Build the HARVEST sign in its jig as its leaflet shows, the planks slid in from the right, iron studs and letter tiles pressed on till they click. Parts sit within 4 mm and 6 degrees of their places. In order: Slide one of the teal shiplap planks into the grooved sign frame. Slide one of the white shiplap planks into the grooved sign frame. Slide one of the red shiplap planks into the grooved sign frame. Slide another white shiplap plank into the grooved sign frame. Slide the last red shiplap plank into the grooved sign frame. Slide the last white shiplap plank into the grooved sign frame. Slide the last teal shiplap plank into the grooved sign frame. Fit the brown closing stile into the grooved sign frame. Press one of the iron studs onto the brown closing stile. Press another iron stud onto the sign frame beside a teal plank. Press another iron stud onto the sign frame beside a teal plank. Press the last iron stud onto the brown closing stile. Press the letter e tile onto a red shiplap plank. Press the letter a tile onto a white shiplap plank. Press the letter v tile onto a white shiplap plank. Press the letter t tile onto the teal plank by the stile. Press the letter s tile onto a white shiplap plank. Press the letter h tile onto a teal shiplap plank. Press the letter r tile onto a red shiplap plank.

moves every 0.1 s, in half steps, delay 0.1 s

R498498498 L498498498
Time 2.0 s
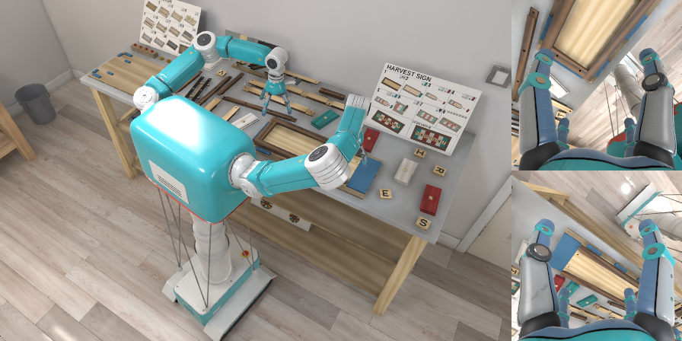C549 R578738479500600499424501565126t500427623i572500623m500572623r428500623e547680414 L521748561500600499576499435126t500573623i573500623m500427623r427500623e454699590

hold
R500498496502502500500
R504500494502504500500
R509502490504506500500
R511502489506508500500
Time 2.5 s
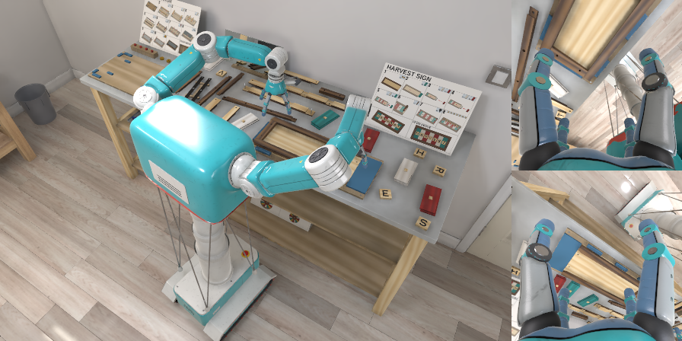C549 R579739478500600500425500566126t500427623i572500623m500572623r428500623e547681413 L520748560500600499576499435126t500573623i573500623m500427623r427500623e454699590

R511506487508508502500e511526477 L500496500
R511510485508510504500e515534475
R513516487508510504500e517538475
R512520493508510504500e519540479
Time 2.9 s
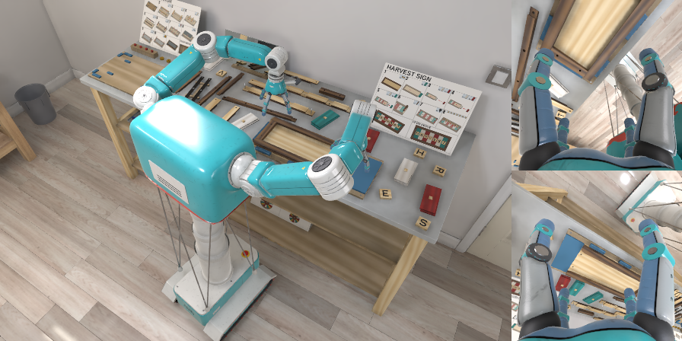C549 R582741476498600506430494571126t500427623i572500623m500572623r428500623e550688408 L521748561500600499576499435126t500573623i573500623m500427623r427500623e454699590

R512524499510510507500e523544481
R510528505510508507500e527550485
R507532510508506508500e530552494
R503534520506504508500e536550504
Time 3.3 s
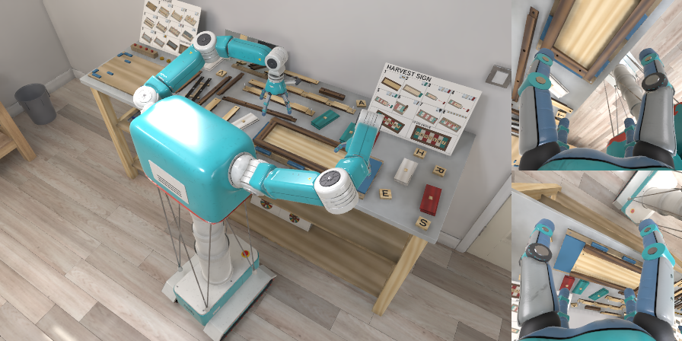C549 R584747476494599513435486575126t500427623i572500623m500572623r428500623e556698405 L521748561500600499576499435126t500573623i573500623m500427623r427500623e454699590

R498534530504502508500e539548512
R494532540504500506500e539544522
R491532546502498506500e540540530
R487526551498494504500e540532538
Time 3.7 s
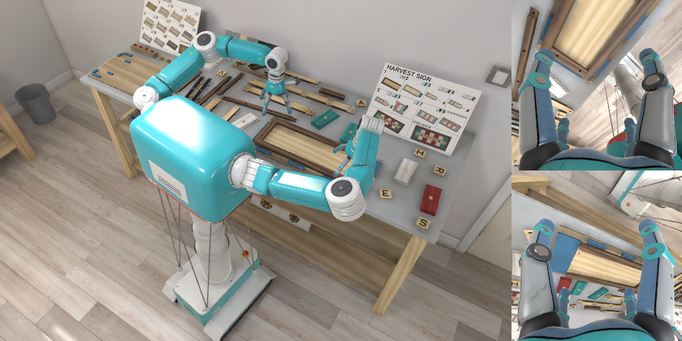C549 R584755484488598516437480575126t500427623i572500623m500572623r428500623e564708409 L521748561500600499576499435126t500573623i573500623m500427623r427500623e454699590

R483524555496492502500e539524548
R479520555496490498500e533516548
R479514553494490496500e531508554
R479510551492490494500e527502556 L498498498
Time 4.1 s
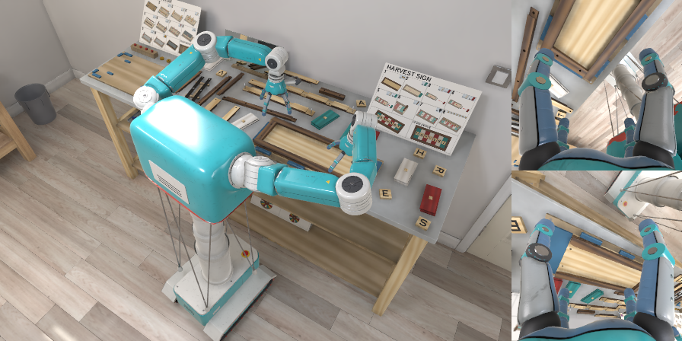C549 R580760495487598512433482572126t500427623i572500623m500572623r428500623e572711420 L521748561500600499576499435126t500573623i573500623m500427623r427500623e454699590

R479506547492490494500e523498555
R480502541492490492500e517492551
R482500535493492490500e511484547
R484498531495492490500e508482540
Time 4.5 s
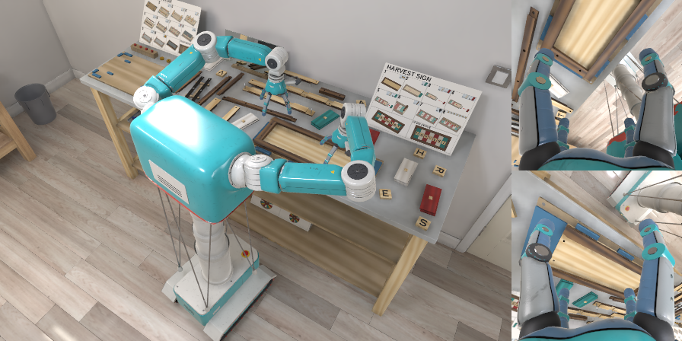C549 R576762505492600505427490567126t500427623i572500623m500572623r428500623e576710431 L521748561500600499576499435126t500573623i573500623m500427623r427500623e454699590

R487496525494494492500e506486536
R491496520494494492500e504488530
R493496514496496492500e501486522
R494496508498498494500
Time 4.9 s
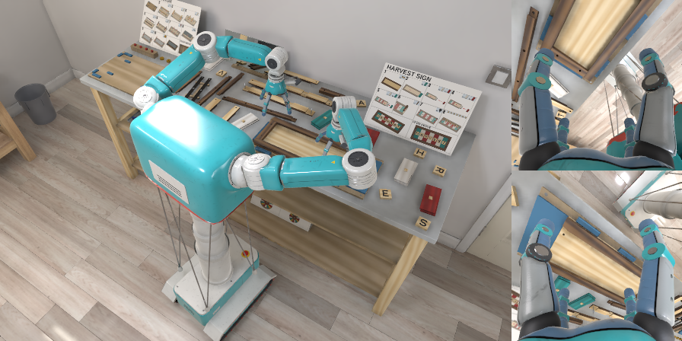C549 R574762510498600501423498564126t500427623i572500623m500572623r428500623e577706438 L521748561500600499576499435126t500573623i573500623m500427623r427500623e454699590

R496496504
hold
hold
hold
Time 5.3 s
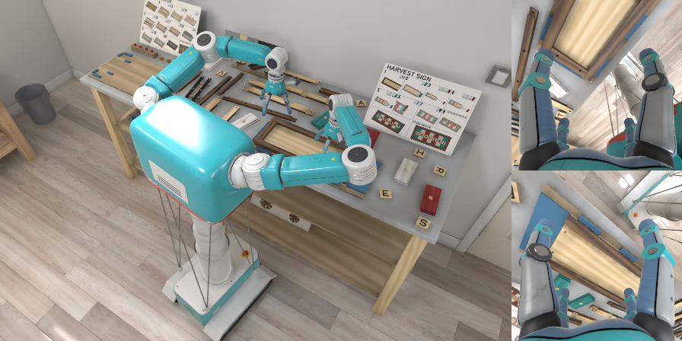C549 R574761511500600500423500564126t500427623i572500623m500572623r428500623e577706439 L521748561500600499576499435126t500573623i573500623m500427623r427500623e454699590

hold
hold
R498496496
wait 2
R498496498
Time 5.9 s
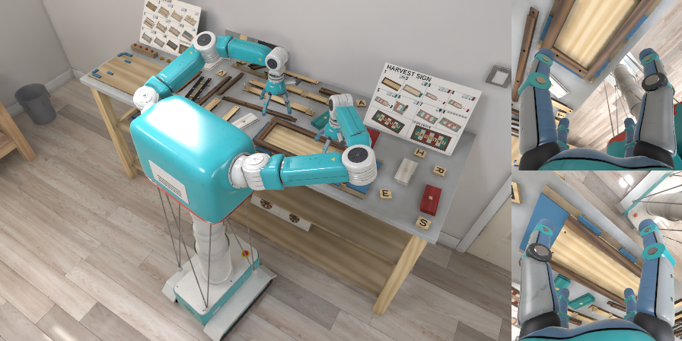C549 R574761511500600500423500564126t500427623i572500623m500572623r428500623e577706439 L521748561500600499576499435126t500573623i573500623m500427623r427500623e454699590

hold
Rt500502500i499500500m500499500r501500500
R498506500t500510500i495500500m500495500r505500500 L479502513
R498520500498498500500t500505500 L456508534
R498520500t500504500i496500500m500496500r504500500 L433514552
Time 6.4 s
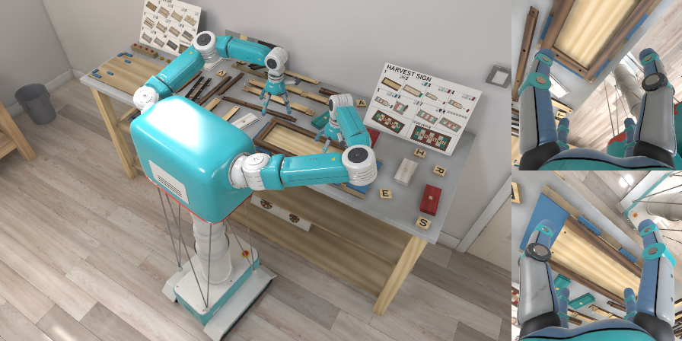C549 R574762511500600500423500564123t500433624i569500624m500569624r431500624e577707439 L518749563500600499576499435126t500573623i573500623m500427623r427500623e450699594

R498508500t500502500i496500500m500496500r504500500 L420518562
Ri496500500m500496500r504500500 L414520565
L414518565
Rt500503501i493500502m500493502r507500502 L414518567
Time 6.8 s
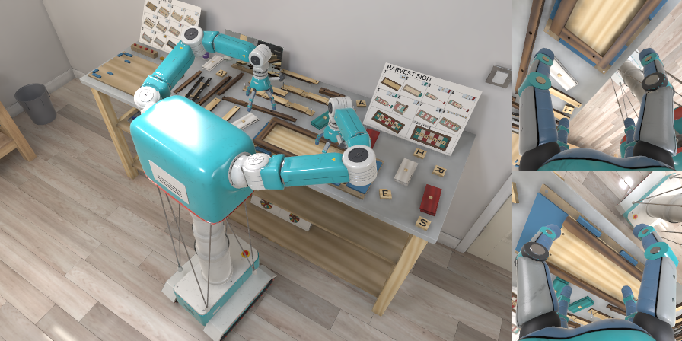C549 R574765511500600499422500563114t500436624i564500624m500564624r436500624e577707439 L501753576501600499576499435126t500573623i573500623m500427623r427500623e432701608

Rt500498500i501500500m500501500r499500500 L414518567
Rt500504501i492500501m500492501r508500501 L414518565500500502500
Rt500517501i474500500m500474500r526500500 L414518565e406508527
Rt500499499i503500499m500503499r497500499 L416520565
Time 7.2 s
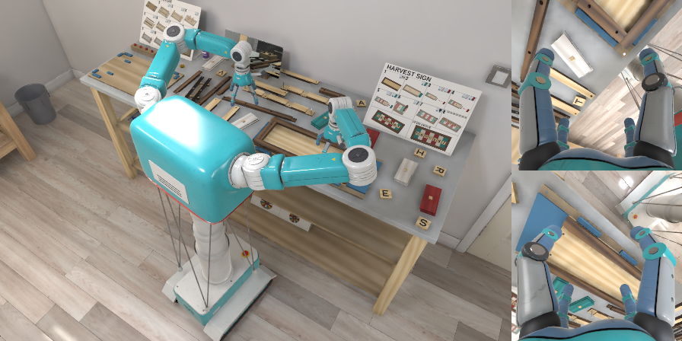C549 R574765511500600499422500563107t500438624i559500625m500559625r441500625e577707439 L483758591501600499576499435126t500573623i573500623m500427623r427500623e412704616

Rt500496498i508500498m500508498r492500498 L416518565
L414518567
L414518567
Rt500499500 L414520565
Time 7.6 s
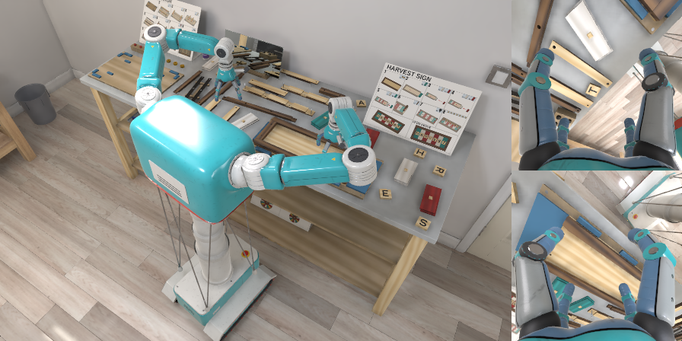C549 R574765511500600499422500563109t500438623i561500624m500561624r439500624e577707439 L465762606501600500576499435126t500573623i573500623m500427623r427500623e390707618

L416518565
L427516558
L439512547
L462506528
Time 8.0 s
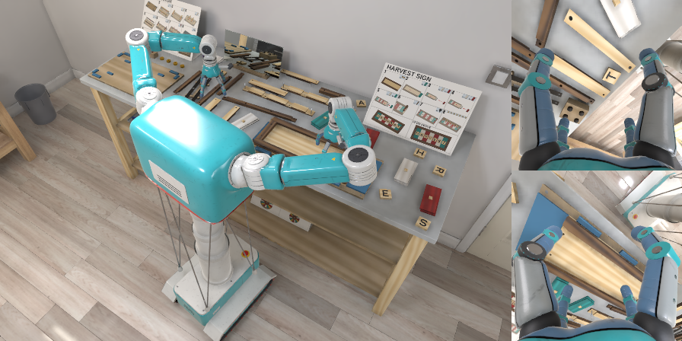C549 R574765511500600499422500563112t500437623i562500623m500562623r438500623e577707439 L448767619500600500576499435126t500573623i573500623m500427623r427500623e374709615

L485500511
hold
hold
hold
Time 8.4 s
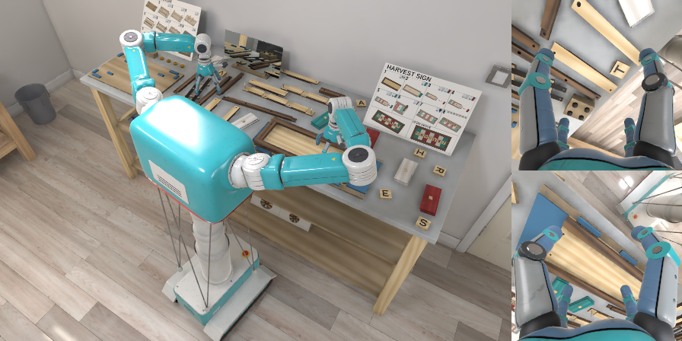C549 R574765511500600499422500563112t500437623i562500623m500562623r438500623e577707439 L445767622500600500576500435126t500573623i573500623m500427623r427500623e373709615

hold
hold
L498496498
hold
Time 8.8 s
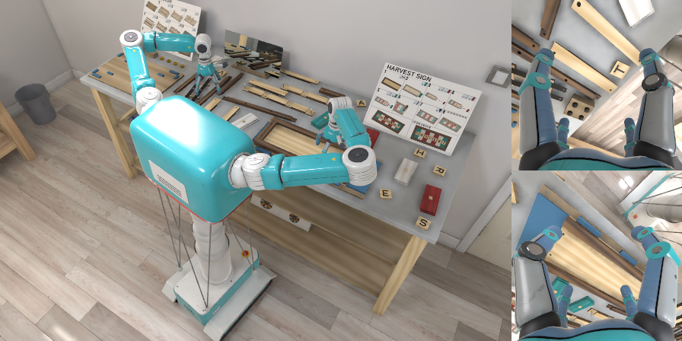C549 R574765511500600499422500563112t500437623i562500623m500562623r438500623e577707439 L445767622500600500576500435126t500573623i573500623m500427623r427500623e373709615

L498496498
hold
hold
B501500502
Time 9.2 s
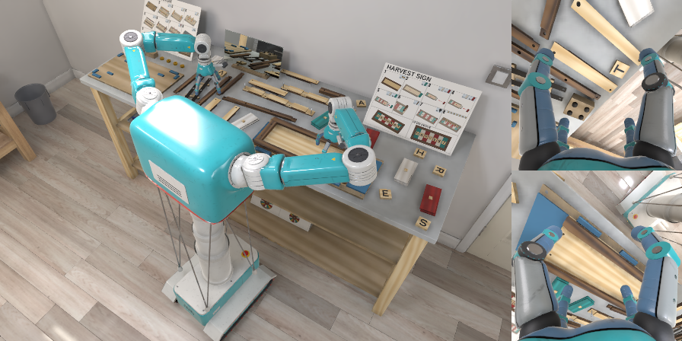C549 R574765511500600499422500563112t500437623i562500623m500562623r438500623e577707439 L445767622500600500576500435126t500573623i573500623m500427623r427500623e372709615

B504500513
B510500531
B516501548
R500498506 L498500504 B519502558
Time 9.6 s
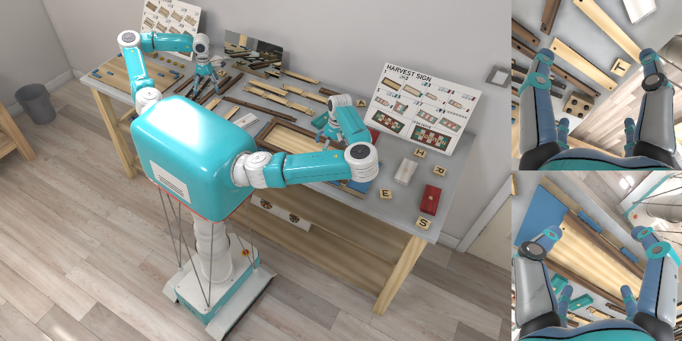C549 R574764519500600500419500559112t500437623i563500623m500562623r438500623e583707452 L439767623500600500579500439126t500573623i573500623m500427623r427500623e366709612

B520503560
B518505551
B514507531
L502498498 B508509511
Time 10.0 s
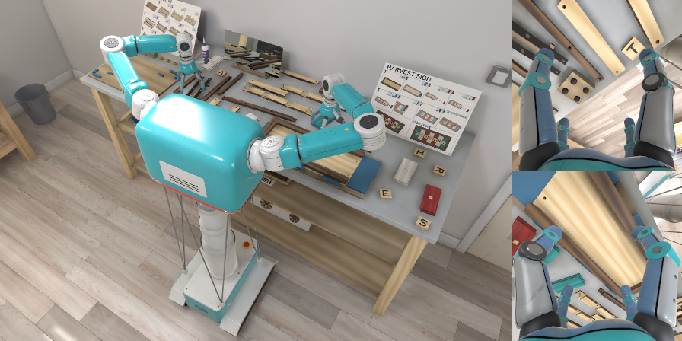C549 R573765550500600499410500543112t500437623i563500623m500563623r437500623e594707482 L421767626500600500589500455126t500573623i573500623m500427623r427500623e352709601

R500498494 L504496496e504492500
R499496490502500500500
hold
hold
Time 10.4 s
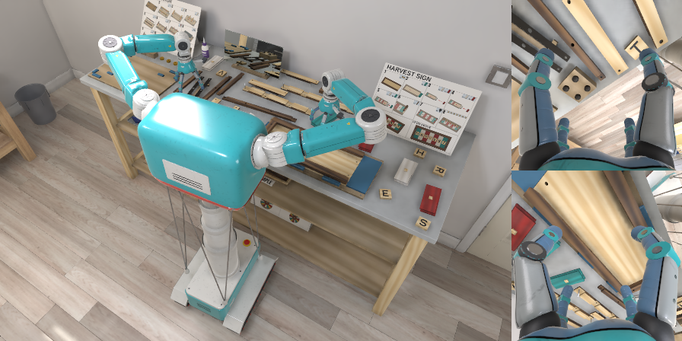C549 R574765550500600500409500542112t500437623i563500623m500563623r437500623e594707482 L422767626500600500590500455126t500573623i573500623m500427623r427500623e353708602

hold
hold
hold
hold
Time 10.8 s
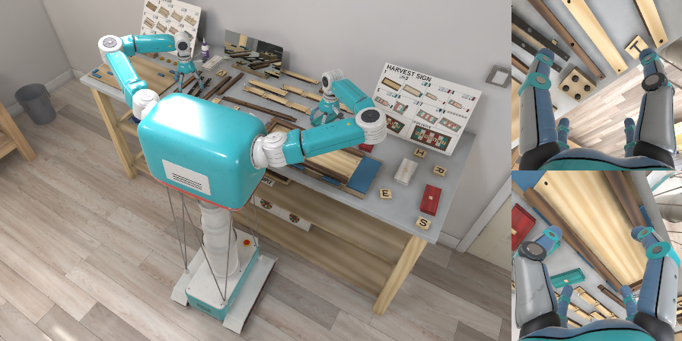C549 R574765551500600500409500542112t500437623i563500623m500563623r437500623e594707482 L422767627500600500590500455126t500573623i573500623m500427623r427500623e353708602

hold
hold
R519512515500490500500 B500500500
R542528534500480500500
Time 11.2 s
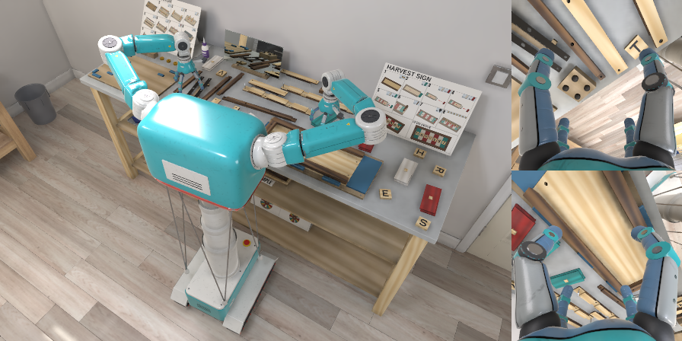C549 R574765551500600500409500542112t500437623i563500623m500563623r437500623e594708482 L422767627500600500590500455126t500573623i573500623m500427623r427500623e353708602

R557540547500474500500
R565546556500470500500
R569548558502466498500
R569546558502466498500
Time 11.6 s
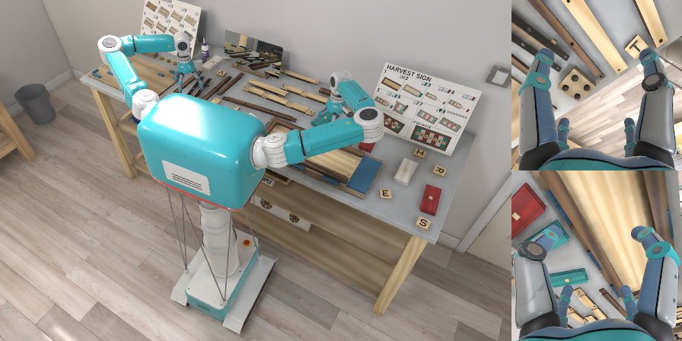C549 R587774562499600499402500522112t500437623i563500623m500563623r437500623e594714492 L422767627500600500590500455126t500573623i573500623m500427623r427500623e353708602

R569546556502468498500
R569548558502468500500
R569548558500466498500
R567544558500468498500
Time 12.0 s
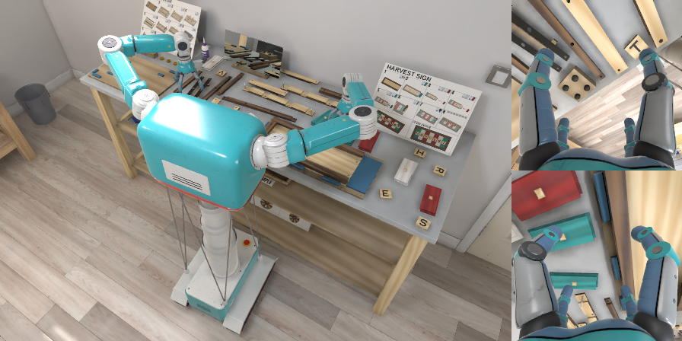C549 R602785575499600500400499497112t500437623i563500623m500563623r437500623e592723506 L422767627500600500590500455126t500573623i573500623m500427623r427500623e353708602

R555538547502472498500
R542528536502480498500
R525514519502488498500
hold
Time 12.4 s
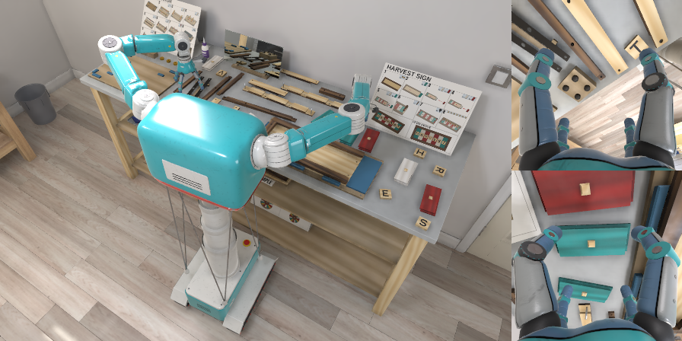C549 R613793584499600499402499479112t500437623i563500623m500563623r437500623e586730518 L422767627500600500590500455126t500573623i573500623m500427623r427500623e353708602

hold
hold
R498526498t500504500i497500500m500497500r503500500
R498554498t500509501i490500502m500490502r510500502
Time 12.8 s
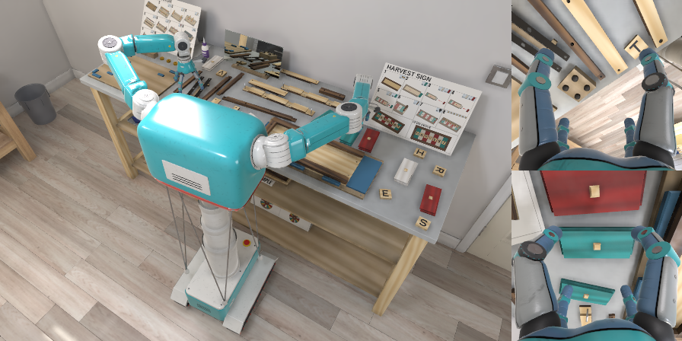C549 R613793585500600500402500478112t500437623i562500623m500562623r438500623e586731518 L422767627500600500590500455126t500573623i573500623m500427623r427500623e353708602

R498566496t500503500i497500500m500497500r503500500
R500560496t500507500i488500501m500488501r512500501
R500546498t500498499i502500499m500502499r498500499
R498532500
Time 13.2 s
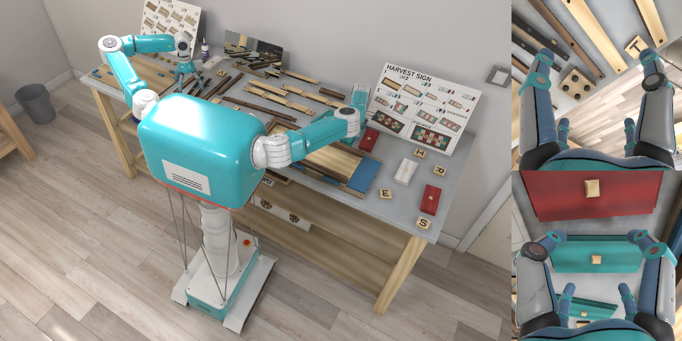C549 R613807584500600500402500478096t500445624i554500624m500554624r446500624e584738520 L422767627500600500590500455126t500573623i573500623m500427623r427500623e353708602

R498516498t500496500
hold
hold
Ri501500500m500501500r499500500
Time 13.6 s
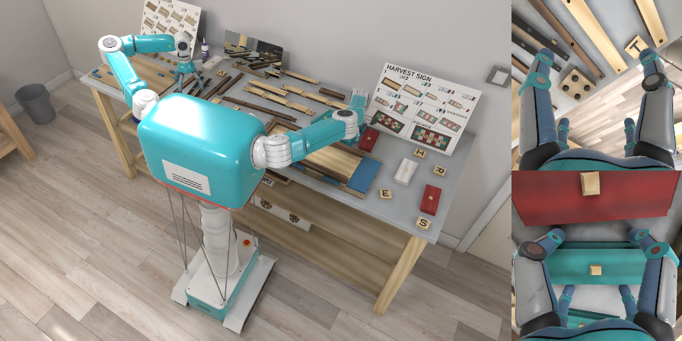C549 R613811584500600500402500478104t500441623i558500623m500558623r442500623e584740520 L422767627500600500590500455126t500573623i573500623m500427623r427500623e353708602

Rt500507500i496500500m500496500r504500500
Rt500513500i488500500m500488500r512500500
Ri488500500m500488500r512500500
Ri488500500m500488500r512500500
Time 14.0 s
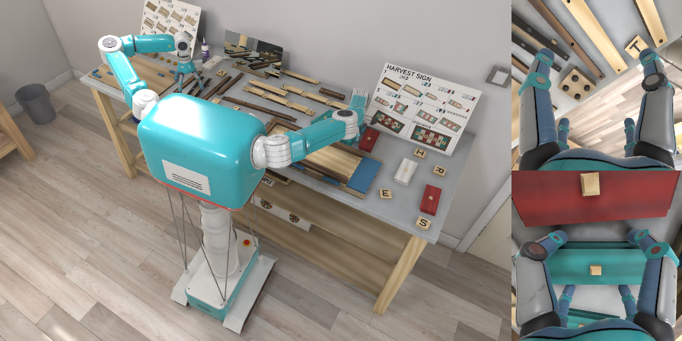C549 R613811584500600500402500478090t500449623i552500623m500552623r447500623e584740520 L422767627500600500590500455126t500573623i573500623m500427623r427500623e353708602

Rt500497500i496500500m500496500r505500500
Rt500504500i486500499m500486499r515500499
Rt500511499i477500497m500476497r524500497
Rt500514499i474500496m500474496r525500496
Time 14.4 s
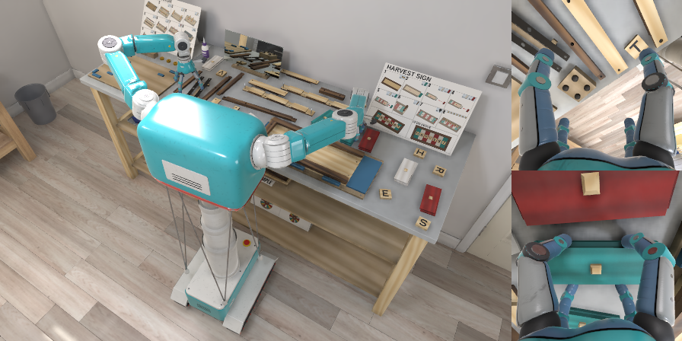C549 R613810584500600500402500478084t500451623i549500623m500548623r453500623e584740520 L422767627500600500590500455126t500573623i573500623m500427623r427500623e353708602

R500498498m500476496
R500484498
R500464496r521500497
R501436488
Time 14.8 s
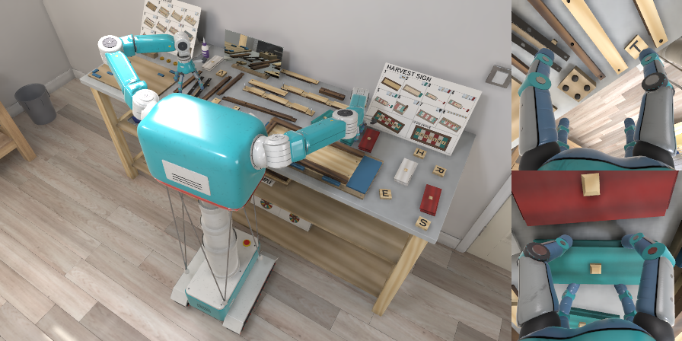C549 R613809584500600500402500478082t500451623i549500623m500547623r454500623e585738519 L422767627500600500590500455126t500573623i573500623m500427623r427500623e353708602

R500422472
R501442440
R501474410
R504494394e538468392 Le500500500
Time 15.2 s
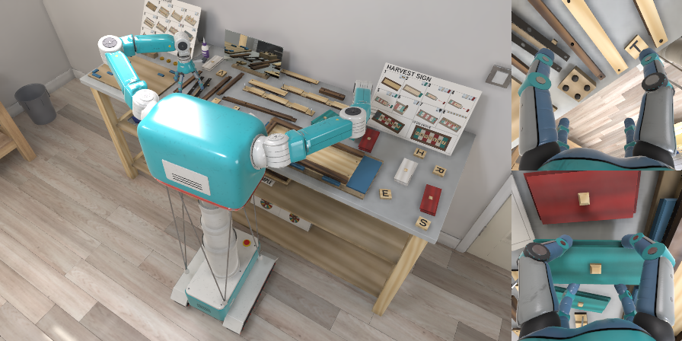C549 R613797575500600500402500478082t500451623i549500623m500547623r454500623e593729504 L422767627500600500590500455126t500573623i573500623m500427623r427500623e353708602

R502498390
R502500392
R502502392
R504502392m501477497
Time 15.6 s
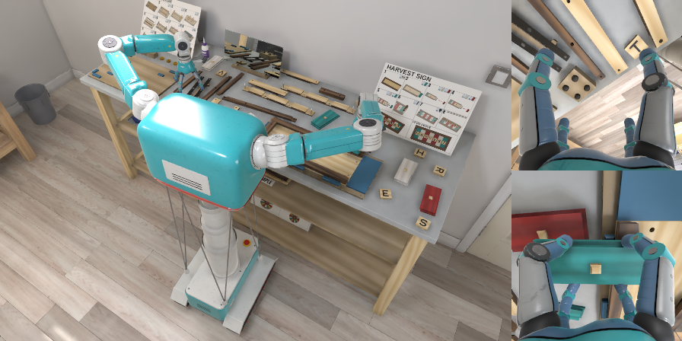C549 R614797552500600500402500478082t500451623i549500623m500547623r454500623e597723482 L422767627500600500590500455126t500573623i573500623m500427623r427500623e353708602

R504502392m501477497
R502500394m501477497
R502500396m502477496
R503500410m502477496
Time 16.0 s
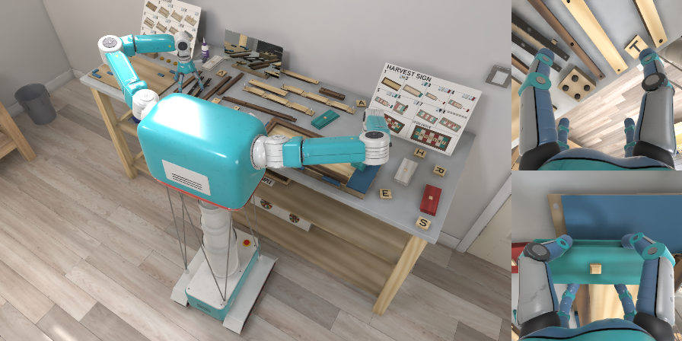C549 R615798529500600500402500479082t500451623i549500623m500547623r454500623e595717462 L422767627500600500590500455126t500573623i573500623m500427623r427500623e353708602

R502500432m502477496
R500500464m502477496
Rm502477496
Rm502477496
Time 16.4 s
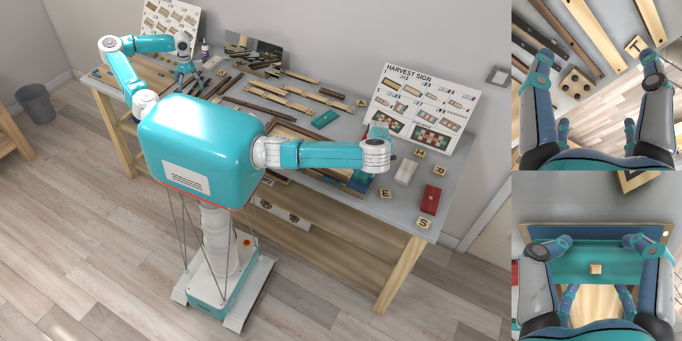C549 R615799517500600500402500478082t500451623i549500623m500547623r454500623e593715456 L422767627500600500590500455126t500573623i573500623m500427623r427500623e353708602

R500496500m502477496
Ri474499496m502477496r521499497
Ri474499496m502477496r521499497
Ri474499496m503477496r521499497
R502498500i474499496m503477496r521499497
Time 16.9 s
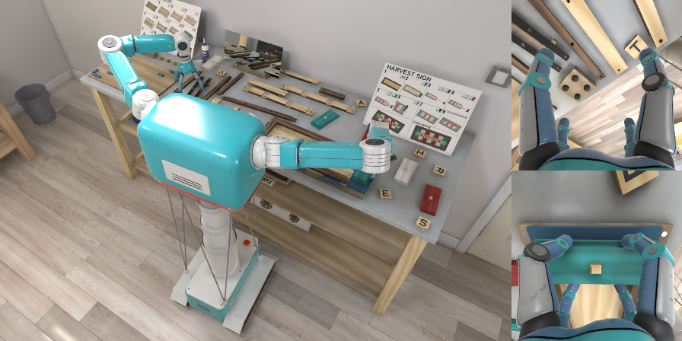C549 R615798517500600500402500478082t500451623i549500623m500547623r455500623e593715456 L422767627500600500590500455126t500573623i573500623m500427623r427500623e353708602

Ri474499496m503477496r521499497
Ri474499496m503477496r521499497
Ri474499496m503477496r521499497
Ri474499496m503477496r521499497
R498506500i474499496m503477496r521499497
R498522500500498498500i474499496m503477496r521499497
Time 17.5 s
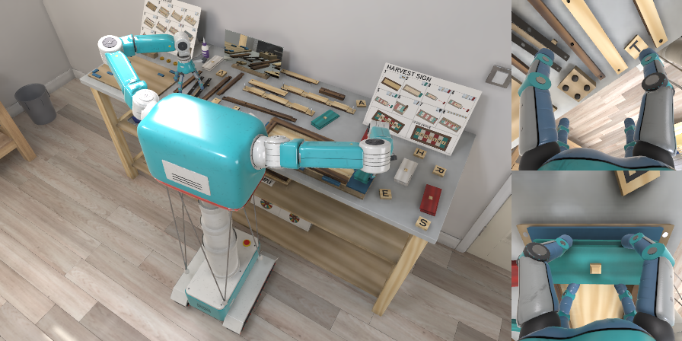C549 R616799518500600500402500478082t500451623i549500623m500547623r455500623e593715456 L422767627500600500590500455126t500573623i573500623m500427623r427500623e353708602

R498530500i474499496m503477496r521499497
R498526500i474499496m504477496r521499497
R500516498i474499496m504477496r521499497
R498506498i474499496m504477496r521499497
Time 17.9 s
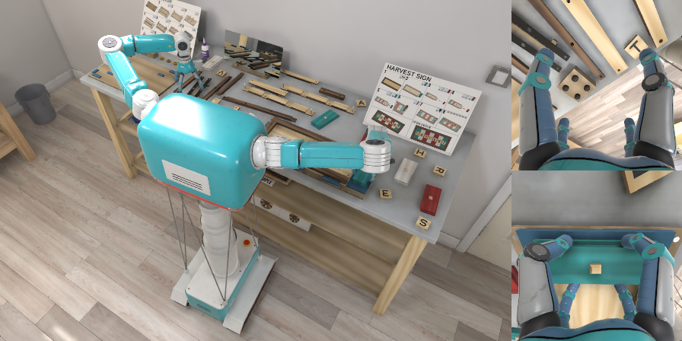C549 R616805518501600500403501478082t500451623i549500623m500547623r455500623e594717458 L422767627500600500590500455126t500573623i573500623m500427623r427500623e353708602

Ri474499496m504477496r521499497
Ri474499496m504477496r521499497
Ri474499496m504477496r521499497
Rt500507500i487499499m502488499r511499499
Rt500499500i499500500m500500501r500500501
Rt500498500i502500500m500501500r499500500
Rt500497500i503500500m500502500r498500500
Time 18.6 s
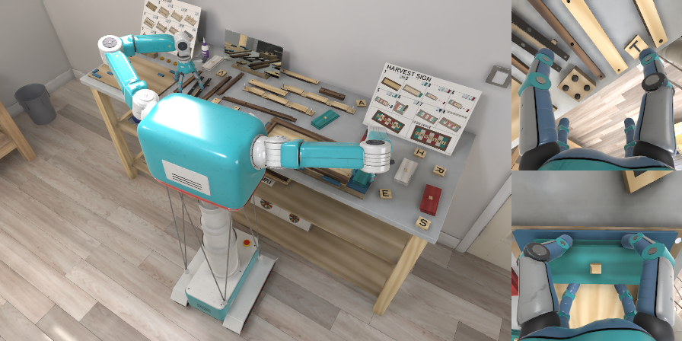C549 R615805518501600500403501478084t500451623i550500623m500548623r453500623e594717458 L422767627500600500590500455126t500573623i573500623m500427623r427500623e353708602

Rt500496500i504500500m500503500r497500500
Rt500493500i508500500m500509500r490500500
Rt500493500i508500500r490500500
Rt500497500i505500500m500506500r493500500
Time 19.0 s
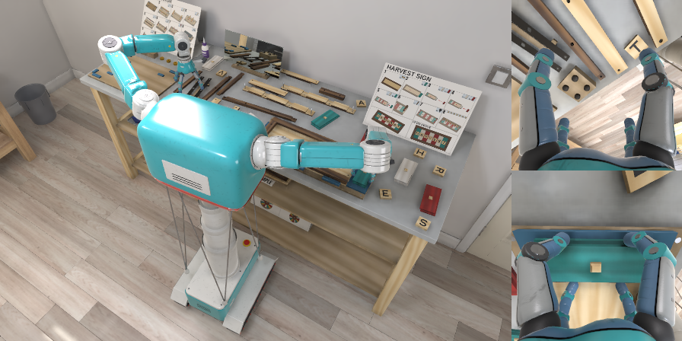C549 R615805518501600500403501478095t500445624i555500623m500553624r447500624e594717458 L422767627500600500590500455126t500573623i573500623m500427623r427500623e353708602

Ri500500499m500502500
Ri499500500
R492496506502500504500i499500500
R475494517507500510500
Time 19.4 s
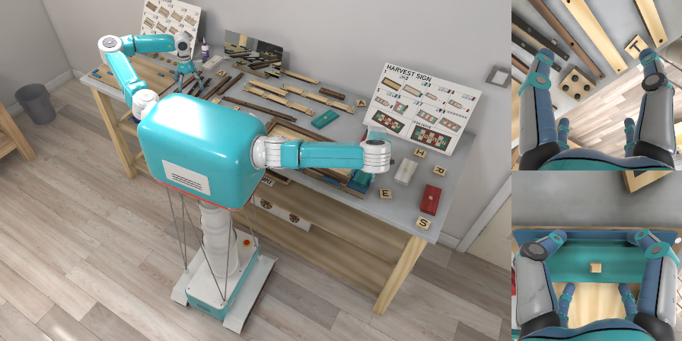C549 R615805518499600501403500478100t500443624i557500623m500557624r443500624e594717458 L422767627500600500590500455126t500573623i573500623m500427623r427500623e353708602

R461494524511500517500
R456494526511502519500
R454494529511502519500i499500500
R450494531513502519500
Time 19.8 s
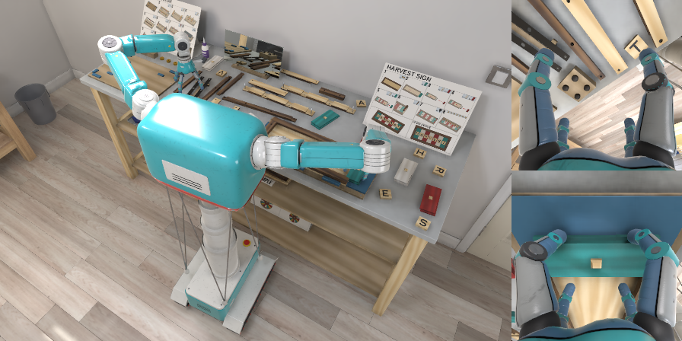C549 R606804524487599508403489478100t500443623i558500623m500557624r443500624e594718458 L422767627500600500590500455126t500573623i573500623m500427623r427500623e353708602

R444494535513500519500t500500499
R438494539513500521500i498500500e503500514
R431494544511500517500
R423494550507500510500i499500500
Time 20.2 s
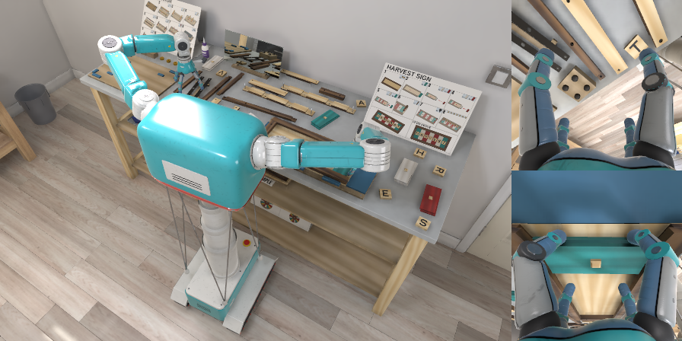C549 R592803533474595517405478477100t500443623i557500623m500557624r443500624e595718461 L422767627500600500590500455126t500573623i573500623m500427623r427500623e353708602

R415496553504500506500
R411496557
R409498559
R409498557t500500501
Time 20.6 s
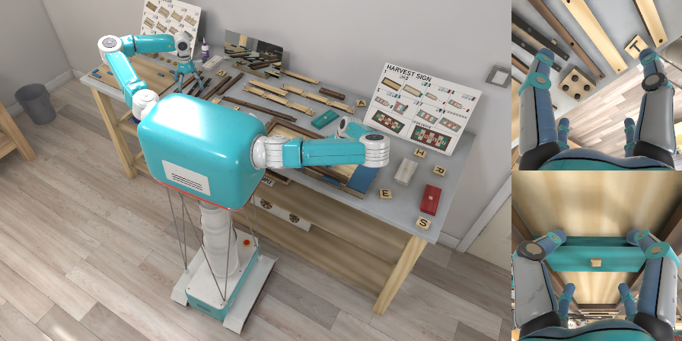C549 R574803545472594518406476477101t500443622i556500623m500557624r443500624e597722470 L422767627500600500590500455126t500573623i573500623m500427623r427500623e353708602

R409498557
R409498557
R409498557t500501500
R409498557e489518588
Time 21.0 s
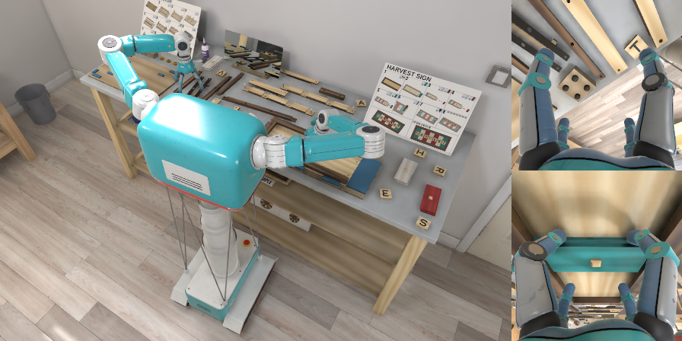C549 R554803557472594518406477477101t500443623i557500623m500557624r443500624e597727486 L422767627500600500590500455126t500573623i573500623m500427623r427500623e353708602

R409498559502500502500e483514591
R409498557
R411500555i500500501
R415500553
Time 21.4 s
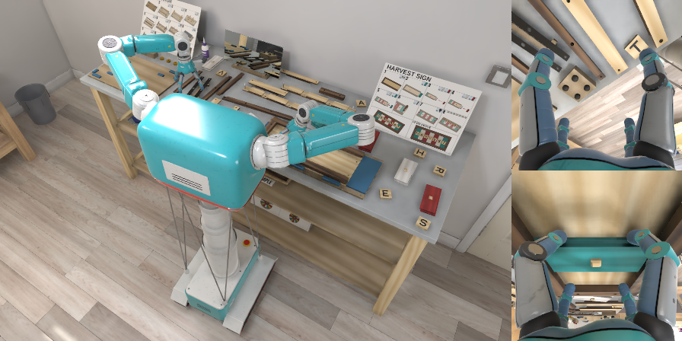C549 R535803570472594518406476476100t500443623i557500623m500557624r443500624e592730506 L422767627500600500590500455126t500573623i573500623m500427623r427500623e353708602

R427500546
R448500531
R467500520
R475500515i497500500
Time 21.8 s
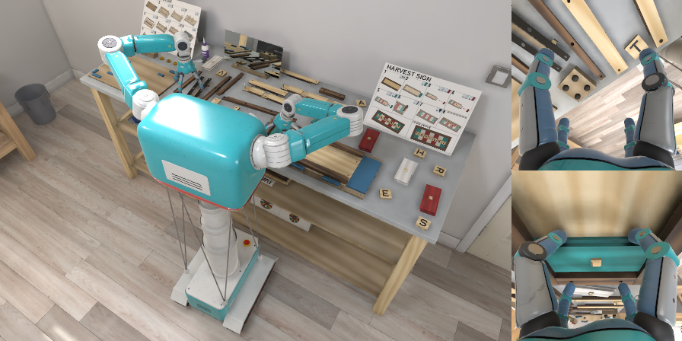C549 R523803577472594518406476476100t500443623i559500623m500557624r443500624e586733518 L422767627500600500590500455126t500573623i573500623m500427623r427500623e353708602

R481500511
hold
Ri495500501
R496502502i494500501
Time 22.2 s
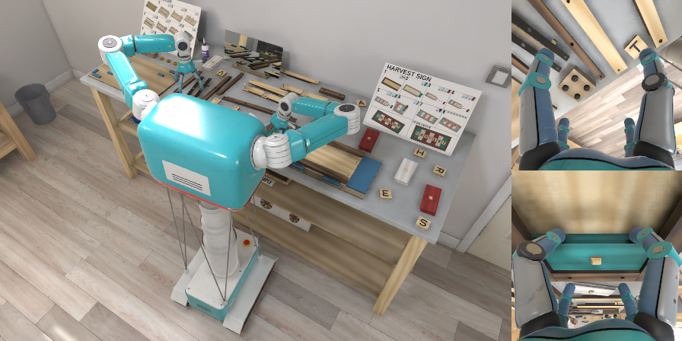C549 R521803579473594518405477477102t500441623i560500622m500557624r443500624e585733520 L422767627500600500590500455126t500573623i573500623m500427623r427500623e353708602

Rt500503501
R504494496498500498500t500496501i499500502m500506500r494500500
R521480485494500492500i500500502
R542466474487500479500t500495500i502500501
R556456463478500467500t500498500i503500500e496440504 Le500498500
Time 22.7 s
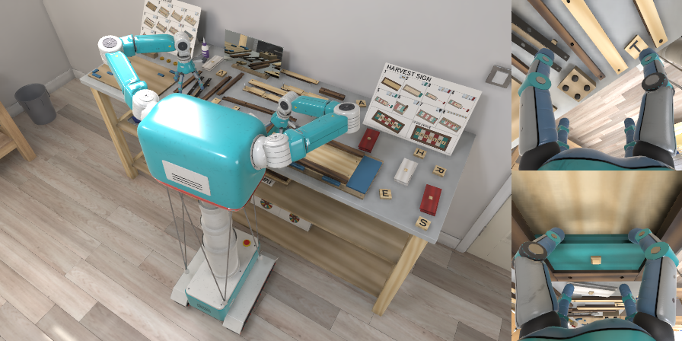C549 R524800577478596515404481478110t500438624i560500624m500562624r438500624e585728519 L422767627500600500590500455126t500573623i573500623m500427623r427500623e353708602

R531456476476500465500
R481460509481500473500i502500499
R450470531489500485500
R448480533
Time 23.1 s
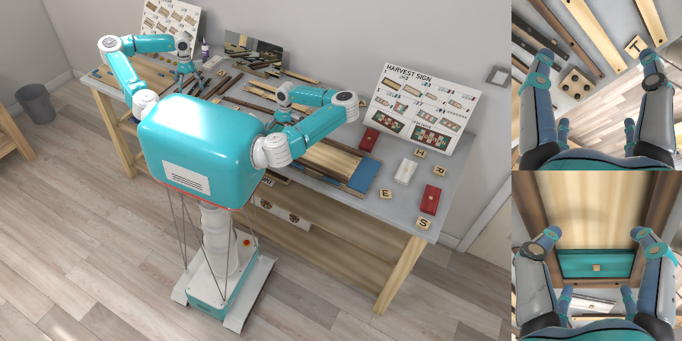C549 R527792575499600501402499479112t500437624i562500624m500563624r437500624e577720529 L422767627500600500590500455126t500573623i573500623m500427623r427500623e353708602

R463490520
R484494507
hold
hold
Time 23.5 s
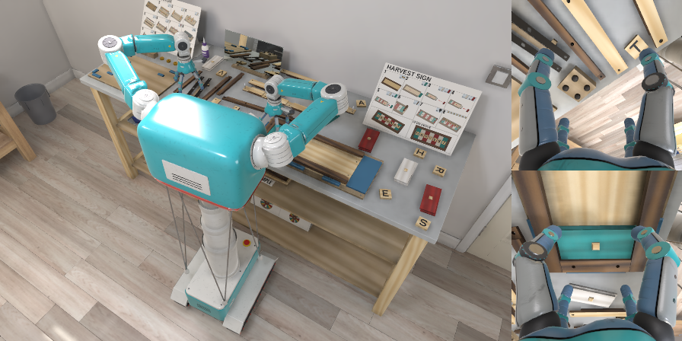C549 R521790579500600500402500479112t500437624i562500623m500563624r437500624e573720533 L422767627500600500590500455126t500573623i573500623m500427623r427500623e353708602

hold
R498498498 B499500503
B496500510
B492500523
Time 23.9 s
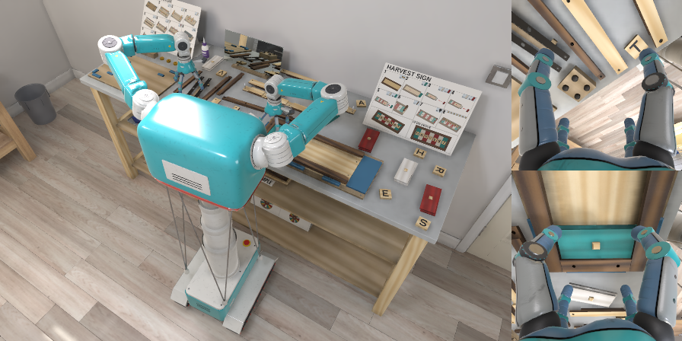C549 R520791579500600500402500478112t500437624i562500623m500563624r437500624e573720533 L421767626500600500590500456126t500573623i573500623m500427623r427500623e352708601

B488500536
R496496496500498498500 L494496496 B485501546
B481502556
R500498502 B478503568
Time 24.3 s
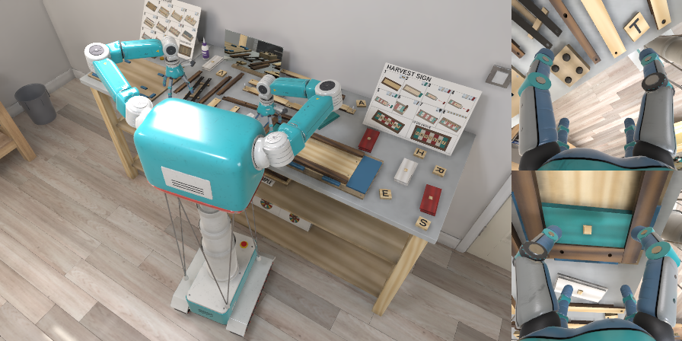C549 R509790579501600500406501467112t500437624i562500623m500563624r437500624e567720540 L405767615500600500594500466126t500573623i573500623m500427623r427500623e340708583

R498496500 L498498496 B475504580
B474505590
R498498500 L498498498 B473506601
B473507607
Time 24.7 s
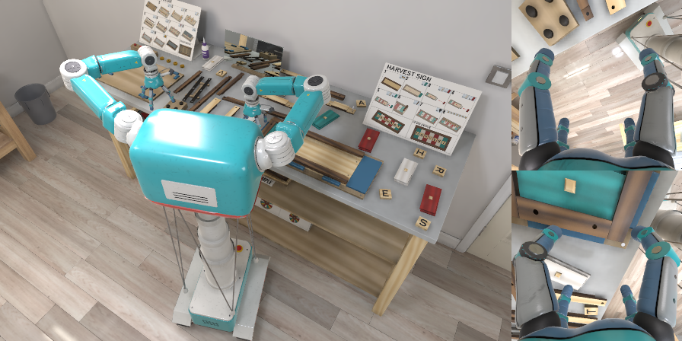C549 R492790577501600500413501451112t500437624i562500623m500563624r437500624e555720549 L383767593500600500599500484126t500573623i573500623m500427623r427500623e325708550

L498498500500498500500 B473509607
L500496498 B475511603
B477514598
B480515593
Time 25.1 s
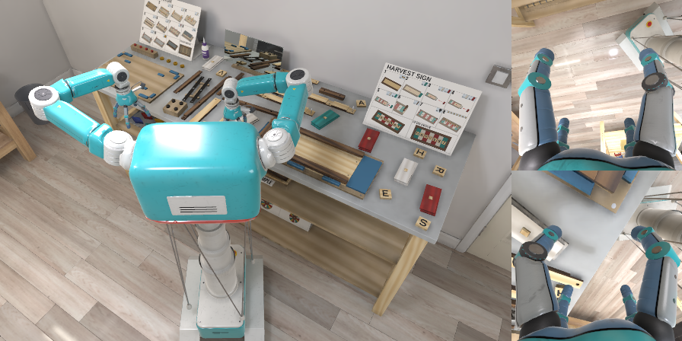C549 R471790573501600500426501433112t500437624i562500623m500563624r437500624e540720559 L362767565500600500600500506126t500573623i573500623m500427623r427500623e314708510

B482517587
B485518578
L502498500 B489520566
L502498502 B493521553
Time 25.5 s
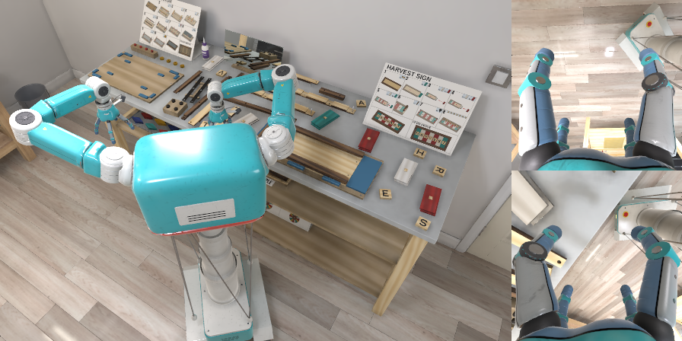C549 R457790569501600500437501422112t500437624i562500623m500563624r437500624e527720566 L350767544500600500598500522126t500573623i573500623m500427623r427500623e312708482

B496522536
R502498500 L502498502500502500500
hold
L502496500
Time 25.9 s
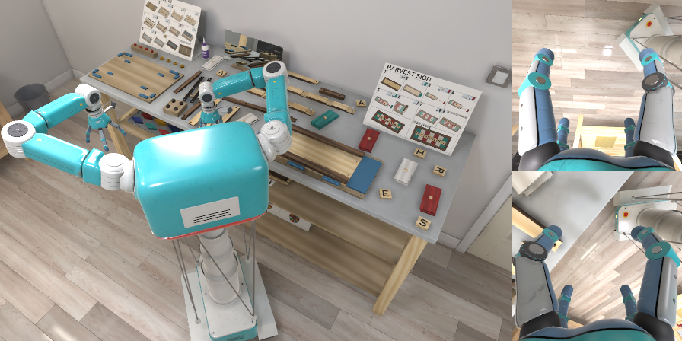C549 R451790569501600500442501418112t500437624i562500623m500563624r437500624e521720570 L346767537500600500596500527126t500573623i573500623m500427623r427500623e312708473

hold
R502498498
hold
L500498498
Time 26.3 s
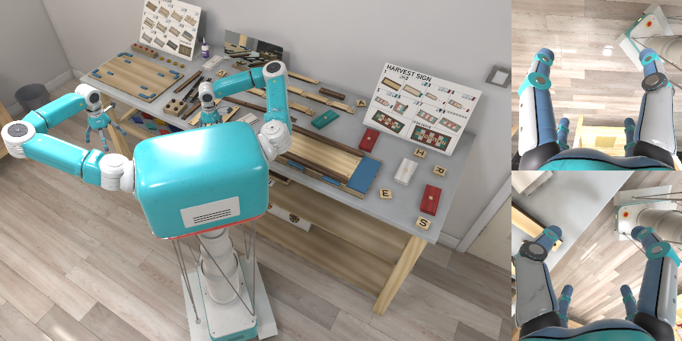C549 R451791569501600500442501418112t500437624i562500623m500563624r437500624e521720570 L346767537500600500596500527126t500573623i573500623m500427623r427500623e312708473

hold
hold
B501500501
B507500508
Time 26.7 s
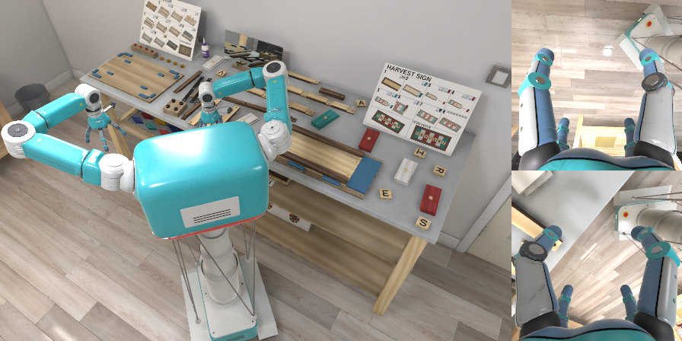C549 R451790569501600500442501418112t500437624i562500623m500563624r437500624e521720570 L346767537500600500596500527126t500573623i573500623m500427623r427500623e312708474

B517500520
B528501531
B538502533
B548502543
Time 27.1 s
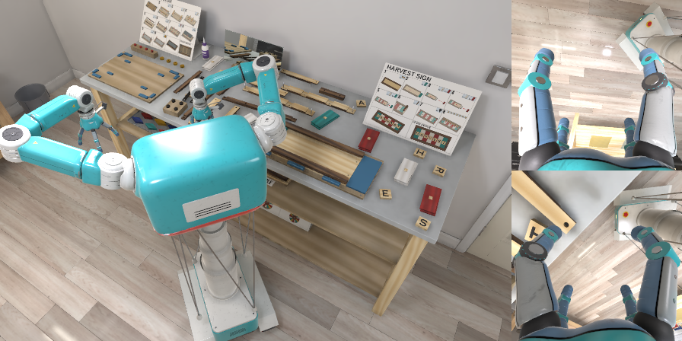C549 R436790578501600501452501413112t500437624i562500623m500563624r437500624e506720588 L335767536500600500593500538126t500573623i573500623m500427623r427500623e308708469

L500498500 B556504552
R494498502 L496500500 B561505557
B564506559
R500498498 B565508556
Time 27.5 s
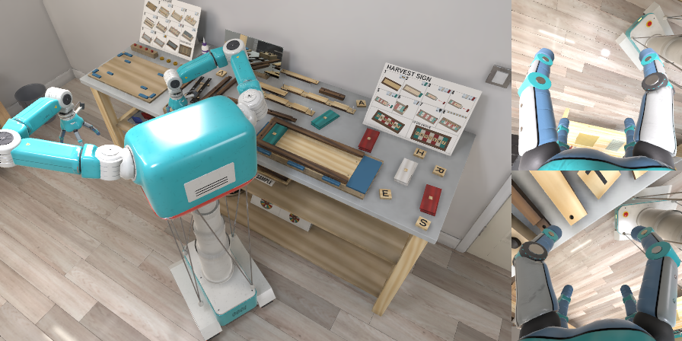C549 R404790597501600501471501404112t500437624i562500623m500563624r437500624e469720621 L314767533500600500582500557126t500573623i573500623m500427623r427500623e303708462

B564509553
B561511548
B555512540
B547513531
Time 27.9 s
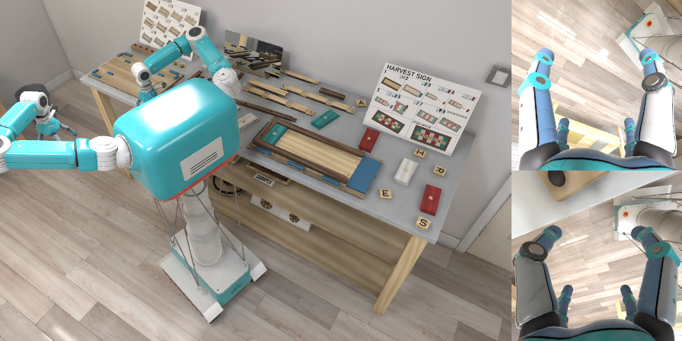C549 R368791610501600501492501400112t500437624i562500623m500563624r437500624e428720646 L294767529500600500569500573126t500573623i573500623m500427623r427500623e298708456

B537514520
B526516508
R506494498 L504496498 B514517496
hold
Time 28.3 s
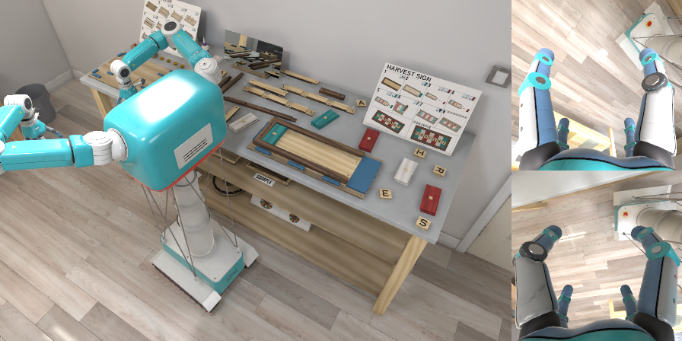C549 R351791614501600501501501400112t500437624i562500623m500563624r437500624e407720656 L284767527500600500562500579126t500573623i573500623m500427623r427500623e295708454

L506494498
R504498498
hold
hold
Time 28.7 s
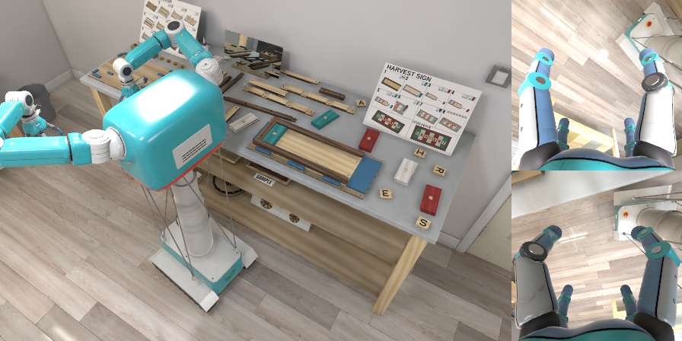C549 R354791615500600501498501400112t500437624i562500623m500563624r437500624e411720656 L284767530500600500564500576126t500573623i573500623m500427623r427500623e292708458

hold
R521498527500504500500t500498500i503500500m500503500r497500500 B500500500
R539496554500508500500t500491500i510500500m500510500r490500500
R554498577500510500500
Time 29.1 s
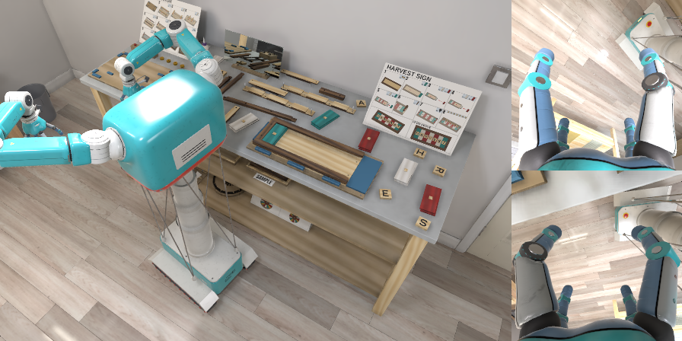C549 R358791622500600501495501400119t500434624i566500623m500566624r433500624e417720659 L284767531500600500565500576126t500573623i573500623m500427623r427500623e292708459

R563496586500512500500
R563496588500512500500 L504496494
R561498592500512500500
R561498594500512500500
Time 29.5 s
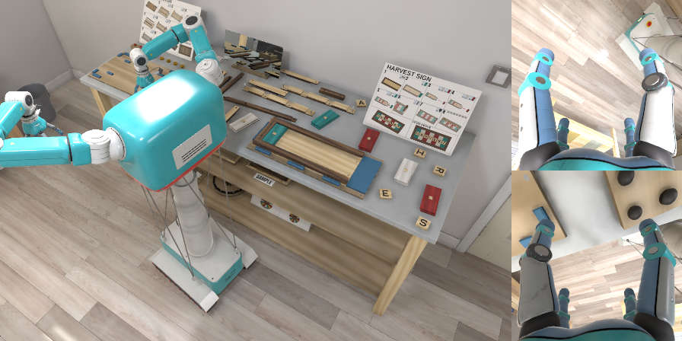C549 R371791640500600500486500401126t500428624i573500623m500573624r427500624e436719666 L284767531500600500565500576126t500573623i573500623m500427623r427500623e292708458

R563496590500514500500
R563496590502514500500e574486504
R563498592502512500500
R563496592500512500500
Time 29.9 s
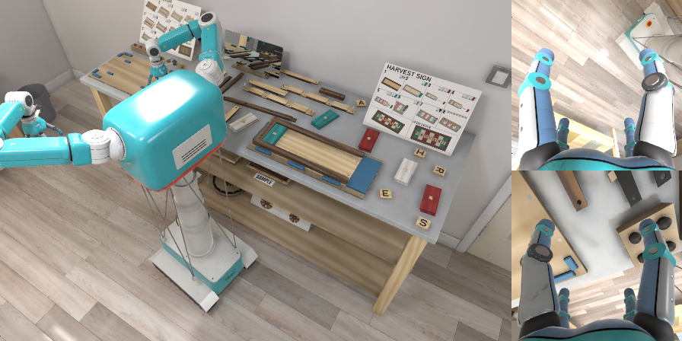C549 R384790660500600501477501403126t500428624i573500623m500573624r427500624e453717667 L285767530500600500565500576126t500573623i573500623m500427623r427500623e292708458

R565498590500514500500
R565496592502514500500 L502496502
R565496590500512500500
R563498590500512500500
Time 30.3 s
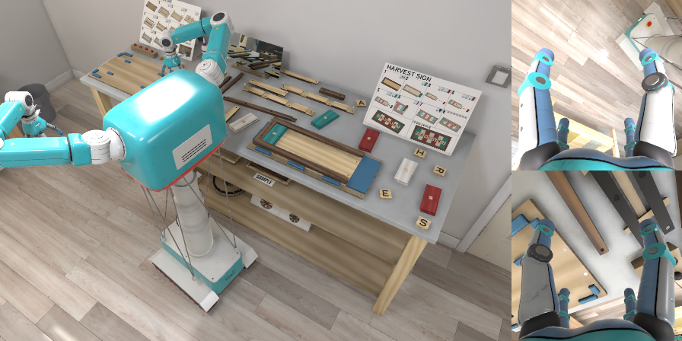C549 R398790680500600500467500406126t500428624i573500623m500573624r427500624e466716666 L285767531500600500565500576126t500573623i573500623m500427623r427500623e292708458

R563498592502514500500
R563498590502514500500
R563496590500512498500
R563498590500512498500e504504500
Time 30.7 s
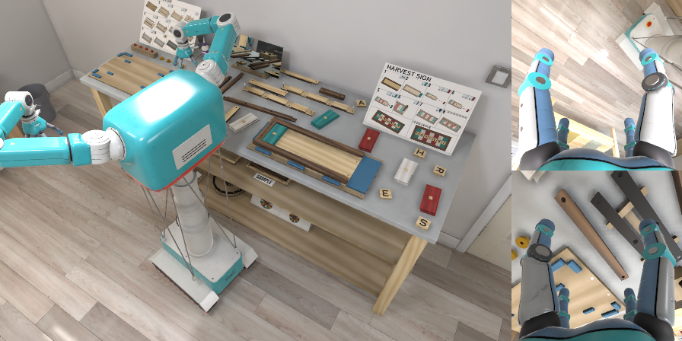C549 R411790699500600500458500409126t500428624i573500623m500573624r427500624e471717665 L285767531500600500564500576126t500573623i573500623m500427623r427500623e292708458

R563498592502514500500e498502502 L500498498
R563498590502514500500
R561498586500512500500
R554498575500510500500
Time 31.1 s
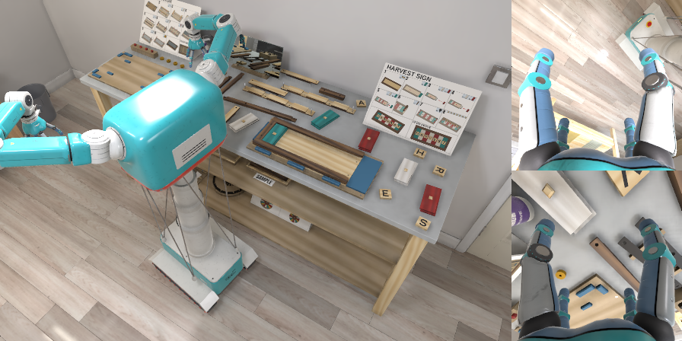C549 R424790719500600500450500414126t500428624i573500623m500573624r427500624e470720666 L285767530500600500564500576126t500573623i573500623m500427623r427500623e292708458

R541496558502508500500
R522496531
hold
hold
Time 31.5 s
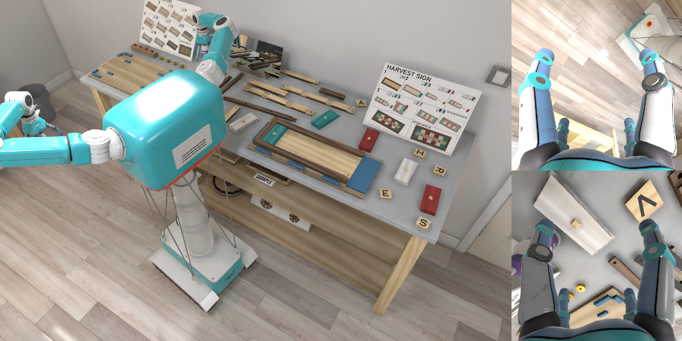C549 R430790727500600500447500415126t500428624i573500623m500573624r427500624e467722667 L284767530500600500564500576126t500573623i573500623m500427623r427500623e292708458

hold
R502520498492502506500
R502540498483502511500
R502546498483500509500
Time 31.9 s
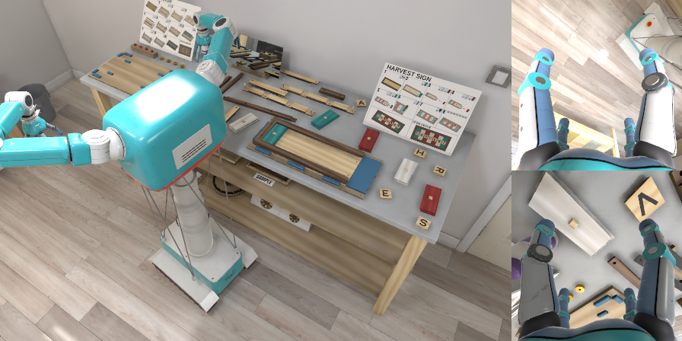C549 R430795727496600494446493416126t500428624i573500623m500573624r427500624e464726667 L285767530500600500564500576126t500573623i573500623m500427623r427500623e292708458

R500540498488500505500
R500532498494500504500
R500526498
R502524500
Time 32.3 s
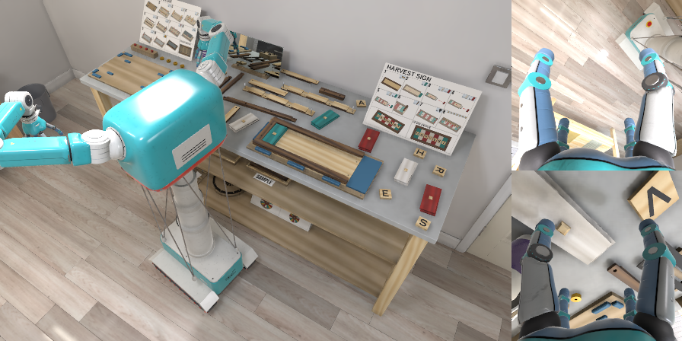C549 R429802727493599488447486417126t500428624i573500623m500573624r427500624e460732668 L284767530500600500564500576126t500573623i573500623m500427623r427500623e292708458

R500520498
R497510490
R489502481
R487496479
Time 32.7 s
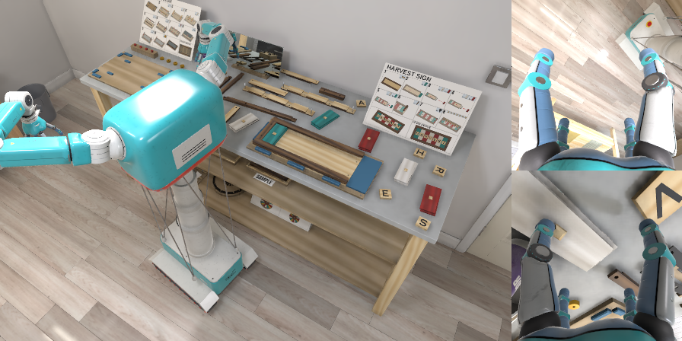C549 R428806725493599488447486417126t500427623i573500623m500573624r427500624e461733668 L284767531500600500564500576126t500573623i573500623m500427623r427500623e292708458

R487496477
R487498477
R489498479
R493496486
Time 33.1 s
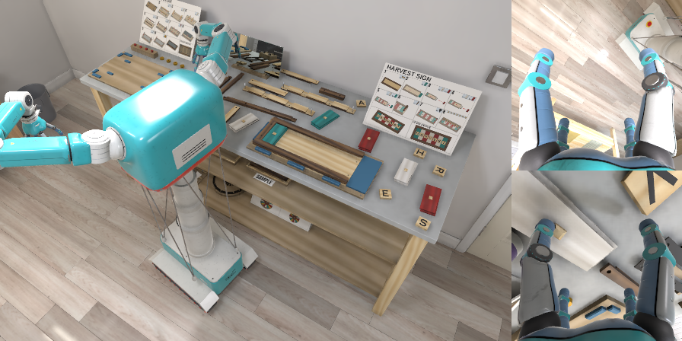C549 R425806720493599489447487417126t500427623i573500623m500573624r427500624e464730667 L284767530500600500564500576126t500573623i573500623m500427623r427500623e292708458

hold
hold
hold
hold
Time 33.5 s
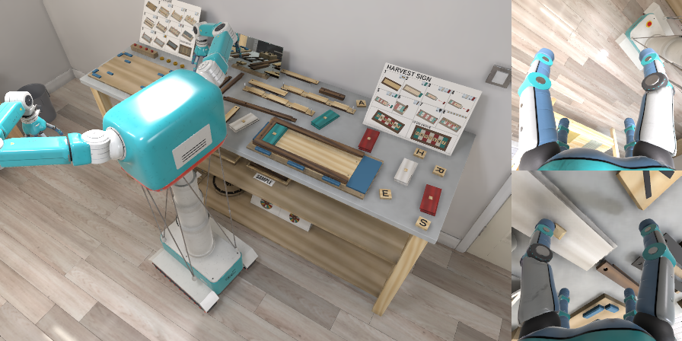C549 R425805720493599489447487417126t500427623i573500623m500573624r427500624e465730667 L284767530500600500564500576126t500573623i573500623m500427623r427500623e292708458

hold
hold
hold
R502480500502500500500t500508500i491500500m500492500r508500500
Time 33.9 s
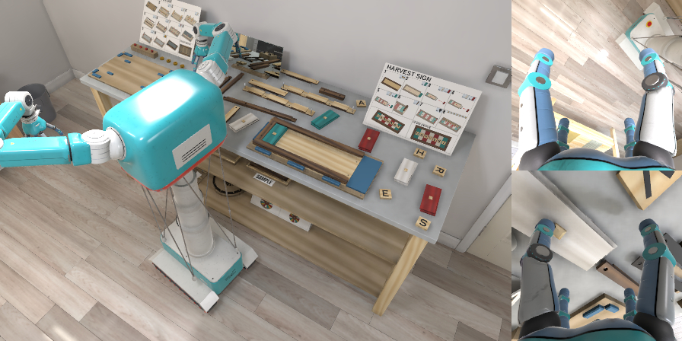C549 R425805720493599488447487417126t500427623i573500623m500573624r427500624e465730667 L284767530500600500564500576126t500573623i573500623m500427623r427500623e292708458

R502458500504502496500t500512500i488500500m500488500r512500500
R504436494513510491500i489500500m500490499
R507430484519522487500t500508499i489500499m500491499r509500499
R513446477515538489500t500506499i489500499m500490499r509500499
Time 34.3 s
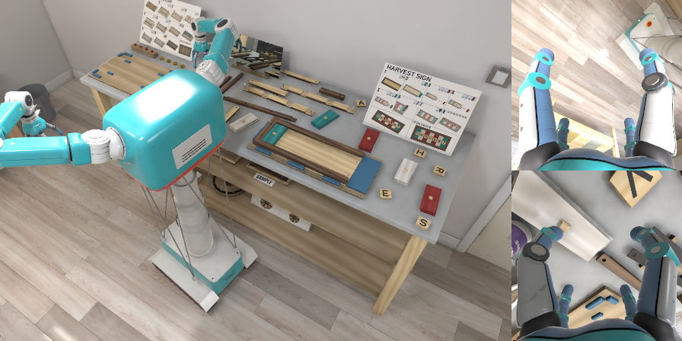C549 R426794719498600497439497421107t500440623i559500623m500560623r440500624e471722666 L284767531500600500564500576126t500573623i573500623m500427623r427500623e292708458

R520472471506552494500t500506500i489500500m500489500r510500500
R521488475500560500500t500506500i487500500m500488500r511500500
R519490483500560502500t500507500i487500500m500488500r511500500
R520490493500560500500t500507500i488500500m500488500r511500500
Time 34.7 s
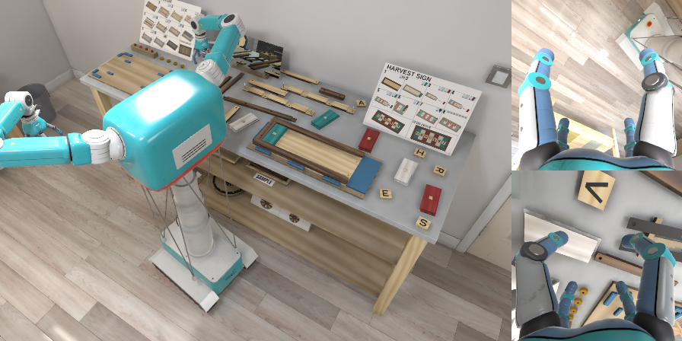C549 R430791714500600501412500452086t500447623i545500623m500547623r452500624e478717663 L284767531500600500564500576126t500573623i573500623m500427623r427500623e292708458

R520492503498560500500t500508500i488500500m500488500r512500500
R517498517498560500500t500508500i488500500m500488500r512500500
R513502527500560500500t500508500i488500500m500488500r512500500
R508506537500560500500t500511500i488500500m500488500r513500500e473508509
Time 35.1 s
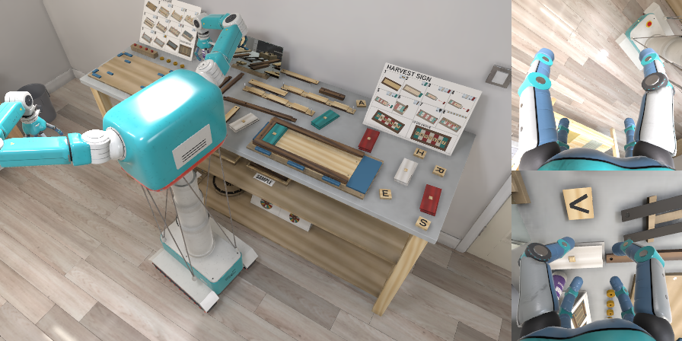C549 R433790717501600500400501495063t500457623i532500623m500534623r465500624e477717663 L285767530500600500564500576126t500573623i573500623m500427623r427500623e292708458

R504508542500560500500t500512500i488500500m500488500r513500500
R499510550502560500500t500512500i495500500m500492500r512500500
R499512550502558500500t500512500i495500500m500494500r506500500
R500510544500548500500t500512500i497500500m500496500r505500500
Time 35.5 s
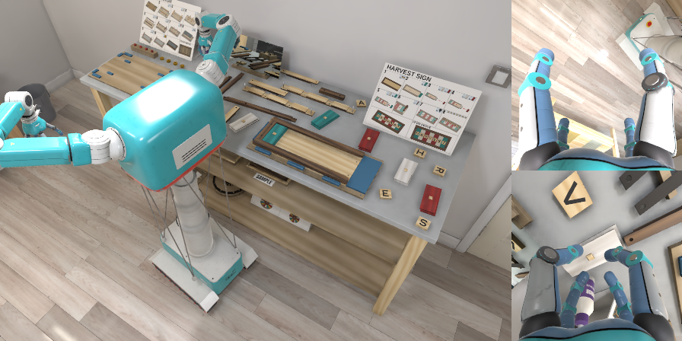C549 R433793727500600500408500538038t500471623i523500623m500523623r478500624e468722666 L284767530500600500564500576126t500573623i573500623m500427623r427500623e292708458

R498508534500538500500t500504498i492500497m500492497r508500497
R499504518502522500500t500503500i498500500m500498500r502500500
Rt500504499i495500498m500494498r506500498
Rt500511497i489500495m500488495r512500494
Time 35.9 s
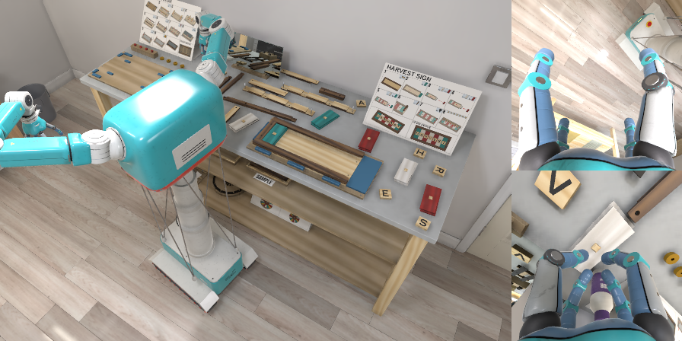C549 R433794732500600500416500555027t500478623i518500622m500518623r482500623e462725668 L284767530500600500564500576126t500573623i573500623m500427623r427500623e292708458

Rt500501500i501500500m500501500r499500500
Rt500496501i505500502m500505502r494500502
Rt500486505i511500505m500516506r480500507
Rt500474506i542500506m500529507r461500506
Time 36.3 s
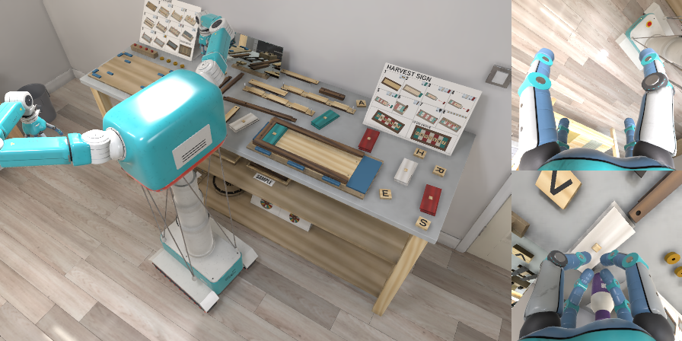C549 R433794732501600500416500554029t500477623i519500623m500519623r480500623e462725668 L284767530500600500564500576126t500573623i573500623m500427623r427500623e292708458

Rt500460503i560500498m500542503r444500498
Rt500458497i562500489m500542498r439500487
Rt500472496i547500482m500533495r457500485
Rt500485496i526500485
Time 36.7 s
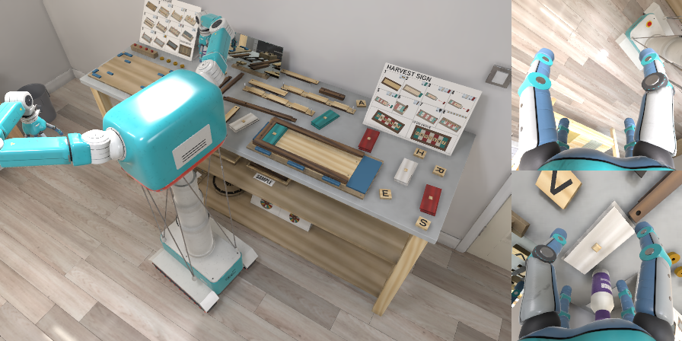C549 R433794732500600500416500554117t500433625i582500619m500563626r418500619e462725668 L284767530500600500564500576126t500573623i573500623m500427623r427500623e292708458

Rt500493498i514500490r489500492
Rm500504499r491500493
Rt500504500m500497500
Rt500513500i503500497m500489500r495500496
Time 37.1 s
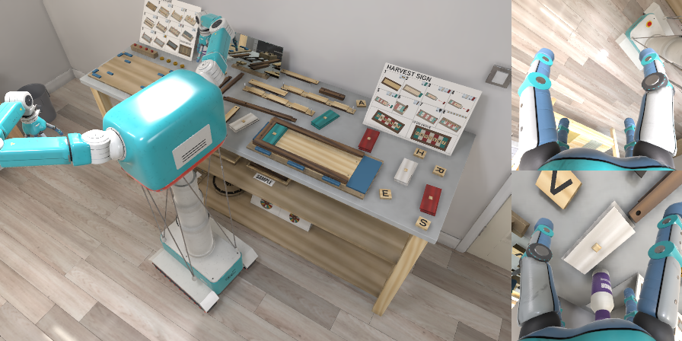C549 R433794732500600500416500554126t500427623i594500610m500572624r406500610e462725668 L284767530500600500564500576126t500573623i573500623m500427623r427500623e292708458

hold
Rt500510499m500490499
Rt500507499m500490499
Rt500506500m500490500
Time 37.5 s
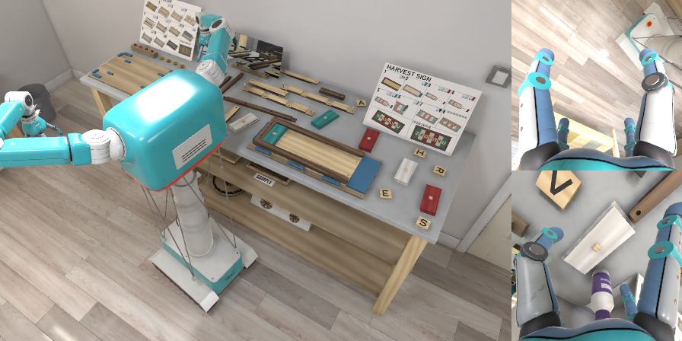C549 R433794732500600500416500554103t500441623i594500611m500558623r404500608e462725668 L284767530500600500564500576126t500573623i573500623m500427623r427500623e292708458

Rt500506500m500489500
Rt500506500m500488500
Rt500507500m500489497
Rt500507500m500488493
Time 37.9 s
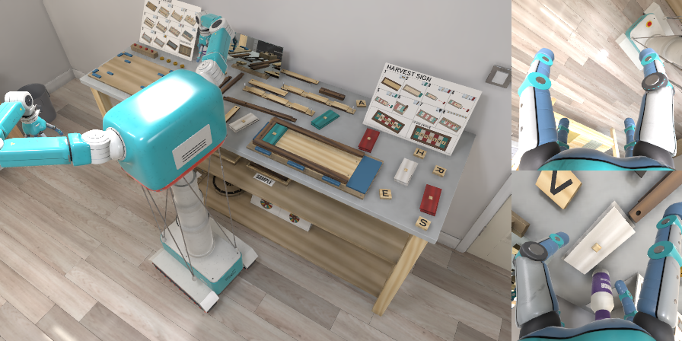C549 R433794732500600500416500554082t500449623i593500611m500544623r404500608e462725668 L284767530500600500564500576126t500573623i573500623m500427623r427500623e292708458

Rt500508500m500488490
Rt500508498m500488490
Rt500507497m500488494
Rt500509493m500489497
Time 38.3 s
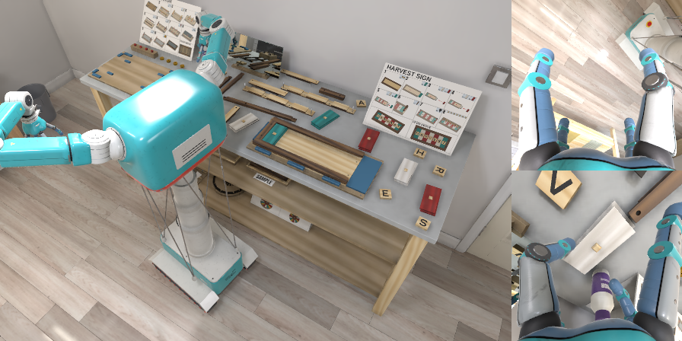C549 R433794732500600500416500554058t500459621i593500611m500530612r404500608e462725668 L284767530500600500564500576126t500573623i573500623m500427623r427500623e292708458

Rt500512490m500490499
Rt500513491m500494499
Rt500509495m500496500
Rt500506498
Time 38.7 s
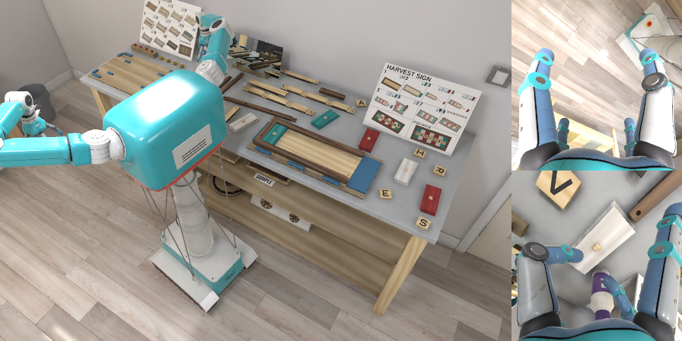C549 R433794732500600500416500554035t500473612i593500611m500521611r404500608e462725668 L284767530500600500564500576126t500573623i573500623m500427623r427500623e292708458

Rt500505500
Rt500505500
Rt500503500
Rt500504498i502500498m500496497r501500501
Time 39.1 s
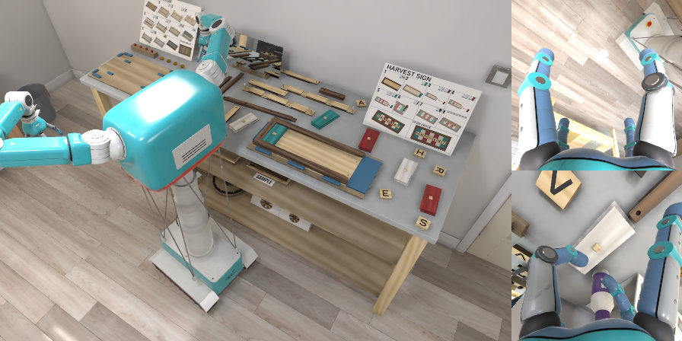C549 R433794732500600500416500554028t500478611i593500611m500520611r404500608e462725668 L284767530500600500564500576126t500573623i573500623m500427623r427500623e292708458

Rt500502500i503500497m500500499r499500500
Rt500502499i502500498m500496498r501500501
Rt500504498i500500499m500493497r504500503
Rt500500501i502500498m500502501r501500500
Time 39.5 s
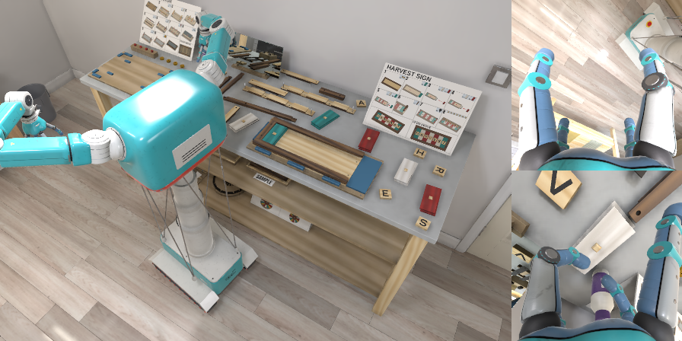C549 R433794732500600500416500554022t500481610i592500612m500516609r406500610e462725668 L284767530500600500564500576126t500573623i573500623m500427623r427500623e292708458

Ri502500498r497500497
Ri502500498r498500498
Rt500499500
Rm500501501r498500498
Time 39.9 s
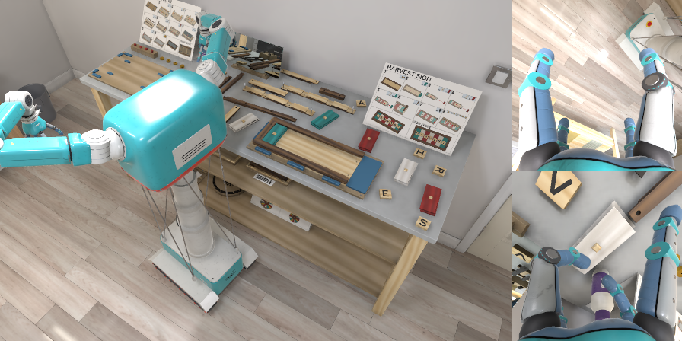C549 R433794732500600500416500554026t500480611i590500614m500520611r408500613e462725668 L284767530500600500564500576126t500573623i573500623m500427623r427500623e292708458

Ri504500497r498500498
hold
hold
Ri503500497
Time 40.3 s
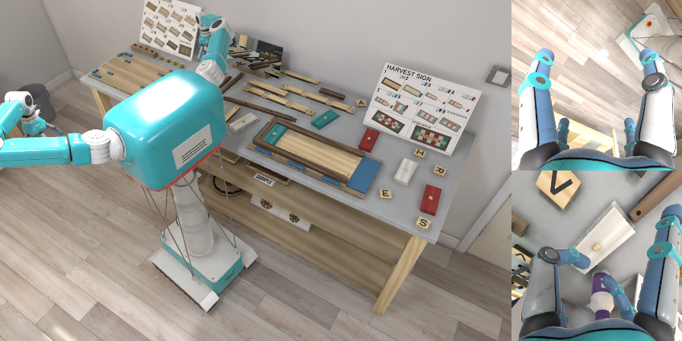C549 R433794732500600500416500554026t500480611i593500611m500520611r410500614e462725668 L284767530500600500564500576126t500573623i573500623m500427623r427500623e292708458

Ri503500497r496500497
Ri503500497
R500502500i502500498
R502526502500498500500r497500497
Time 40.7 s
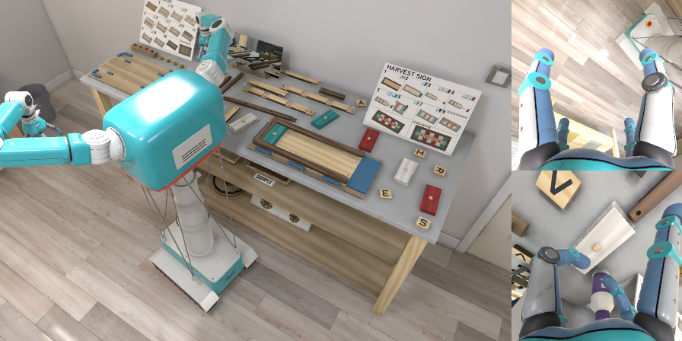C549 R433795732500600500416500554026t500480611i593500612m500520611r407500611e462726668 L284767530500600500564500576126t500573623i573500623m500427623r427500623e292708458

R502550502500496502500r497500497
R502560502i502500498r497500497
R502556500500498500500i502500498r498500498
R500546498i502500498
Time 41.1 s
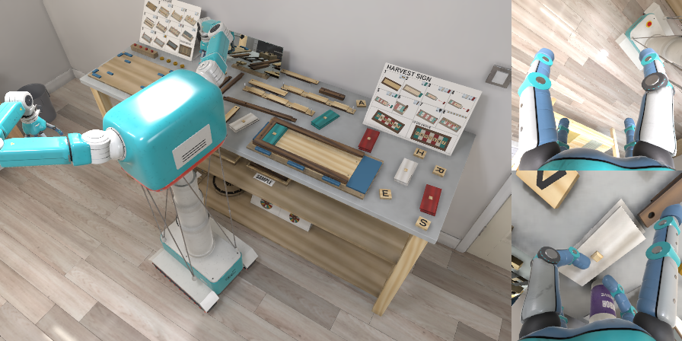C549 R433807733500600500415500552026t500480611i591500613m500520611r407500612e459733668 L284767531500600500564500576126t500573623i573500623m500427623r427500623e292708458

R500532500
R502516500r498500498
Ri504500497r496500496
Ri504500497
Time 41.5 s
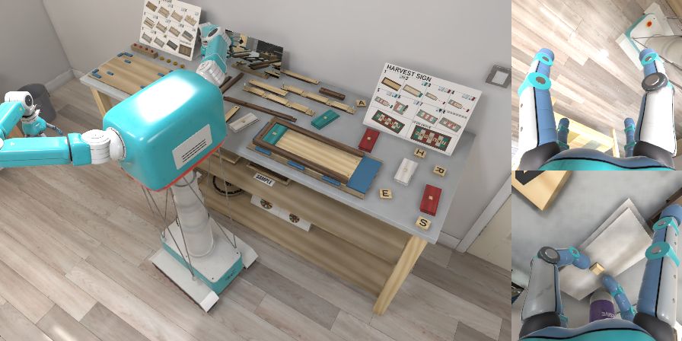C549 R433811733500600500415500552026t500480611i592500612m500520611r409500613e457736668 L284767530500600500564500576126t500573623i573500623m500427623r427500623e292708458

Ri504500496
Ri503500497
Ri503500497
Rt500505500m500495500
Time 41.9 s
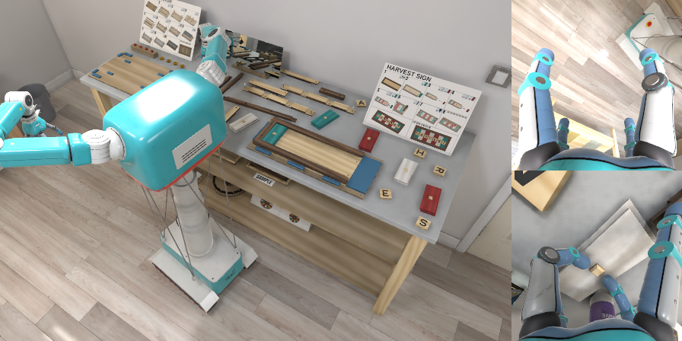C549 R433811733500600500415500552026t500480611i594500611m500520611r408500612e457736668 L284767530500600500564500576126t500573623i573500623m500427623r427500623e292708458

Ri502500498
Ri502500498m500495500
Rt500504500m500495500
Rt500504500m500495500
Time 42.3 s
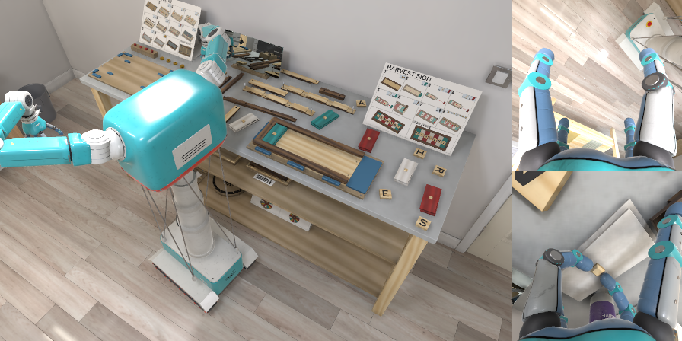C549 R433811733500600500415500552016t500485611i594500610m500515611r408500612e457736668 L284767530500600500564500576126t500573623i573500623m500427623r427500623e292708458

Rm500495500
Rt500504500m500495499
Rt500501500m500499499
Rt500502498i501500499m500495496
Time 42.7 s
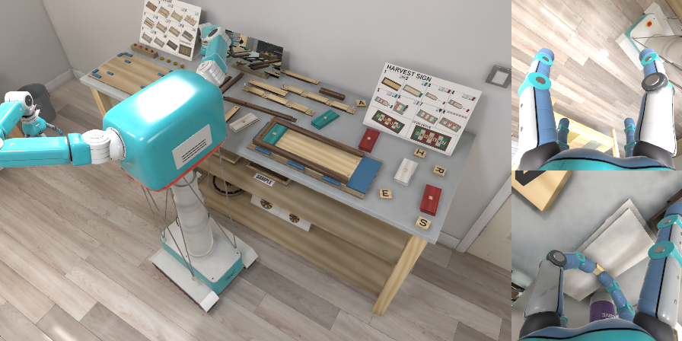C549 R433811733500600500415500552010t500488611i594500610m500512612r408500612e457736668 L284767530500600500564500576126t500573623i573500623m500427623r427500623e292708458

Rt500503497i499500500m500494495r498500499
Ri498500501m500494497r499500500
Rr501500500
Rt500504498i498500502m500493497r502500502
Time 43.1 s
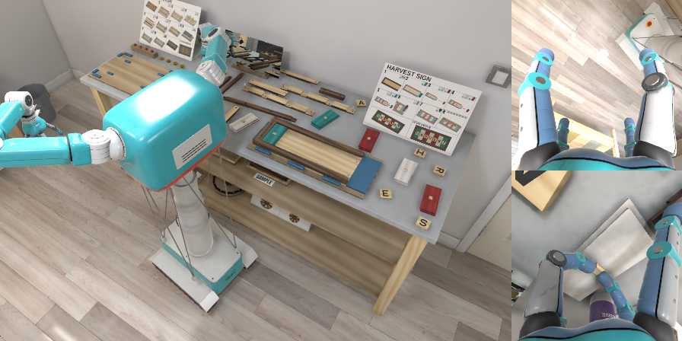C549 R433811733500600500415500552009t500488611i592500612m500511611r408500612e457736668 L284767530500600500564500576126t500573623i573500623m500427623r427500623e292708458

Rt500505497i498500502m500493495r502500502
R502492500i497500502m500492495r501500501
R502478500t500506496i496500503m500491494r502500501
R500454500t500507495i496500503m500490493r503500502
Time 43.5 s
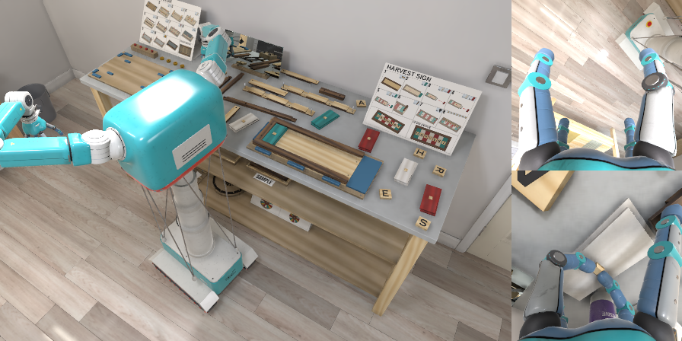C549 R433810733500600500415500552009t500488611i589500614m500511611r411500615e458735668 L284767531500600500564500576126t500573623i573500623m500427623r427500623e292708458

R500428498i495500504m500489493r503500502
R504424492500496500500i495500504m500489492r505500503
R511440481500490500500
R514462463500482500500i499500501r505500503
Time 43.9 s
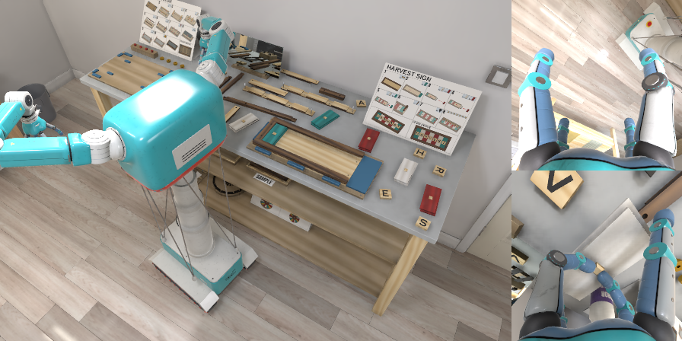C549 R434796731500600500413500549009t500488611i585500618m500511612r416500618e464725667 L284767530500600500564500576126t500573623i573500623m500427623r427500623e292708458

R515480443500472500500r505500503
R500490428500460500500
R474492420500450502500
R446494431498446502500
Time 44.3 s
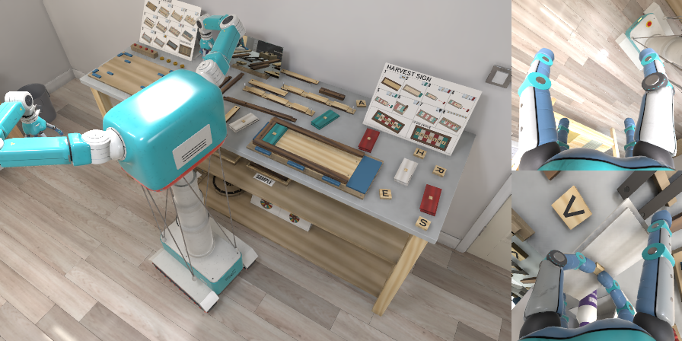C549 R433794717500600501403500523009t500488611i585500618m500511612r420500620e477718663 L285767530500600500564500576126t500573623i573500623m500427623r427500623e292708458

R427496452498444500500
R423500476498450500500e455502513
R436502498500460500500
R460502508500474500500
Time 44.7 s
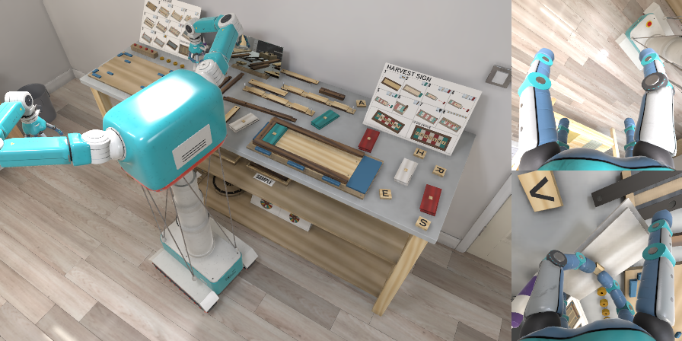C549 R418794711500600500401500487009t500488611i585500618m500511612r421500620e470718665 L284767531500600500564500576126t500573623i573500623m500427623r427500623e292708458

R484500505500488500500
hold
hold
hold
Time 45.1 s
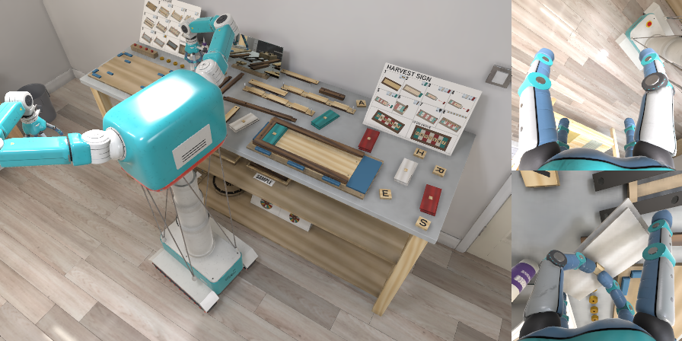C549 R416794712500600500402500481009t500488611i585500618m500511612r421500620e468719666 L285767530500600500564500576126t500573623i573500623m500427623r427500623e292708458

B498500499
B493500497
B486500494
B478500490
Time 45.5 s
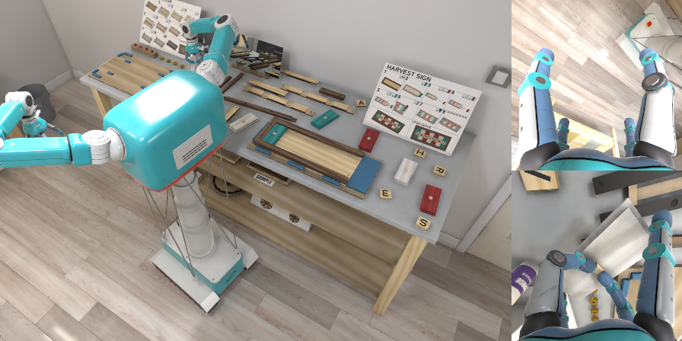C549 R419795710500600500402500482009t500488611i585500618m500511612r421500620e471719664 L286767530500600500565500576126t500573623i573500623m500427623r427500623e294708457

B470500486
B463500482
B457500478
B450500475
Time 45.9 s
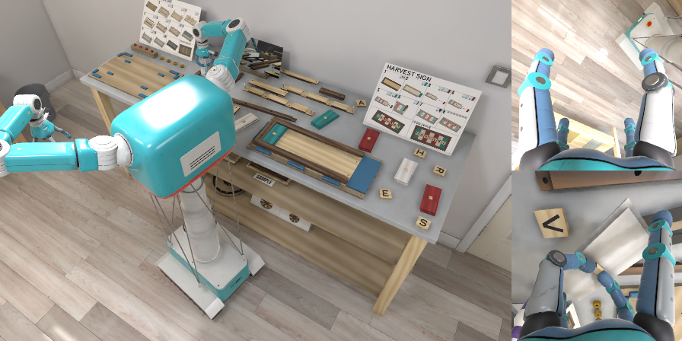C549 R438794699500600500401500486009t500488611i585500618m500511612r421500620e488719651 L298767524500600500568500573126t500573623i573500623m500427623r427500623e303708451

R504496496 L504496498 B444499472
L504496498 B439499469
B435500463
B432500459
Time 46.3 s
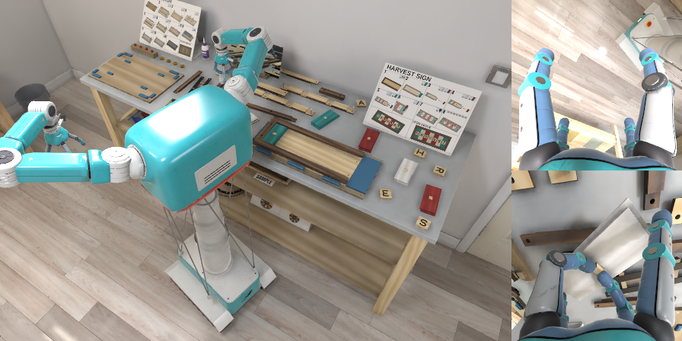C549 R466794679500600500400500492009t500488611i585500618m500511612r421500620e513719628 L316767513500600500572500569126t500573623i573500623m500427623r427500623e317708440

B430500457
R502496498 B429500453
B428501451
B427501449
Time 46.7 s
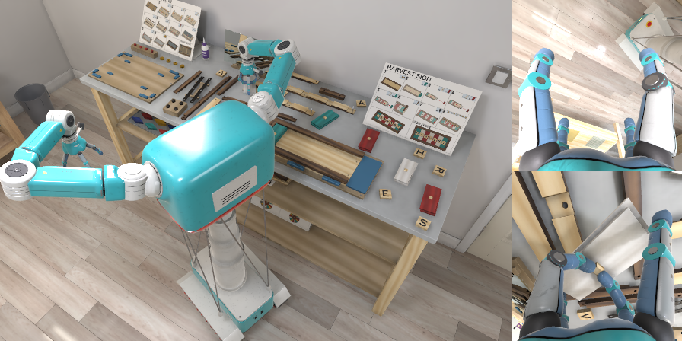C549 R500794654500600500400500500009t500488611i585500618m500511612r421500620e543719599 L337767500500600500577500563126t500573623i573500623m500427623r427500623e332708428

B429501451
B432501451
B435501452
B438501453
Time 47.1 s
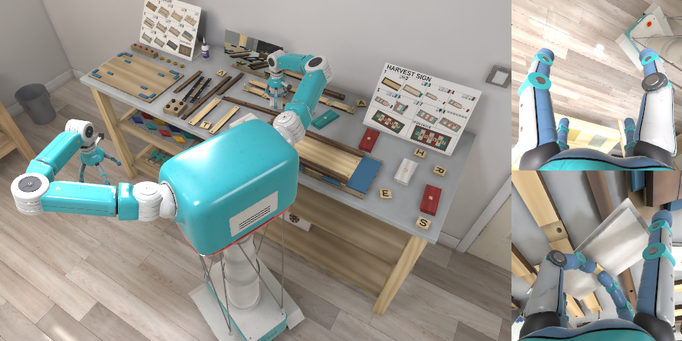C549 R532794626500600500400500508009t500488611i585500618m500511612r421500620e570719568 L357767486500600500582500557126t500573623i573500623m500427623r427500623e345708415

B442501455
B448501457
B454500460
B460500463
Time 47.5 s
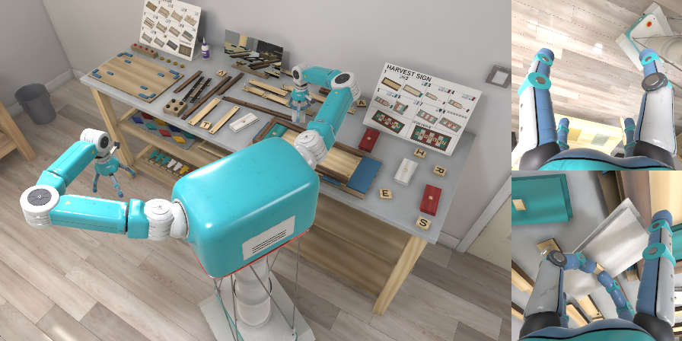C549 R556794603500600500401500515009t500488611i585500618m500511612r421500620e590719543 L372767475500600500586500551126t500573623i573500623m500427623r427500623e355708405

B467500465
B474500468
B482500472
R498498502 L500498500 B490499477
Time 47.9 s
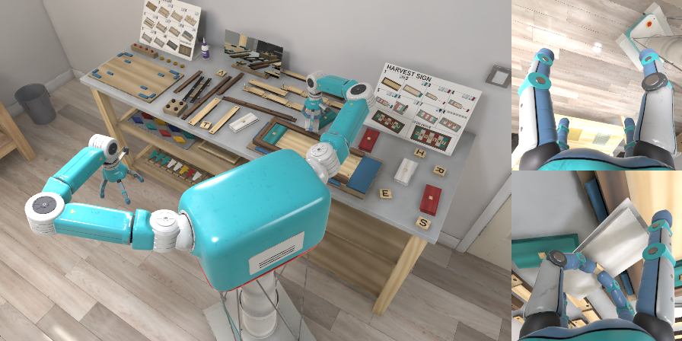C549 R569794589500600500402500519009t500488611i585500618m500511612r421500620e600719528 L379767470500600500588500547126t500573623i573500623m500427623r427500623e359708401

hold
L498500500
hold
hold
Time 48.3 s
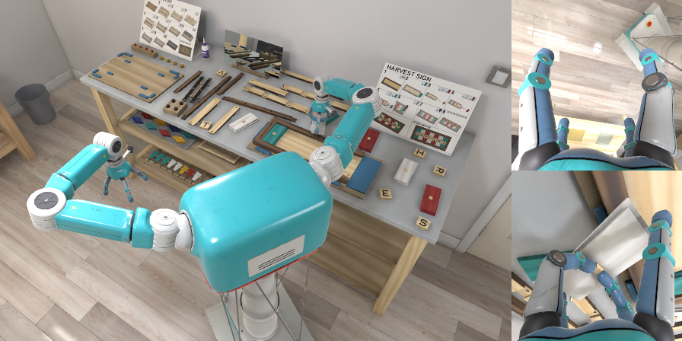C549 R573794587500600500402500522009t500488611i585500618m500511612r421500620e603719525 L381767473500600500589500545126t500573623i573500623m500427623r427500623e359708403

hold
hold
hold
hold
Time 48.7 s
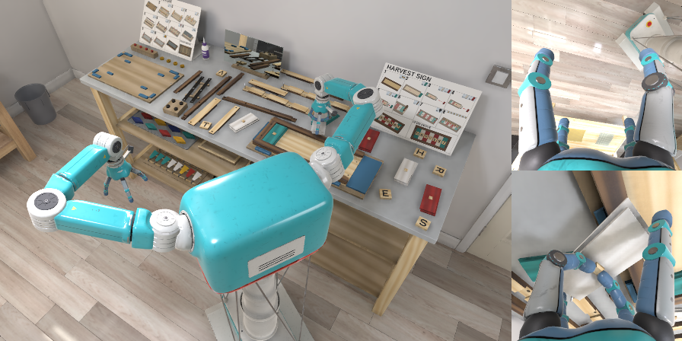C549 R573794587500600500402500522009t500488611i585500618m500511612r421500620e603719524 L381767473500600500589500545126t500573623i573500623m500427623r427500623e359708403

R500496498
hold
B500500498
B501500492
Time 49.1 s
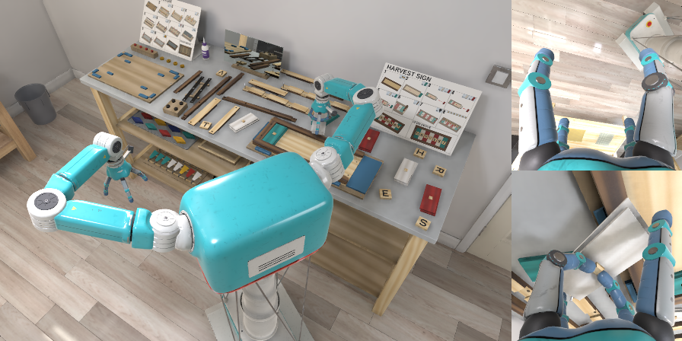C549 R573794587500600500402500522009t500488611i585500618m500511612r421500620e603719524 L381767473500600500589500545126t500573623i573500623m500427623r427500623e359708403

R502496496 B503500481
B504499471
R504498498 L502498500 B505499463
L502498502 B506497455
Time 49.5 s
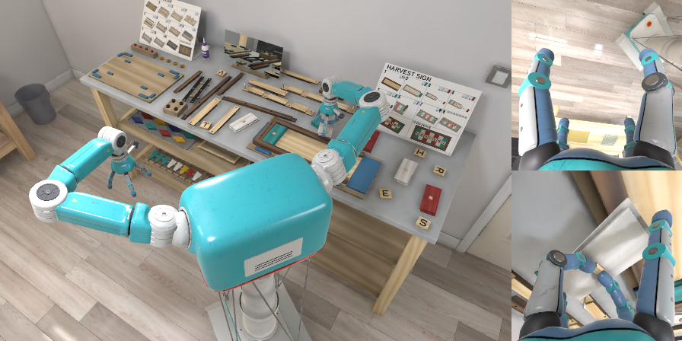C549 R586794581500600500405500530009t500488611i585500618m500511612r421500620e610719516 L384767483500600500593500537126t500573623i573500623m500427623r427500623e357708416

B506496447
R502498500 B507495441
R502498498 B508493435
B509490433
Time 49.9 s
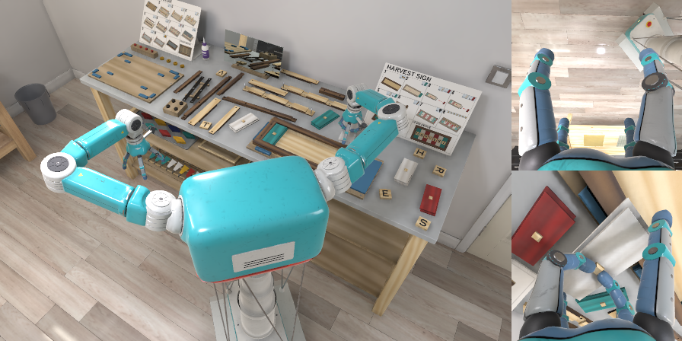C549 R613794563500600500412500548009t500488611i585500618m500511612r421500620e624719496 L396767506500600500598500519126t500573623i573500623m500427623r427500623e356708446

R500498500 B510488431
B510486431
L502498500 B510484436
B509481441
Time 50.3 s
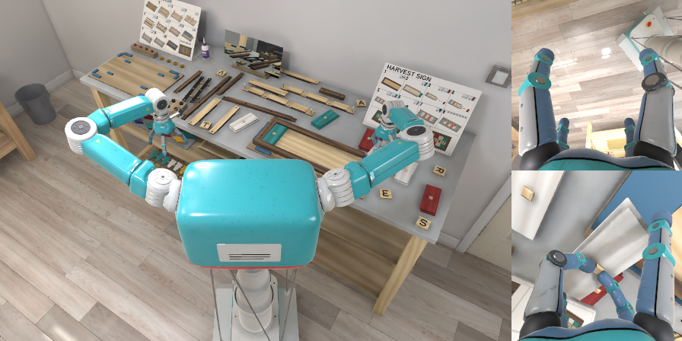C549 R641794535500600500427500568009t500488611i585500618m500511612r421500620e635719466 L417767535500600500600500493126t500573623i573500623m500427623r427500623e364708486

B508478444
B507476448
B507473454
B506471460
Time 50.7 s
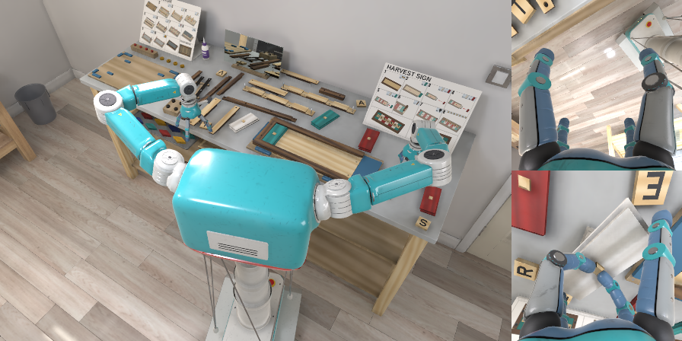C549 R659794507500600500443500582009t500488611i585500618m500511612r421500620e639719441 L441767554500600500596500472126t500573623i573500623m500427623r427500623e378708518

R500498502 B504469466
Rt500508494m500489493r501500500 L498498498 B503467474
B502465484
L498498500 B500464494
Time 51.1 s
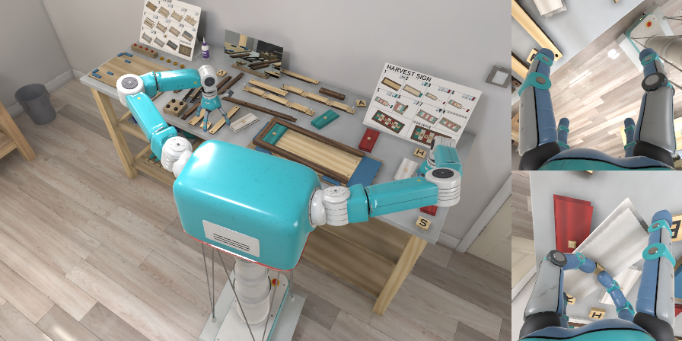C549 R668794488500600500455500589009t500489611i585500618m500511612r422500621e638719425 L457767564500600500591500459126t500573623i573500623m500427623r427500623e390708537

R498496502m500489492r502500501 B498463502
B497463504
hold
hold
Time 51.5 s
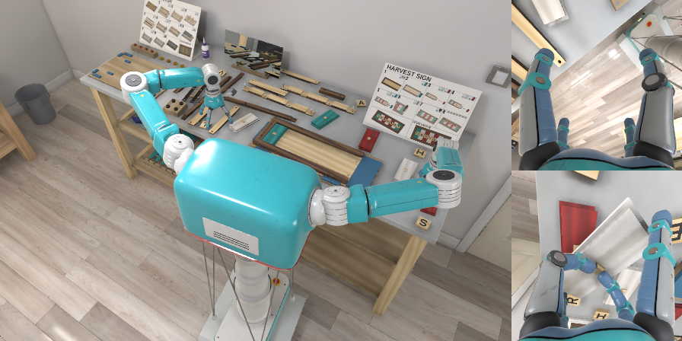C549 R668794488500600500455500589009t500489611i585500618m500511612r423500621e638719426 L458767565500600500591500459126t500573623i573500623m500427623r427500623e390708538

hold
hold
hold
hold
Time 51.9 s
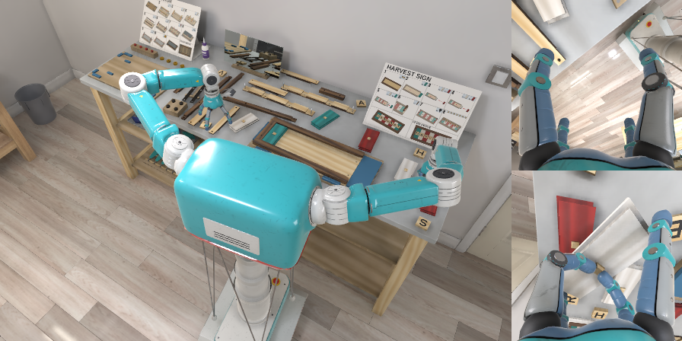C549 R668794489500600500455500589009t500489611i585500618m500511612r423500621e638719427 L457767565500600500592500460126t500573623i573500623m500427623r427500623e390708537

L500498500
hold
hold
R471498512500492500500 B500500500
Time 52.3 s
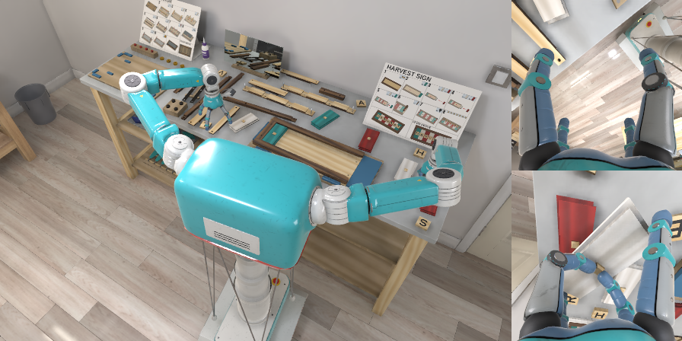C549 R668794490500600500455500589009t500489611i585500618m500511612r423500621e638719427 L457767565500600500592500460126t500573623i573500623m500427623r427500623e390708537

R442498531500482500500
R419500552500476500500
R412498537500476500500 L502498498
R408498537502474500500t500507495m500488491r502500500
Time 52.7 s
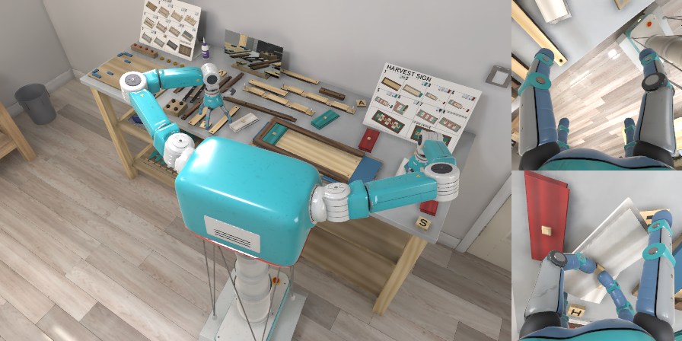C549 R653795498500600500441500581009t500489611i585500618m500511612r423500621e638718431 L457767566500600500592500460126t500573623i573500623m500427623r427500623e390708538

R405500551500472500500
R405502559500470500500 L498500502
R405500555500472502500
R405498549500472502500e485502557
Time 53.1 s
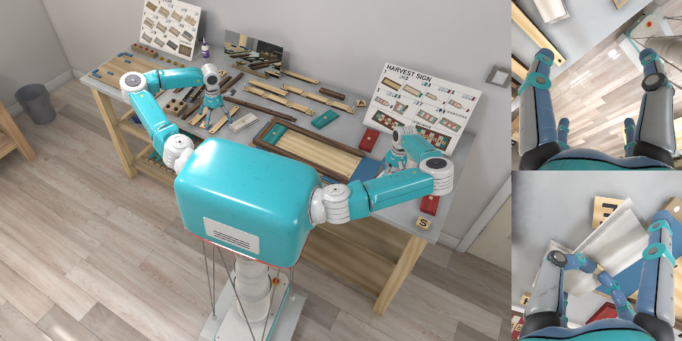C549 R633795509500600500426500567009t500489611i585500618m500511612r425500621e636720440 L457767565500600500592500460126t500573623i573500623m500427623r427500623e390708538

R409500547500472500500e481500561
R428512540502478500500
R452522527500486500500 L498498500
R477514511
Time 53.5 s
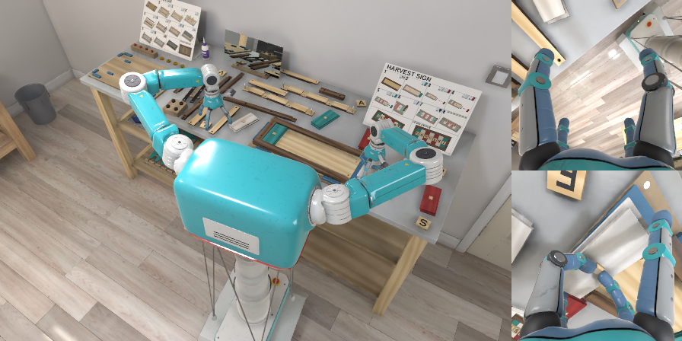C549 R617798518500600500416500554009t500489611i585500618m500511612r425500621e632721451 L457767565500600500592500460126t500573623i573500623m500427623r427500623e390708538

R492504502
hold
hold
R502512500
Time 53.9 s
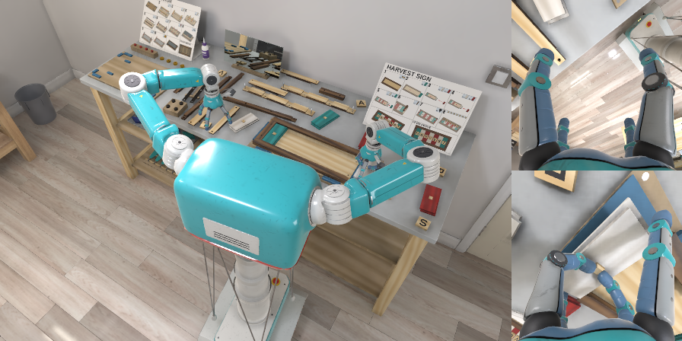C549 R616799518500600500416500554009t500489611i585500618m500511612r425500621e632722452 L457767565500600500592500460126t500573623i573500623m500427623r427500623e390708538

R500528500
R500530500500498500500
R500522500
R498512498
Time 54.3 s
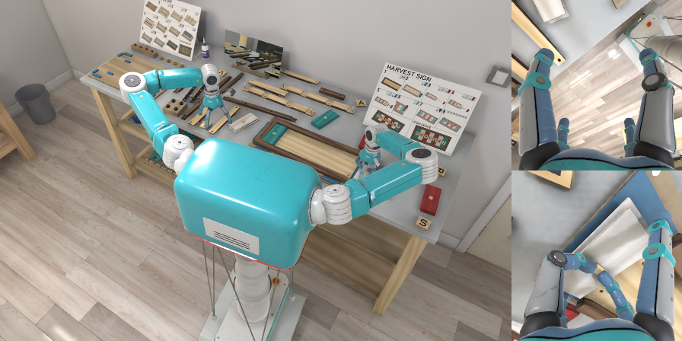C549 R616805519500600500415500553009t500489611i585500618m500511612r425500621e632725453 L457767565500600500592500460126t500573623i573500623m500427623r427500623e390708538

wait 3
Rt500504498m500494496
Rt500501500m500499500
Rt500498500m500502500
Rt500497500m500503500
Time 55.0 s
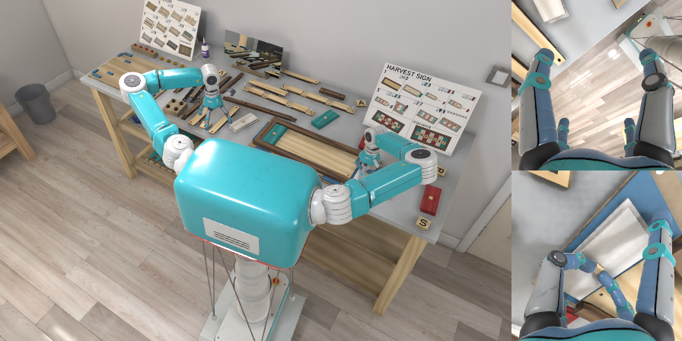C549 R616806519500600500415500553009t500489612i585500618m500511612r424500621e632725453 L457767565500600500592500460126t500573623i573500623m500427623r427500623e390708538

Rt500495500m500505500
Rt500492500i503500498m500509500r494500497
Rt500494500i506500496m500507500r488500494
Rm500505499r485500491
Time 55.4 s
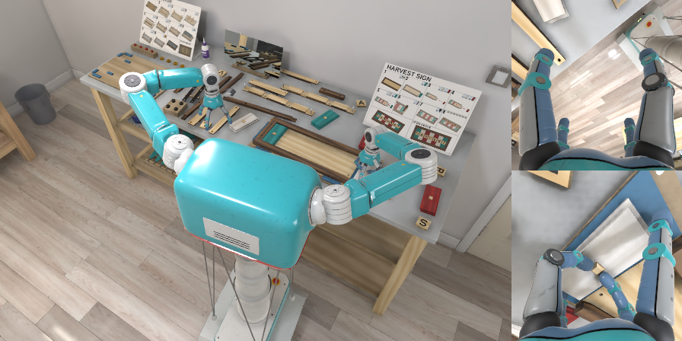C549 R616806519500600500415500553021t500482612i586500617m500517612r422500620e632725453 L457767565500600500592500460126t500573623i573500623m500427623r427500623e390708538

Ri504500497r486500491
Ri503500497r490500493
Ri503500497r493500495
Ri503500497
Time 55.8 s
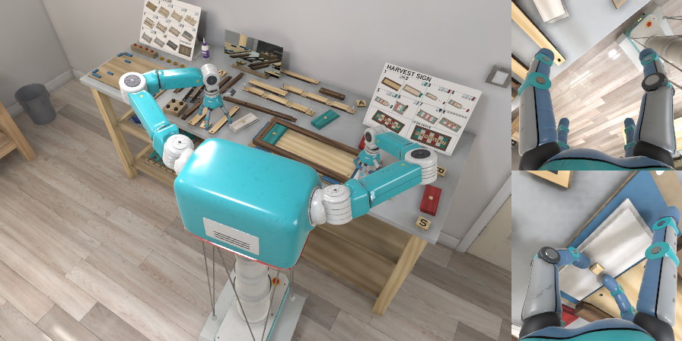C549 R616806519500600500415500553027t500480612i590500614m500520611r406500610e632725453 L457767565500600500592500460126t500573623i573500623m500427623r427500623e390708538

R500490498i504500497
R500478498
R500470500
R498472498i503500497
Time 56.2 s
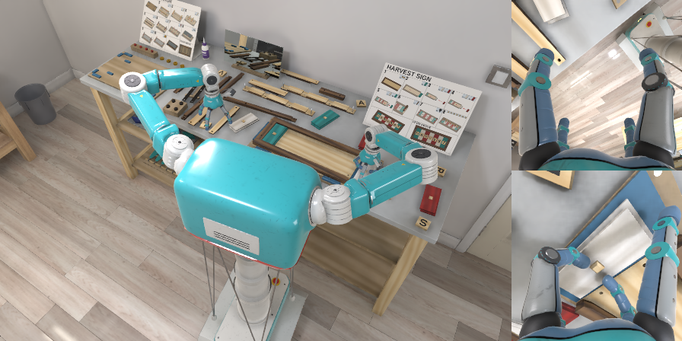C549 R616803519500600500415500553027t500480612i592500613m500520611r404500609e632724453 L457767565500600500592500460126t500573623i573500623m500427623r427500623e390708538

R498478498i503500497
Ri503500497
Ri502500498
hold
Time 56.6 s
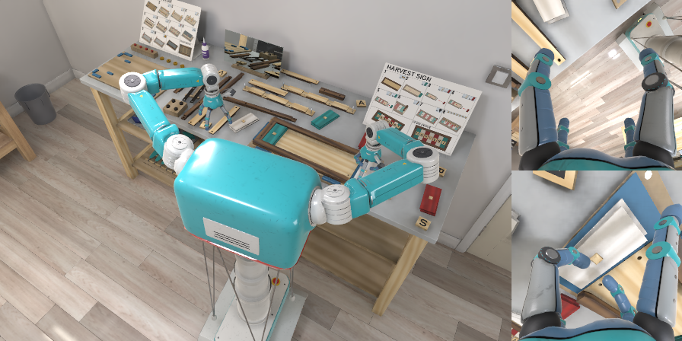C549 R616800519500600500415500553027t500480612i592500612m500520611r404500609e632722452 L457767565500600500592500460126t500573623i573500623m500427623r427500623e390708538

Ri502500498
Rt500498502i502500499m500502502r501500501
Rt500487509i497500502m500513510r506500505
Rt500470513i490500506m500532514r515500510
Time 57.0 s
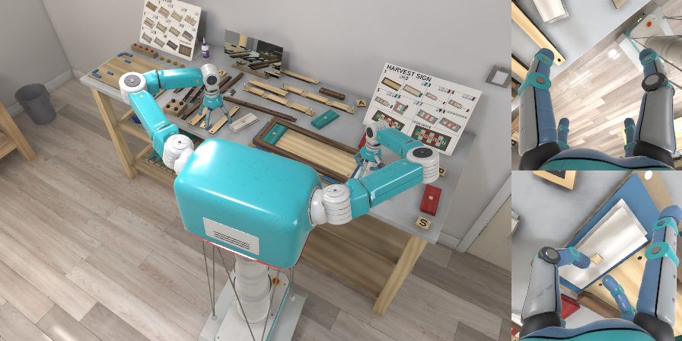C549 R616800519500600500415500553029t500479613i591500613m500521612r404500609e632722452 L457767565500600500592500460126t500573623i573500623m500427623r427500623e390708538

Rt500455510i484500509m500544511r520500513
Rt500461503i485500508m500540503r518500510
Rt500475498m500526498
R500496498
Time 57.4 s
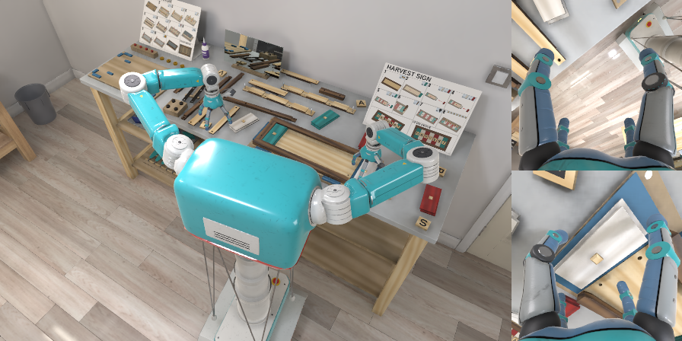C549 R616800519500600500415500553118t500434625i576500622m500565625r423500622e632722452 L457767565500600500592500460126t500573623i573500623m500427623r427500623e390708537

Rt500496499
hold
R502496498502488502500t500510500i491500500m500492500r509500500
R506496494506466504500t500513500i488500500m500489500r513500500
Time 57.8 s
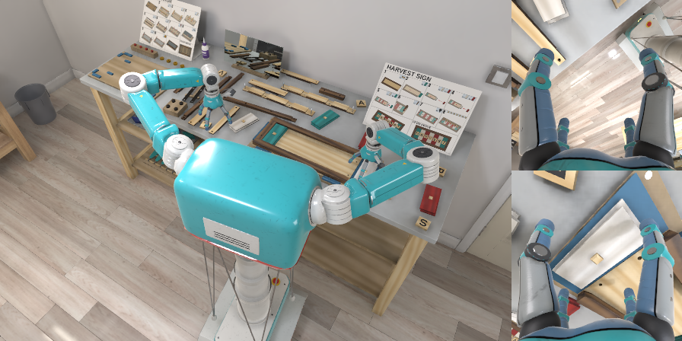C549 R616800519500600500415500552126t500427623i573500623m500572623r427500623e632722452 L457767565500600500592500460126t500573623i573500623m500427623r427500623e389708537

R508496492508448506500i489500500m500489500r512500500
R508494492510440509500t500508499i491500499m500491499r509500499
R508494492512438509500t500499501i496500501m500496501r504500501
R508496492512438507500t500496500i499500500m500499500r502500500
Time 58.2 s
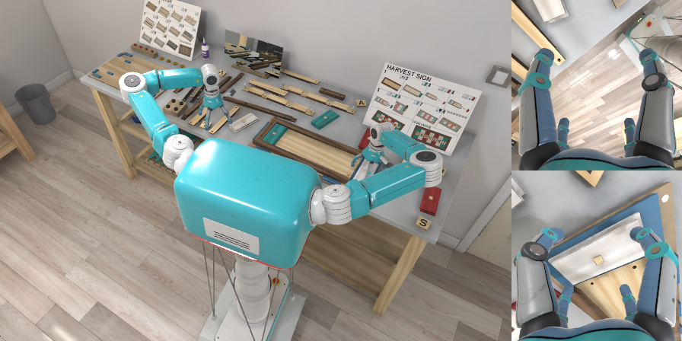C549 R618799518494600504402493516103t500442623i559500623m500558623r442500623e634724447 L457767565500600500592500460126t500573623i573500623m500427623r427500623e389708537

R506504494512446505500t500499500i499500500m500499500r501500500
R502518498510460503500t500503499
R490524503506476502500t500503500i500500499m500501500
R473518515504490504500t500506500i492500500m500493500r509500500
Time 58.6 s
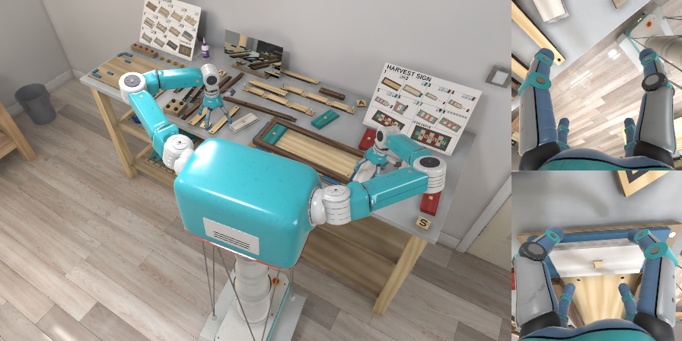C549 R619802517488599508403490480103t500441623i557500624m500557624r443500623e635727445 L457767565500600500592500460126t500573623i573500623m500427623r427500623e389708537

R463508522t500502500i499500500m500500499r500500499
R456500526502500504500t500505500i494500500m500494500r506500500
R452496529504500504500t500499500i503500500m500503500r496500500e488500529
R450494529504500506500t500499500m500502500
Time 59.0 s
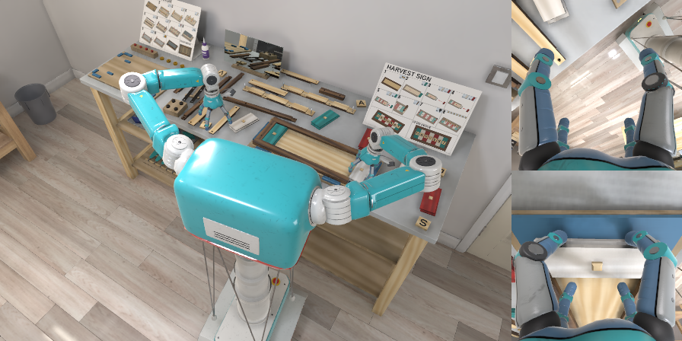C549 R611804522484598510403487478095t500445623i553500623m500554623r447500623e633728451 L457767565500600500592500460126t500573623i573500623m500427623r427500623e389708537

R448494531506500508500
R442492535509500515500 L500498498
R436492538511500517500
R429492544511500515500
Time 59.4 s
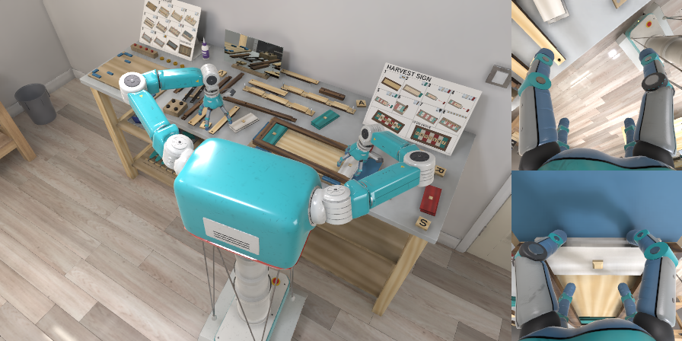C549 R599803530477596515405480477099t500443623i557500623m500556623r444500623e630731456 L457767565500600500592500460126t500573623i573500623m500427623r427500623e390708538

R421492548507500510500
R413494553
R407496557
R407496559
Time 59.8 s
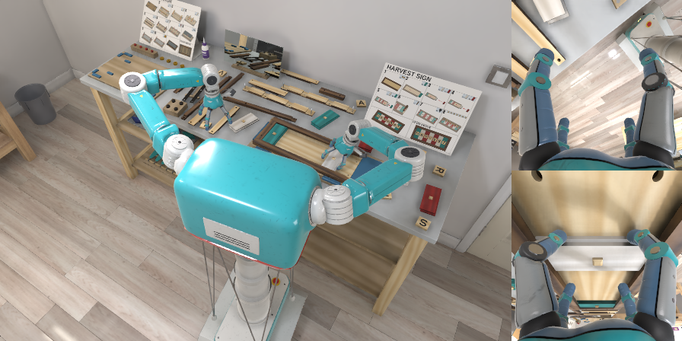C549 R581802541471594519406476476100t500443623i557500623m500556623r444500623e622733469 L457767565500600500592500460126t500573623i573500623m500427623r427500623e390708538

R407496557
R407496557
R407498557
R407498557
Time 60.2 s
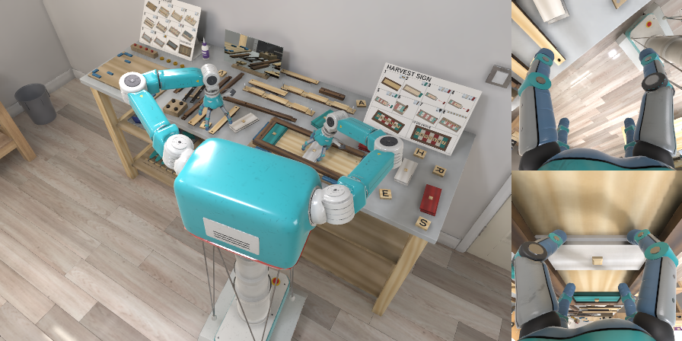C549 R561802554471594518406476476100t500443623i557500623m500556623r444500623e607735483 L457767565500600500592500460126t500573623i573500623m500427623r427500623e390708538

R409498555
R411496555
R425496546
R446496531
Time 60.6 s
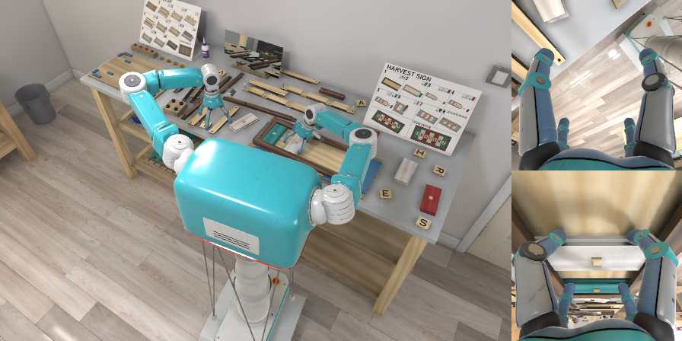C549 R542802566471594518406476476100t500443623i557500623m500556623r444500623e587738494 L457767565500600500592500460126t500573623i573500623m500427623r427500623e390708538

R467498520
R475498515
R479498511
hold
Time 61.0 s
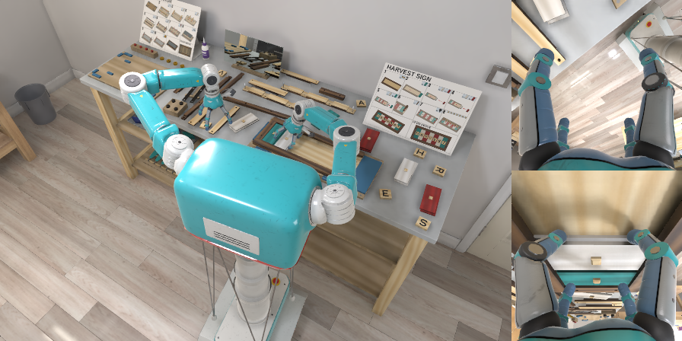C549 R535802570471594519406476476100t500443623i557500623m500556623r444500623e579739496 L457767565500600500592500460126t500573623i573500623m500427623r427500623e390708538

hold
Ri499500500
hold
hold
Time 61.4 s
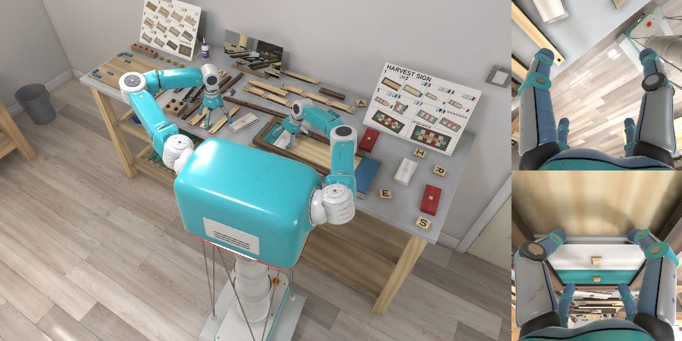C549 R534802571471594519406476476100t500443623i557500623m500556623r444500623e579739496 L457767565500600500592500460126t500573623i573500623m500427623r427500623e390708538

Rt500501500
R498498498i499500500
Ri498500500
hold
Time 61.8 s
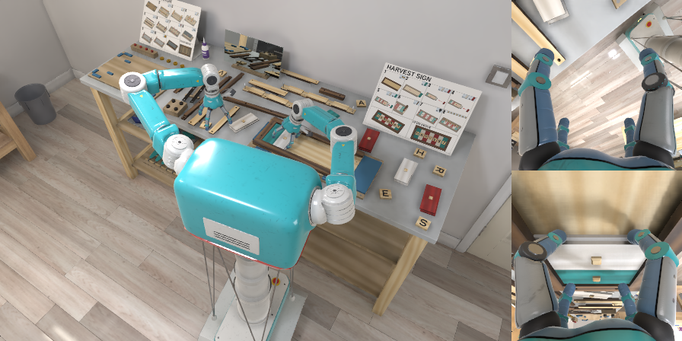C549 R534802571471594519406476476100t500443623i557500623m500556623r444500623e579739496 L457767565500600500592500460126t500573623i573500623m500427623r427500623e390708538

hold
R519482485493500490500t500494500i506500500m500506500r493500500
R544464470487500479500t500493500i507500500
R564456460480500469500t500494500i506500500
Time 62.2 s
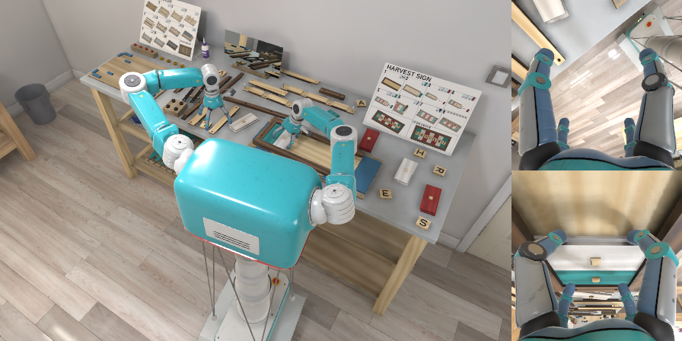C549 R537800569476596515405480476105t500441623i559500623m500559624r441500623e581734496 L457767565500600500592500460126t500573623i573500623m500427623r427500623e390708538

R577460450476500463500t500498500r498500500
R585470445482500471500
R591482443489498483500t500501500
R597490441494498492500
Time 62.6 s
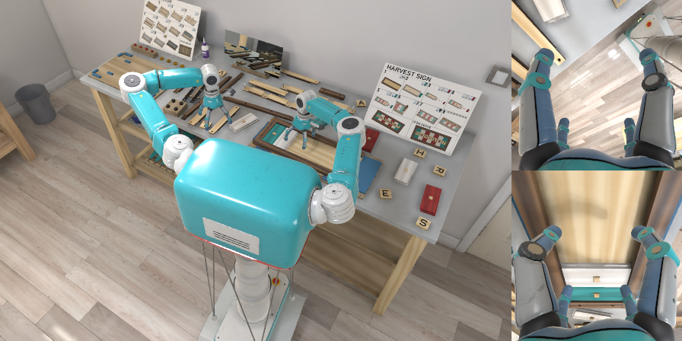C549 R554793558498600502403498478112t500437623i563500623m500562623r437500623e591726493 L457767565500600500592500460126t500573623i573500623m500427623r427500623e390708537

R597496443
R593496443498498500500
R593498443
R595498443500498500500e571484440
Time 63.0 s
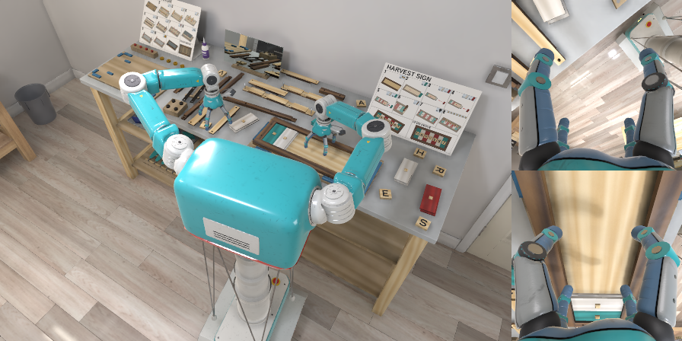C549 R575793546500600501403500476111t500437623i563500623m500562623r437500623e610723481 L457767565500600500592500460126t500573623i573500623m500427623r427500623e390708537

R595498443500498500500
R593496443
R593496443500498500500
R595496443
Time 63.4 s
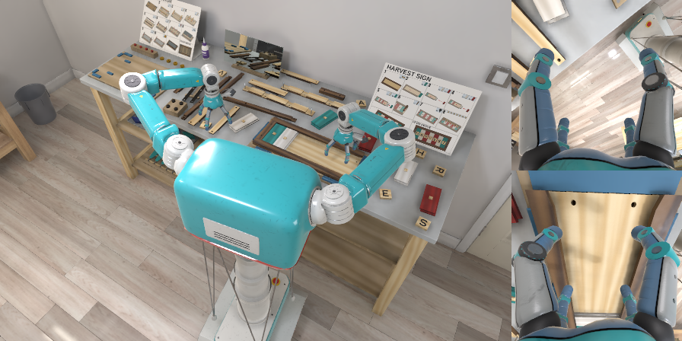C549 R596793534500600501403500475111t500438623i563500623m500562623r437500623e623720467 L457767565500600500592500460126t500573623i573500623m500427623r427500623e390708537

R595496443500498500500
R593498443498498498500
R593498443498498498500
R595498441500498500500
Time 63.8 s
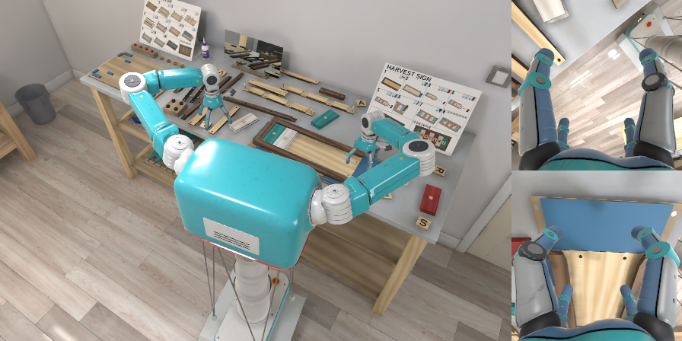C549 R616793522500600500403500474111t500438623i563500623m500562623r437500623e632719452 L457767565500600500592500460126t500573623i573500623m500427623r427500623e390708537

R595496443500498500500
R595496443
R595496443500498500500e513490447
R595496443500498500500e511492451
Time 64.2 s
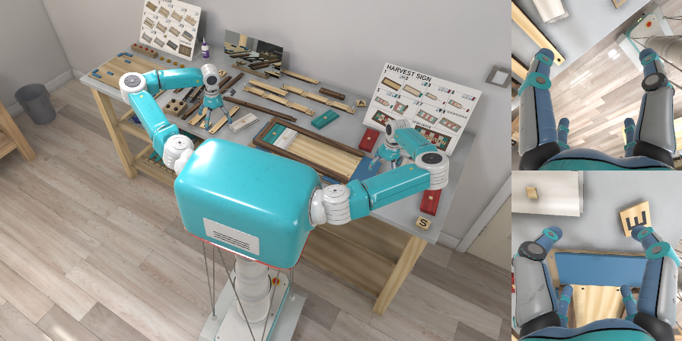C549 R637793510500600500404500473111t500438623i563500623m500562623r437500623e636718439 L457767565500600500592500460126t500573623i573500623m500427623r427500623e390709537

R593496443500498498500
R593498443
R593498443500498500500
R595498443
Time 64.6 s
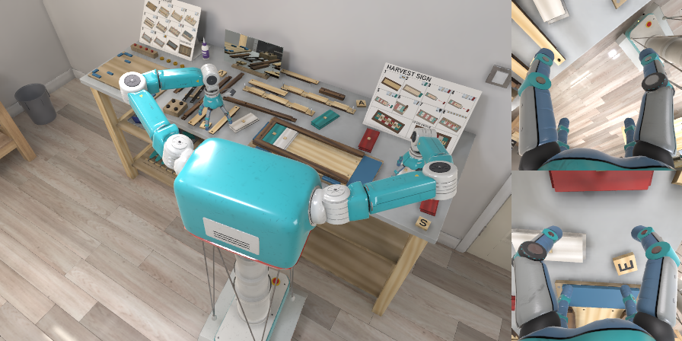C549 R657793498500600500404500471111t500438623i563500623m500562623r437500623e638719431 L457767565500600500592500460126t500573623i573500623m500427623r427500623e390708538

R591498443500498498500
R579496450
R560496463
R533498480
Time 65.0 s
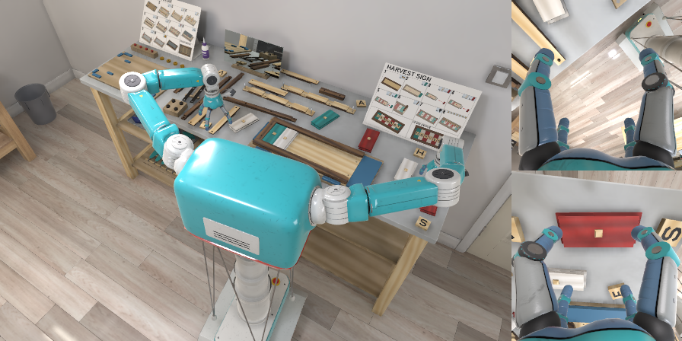C549 R676792487500600501405500470111t500438623i563500623m500562623r437500623e638721428 L457767565500600500592500460126t500573623i573500623m500427623r427500623e390708537

hold
hold
hold
R496518498t500502500i498500500m500499500r502500500
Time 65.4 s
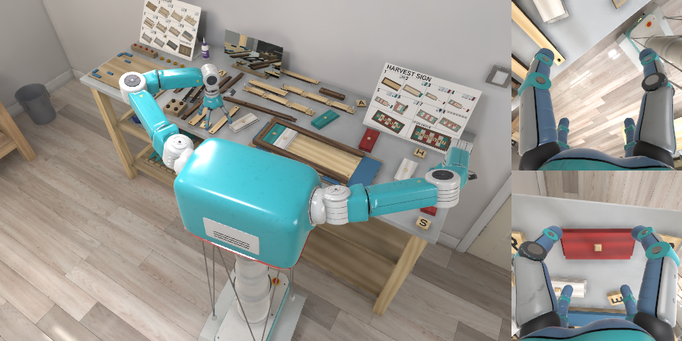C549 R678793486500600501405500470111t500438623i563500623m500562623r437500623e639721428 L457767565500600500592500460126t500573623i573500623m500427623r427500623e390708537

R494542498500498500500t500506501i491500501m500492501r508500501
R494554500t500501500i498500500m500499500r501500500
R496552500498500500500t500506501i492500501m500492501r508500501
R496546498t500500499i501500499m500501499r499500499
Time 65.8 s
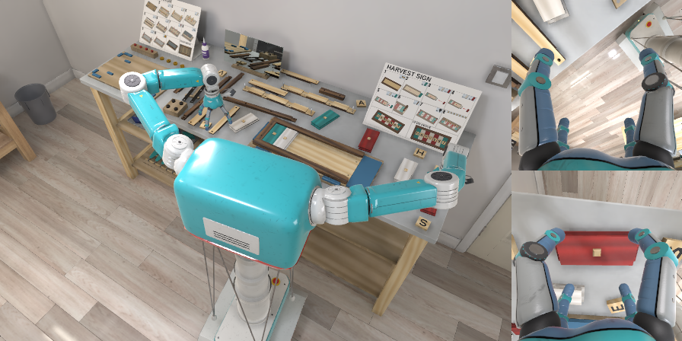C549 R677802486500600500405500469104t500441624i558500624m500558624r441500624e639726430 L457767565500600500592500460126t500573623i573500623m500427623r427500623e390708537

R498538498500500500500t500502500i495500500m500495500r505500500
R498530498t500498499i503500499m500503499r497500499
R500522498
R498512498
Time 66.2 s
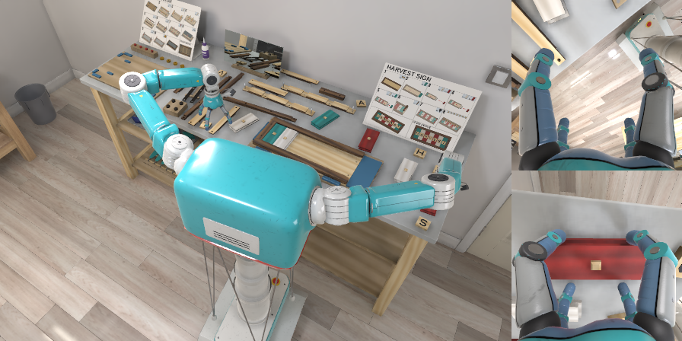C549 R677810486500600500405500469101t500442623i556500623m500556624r443500623e639730431 L457767565500600500592500460126t500573623i573500623m500427623r427500623e390708537

Ri502500500
hold
hold
R500496500
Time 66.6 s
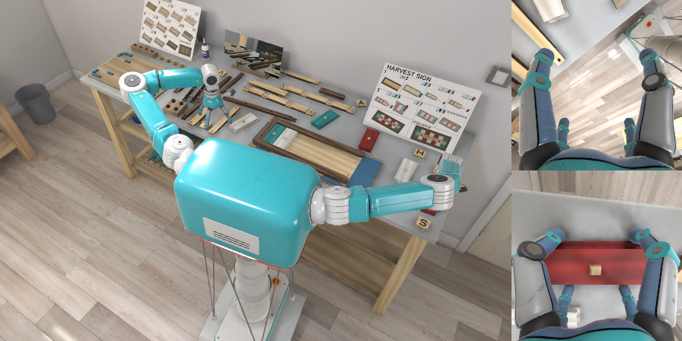C549 R677811486500600500405500469104t500441623i559500623m500559623r441500623e639730431 L457767565500600500592500460126t500573623i573500623m500427623r427500623e390708537

Rt500506500i496500500m500496500r505500500
Rt500513500i488500500m500488500r512500500
Ri488500500m500488500r512500500
Ri488500500m500488500r512500500
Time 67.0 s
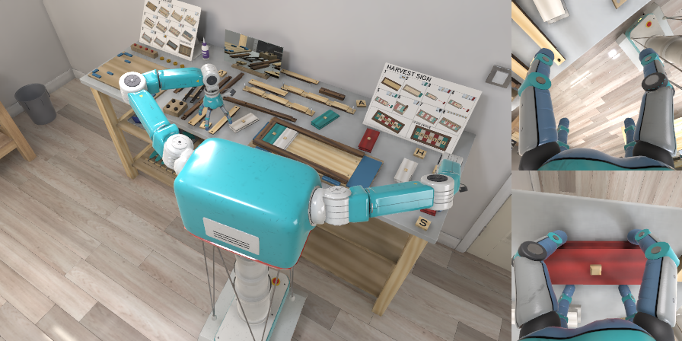C549 R677811486500600500405500469090t500449623i553500623m500553623r447500623e639730431 L457767565500600500592500460126t500573623i573500623m500427623r427500623e390708538

Rt500497500i496500500m500496500r505500500
Rt500503501i486500500m500486500r515500500
Rt500511500i477500497m500477497r524500497
Rt500514499i474500496m500474496r526500496
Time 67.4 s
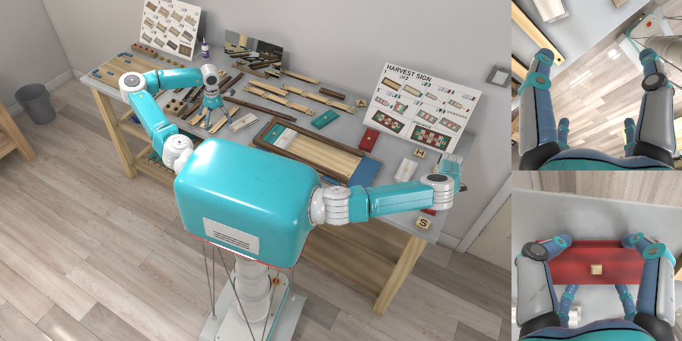C549 R677811486500600500405500469084t500450623i549500623m500548623r453500623e639730431 L457767565500600500592500460126t500573623i573500623m500427623r427500623e390708538

R500500496i473500496m500476496r523500496
R500484498r522500496
R498464498
R490436505i474500496
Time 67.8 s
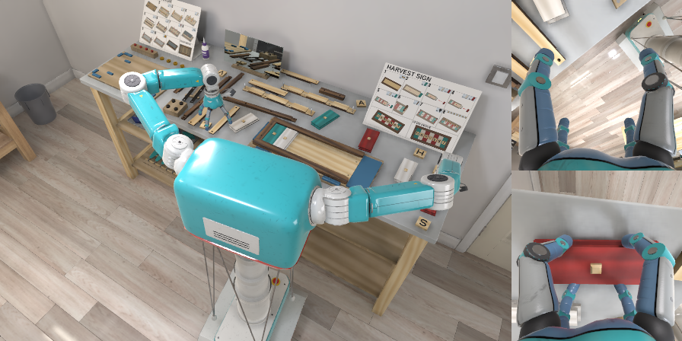C549 R677809486500600500405500469082t500451623i549500623m500546623r455500623e639728430 L457767565500600500592500460126t500573623i573500623m500427623r427500623e390708538

R475420513
R446440527500502500500e496458492
R418472541500504500500
R403494551500504502500
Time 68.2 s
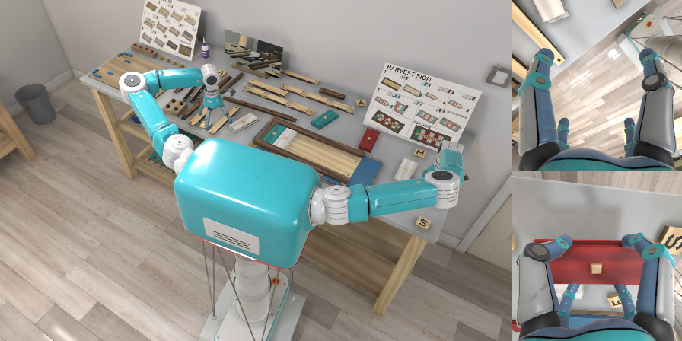C549 R669796490500600500405500470082t500451623i549500623m500546623r455500623e638720429 L457767565500600500592500460126t500573623i573500623m500427623r427500623e390708538

R403500551500504502500
R403500551500504500500
R403500551500504500500
R401500551500504502500
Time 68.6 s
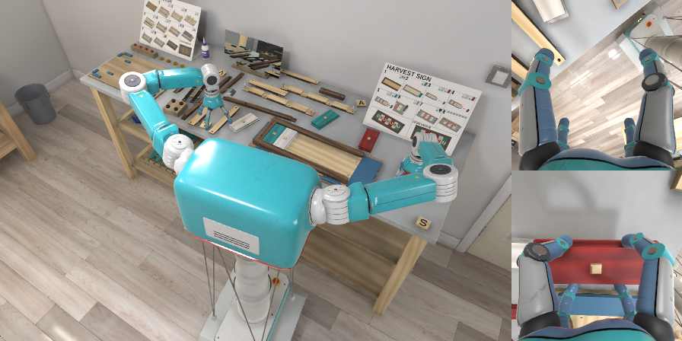C549 R648797501500600500404500473082t500451623i549500623m500546623r455500623e637720435 L457767565500600500592500460126t500573623i573500623m500427623r427500623e390708538

R401500551500504502500m501477496
R403502549500504500500t500513499m501477496e485498555
R405502547502504500500m502477496
R420498542502504500500m502477496
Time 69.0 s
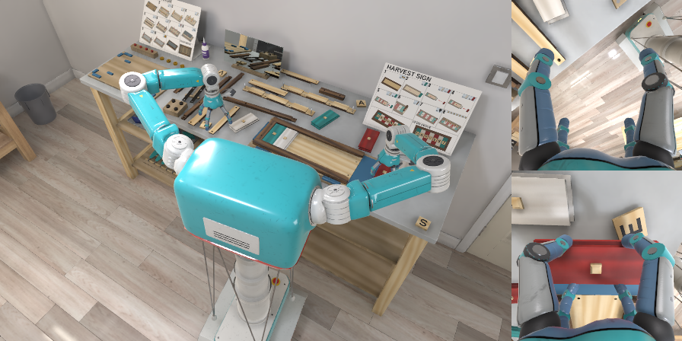C549 R627798512500600499403500476082t500451623i549500623m500546623r455500623e634720446 L457767565500600500592500460126t500573623i573500623m500427623r427500623e390708538

R438498531m502477496
R465498516500502502500m502477496
Rm502477496
Rm502477496
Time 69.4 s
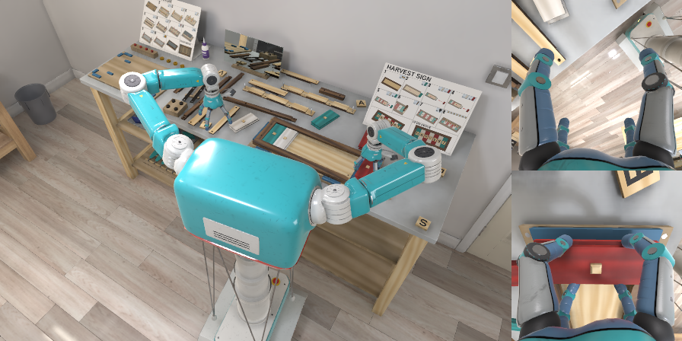C549 R616798518500600500402500478082t500451623i549500623m500546623r455500623e632720451 L457767565500600500592500460126t500573623i573500623m500427623r427500623e390708537

R500498498m502477496
R500500498m502477496
R498516500500498500500m502477496
R498530500m503477496
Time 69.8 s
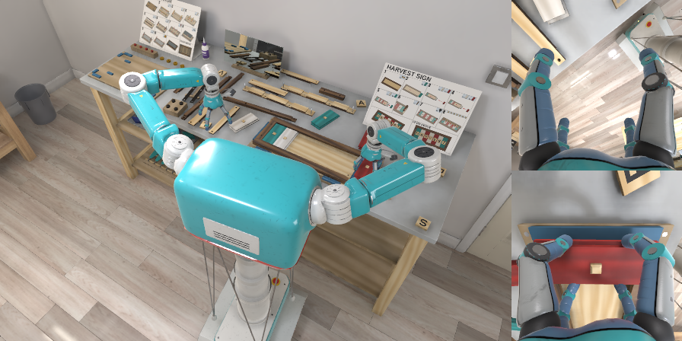C549 R616798518499600500402499478082t500451623i549500623m500546623r455500623e632721452 L457767565500600500592500460126t500573623i573500623m500427623r427500623e390708537

R498532498m503477496
R500524498m503477496
R500512498i474499496m503477496r522499496
Ri474499496m503477496r522499496
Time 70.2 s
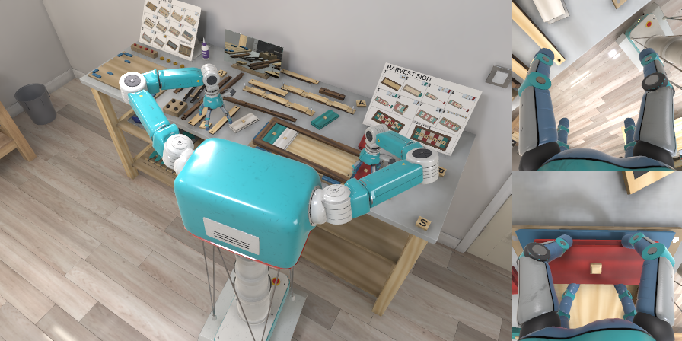C549 R616805518499600500403499477082t500451623i549500623m500546623r455500623e632724453 L457767565500600500592500460126t500573623i573500623m500427623r427500623e390708537

Ri474499496m503477496r522499496
Ri474499496m503477496r522499496
Rt500510500i480499498m502483498r516499498
Rt500503500i493500500m501494500r506500500
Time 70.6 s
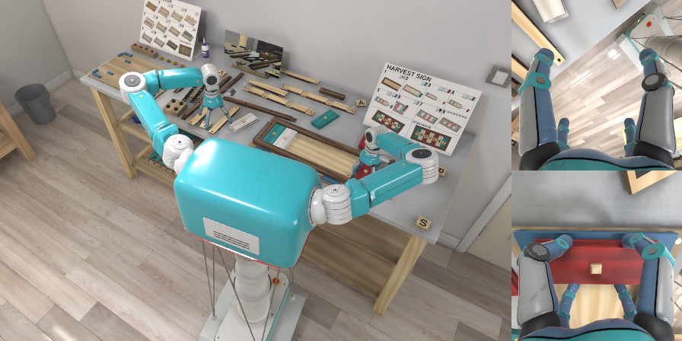C549 R616805518500600500403500477082t500451623i549500623m500546623r455500623e632724453 L457767565500600500592500460126t500573623i573500623m500427623r427500623e390708538

Rt500499500i501500500m500501500r499500500
Rt500498500i502500500m500502500r498500500
Rt500496500i504500500m500503500r497500500
Rt500495500i505500500m500504500r496500500
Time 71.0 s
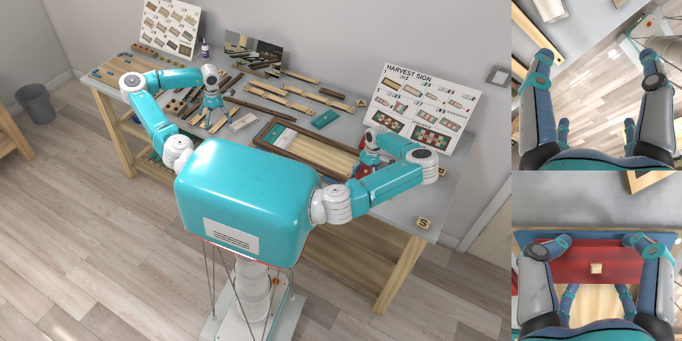C549 R616805518500600500403500477085t500450624i551500623m500549623r452500623e632724453 L457767565500600500592500460126t500573623i573500623m500427623r427500623e390708538

Rt500492500i509500500m500509500r490500500
Rt500493500i506500500m500507500
Rt500497500i502500500r494500500
R498498500t500501500
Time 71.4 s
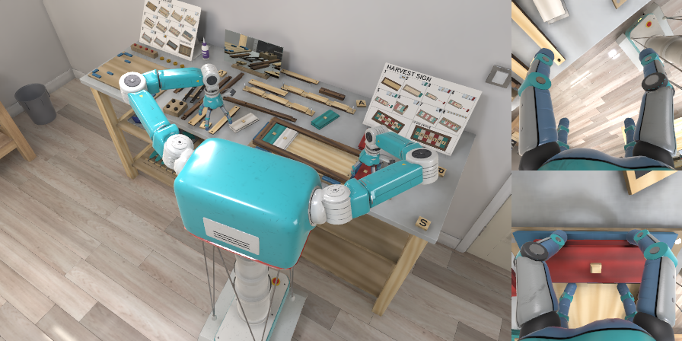C549 R616805518499600500403499477101t500442624i558500624m500556624r444500623e632724453 L457767565500600500592500460126t500573623i573500623m500427623r427500623e390708538

R496498502
R483496509506500506500
R467492518509500513500
R459492524511500515500
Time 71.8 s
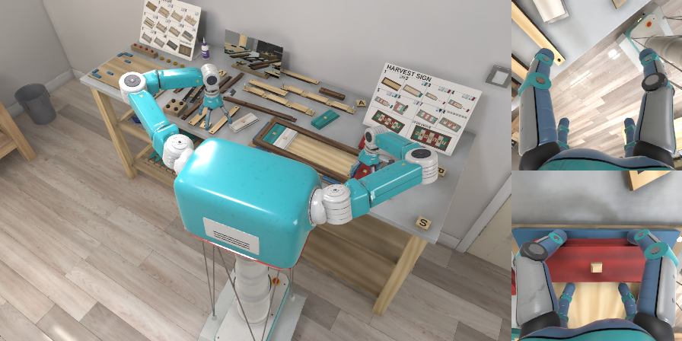C549 R614805519496600502403497477100t500443624i557500624m500557623r443500623e632725453 L457767565500600500592500460126t500573623i573500623m500427623r427500623e390708538

R456492528511500517500
R454492527511502519500
R452492527511502519500
R448492531513500519500
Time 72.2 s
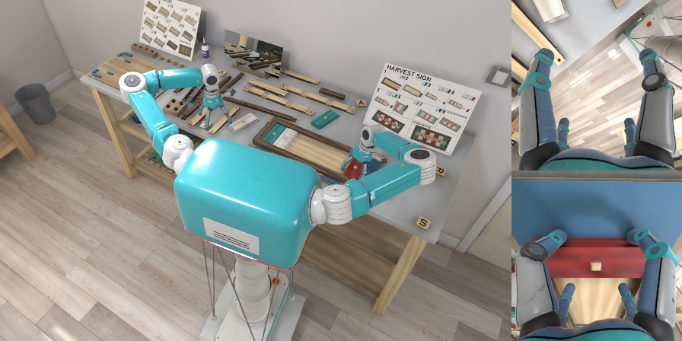C549 R604804526484598510404486477100t500443624i557500624m500557623r443500623e631728455 L457767565500600500592500460126t500573623i573500623m500427623r427500623e390708538

R442490537513500517500
R434492540509500515500
R425494546505500510500e473510547
R419496550504500504500e463506560
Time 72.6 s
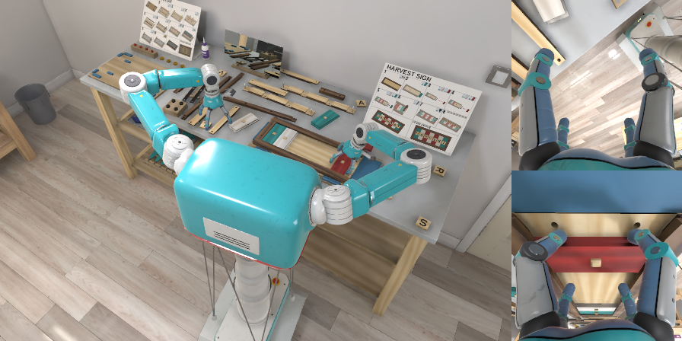C549 R591803534472595517406477476100t500443624i557500623m500557623r443500623e628731462 L457767565500600500592500460126t500573623i573500623m500427623r427500623e390708538

R413498553e454504564
R413498553
R413498553i499500500
R413498553
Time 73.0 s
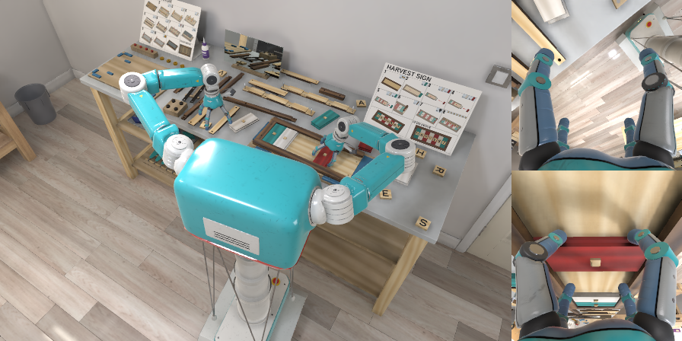C549 R572803546472594518406476476100t500443624i558500623m500557623r443500623e616732476 L457767565500600500592500460126t500573623i573500623m500427623r427500623e390708537

R413498553i498500500
R417498551
R427498544
R446498533
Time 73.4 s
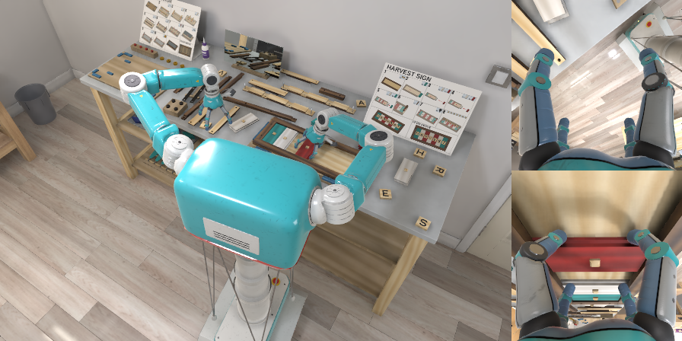C549 R554803557472594518406476476100t500443624i557500623m500557623r443500623e601734487 L457767565500600500592500460126t500573623i573500623m500427623r427500623e390708537

R465498522
R473498515
R477498511t500500499
R486498507
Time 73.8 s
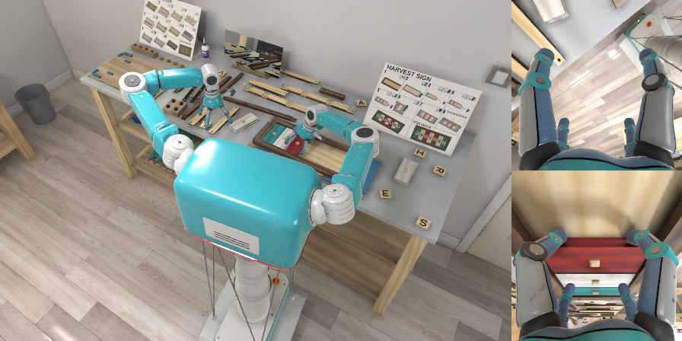C549 R547803562472594518406477476100t500443624i556500623m500557623r443500623e595735491 L457767565500600500592500460126t500573623i573500623m500427623r427500623e390708538

hold
R496498500502500502500i499500500
hold
R500496498500500500500i498500500 L500500502500504500500t500496500i496500500m500504500r504500500
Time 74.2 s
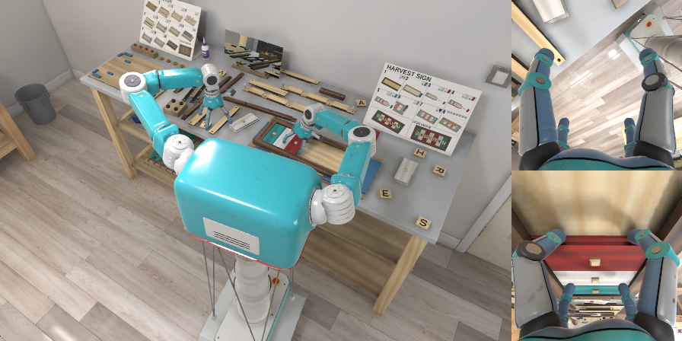C549 R546803563472594518406477476101t500442622i558500623m500557623r443500623e594735491 L457767565500600500592500460126t500573623i573500623m500427623r427500623e390708538

R515482489494500492500t500502501 L513512521500518500500t500495500i495500500m500505500r505500500
R535468476489500483500 L528524542500536500500t500495500i495500500m500505500r505500500
R558458461482500471500 L539534558500552500500t500496500i496500500m500504500r504500500
R569456452476500465500t500499500i500500501 L544538567500560500500t500497500i496500500m500504500r504500500
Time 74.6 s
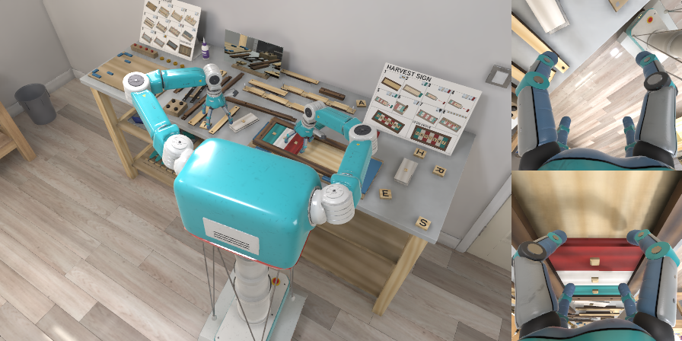C549 R551799559480597513404484477099t500444623i556500623m500557623r443500623e596728491 L461771571500600500583500444121t500567623i567500623m500433623r433500623e396712543

R569456442480500469500t500499500 L546542571502564500500t500497500i496500500m500504500r504500500
R568460436487500479500i501500500 L546542571502564500500t500497500
R568462428493500490500 L546542571500564500500t500497501i494500501m500506501r506500501
R566464426 L546540571500564498500t500486502i478500502m500522502r522500502
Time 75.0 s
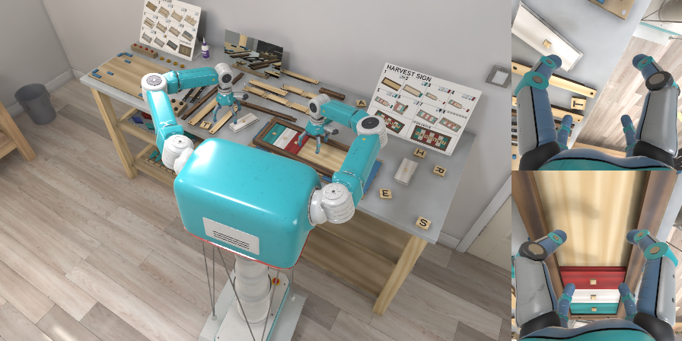C549 R567790546500600501402500478100t500443623i557500623m500557623r443500623e605718484 L471780587500600499548500412113t500563623i563500623m500437623r437500623e411720551

R564464426 L546540571502564498500t500498501i495500501m500505501r505500501
R564464426 L546540569502562500500t500490500i485500500m500516500r516500500
R564464426 L539532558502554500500t500507498i512500498m500488498r488500498
R564466426 L530524544502544500500
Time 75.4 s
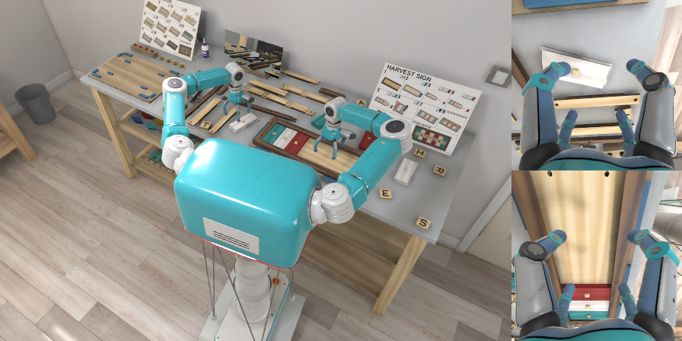C549 R581783531500600500402500478100t500443623i557500623m500557623r443500623e620712469 L481790602500600499504499400091t500555625i549500625m500451625r451500625e429728555

R562466425 L515512525502524500500
R562464425e543472414 L504502506502508500500
R564464426
R564464426
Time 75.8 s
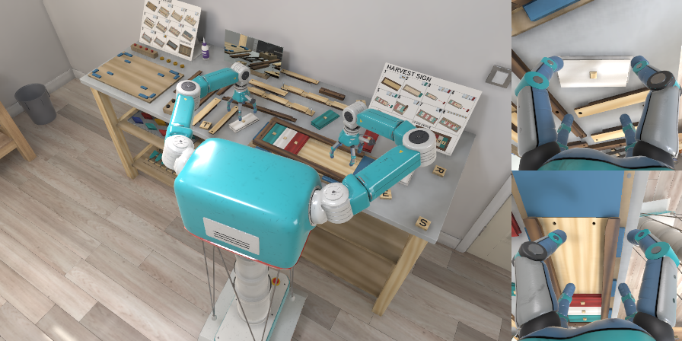C549 R595776515500600500402500478100t500443623i557500623m500557623r443500623e630706450 L484793607500600500489500401111t500562623i562500623m500438623r438500623e434730555

R564466427
R562466429
R552470439
R539476452
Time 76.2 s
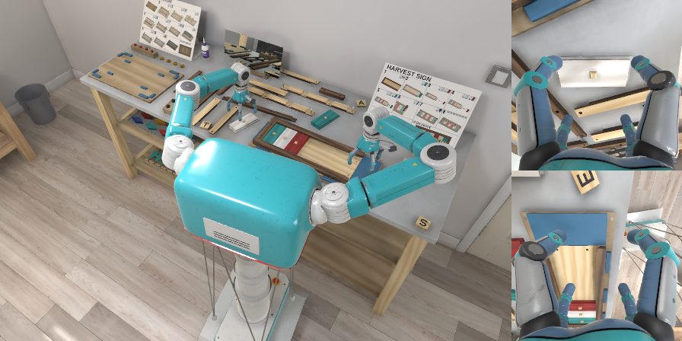C549 R608769500500600500402500478100t500443623i557500623m500557623r443500623e634704431 L484793607500600500489500401111t500562623i562500623m500438623r438500623e433730555

R521486475
R506494492
L500498500
hold
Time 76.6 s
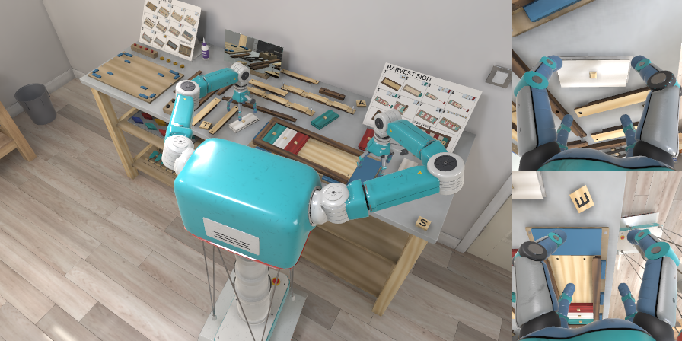C549 R612767495500600500402500478100t500443623i557500623m500557623r443500623e635704427 L484793607500600500489500401111t500562623i562500623m500438623r438500623e433730555

L500500498t500497500i497500500m500503500r503500500
L504518500t500491501i490500501m500510501r510500501
L506540504t500497500i497500500m500503500r503500500
L508552506t500492501i489500501m500511501r511500501
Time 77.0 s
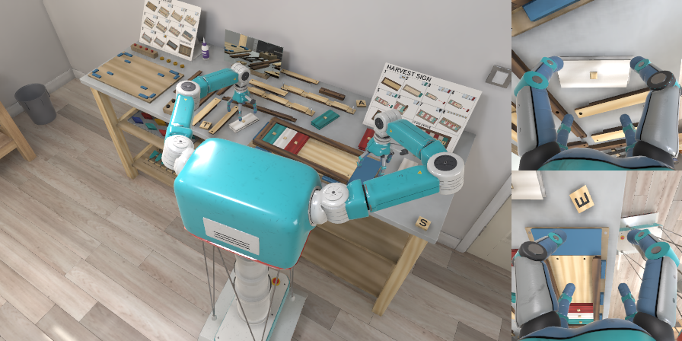C549 R612767495500600500402500478100t500443623i557500623m500557623r443500623e635704428 L484796607500600500489500401102t500557624i558500624m500442624r442500624e435733555

L506552504t500503499i503500499m500497499r497500499
L502546500
L500538500t500504499
L500530500500498498500
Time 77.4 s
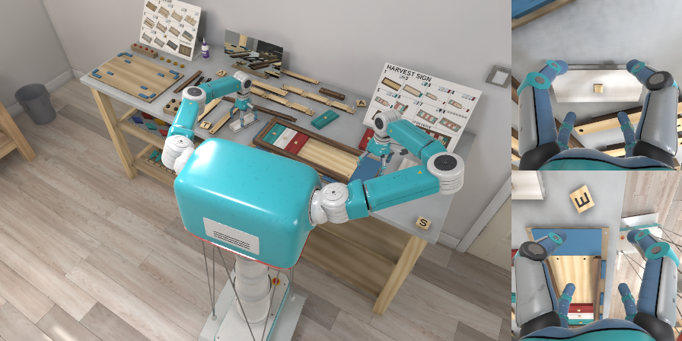C549 R612767495500600500402500478100t500443623i557500623m500557623r443500623e635704428 L485807608500600500489500401103t500559623i557500623m500443623r443500623e439739554

L500522498i501500500m500499500r499500500
L500510498
hold
hold
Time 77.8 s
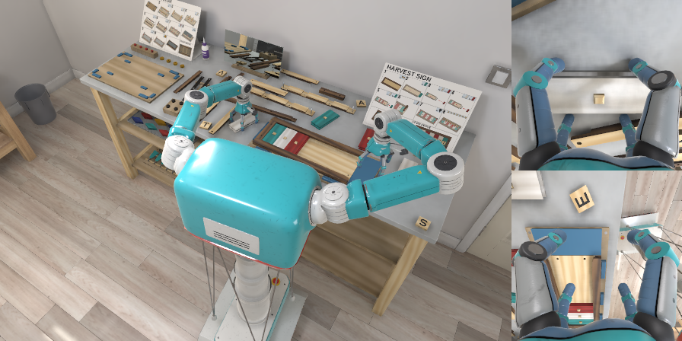C549 R612767495500600500402500478100t500443623i557500623m500557623r443500623e635704428 L485812608501600500490500401105t500559623i559500623m500441623r441500623e440741554

hold
Lt500491500i491500500m500509500r509500500
Lt500487500i488500500m500512500r512500500
Li488500500m500512500r512500500
Li495500500m500505500r505500500
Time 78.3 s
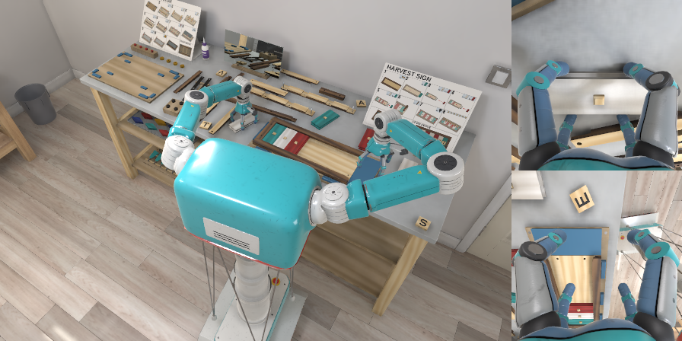C549 R612767495500600500402500478100t500443623i557500623m500557623r443500623e635704428 L485811608501600500490500400087t500549623i551500623m500449623r449500623e440741554

Lt500503500i494500500m500506500r506500500
R500498498 Lt500497501i485500499m500516499r516500499
Lt500489500i475500497m500526497r526500497
Lt500486499i474500496m500526496r526500496
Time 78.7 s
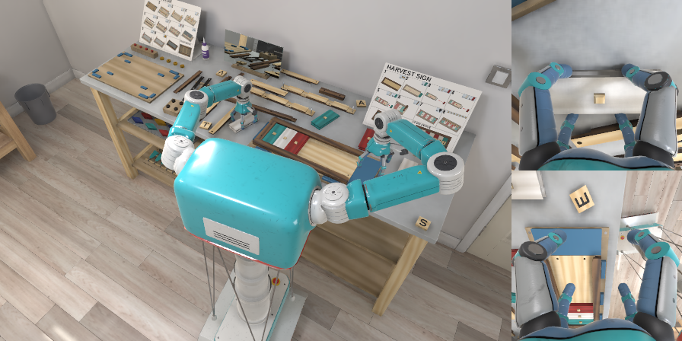C549 R612767495500600500402500478100t500443623i557500623m500557623r443500623e635704428 L485811608501600500490500401083t500549623i549500623m500453623r454500623e440740554

L498492498i473500496r523500496
L498478498
L500454500
L500428498502498500500
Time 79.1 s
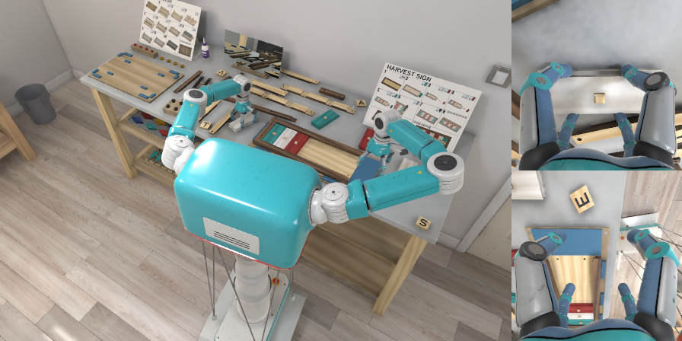C549 R612768495500600499402500478100t500443623i557500623m500557623r443500623e635704427 L485807608501600500490500401082t500549623i549500623m500453623r454500623e439738554

L500424498502486500500
L498440498500464500500
L498464498500456500500
L500482498500460500500
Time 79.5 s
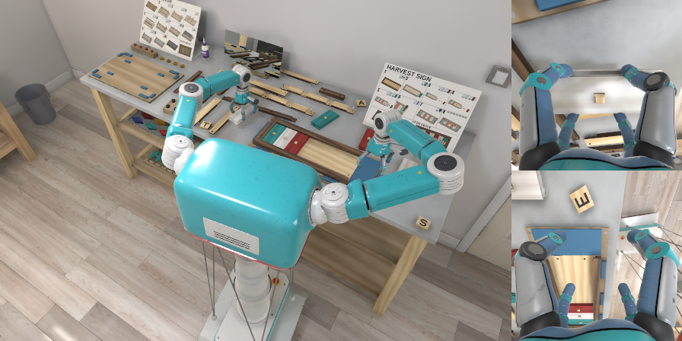C549 R612767495500600500402500478100t500443623i557500623m500557623r443500623e635704427 L485795608500600500511500401082t500549623i549500623m500453623r454500623e436731555

L500494498500474500500
L500498498500488500500
hold
Lm501524496
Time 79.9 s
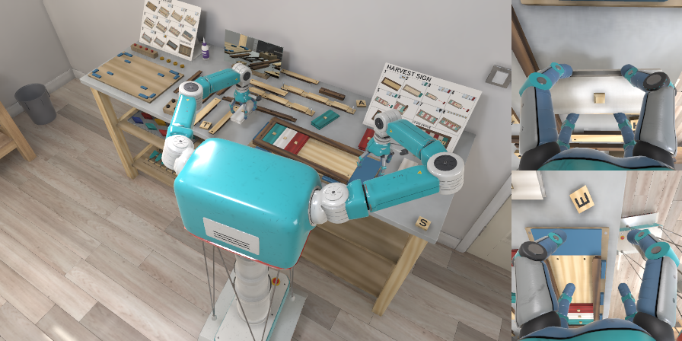C549 R612767495500600500402500478100t500443623i557500623m500557623r443500623e635704427 L485794608500600500523500403082t500549623i549500623m500453623r454500623e436731555

Lm501524496
R496498498 L498496500m502524496 B498499497
Lm502524496 B492499489
R498496498 Lm502524496 B484500475
R498494492 Lm502524496 B476500457
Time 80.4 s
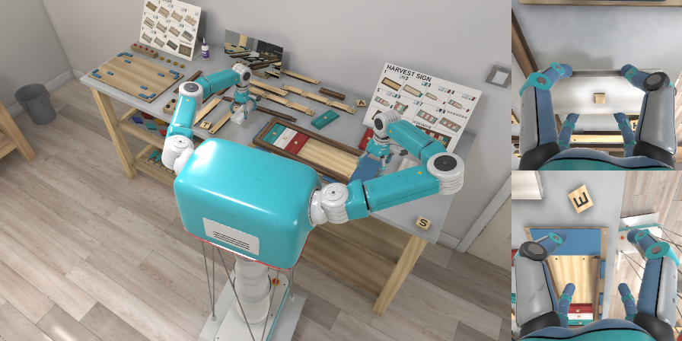C549 R612768493500600499402500479100t500443623i557500623m500557623r443500623e633704422 L486795607500600500522500403082t500549623i549500623m500453623r454500623e437731553

L502492492m502524496r522501496 B469500443
Li473501495m502524496r522501496 B462500428
R500498496 L502498498500502500500i473501495m502524496r522501496 B456500417
L500498498i473501495m502524496r522501496 B452499409
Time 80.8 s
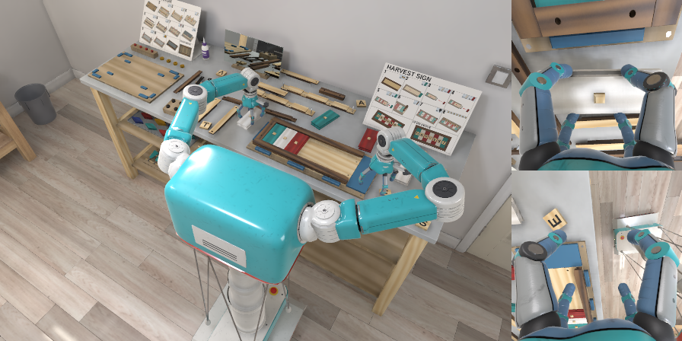C549 R609767465500600499400500491100t500443623i557500623m500557623r443500623e620704389 L499794594500600500510500400082t500549623i549500623m500453623r454500623e445731546

Li473501495m503524496r522501496 B450498403
R500496498 L500496498i473501495m503524496r522501496 B449497399
Li473501495m503524496r522501496 B450495398
Li473501495m503524496r522501496 B453494401
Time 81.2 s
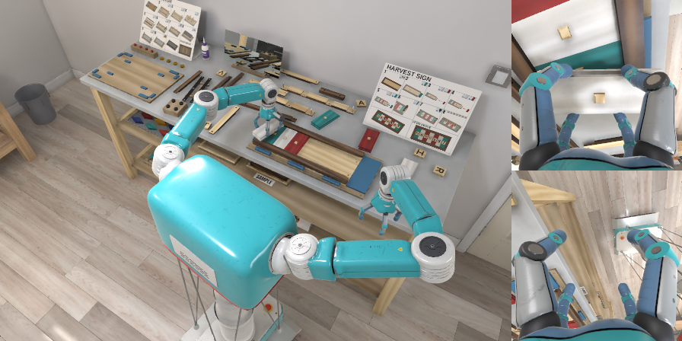C549 R600767422500600500401500512100t500443623i557500623m500557623r443500623e595704346 L519794571500600500488500401082t500549623i549500623m500453623r455500623e457731536

Li473501495m503524496r522501496 B457492406
Li473501495m503524496r522501496 B462490413
Li473501495m503524496r522501496 B469489422
L500498502i473501495m503524496r522501496 B477487434
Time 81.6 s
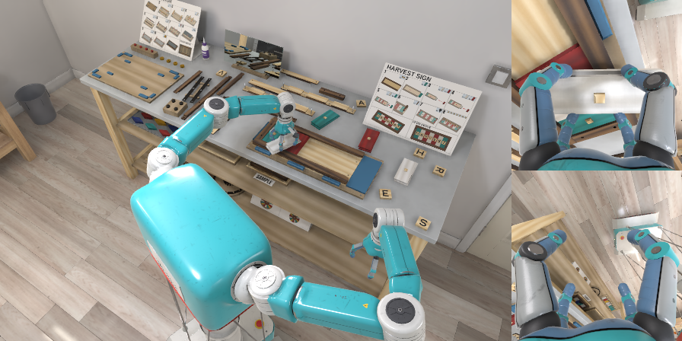C549 R586767388500600500404500530100t500443623i557500623m500557623r443500623e570704316 L533794549500600500471500404082t500549623i549500623m500453623r455500623e465731527

R502498504 Li473501495m504524496r522501496 B486486446
L500500504i473501495m504524496r522501496 B495485458
Li473501495m504524496r522501496
R502500502 L500498500i473501495m504524496r522501496
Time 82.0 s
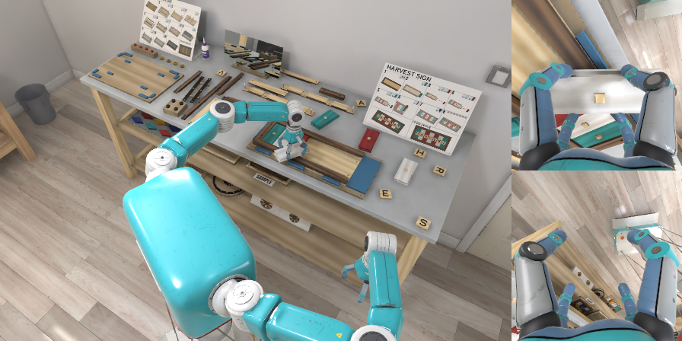C549 R579767373500600500408500539100t500443623i557500623m500557623r443500623e558704304 L543794538500600500461500408082t500549623i549500623m500453623r455500623e473731524

R498498506 L494498504500498500500i473501495m504524496r522501496
R494496502500500498500 Li474501495m504524496r522501496
Li474501495m504524496r522501496
Li474501495m504524496r522501496
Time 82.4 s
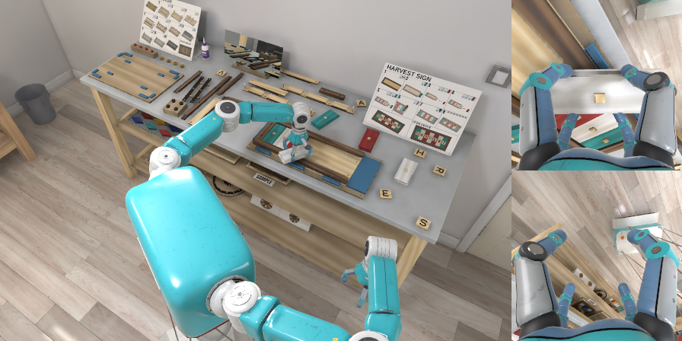C549 R579767372500600500408501540100t500443623i557500623m500557623r443500623e557704304 L544794538500600500461500408082t500549623i549500623m500453623r455500623e473731524

Li473501495m504524496r522501496
Li473501495m505524496r522501496
R498496498 Li474501495m505524496r522501497
R498498498 Li474501495m505524496r522501497 B501500500
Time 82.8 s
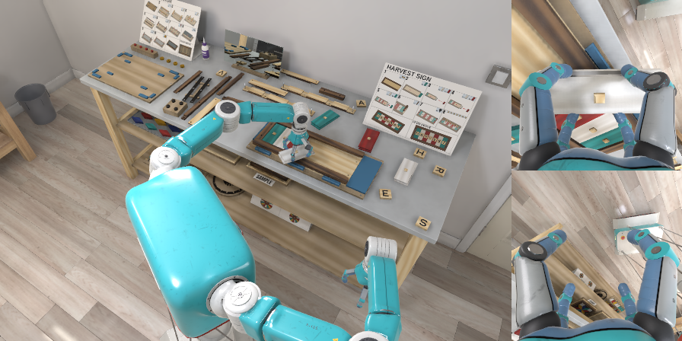C549 R579768372500600500408501540100t500443623i557500623m500557623r443500623e558704304 L544794538500600500461500408082t500549623i549500623m500453623r455500623e473731524

R498498500 Li474501495m505524496r522501497 B506500496
Li474501495m505524496r521501497 B519500489
Li474501495m505524496r521501496 B533499484
Li474501495m505524496r521501496 B544500484
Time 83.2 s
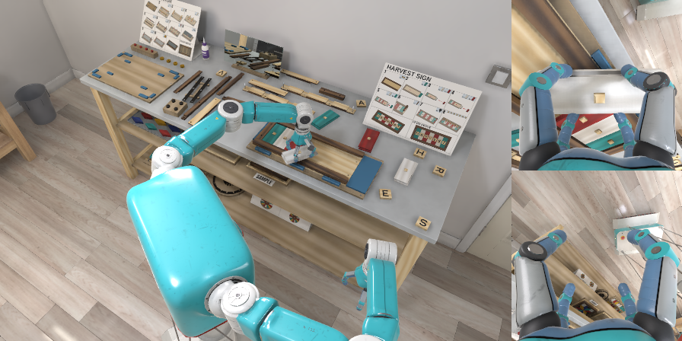C549 R581767369501600500410501544100t500443623i557500623m500557623r443500623e559704302 L553794536501600500457501410082t500549623i549500623m500453623r454500623e486731526

Li474501495m505524496r521501497 B553500477
R498496500 Li474501495m505524496r521501497 B559499470
L502496496i474501495m505524496r521502497 B563498469
Li474502495m505524496r521502497 B563497470
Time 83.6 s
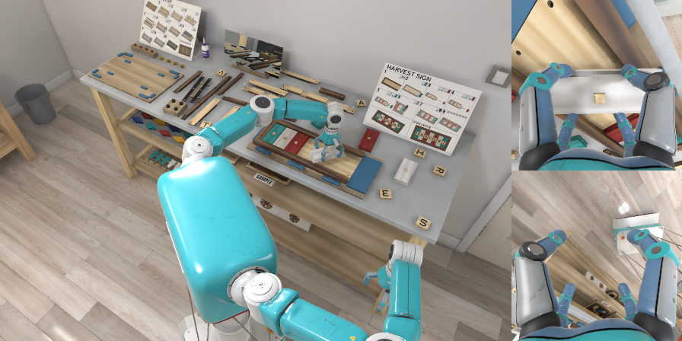C549 R599767367501600500415501553100t500443623i557500623m500557623r443500623e570704303 L587794536501600500448500414082t500549623i549500623m500453623r455500623e521731533

Lt501487499i474502495m505524496r521502497 B559497473
Lt501487499i474502495m505524496r521502497 B553496481
L492492500t501487499i474502495m505524496r521502497 B544495492
Lt501487499i474502495m505524496r521502497 B533495502
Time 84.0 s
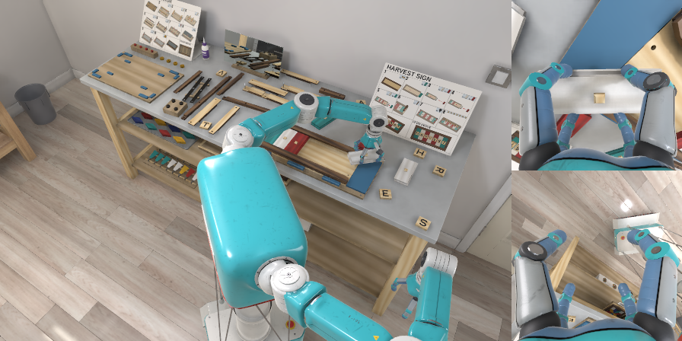C549 R616768361500600500422500563100t500443623i557500623m500557623r443500623e577704301 L626795530500600500438500422082t500549624i549500623m500453623r454500623e556731536

Lt501487499i474502495m505524496r521502497 B520494511
Lt501487499i474502495m505524496r521502497
Lt501487499i474502495m506524496r520502497
Lt501487499i474502495m506524496r520502497
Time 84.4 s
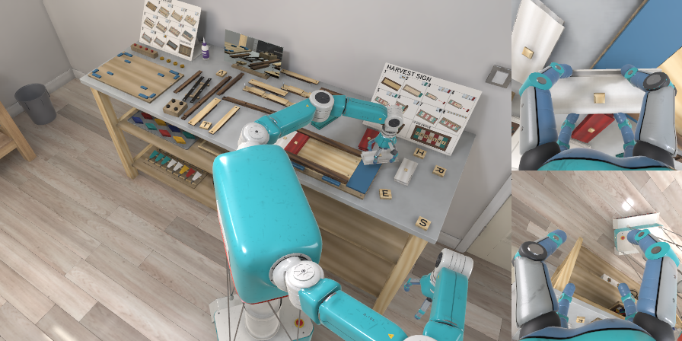C549 R622768363500600500422500562100t500443623i557500623m500557623r443500623e584704303 L631795533500600500439500421082t500549624i549500623m500453623r454500623e558731538

Lt501487499i474502495m506524496r520502497
Lt501487499i474502495m506524496r520502497
Lt501487499i474502495m506524496r520502497
Lt501487499i474502495m506524496r520502497
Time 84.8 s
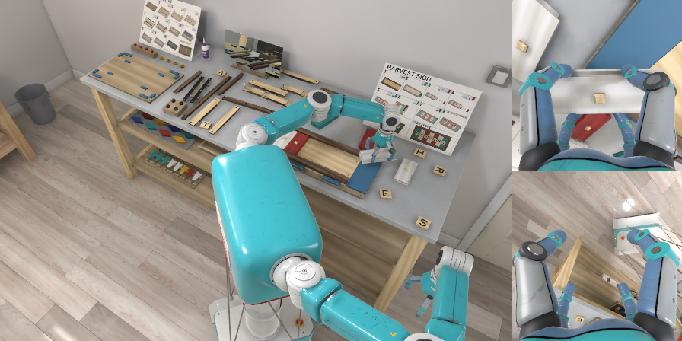C549 R623768364500600500422500562100t500443623i557500623m500557623r443500623e584704303 L631795533500600500439500421082t500549624i549500623m500453623r454500623e559731538

Lt501487499i474502495m506524496r520502497
Lt501487499i474502495m506524496r520502497
Lt501487499i474502495m506524496r520502497
L494496496500492500500t501487499i474502495m506523496r520502497 B500500500
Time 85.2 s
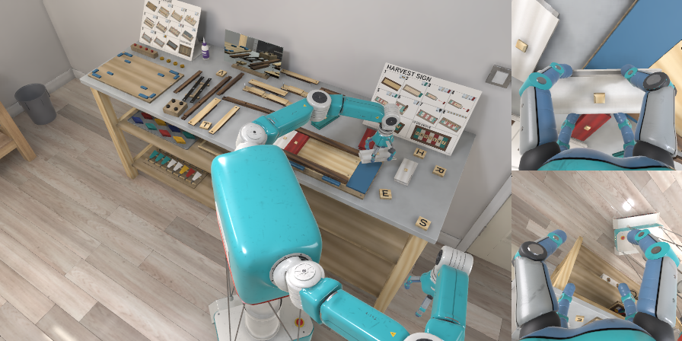C549 R623768364500600500422500562100t500443623i557500623m500557623r443500623e584704303 L631795533500600500439500421082t500549624i549500623m500453623r454500623e559731538

L485498485500478500500t501487499i474502495m506523496r520502497
L475500477500462500500t501487499i474502495m506523496r520502497
L470500470500450500500t501487499i474502495m506523496r519502497
L466500466500444500500t501487499i474502495m506523496r519502497
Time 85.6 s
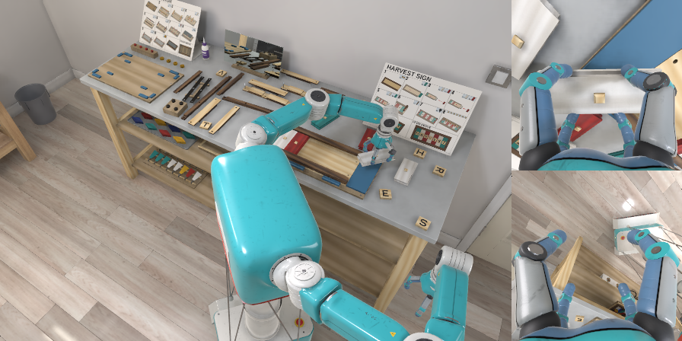C549 R623768364500600500422500562100t500443623i557500623m500557623r443500623e584704303 L627795530500600500456500410082t500549624i549500623m500453623r454500623e556730541

L464500466500444500500t501487499i474502495m506523496r519502497
L466500466500444500500t501487499i474502495m506523496r519502497
L466500464500442500500i474502495m507523496r519502497
L470506468500448500500i474502495m507523496r519502497
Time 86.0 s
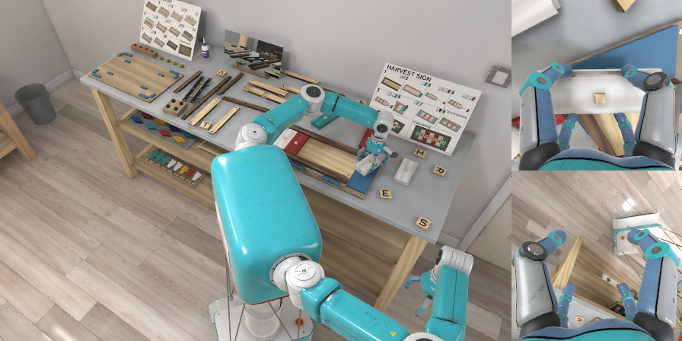C549 R623768364500600500422500562100t500443623i557500623m500557623r443500623e584704303 L620795522500600500496500400082t500549624i549500623m500453623r454500623e552729545

L477516477500462500500i474502495m507523496r519502497
L485518485500476500500i474502495m507523496r519502497
Li474502495m507523496r519502497
L498500498i474502495m507523496r519502497
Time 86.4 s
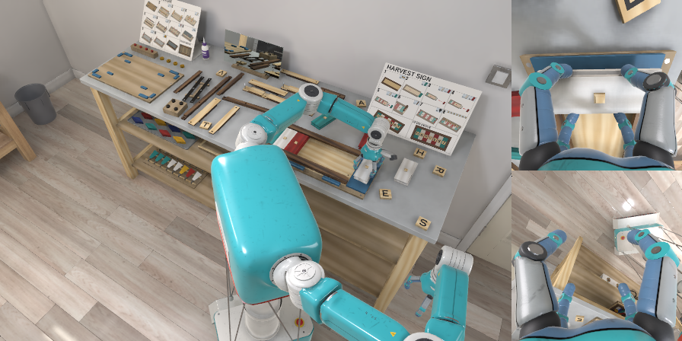C549 R623768364500600500422500562100t500443623i557500623m500557623r443500623e584704303 L616799518500600500521500402082t500549624i549500623m500453623r454500623e551730546

Li474502495m507523496r519502497
Li474502495m507523496r519502497
L498504502i474502495m507523496r518502497
L500518506500498500500i474502495m507523496r518502497
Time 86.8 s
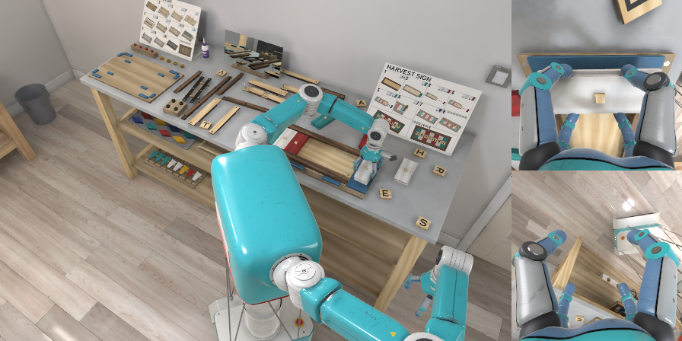C549 R623768364500600500422500562100t500443623i557500623m500557623r443500623e584704303 L616799518500600500521500402082t500549624i549500623m500453623r454500623e551730546

L500528508500496500500i474502495m507523496r518502497
L500526504i474502495m507523496r518502497
L500518502t501486498i474502495m507523496r518502497
Lt501486499i474502495m507523497r518502498
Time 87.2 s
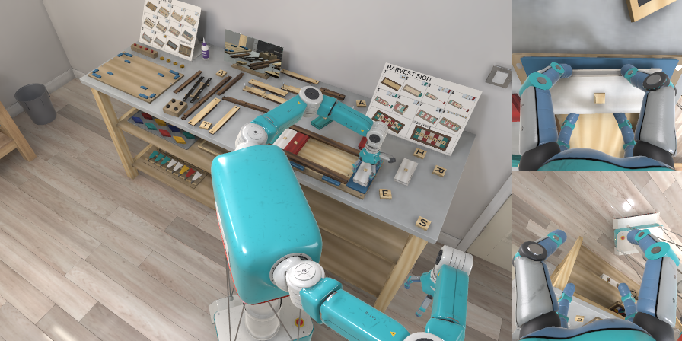C549 R623768364500600500422500562100t500443623i557500623m500557623r443500623e584704303 L617805519500600500523500403082t500549623i549500623m500453623r454500623e552734545

L498498500t501486499i474502495m507523497r518502498
Lt501486499i474502495m507523497r518502498
Lt501486499i473502495m507523497r518502498
Lt501492499i485501498m503513499r510501499
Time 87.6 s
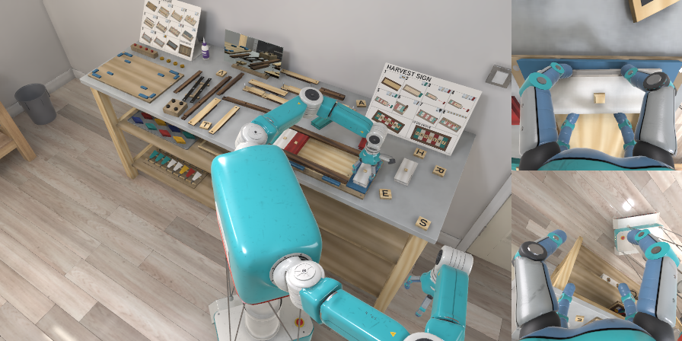C549 R623768364500600500422500562100t500443623i557500623m500557623r443500623e584704303 L617805519500600500523500403082t500549623i549500623m500453623r454500623e552734545

Lt500499500i499500500m500501500r501500500
Lt500501500i501500500m500499500r499500500
Lt500503500i503500500m500498500r498500500
Lt500504500i504500500m500497500r497500500
Lt500508500i508500500m500492500r491500500
Lt500508500i509500500m500491500r490500500
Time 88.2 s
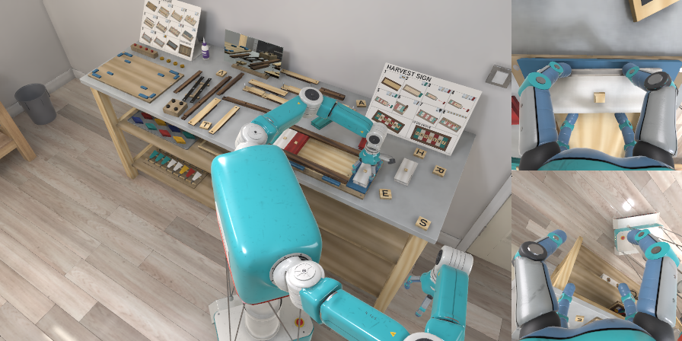C549 R623768364500600500422501562100t500443623i557500623m500557623r443500623e584704303 L617805519500600500523500403089t500552623i552500623m500450623r451500623e552734546

Li505500500m500494500r493500500
Lt500501500i501500500m500498500r497500500
Lt500499500
L490496505502500502500t500498500
L473494515507500510500
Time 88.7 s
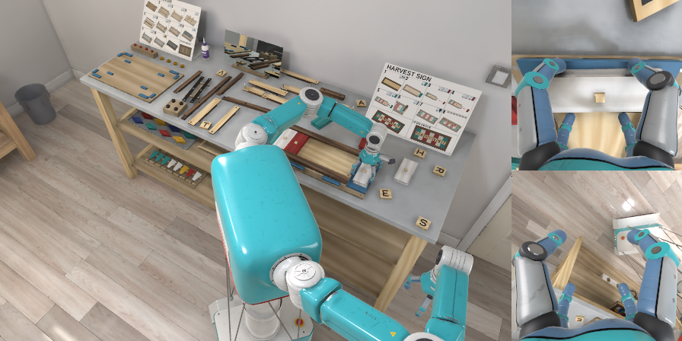C549 R623768364500600500422500562100t500443623i557500623m500557623r443500623e584704303 L617805519500600500523500403101t500558623i558500623m500443623r443500623e551733546

L461492524511502517500
L454492527511502519500
L450492531511500519500t500495500i493500500m500507500r507500500
L448492533513500519500t500492500i488500500m500512500r512500500
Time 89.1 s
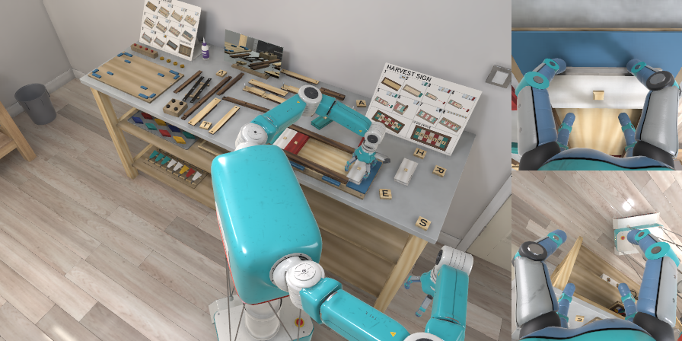C549 R623768364500600500422500562100t500443623i557500623m500557623r443500623e584704303 L608804524488599508521510403101t500557623i558500623m500443623r443500623e549731548

L442490535513502521500t500491500i487500500m500513500r513500500
L436490538513500521500
L429492544509500517500t500499500i498500500m500501500r501500500
L419494552505500510500t500503500i503500500m500496500r496500500
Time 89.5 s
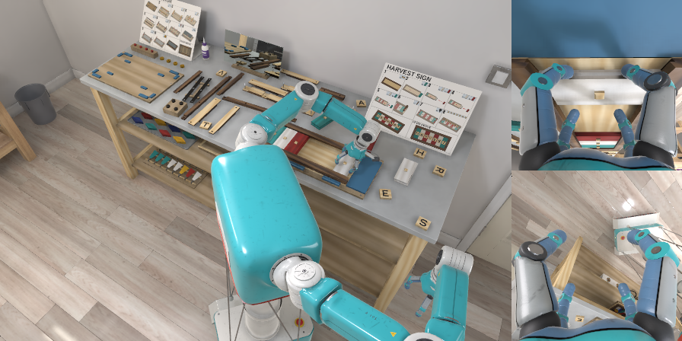C549 R623768364500600500422500562100t500443623i557500623m500557623r443500623e584704303 L595803533474595517519522404079t500548623i545500623m500455623r455500623e544729552

L409496557t500497500i498500500m500501500r501500500
L405498559t500502500i501500500m500499500r499500500
L407500557t500496500i498500500m500502500r502500500
L411498555t500499500i502500500m500498500r498500500
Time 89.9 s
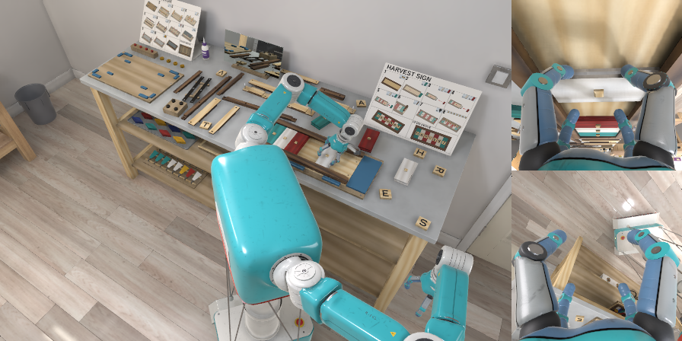C549 R623768364500600500422500562100t500443623i557500623m500557623r443500623e584704303 L576803545472594518518524405081t500549623i547500624m500454623r454500623e527725562

L423498548t500504500i507500500m500492500r492500500
L444498535t500503500i499500500m500501500r501500500e451482513
L463498522t500506500i506500500m500494500r494500500
L471498516t500508499i507500499m500493499r493500499
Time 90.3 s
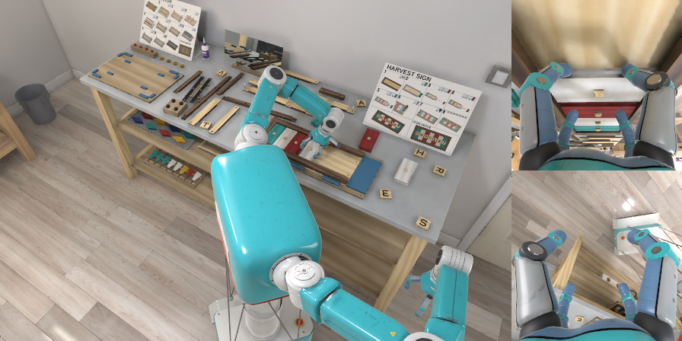C549 R623767364500600500422501562100t500443623i557500623m500557623r443500623e584704303 L562803554472594518518524405086t500551623i550500624m500451624r451500624e514721566

L477498513
Lt500504500
Li502500500
L498500502m500499500r499500500
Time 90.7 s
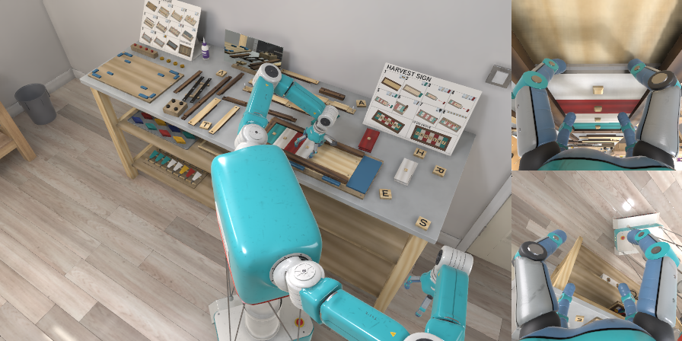C549 R623768364500600500422500562100t500443623i557500623m500557623r443500623e584704303 L559803556472594518518524405101t500558623i558500623m500444623r444500623e511720567

hold
L504494496498500498500t500504500i505500501m500494501r494500501
L521480485494500492500t500505499i506500500m500494500r494500500
L540466474487500479500t500505500i505500500m500495500r495500500
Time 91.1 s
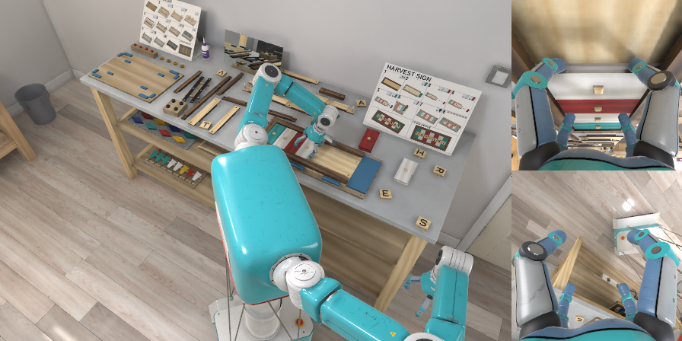C549 R623768364500600500422501562100t500443623i557500623m500557623r443500623e584704303 L559802555473595517518522404106t500560623i561500623m500441623r441500623e511720567

L552456465478500467500t500502500i501500500
L533454476476500463500
L488460507482500471500t500499500
L452470529489498483500
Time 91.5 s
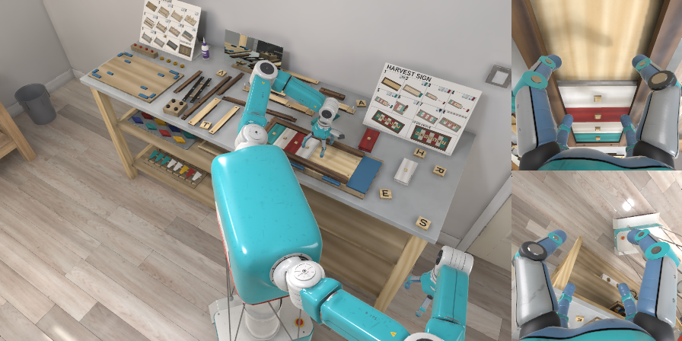C549 R623768364500600500422500562100t500443623i557500623m500557623r443500623e584704303 L568793550495600503521504402112t500564623i563500623m500438623r438500623e501715567

L446480533
L461488524
L481494511
hold
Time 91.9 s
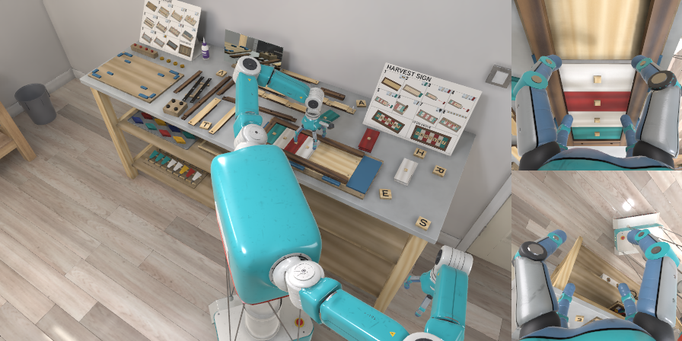C549 R623767364500600500422501562100t500443623i557500623m500557623r443500623e584704303 L558790556500600500522500402112t500563623i563500623m500438623r438500623e491712566

hold
hold
B508500502
B522500505
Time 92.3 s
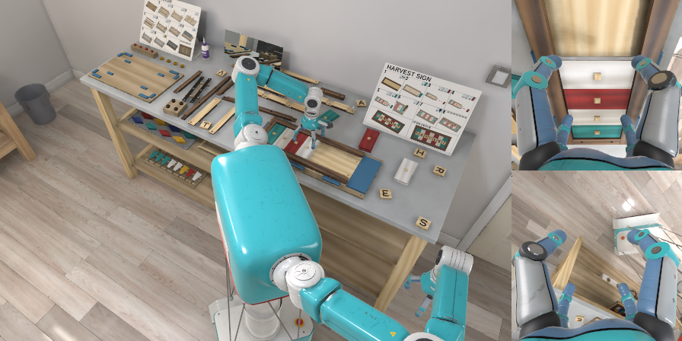C549 R623767364500600500422501562100t500443623i557500623m500557623r443500623e586704304 L558790556500600500522500402112t500563623i563500623m500438623r438500623e492712567

B537500510
B547501516
B550501519
B547502516
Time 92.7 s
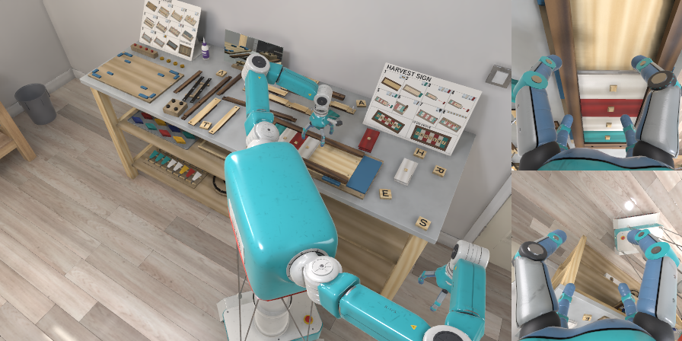C549 R641768371500600500420500560100t500443623i557500623m500557623r443500623e607704311 L572790562500600500524500403112t500563623i563500623m500438623r438500623e506712571

B538502511
B524503504
hold
hold
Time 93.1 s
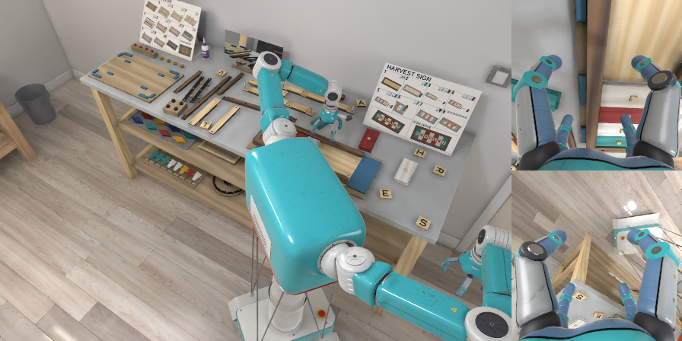C549 R656768379500600499418500557100t500443623i557500623m500557623r443500623e620704316 L580790567499600500528500404112t500563623i563500623m500438623r438500623e512711573

hold
hold
hold
hold
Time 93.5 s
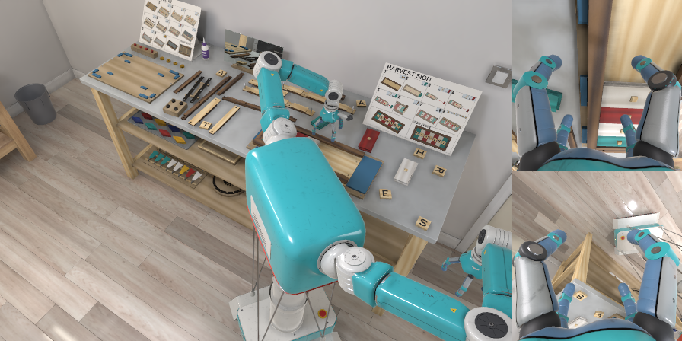C549 R656768378500600500418500558100t500443623i557500623m500557623r443500623e620704316 L581790567500600500527500404112t500563623i563500623m500438623r438500623e513712574

hold
hold
hold
hold
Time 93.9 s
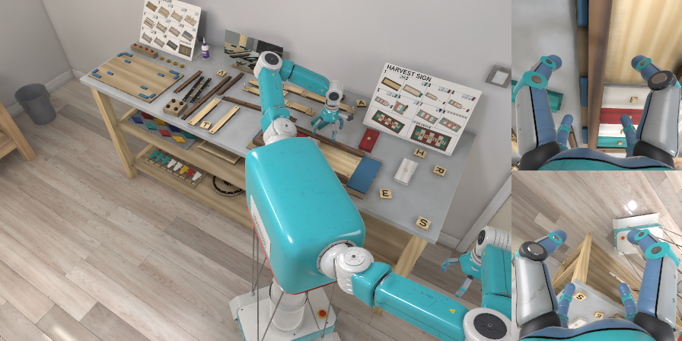C549 R655767378500600500418501558100t500443623i557500623m500557623r443500623e620704316 L581790567500600500527500404112t500563623i563500623m500438623r438500623e513712574

L532498504 B500500500
L568500510
L593504515
L605504516
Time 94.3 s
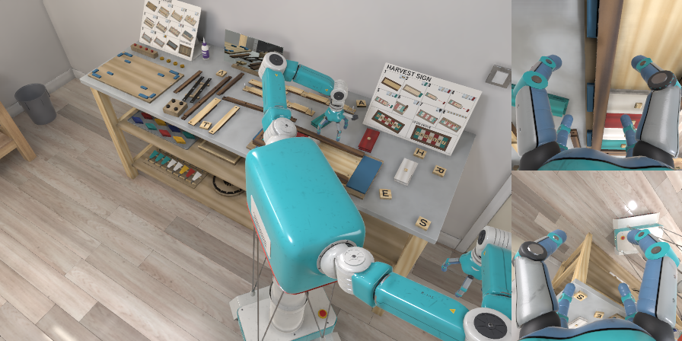C549 R655767378500600500418501558100t500443623i557500623m500557623r443500623e620704316 L591790568500600500527500404112t500563623i563500623m500438623r438500623e525715575

L609502516
L609502516
L611502516502502498500e608522474
L607502516e606520466
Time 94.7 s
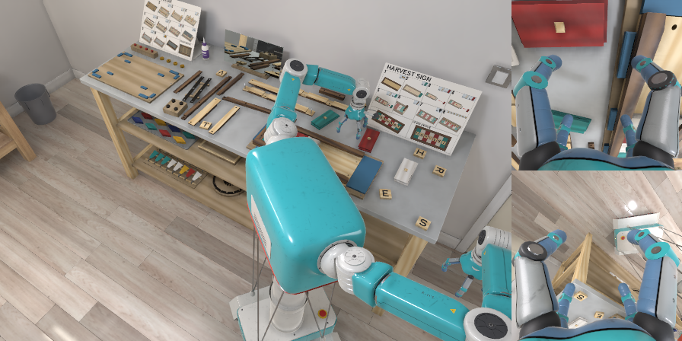C549 R655768378500600500418501558100t500443623i557500623m500557623r443500623e620704316 L614792572499600499527499404112t500563623i563500623m500438623r438500623e547722572

L593500513e592522463
L570500510e570524468
L538498506
L510498503
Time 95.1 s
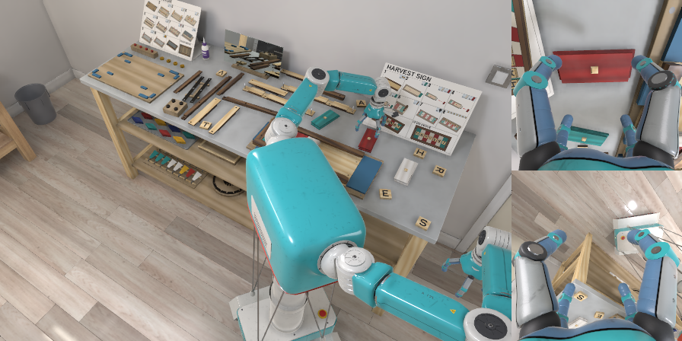C549 R655767378500600500419501558100t500443623i557500623m500557623r443500623e620704316 L633792574500600499526499404112t500563623i563500623m500438623r438500623e562726565

hold
hold
hold
hold
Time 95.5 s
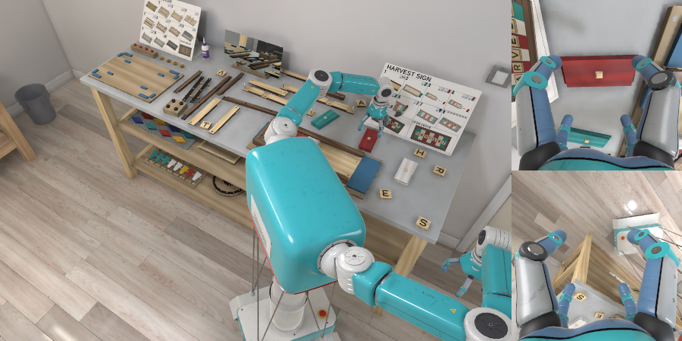C549 R655768378500600500418500558100t500443623i557500623m500557623r443500623e620704316 L633793574500600500526500404112t500563623i563500623m500438623r438500623e562726565

L498520498500498500500t500498501i497500501m500503501r503500501
L496542496t500492502i488500502m500512502r512500502
L496554496500496500500t500498501i497500501m500503501r503500501
L498552498t500492501i488500501m500512501r512500501
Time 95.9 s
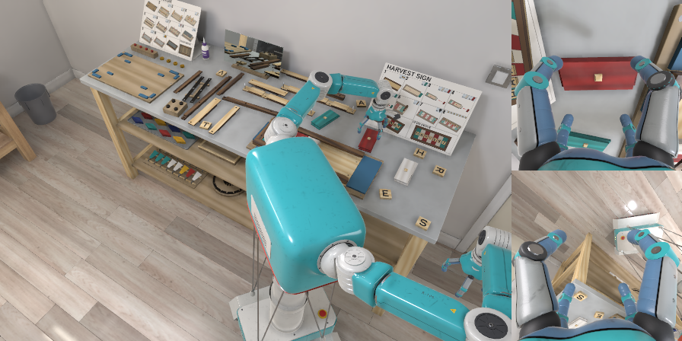C549 R655768378500600500418500558100t500443623i557500623m500557623r443500623e620704316 L633799574500600500527500404102t500559624i558500624m500443624r443500624e563730565

L498546498t500501499i503500499m500497499r497500499
L498538500t500497500i494500500m500506500r506500500
L500530500t500504499i506500499m500494499r494500499
L498524498i504500499m500495499r495500499
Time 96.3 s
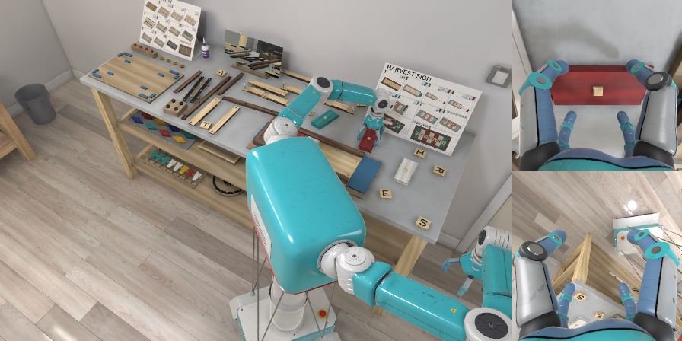C549 R655768378500600500418501558100t500443623i557500623m500557623r443500623e620704316 L633809574500600500529500404097t500556624i554500624m500447624r446500624e564735564

L498512500
hold
hold
hold
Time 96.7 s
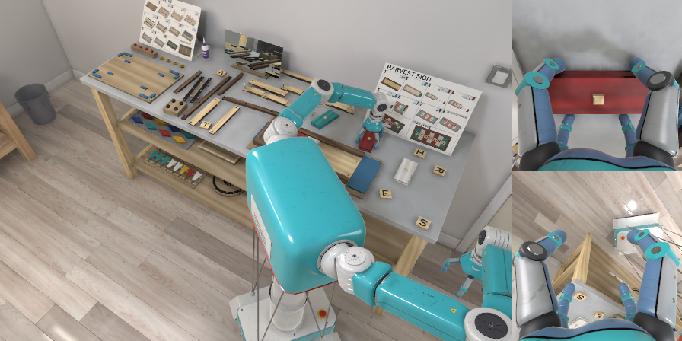C549 R655768378500600500418501558100t500443623i557500623m500557623r443500623e620704316 L633812574500600500529500404105t500559623i559500624m500441623r441500623e564736564

Lt500488500i493500500m500508500r508500500
Lt500487500i489500500m500511500r511500500
Li489500500m500511500r511500500
Lt500499500i489500500m500510500r500500499
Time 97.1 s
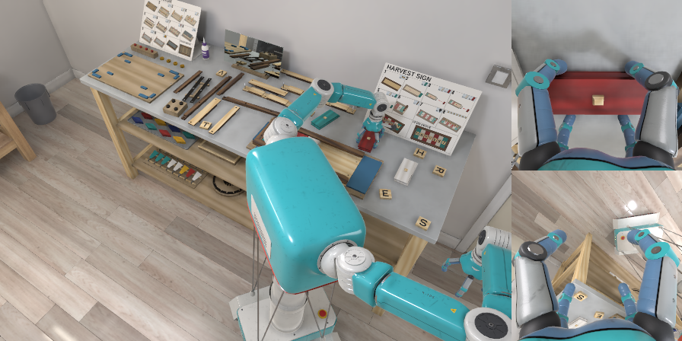C549 R655768378500600500418500558100t500443623i557500623m500557623r443500623e620704316 L633812574500600500529500404089t500550624i553500623m500448623r447500623e564736564

Li493500500r509500500
Lt500492500i483500499m500518499r521500499
Lt500484499i475500497m500526497r529500497
L498498498r525500497
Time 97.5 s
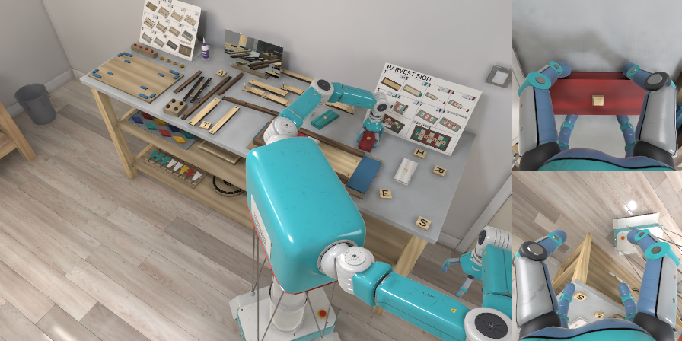C549 R655768378500600500418501558100t500443623i557500623m500557623r443500623e620704316 L633811574500600500529500404085t500550624i549500623m500451623r451500623e564736564

L498492498t500488499i476500497m500524496r522500496
L498476498
L498450494
L495422482
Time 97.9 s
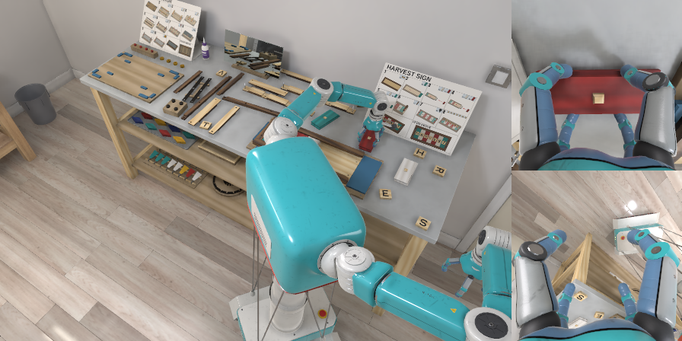C549 R655768378500600500418500558100t500443623i557500623m500557623r443500623e620704316 L633808574500600500529500404082t500548624i549500624m500453623r454500623e563733565

L486428457
L476460425500502500500
L469488402500504500500
L468500396500504500500
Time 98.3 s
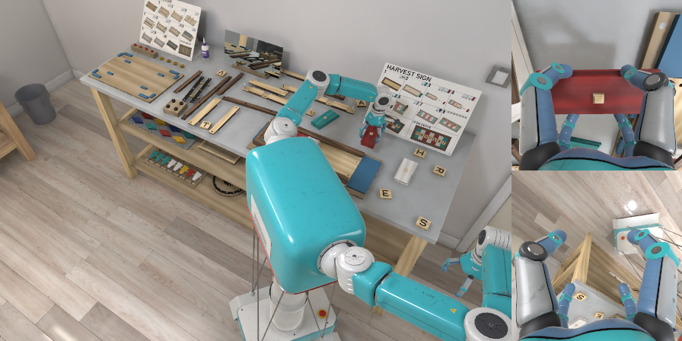C549 R655768378500600500418500558100t500443623i557500623m500557623r443500623e620704316 L629797562500600500528500404082t500548624i549500624m500453623r454500623e558726567

L468502394500504500500e498488500
L468502394500504502500e508488494
L468502394500504502500
L468502394498504500500
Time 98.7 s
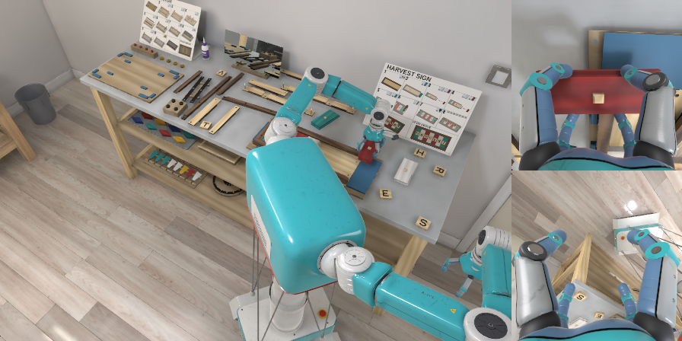C549 R655768378500600500418501558100t500443623i557500623m500557623r443500623e620704316 L623798539500600501525501403082t500548624i549500624m500453623r454500623e560724567

L471502404498504500500
L476502421500504500500
L485500447
L491498477
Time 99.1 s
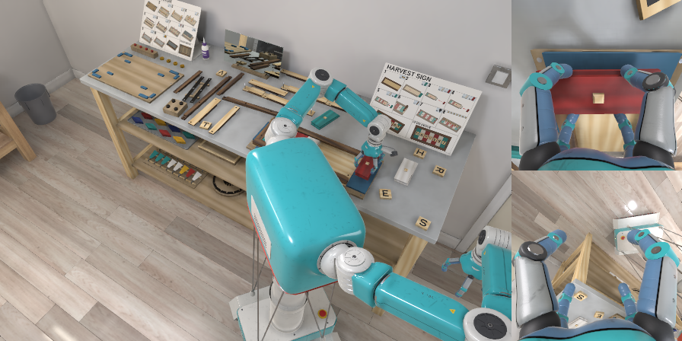C549 R655767378500600500418501558100t500443623i557500623m500557623r443500623e620704316 L617799520500600501522501402082t500548624i549500624m500453623r454500623e564725564

L496498496
hold
hold
L500512498498502500500
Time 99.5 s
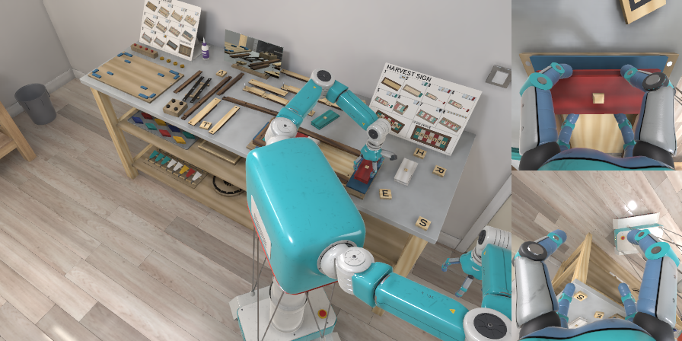C549 R655768378500600500418501558100t500443623i557500623m500557623r443500623e620704316 L617799519500600500522500402082t500548624i549500624m500453623r454500623e564725564

L498526500
L498528500500502500500
L498522500
L498510500
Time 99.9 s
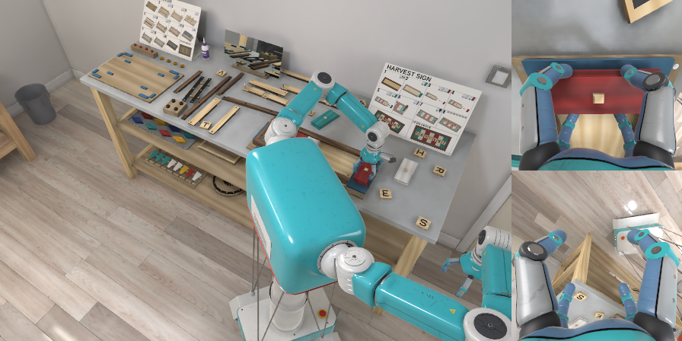C549 R655768378500600500418501558100t500443623i557500623m500557623r443500623e620704316 L617804518500600500520500402082t500548624i549500624m500453623r454500623e565728564

L498502500m501523496
Lm501523496
Lm501523496
Lt500491499i482500498m501517498r516500498
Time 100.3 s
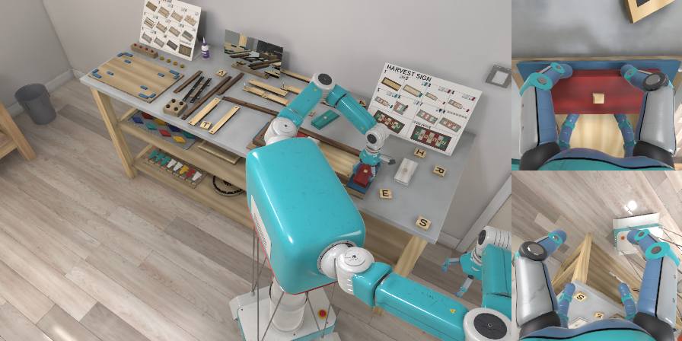C549 R655768378500600500418501558100t500443623i557500623m500557623r443500623e620704316 L617805518500600500520500402082t500548624i549500624m500453623r454500623e565729564

Lt500497500i494500500m500506500r506500500
Lt500501500i501500500m500499500r499500500
Lt500502500i502500500m500498500r498500500
Lt500504500i504500500m500497500r497500500
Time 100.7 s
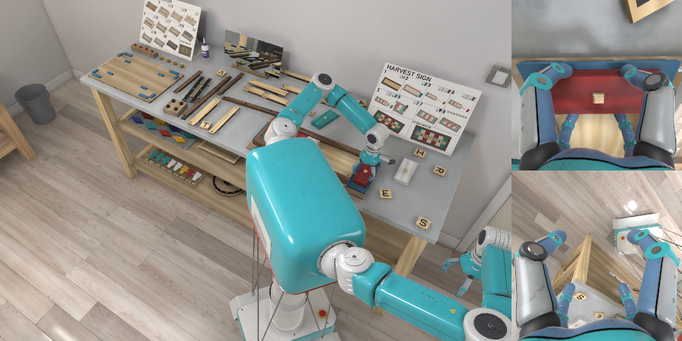C549 R655768378500600500418501558100t500443623i557500623m500557623r443500623e620704316 L617805518500600500520500402084t500549624i549500624m500451623r452500623e565729564

Lt500505500i505500500m500496500r496500500
Lt500508500i509500500m500492500r490500500
Lt500508500r492500500
Lt500504500i503500500m500496500r495500500
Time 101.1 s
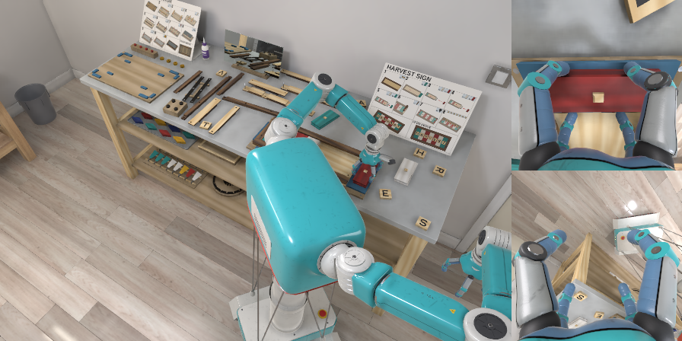C549 R655768378500600500418500558100t500443623i557500623m500557623r443500623e620704316 L617805518500600500520500402097t500556624i556500624m500446624r446500624e565729564

Lt500500499
L496496502502500502500
L481494511506500506500
L465494520509500513500
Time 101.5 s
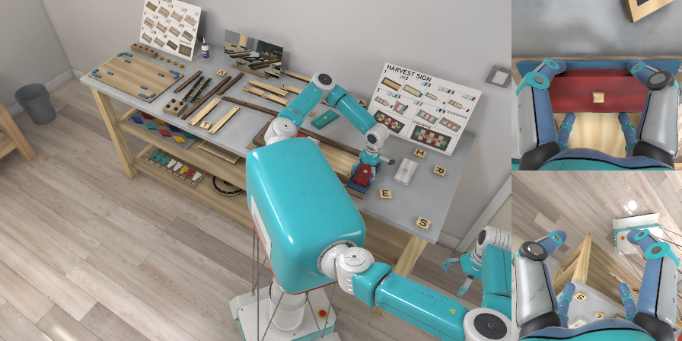C549 R655768378500600500418501558100t500443623i557500623m500557623r443500623e620704316 L616805519499600501520501402100t500557623i558500624m500443624r443500624e565728564

L456492528511498517500
L454492529511498519500
L452494529511500519500t500499501
L448492533511500519500
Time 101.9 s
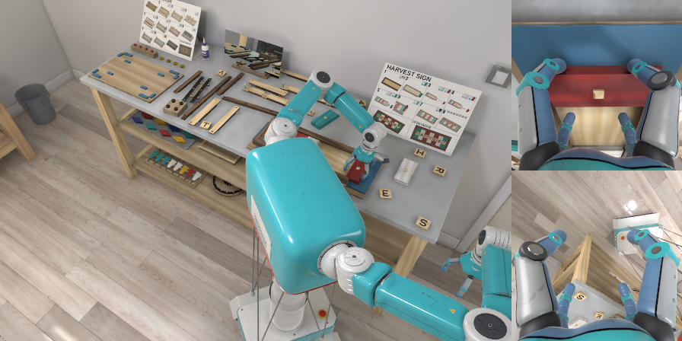C549 R655768378500600500418500558100t500443623i557500623m500557623r443500623e620704316 L607804525487599508520511403101t500557623i558500624m500443624r443500624e562726565

L442492537513500521500
L436492540513500519500i499500499
L427494546509500513500e455484521
L417496551506500508500t500497500i497500500m500504500r504500500e432478530
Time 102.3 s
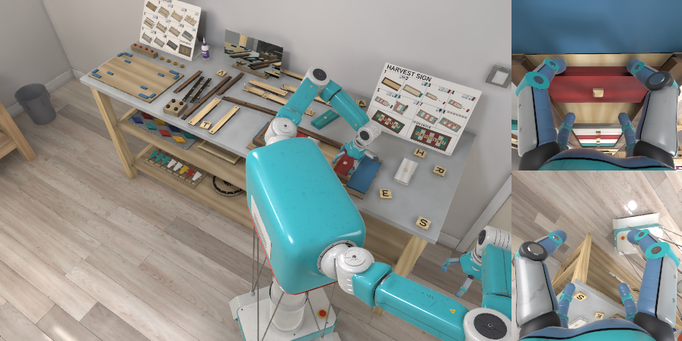C549 R655768378500600500418500558100t500443623i557500623m500557623r443500623e620704316 L594803533474595517518522404100t500557624i557500623m500443624r443500624e555724569

L415496551t500492500i491500501m500510500r510500500e424480528
L419498550500500502500t500491500i488500501m500513500r513500500
L440498537t500495500i492500500m500507500r507500500
L458498526t500501500i498500500m500500501r501500500
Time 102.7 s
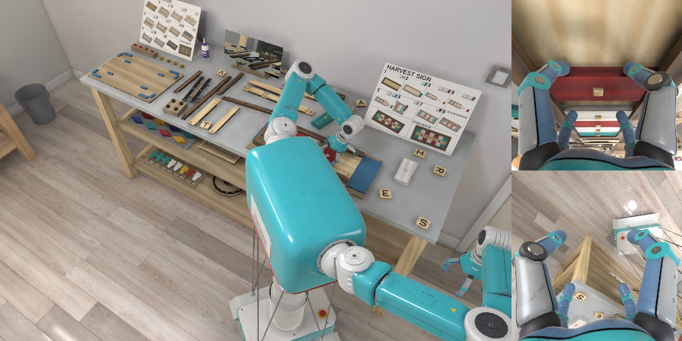C549 R655768378500600500418500558100t500443623i557500623m500557623r443500623e620703316 L577803544471594518518524405083t500549624i549500624m500453624r453500624e539720574

L471498518t500504500i503500500m500495500r496500500
L475498515t500502500i500500499m500500499r499500500
L483498509t500503500i505500500m500495500r495500500
Lt500496500i497500500m500502500r501500500
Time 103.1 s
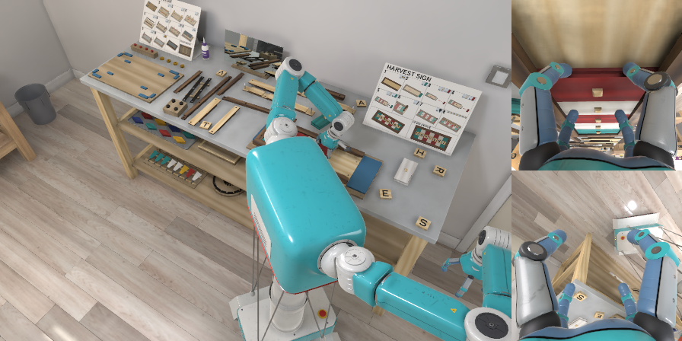C549 R655768378500600500418500558100t500443623i557500623m500557623r443500623e620703316 L571803548472594518517523404087t500552624i553500623m500452623r452500624e533718575

Lm500501500
Li495500500
L498496500500498500500i496500500m500501499r500500499
L517482489494498492500t500499500i499500500m500496500r496500500
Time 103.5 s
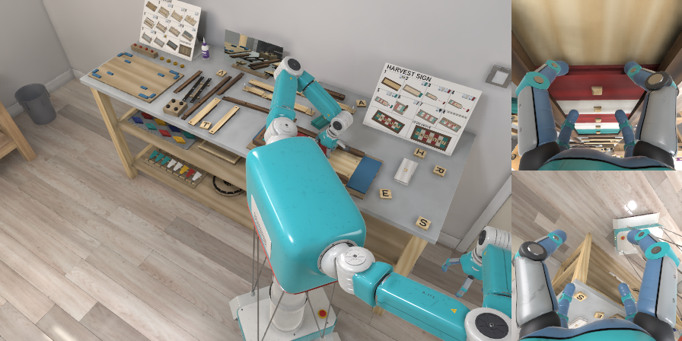C549 R655768378500600500418500558100t500443623i557500623m500557623r443500623e620703316 L571803548472594518517523404087t500553624i554500623m500452623r452500624e533718575

L539466476487498481500t500506500i505500500m500490500r490500500
L564458462480500469500t500512500i510500500m500486500r487500500
L581458454476500463500m500488500r489500500
L594468461482500469500i506500500
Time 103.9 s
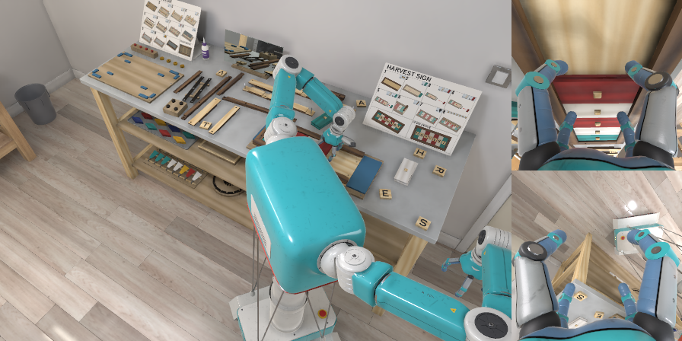C549 R655768378500600500418501558100t500443623i557500623m500557623r443500623e620703316 L582796542488599507521509403103t500559624i559500623m500442624r442500624e532715574

L602482470489500481500
L606494474e587512481
L607496478
L607496480
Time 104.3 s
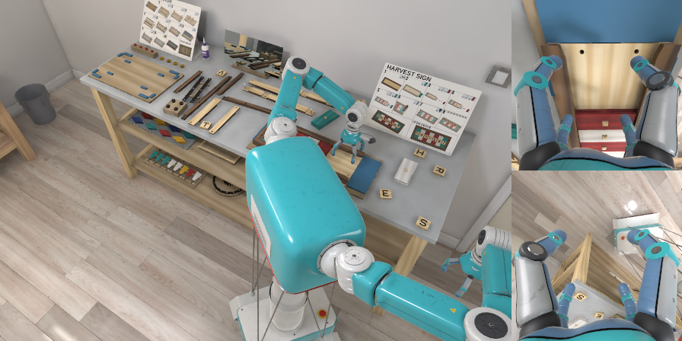C549 R655768378500600500418501558100t500443623i557500623m500557623r443500623e620704316 L604793535500600500521500402111t500562624i563500623m500437624r438500624e548718571

L607496480
L607498478500502498500
L609496478
L607496480
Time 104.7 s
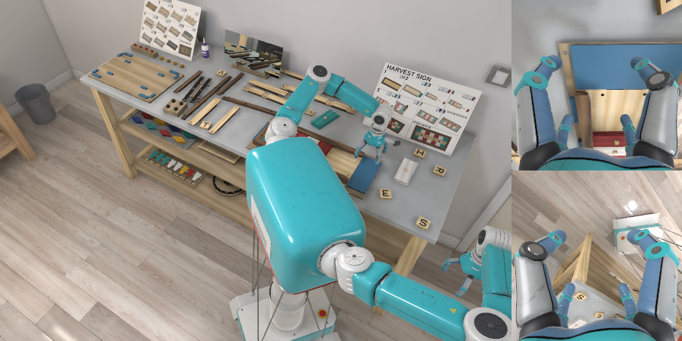C549 R655767378500600500418501558100t500443623i557500623m500557623r443500623e620704316 L628793531500600499521499402111t500562624i563500623m500437624r438500624e567723561

L607496480
L607496480502500498500
L605496480
L589496481
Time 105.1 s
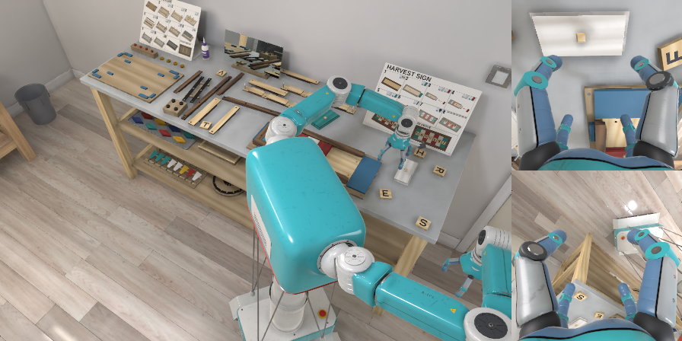C549 R655768378500600500418501558100t500443623i557500623m500557623r443500623e620704316 L651793526499600499521499402111t500562624i563500623m500437624r438500624e585727544

L569496486
L538496494
hold
hold
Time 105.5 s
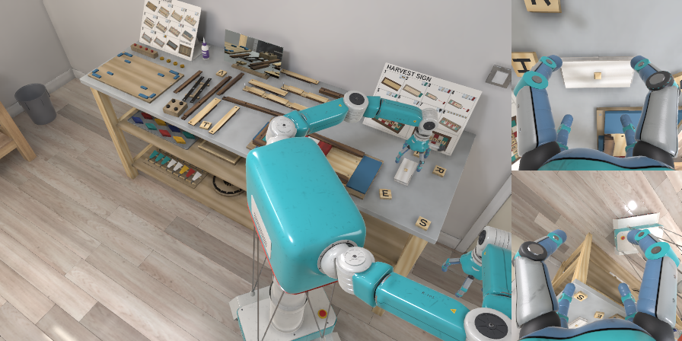C549 R655768378500600500418500558100t500443623i557500623m500557623r443500623e620704316 L664793524499600499521499402111t500562624i563500623m500437624r438500624e592730533

hold
hold
hold
L496518500t500499500i499500500m500501500r501500500
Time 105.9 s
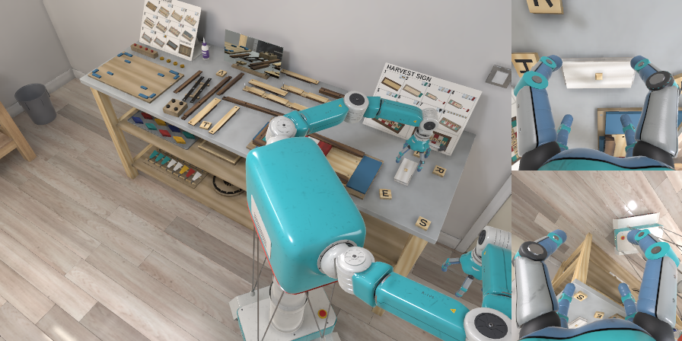C549 R655768378500600500418500558100t500443623i557500623m500557623r443500623e620704316 L664793524500600500521500402111t500562624i563500623m500437624r438500624e592730533

L492542498t500493500i491500501m500508501r508500501
L492554498t500497500i497500500m500502500r502500500
L494552498t500496500i494500501m500506501r506500501
L496546498502498500500t500490501i484500501m500516501r515500501
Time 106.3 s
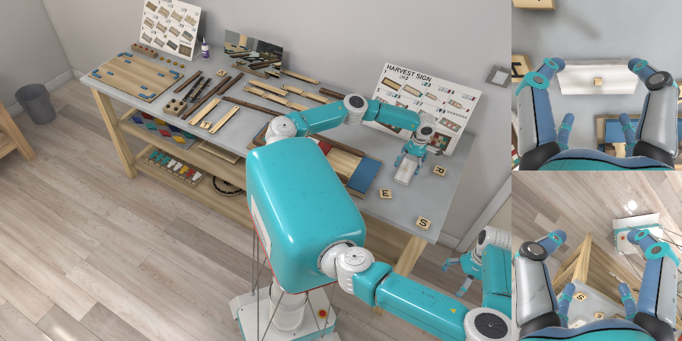C549 R655768378500600500418500558100t500443623i557500623m500557623r443500623e620704316 L663802524500600500521500402103t500558624i558500624m500441624r442500624e592735533

L498538500t500499500i496500500m500503500r503500500
L498528500500500498500t500493500i488500500m500512500r512500500
L498522500t500507498i510500498m500491498r491500498
Lt500506499
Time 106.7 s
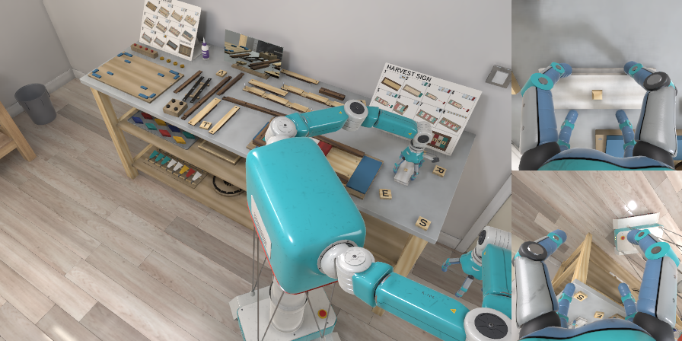C549 R655768378500600500418500558100t500443623i557500623m500557623r443500623e620704316 L663810524500600500521500402088t500552624i549500624m500451625r451500625e592739531

L498506500i513500499m500489498r489500498
Lm500494499r494500499
Li503500500m500498500r498500500
hold
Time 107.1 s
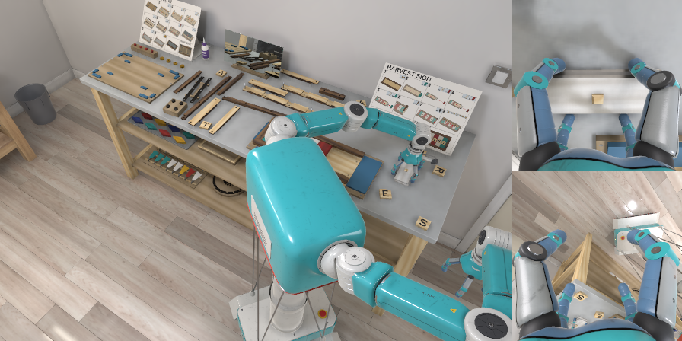C549 R655768378500600500418500558100t500443623i557500623m500557623r443500623e620704316 L663812524500600500521500402105t500559623i560500623m500441623r441500623e592740531

Li499500500
L498494500
hold
hold
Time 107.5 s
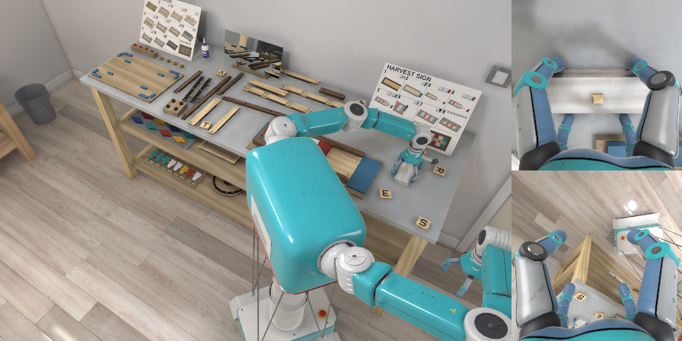C549 R655768378500600500418500558100t500443623i557500623m500557623r443500623e620704316 L663811524500600500521500402105t500559623i560500623m500441623r441500623e592740531

hold
Lt500492500i491500500m500508500r508500500
Lt500488500i488500500m500512500r512500500
Li488500500m500512500r512500500
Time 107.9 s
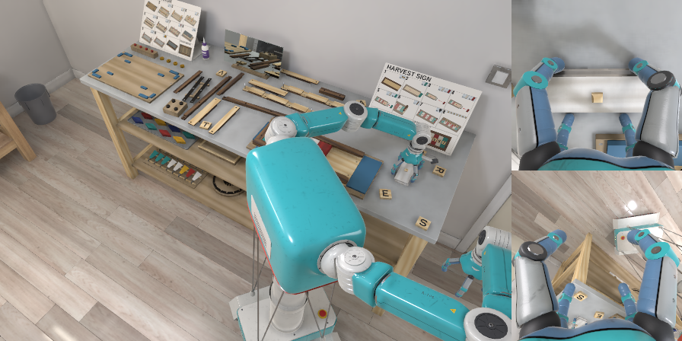C549 R655768378500600500418500558100t500443623i557500623m500557623r443500623e620704316 L663811524500600500521500402098t500556623i556500623m500444623r444500623e592740531

Lt500493500i490500500m500510500r510500500
Lt500508500i495500500m500499500r499500500
L498498498t500506500i498500500m500502500r502500500
Lt500498500i488500499m500512499r512500499
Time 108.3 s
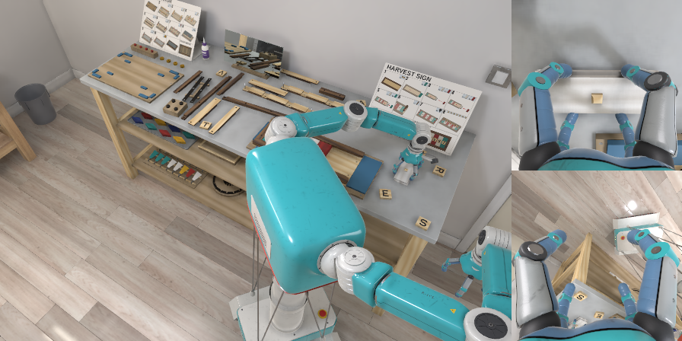C549 R655768378500600500418501558100t500443623i557500623m500557623r443500623e620704316 L662811524500600500521500402089t500552623i549500623m500450623r449500623e592740531

Lt500486499i477500497m500523497r523500497
Lt500481499i471500495m500529495r528500495
Lt500485499m500527495
L498490500i470500494r523500496
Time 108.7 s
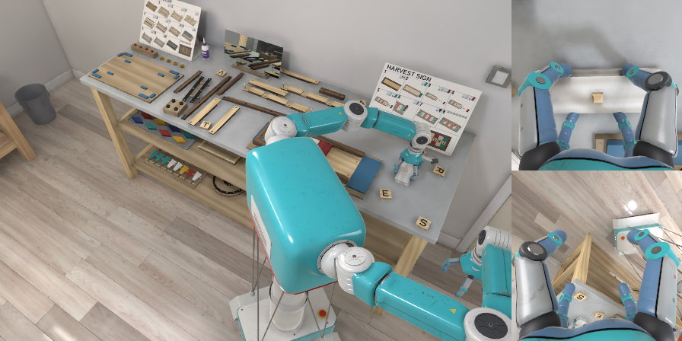C549 R655768378500600500418501558100t500443623i557500623m500557623r443500623e620704316 L662811523500600500521500402083t500550623i549500623m500454623r456500623e592740531

L498472500
L492446500
L480424497
L456430496
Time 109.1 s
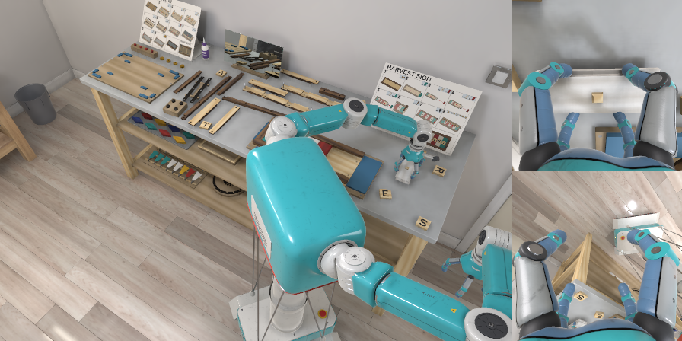C549 R655768378500600500418500558100t500443623i557500623m500557623r443500623e620704316 L661804523500600500521500402083t500550623i549500623m500454623r456500623e590733536

L426460494e454456574
L402488490500500502500e444464577
L391500488
L389504488
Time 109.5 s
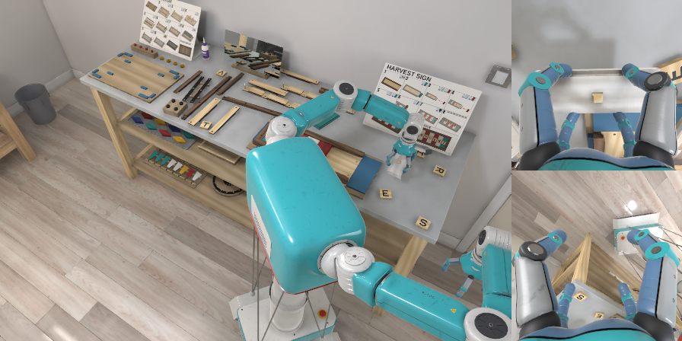C549 R655768378500600500418500558100t500443623i557500623m500557623r443500623e620704316 L645797522500600501521500402083t500550623i549500623m500454623r456500623e579725552

L389504488
L395506488
L412504489
L438500493
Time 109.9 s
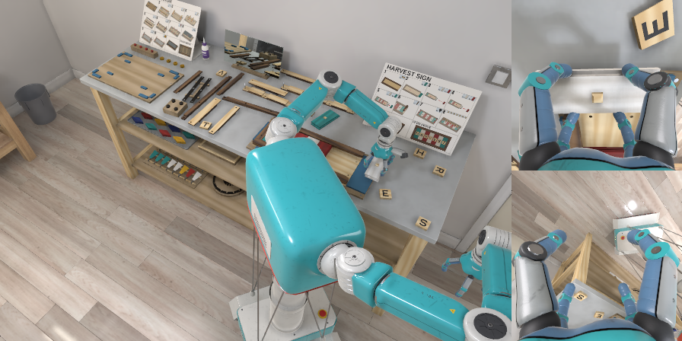C549 R655767378500600500418500558100t500443623i557500623m500557623r443500623e620704316 L623798519501600501521501402083t500550623i549500623m500454623r456500623e566723562

L468498496
Lm501526495
Lm501526495
Lm501526495
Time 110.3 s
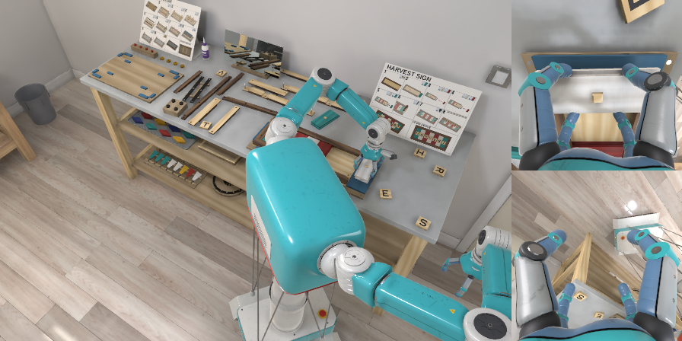C549 R655768378500600500418500558100t500443623i557500623m500557623r443500623e620704316 L617798519500600501521500402083t500550623i549500623m500454623r456500623e564722563

Lm501526495
Lm502526495
L500500500m502526495
Lm502526495
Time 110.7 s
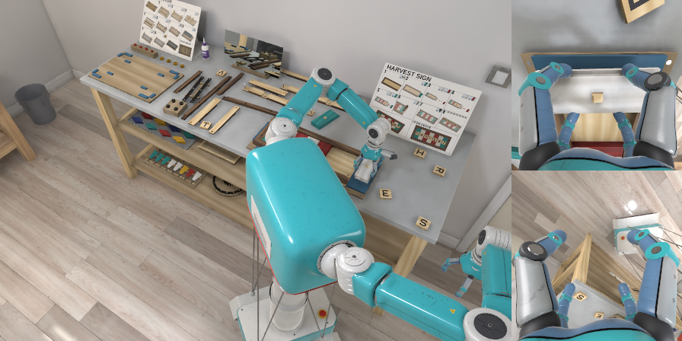C549 R655768378500600500418501558100t500443623i557500623m500557623r443500623e620704316 L617798519500600500521500402083t500550623i549500623m500454623r456500623e564722563

Lm502526495
Lm502526495
Lm502526495
L498498500m502526495
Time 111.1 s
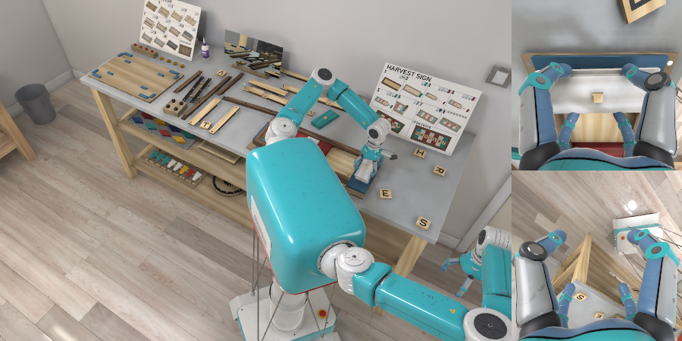C549 R655768378500600500418501558100t500443623i557500623m500557623r443500623e620704316 L617799519500600500521500402083t500550623i549500623m500454623r456500623e565722563

L496510500500504500500m502526495
L496526500500508500500m502526495
L496530500500508500500m502526495
L498524500m502526495
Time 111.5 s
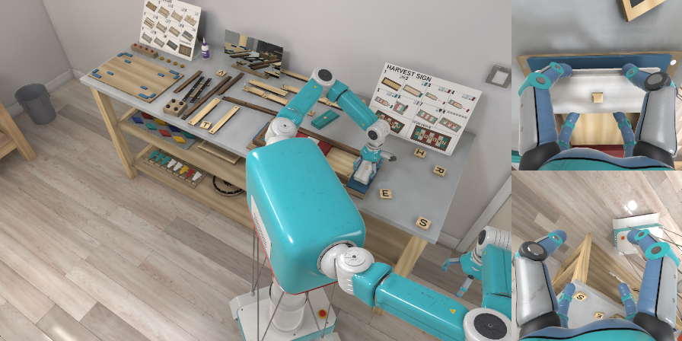C549 R655768378500600500418501558100t500443623i557500623m500557623r443500623e620704316 L617803519500600500517500402083t500550623i549500623m500454623r456500623e565725563

L498514500m502526495
Lm503526495
Lm503526495
Lm503526495
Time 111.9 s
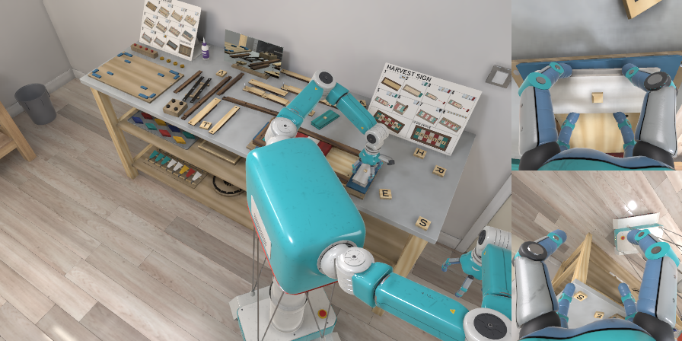C549 R655768378500600500418501558100t500443623i557500623m500557623r443500623e620704316 L617805519500600500517500401083t500550623i549500623m500454623r456500623e565726563

Lt500488499i475500496m502522497r519500497
Lt500495500i489500499m501509499r508500499
Lt500501500i501500500m500499500r499500500
Lt500502500i502500500m500498500r498500500
Lt500504500i504500500m500497500r497500500
Lt500504500i505500500m500496500r497500500
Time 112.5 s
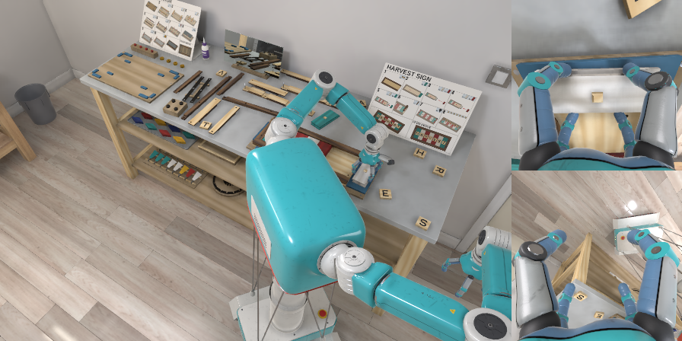C549 R655768378500600500418501558100t500443623i557500623m500557623r443500623e620704316 L617805519500600500517500401088t500552623i551500623m500451623r453500623e565726563

Lt500508500i508500500m500491500r489500500
hold
Li502500500m500495500r493500500
Lt500499500
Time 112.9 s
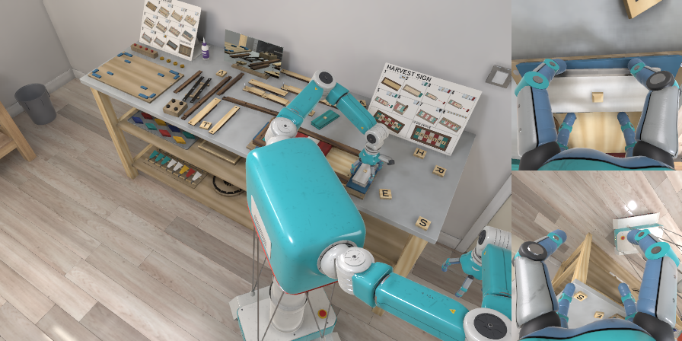C549 R655768378500600500418501558100t500443623i557500623m500557623r443500623e620704316 L617805519500600500517500401103t500560623i558500623m500443623r444500623e565726563

L498496500
L485494509504498506500
L469492518507496512500t500499500
L458492526509496517500t500499500
L456494528511496517500
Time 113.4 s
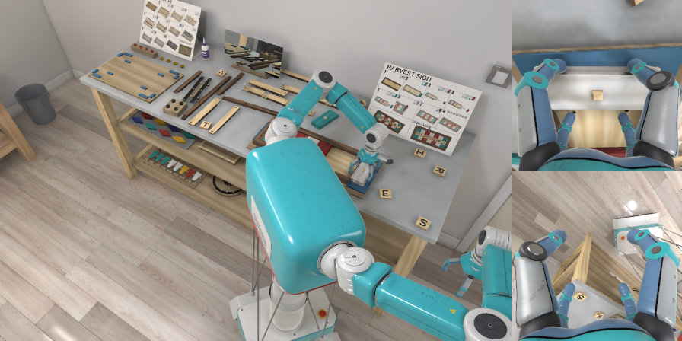C549 R655768378500600500418500558100t500443623i557500623m500557623r443500623e620704316 L612805522494600504518505402101t500557623i557500623m500443623r444500623e564725564

L454494527513496519500
L450492529513496519500
L446492533513498519500
L442492537513498519500t500499500e479484511
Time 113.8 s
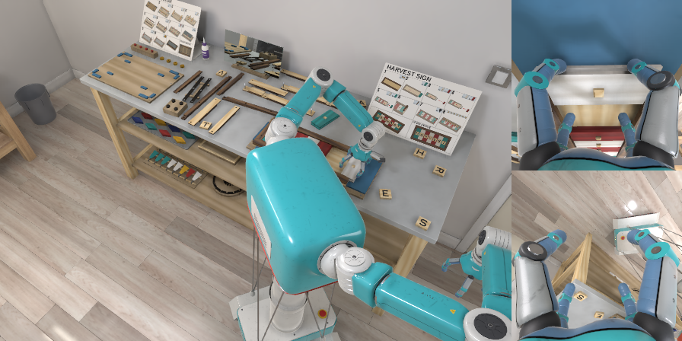C549 R655768378500600500418500558100t500443623i557500623m500557623r443500623e620704316 L602803528481597512519516403101t500557623i557500623m500443623r444500623e561723566

L438492541509500515500e467484516
L436494540505500510500e459486520
L444498533504500506500e461492518
L461500524
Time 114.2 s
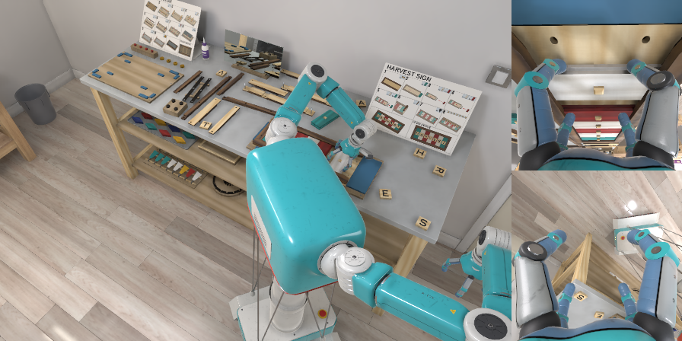C549 R655767378500600500419500558100t500443623i557500623m500557623r443500623e620703316 L589802537472594518518523404100t500557623i557500623m500443623r444500623e553720569

L471500516
L477496513
L483498509
hold
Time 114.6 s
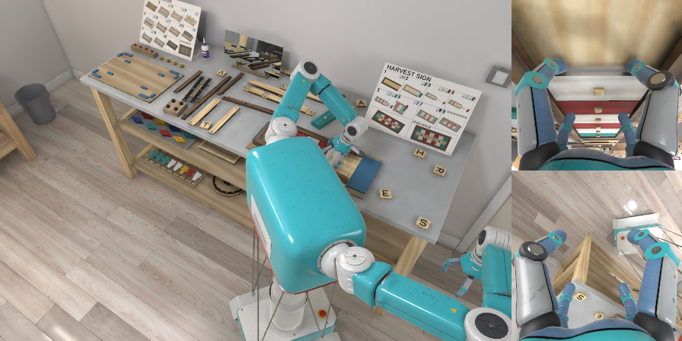C549 R655768378500600500418500558100t500443623i557500623m500557623r443500623e620704316 L583803540471594518518524405100t500557623i557500623m500443623r444500623e548719571

hold
hold
L517482489494500492500t500502500i501500500m500498500r497500500
L539464476487500479500t500507500i506500500m500494500r494500500
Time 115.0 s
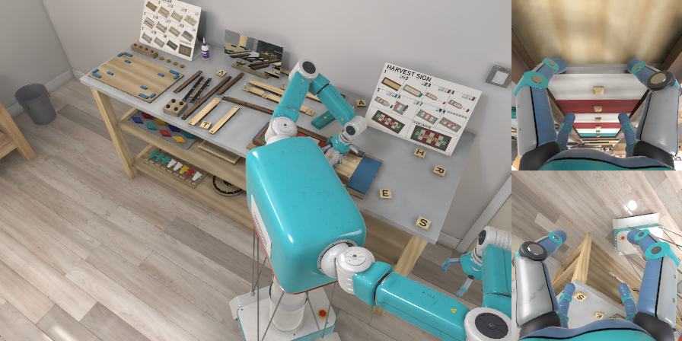C549 R655768378500600500418500558100t500443623i557500623m500557623r443500623e620704316 L584802540473595517518522404101t500557623i558500623m500443623r443500623e547719571

L560454473478500465500t500506500i505500500
L563454486472502458500
L538468534478508469500
L507484583489510485500
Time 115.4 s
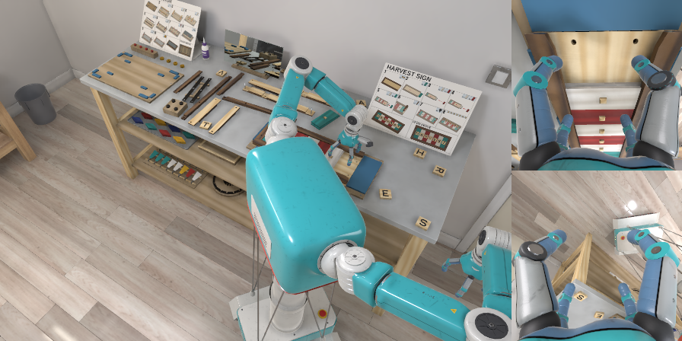C549 R655768378500600500418500558100t500443623i557500623m500557623r443500623e620704316 L596793539498600501518501402112t500563623i562500623m500438623r438500623e539715573

L488494605496512496500
L484498607500512498500
L484498605500512500500
L484498607500512500500
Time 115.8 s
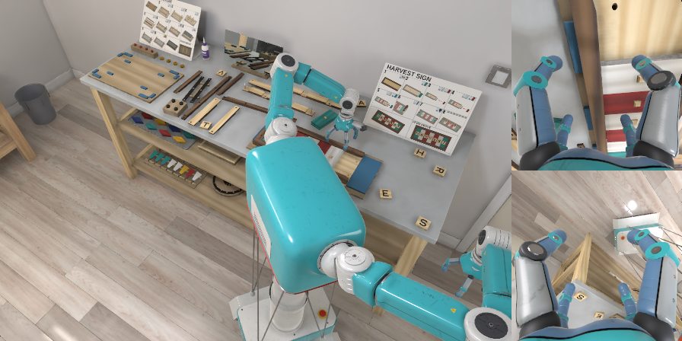C549 R655768378500600500418500558100t500443623i557500623m500557623r443500623e620704316 L594793562500600499510499401112t500563623i562500623m500438623r438500623e527714575

L484498607500510500500
L484498605500510500500
L484498607502512500500e494500500
L484498607502512500500e504502500
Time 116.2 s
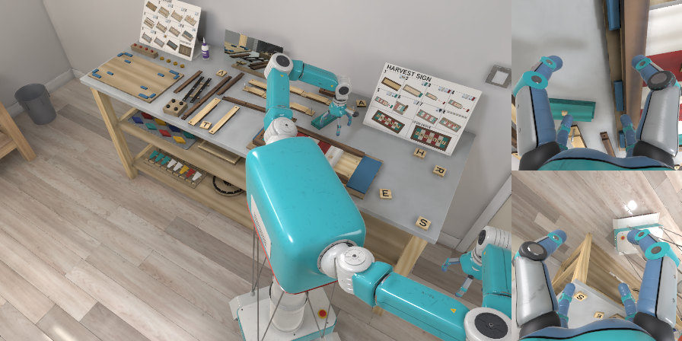C549 R655768378500600500418501558100t500443623i557500623m500557623r443500623e620704316 L590793585500600499502499400112t500563623i562500623m500438623r438500623e523715575

L484496607500512500500
L484498603500512500500
L485498587502510500500
L488498567502508500500
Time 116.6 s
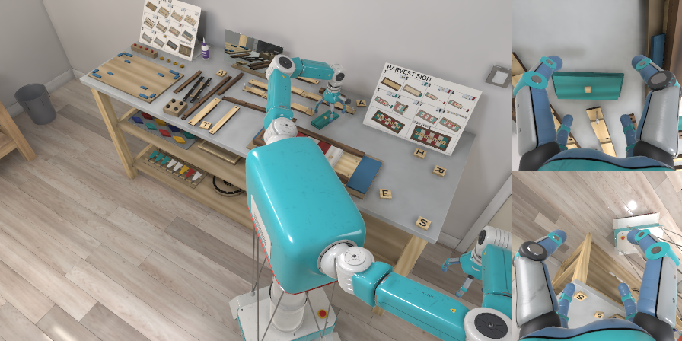C549 R655767378500600500418501558100t500443623i557500623m500557623r443500623e620704316 L587793607500600499494499400112t500563623i562500623m500438623r438500623e526717575

L494496538
hold
hold
hold
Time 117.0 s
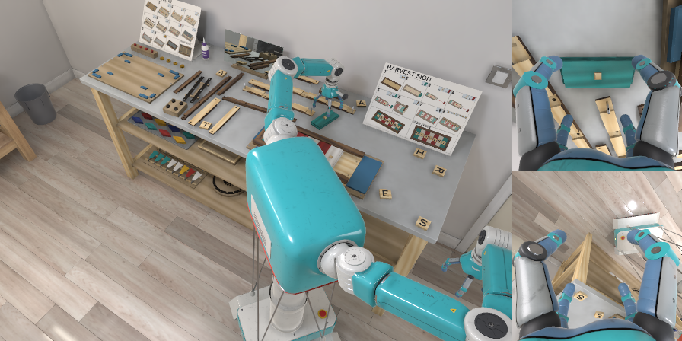C549 R655768378500600500418501558100t500443623i557500623m500557623r443500623e620704316 L587793611500600499492499400112t500563623i562500623m500438623r438500623e528719575

L496528500t500496501i497500501m500504501r503500501
L496558500t500490501i487500502m500513502r513500502
L496570500502500498500t500496501i496500501m500504501r504500501
L498562500t500491501i487500501m500513501r513500501
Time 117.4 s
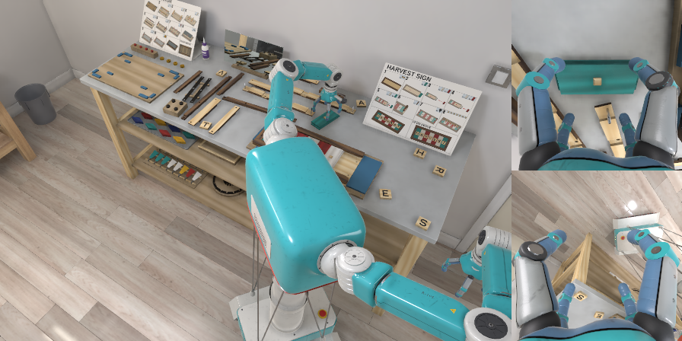C549 R655768378500600500418501558100t500443623i557500623m500557623r443500623e620704316 L586803612500600500492500400098t500556624i555500625m500445624r445500625e529723576

L498548498t500501499i499500499m500501499r501500499
L498534498t500494500i489500500m500512500r511500500
L498516500t500505499i508500499m500492499r492500499
hold
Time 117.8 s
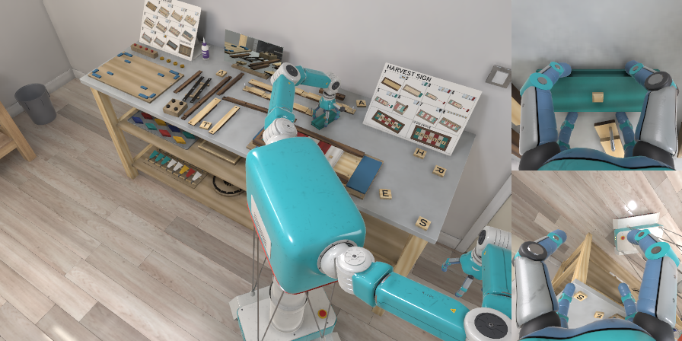C549 R655768378500600500418500558100t500443623i557500623m500557623r443500623e620704316 L586811612501600501492501400090t500554624i551500624m500450624r450500624e531726576

Lt500506499i511500499m500489499r489500499
L500500500i506500499m500495499r495500499
Lt500491499i498500499m500502499r502500499
Lt500484500i489500500m500511500r510500500
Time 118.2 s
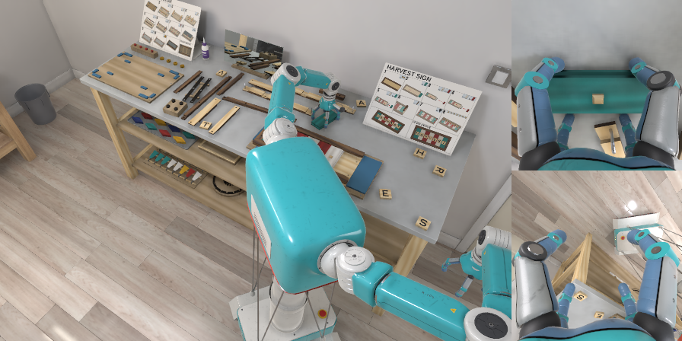C549 R655768378500600500418500558100t500443623i557500623m500557623r443500623e620704316 L586811611501600500492501400103t500558623i560500623m500441623r441500623e531727576

Li488500500m500511500r511500500
Lt500493500i488500500m500512500r512500500
Lt500504500i497500500m500503500r505500500
Lt500497501i487500500m500514500r515500500
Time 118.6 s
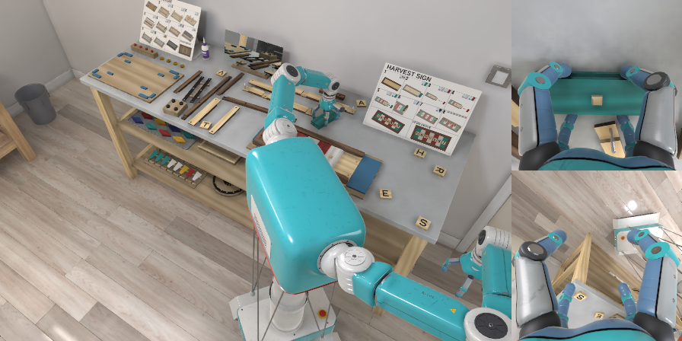C549 R655767378500600500418501558100t500443623i557500623m500557623r443500623e620704316 L586811612501600500492501400085t500548623i550500623m500450623r448500623e531726576

Lt500489499i478500497m500523497r524500497
Lt500485499i475500497m500526497r526500497
L498498498m500524496
L498486498r522500497
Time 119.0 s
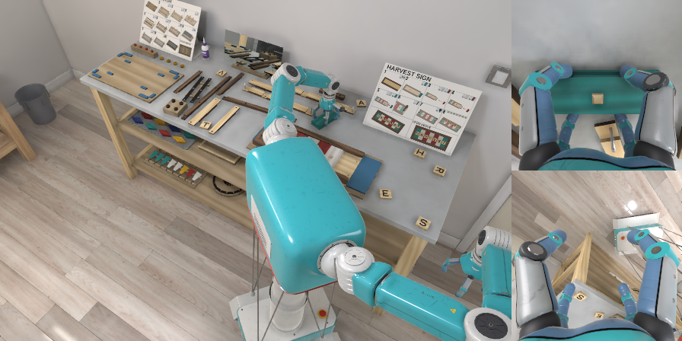C549 R655768378500600500418501558100t500443623i557500623m500557623r443500623e620704316 L586811611501600500492500400081t500547624i549500624m500453623r453500623e531726576

L500466498i475500496
L502438492
L505422480500498500500e482458497
L515438449500496500500e486462497
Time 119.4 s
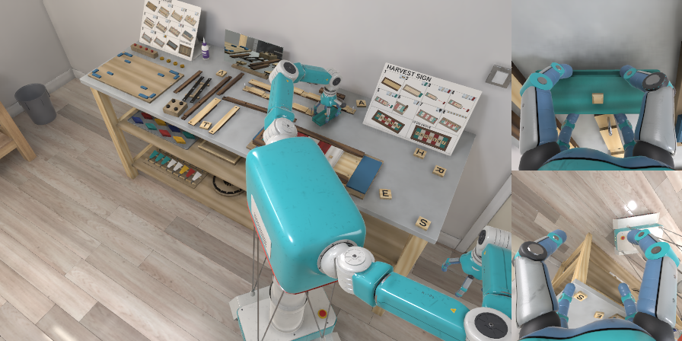C549 R655768378500600500418501558100t500443623i557500623m500557623r443500623e620704316 L587800610501600501493501400081t500547624i549500624m500453623r453500623e528720576

L525468419500492502500e494476498
L529490406500492502500e500488498
L532498402500492500500e506492498
L532500400498490498500e512496499
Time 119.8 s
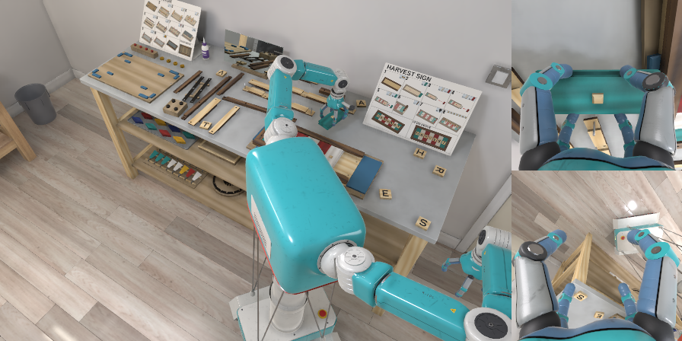C549 R655768378500600500418501558100t500443623i557500623m500557623r443500623e620704316 L593796591500600501498501400081t500547624i549500624m500453623r453500623e527717575

L532500400498490498500e522496497
L532500400500490500500
L532500402500490500500
L530500402498492500500
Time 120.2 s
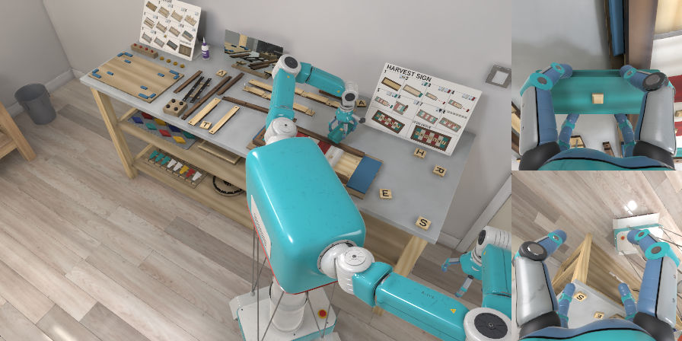C549 R655768378500600500418500558100t500443623i557500623m500557623r443500623e620704316 L600797569500600501506501400081t500547624i549500624m500453623r453500623e533716574

L530500402498492500500
L532500402500490500500
L532500400500490500500
L532500400500492500500i476500496m501523497e567506480
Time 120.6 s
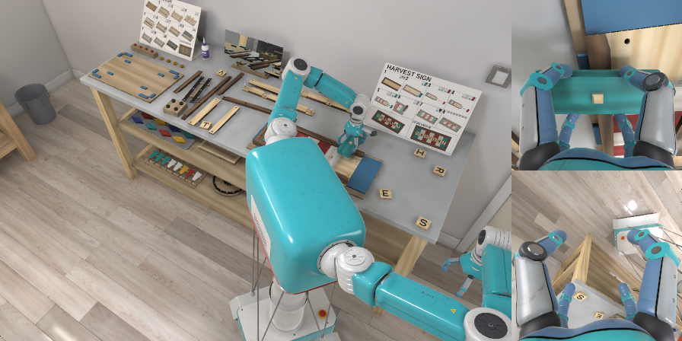C549 R655768378500600500418501558100t500443623i557500623m500557623r443500623e620704316 L607798548500600500512500401081t500547624i549500624m500453623r453500623e544718572

L530500402500492500500m501523497e572502474
L532500402500490500500m501523497
L529500404500490498500m501523497
L525500419500492498500m502523497
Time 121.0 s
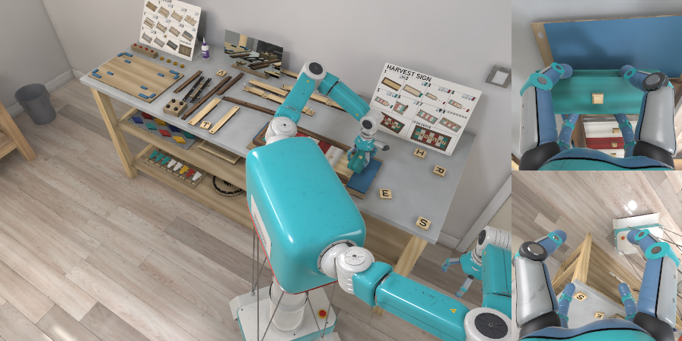C549 R655768378500600500419501558100t500443623i557500623m500557623r443500623e620704316 L614798527500600500519500402081t500547624i549500624m500453623r453500623e559719566

L519498439m502523497
L510498467500498500500m502523497
L501498488m502523497
Lm502523497
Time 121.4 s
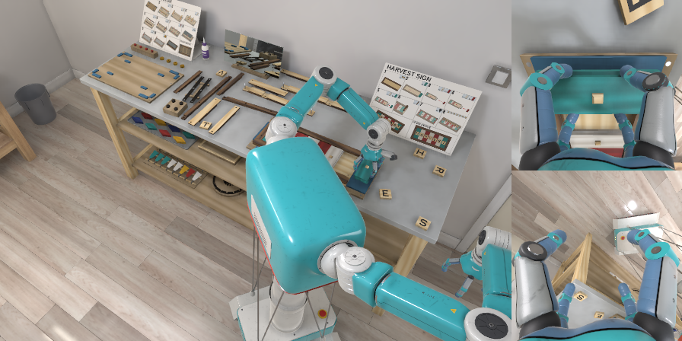C549 R655768378500600500418500558100t500443623i557500623m500557623r443500623e620704316 L617799518500600501521501402081t500547624i549500624m500453623r453500623e565721563

L498496500m502523497
L498500500m502523497
L498514500m502523497
L496528502m502523497
L496528502m502523497
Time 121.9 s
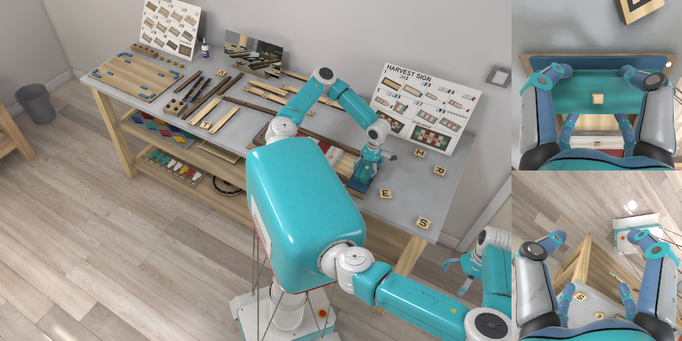C549 R655768378500600500418501558100t500443623i557500623m500557623r443500623e620704316 L617801518500600500521500402081t500547624i549500624m500453623r453500623e566722563

L498522500m502523497
L500510500m502523497
L500502500m502523497
Lm502523497
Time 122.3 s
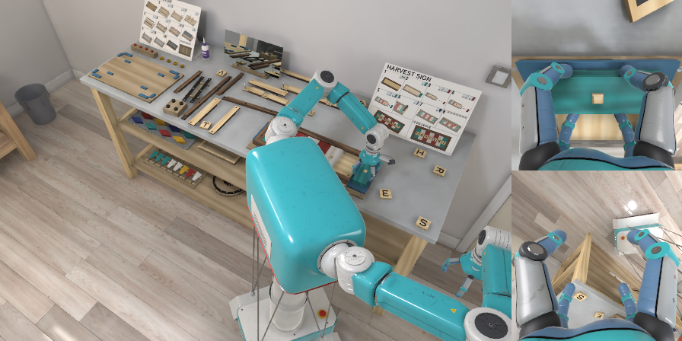C549 R655768378500600500418500558100t500443623i557500623m500557623r443500623e620704316 L617805518500600500521500402081t500547624i549500624m500453623r453500623e566724563

Lm503523497
Lt500491499i481500497m502517498r516500498
Lt500497500i494500500m501506500r506500500
Lt500501500i501500500m500499500r499500500
Lt500502500i502500500m500498500r498500500
L498498500t500504500i504500500m500497500r497500500
Lt500505500i505500500m500496500r496500500
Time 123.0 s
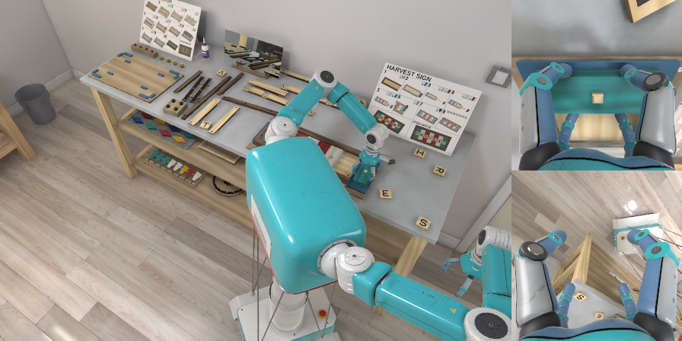C549 R655768378500600500418501558100t500443623i557500623m500557623r443500623e620704316 L617805518500600500521500402085t500549624i550500624m500451623r451500623e566724563

Lt500509500i509500500m500492500r491500500
Lt500508500m500494500r493500500
Li503500500r496500500
Lt500501500
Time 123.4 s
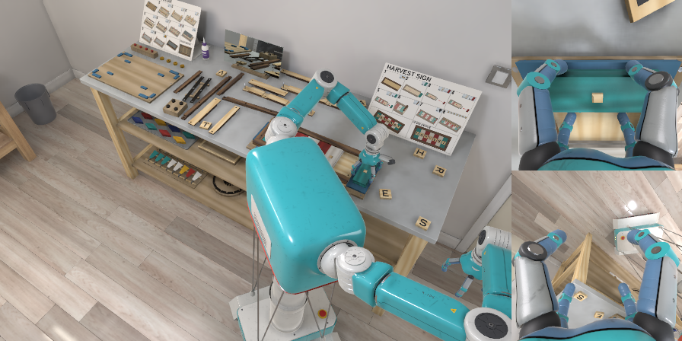C549 R655768378500600500418500558100t500443623i557500623m500557623r443500623e620704316 L617805518500600500521500402101t500558624i558500624m500444623r443500623e566724563

L496496502t500499500
L483494509504498506500
L469494518507498512500
L461492524509500517500
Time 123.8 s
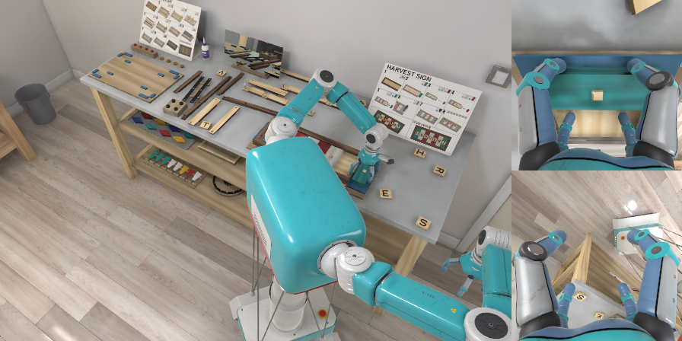C549 R655768378500600500418500558100t500443623i557500623m500557623r443500623e620704316 L613805520496600503522504403101t500557624i558500624m500444623r443500623e565724563

L459492524509500517500t500499500m500501500r501500500
L461492524511500517500t500494500i493500500m500508500r508500500
L461492524513500519500t500489500i486500500m500514500r514500500
L460490526513500523500t500488500i484500500m500516500r516500500e504488496
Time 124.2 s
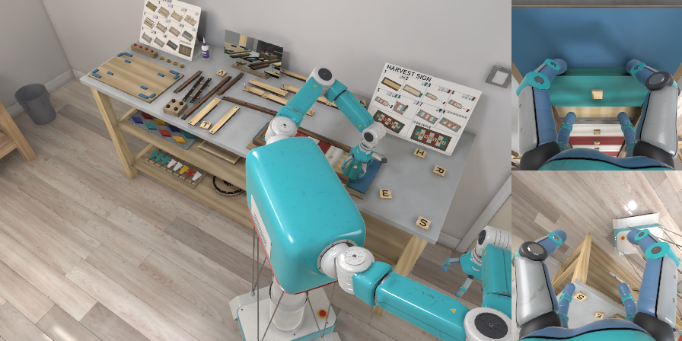C549 R655768378500600500418501558100t500443623i557500623m500557623r443500623e620704316 L605804526483598511521514403089t500552624i552500624m500450623r449500623e564722564

L460490526515500523500t500495500i491500500m500507500r507500500e506488494
L467492520511500517500t500502500i499500500m500498500r499500500
L471496514506500508500t500507500i509500500m500490500r490500500
L473498515t500511499i515500499m500486500r486500500
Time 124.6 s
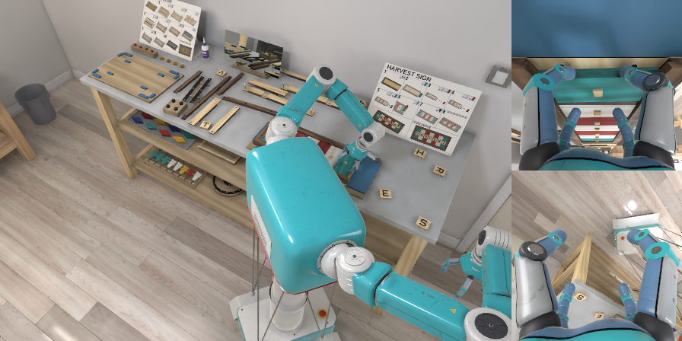C549 R655768378500600500418500558100t500443623i557500623m500557623r443500623e620704316 L598802530472594518518524405082t500549624i546500624m500454624r454500624e563720564

L477498513t500508499i516500498
L485500509i514500498
Lt500501500
hold
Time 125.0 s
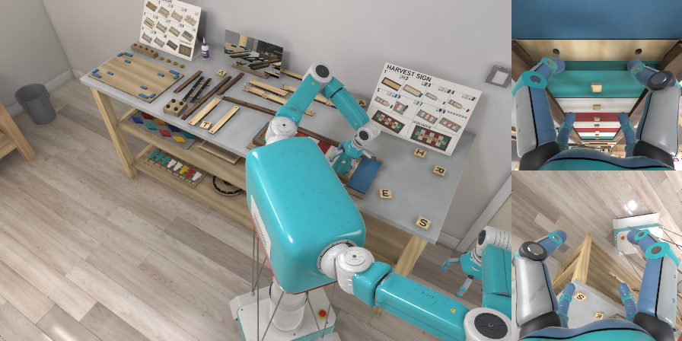C549 R655768378500600500418501558100t500443623i557500623m500557623r443500623e620704316 L595802532472594518518524405101t500558623i562500622m500443624r444500624e561719565

L498500500i500500501
L500498498i495500501
L519484487494500492500t500498500i494500501
L540466474487500479500
L554448467480500467500t500499500
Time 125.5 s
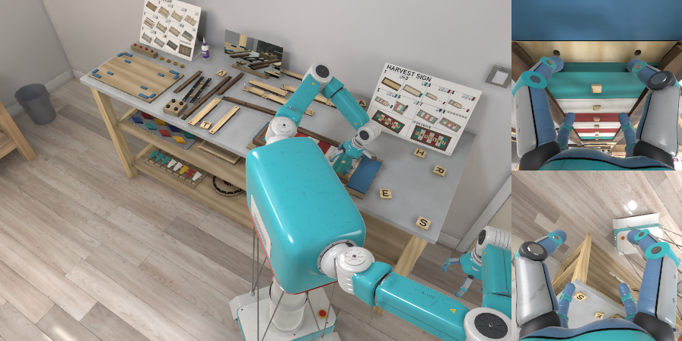C549 R655768378500600500418500558100t500443623i557500623m500557623r443500623e620704316 L598800531476596515519520404100t500557623i559500623m500443624r443500624e560718566

L556434473474500460500
L530422502480500469500t500501500i499500500
L496414536489500483500
L477412553
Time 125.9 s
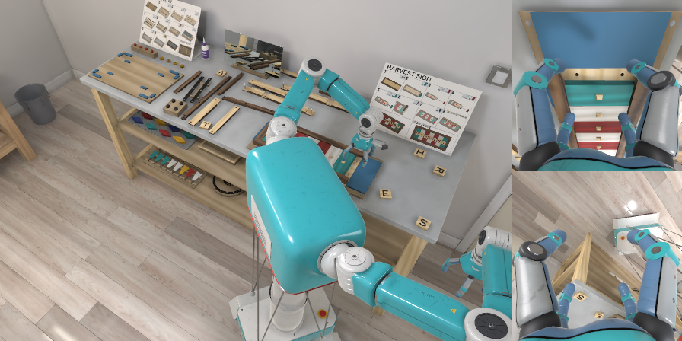C549 R655768378500600500418500558100t500443623i557500623m500557623r443500623e620704316 L607786528499600501522501402100t500557623i557500623m500443624r443500624e549712570

L471416556
L473428549
L480444539
L489468521
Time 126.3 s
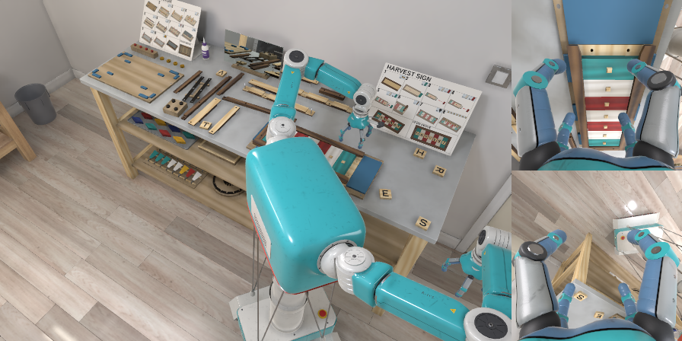C549 R655767378500600500418500558100t500443623i557500623m500557623r443500623e620704316 L601770539500600500522500402100t500557623i557500623m500443624r443500624e536706572

L496488506500500500500
L498498500
hold
hold
hold
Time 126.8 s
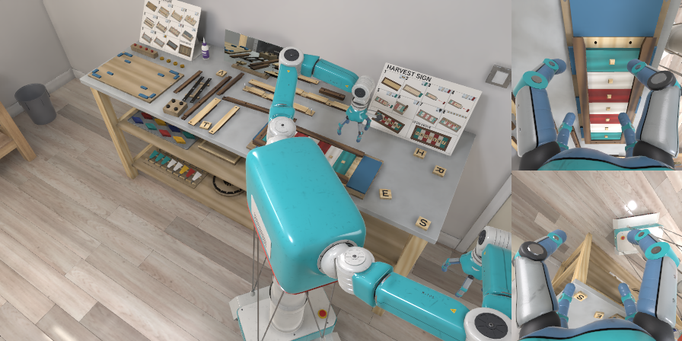C549 R655768378500600500418501558100t500443623i557500623m500557623r443500623e620704316 L600767541500600500522500402100t500557623i557500623m500443624r443500624e535706572

B499500502
B497500508
B494500519
B491500530
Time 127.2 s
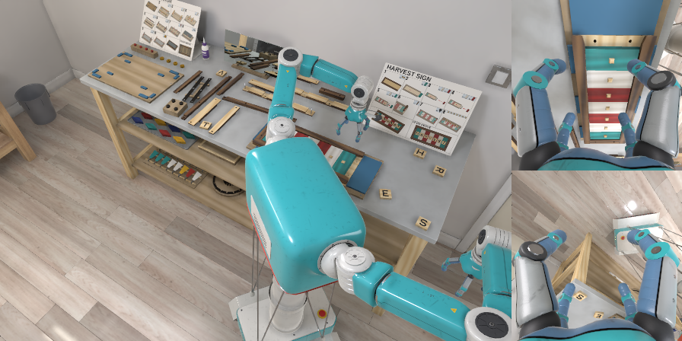C549 R655768380500600500417500556100t500443623i557500623m500557623r443500623e621704317 L597768542500600500524500403100t500557623i557500623m500443624r443500624e531706571

R496496500 L494496500 B488501539
B485502547
R500498502 L498498500 B483503557
B481503568
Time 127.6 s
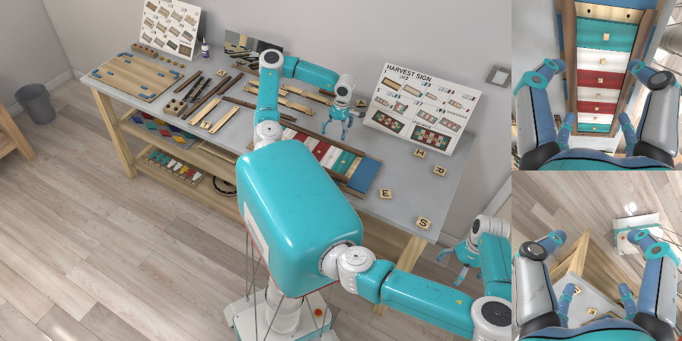C549 R655768390500600500411500547100t500443623i557500623m500557623r443500623e628704324 L578767545500600500535500406100t500557623i557500623m500443624r443500624e509706566

B478504578
L498498500500498500500 B476506587
R500498500 L496496500 B475506599
R500498502 B474507607
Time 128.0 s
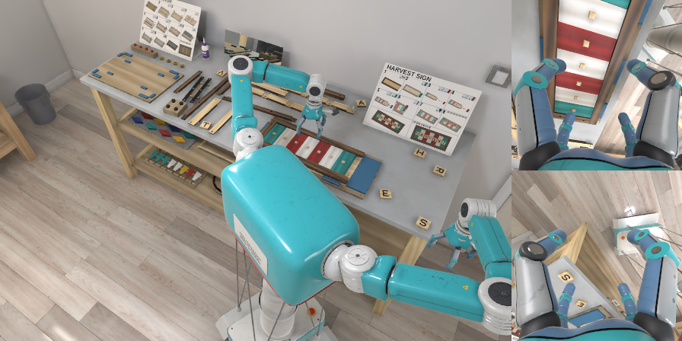C549 R651767407500600500405500531100t500443623i557500623m500557623r443500623e637704337 L549767546500600500551500414100t500557623i557500623m500443624r443500624e478706555

R500498504 B473508611
B472510612
B471513610
B471515608
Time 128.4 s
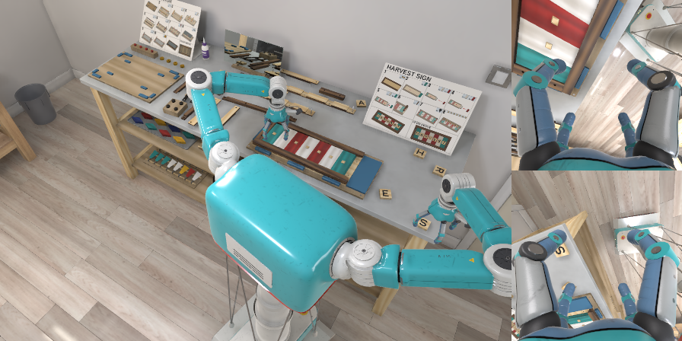C549 R645767430500600500400500507100t500443623i557500623m500557623r443500623e647704359 L513767541500600500570500428100t500557623i557500623m500443624r443500624e441706532

B472517606
B473520602
B474521597
B477523590
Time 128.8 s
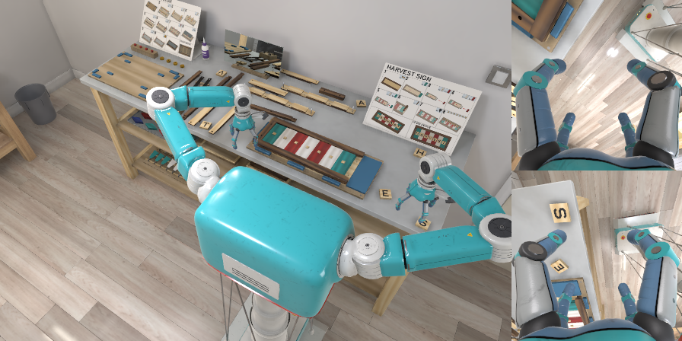C549 R634767449501600500401501486100t500443623i557500623m500557623r443500623e652704379 L481767528500600500583500445100t500557623i557500623m500443624r443500624e413706505

L500498500 B480525582
Le502492498 B484527575
R500498498 B488528567
B492529558
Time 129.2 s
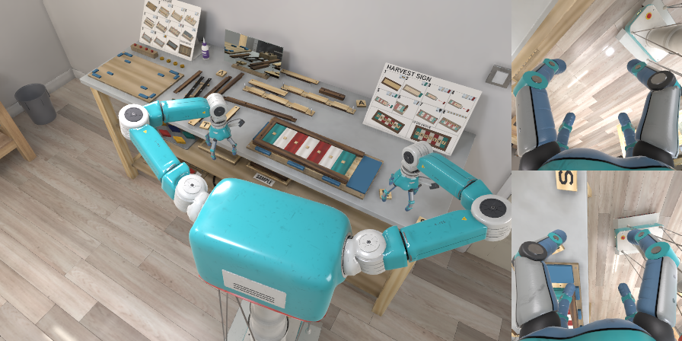C549 R625767458501600500404501473100t500443623i557500623m500557623r443500623e652704392 L463767517500600500590500457100t500557623i557500623m500443624r443500624e399705484

L502498500 B495531548
R500498500 B499531535
L502498500
hold
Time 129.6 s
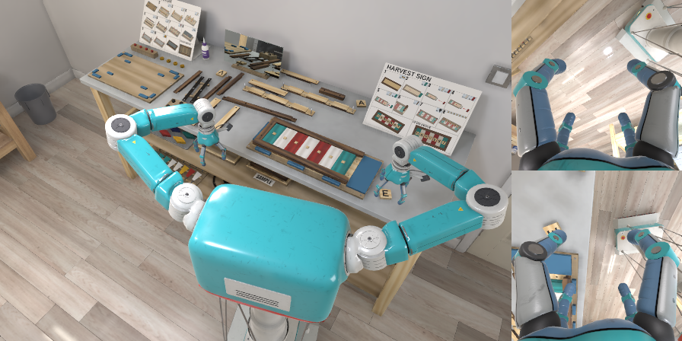C549 R620767465501600500406501465100t500443623i557500623m500557623r443500623e652704402 L453767511500600500593500464100t500557623i557500623m500443624r443500624e392705473

R502498498 L502498500500502500500
hold
L500496496
hold
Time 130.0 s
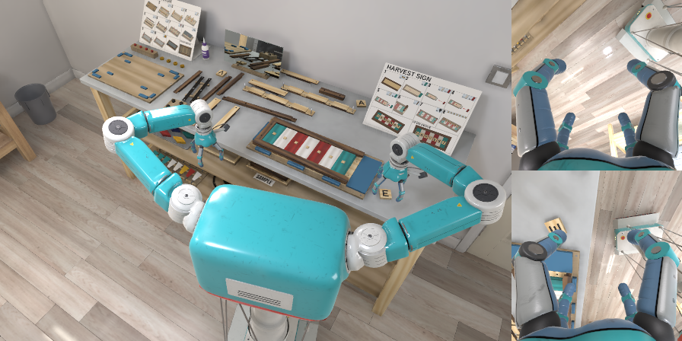C549 R620767466501600500407501464100t500443623i557500623m500557623r443500623e652704402 L453767511500600500593500464100t500557623i557500623m500443624r443500624e392705473

hold
hold
hold
B500500500
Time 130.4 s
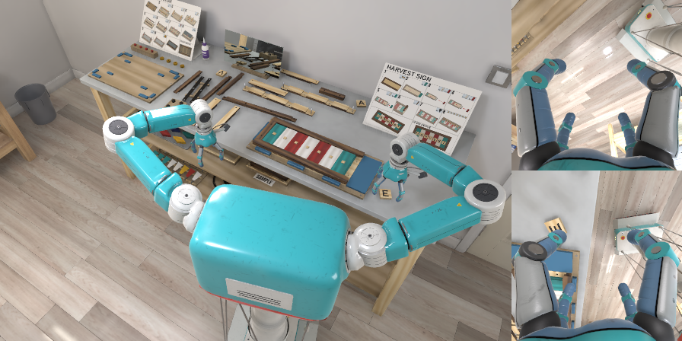C549 R620767466501600500407501464100t500443623i557500623m500557623r443500623e652704402 L453767511500600500593500464100t500557623i557500623m500443624r443500624e392705473

B502500504
B509500510
B515501516
B518501526
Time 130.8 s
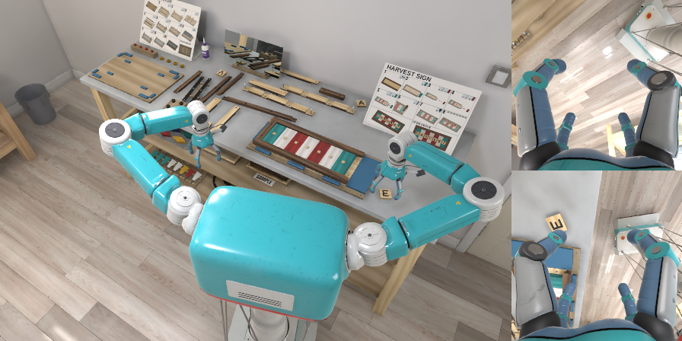C549 R617767471501600500408501461100t500443623i557500623m500557623r443500623e652704409 L450767510500600500595500467100t500557623i557500623m500443624r443500624e390705471

B522501535
R498496498 L496496496 B526502540
B529504543
B532505549
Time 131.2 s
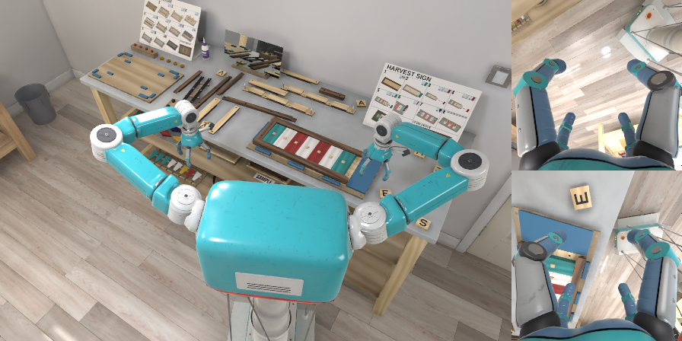C549 R608767497500600500415501448100t500443623i557500623m500557623r443500623e651704440 L436767510500600500598500482100t500557623i557500623m500443624r443500624e383705462

B536506553
B539508552
R498498502 B541510554
B543511559
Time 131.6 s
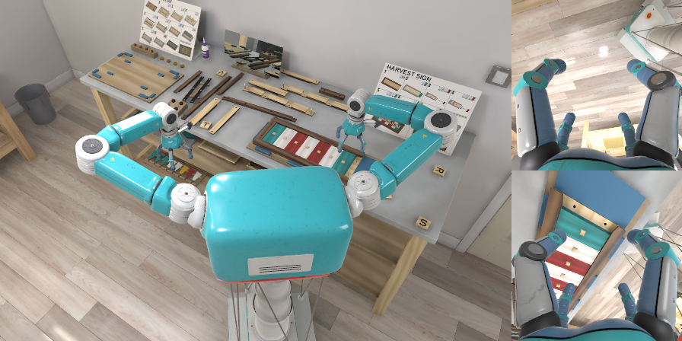C549 R588767531500600500428500431100t500443623i557500623m500557623r443500623e642704485 L417767508500600500600500503100t500557623i557500623m500443624r443500624e375705449

B545513561
L498498498 B546515561
B546517561
B545518561
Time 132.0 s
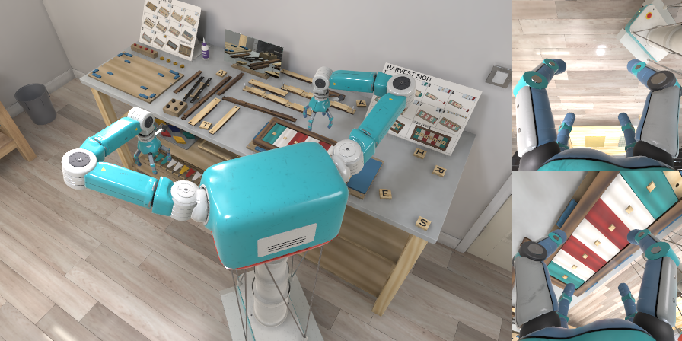C549 R557767565500600500446500416100t500443623i557500623m500557623r443500623e621704533 L397767501500600500596500527100t500557623i557500623m500443624r443500624e370705434

B544520559
B543522556
R500498498 B540524552
B537526547
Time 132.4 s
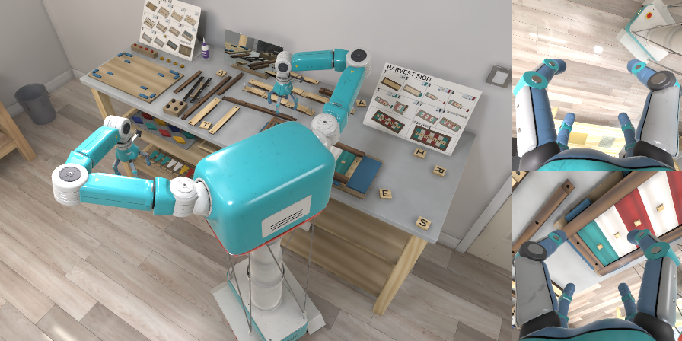C549 R521767590500600500467500406100t500443623i557500623m500557623r443500623e590704574 L379767491500600500588500548100t500557623i557500623m500443624r443500624e369705420

B534528540
B530529533
B526531527
B521532519
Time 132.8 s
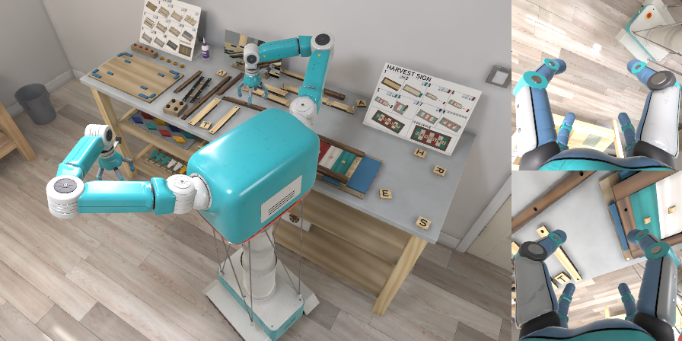C549 R491767603500600500484500401100t500443623i557500623m500557623r443500623e562704599 L368767482500600500578500562100t500557623i557500623m500443624r443500624e370705410

R502498498 L500498500 B516533510
B511534502
L504496498 B506535494
R506494496
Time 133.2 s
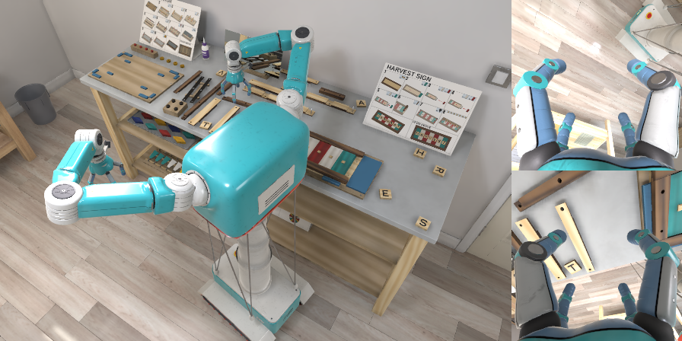C549 R477768608500600500491500400100t500443623i557500623m500557623r443500623e548704609 L363768479500600500574500568100t500557623i557500623m500443624r443500624e370705407

hold
L504496500
hold
R498498498
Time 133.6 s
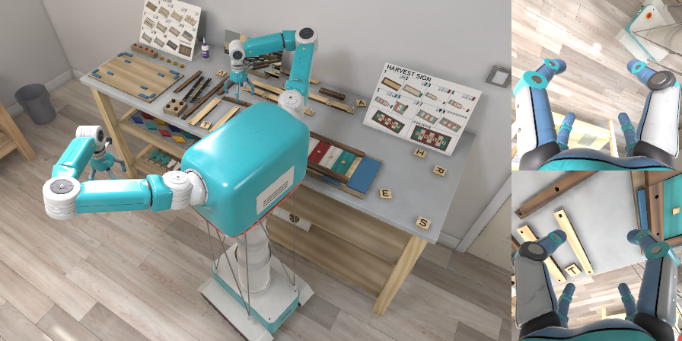C549 R482767608500600501487501401100t500443623i557500623m500557623r443500623e553704606 L363767483500600500576500565100t500557623i557500623m500443624r443500624e367705411

hold
hold
hold
hold
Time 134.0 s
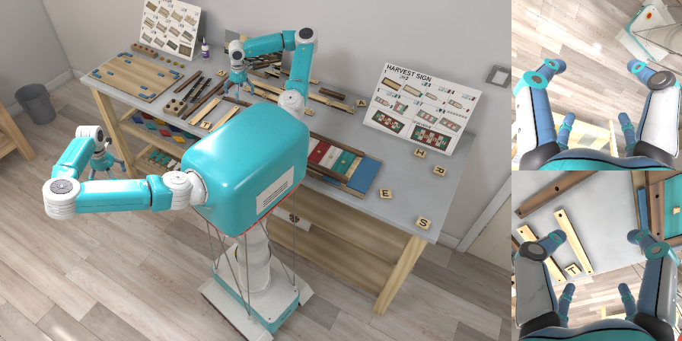C549 R482767608500600500487501401100t500443623i557500623m500557623r443500623e553704606 L363767483500600500576500565100t500557623i557500623m500443624r443500624e367705411

R529502516500510500500t500509500i491500500m500492500r508500500 B500500500
R560508535500518500500t500502500i496500500m500498500r502500500
R583514551500526500500t500508500i488500500m500489500r511500500
R589512551500528500500t500501500i495500500m500496500r504500500 L505496490
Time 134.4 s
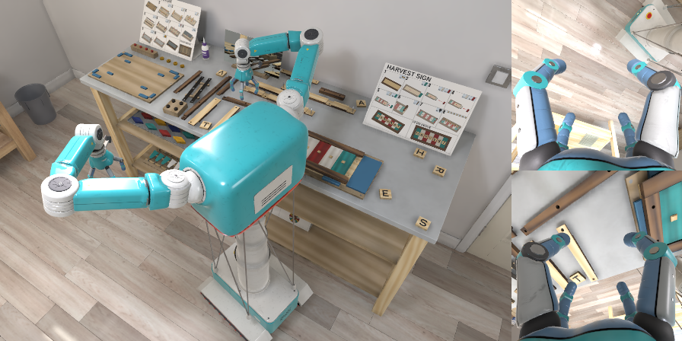C549 R492770616501600500475500403091t500448623i551500623m500552624r448500624e563705604 L362768485501600500576500565100t500557623i557500623m500443624r443500624e367705412

R595508549500528502500i495500500m500496500r504500500
R595514555500528500500t500500499i499500500m500498500r502500500 L500498498
R597518562500530498500t500502500
R595514561500530500500t500504500 L498498504
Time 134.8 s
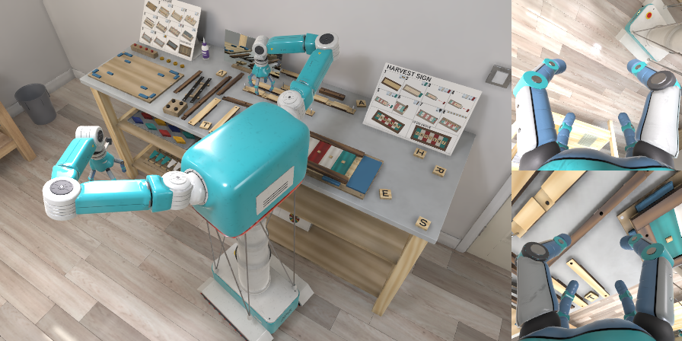C549 R512773627500600500455500411084t500450623i547500623m500548623r452500623e576707597 L363768483500600500576500565100t500557623i557500623m500443624r443500624e368705411

R597512556502528500500t500504500i492500499m500493499r507500499
R599512554502528500500t500511499i482500498m500482498r518500498 L504496498
R599514556500528500500t500501500i501500500m500501500r500500499
R597516556500528500500m500505500r495500500 L500498502
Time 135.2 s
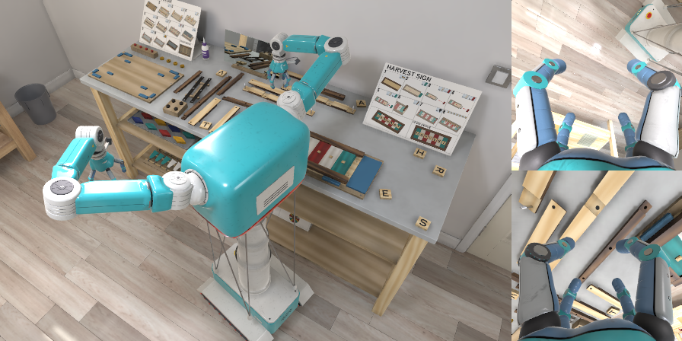C549 R533776639499600500437499422066t500458623i537500622m500537623r463500622e584707591 L363767483500600500576500565100t500557623i557500623m500443624r443500624e368705411

R597516554500528498500
R599514550500528498500
R602514546502528500500t500499500m500502500
R602516542502530500500
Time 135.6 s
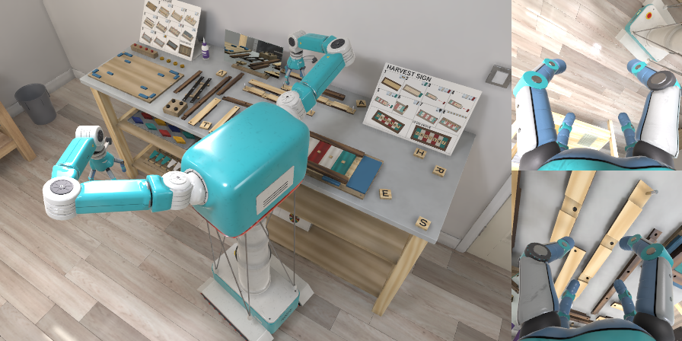C549 R554780650500600500422499437079t500454623i546500623m500546623r454500623e587707589 L363767483500600500576500565100t500557623i557500623m500443624r443500624e368705411

R600516536500528498500
R598516530500528498500
R591514523502526500500
R585514515502524500500
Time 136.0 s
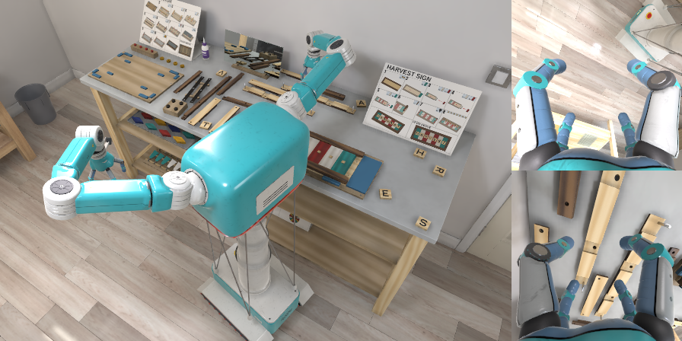C549 R575784657500600500411500455079t500454623i547500623m500546623r454500623e587709590 L363767483500600500576500565100t500557623i557500623m500443624r443500624e368705411

R580514510500522500500
R576512508500520498500
R570510506500518498500
R566510504500518500500
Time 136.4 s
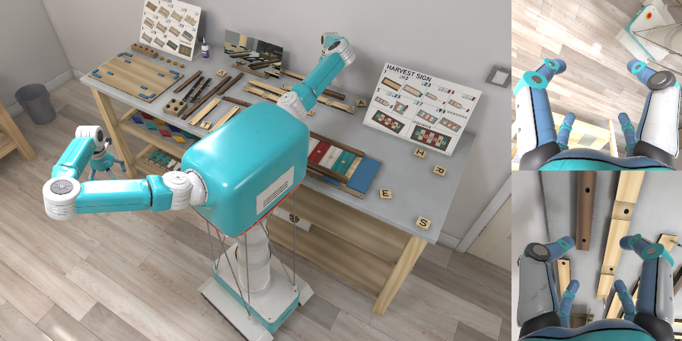C549 R591787660500600500405500469079t500454623i547500623m500546623r454500623e586711591 L363767483500600500576500565100t500557623i557500623m500443624r443500624e368705411

R558510503500516500500
R550508503502514500500
R530504500
hold
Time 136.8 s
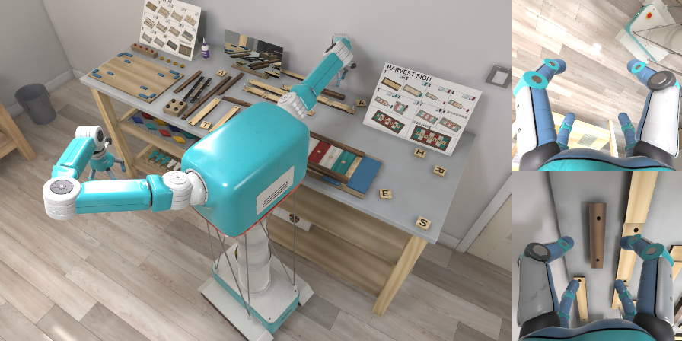C549 R601789660499600500402500478079t500454623i547500623m500546623r454500623e584713593 L363767483500600500576500565100t500557623i557500623m500443624r443500624e368705411

hold
hold
R498522500t500504500i496500500m500496500r504500500
R496548498498502498500t500505500i495500500m500495500r505500500
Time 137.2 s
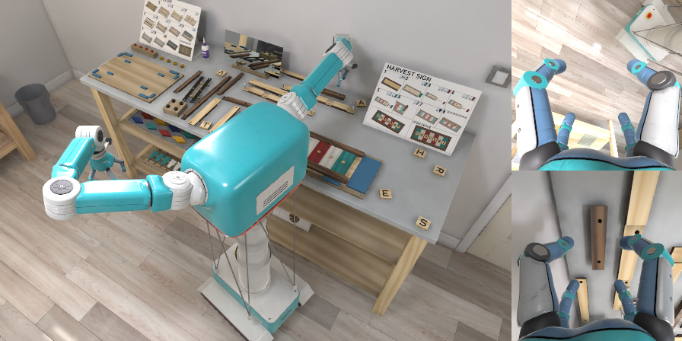C549 R601791660500600501402500478078t500454623i546500623m500546623r454500623e584714594 L363767483500600500576500565100t500557623i557500623m500443624r443500624e368705411

R496564496t500505500i495500500m500495500r505500500
R496562498t500505500i495500500m500495500r505500500
R498556498t500505500i495500500m500495500r505500500
R500546498t500505499i493500499m500493499r507500499
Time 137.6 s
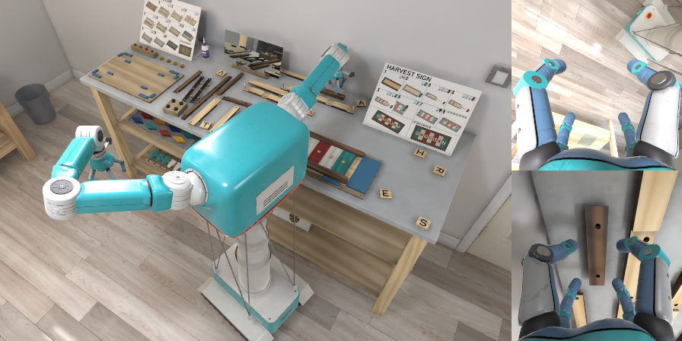C549 R600804660501600499402500479066t500461623i540500623m500540623r460500623e581720597 L363767483500600500576500565100t500557623i557500623m500443624r443500624e368705411

R502536498t500502500i497500500m500498500r502500500
R502526498t500506499i492500499m500492499r508500499
R500512498t500499501i501500501m500501501r499500501
hold
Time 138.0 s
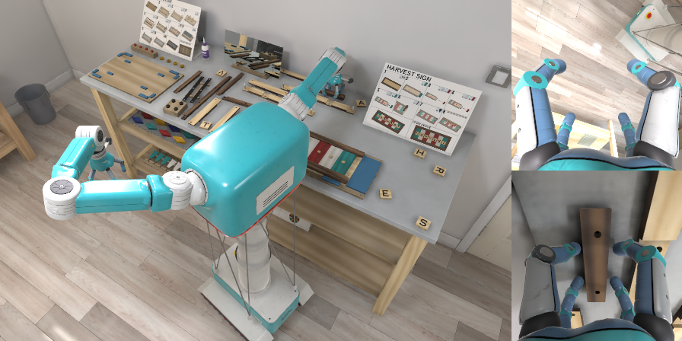C549 R600811660501600500402501479056t500465623i534500622m500534623r466500622e580724599 L363767483500600500576500565100t500557623i557500623m500443624r443500624e368705411

hold
Rt500499500m500502500
R500498500
hold
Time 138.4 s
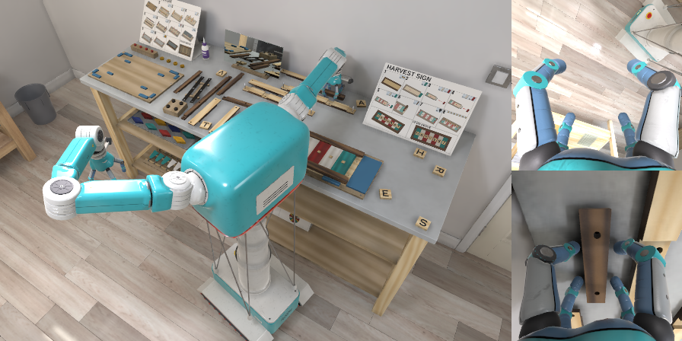C549 R600811660501600500402501479062t500462623i537500623m500538623r463500623e580724599 L363767483500600500576500565100t500557623i557500623m500443624r443500624e368705411

Rt500509500i491500500m500491500r509500500
Rt500512500i488500500m500488500r512500500
Rt500512500i487500500m500488500r512500500
Rt500504499i495500499m500495499r505500499
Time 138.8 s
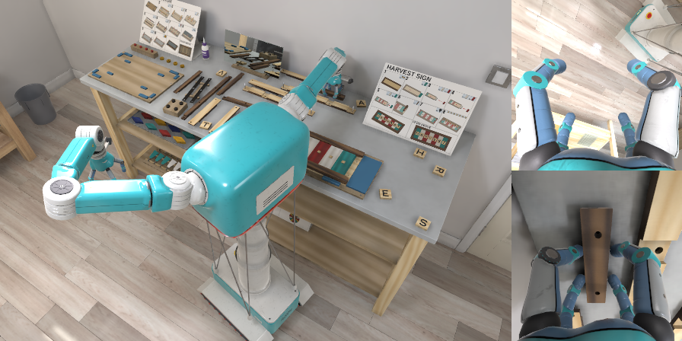C549 R600811660501600500402501479044t500472624i529500624m500529624r471500624e580724599 L363767483500600500576500565100t500557623i557500623m500443624r443500624e368705411

Rt500508496i487500495m500488495r512500495
Rt500515493i478500490m500479490r521500490
Rt500517492i475500488m500476489r524500489
Rt500516493i477500489m500478490r522500490
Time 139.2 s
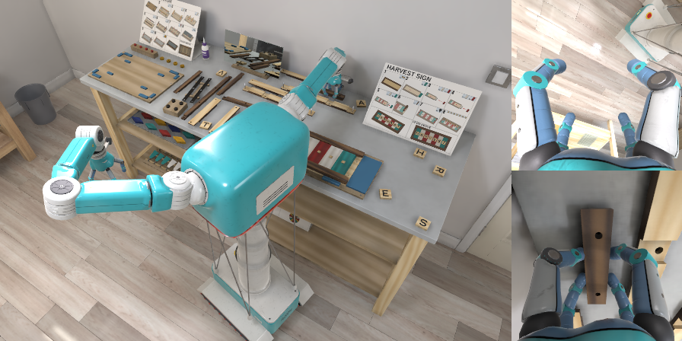C549 R600811660501600500402501479039t500474622i527500623m500527622r474500622e580724599 L363767483500600500576500565100t500557623i557500623m500443624r443500624e368705411

R502488500t500515494r521500491
R500472500
R498448500
R496424500
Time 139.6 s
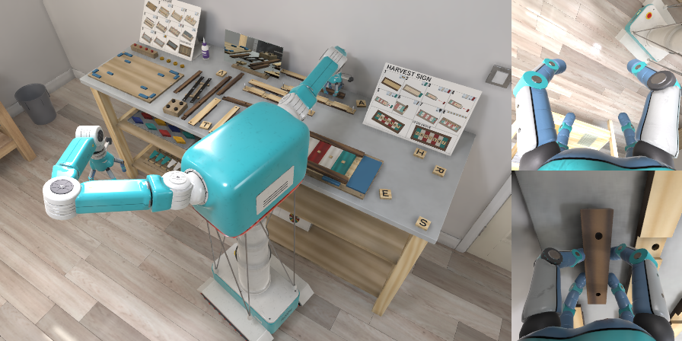C549 R600805660501600500402501479039t500474622i527500622m500527622r474500622e581720597 L363767483500600500576500565100t500557623i557500623m500443624r443500624e368705411

R486424501
R464446502
R440472501
R418488501
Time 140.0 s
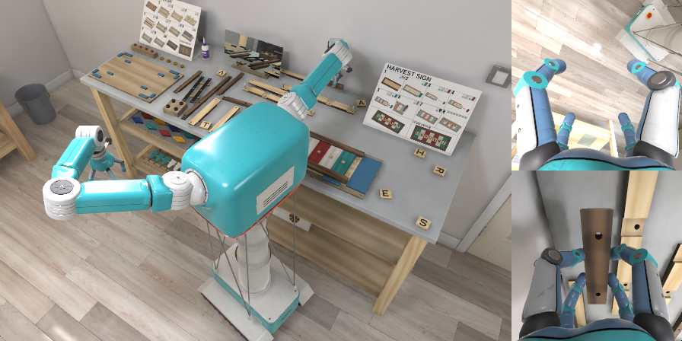C549 R592794660501600500402501479039t500475622i527500622m500527622r475500622e584713594 L363767483500600500576500565100t500557623i557500623m500443624r443500624e368705411

R404496497
R398498488
R395498480500500502500
R395496472
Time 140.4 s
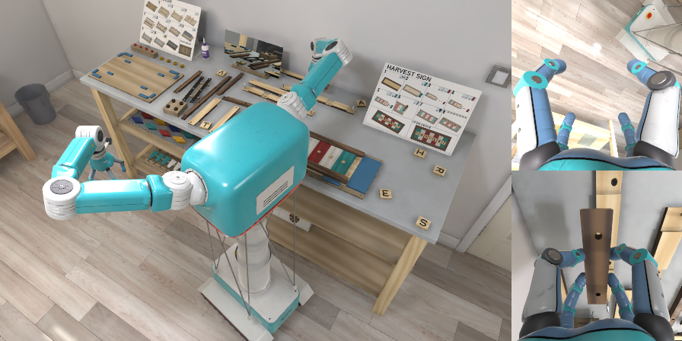C549 R571793658501600500402501479038t500475622i527500622m500527622r475500622e584711593 L363767483500600500576500565100t500557623i557500623m500443624r443500624e368705411

R400496464
R402498454
R407498447
R411496439
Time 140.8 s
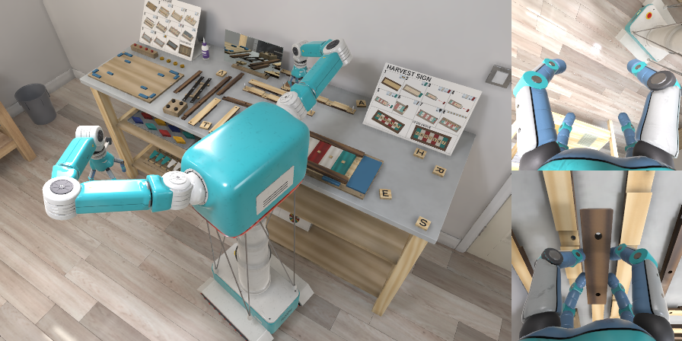C549 R550793649501600500402501479038t500475622i526500622m500527622r475500622e584710593 L363767483500600500576500565100t500557623i557500623m500443624r443500624e368705411

R423498440
R439500448m501478490r519500492
R462500466
R485498485m501478490
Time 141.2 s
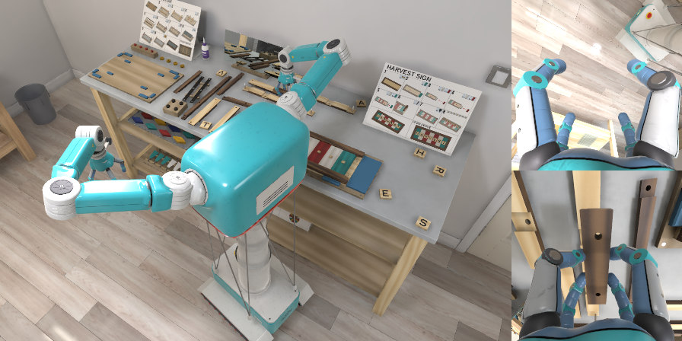C549 R536794638501600500402501479038t500475622i526500622m500527622r475500622e583710593 L363767483500600500576500565100t500557623i557500623m500443624r443500624e368705411

R498498496t500513494m501478490
Rm501478490
R500498498m502478490
Rm502478490
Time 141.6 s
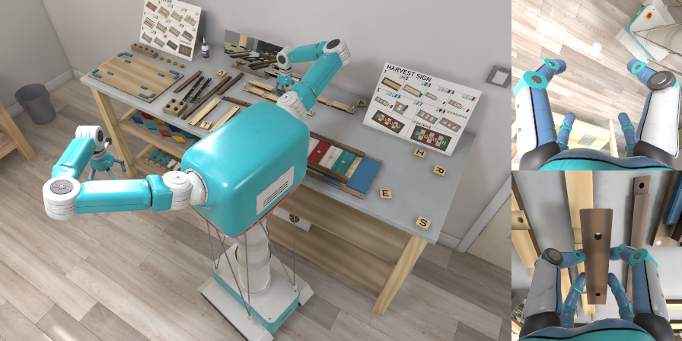C549 R536794638501600500402501479037t500476622i526500622m500526622r476500622e583710593 L363767483500600500576500565100t500557623i557500623m500443624r443500624e368705411

R502498500m502478490 L502498500 B498501498
Ri478501490m502478490 B491501494
Ri478501490m502478490 B480501489
R506494494i478501490m502479490 B470500486
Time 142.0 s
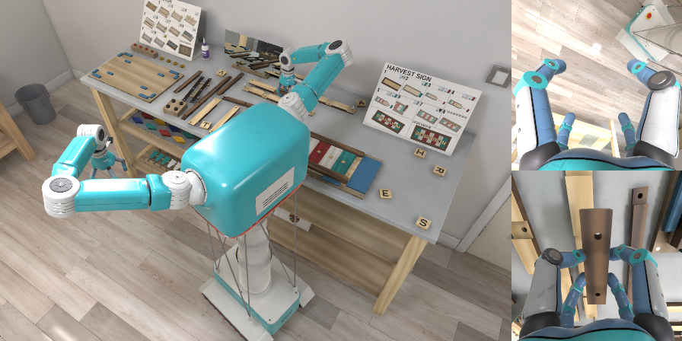C549 R544794633501600499402501482037t500476622i526500622m500526622r476500622e590710586 L365768485501600500578500562100t500557623i557500623m500443624r443500624e368705412

Rm502479491r519501492 B461499484
Rm502479491r519501492 B453498475
R504498498m502479491r518501492 B446499465
Rm502479491r518501492 L504496498 B440499456
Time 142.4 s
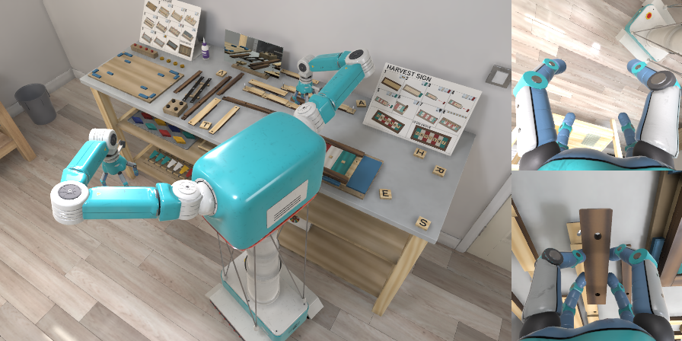C549 R567794615501600499401501488037t500476622i526500622m500526622r476500622e610710565 L379768478500600500582500557100t500557623i557500623m500443624r443500624e377705405

Rm502479491r518501492 B435498453
R500496498i479501491m502479491r519501492 B433498448
Ri479501491m502479491r519501492 B432498442
Ri479501491m503479491r519501492 L500498502 B433498441
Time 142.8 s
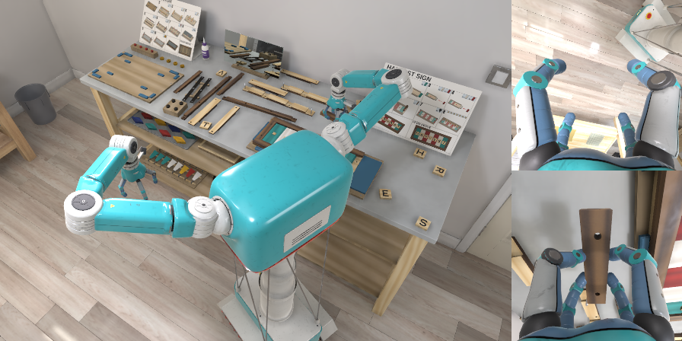C549 R600794584501600500400501499037t500476622i526500622m500526622r476500622e637709531 L399767468500600500588500548100t500557623i557500623m500443624r443500624e389705397

Ri479501490m503479490r519501491 B435498439
Ri479501490m503479490r519501491 B439499436
Ri479501490m503479490r519501491 B445499437
Ri479501491m503479491r519501492 B452499442
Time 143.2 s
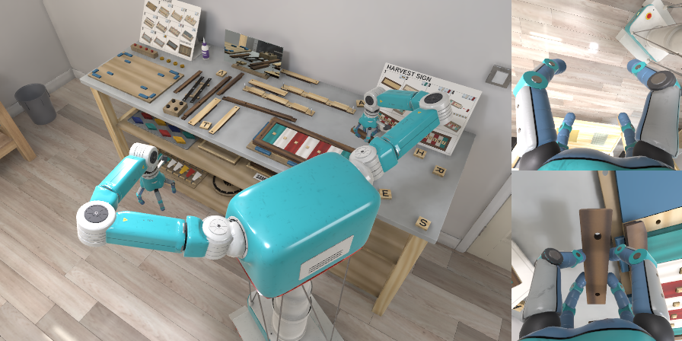C549 R628794553501600500400501509036t500476622i525500622m500526622r476500622e659709496 L416767458500600500592500539100t500557623i557500623m500443624r443500624e398705389

Ri479501491m503479491r519501492 B461498447
Ri479501491m503479491r519501492 B470498453
Ri479501491m503479491r519501492 B480498459
Ri479501491m503479491r519501492
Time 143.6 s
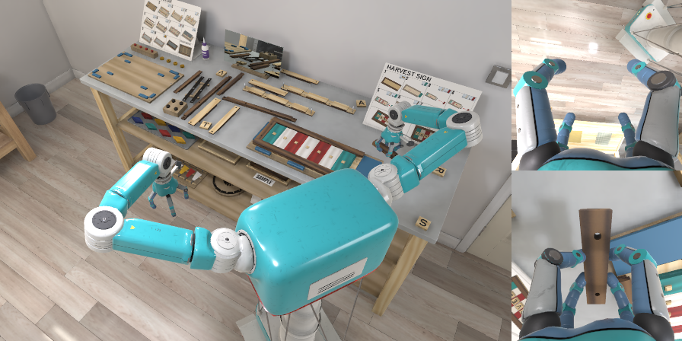C549 R644793534501600500401501517036t500476622i525500622m500525622r476500622e671709475 L426767455500600500595500532100t500557623i557500623m500443624r443500624e403705387

Ri479501491m503480491r519501492 L498498500
R496500506i479501491m503480491r519501492
Ri479501490m503480490r519501491
Ri479501490m503480490r519501491
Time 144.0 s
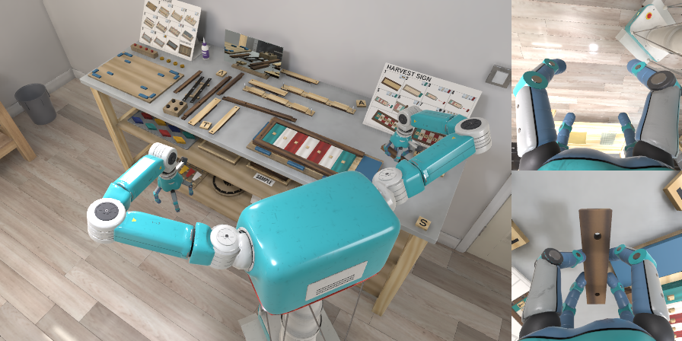C549 R648794530501600499402501520036t500476622i525500622m500525622r476500622e674710470 L427768459500600500596500529100t500557623i557500623m500443624r443500624e403705391

R502496496i479501491m503480491r518501492 L502496494
Ri479501491m503480491r518501492
Ri479501490m503480491r518501492
Ri479501490m503480491r518501492
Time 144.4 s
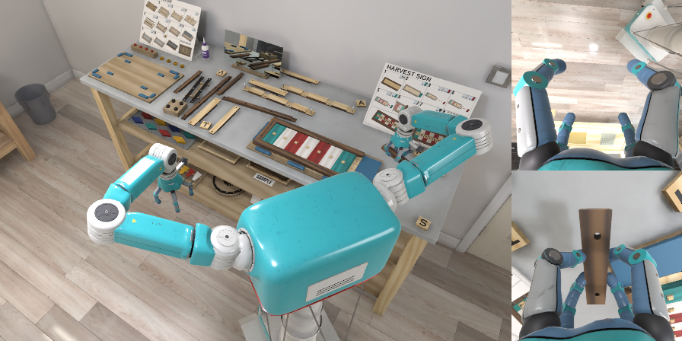C549 R648794530501600499402501520036t500476621i525500622m500525622r476500622e674710470 L428768459500600500596500529100t500557623i557500623m500443624r443500624e403705391

Ri479501490m503480491r518501492
Ri479501490m503480491r518501492 B500500500
R490498497500484500500i480501491m503481491r518501492
R478498493500466500500i480501491m503480491r518501492
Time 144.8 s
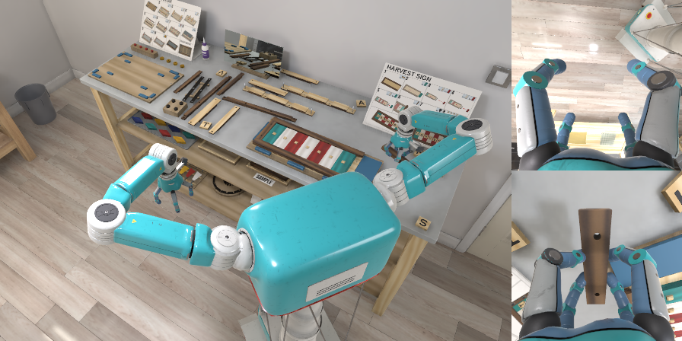C549 R648794530501600500401501516035t500476621i525500622m500525622r476500622e674710470 L428767458500600500596500529100t500557623i557500623m500443624r443500624e403705391

R467500490500450500500i480501491m503480491r518501492
R460502492500440500500i480501491m503480491r518501492
R461500490500436500500m503480491
R461500488500436500500m503480491
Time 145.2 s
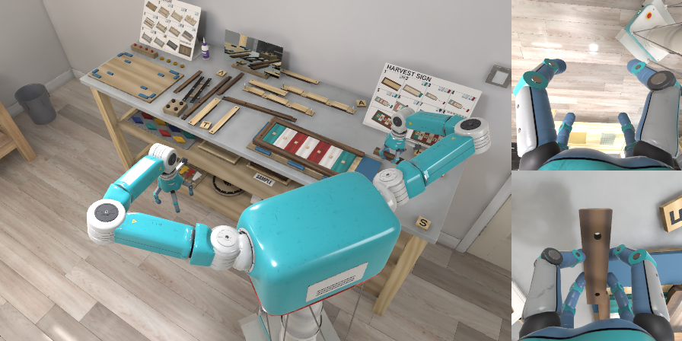C549 R640794528501600500403501474037t500475622i525500622m500525622r475500622e673710472 L428767459500600500596500529100t500557623i557500623m500443624r443500624e403705391

R461500488500438502500m503480491r519501491
R459500490500438502500m504480491
R461500490500436500500m504480490
R461502490500436500500m504479490
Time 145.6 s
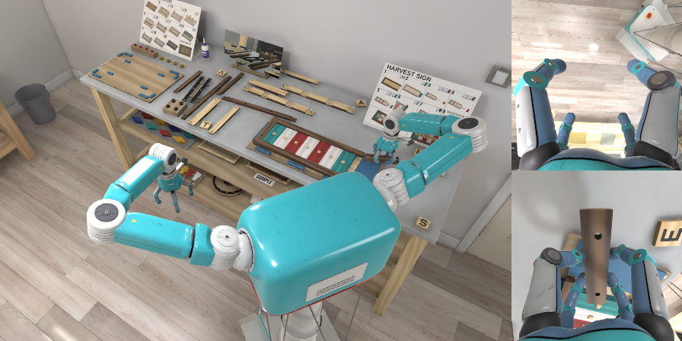C549 R631795526500600500426500433038t500474622i526500622m500526622r475500622e672711474 L428767459500600500596500529100t500557623i557500623m500443624r443500624e403705391

R459502488500438500500m504479490
R459500490500438500500i478500490m504479490
R461500490500436502500m504479491
R461500490500436502500m504479491
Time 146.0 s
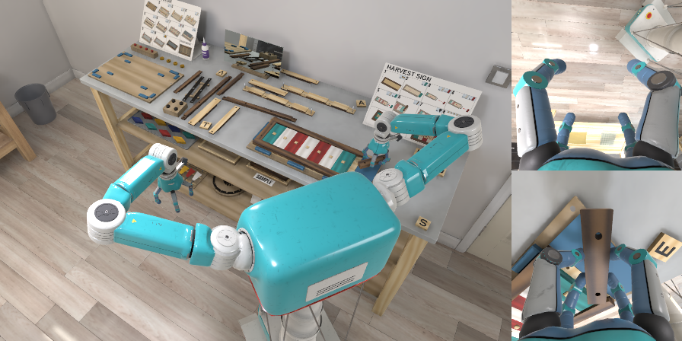C549 R622796524500600500465500406039t500474622i526500622m500526622r474500622e670713478 L428767459500600500596500529100t500557623i557500623m500443624r443500624e403705391

R461500488500438500500m504479491e487500519
R459500488502438500500m504479490
R463498490502444500500m504479490
R472500492500456500500m504479490
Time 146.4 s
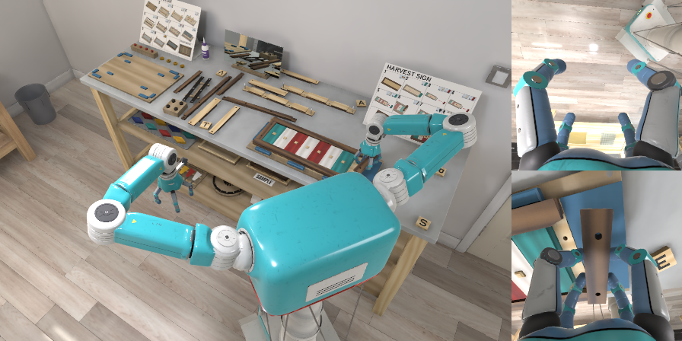C549 R614796522500600500509500400039t500474622i526500622m500526622r474500622e667714482 L428767459500600500596500529100t500557623i557500623m500443624r443500624e403705391

R484500495500474500500m504479490
Rm504479490
Rm504479490
Rm504479490
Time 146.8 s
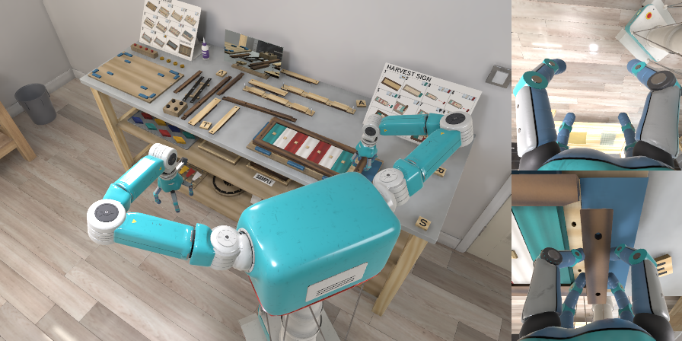C549 R612796521500600500521500402039t500474622i526500622m500526622r474500622e666714483 L428767459500600500596500529100t500557623i557500623m500443624r443500624e403705391

Rm504479490
R498514502m504479490
R492534508m504479490
R492540508m504479490
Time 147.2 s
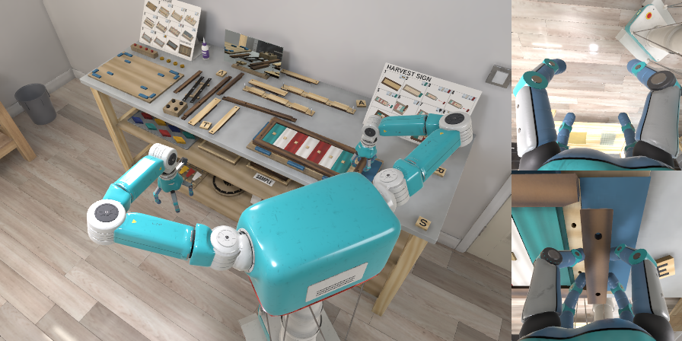C549 R611800522500600500521500402039t500474622i526500622m500526622r474500622e665716485 L428767459500600500596500529100t500557623i557500623m500443624r443500624e403705391

R496532502m504479490
R500518498m504479490
Rm504479490
Rm504479490
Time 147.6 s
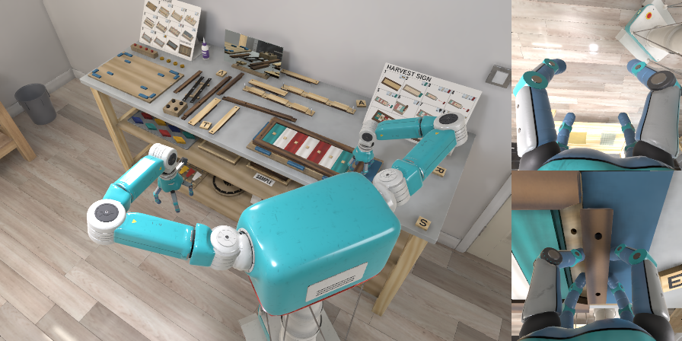C549 R611805522500600500521500402039t500474622i526500622m500526622r474500622e664718487 L428767459500600500596500529100t500557623i557500623m500443624r443500624e403705391

Rm504479490
Rt500514495m504479490
Rm504479490
Rt500509497i486500495m502487495r513500495
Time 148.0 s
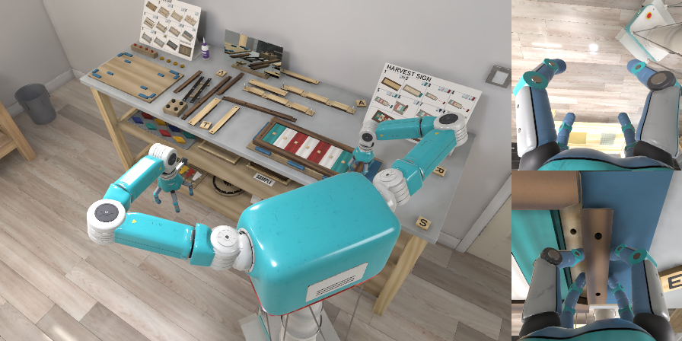C549 R611805522500600500521500402039t500474622i526500622m500526622r474500622e664718487 L428767459500600500596500529100t500557623i557500623m500443624r443500624e403705391

Rt500502499i497500499m500498499r502500499
Rt500499500i501500500m500501500r499500500
Rt500498500i502500500m500502500r498500500
Rt500497500i503500500m500503500r497500500
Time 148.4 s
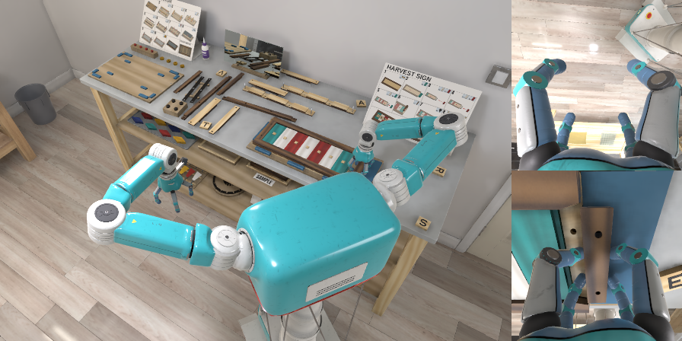C549 R611805522500600500521500402044t500472623i529500623m500529623r471500623e664718487 L428767459500600500596500529100t500557623i557500623m500443624r443500624e403705391

Rt500494500i506500500m500506500r494500500
Rt500491500i509500500m500509500r491500500
hold
Rt500496500m500504500
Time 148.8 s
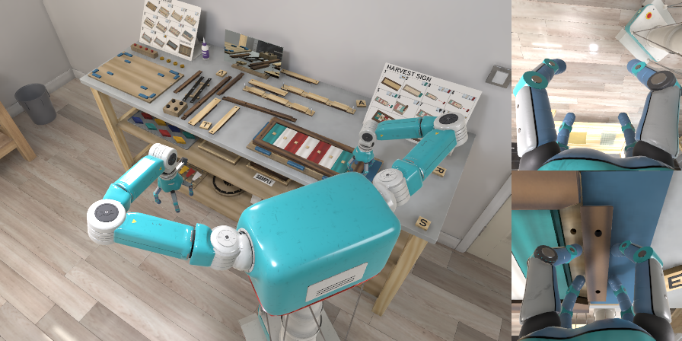C549 R611805522500600500521500402059t500463623i536500623m500536623r464500623e664718487 L428767459500600500596500529100t500557623i557500623m500443624r443500624e403705391

Ri502500500r498500500
R500496500504498506500
R502494498513498521500
R504492496520500533500
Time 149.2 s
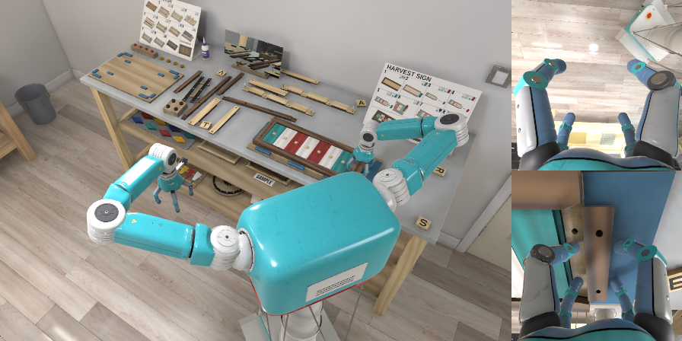C549 R610805523494600504521506402062t500462623i538500623m500537623r462500623e666717484 L428768459500600500596500529100t500557623i557500623m500443624r443500624e403705391

R504492496524500539500
R498492502524500535500
R488492507519500527500
R479494511511500517500
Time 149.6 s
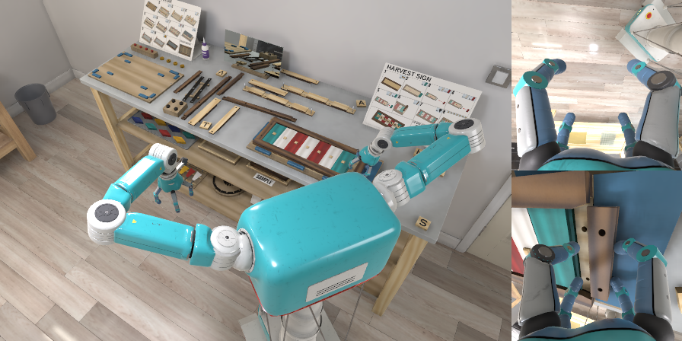C549 R609803523469593520517526405062t500462623i538500623m500537623r462500623e672714475 L428767459500600500596500529100t500557623i557500623m500443624r443500624e403705391

R481496513506500508500
R483498511502500504500
R485498509
R488498507
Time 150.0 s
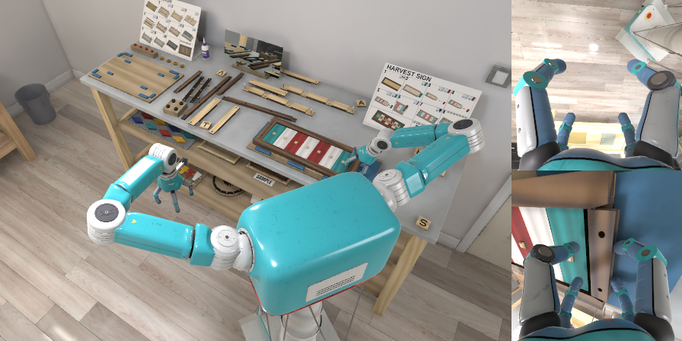C549 R605803526465591522516529406062t500462623i538500623m500537623r462500623e671715477 L428767459500600500596500529100t500557623i557500623m500443624r443500624e403705391

hold
R498496500
hold
hold
R519482489494500492500t500506500i494500500m500494500r506500500
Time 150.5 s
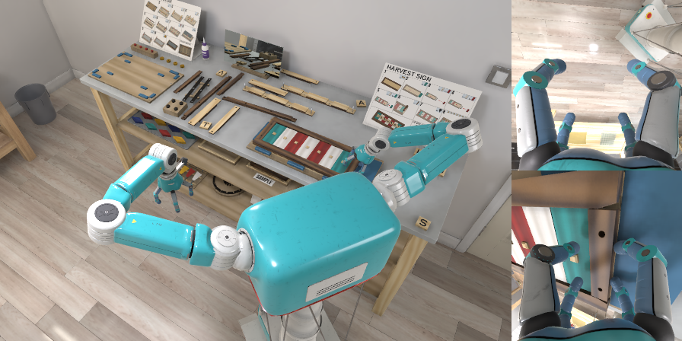C549 R604803526465591522516529406062t500462623i538500623m500537623r462500623e671715478 L428767459500600500596500529100t500557623i557500623m500443624r443500624e403705391

R537466476487500479500t500501500i498500500m500498500r502500500
R550456467478500467500t500507499i489500498m500490498r510500498
R546458467472500458500t500504500i495500500m500496500r504500500
R508460494474500462500m500496501r504500501
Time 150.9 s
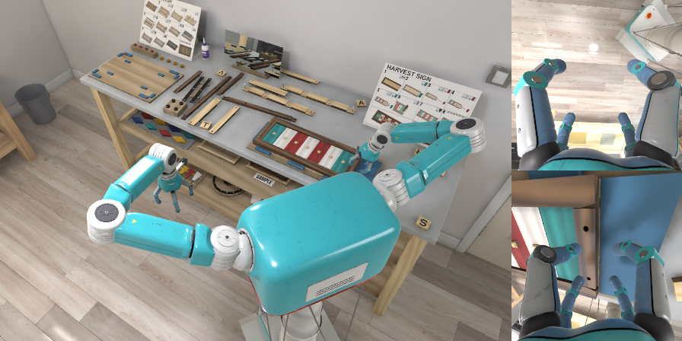C549 R613796521482598511520514403051t500467622i532500622m500532622r468500622e672712475 L428767459500600500596500529100t500557623i557500623m500443624r443500624e403705391

R467464522481500473500t500503501i497500501m500498501r502500501
R446474533491500485500t500501500i498500500m500499500r501500500
R450484529496500494500t500508498i488500497m500488497r512500497e459508554
R471490516t500502500i499500500m500498500r502500500
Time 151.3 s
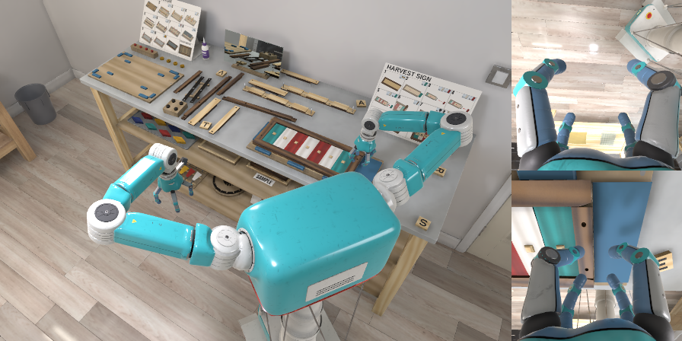C549 R606790525499600500521500402045t500470623i528500623m500529623r470500623e663715488 L428768459500600500596500529100t500557623i557500623m500443624r443500624e403705391

Rt500505499i493500498m500493498r507500498
Rt500498501i504500501m500504501r497500501
Rm500503501r497500501
hold
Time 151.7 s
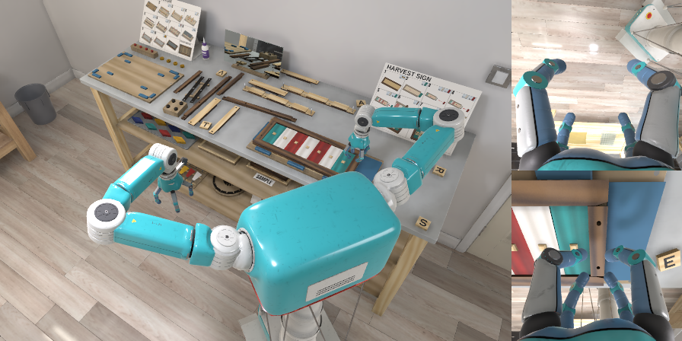C549 R604790527500600500521500402037t500474622i524500622m500525622r475500622e662715489 L428767459500600500596500529100t500557623i557500623m500443624r443500624e403705391

Rm500502501 B505500503
Ri501500501 B512500509
B521500517
B529501525
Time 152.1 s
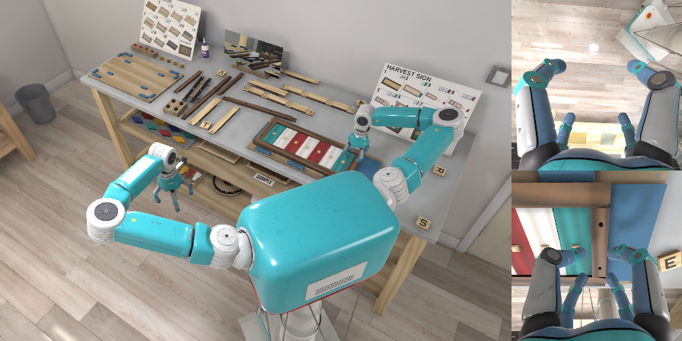C549 R602789530500600500522500402041t500473623i527500623m500527623r473500623e659714495 L426767461500600500596500530100t500557623i557500623m500443624r443500624e401705394

R496500504 B537501532
L498498498 B545503537
B553504540
B558504542
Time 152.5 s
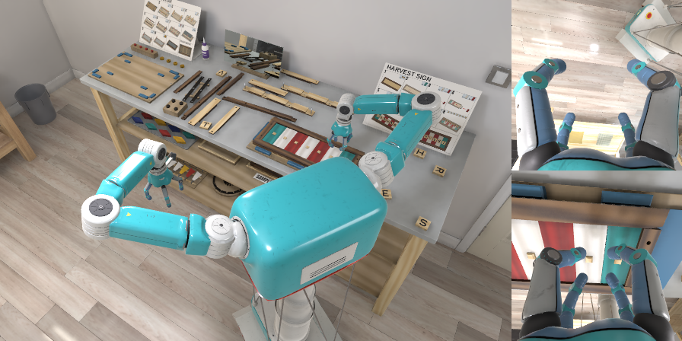C549 R582790551500600500531500405041t500473623i528500623m500527623r473500623e641715524 L414767465500600500592500538100t500557623i557500623m500443624r443500624e395705396

B563505543
B567506543
B570507540
B571508538
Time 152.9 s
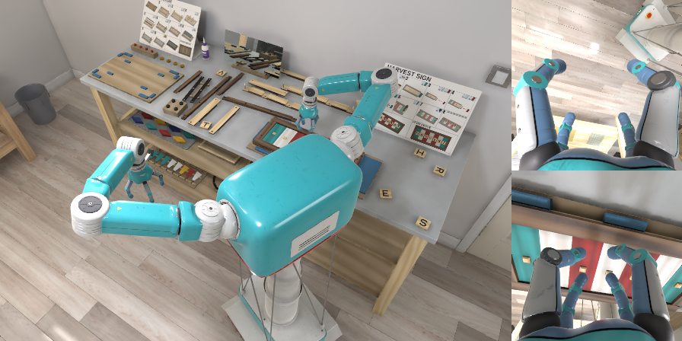C549 R548790580500600500545500411041t500473623i528500623m500527623r473500623e608715564 L395767470500600500585500552100t500557623i557500623m500443624r443500624e387705398

B571508536
B569509530
B567509527
B564510525
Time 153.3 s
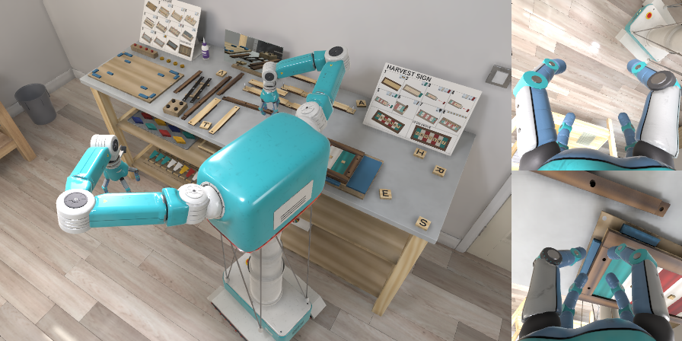C549 R506790607500600499559500419041t500472623i528500623m500527623r473500623e569715600 L373767473500600500576500565100t500557623i557500623m500443624r443500624e376705401

B559510522
B553511517
R504496498 L502496500 B546511512
L504496498 B539512507
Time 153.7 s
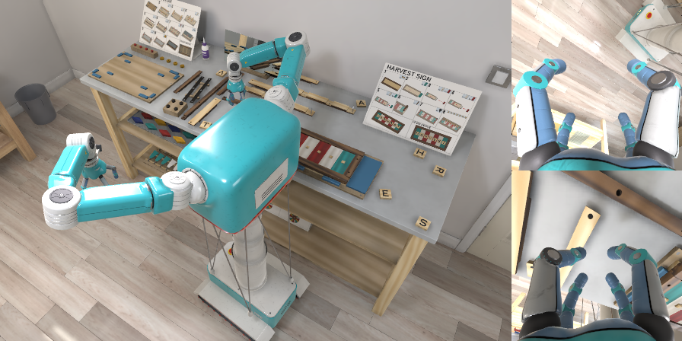C549 R469790624500600499569499428041t500472623i528500623m500527623r473500623e535715624 L354768475500600500567500574100t500557623i557500623m500443624r443500624e368705404

B531513501
B523513495
B514514489
B506515483
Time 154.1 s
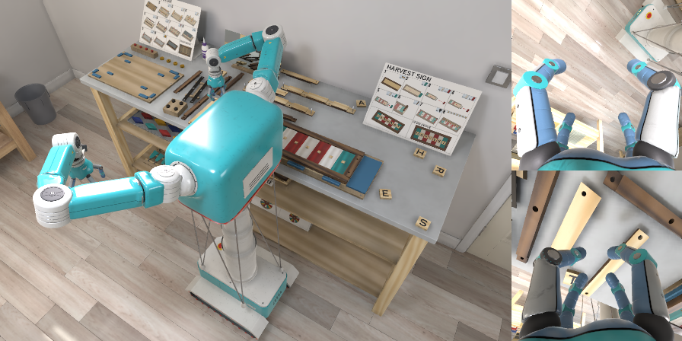C549 R451790631500600499573499432041t500472623i528500623m500527623r473500623e520715633 L345768475500600500562500578100t500557623i557500623m500443624r443500624e363705405

R506496496
hold
hold
hold
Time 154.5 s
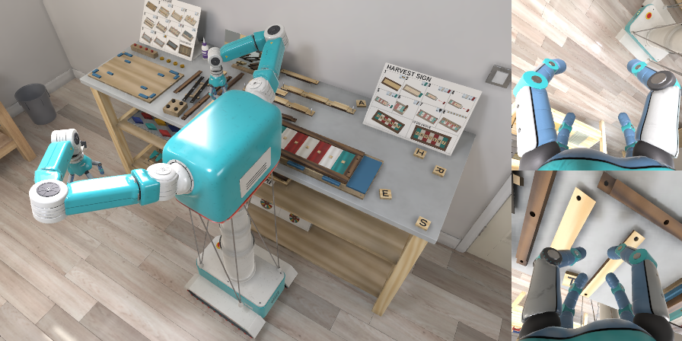C549 R455790632500600500571500429041t500472623i528500623m500527623r473500623e524715631 L344767479500600500565500576100t500557623i557500623m500443624r443500624e360705408

hold
hold
hold
R472496496500506500500 B500500500
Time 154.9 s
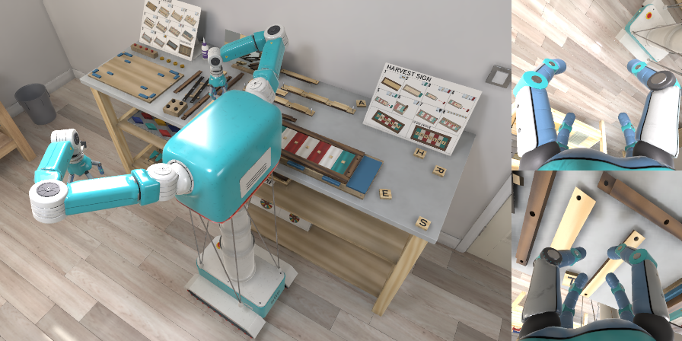C549 R455790632500600500571500430041t500472623i528500623m500527623r473500623e524715631 L344767479500600500565500576100t500557623i557500623m500443624r443500624e360705408

R442498495500514500500
R416498493500520500500
R406496491500522500500
R402494488500524500500
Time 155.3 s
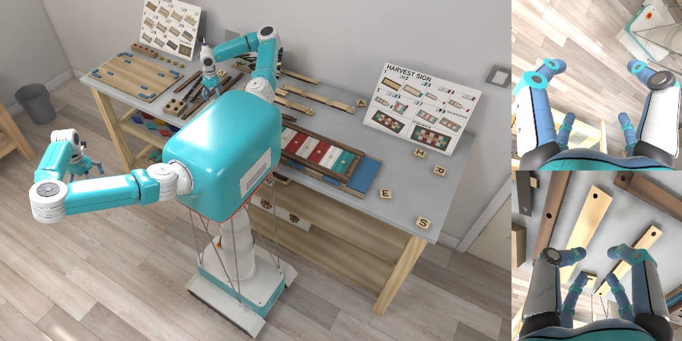C549 R442790631500600499563499422041t500472623i528500623m500527623r473500623e509718634 L344767479500600500565500576100t500557623i557500623m500443624r443500624e360705408

R402496490502524500500
R402498492502524500500
R402498490500524500500
R402496490500524502500
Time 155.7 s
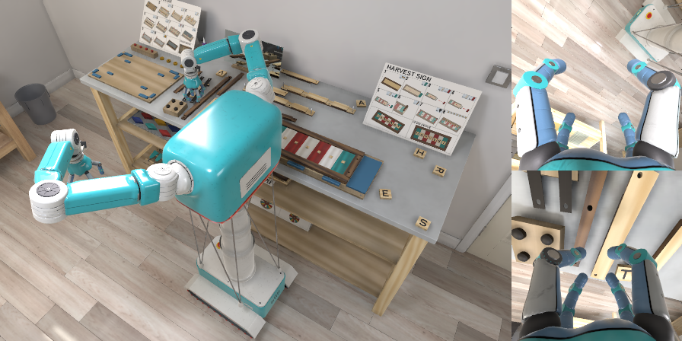C549 R420790629501600500548499412041t500472623i528500623m500527623r473500623e488722633 L344767479500600500565500576100t500557623i557500623m500443624r443500624e360705408

R404496491502522502500
R422496492502520500500
R442496493502514500500
R470496496500508502500
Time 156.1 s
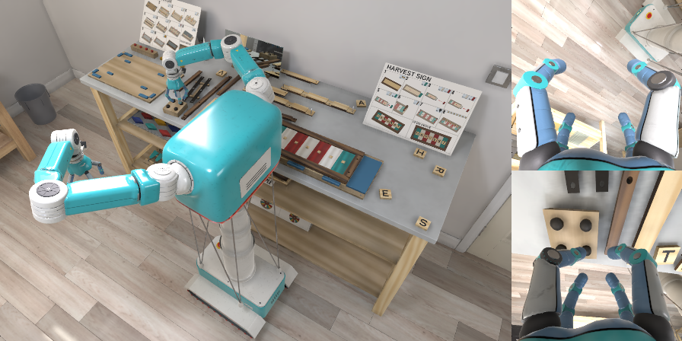C549 R401789627501600500534500406041t500472623i528500623m500527623r473500623e472725627 L344767479500600500565500576100t500557623i557500623m500443624r443500624e360705408

hold
hold
R502498500
hold
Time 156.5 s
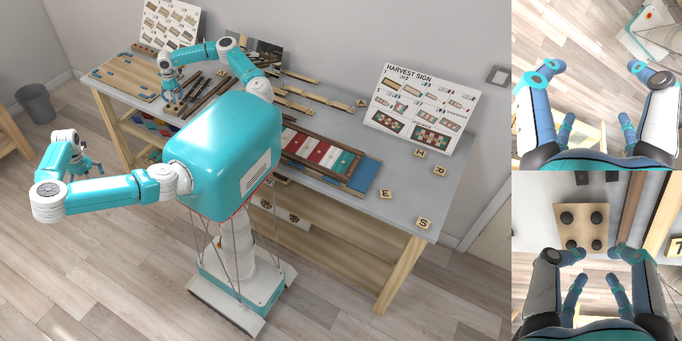C549 R399789627500600500531500405041t500472623i528500623m500527623r473500623e471725627 L344767479500600500565500576100t500557623i557500623m500443624r443500624e360705408

R500502500t500503500i497500500m500497500r503500500
R502522500t500503499i493500498m500494498r505500499
R504546502502498500500t500502500i497500500m500497500r502500500e492514498
R504554502t500504499i492500498m500493498r506500498e492522498 Le500500500
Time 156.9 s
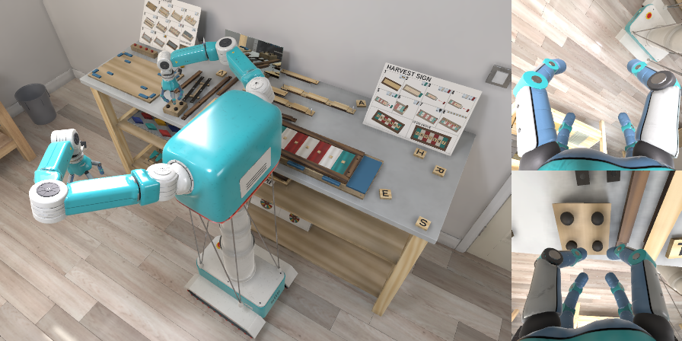C549 R399793627500600500532500405036t500475622i524500623m500524622r475500622e470727627 L344767479500600500565500576100t500557623i557500623m500443624r443500624e360704408

R502550500500500500500t500510496i485500494m500486494r514500494
R504542498t500502500i497500499m500497500r503500500
R500526498t500497502i506500502m500505502r496500502
R502514498
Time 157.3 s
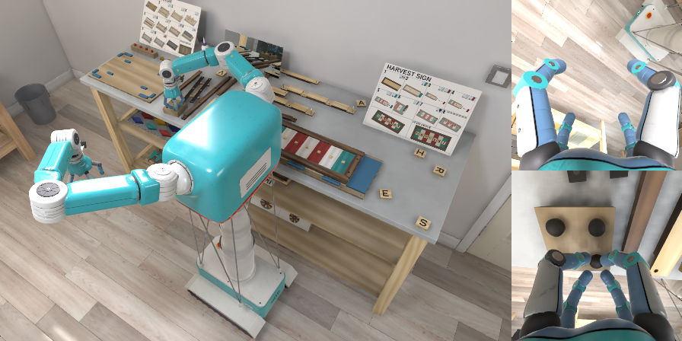C549 R399803627500600500532500405022t500480621i515500620m500516620r483500620e469732626 L344767479500600500565500576100t500557623i557500623m500443624r443500624e360705408

hold
hold
Rt500497501i504500501m500503501
Rt500502501i498500501m500498501r503500501
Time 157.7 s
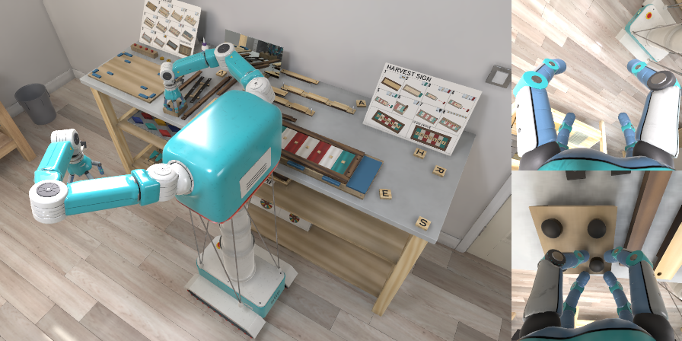C549 R399804627500600500532500405031t500478623i522500622m500523622r477500622e469732626 L344767479500600500565500576100t500557623i557500623m500443624r443500624e360705408

Rt500510501i490500501m500490501r510500501
Rm500489501r511500501
R502504500t500505498i494500498m500493498r506500498
Rt500511494i484500492m500484492r516500492
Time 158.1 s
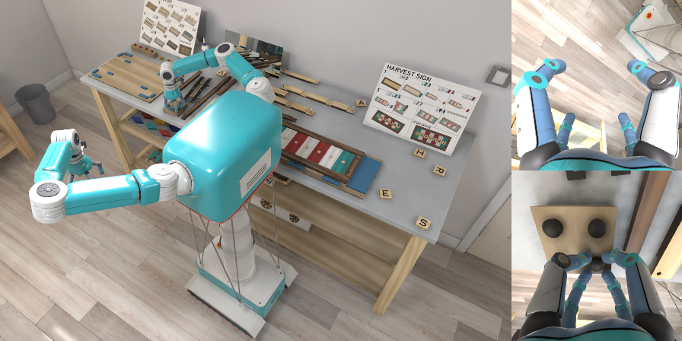C549 R399804627500600500532500405017t500485624i516500624m500516624r484500624e469732626 L344767479500600500565500576100t500557623i557500623m500443624r443500624e360705408

Rt500516491i477500486m500478487r521500487
Rt500516492m500479488
hold
R502498498t500514492
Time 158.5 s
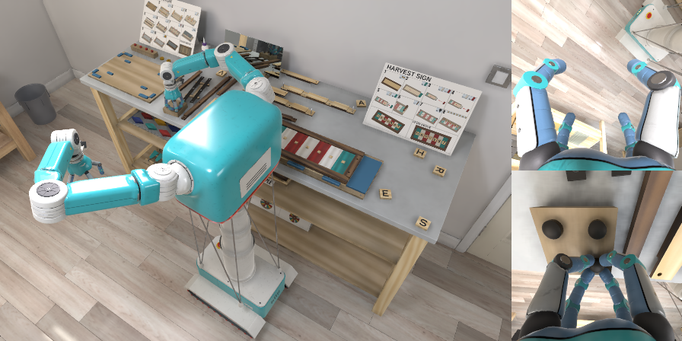C549 R399804627500600500532500405014t500487622i514500622m500514622r487500622e469732626 L344767479500600500565500576100t500557623i557500623m500443624r443500624e360705408

R502484498
R502466498
R500448500
R502442498
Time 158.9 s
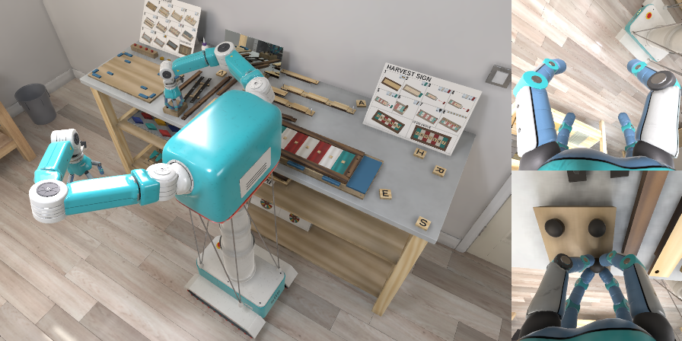C549 R399800627500600500532500405014t500487622i514500622m500514622r487500622e470729626 L344767479500600500565500576100t500557623i557500623m500443624r443500624e360705409

R502440498
R502446500
R500466500
hold
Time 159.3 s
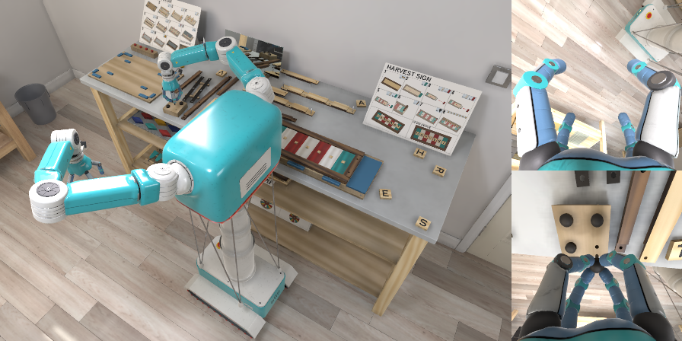C549 R399789627500600500532500405014t500487622i514500622m500514622r487500622e471724627 L344767479500600500565500576100t500557623i557500623m500443624r443500624e360705408

hold
hold
B498500497
R502496498 B493500489
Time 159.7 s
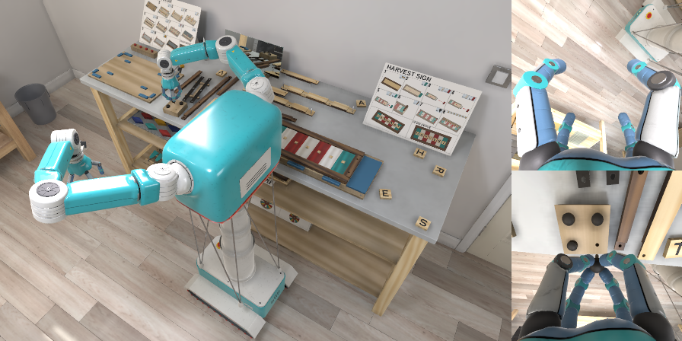C549 R399788627500600500532500405014t500487622i514500622m500514622r487500622e471724627 L344768479500600500565500576100t500557623i557500623m500443624r443500624e360705408

B486500475
R508494498 L506494498 B478500463
B471499452
R504496498 B465498440
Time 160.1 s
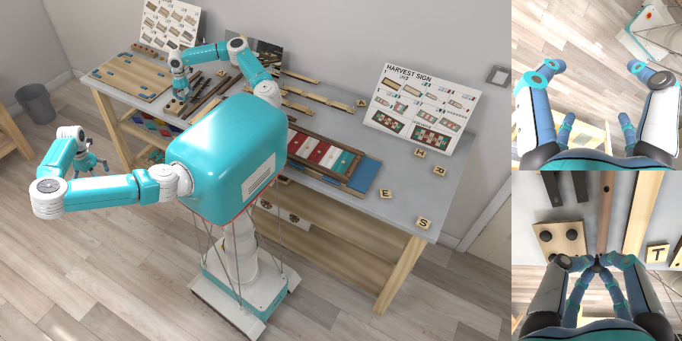C549 R419788627500600500523500403014t500487622i514500622m500514622r487500622e490724620 L350767484500600500572500570100t500557623i557500623m500443624r443500624e359705413

Rt500515492i479499488m501480488r519499489 L502498500 B460498428
R502498500 B457497417
R504498500i479499488m501480488r519499490 L502498500 B455496409
Ri479499487m501480488r519499489 L500498500 B454496401
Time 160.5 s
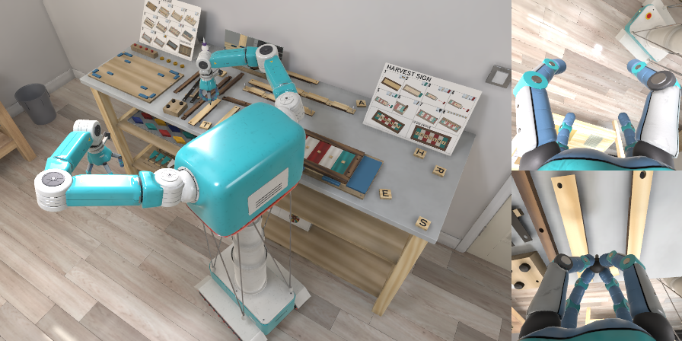C549 R454788622500600500507500400014t500487622i514500622m500514622r487500622e523724603 L362767493500600500582500557100t500557623i557500623m500443624r443500624e359705421

R502496500i479499487m501480488r519499489 B456494399
Ri479499487m501480488r519499489 B459493402
R500498500i479499487m502480488r519499489 B463491407
Ri479499487m502480488r519499489 B468489415
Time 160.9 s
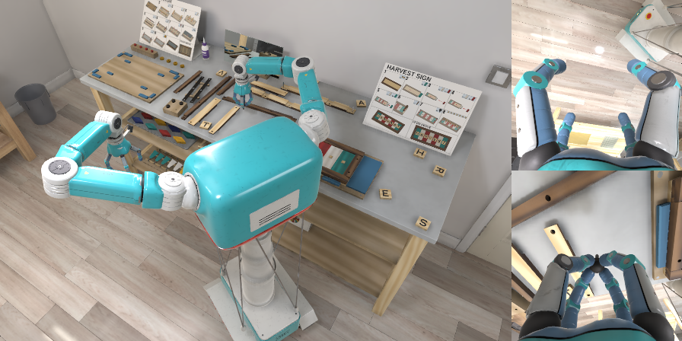C549 R494788610500600500487500401014t500487623i514500622m500514622r487500622e557724578 L378767502500600500592500539100t500557623i557500623m500443624r443500624e360705432

R498498500i479499487m502480488r519498489 B475488425
Ri479498487m502480488r519498489 B482486437
R496500502i479498487m502480488r519498489 B490485449
Ri479498487m502480488r519498489 L498500500
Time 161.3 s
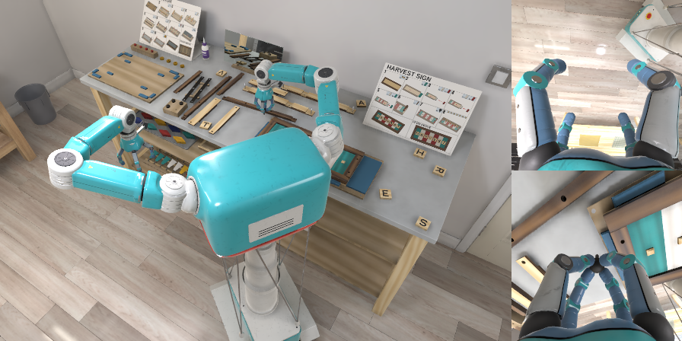C549 R514788602500600500475500403014t500487623i514500622m500514622r487500622e574724563 L387767509500600500596500528100t500557623i557500623m500443624r443500624e361705442

R500498502i479498487m502480488r519498489 L500498500
R496498502i479498487m502480488r519498489
Ri479498487m502480488r519498489 L496498494
Ri479498487m502480488r519498489 L500496492
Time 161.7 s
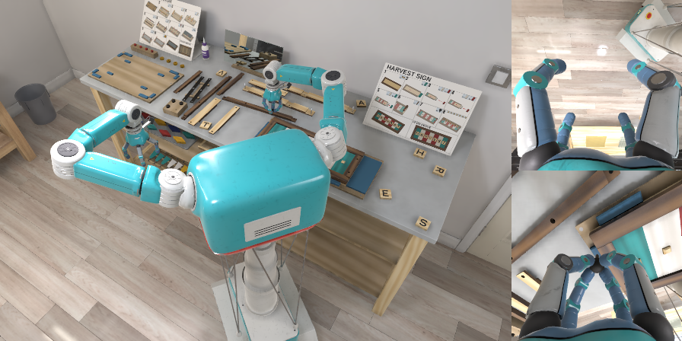C549 R519788602500600500471500404014t500487623i514500622m500514622r487500622e577724560 L388768513500600500597500524100t500557623i557500623m500443624r443500624e360705447

Ri479498487m502480488r519498489
Ri479498487m502480488r519498489
Ri479498487m502480488r519498489
Ri479498487m502480488r519498489
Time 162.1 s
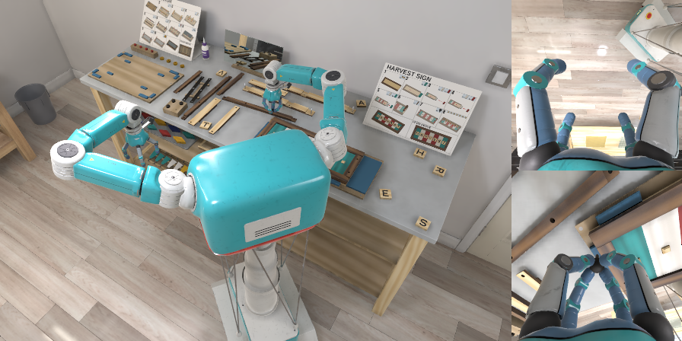C549 R519788602500600500471500404014t500487623i514500622m500514622r487500622e577724560 L388768513500600500597500524100t500557623i557500623m500443624r443500624e360705447

Ri479498487m502480488r519498489
Ri479498487m502480488r519498489 B500500499
Ri479498487m502480488r519498489 B501500493
Rt501515491i479498487m502480488r518498489 B503500483
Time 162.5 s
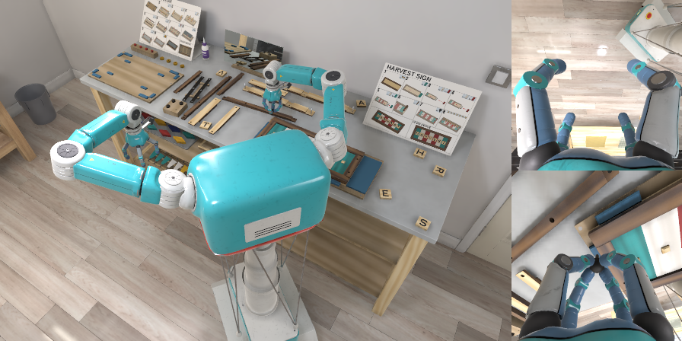C549 R520788602500600500470500404014t500487623i514500622m500514622r487500622e578724559 L388767514500600500597500524100t500557623i557500623m500443624r443500624e360705447

Ri478498487m503480488r518498489 B504500472
R502498498t501515491i478498487m503480488r518498489 L502498500 B505499462
Rt501515491i478498487m503480488r518498489 L502498500 B506497453
R504498500t501515491i478498487m503480488r518498489 L502498502 B507496446
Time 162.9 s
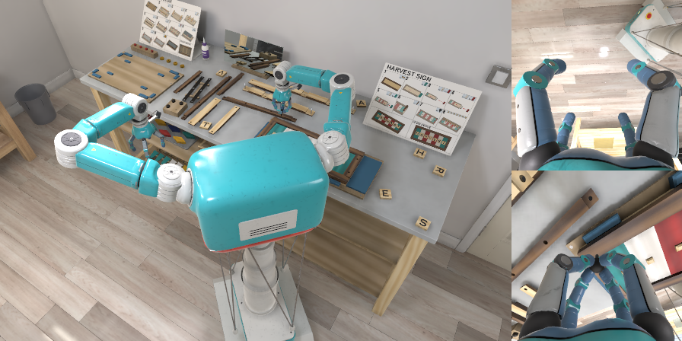C549 R536788600500600500460500408014t500487622i514500622m500514622r487500622e588724552 L395767528500600500599500513100t500557623i557500623m500443624r443500624e359705465

Rt501515491i478498487m503480489r518498490 B508494440
Rt501515491i478498487m503480489r518498490 B508492437
R500498500t501515491i478498486m503480488r518498489 B508489435
Rt501515491i478498487m503480488r518498490 L500498500 B509487432
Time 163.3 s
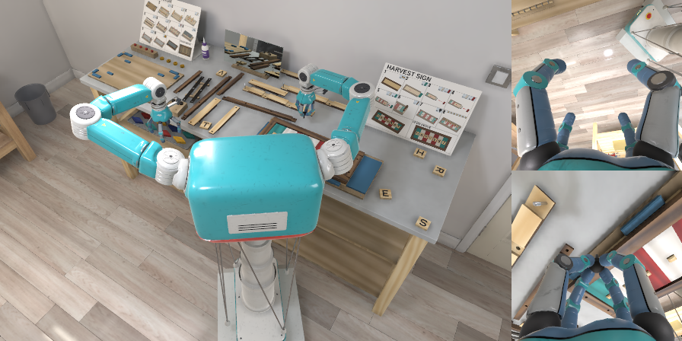C549 R564788593500600500441500419014t500487622i514500622m500514622r487500622e605724534 L411767552500600500600500491100t500557623i557500623m500443624r443500624e363705499

Rt501515491i478498487m503480488r518498490 B509484432
Rt501515491i478498487m503480488r518498490 B509482438
Rt501515491i478498487m503480488r518498490 B509479443
Rt501515491i478498486m503480488r518497489 B508476449
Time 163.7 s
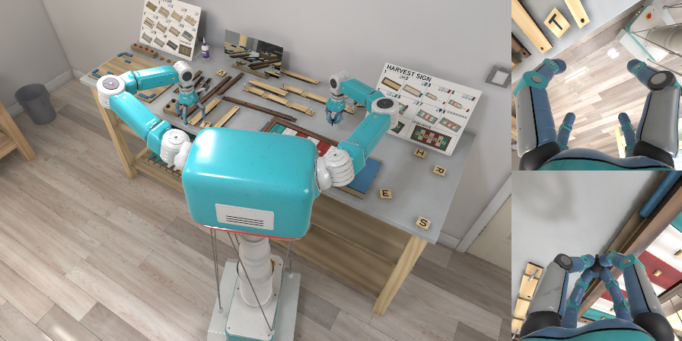C549 R595788578500600500423500436014t500487622i514500622m500514622r487500622e620724511 L436767577500600500594500467100t500557623i557500623m500443624r443500624e376705537

Rt501515491i478498486m503480488r518497489 B506474454
Rt501515491i478498486m503480488r518497489 B505472459
Rt501515491i478498486m503480488r518497490 B505469468
Rt501515491i478498486m503480488r518497490 L500498498 B503467476
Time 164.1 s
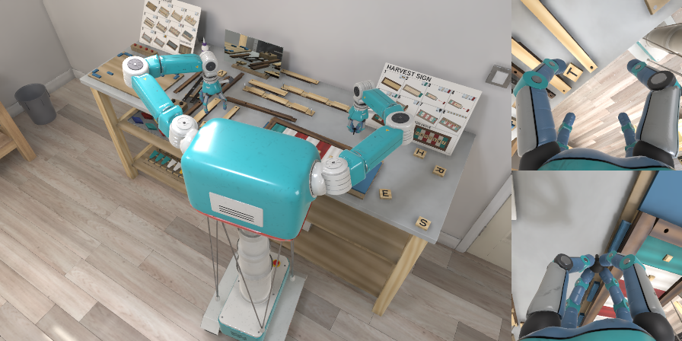C549 R614788563500600500413500451014t500487622i514500622m500514622r487500622e626724493 L458767591500600500587500450100t500557623i557500623m500443624r443500624e392705564

Rt501515491i478498486m503480488r518497490 L500498498 B501465485
Rt501515491i478497486m503480488r518497490 L496496496 B500464492
R498494498t501515491i478497486m503480488r518497490 B498463500
Rt501515491i478497486m503480488r518497490
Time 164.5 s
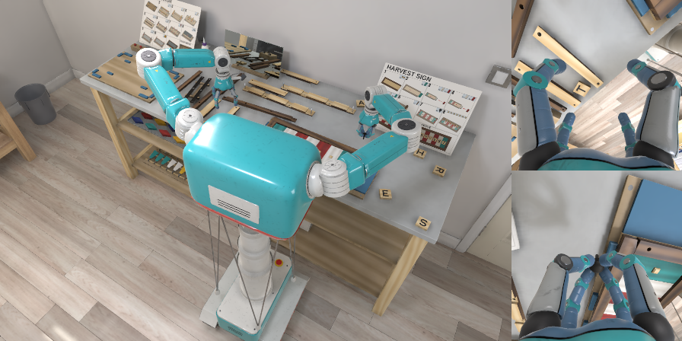C549 R620788560500600500410500456014t500487622i514500622m500514622r487500622e628724488 L466767596500600500584500445100t500557623i557500623m500443624r443500624e397705571

Rt501515491i478497486m503480488r518497490
Rt501515491i478497486m503480488r518497490
Rt501515491i478497486m503480488r518497490
Rt501515491i478497486m503480488r518497490
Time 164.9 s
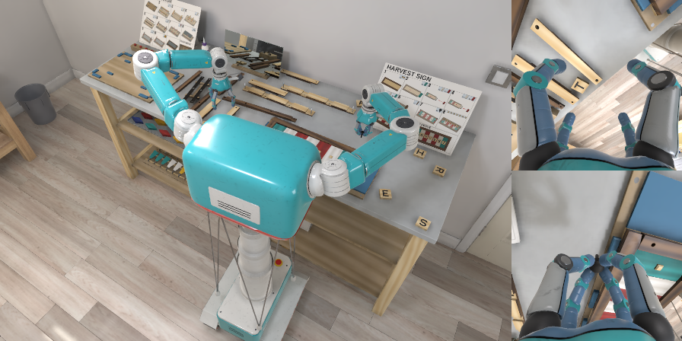C549 R618788561500600500411500455014t500487622i514500622m500514622r487500622e627724490 L463767594500600500585500447100t500557623i557500623m500443624r443500624e396705569

Rt501515491i478497486m503480488r518497490
R498496496t501515491i478497486m503480488r518497490
Rt501515491i478497486m503480488r518497490
Rt501516491i478497486m503480488r518497490
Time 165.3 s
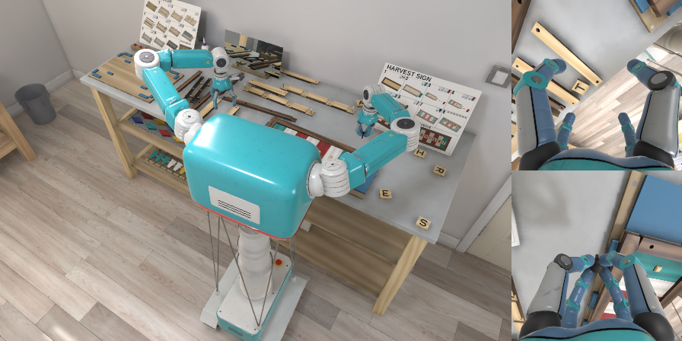C549 R619788560500600500410500456014t500487622i514500622m500514622r487500622e628724489 L464767595500600500584500446100t500557623i557500623m500443624r443500624e396705570

Rt501516491i478497486m503480488r518497490
R497498488t501515491i478497486m503480488r518497490 B500500500
R486498459t501515491i478497486m503480488r518497490
R478500435t501515491i478497486m503480488r518497490
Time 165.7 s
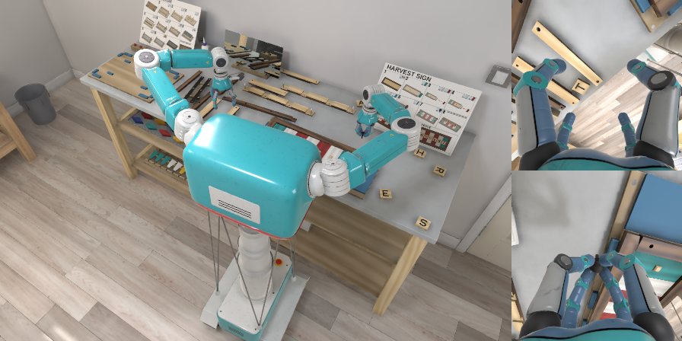C549 R618788558500600500411500455014t500487622i514500622m500514622r487500622e630723487 L464768596500600500584500446100t500557623i557500623m500443624r443500624e396705570

R471498408t501516491i478497486m503480488r517497490 L502496496
R469496404t501516491i478497486m503480488r517497490 L500494494
R470500422t501516491i478497486m503480488r517497490 L498496498
R479502451t501515491i477497486m503480488r517497490 L496498502
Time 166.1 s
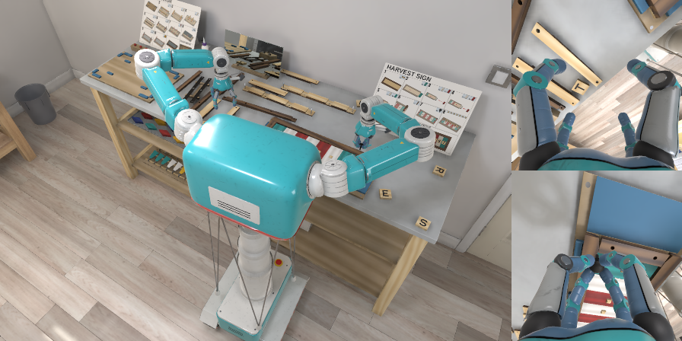C549 R612789538501600501410501456013t500487622i514500622m500514622r486500622e636721472 L465767595500600500584500446100t500557623i557500623m500443624r443500624e397705570

R489498475t501515491i477497486m503480488r517497490
Rt501515491i477497486m503480489r517497491 L498498498
Rt501516490i477497485m503480488r517497490
Rt501516490i477497485m503480488r517497490
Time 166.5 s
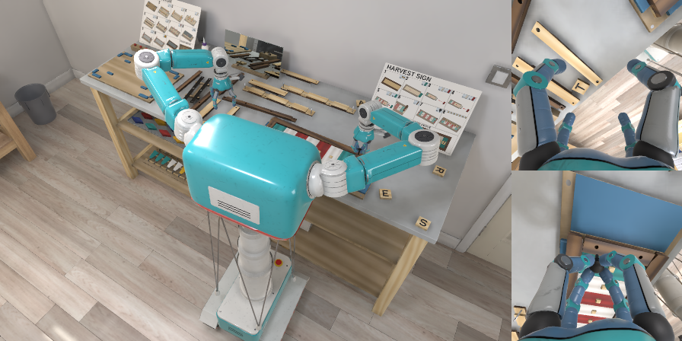C549 R610789535500600500410500456014t500487622i514500622m500514622r486500622e636720470 L464767595500600500584500446100t500557623i557500623m500443624r443500624e396705570

Rt501515491i478497486m504480488r517497490
R500498498t501515491i478497486m504480488r517497490
R500512498t501515491i477497486m504480488r517497490
R502528498t501515491i477497485m504480488r517497490
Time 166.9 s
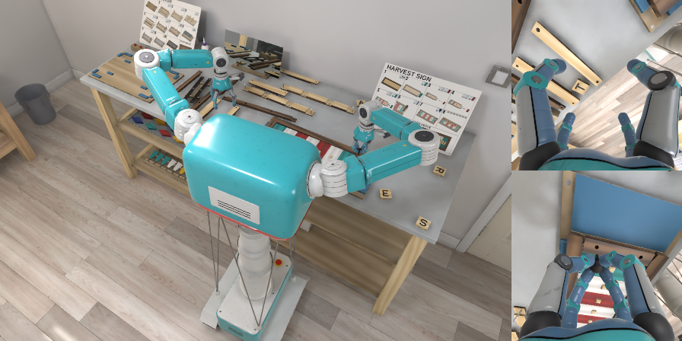C549 R611790535500600500410500456013t500487622i514500622m500514622r486500622e636721470 L464767595500600500584500446100t500557623i557500623m500443624r443500624e396705570

R502532498500500502500t501515491i477497485m504480488r517497490
R500524500t501515491i478497486m504480488r517497490
R500516498t501515491i478497486m504480488r517497490
R498512498t501515491i478497485m504480488r517497490
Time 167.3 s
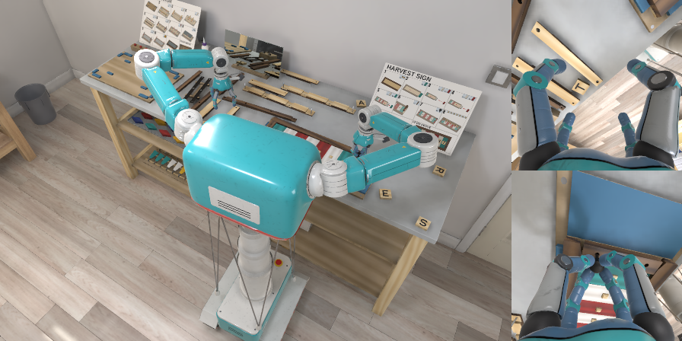C549 R611796535499600500410499456013t500487622i514500622m500514622r486500622e637724470 L464767595500600500584500446100t500557623i557500623m500443624r443500624e397705570

R498508498t501515491i477497485m504480488r517497490
Rt501515491i478497486m504480488r517497490
Rt501515491i479497487m504480488r517497490
Rt501515491i479497487m504480488r517497490
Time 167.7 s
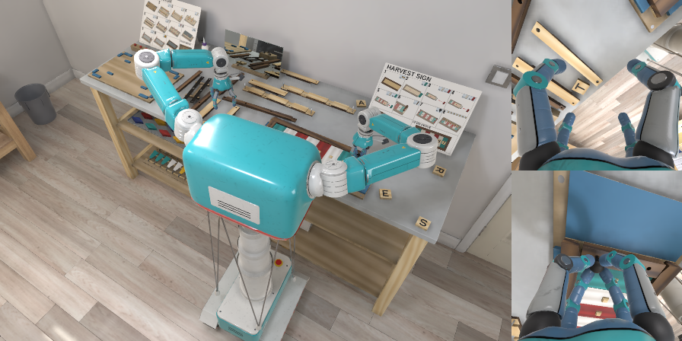C549 R611798535499600500410499456013t500487622i514500622m500514622r486500622e637725470 L464767595500600500584500446100t500557623i557500623m500443624r443500624e397705570

Rt501515491i478497486m504480488r517497490
R500504498t501515491i478497486m504480488r517497490
R500512498t501515491i478497486m504480488r517497490
R500518498t501515491i479497486m504480488r517497490
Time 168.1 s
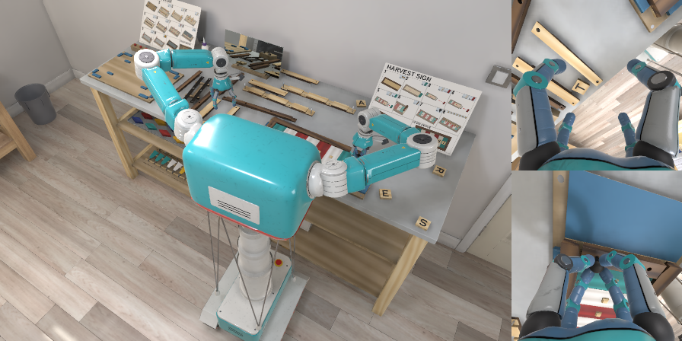C549 R611799535499600500410499456013t500487622i513500622m500514622r486500622e637726471 L464767595500600500584500446100t500557623i557500623m500443624r443500624e397705570

R500518498i479497487m504480489r517497491
R498512498t501515491i478497486m504480488r517497490
Rt501515491i477497486m504480489r517497491
R500500498t501515491i478497486m504480488r517497490
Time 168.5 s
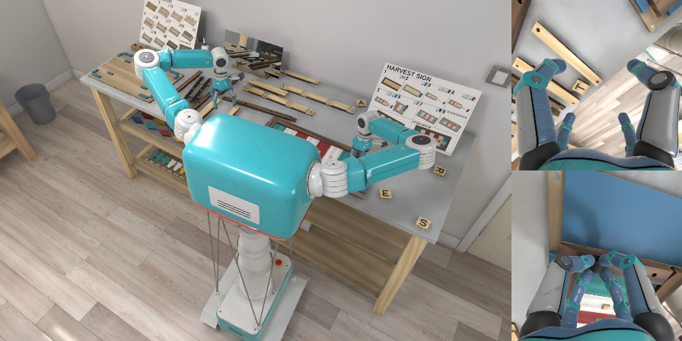C549 R611802535499600500410500456013t500487622i513500622m500514622r486500622e637727471 L464767595500600500584500446100t500557623i557500623m500443624r443500624e397705570

Rt501515491i478497486m504480488r517497490
Rt501513493i481498489m502483490r515498492
Rt500505497i492499496m501493496r506499497
Rt500499500i501500500m500501500r499500500
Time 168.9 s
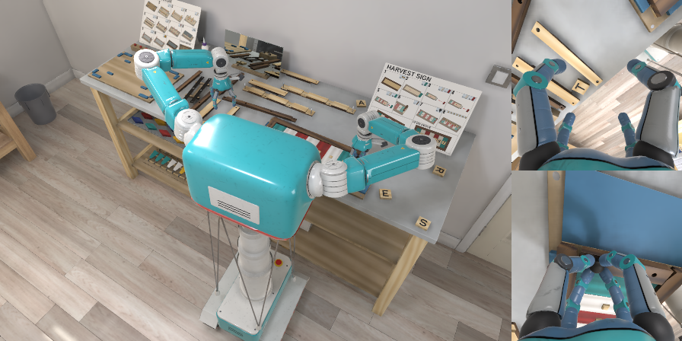C549 R611802535499600500410500456014t500487622i514500622m500514622r486500622e636727471 L464767595500600500584500446100t500557623i557500623m500443624r443500624e397705570

Rt500498500i502500500m500502500r498500500
Rt500497500i503500500m500503500r497500500
Rt500496500i503500500m500504500r496500500
Rt500493500i506500500m500506500r494500500
Rt500492501i507500501r493500501
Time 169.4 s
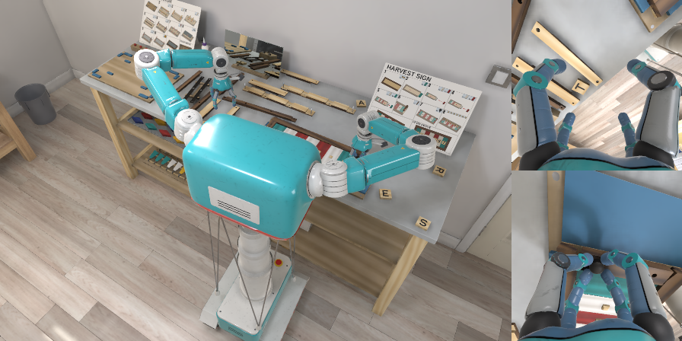C549 R611802535499600500410500456023t500482622i517500622m500519622r482500622e636727471 L464767595500600500584500446100t500557623i557500623m500443624r443500624e397705570

Rt500493501i508500501m500504501r493500501
Rt500494501i504500501
Ri501500501r495500501
R500484500t500500501i496500499m500498499r502500499
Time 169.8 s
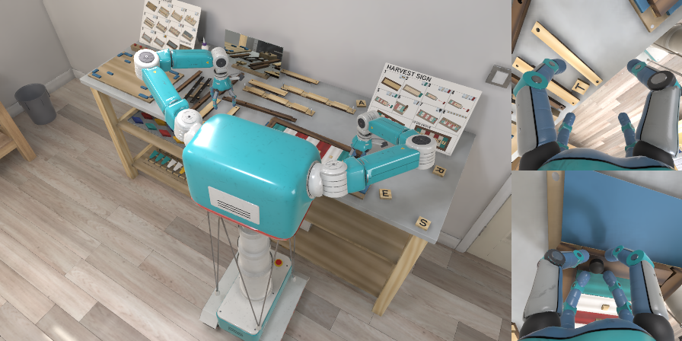C549 R611802535499600500410500456032t500476623i524500623m500522623r477500623e637727471 L464767595500600500584500446100t500557623i557500623m500443624r443500624e397705570

R498466500t500507498i488500496m500490496r511500496
R482468493t500514494i481500491m500482491r520500491
R465484482t500501500i502500501m500503501r499500501
R471502484t500496502e498492504
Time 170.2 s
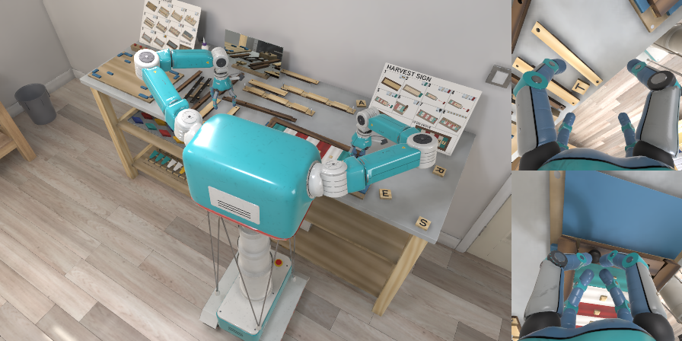C549 R607797533500600500410500456012t500485620i511500618m500510618r489500618e637725470 L464767595500600500584500446100t500557623i557500623m500443624r443500624e397705570

R486512493e500500502
R496516498
R500516498
R498520496t500497501
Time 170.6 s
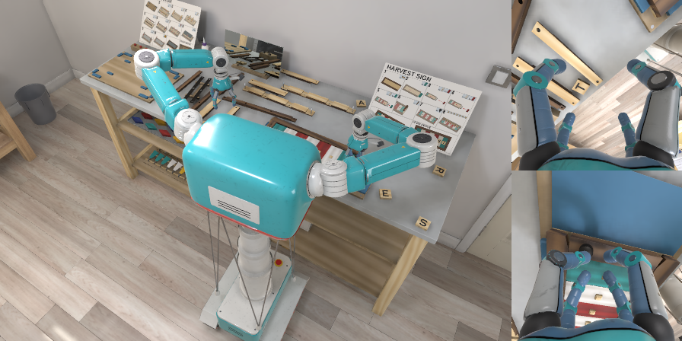C549 R606799533500600501410501456027t500481621i522500623m500522623r479500623e636725471 L464767595500600500584500446100t500557623i557500623m500443624r443500624e397705570

R498524496t500496502
R496524496t500495503
R496520496t500494504
R496504496t500493505
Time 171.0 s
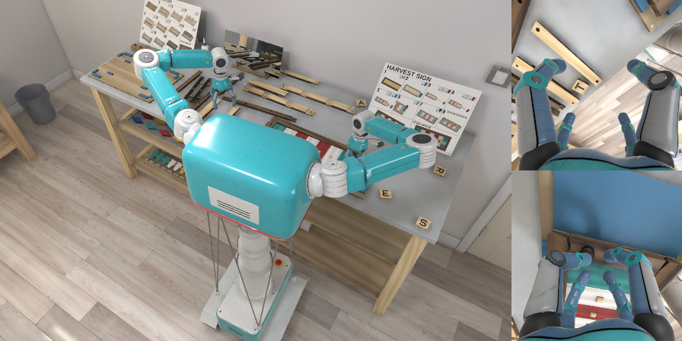C549 R606800533501600502410502456027t500482620i522500623m500522623r478500623e636725471 L464767594500600500584500446100t500557623i557500623m500443624r443500624e397705570

R498486496t500492505
R516482505t500492505
R533488514t500496502
R527508512t500502499
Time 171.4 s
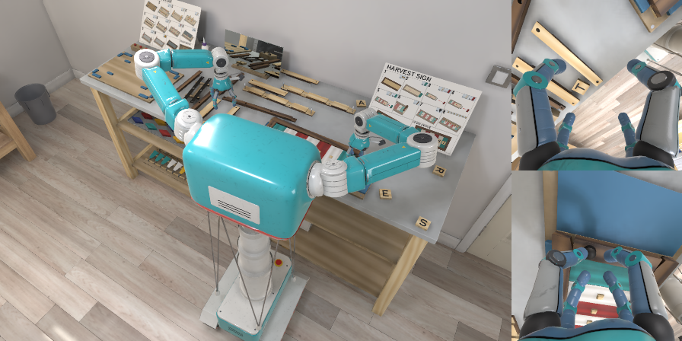C549 R609797534500600500410500456035t500473626i522500623m500522623r478500623e637724470 L464767595500600500584500446100t500557623i557500623m500443624r443500624e397705570

R512530505t500504498
R500528500t500504498
hold
hold
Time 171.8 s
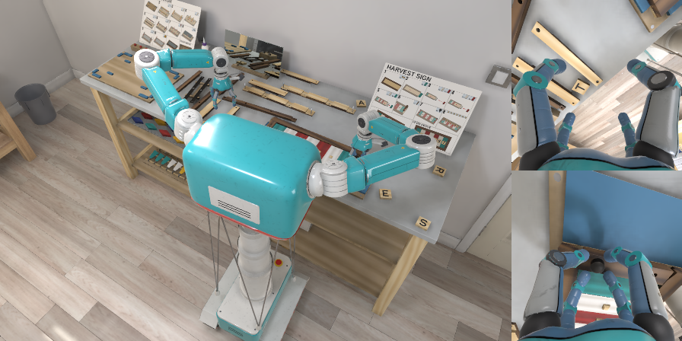C549 R611802535500600500410500456031t500478623i522500623m500522623r478500623e636727471 L464767595500600500584500446100t500557623i557500623m500443624r443500624e397705570

R498502498
hold
Rt500504500i496500500m500497500r503500500
Rt500510500i495500500m500490500r510500500
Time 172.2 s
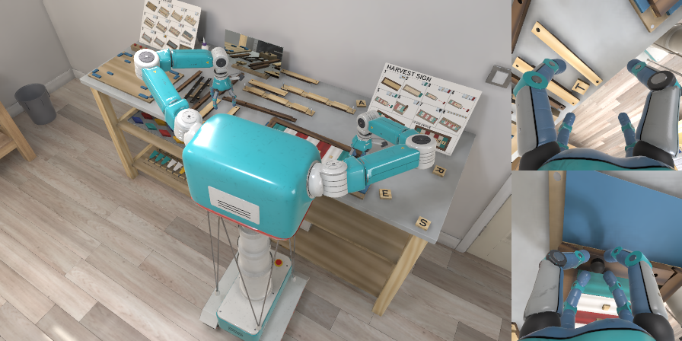C549 R611802535500600500410500456030t500478623i521500623m500522623r479500623e636727471 L464767595500600500584500446100t500557623i557500623m500443624r443500624e396705570

Ri495500500
Rt500505500i494500500m500495500r505500500
Ri497500499m500498499r501500499
Rt500506496i487500494m500489494r510500494
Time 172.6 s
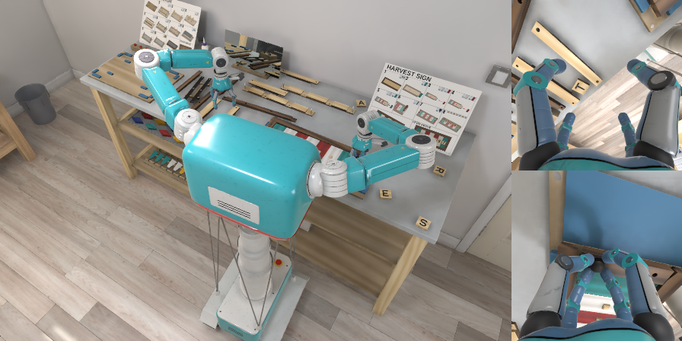C549 R611802535500600500410500456017t500486623i519500624m500516623r485500623e636727471 L464767595500600500584500446100t500557623i557500623m500443624r443500624e396705570

Rt500513492i478500487m500480488r520500488
Rt500516490i473500483m500475484r524500484
Rm500476485r523500485
hold
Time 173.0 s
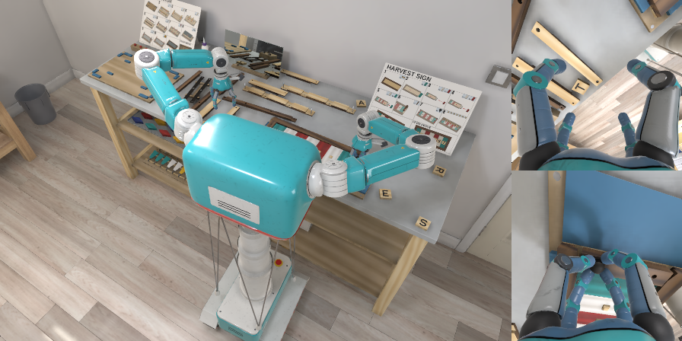C549 R611802535500600500411500455013t500488622i517500623m500515622r487500622e636727471 L464767595500600500584500446100t500557623i557500623m500443624r443500624e397705570

Rr522500487
hold
R498498498
R498494498
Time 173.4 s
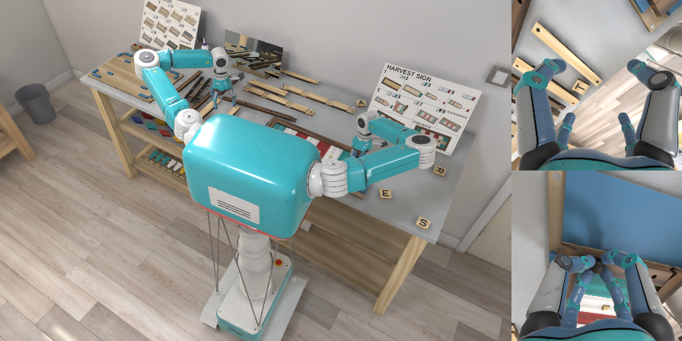C549 R611802535500600500411500455013t500488622i517500623m500515622r487500622e636727471 L464767595500600500584500446100t500557623i557500623m500443624r443500624e397705570

R498488498
hold
hold
hold
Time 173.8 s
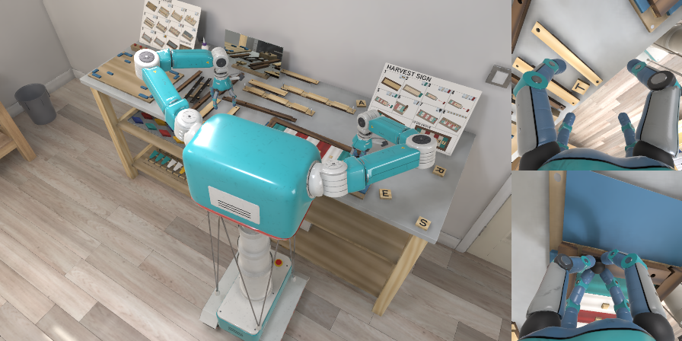C549 R611801535500600500411500455013t500488622i517500623m500515622r487500622e636726471 L464767595500600500584500446100t500557623i557500623m500443624r443500624e397705570

hold
hold
hold
R498494500
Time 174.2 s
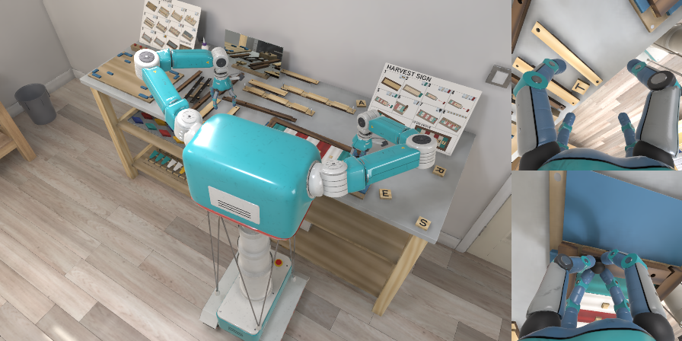C549 R611801535500600500411500455013t500488621i517500623m500515622r487500622e636726471 L464767595500600500584500446100t500557623i557500623m500443624r443500624e396705570

Rt500514492i474500482
hold
hold
R500502498
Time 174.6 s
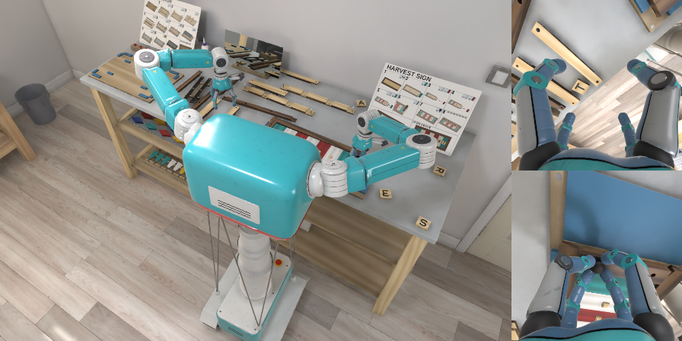C549 R611801535500600500411500455013t500488622i517500623m500515622r487500622e636726471 L464767595500600500584500446100t500557623i557500623m500443624r443500624e396705570

R500508498
hold
hold
hold
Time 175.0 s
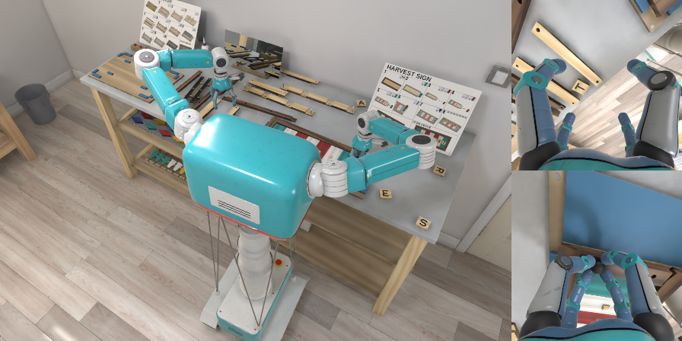C549 R611802535500600500411500455013t500488622i517500623m500515622r487500622e636727471 L464767595500600500584500446100t500557623i557500623m500443624r443500624e396705570

Rt500510495i479501488m500481490r517501491
Rt500503498i492500496m500493497r506500497
Rt500499500i501500500m500501500r499500500
Rt500498500i502500500m500502500r498500500
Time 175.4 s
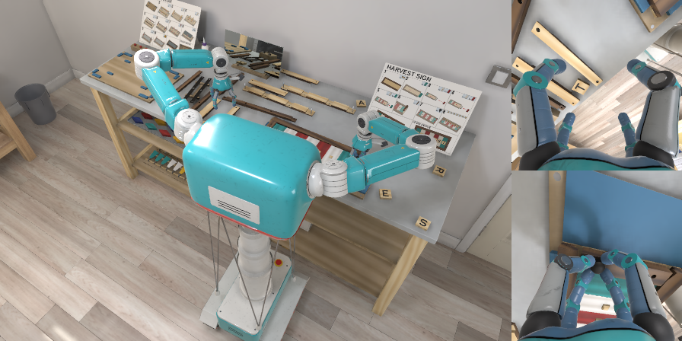C549 R611802535500600500411500455016t500487622i517500623m500516623r486500622e636727471 L464767595500600500584500446100t500557623i557500623m500443624r443500624e396705570

Rt500497500i504500500m500503500r497500500
Rt500496500i505500500m500504500r496500500
Rt500494500i504500500m500505500r494500500
Rt500494501m500505501r495500501
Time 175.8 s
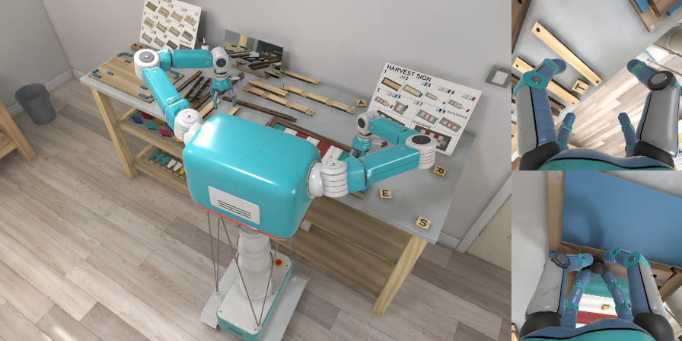C549 R611802535499600500410499455023t500483622i521500623m500519622r482500622e636727471 L464767595500600500584500446100t500557623i557500623m500443624r443500624e396705570

hold
hold
R498494500t500498501m500503501
R498480500t500498501r499500500
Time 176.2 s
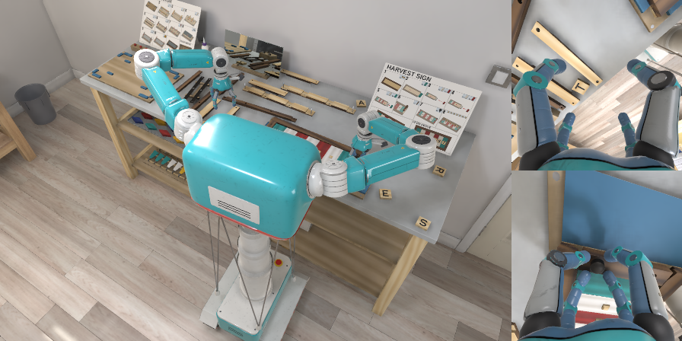C549 R611802535499600500410499456030t500479623i522500623m500522623r479500623e636727471 L464767595500600500584500446100t500557623i557500623m500443624r443500624e396705570

R496464498m500501500
R481470489m500499500
R465488480
R473506486
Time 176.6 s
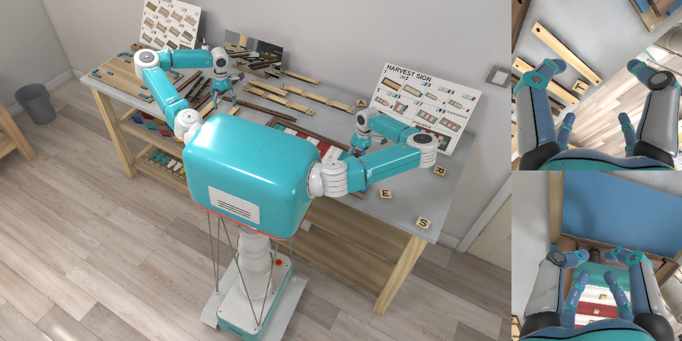C549 R607797533500600500410500456032t500478623i522500623m500523623r478500623e637724470 L464767595500600500584500446100t500557623i557500623m500443624r443500624e396705570

R490516495
R498520498
R498520498
R498526496
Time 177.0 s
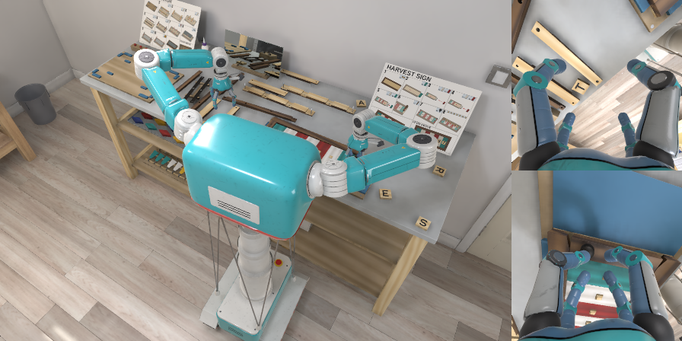C549 R606799533501600501410501456030t500479622i522500623m500523623r478500623e637725471 L464767595500600500584500446100t500557623i557500623m500443624r443500624e396705570

R498528496
R496528494
R494524494t500495503
R492504494t500494504e498496504 Le502500500
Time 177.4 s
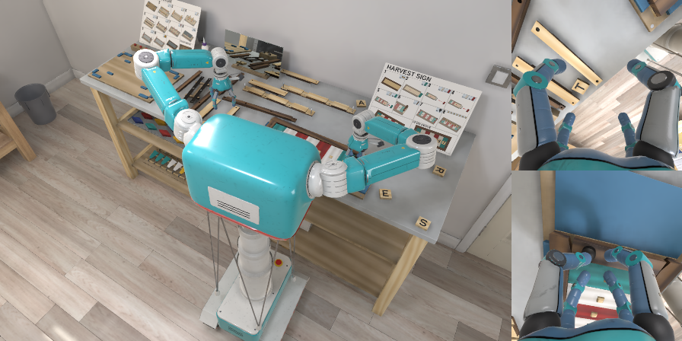C549 R606799533502600502410502456028t500481621i522500623m500523623r478500623e637726471 L464767595500600500584500446100t500557623i557500623m500443624r443500624e396705570

R496486496t500494504
R518482505t500495503
R535488514t500498501
R525512511t500502499
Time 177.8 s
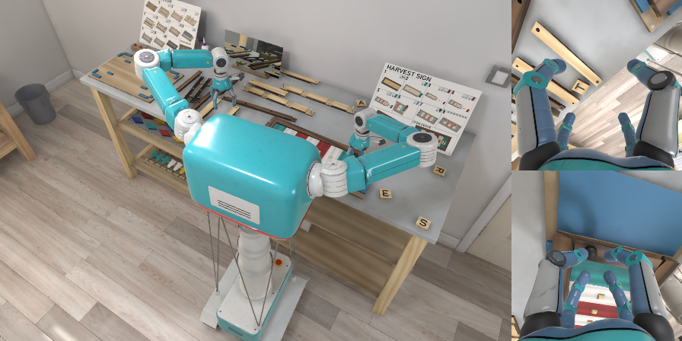C549 R610797535500600500410500456034t500475625i522500623m500523623r478500623e637724470 L464767595500600500584500446100t500557623i557500623m500443624r443500624e397705570

R508530504
R500524500
hold
hold
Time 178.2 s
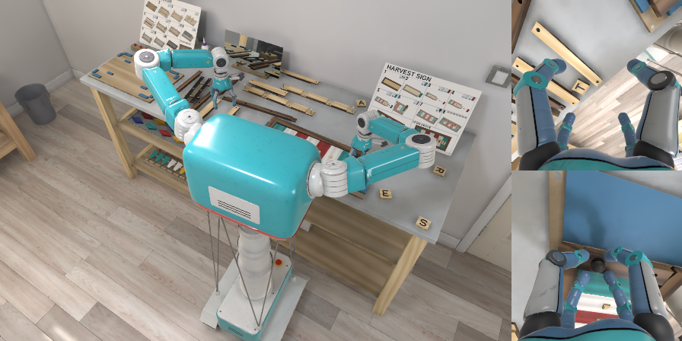C549 R611802535499600500410500456031t500477623i522500623m500522623r478500623e636726471 L464767595500600500584500446100t500557623i557500623m500443624r443500624e397705570

hold
Rt500505500i496500500m500495500r504500500
Rt500509500i491500500m500491500r508500500
Rt500508497i489500496m500489495r510500496
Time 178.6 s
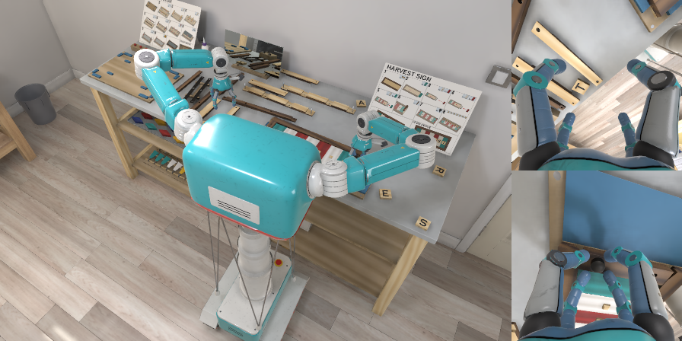C549 R611802535500600500410500456025t500481623i520500623m500519624r481500623e636726471 L464767595500600500584500446100t500557623i557500623m500443624r443500624e397705570

Rt500514493i479500489m500479489r520500490
Rt500511494
Rt500510495i480500489m500482490r517500491
Ri479500488m500481489r518500490
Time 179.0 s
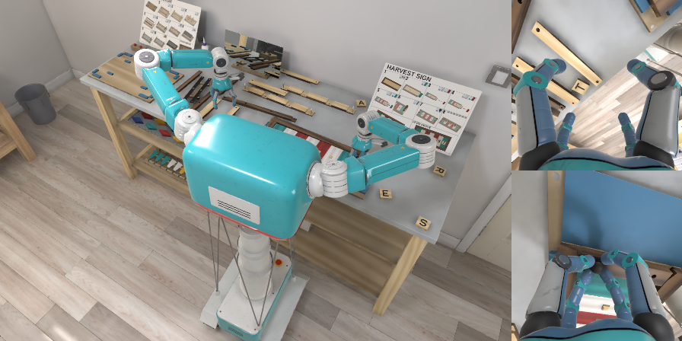C549 R611802535500600500410499455014t500487621i517500623m500515622r486500621e636726471 L464767595500600500584500446100t500557623i557500623m500443624r443500624e397705570

Rt500510495i477500488m500480489r519500490
Rt500511494i476500486m500479488r520500489
R498492500t500512493i475500485m500478487r521500488
R498488500t500513493i474500484m500477486r521500487
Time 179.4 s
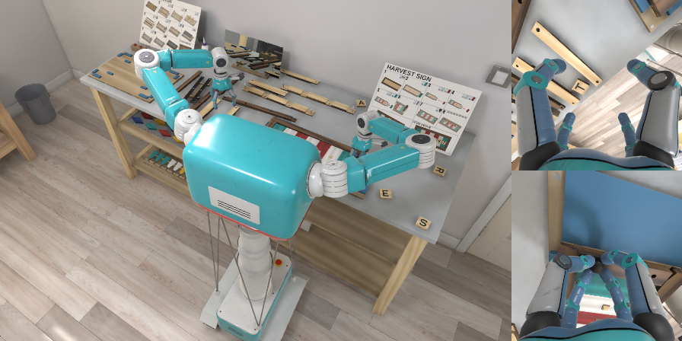C549 R611802535500600499411499455014t500487621i513500621m500514622r486500621e636726471 L464767595500600500584500446100t500557623i557500623m500443624r443500624e397705570

R500488500i480500488
Rt500511493i483500489m500480487r519500488
Rt500509494i481500487m500480487
hold
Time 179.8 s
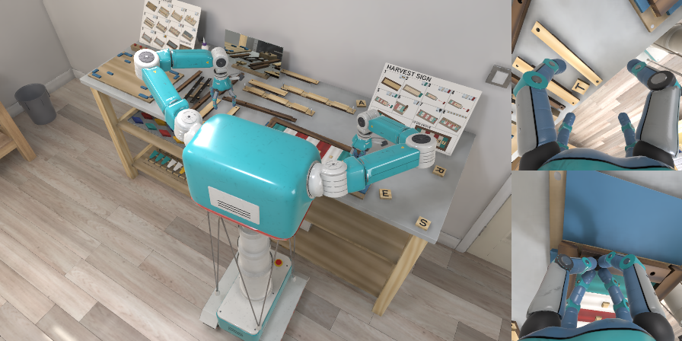C549 R611801535499600500410499456008t500491620i512500621m500512621r489500621e636726471 L464767595500600500584500446100t500557623i557500623m500443624r443500624e397705570

Rm500481487 L496500502500498500500t500496500i495500500m500503499r503500499
R500498498t500502498i489500493m500489493r510500493 L473508517500488500500t500488500i487500500m500511499r511500499
R500500498t500489502i506500500m500506500r493500500 L446516535500478500500i487500501m500511500r511500500
R500498498t500479503i518500502m500518502r481500502 L427524550500470500500t500491500i487500500m500512500r513500500
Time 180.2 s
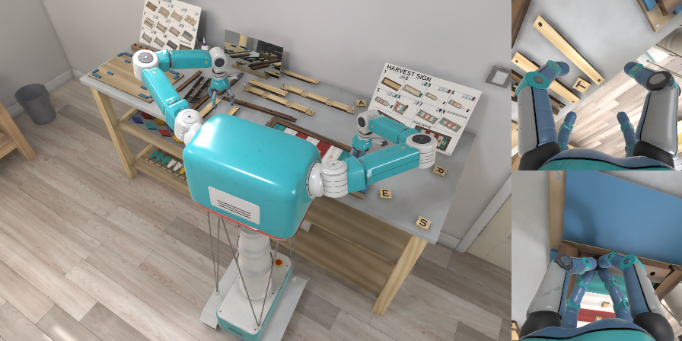C549 R611801535499600500410499456009t500489619i512500620m500512620r488500620e636726471 L459769599500600500588500453084t500548623i548500623m500451623r451500623e393706568

R500492498t500477504i521500503m500521503r478500503 L417528559500464500500t500495500i488500500m500512500r512500500
R500484500t500486502r483500503 L412528563500462500500t500497500i488500500m500512500r512500500
R500472498i508500501m500508501r492500501 L410528563502462500500t500496500i488500500m500512500r512500500
R502450492 L410530561502462500500t500489500i490500500m500512500r511500500
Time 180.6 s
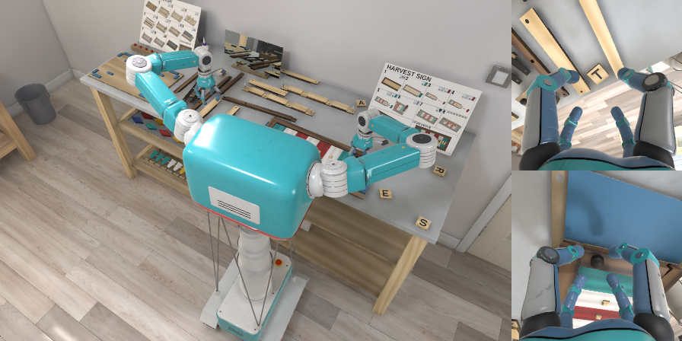C549 R611798535499600500410499456050t500468623i531500623m500531623r469500623e637725471 L440776612500600499598499479066t500543623i535500623m500464623r464500623e387709564

R505430482 L412530561502462502500t500488500i495500500m500505500r505500500
R510420467 L412528561500462502500t500488500i496500500m500505500r505500500
R515416453 L414528561500464500500t500498500i494500499m500506499r506500499
R519418447 L414528561502464500500t500494498i486500496m500515496r515500496e511512515
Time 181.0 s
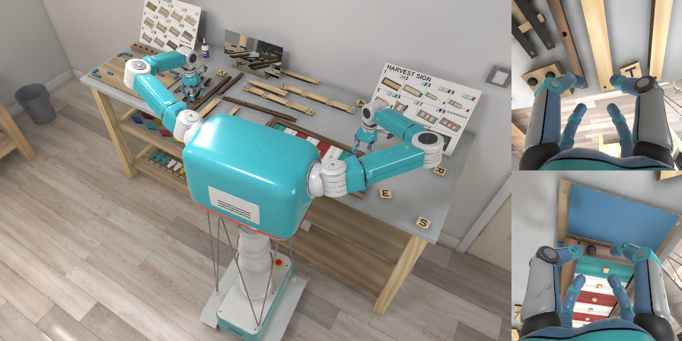C549 R613782529500600500410500456050t500468623i532500623m500531623r468500623e638716462 L421783626500600499600500507045t500530623i528500623m500471623r471500623e387712565

R519420449 L415528559502464502500t500498499i498500499m500502499r502500499
R514432459 L427522552502468500500t500491498i491500497m500508497r508500497
R510450469 L442518539502476500500t500500501i507500502m500493502r493500502
R505472482 L469508522502486500500
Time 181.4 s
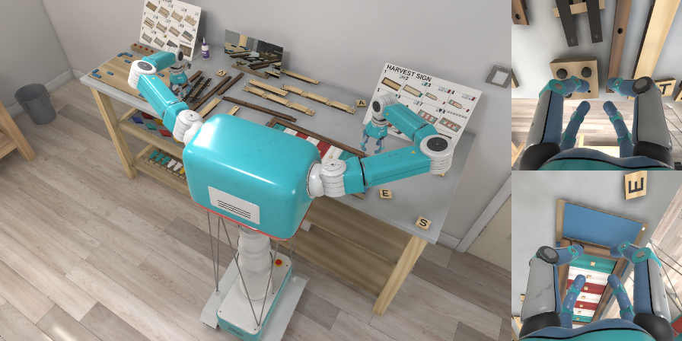C549 R616768520500600500410500456050t500468623i532500623m500531623r468500623e638710451 L406789637501600500595500530033t500525622i520500621m500479621r479500621e390716569

L490500507
L500498500t500501501m500497501r497500501
R500498500
hold
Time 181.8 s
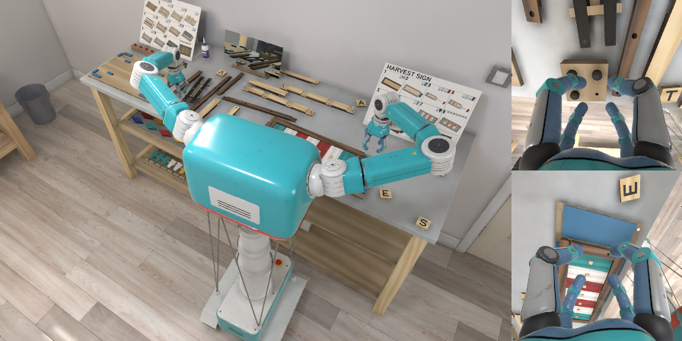C549 R617767519499600500410499456050t500468623i532500623m500531623r468500623e638710450 L405789638500600500595500532042t500528623i527500623m500473623r473500623e391717569

hold
L500522498500500502500t500498500i498500500m500502500r502500500
L500548498t500492498i490500497m500510497r510500497
L498558500t500498499i498500499m500503499r503500499
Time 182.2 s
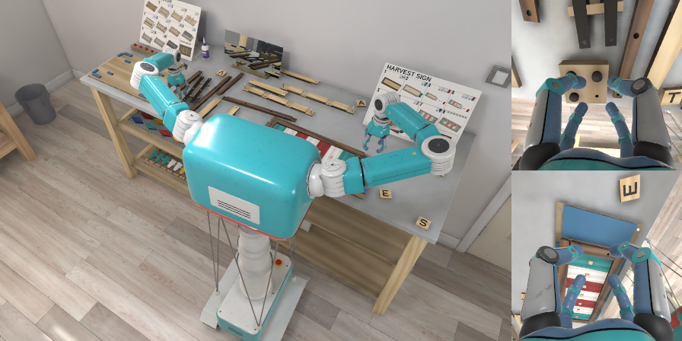C549 R617767519499600500410499456050t500468623i532500623m500531623r468500623e638710450 L405794638499600500595501532037t500525623i525500623m500475623r475500623e391719570

L498552500t500492497i489500496m500511496r511500496
L500540498t500502500i503500501m500497501r497500501
L500528498t500496499i495500499m500505499r505500499
L500514498t500503502i505500503m500495503r495500503
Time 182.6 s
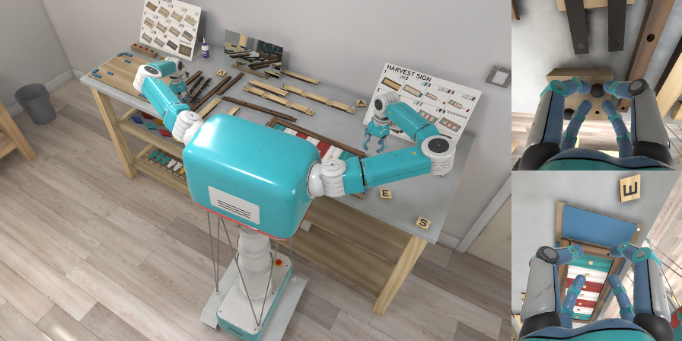C549 R617767519499600500410499456050t500468623i532500623m500531623r468500623e638710450 L404804638500600500595501532029t500522622i521500621m500479621r479500621e393723572

Li503500502
Lt500504502
Lt500504502i503500501
Lt500498501i497500501m500503501r503500501
Lt500489500i489500500m500511500r510500500
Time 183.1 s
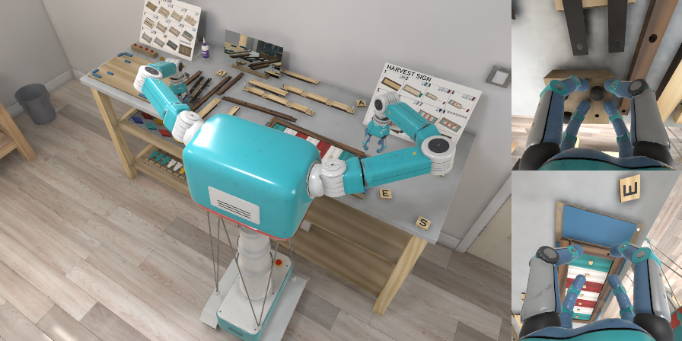C549 R617767519499600500410499456050t500468623i532500623m500531623r468500623e638710450 L405804638500600500595500532032t500522623i523500623m500477623r478500623e393723572

Lt500494498i491500497m500509497r509500497
Lt500487494i482500491m500519491r518500491
L498502500t500485491i478500486m500523486r523500486
Lt500486493i480500489m500520489r520500489
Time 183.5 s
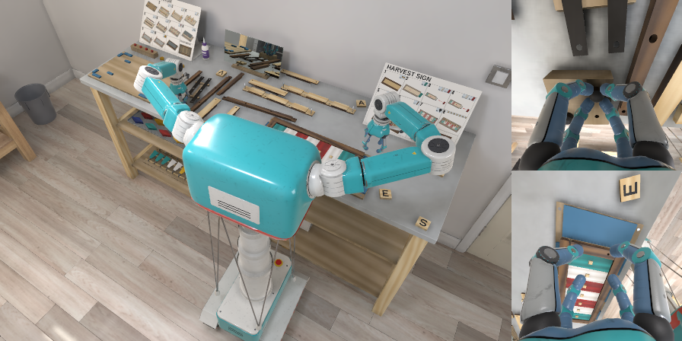C549 R617767519499600500410499456050t500468623i532500623m500531623r468500623e638710450 L405805638500600500595500532014t500514621i514500621m500487621r487500621e393724572

L498496498i481500490m500518490r519500490
L498480498m500518490
L498458498
L500440498
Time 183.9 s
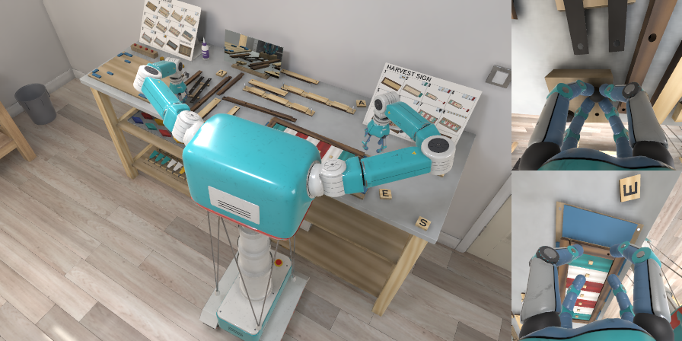C549 R617767519499600500410499456050t500468623i532500623m500531623r468500623e638710450 L404801638499600500595501532014t500514622i514500622m500487621r487500621e392722571

L506436496
L531448480
L562464461
L581480448
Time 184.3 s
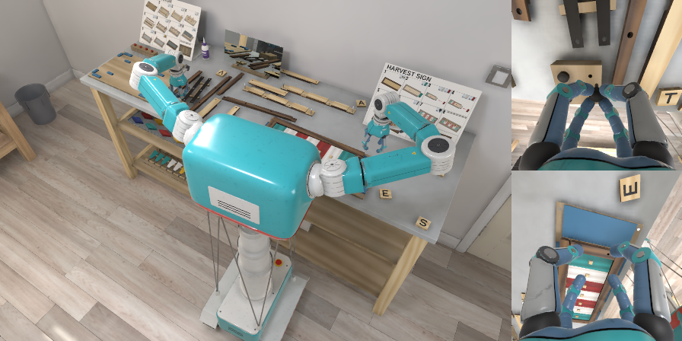C549 R617767519499600500410499456050t500468623i532500623m500531623r468500623e638710450 L411790634499600500595501532014t500514622i514500622m500487621r487500621e389716568

L587490443e496478492
L589498443
L589498443
L589498443
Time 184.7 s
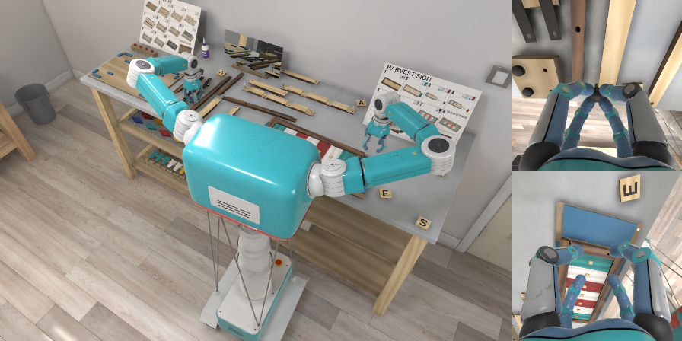C549 R617767519499600500410499456050t500468623i532500623m500531623r468500623e638710450 L430790622499600500595501532014t500514622i514500622m500487621r487500621e389713567

L589496443
L589498443
L591498443
L591498443i481501489r519501488e541494526
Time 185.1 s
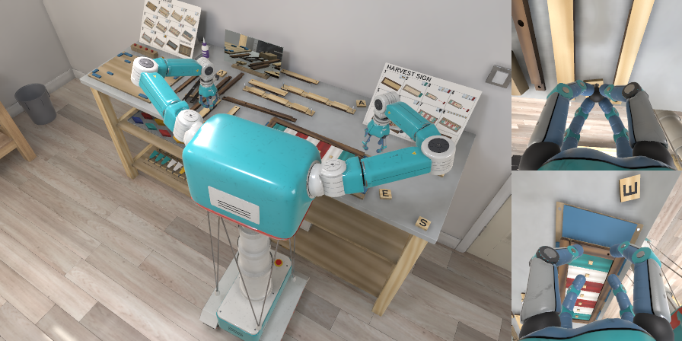C549 R617767519499600500410499456050t500468623i532500623m500531623r468500623e638710450 L450790610499600500595501532014t500514622i514500622m500487621r487500621e394713571

L589498443
L589496443
L587496443
L589496445i481501489r519501488
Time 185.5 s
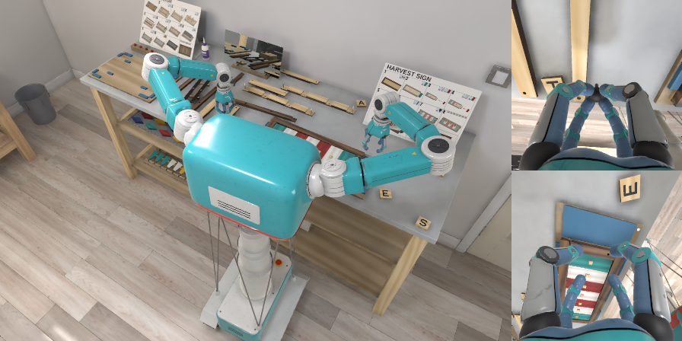C549 R617767519499600500410499456050t500468623i532500623m500531623r468500623e638710450 L470790598499600500595501532014t500514622i514500622m500487621r487500621e405712577

L589498445i481501489r519501488
L589498443i481501489r519501488e577500528
L589498443i481501489r519501488
L589498443i481501489r519501488
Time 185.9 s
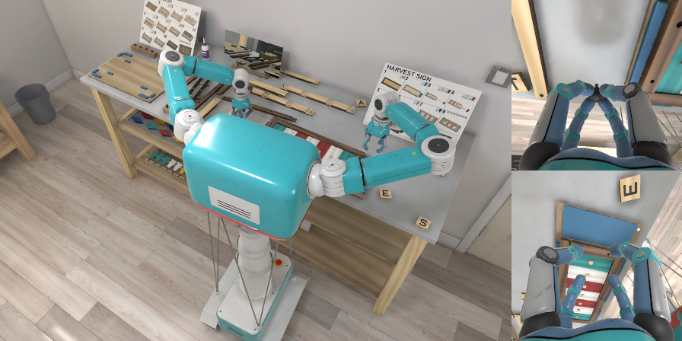C549 R617767519499600500410499456050t500468623i532500623m500531623r468500623e638709450 L489790586499600500595501532014t500514622i514500622m500487621r487500621e421713583

L587498445i481502489r519501488
L575496452i481502489r519502488
L556496463i481502489r519502488
L529498480i481502489r519502488
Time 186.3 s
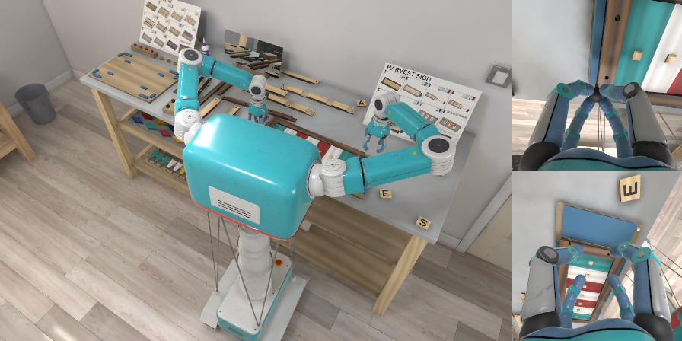C549 R617767519499600500410499456050t500468623i532500623m500531623r468500623e638710450 L505790576499600499595501532014t500514622i514500622m500487621r487500621e437714586

L508498492i481502489r519502488
Li481502489r519502488
Li481502489r519502488
L498500498502500500500i481502489r519502488
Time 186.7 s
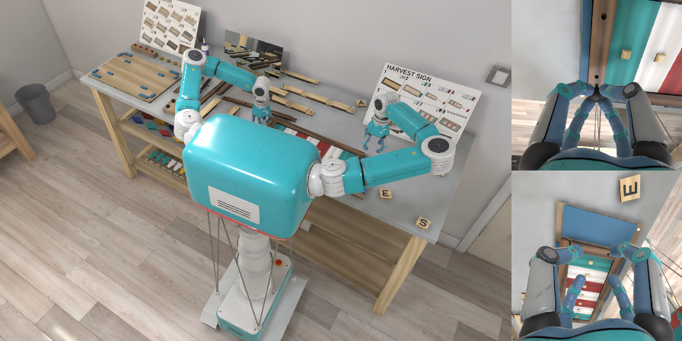C549 R617767519499600500410499456050t500468623i532500623m500531623r468500623e638710450 L507790575500600499595500532014t500514622i514500622m500487621r487500621e438714586

L498514500i481502489r519502488
L498528500i481502489m501518490r519502488
L498528500i481502489m501518490r519502488e510510501
Re498494500 L500520500i481502489m501518490r520502488e506506500
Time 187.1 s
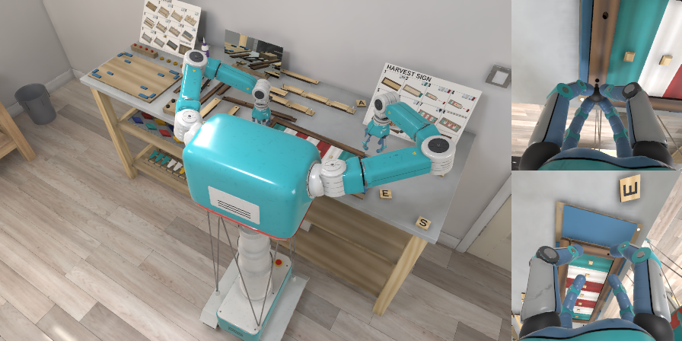C549 R617767519499600500410499456050t500468623i532500623m500531623r468500623e638710450 L506795575499600500595501532014t500514622i514500622m500487622r487500621e439716586

L500512498i481502489m501518489r520502488
L498512498i481502489m501518489r520502488
Li481502490m501518490r520502488
Li481502490m501518490r520502488
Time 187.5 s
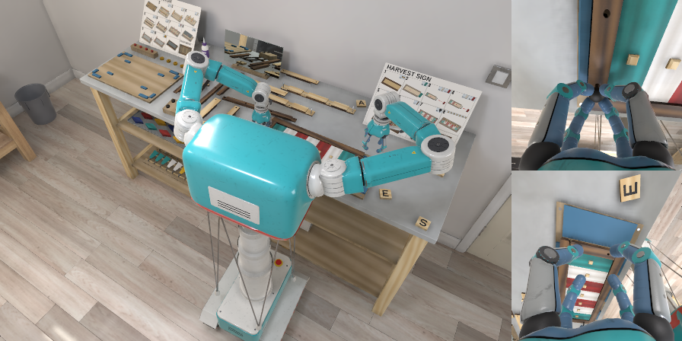C549 R617767519499600500410499456050t500468623i532500623m500531623r468500623e638709450 L506798575500600500595500532014t500514622i514500622m500487622r487500621e440718586

Li481502490m501518490r520502488
Li481502489m501518490r520502488
L500498498i481503489m501518490r520502488
L500506498i481503489m501518490r520503488
L498516500i481503489m501518490r520503488
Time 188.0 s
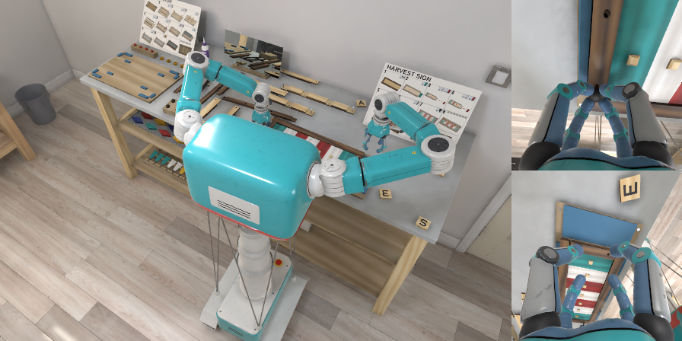C549 R617767519499600500410499456050t500468623i532500623m500531623r468500623e638709450 L507798575500600500595500532014t500514622i514500622m500487622r487500621e440718586

L498520500i481503489m501518490r520503488
L498518498i481503489m501518490r520503488
Li481503489m501518490r520503488
L498500500i481503489m501518490r520503488
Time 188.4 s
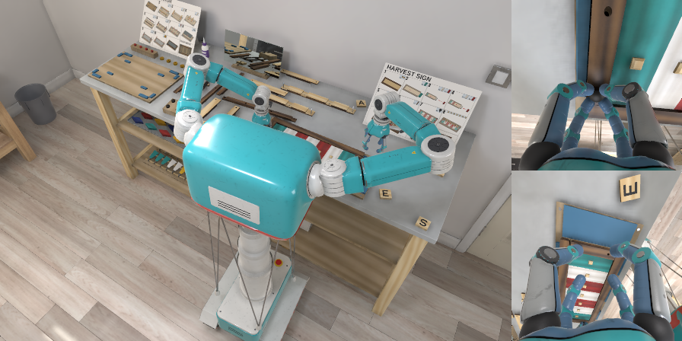C549 R617767519499600500410499456050t500468623i532500623m500531623r468500623e638709450 L507802575500600500595500532014t500514622i514500622m500487622r487500621e441720587

Li481503489m501518490r520503488
Li481503489m501518490r520503488
Lt500490495i485502492m501514492r515502491
Lt500497499i495501498m500505498r506501498
Lt500501500i501500500m500499500r499500500
Lt500502500i502500500m500498500r498500500
Lt500503500i503500500m500497500r497500500
Lt500503500i503500500m500497500r497500500
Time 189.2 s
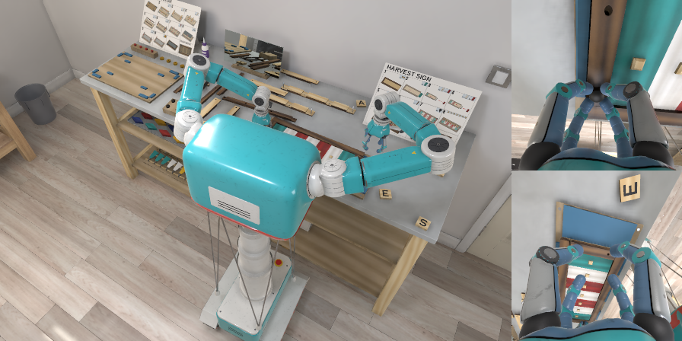C549 R617767519499600500410499456050t500468623i532500623m500531623r468500623e638709450 L506802575500600500595500532019t500517622i517500622m500484622r484500622e441721587

Lt500503500i503500500m500497500
Lt500503500i503500500
Lt500503500i503500500
hold
L500496498i501500500
L500480498r499500500
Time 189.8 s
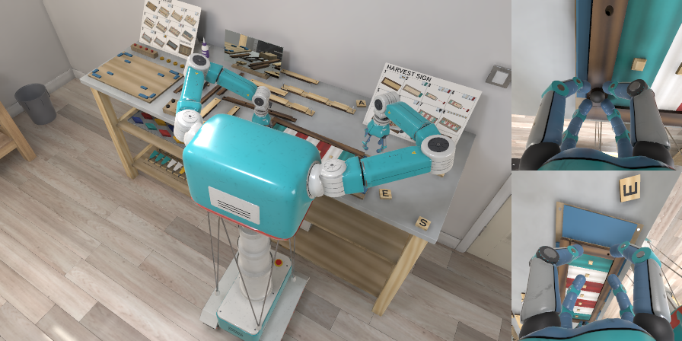C549 R617767519499600500410499456050t500468623i532500623m500531623r468500623e638709450 L506802575500600500595500532025t500520622i520500622m500482622r483500622e440721587

L496464496m500498500r498500500
L478470491t500500501i501500501m500497501r497500501
L463488486t500501501m500497501r497500501
L470506490t500501501i502500501r497500501
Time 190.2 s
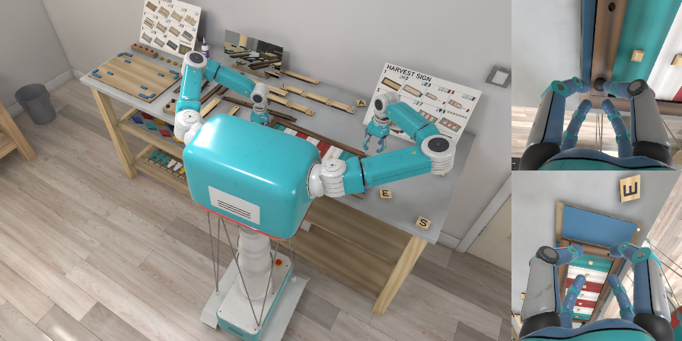C549 R617767519499600500410499456050t500468623i532500623m500531623r468500623e638709450 L502797574500600500595500532028t500521622i521500623m500480623r480500622e436717586

L488516495
L500516498m500499500
L498516498t500502501
L496520498t500504502
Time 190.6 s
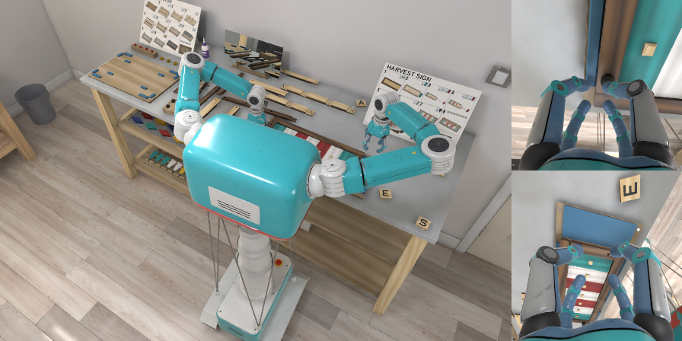C549 R617767519499600500410499456050t500468623i532500623m500531623r468500623e638709450 L502799574501600501595499532026t500518621i522500623m500479623r479500623e435719586

L494524498t500506503
Lt500506504
L492518496t500508505
L492500496t500509505
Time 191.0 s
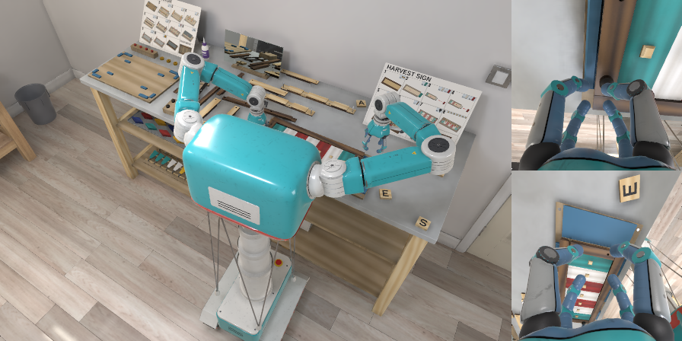C549 R617767519499600500410499456050t500468623i532500623m500531623r468500623e638709450 L502800574502600501595498532025t500517620i522500623m500478623r479500623e435719586

L496484498t500510506
L518484505t500509504
L535490510t500503501
L528512506t500497498
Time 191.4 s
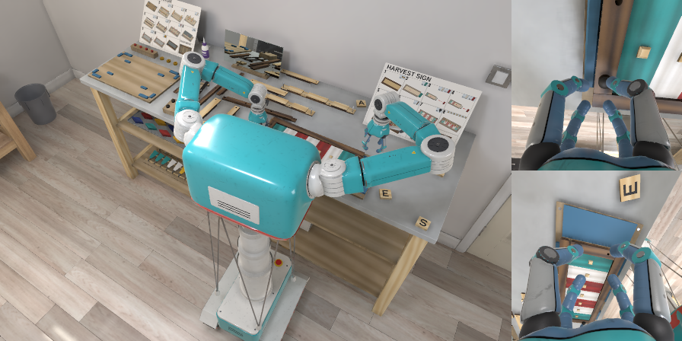C549 R617767519499600500410499456050t500468623i532500623m500531623r468500623e638709450 L505798575500600500595500532035t500527625i522500623m500478623r479500623e438718586

L510530503t500495498
L500526500e510510501
hold
L496502498
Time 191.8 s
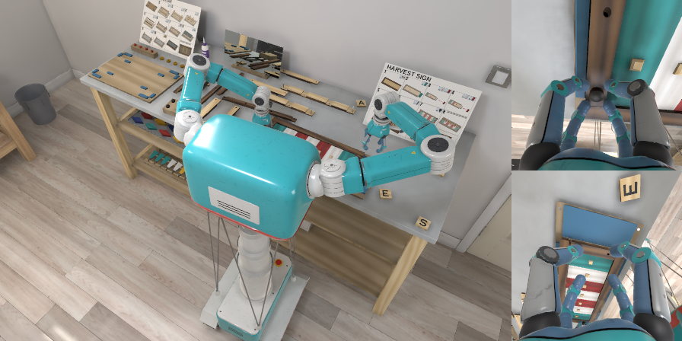C549 R617767519499600500410499456050t500468623i532500623m500531623r468500623e638709450 L507802575500600500595500532030t500522623i522500623m500478623r479500623e441720587

hold
Lt500496500i496500500m500503500r503500500
Lt500491500i492500500m500508500r508500500
Lt500493497i490500496m500510496r509500496
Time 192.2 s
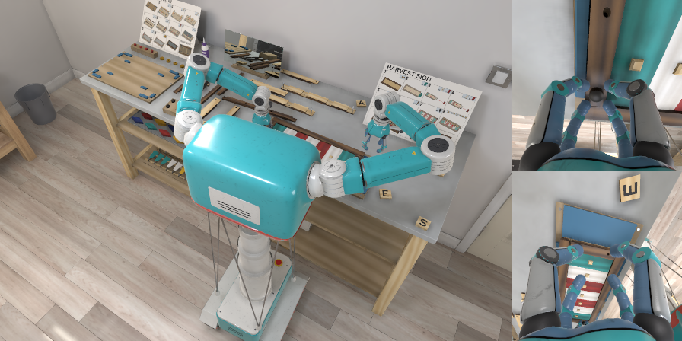C549 R617767519499600500410499456050t500468623i532500623m500531623r468500623e638709450 L507802575500600500595500532026t500519623i519500623m500480623r481500623e441720587

Lt500486493i481500490m500519490r519500490
Lt500483490i475500485m500525485r524500485
Li478500487m500521488r522500488
Lt500486493i479500488
hold
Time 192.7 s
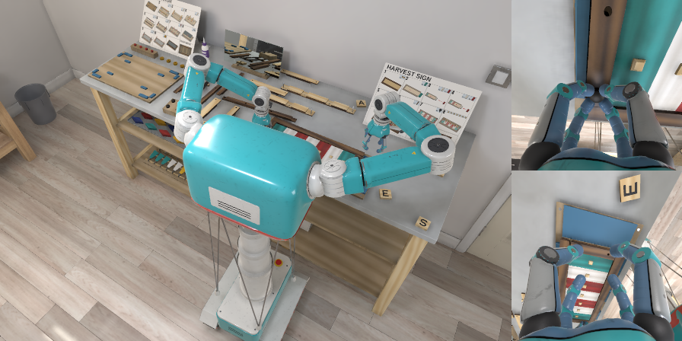C549 R617767519499600500410499456050t500468623i532500623m500531623r468500623e638709450 L507802575500600500595500532014t500514621i514500621m500487621r487500621e441720587

hold
L498492498
L498488498
hold
L498488498
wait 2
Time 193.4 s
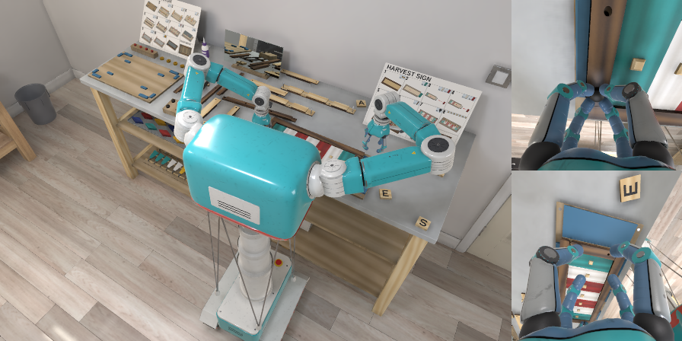C549 R617767519499600500410499456050t500468623i532500623m500531623r468500623e638709450 L506802575499600500595501532014t500514622i514500622m500487621r487500622e441720587

L498494500t500489494i483500490m500516491r517500490
Lt500496498i494500497m500506497r506500497
L498492500t500501500i501500500m500499500r499500500
L498486500t500502500i502500500m500498500r498500500
L500472498t500503500i503500500m500497500r497500500
L496464500t500504500i505500500m500495500r496500500
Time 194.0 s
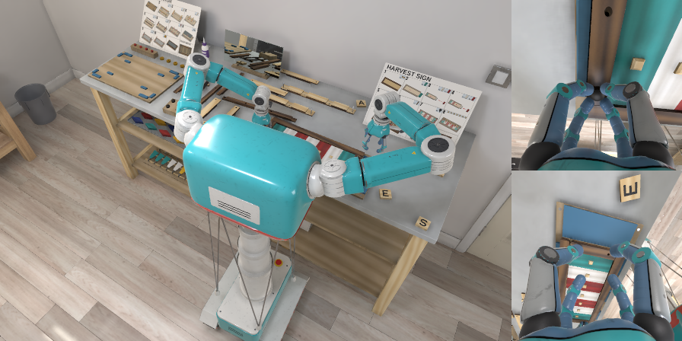C549 R617767519499600500410499456050t500468623i532500623m500531623r468500623e638709450 L506800575500600500595500532017t500516622i515500622m500486621r485500622e440719586

L471462512t500509501i511500501m500489501r490500501
L442462527t500509501i510500501m500490501r490500501
L420474538i508500501m500491501
L407486543m500495501
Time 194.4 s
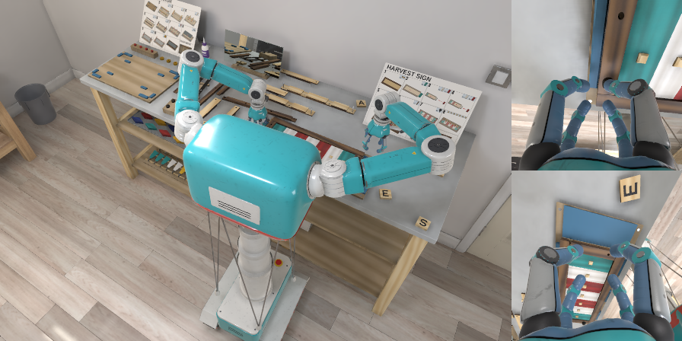C549 R617767519499600500410499456050t500468623i532500623m500531623r468500623e638709450 L498793579500600500595500532035t500525623i524500623m500476622r476500623e428714585

L403494545t500502500r497500500
L403494545e409486471
L403496545i501500500
L403494545
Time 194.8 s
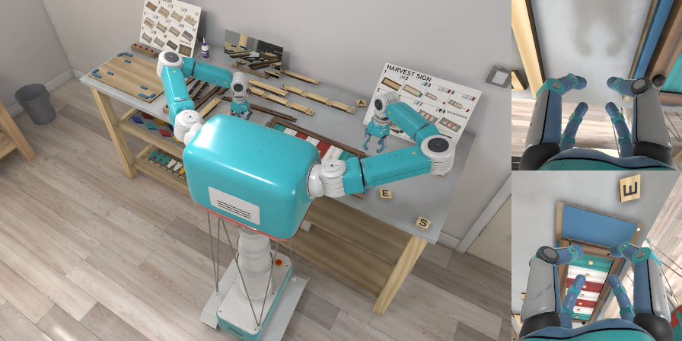C549 R617767519499600500410499456050t500468623i532500623m500531623r468500623e638709450 L477792589500600500595500532041t500527623i527500623m500473623r473500623e408712579

L403496547500500500500
L403494547
L403494547
L403494547
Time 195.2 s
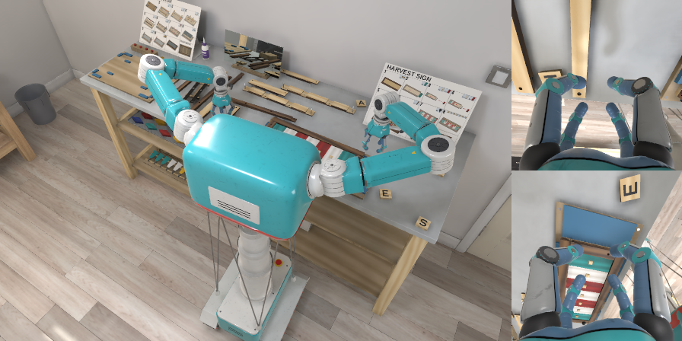C549 R617767519499600500410499456050t500468623i532500623m500531623r468500623e638709450 L457791600500600501595500532041t500528623i528500623m500473623r472500623e393712570

L405494547
L405494547
L403494545e474490472
L403494545
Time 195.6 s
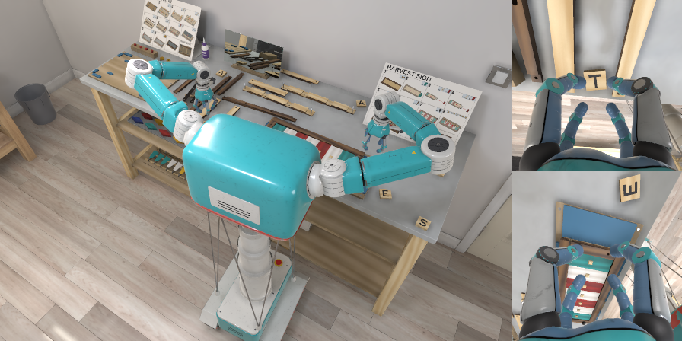C549 R617767519499600500410499456050t500468623i532500623m500531623r468500623e638709450 L436790610500600501595500532041t500528623i528500623m500473623r472500623e385711563

L403494547
L403496547
L403494547
L403494545
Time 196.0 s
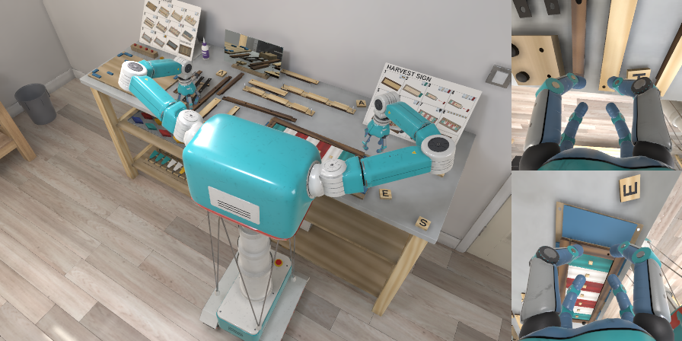C549 R617767519499600500410499456050t500468623i532500623m500531623r468500623e638709450 L415790620500600501595500532041t500528623i528500623m500473623r472500623e382711560

L403494547
L407494545
L420494540
L438494529
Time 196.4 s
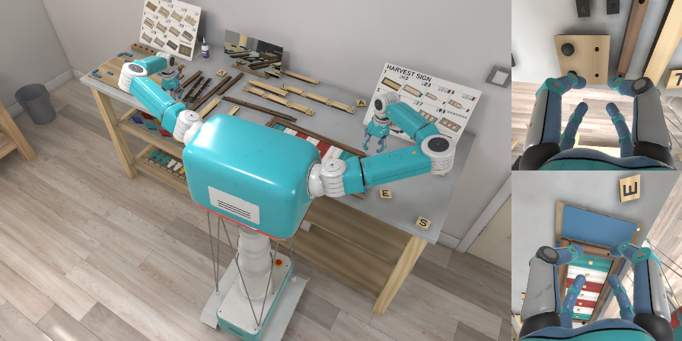C549 R617767519499600500410499456050t500468623i532500623m500531623r468500623e638709450 L395789630500600501595500532041t500528623i528500623m500473623r472500623e383714562

L467496514
hold
L498498500
hold
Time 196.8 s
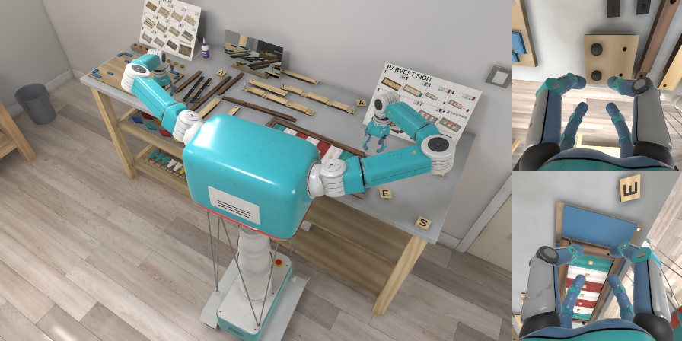C549 R617767519499600500410499456050t500468623i532500623m500531623r468500623e638709450 L389789633500600501595500532041t500528623i528500623m500473623r472500623e384715563

hold
L500524498500502500500t500497500i497500500m500503500r503500500
L498550496t500497499i496500499m500504499r504500499
L498558498498500498500t500491497i488500496m500513496r512500496
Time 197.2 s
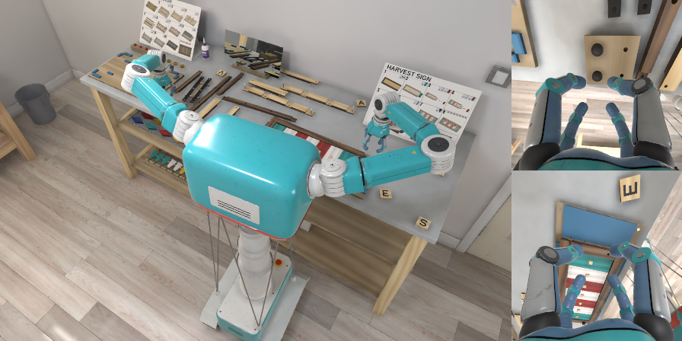C549 R617767519499600500410499456050t500468623i532500623m500531623r468500623e638709450 L389793633500600501595500531039t500526623i527500623m500474623r473500623e385717564

L498552500t500499500i498500500m500502500r502500500
L500542498t500493498i490500497m500510497r510500497
L500530498t500504502i504500502m500496502r496500502
L500514498t500502502m500495502
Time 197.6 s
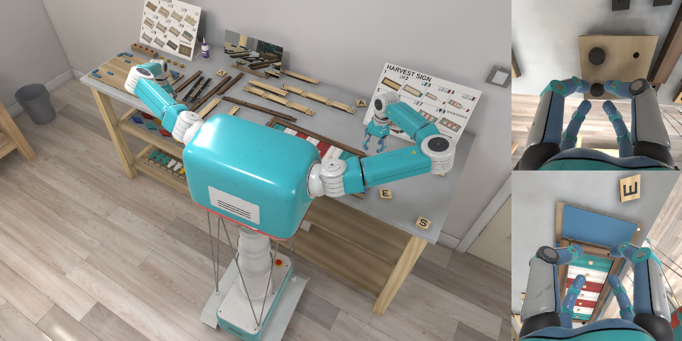C549 R617767519499600500410499456050t500468623i532500623m500531623r468500623e638709450 L388803633501600500595500532026t500521621i519500621m500482621r481500621e386722566

Lt500504502
hold
Lt500503501i503500501m500496501
Lt500498501i498500501m500502501r503500501
Lt500490501i490500501m500510501r511500501
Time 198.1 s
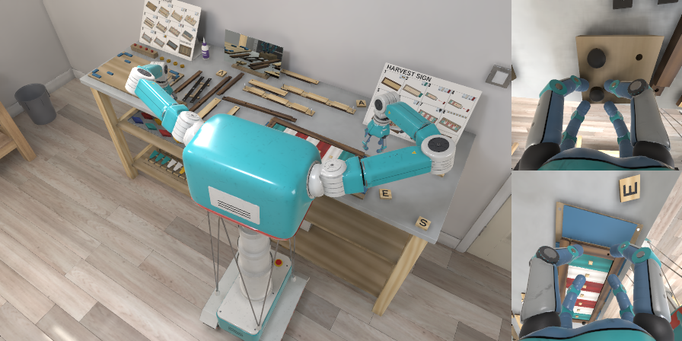C549 R617767519499600500410499456050t500468623i532500623m500531623r468500623e638709450 L388804633501600500595499532031t500522623i523500623m500478623r476500623e386722566

hold
Lt500496498i495500498m500506498r506500498
Lt500490495i485500493m500515493r515500493
Lt500485491i479500487m500522487r520500487
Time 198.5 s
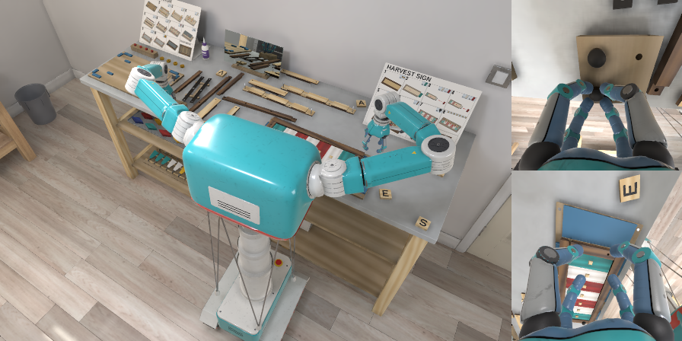C549 R617767519499600500410499456050t500468623i532500623m500531623r468500623e638709450 L388804633500600500595500532016t500515622i515500622m500485623r486500622e386722566

Lt500484492i478500488m500522488r521500488
Lm500521488
L498498498r519500489
L498480498e500488500
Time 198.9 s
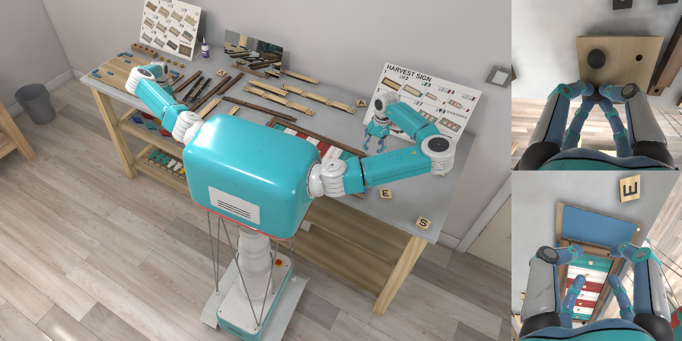C549 R617767519499600500410499456050t500468623i532500623m500531623r468500623e638709450 L388804633501600500595499532014t500513622i514500622m500486622r487500622e386722566

L498460498e498476494
L500440498
L506434496
L539446488
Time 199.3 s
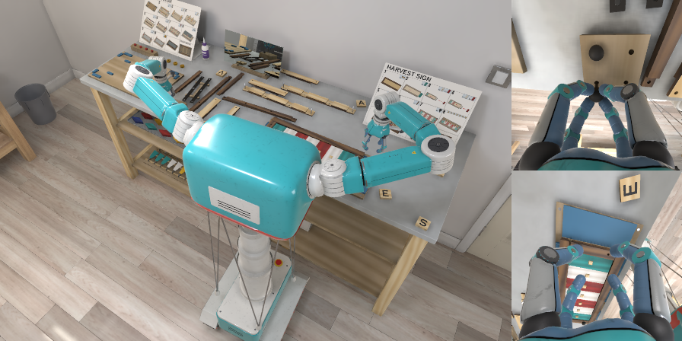C549 R617767519499600500410499456050t500468623i532500623m500531623r468500623e638709450 L389794633501600500595499532014t500513622i514500622m500486622r487500622e385716564

L575466476
L598482469
L602492468
L602498468
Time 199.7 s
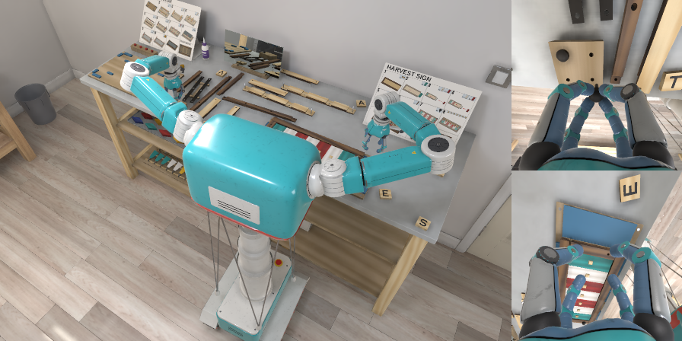C549 R617767519499600500410499456050t500468623i532500623m500531623r468500623e638709450 L408789627500600500595500532014t500513622i514500622m500486622r487500622e384713562

L604498468
L606498468
L604496468e527496524
L604496466e534494528
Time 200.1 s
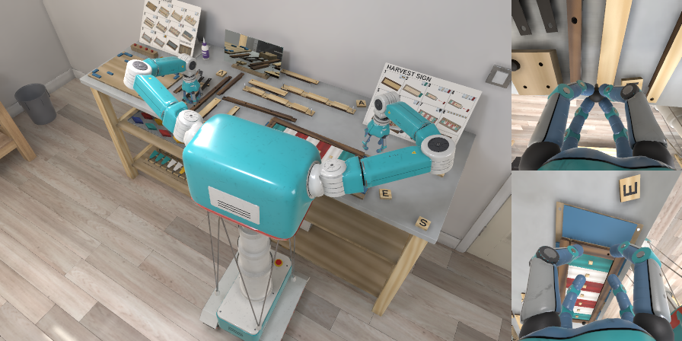C549 R617767519499600500410499456050t500468623i532500623m500531623r468500623e638709450 L430790620500600500595500532014t500513622i514500622m500486622r487500622e388712566

L604498466
L604498466
L602496468
L604496468
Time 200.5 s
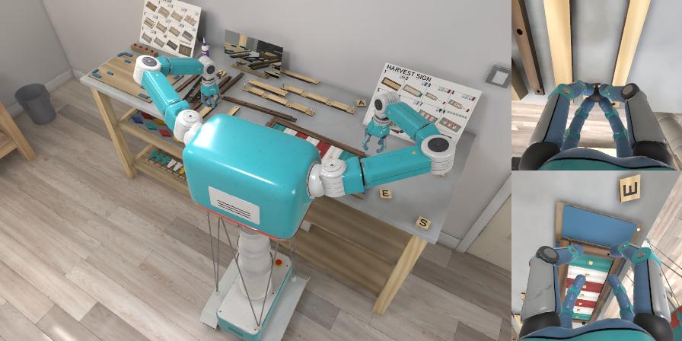C549 R617767519499600500410499456050t500468623i532500623m500531623r468500623e638709450 L453789613500600500595500532014t500513622i514500622m500486622r487500622e397712573

L604498468
L604498468e572498536
L604496468
L604496468502500500500
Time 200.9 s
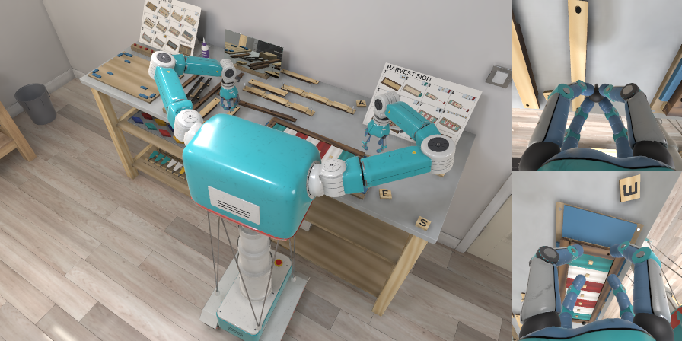C549 R617767519499600500410499456050t500468623i532500623m500531623r468500623e638708450 L476789607501600500595500532014t500513622i514500622m500486622r487500622e412712580

L602498468
L602496468
L604496468i479501487r519501489
L604496466i479501487r519501489
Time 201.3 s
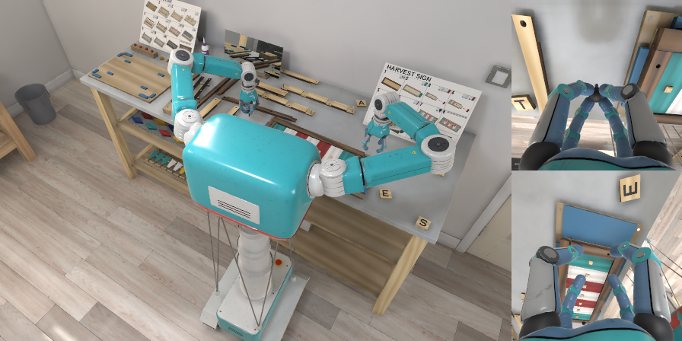C549 R617767519499600500410499456050t500468623i532500623m500531623r468500623e638709450 L498789600500600500595500532014t500513622i514500622m500486622r487500622e430714585

L602496468i479501488r519501490e594502503
L586496473i479501488r519501490
L565496478i479501487r519501489
L535496486i479501488r519501489
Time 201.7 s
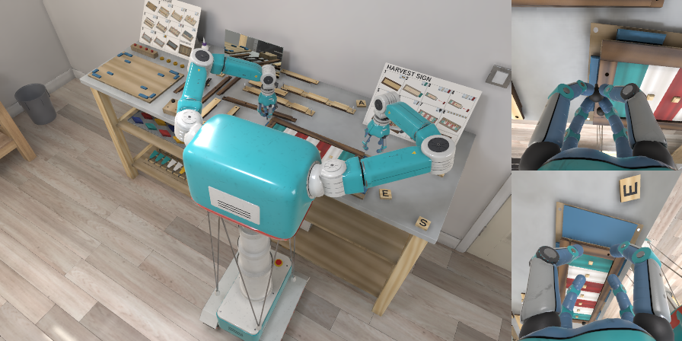C549 R617767519499600500410499456050t500468623i532500623m500531623r468500623e638709450 L517789594500600500595500532014t500513622i514500622m500486622r487500622e448715585

Li479501488r519501489
L500498500i479501488r519502489
Li479502488r519502489
L500500500i479502487r519502488
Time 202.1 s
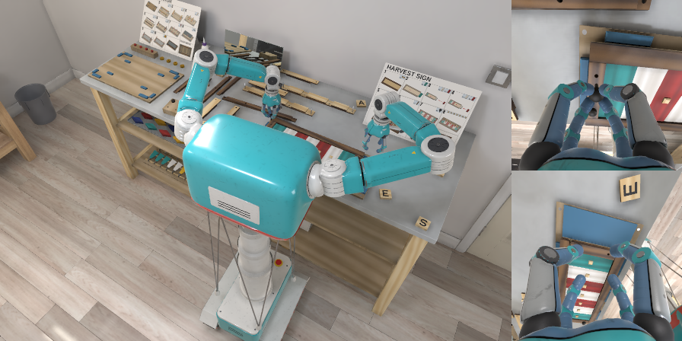C549 R617767519499600500410499456050t500468623i532500623m500531623r468500623e638709450 L519789594500600500595500532014t500513622i514500622m500486622r487500622e449715585

L500514500i479502487r519502488
L500528502i479502488r519502489
L500528502i479502488r519502489
L500522500i479502488r519502489
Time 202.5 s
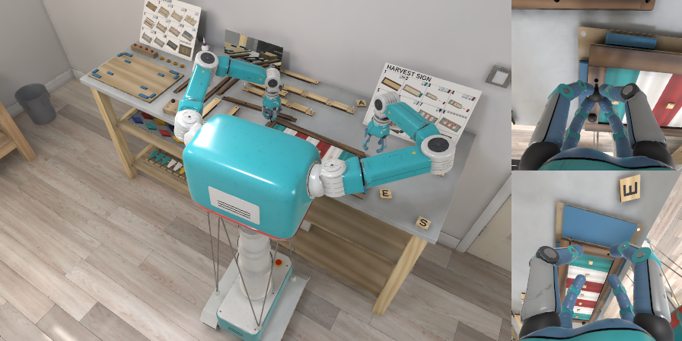C549 R617767519499600500410499456050t500468623i532500623m500531623r468500623e638709450 L519794594500600500595500532014t500513622i514500622m500486622r487500622e450718586

L498516500i479502488r519502489
L498512498502500502500i479502488r518502489
L498506498i479502488r518502489
L500500498500500500500t500485491i479502487r519502489
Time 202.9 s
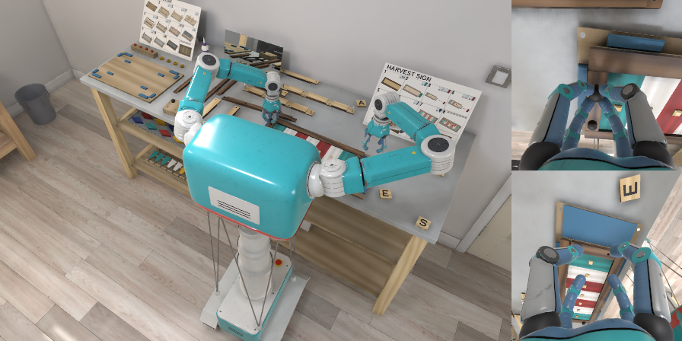C549 R617767519499600500410499456050t500468623i532500623m500531623r468500623e638709450 L519798594500600500595500531014t500513622i514500622m500486622r487500622e451720586

Li479502487r519502489
Li479502488r518502489
L498498498i479502488r518502489
L498506498i479502488r519502489
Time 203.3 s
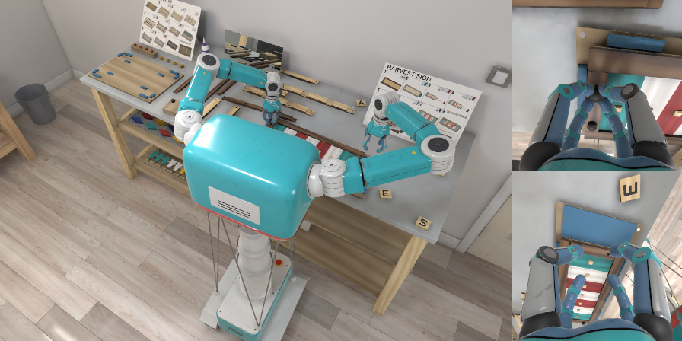C549 R617767519499600500410499456050t500468623i532500623m500531623r468500623e638709450 L519798594500600500595500532014t500513622i514500622m500486622r487500622e451720586

L500514500i479502487r519502489
L500518500i479502487r519502489
L500516500i479502487r518502489
L500510498i479502487r519502489
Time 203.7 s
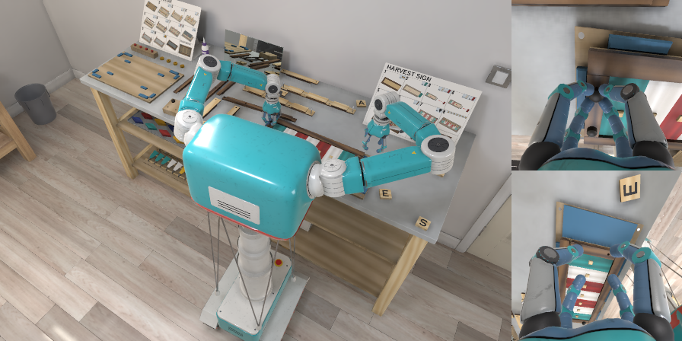C549 R617767519499600500410499456050t500468623i532500623m500531623r468500623e638709450 L519802594500600500595500532014t500513622i514500622m500486622r487500622e451722586

Li479502488r519502489
Lt500485492i479502488r519502489
Li479502488r519502489
Lt500489494i484502491m500516491r514502492
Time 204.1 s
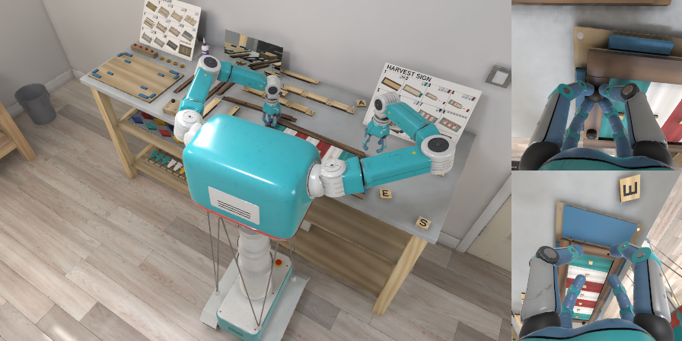C549 R617767519499600500410499456050t500468623i532500623m500531623r468500623e638709450 L519802594500600500595500532014t500513622i514500622m500486622r487500622e452722586

Lt500496498i494501498m500506498r505501498
Lt500501500i501500500m500499500r499500500
Lt500502500i502500500m500498500r498500500
Lt500503500i503500500m500497500r497500500
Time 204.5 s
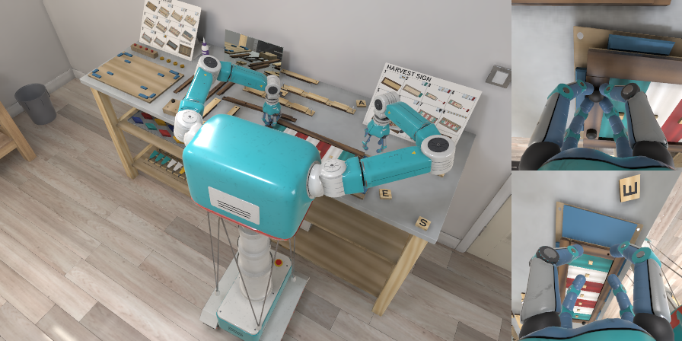C549 R617767519499600500410499456050t500468623i532500623m500531623r468500623e638709450 L519802594500600500595500532017t500515623i516500623m500484623r485500623e452722586

Lt500504500i504500500m500496500r496500500
Lt500507500i506500500m500494500r493500500
Lt500508500i507500500m500493500
Lt500507501i507500501m500493501r494500501
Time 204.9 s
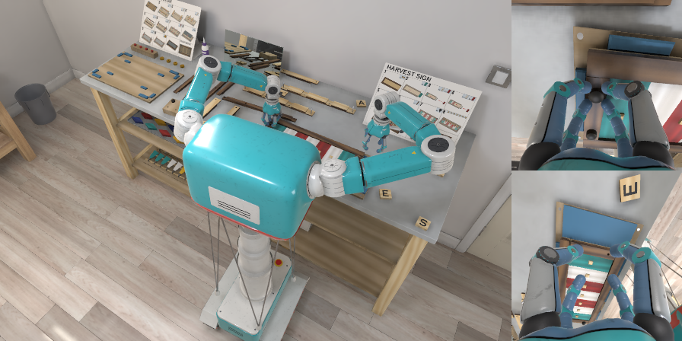C549 R617767519499600500410499456050t500468623i532500623m500531623r468500623e638709450 L519802594500600500595500532027t500521622i520500622m500480622r480500622e452722586

Lt500505501
L498496500
L498480500t500496498i492500497m500508497r507500497
L496464498t500488496i483500493m500517493r516500493
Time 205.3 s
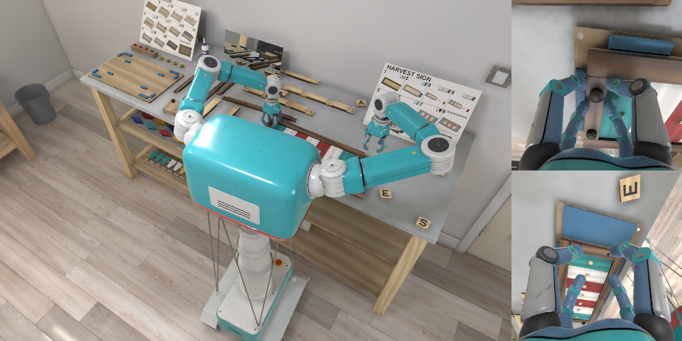C549 R617767519499600500410499456050t500468623i532500623m500531623r468500623e638709450 L519801594500600500595500532034t500524623i523500623m500477623r478500623e451722586

L480470491t500483493i476500489m500523489r522500489
L463488486i483500491
L469506490t500508504i512500506m500488506r488500506
L488514495i516500507m500485507
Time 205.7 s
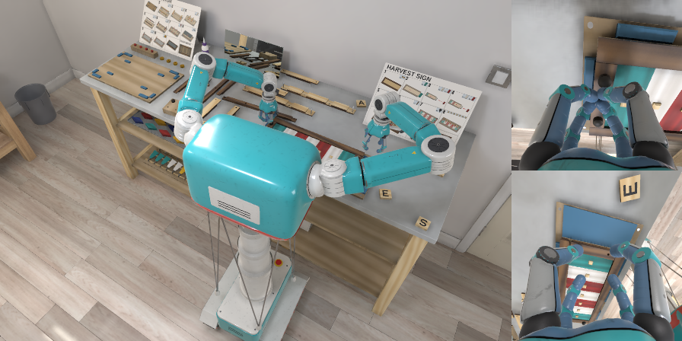C549 R616767519499600500410499456050t500468623i532500623m500531623r468500623e638709450 L513798593500600500595500532006t500511618i508500617m500491617r493500616e446719586

L500516498
L500514498
L498518498t500507503i503500501
L498522498t500509504
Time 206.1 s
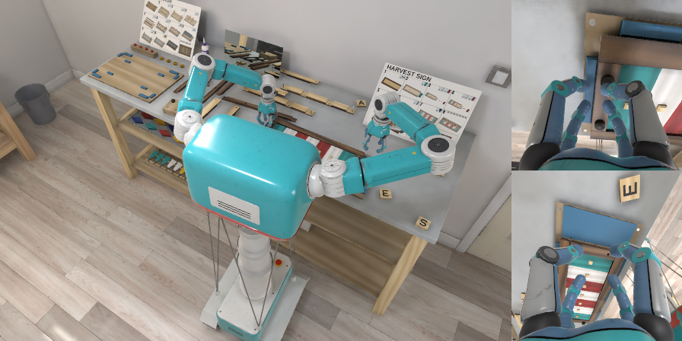C549 R617767519499600500410499456050t500468623i532500623m500531623r468500623e638709450 L514800593501600501595499532024t500515620i522500623m500478623r479500623e446720586

Lt500511505r499500500
L496514498t500513506
L496498498t500515507
L500480500t500517507
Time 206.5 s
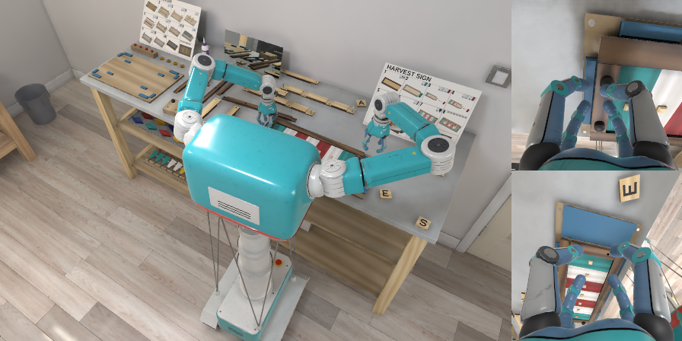C549 R617767519499600500410499456050t500468623i532500623m500531623r468500623e638709450 L514800593501600501595499532025t500516620i522500623m500478623r478500623e446720586

L520480505t500516506
L537490510t500506502
L528514508t500495498
L508530502t500492497
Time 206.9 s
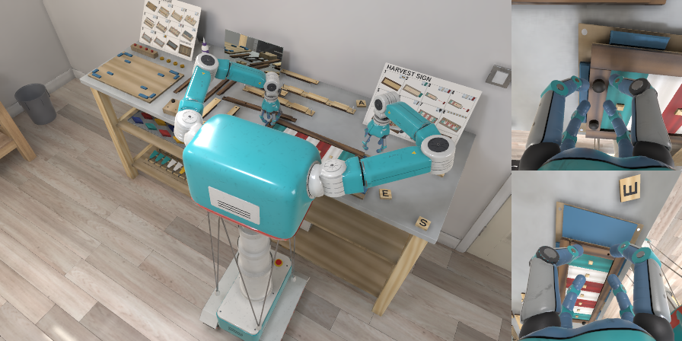C549 R617767519499600500410499456050t500468623i532500623m500531623r468500623e638709450 L519799594500600500595500532038t500529626i522500623m500478623r478500623e451721586

L498524500
hold
Lt500498500
hold
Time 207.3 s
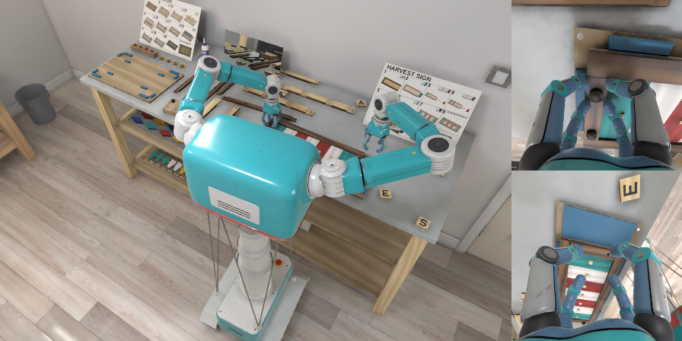C549 R617767519499600500410499456050t500468623i532500623m500531623r468500623e638709450 L519802594500600500595500532031t500523623i522500623m500478623r478500623e451723586

Lt500495500i496500500m500504500r504500500
Lt500489500i490500500m500510500r510500500
Lt500493497i490500496m500510496r510500496
Lt500486493i480500490m500520490r520500490
Lt500484490i476500484m500525484r524500484
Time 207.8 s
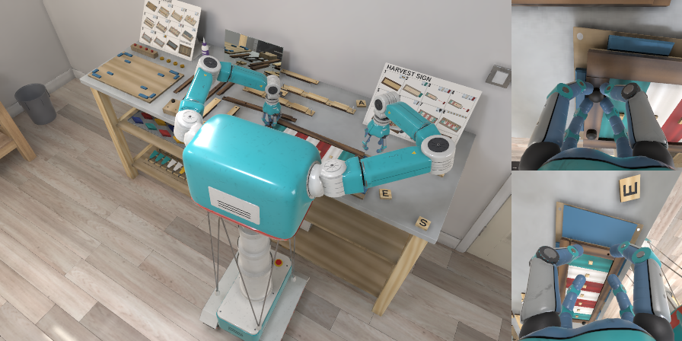C549 R617767519499600500410499456050t500468623i532500623m500531623r468500623e638709450 L519802594500600500595500532016t500514621i514500621m500485622r486500622e451723586

Li478500487m500523487r523500487
Lm500522487r522500487
Lt500487493
hold
L500492500
L500486500
hold
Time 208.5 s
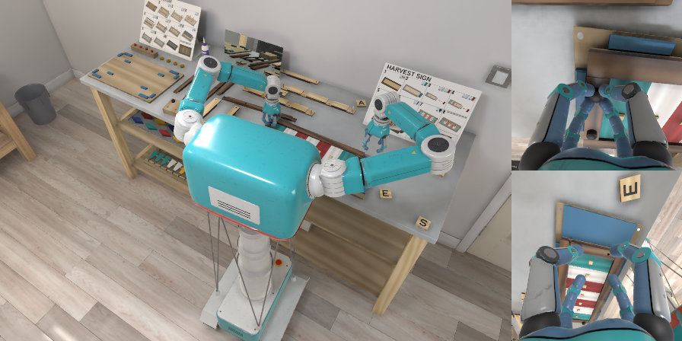C549 R617767519499600500410499456050t500468623i532500623m500531623r468500623e638709450 L519802594500600500595500532014t500513621i513500621m500486622r486500622e451723586

hold
L498492498
hold
Lt500490494i484500490m500517490r517500490
L498494498t500496498i494500497m500506497r506500497
L498496498t500501500i501500500m500499500r499500500
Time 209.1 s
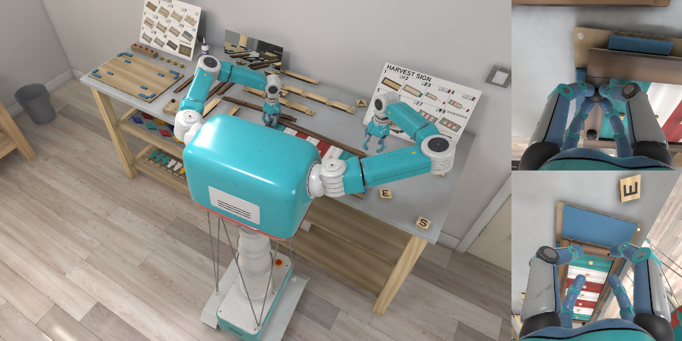C549 R617767519499600500410499456050t500468623i532500623m500531623r468500623e638709450 L519801594500600500595500532015t500514622i514500622m500486622r486500622e451722586

L498494498t500502500i502500500m500498500r498500500
L500486498t500503500i503500500m500497500r497500500
L500476498t500505500i505500500m500496500r496500500
L494466500t500510501i511500501m500490501r490500501
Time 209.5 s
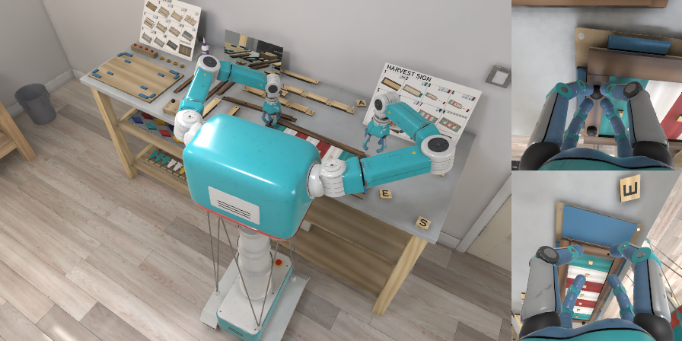C549 R617767519499600500410499456050t500468623i532500623m500531623r468500623e638709450 L519799594500600500595500532021t500517622i516500622m500483622r483500622e451721586

L465462510t500510501i510500501m500490501r490500501
L435466524i508500501e440472503
L410478533t500504501i505500501e422478502
L400490536r498500500e414486497
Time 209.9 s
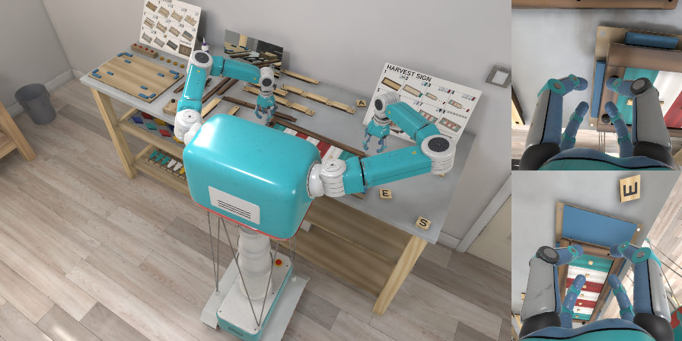C549 R617767519499600500410499456050t500468623i532500623m500531623r468500623e638708450 L507792599500600501595500532040t500526623i526500623m500474623r474500623e439716586

L398496538m500499500
L398494538r499500500
L398492538
L398494538
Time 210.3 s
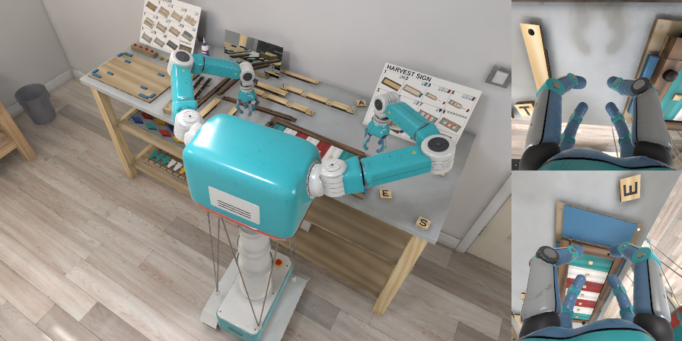C549 R617767519499600500410499456050t500468623i532500623m500531623r468500623e638709450 L485792608500600501595500532041t500527623i527500623m500473623r473500623e420714584

L398494538
L398494538
L398494538
L398494538e449496475
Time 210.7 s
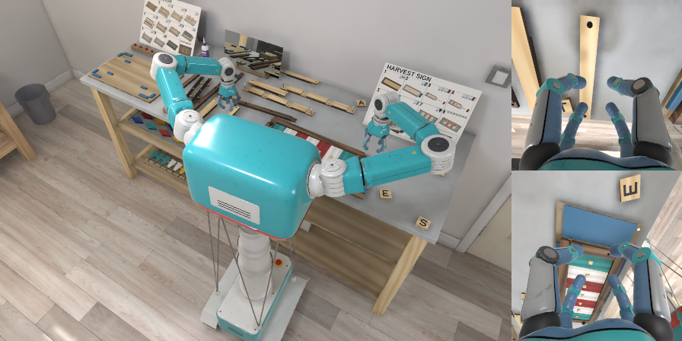C549 R617767519499600500410499456050t500468623i532500623m500531623r468500623e638709450 L463791617500600501595500532041t500527623i527500623m500473623r472500623e405714578

L398496538e455494475
L400494540500500500500
L398494540
L398494538
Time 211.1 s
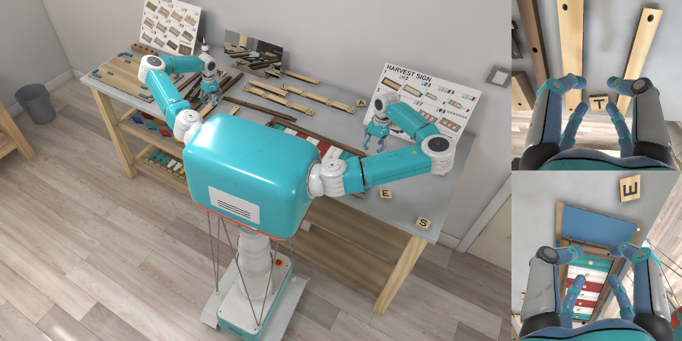C549 R617767519499600500410499456050t500468623i532500623m500531623r468500623e638709450 L441791625500600500595500531041t500527623i527500623m500473623r472500623e396714573

L400494538
L400494538
L398494538
L398494540500500500500
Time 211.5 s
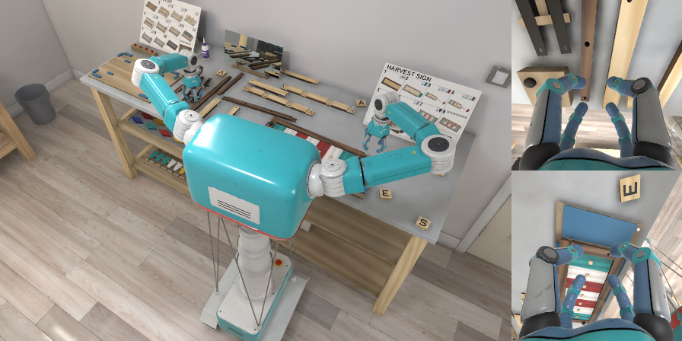C549 R617767519499600500410499456050t500468623i532500623m500531623r468500623e638709450 L419790634500600500595500532041t500527623i527500623m500473623r472500623e392715570

L398494540
L402494539
L416494533
L437496524
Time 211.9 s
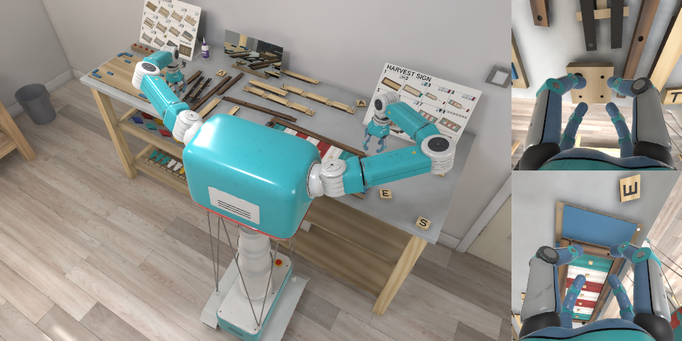C549 R617767519499600500410499456050t500468623i532500623m500531623r468500623e638709450 L398789642500600500595500532041t500527623i527500623m500473623r472500623e393719571

L463496512
hold
hold
hold
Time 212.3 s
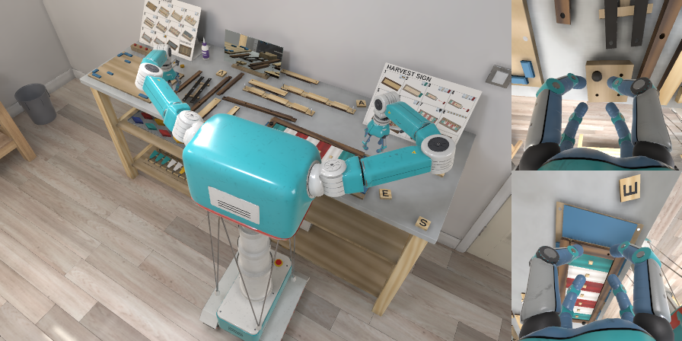C549 R617767519499600500410499456050t500468623i532500623m500531623r468500623e638709450 L394789644500600500595500531041t500527623i527500623m500473623r472500623e394721572

L498524498t500497500i497500500m500503500r503500500
L496550498500498500500t500495498i493500498m500506498r506500498
L496558498t500497500i497500500m500503500r503500500e512522509
L498552498t500495498i493500498m500507498r507500498
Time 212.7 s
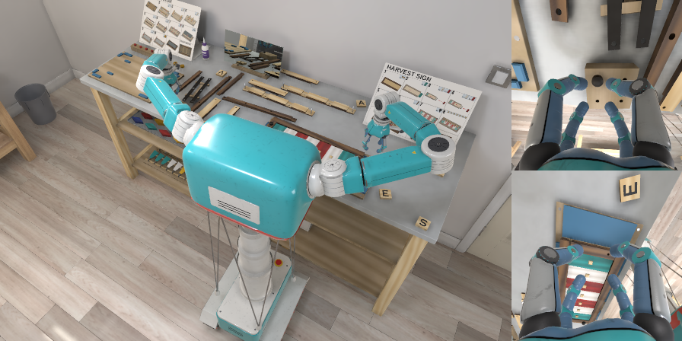C549 R617767519499600500410499456050t500468623i532500623m500531623r468500623e638709450 L393798644500600500595500532034t500524622i523500622m500477622r476500622e395725574

L500540498t500490496i486500494m500514494r514500494
L500530498t500501501i501500501m500499501r499500501
L500514498t500504502i505500502
L500502498
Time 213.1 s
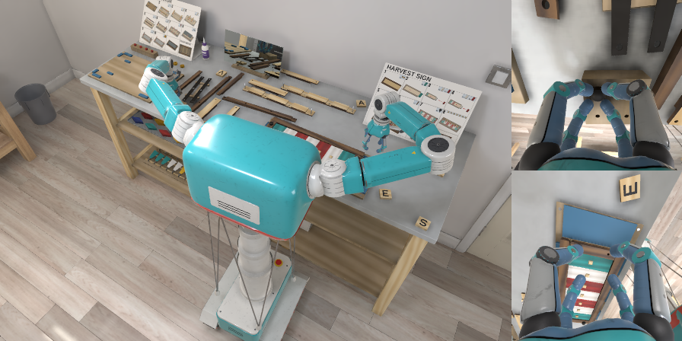C549 R617767519499600500410499456050t500468623i532500623m500531623r468500623e638709450 L393805643500600500595500532026t500519621i519500622m500480622r480500622e396728575

Lt500505502i505500502
Lt500504501i504500501m500497501r497500501
Lt500498501i498500501m500503501r502500501
Lt500490501i490500501m500511501r510500501
Lt500495498i492500497m500508497r508500497
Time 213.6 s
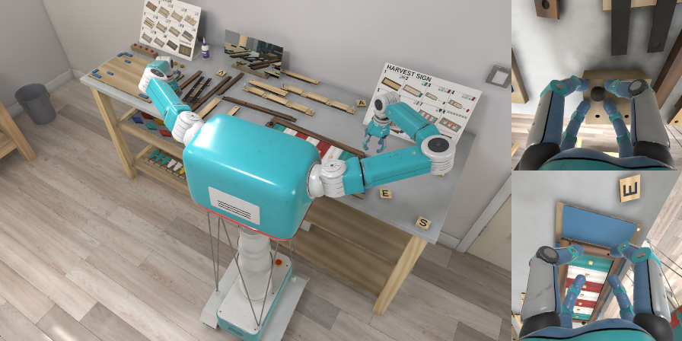C549 R617767519499600500410499456050t500468623i532500623m500531623r468500623e638709450 L393804643500600500595500532028t500520624i521500624m500479624r479500623e396728575

Lt500487494i481500491m500518491r518500491
Lt500483491i476500486m500524486r524500486
Lt500485493i480500489m500520489r520500489
L498496498m500519490r519500490
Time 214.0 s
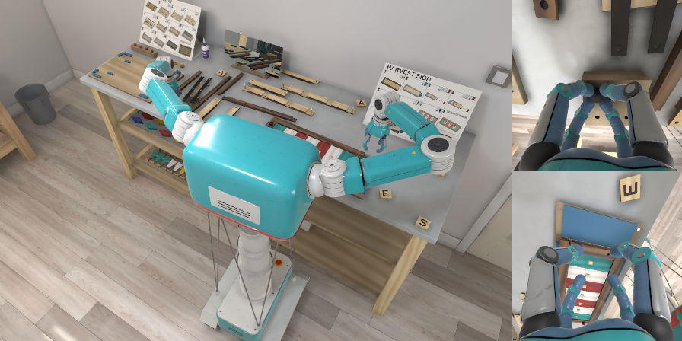C549 R617767519499600500410499456050t500468623i532500623m500531623r468500623e638709450 L394805644500600500595500532014t500514622i514500621m500487621r486500621e396728575

L498482498r519500489
L498466500
L500452500
L502446496
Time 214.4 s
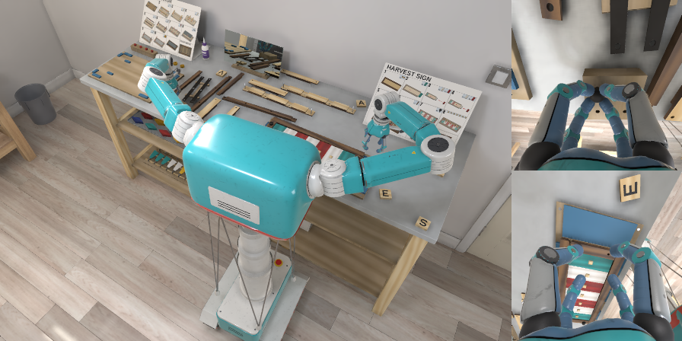C549 R617767519499600500410499456050t500468623i532500623m500531623r468500623e638709450 L393799644500600500595500532014t500514622i514500621m500487621r486500621e395725574

L517440491
L533440482
L556460473
L572486464
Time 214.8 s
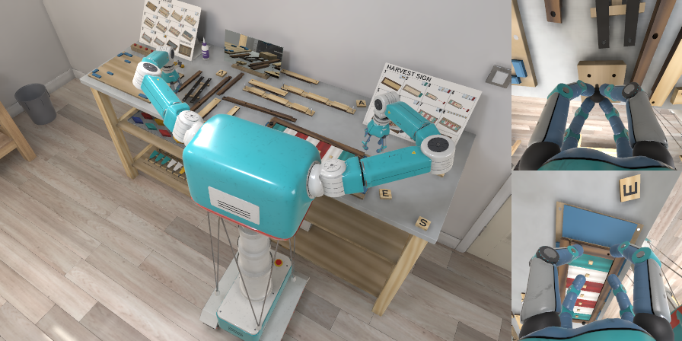C549 R617767519499600500410499456050t500468623i532500623m500531623r468500623e638709450 L400788640500600500595500532014t500514622i514500621m500487621r486500621e392717570

L568498468
L550498475
L527496485
hold
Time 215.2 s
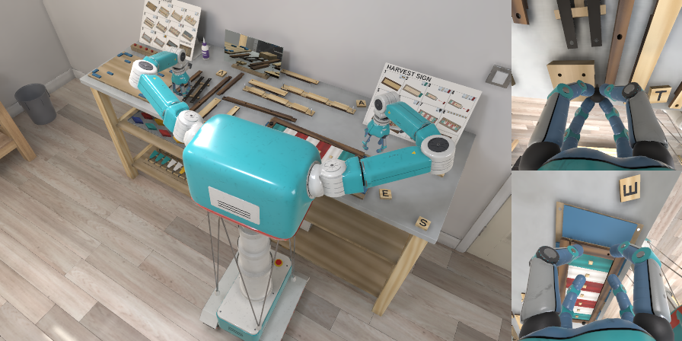C549 R617767519499600500410499456050t500468623i532500623m500531623r468500623e638709450 L412788635500600500595500532014t500514622i514500621m500487621r486500621e390715568

hold
hold
B500500498
B499500493
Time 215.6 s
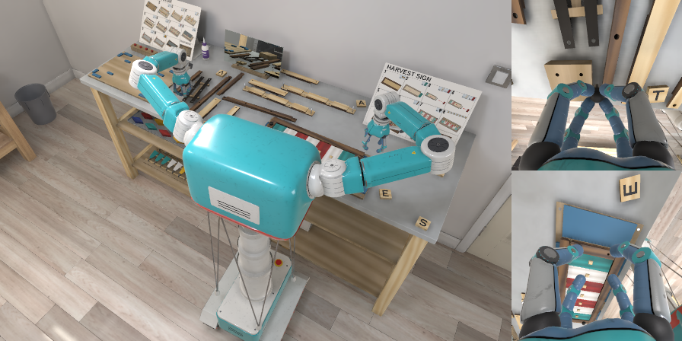C549 R617767519499600500410499456050t500468623i532500623m500531623r468500623e638709450 L412788635500600500595500532014t500514622i514500621m500487621r486500621e390715568

B498500485
B496500475
R498496494 L502496498 B495499467
B494498460
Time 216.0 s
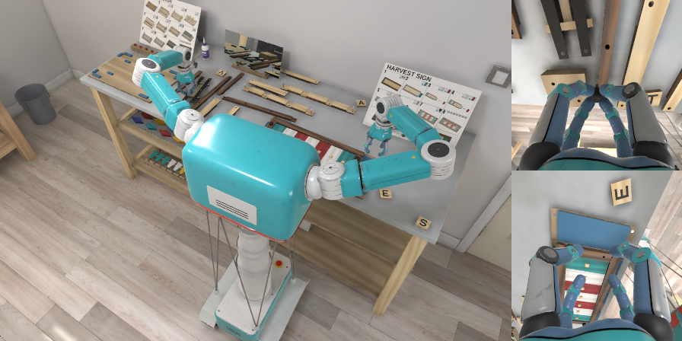C549 R618767511499600500408499461050t500468623i532500623m500531623r468500623e635709441 L420788639500600500596500527014t500514622i514500621m500487621r486500621e395715574

B493497453
R502500500 B492496444
L502498500 B492495437
B491493430
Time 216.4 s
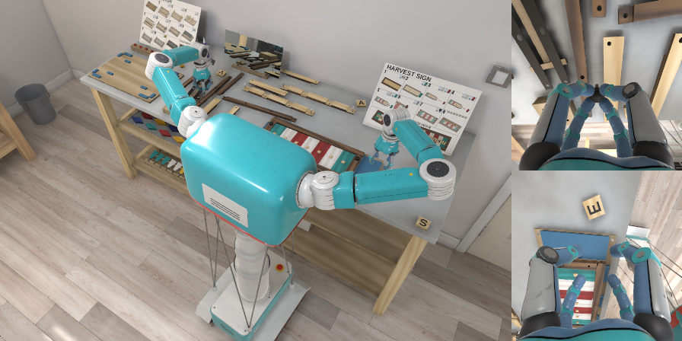C549 R620767492499600500403499474050t500468623i532500623m500531623r468500623e628709420 L442788646500600500599500513014t500514622i514500621m500487621r486500621e408715585

R500498498 B490492424
B489490417
L500496498 B488489411
B488486405
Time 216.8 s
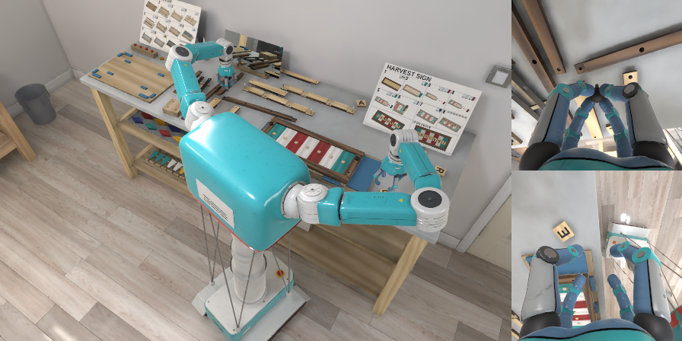C549 R618767465499600500400499492050t500468623i532500623m500531623r468500623e612709394 L472788650500600500600500494014t500514622i514500621m500487621r486500621e427715597

R500498498 L502498498 B489485398
B490483393
R500498498500502500500 L502498500 B490481391
B490479391
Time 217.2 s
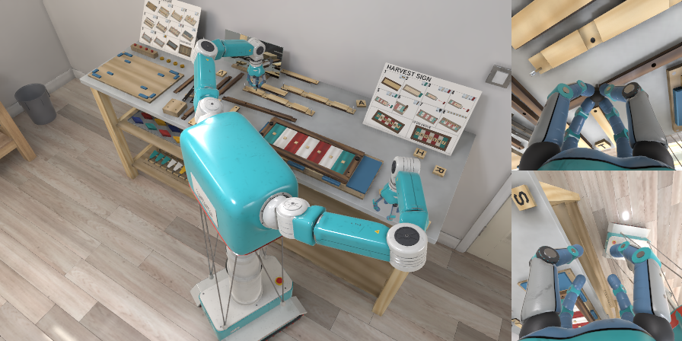C549 R610767434499600500401499516050t500468623i532500623m500531623r468500623e588709366 L511788647500600500596500472014t500514622i514500621m500487621r486500621e455715606

B491478391
B492476391
R502498498 B492473396
B492471403
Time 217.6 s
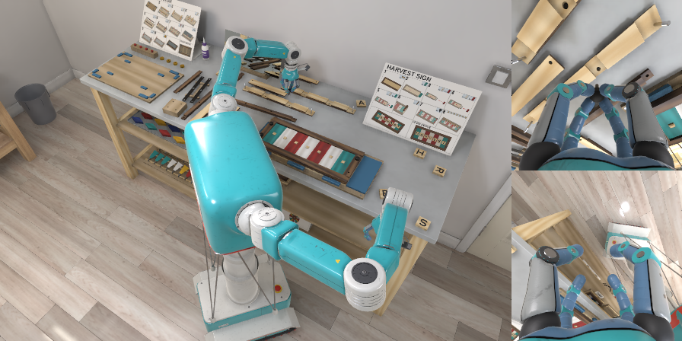C549 R596767404499600500408499540050t500468623i532500623m500531623r468500623e557709344 L552788636500600500586500449014t500514622i514500621m500487621r486500621e487715609

L496498502 B492469407
B492466414
R502500500 B492465421
L498498502 B493463425
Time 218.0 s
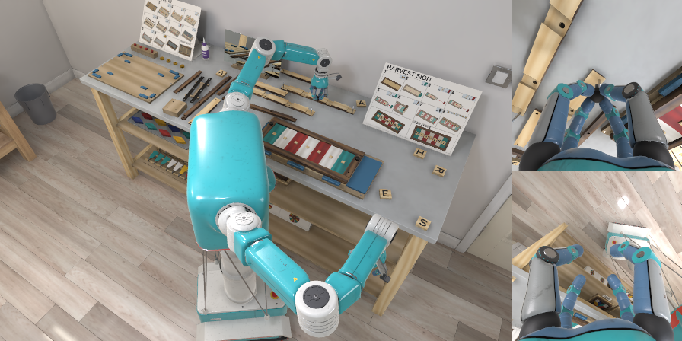C549 R579767384500600501418499558050t500468623i532500623m500531623r468500623e528709332 L582788619500600500574500433014t500514622i514500621m500487621r486500621e513715606

Lt500485492i481501489r519501489 B494461431
B494459446
R502498500500498500500 L498498500i481501489r519501489 B495457459
Li481501489r519501489 B495456462
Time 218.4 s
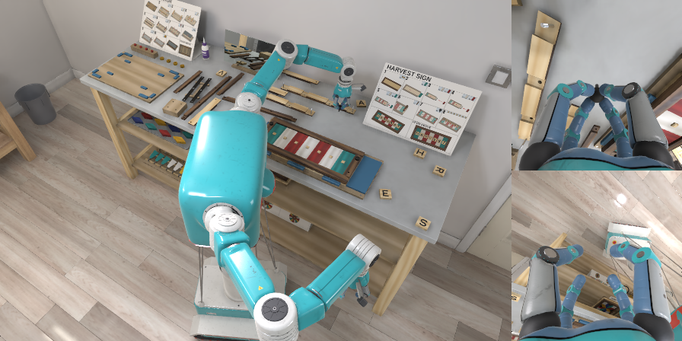C549 R565767371500600501428499569050t500468623i532500623m500531623r468500623e507709327 L604788603500600500563500422014t500514622i514500621m500487621r486500621e534715601

L498496498i481501490r519501490 B496455474
L498496504i481501490r519501490 B497453489
R498498502 Li481501489r519501489
R498496502 Li481501489r520501489
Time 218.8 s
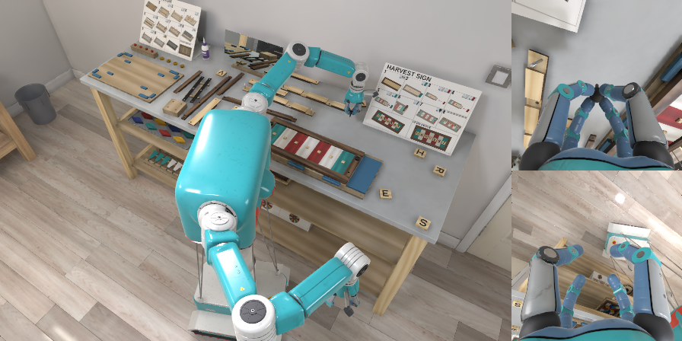C549 R559767366500600500432500573050t500468623i532500623m500531623r468500623e499709326 L612788595500600500558500418014t500514622i513500622m500487622r486500622e542715597

L496496502i481501489r520501489
Li481501489r520501489
L496498502i481501489r520501489
Li480501488r520501488
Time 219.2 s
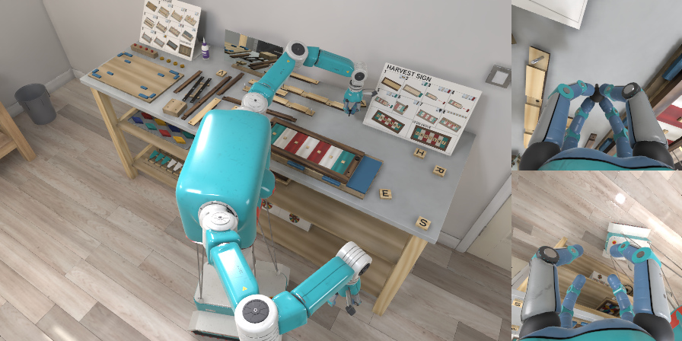C549 R561767367500600500431499572050t500468623i532500623m500531623r468500623e501709327 L610788598500600500559500419014t500514622i514500622m500487622r486500622e540715598

Li480501488r520501488
Li481501489r520501488
Li481501489r520501488
Li481501489r520501488
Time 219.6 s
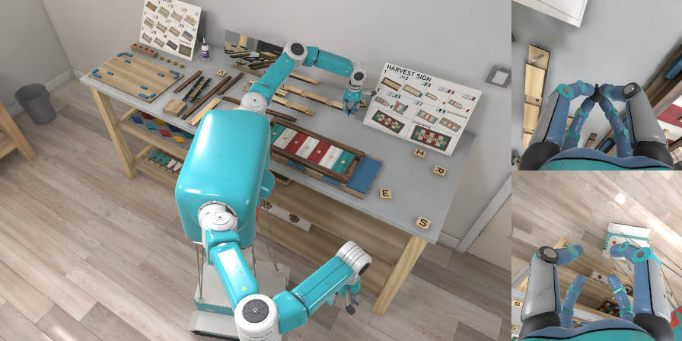C549 R561767367500600500431499572050t500468623i532500623m500531623r468500623e501709327 L610788598500600500559500419014t500514622i514500622m500487622r486500622e540715598

L496496494i480501489r520501488 B500500500
L494498468i480501489r520501488
L491500439i480501489m500518490r520501488
R494498496 L493498405500502500500i480501489r520501488
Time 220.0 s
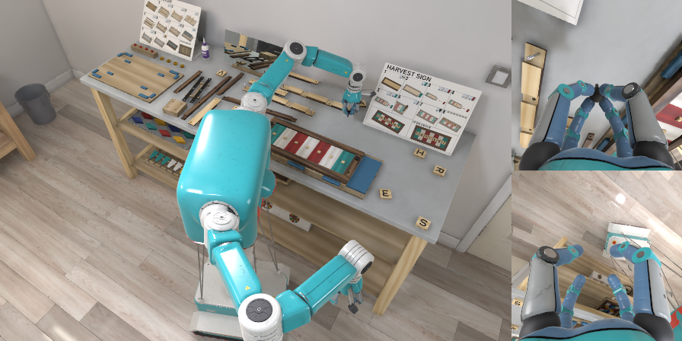C549 R562767367499600500431499572050t500468623i532500623m500531623r468500623e502709327 L610789591500600500559500419014t500514622i513500622m500487622r486500622e540714599

L484494397i480501488r520501488
R496496502 L480496397i480501488r520501488
L482500399i480501488r520501488
R504498502 L486500399500498500500i480501488r520501488
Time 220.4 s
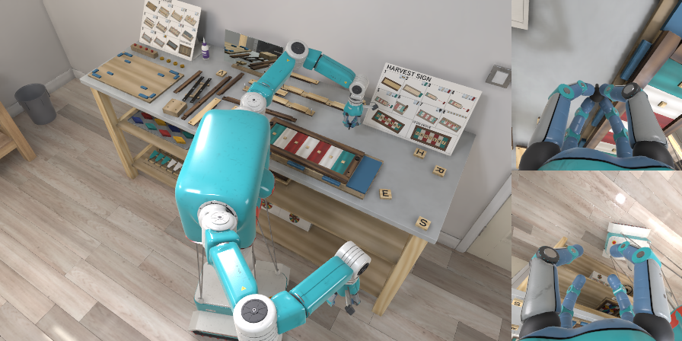C549 R561767367500600500431499572050t500468623i532500623m500531623r468500623e501709327 L606789569500600500558500419014t500514622i513500622m500487622r486500622e542713596

L484498399i480501488r520501488e529494476
L482498397i480501488r520501488e536496470
L484498397i480501488r520501488e538498466
L486500397i480501488r520501488e542500460
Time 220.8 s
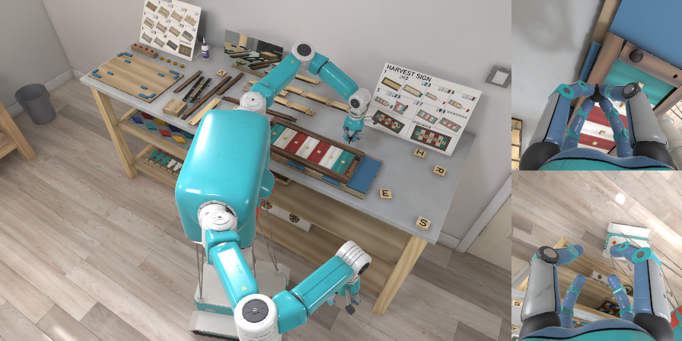C549 R560767367500600500431500572050t500468623i532500623m500531623r468500623e501709327 L603789546500600500559500419014t500514622i513500622m500487622r486500622e550713590

L484500397i480501488r520501488e543500456
L484498397i480501488r520501488e545502450
L484498401i480501488r520501488e543502448
L487498417i480501488r520501488
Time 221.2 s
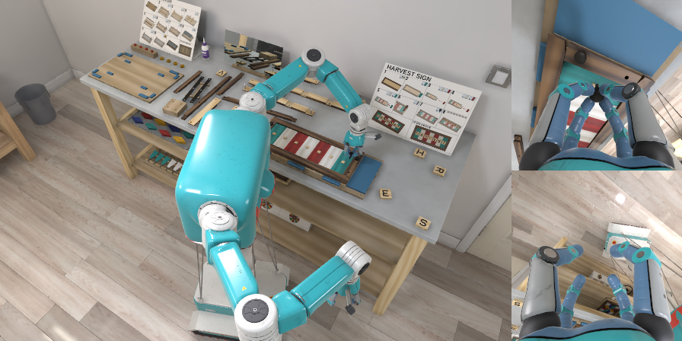C549 R561767367500600500431500572050t500468623i532500623m500531623r468500623e501709327 L600789524500600500559500419014t500514622i513500622m500487622r486500622e559713580

L489498439i480501488r520501488
R498498500 L494498470i480501488r520501488
Li480501488r520501488
L500496500i480501488r520501488
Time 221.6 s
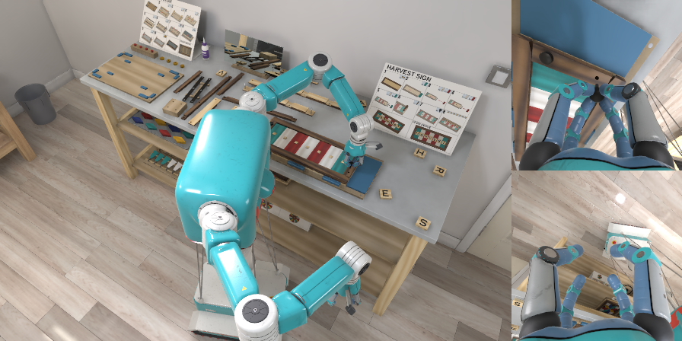C549 R561767367500600500431499572050t500468623i532500623m500531623r468500623e501709327 L598790516500600500559500419014t500514622i513500622m500487622r486500622e563713575

Li480501488r520501488
L498502500i480501488m499518490r520501488
L498516502i480501488m499518490r520501488
L496528502i480501488m499518490r520501488
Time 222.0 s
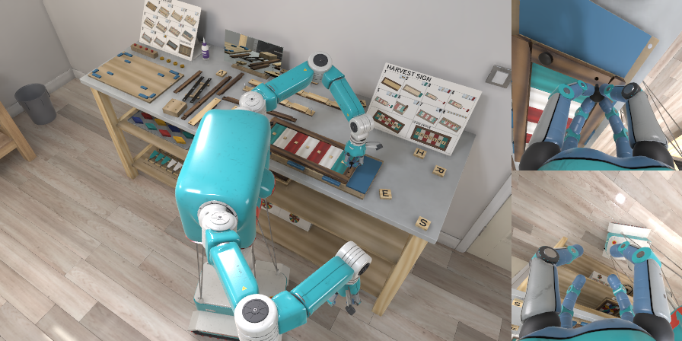C549 R561767367500600500431499572050t500468623i532500623m500531623r468500623e501709327 L599791516500600500559500419014t500514622i513500622m500487622r486500622e563714575

L496526502i480501488m499518490r520501488
L498518500i480501488m499518490r520501488
L498514500i480501488m499518490r520501488
L498512500i480501488m499518490r520501488
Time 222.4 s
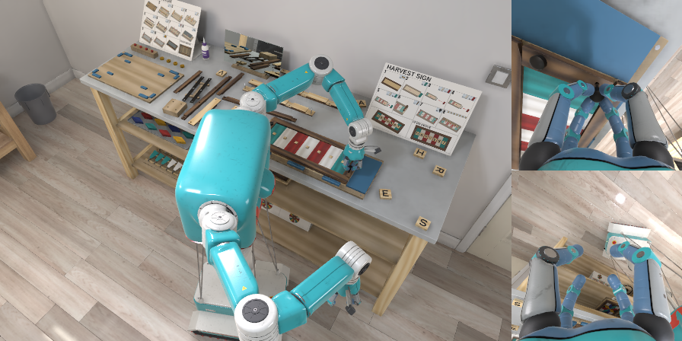C549 R561767367500600500431499572050t500468623i532500623m500531623r468500623e501709327 L598796516500600500559500419014t500514622i513500622m500487622r486500622e564717574

L498506500i480501488m499518490r520501488
Li480501488m499518490r520501488
Li480501488m499518490r520501488
Li480501488m499518490r520501488
L498500502i480501488m499518490r520501488
L500506500i480501488m499518490r520501488
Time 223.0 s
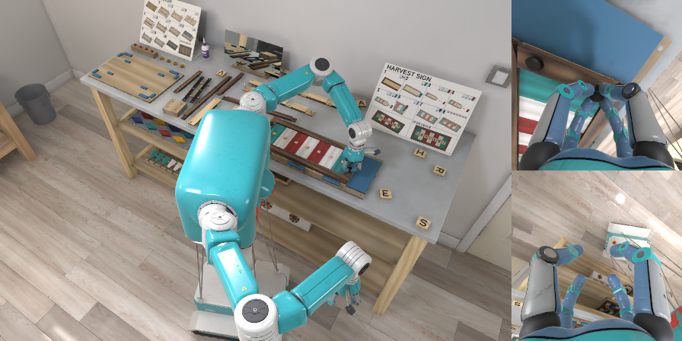C549 R561767367500600500431499572050t500468623i532500623m500531623r468500623e501709327 L598797516500600500559500419014t500514622i513500622m500487622r486500622e564717574

L500514500i480501488m499518490r520501488
L498518500i480501488m499518490r520501488
L498518500i480501488m499518490r520501488
Li480501488m499518490r520501488
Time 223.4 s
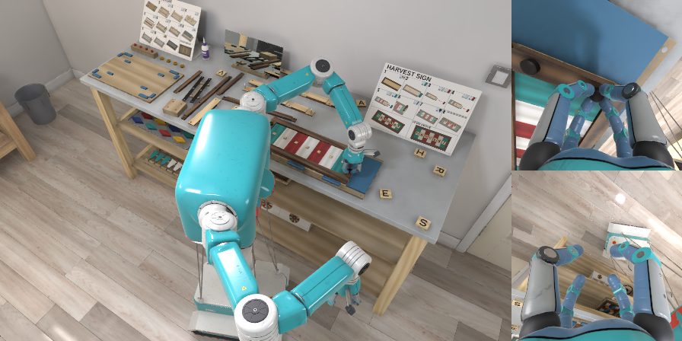C549 R561767367500600500431499572050t500468623i532500623m500531623r468500623e501709327 L598801516500600500559500419014t500514622i513500622m500487622r486500622e565720574

Li480501488m499518490r520501488
Lt500486492i480501488m499518490r520501488
Li480501488m499518490r520501488
Lt500490495i485501492m499513493r515501492
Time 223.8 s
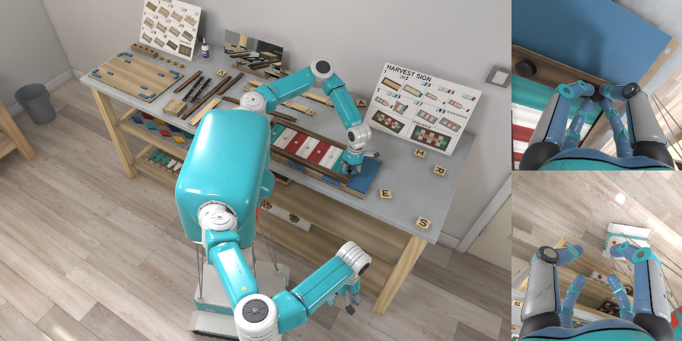C549 R561767367500600500431500572050t500468623i532500623m500531623r468500623e501709327 L598802516500600500559500419014t500514622i513500622m500487622r486500622e565720574

Lt500497498i495500498m500504498r505500498
Lt500501500i501500500m500499500r499500500
Lt500502500i502500500m500498500r498500500
Lt500503500i503500500m500497500r497500500
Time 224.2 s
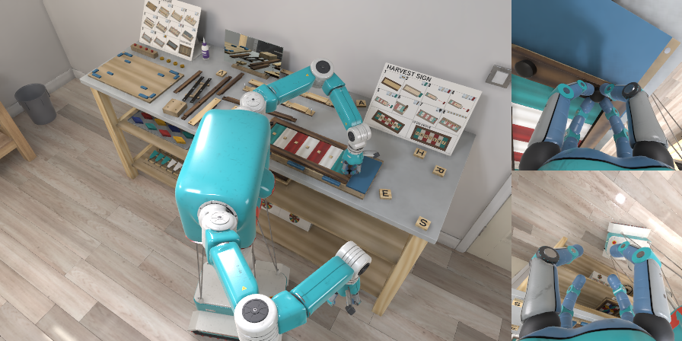C549 R561767367500600500431500572050t500468623i532500623m500531623r468500623e501709327 L598802516500600500559500419017t500516622i515500623m500485622r485500623e565720574

Lt500504500i505500500m500495500r495500500
Lt500505500i506500500m500494500r494500500
hold
Lt500502501m500497501
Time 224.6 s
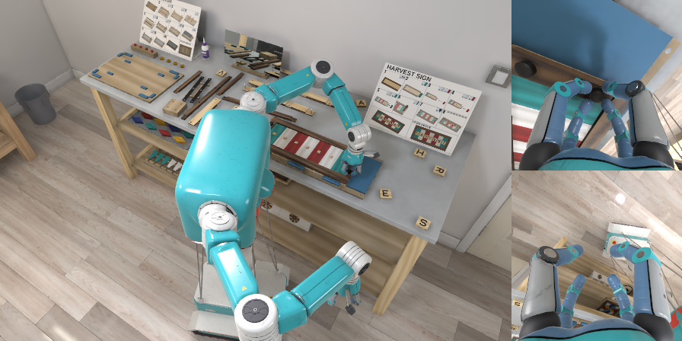C549 R561767367500600500431499572050t500468623i532500623m500531623r468500623e501709327 L598802516500600500559500419026t500520622i520500622m500481622r480500622e565720574

Lt500501501m500498501r499500501
L500494500i501500501
L500478500
L496464504
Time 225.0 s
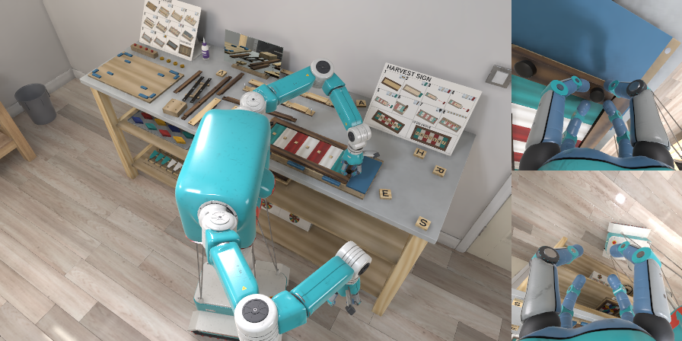C549 R561767367500600500431499572050t500468623i532500623m500531623r468500623e501709327 L599801516500600500559500419030t500522623i522500623m500478623r478500623e564719574

L483472519
L474490531
L483508523
L493516510
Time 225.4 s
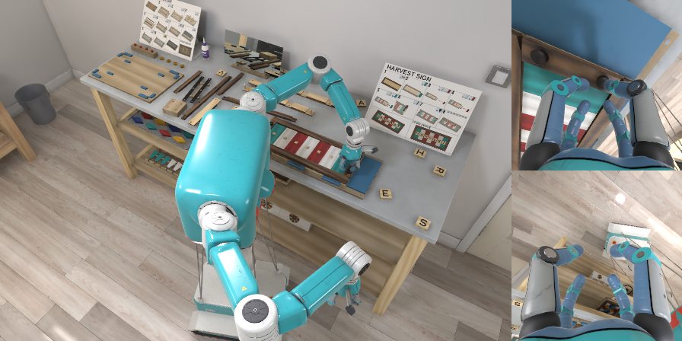C549 R560767367500600500431500572050t500468623i532500623m500531623r468500623e501709327 L595797520500600500559500419030t500522623i522500623m500478623r478500623e561717578

L498516500
L498516502
L496522504t500503501
L496524504
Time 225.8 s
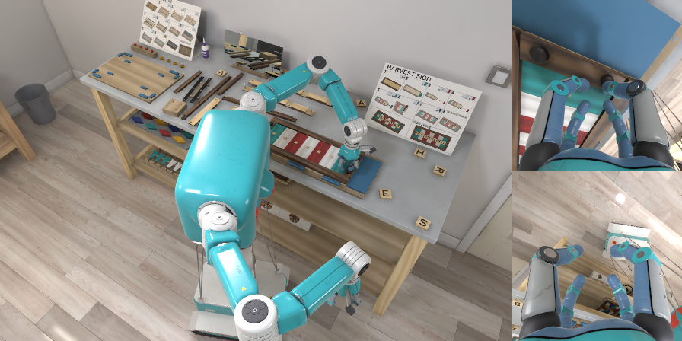C549 R560767367500600501431500572050t500468623i532500623m500531623r468500623e501709327 L596799520501600499559498419027t500519621i522500623m500478623r478500623e561718579

Lt500506503
L494516506t500507504e504502494
L494498508t500509505e500492498
L498482502t500509505e500486496
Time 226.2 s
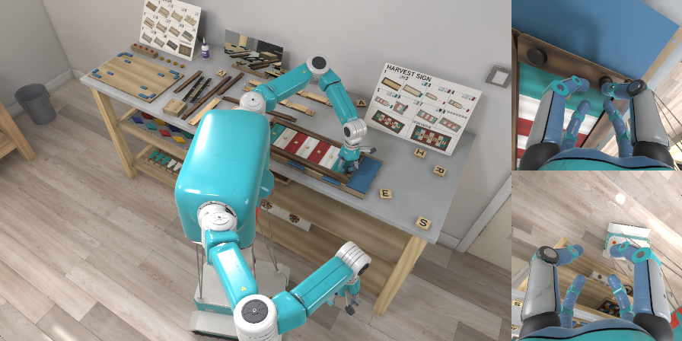C549 R560767367500600501431500572050t500468623i532500623m500531623r468500623e501709327 L596799520502600499559498419027t500519621i522500623m500478623r478500623e561717578

L511482483t500508504
L520492467t500501500
L515516477t500497499
L504530492t500496498
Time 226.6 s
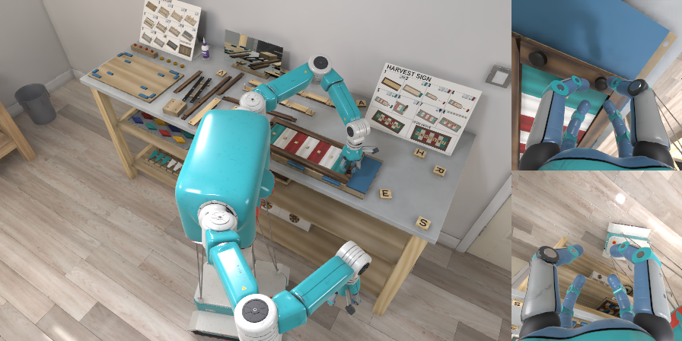C549 R561767367500600500431499572050t500468623i532500623m500531623r468500623e501709327 L598798516500600500559500419035t500526625i522500623m500478623r478500623e564718574

L498522502
L498506502t500498499
Lr499500500
hold
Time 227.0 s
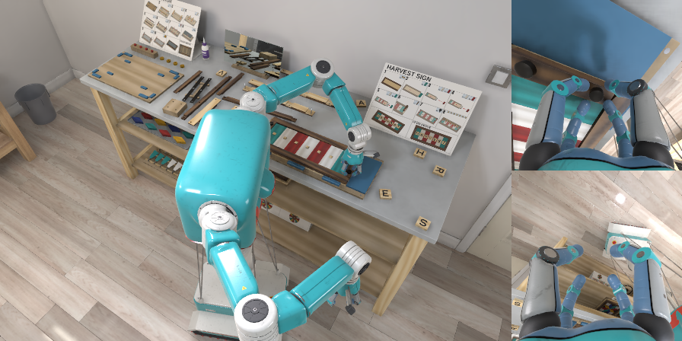C549 R560767367500600500431500572050t500468623i532500623m500531623r468500623e501709327 L598802516500600500559500419031t500523623i522500623m500478623r478500623e565719573

Lt500495500i495500500m500505500r505500500
Lt500489500i491500500r510500500
Lt500495500i495500500m500505500r508500500
Lt500494500i494500500m500506500
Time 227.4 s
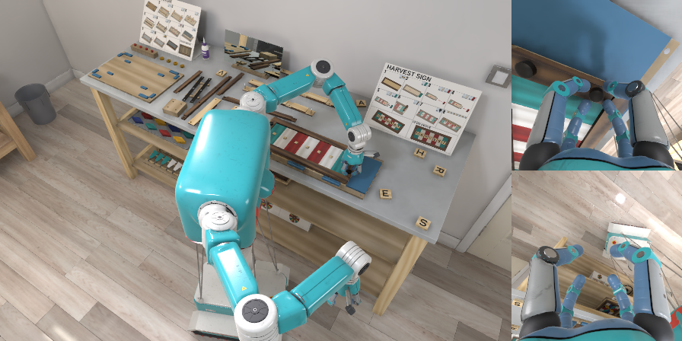C549 R560767367500600500431500572050t500468623i532500623m500531623r468500623e501709327 L598802516500600500559500419021t500516623i518500624m500482623r483500623e565719573

Lt500499500i495500500m500506500
Lt500498499i497500499m500502499r503500499
Lt500492495i488500493m500511493r513500493
Lt500485491i480500487m500520487r522500487
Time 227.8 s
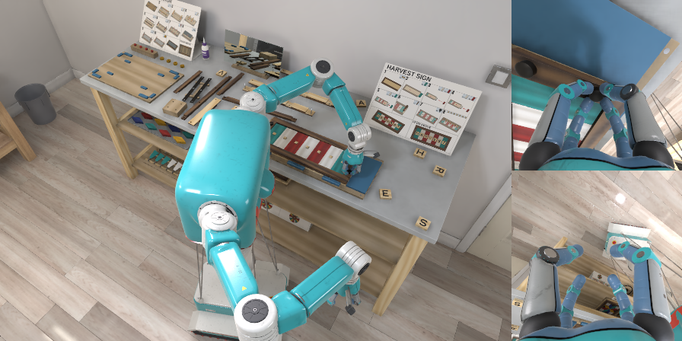C549 R560767367500600500431500572050t500468623i532500623m500531623r468500623e501709327 L599802516500600500559500419017t500515624i515500624m500484624r485500624e565719573

Lt500483489i476500484m500524484r526500483
Lr525500484
Lt500484491m500523486
Lr524500485
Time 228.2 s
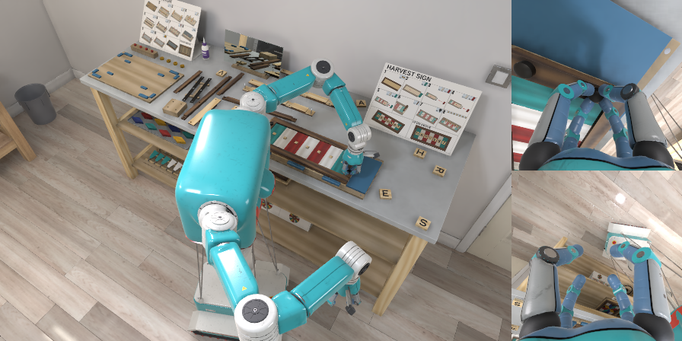C549 R561767367500600500431499572050t500468623i532500623m500531623r468500623e501709327 L598802516500600500559500419014t500513622i514500622m500486622r487500622e565719573

L498496502
L498492502
L498488502
L498486500
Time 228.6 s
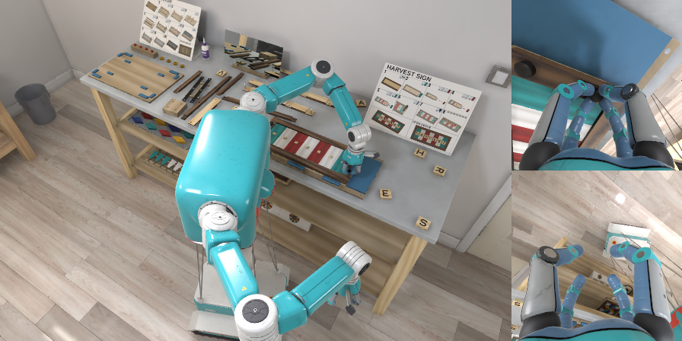C549 R561767367500600500431499572050t500468623i532500623m500531623r468500623e501709327 L599802516500600500559500419014t500513622i514500622m500486622r487500622e565719573

L498488500
hold
hold
L498494500t500488494i483500491m500516491r518500490
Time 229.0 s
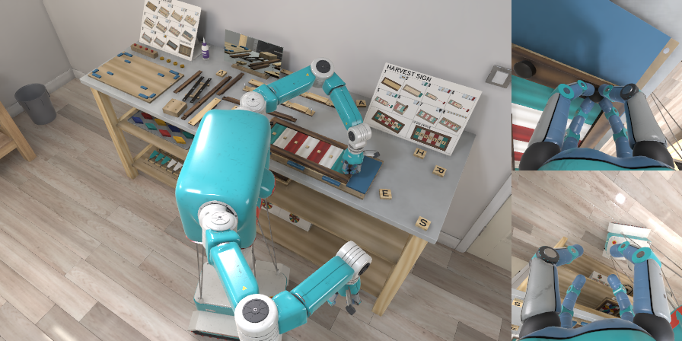C549 R561767367500600500431499572050t500468623i532500623m500531623r468500623e501709327 L599801516500600500559500419014t500513622i514500622m500486622r487500622e565719573

L498496500t500497499i495500498m500505498r506500498
L498494500t500501500i501500500m500499500r499500500
L498486500t500502500i502500500m500498500r498500500
L498470500t500503499i503500499m500497499r497500499
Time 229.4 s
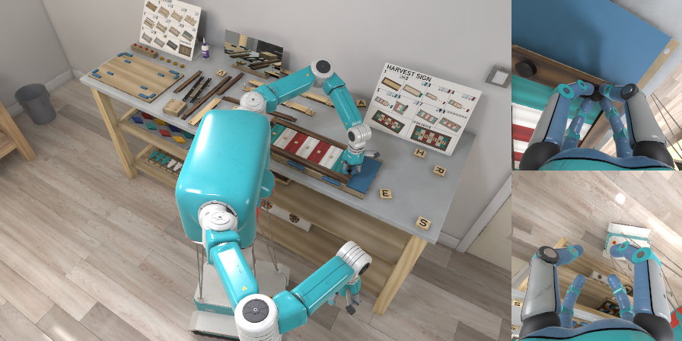C549 R561767367500600500431499572050t500468623i532500623m500531623r468500623e501709327 L599801516500600500559500419017t500514623i515500623m500484623r485500623e565718574

L502460498500504500500t500507500i506500500m500494500r494500500
L531462478500522500500t500515500i515500500m500485500r485500500
L564472458500542500500t500522501i522500501m500478501r478500501
L583486443500554500500t500520501i521500501m500479501r479500501
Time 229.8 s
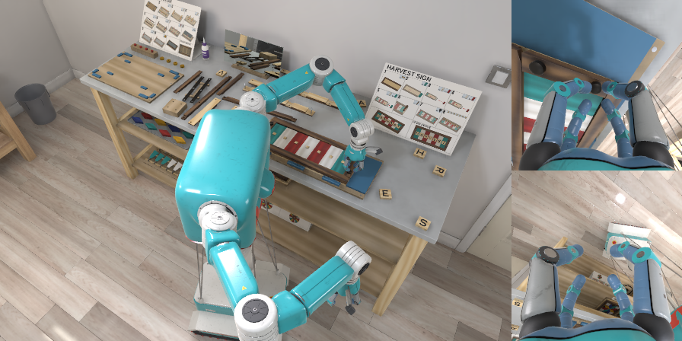C549 R560767367500600500431500572050t500468623i532500623m500531623r468500623e501709327 L603794513500600500550500413035t500525623i523500623m500476622r477500623e567717569

L590494437500558500500t500513500r485500500
L592496437500560500500
L592496439500560500500
L579498446500552498500
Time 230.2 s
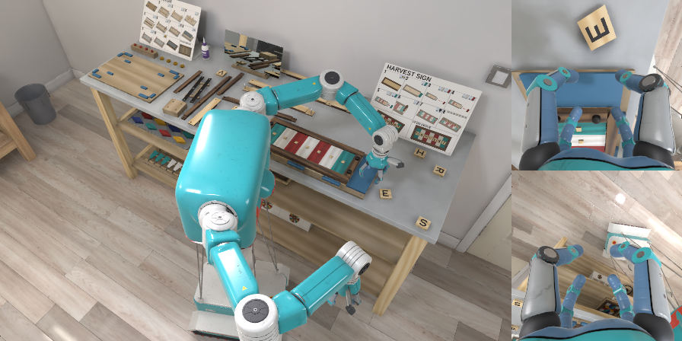C549 R561767367500600500431500572050t500468623i532500623m500531623r468500623e501709327 L623793500499600500509500400069t500541623i540500624m500459623r459500623e575724547

L560498459500540498500
L533496480500524498500
L508496494
L500496500
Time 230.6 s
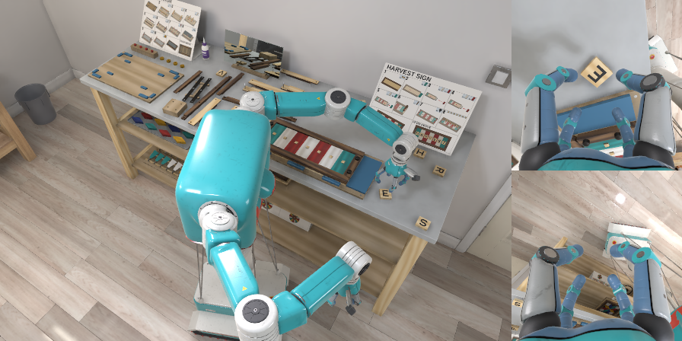C549 R561767367500600500431499572050t500468623i532500623m500531623r468500623e501709327 L634793492499600500485500401069t500541623i541500623m500459623r459500623e576728535

hold
hold
L498520502500498498500t500496500i495500500m500504500r504500500
L496544504500496498500t500495500m500505500r505500500
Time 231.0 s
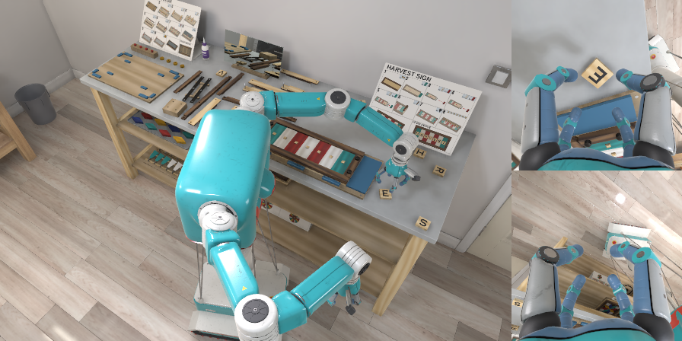C549 R561767367500600500431499572050t500468623i532500623m500531623r468500623e501709327 L634793492500600500485500401069t500541623i541500623m500459623r459500623e576728535

L496556502500494500500t500495500i495500500m500505500r505500500
L498554500500494500500i496500499m500504499
L496550500t500491498i487500497m500513497r512500497
L496542502t500497499i495500499m500505499r505500499
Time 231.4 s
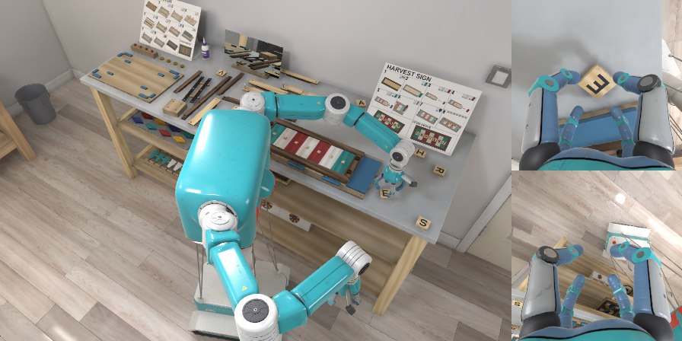C549 R561767367500600500431499572050t500468623i532500623m500531623r468500623e501709327 L633806493500600500489500401059t500536623i535500623m500464623r463500623e576735534

L498532500t500501500i502500500m500499500r500500501
L500522502t500504501i506500501m500495501r496500501
L498510500m500496501r496500501
hold
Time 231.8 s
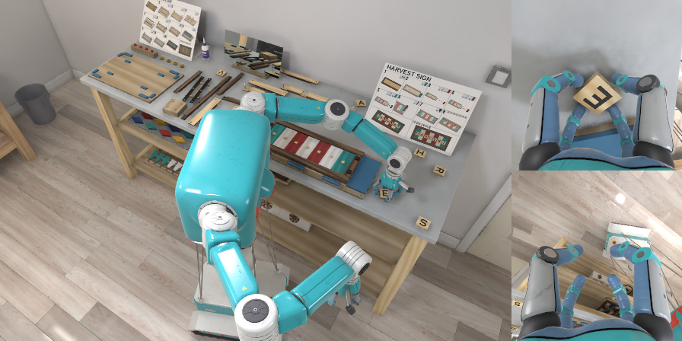C549 R561767367500600500431499572050t500468623i532500623m500531623r468500623e501709327 L633812493500600500489500401055t500535623i534500623m500466622r467500623e575739532

hold
Lr497500501
Lt500497501i497500501m500504501r502500501
Lt500490500i490500500m500510500r504500500
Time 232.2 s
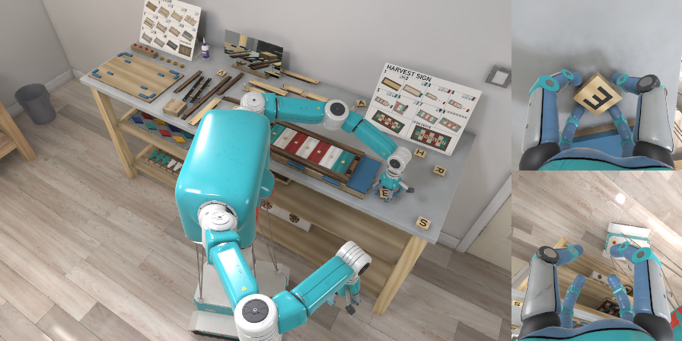C549 R561767367500600500431500572050t500468623i532500623m500531623r468500623e501709327 L633812493500600500489500401056t500534623i534500623m500465623r467500623e576738532

hold
L498504502t500494500i495500500m500506500r505500500
Lt500499500m500501500r504500500
Lr504500500
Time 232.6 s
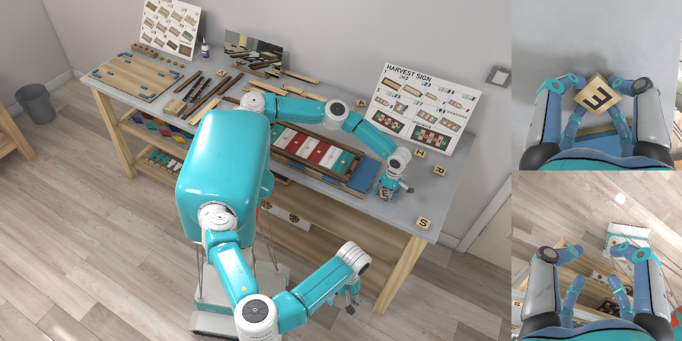C549 R560767367500600500431500572050t500468623i532500623m500531623r468500623e501709327 L633812492500600500489500401044t500528623i528500623m500471623r470500623e576738532

Lt500494498i492500497m500508497r506500498
Lt500485495i479500492m500520492r518500493
Lt500477490i469500484m500531484r529500486
Lt500476489i469500483m500532483r530500484
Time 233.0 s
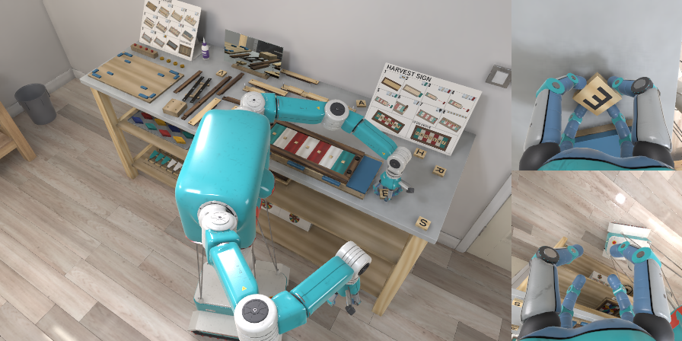C549 R561767367500600500431499572050t500468623i532500623m500531623r468500623e501709327 L633812492500600499488499401041t500527623i526500623m500473623r472500622e576739532

L498500504
L498486504
L498466504r529500485
L496432504
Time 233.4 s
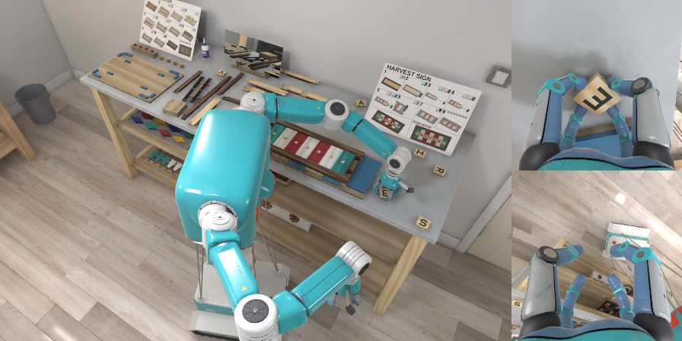C549 R561767367500600500431499572050t500468623i532500623m500531623r468500623e501709327 L633811493500600500489500401040t500526623i526500622m500473622r473500622e576737533

L489412509500502500500
L466422530500506500500
Re500500500 L441446553500512500500e486442599
L426470568500514502500
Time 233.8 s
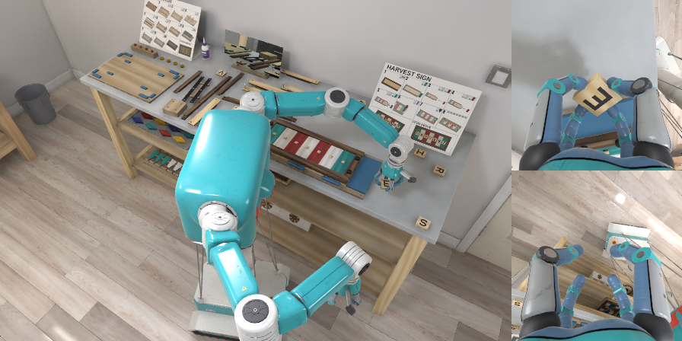C549 R561767367500600501431499572050t500468623i532500623m500531623r468500623e501709327 L629795497501600500485500401040t500526623i526500622m500473622r473500622e575725548

L420486574500514502500
L418494573500516502500
L418496573500516502500
L418494573500516502500
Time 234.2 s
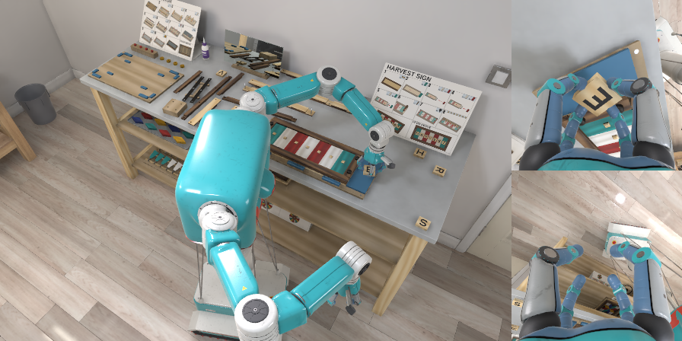C549 R561767367500600501431499572050t500468623i532500623m500531623r468500623e501709327 L612792512501600500474500403040t500526623i526500622m500473622r473500622e567719570

L420494574500516502500
L420494574500516502500
L420494574500516502500
L420492572500516502500e428480570
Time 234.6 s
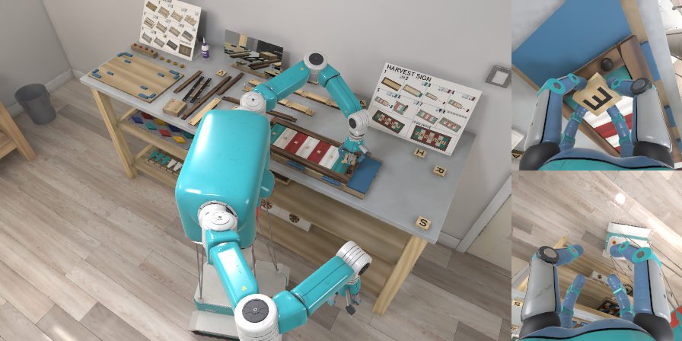C549 R561767367500600501431499572050t500468623i532500623m500531623r468500623e501709327 L595792528501600500463500407040t500526623i526500622m500473622r473500622e553715587

L420494572500516500500e422478564
L420494572500516500500
L422494572500514502500
L432494560500512502500
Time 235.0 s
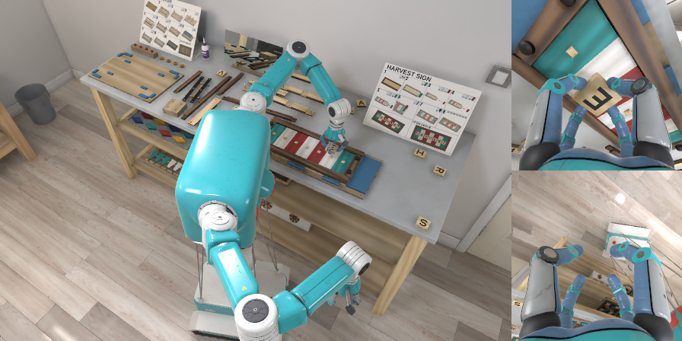C549 R561767367500600501431499572050t500468623i532500623m500531623r468500623e501709327 L578791544501600500452500413040t500526623i526500622m500473622r473500622e535711600

L449494545500510502500
L473496524
L490498507500502500500
hold
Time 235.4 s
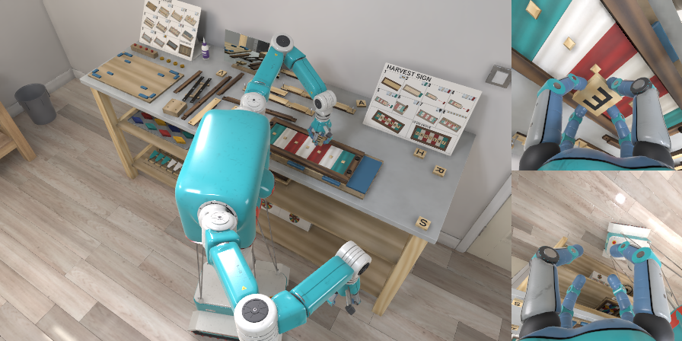C549 R560767367500600500431499572050t500468623i532500623m500531623r468500623e501709327 L569790552500600500447500415040t500526623i526500622m500473622r473500622e526710604

L500498500
hold
hold
L505514490
L509534482
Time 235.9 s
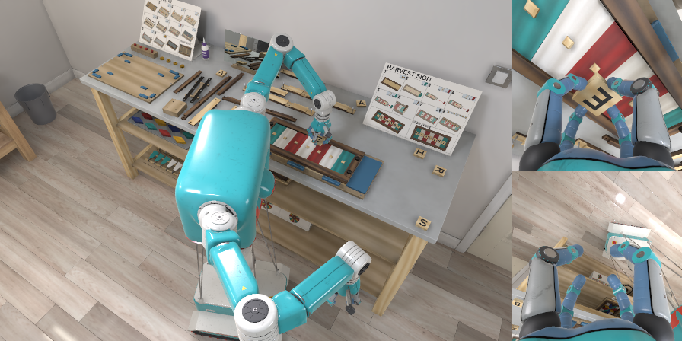C549 R561767367500600500431500572050t500468623i532500623m500531623r468500623e501709327 L569791552501600500446500416040t500526623i526500622m500473622r473500622e527710604

L509542480
L505538484502502502500
L500530492
L500524498500500500500
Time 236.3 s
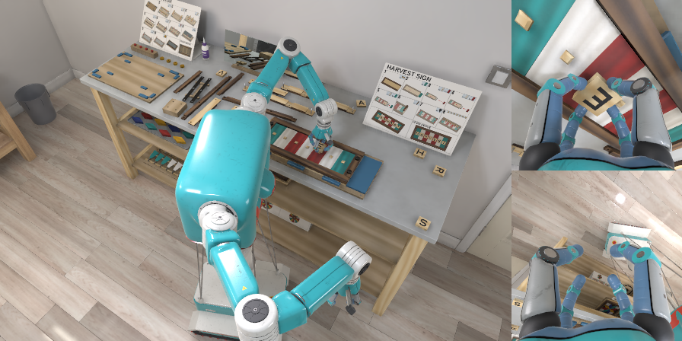C549 R561767367500600500431500572050t500468623i532500623m500531623r468500623e501709327 L571799548499600501446500416040t500526623i526500622m500473622r473500622e535714601

L500518500
L500512500
L498506500
L498502502500500498500m501531484
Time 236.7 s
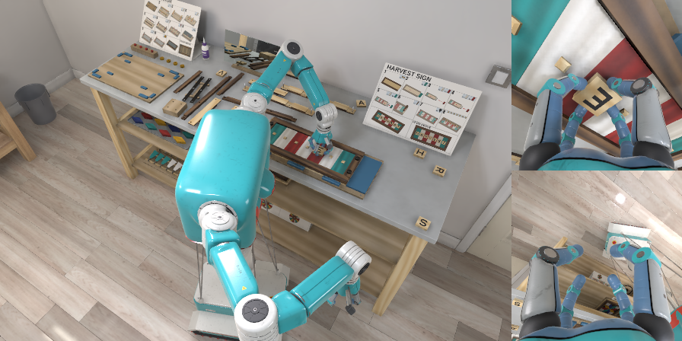C549 R561767367500600500431500572050t500468623i532500623m500531623r468500623e501709327 L571803548499600500446500416040t500526623i526500622m500473622r472500622e536716601

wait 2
Lt500482492i476500489m501524489r523500490
Lt500494498i491500498m500509498r508500498
Lt500501500i501500500m500499500r499500500
Lt500502500i502500500m500498500r498500500
Lt500503500i503500500m500497500r497500500
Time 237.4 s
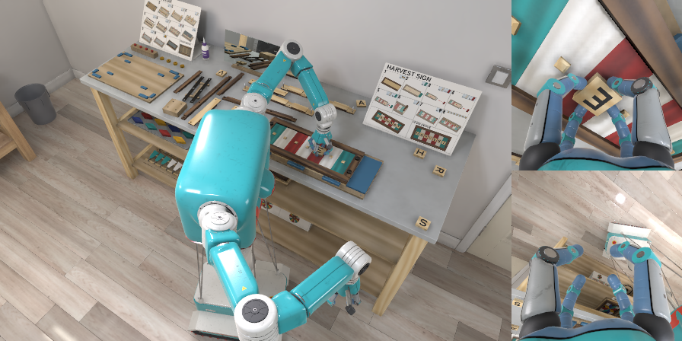C549 R561767367500600500431500572050t500468623i532500623m500531623r468500623e501709327 L571803548500600500446500416044t500529623i528500623m500471623r470500623e536716601

Lt500504500i503500500m500496500r496500500
Lt500506500i507500500m500495500r495500500
Lt500506500i508500500m500494500r497500500
Lt500505500i508500500m500494500
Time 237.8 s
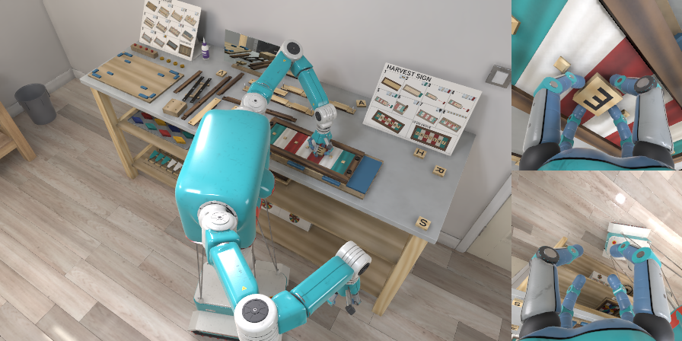C549 R561767367500600500431500572050t500468623i532500623m500531623r468500623e501709327 L571803548500600500446500416052t500534623i532500622m500468623r466500623e536716601

hold
L498496500i505500501m500496501
L500480500t500497500i496500500m500505500r505500500
L502464504t500489497i484500496m500516496r514500496
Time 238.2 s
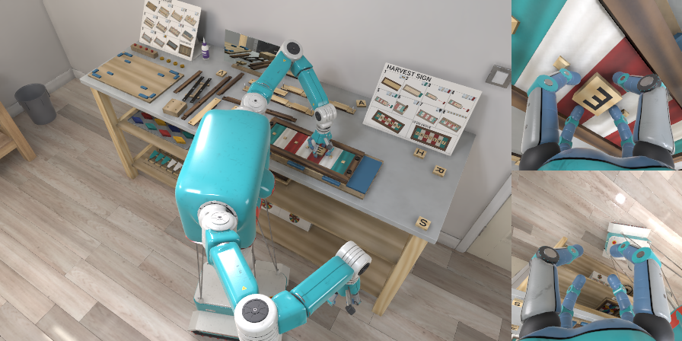C549 R561767367500600500431499572050t500468623i532500623m500531623r468500623e501709327 L571802548500600500446500416058t500536623i537500623m500464623r466500623e535715601

L509470519t500482494i473500491m500527490r524500491
L516486529t500502501i502500501m500497501r496500501
L520496533
L518500531m500484505r484500505
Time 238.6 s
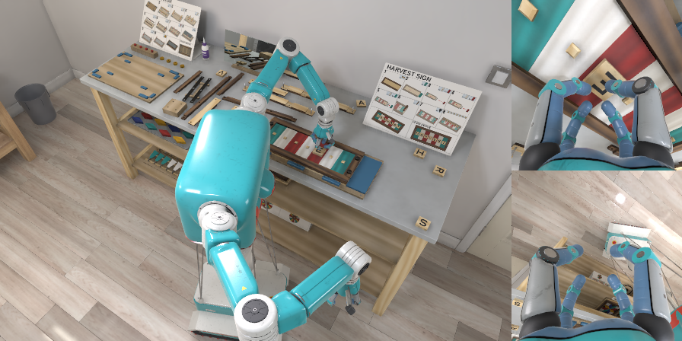C549 R561767367500600500431500572050t500468623i532500623m500531623r468500623e501709327 L574799553500600500446500416043t500530622i526500622m500474622r474500621e532713603

L511508519t500504501
L502516506
L500518500e510504497
L498518500e510500495
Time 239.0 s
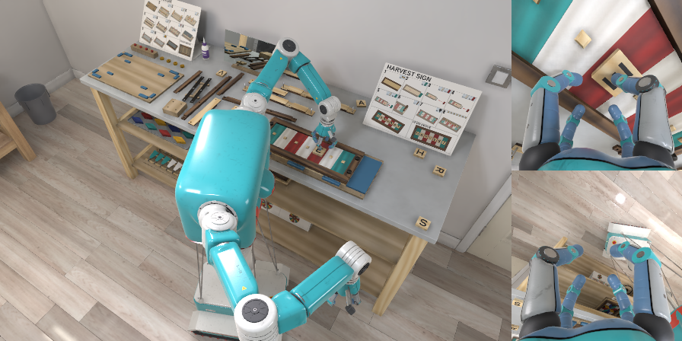C549 R560767367500600501431500572050t500468623i532500623m500531623r468500623e501709327 L575800555500600500446500416053t500533622i534500623m500466623r466500623e532714603

L500524502
L500528504t500503502
hold
L502522506t500505503
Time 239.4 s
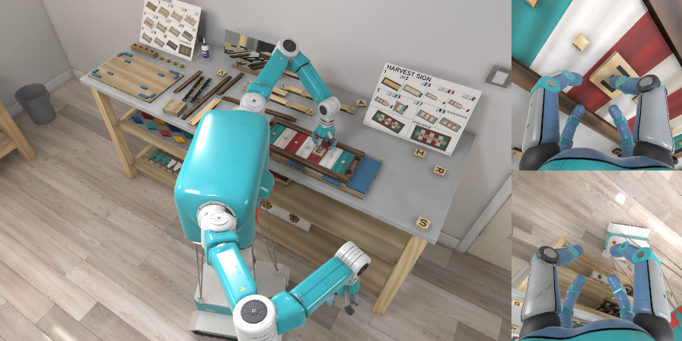C549 R560767367500600501431500572050t500468623i532500623m500531623r468500623e501709327 L575801555500600498445498416051t500531621i534500623m500466623r466500623e532713603

L502508506t500506504
L500492504
L491486489t500506503
L481484473t500504502
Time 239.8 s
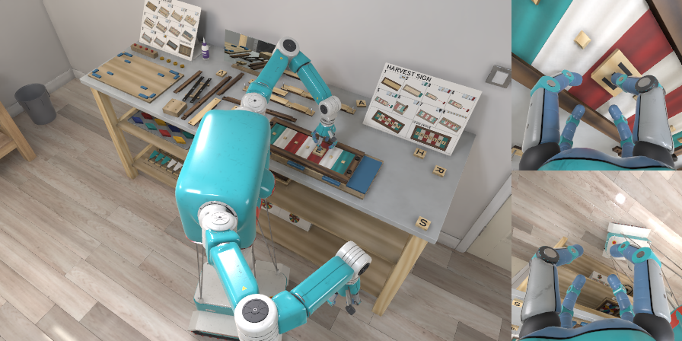C549 R561767367500600500431499572050t500468623i532500623m500531623r468500623e501709327 L575800554499600499446499416057t500536624i534500623m500466623r466500623e532713603

L478486467t500499499
L478496469t500497499
L487516481t500497498
L494530494
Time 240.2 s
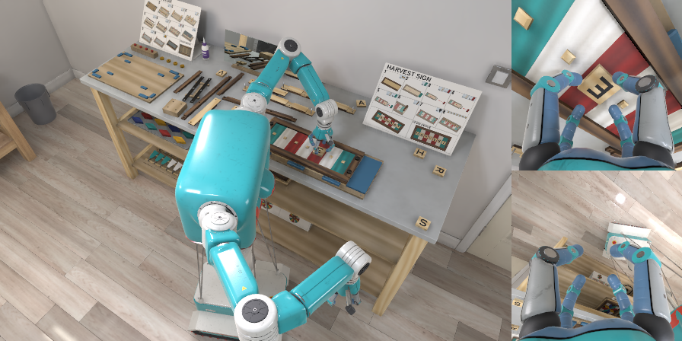C549 R561767367500600500431500572050t500468623i532500623m500531623r468500623e501709327 L571800548500600500446500416055t500535624i534500623m500466623r466500623e534714602

L498522500
hold
hold
Lt500496500i496500500m500504500r504500500
Lt500490500i495500500m500505500r505500500
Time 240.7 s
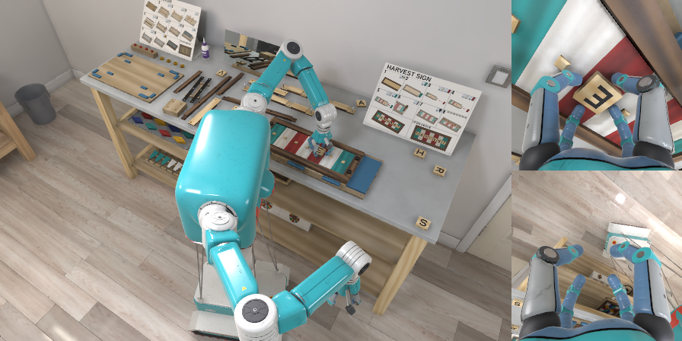C549 R561767367500600500431500572050t500468623i532500623m500531623r468500623e501709327 L571803548500600500446500416055t500534623i534500623m500466623r466500623e535715601

Lt500496500i495500500
Lt500498500i495500500m500505500r505500500
Lt500501500i495500500m500505500r505500500
Lt500499500i498500500m500502500r502500500
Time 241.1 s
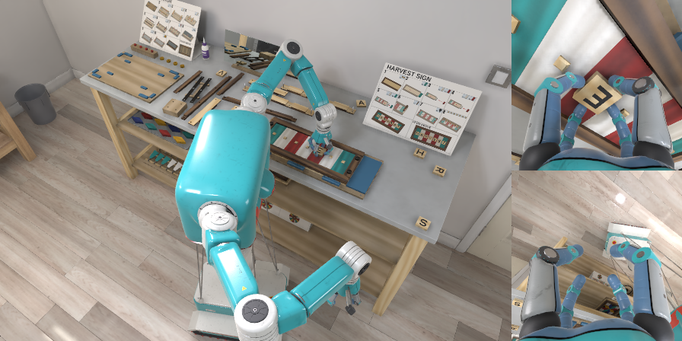C549 R561767367500600500431499572050t500468623i532500623m500531623r468500623e501709327 L571803548500600500446500416045t500530623i529500623m500472623r471500623e535715601

Lt500490497i488500496m500511496r512500496
Lt500481492i476500489m500522489r523500489
Lt500476489i468500483m500530484r531500483
L500494500
L500490500m500528485
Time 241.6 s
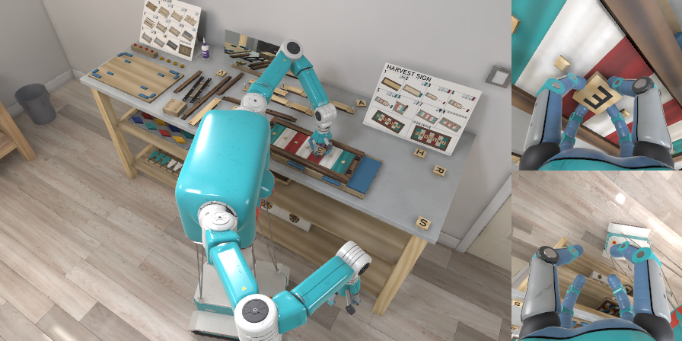C549 R561767367500600500431499572050t500468623i532500623m500531623r468500623e501709327 L571803548500600500446500416040t500528623i526500623m500475622r473500622e535715601

Li470500484
L498492502500500500500
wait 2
L500494500t500483493i476500489m500522490r523500490
L500496500t500494498i491500497m500508497r508500497
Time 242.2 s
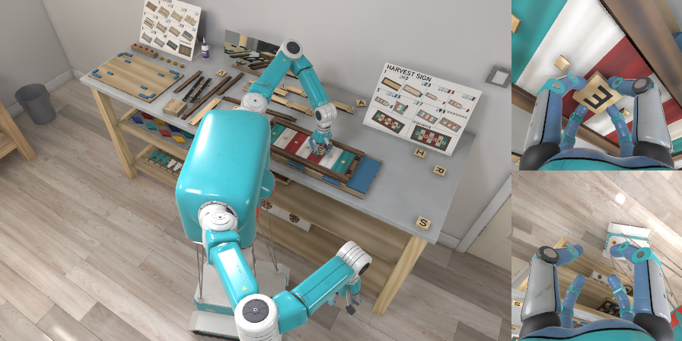C549 R561767367500600500431500572050t500468623i532500623m500531623r468500623e501709327 L571803548500600500446500416040t500528623i527500623m500475622r473500622e535715601

L498492500t500501500i501500500m500499500r499500500
L498486500t500502500i502500500m500498500r498500500
L498472500t500503500i503500500m500497500r497500500
L498458500t500504500i504500500m500496500r497500500
L498446500t500511500i513500500m500487500r489500500
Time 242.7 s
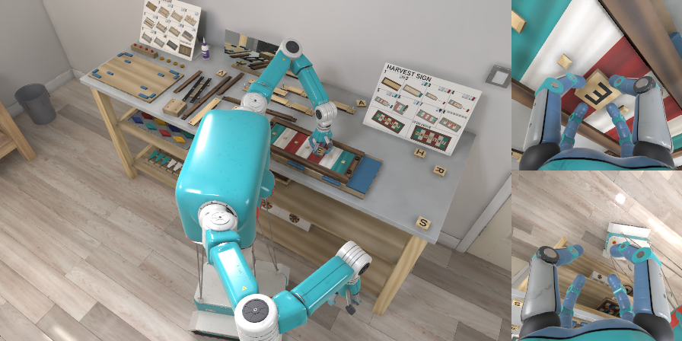C549 R561767367500600500431500572050t500468623i532500623m500531623r468500623e501709327 L571799548500600500446500416046t500531623i529500623m500472622r470500623e533713602

L500440500r489500500
L498460500m500490500
L498484500
hold
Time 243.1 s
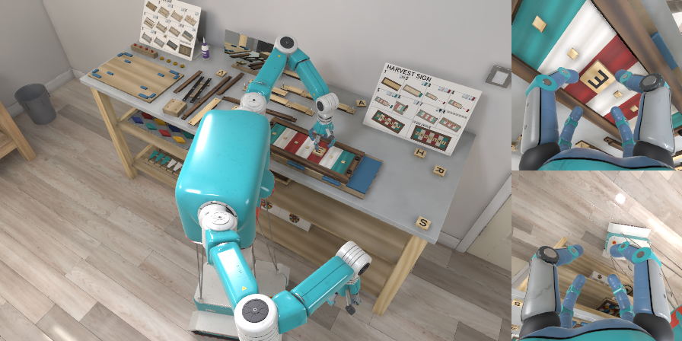C549 R561767367500600500431500572050t500468623i532500623m500531623r468500623e501709327 L571790548500600500446500416067t500541623i541500623m500460622r460500623e530710603

hold
L498498502
L498498502 B507499497
B518499491
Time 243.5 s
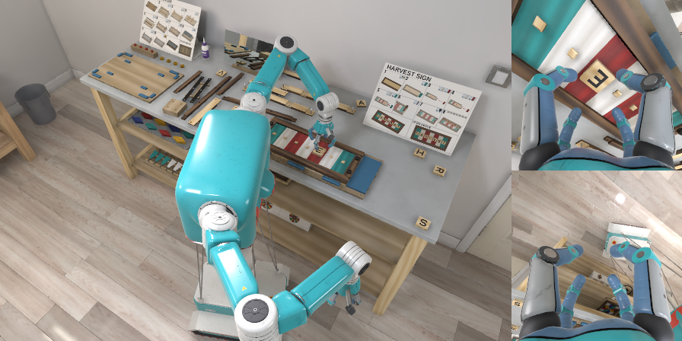C549 R560767367500600500431500572050t500468623i532500623m500531623r468500623e501709326 L571790548500600500446500416069t500541623i541500623m500459622r459500623e533710602

B530499488
R508502498 B541500487
B551500482
B558499476
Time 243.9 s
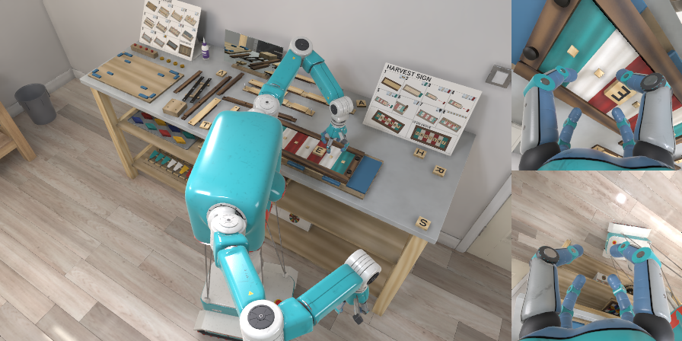C549 R569767359500600500435500576050t500468623i532500623m500531623r468500623e509709321 L590790539500600500441500419069t500541623i541500623m500459622r459500623e557710595

L502498496 B562499473
R500500496 B564498473
B563498474
B558497480
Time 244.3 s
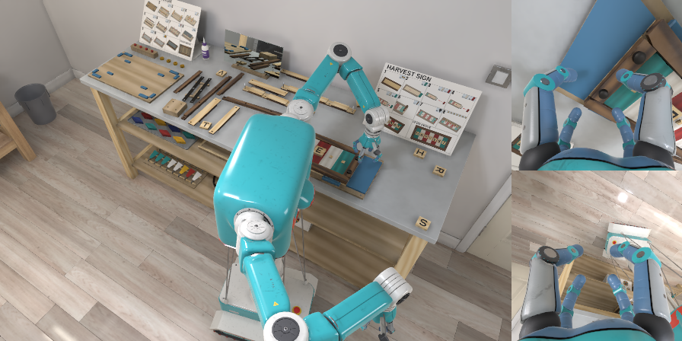C549 R583767345500600500444500583050t500468623i532500623m500531623r468500623e519709314 L624790522500600500433500426069t500541623i541500623m500459622r459500623e598710580

R500498502 L498496502 B551497487
B542496494
L494496504 B531496502
B518495510
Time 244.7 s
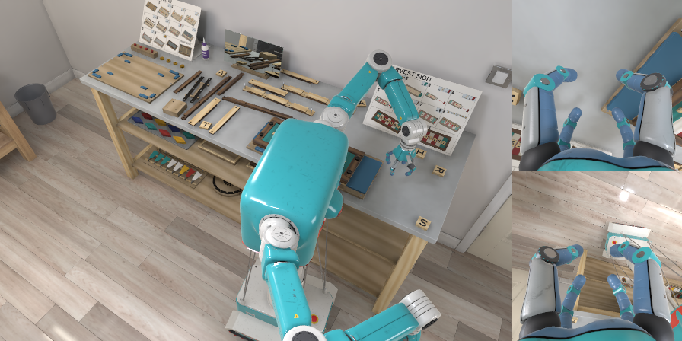C549 R594767333500600501451499587050t500468623i532500623m500531623r468500623e526709308 L649790506500600500427500432069t500541623i542500623m500459622r459500623e624710568

hold
hold
hold
hold
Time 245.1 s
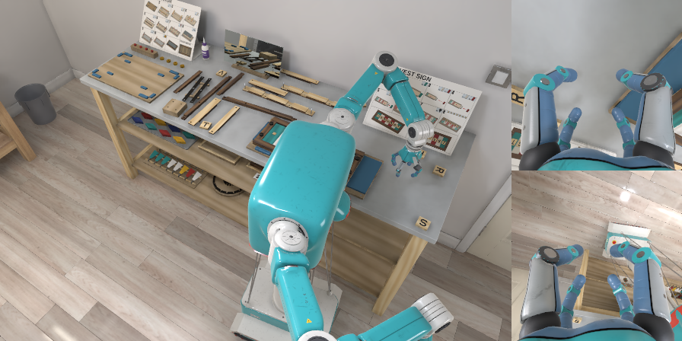C549 R599767333500600500449500586050t500468623i532500623m500531623r468500623e532709307 L649790507500600500428500430069t500541623i542500623m500459622r459500623e622710569

hold
R498498500
hold
hold
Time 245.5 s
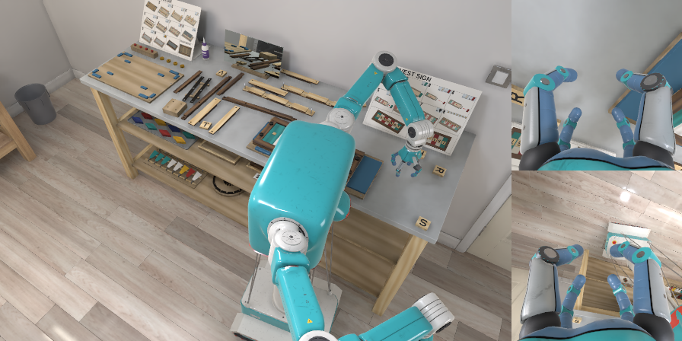C549 R599767333500600500449500586050t500468623i532500623m500531623r468500623e532709307 L650790507500600500429500430069t500541623i542500623m500459622r459500623e622710569

L500498500
hold
B500500497
B501500487
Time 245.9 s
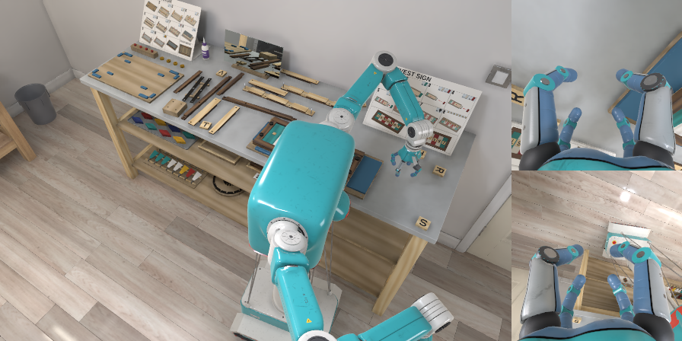C549 R599767333500600501449499586050t500468623i532500623m500531623r468500623e532709307 L650790507500600500429500430069t500541623i542500623m500459622r459500623e622710569

B502500470
R498498500 L500498498 B502499453
R496498498 B503498442
B504497435
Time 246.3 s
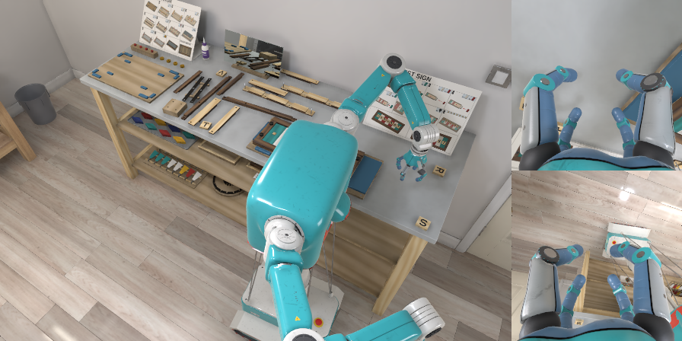C549 R589767328500600500457500590050t500468623i532500623m500531623r468500623e516709309 L656790497500600500422500437069t500541623i542500623m500459622r459500623e638710558

L500498498 B504495434
B504493439
B503491447
B502489461
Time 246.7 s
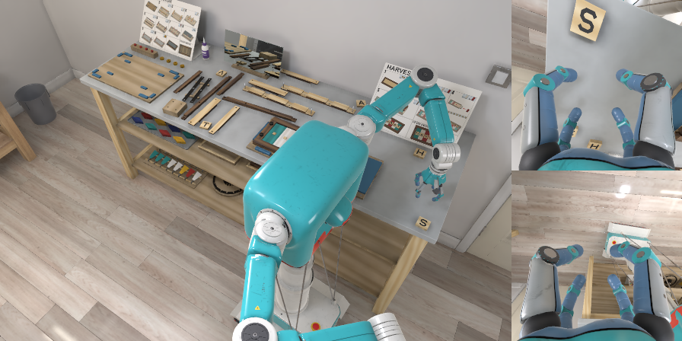C549 R566767321500600500476500597050t500468623i532500623m500531623r468500623e493709317 L666790473500600500411500454069t500541623i542500623m500459622r459500623e659711538

B501487474
hold
R502498502 L498496506
hold
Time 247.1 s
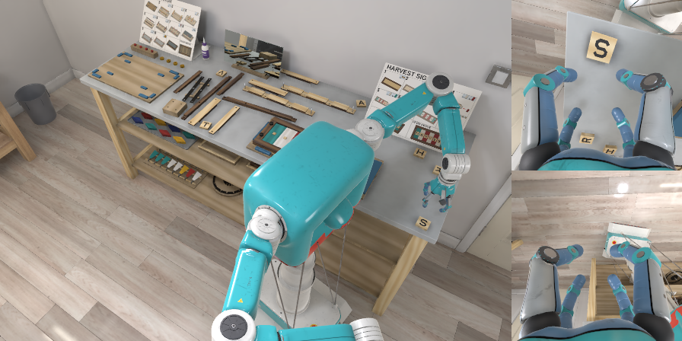C549 R560767320500600501481499598050t500468623i532500623m500531623r468500623e488709319 L668790466500600500409500459069t500541623i542500623m500459622r459500623e663710534

hold
R500498500
hold
hold
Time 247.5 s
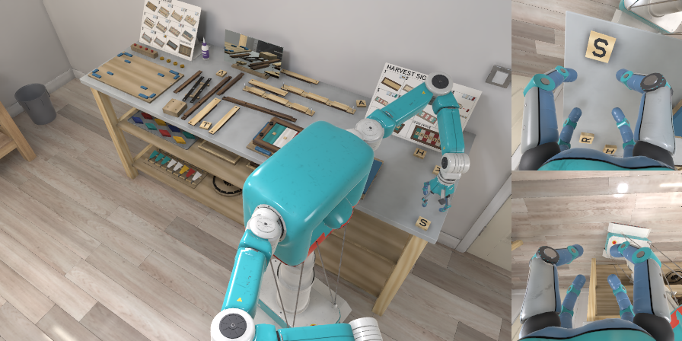C549 R560767320500600501482499598050t500468623i532500623m500531623r468500623e487709319 L667790466500600500409500459069t500541623i542500623m500459622r459500623e663710534

hold
hold
B500500500
B496500504
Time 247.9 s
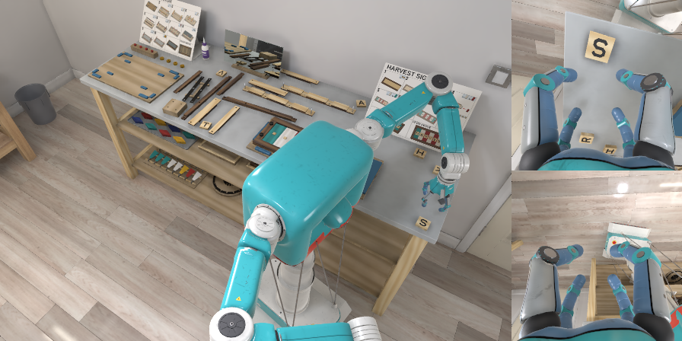C549 R559767321500600501482499598050t500468623i532500623m500531623r468500623e487709320 L667790466500600500409500459069t500541623i542500623m500459622r459500623e663710534

B487500513
B474499525
B462501529
R494494506 L494494506 B452501538
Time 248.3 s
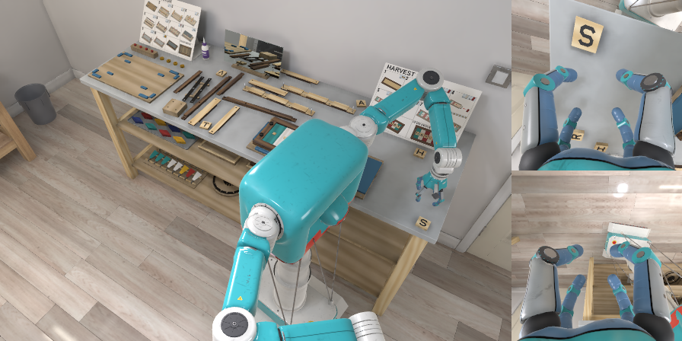C549 R560767327500600501476499597050t500468623i532500623m500531623r468500623e486709323 L659790478500600501411500454069t500541623i542500623m500459622r459500623e648710548

R498496502 L496496504 B444501550
B440502556
R500498502 B441503558
L500498500 B445503560
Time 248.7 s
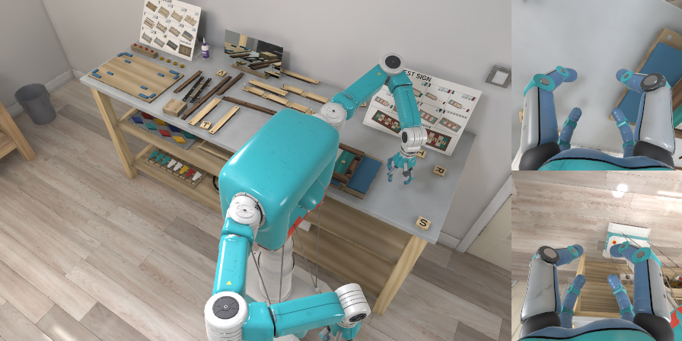C549 R553767344500600500466500594050t500468623i532500623m500531623r468500623e482709332 L635790506500600500417500445069t500541623i542500623m500459622r459500623e616710575

B453504558
B464504553
B478505545
hold
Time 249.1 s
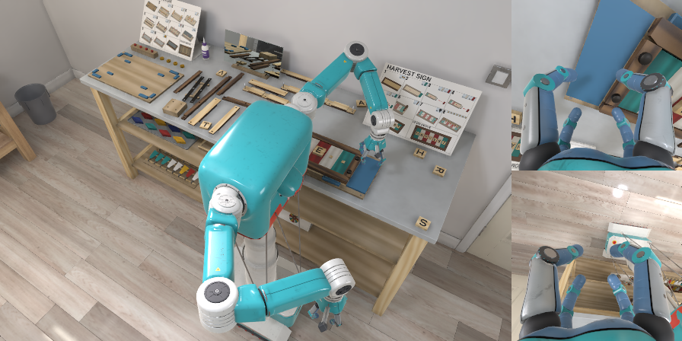C549 R549767358500600500457500590050t500468623i532500623m500531623r468500623e482709338 L616789526500600500422500437069t500541623i542500623m500459622r459500623e593710592

R504500498
R500500496 L502498496
hold
R492494502
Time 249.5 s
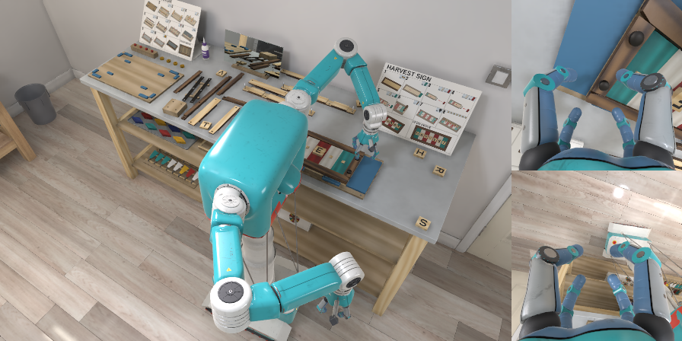C549 R555768360500600501453499588050t500468623i532500623m500531623r468500623e486709337 L614790531500600500425500434069t500541623i542500623m500459622r459500623e589710595

hold
L502498498
hold
hold
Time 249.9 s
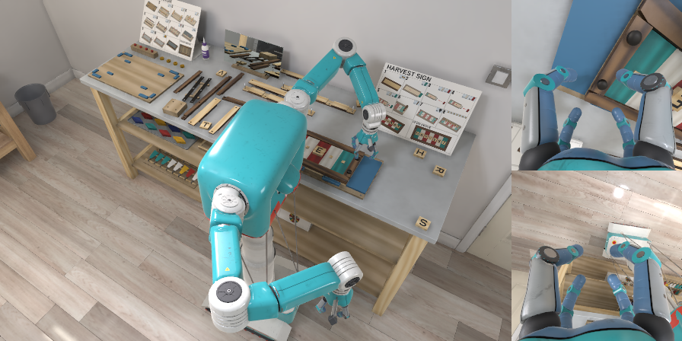C549 R554767360500600501453499588050t500468623i532500623m500531623r468500623e486709337 L613790531500600500425500434069t500541623i542500623m500459622r459500623e589710595

L523486491500480500500 B500500500
L551474481500460500500
L569464478500446500500
L573458482500440498500
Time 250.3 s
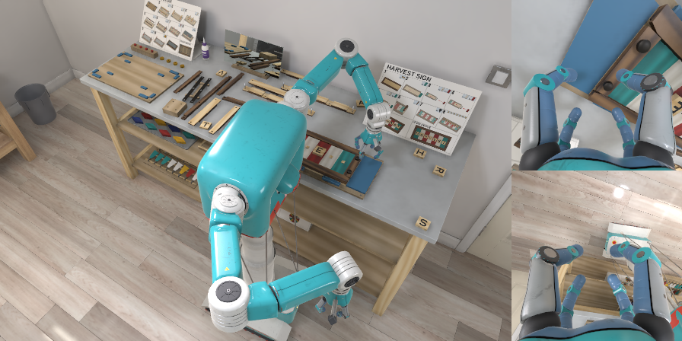C549 R554767360500600500453500588050t500468623i532500623m500531623r468500623e486709337 L620786529500600500439500421069t500541623i542500623m500459622r459500623e593710591

L566454496500436498500
L557452511500436498500
L549450525500436500500
L542448536500436500500
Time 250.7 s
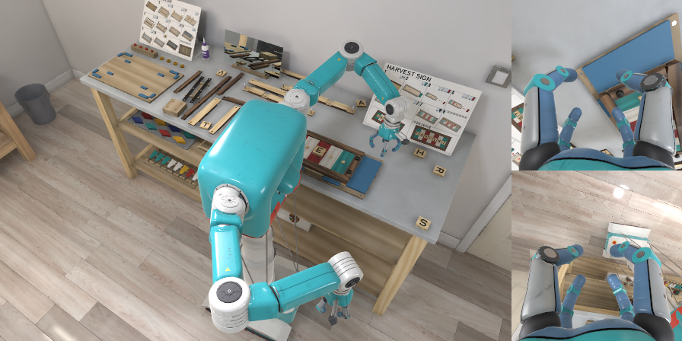C549 R554767360500600500453500588050t500468623i532500623m500531623r468500623e486709337 L634777529500600500482500402069t500541623i542500623m500459622r459500623e595709589

L533448550500436500500
L525448561500436498500
L518450571500438498500
L513450581502438500500
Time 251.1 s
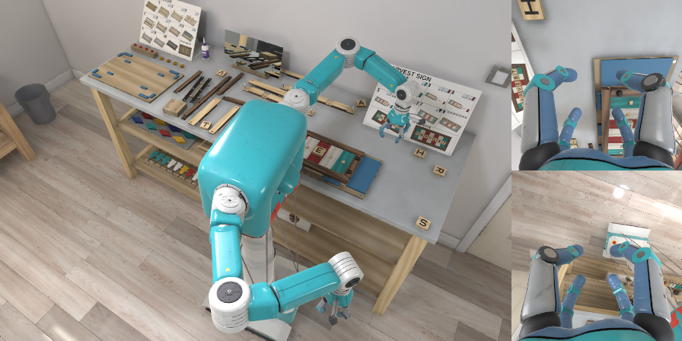C549 R554767360500600501453499588050t500468623i532500623m500531623r468500623e486709337 L641766540500600499530499405069t500541623i542500623m500459622r459500623e589707593

L509452587502436500500
L503454592500436500500
L498458598500436500500
L494460604500436500500
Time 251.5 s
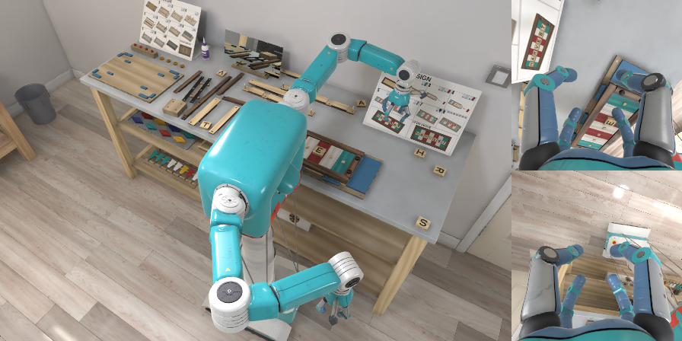C549 R554767360500600501453499588050t500468623i532500623m500531623r468500623e486709337 L643756559500600499571500429069t500541623i542500623m500459622r459500623e581706599

L492464606502436500500
L488468607502438500500
L486474609500438500500
L484480609500436500500
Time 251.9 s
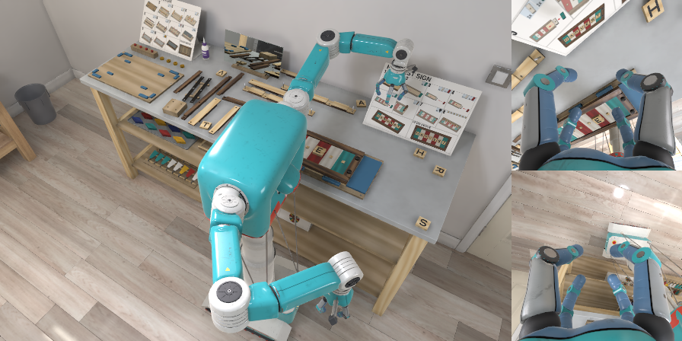C549 R554767360500600501453499588050t500468623i532500623m500531623r468500623e486709337 L641749582500600500595500470069t500541623i542500623m500459622r459500623e571705605

L482488607502436500500
L482492605502438500500e473506513
L480500603502436500500e477506511
L480508599500436500500e481506509
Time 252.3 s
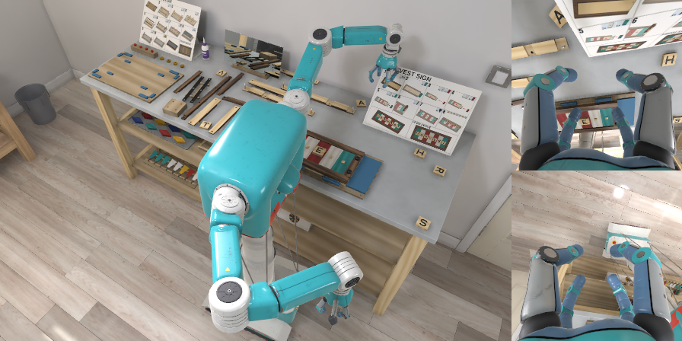C549 R554767360500600501453499588050t500468623i532500623m500531623r468500623e486709337 L637747605500600500599500517069t500541623i542500623m500459622r459500623e565706607

L481516595500436500500
L483524589502438500500
L484536579502438500500
L486542569502438500500
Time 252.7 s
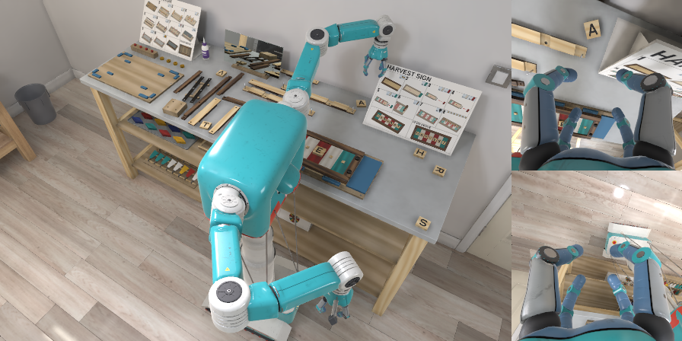C549 R554767360500600501453500588050t500468623i532500623m500531623r468500623e486709337 L634752625500600500580500561069t500541623i542500623m500459622r459500623e564706608

L489546557502442500500
L492548544500448500500
L494552534500454500500
L497552526502458500500
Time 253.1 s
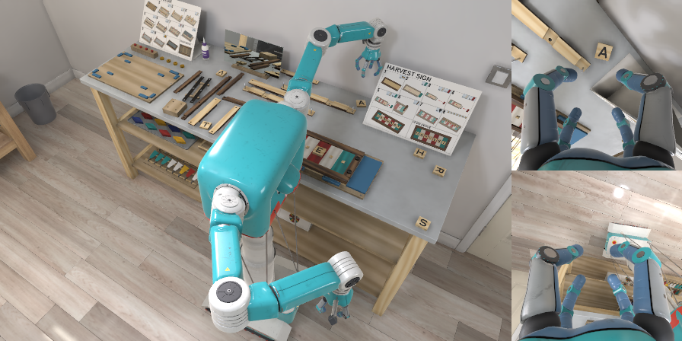C549 R554767360500600501453500588050t500468623i532500623m500531623r468500623e486709337 L631763637500600499548501588069t500541623i542500623m500459622r459500623e566707608

L497554518502462498500
L499556512500466498500
L500556506500470500500
L502556502500476500500
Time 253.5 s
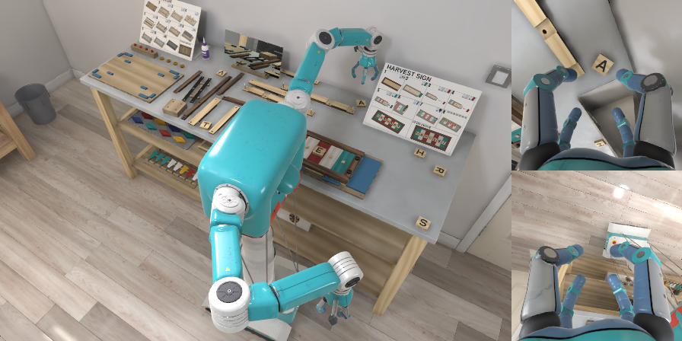C549 R554767360500600501453500588050t500468623i532500623m500531623r468500623e486709337 L631775640500600500522500598069t500541623i542500623m500459622r459500623e569709607

L504558498500480500500
L504556496500482500500
L504552496500486500500
L502546496500488500500
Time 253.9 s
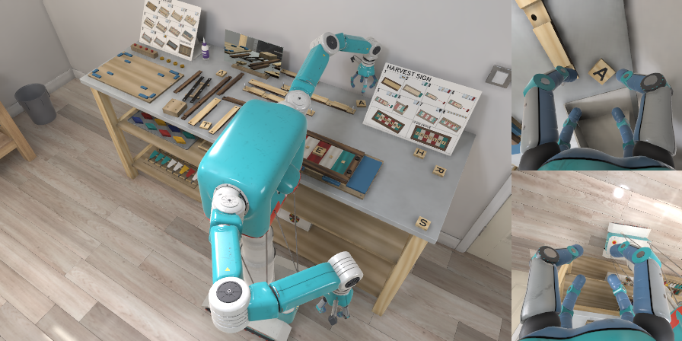C549 R554767360500600501453500588050t500468623i532500623m500531623r468500623e486709337 L632788640500600500507500600069t500541623i542500623m500459622r459500623e574711605

L500528498
hold
hold
hold
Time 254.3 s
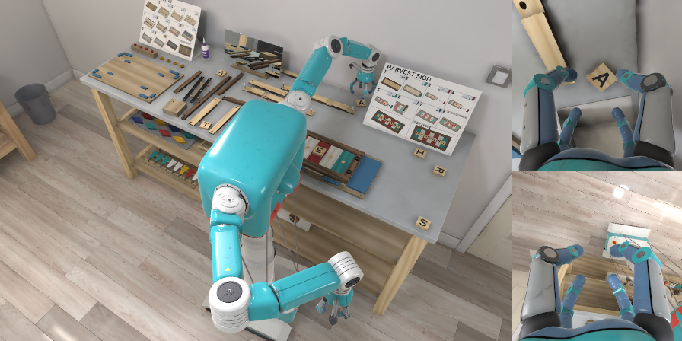C549 R554767360500600500453500588050t500468623i532500623m500531623r468500623e486709337 L633793639500600500503500600069t500541623i542500623m500459622r459500623e575712605

hold
hold
L502498500
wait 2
L500496500
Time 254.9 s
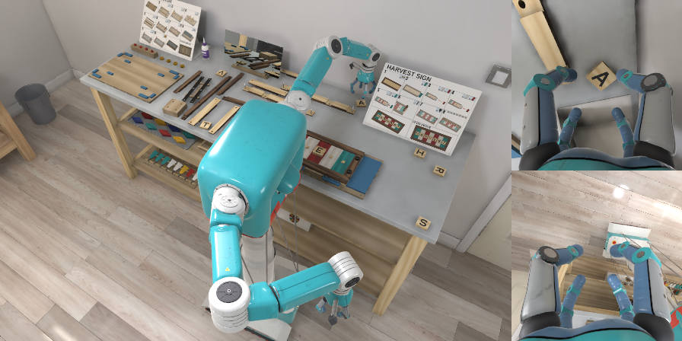C549 R554767360500600500453500588050t500468623i532500623m500531623r468500623e486709337 L633793639500600499503501600069t500541623i542500623m500459622r459500623e576712605

hold
L500500500t500496500i496500500m500504500r504500500
L506520500502502498500t500495500i495500500r505500500
L512540503m500505500
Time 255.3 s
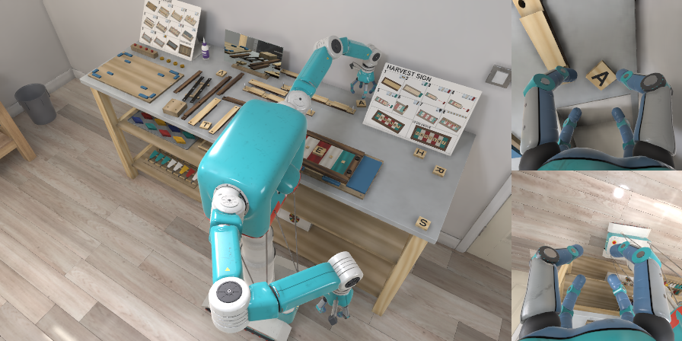C549 R554767360500600500453500588050t500468623i532500623m500531623r468500623e486709337 L633794639500600500503500600066t500540623i540500623m500460622r460500623e577713604

L512552503500502500500t500499500i498500500m500501500r501500500
L510554501500502500500t500493499i490500498m500510499r510500498
L506548500t500498500i498500500m500502500r502500500
L500540500t500492499i489500498m500510498r511500498
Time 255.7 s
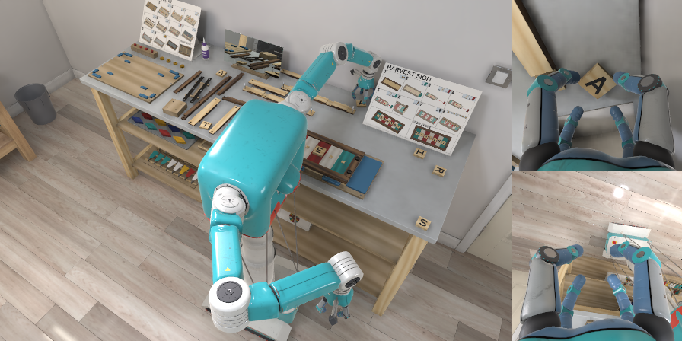C549 R554767360500600501453499588050t500468623i532500623m500531623r468500623e486709337 L636805639500600500505500600055t500534623i534500622m500466622r466500622e583720602

L498530502t500502501i503500501m500498501r497500501
L500524500i503500501
L500512500
hold
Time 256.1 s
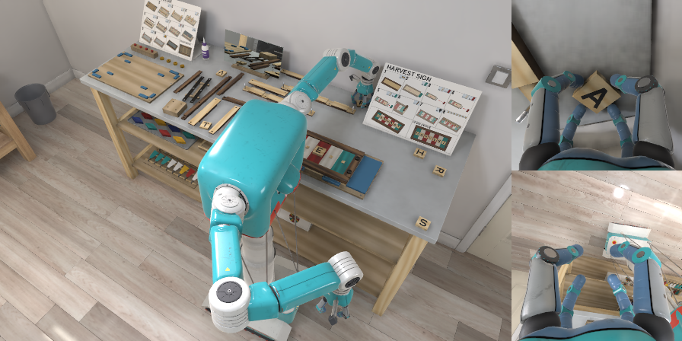C549 R554767360500600501453500588050t500468623i532500623m500531623r468500623e486709337 L636812639501600500505500600054t500534623i533500623m500467622r467500623e585723601

Lm500497501
hold
Lt500495500i497500501m500503501r503500501
Lt500494500i496500501m500504501r510500501
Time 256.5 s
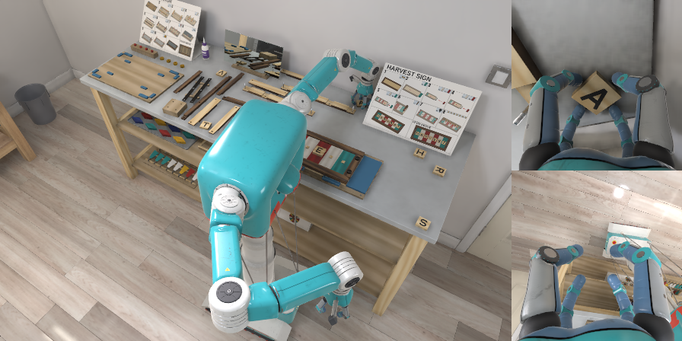C549 R554767360500600501453500588050t500468623i532500623m500531623r468500623e486709337 L636812639501600500505500600055t500535623i534500623m500467623r465500623e585723601

Li495500500r510500500
Lt500494500i494500500m500505500r506500500
Lt500495500i494500500m500506500r504500500
Lt500498500i499500500r501500500
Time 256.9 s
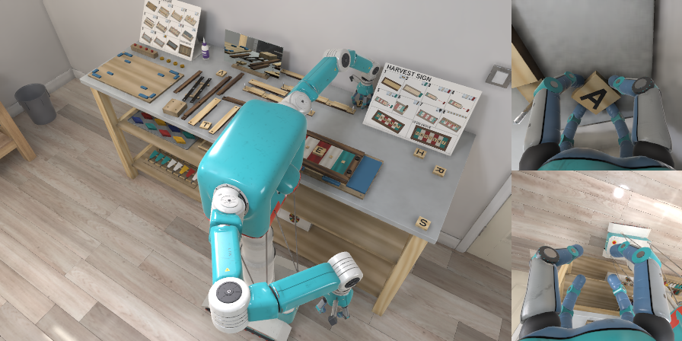C549 R554767360500600501453499588050t500468623i532500623m500531623r468500623e486709337 L636812639501600500505500600045t500528624i530500624m500470623r473500624e585723601

Lt500495498i492500497m500507498r509500497
Lt500486494i480500492m500518492r521500491
L500500502t500479490i470500485m500528486r530500484
L498484502t500479490i470500485m500529486r530500484
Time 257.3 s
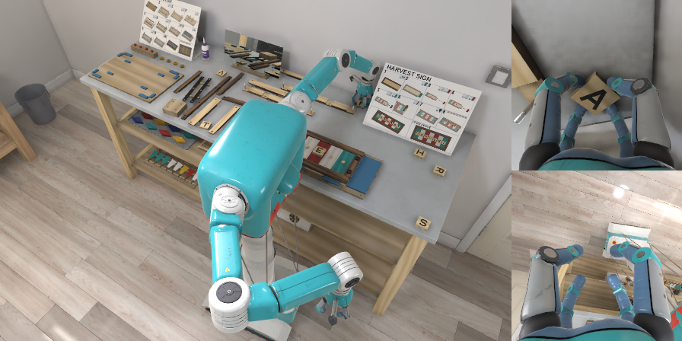C549 R554767360500600501453499588050t500468623i532500623m500531623r468500623e486709337 L636812639501600500505500600041t500526623i528500623m500472623r474500623e585723601

L498464502t500478490i468500484m500530485r531500483
L496442500t500478489i468500483r531500482
L492430498m500530484
L484426495
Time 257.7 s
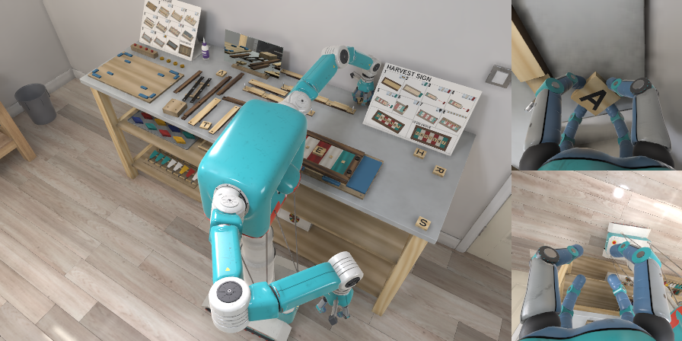C549 R554767360500600500453500588050t500468623i532500623m500531623r468500623e486709337 L636803639501600500505500600040t500526623i528500623m500473623r475500623e580717603

L478424493
L480410493
L486396497
L492390498
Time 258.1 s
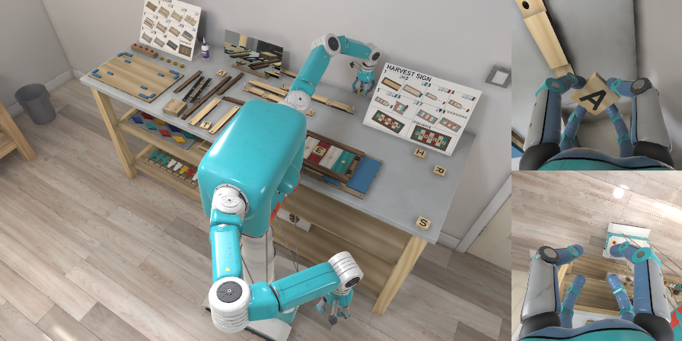C549 R554767360500600500453500588050t500468623i532500623m500531623r468500623e486709337 L632785638501600501505499600040t500526623i528500623m500473622r475500622e569709607

L498390494
L501390486
L505394476e494498504
L515414453
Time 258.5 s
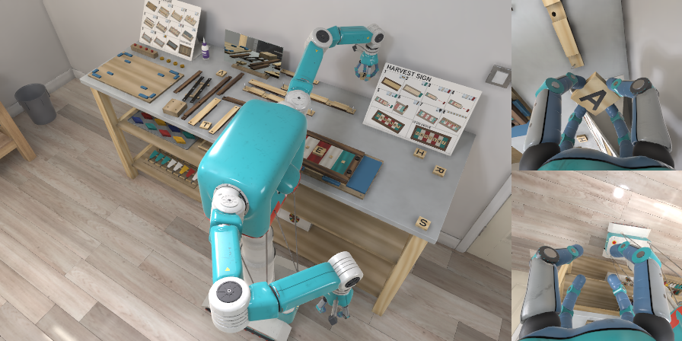C549 R554767360500600500453500588050t500468623i532500623m500531623r468500623e486709337 L632762636501600501505499600040t500526623i528500623m500473622r475500622e564706608

L526444429
L529486413
L529522406
L527546405
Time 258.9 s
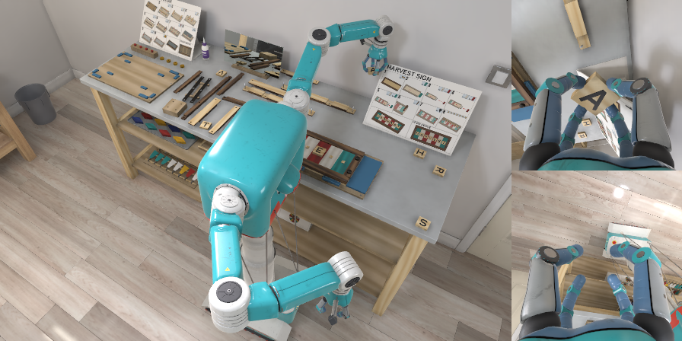C549 R554767360500600500453500588050t500468623i532500623m500531623r468500623e486709337 L637753620501600501505499600040t500526623i528500623m500473622r475500622e566706607

L525556409
L523558409
L519560411
L517560411
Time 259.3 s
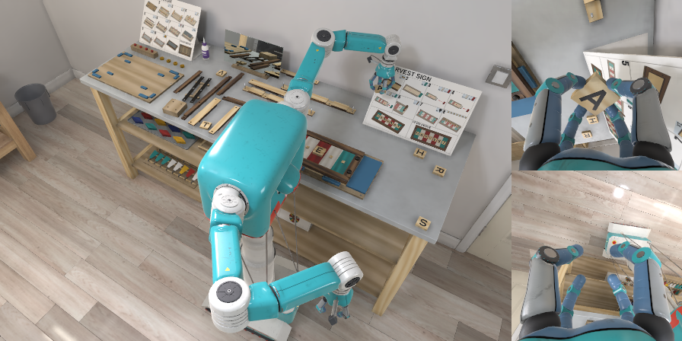C549 R554767360500600500453500588050t500468623i532500623m500531623r468500623e486709337 L643766600500600501505499600040t500526623i528500623m500473622r475500622e571707605

L517560411
L517558411
L515558411
L513556409
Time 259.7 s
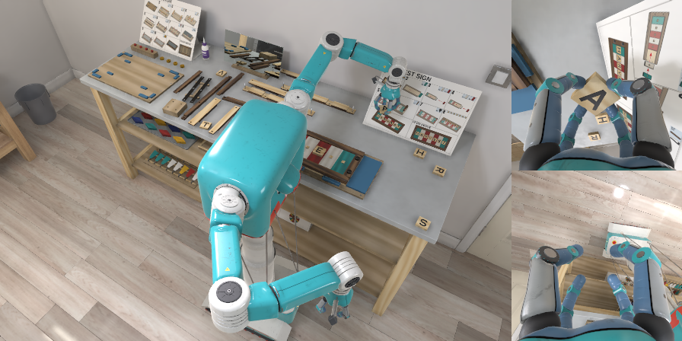C549 R554767360500600500453500588050t500468623i532500623m500531623r468500623e486709337 L647779581500600501505499600040t500526623i528500623m500473622r475500622e580709601

L511554410
L510546424e544510468
L507534442
L504516466
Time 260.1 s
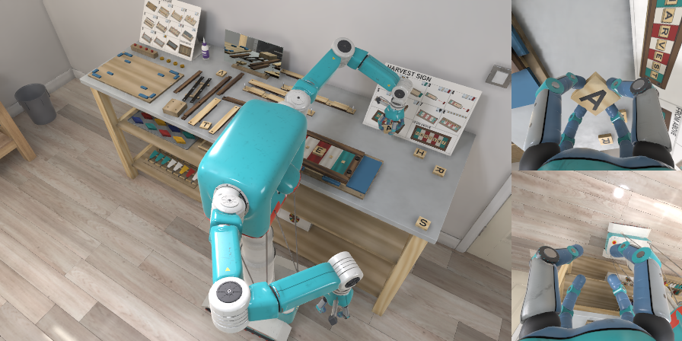C549 R554767360500600500453500588050t500468623i532500623m500531623r468500623e486709337 L649791563500600500505500600040t500526623i528500623m500473622r475500622e590712594

hold
hold
hold
hold
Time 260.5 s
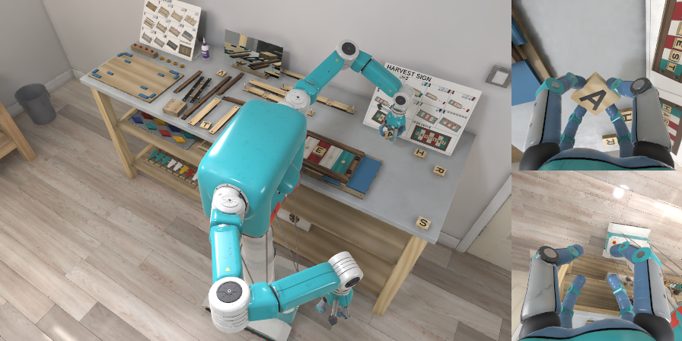C549 R554767360500600500453500588050t500468623i532500623m500531623r468500623e486709337 L650792560500600500505500600040t500526623i528500623m500473622r475500622e591712594

hold
L498498502
hold
hold
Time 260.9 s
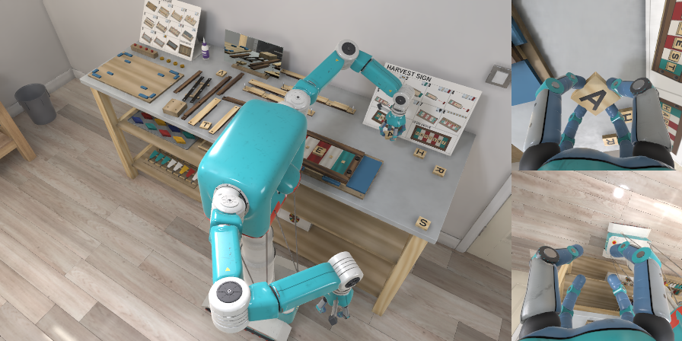C549 R554767360500600501453500588050t500468623i532500623m500531623r468500623e486709337 L650792560500600500505500600040t500526623i528500623m500473622r475500622e591712594

hold
B498500501
B493500502
L496496502 B486500505
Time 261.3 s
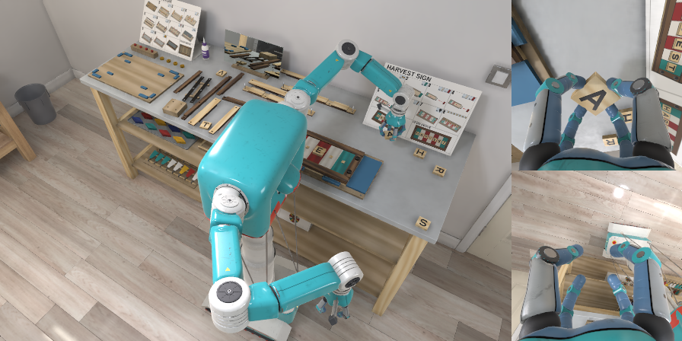C549 R554767360500600501453499588050t500468623i532500623m500531623r468500623e485709338 L649792561500600500505500600040t500526623i528500623m500473622r475500622e589712595

B478500509
B470500513
B462500516
B455500519
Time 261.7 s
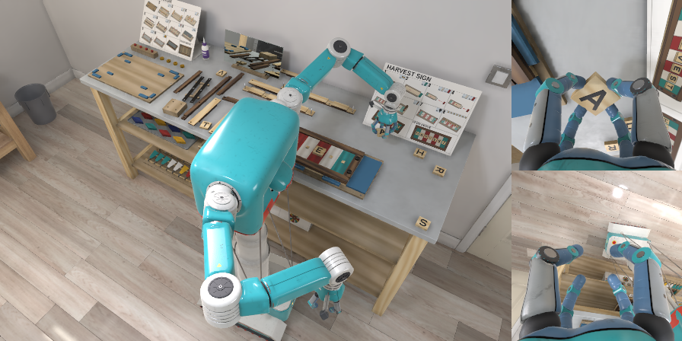C549 R546767366500600501451499587050t500468623i532500623m500531623r468500623e476709342 L638792568500600500503500600040t500526623i528500623m500473622r475500622e575712602

Li468501483r531501483 B449500521
B444500524
B439500527
R498496502 L496496504 B435500530
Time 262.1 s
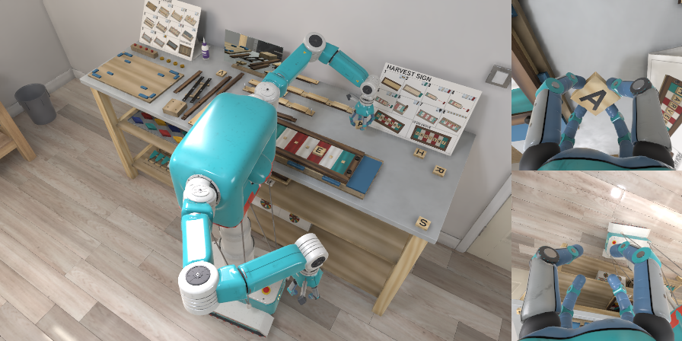C549 R530767377500600501448499585050t500468623i532500623m500531623r468500623e461709351 L613792582500600500499500600040t500526623i528500623m500473622r475500623e548712614

B431500532
B429500535
B428499538
B428499539
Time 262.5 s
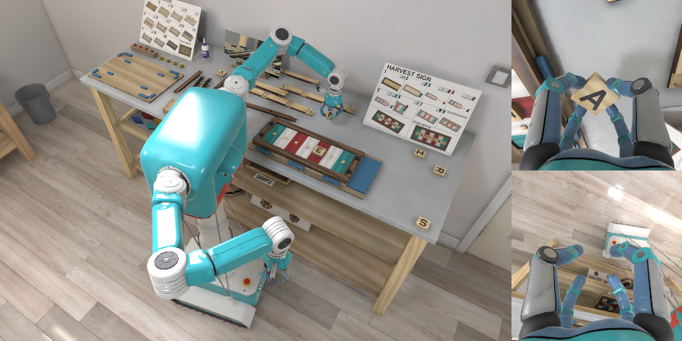C549 R508767390500600501443499582050t500468623i532500623m500531623r468500623e441709361 L579792600500600500493500600040t500526623i528500623m500473622r475500623e512712629

B429499539
B430499541
Li468501483r531501483 B432499540
Li468501483r531501483 B436499539
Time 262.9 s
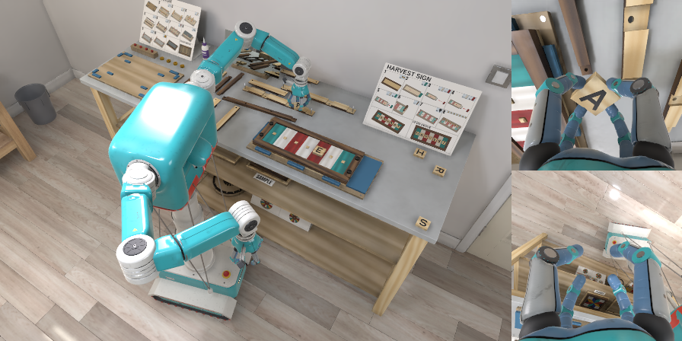C549 R486767403500600500438499578050t500468623i532500623m500531623r468500623e421709369 L543792618500600500487500599040t500526623i528500623m500473622r475500623e475712641

Li468501483r531501483 B440499539
R502500500 Li468501483r531501483 B444498537
Li468501483r531501483 B450498535
Li468501483r531501483 B457499531
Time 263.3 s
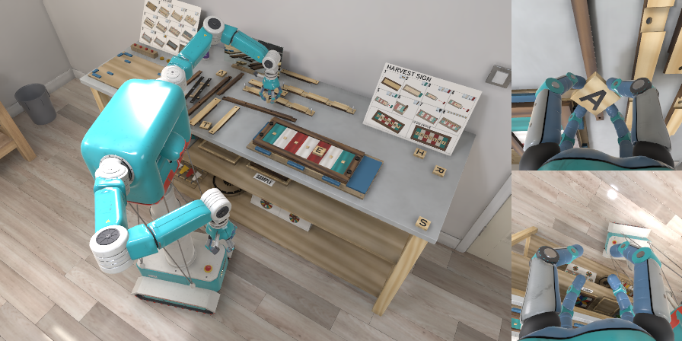C549 R468767414500600500433500574050t500468623i532500623m500531623r468500623e406709375 L511792631501600500481500598040t500526623i528500623m500473622r475500623e443712650

Li468501483r531501483 B464499528
Li468501483r531501483 B471499526
Li468501483r531501483 B478499523
L500498500i468501483r531501483 B486500519
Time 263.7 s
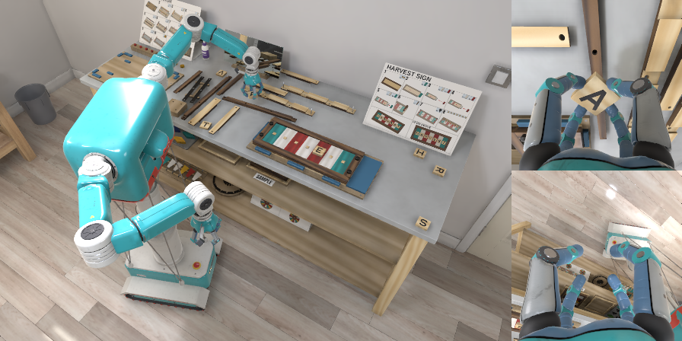C549 R458767419500600500430500572050t500468623i532500623m500531623r468500623e398709378 L493792638501600500477500597040t500526623i528500623m500473622r475500623e425712654

R498498498 L502498498i468502483r531502483
Li468502483r531502483
Li468502483r531502483
Li468502483r531502483
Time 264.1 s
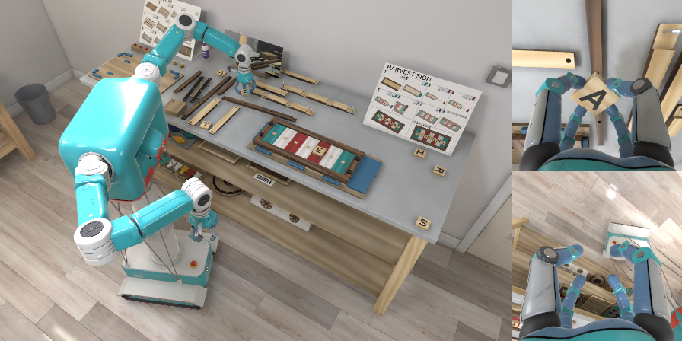C549 R458767421500600500428499570050t500468623i532500623m500531623r468500623e400709379 L488792641500600500474500597040t500526623i528500623m500473622r475500623e421712655

Li468502483r531502483
Li468502483r531502483
R502498500 Li468502483r531502483
Li468502483r531502483
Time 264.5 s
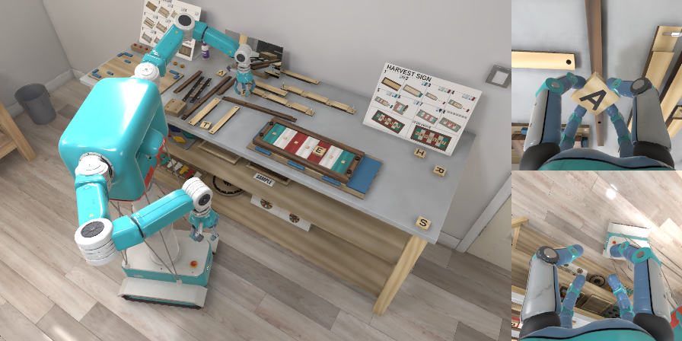C549 R458767421500600500428500570050t500468623i532500623m500531623r468500623e400709379 L487792642500600500474500597040t500526623i528500623m500473622r475500623e421712655

Li468502483r531502483
Li468502483r531502483
L502498496500502500500i468502483r531502483 B500500500
L518496471500508500500i468502483r531502483
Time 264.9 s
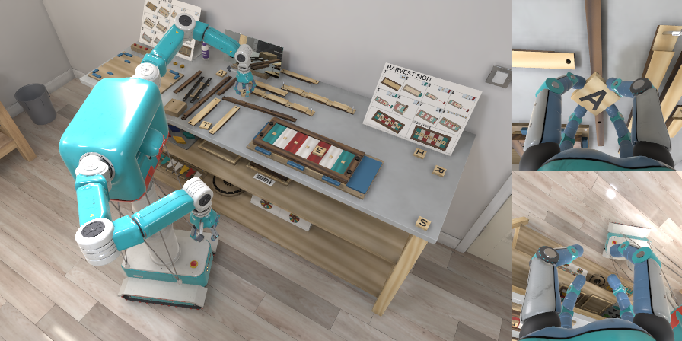C549 R458767422500600500428500570050t500468623i532500623m500531623r468500623e400709379 L487792642500600500474500597040t500526623i528500623m500473622r475500623e421712655

L535496444500518500500i468502483r531502483
L548496423500524500500i468502483r531502483
L557496411500528500500i468502483r531502483
L559494405500530500500i468502483r531502483
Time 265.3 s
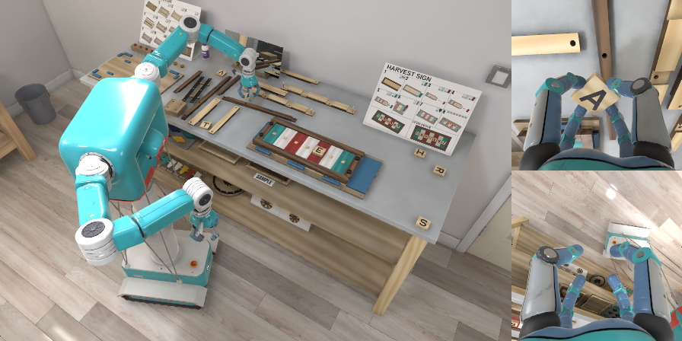C549 R458767422500600500428500570050t500468623i532500623m500531623r468500623e400709379 L496792629500600500488500599040t500526623i528500623m500473622r475500623e433714649

L559494405500530500500i468502483r531502483
L559494405500530498500i468502483r531502483
L559494405500530498500i468502483r531502483
L559494407500530500500i468502483r531502483
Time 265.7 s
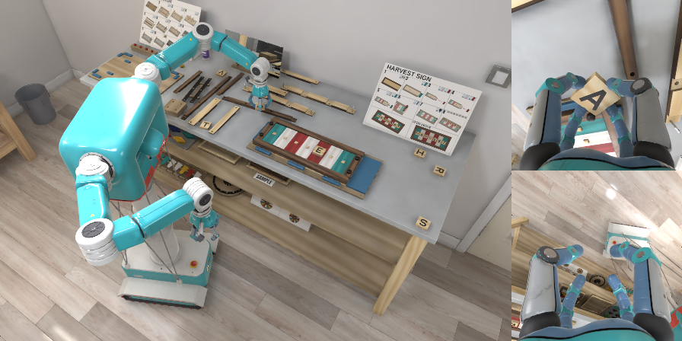C549 R458767422500600500428500570050t500468623i532500623m500531623r468500623e400709379 L509792608500600500511500599040t500526623i528500623m500473622r475500623e448718637

L559492405500530500500i468502483r531502483e561510417
L559494405500530500500i468502483r531502483
L559494405500530498500i468502483r531502483
L559494407500530498500i468502483r531502483
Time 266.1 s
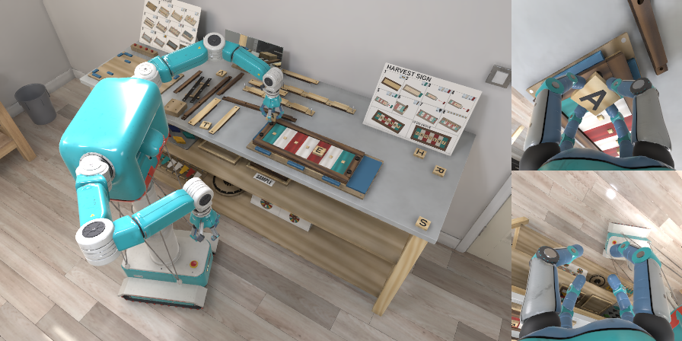C549 R458767421500600500428500570050t500468623i532500623m500531623r468500623e400709379 L522791587500600500533500595040t500526623i528500623m500473622r475500623e460721617

L557492409500528498500i468502483r531502483
L549494421500524498500i468502483r531502483
L538494438500520498500i468502483r531502483
L520494467i468502483r531502483
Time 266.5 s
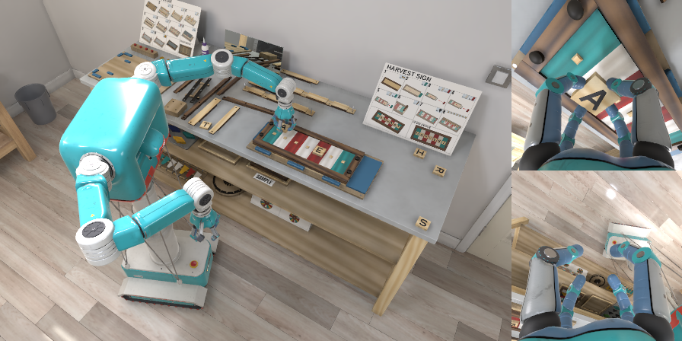C549 R458767421500600500428500570050t500468623i532500623m500531623r468500623e400709379 L534790569500600500551500586040t500526623i528500623m500473622r475500623e467727594

Li468502483r531502483
Li468502483r531502483
Li468502483m499530485r531502483
L498502502i468502483r531502483
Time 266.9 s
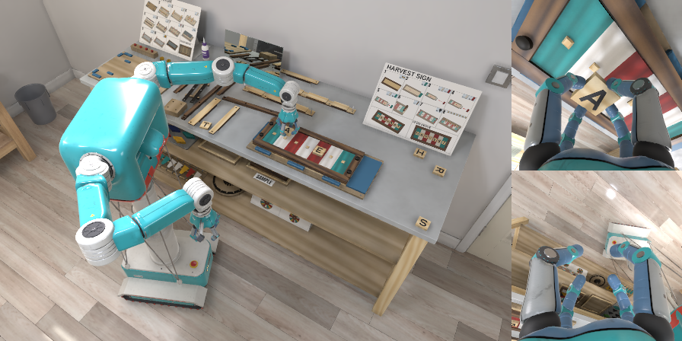C549 R458767422500600500428500570050t500468623i532500623m500531623r468500623e400709379 L535790567500600500553500585040t500526623i528500623m500473622r475500623e467727591

L495518510i468502483r531502483
L491534520500502500500i468502482r531502483
L491540522i468502482r531502483
L493540518i468502483r531502483
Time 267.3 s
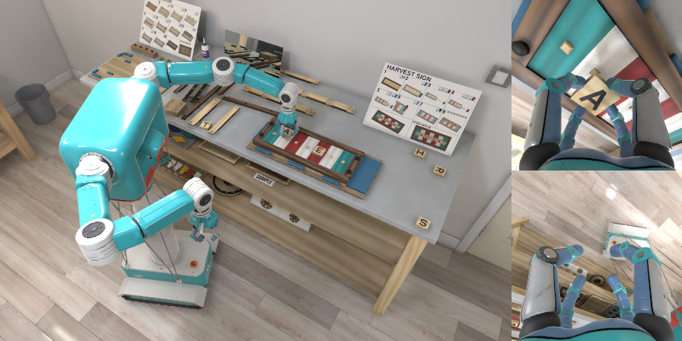C549 R458767422500600500428499570050t500468623i532500623m500531623r468500623e400709379 L534795569500600500554500584040t500526623i528500623m500473623r475500623e467730595

L495532510i468502483r531502483
L496524504i468502483r531502483
L498518500i468502483m499530485r531502483
L498512500i468502483m499530485r531502483
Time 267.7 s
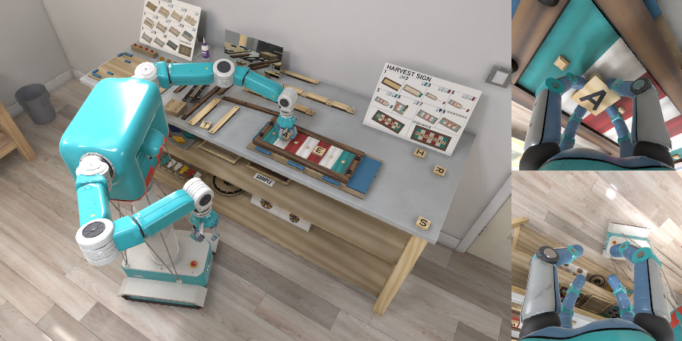C549 R458767422500600500428499570050t500468623i532500623m500531623r468500623e400709379 L534803571500600500554500584040t500526623i528500623m500473623r475500623e467734595

L498506500i468502483m499530485r531502483
Li468502483m499530485r531502483
Li468502483m499530485r531502483
Li468502483m499530485r531502483
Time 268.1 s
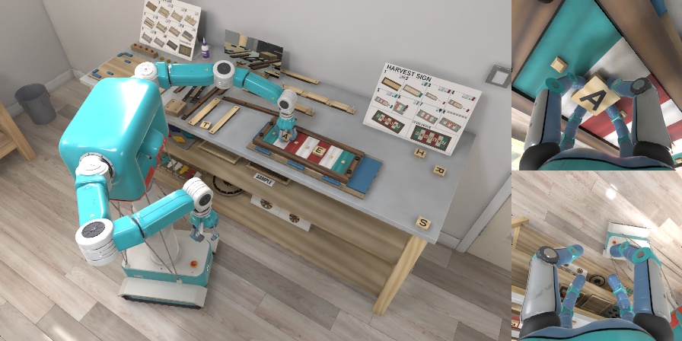C549 R458767422500600500428500570050t500468623i532500623m500531623r468500623e400709379 L534804571501600500554500584040t500526623i528500623m500473622r475500622e467734595

Lt500483493i475502489m499523490r524502489
Lt500494498i491501497m500508497r509501497
Lt500501500i501500500m500499500r499500500
Lt500502500i502500500m500498500r498500500
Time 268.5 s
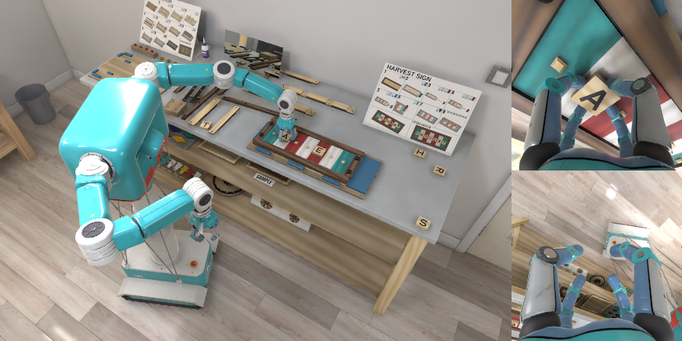C549 R458767422500600500428500570050t500468623i532500623m500531623r468500623e400709379 L534804571501600500554500584041t500526623i528500623m500472623r474500623e467734595

Lt500503500i503500500m500497500r497500500
Lt500504500i503500500m500496500r497500500
Lt500506500i505500500m500494500r493500500
Li506500501m500493501r492500500
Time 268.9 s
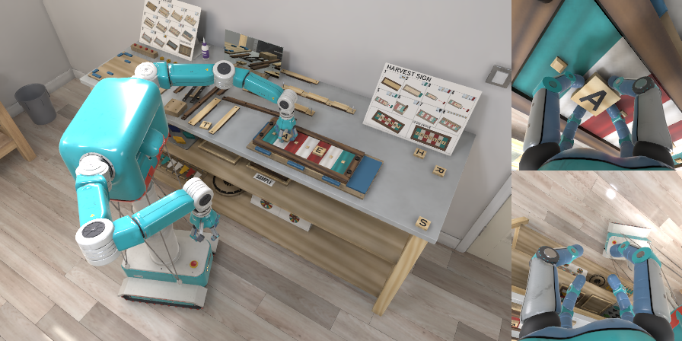C549 R458767422500600500428499570050t500468623i532500623m500531623r468500623e400709379 L534804571501600500554500584048t500530623i531500623m500469622r471500623e467734595

Li506500501r492500501
Li506500501m500495501r494500501
L496496500m500495501r498500500
L496482500r499500500
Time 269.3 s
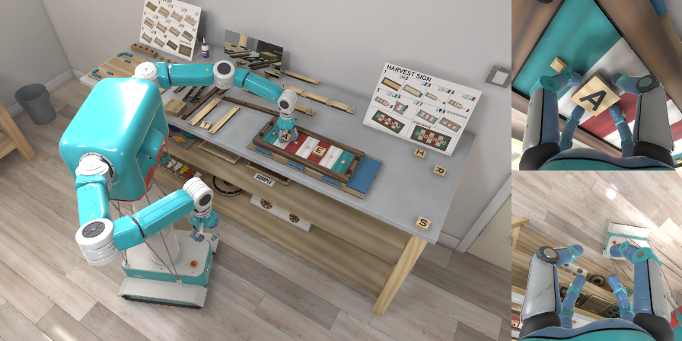C549 R458767422500600500428500570050t500468623i532500623m500531623r468500623e400709379 L534804571501600500554500584056t500534623i535500623m500465623r464500623e467734595

L496466498r501500500
L487470485i498500500m500502500r502500500
L478486471i496500500m500504500
L476496467500500502500
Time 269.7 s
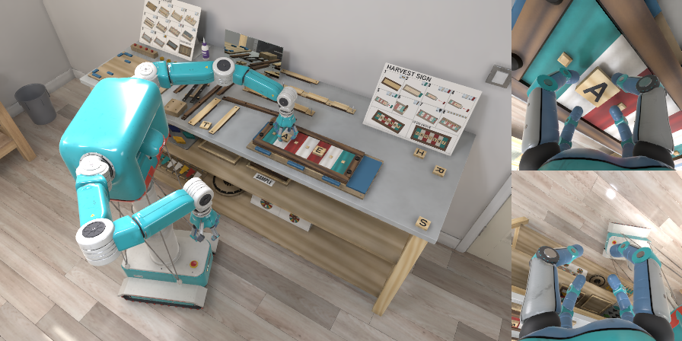C549 R458767422500600500428499570050t500468623i532500623m500531623r468500623e400709379 L532799569501600500554500584058t500534623i537500623m500463623r465500623e467730598

L480498471
L487506481
L494514494
L498518500
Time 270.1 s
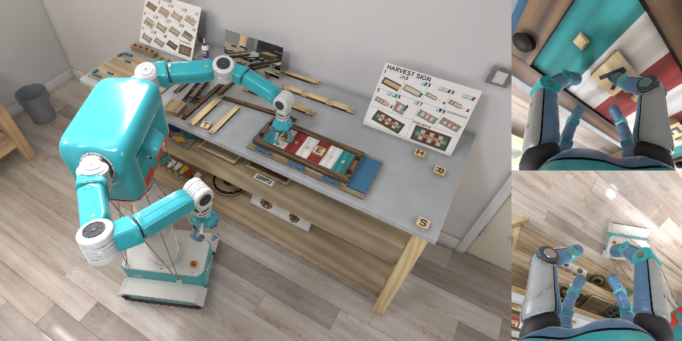C549 R458767421500600500428499570050t500468623i532500623m500531623r468500623e400709379 L529800563500600500554500584055t500534623i534500623m500466623r466500623e467730597

L498520500500500500500
L498526500t500501501
L498530500
Lt500502502
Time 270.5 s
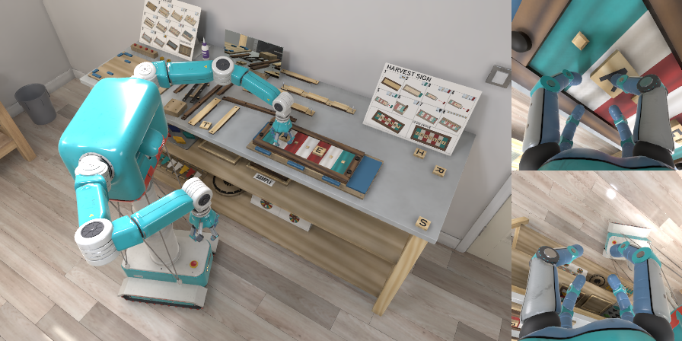C549 R458767421500600500428500570050t500468623i532500623m500531623r468500623e400709379 L529801564502600501553498585054t500533621i534500623m500466623r466500623e467731596

L496524498t500503503
L496510498
L498494502
L507488514t500503503
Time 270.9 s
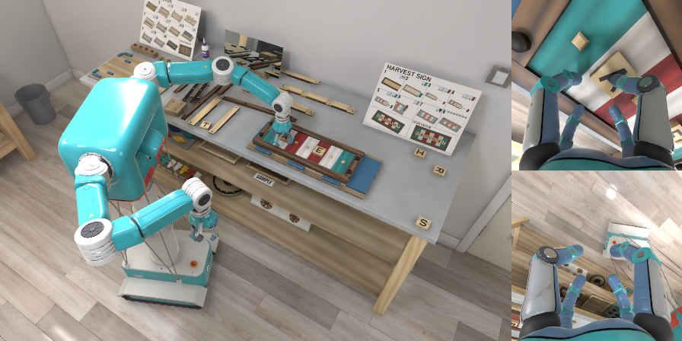C549 R458767421500600500428500570050t500468623i532500623m500531623r468500623e400709379 L529801563501600502553498585054t500533623i534500623m500466623r466500623e467730597

L514484529t500503502
L516486533t500500499
L518496531
L511516519t500498498
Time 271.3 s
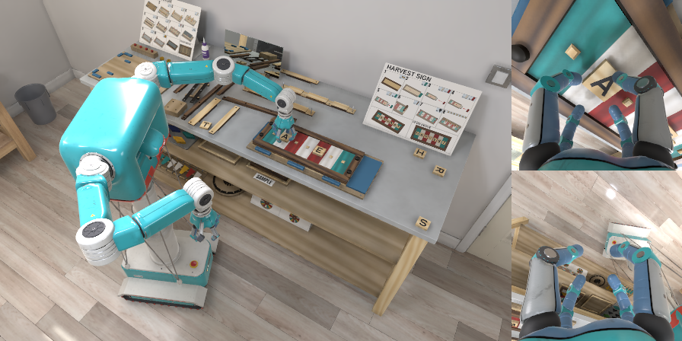C549 R458767422500600500428500570050t500468623i532500623m500531623r468500623e400709379 L532799569500600500553500585056t500535624i534500623m500466623r466500623e467731596

L504528508
L500520502
L498506500
hold
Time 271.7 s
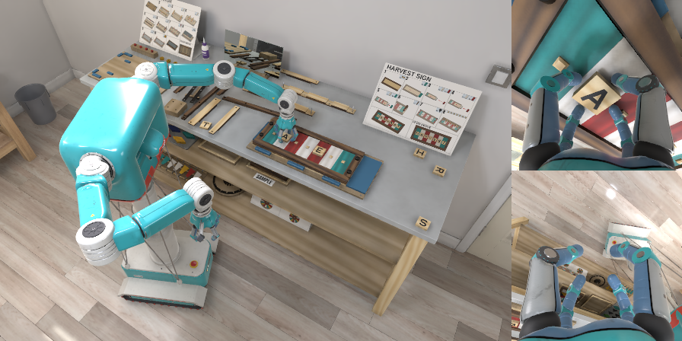C549 R458767422500600500428500570050t500468623i532500623m500531623r468500623e400709379 L534804571500600500554500584055t500534623i534500623m500466623r466500623e467734595

hold
Lt500496500i495500500m500504500r504500500
Li494500500m500505500r505500500
Lt500496500
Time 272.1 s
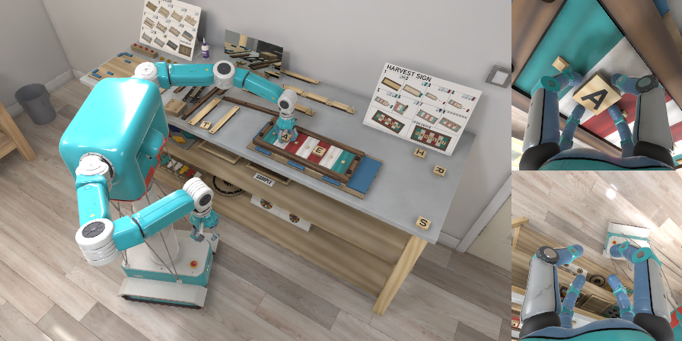C549 R458767421500600500428499570050t500468623i532500623m500531623r468500623e400709379 L533804571500600500554500584050t500531623i532500623m500468623r468500623e467734595

Lt500496500i494500500m500505500r505500500
Lt500496500i495500500m500505500r505500500
Lt500501500i499500500m500505500r505500500
Lt500495499i491500497m500506498r507500498
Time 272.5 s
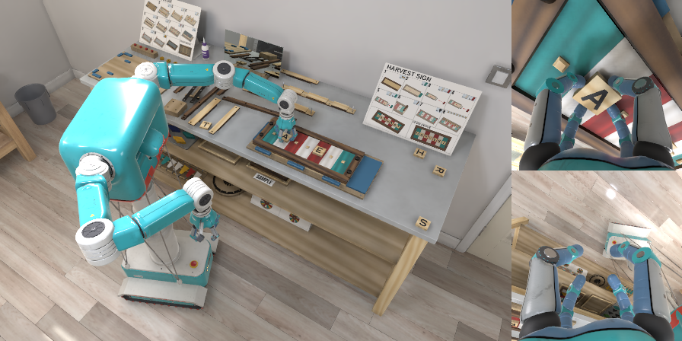C549 R458767421500600500428499570050t500468623i532500623m500531623r468500623e400709379 L533804571500600500553500585044t500530623i529500624m500472623r471500623e467734595

Lt500486495i479500491m500518492r519500492
Lt500478490i468500483m500528485r529500485
Lt500478489i468500482m500530483r531500483
Li469500483m500529484r530500484
L498492500
L498490500m500529485
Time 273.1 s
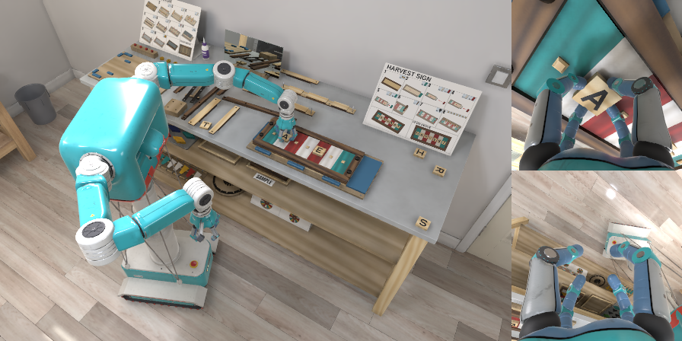C549 R458767422500600500428499570050t500468623i532500623m500531623r468500623e400709379 L533804571500600500553500585040t500527622i527500622m500474622r473500622e467734595

L500490500
hold
hold
L498494500t500484493i476500489m500523490r523500490
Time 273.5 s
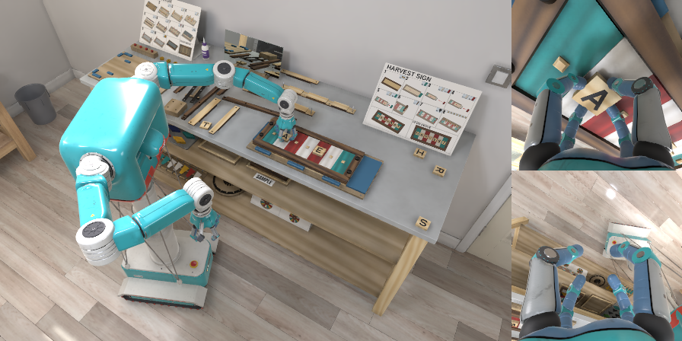C549 R458767422500600500428499570050t500468623i532500623m500531623r468500623e400709379 L533803571500600500553500584040t500527622i527500623m500474622r473500622e467734595

L498496500t500494498i491500497m500508497r508500497
L498494500t500501500i501500500m500499500r499500500
L498490500t500502500i502500500m500498500r498500500
L498482500t500503500i503500500m500497500r497500500
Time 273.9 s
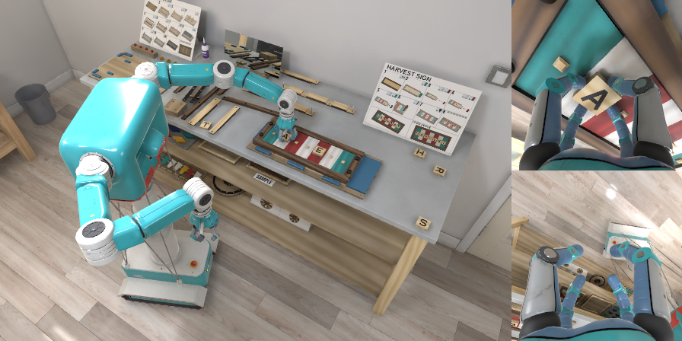C549 R458767422500600500428499570050t500468623i532500623m500531623r468500623e400709379 L534803571500600500553500584044t500529623i529500623m500472623r471500623e467734595

L498472502t500504500i503500500m500497500r497500500
L491456512t500512500i512500500m500488500r488500500
L485446523
L478462537t500508500
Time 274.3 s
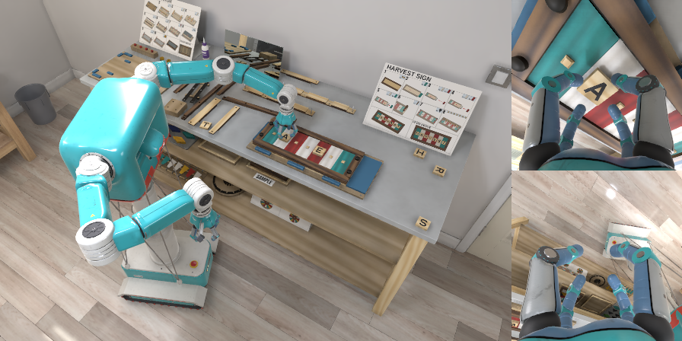C549 R458767421500600500428499570050t500468623i532500623m500531623r468500623e400709379 L532795573500600500553500584062t500539623i537500623m500463623r463500623e466728600

L476484541m500495500
L482496527
L491498510
Li501500500
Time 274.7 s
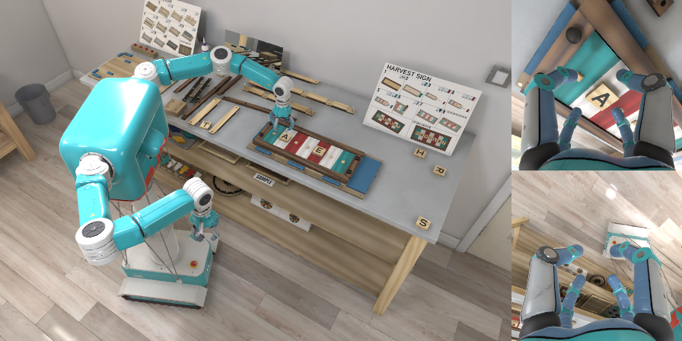C549 R458767422500600500428499570050t500468623i532500623m500531623r468500623e400709379 L529793579500600500554500584069t500541623i541500623m500459623r459500623e464725608

hold
Lr499500501
Lt500505502i509500501m500495502r493500501
Lt500515503i524500501m500485503r474500501
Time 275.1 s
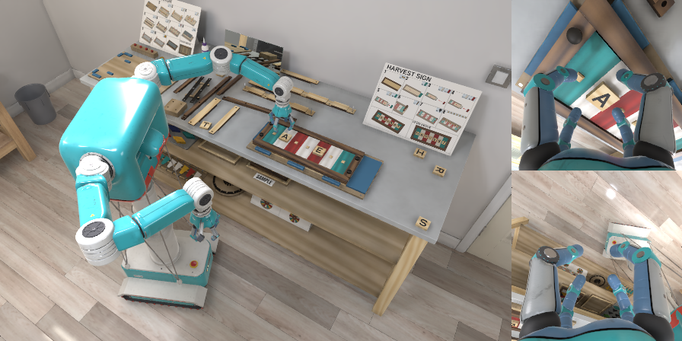C549 R458767422500600500428499570050t500468623i532500623m500531623r468500623e400709379 L529793579500600500554500584071t500542623i543500623m500458623r457500623e464725608

Lt500522502i541500494m500475501r460500494
Lt500524499i539500491m500474499r461500491
Lt500516498i529500488r471500488
Lt500510498i515500491r484500491
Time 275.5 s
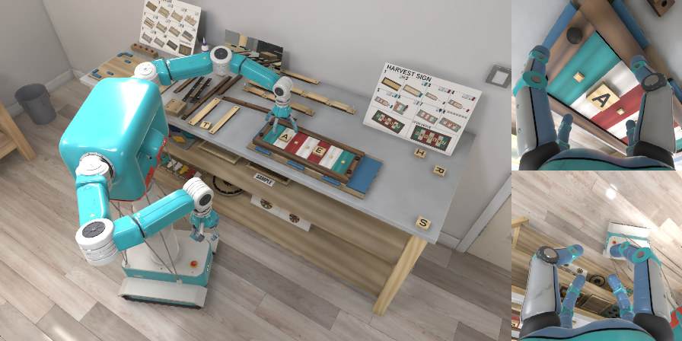C549 R458767422500600500428499570050t500468623i532500623m500531623r468500623e400709379 L529793579500600500554500584125t500568624i586500617m500430624r416500617e464725608

Li510500492m500497499r490500493
Lr493500494
L496496504t500496500m500504500r495500496
L482496527t500488500m500512500
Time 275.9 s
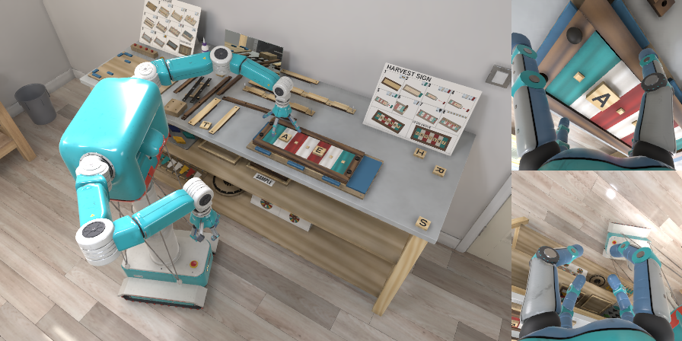C549 R458767422500600500428499570050t500468623i532500623m500531623r468500623e400709379 L529793579500600500554500584126t500572624i595500610m500428624r405500610e464725609

L467496556
L453496580t500490499m500510499
L447496589t500493499m500510499
L445496593500498502500t500494500m500510500
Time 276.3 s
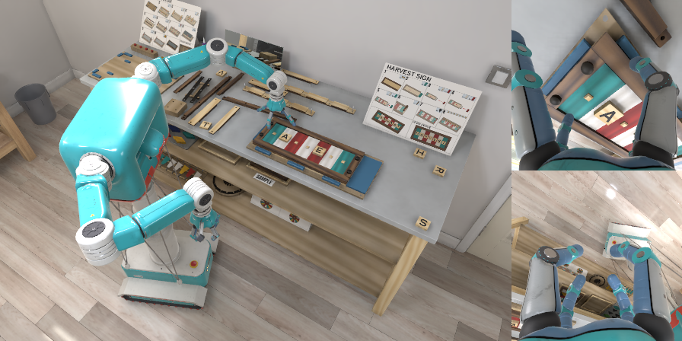C549 R458767422500600500428499570050t500468623i532500623m500531623r468500623e400709379 L520793594501600500554500584102t500558623i596500609m500443623r404500609e457722625

L443496593t500495500m500511500
L445496593t500494500m500512500
L445498593t500493500m500510500
L445498593t500492500m500505500e441484557
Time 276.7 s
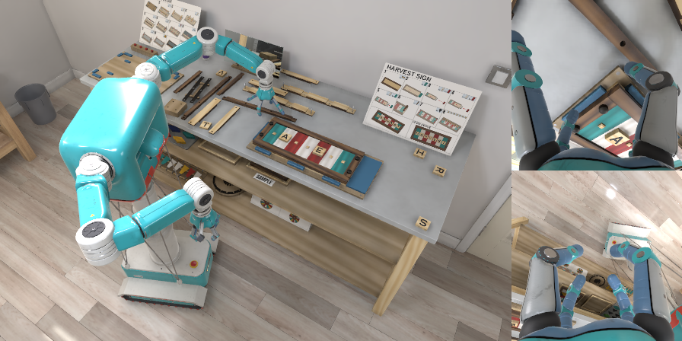C549 R458767422500600500428499570050t500468623i532500623m500531623r468500623e400709379 L509792614500600500553500585082t500551623i596500609m500455623r404500609e444719641

L445496591t500492500m500503500e439482551
L447496593t500503500e437486547
L447498593t500498500i499500501m500512498r502500501e438492543
L447498593t500497500i500500499m500501500r500500499e440490537
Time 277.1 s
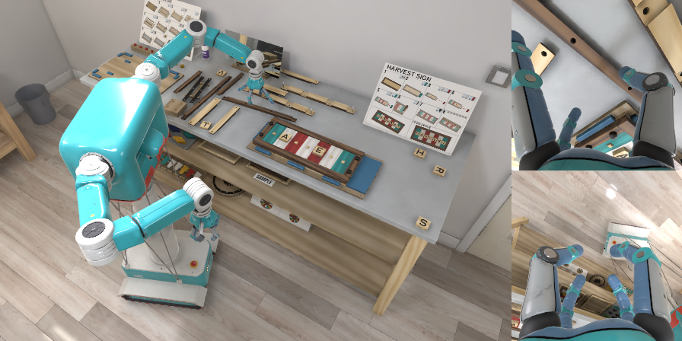C549 R458767422500600500428499570050t500468623i532500623m500531623r468500623e400709379 L497792634500600500553500585075t500548623i596500609m500460623r404500609e430716651

L445498593t500491499i499500500m500509498r501500501e442488531
L445498593t500496500i501500499m500495501r498500499
L445498591498498500500t500499500i503500497r499500500
L447498593i503500497m500494501
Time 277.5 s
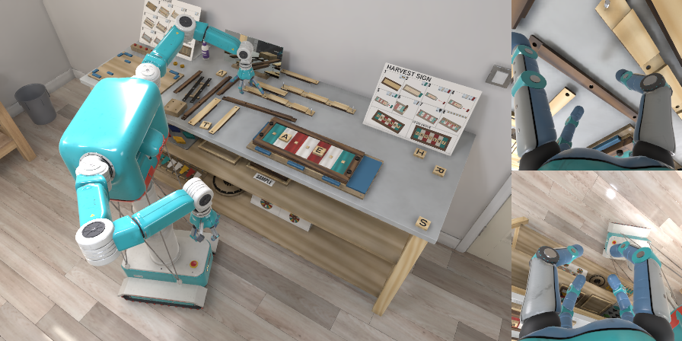C549 R458767422500600500428499570050t500468623i532500623m500531623r468500623e400709379 L486793654500600500553500585067t500541623i594500611m500461623r403500608e418713657

L445498593i503500497
L445498593i502500498
L445498593i502500498
L445500591
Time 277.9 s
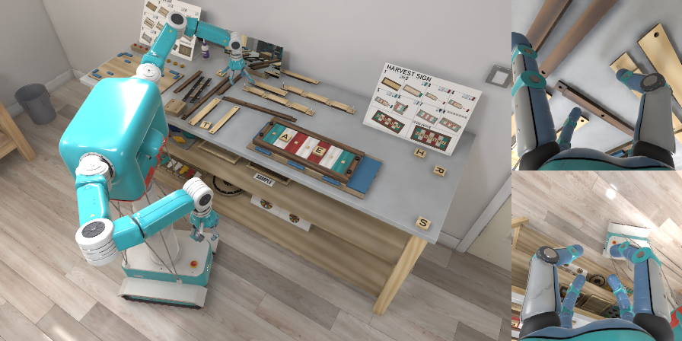C549 R458767422500600500428499570050t500468623i532500623m500531623r468500623e400709379 L474793674500600500552500585070t500542623i593500611m500458623r404500609e408712660

L443500591i502500498
L441498591498500498500i502500498
L441498591496500494500i502500498
L441498591496498492500i504500496
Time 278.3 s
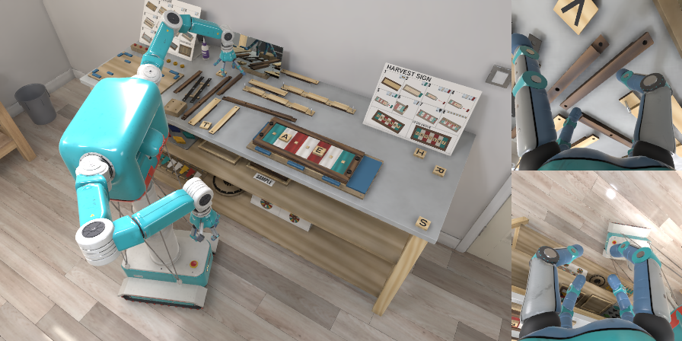C549 R458767422500600500428499570050t500468623i532500623m500531623r468500623e400709379 L462793694502600498552501585070t500542623i592500613m500458623r404500609e403711661

L443498589496498494500
L452498575496500494500
L463498556
L478498531500500498500
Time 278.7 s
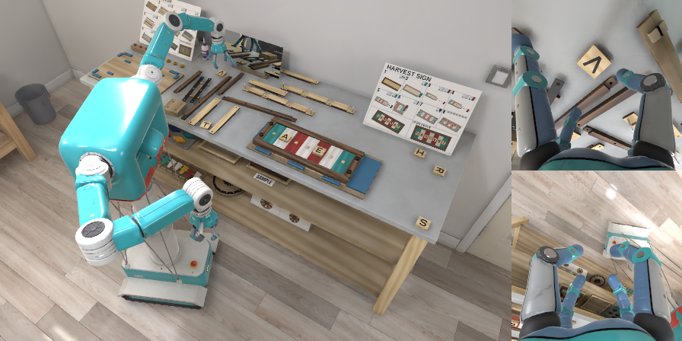C549 R458767422500600500428500570050t500468623i532500623m500531623r468500623e400709379 L451793710506600495552501586070t500542623i592500612m500458623r404500609e403713661

L493498510500500498500
hold
hold
hold
hold
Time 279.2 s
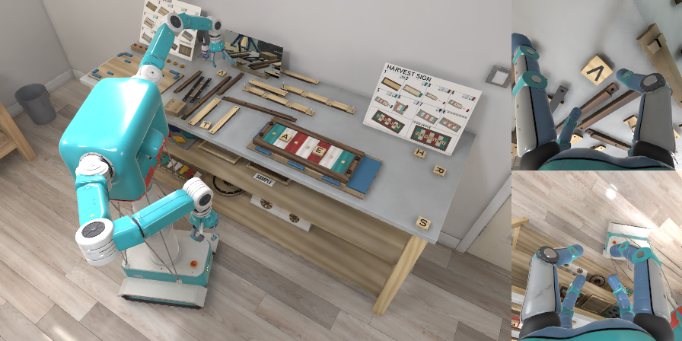C549 R458767422500600500428500570050t500468623i532500623m500531623r468500623e400709379 L451793711507600495552500586070t500542623i592500612m500458623r404500609e403714661

L500520500t500495500m500505500
L502544500
L504558502t500495500m500505500
L504556502t500497499m500505499
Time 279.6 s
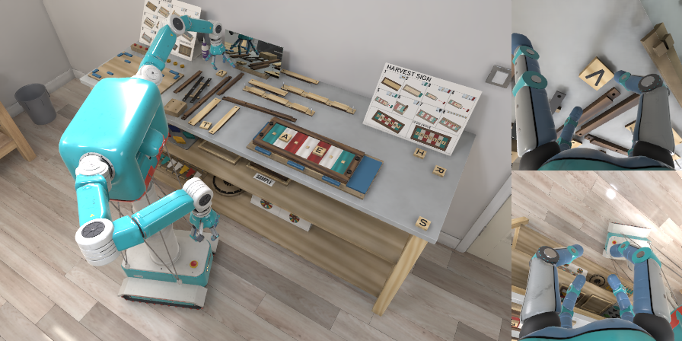C549 R458767422500600500428500570050t500468623i532500623m500531623r468500623e400709379 L451801711507600495552500586061t500537623i592500612m500462623r404500609e407718662

L500548500t500489497i502500498m500515496r502500501
L498540500t500495499i504500497m500507499r501500500
L500532500t500501501i504500496m500498501r499500499
L500524500
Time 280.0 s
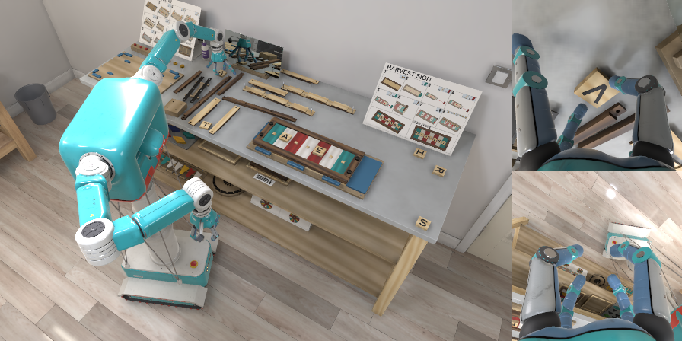C549 R458767422500600500428500570050t500468623i532500623m500531623r468500623e400709379 L452811711507600495552500586047t500531622i593500612m500471622r405500609e410724661

Le510504497
L498504500
Lm500497501
Lt500502501m500497501
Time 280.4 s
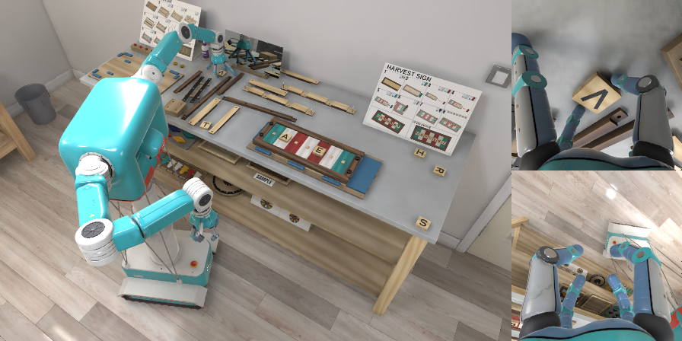C549 R458767421500600501428499570050t500468623i532500623m500531623r468500623e400709379 L452812711508600496552500586053t500533623i593500612m500467623r403500608e412724661

Lt500497501m500502501
Lt500496500m500504500
Lt500495500
Lt500494500m500505500
Lt500495500
Lt500494500m500504501
Lm500504500
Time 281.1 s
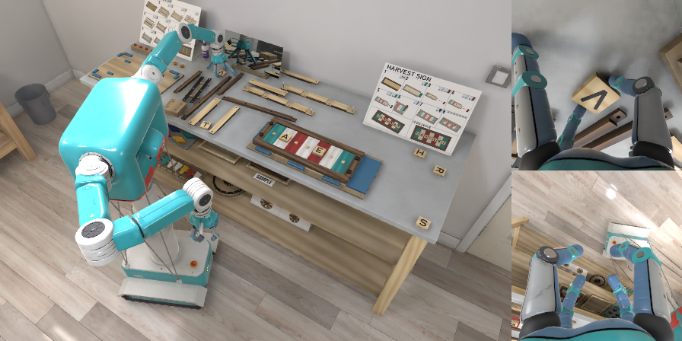C549 R458767421500600501428499570050t500468623i532500623m500531623r468500623e400709379 L452812712508600496552499586046t500529624i593500612m500470623r403500608e411724661

Lt500498499m500505500
Lt500491496i503500498m500512496r502500502
Lt500482492i501500500m500524490r505500504
L500502500t500476488i497500502m500532483
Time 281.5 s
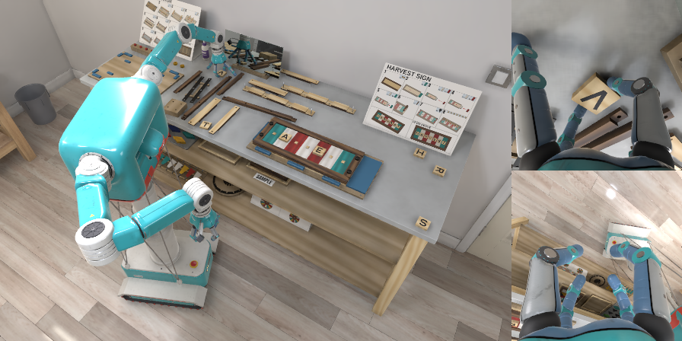C549 R458767421500600501428499570050t500468623i532500623m500531623r468500623e400709379 L451812711507600495552500586041t500526623i594500611m500472623r405500609e411724661

L500488500i494500505r505500504
L500466500502500502500t500479490i494500505r505500504
L500434498504500506500r505500504
L503414490506500508500i498500502r506500504
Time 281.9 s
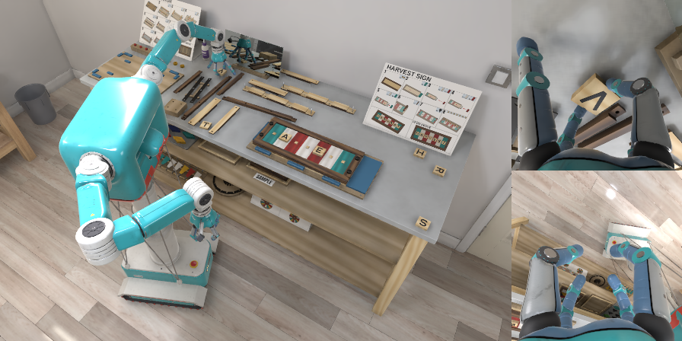C549 R458767422500600500428500570050t500468623i532500623m500531623r468500623e400709379 L452805711505600497552500586040t500525622i587500616m500472622r411500614e409720661

L518420467506500508500r506500504
L531438442504500508500i498500501r506500504
L542464422r506500503
L547484411
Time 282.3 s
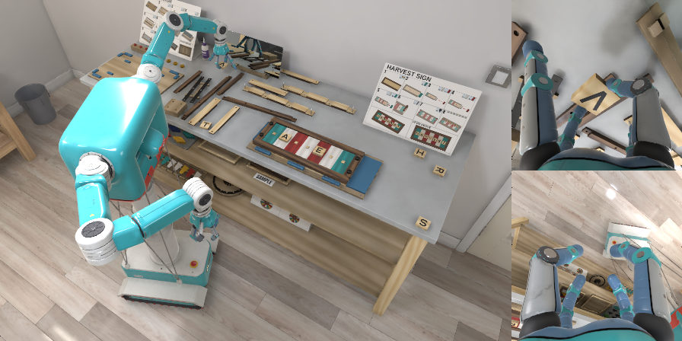C549 R458767422500600500428500570050t500468623i532500623m500531623r468500623e400709379 L458792700500600500552500586040t500525622i582500619m500472622r418500619e403711661

L545496404500500500500
L541498404r504500502
L538498402
L536500400
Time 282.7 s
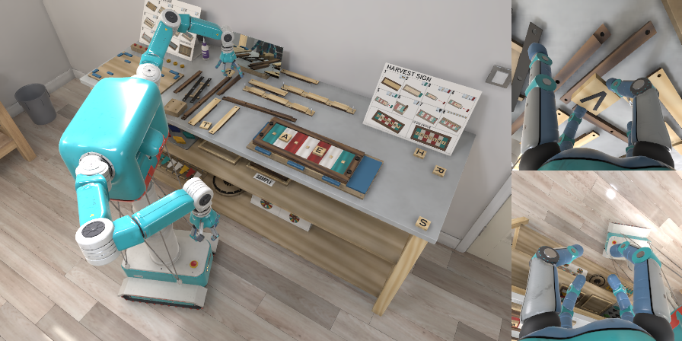C549 R458767422500600500428500570050t500468623i532500623m500531623r468500623e400709379 L467792679500600500552500586040t500525622i581500620m500472622r422500621e403710660

L534500400
L531500404
L527500419
L520498437
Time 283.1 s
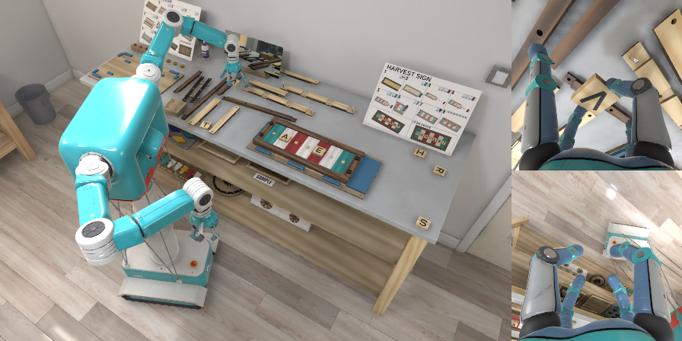C549 R458767421500600500428500570050t500468623i532500623m500531623r468500623e400709379 L474792659500600500552500586040t500525622i580500620m500472622r424500622e407710660

L510498465
hold
hold
hold
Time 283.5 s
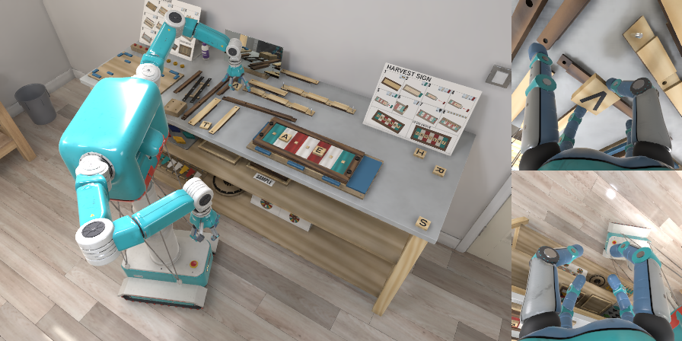C549 R458767422500600500428500570050t500468623i532500623m500531623r468500623e400709379 L476792655500600500552500586040t500525622i580500620m500472622r424500622e409711659

hold
hold
L498498500 B503500498
B510500494
B517500489
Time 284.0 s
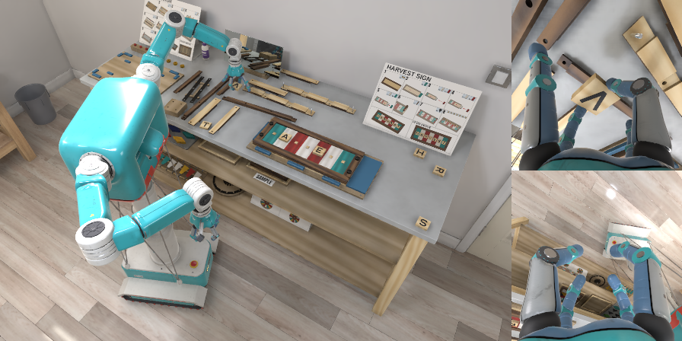C549 R459767421500600500428500570050t500468623i532500623m500531623r468500623e402709378 L476792655500600500552500586040t500525622i580500620m500472622r424500622e411711659

B523500483
B529499479
L500498500 B536498475
R498498498 B543498476
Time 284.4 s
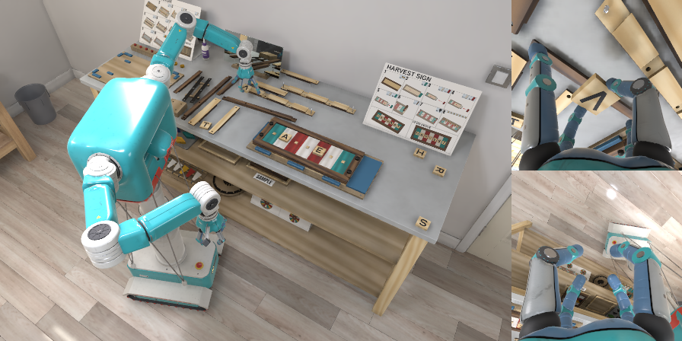C549 R464767416500600500432500573050t500468623i532500623m500531623r468500623e405709375 L494792647500600500556500583040t500525622i580500620m500472622r424500622e432711655

B549497475
B554497471
B558496469
B562495471
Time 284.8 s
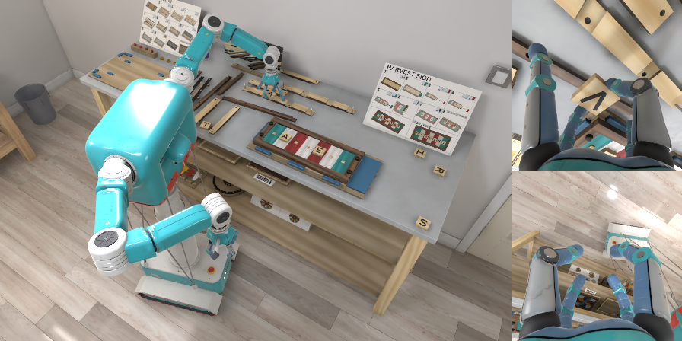C549 R475767404500600500439500580050t500468623i532500623m500531623r468500623e413709369 L528792632500600500564500577040t500525622i580500620m500472622r424500622e468711644

B566494470
L502498498 B569494470
B571494471
B572494474
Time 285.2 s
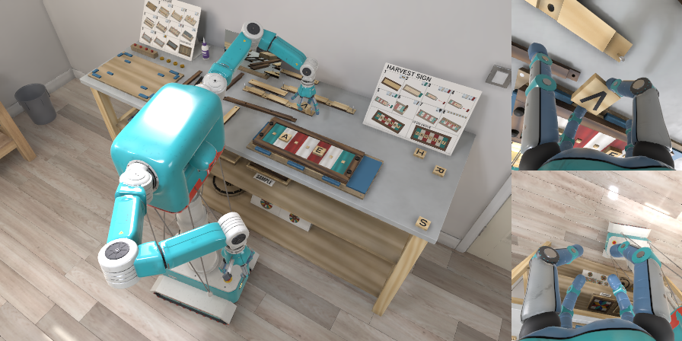C549 R488767386500600500451500587050t500468623i532500623m500531623r468500623e422709359 L571792605500600500574500568040t500525622i580500620m500472622r424500622e514711625

B572493475
B572493475
B572492476
B570492478
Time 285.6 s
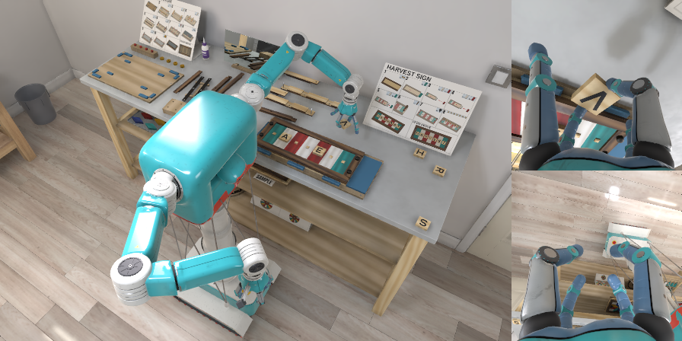C549 R501767365500600500463500593050t500468623i532500623m500531623r468500623e431709348 L612792571500600500582500557040t500525622i580500620m500472622r424500622e558711599

Lt500480491m500532483r501500500 B568492480
B566492482
R500498500 L498496502 B564491484
B560491485
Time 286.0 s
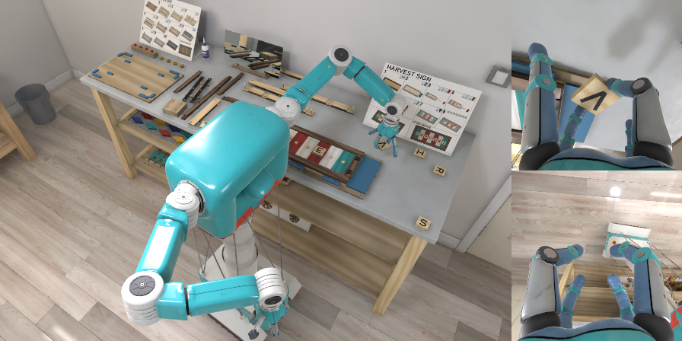C549 R510767345500600500474500597050t500468623i532500623m500531623r468500623e439709337 L646792536500600500588500547040t500526622i580500620m500472622r425500622e595711571

B555491488
B550491492
B546490495
B540490498
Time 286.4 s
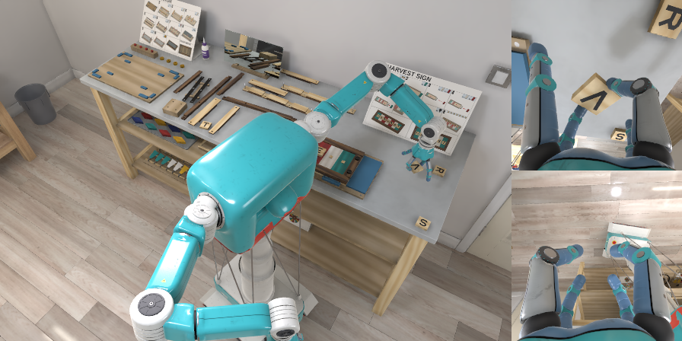C549 R516767328500600501484499599050t500468623i532500623m500531623r468500623e445709328 L669792506500600500592500538040t500526623i581500620m500473622r425500622e620711547

B534490502
B528489506
B522489510
B515488514
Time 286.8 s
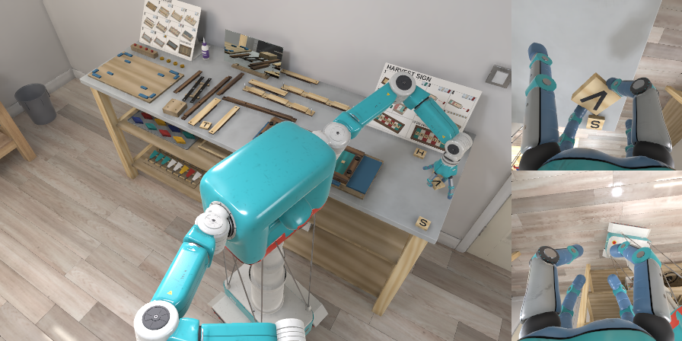C549 R519767319500600501489499599050t500468623i532500623m500531623r468500623e447709323 L681792487500600500594500533040t500526623i581500620m500473622r425500622e633711533

B508488516
hold
hold
hold
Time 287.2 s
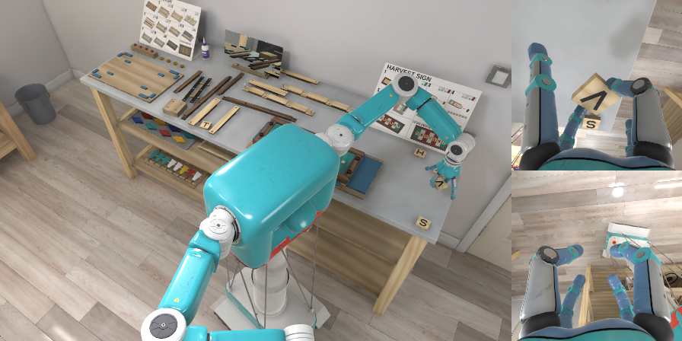C549 R524767317500600500486500599050t500468623i532500623m500531623r468500623e451709320 L681792491500600500593500536040t500526623i581500620m500473622r425500622e631711535

hold
hold
hold
hold
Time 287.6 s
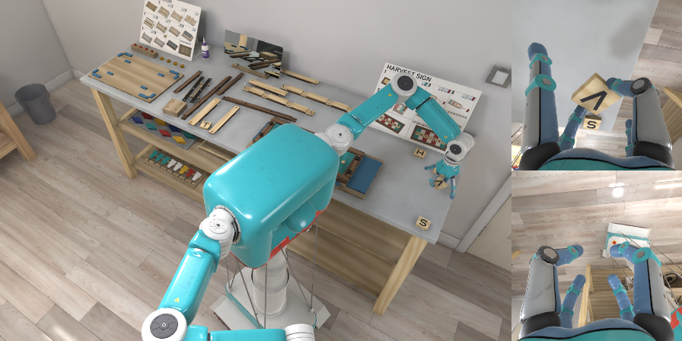C549 R524767317500600501486499599050t500468623i532500623m500531623r468500623e452709319 L681792490500600500593500536040t500526623i581500620m500473622r425500622e631711535

hold
hold
B500500501
B500500504
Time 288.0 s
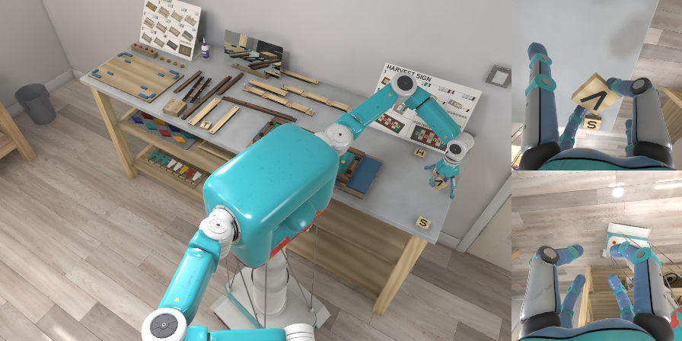C549 R524767317500600501486499599050t500468623i532500623m500531623r468500623e452709320 L681792491500600500593500536040t500526623i581500620m500473622r425500622e631711536

B501500510
B500500518
B499501525
L498498504 B499501529
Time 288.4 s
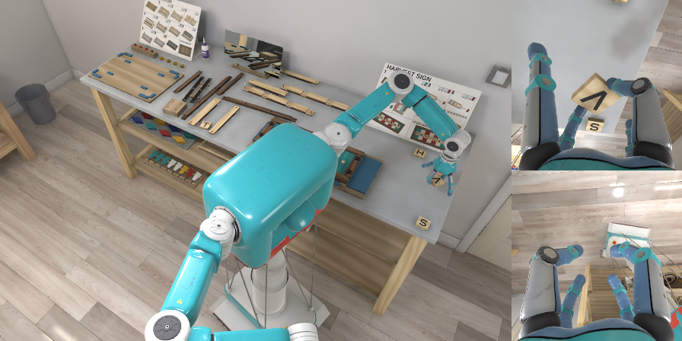C549 R528767318500600501483499598050t500468623i532500623m500531623r468500623e457709317 L679792497500600500592500539040t500526623i581500620m500473622r425500622e626711541

R500496502 L498496504 B498502535
R502498500 B497503542
L500498502 B497504548
B496505553
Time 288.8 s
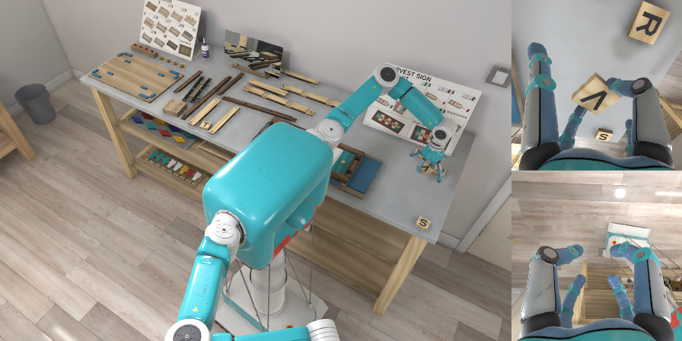C549 R541767320500600501472499596050t500468623i532500623m500531623r468500623e471709311 L671792515500600500587500549040t500526623i581500620m500473622r425500622e613711554

B496507558
R500498500 B495508565
R502498502 L500498502 B495509571
L498498502 B494511577
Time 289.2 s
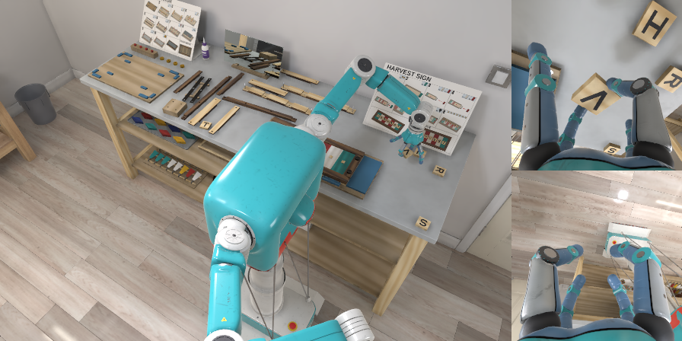C549 R559767326500600501457499590050t500468623i532500623m500531623r468500623e493709306 L656792539500600500578500562040t500526623i581500620m500473622r425500622e591711569

B494513581
R500498500 B494515584
B494516589
B495518593
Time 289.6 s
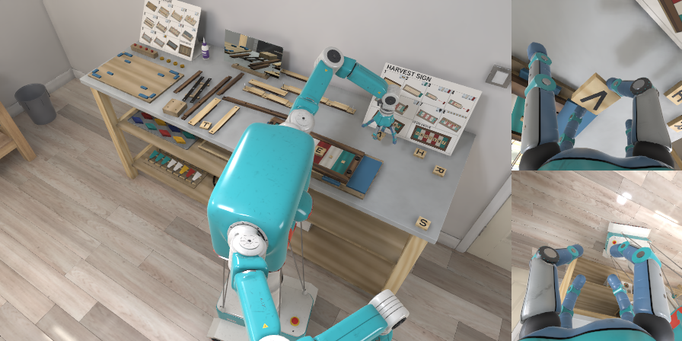C549 R581767339500600500439499579050t500468623i532500623m500531623r468500623e521709305 L630792567500600500563500577040t500526623i581500620m500473622r425500622e560711583

L498496502 B496521596
B496523596
B496525598
R498498500 B498527601
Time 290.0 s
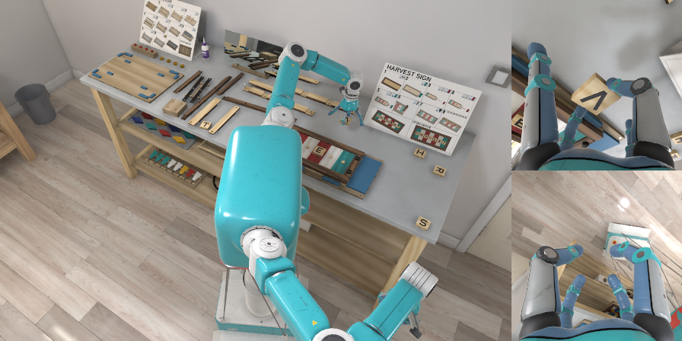C549 R602767358500600500422500562050t500468623i532500623m500531623r468500623e553709311 L595792592500600500543500590040t500526623i581500620m500473622r425500622e523711590

B498529597
R502498502 B498531591
B497534585
B497536582
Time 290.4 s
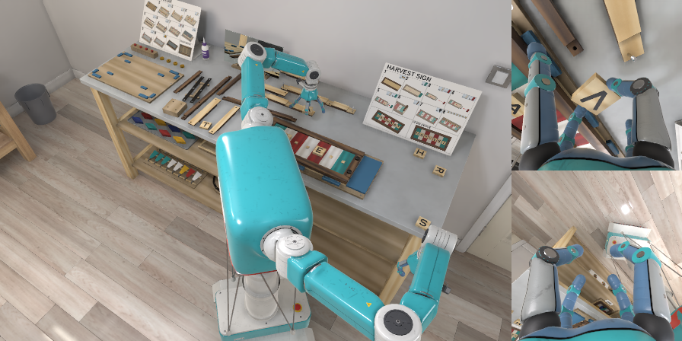C549 R622767385500600500408499539050t500468623i532500623m500531623r468500623e587709326 L552792609500600500517500599040t500526623i581500620m500473622r425500622e484710587

B497539579
B497540577
R498498500 L500498500 B496542572
B496545565
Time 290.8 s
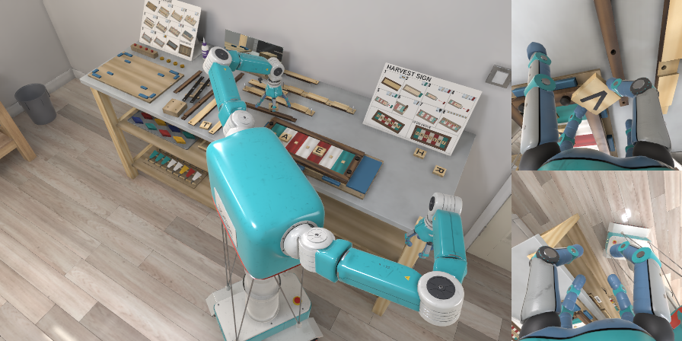C549 R633767413500600500401499516050t500468623i532500623m500531623r468500623e613709347 L512792614500600500493500600040t500526623i581500620m500473622r425500622e452711577

L502498500 B496547563
B496549557
B496551548
R500498496 B496553543
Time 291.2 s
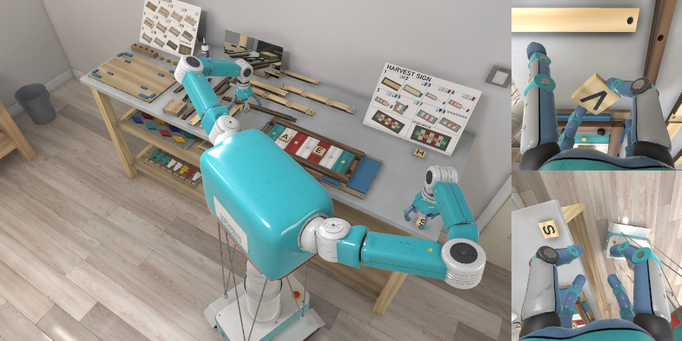C549 R637767437500600500400500497050t500468623i532500623m500531623r468500623e629709367 L481792611500600500474500597040t500526623i582500620m500473622r425500622e430711564

B496554540
L500498500 B496556537
B496557532
B495558522
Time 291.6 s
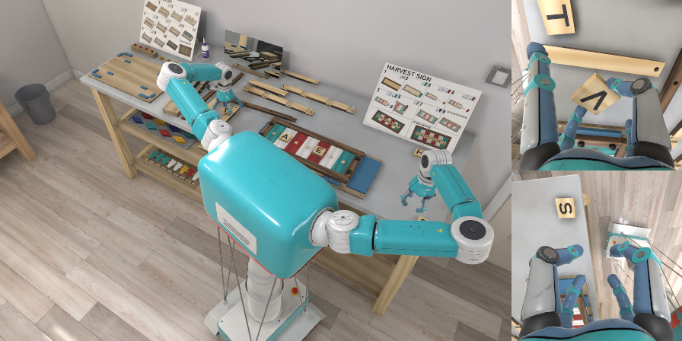C549 R638767453500600500401500484050t500468623i532500623m500531623r468500623e639709382 L461792606500600500462500593040t500526623i582500620m500473622r425500622e417711554

B495559516
L500496498 B495559519
B496560514
R500498500
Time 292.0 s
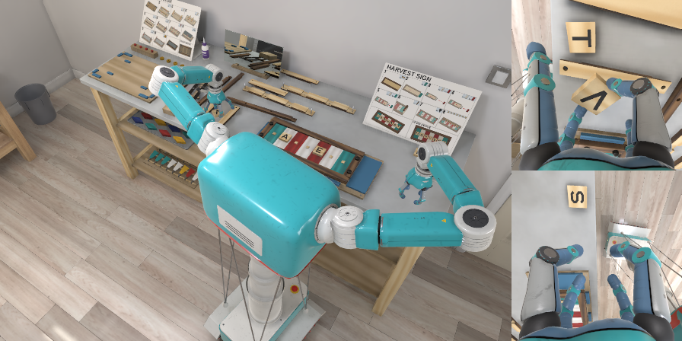C549 R637767460500600500402500479050t500468623i532500623m500531623r468500623e642709389 L452792603500600500457500590040t500526623i582500620m500473622r425500622e412711549

L504496500
hold
hold
Lm500532482
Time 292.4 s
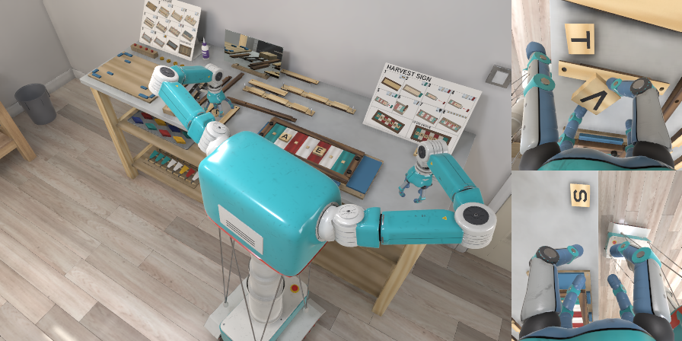C549 R638767457499600500402499481050t500468623i532500623m500531623r468500623e640709385 L456792605500600500459500591040t500526623i582500619m500473622r425500622e415711552

hold
hold
L498498498
hold
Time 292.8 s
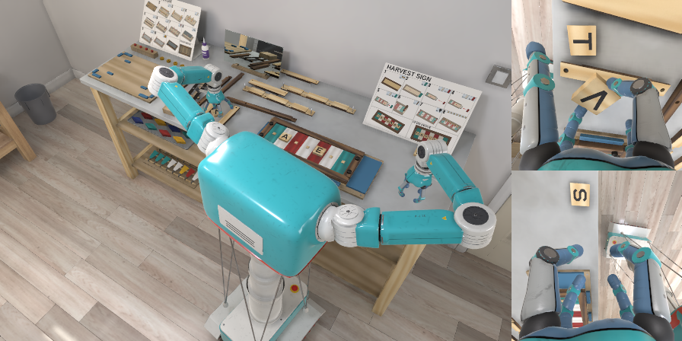C549 R638767460499600500402499479050t500468623i532500623m500531623r468500623e642709388 L453792604500600500457500590040t500526623i582500619m500473622r425500622e412711550

hold
L516496493500520500500 B500500500
L535496486500540500500
L553498481500554500500
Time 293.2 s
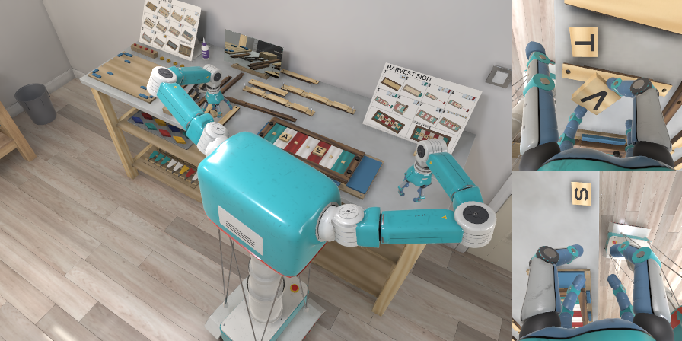C549 R639767458500600500402500481050t500468623i532500623m500531623r468500623e642709387 L460792605501600500469500595040t500526623i582500619m500473622r425500622e416711553

R498498508500498500500 L540498470500558500500
L536494468500562498500
R496496498 L550494475500564498500
R502500496 L563498480500564500500
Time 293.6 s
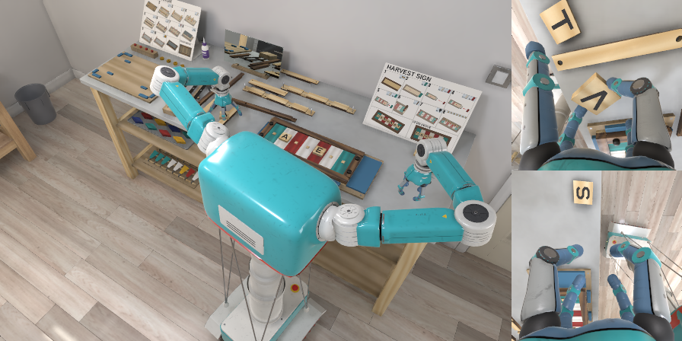C549 R638767461500600500402500478050t500468623i532500623m500531623r468500623e642709389 L465792597500600500510500600040t500526623i582500619m500473622r425500622e416712553

R502500498500502500500 L561498479500564500500
R498496496 L555496475500564500500
L553494475500564500500
L557496475498564500500
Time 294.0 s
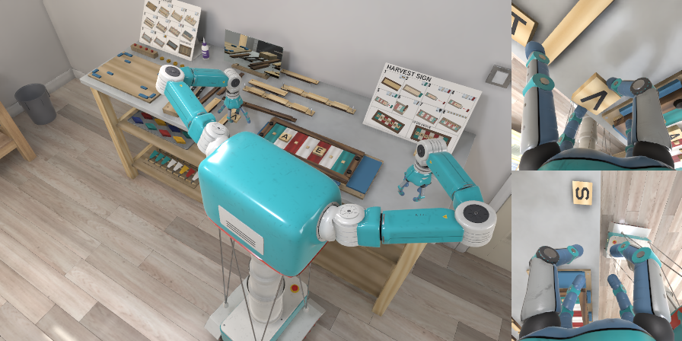C549 R638767460500600500402500479050t500468623i532500623m500531623r468500623e642709388 L478792592500600500555500584040t500526623i583500619m500473622r425500622e421713557

R500498498 L557498477498564498500e533500520
L555496477500564498500e531500518
R498498498 L553494475500564500500
L553496475500564500500
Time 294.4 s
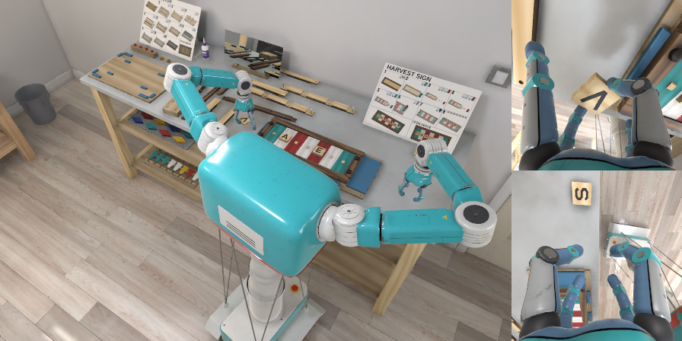C549 R638767460500600500402500479050t500468623i532500623m500531623r468500623e642709388 L491791588500600500587500548040t500526623i583500619m500473622r425500622e428714561

L555498477500562498500
L555498475500562500500
L553496475500564500500
L553496475500564500500
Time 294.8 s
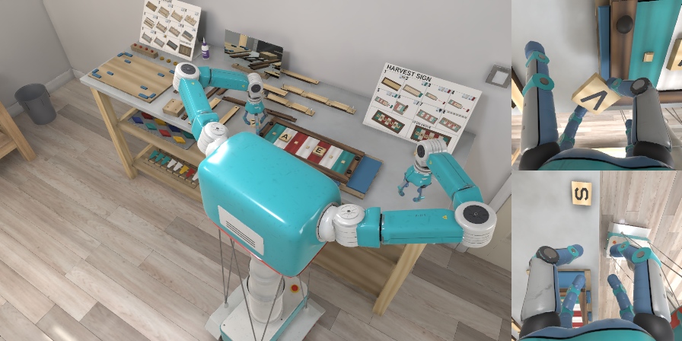C549 R638767460500600500402500479050t500468623i532500623m500531623r468500623e642709388 L503791582500600500600500503040t500526623i583500619m500473622r425500622e436717565

L553496475500564500500
L555496475500564500500e549504515
L555496477500562498500e551504513
L553496477500562498500e547504511
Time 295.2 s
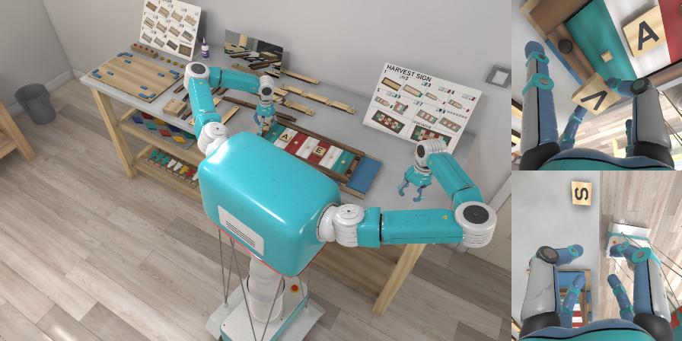C549 R638767460500600500402500479050t500468623i532500623m500531623r468500623e642709388 L515791577500600500590500457040t500526623i583500619m500473622r425500622e446718569

L553496475500564500500
L553496475500564500500
L553498475500564500500
L553496475500564500500
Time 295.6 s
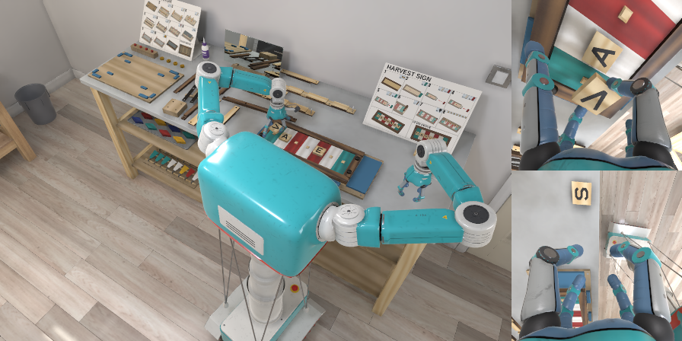C549 R638767460500600500402500479050t500468623i532500623m500531623r468500623e642709388 L526791572500600500560500420040t500526623i583500619m500473622r425500622e457720570

L553496475500564500500
L555496475500564500500
L553496475500564500500
L553496475500564500500
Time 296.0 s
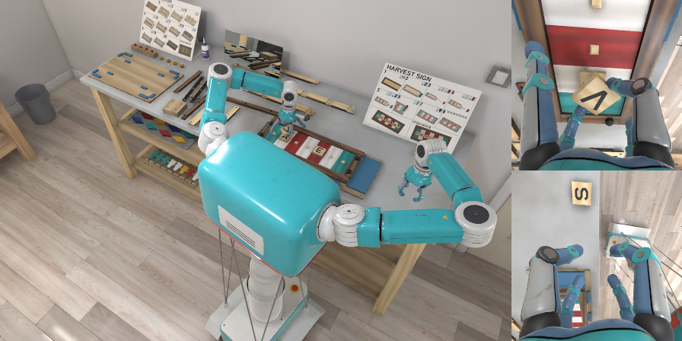C549 R638767460500600500402500479050t500468623i532500623m500531623r468500623e642709388 L538791567500600500516500401040t500526623i583500619m500473622r425500622e469722571

L553496475500564500500
L555496475500564500500e555500491
L553496477500562500500
L545496479500554500500
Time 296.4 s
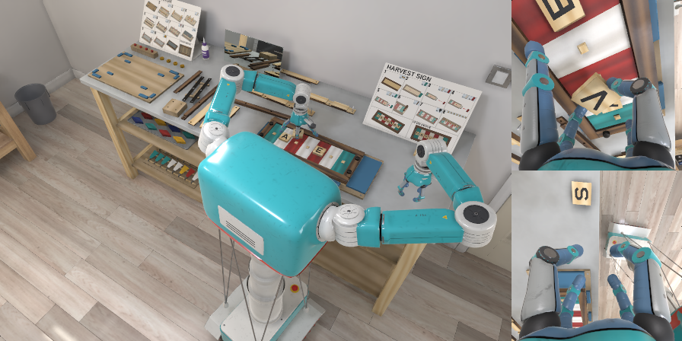C549 R638767460500600500402500479050t500468623i532500623m500531623r468500623e642709388 L550790562500600500469500405040t500526623i583500619m500473622r425500622e481723569

L533496484500542498500
L519496491500522498500
hold
hold
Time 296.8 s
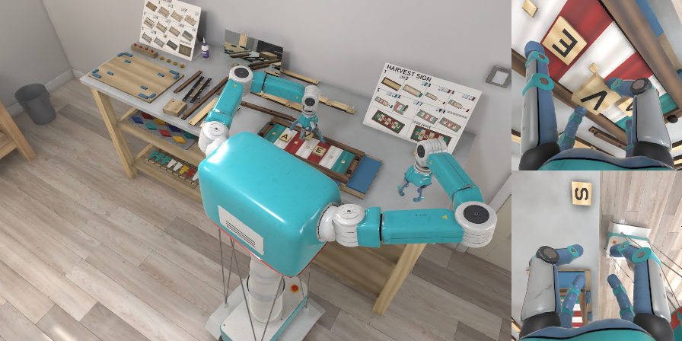C549 R638767460500600500402500479050t500468623i532500623m500531623r468500623e642709388 L557790559500600500447501416040t500526623i583500619m500473622r425500622e486724568

L498496498500500500500
Li505500497r493500497
Lr487500493
hold
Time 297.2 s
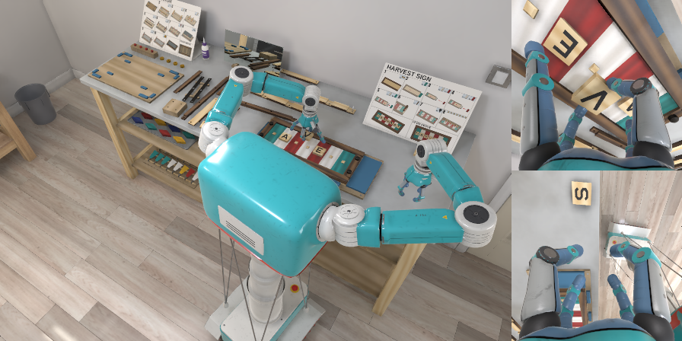C549 R638767460500600500402500479050t500468623i532500623m500531623r468500623e642709388 L557790559500600500446500416040t500526623i585500618m500473622r422500620e486724568

L498498500i505500496r488500492
Lr490500492
Li504500496r491500493
Li506500495r493500493
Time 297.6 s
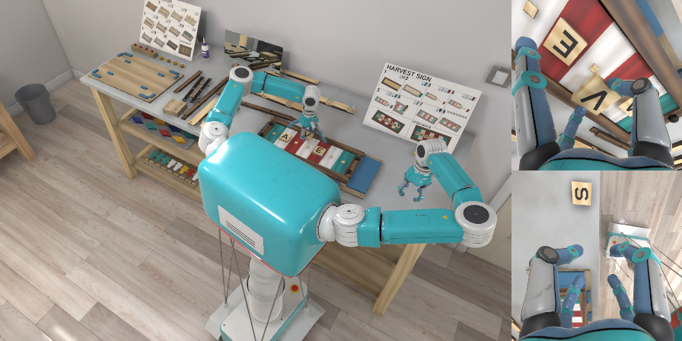C549 R638767460500600500402500479050t500468623i532500623m500531623r468500623e642709388 L557790559500600500446500416040t500526623i589500614m500473622r408500612e485724568

Li507500494
hold
hold
L503516488
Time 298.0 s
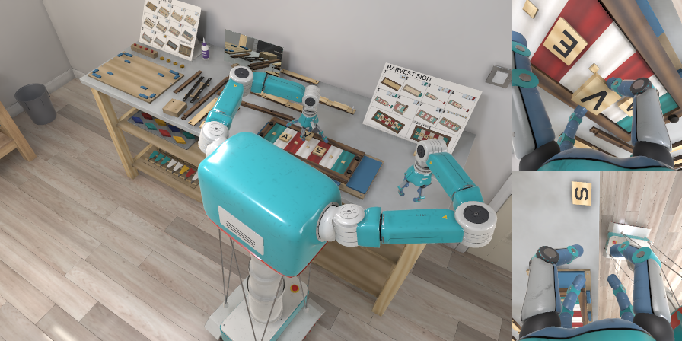C549 R638767460500600500402500479050t500468623i532500623m500531623r468500623e642709388 L557790560500600500446500416040t500526623i596500609m500473622r406500609e485724568

L507534480
L507540478
L505538484498500500500
L503532490
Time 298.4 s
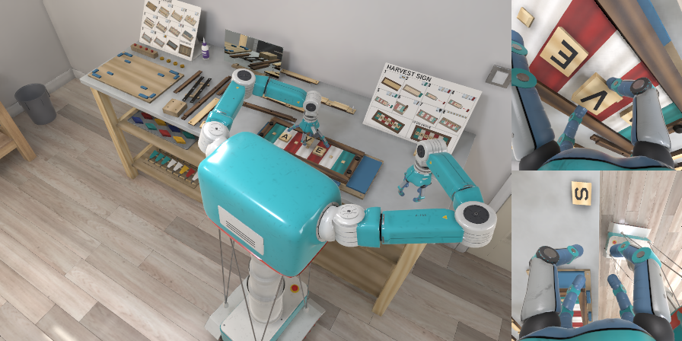C549 R638767460500600500402500479050t500468623i532500623m500531623r468500623e642709388 L558797556500600500447500415040t500526623i596500608m500473622r406500609e488728567

L500522496500500500500
L498516500
L498512500
L500506498
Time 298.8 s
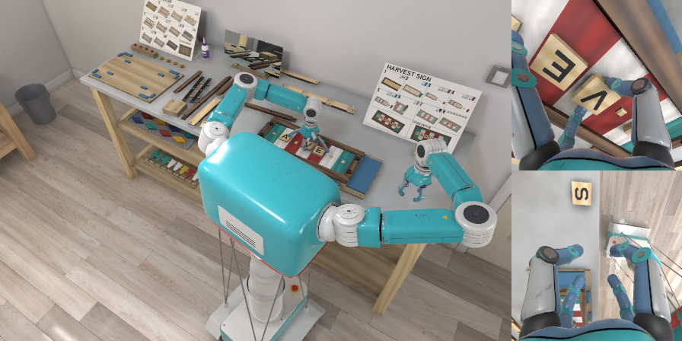C549 R638767460500600500402500479050t500468623i532500623m500531623r468500623e642709388 L558803556500600500447500415040t500526623i596500608m500473622r406500609e489731567

hold
hold
hold
Lt500489496i501500499m500517493r498500499
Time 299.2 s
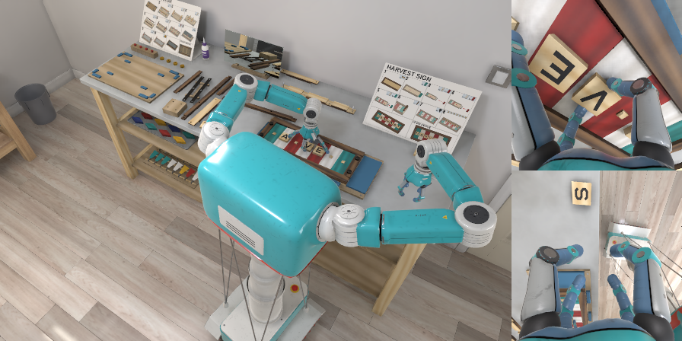C549 R638767460500600500402500479050t500468623i532500623m500531623r468500623e642709388 L558803555500600500447500415040t500526623i596500608m500473622r406500609e489731567

Lt500499500i501500500m500501500r499500500
Lt500502500m500499500r501500500
Lt500503500i499500501m500498500r502500501
Lt500503500i500500499m500497500
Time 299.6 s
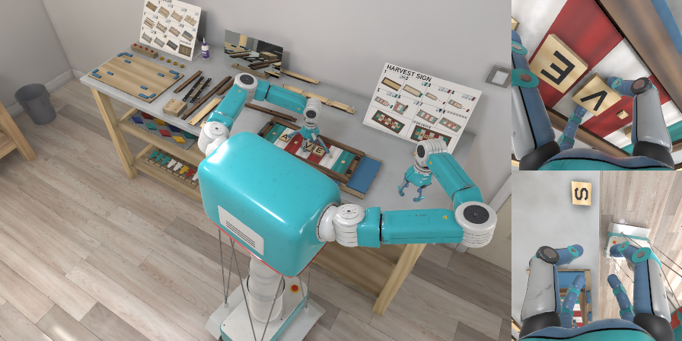C549 R638767460500600500402500479050t500468623i532500623m500531623r468500623e642709388 L558803555500600500447500415044t500528623i597500608m500471622r406500609e489731567

Lt500505500m500495500r499500500
Lt500506500m500494501r498500499
Lt500506500i503500497m500494501r498500499
L498498500t500505500i503500497m500494501
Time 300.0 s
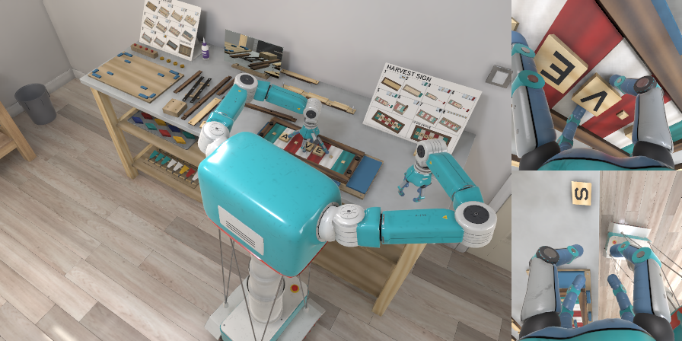C549 R638767460500600500402500479050t500468623i532500623m500531623r468500623e642709388 L558803555500600499447500415052t500533623i595500610m500468622r405500609e489731567

Lt500501500
L498488500t500499500m500495501
L500470500
L506464508m500500501
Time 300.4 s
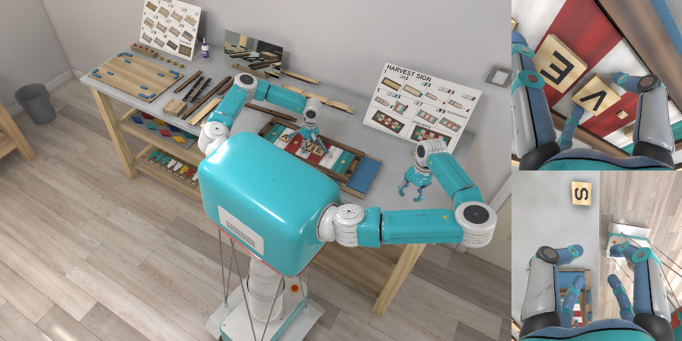C549 R638767460500600500402500479050t500468623i532500623m500531623r468500623e642709388 L558802556500600500447500415059t500535623i595500610m500463623r404500608e489730567

L515478523m500503500
L520494533
L520498533
L515502523i502500498
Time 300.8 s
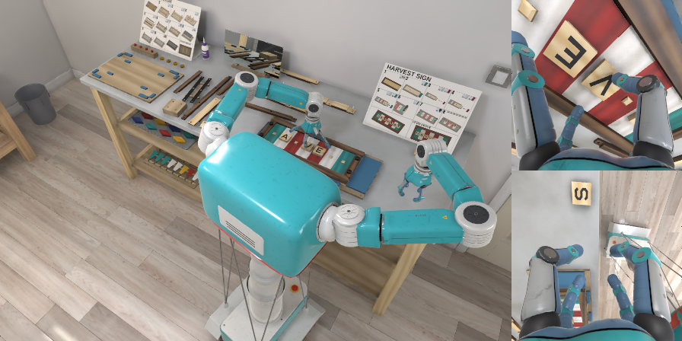C549 R638767460500600500402500479050t500468623i532500623m500531623r468500623e642709388 L562799561500600499447499416057t500535623i595500610m500465624r404500608e491729566

L506512508
L500518500
L498516500
L498520500
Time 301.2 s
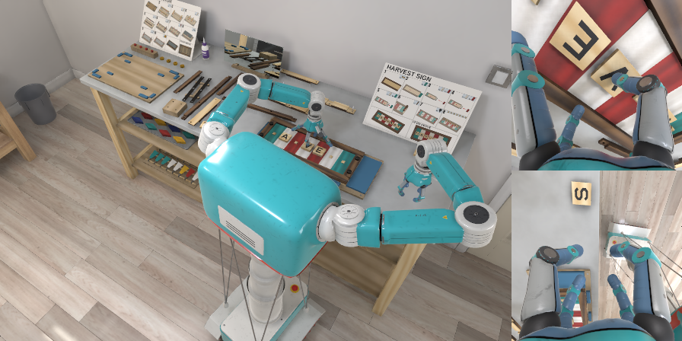C549 R638767460500600500402500479050t500468623i532500623m500531623r468500623e642709388 L563800563500600499446499416056t500535622i595500610m500465623r404500608e493731565

L498526500t500500501
L498528500
Lt500500502
L500516502t500501503
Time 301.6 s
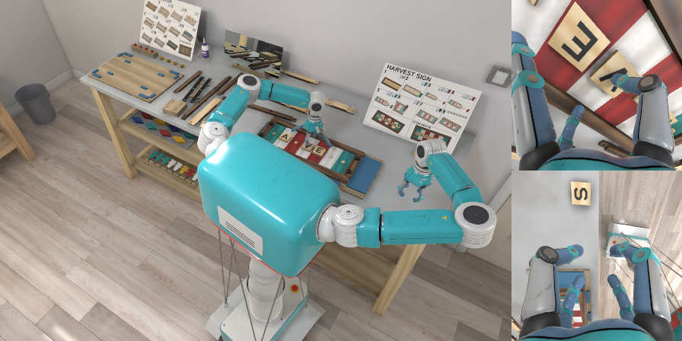C549 R638767460500600500402500479050t500468623i532500623m500531623r468500623e642709388 L563801563499600498446498416055t500533621i595500610m500465623r404500608e493732565

L500500502
L494490494
L485484479
L478484469
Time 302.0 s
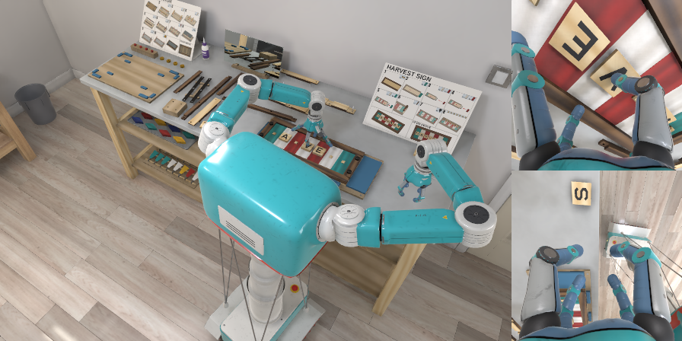C549 R638767460499600500402499479050t500468623i532500623m500531623r468500623e642709388 L562800562499600498446498416056t500534624i595500610m500465623r404500608e491730566

L476488465t500500499
L481504473
L491524485
L496528496
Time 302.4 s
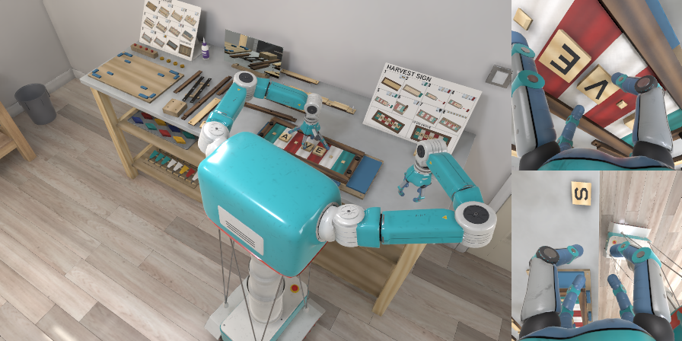C549 R638767460500600500402500479050t500468623i532500623m500531623r468500623e642709388 L558800556500600500446500416056t500534623i595500610m500465623r404500608e489730567

L500514498
hold
hold
hold
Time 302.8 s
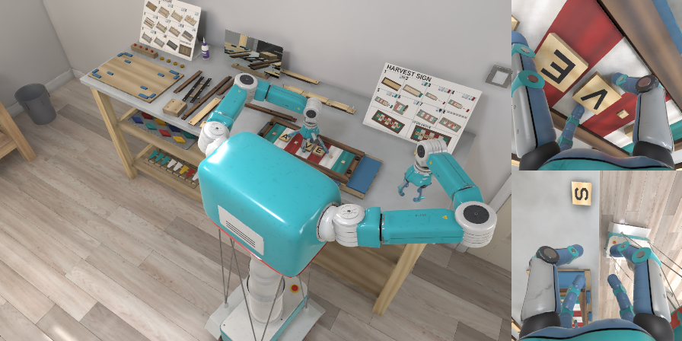C549 R638767460500600500402500479050t500468623i532500623m500531623r468500623e642709388 L558803556500600500447500415056t500534623i595500610m500465623r404500608e489731567

Lt500495500i502500499m500506500
hold
Lt500495500
Lt500494500m500506500
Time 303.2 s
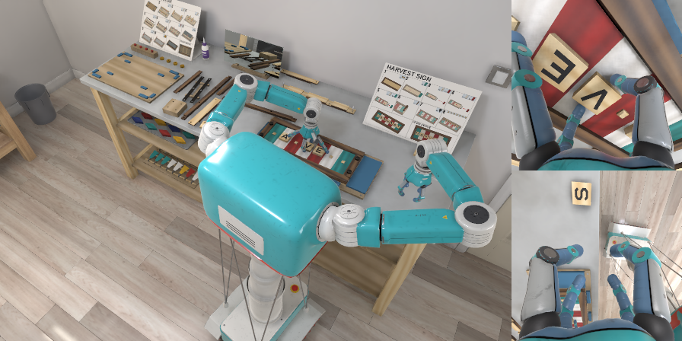C549 R638767460500600500402500479050t500468623i532500623m500531623r468500623e642709388 L558803556500600500447500415047t500530623i595500609m500470623r404500608e489731567

Lt500497499m500504499
Lt500490496i498500502m500514495r502500502
Lt500482492i495500504m500525488r504500503
Lt500477489m500532483r505500504
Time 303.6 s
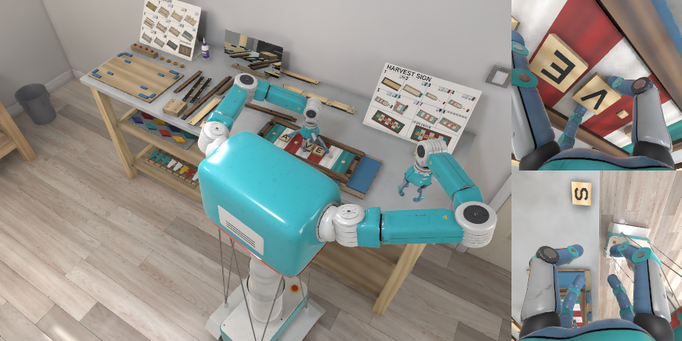C549 R638767460500600500402500479050t500468623i532500623m500531623r468500623e642709388 L558803556500600500447500415042t500527623i595500609m500472623r405500609e489731567

L498496500t500479490i495500504r505500504
L498490500t500478490i495500504r505500504
Li495500504r505500504
L500492498i494500504r506500504
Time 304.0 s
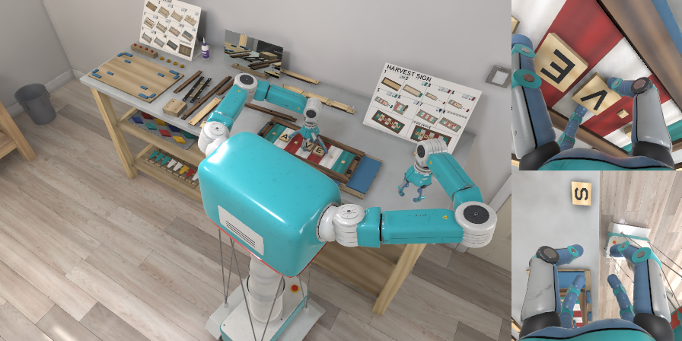C549 R638767460500600500402500479050t500468623i532500623m500531623r468500623e642709388 L558803556500600499447499416040t500526623i589500614m500473622r410500614e489731567

Li494500504r506500504
Li494500504r506500504
Li494500503r506500503
L498494498t500488496i498500501m500517494r501500501
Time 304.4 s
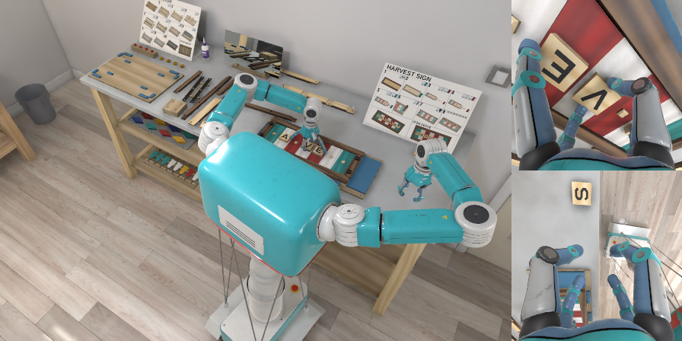C549 R638767460500600500402500479050t500468623i532500623m500531623r468500623e642709388 L558803556500600499447499415040t500526623i585500617m500473622r417500618e489731567

L498496500t500499500i501500499m500501500r497500498
Lt500502500m500499500
L498492498t500502500m500498500
L498482498t500503499m500497499
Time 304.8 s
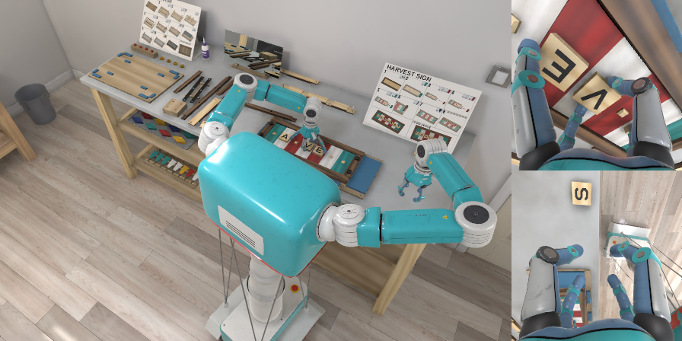C549 R638767460500600500402500479050t500468623i532500623m500531623r468500623e642709388 L558802556500600500447500416044t500529623i586500616m500471623r416500617e489731567

L498470498t500508500i503500498m500492500r496500498
L486460503500490500500t500512500i506500496m500488500r493500495
L463456514500472502500i508500494r492500494
L443464523502454502500i507500495e447470513
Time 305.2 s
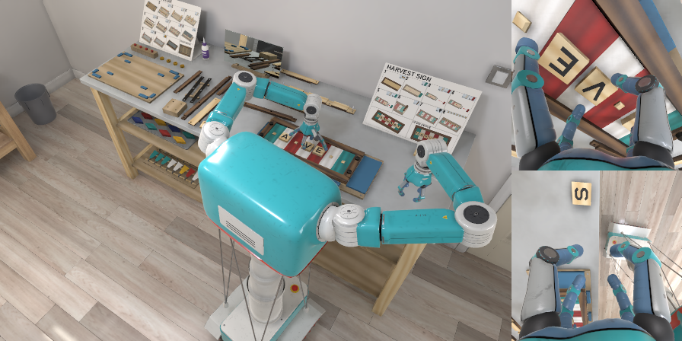C549 R638767460500600500402500479050t500468623i532500623m500531623r468500623e642709388 L556796556500600500451500413061t500538623i590500614m500463623r410500614e485727568

L428480526502444502500i505500496e433476514
L422494528502440502500e429484512
L420500530500438502500i501500499
L422498532502436500500
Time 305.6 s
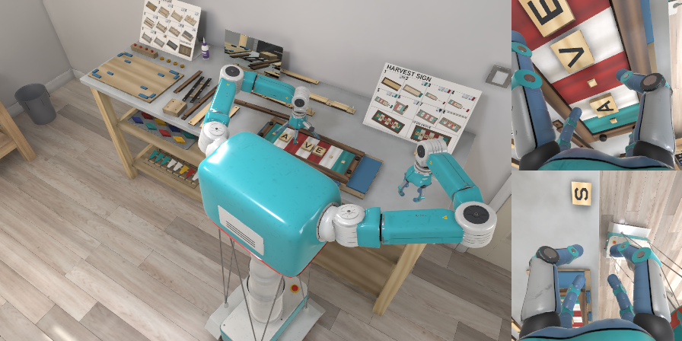C549 R638767460500600500402500479050t500468623i532500623m500531623r468500623e642709388 L541793563498600500491500400069t500541623i596500609m500459623r409500613e470722571

L422498530502438500500
L422498528502438502500i502500498
L420498530502438502500
L420498530502438502500
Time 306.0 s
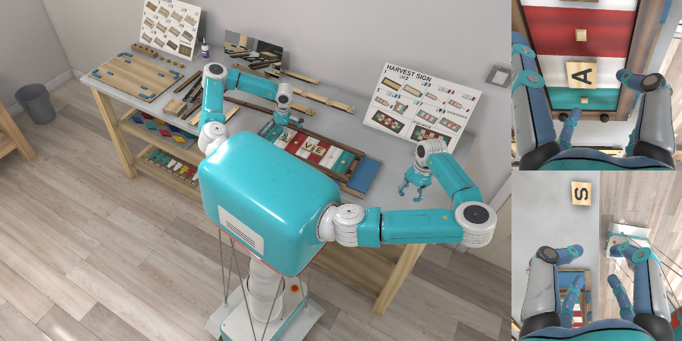C549 R638767460500600500402500479050t500468623i532500623m500531623r468500623e642709388 L525793569498600501537501407069t500541623i594500610m500459623r409500613e454720570

L422496530502438500500
L422496530504438500500
L422498530504438502500
L422498530502438502500
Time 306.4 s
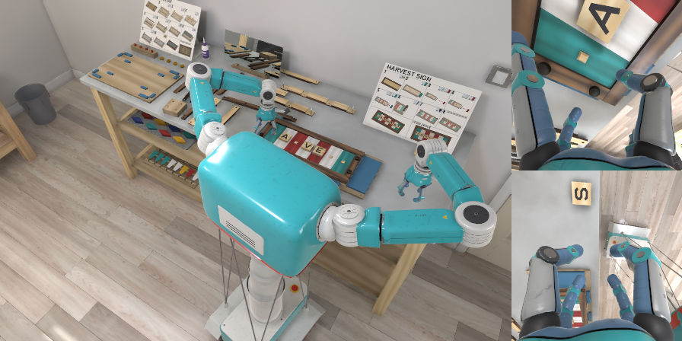C549 R638767460500600500402500479050t500468623i532500623m500531623r468500623e642709388 L508793576497600501575503434069t500541623i595500610m500459623r409500613e439718566

L422498530502438500500
L422498530504438500500
L422498530504440502500
L422496530504440502500
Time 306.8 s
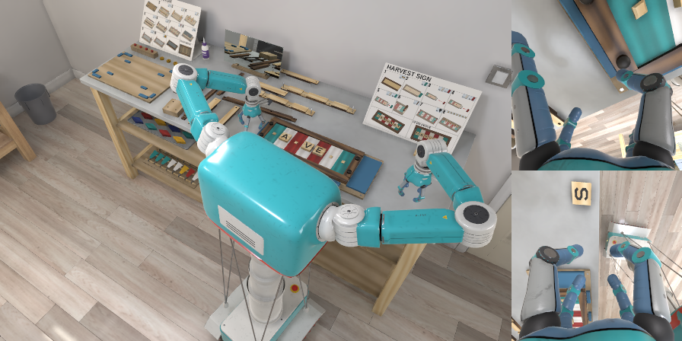C549 R638767460500600500402500479050t500468623i532500623m500531623r468500623e642709388 L491793583496600501597505475069t500541623i595500610m500459623r409500613e427715561

L422498530504438500500
L422498530504438500500
L422498530504438502500
L422498530506438502500
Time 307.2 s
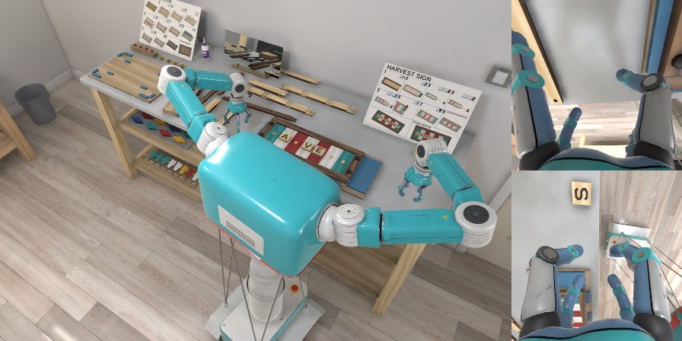C549 R638767460500600500402500479050t500468623i532500623m500531623r468500623e642709388 L474793589495600502598505521069t500541623i595500610m500459623r409500613e418713554

L422498530506438500500
L422498530504438500500
L422498530504440500500
L422498530506440500500
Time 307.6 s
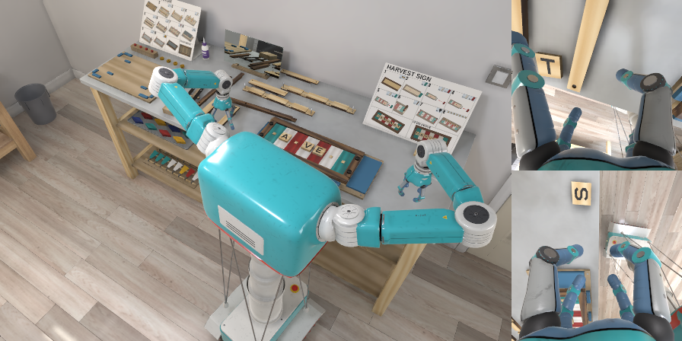C549 R638767460500600500402500479050t500468623i532500623m500531623r468500623e642709388 L458793596493600502578504563069t500541623i595500610m500459623r409500613e412711549

L422496530506438500500
L430498526506444500500
L441498523506454500500
L461498516504470500500
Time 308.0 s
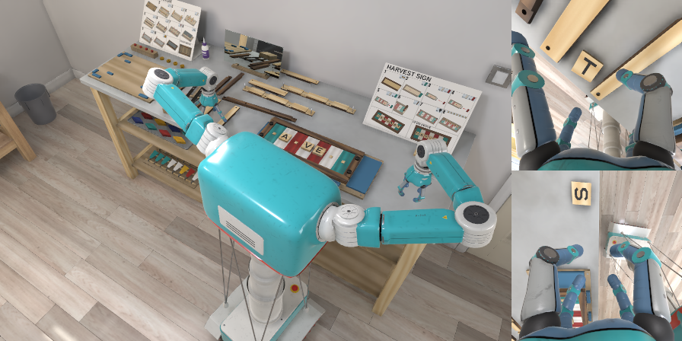C549 R638767460500600500402500479050t500468623i532500623m500531623r468500623e642709388 L442793602492600503544501590069t500541623i595500610m500459623r409500613e409709546

L482496507500486500500
hold
hold
hold
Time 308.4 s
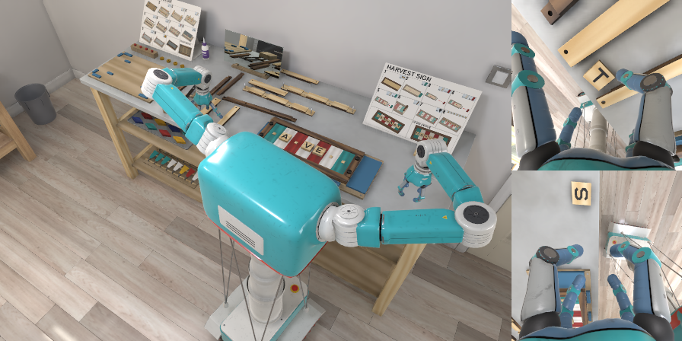C549 R638767460500600500402500479050t500468623i532500623m500531623r468500623e642709388 L438793604492600502535501594069t500541623i595500610m500459623r409500613e409709546

L500522496502502500500t500495500i502500498m500505500r494500495
L500544496
L498556496502500502500t500495500
L498556498t500497499m500505499r498500498
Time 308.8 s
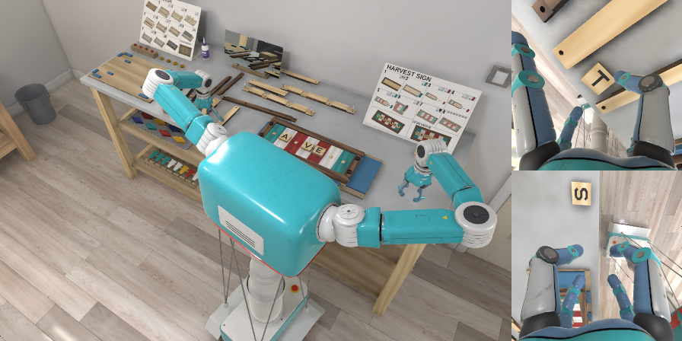C549 R638767460500600500402500479050t500468623i532500623m500531623r468500623e642709388 L438801603492600503536500593061t500537623i594500610m500463623r405500609e410712548

L498550498t500489497i499500500m500515496r501500501
L500540498t500496499i502500498m500505499r500500499
L500530500t500501501i503500497m500498501e513508513
L498522498i502500498
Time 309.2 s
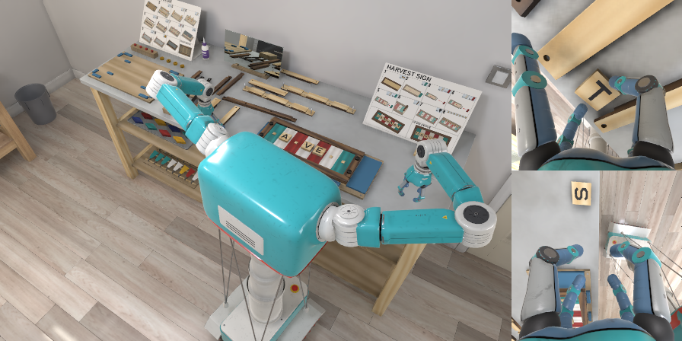C549 R638767460500600500402500479050t500468623i532500623m500531623r468500623e642709388 L438811603491600503535500594048t500531622i593500611m500470622r406500610e413715551

L500510500i502500498
Lr498500498
Lt500502501i504500496m500497501r498500498
Lr498500498
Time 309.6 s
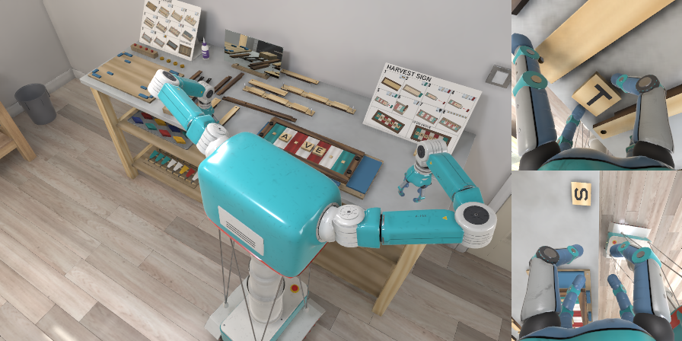C549 R638767460500600500402500479050t500468623i532500623m500531623r468500623e642709388 L438812603492600504536499593053t500534623i592500612m500467622r408500612e413715551

Lt500497500m500502501r496500496
Lt500496500m500503501
Lt500495500m500504501
Lt500495500m500504500
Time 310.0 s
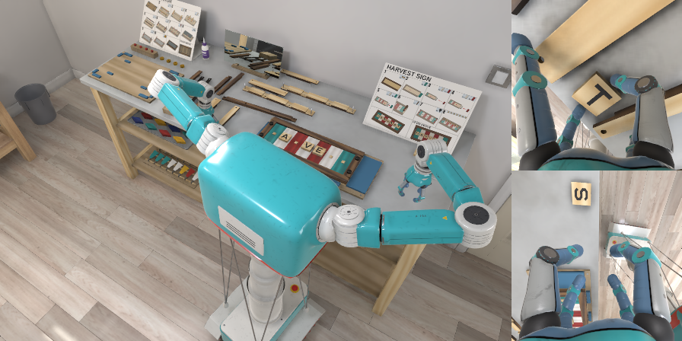C549 R638767460500600500402500479050t500468623i532500623m500531623r468500623e642709388 L438812603491600504535500594049t500531623i592500612m500468623r408500612e413715551

Lt500495500m500505500
Lt500495500
hold
Lt500499500m500501500
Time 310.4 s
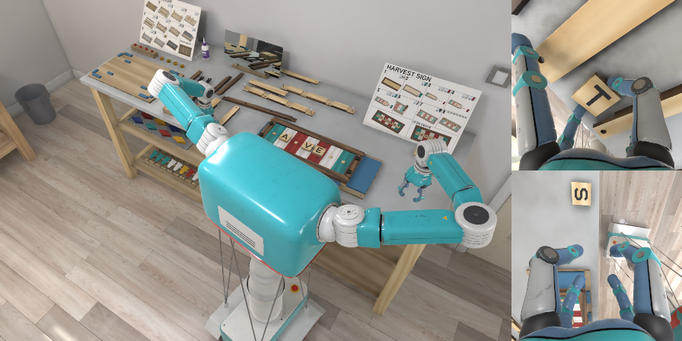C549 R638767460500600500402500479050t500468623i532500623m500531623r468500623e642709388 L438812603491600504535499594044t500527623i592500612m500470623r408500612e413715551

Lt500491497i503500498m500514496r498500498
Lt500483492i501500500m500526489r501500500
L498502498t500478489i497500502m500532484r503500502
L498486498498502498500t500478489i494500505r504500503
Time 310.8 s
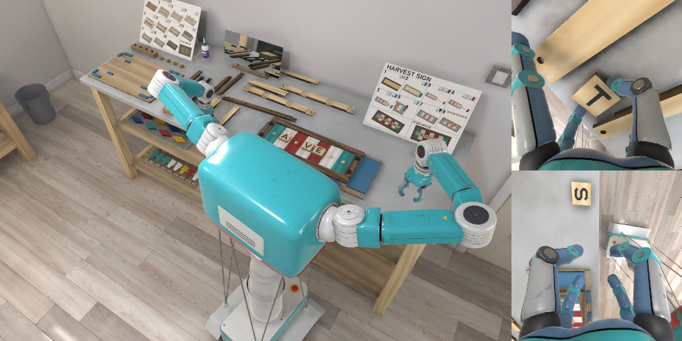C549 R638767460500600500402500479050t500468623i532500623m500531623r468500623e642709388 L438812603491600504535499593040t500526622i592500612m500472622r411500615e413715551

L498464498498502496500i494500504m500531484r503500502
L504432496496500492500i497500502
L515412491495500490500i498500501
L545426477496502492500i496500503r499500499
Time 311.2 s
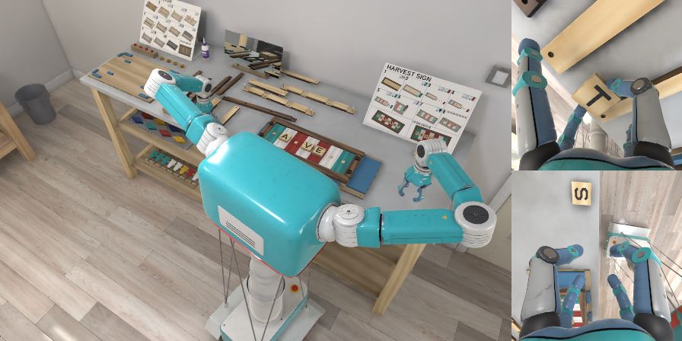C549 R638767460500600500402500479050t500468623i532500623m500531623r468500623e642709388 L440799602497600501536500593040t500525622i586500617m500472622r417500619e410711547

L576454462498502494500
L593476455498502496500
L597490453498504500500i500500499r497500498
L599496451500504500500
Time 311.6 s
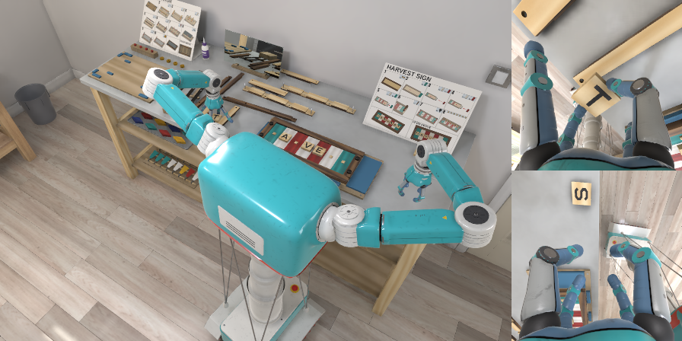C549 R638767460500600500402500479050t500468623i532500623m500531623r468500623e642709388 L458793594499600500538500592040t500525622i583500619m500472622r419500620e411710548

L599496451500504500500
L599496451
L599496451500504500500e550512541
L599496451500504498500e556510541
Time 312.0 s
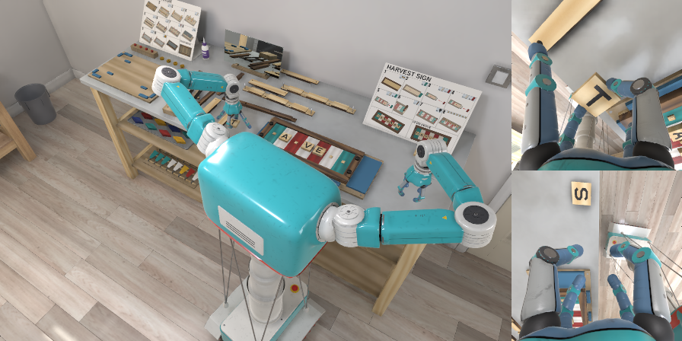C549 R638767460500600500402500479050t500468623i532500623m500531623r468500623e642709388 L480793583499600501541500591040t500525622i580500620m500472622r418500620e419713555

L599496451500504498500e564512542
L599496451500504500500
L599496451500504500500
L599496451500504500500
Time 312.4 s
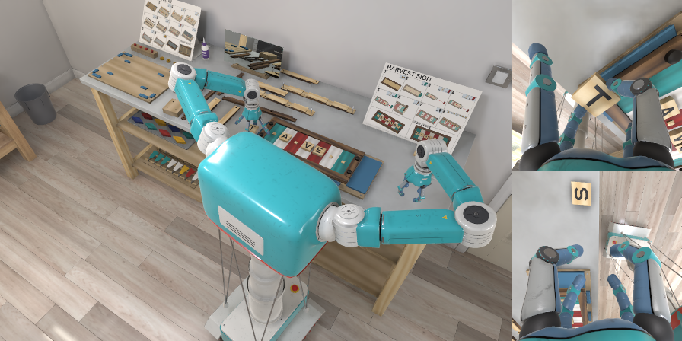C549 R638767460500600500402500479050t500468623i532500623m500531623r468500623e642709388 L502793573499600501543500590040t500525622i580500620m500472622r418500619e434716564

L597496451500504500500
L599496451500504500500
L599496451500504498500e603510518
L599496451500504498500
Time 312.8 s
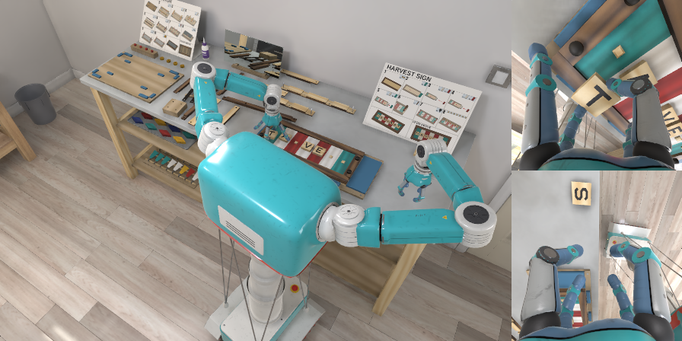C549 R638767460500600500402500479050t500468623i532500623m500531623r468500623e642709388 L523792563499600501546500589040t500525622i580500620m500472622r418500619e454719570

L597496451500504500500
L599494451500504500500
L599496451
L599496451500504498500
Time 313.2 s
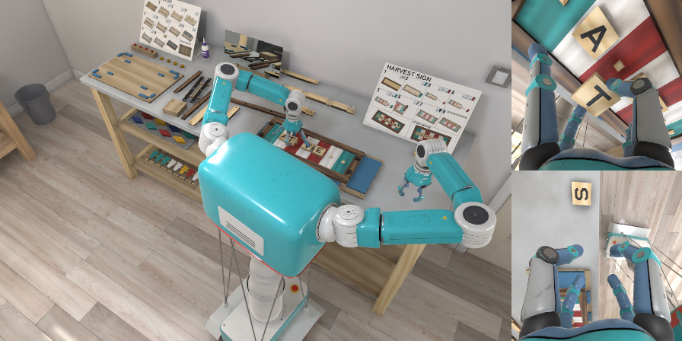C549 R638767460500600500402500479050t500468623i532500623m500531623r468500623e642709388 L545792552499600500548500588040t500525622i580500620m500472622r418500619e477722570

L597496451
L597496451502504500500
L599494451502504500500
L599494449500504498500
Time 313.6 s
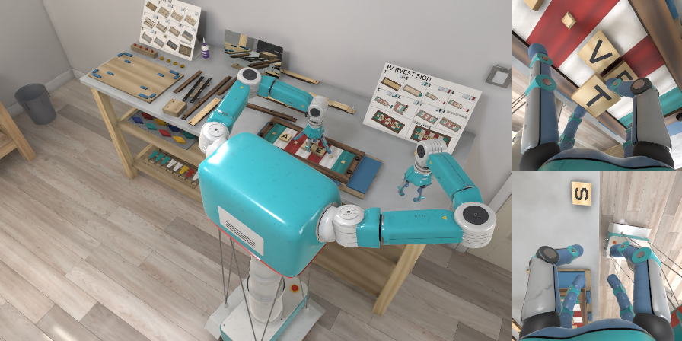C549 R638767460500600500402500479050t500468623i532500623m500531623r468500623e642709388 L566792542499600501551500586040t500525622i580500620m500472622r418500619e499724563

L599496451500504498500
L599496451500504498500
L595496451500504498500
L582494459
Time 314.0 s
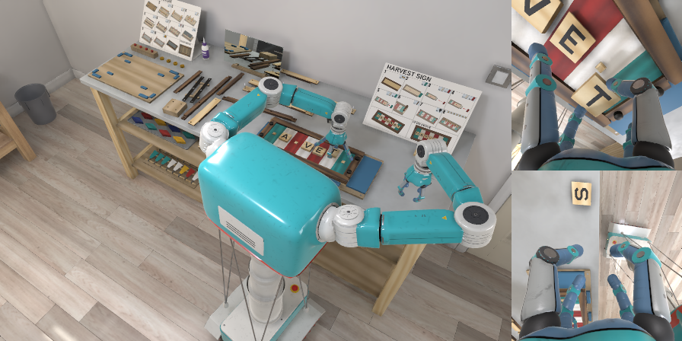C549 R638767460500600500402500479050t500468623i532500623m500531623r468500623e642709388 L588791532499600500553501585040t500525622i580500620m500472622r417500619e518727549

L562496469502502498500
L533496484
L510496495
hold
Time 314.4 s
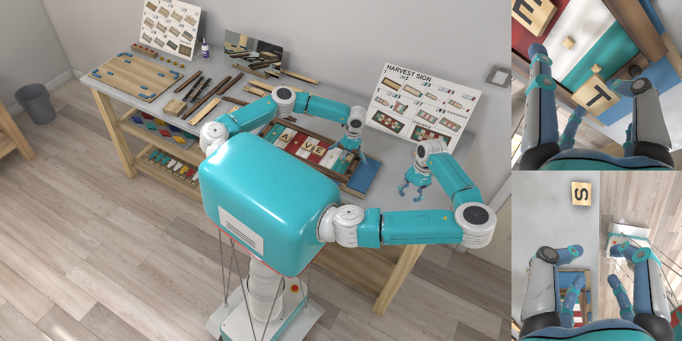C549 R638767460500600500402500479050t500468623i532500623m500531623r468500623e642709388 L596791528500600501554500584040t500525622i580500620m500472622r417500619e526728540

hold
L495514510
L491532520
L491540522498500500500
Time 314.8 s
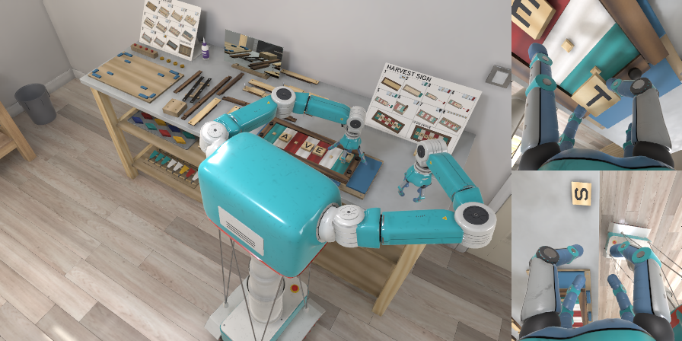C549 R638767460500600500402500479050t500468623i532500623m500531623r468500623e642709388 L596795530500600501554500584040t500525622i580500620m500472622r417500619e525730541

L493536518
L496528508500502500500
L498520500
L498516498
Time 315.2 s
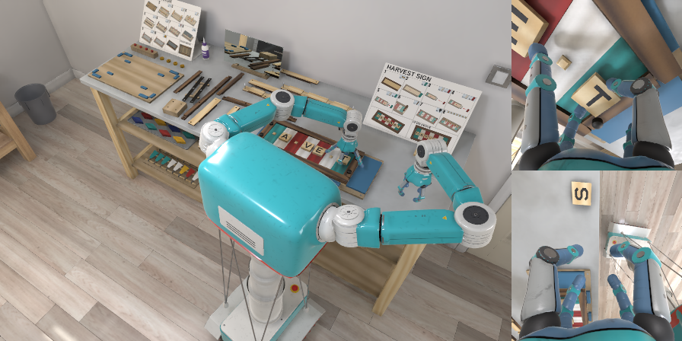C549 R638767460500600500402500479050t500468623i532500623m500531623r468500623e642709388 L595802532500600500555500584040t500525622i580500620m500472622r417500619e524734542

L498512500
L498506500
hold
hold
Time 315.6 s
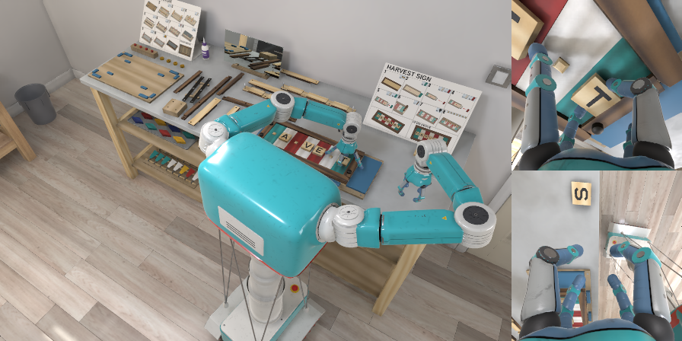C549 R638767460500600500402500479050t500468623i532500623m500531623r468500623e642709388 L595803532500600500555500584040t500525622i580500620m500472622r417500619e525735542

Lt500484493i503500498m500524489r499500499
Lt500494498i501500499m500509497
Lt500501500i501500500m500499500r499500500
Lt500502500i501500500m500498500
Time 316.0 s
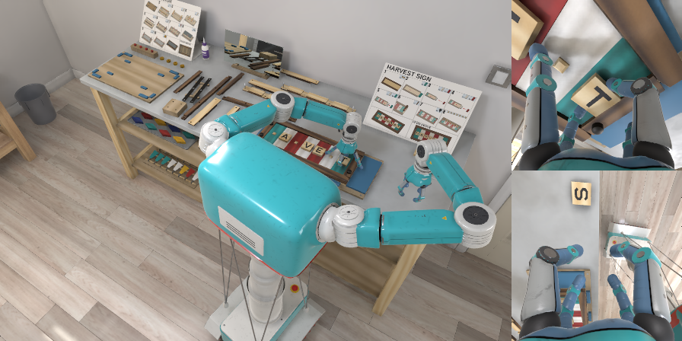C549 R638767460500600500402500479050t500468623i532500623m500531623r468500623e642709388 L595803532500600500555500584042t500526622i579500621m500471622r419500620e525735542

Lt500503500m500497500
Lt500503500m500497500
Lt500504500i503500498m500496501r497500498
L500498498t500504500m500496501
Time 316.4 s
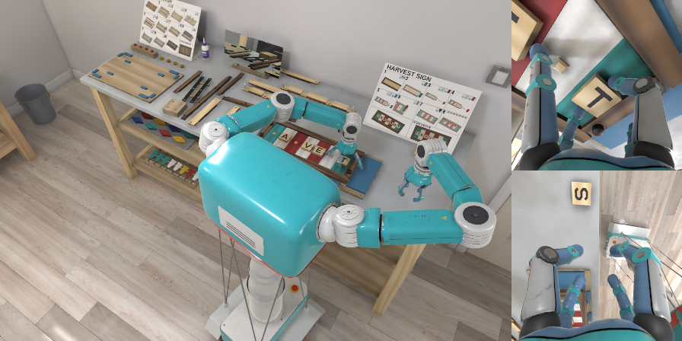C549 R638767460500600500402500479050t500468623i532500623m500531623r468500623e642709388 L595804532500600500555500584047t500530622i579500621m500469622r417500618e524735542

Lt500504500m500496501
Lt500501500m500495501
L498494498i504500498
L498478496t500499500m500495501
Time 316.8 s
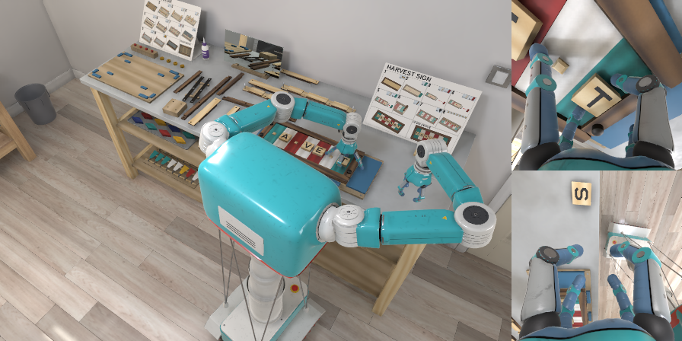C549 R638767460500600500402500479050t500468623i532500623m500531623r468500623e642709388 L595804532500600500555500584053t500533622i580500621m500467623r415500617e525735541

L496464494i504500497m500498500r499500500
L487470481t500501500i507500495m500501500r494500496
L478488471t500501501i508500495r493500494
L476496467t500502501i509500493r496500497
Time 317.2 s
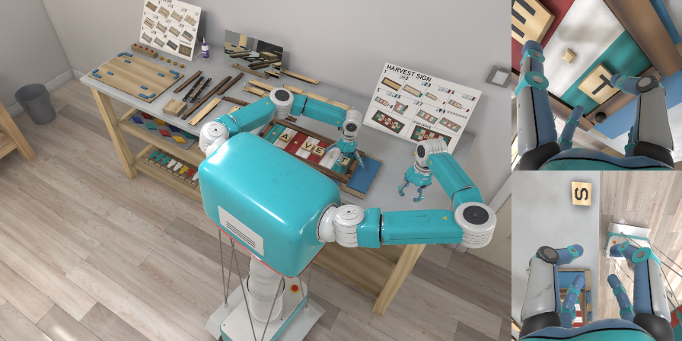C549 R638767460500600500402500479050t500468623i532500623m500531623r468500623e642709388 L593799529500600500555500584054t500533623i587500616m500465623r411500615e523732544

L480500469i508500494r497500497
L487508481i506500495r497500497
L494516494i506500494r497500497
L498518498i503500497r495500496
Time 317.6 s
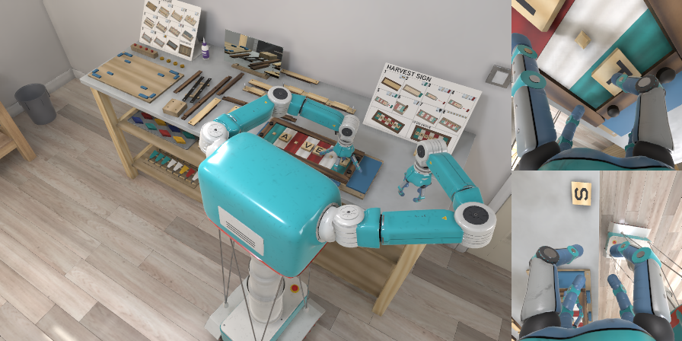C549 R638767460500600500402500479050t500468623i532500623m500531623r468500623e642709388 L590800525500600500555500584054t500534623i594500611m500466623r411500615e522732545

L498518498i502500498r496500497
L498524498r496500496
L498528498i502500498r497500497
L496528496r497500497
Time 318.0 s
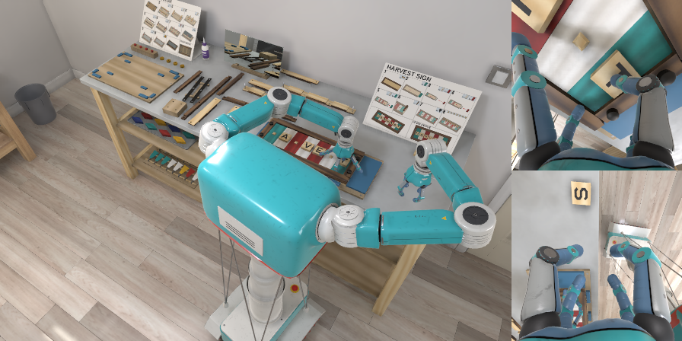C549 R638767460500600500402500479050t500468623i532500623m500531623r468500623e642709388 L590801525502600502554497584052t500532621i593500611m500466623r409500613e522732545

L496524494t500504502i502500498r498500498
L496508494t500505503i502500498
L498492498i502500498
L505486510t500504503
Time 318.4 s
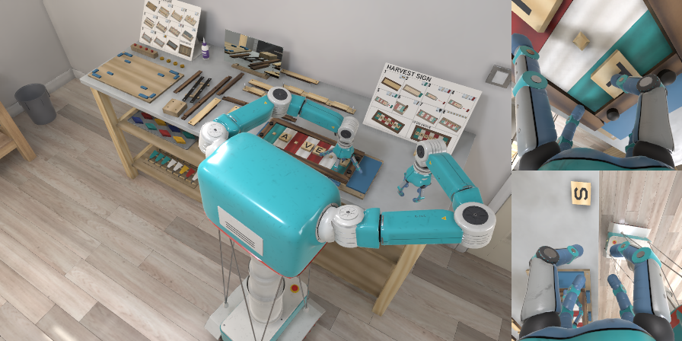C549 R638767460500600500402500479050t500468623i532500623m500531623r468500623e642710388 L590801525501600502554498584055t500534623i591500613m500466623r410500614e522732545

L515484525i502500498r496500497
L520486531t500499499
L520494529t500498499
L513514519t500498499i504500497r497500497
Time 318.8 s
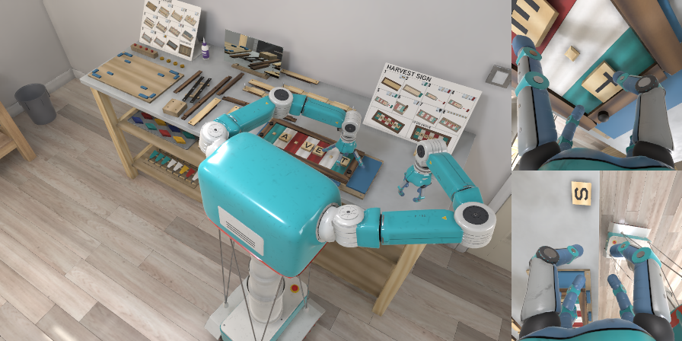C549 R638767460500600500402500479050t500468623i532500623m500531623r468500623e642709388 L594799531500600500555500584056t500535624i590500614m500466623r407500612e524732543

L504530506r497500497
L498522500r497500497
L498506498i503500497r498500498
Li503500497
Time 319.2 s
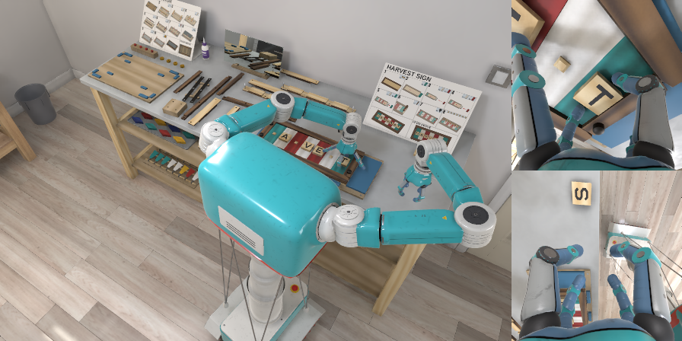C549 R638767460500600500402500479050t500468623i532500623m500531623r468500623e642709388 L595803532500600500555500584056t500535623i593500611m500466623r408500612e524735542

Li503500497
Lt500495499m500504500r496500496
hold
Lt500495500m500504500
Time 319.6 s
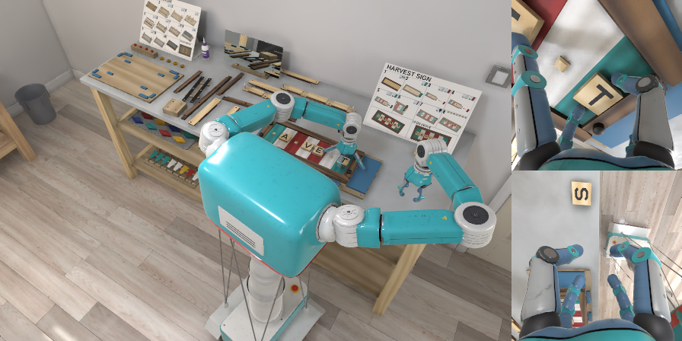C549 R638767460500600500402500479050t500468623i532500623m500531623r468500623e642709388 L595803532500600500555500584050t500531623i593500611m500468623r408500612e524735542

Lt500496500m500504500
Lt500501500m500504500
Lm500504500
Lm500504500
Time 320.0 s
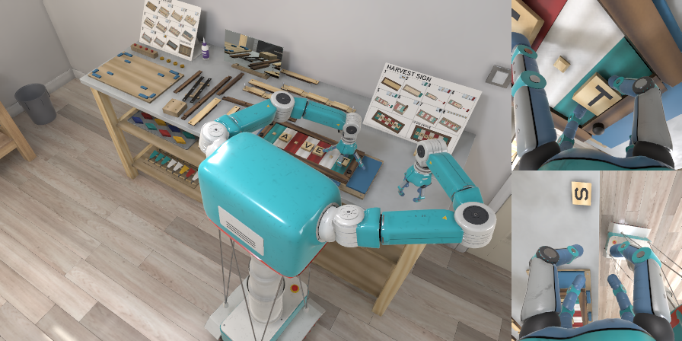C549 R638767460500600500402500479050t500468623i532500623m500531623r468500623e642709388 L595803532500600500555500584046t500531623i593500611m500472623r408500612e524735542

Lt500491498i502500498m500510497r497500497
Lt500481494i499500500m500521491r499500499
Lt500475489i497500503m500529483r502500501
Lt500478490i496500503m500530483r504500503
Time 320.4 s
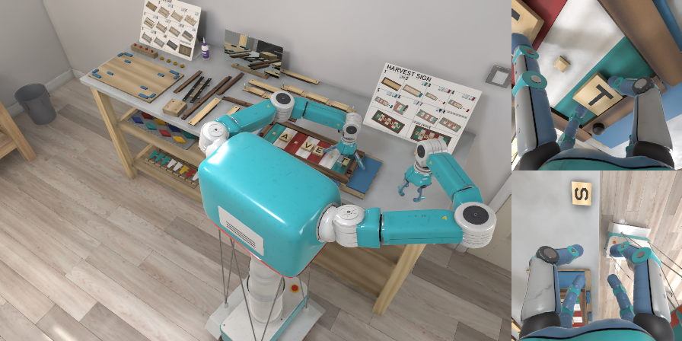C549 R638767460500600500402500479050t500468623i532500623m500531623r468500623e642709388 L595804532500600500555500584040t500527623i591500613m500474622r410500614e524735542

L498492498t500478490i496500503m500531483r504500503
L498490498i496500503
L500490500i495500503r501500500
hold
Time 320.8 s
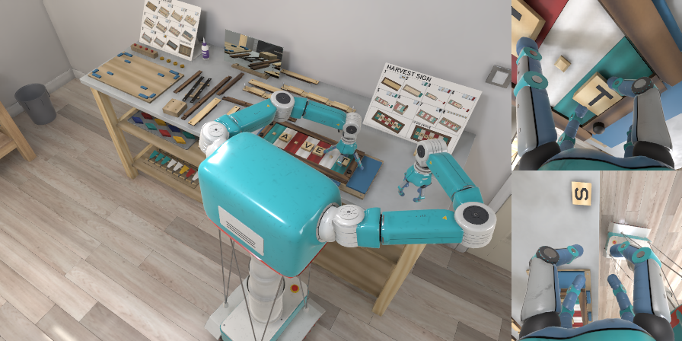C549 R638767460500600500402500479050t500468623i532500623m500531623r468500623e642709388 L595803532500600500555500584040t500527622i586500617m500474622r415500618e524735542

hold
Li496500502r498500499
Rt500495502i509500502m500506502r492500502 Li495500503
Rt500481504i528500503m500519504r474500503
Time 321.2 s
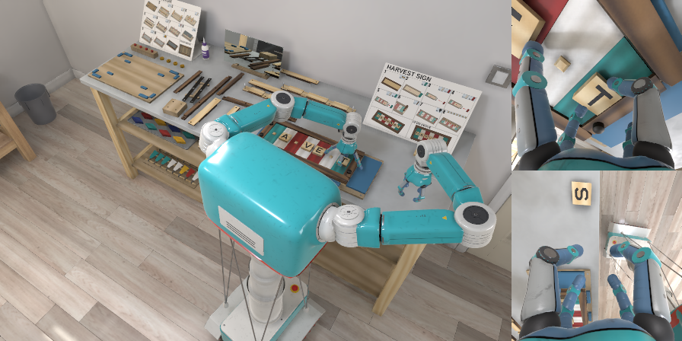C549 R638767460500600500402500479052t500467624i533500624m500532624r467500623e642709388 L595803532500600500555500584040t500527622i581500619m500474623r417500619e524735542

Rt500471503i552500493m500533502r448500493
Rt500468499i550500488m500535498r451500489
Rt500478497m500525496r460500483
Rt500486496
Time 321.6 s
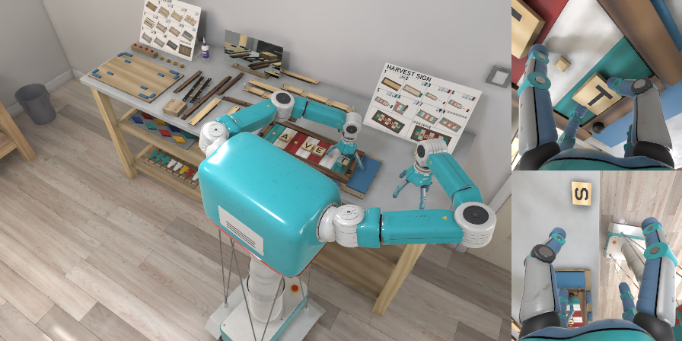C549 R638767460500600500402500479121t500433625i585500617m500568625r415500617e642709388 L595803532500600500555500584040t500527622i579500621m500474623r415500618e524735542

Rt500494498i510500493r489500492
Ri507500494r495500496
R502500498500498500500t500504500i506500495m500497500 Lt500484493m500525488
R518518495500482500500t500512500m500489500 L498496498t500494498m500509497
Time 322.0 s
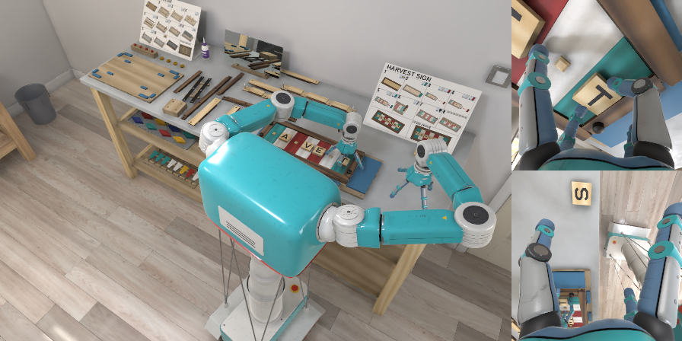C549 R638767460500600500402500478126t500428623i593500611m500572624r404500609e642710388 L595803532500600500555500584040t500527622i579500621m500473623r415500618e524735542

R537540490500466500500t500512500 Lt500501500m500499500
R555558487500452498500t500510499m500490499 L498494498t500502500m500498500
R563568488500444498500t500507499m500490499 L498488498t500503500m500497500
R565570488500442498500t500505500m500490500 L498476498t500504500m500497500
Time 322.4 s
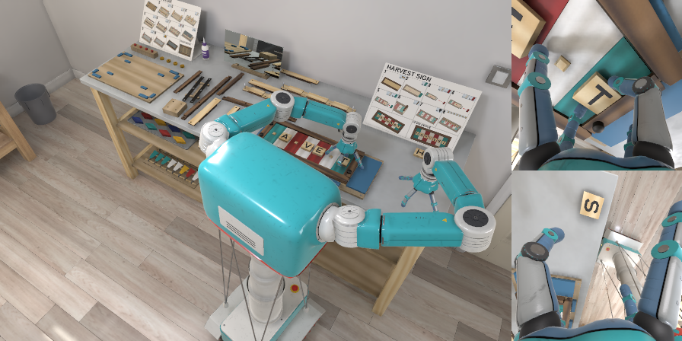C549 R649779458500600500415499448102t500442623i596500609m500558623r404500608e643715387 L595802532500600500555500584045t500529623i579500621m500471623r415500618e524734542

R565568488502442498500t500505500m500489500e506524504 L494464500t500512500i509500495m500488500r494500496
R555556489502450498500t500505500m500488500e506522508 L473450509i513500492r495500497
R541542490500462498500t500507500m500490500 L451440521i512500492r491500493
R520522495500480500500t500508500m500495500 L426448534i508500494m500495500
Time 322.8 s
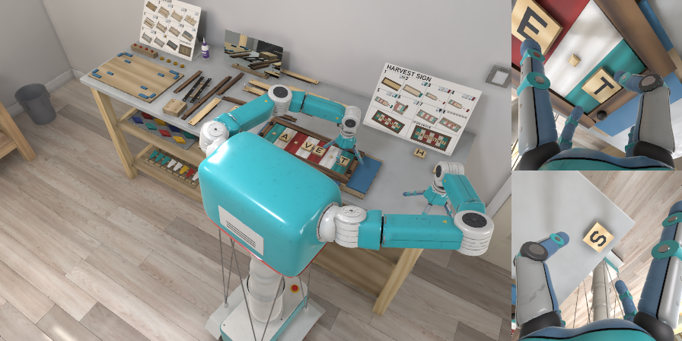C549 R661792456500600500439500421083t500449623i596500609m500545623r404500608e644720389 L590792534500600500555500584066t500540623i589500615m500461623r411500615e519727548

Rt500508500m500497500 L410460539i506500495
Rt500503500m500499500 L402468541i503500497r496500496
R498496498500500498500i499500500m500491499r501500501 L399470542i503500497
Rt500503500i500500499m500499500r500500499 L401470543i503500497
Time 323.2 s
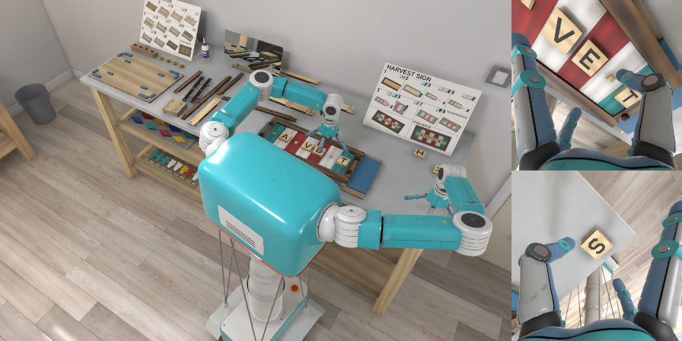C549 R662793456500600500441500419074t500455623i596500609m500542623r404500609e644721389 L570785543501600501555499584069t500541623i592500612m500459623r406500610e500721562

Rt500507499i499500500m500492499r501500500 L404470541498500502500i502500498
Rt500503500i501500499m500503500r500500499 L404468541i502500498
Rt500501500i500500501 L403468543
Rr498500498 L403470543e403474515
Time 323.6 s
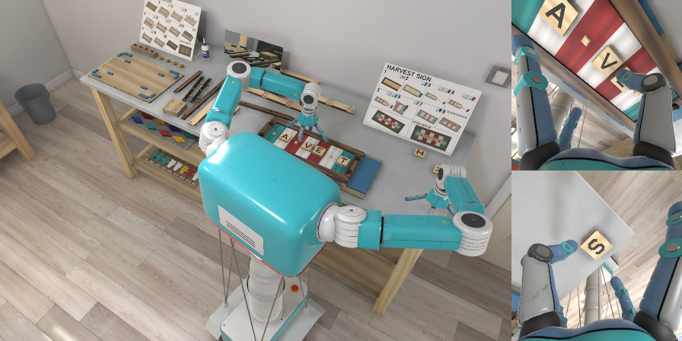C549 R662793456500600500441500419067t500459623i596500608m500539623r407500612e644721389 L549779553500600500555500584069t500541623i591500613m500458623r404500609e479717569

Ri501500500r498500498 L403470543
L404468541
Rr498500498 L404468541
Rr498500498 L403468543
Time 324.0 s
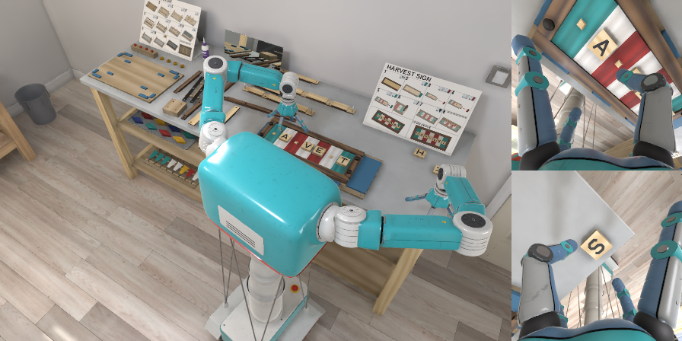C549 R662793456500600500441500419069t500459623i596500609m500542623r408500613e644721389 L528773562500600500555500584069t500541623i590500614m500458623r404500608e456712569

Rr498500498 L408470541
L420474534
L438480527
Rr496500497 L467488514
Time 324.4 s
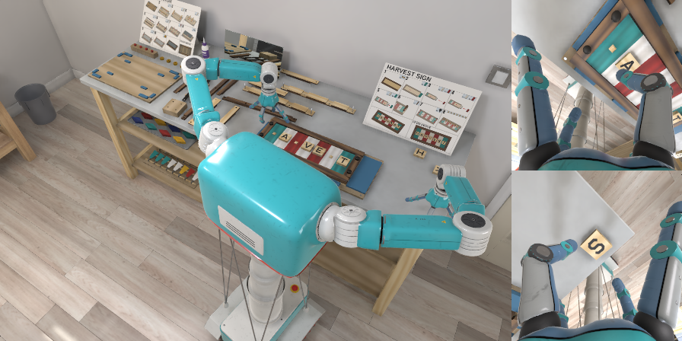C549 R662793456500600500441500419069t500459623i595500609m500542623r410500614e644721389 L511768570500600500555500584069t500541623i590500614m500458623r404500608e439709565

L490494503
hold
Rr497500497 L500498500500498500500
Rr497500497
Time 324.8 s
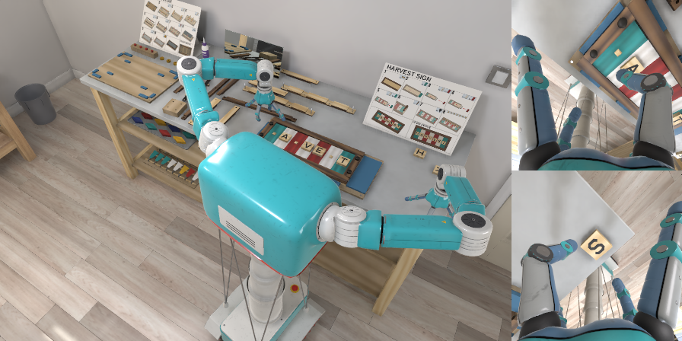C549 R662793456500600500441500419069t500459623i595500609m500542623r407500611e644721389 L510767570500600500555500584069t500541623i590500614m500458623r404500608e438709564

R498500500t500504500i501500499m500496500
R496520500t500505500m500495500
R494542498t500505500
R494554498t500501500m500498500
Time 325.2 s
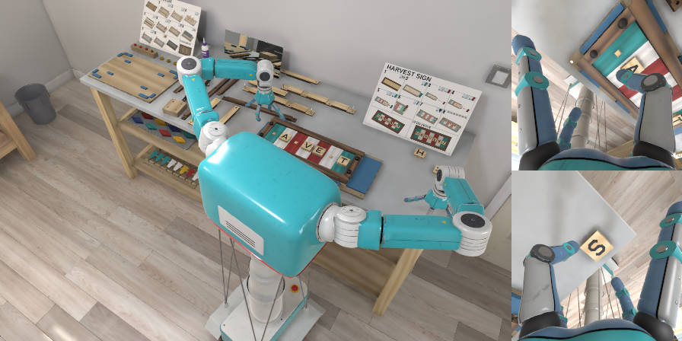C549 R662798456500600500441500419062t500463623i595500610m500538623r407500612e645723389 L510767570500600500554500584069t500541623i590500614m500458623r404500608e438709564

R496554500t500506499i500500499m500491499r497500498
R498548500t500501500i501500499m500498500r496500497
R498540498t500507499i501500499m500490498r498500498
R498532498t500499500i503500497m500502500r498500498
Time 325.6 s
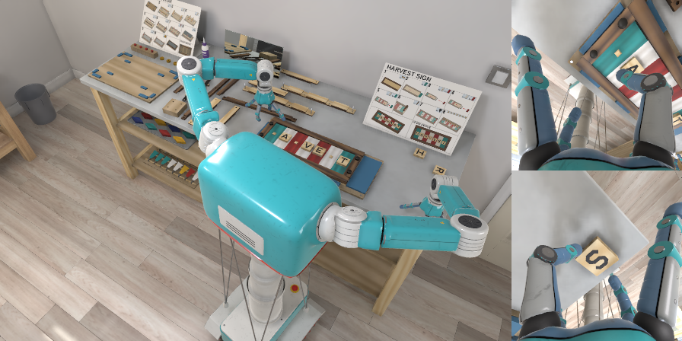C549 R661809456500600500441500419053t500466623i594500611m500533623r405500610e645728391 L510767570500600500554500584069t500541623i590500614m500458623r404500608e438709564

R498524498
Rr497500497
R500502498t500498501m500503501
Rt500498501
Rm500504502
Rt500502501m500498502r498500498
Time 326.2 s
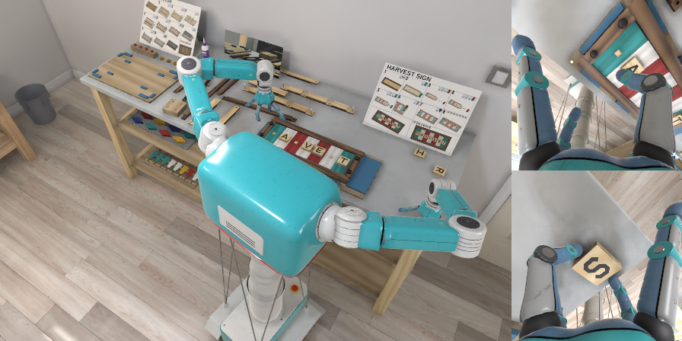C549 R661812456500600500441500419053t500467623i593500611m500533622r406500611e645729392 L510767570500600500554500584069t500541623i590500614m500458623r404500608e438709564

Rt500504500m500497501
Rm500496501
Rt500505500m500495500
Rt500505500
hold
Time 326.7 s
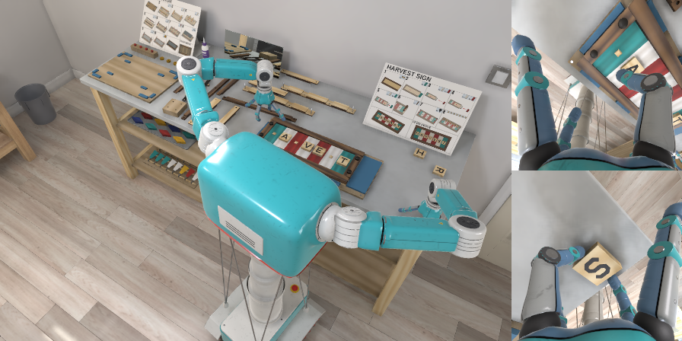C549 R661811456500600500441500419046t500471623i593500611m500531623r407500611e645729392 L510767570500600500554500584069t500541623i590500614m500458623r404500608e438709564

Rt500504500m500495500
hold
Rt500505498i503500498m500493498
Rt500513495i501500500m500481493r499500499
Rt500521490i497500502m500470486r502500502
Rt500522489i494500505m500468484r505500504
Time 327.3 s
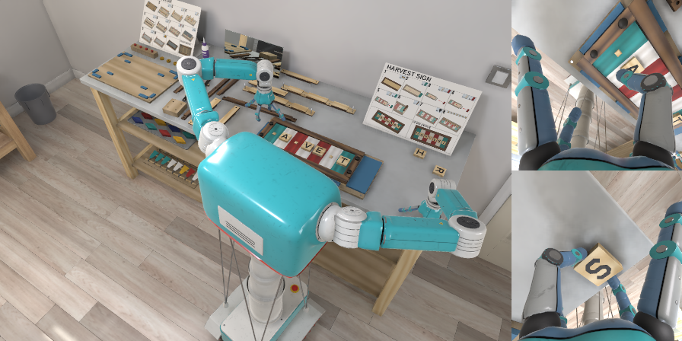C549 R661812456500600500441500419041t500474623i595500610m500529622r407500612e645729392 L510767570500600500554500584069t500541623i590500614m500458623r404500608e438709564

R498500498i493500505r505500504
R500484498i496500503r505500504
R498462500i497500502r504500503
R494428504i496500503 L498496498
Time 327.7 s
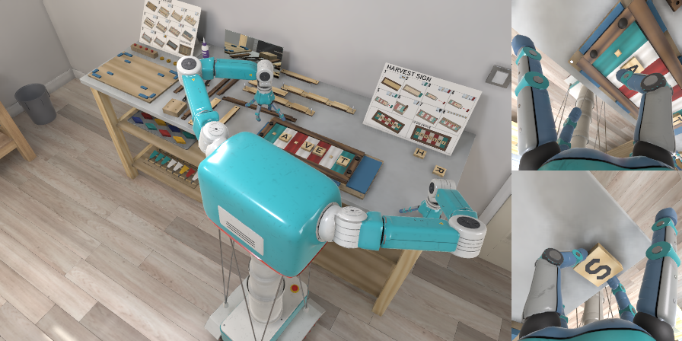C549 R661810456500600500441500419040t500475622i587500616m500528622r413500616e645728391 L510767570500600500554500584069t500541623i590500614m500458623r404500608e438709564

R483410513
R462424538e499466516
R438454561i500500499r501500501
R424476576500498502500
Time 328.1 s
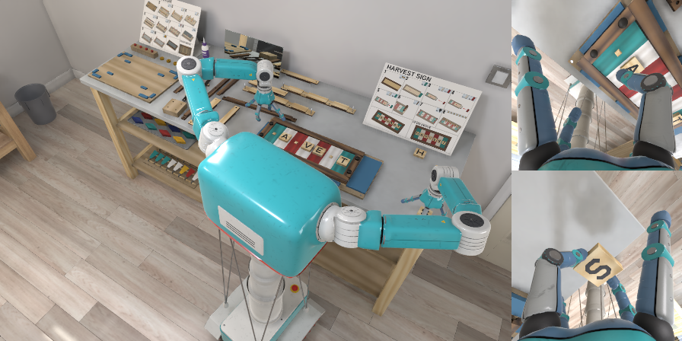C549 R655795462500600500441500419040t500475622i584500618m500528622r414500617e645722394 L510767570500600500554500584069t500541623i590500614m500458623r404500608e438709564

R420488578
R418494577500498500500
R418494577500498500500
R417494579
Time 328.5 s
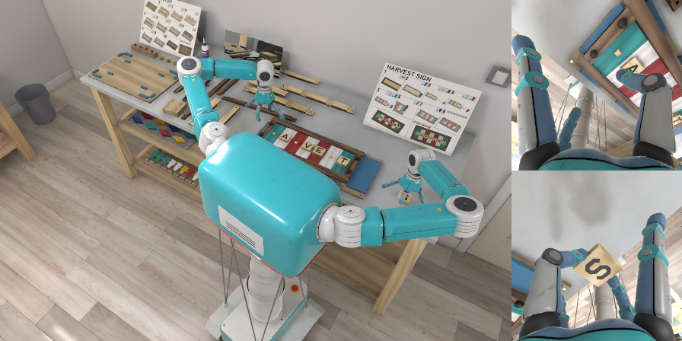C549 R638793479500600500442500418040t500475622i581500620m500528622r415500618e645724411 L510767570500600500554500584069t500541623i590500614m500458623r404500608e438709564

R420494578500498500500
R420494578e477504591
R420492578502498500500e471502591
R418492577502496500500e465504588
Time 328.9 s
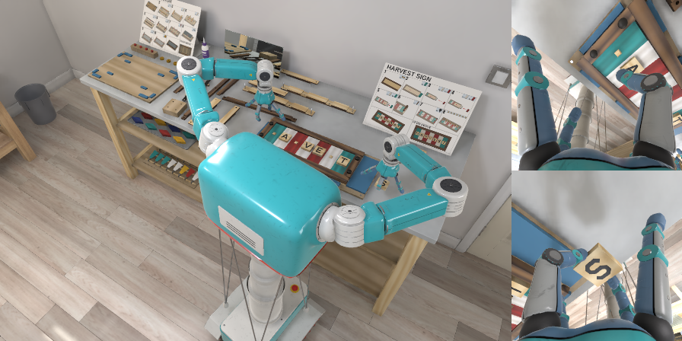C549 R621792496500600500443500418040t500475622i581500620m500528622r415500618e640725430 L510767570500600500554500584069t500541623i590500614m500458623r404500608e438709564

R418494577e457506590
R420494578
R420494578500498500500
R420494578
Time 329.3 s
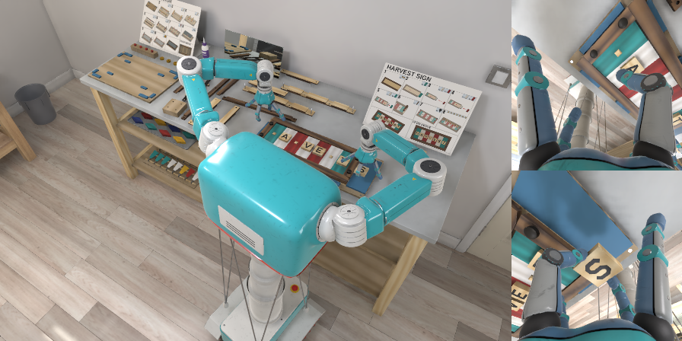C549 R604791513500600500445500417040t500475622i581500620m500528622r415500618e629726449 L510767570500600500554500584069t500541623i590500614m500458623r404500608e438709564

R418494575
R418492575502498500500
R422492574
R432494564502498500500
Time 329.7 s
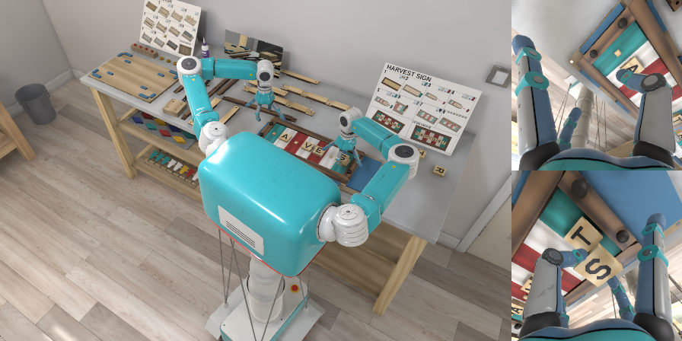C549 R586790530500600500446500416040t500475622i581500620m500528622r415500618e612728466 L510767570500600500554500584069t500541623i590500614m500458623r404500608e438709564

R447496549
R470496526
hold
hold
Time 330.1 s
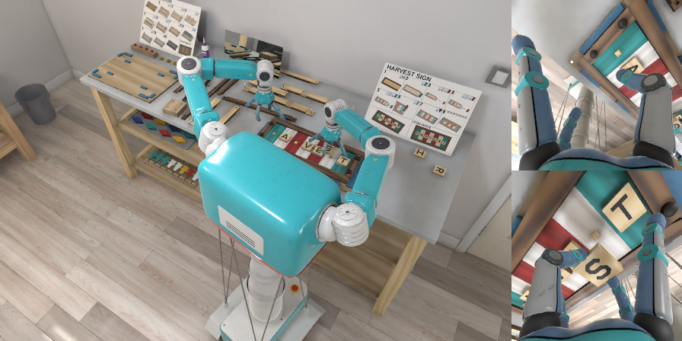C549 R577790539500600500447500416040t500475622i581500620m500528622r415500618e603728471 L510767570500600500554500584069t500541623i590500614m500458623r404500608e438709564

hold
hold
hold
Ri505500497r495500497
hold
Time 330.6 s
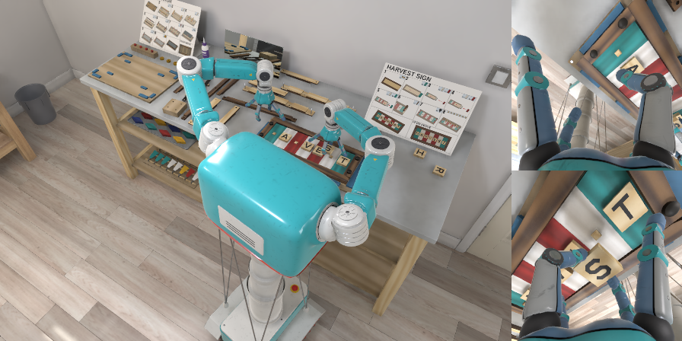C549 R577790538500600501447500415040t500475622i581500620m500528622r415500618e603728471 L510767570500600500554500584069t500541623i590500614m500458623r404500608e438709564

hold
Ri505500497r495500496
Ri505500497
Ri505500497
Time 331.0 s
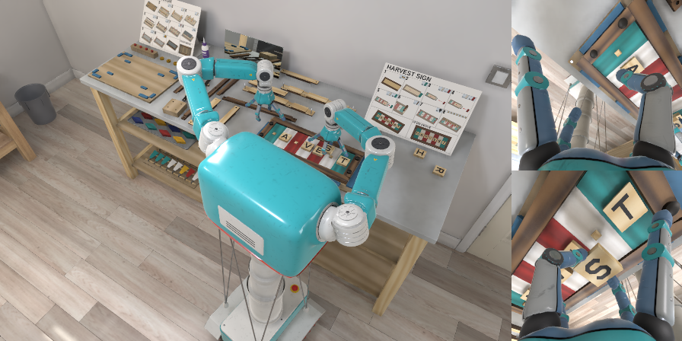C549 R577790538500600501447500415040t500475622i586500617m500528622r412500616e603728471 L510767570500600500554500584069t500541623i590500614m500458623r404500608e438709564

Ri505500496r495500496
hold
hold
R512516505498500500500
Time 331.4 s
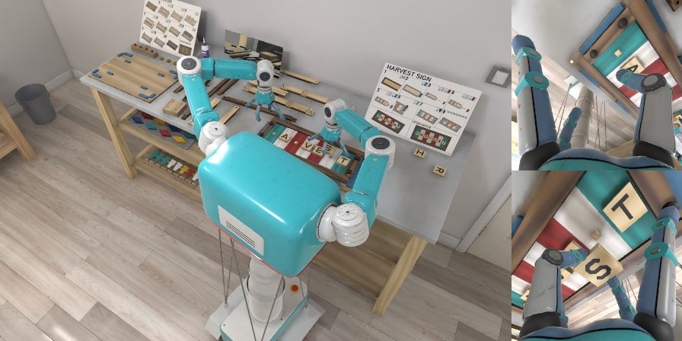C549 R577790538500600501447500415040t500475622i589500615m500528622r409500613e603728471 L510767570500600500554500584069t500541623i590500614m500458623r404500608e438709564

R524534507
R526542507
R522538507
R512532505
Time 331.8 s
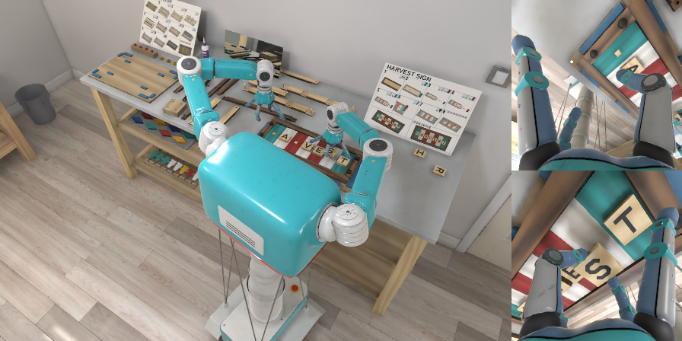C549 R582797540500600499447499416040t500475622i589500615m500528622r408500613e602734472 L510767570500600500554500584069t500541623i590500614m500458623r404500608e438709564

R502524500
R500518498
R500514498
hold
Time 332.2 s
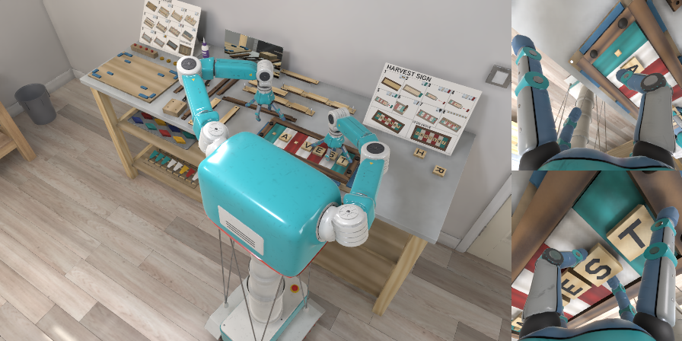C549 R583803541500600500447499415040t500475622i589500615m500528622r408500613e601736472 L510767570500600500554500584069t500541623i590500614m500458623r404500608e438709564

R498500500
hold
hold
Rt500516493i503500497m500476490r497500497
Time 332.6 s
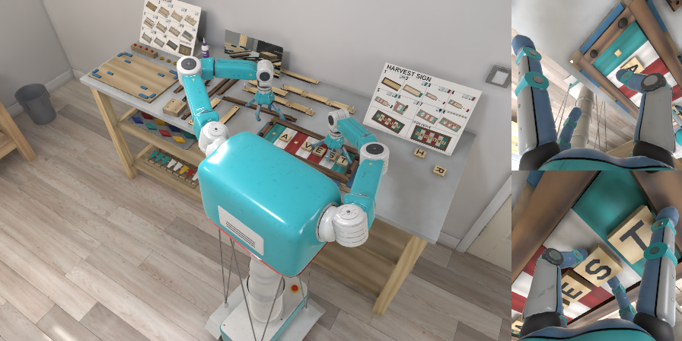C549 R583803541500600500447500416040t500475622i589500615m500528622r408500612e601737472 L510767570500600500554500584069t500541623i590500614m500458623r404500608e438709564

Rt500506498i501500499m500491498r499500499
Rt500499500i501500500m500501500r500500501
Rt500498500m500502500
R498500498t500497500i501500499m500503500r499500500
Rt500496500m500503500r498500498
Ri499500501m500503500r497500498
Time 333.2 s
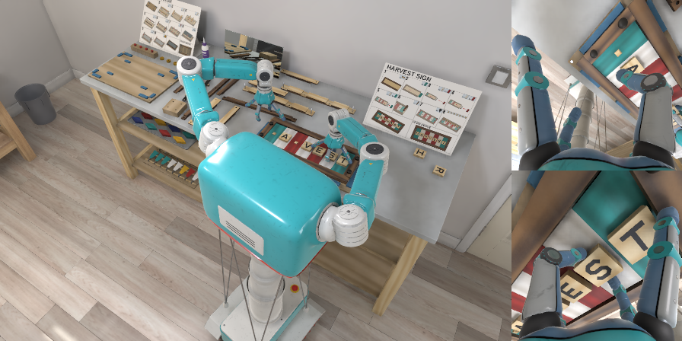C549 R583803541500600500447500415045t500473622i589500615m500531622r408500612e601737472 L510767570500600500554500584069t500541623i590500614m500458623r404500608e438709564

Rt500496500i498500502m500503500r501500501
Ri498500501m500503500
Ri501500500m500503500
R498496498i499500501
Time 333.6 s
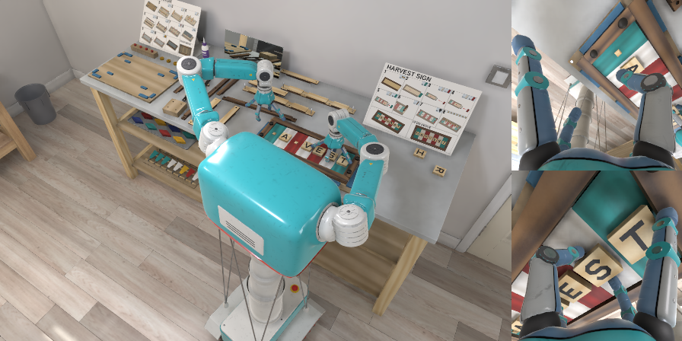C549 R583803541500600500447500415050t500469622i588500615m500533622r408500612e601737472 L510767570500600500554500584069t500541623i590500614m500458623r404500608e438709564

R498480498i500500501
R496464494m500500501
R489468481t500498501i503500497m500499501r499500499
R480486469i505500496r497500498
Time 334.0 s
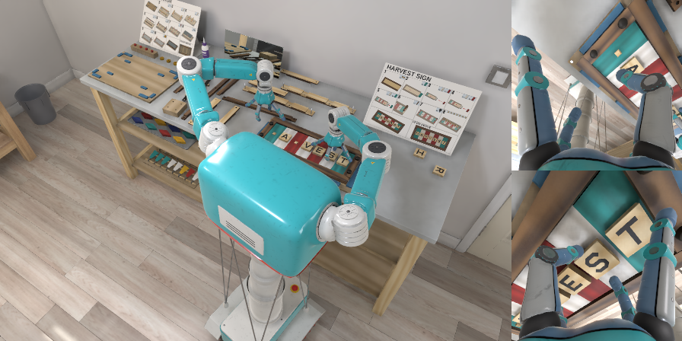C549 R582799539500600500447500415053t500468622i587500616m500535623r408500612e603733471 L510767570500600500554500584069t500541623i590500614m500458623r404500608e438709564

R478496467i504500497r496500497
R480500469t500499500
R487508479i507500494
R496516492r498500498
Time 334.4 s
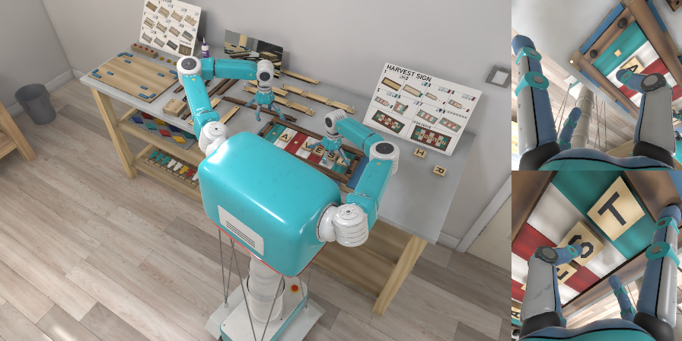C549 R578799533500600500446500416054t500466623i591500613m500534623r406500610e608733468 L510767570500600500554500584069t500541623i590500614m500458623r404500608e438709564

R498516498m500501500
R498518498
R498524498t500498501i503500497
R498528496t500497502
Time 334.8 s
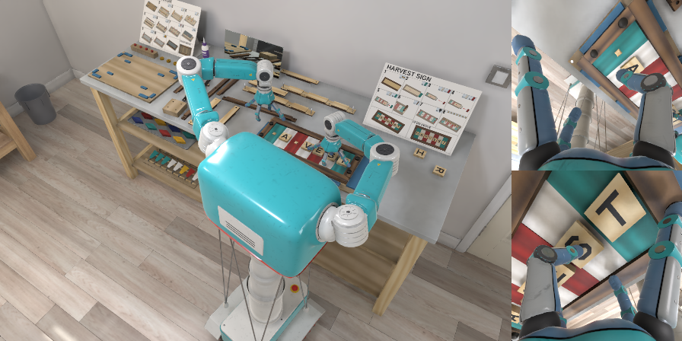C549 R578801533501600502446502416052t500469621i594500611m500534623r406500610e608734468 L510767570500600500554500584069t500541623i590500614m500458623r404500608e438709564

R496526496496500502500t500496503
R496522494t500495503i502500498
R496508494t500494504
R498492498t500493504
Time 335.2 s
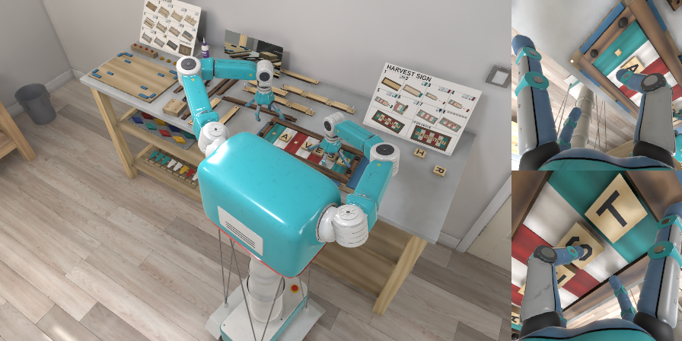C549 R578801533502600502446503416053t500468622i593500611m500534623r406500610e608733468 L510767570500600500554500584069t500541623i590500614m500458623r404500608e438709564

R507486512
R517484525i502500498
R520488531t500501499
R518496529t500503498
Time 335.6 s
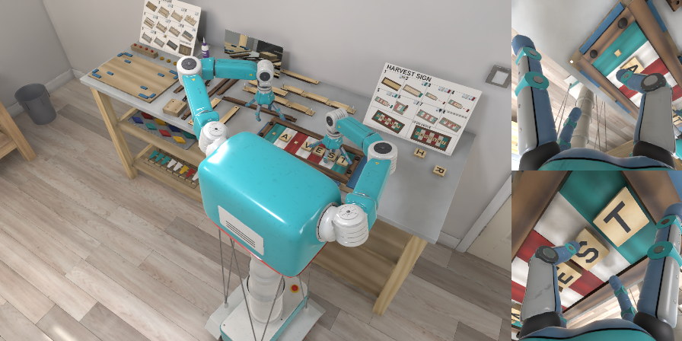C549 R581799538500600500446500416058t500463625i593500612m500535623r406500610e604733470 L510767570500600500554500584069t500541623i590500614m500458623r404500608e438709564

R511514519i502500498
R504528506
R500522500i502500498
R498506498i502500498
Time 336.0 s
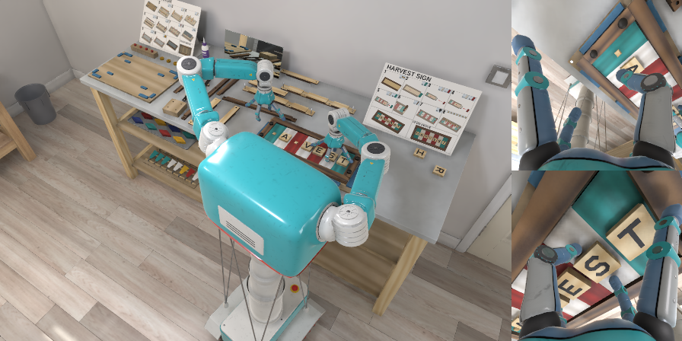C549 R583803540500600500446500416056t500465623i592500613m500535623r406500610e601736472 L510767570500600500554500584069t500541623i590500614m500458623r404500608e438709564

Ri502500498
hold
R500498498t500504500i506500495m500496500
Rt500510500m500495500
Rt500505500
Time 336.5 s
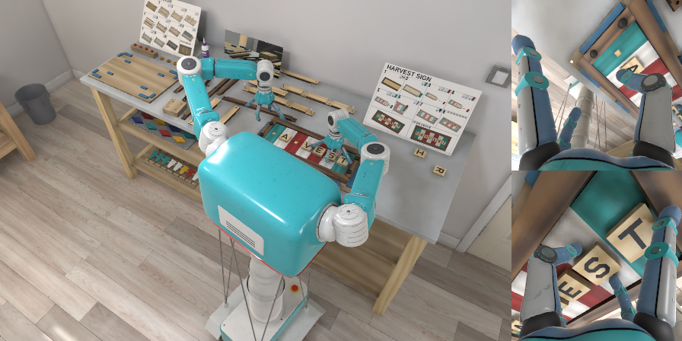C549 R583803540500600500446500416053t500467623i592500612m500533623r405500610e601736472 L510767570500600500554500584069t500541623i590500614m500458623r404500608e438709564

Rt500505500m500495500
Rt500499500m500495500
hold
Rt500505498m500494498r499500499
Rt500515494i497500502m500482493r501500501
Rt500523490i495500504m500472486r504500503
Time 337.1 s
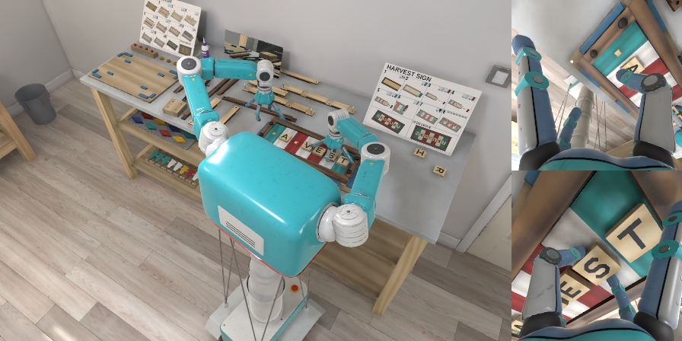C549 R583803540500600500446500416041t500473622i595500610m500527623r406500611e601736472 L510767570500600500554500584069t500541623i590500614m500458623r404500608e438709564

Rt500523489i495500504m500470484r506500504
Ri495500504r506500505
R498492500i495500504m500469484r505500504
R500490500i495500504r506500504
Ri494500504
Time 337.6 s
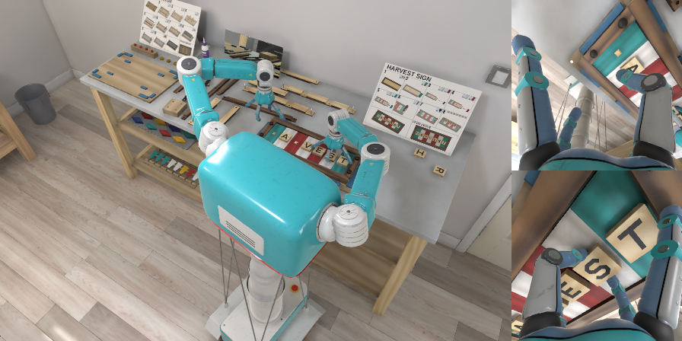C549 R583803540500600500446500416040t500474622i589500614m500528623r412500615e601736472 L510767570500600500554500584069t500541623i590500614m500458623r404500608e438709564

R500492498
Ri495500503r505500503
Ri494500503r506500503
Rt500517493i496500502m500476489r504500502
R498496498t500506498i499500501m500491497r501500500
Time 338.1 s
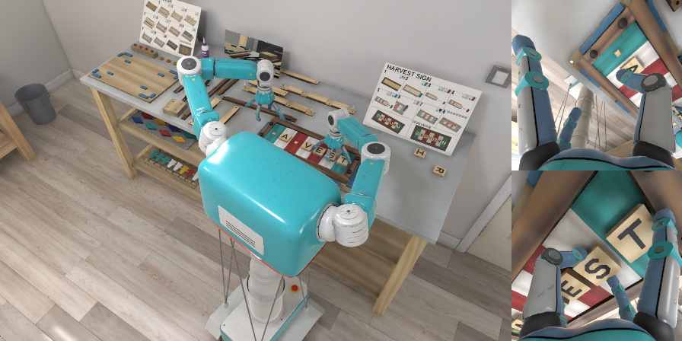C549 R583803540500600500446500416040t500474622i585500617m500528623r416500617e601736472 L510767570500600500554500584069t500541623i590500614m500458623r404500608e438709564

R498498498t500499500i500500501m500501500r499500500
R498494498t500498500i500500501m500502500r500500501
R500488498t500497500i500500499m500503500r500500501
R500474500t500496500i501500499m500504500r501500500
R498460498t500488500i505500496m500512500r497500497
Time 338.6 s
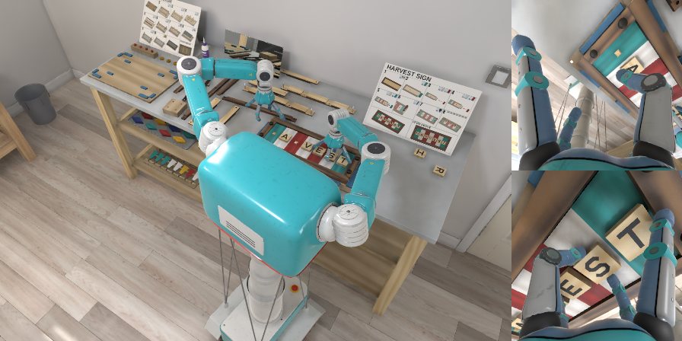C549 R583801540500600500446500416046t500471623i585500617m500531623r415500617e602734472 L510767570500600500554500584069t500541623i590500614m500458623r404500608e438709564

R498446498t500488500i508500494m500510500
R498440500i508500494m500508500r488500491
R498458500i506500495
Ri504500497
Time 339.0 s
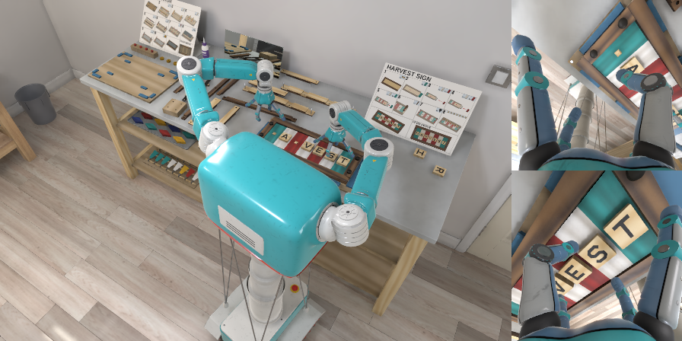C549 R583790540500600500446500416068t500459623i593500611m500541623r412500615e603729471 L510767570500600500554500584069t500541623i590500614m500458623r404500608e438709564

Ri502500498r494500495
R500498498
R500498496 L500498498
Ri502500498 B500501506
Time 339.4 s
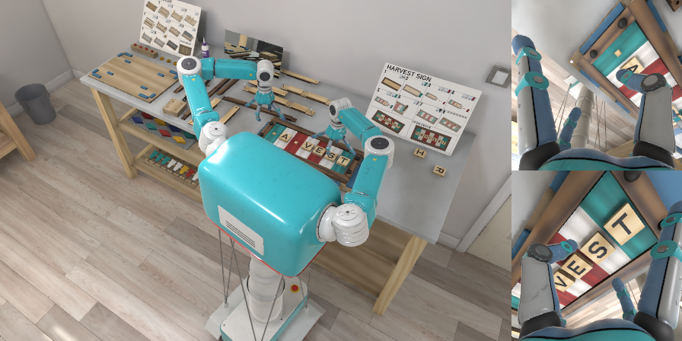C549 R583790540500600500446500416069t500459623i594500610m500541623r404500609e603729471 L510767570500600500554500584069t500541623i590500614m500458623r404500608e438709564

Ri502500498 B501501517
B502501531
R496496500 L496496498 B502502542
L496496498 B503504552
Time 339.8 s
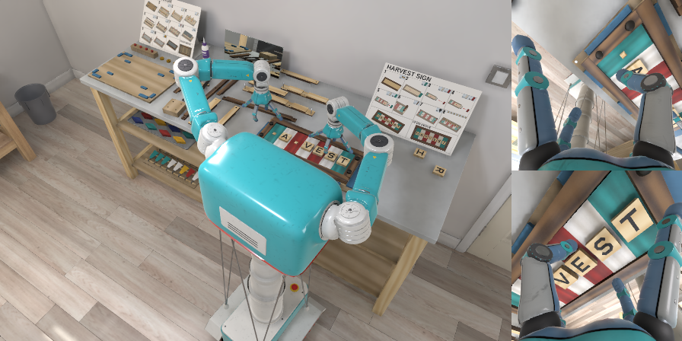C549 R577790544500600500452500412069t500459623i593500611m500541623r404500609e601729479 L503767570500600500549500587069t500541623i590500614m500458623r404500608e429709558

Ri502500498 B503505560
B504507565
R498498500 L498498500 B504510569
Ri502500498 B505512570
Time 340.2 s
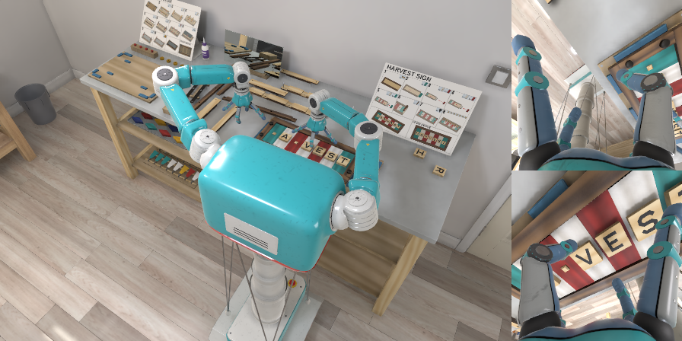C549 R558790556500600500470500405069t500459623i592500612m500541623r404500609e594729498 L480767566500600500531500595069t500541623i590500614m500458623r404500608e409709539

B505515568
Ri502500498 B504518566
Ri502500498 B504520563
Ri502500498 B505523560
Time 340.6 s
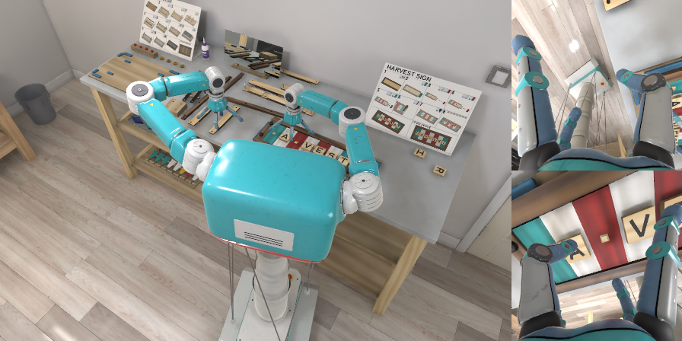C549 R535790565500600500491500400069t500459623i591500613m500541623r404500609e583729515 L457767558500600500510500600069t500541623i590500614m500458623r404500608e394709517

B506525554
B506527545
Ri504500497 L500498500 B506529531
L502498500 B506530518
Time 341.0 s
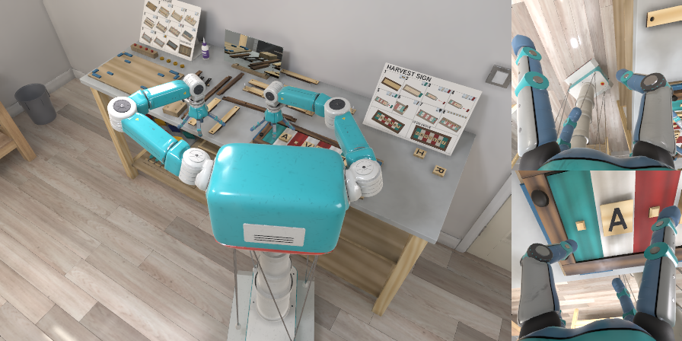C549 R517790568500600500507500400069t500459623i590500614m500541623r404500609e573729526 L440767548500600500493500600069t500541623i590500614m500458623r404500608e386709499

B505531506
Ri503500497
R502496496i503500497 L502496496
Ri503500497
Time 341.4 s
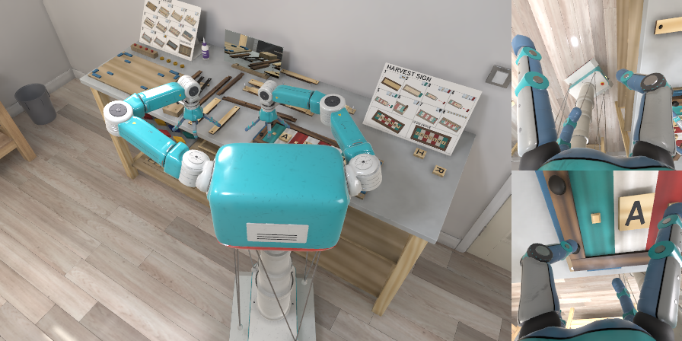C549 R514790569500600500510500400069t500459623i593500611m500541623r404500609e573729527 L438767548500600500491500600069t500541623i590500614m500458623r404500608e385709498

Ri502500498
hold
hold
R534498496500504500500i504500496 B500500500
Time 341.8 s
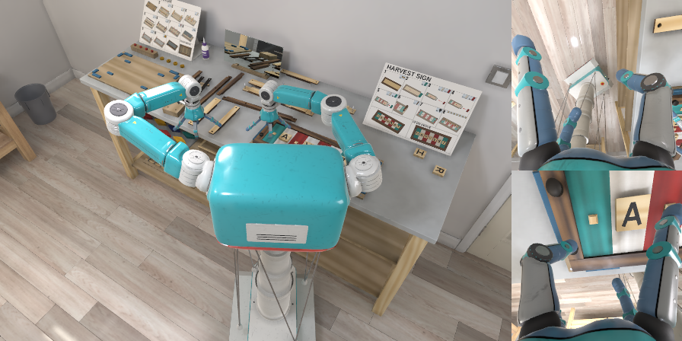C549 R515790569500600500509500400069t500459623i592500612m500541623r404500609e573729527 L439767548500600500491500600069t500541623i590500614m500458623r404500608e386709499

R569498490500508500500
R593498483500510500500
R607498488500512500500
R611500490500512500500
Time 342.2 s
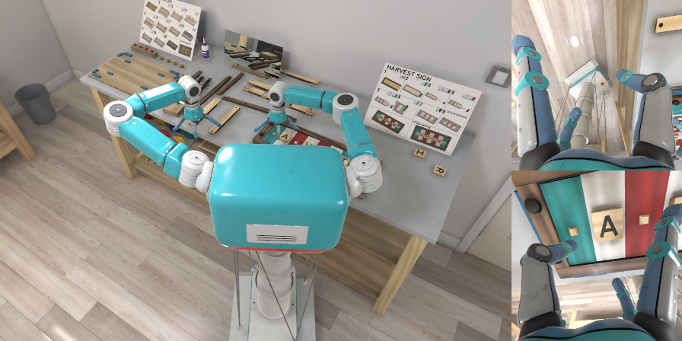C549 R530790566500600500503500400069t500459623i592500612m500541623r404500609e593727528 L439767547500600500491500600069t500541623i590500614m500458623r404500608e385709498

R613500486500512500500 L502498500
R613498482500512500500
R611498484498512500500 L500496496
R609500488498510500500 L498496498
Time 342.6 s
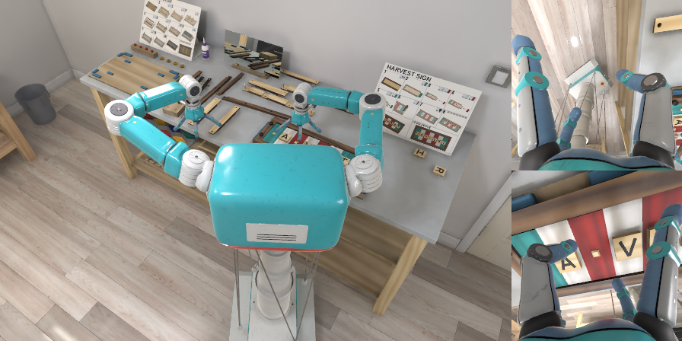C549 R554790564500600501494501400069t500459623i592500612m500541623r404500609e616725523 L439767548500600500491500600069t500541623i590500614m500458623r404500608e386709499

R609500488500512500500
R611500486500512500500
R611498484500512500500
R611498484500512498500
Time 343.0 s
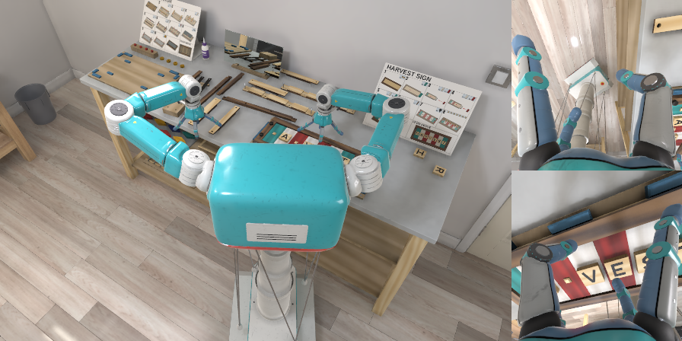C549 R578791562500600500485500401069t500459623i592500612m500541623r404500609e634724513 L439767548500600500491500600069t500541623i590500614m500458623r404500608e386709499

R611498486500512498500
R611500488498512500500
R611500486500512500500
R611500486500512500500
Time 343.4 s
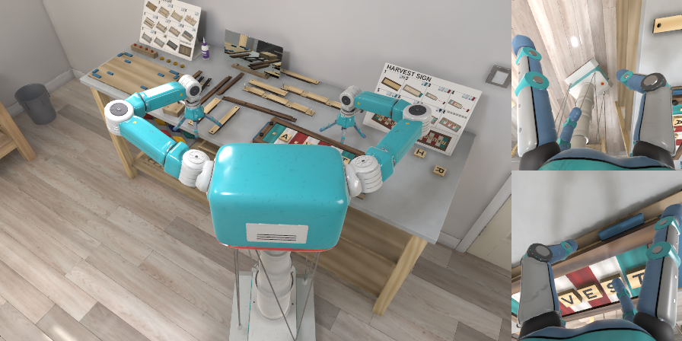C549 R602792559500600500476500403069t500459623i592500612m500541623r404500609e647723501 L439767548500600500491500600069t500541623i590500614m500458623r404500608e386709499

R611500486500512500500
R611498486500512500500e533490454
R611500484500512498500e529486454
R611500486500512498500
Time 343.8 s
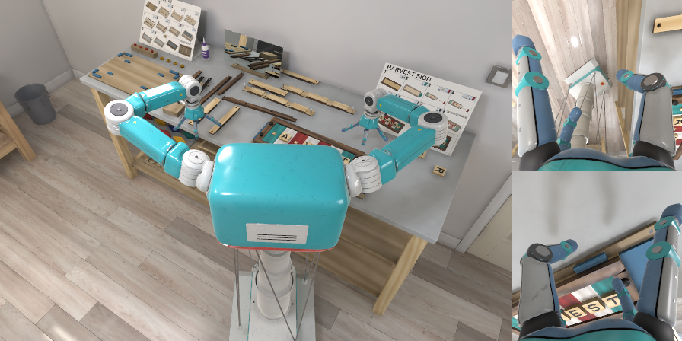C549 R626792556500600500468500405069t500459623i592500612m500541623r404500609e654721490 L439767548500600500491500600069t500541623i590500614m500458623r404500608e386709499

R611500484500512500500
R611500486500512500500 L500498498
R611500486500512500500
R611498486500512498500
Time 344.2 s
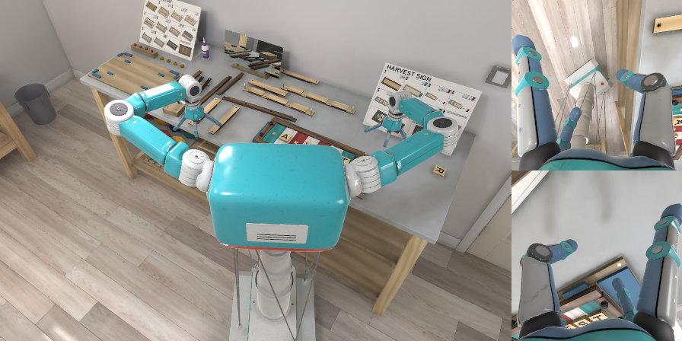C549 R650793554499600500459500409069t500459623i592500612m500541623r404500609e658722484 L439767548500600500491500600069t500541623i590500614m500458623r404500608e386709499

R611498484500512498500
R611500484500512498500
R607502486500512500500
R593500489500510500500
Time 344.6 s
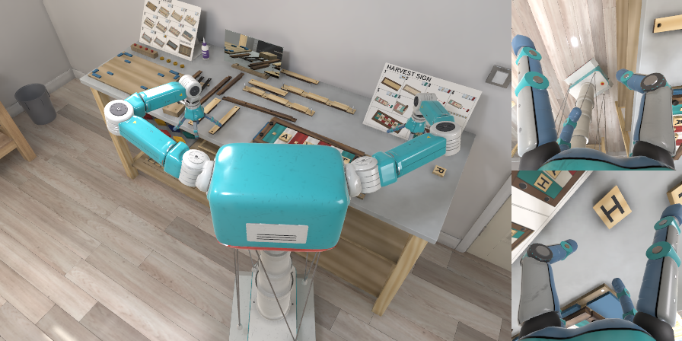C549 R674793551500600500451500413069t500459623i592500612m500541623r404500609e659724482 L439767548500600500491500600069t500541623i590500614m500458623r404500608e386709499

R571498490500508498500
R539498492
R512498497
hold
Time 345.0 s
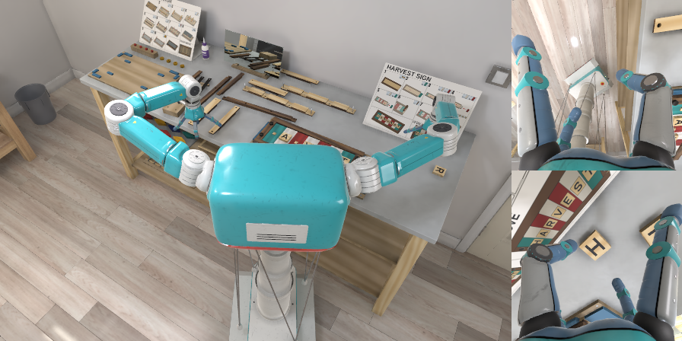C549 R687793549500600500447500415069t500459623i592500612m500541623r404500609e658726484 L439767548500600500491500600069t500541623i590500614m500458623r404500608e386709499

hold
R494520500502502500500t500504500m500496500
R492542500m500495500
R490554501500502500500t500505500
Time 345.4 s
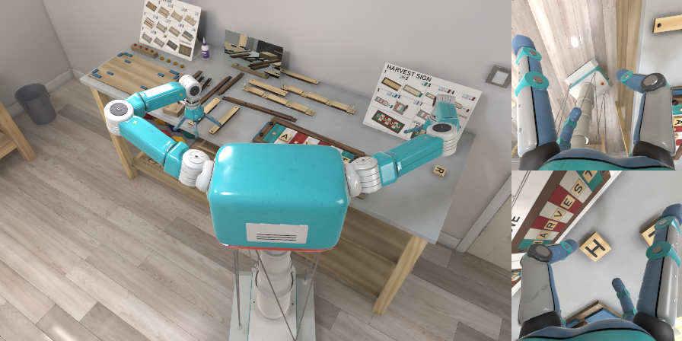C549 R686796550500600500447500416066t500460623i592500612m500540623r404500609e658728484 L439767548500600500491500600069t500541623i590500614m500458623r404500608e386709499

R492554502500502500500t500502500
R496548500500502500500t500509498i503500498m500486497r502500501
R498540498t500503500i504500496m500495499r501500500
R498530498t500511498i502500498m500484496r502500501
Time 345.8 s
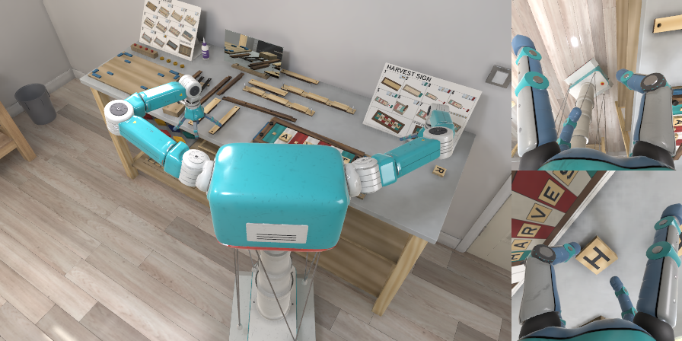C549 R685808550500600500445500416051t500467622i593500611m500532622r405500610e657734487 L439767548500600500491500600069t500541623i590500614m500458623r404500608e386709499

R500522498t500497501i503500497m500505501r498500498
R500512500t500496501r499500499
Rt500494501m500510502
Rt500494501m500509502
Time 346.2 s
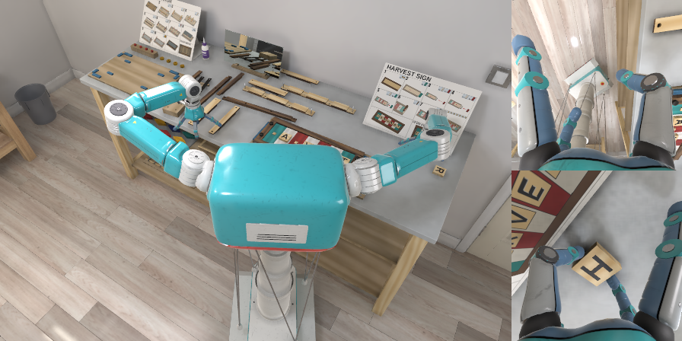C549 R685812550500600500445500416048t500468622i596500609m500530622r405500609e657736487 L439767548500600500491500600069t500541623i590500614m500458623r404500608e386709499

R500502498t500495501m500509502
Rt500502501m500501502r499500500
Rt500510501m500498502
Rm500497501
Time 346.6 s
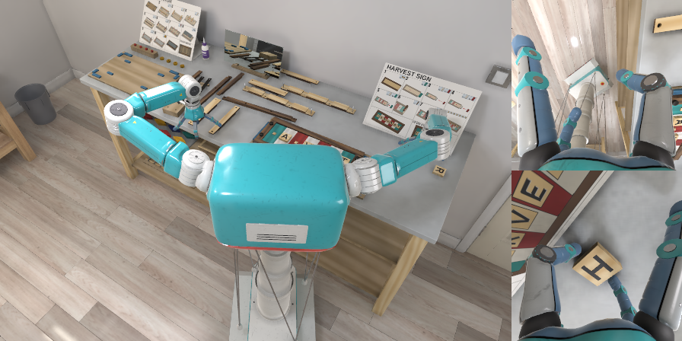C549 R685811550500600500445500416054t500465623i596500608m500532622r404500608e657735487 L439767548500600500491500600069t500541623i590500614m500458623r404500608e386709499

Rt500506500m500496501
Rt500504499m500495500
hold
Rt500501500m500498500
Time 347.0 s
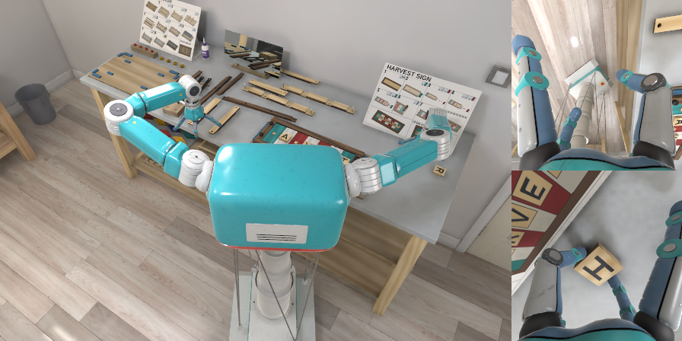C549 R685811550500600500445500416044t500473623i596500608m500531623r404500609e657735487 L439767548500600500491500600069t500541623i590500614m500458623r404500608e386709499

Rt500509497i498500502m500488496r501500501
Rt500517493i496500504m500476490r503500503
Rt500523488i495500504m500467483r506500505
R500500496i495500504r507500505
R500486496i495500504m500469485r506500505
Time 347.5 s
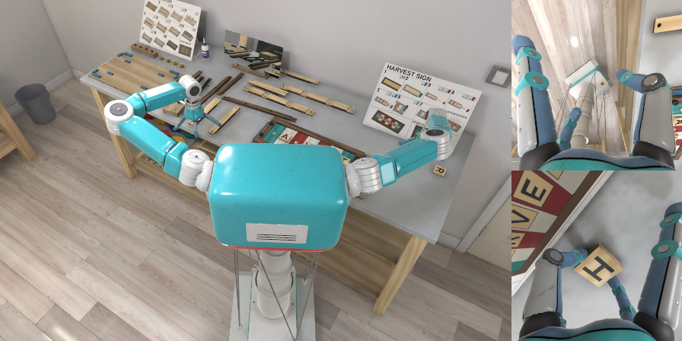C549 R685811550500600500445500416040t500475622i592500612m500529622r409500613e657735487 L439767548500600500491500600069t500541623i590500614m500458623r404500608e386709499

R500464498i495500504r505500504
R496432500i494500504r506500504
R484412503
R454426507t500521490i494500504r502500502e505450484
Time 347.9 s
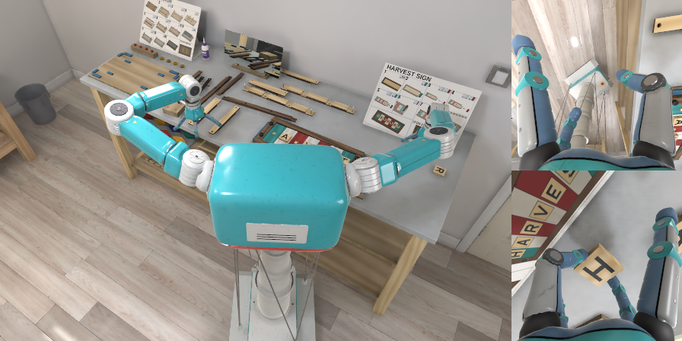C549 R683800550500600500445500416040t500476622i585500617m500529622r416500618e658729484 L439767548500600500491500600069t500541623i590500614m500458623r404500608e386709499

R421450514i494500503r503500502
R401474516i494500503r504500502
R395488516i496500502r503500502
R393494516500500502500i496500502
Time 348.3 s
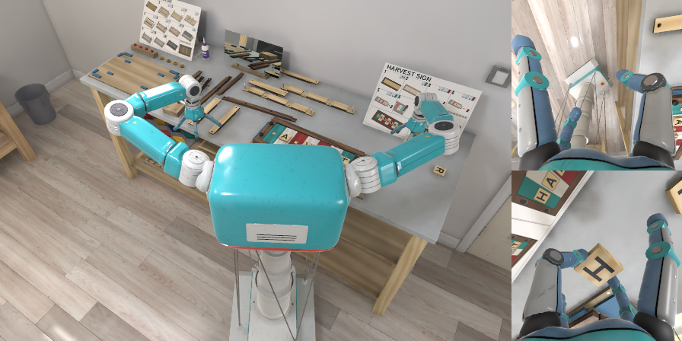C549 R664793553501600500445500416040t500476622i579500620m500529622r419500620e658722483 L439767548500600500491500600069t500541623i590500614m500458623r404500608e386709499

R391494518i496500502r502500501
R393494518r500500499
R393496518
R393496518r501500500
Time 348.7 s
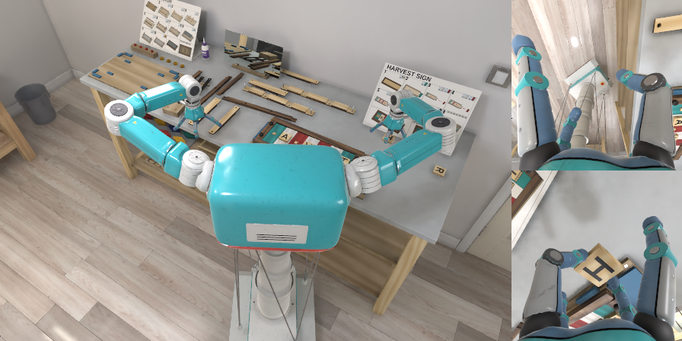C549 R641793558500600500445500416040t500476622i576500622m500529622r420500620e656722489 L439767548500600500491500600069t500541623i590500614m500458623r404500608e386709499

R393496516r504500502
R393494516e469496544
R393494516500500502500
R393494516
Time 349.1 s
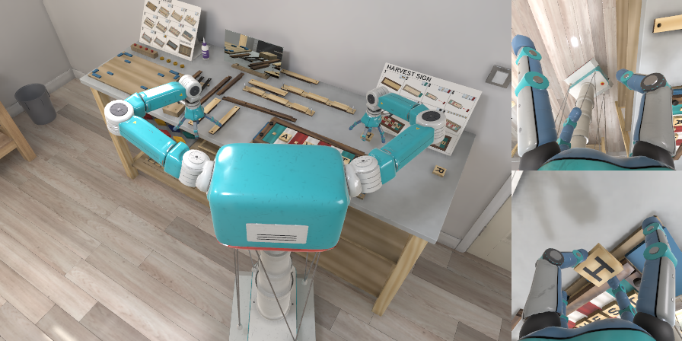C549 R618792561500600500445500416040t500476622i576500622m500529622r423500621e649722498 L439767548500600500491500600069t500541623i590500614m500458623r404500608e386709499

R393496516
R393494518
R393494518
R395494516
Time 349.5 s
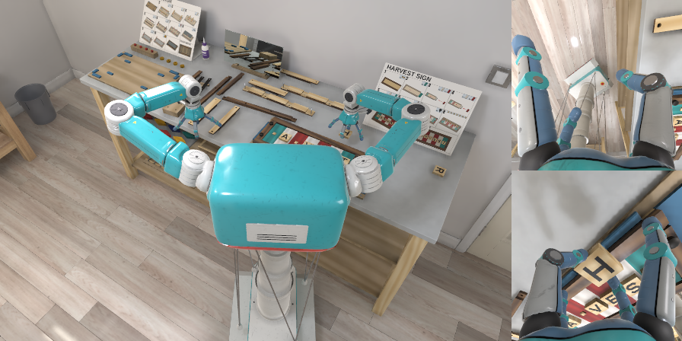C549 R595792565500600500445500416040t500476622i576500622m500529622r424500622e638724509 L439767548500600500491500600069t500541623i590500614m500458623r404500608e386709499

R393494516
R393494516
R393494516
R395496516
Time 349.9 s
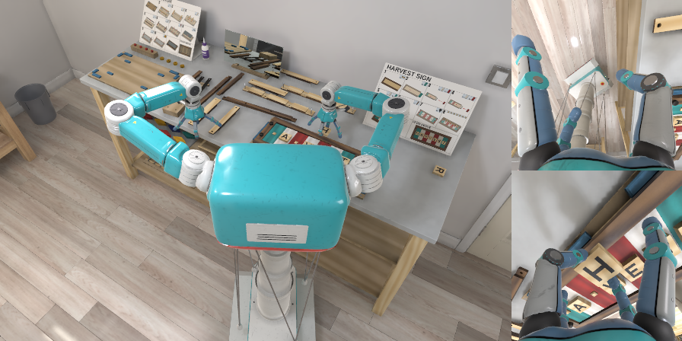C549 R572791569500600500445500416040t500476622i576500622m500529622r424500622e623725520 L439767548500600500491500600069t500541623i590500614m500458623r404500608e386709499

R395496516
R393494516
R393494516
R393494516
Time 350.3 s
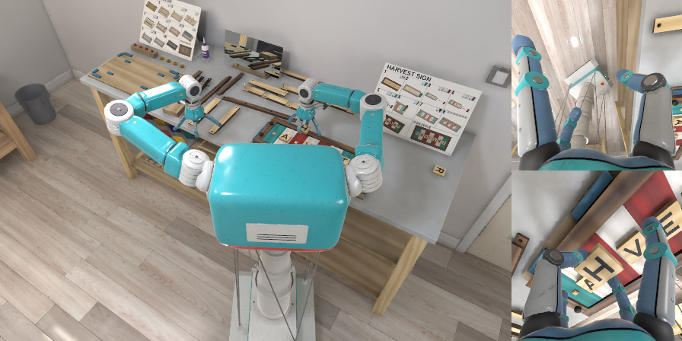C549 R549790573500600500445500416040t500476622i576500622m500529622r424500622e603727527 L439767548500600500491500600069t500541623i590500614m500458623r404500608e386709499

R395496514
R395494516
R397494516
R411494513
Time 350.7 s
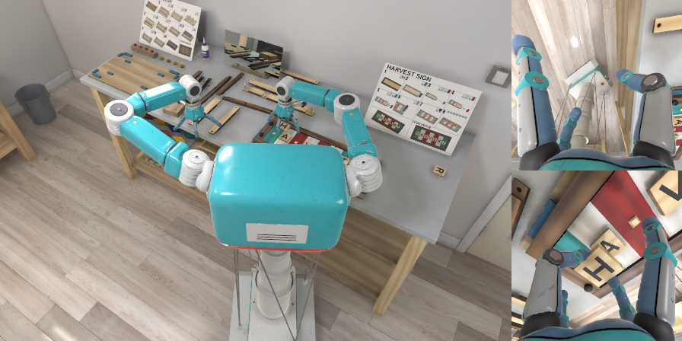C549 R526790577500600500445500416040t500476622i576500622m500529622r424500622e579729528 L439767548500600500491500600069t500541623i590500614m500458623r404500608e386709499

R433496508
R464496504
hold
hold
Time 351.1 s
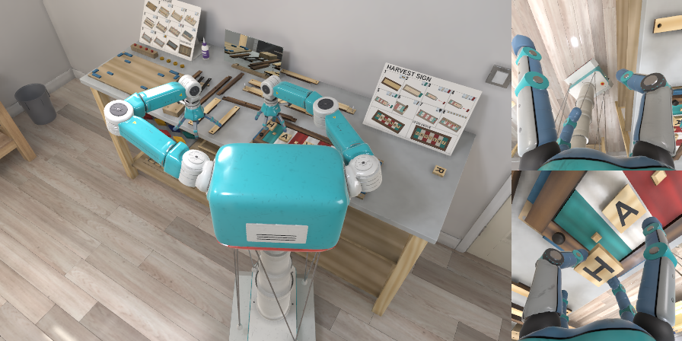C549 R517790578500600500445500416040t500476622i576500622m500529622r424500622e566730525 L439767548500600500491500600069t500541623i590500614m500458623r404500608e386709499

hold
R500498500
hold
Ri511500494m500469484r490500494
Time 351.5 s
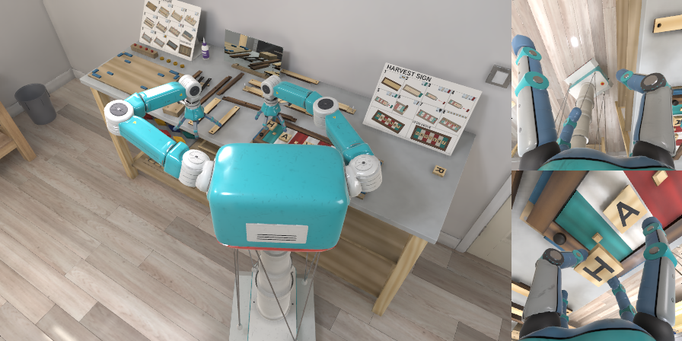C549 R517790578500600500445500416040t500476622i576500622m500529622r424500622e566730525 L439767548500600500491500600069t500541623i590500614m500458623r404500608e386709499

Ri512500493r488500493
Ri512500493r488500493
Ri511500493r488500492
Ri510500492r490500492
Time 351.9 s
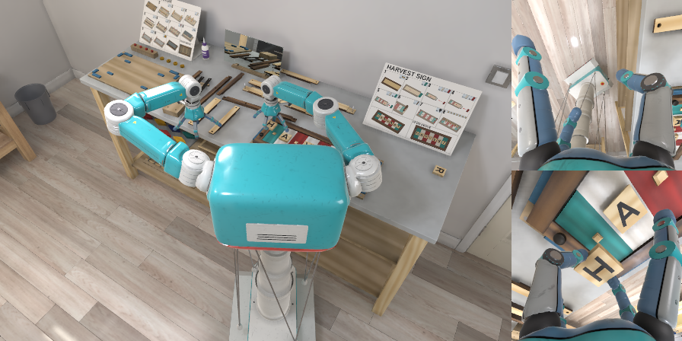C549 R517790578500600500445500416040t500476622i589500615m500529622r411500614e566730525 L439767548500600500491500600069t500541623i590500614m500458623r404500608e386709499

hold
Ri506500495r495500495
Ri505500496r496500496
hold
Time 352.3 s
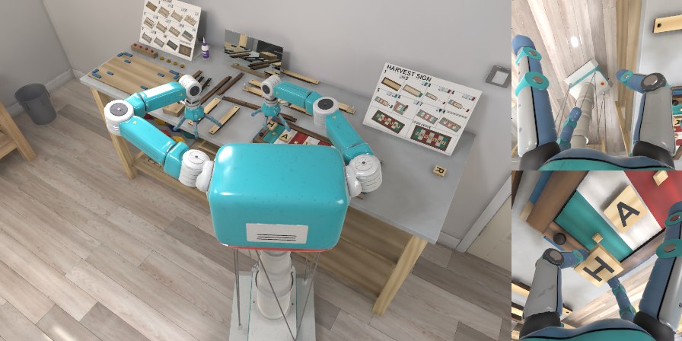C549 R517790578500600500445500416040t500476622i597500607m500529622r403500608e566730525 L439767548500600500491500600069t500541623i590500614m500458623r404500608e386709499

hold
R510514501
R520534505500498500500
R524542505
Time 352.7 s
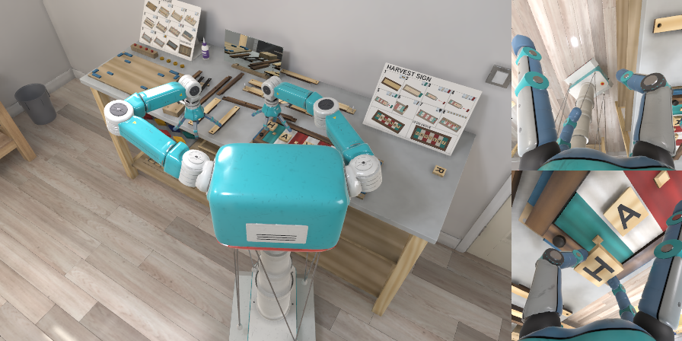C549 R519794579500600500446500416040t500476622i599500606m500529622r402500607e567732525 L439767548500600500491500600069t500541623i590500614m500458623r404500608e386709499

R520540505
R512532503
R504524498
R500516498
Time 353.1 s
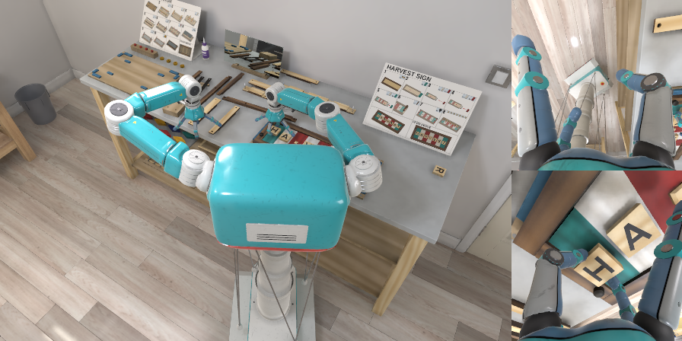C549 R522801580500600500446500416040t500476622i599500606m500529622r402500607e568736525 L439767548500600500491500600069t500541623i590500614m500458623r404500608e386709499

R500512498
R500506498
hold
hold
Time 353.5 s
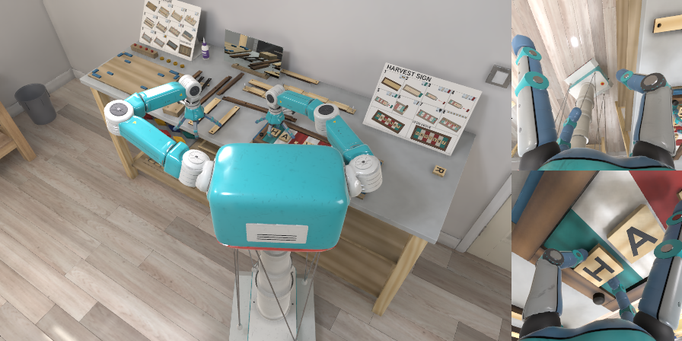C549 R522803580500600500446500416040t500476622i599500606m500529622r402500607e568738525 L439767548500600500491500600069t500541623i590500614m500458623r404500608e386709499

Rt500511496i501500499m500483494
Rt500501500i500500499m500499500
Rt500499500m500501500
Rt500498500m500503500
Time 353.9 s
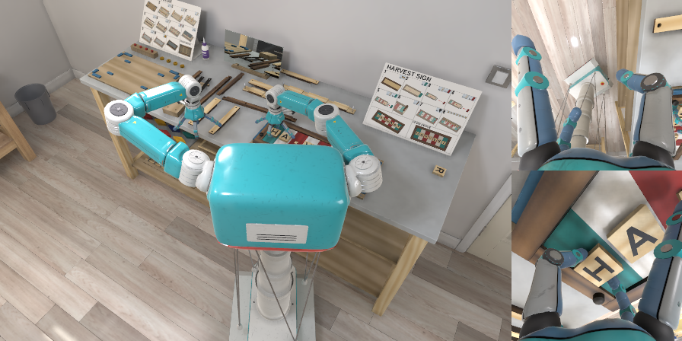C549 R522803580500600500446500416043t500474623i597500607m500530622r402500607e568738525 L439767548500600500491500600069t500541623i590500614m500458623r404500608e386709499

Rt500497500i501500499m500503500
Rt500496500m500503500
Rt500496500m500503500
Rt500496500
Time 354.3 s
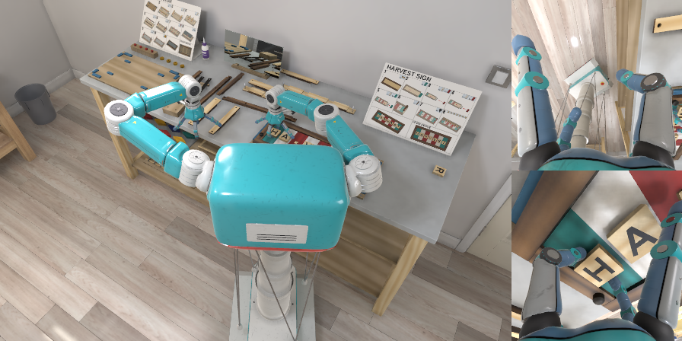C549 R522803580500600500446500416048t500471622i596500608m500533622r402500607e568738525 L439767548500600500491500600069t500541623i590500614m500458623r404500608e386709499

Rt500497500
Rm500502500
R500488498
R498470496
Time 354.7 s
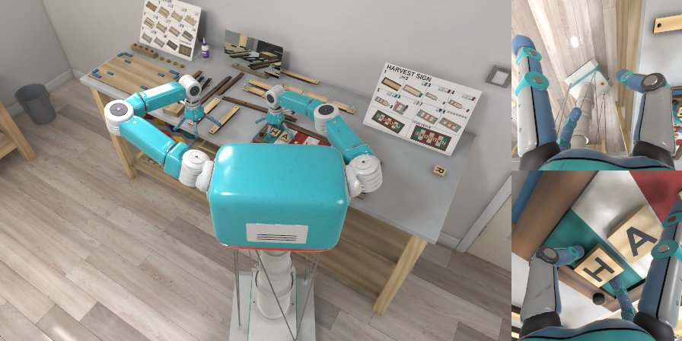C549 R522803580500600500446500416052t500469622i597500608m500535622r402500607e568737525 L439767548500600500491500600069t500541623i590500614m500458623r404500608e386709499

R493464488t500498500i501500499m500499500r501500501
R483478473t500498501m500499501
R480492465t500498501i500500499
R480496465r501500501
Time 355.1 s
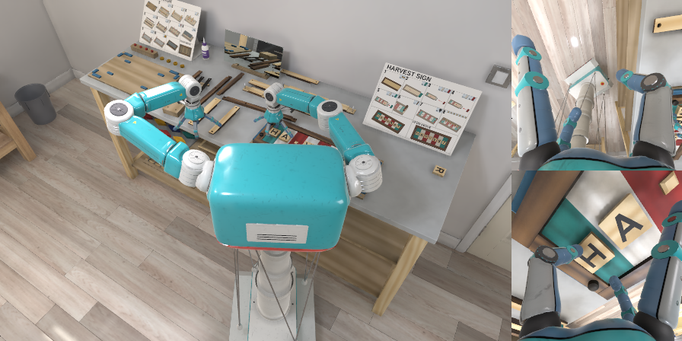C549 R519798575500600500446500416054t500467623i596500608m500534623r403500607e571734526 L439767548500600500491500600069t500541623i590500614m500458623r404500608e386709499

R485502475t500499500
R493512488i503500498
R496518496
R500516498i503500497
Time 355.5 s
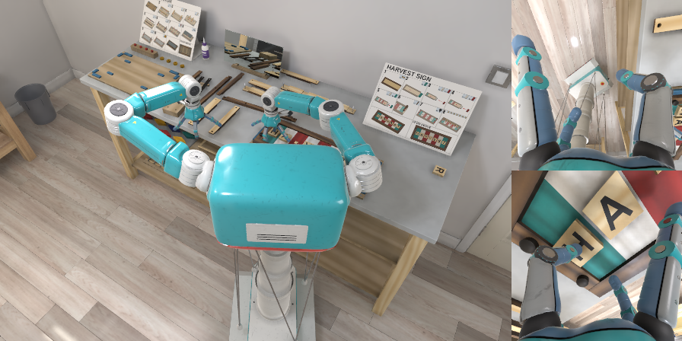C549 R517800572500600501446501416054t500467623i596500609m500534623r404500608e572734526 L439767548500600500491500600069t500541623i590500614m500458623r404500608e386709499

R500520496498500500500i501500499
R500526498t500499501
R498528496
Rt500497502
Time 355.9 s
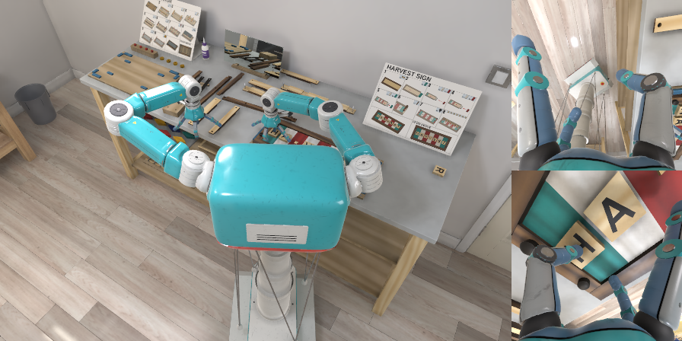C549 R517801573501600503446503416053t500468621i597500608m500534623r404500608e571735526 L439767547500600500491500600069t500541623i590500614m500458623r404500608e386709499

R498516494t500497503
R498500494t500496503
R504488504t500497503
R513484519
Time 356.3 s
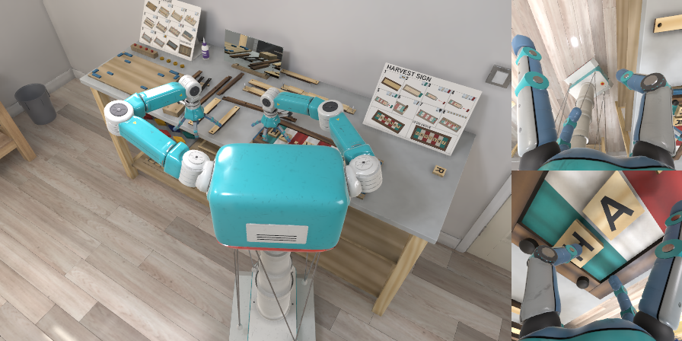C549 R517800573501600501446501416056t500465624i597500608m500534623r404500608e571734526 L439767548500600500491500600069t500541623i590500614m500458623r404500608e386709499

R520484529
R522490531t500501499
R517506523
R509526511
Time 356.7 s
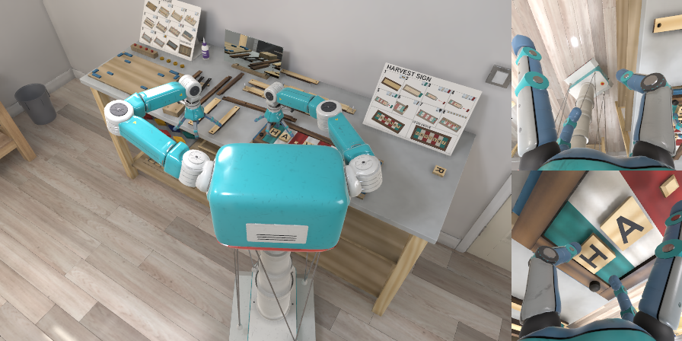C549 R521799579500600500446500416056t500465624i597500608m500534623r404500608e569735526 L439767548500600500491500600069t500541623i590500614m500458623r404500608e386709499

R502528500
R500512498t500501500
hold
hold
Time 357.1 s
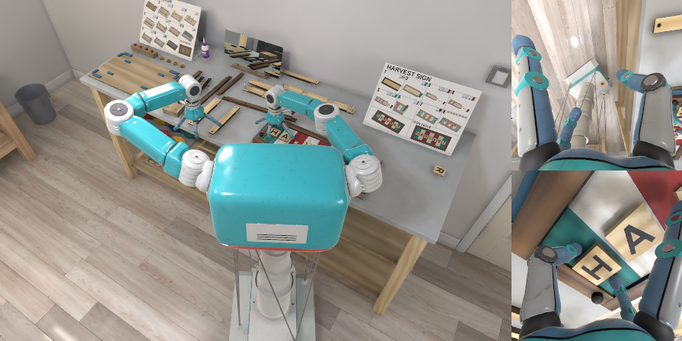C549 R522803579500600500446500416055t500466623i597500608m500534623r404500608e568737525 L439767548500600500491500600069t500541623i590500614m500458623r404500608e386709499

hold
Rt500506500m500495500
hold
Rt500506500m500495500
Rt500505500m500495500
R500498498m500495500
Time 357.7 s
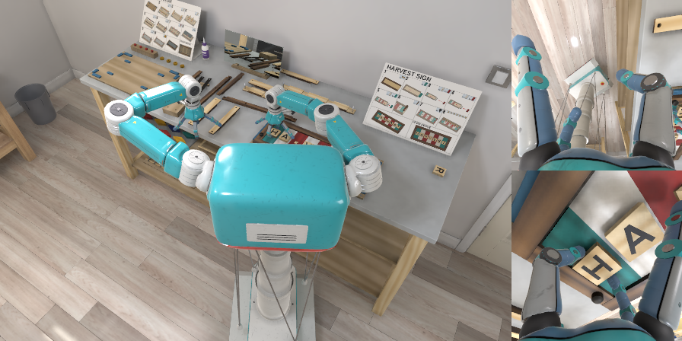C549 R522803579500600500446500416044t500472624i597500608m500529623r404500608e568737525 L439767548500600500491500600069t500541623i590500614m500458623r404500608e386709499

Rt500509497i498500502m500488496r501500501
Rt500517492i495500504m500477489r503500503
Rt500522489m500470484r505500504
R500496498i495500504m500471485r505500504
R500490498i495500504m500470484r505500504
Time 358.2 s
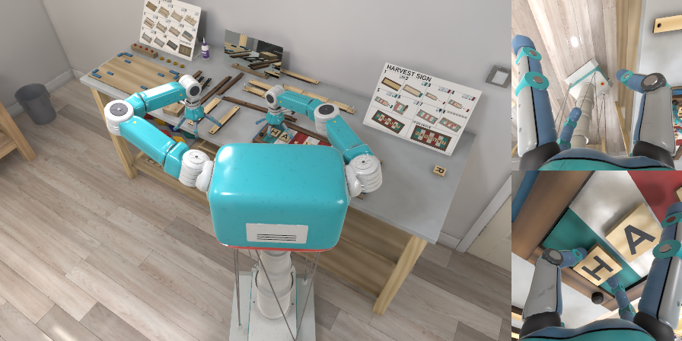C549 R522803579500600500446500416040t500474623i592500612m500527623r407500611e568737525 L439767548500600500491500600069t500541623i590500614m500458623r404500608e386709499

R500488498i495500504r505500504
Rt500521489i494500504r505500504
Ri494500504r506500504
Ri494500504r506500504
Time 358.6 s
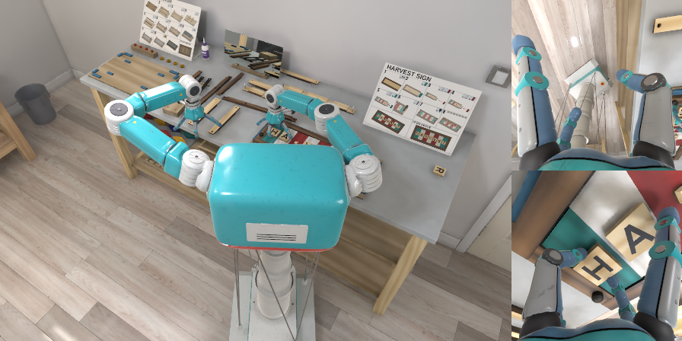C549 R522802579500600500446500416040t500474623i587500616m500528623r412500615e568737525 L439767548500600500491500600069t500541623i590500614m500458623r404500608e386709499

Ri494500503m500469483r506500503
R498494498t500511496i498500501m500483494r501500501
R498496498t500499500i501500499m500499500r497500498
Rt500499500m500501500
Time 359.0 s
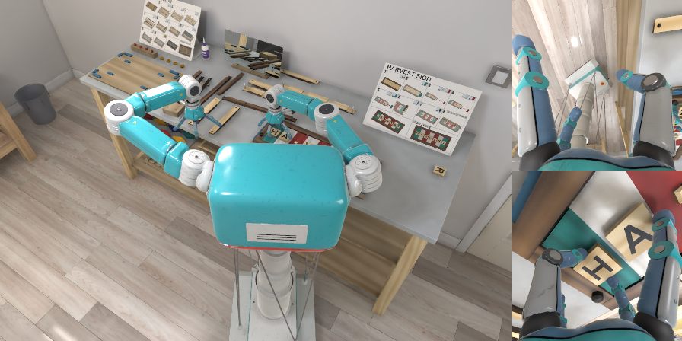C549 R522802579500600500446500416040t500474623i586500616m500528623r417500618e568737525 L439767548500600500491500600069t500541623i590500614m500458623r404500608e386709499

R500492498t500498500m500503500r497500498
R500482498t500497500m500503500
R500468498t500492500i503500498m500508500r497500498
R518458493500496500500t500487500i506500496m500511500r494500496
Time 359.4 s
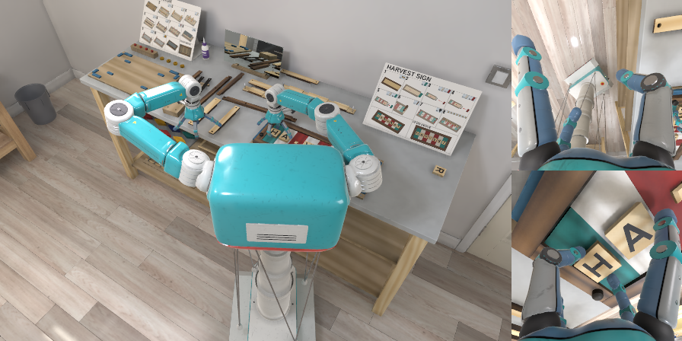C549 R521800579500600500446500416047t500470623i586500616m500531623r413500616e569735526 L439767548500600500491500600069t500541623i590500614m500458623r404500608e386709499

R553458483500488500500i507500495r493500494
R584468475500480500500i507500495r493500495
R600484468500476500500
R604494464500474500500i503500497r497500497
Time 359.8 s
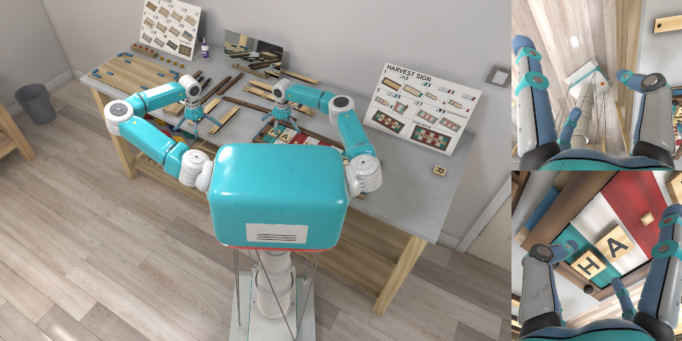C549 R534793576500600500455500411068t500459623i594500611m500541623r406500610e591729528 L439767548500600500491500600069t500541623i590500614m500458623r404500608e386709499

R606498464498472500500
R608496466498472500500i501500499r499500499
R606496464500472500500
R606496464500474500500
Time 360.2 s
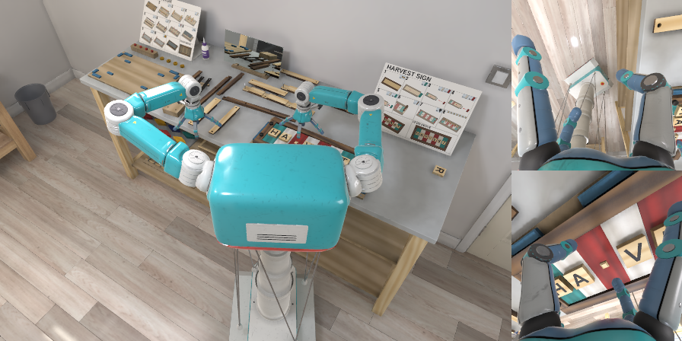C549 R557793569500600500474500403069t500458623i596500609m500541623r404500608e616727523 L439767548500600500491500600069t500541623i590500614m500458623r404500608e386709499

R608498464498474500500
R606498466498474500500
R606498466500472498500
R606496466500472498500
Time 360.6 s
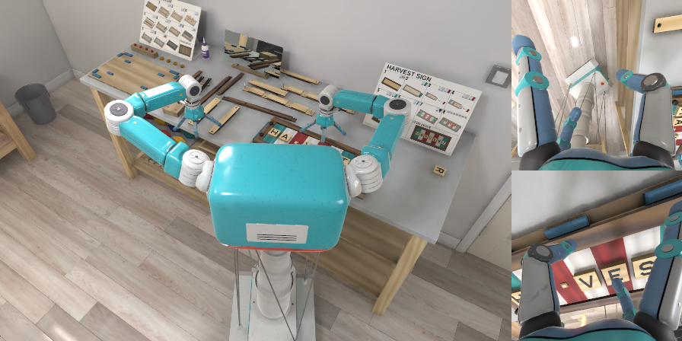C549 R580793561500600500494500400069t500458623i596500609m500541623r404500608e635725512 L439767548500600500491500600069t500541623i590500614m500458623r404500608e386709499

R608496464500474500500e572484434
R608496464500474500500e564482433
R606498466500474500500
R606496466500474500500
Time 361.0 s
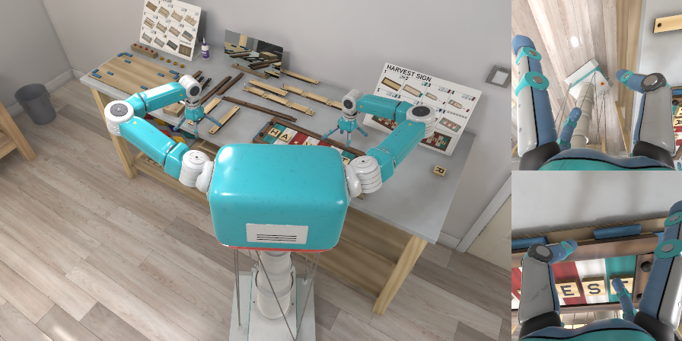C549 R603793554500600500514500401069t500458623i596500609m500541623r404500608e650722498 L439767548500600500491500600069t500541623i590500614m500458623r404500608e386709499

R608498464500474500500
R608496466500472498500
R608498466500472498500
R608498466500474500500
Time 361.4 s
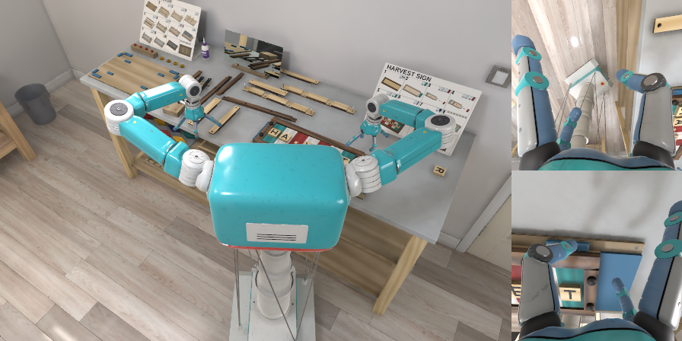C549 R627793547500600500534500406069t500458623i596500609m500541623r404500608e658720483 L439767548500600500491500600069t500541623i590500614m500458623r404500608e386709499

R608498464500474500500
R608496466500472500500
R606496466500472498500
R608496466500474498500
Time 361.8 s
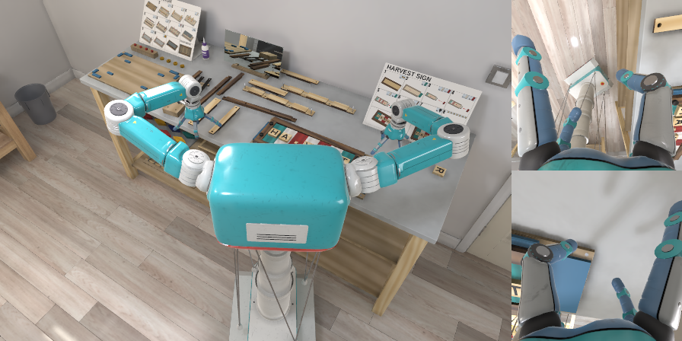C549 R650793540500600500552500414069t500458623i596500609m500541623r404500608e663717471 L439767548500600500491500600069t500541623i590500614m500458623r404500608e386709499

R608498464500474500500
R606498464500472500500
R606498464500472498500
R608496464500472498500
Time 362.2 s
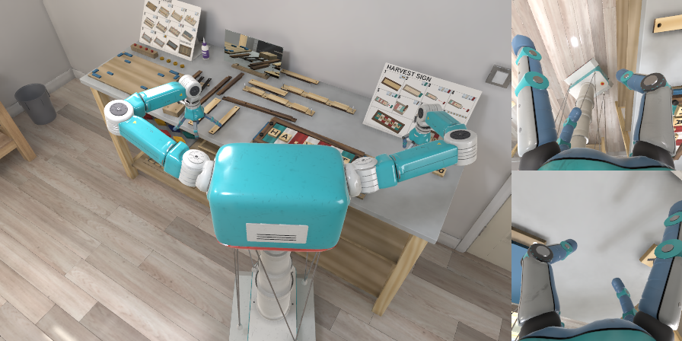C549 R673793532500600500567500426069t500458623i596500609m500541623r404500608e664717464 L439767548500600500491500600069t500541623i590500614m500458623r404500608e386709499

R608498466500472500500
R598498467500476500500e500504506
R580498474500480498500
R553496483500486498500
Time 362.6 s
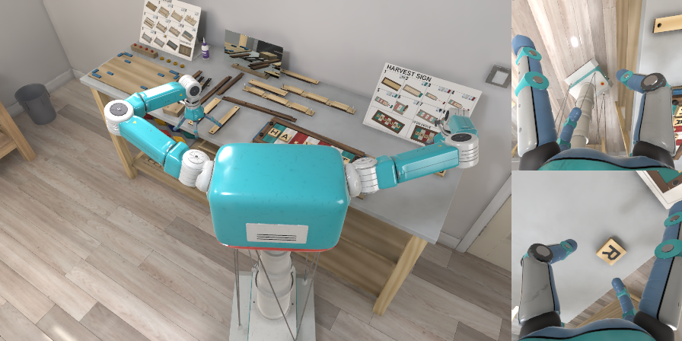C549 R695793526500600500580500440069t500458623i596500609m500541623r404500608e664718464 L439767548500600500491500600069t500541623i590500614m500458623r404500608e386709499

R523498489
R506498496500498500500
hold
R498496500
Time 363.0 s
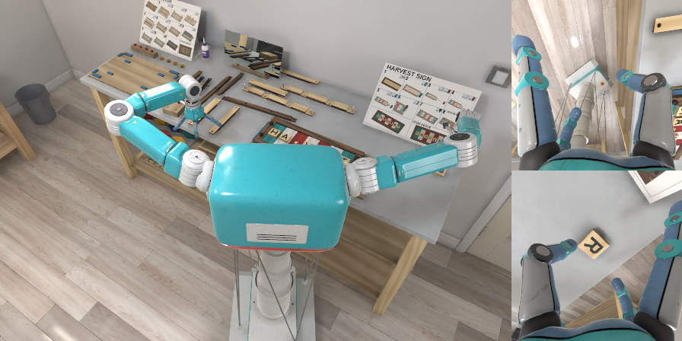C549 R700793524500600500583500444069t500458623i596500609m500541623r404500608e664719465 L439767548500600500491500600069t500541623i590500614m500458623r404500608e386709499

R496510498t500505500m500495500
R494532496
R492550494t500505500m500495500
R494556496500498498500m500495499
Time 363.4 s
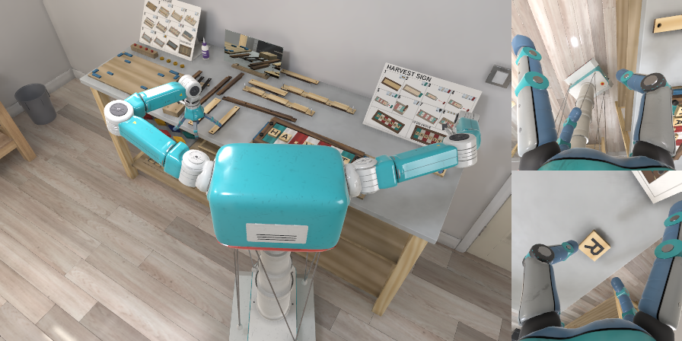C549 R699797524500600500583500444062t500462623i596500609m500538623r404500608e664721465 L439767548500600500491500600069t500541623i590500614m500458623r404500608e386709499

R496554496t500510497i497500503m500485496r503500503
R498546496t500504499i499500500m500495499r500500501
R498536498t500499501i500500499m500502501
R500528498t500496502m500507502r499500499
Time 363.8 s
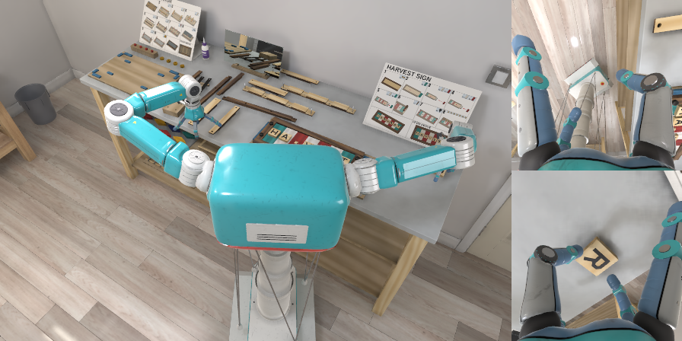C549 R698809523501600500583499444046t500469622i595500610m500529621r404500609e665725467 L439767548500600500491500600069t500541623i590500614m500458623r404500608e386709499

R500518498t500497501i502500498
R500508498i502500498
Ri502500498
hold
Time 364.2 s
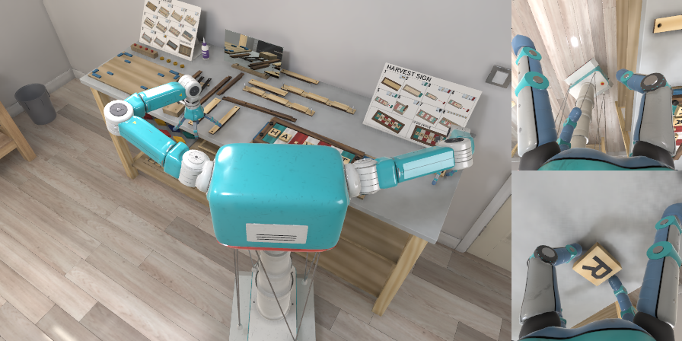C549 R698812523501600500583500444055t500466623i593500612m500534623r405500610e664726468 L439767548500600500491500600069t500541623i590500614m500458623r404500608e386709499

Ri504500496m500502501
Rt500508500m500496500
Rt500510500
Rt500505500
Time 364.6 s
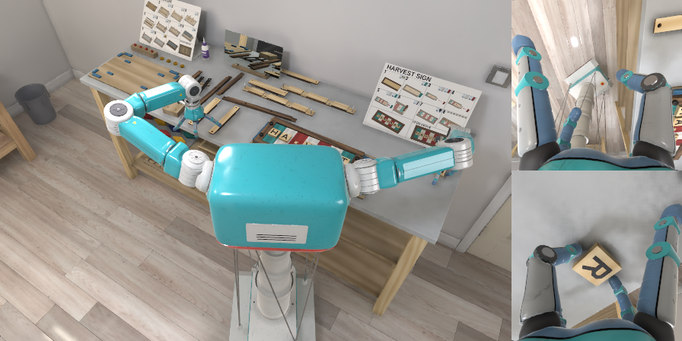C549 R698811523501600500583500444052t500467623i592500612m500533623r405500610e664726468 L439767548500600500491500600069t500541623i590500614m500458623r404500608e386709499

Rt500505500m500496500
Rt500504500m500496500
Rt500504500m500496500
Rt500502500m500500501
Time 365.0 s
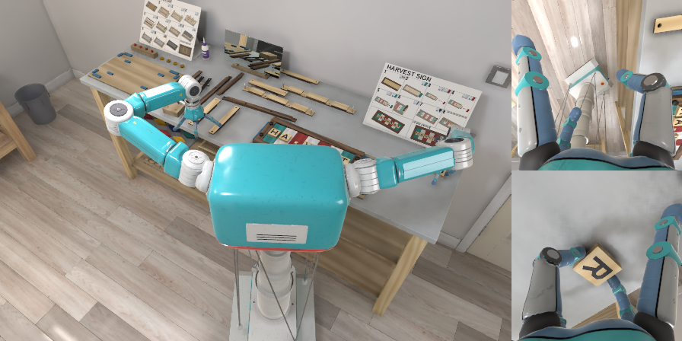C549 R698811523500600501583500444044t500472623i592500612m500530623r405500610e664726468 L439767548500600500491500600069t500541623i590500614m500458623r404500608e386709499

Rt500509497i503500498m500488496r500500499
Rt500517493i501500500m500476490r502500502
Rt500523488i497500502m500468483r505500504
R500494496t500522489i494500505m500470484r506500504
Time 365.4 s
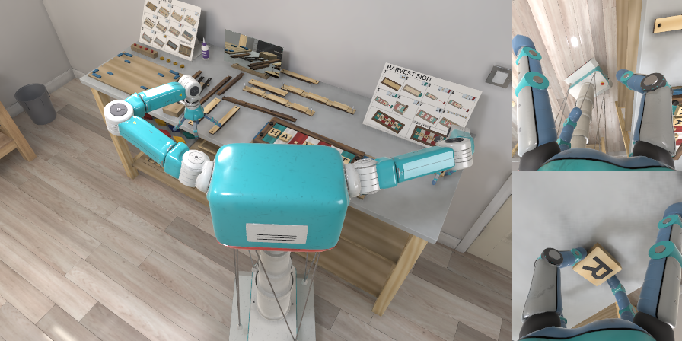C549 R698812523500600501583500444040t500474623i593500611m500528622r407500612e664726468 L439767548500600500491500600069t500541623i590500614m500458623r404500608e386709499

R502476496t500523489i494500504m500470484r506500504
R498444500500500500500i497500502r506500504
R488414503500498500500i498500501r506500504
R465414510500490500500i495500503m500469484r506500503
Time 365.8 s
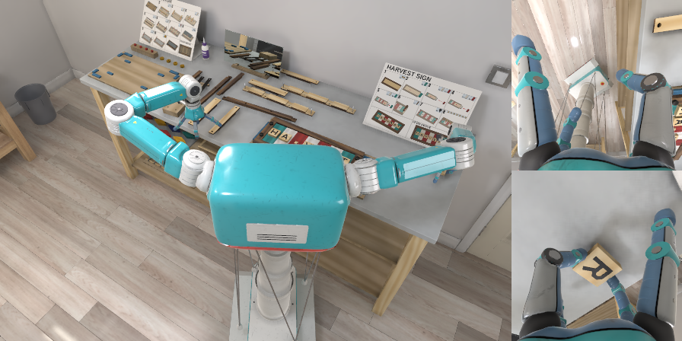C549 R698804523500600500583500445040t500475622i586500617m500528622r414500617e665721464 L439767548500600500491500600069t500541623i590500614m500458623r404500608e386709499

R431440518500478500500r506500503
R404468527500470500500
R394484530500468502500t500522490i496500502r505500503
R392492530498466502500
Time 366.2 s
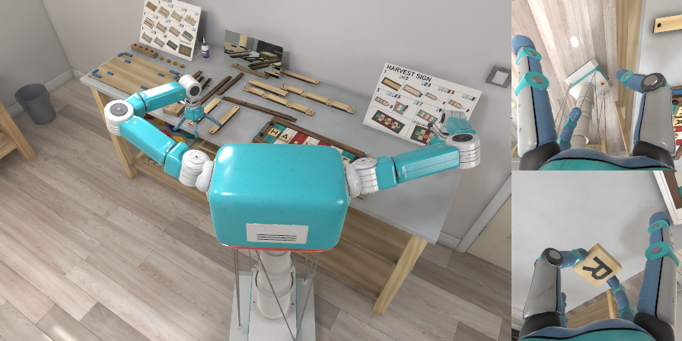C549 R682793528501600500591499459039t500475622i582500619m500528622r420500620e664716462 L439767548500600500491500600069t500541623i590500614m500458623r404500608e386709499

R392496530500466500500
R390496530500466500500i497500501
R390496530500468502500e494504532
R390494530500468502500i497500501e492504540
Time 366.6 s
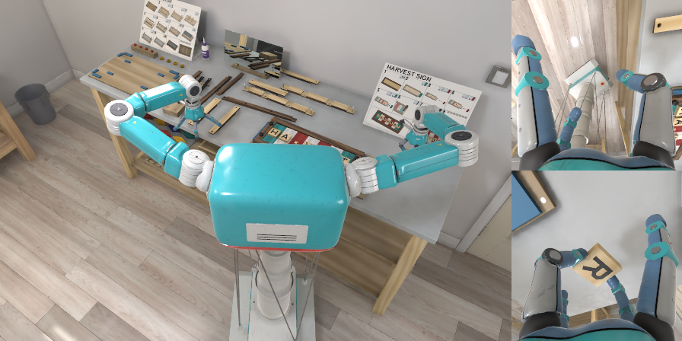C549 R659793534501600500599499484039t500475623i578500621m500528622r424500622e663717467 L439767548500600500491500600069t500541623i590500614m500458623r404500608e386709499

R392496530500466502500e487504549
R392496530500466502500e485508553
R392494530500466500500e483516557
R392494528500466500500e479518561
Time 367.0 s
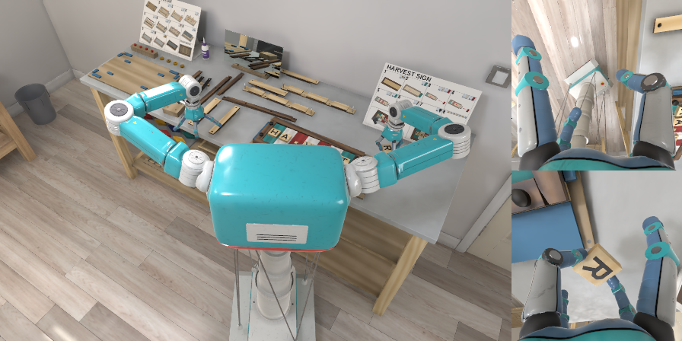C549 R635792541500600500600500509039t500475623i576500621m500528622r424500622e660719478 L439767548500600500491500600069t500541623i590500614m500458623r404500608e386709499

R390496528500466502500e470514568
R390496530500468502500e464514572
R390496530500468500500
R392494530500466500500
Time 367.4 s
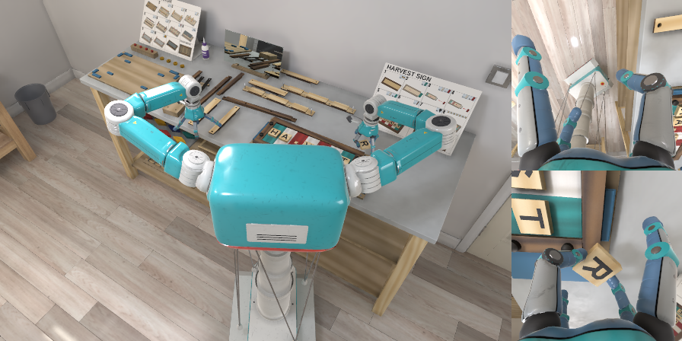C549 R612792547500600500594500533039t500475623i576500621m500528622r424500622e653722493 L439767548500600500491500600069t500541623i590500614m500458623r404500608e386709499

R392494528500466500500
R392494528502468500500
R392496530502466500500
R392496528500466500500
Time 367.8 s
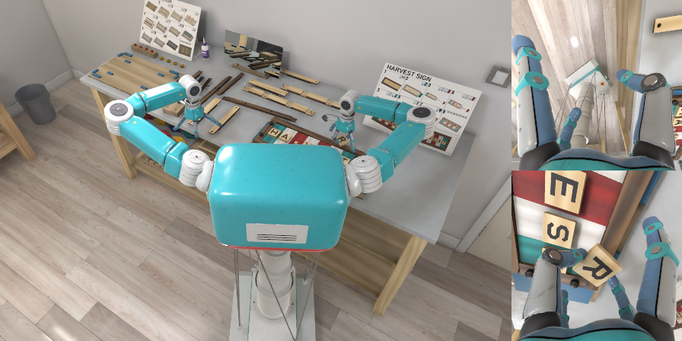C549 R589791554501600500583499556039t500475623i576500621m500528622r424500622e640725509 L439767548500600500491500600069t500541623i590500614m500458623r404500608e386709499

R392494528500466502500
R392494528500466502500
R392494528502468500500
R400496526502470500500
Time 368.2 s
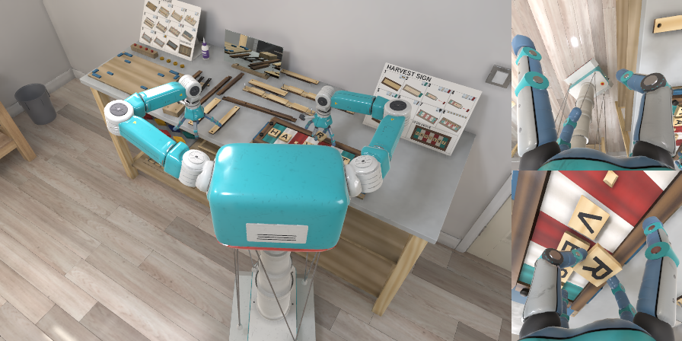C549 R565791560500600499566500575039t500475623i576500621m500528622r424500622e621728521 L439767548500600500491500600069t500541623i590500614m500458623r404500608e386709499

R419496521500474500500
R447496513500484500500
R476496505
R496496500502498502500
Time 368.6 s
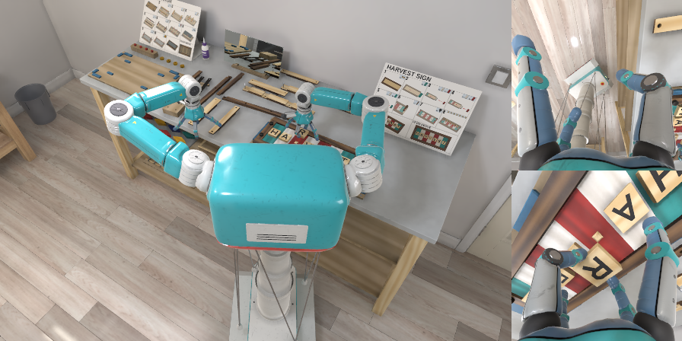C549 R550790565501600500554500584039t500475623i576500621m500528622r424500622e609729525 L439767548500600500491500600069t500541623i590500614m500458623r404500608e386709499

hold
R502498498500500500500
Ri512500493r491500495
Rr489500493
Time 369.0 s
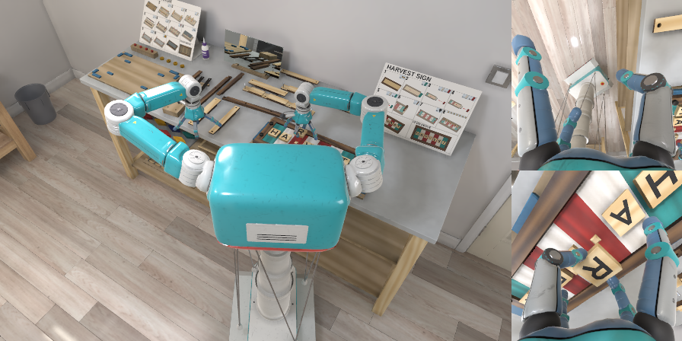C549 R550790565500600500553500585039t500475623i576500621m500528622r424500622e610729525 L439767548500600500491500600069t500541623i590500614m500458623r404500608e386709499

Ri512500493r489500493
Ri512500492r490500493
Ri511500491r489500492
Rr490500492
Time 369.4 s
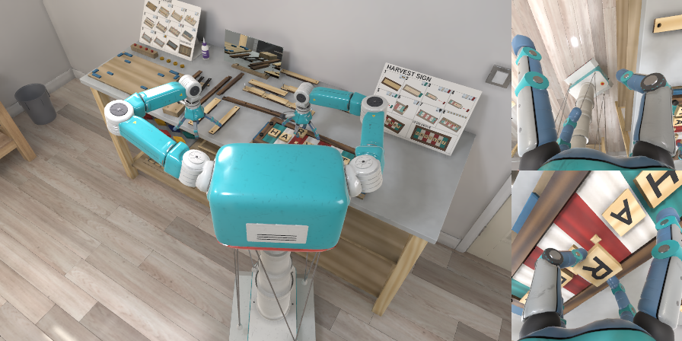C549 R550790565500600500553500585039t500475623i592500612m500528622r411500614e610729525 L439767548500600500491500600069t500541623i590500614m500458623r404500608e386709499

Ri505500495r492500493
hold
hold
hold
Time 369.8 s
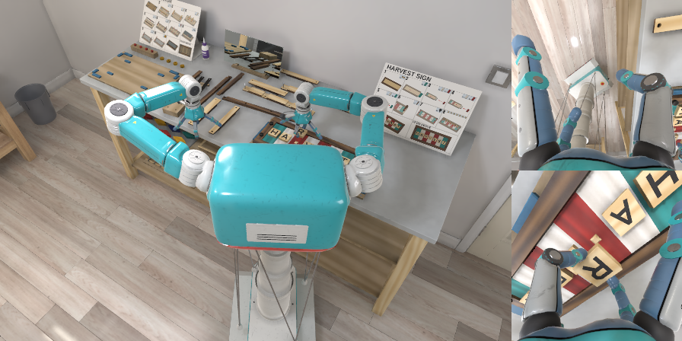C549 R550790565500600500553500585039t500475623i598500607m500528622r402500607e610729525 L439767548500600500491500600069t500541623i590500614m500458623r404500608e386709499

R490516493
R483534489
R481542489e486516503
R484538493
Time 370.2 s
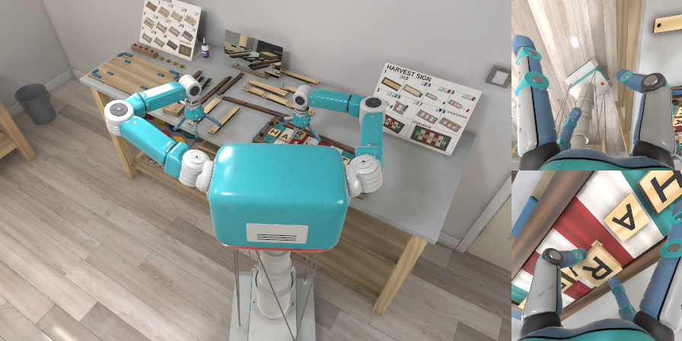C549 R548795564500600500553500585039t500475623i598500607m500528622r402500606e608731526 L439767548500600500491500600069t500541623i590500614m500458623r404500608e386709499

R492530496
R498522496
R500516498
R500512498
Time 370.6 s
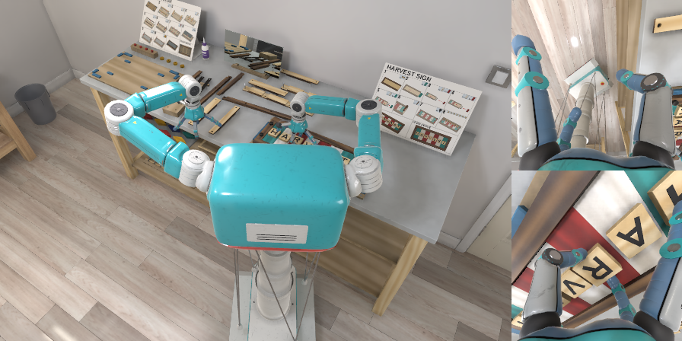C549 R547802563500600500553500585039t500475623i598500607m500528622r402500606e606734526 L439767548500600500491500600069t500541623i590500614m500458623r404500608e386709499

R500506498
hold
hold
Rt500512496m500483494
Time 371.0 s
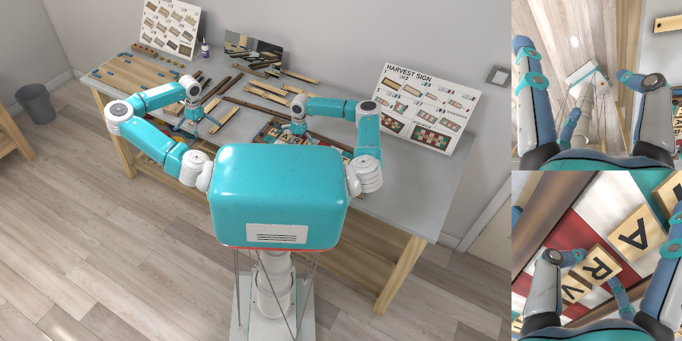C549 R546803563500600500553500585039t500475623i598500607m500528622r402500606e606735526 L439767548500600500491500600069t500541623i590500614m500458623r404500608e386709499

Rt500501500m500499500
Rt500499500m500501500
Rt500497500m500502500
Rt500496500m500503500
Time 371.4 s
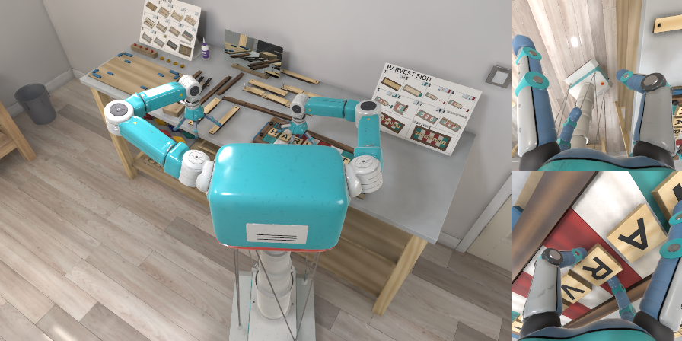C549 R546803563500600500553500585043t500473623i598500607m500529623r402500606e606735526 L439767548500600500491500600069t500541623i590500614m500458623r404500608e386709499

Rt500494500i500500501m500505500r500500501
Rt500493500i499500501m500506501r501500501
Rt500493500m500507501r502500502
Rt500495500i498500502m500506501
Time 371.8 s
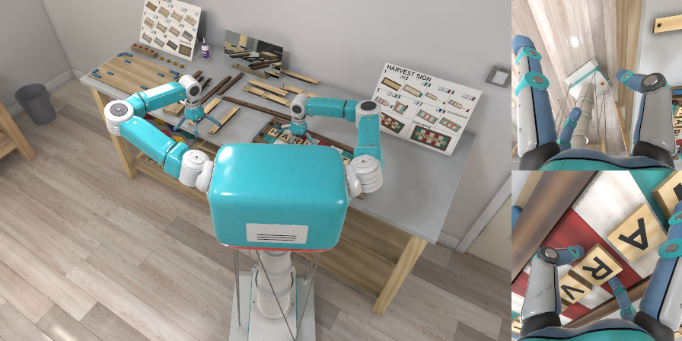C549 R546803563500600500553500585052t500467623i598500607m500532622r402500607e606735526 L439767548500600500491500600069t500541623i590500614m500458623r404500608e386709499

Rt500499500m500507501
R502488500t500501500
R502470500t500502500
R508466508m500500501
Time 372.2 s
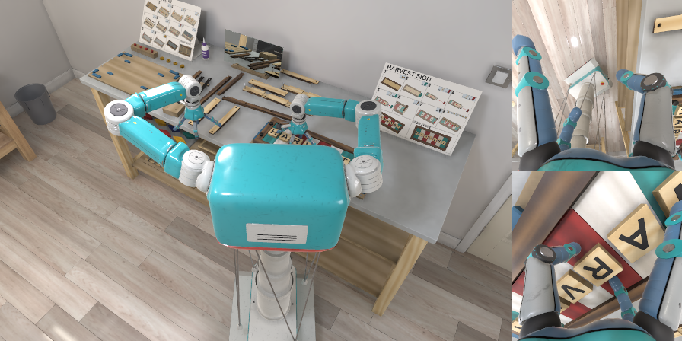C549 R547802563500600500553500585059t500464623i596500608m500537623r403500608e607733526 L439767548500600500491500600069t500541623i590500614m500458623r404500608e386709499

R517478521m500497500
R520492531m500496500
R520498533
R515504523
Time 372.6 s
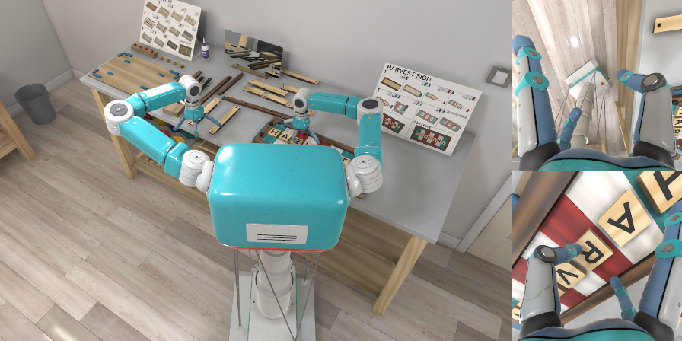C549 R550798568500600500554500584057t500465623i596500609m500536623r404500608e607733526 L439767548500600500491500600069t500541623i590500614m500458623r404500608e386709499

R508512508
R502516500
R500516498
R500522498t500500501
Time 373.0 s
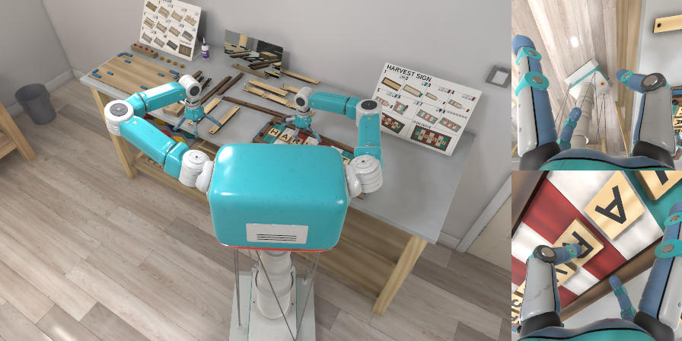C549 R551800570500600500553501585055t500466622i596500609m500535623r404500608e606734526 L439767548500600500491500600069t500541623i590500614m500458623r404500608e386709499

R502526500
R502528500t500498502
hold
R502518500t500497503
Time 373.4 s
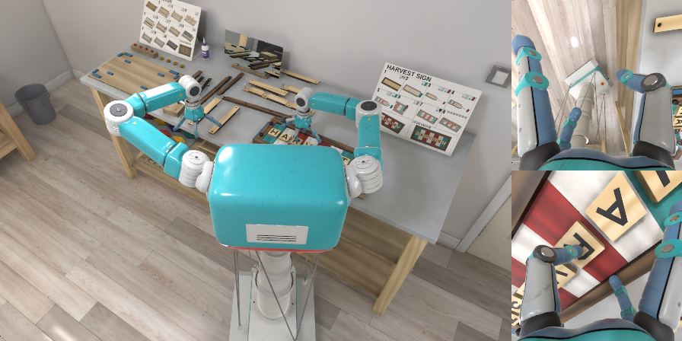C549 R551801570498600499553502585053t500468621i596500609m500535623r404500608e606735526 L439767547500600500491500600069t500541623i590500614m500458623r404500608e386709499

R504502502
R498490494t500496504
R487486477t500497502
R480484465
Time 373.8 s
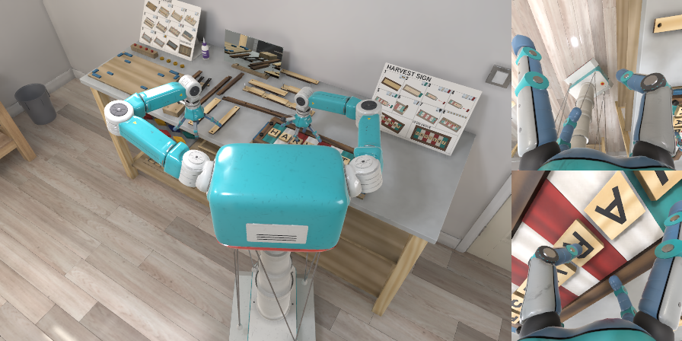C549 R551800570500600499553501585056t500465625i596500609m500535623r404500608e607733526 L439767548500600500491500600069t500541623i590500614m500458623r404500608e386709499

R478488465t500501499
R483504473
R491526485t500502499
R498528494t500501499
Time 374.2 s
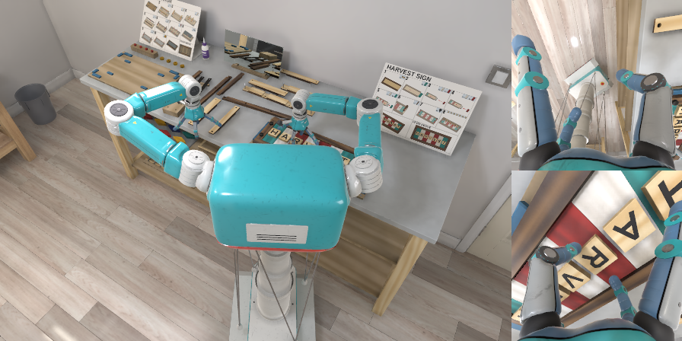C549 R547800563500600500553500585056t500465624i596500609m500535623r404500608e607734526 L439767548500600500491500600069t500541623i590500614m500458623r404500608e386709499

R500514498
hold
hold
Rt500505500m500495500
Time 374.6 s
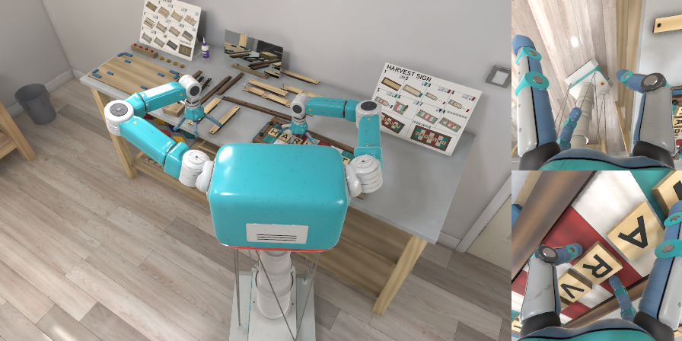C549 R547803563500600500553500585055t500466623i596500609m500535623r404500608e607735526 L439767548500600500491500600069t500541623i590500614m500458623r404500608e386709499

hold
Rt500505500m500495500
Rt500505500m500495500
Rt500505500m500495500
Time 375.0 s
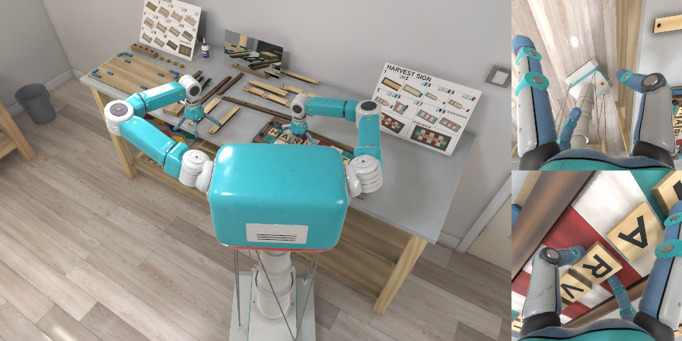C549 R547803563500600500553500585046t500471623i596500609m500530623r404500608e607735526 L439767548500600500491500600069t500541623i590500614m500458623r404500608e386709499

Rt500500499m500495500
Rt500505498m500494498
Rt500514495i496500503m500482493r503500503
Rt500522490i495500504m500472486r505500504
Rt500524489i495500504m500470484r505500504
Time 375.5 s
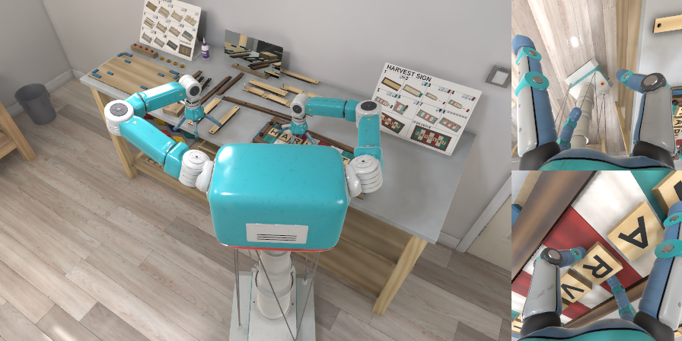C549 R547803563500600500553500585040t500474623i593500611m500527623r405500610e607735526 L439767548500600500491500600069t500541623i590500614m500458623r404500608e386709499

R500494498i495500504m500469484r505500504
R500490498i495500504r505500504
R500490500i494500504r505500504
Ri494500504r506500504
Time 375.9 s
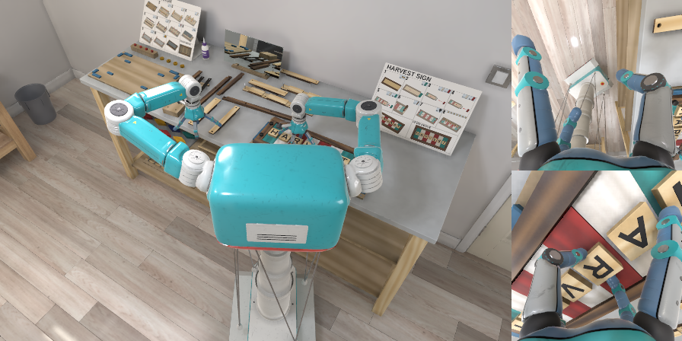C549 R547803563500600500553500585040t500474623i588500615m500527622r411500614e607735526 L439767548500600500491500600069t500541623i590500614m500458623r404500608e386709499

Ri494500504r506500504
hold
Ri494500503r506500503
Rt500514494i497500502m500480492r503500502
R500496498t500503499i499500500m500496499r499500500
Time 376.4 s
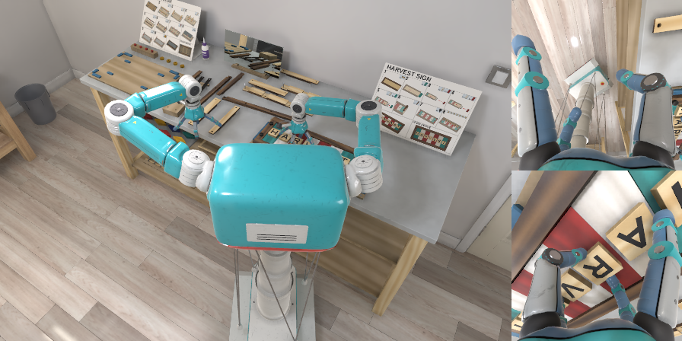C549 R547803563500600500553500585040t500474623i585500617m500527623r416500617e607734526 L439767548500600500491500600069t500541623i590500614m500458623r404500608e386709499

Rt500499500i501500500m500501500
R500494498t500498500m500502500
R500486498t500497500m500503500
R500472498t500493500i501500499m500506500r499500499
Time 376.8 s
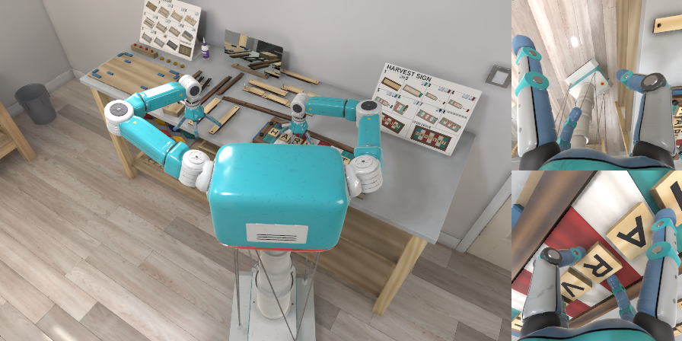C549 R547801563500600500553500585045t500471623i587500616m500530623r414500617e607734526 L439767548500600500491500600069t500541623i590500614m500458623r404500608e386709499

R503456490t500487500i504500497m500512500r497500497
R510436470i507500494m500510500r496500497
R517426447r489500491
R526430425i506500495
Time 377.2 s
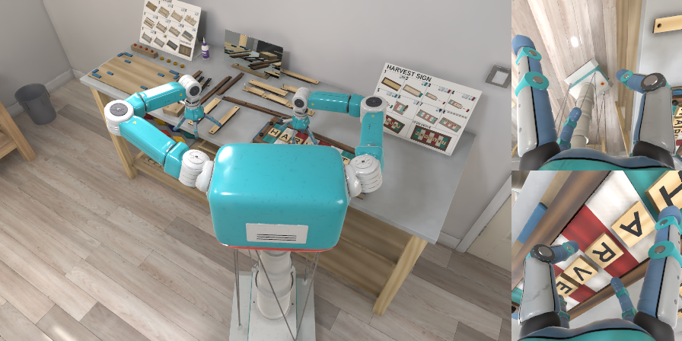C549 R549790558500600500553500585067t500459623i592500612m500540623r413500616e612727524 L439767548500600500491500600069t500541623i590500614m500458623r404500608e386709499

R531438414
R533442410r495500496
R531442410i501500499r495500496
R531442410r498500498
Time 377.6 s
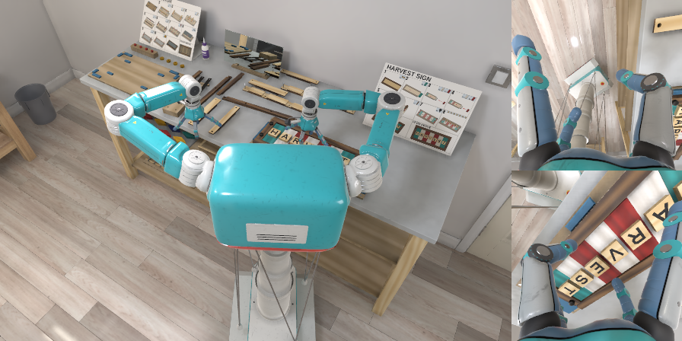C549 R556777539500600501553499585069t500458623i596500609m500541623r406500611e625719518 L439767548500600500491500600069t500541623i590500614m500458623r404500608e386709499

R529446415r497500497
R524454429
R517466449r498500498
R509482474
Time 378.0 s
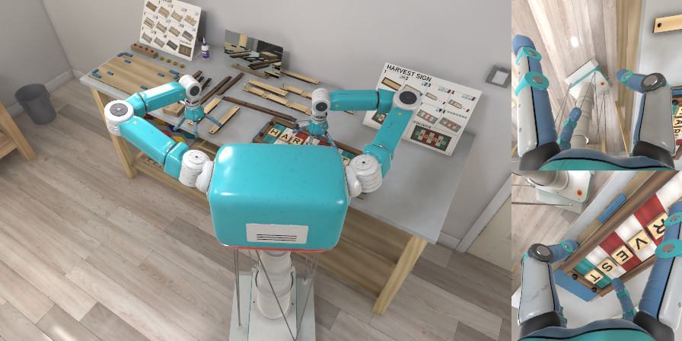C549 R561768524500600501553499584069t500458623i596500609m500541623r407500611e632712512 L439767548500600500491500600069t500541623i590500614m500458623r404500608e386709499

hold
Rr498500498
hold
Rr498500498
Rr498500498
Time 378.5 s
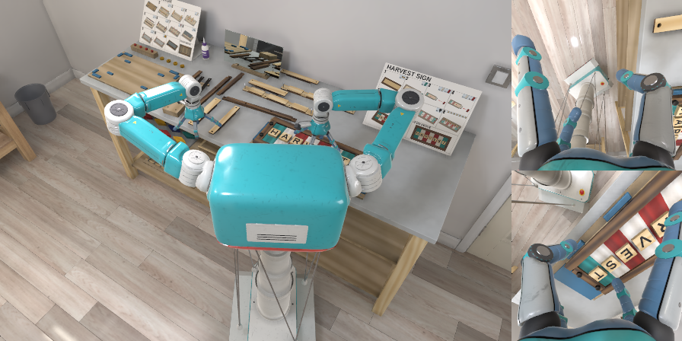C549 R561767523500600500553500585069t500458623i596500609m500541623r409500613e633712512 L439767548500600500491500600069t500541623i590500614m500458623r404500608e386709499

Rr498500498
Rr498500498
hold
hold
Rr496500497
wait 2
Rr497500497
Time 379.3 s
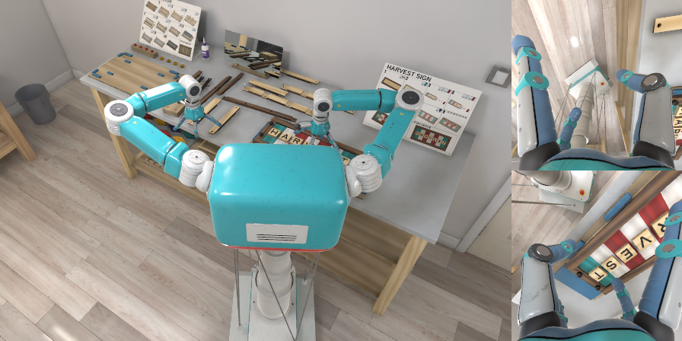C549 R561767523500600500553500585069t500458623i596500609m500541623r408500612e633712512 L439767548500600500491500600069t500541623i590500614m500458623r404500608e386709499

Rr497500497
Rr497500497
Rr498500498
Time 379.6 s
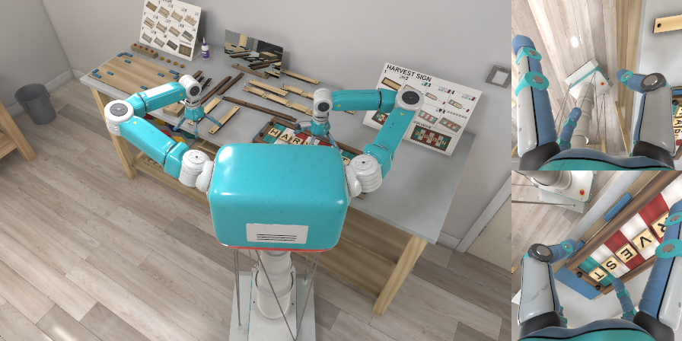C549 R561767523500600500553500585069t500458623i596500609m500541623r407500612e632712512 L439767548500600500491500600069t500541623i590500614m500458623r404500608e386709499

hold
hold
Rr496500496
done
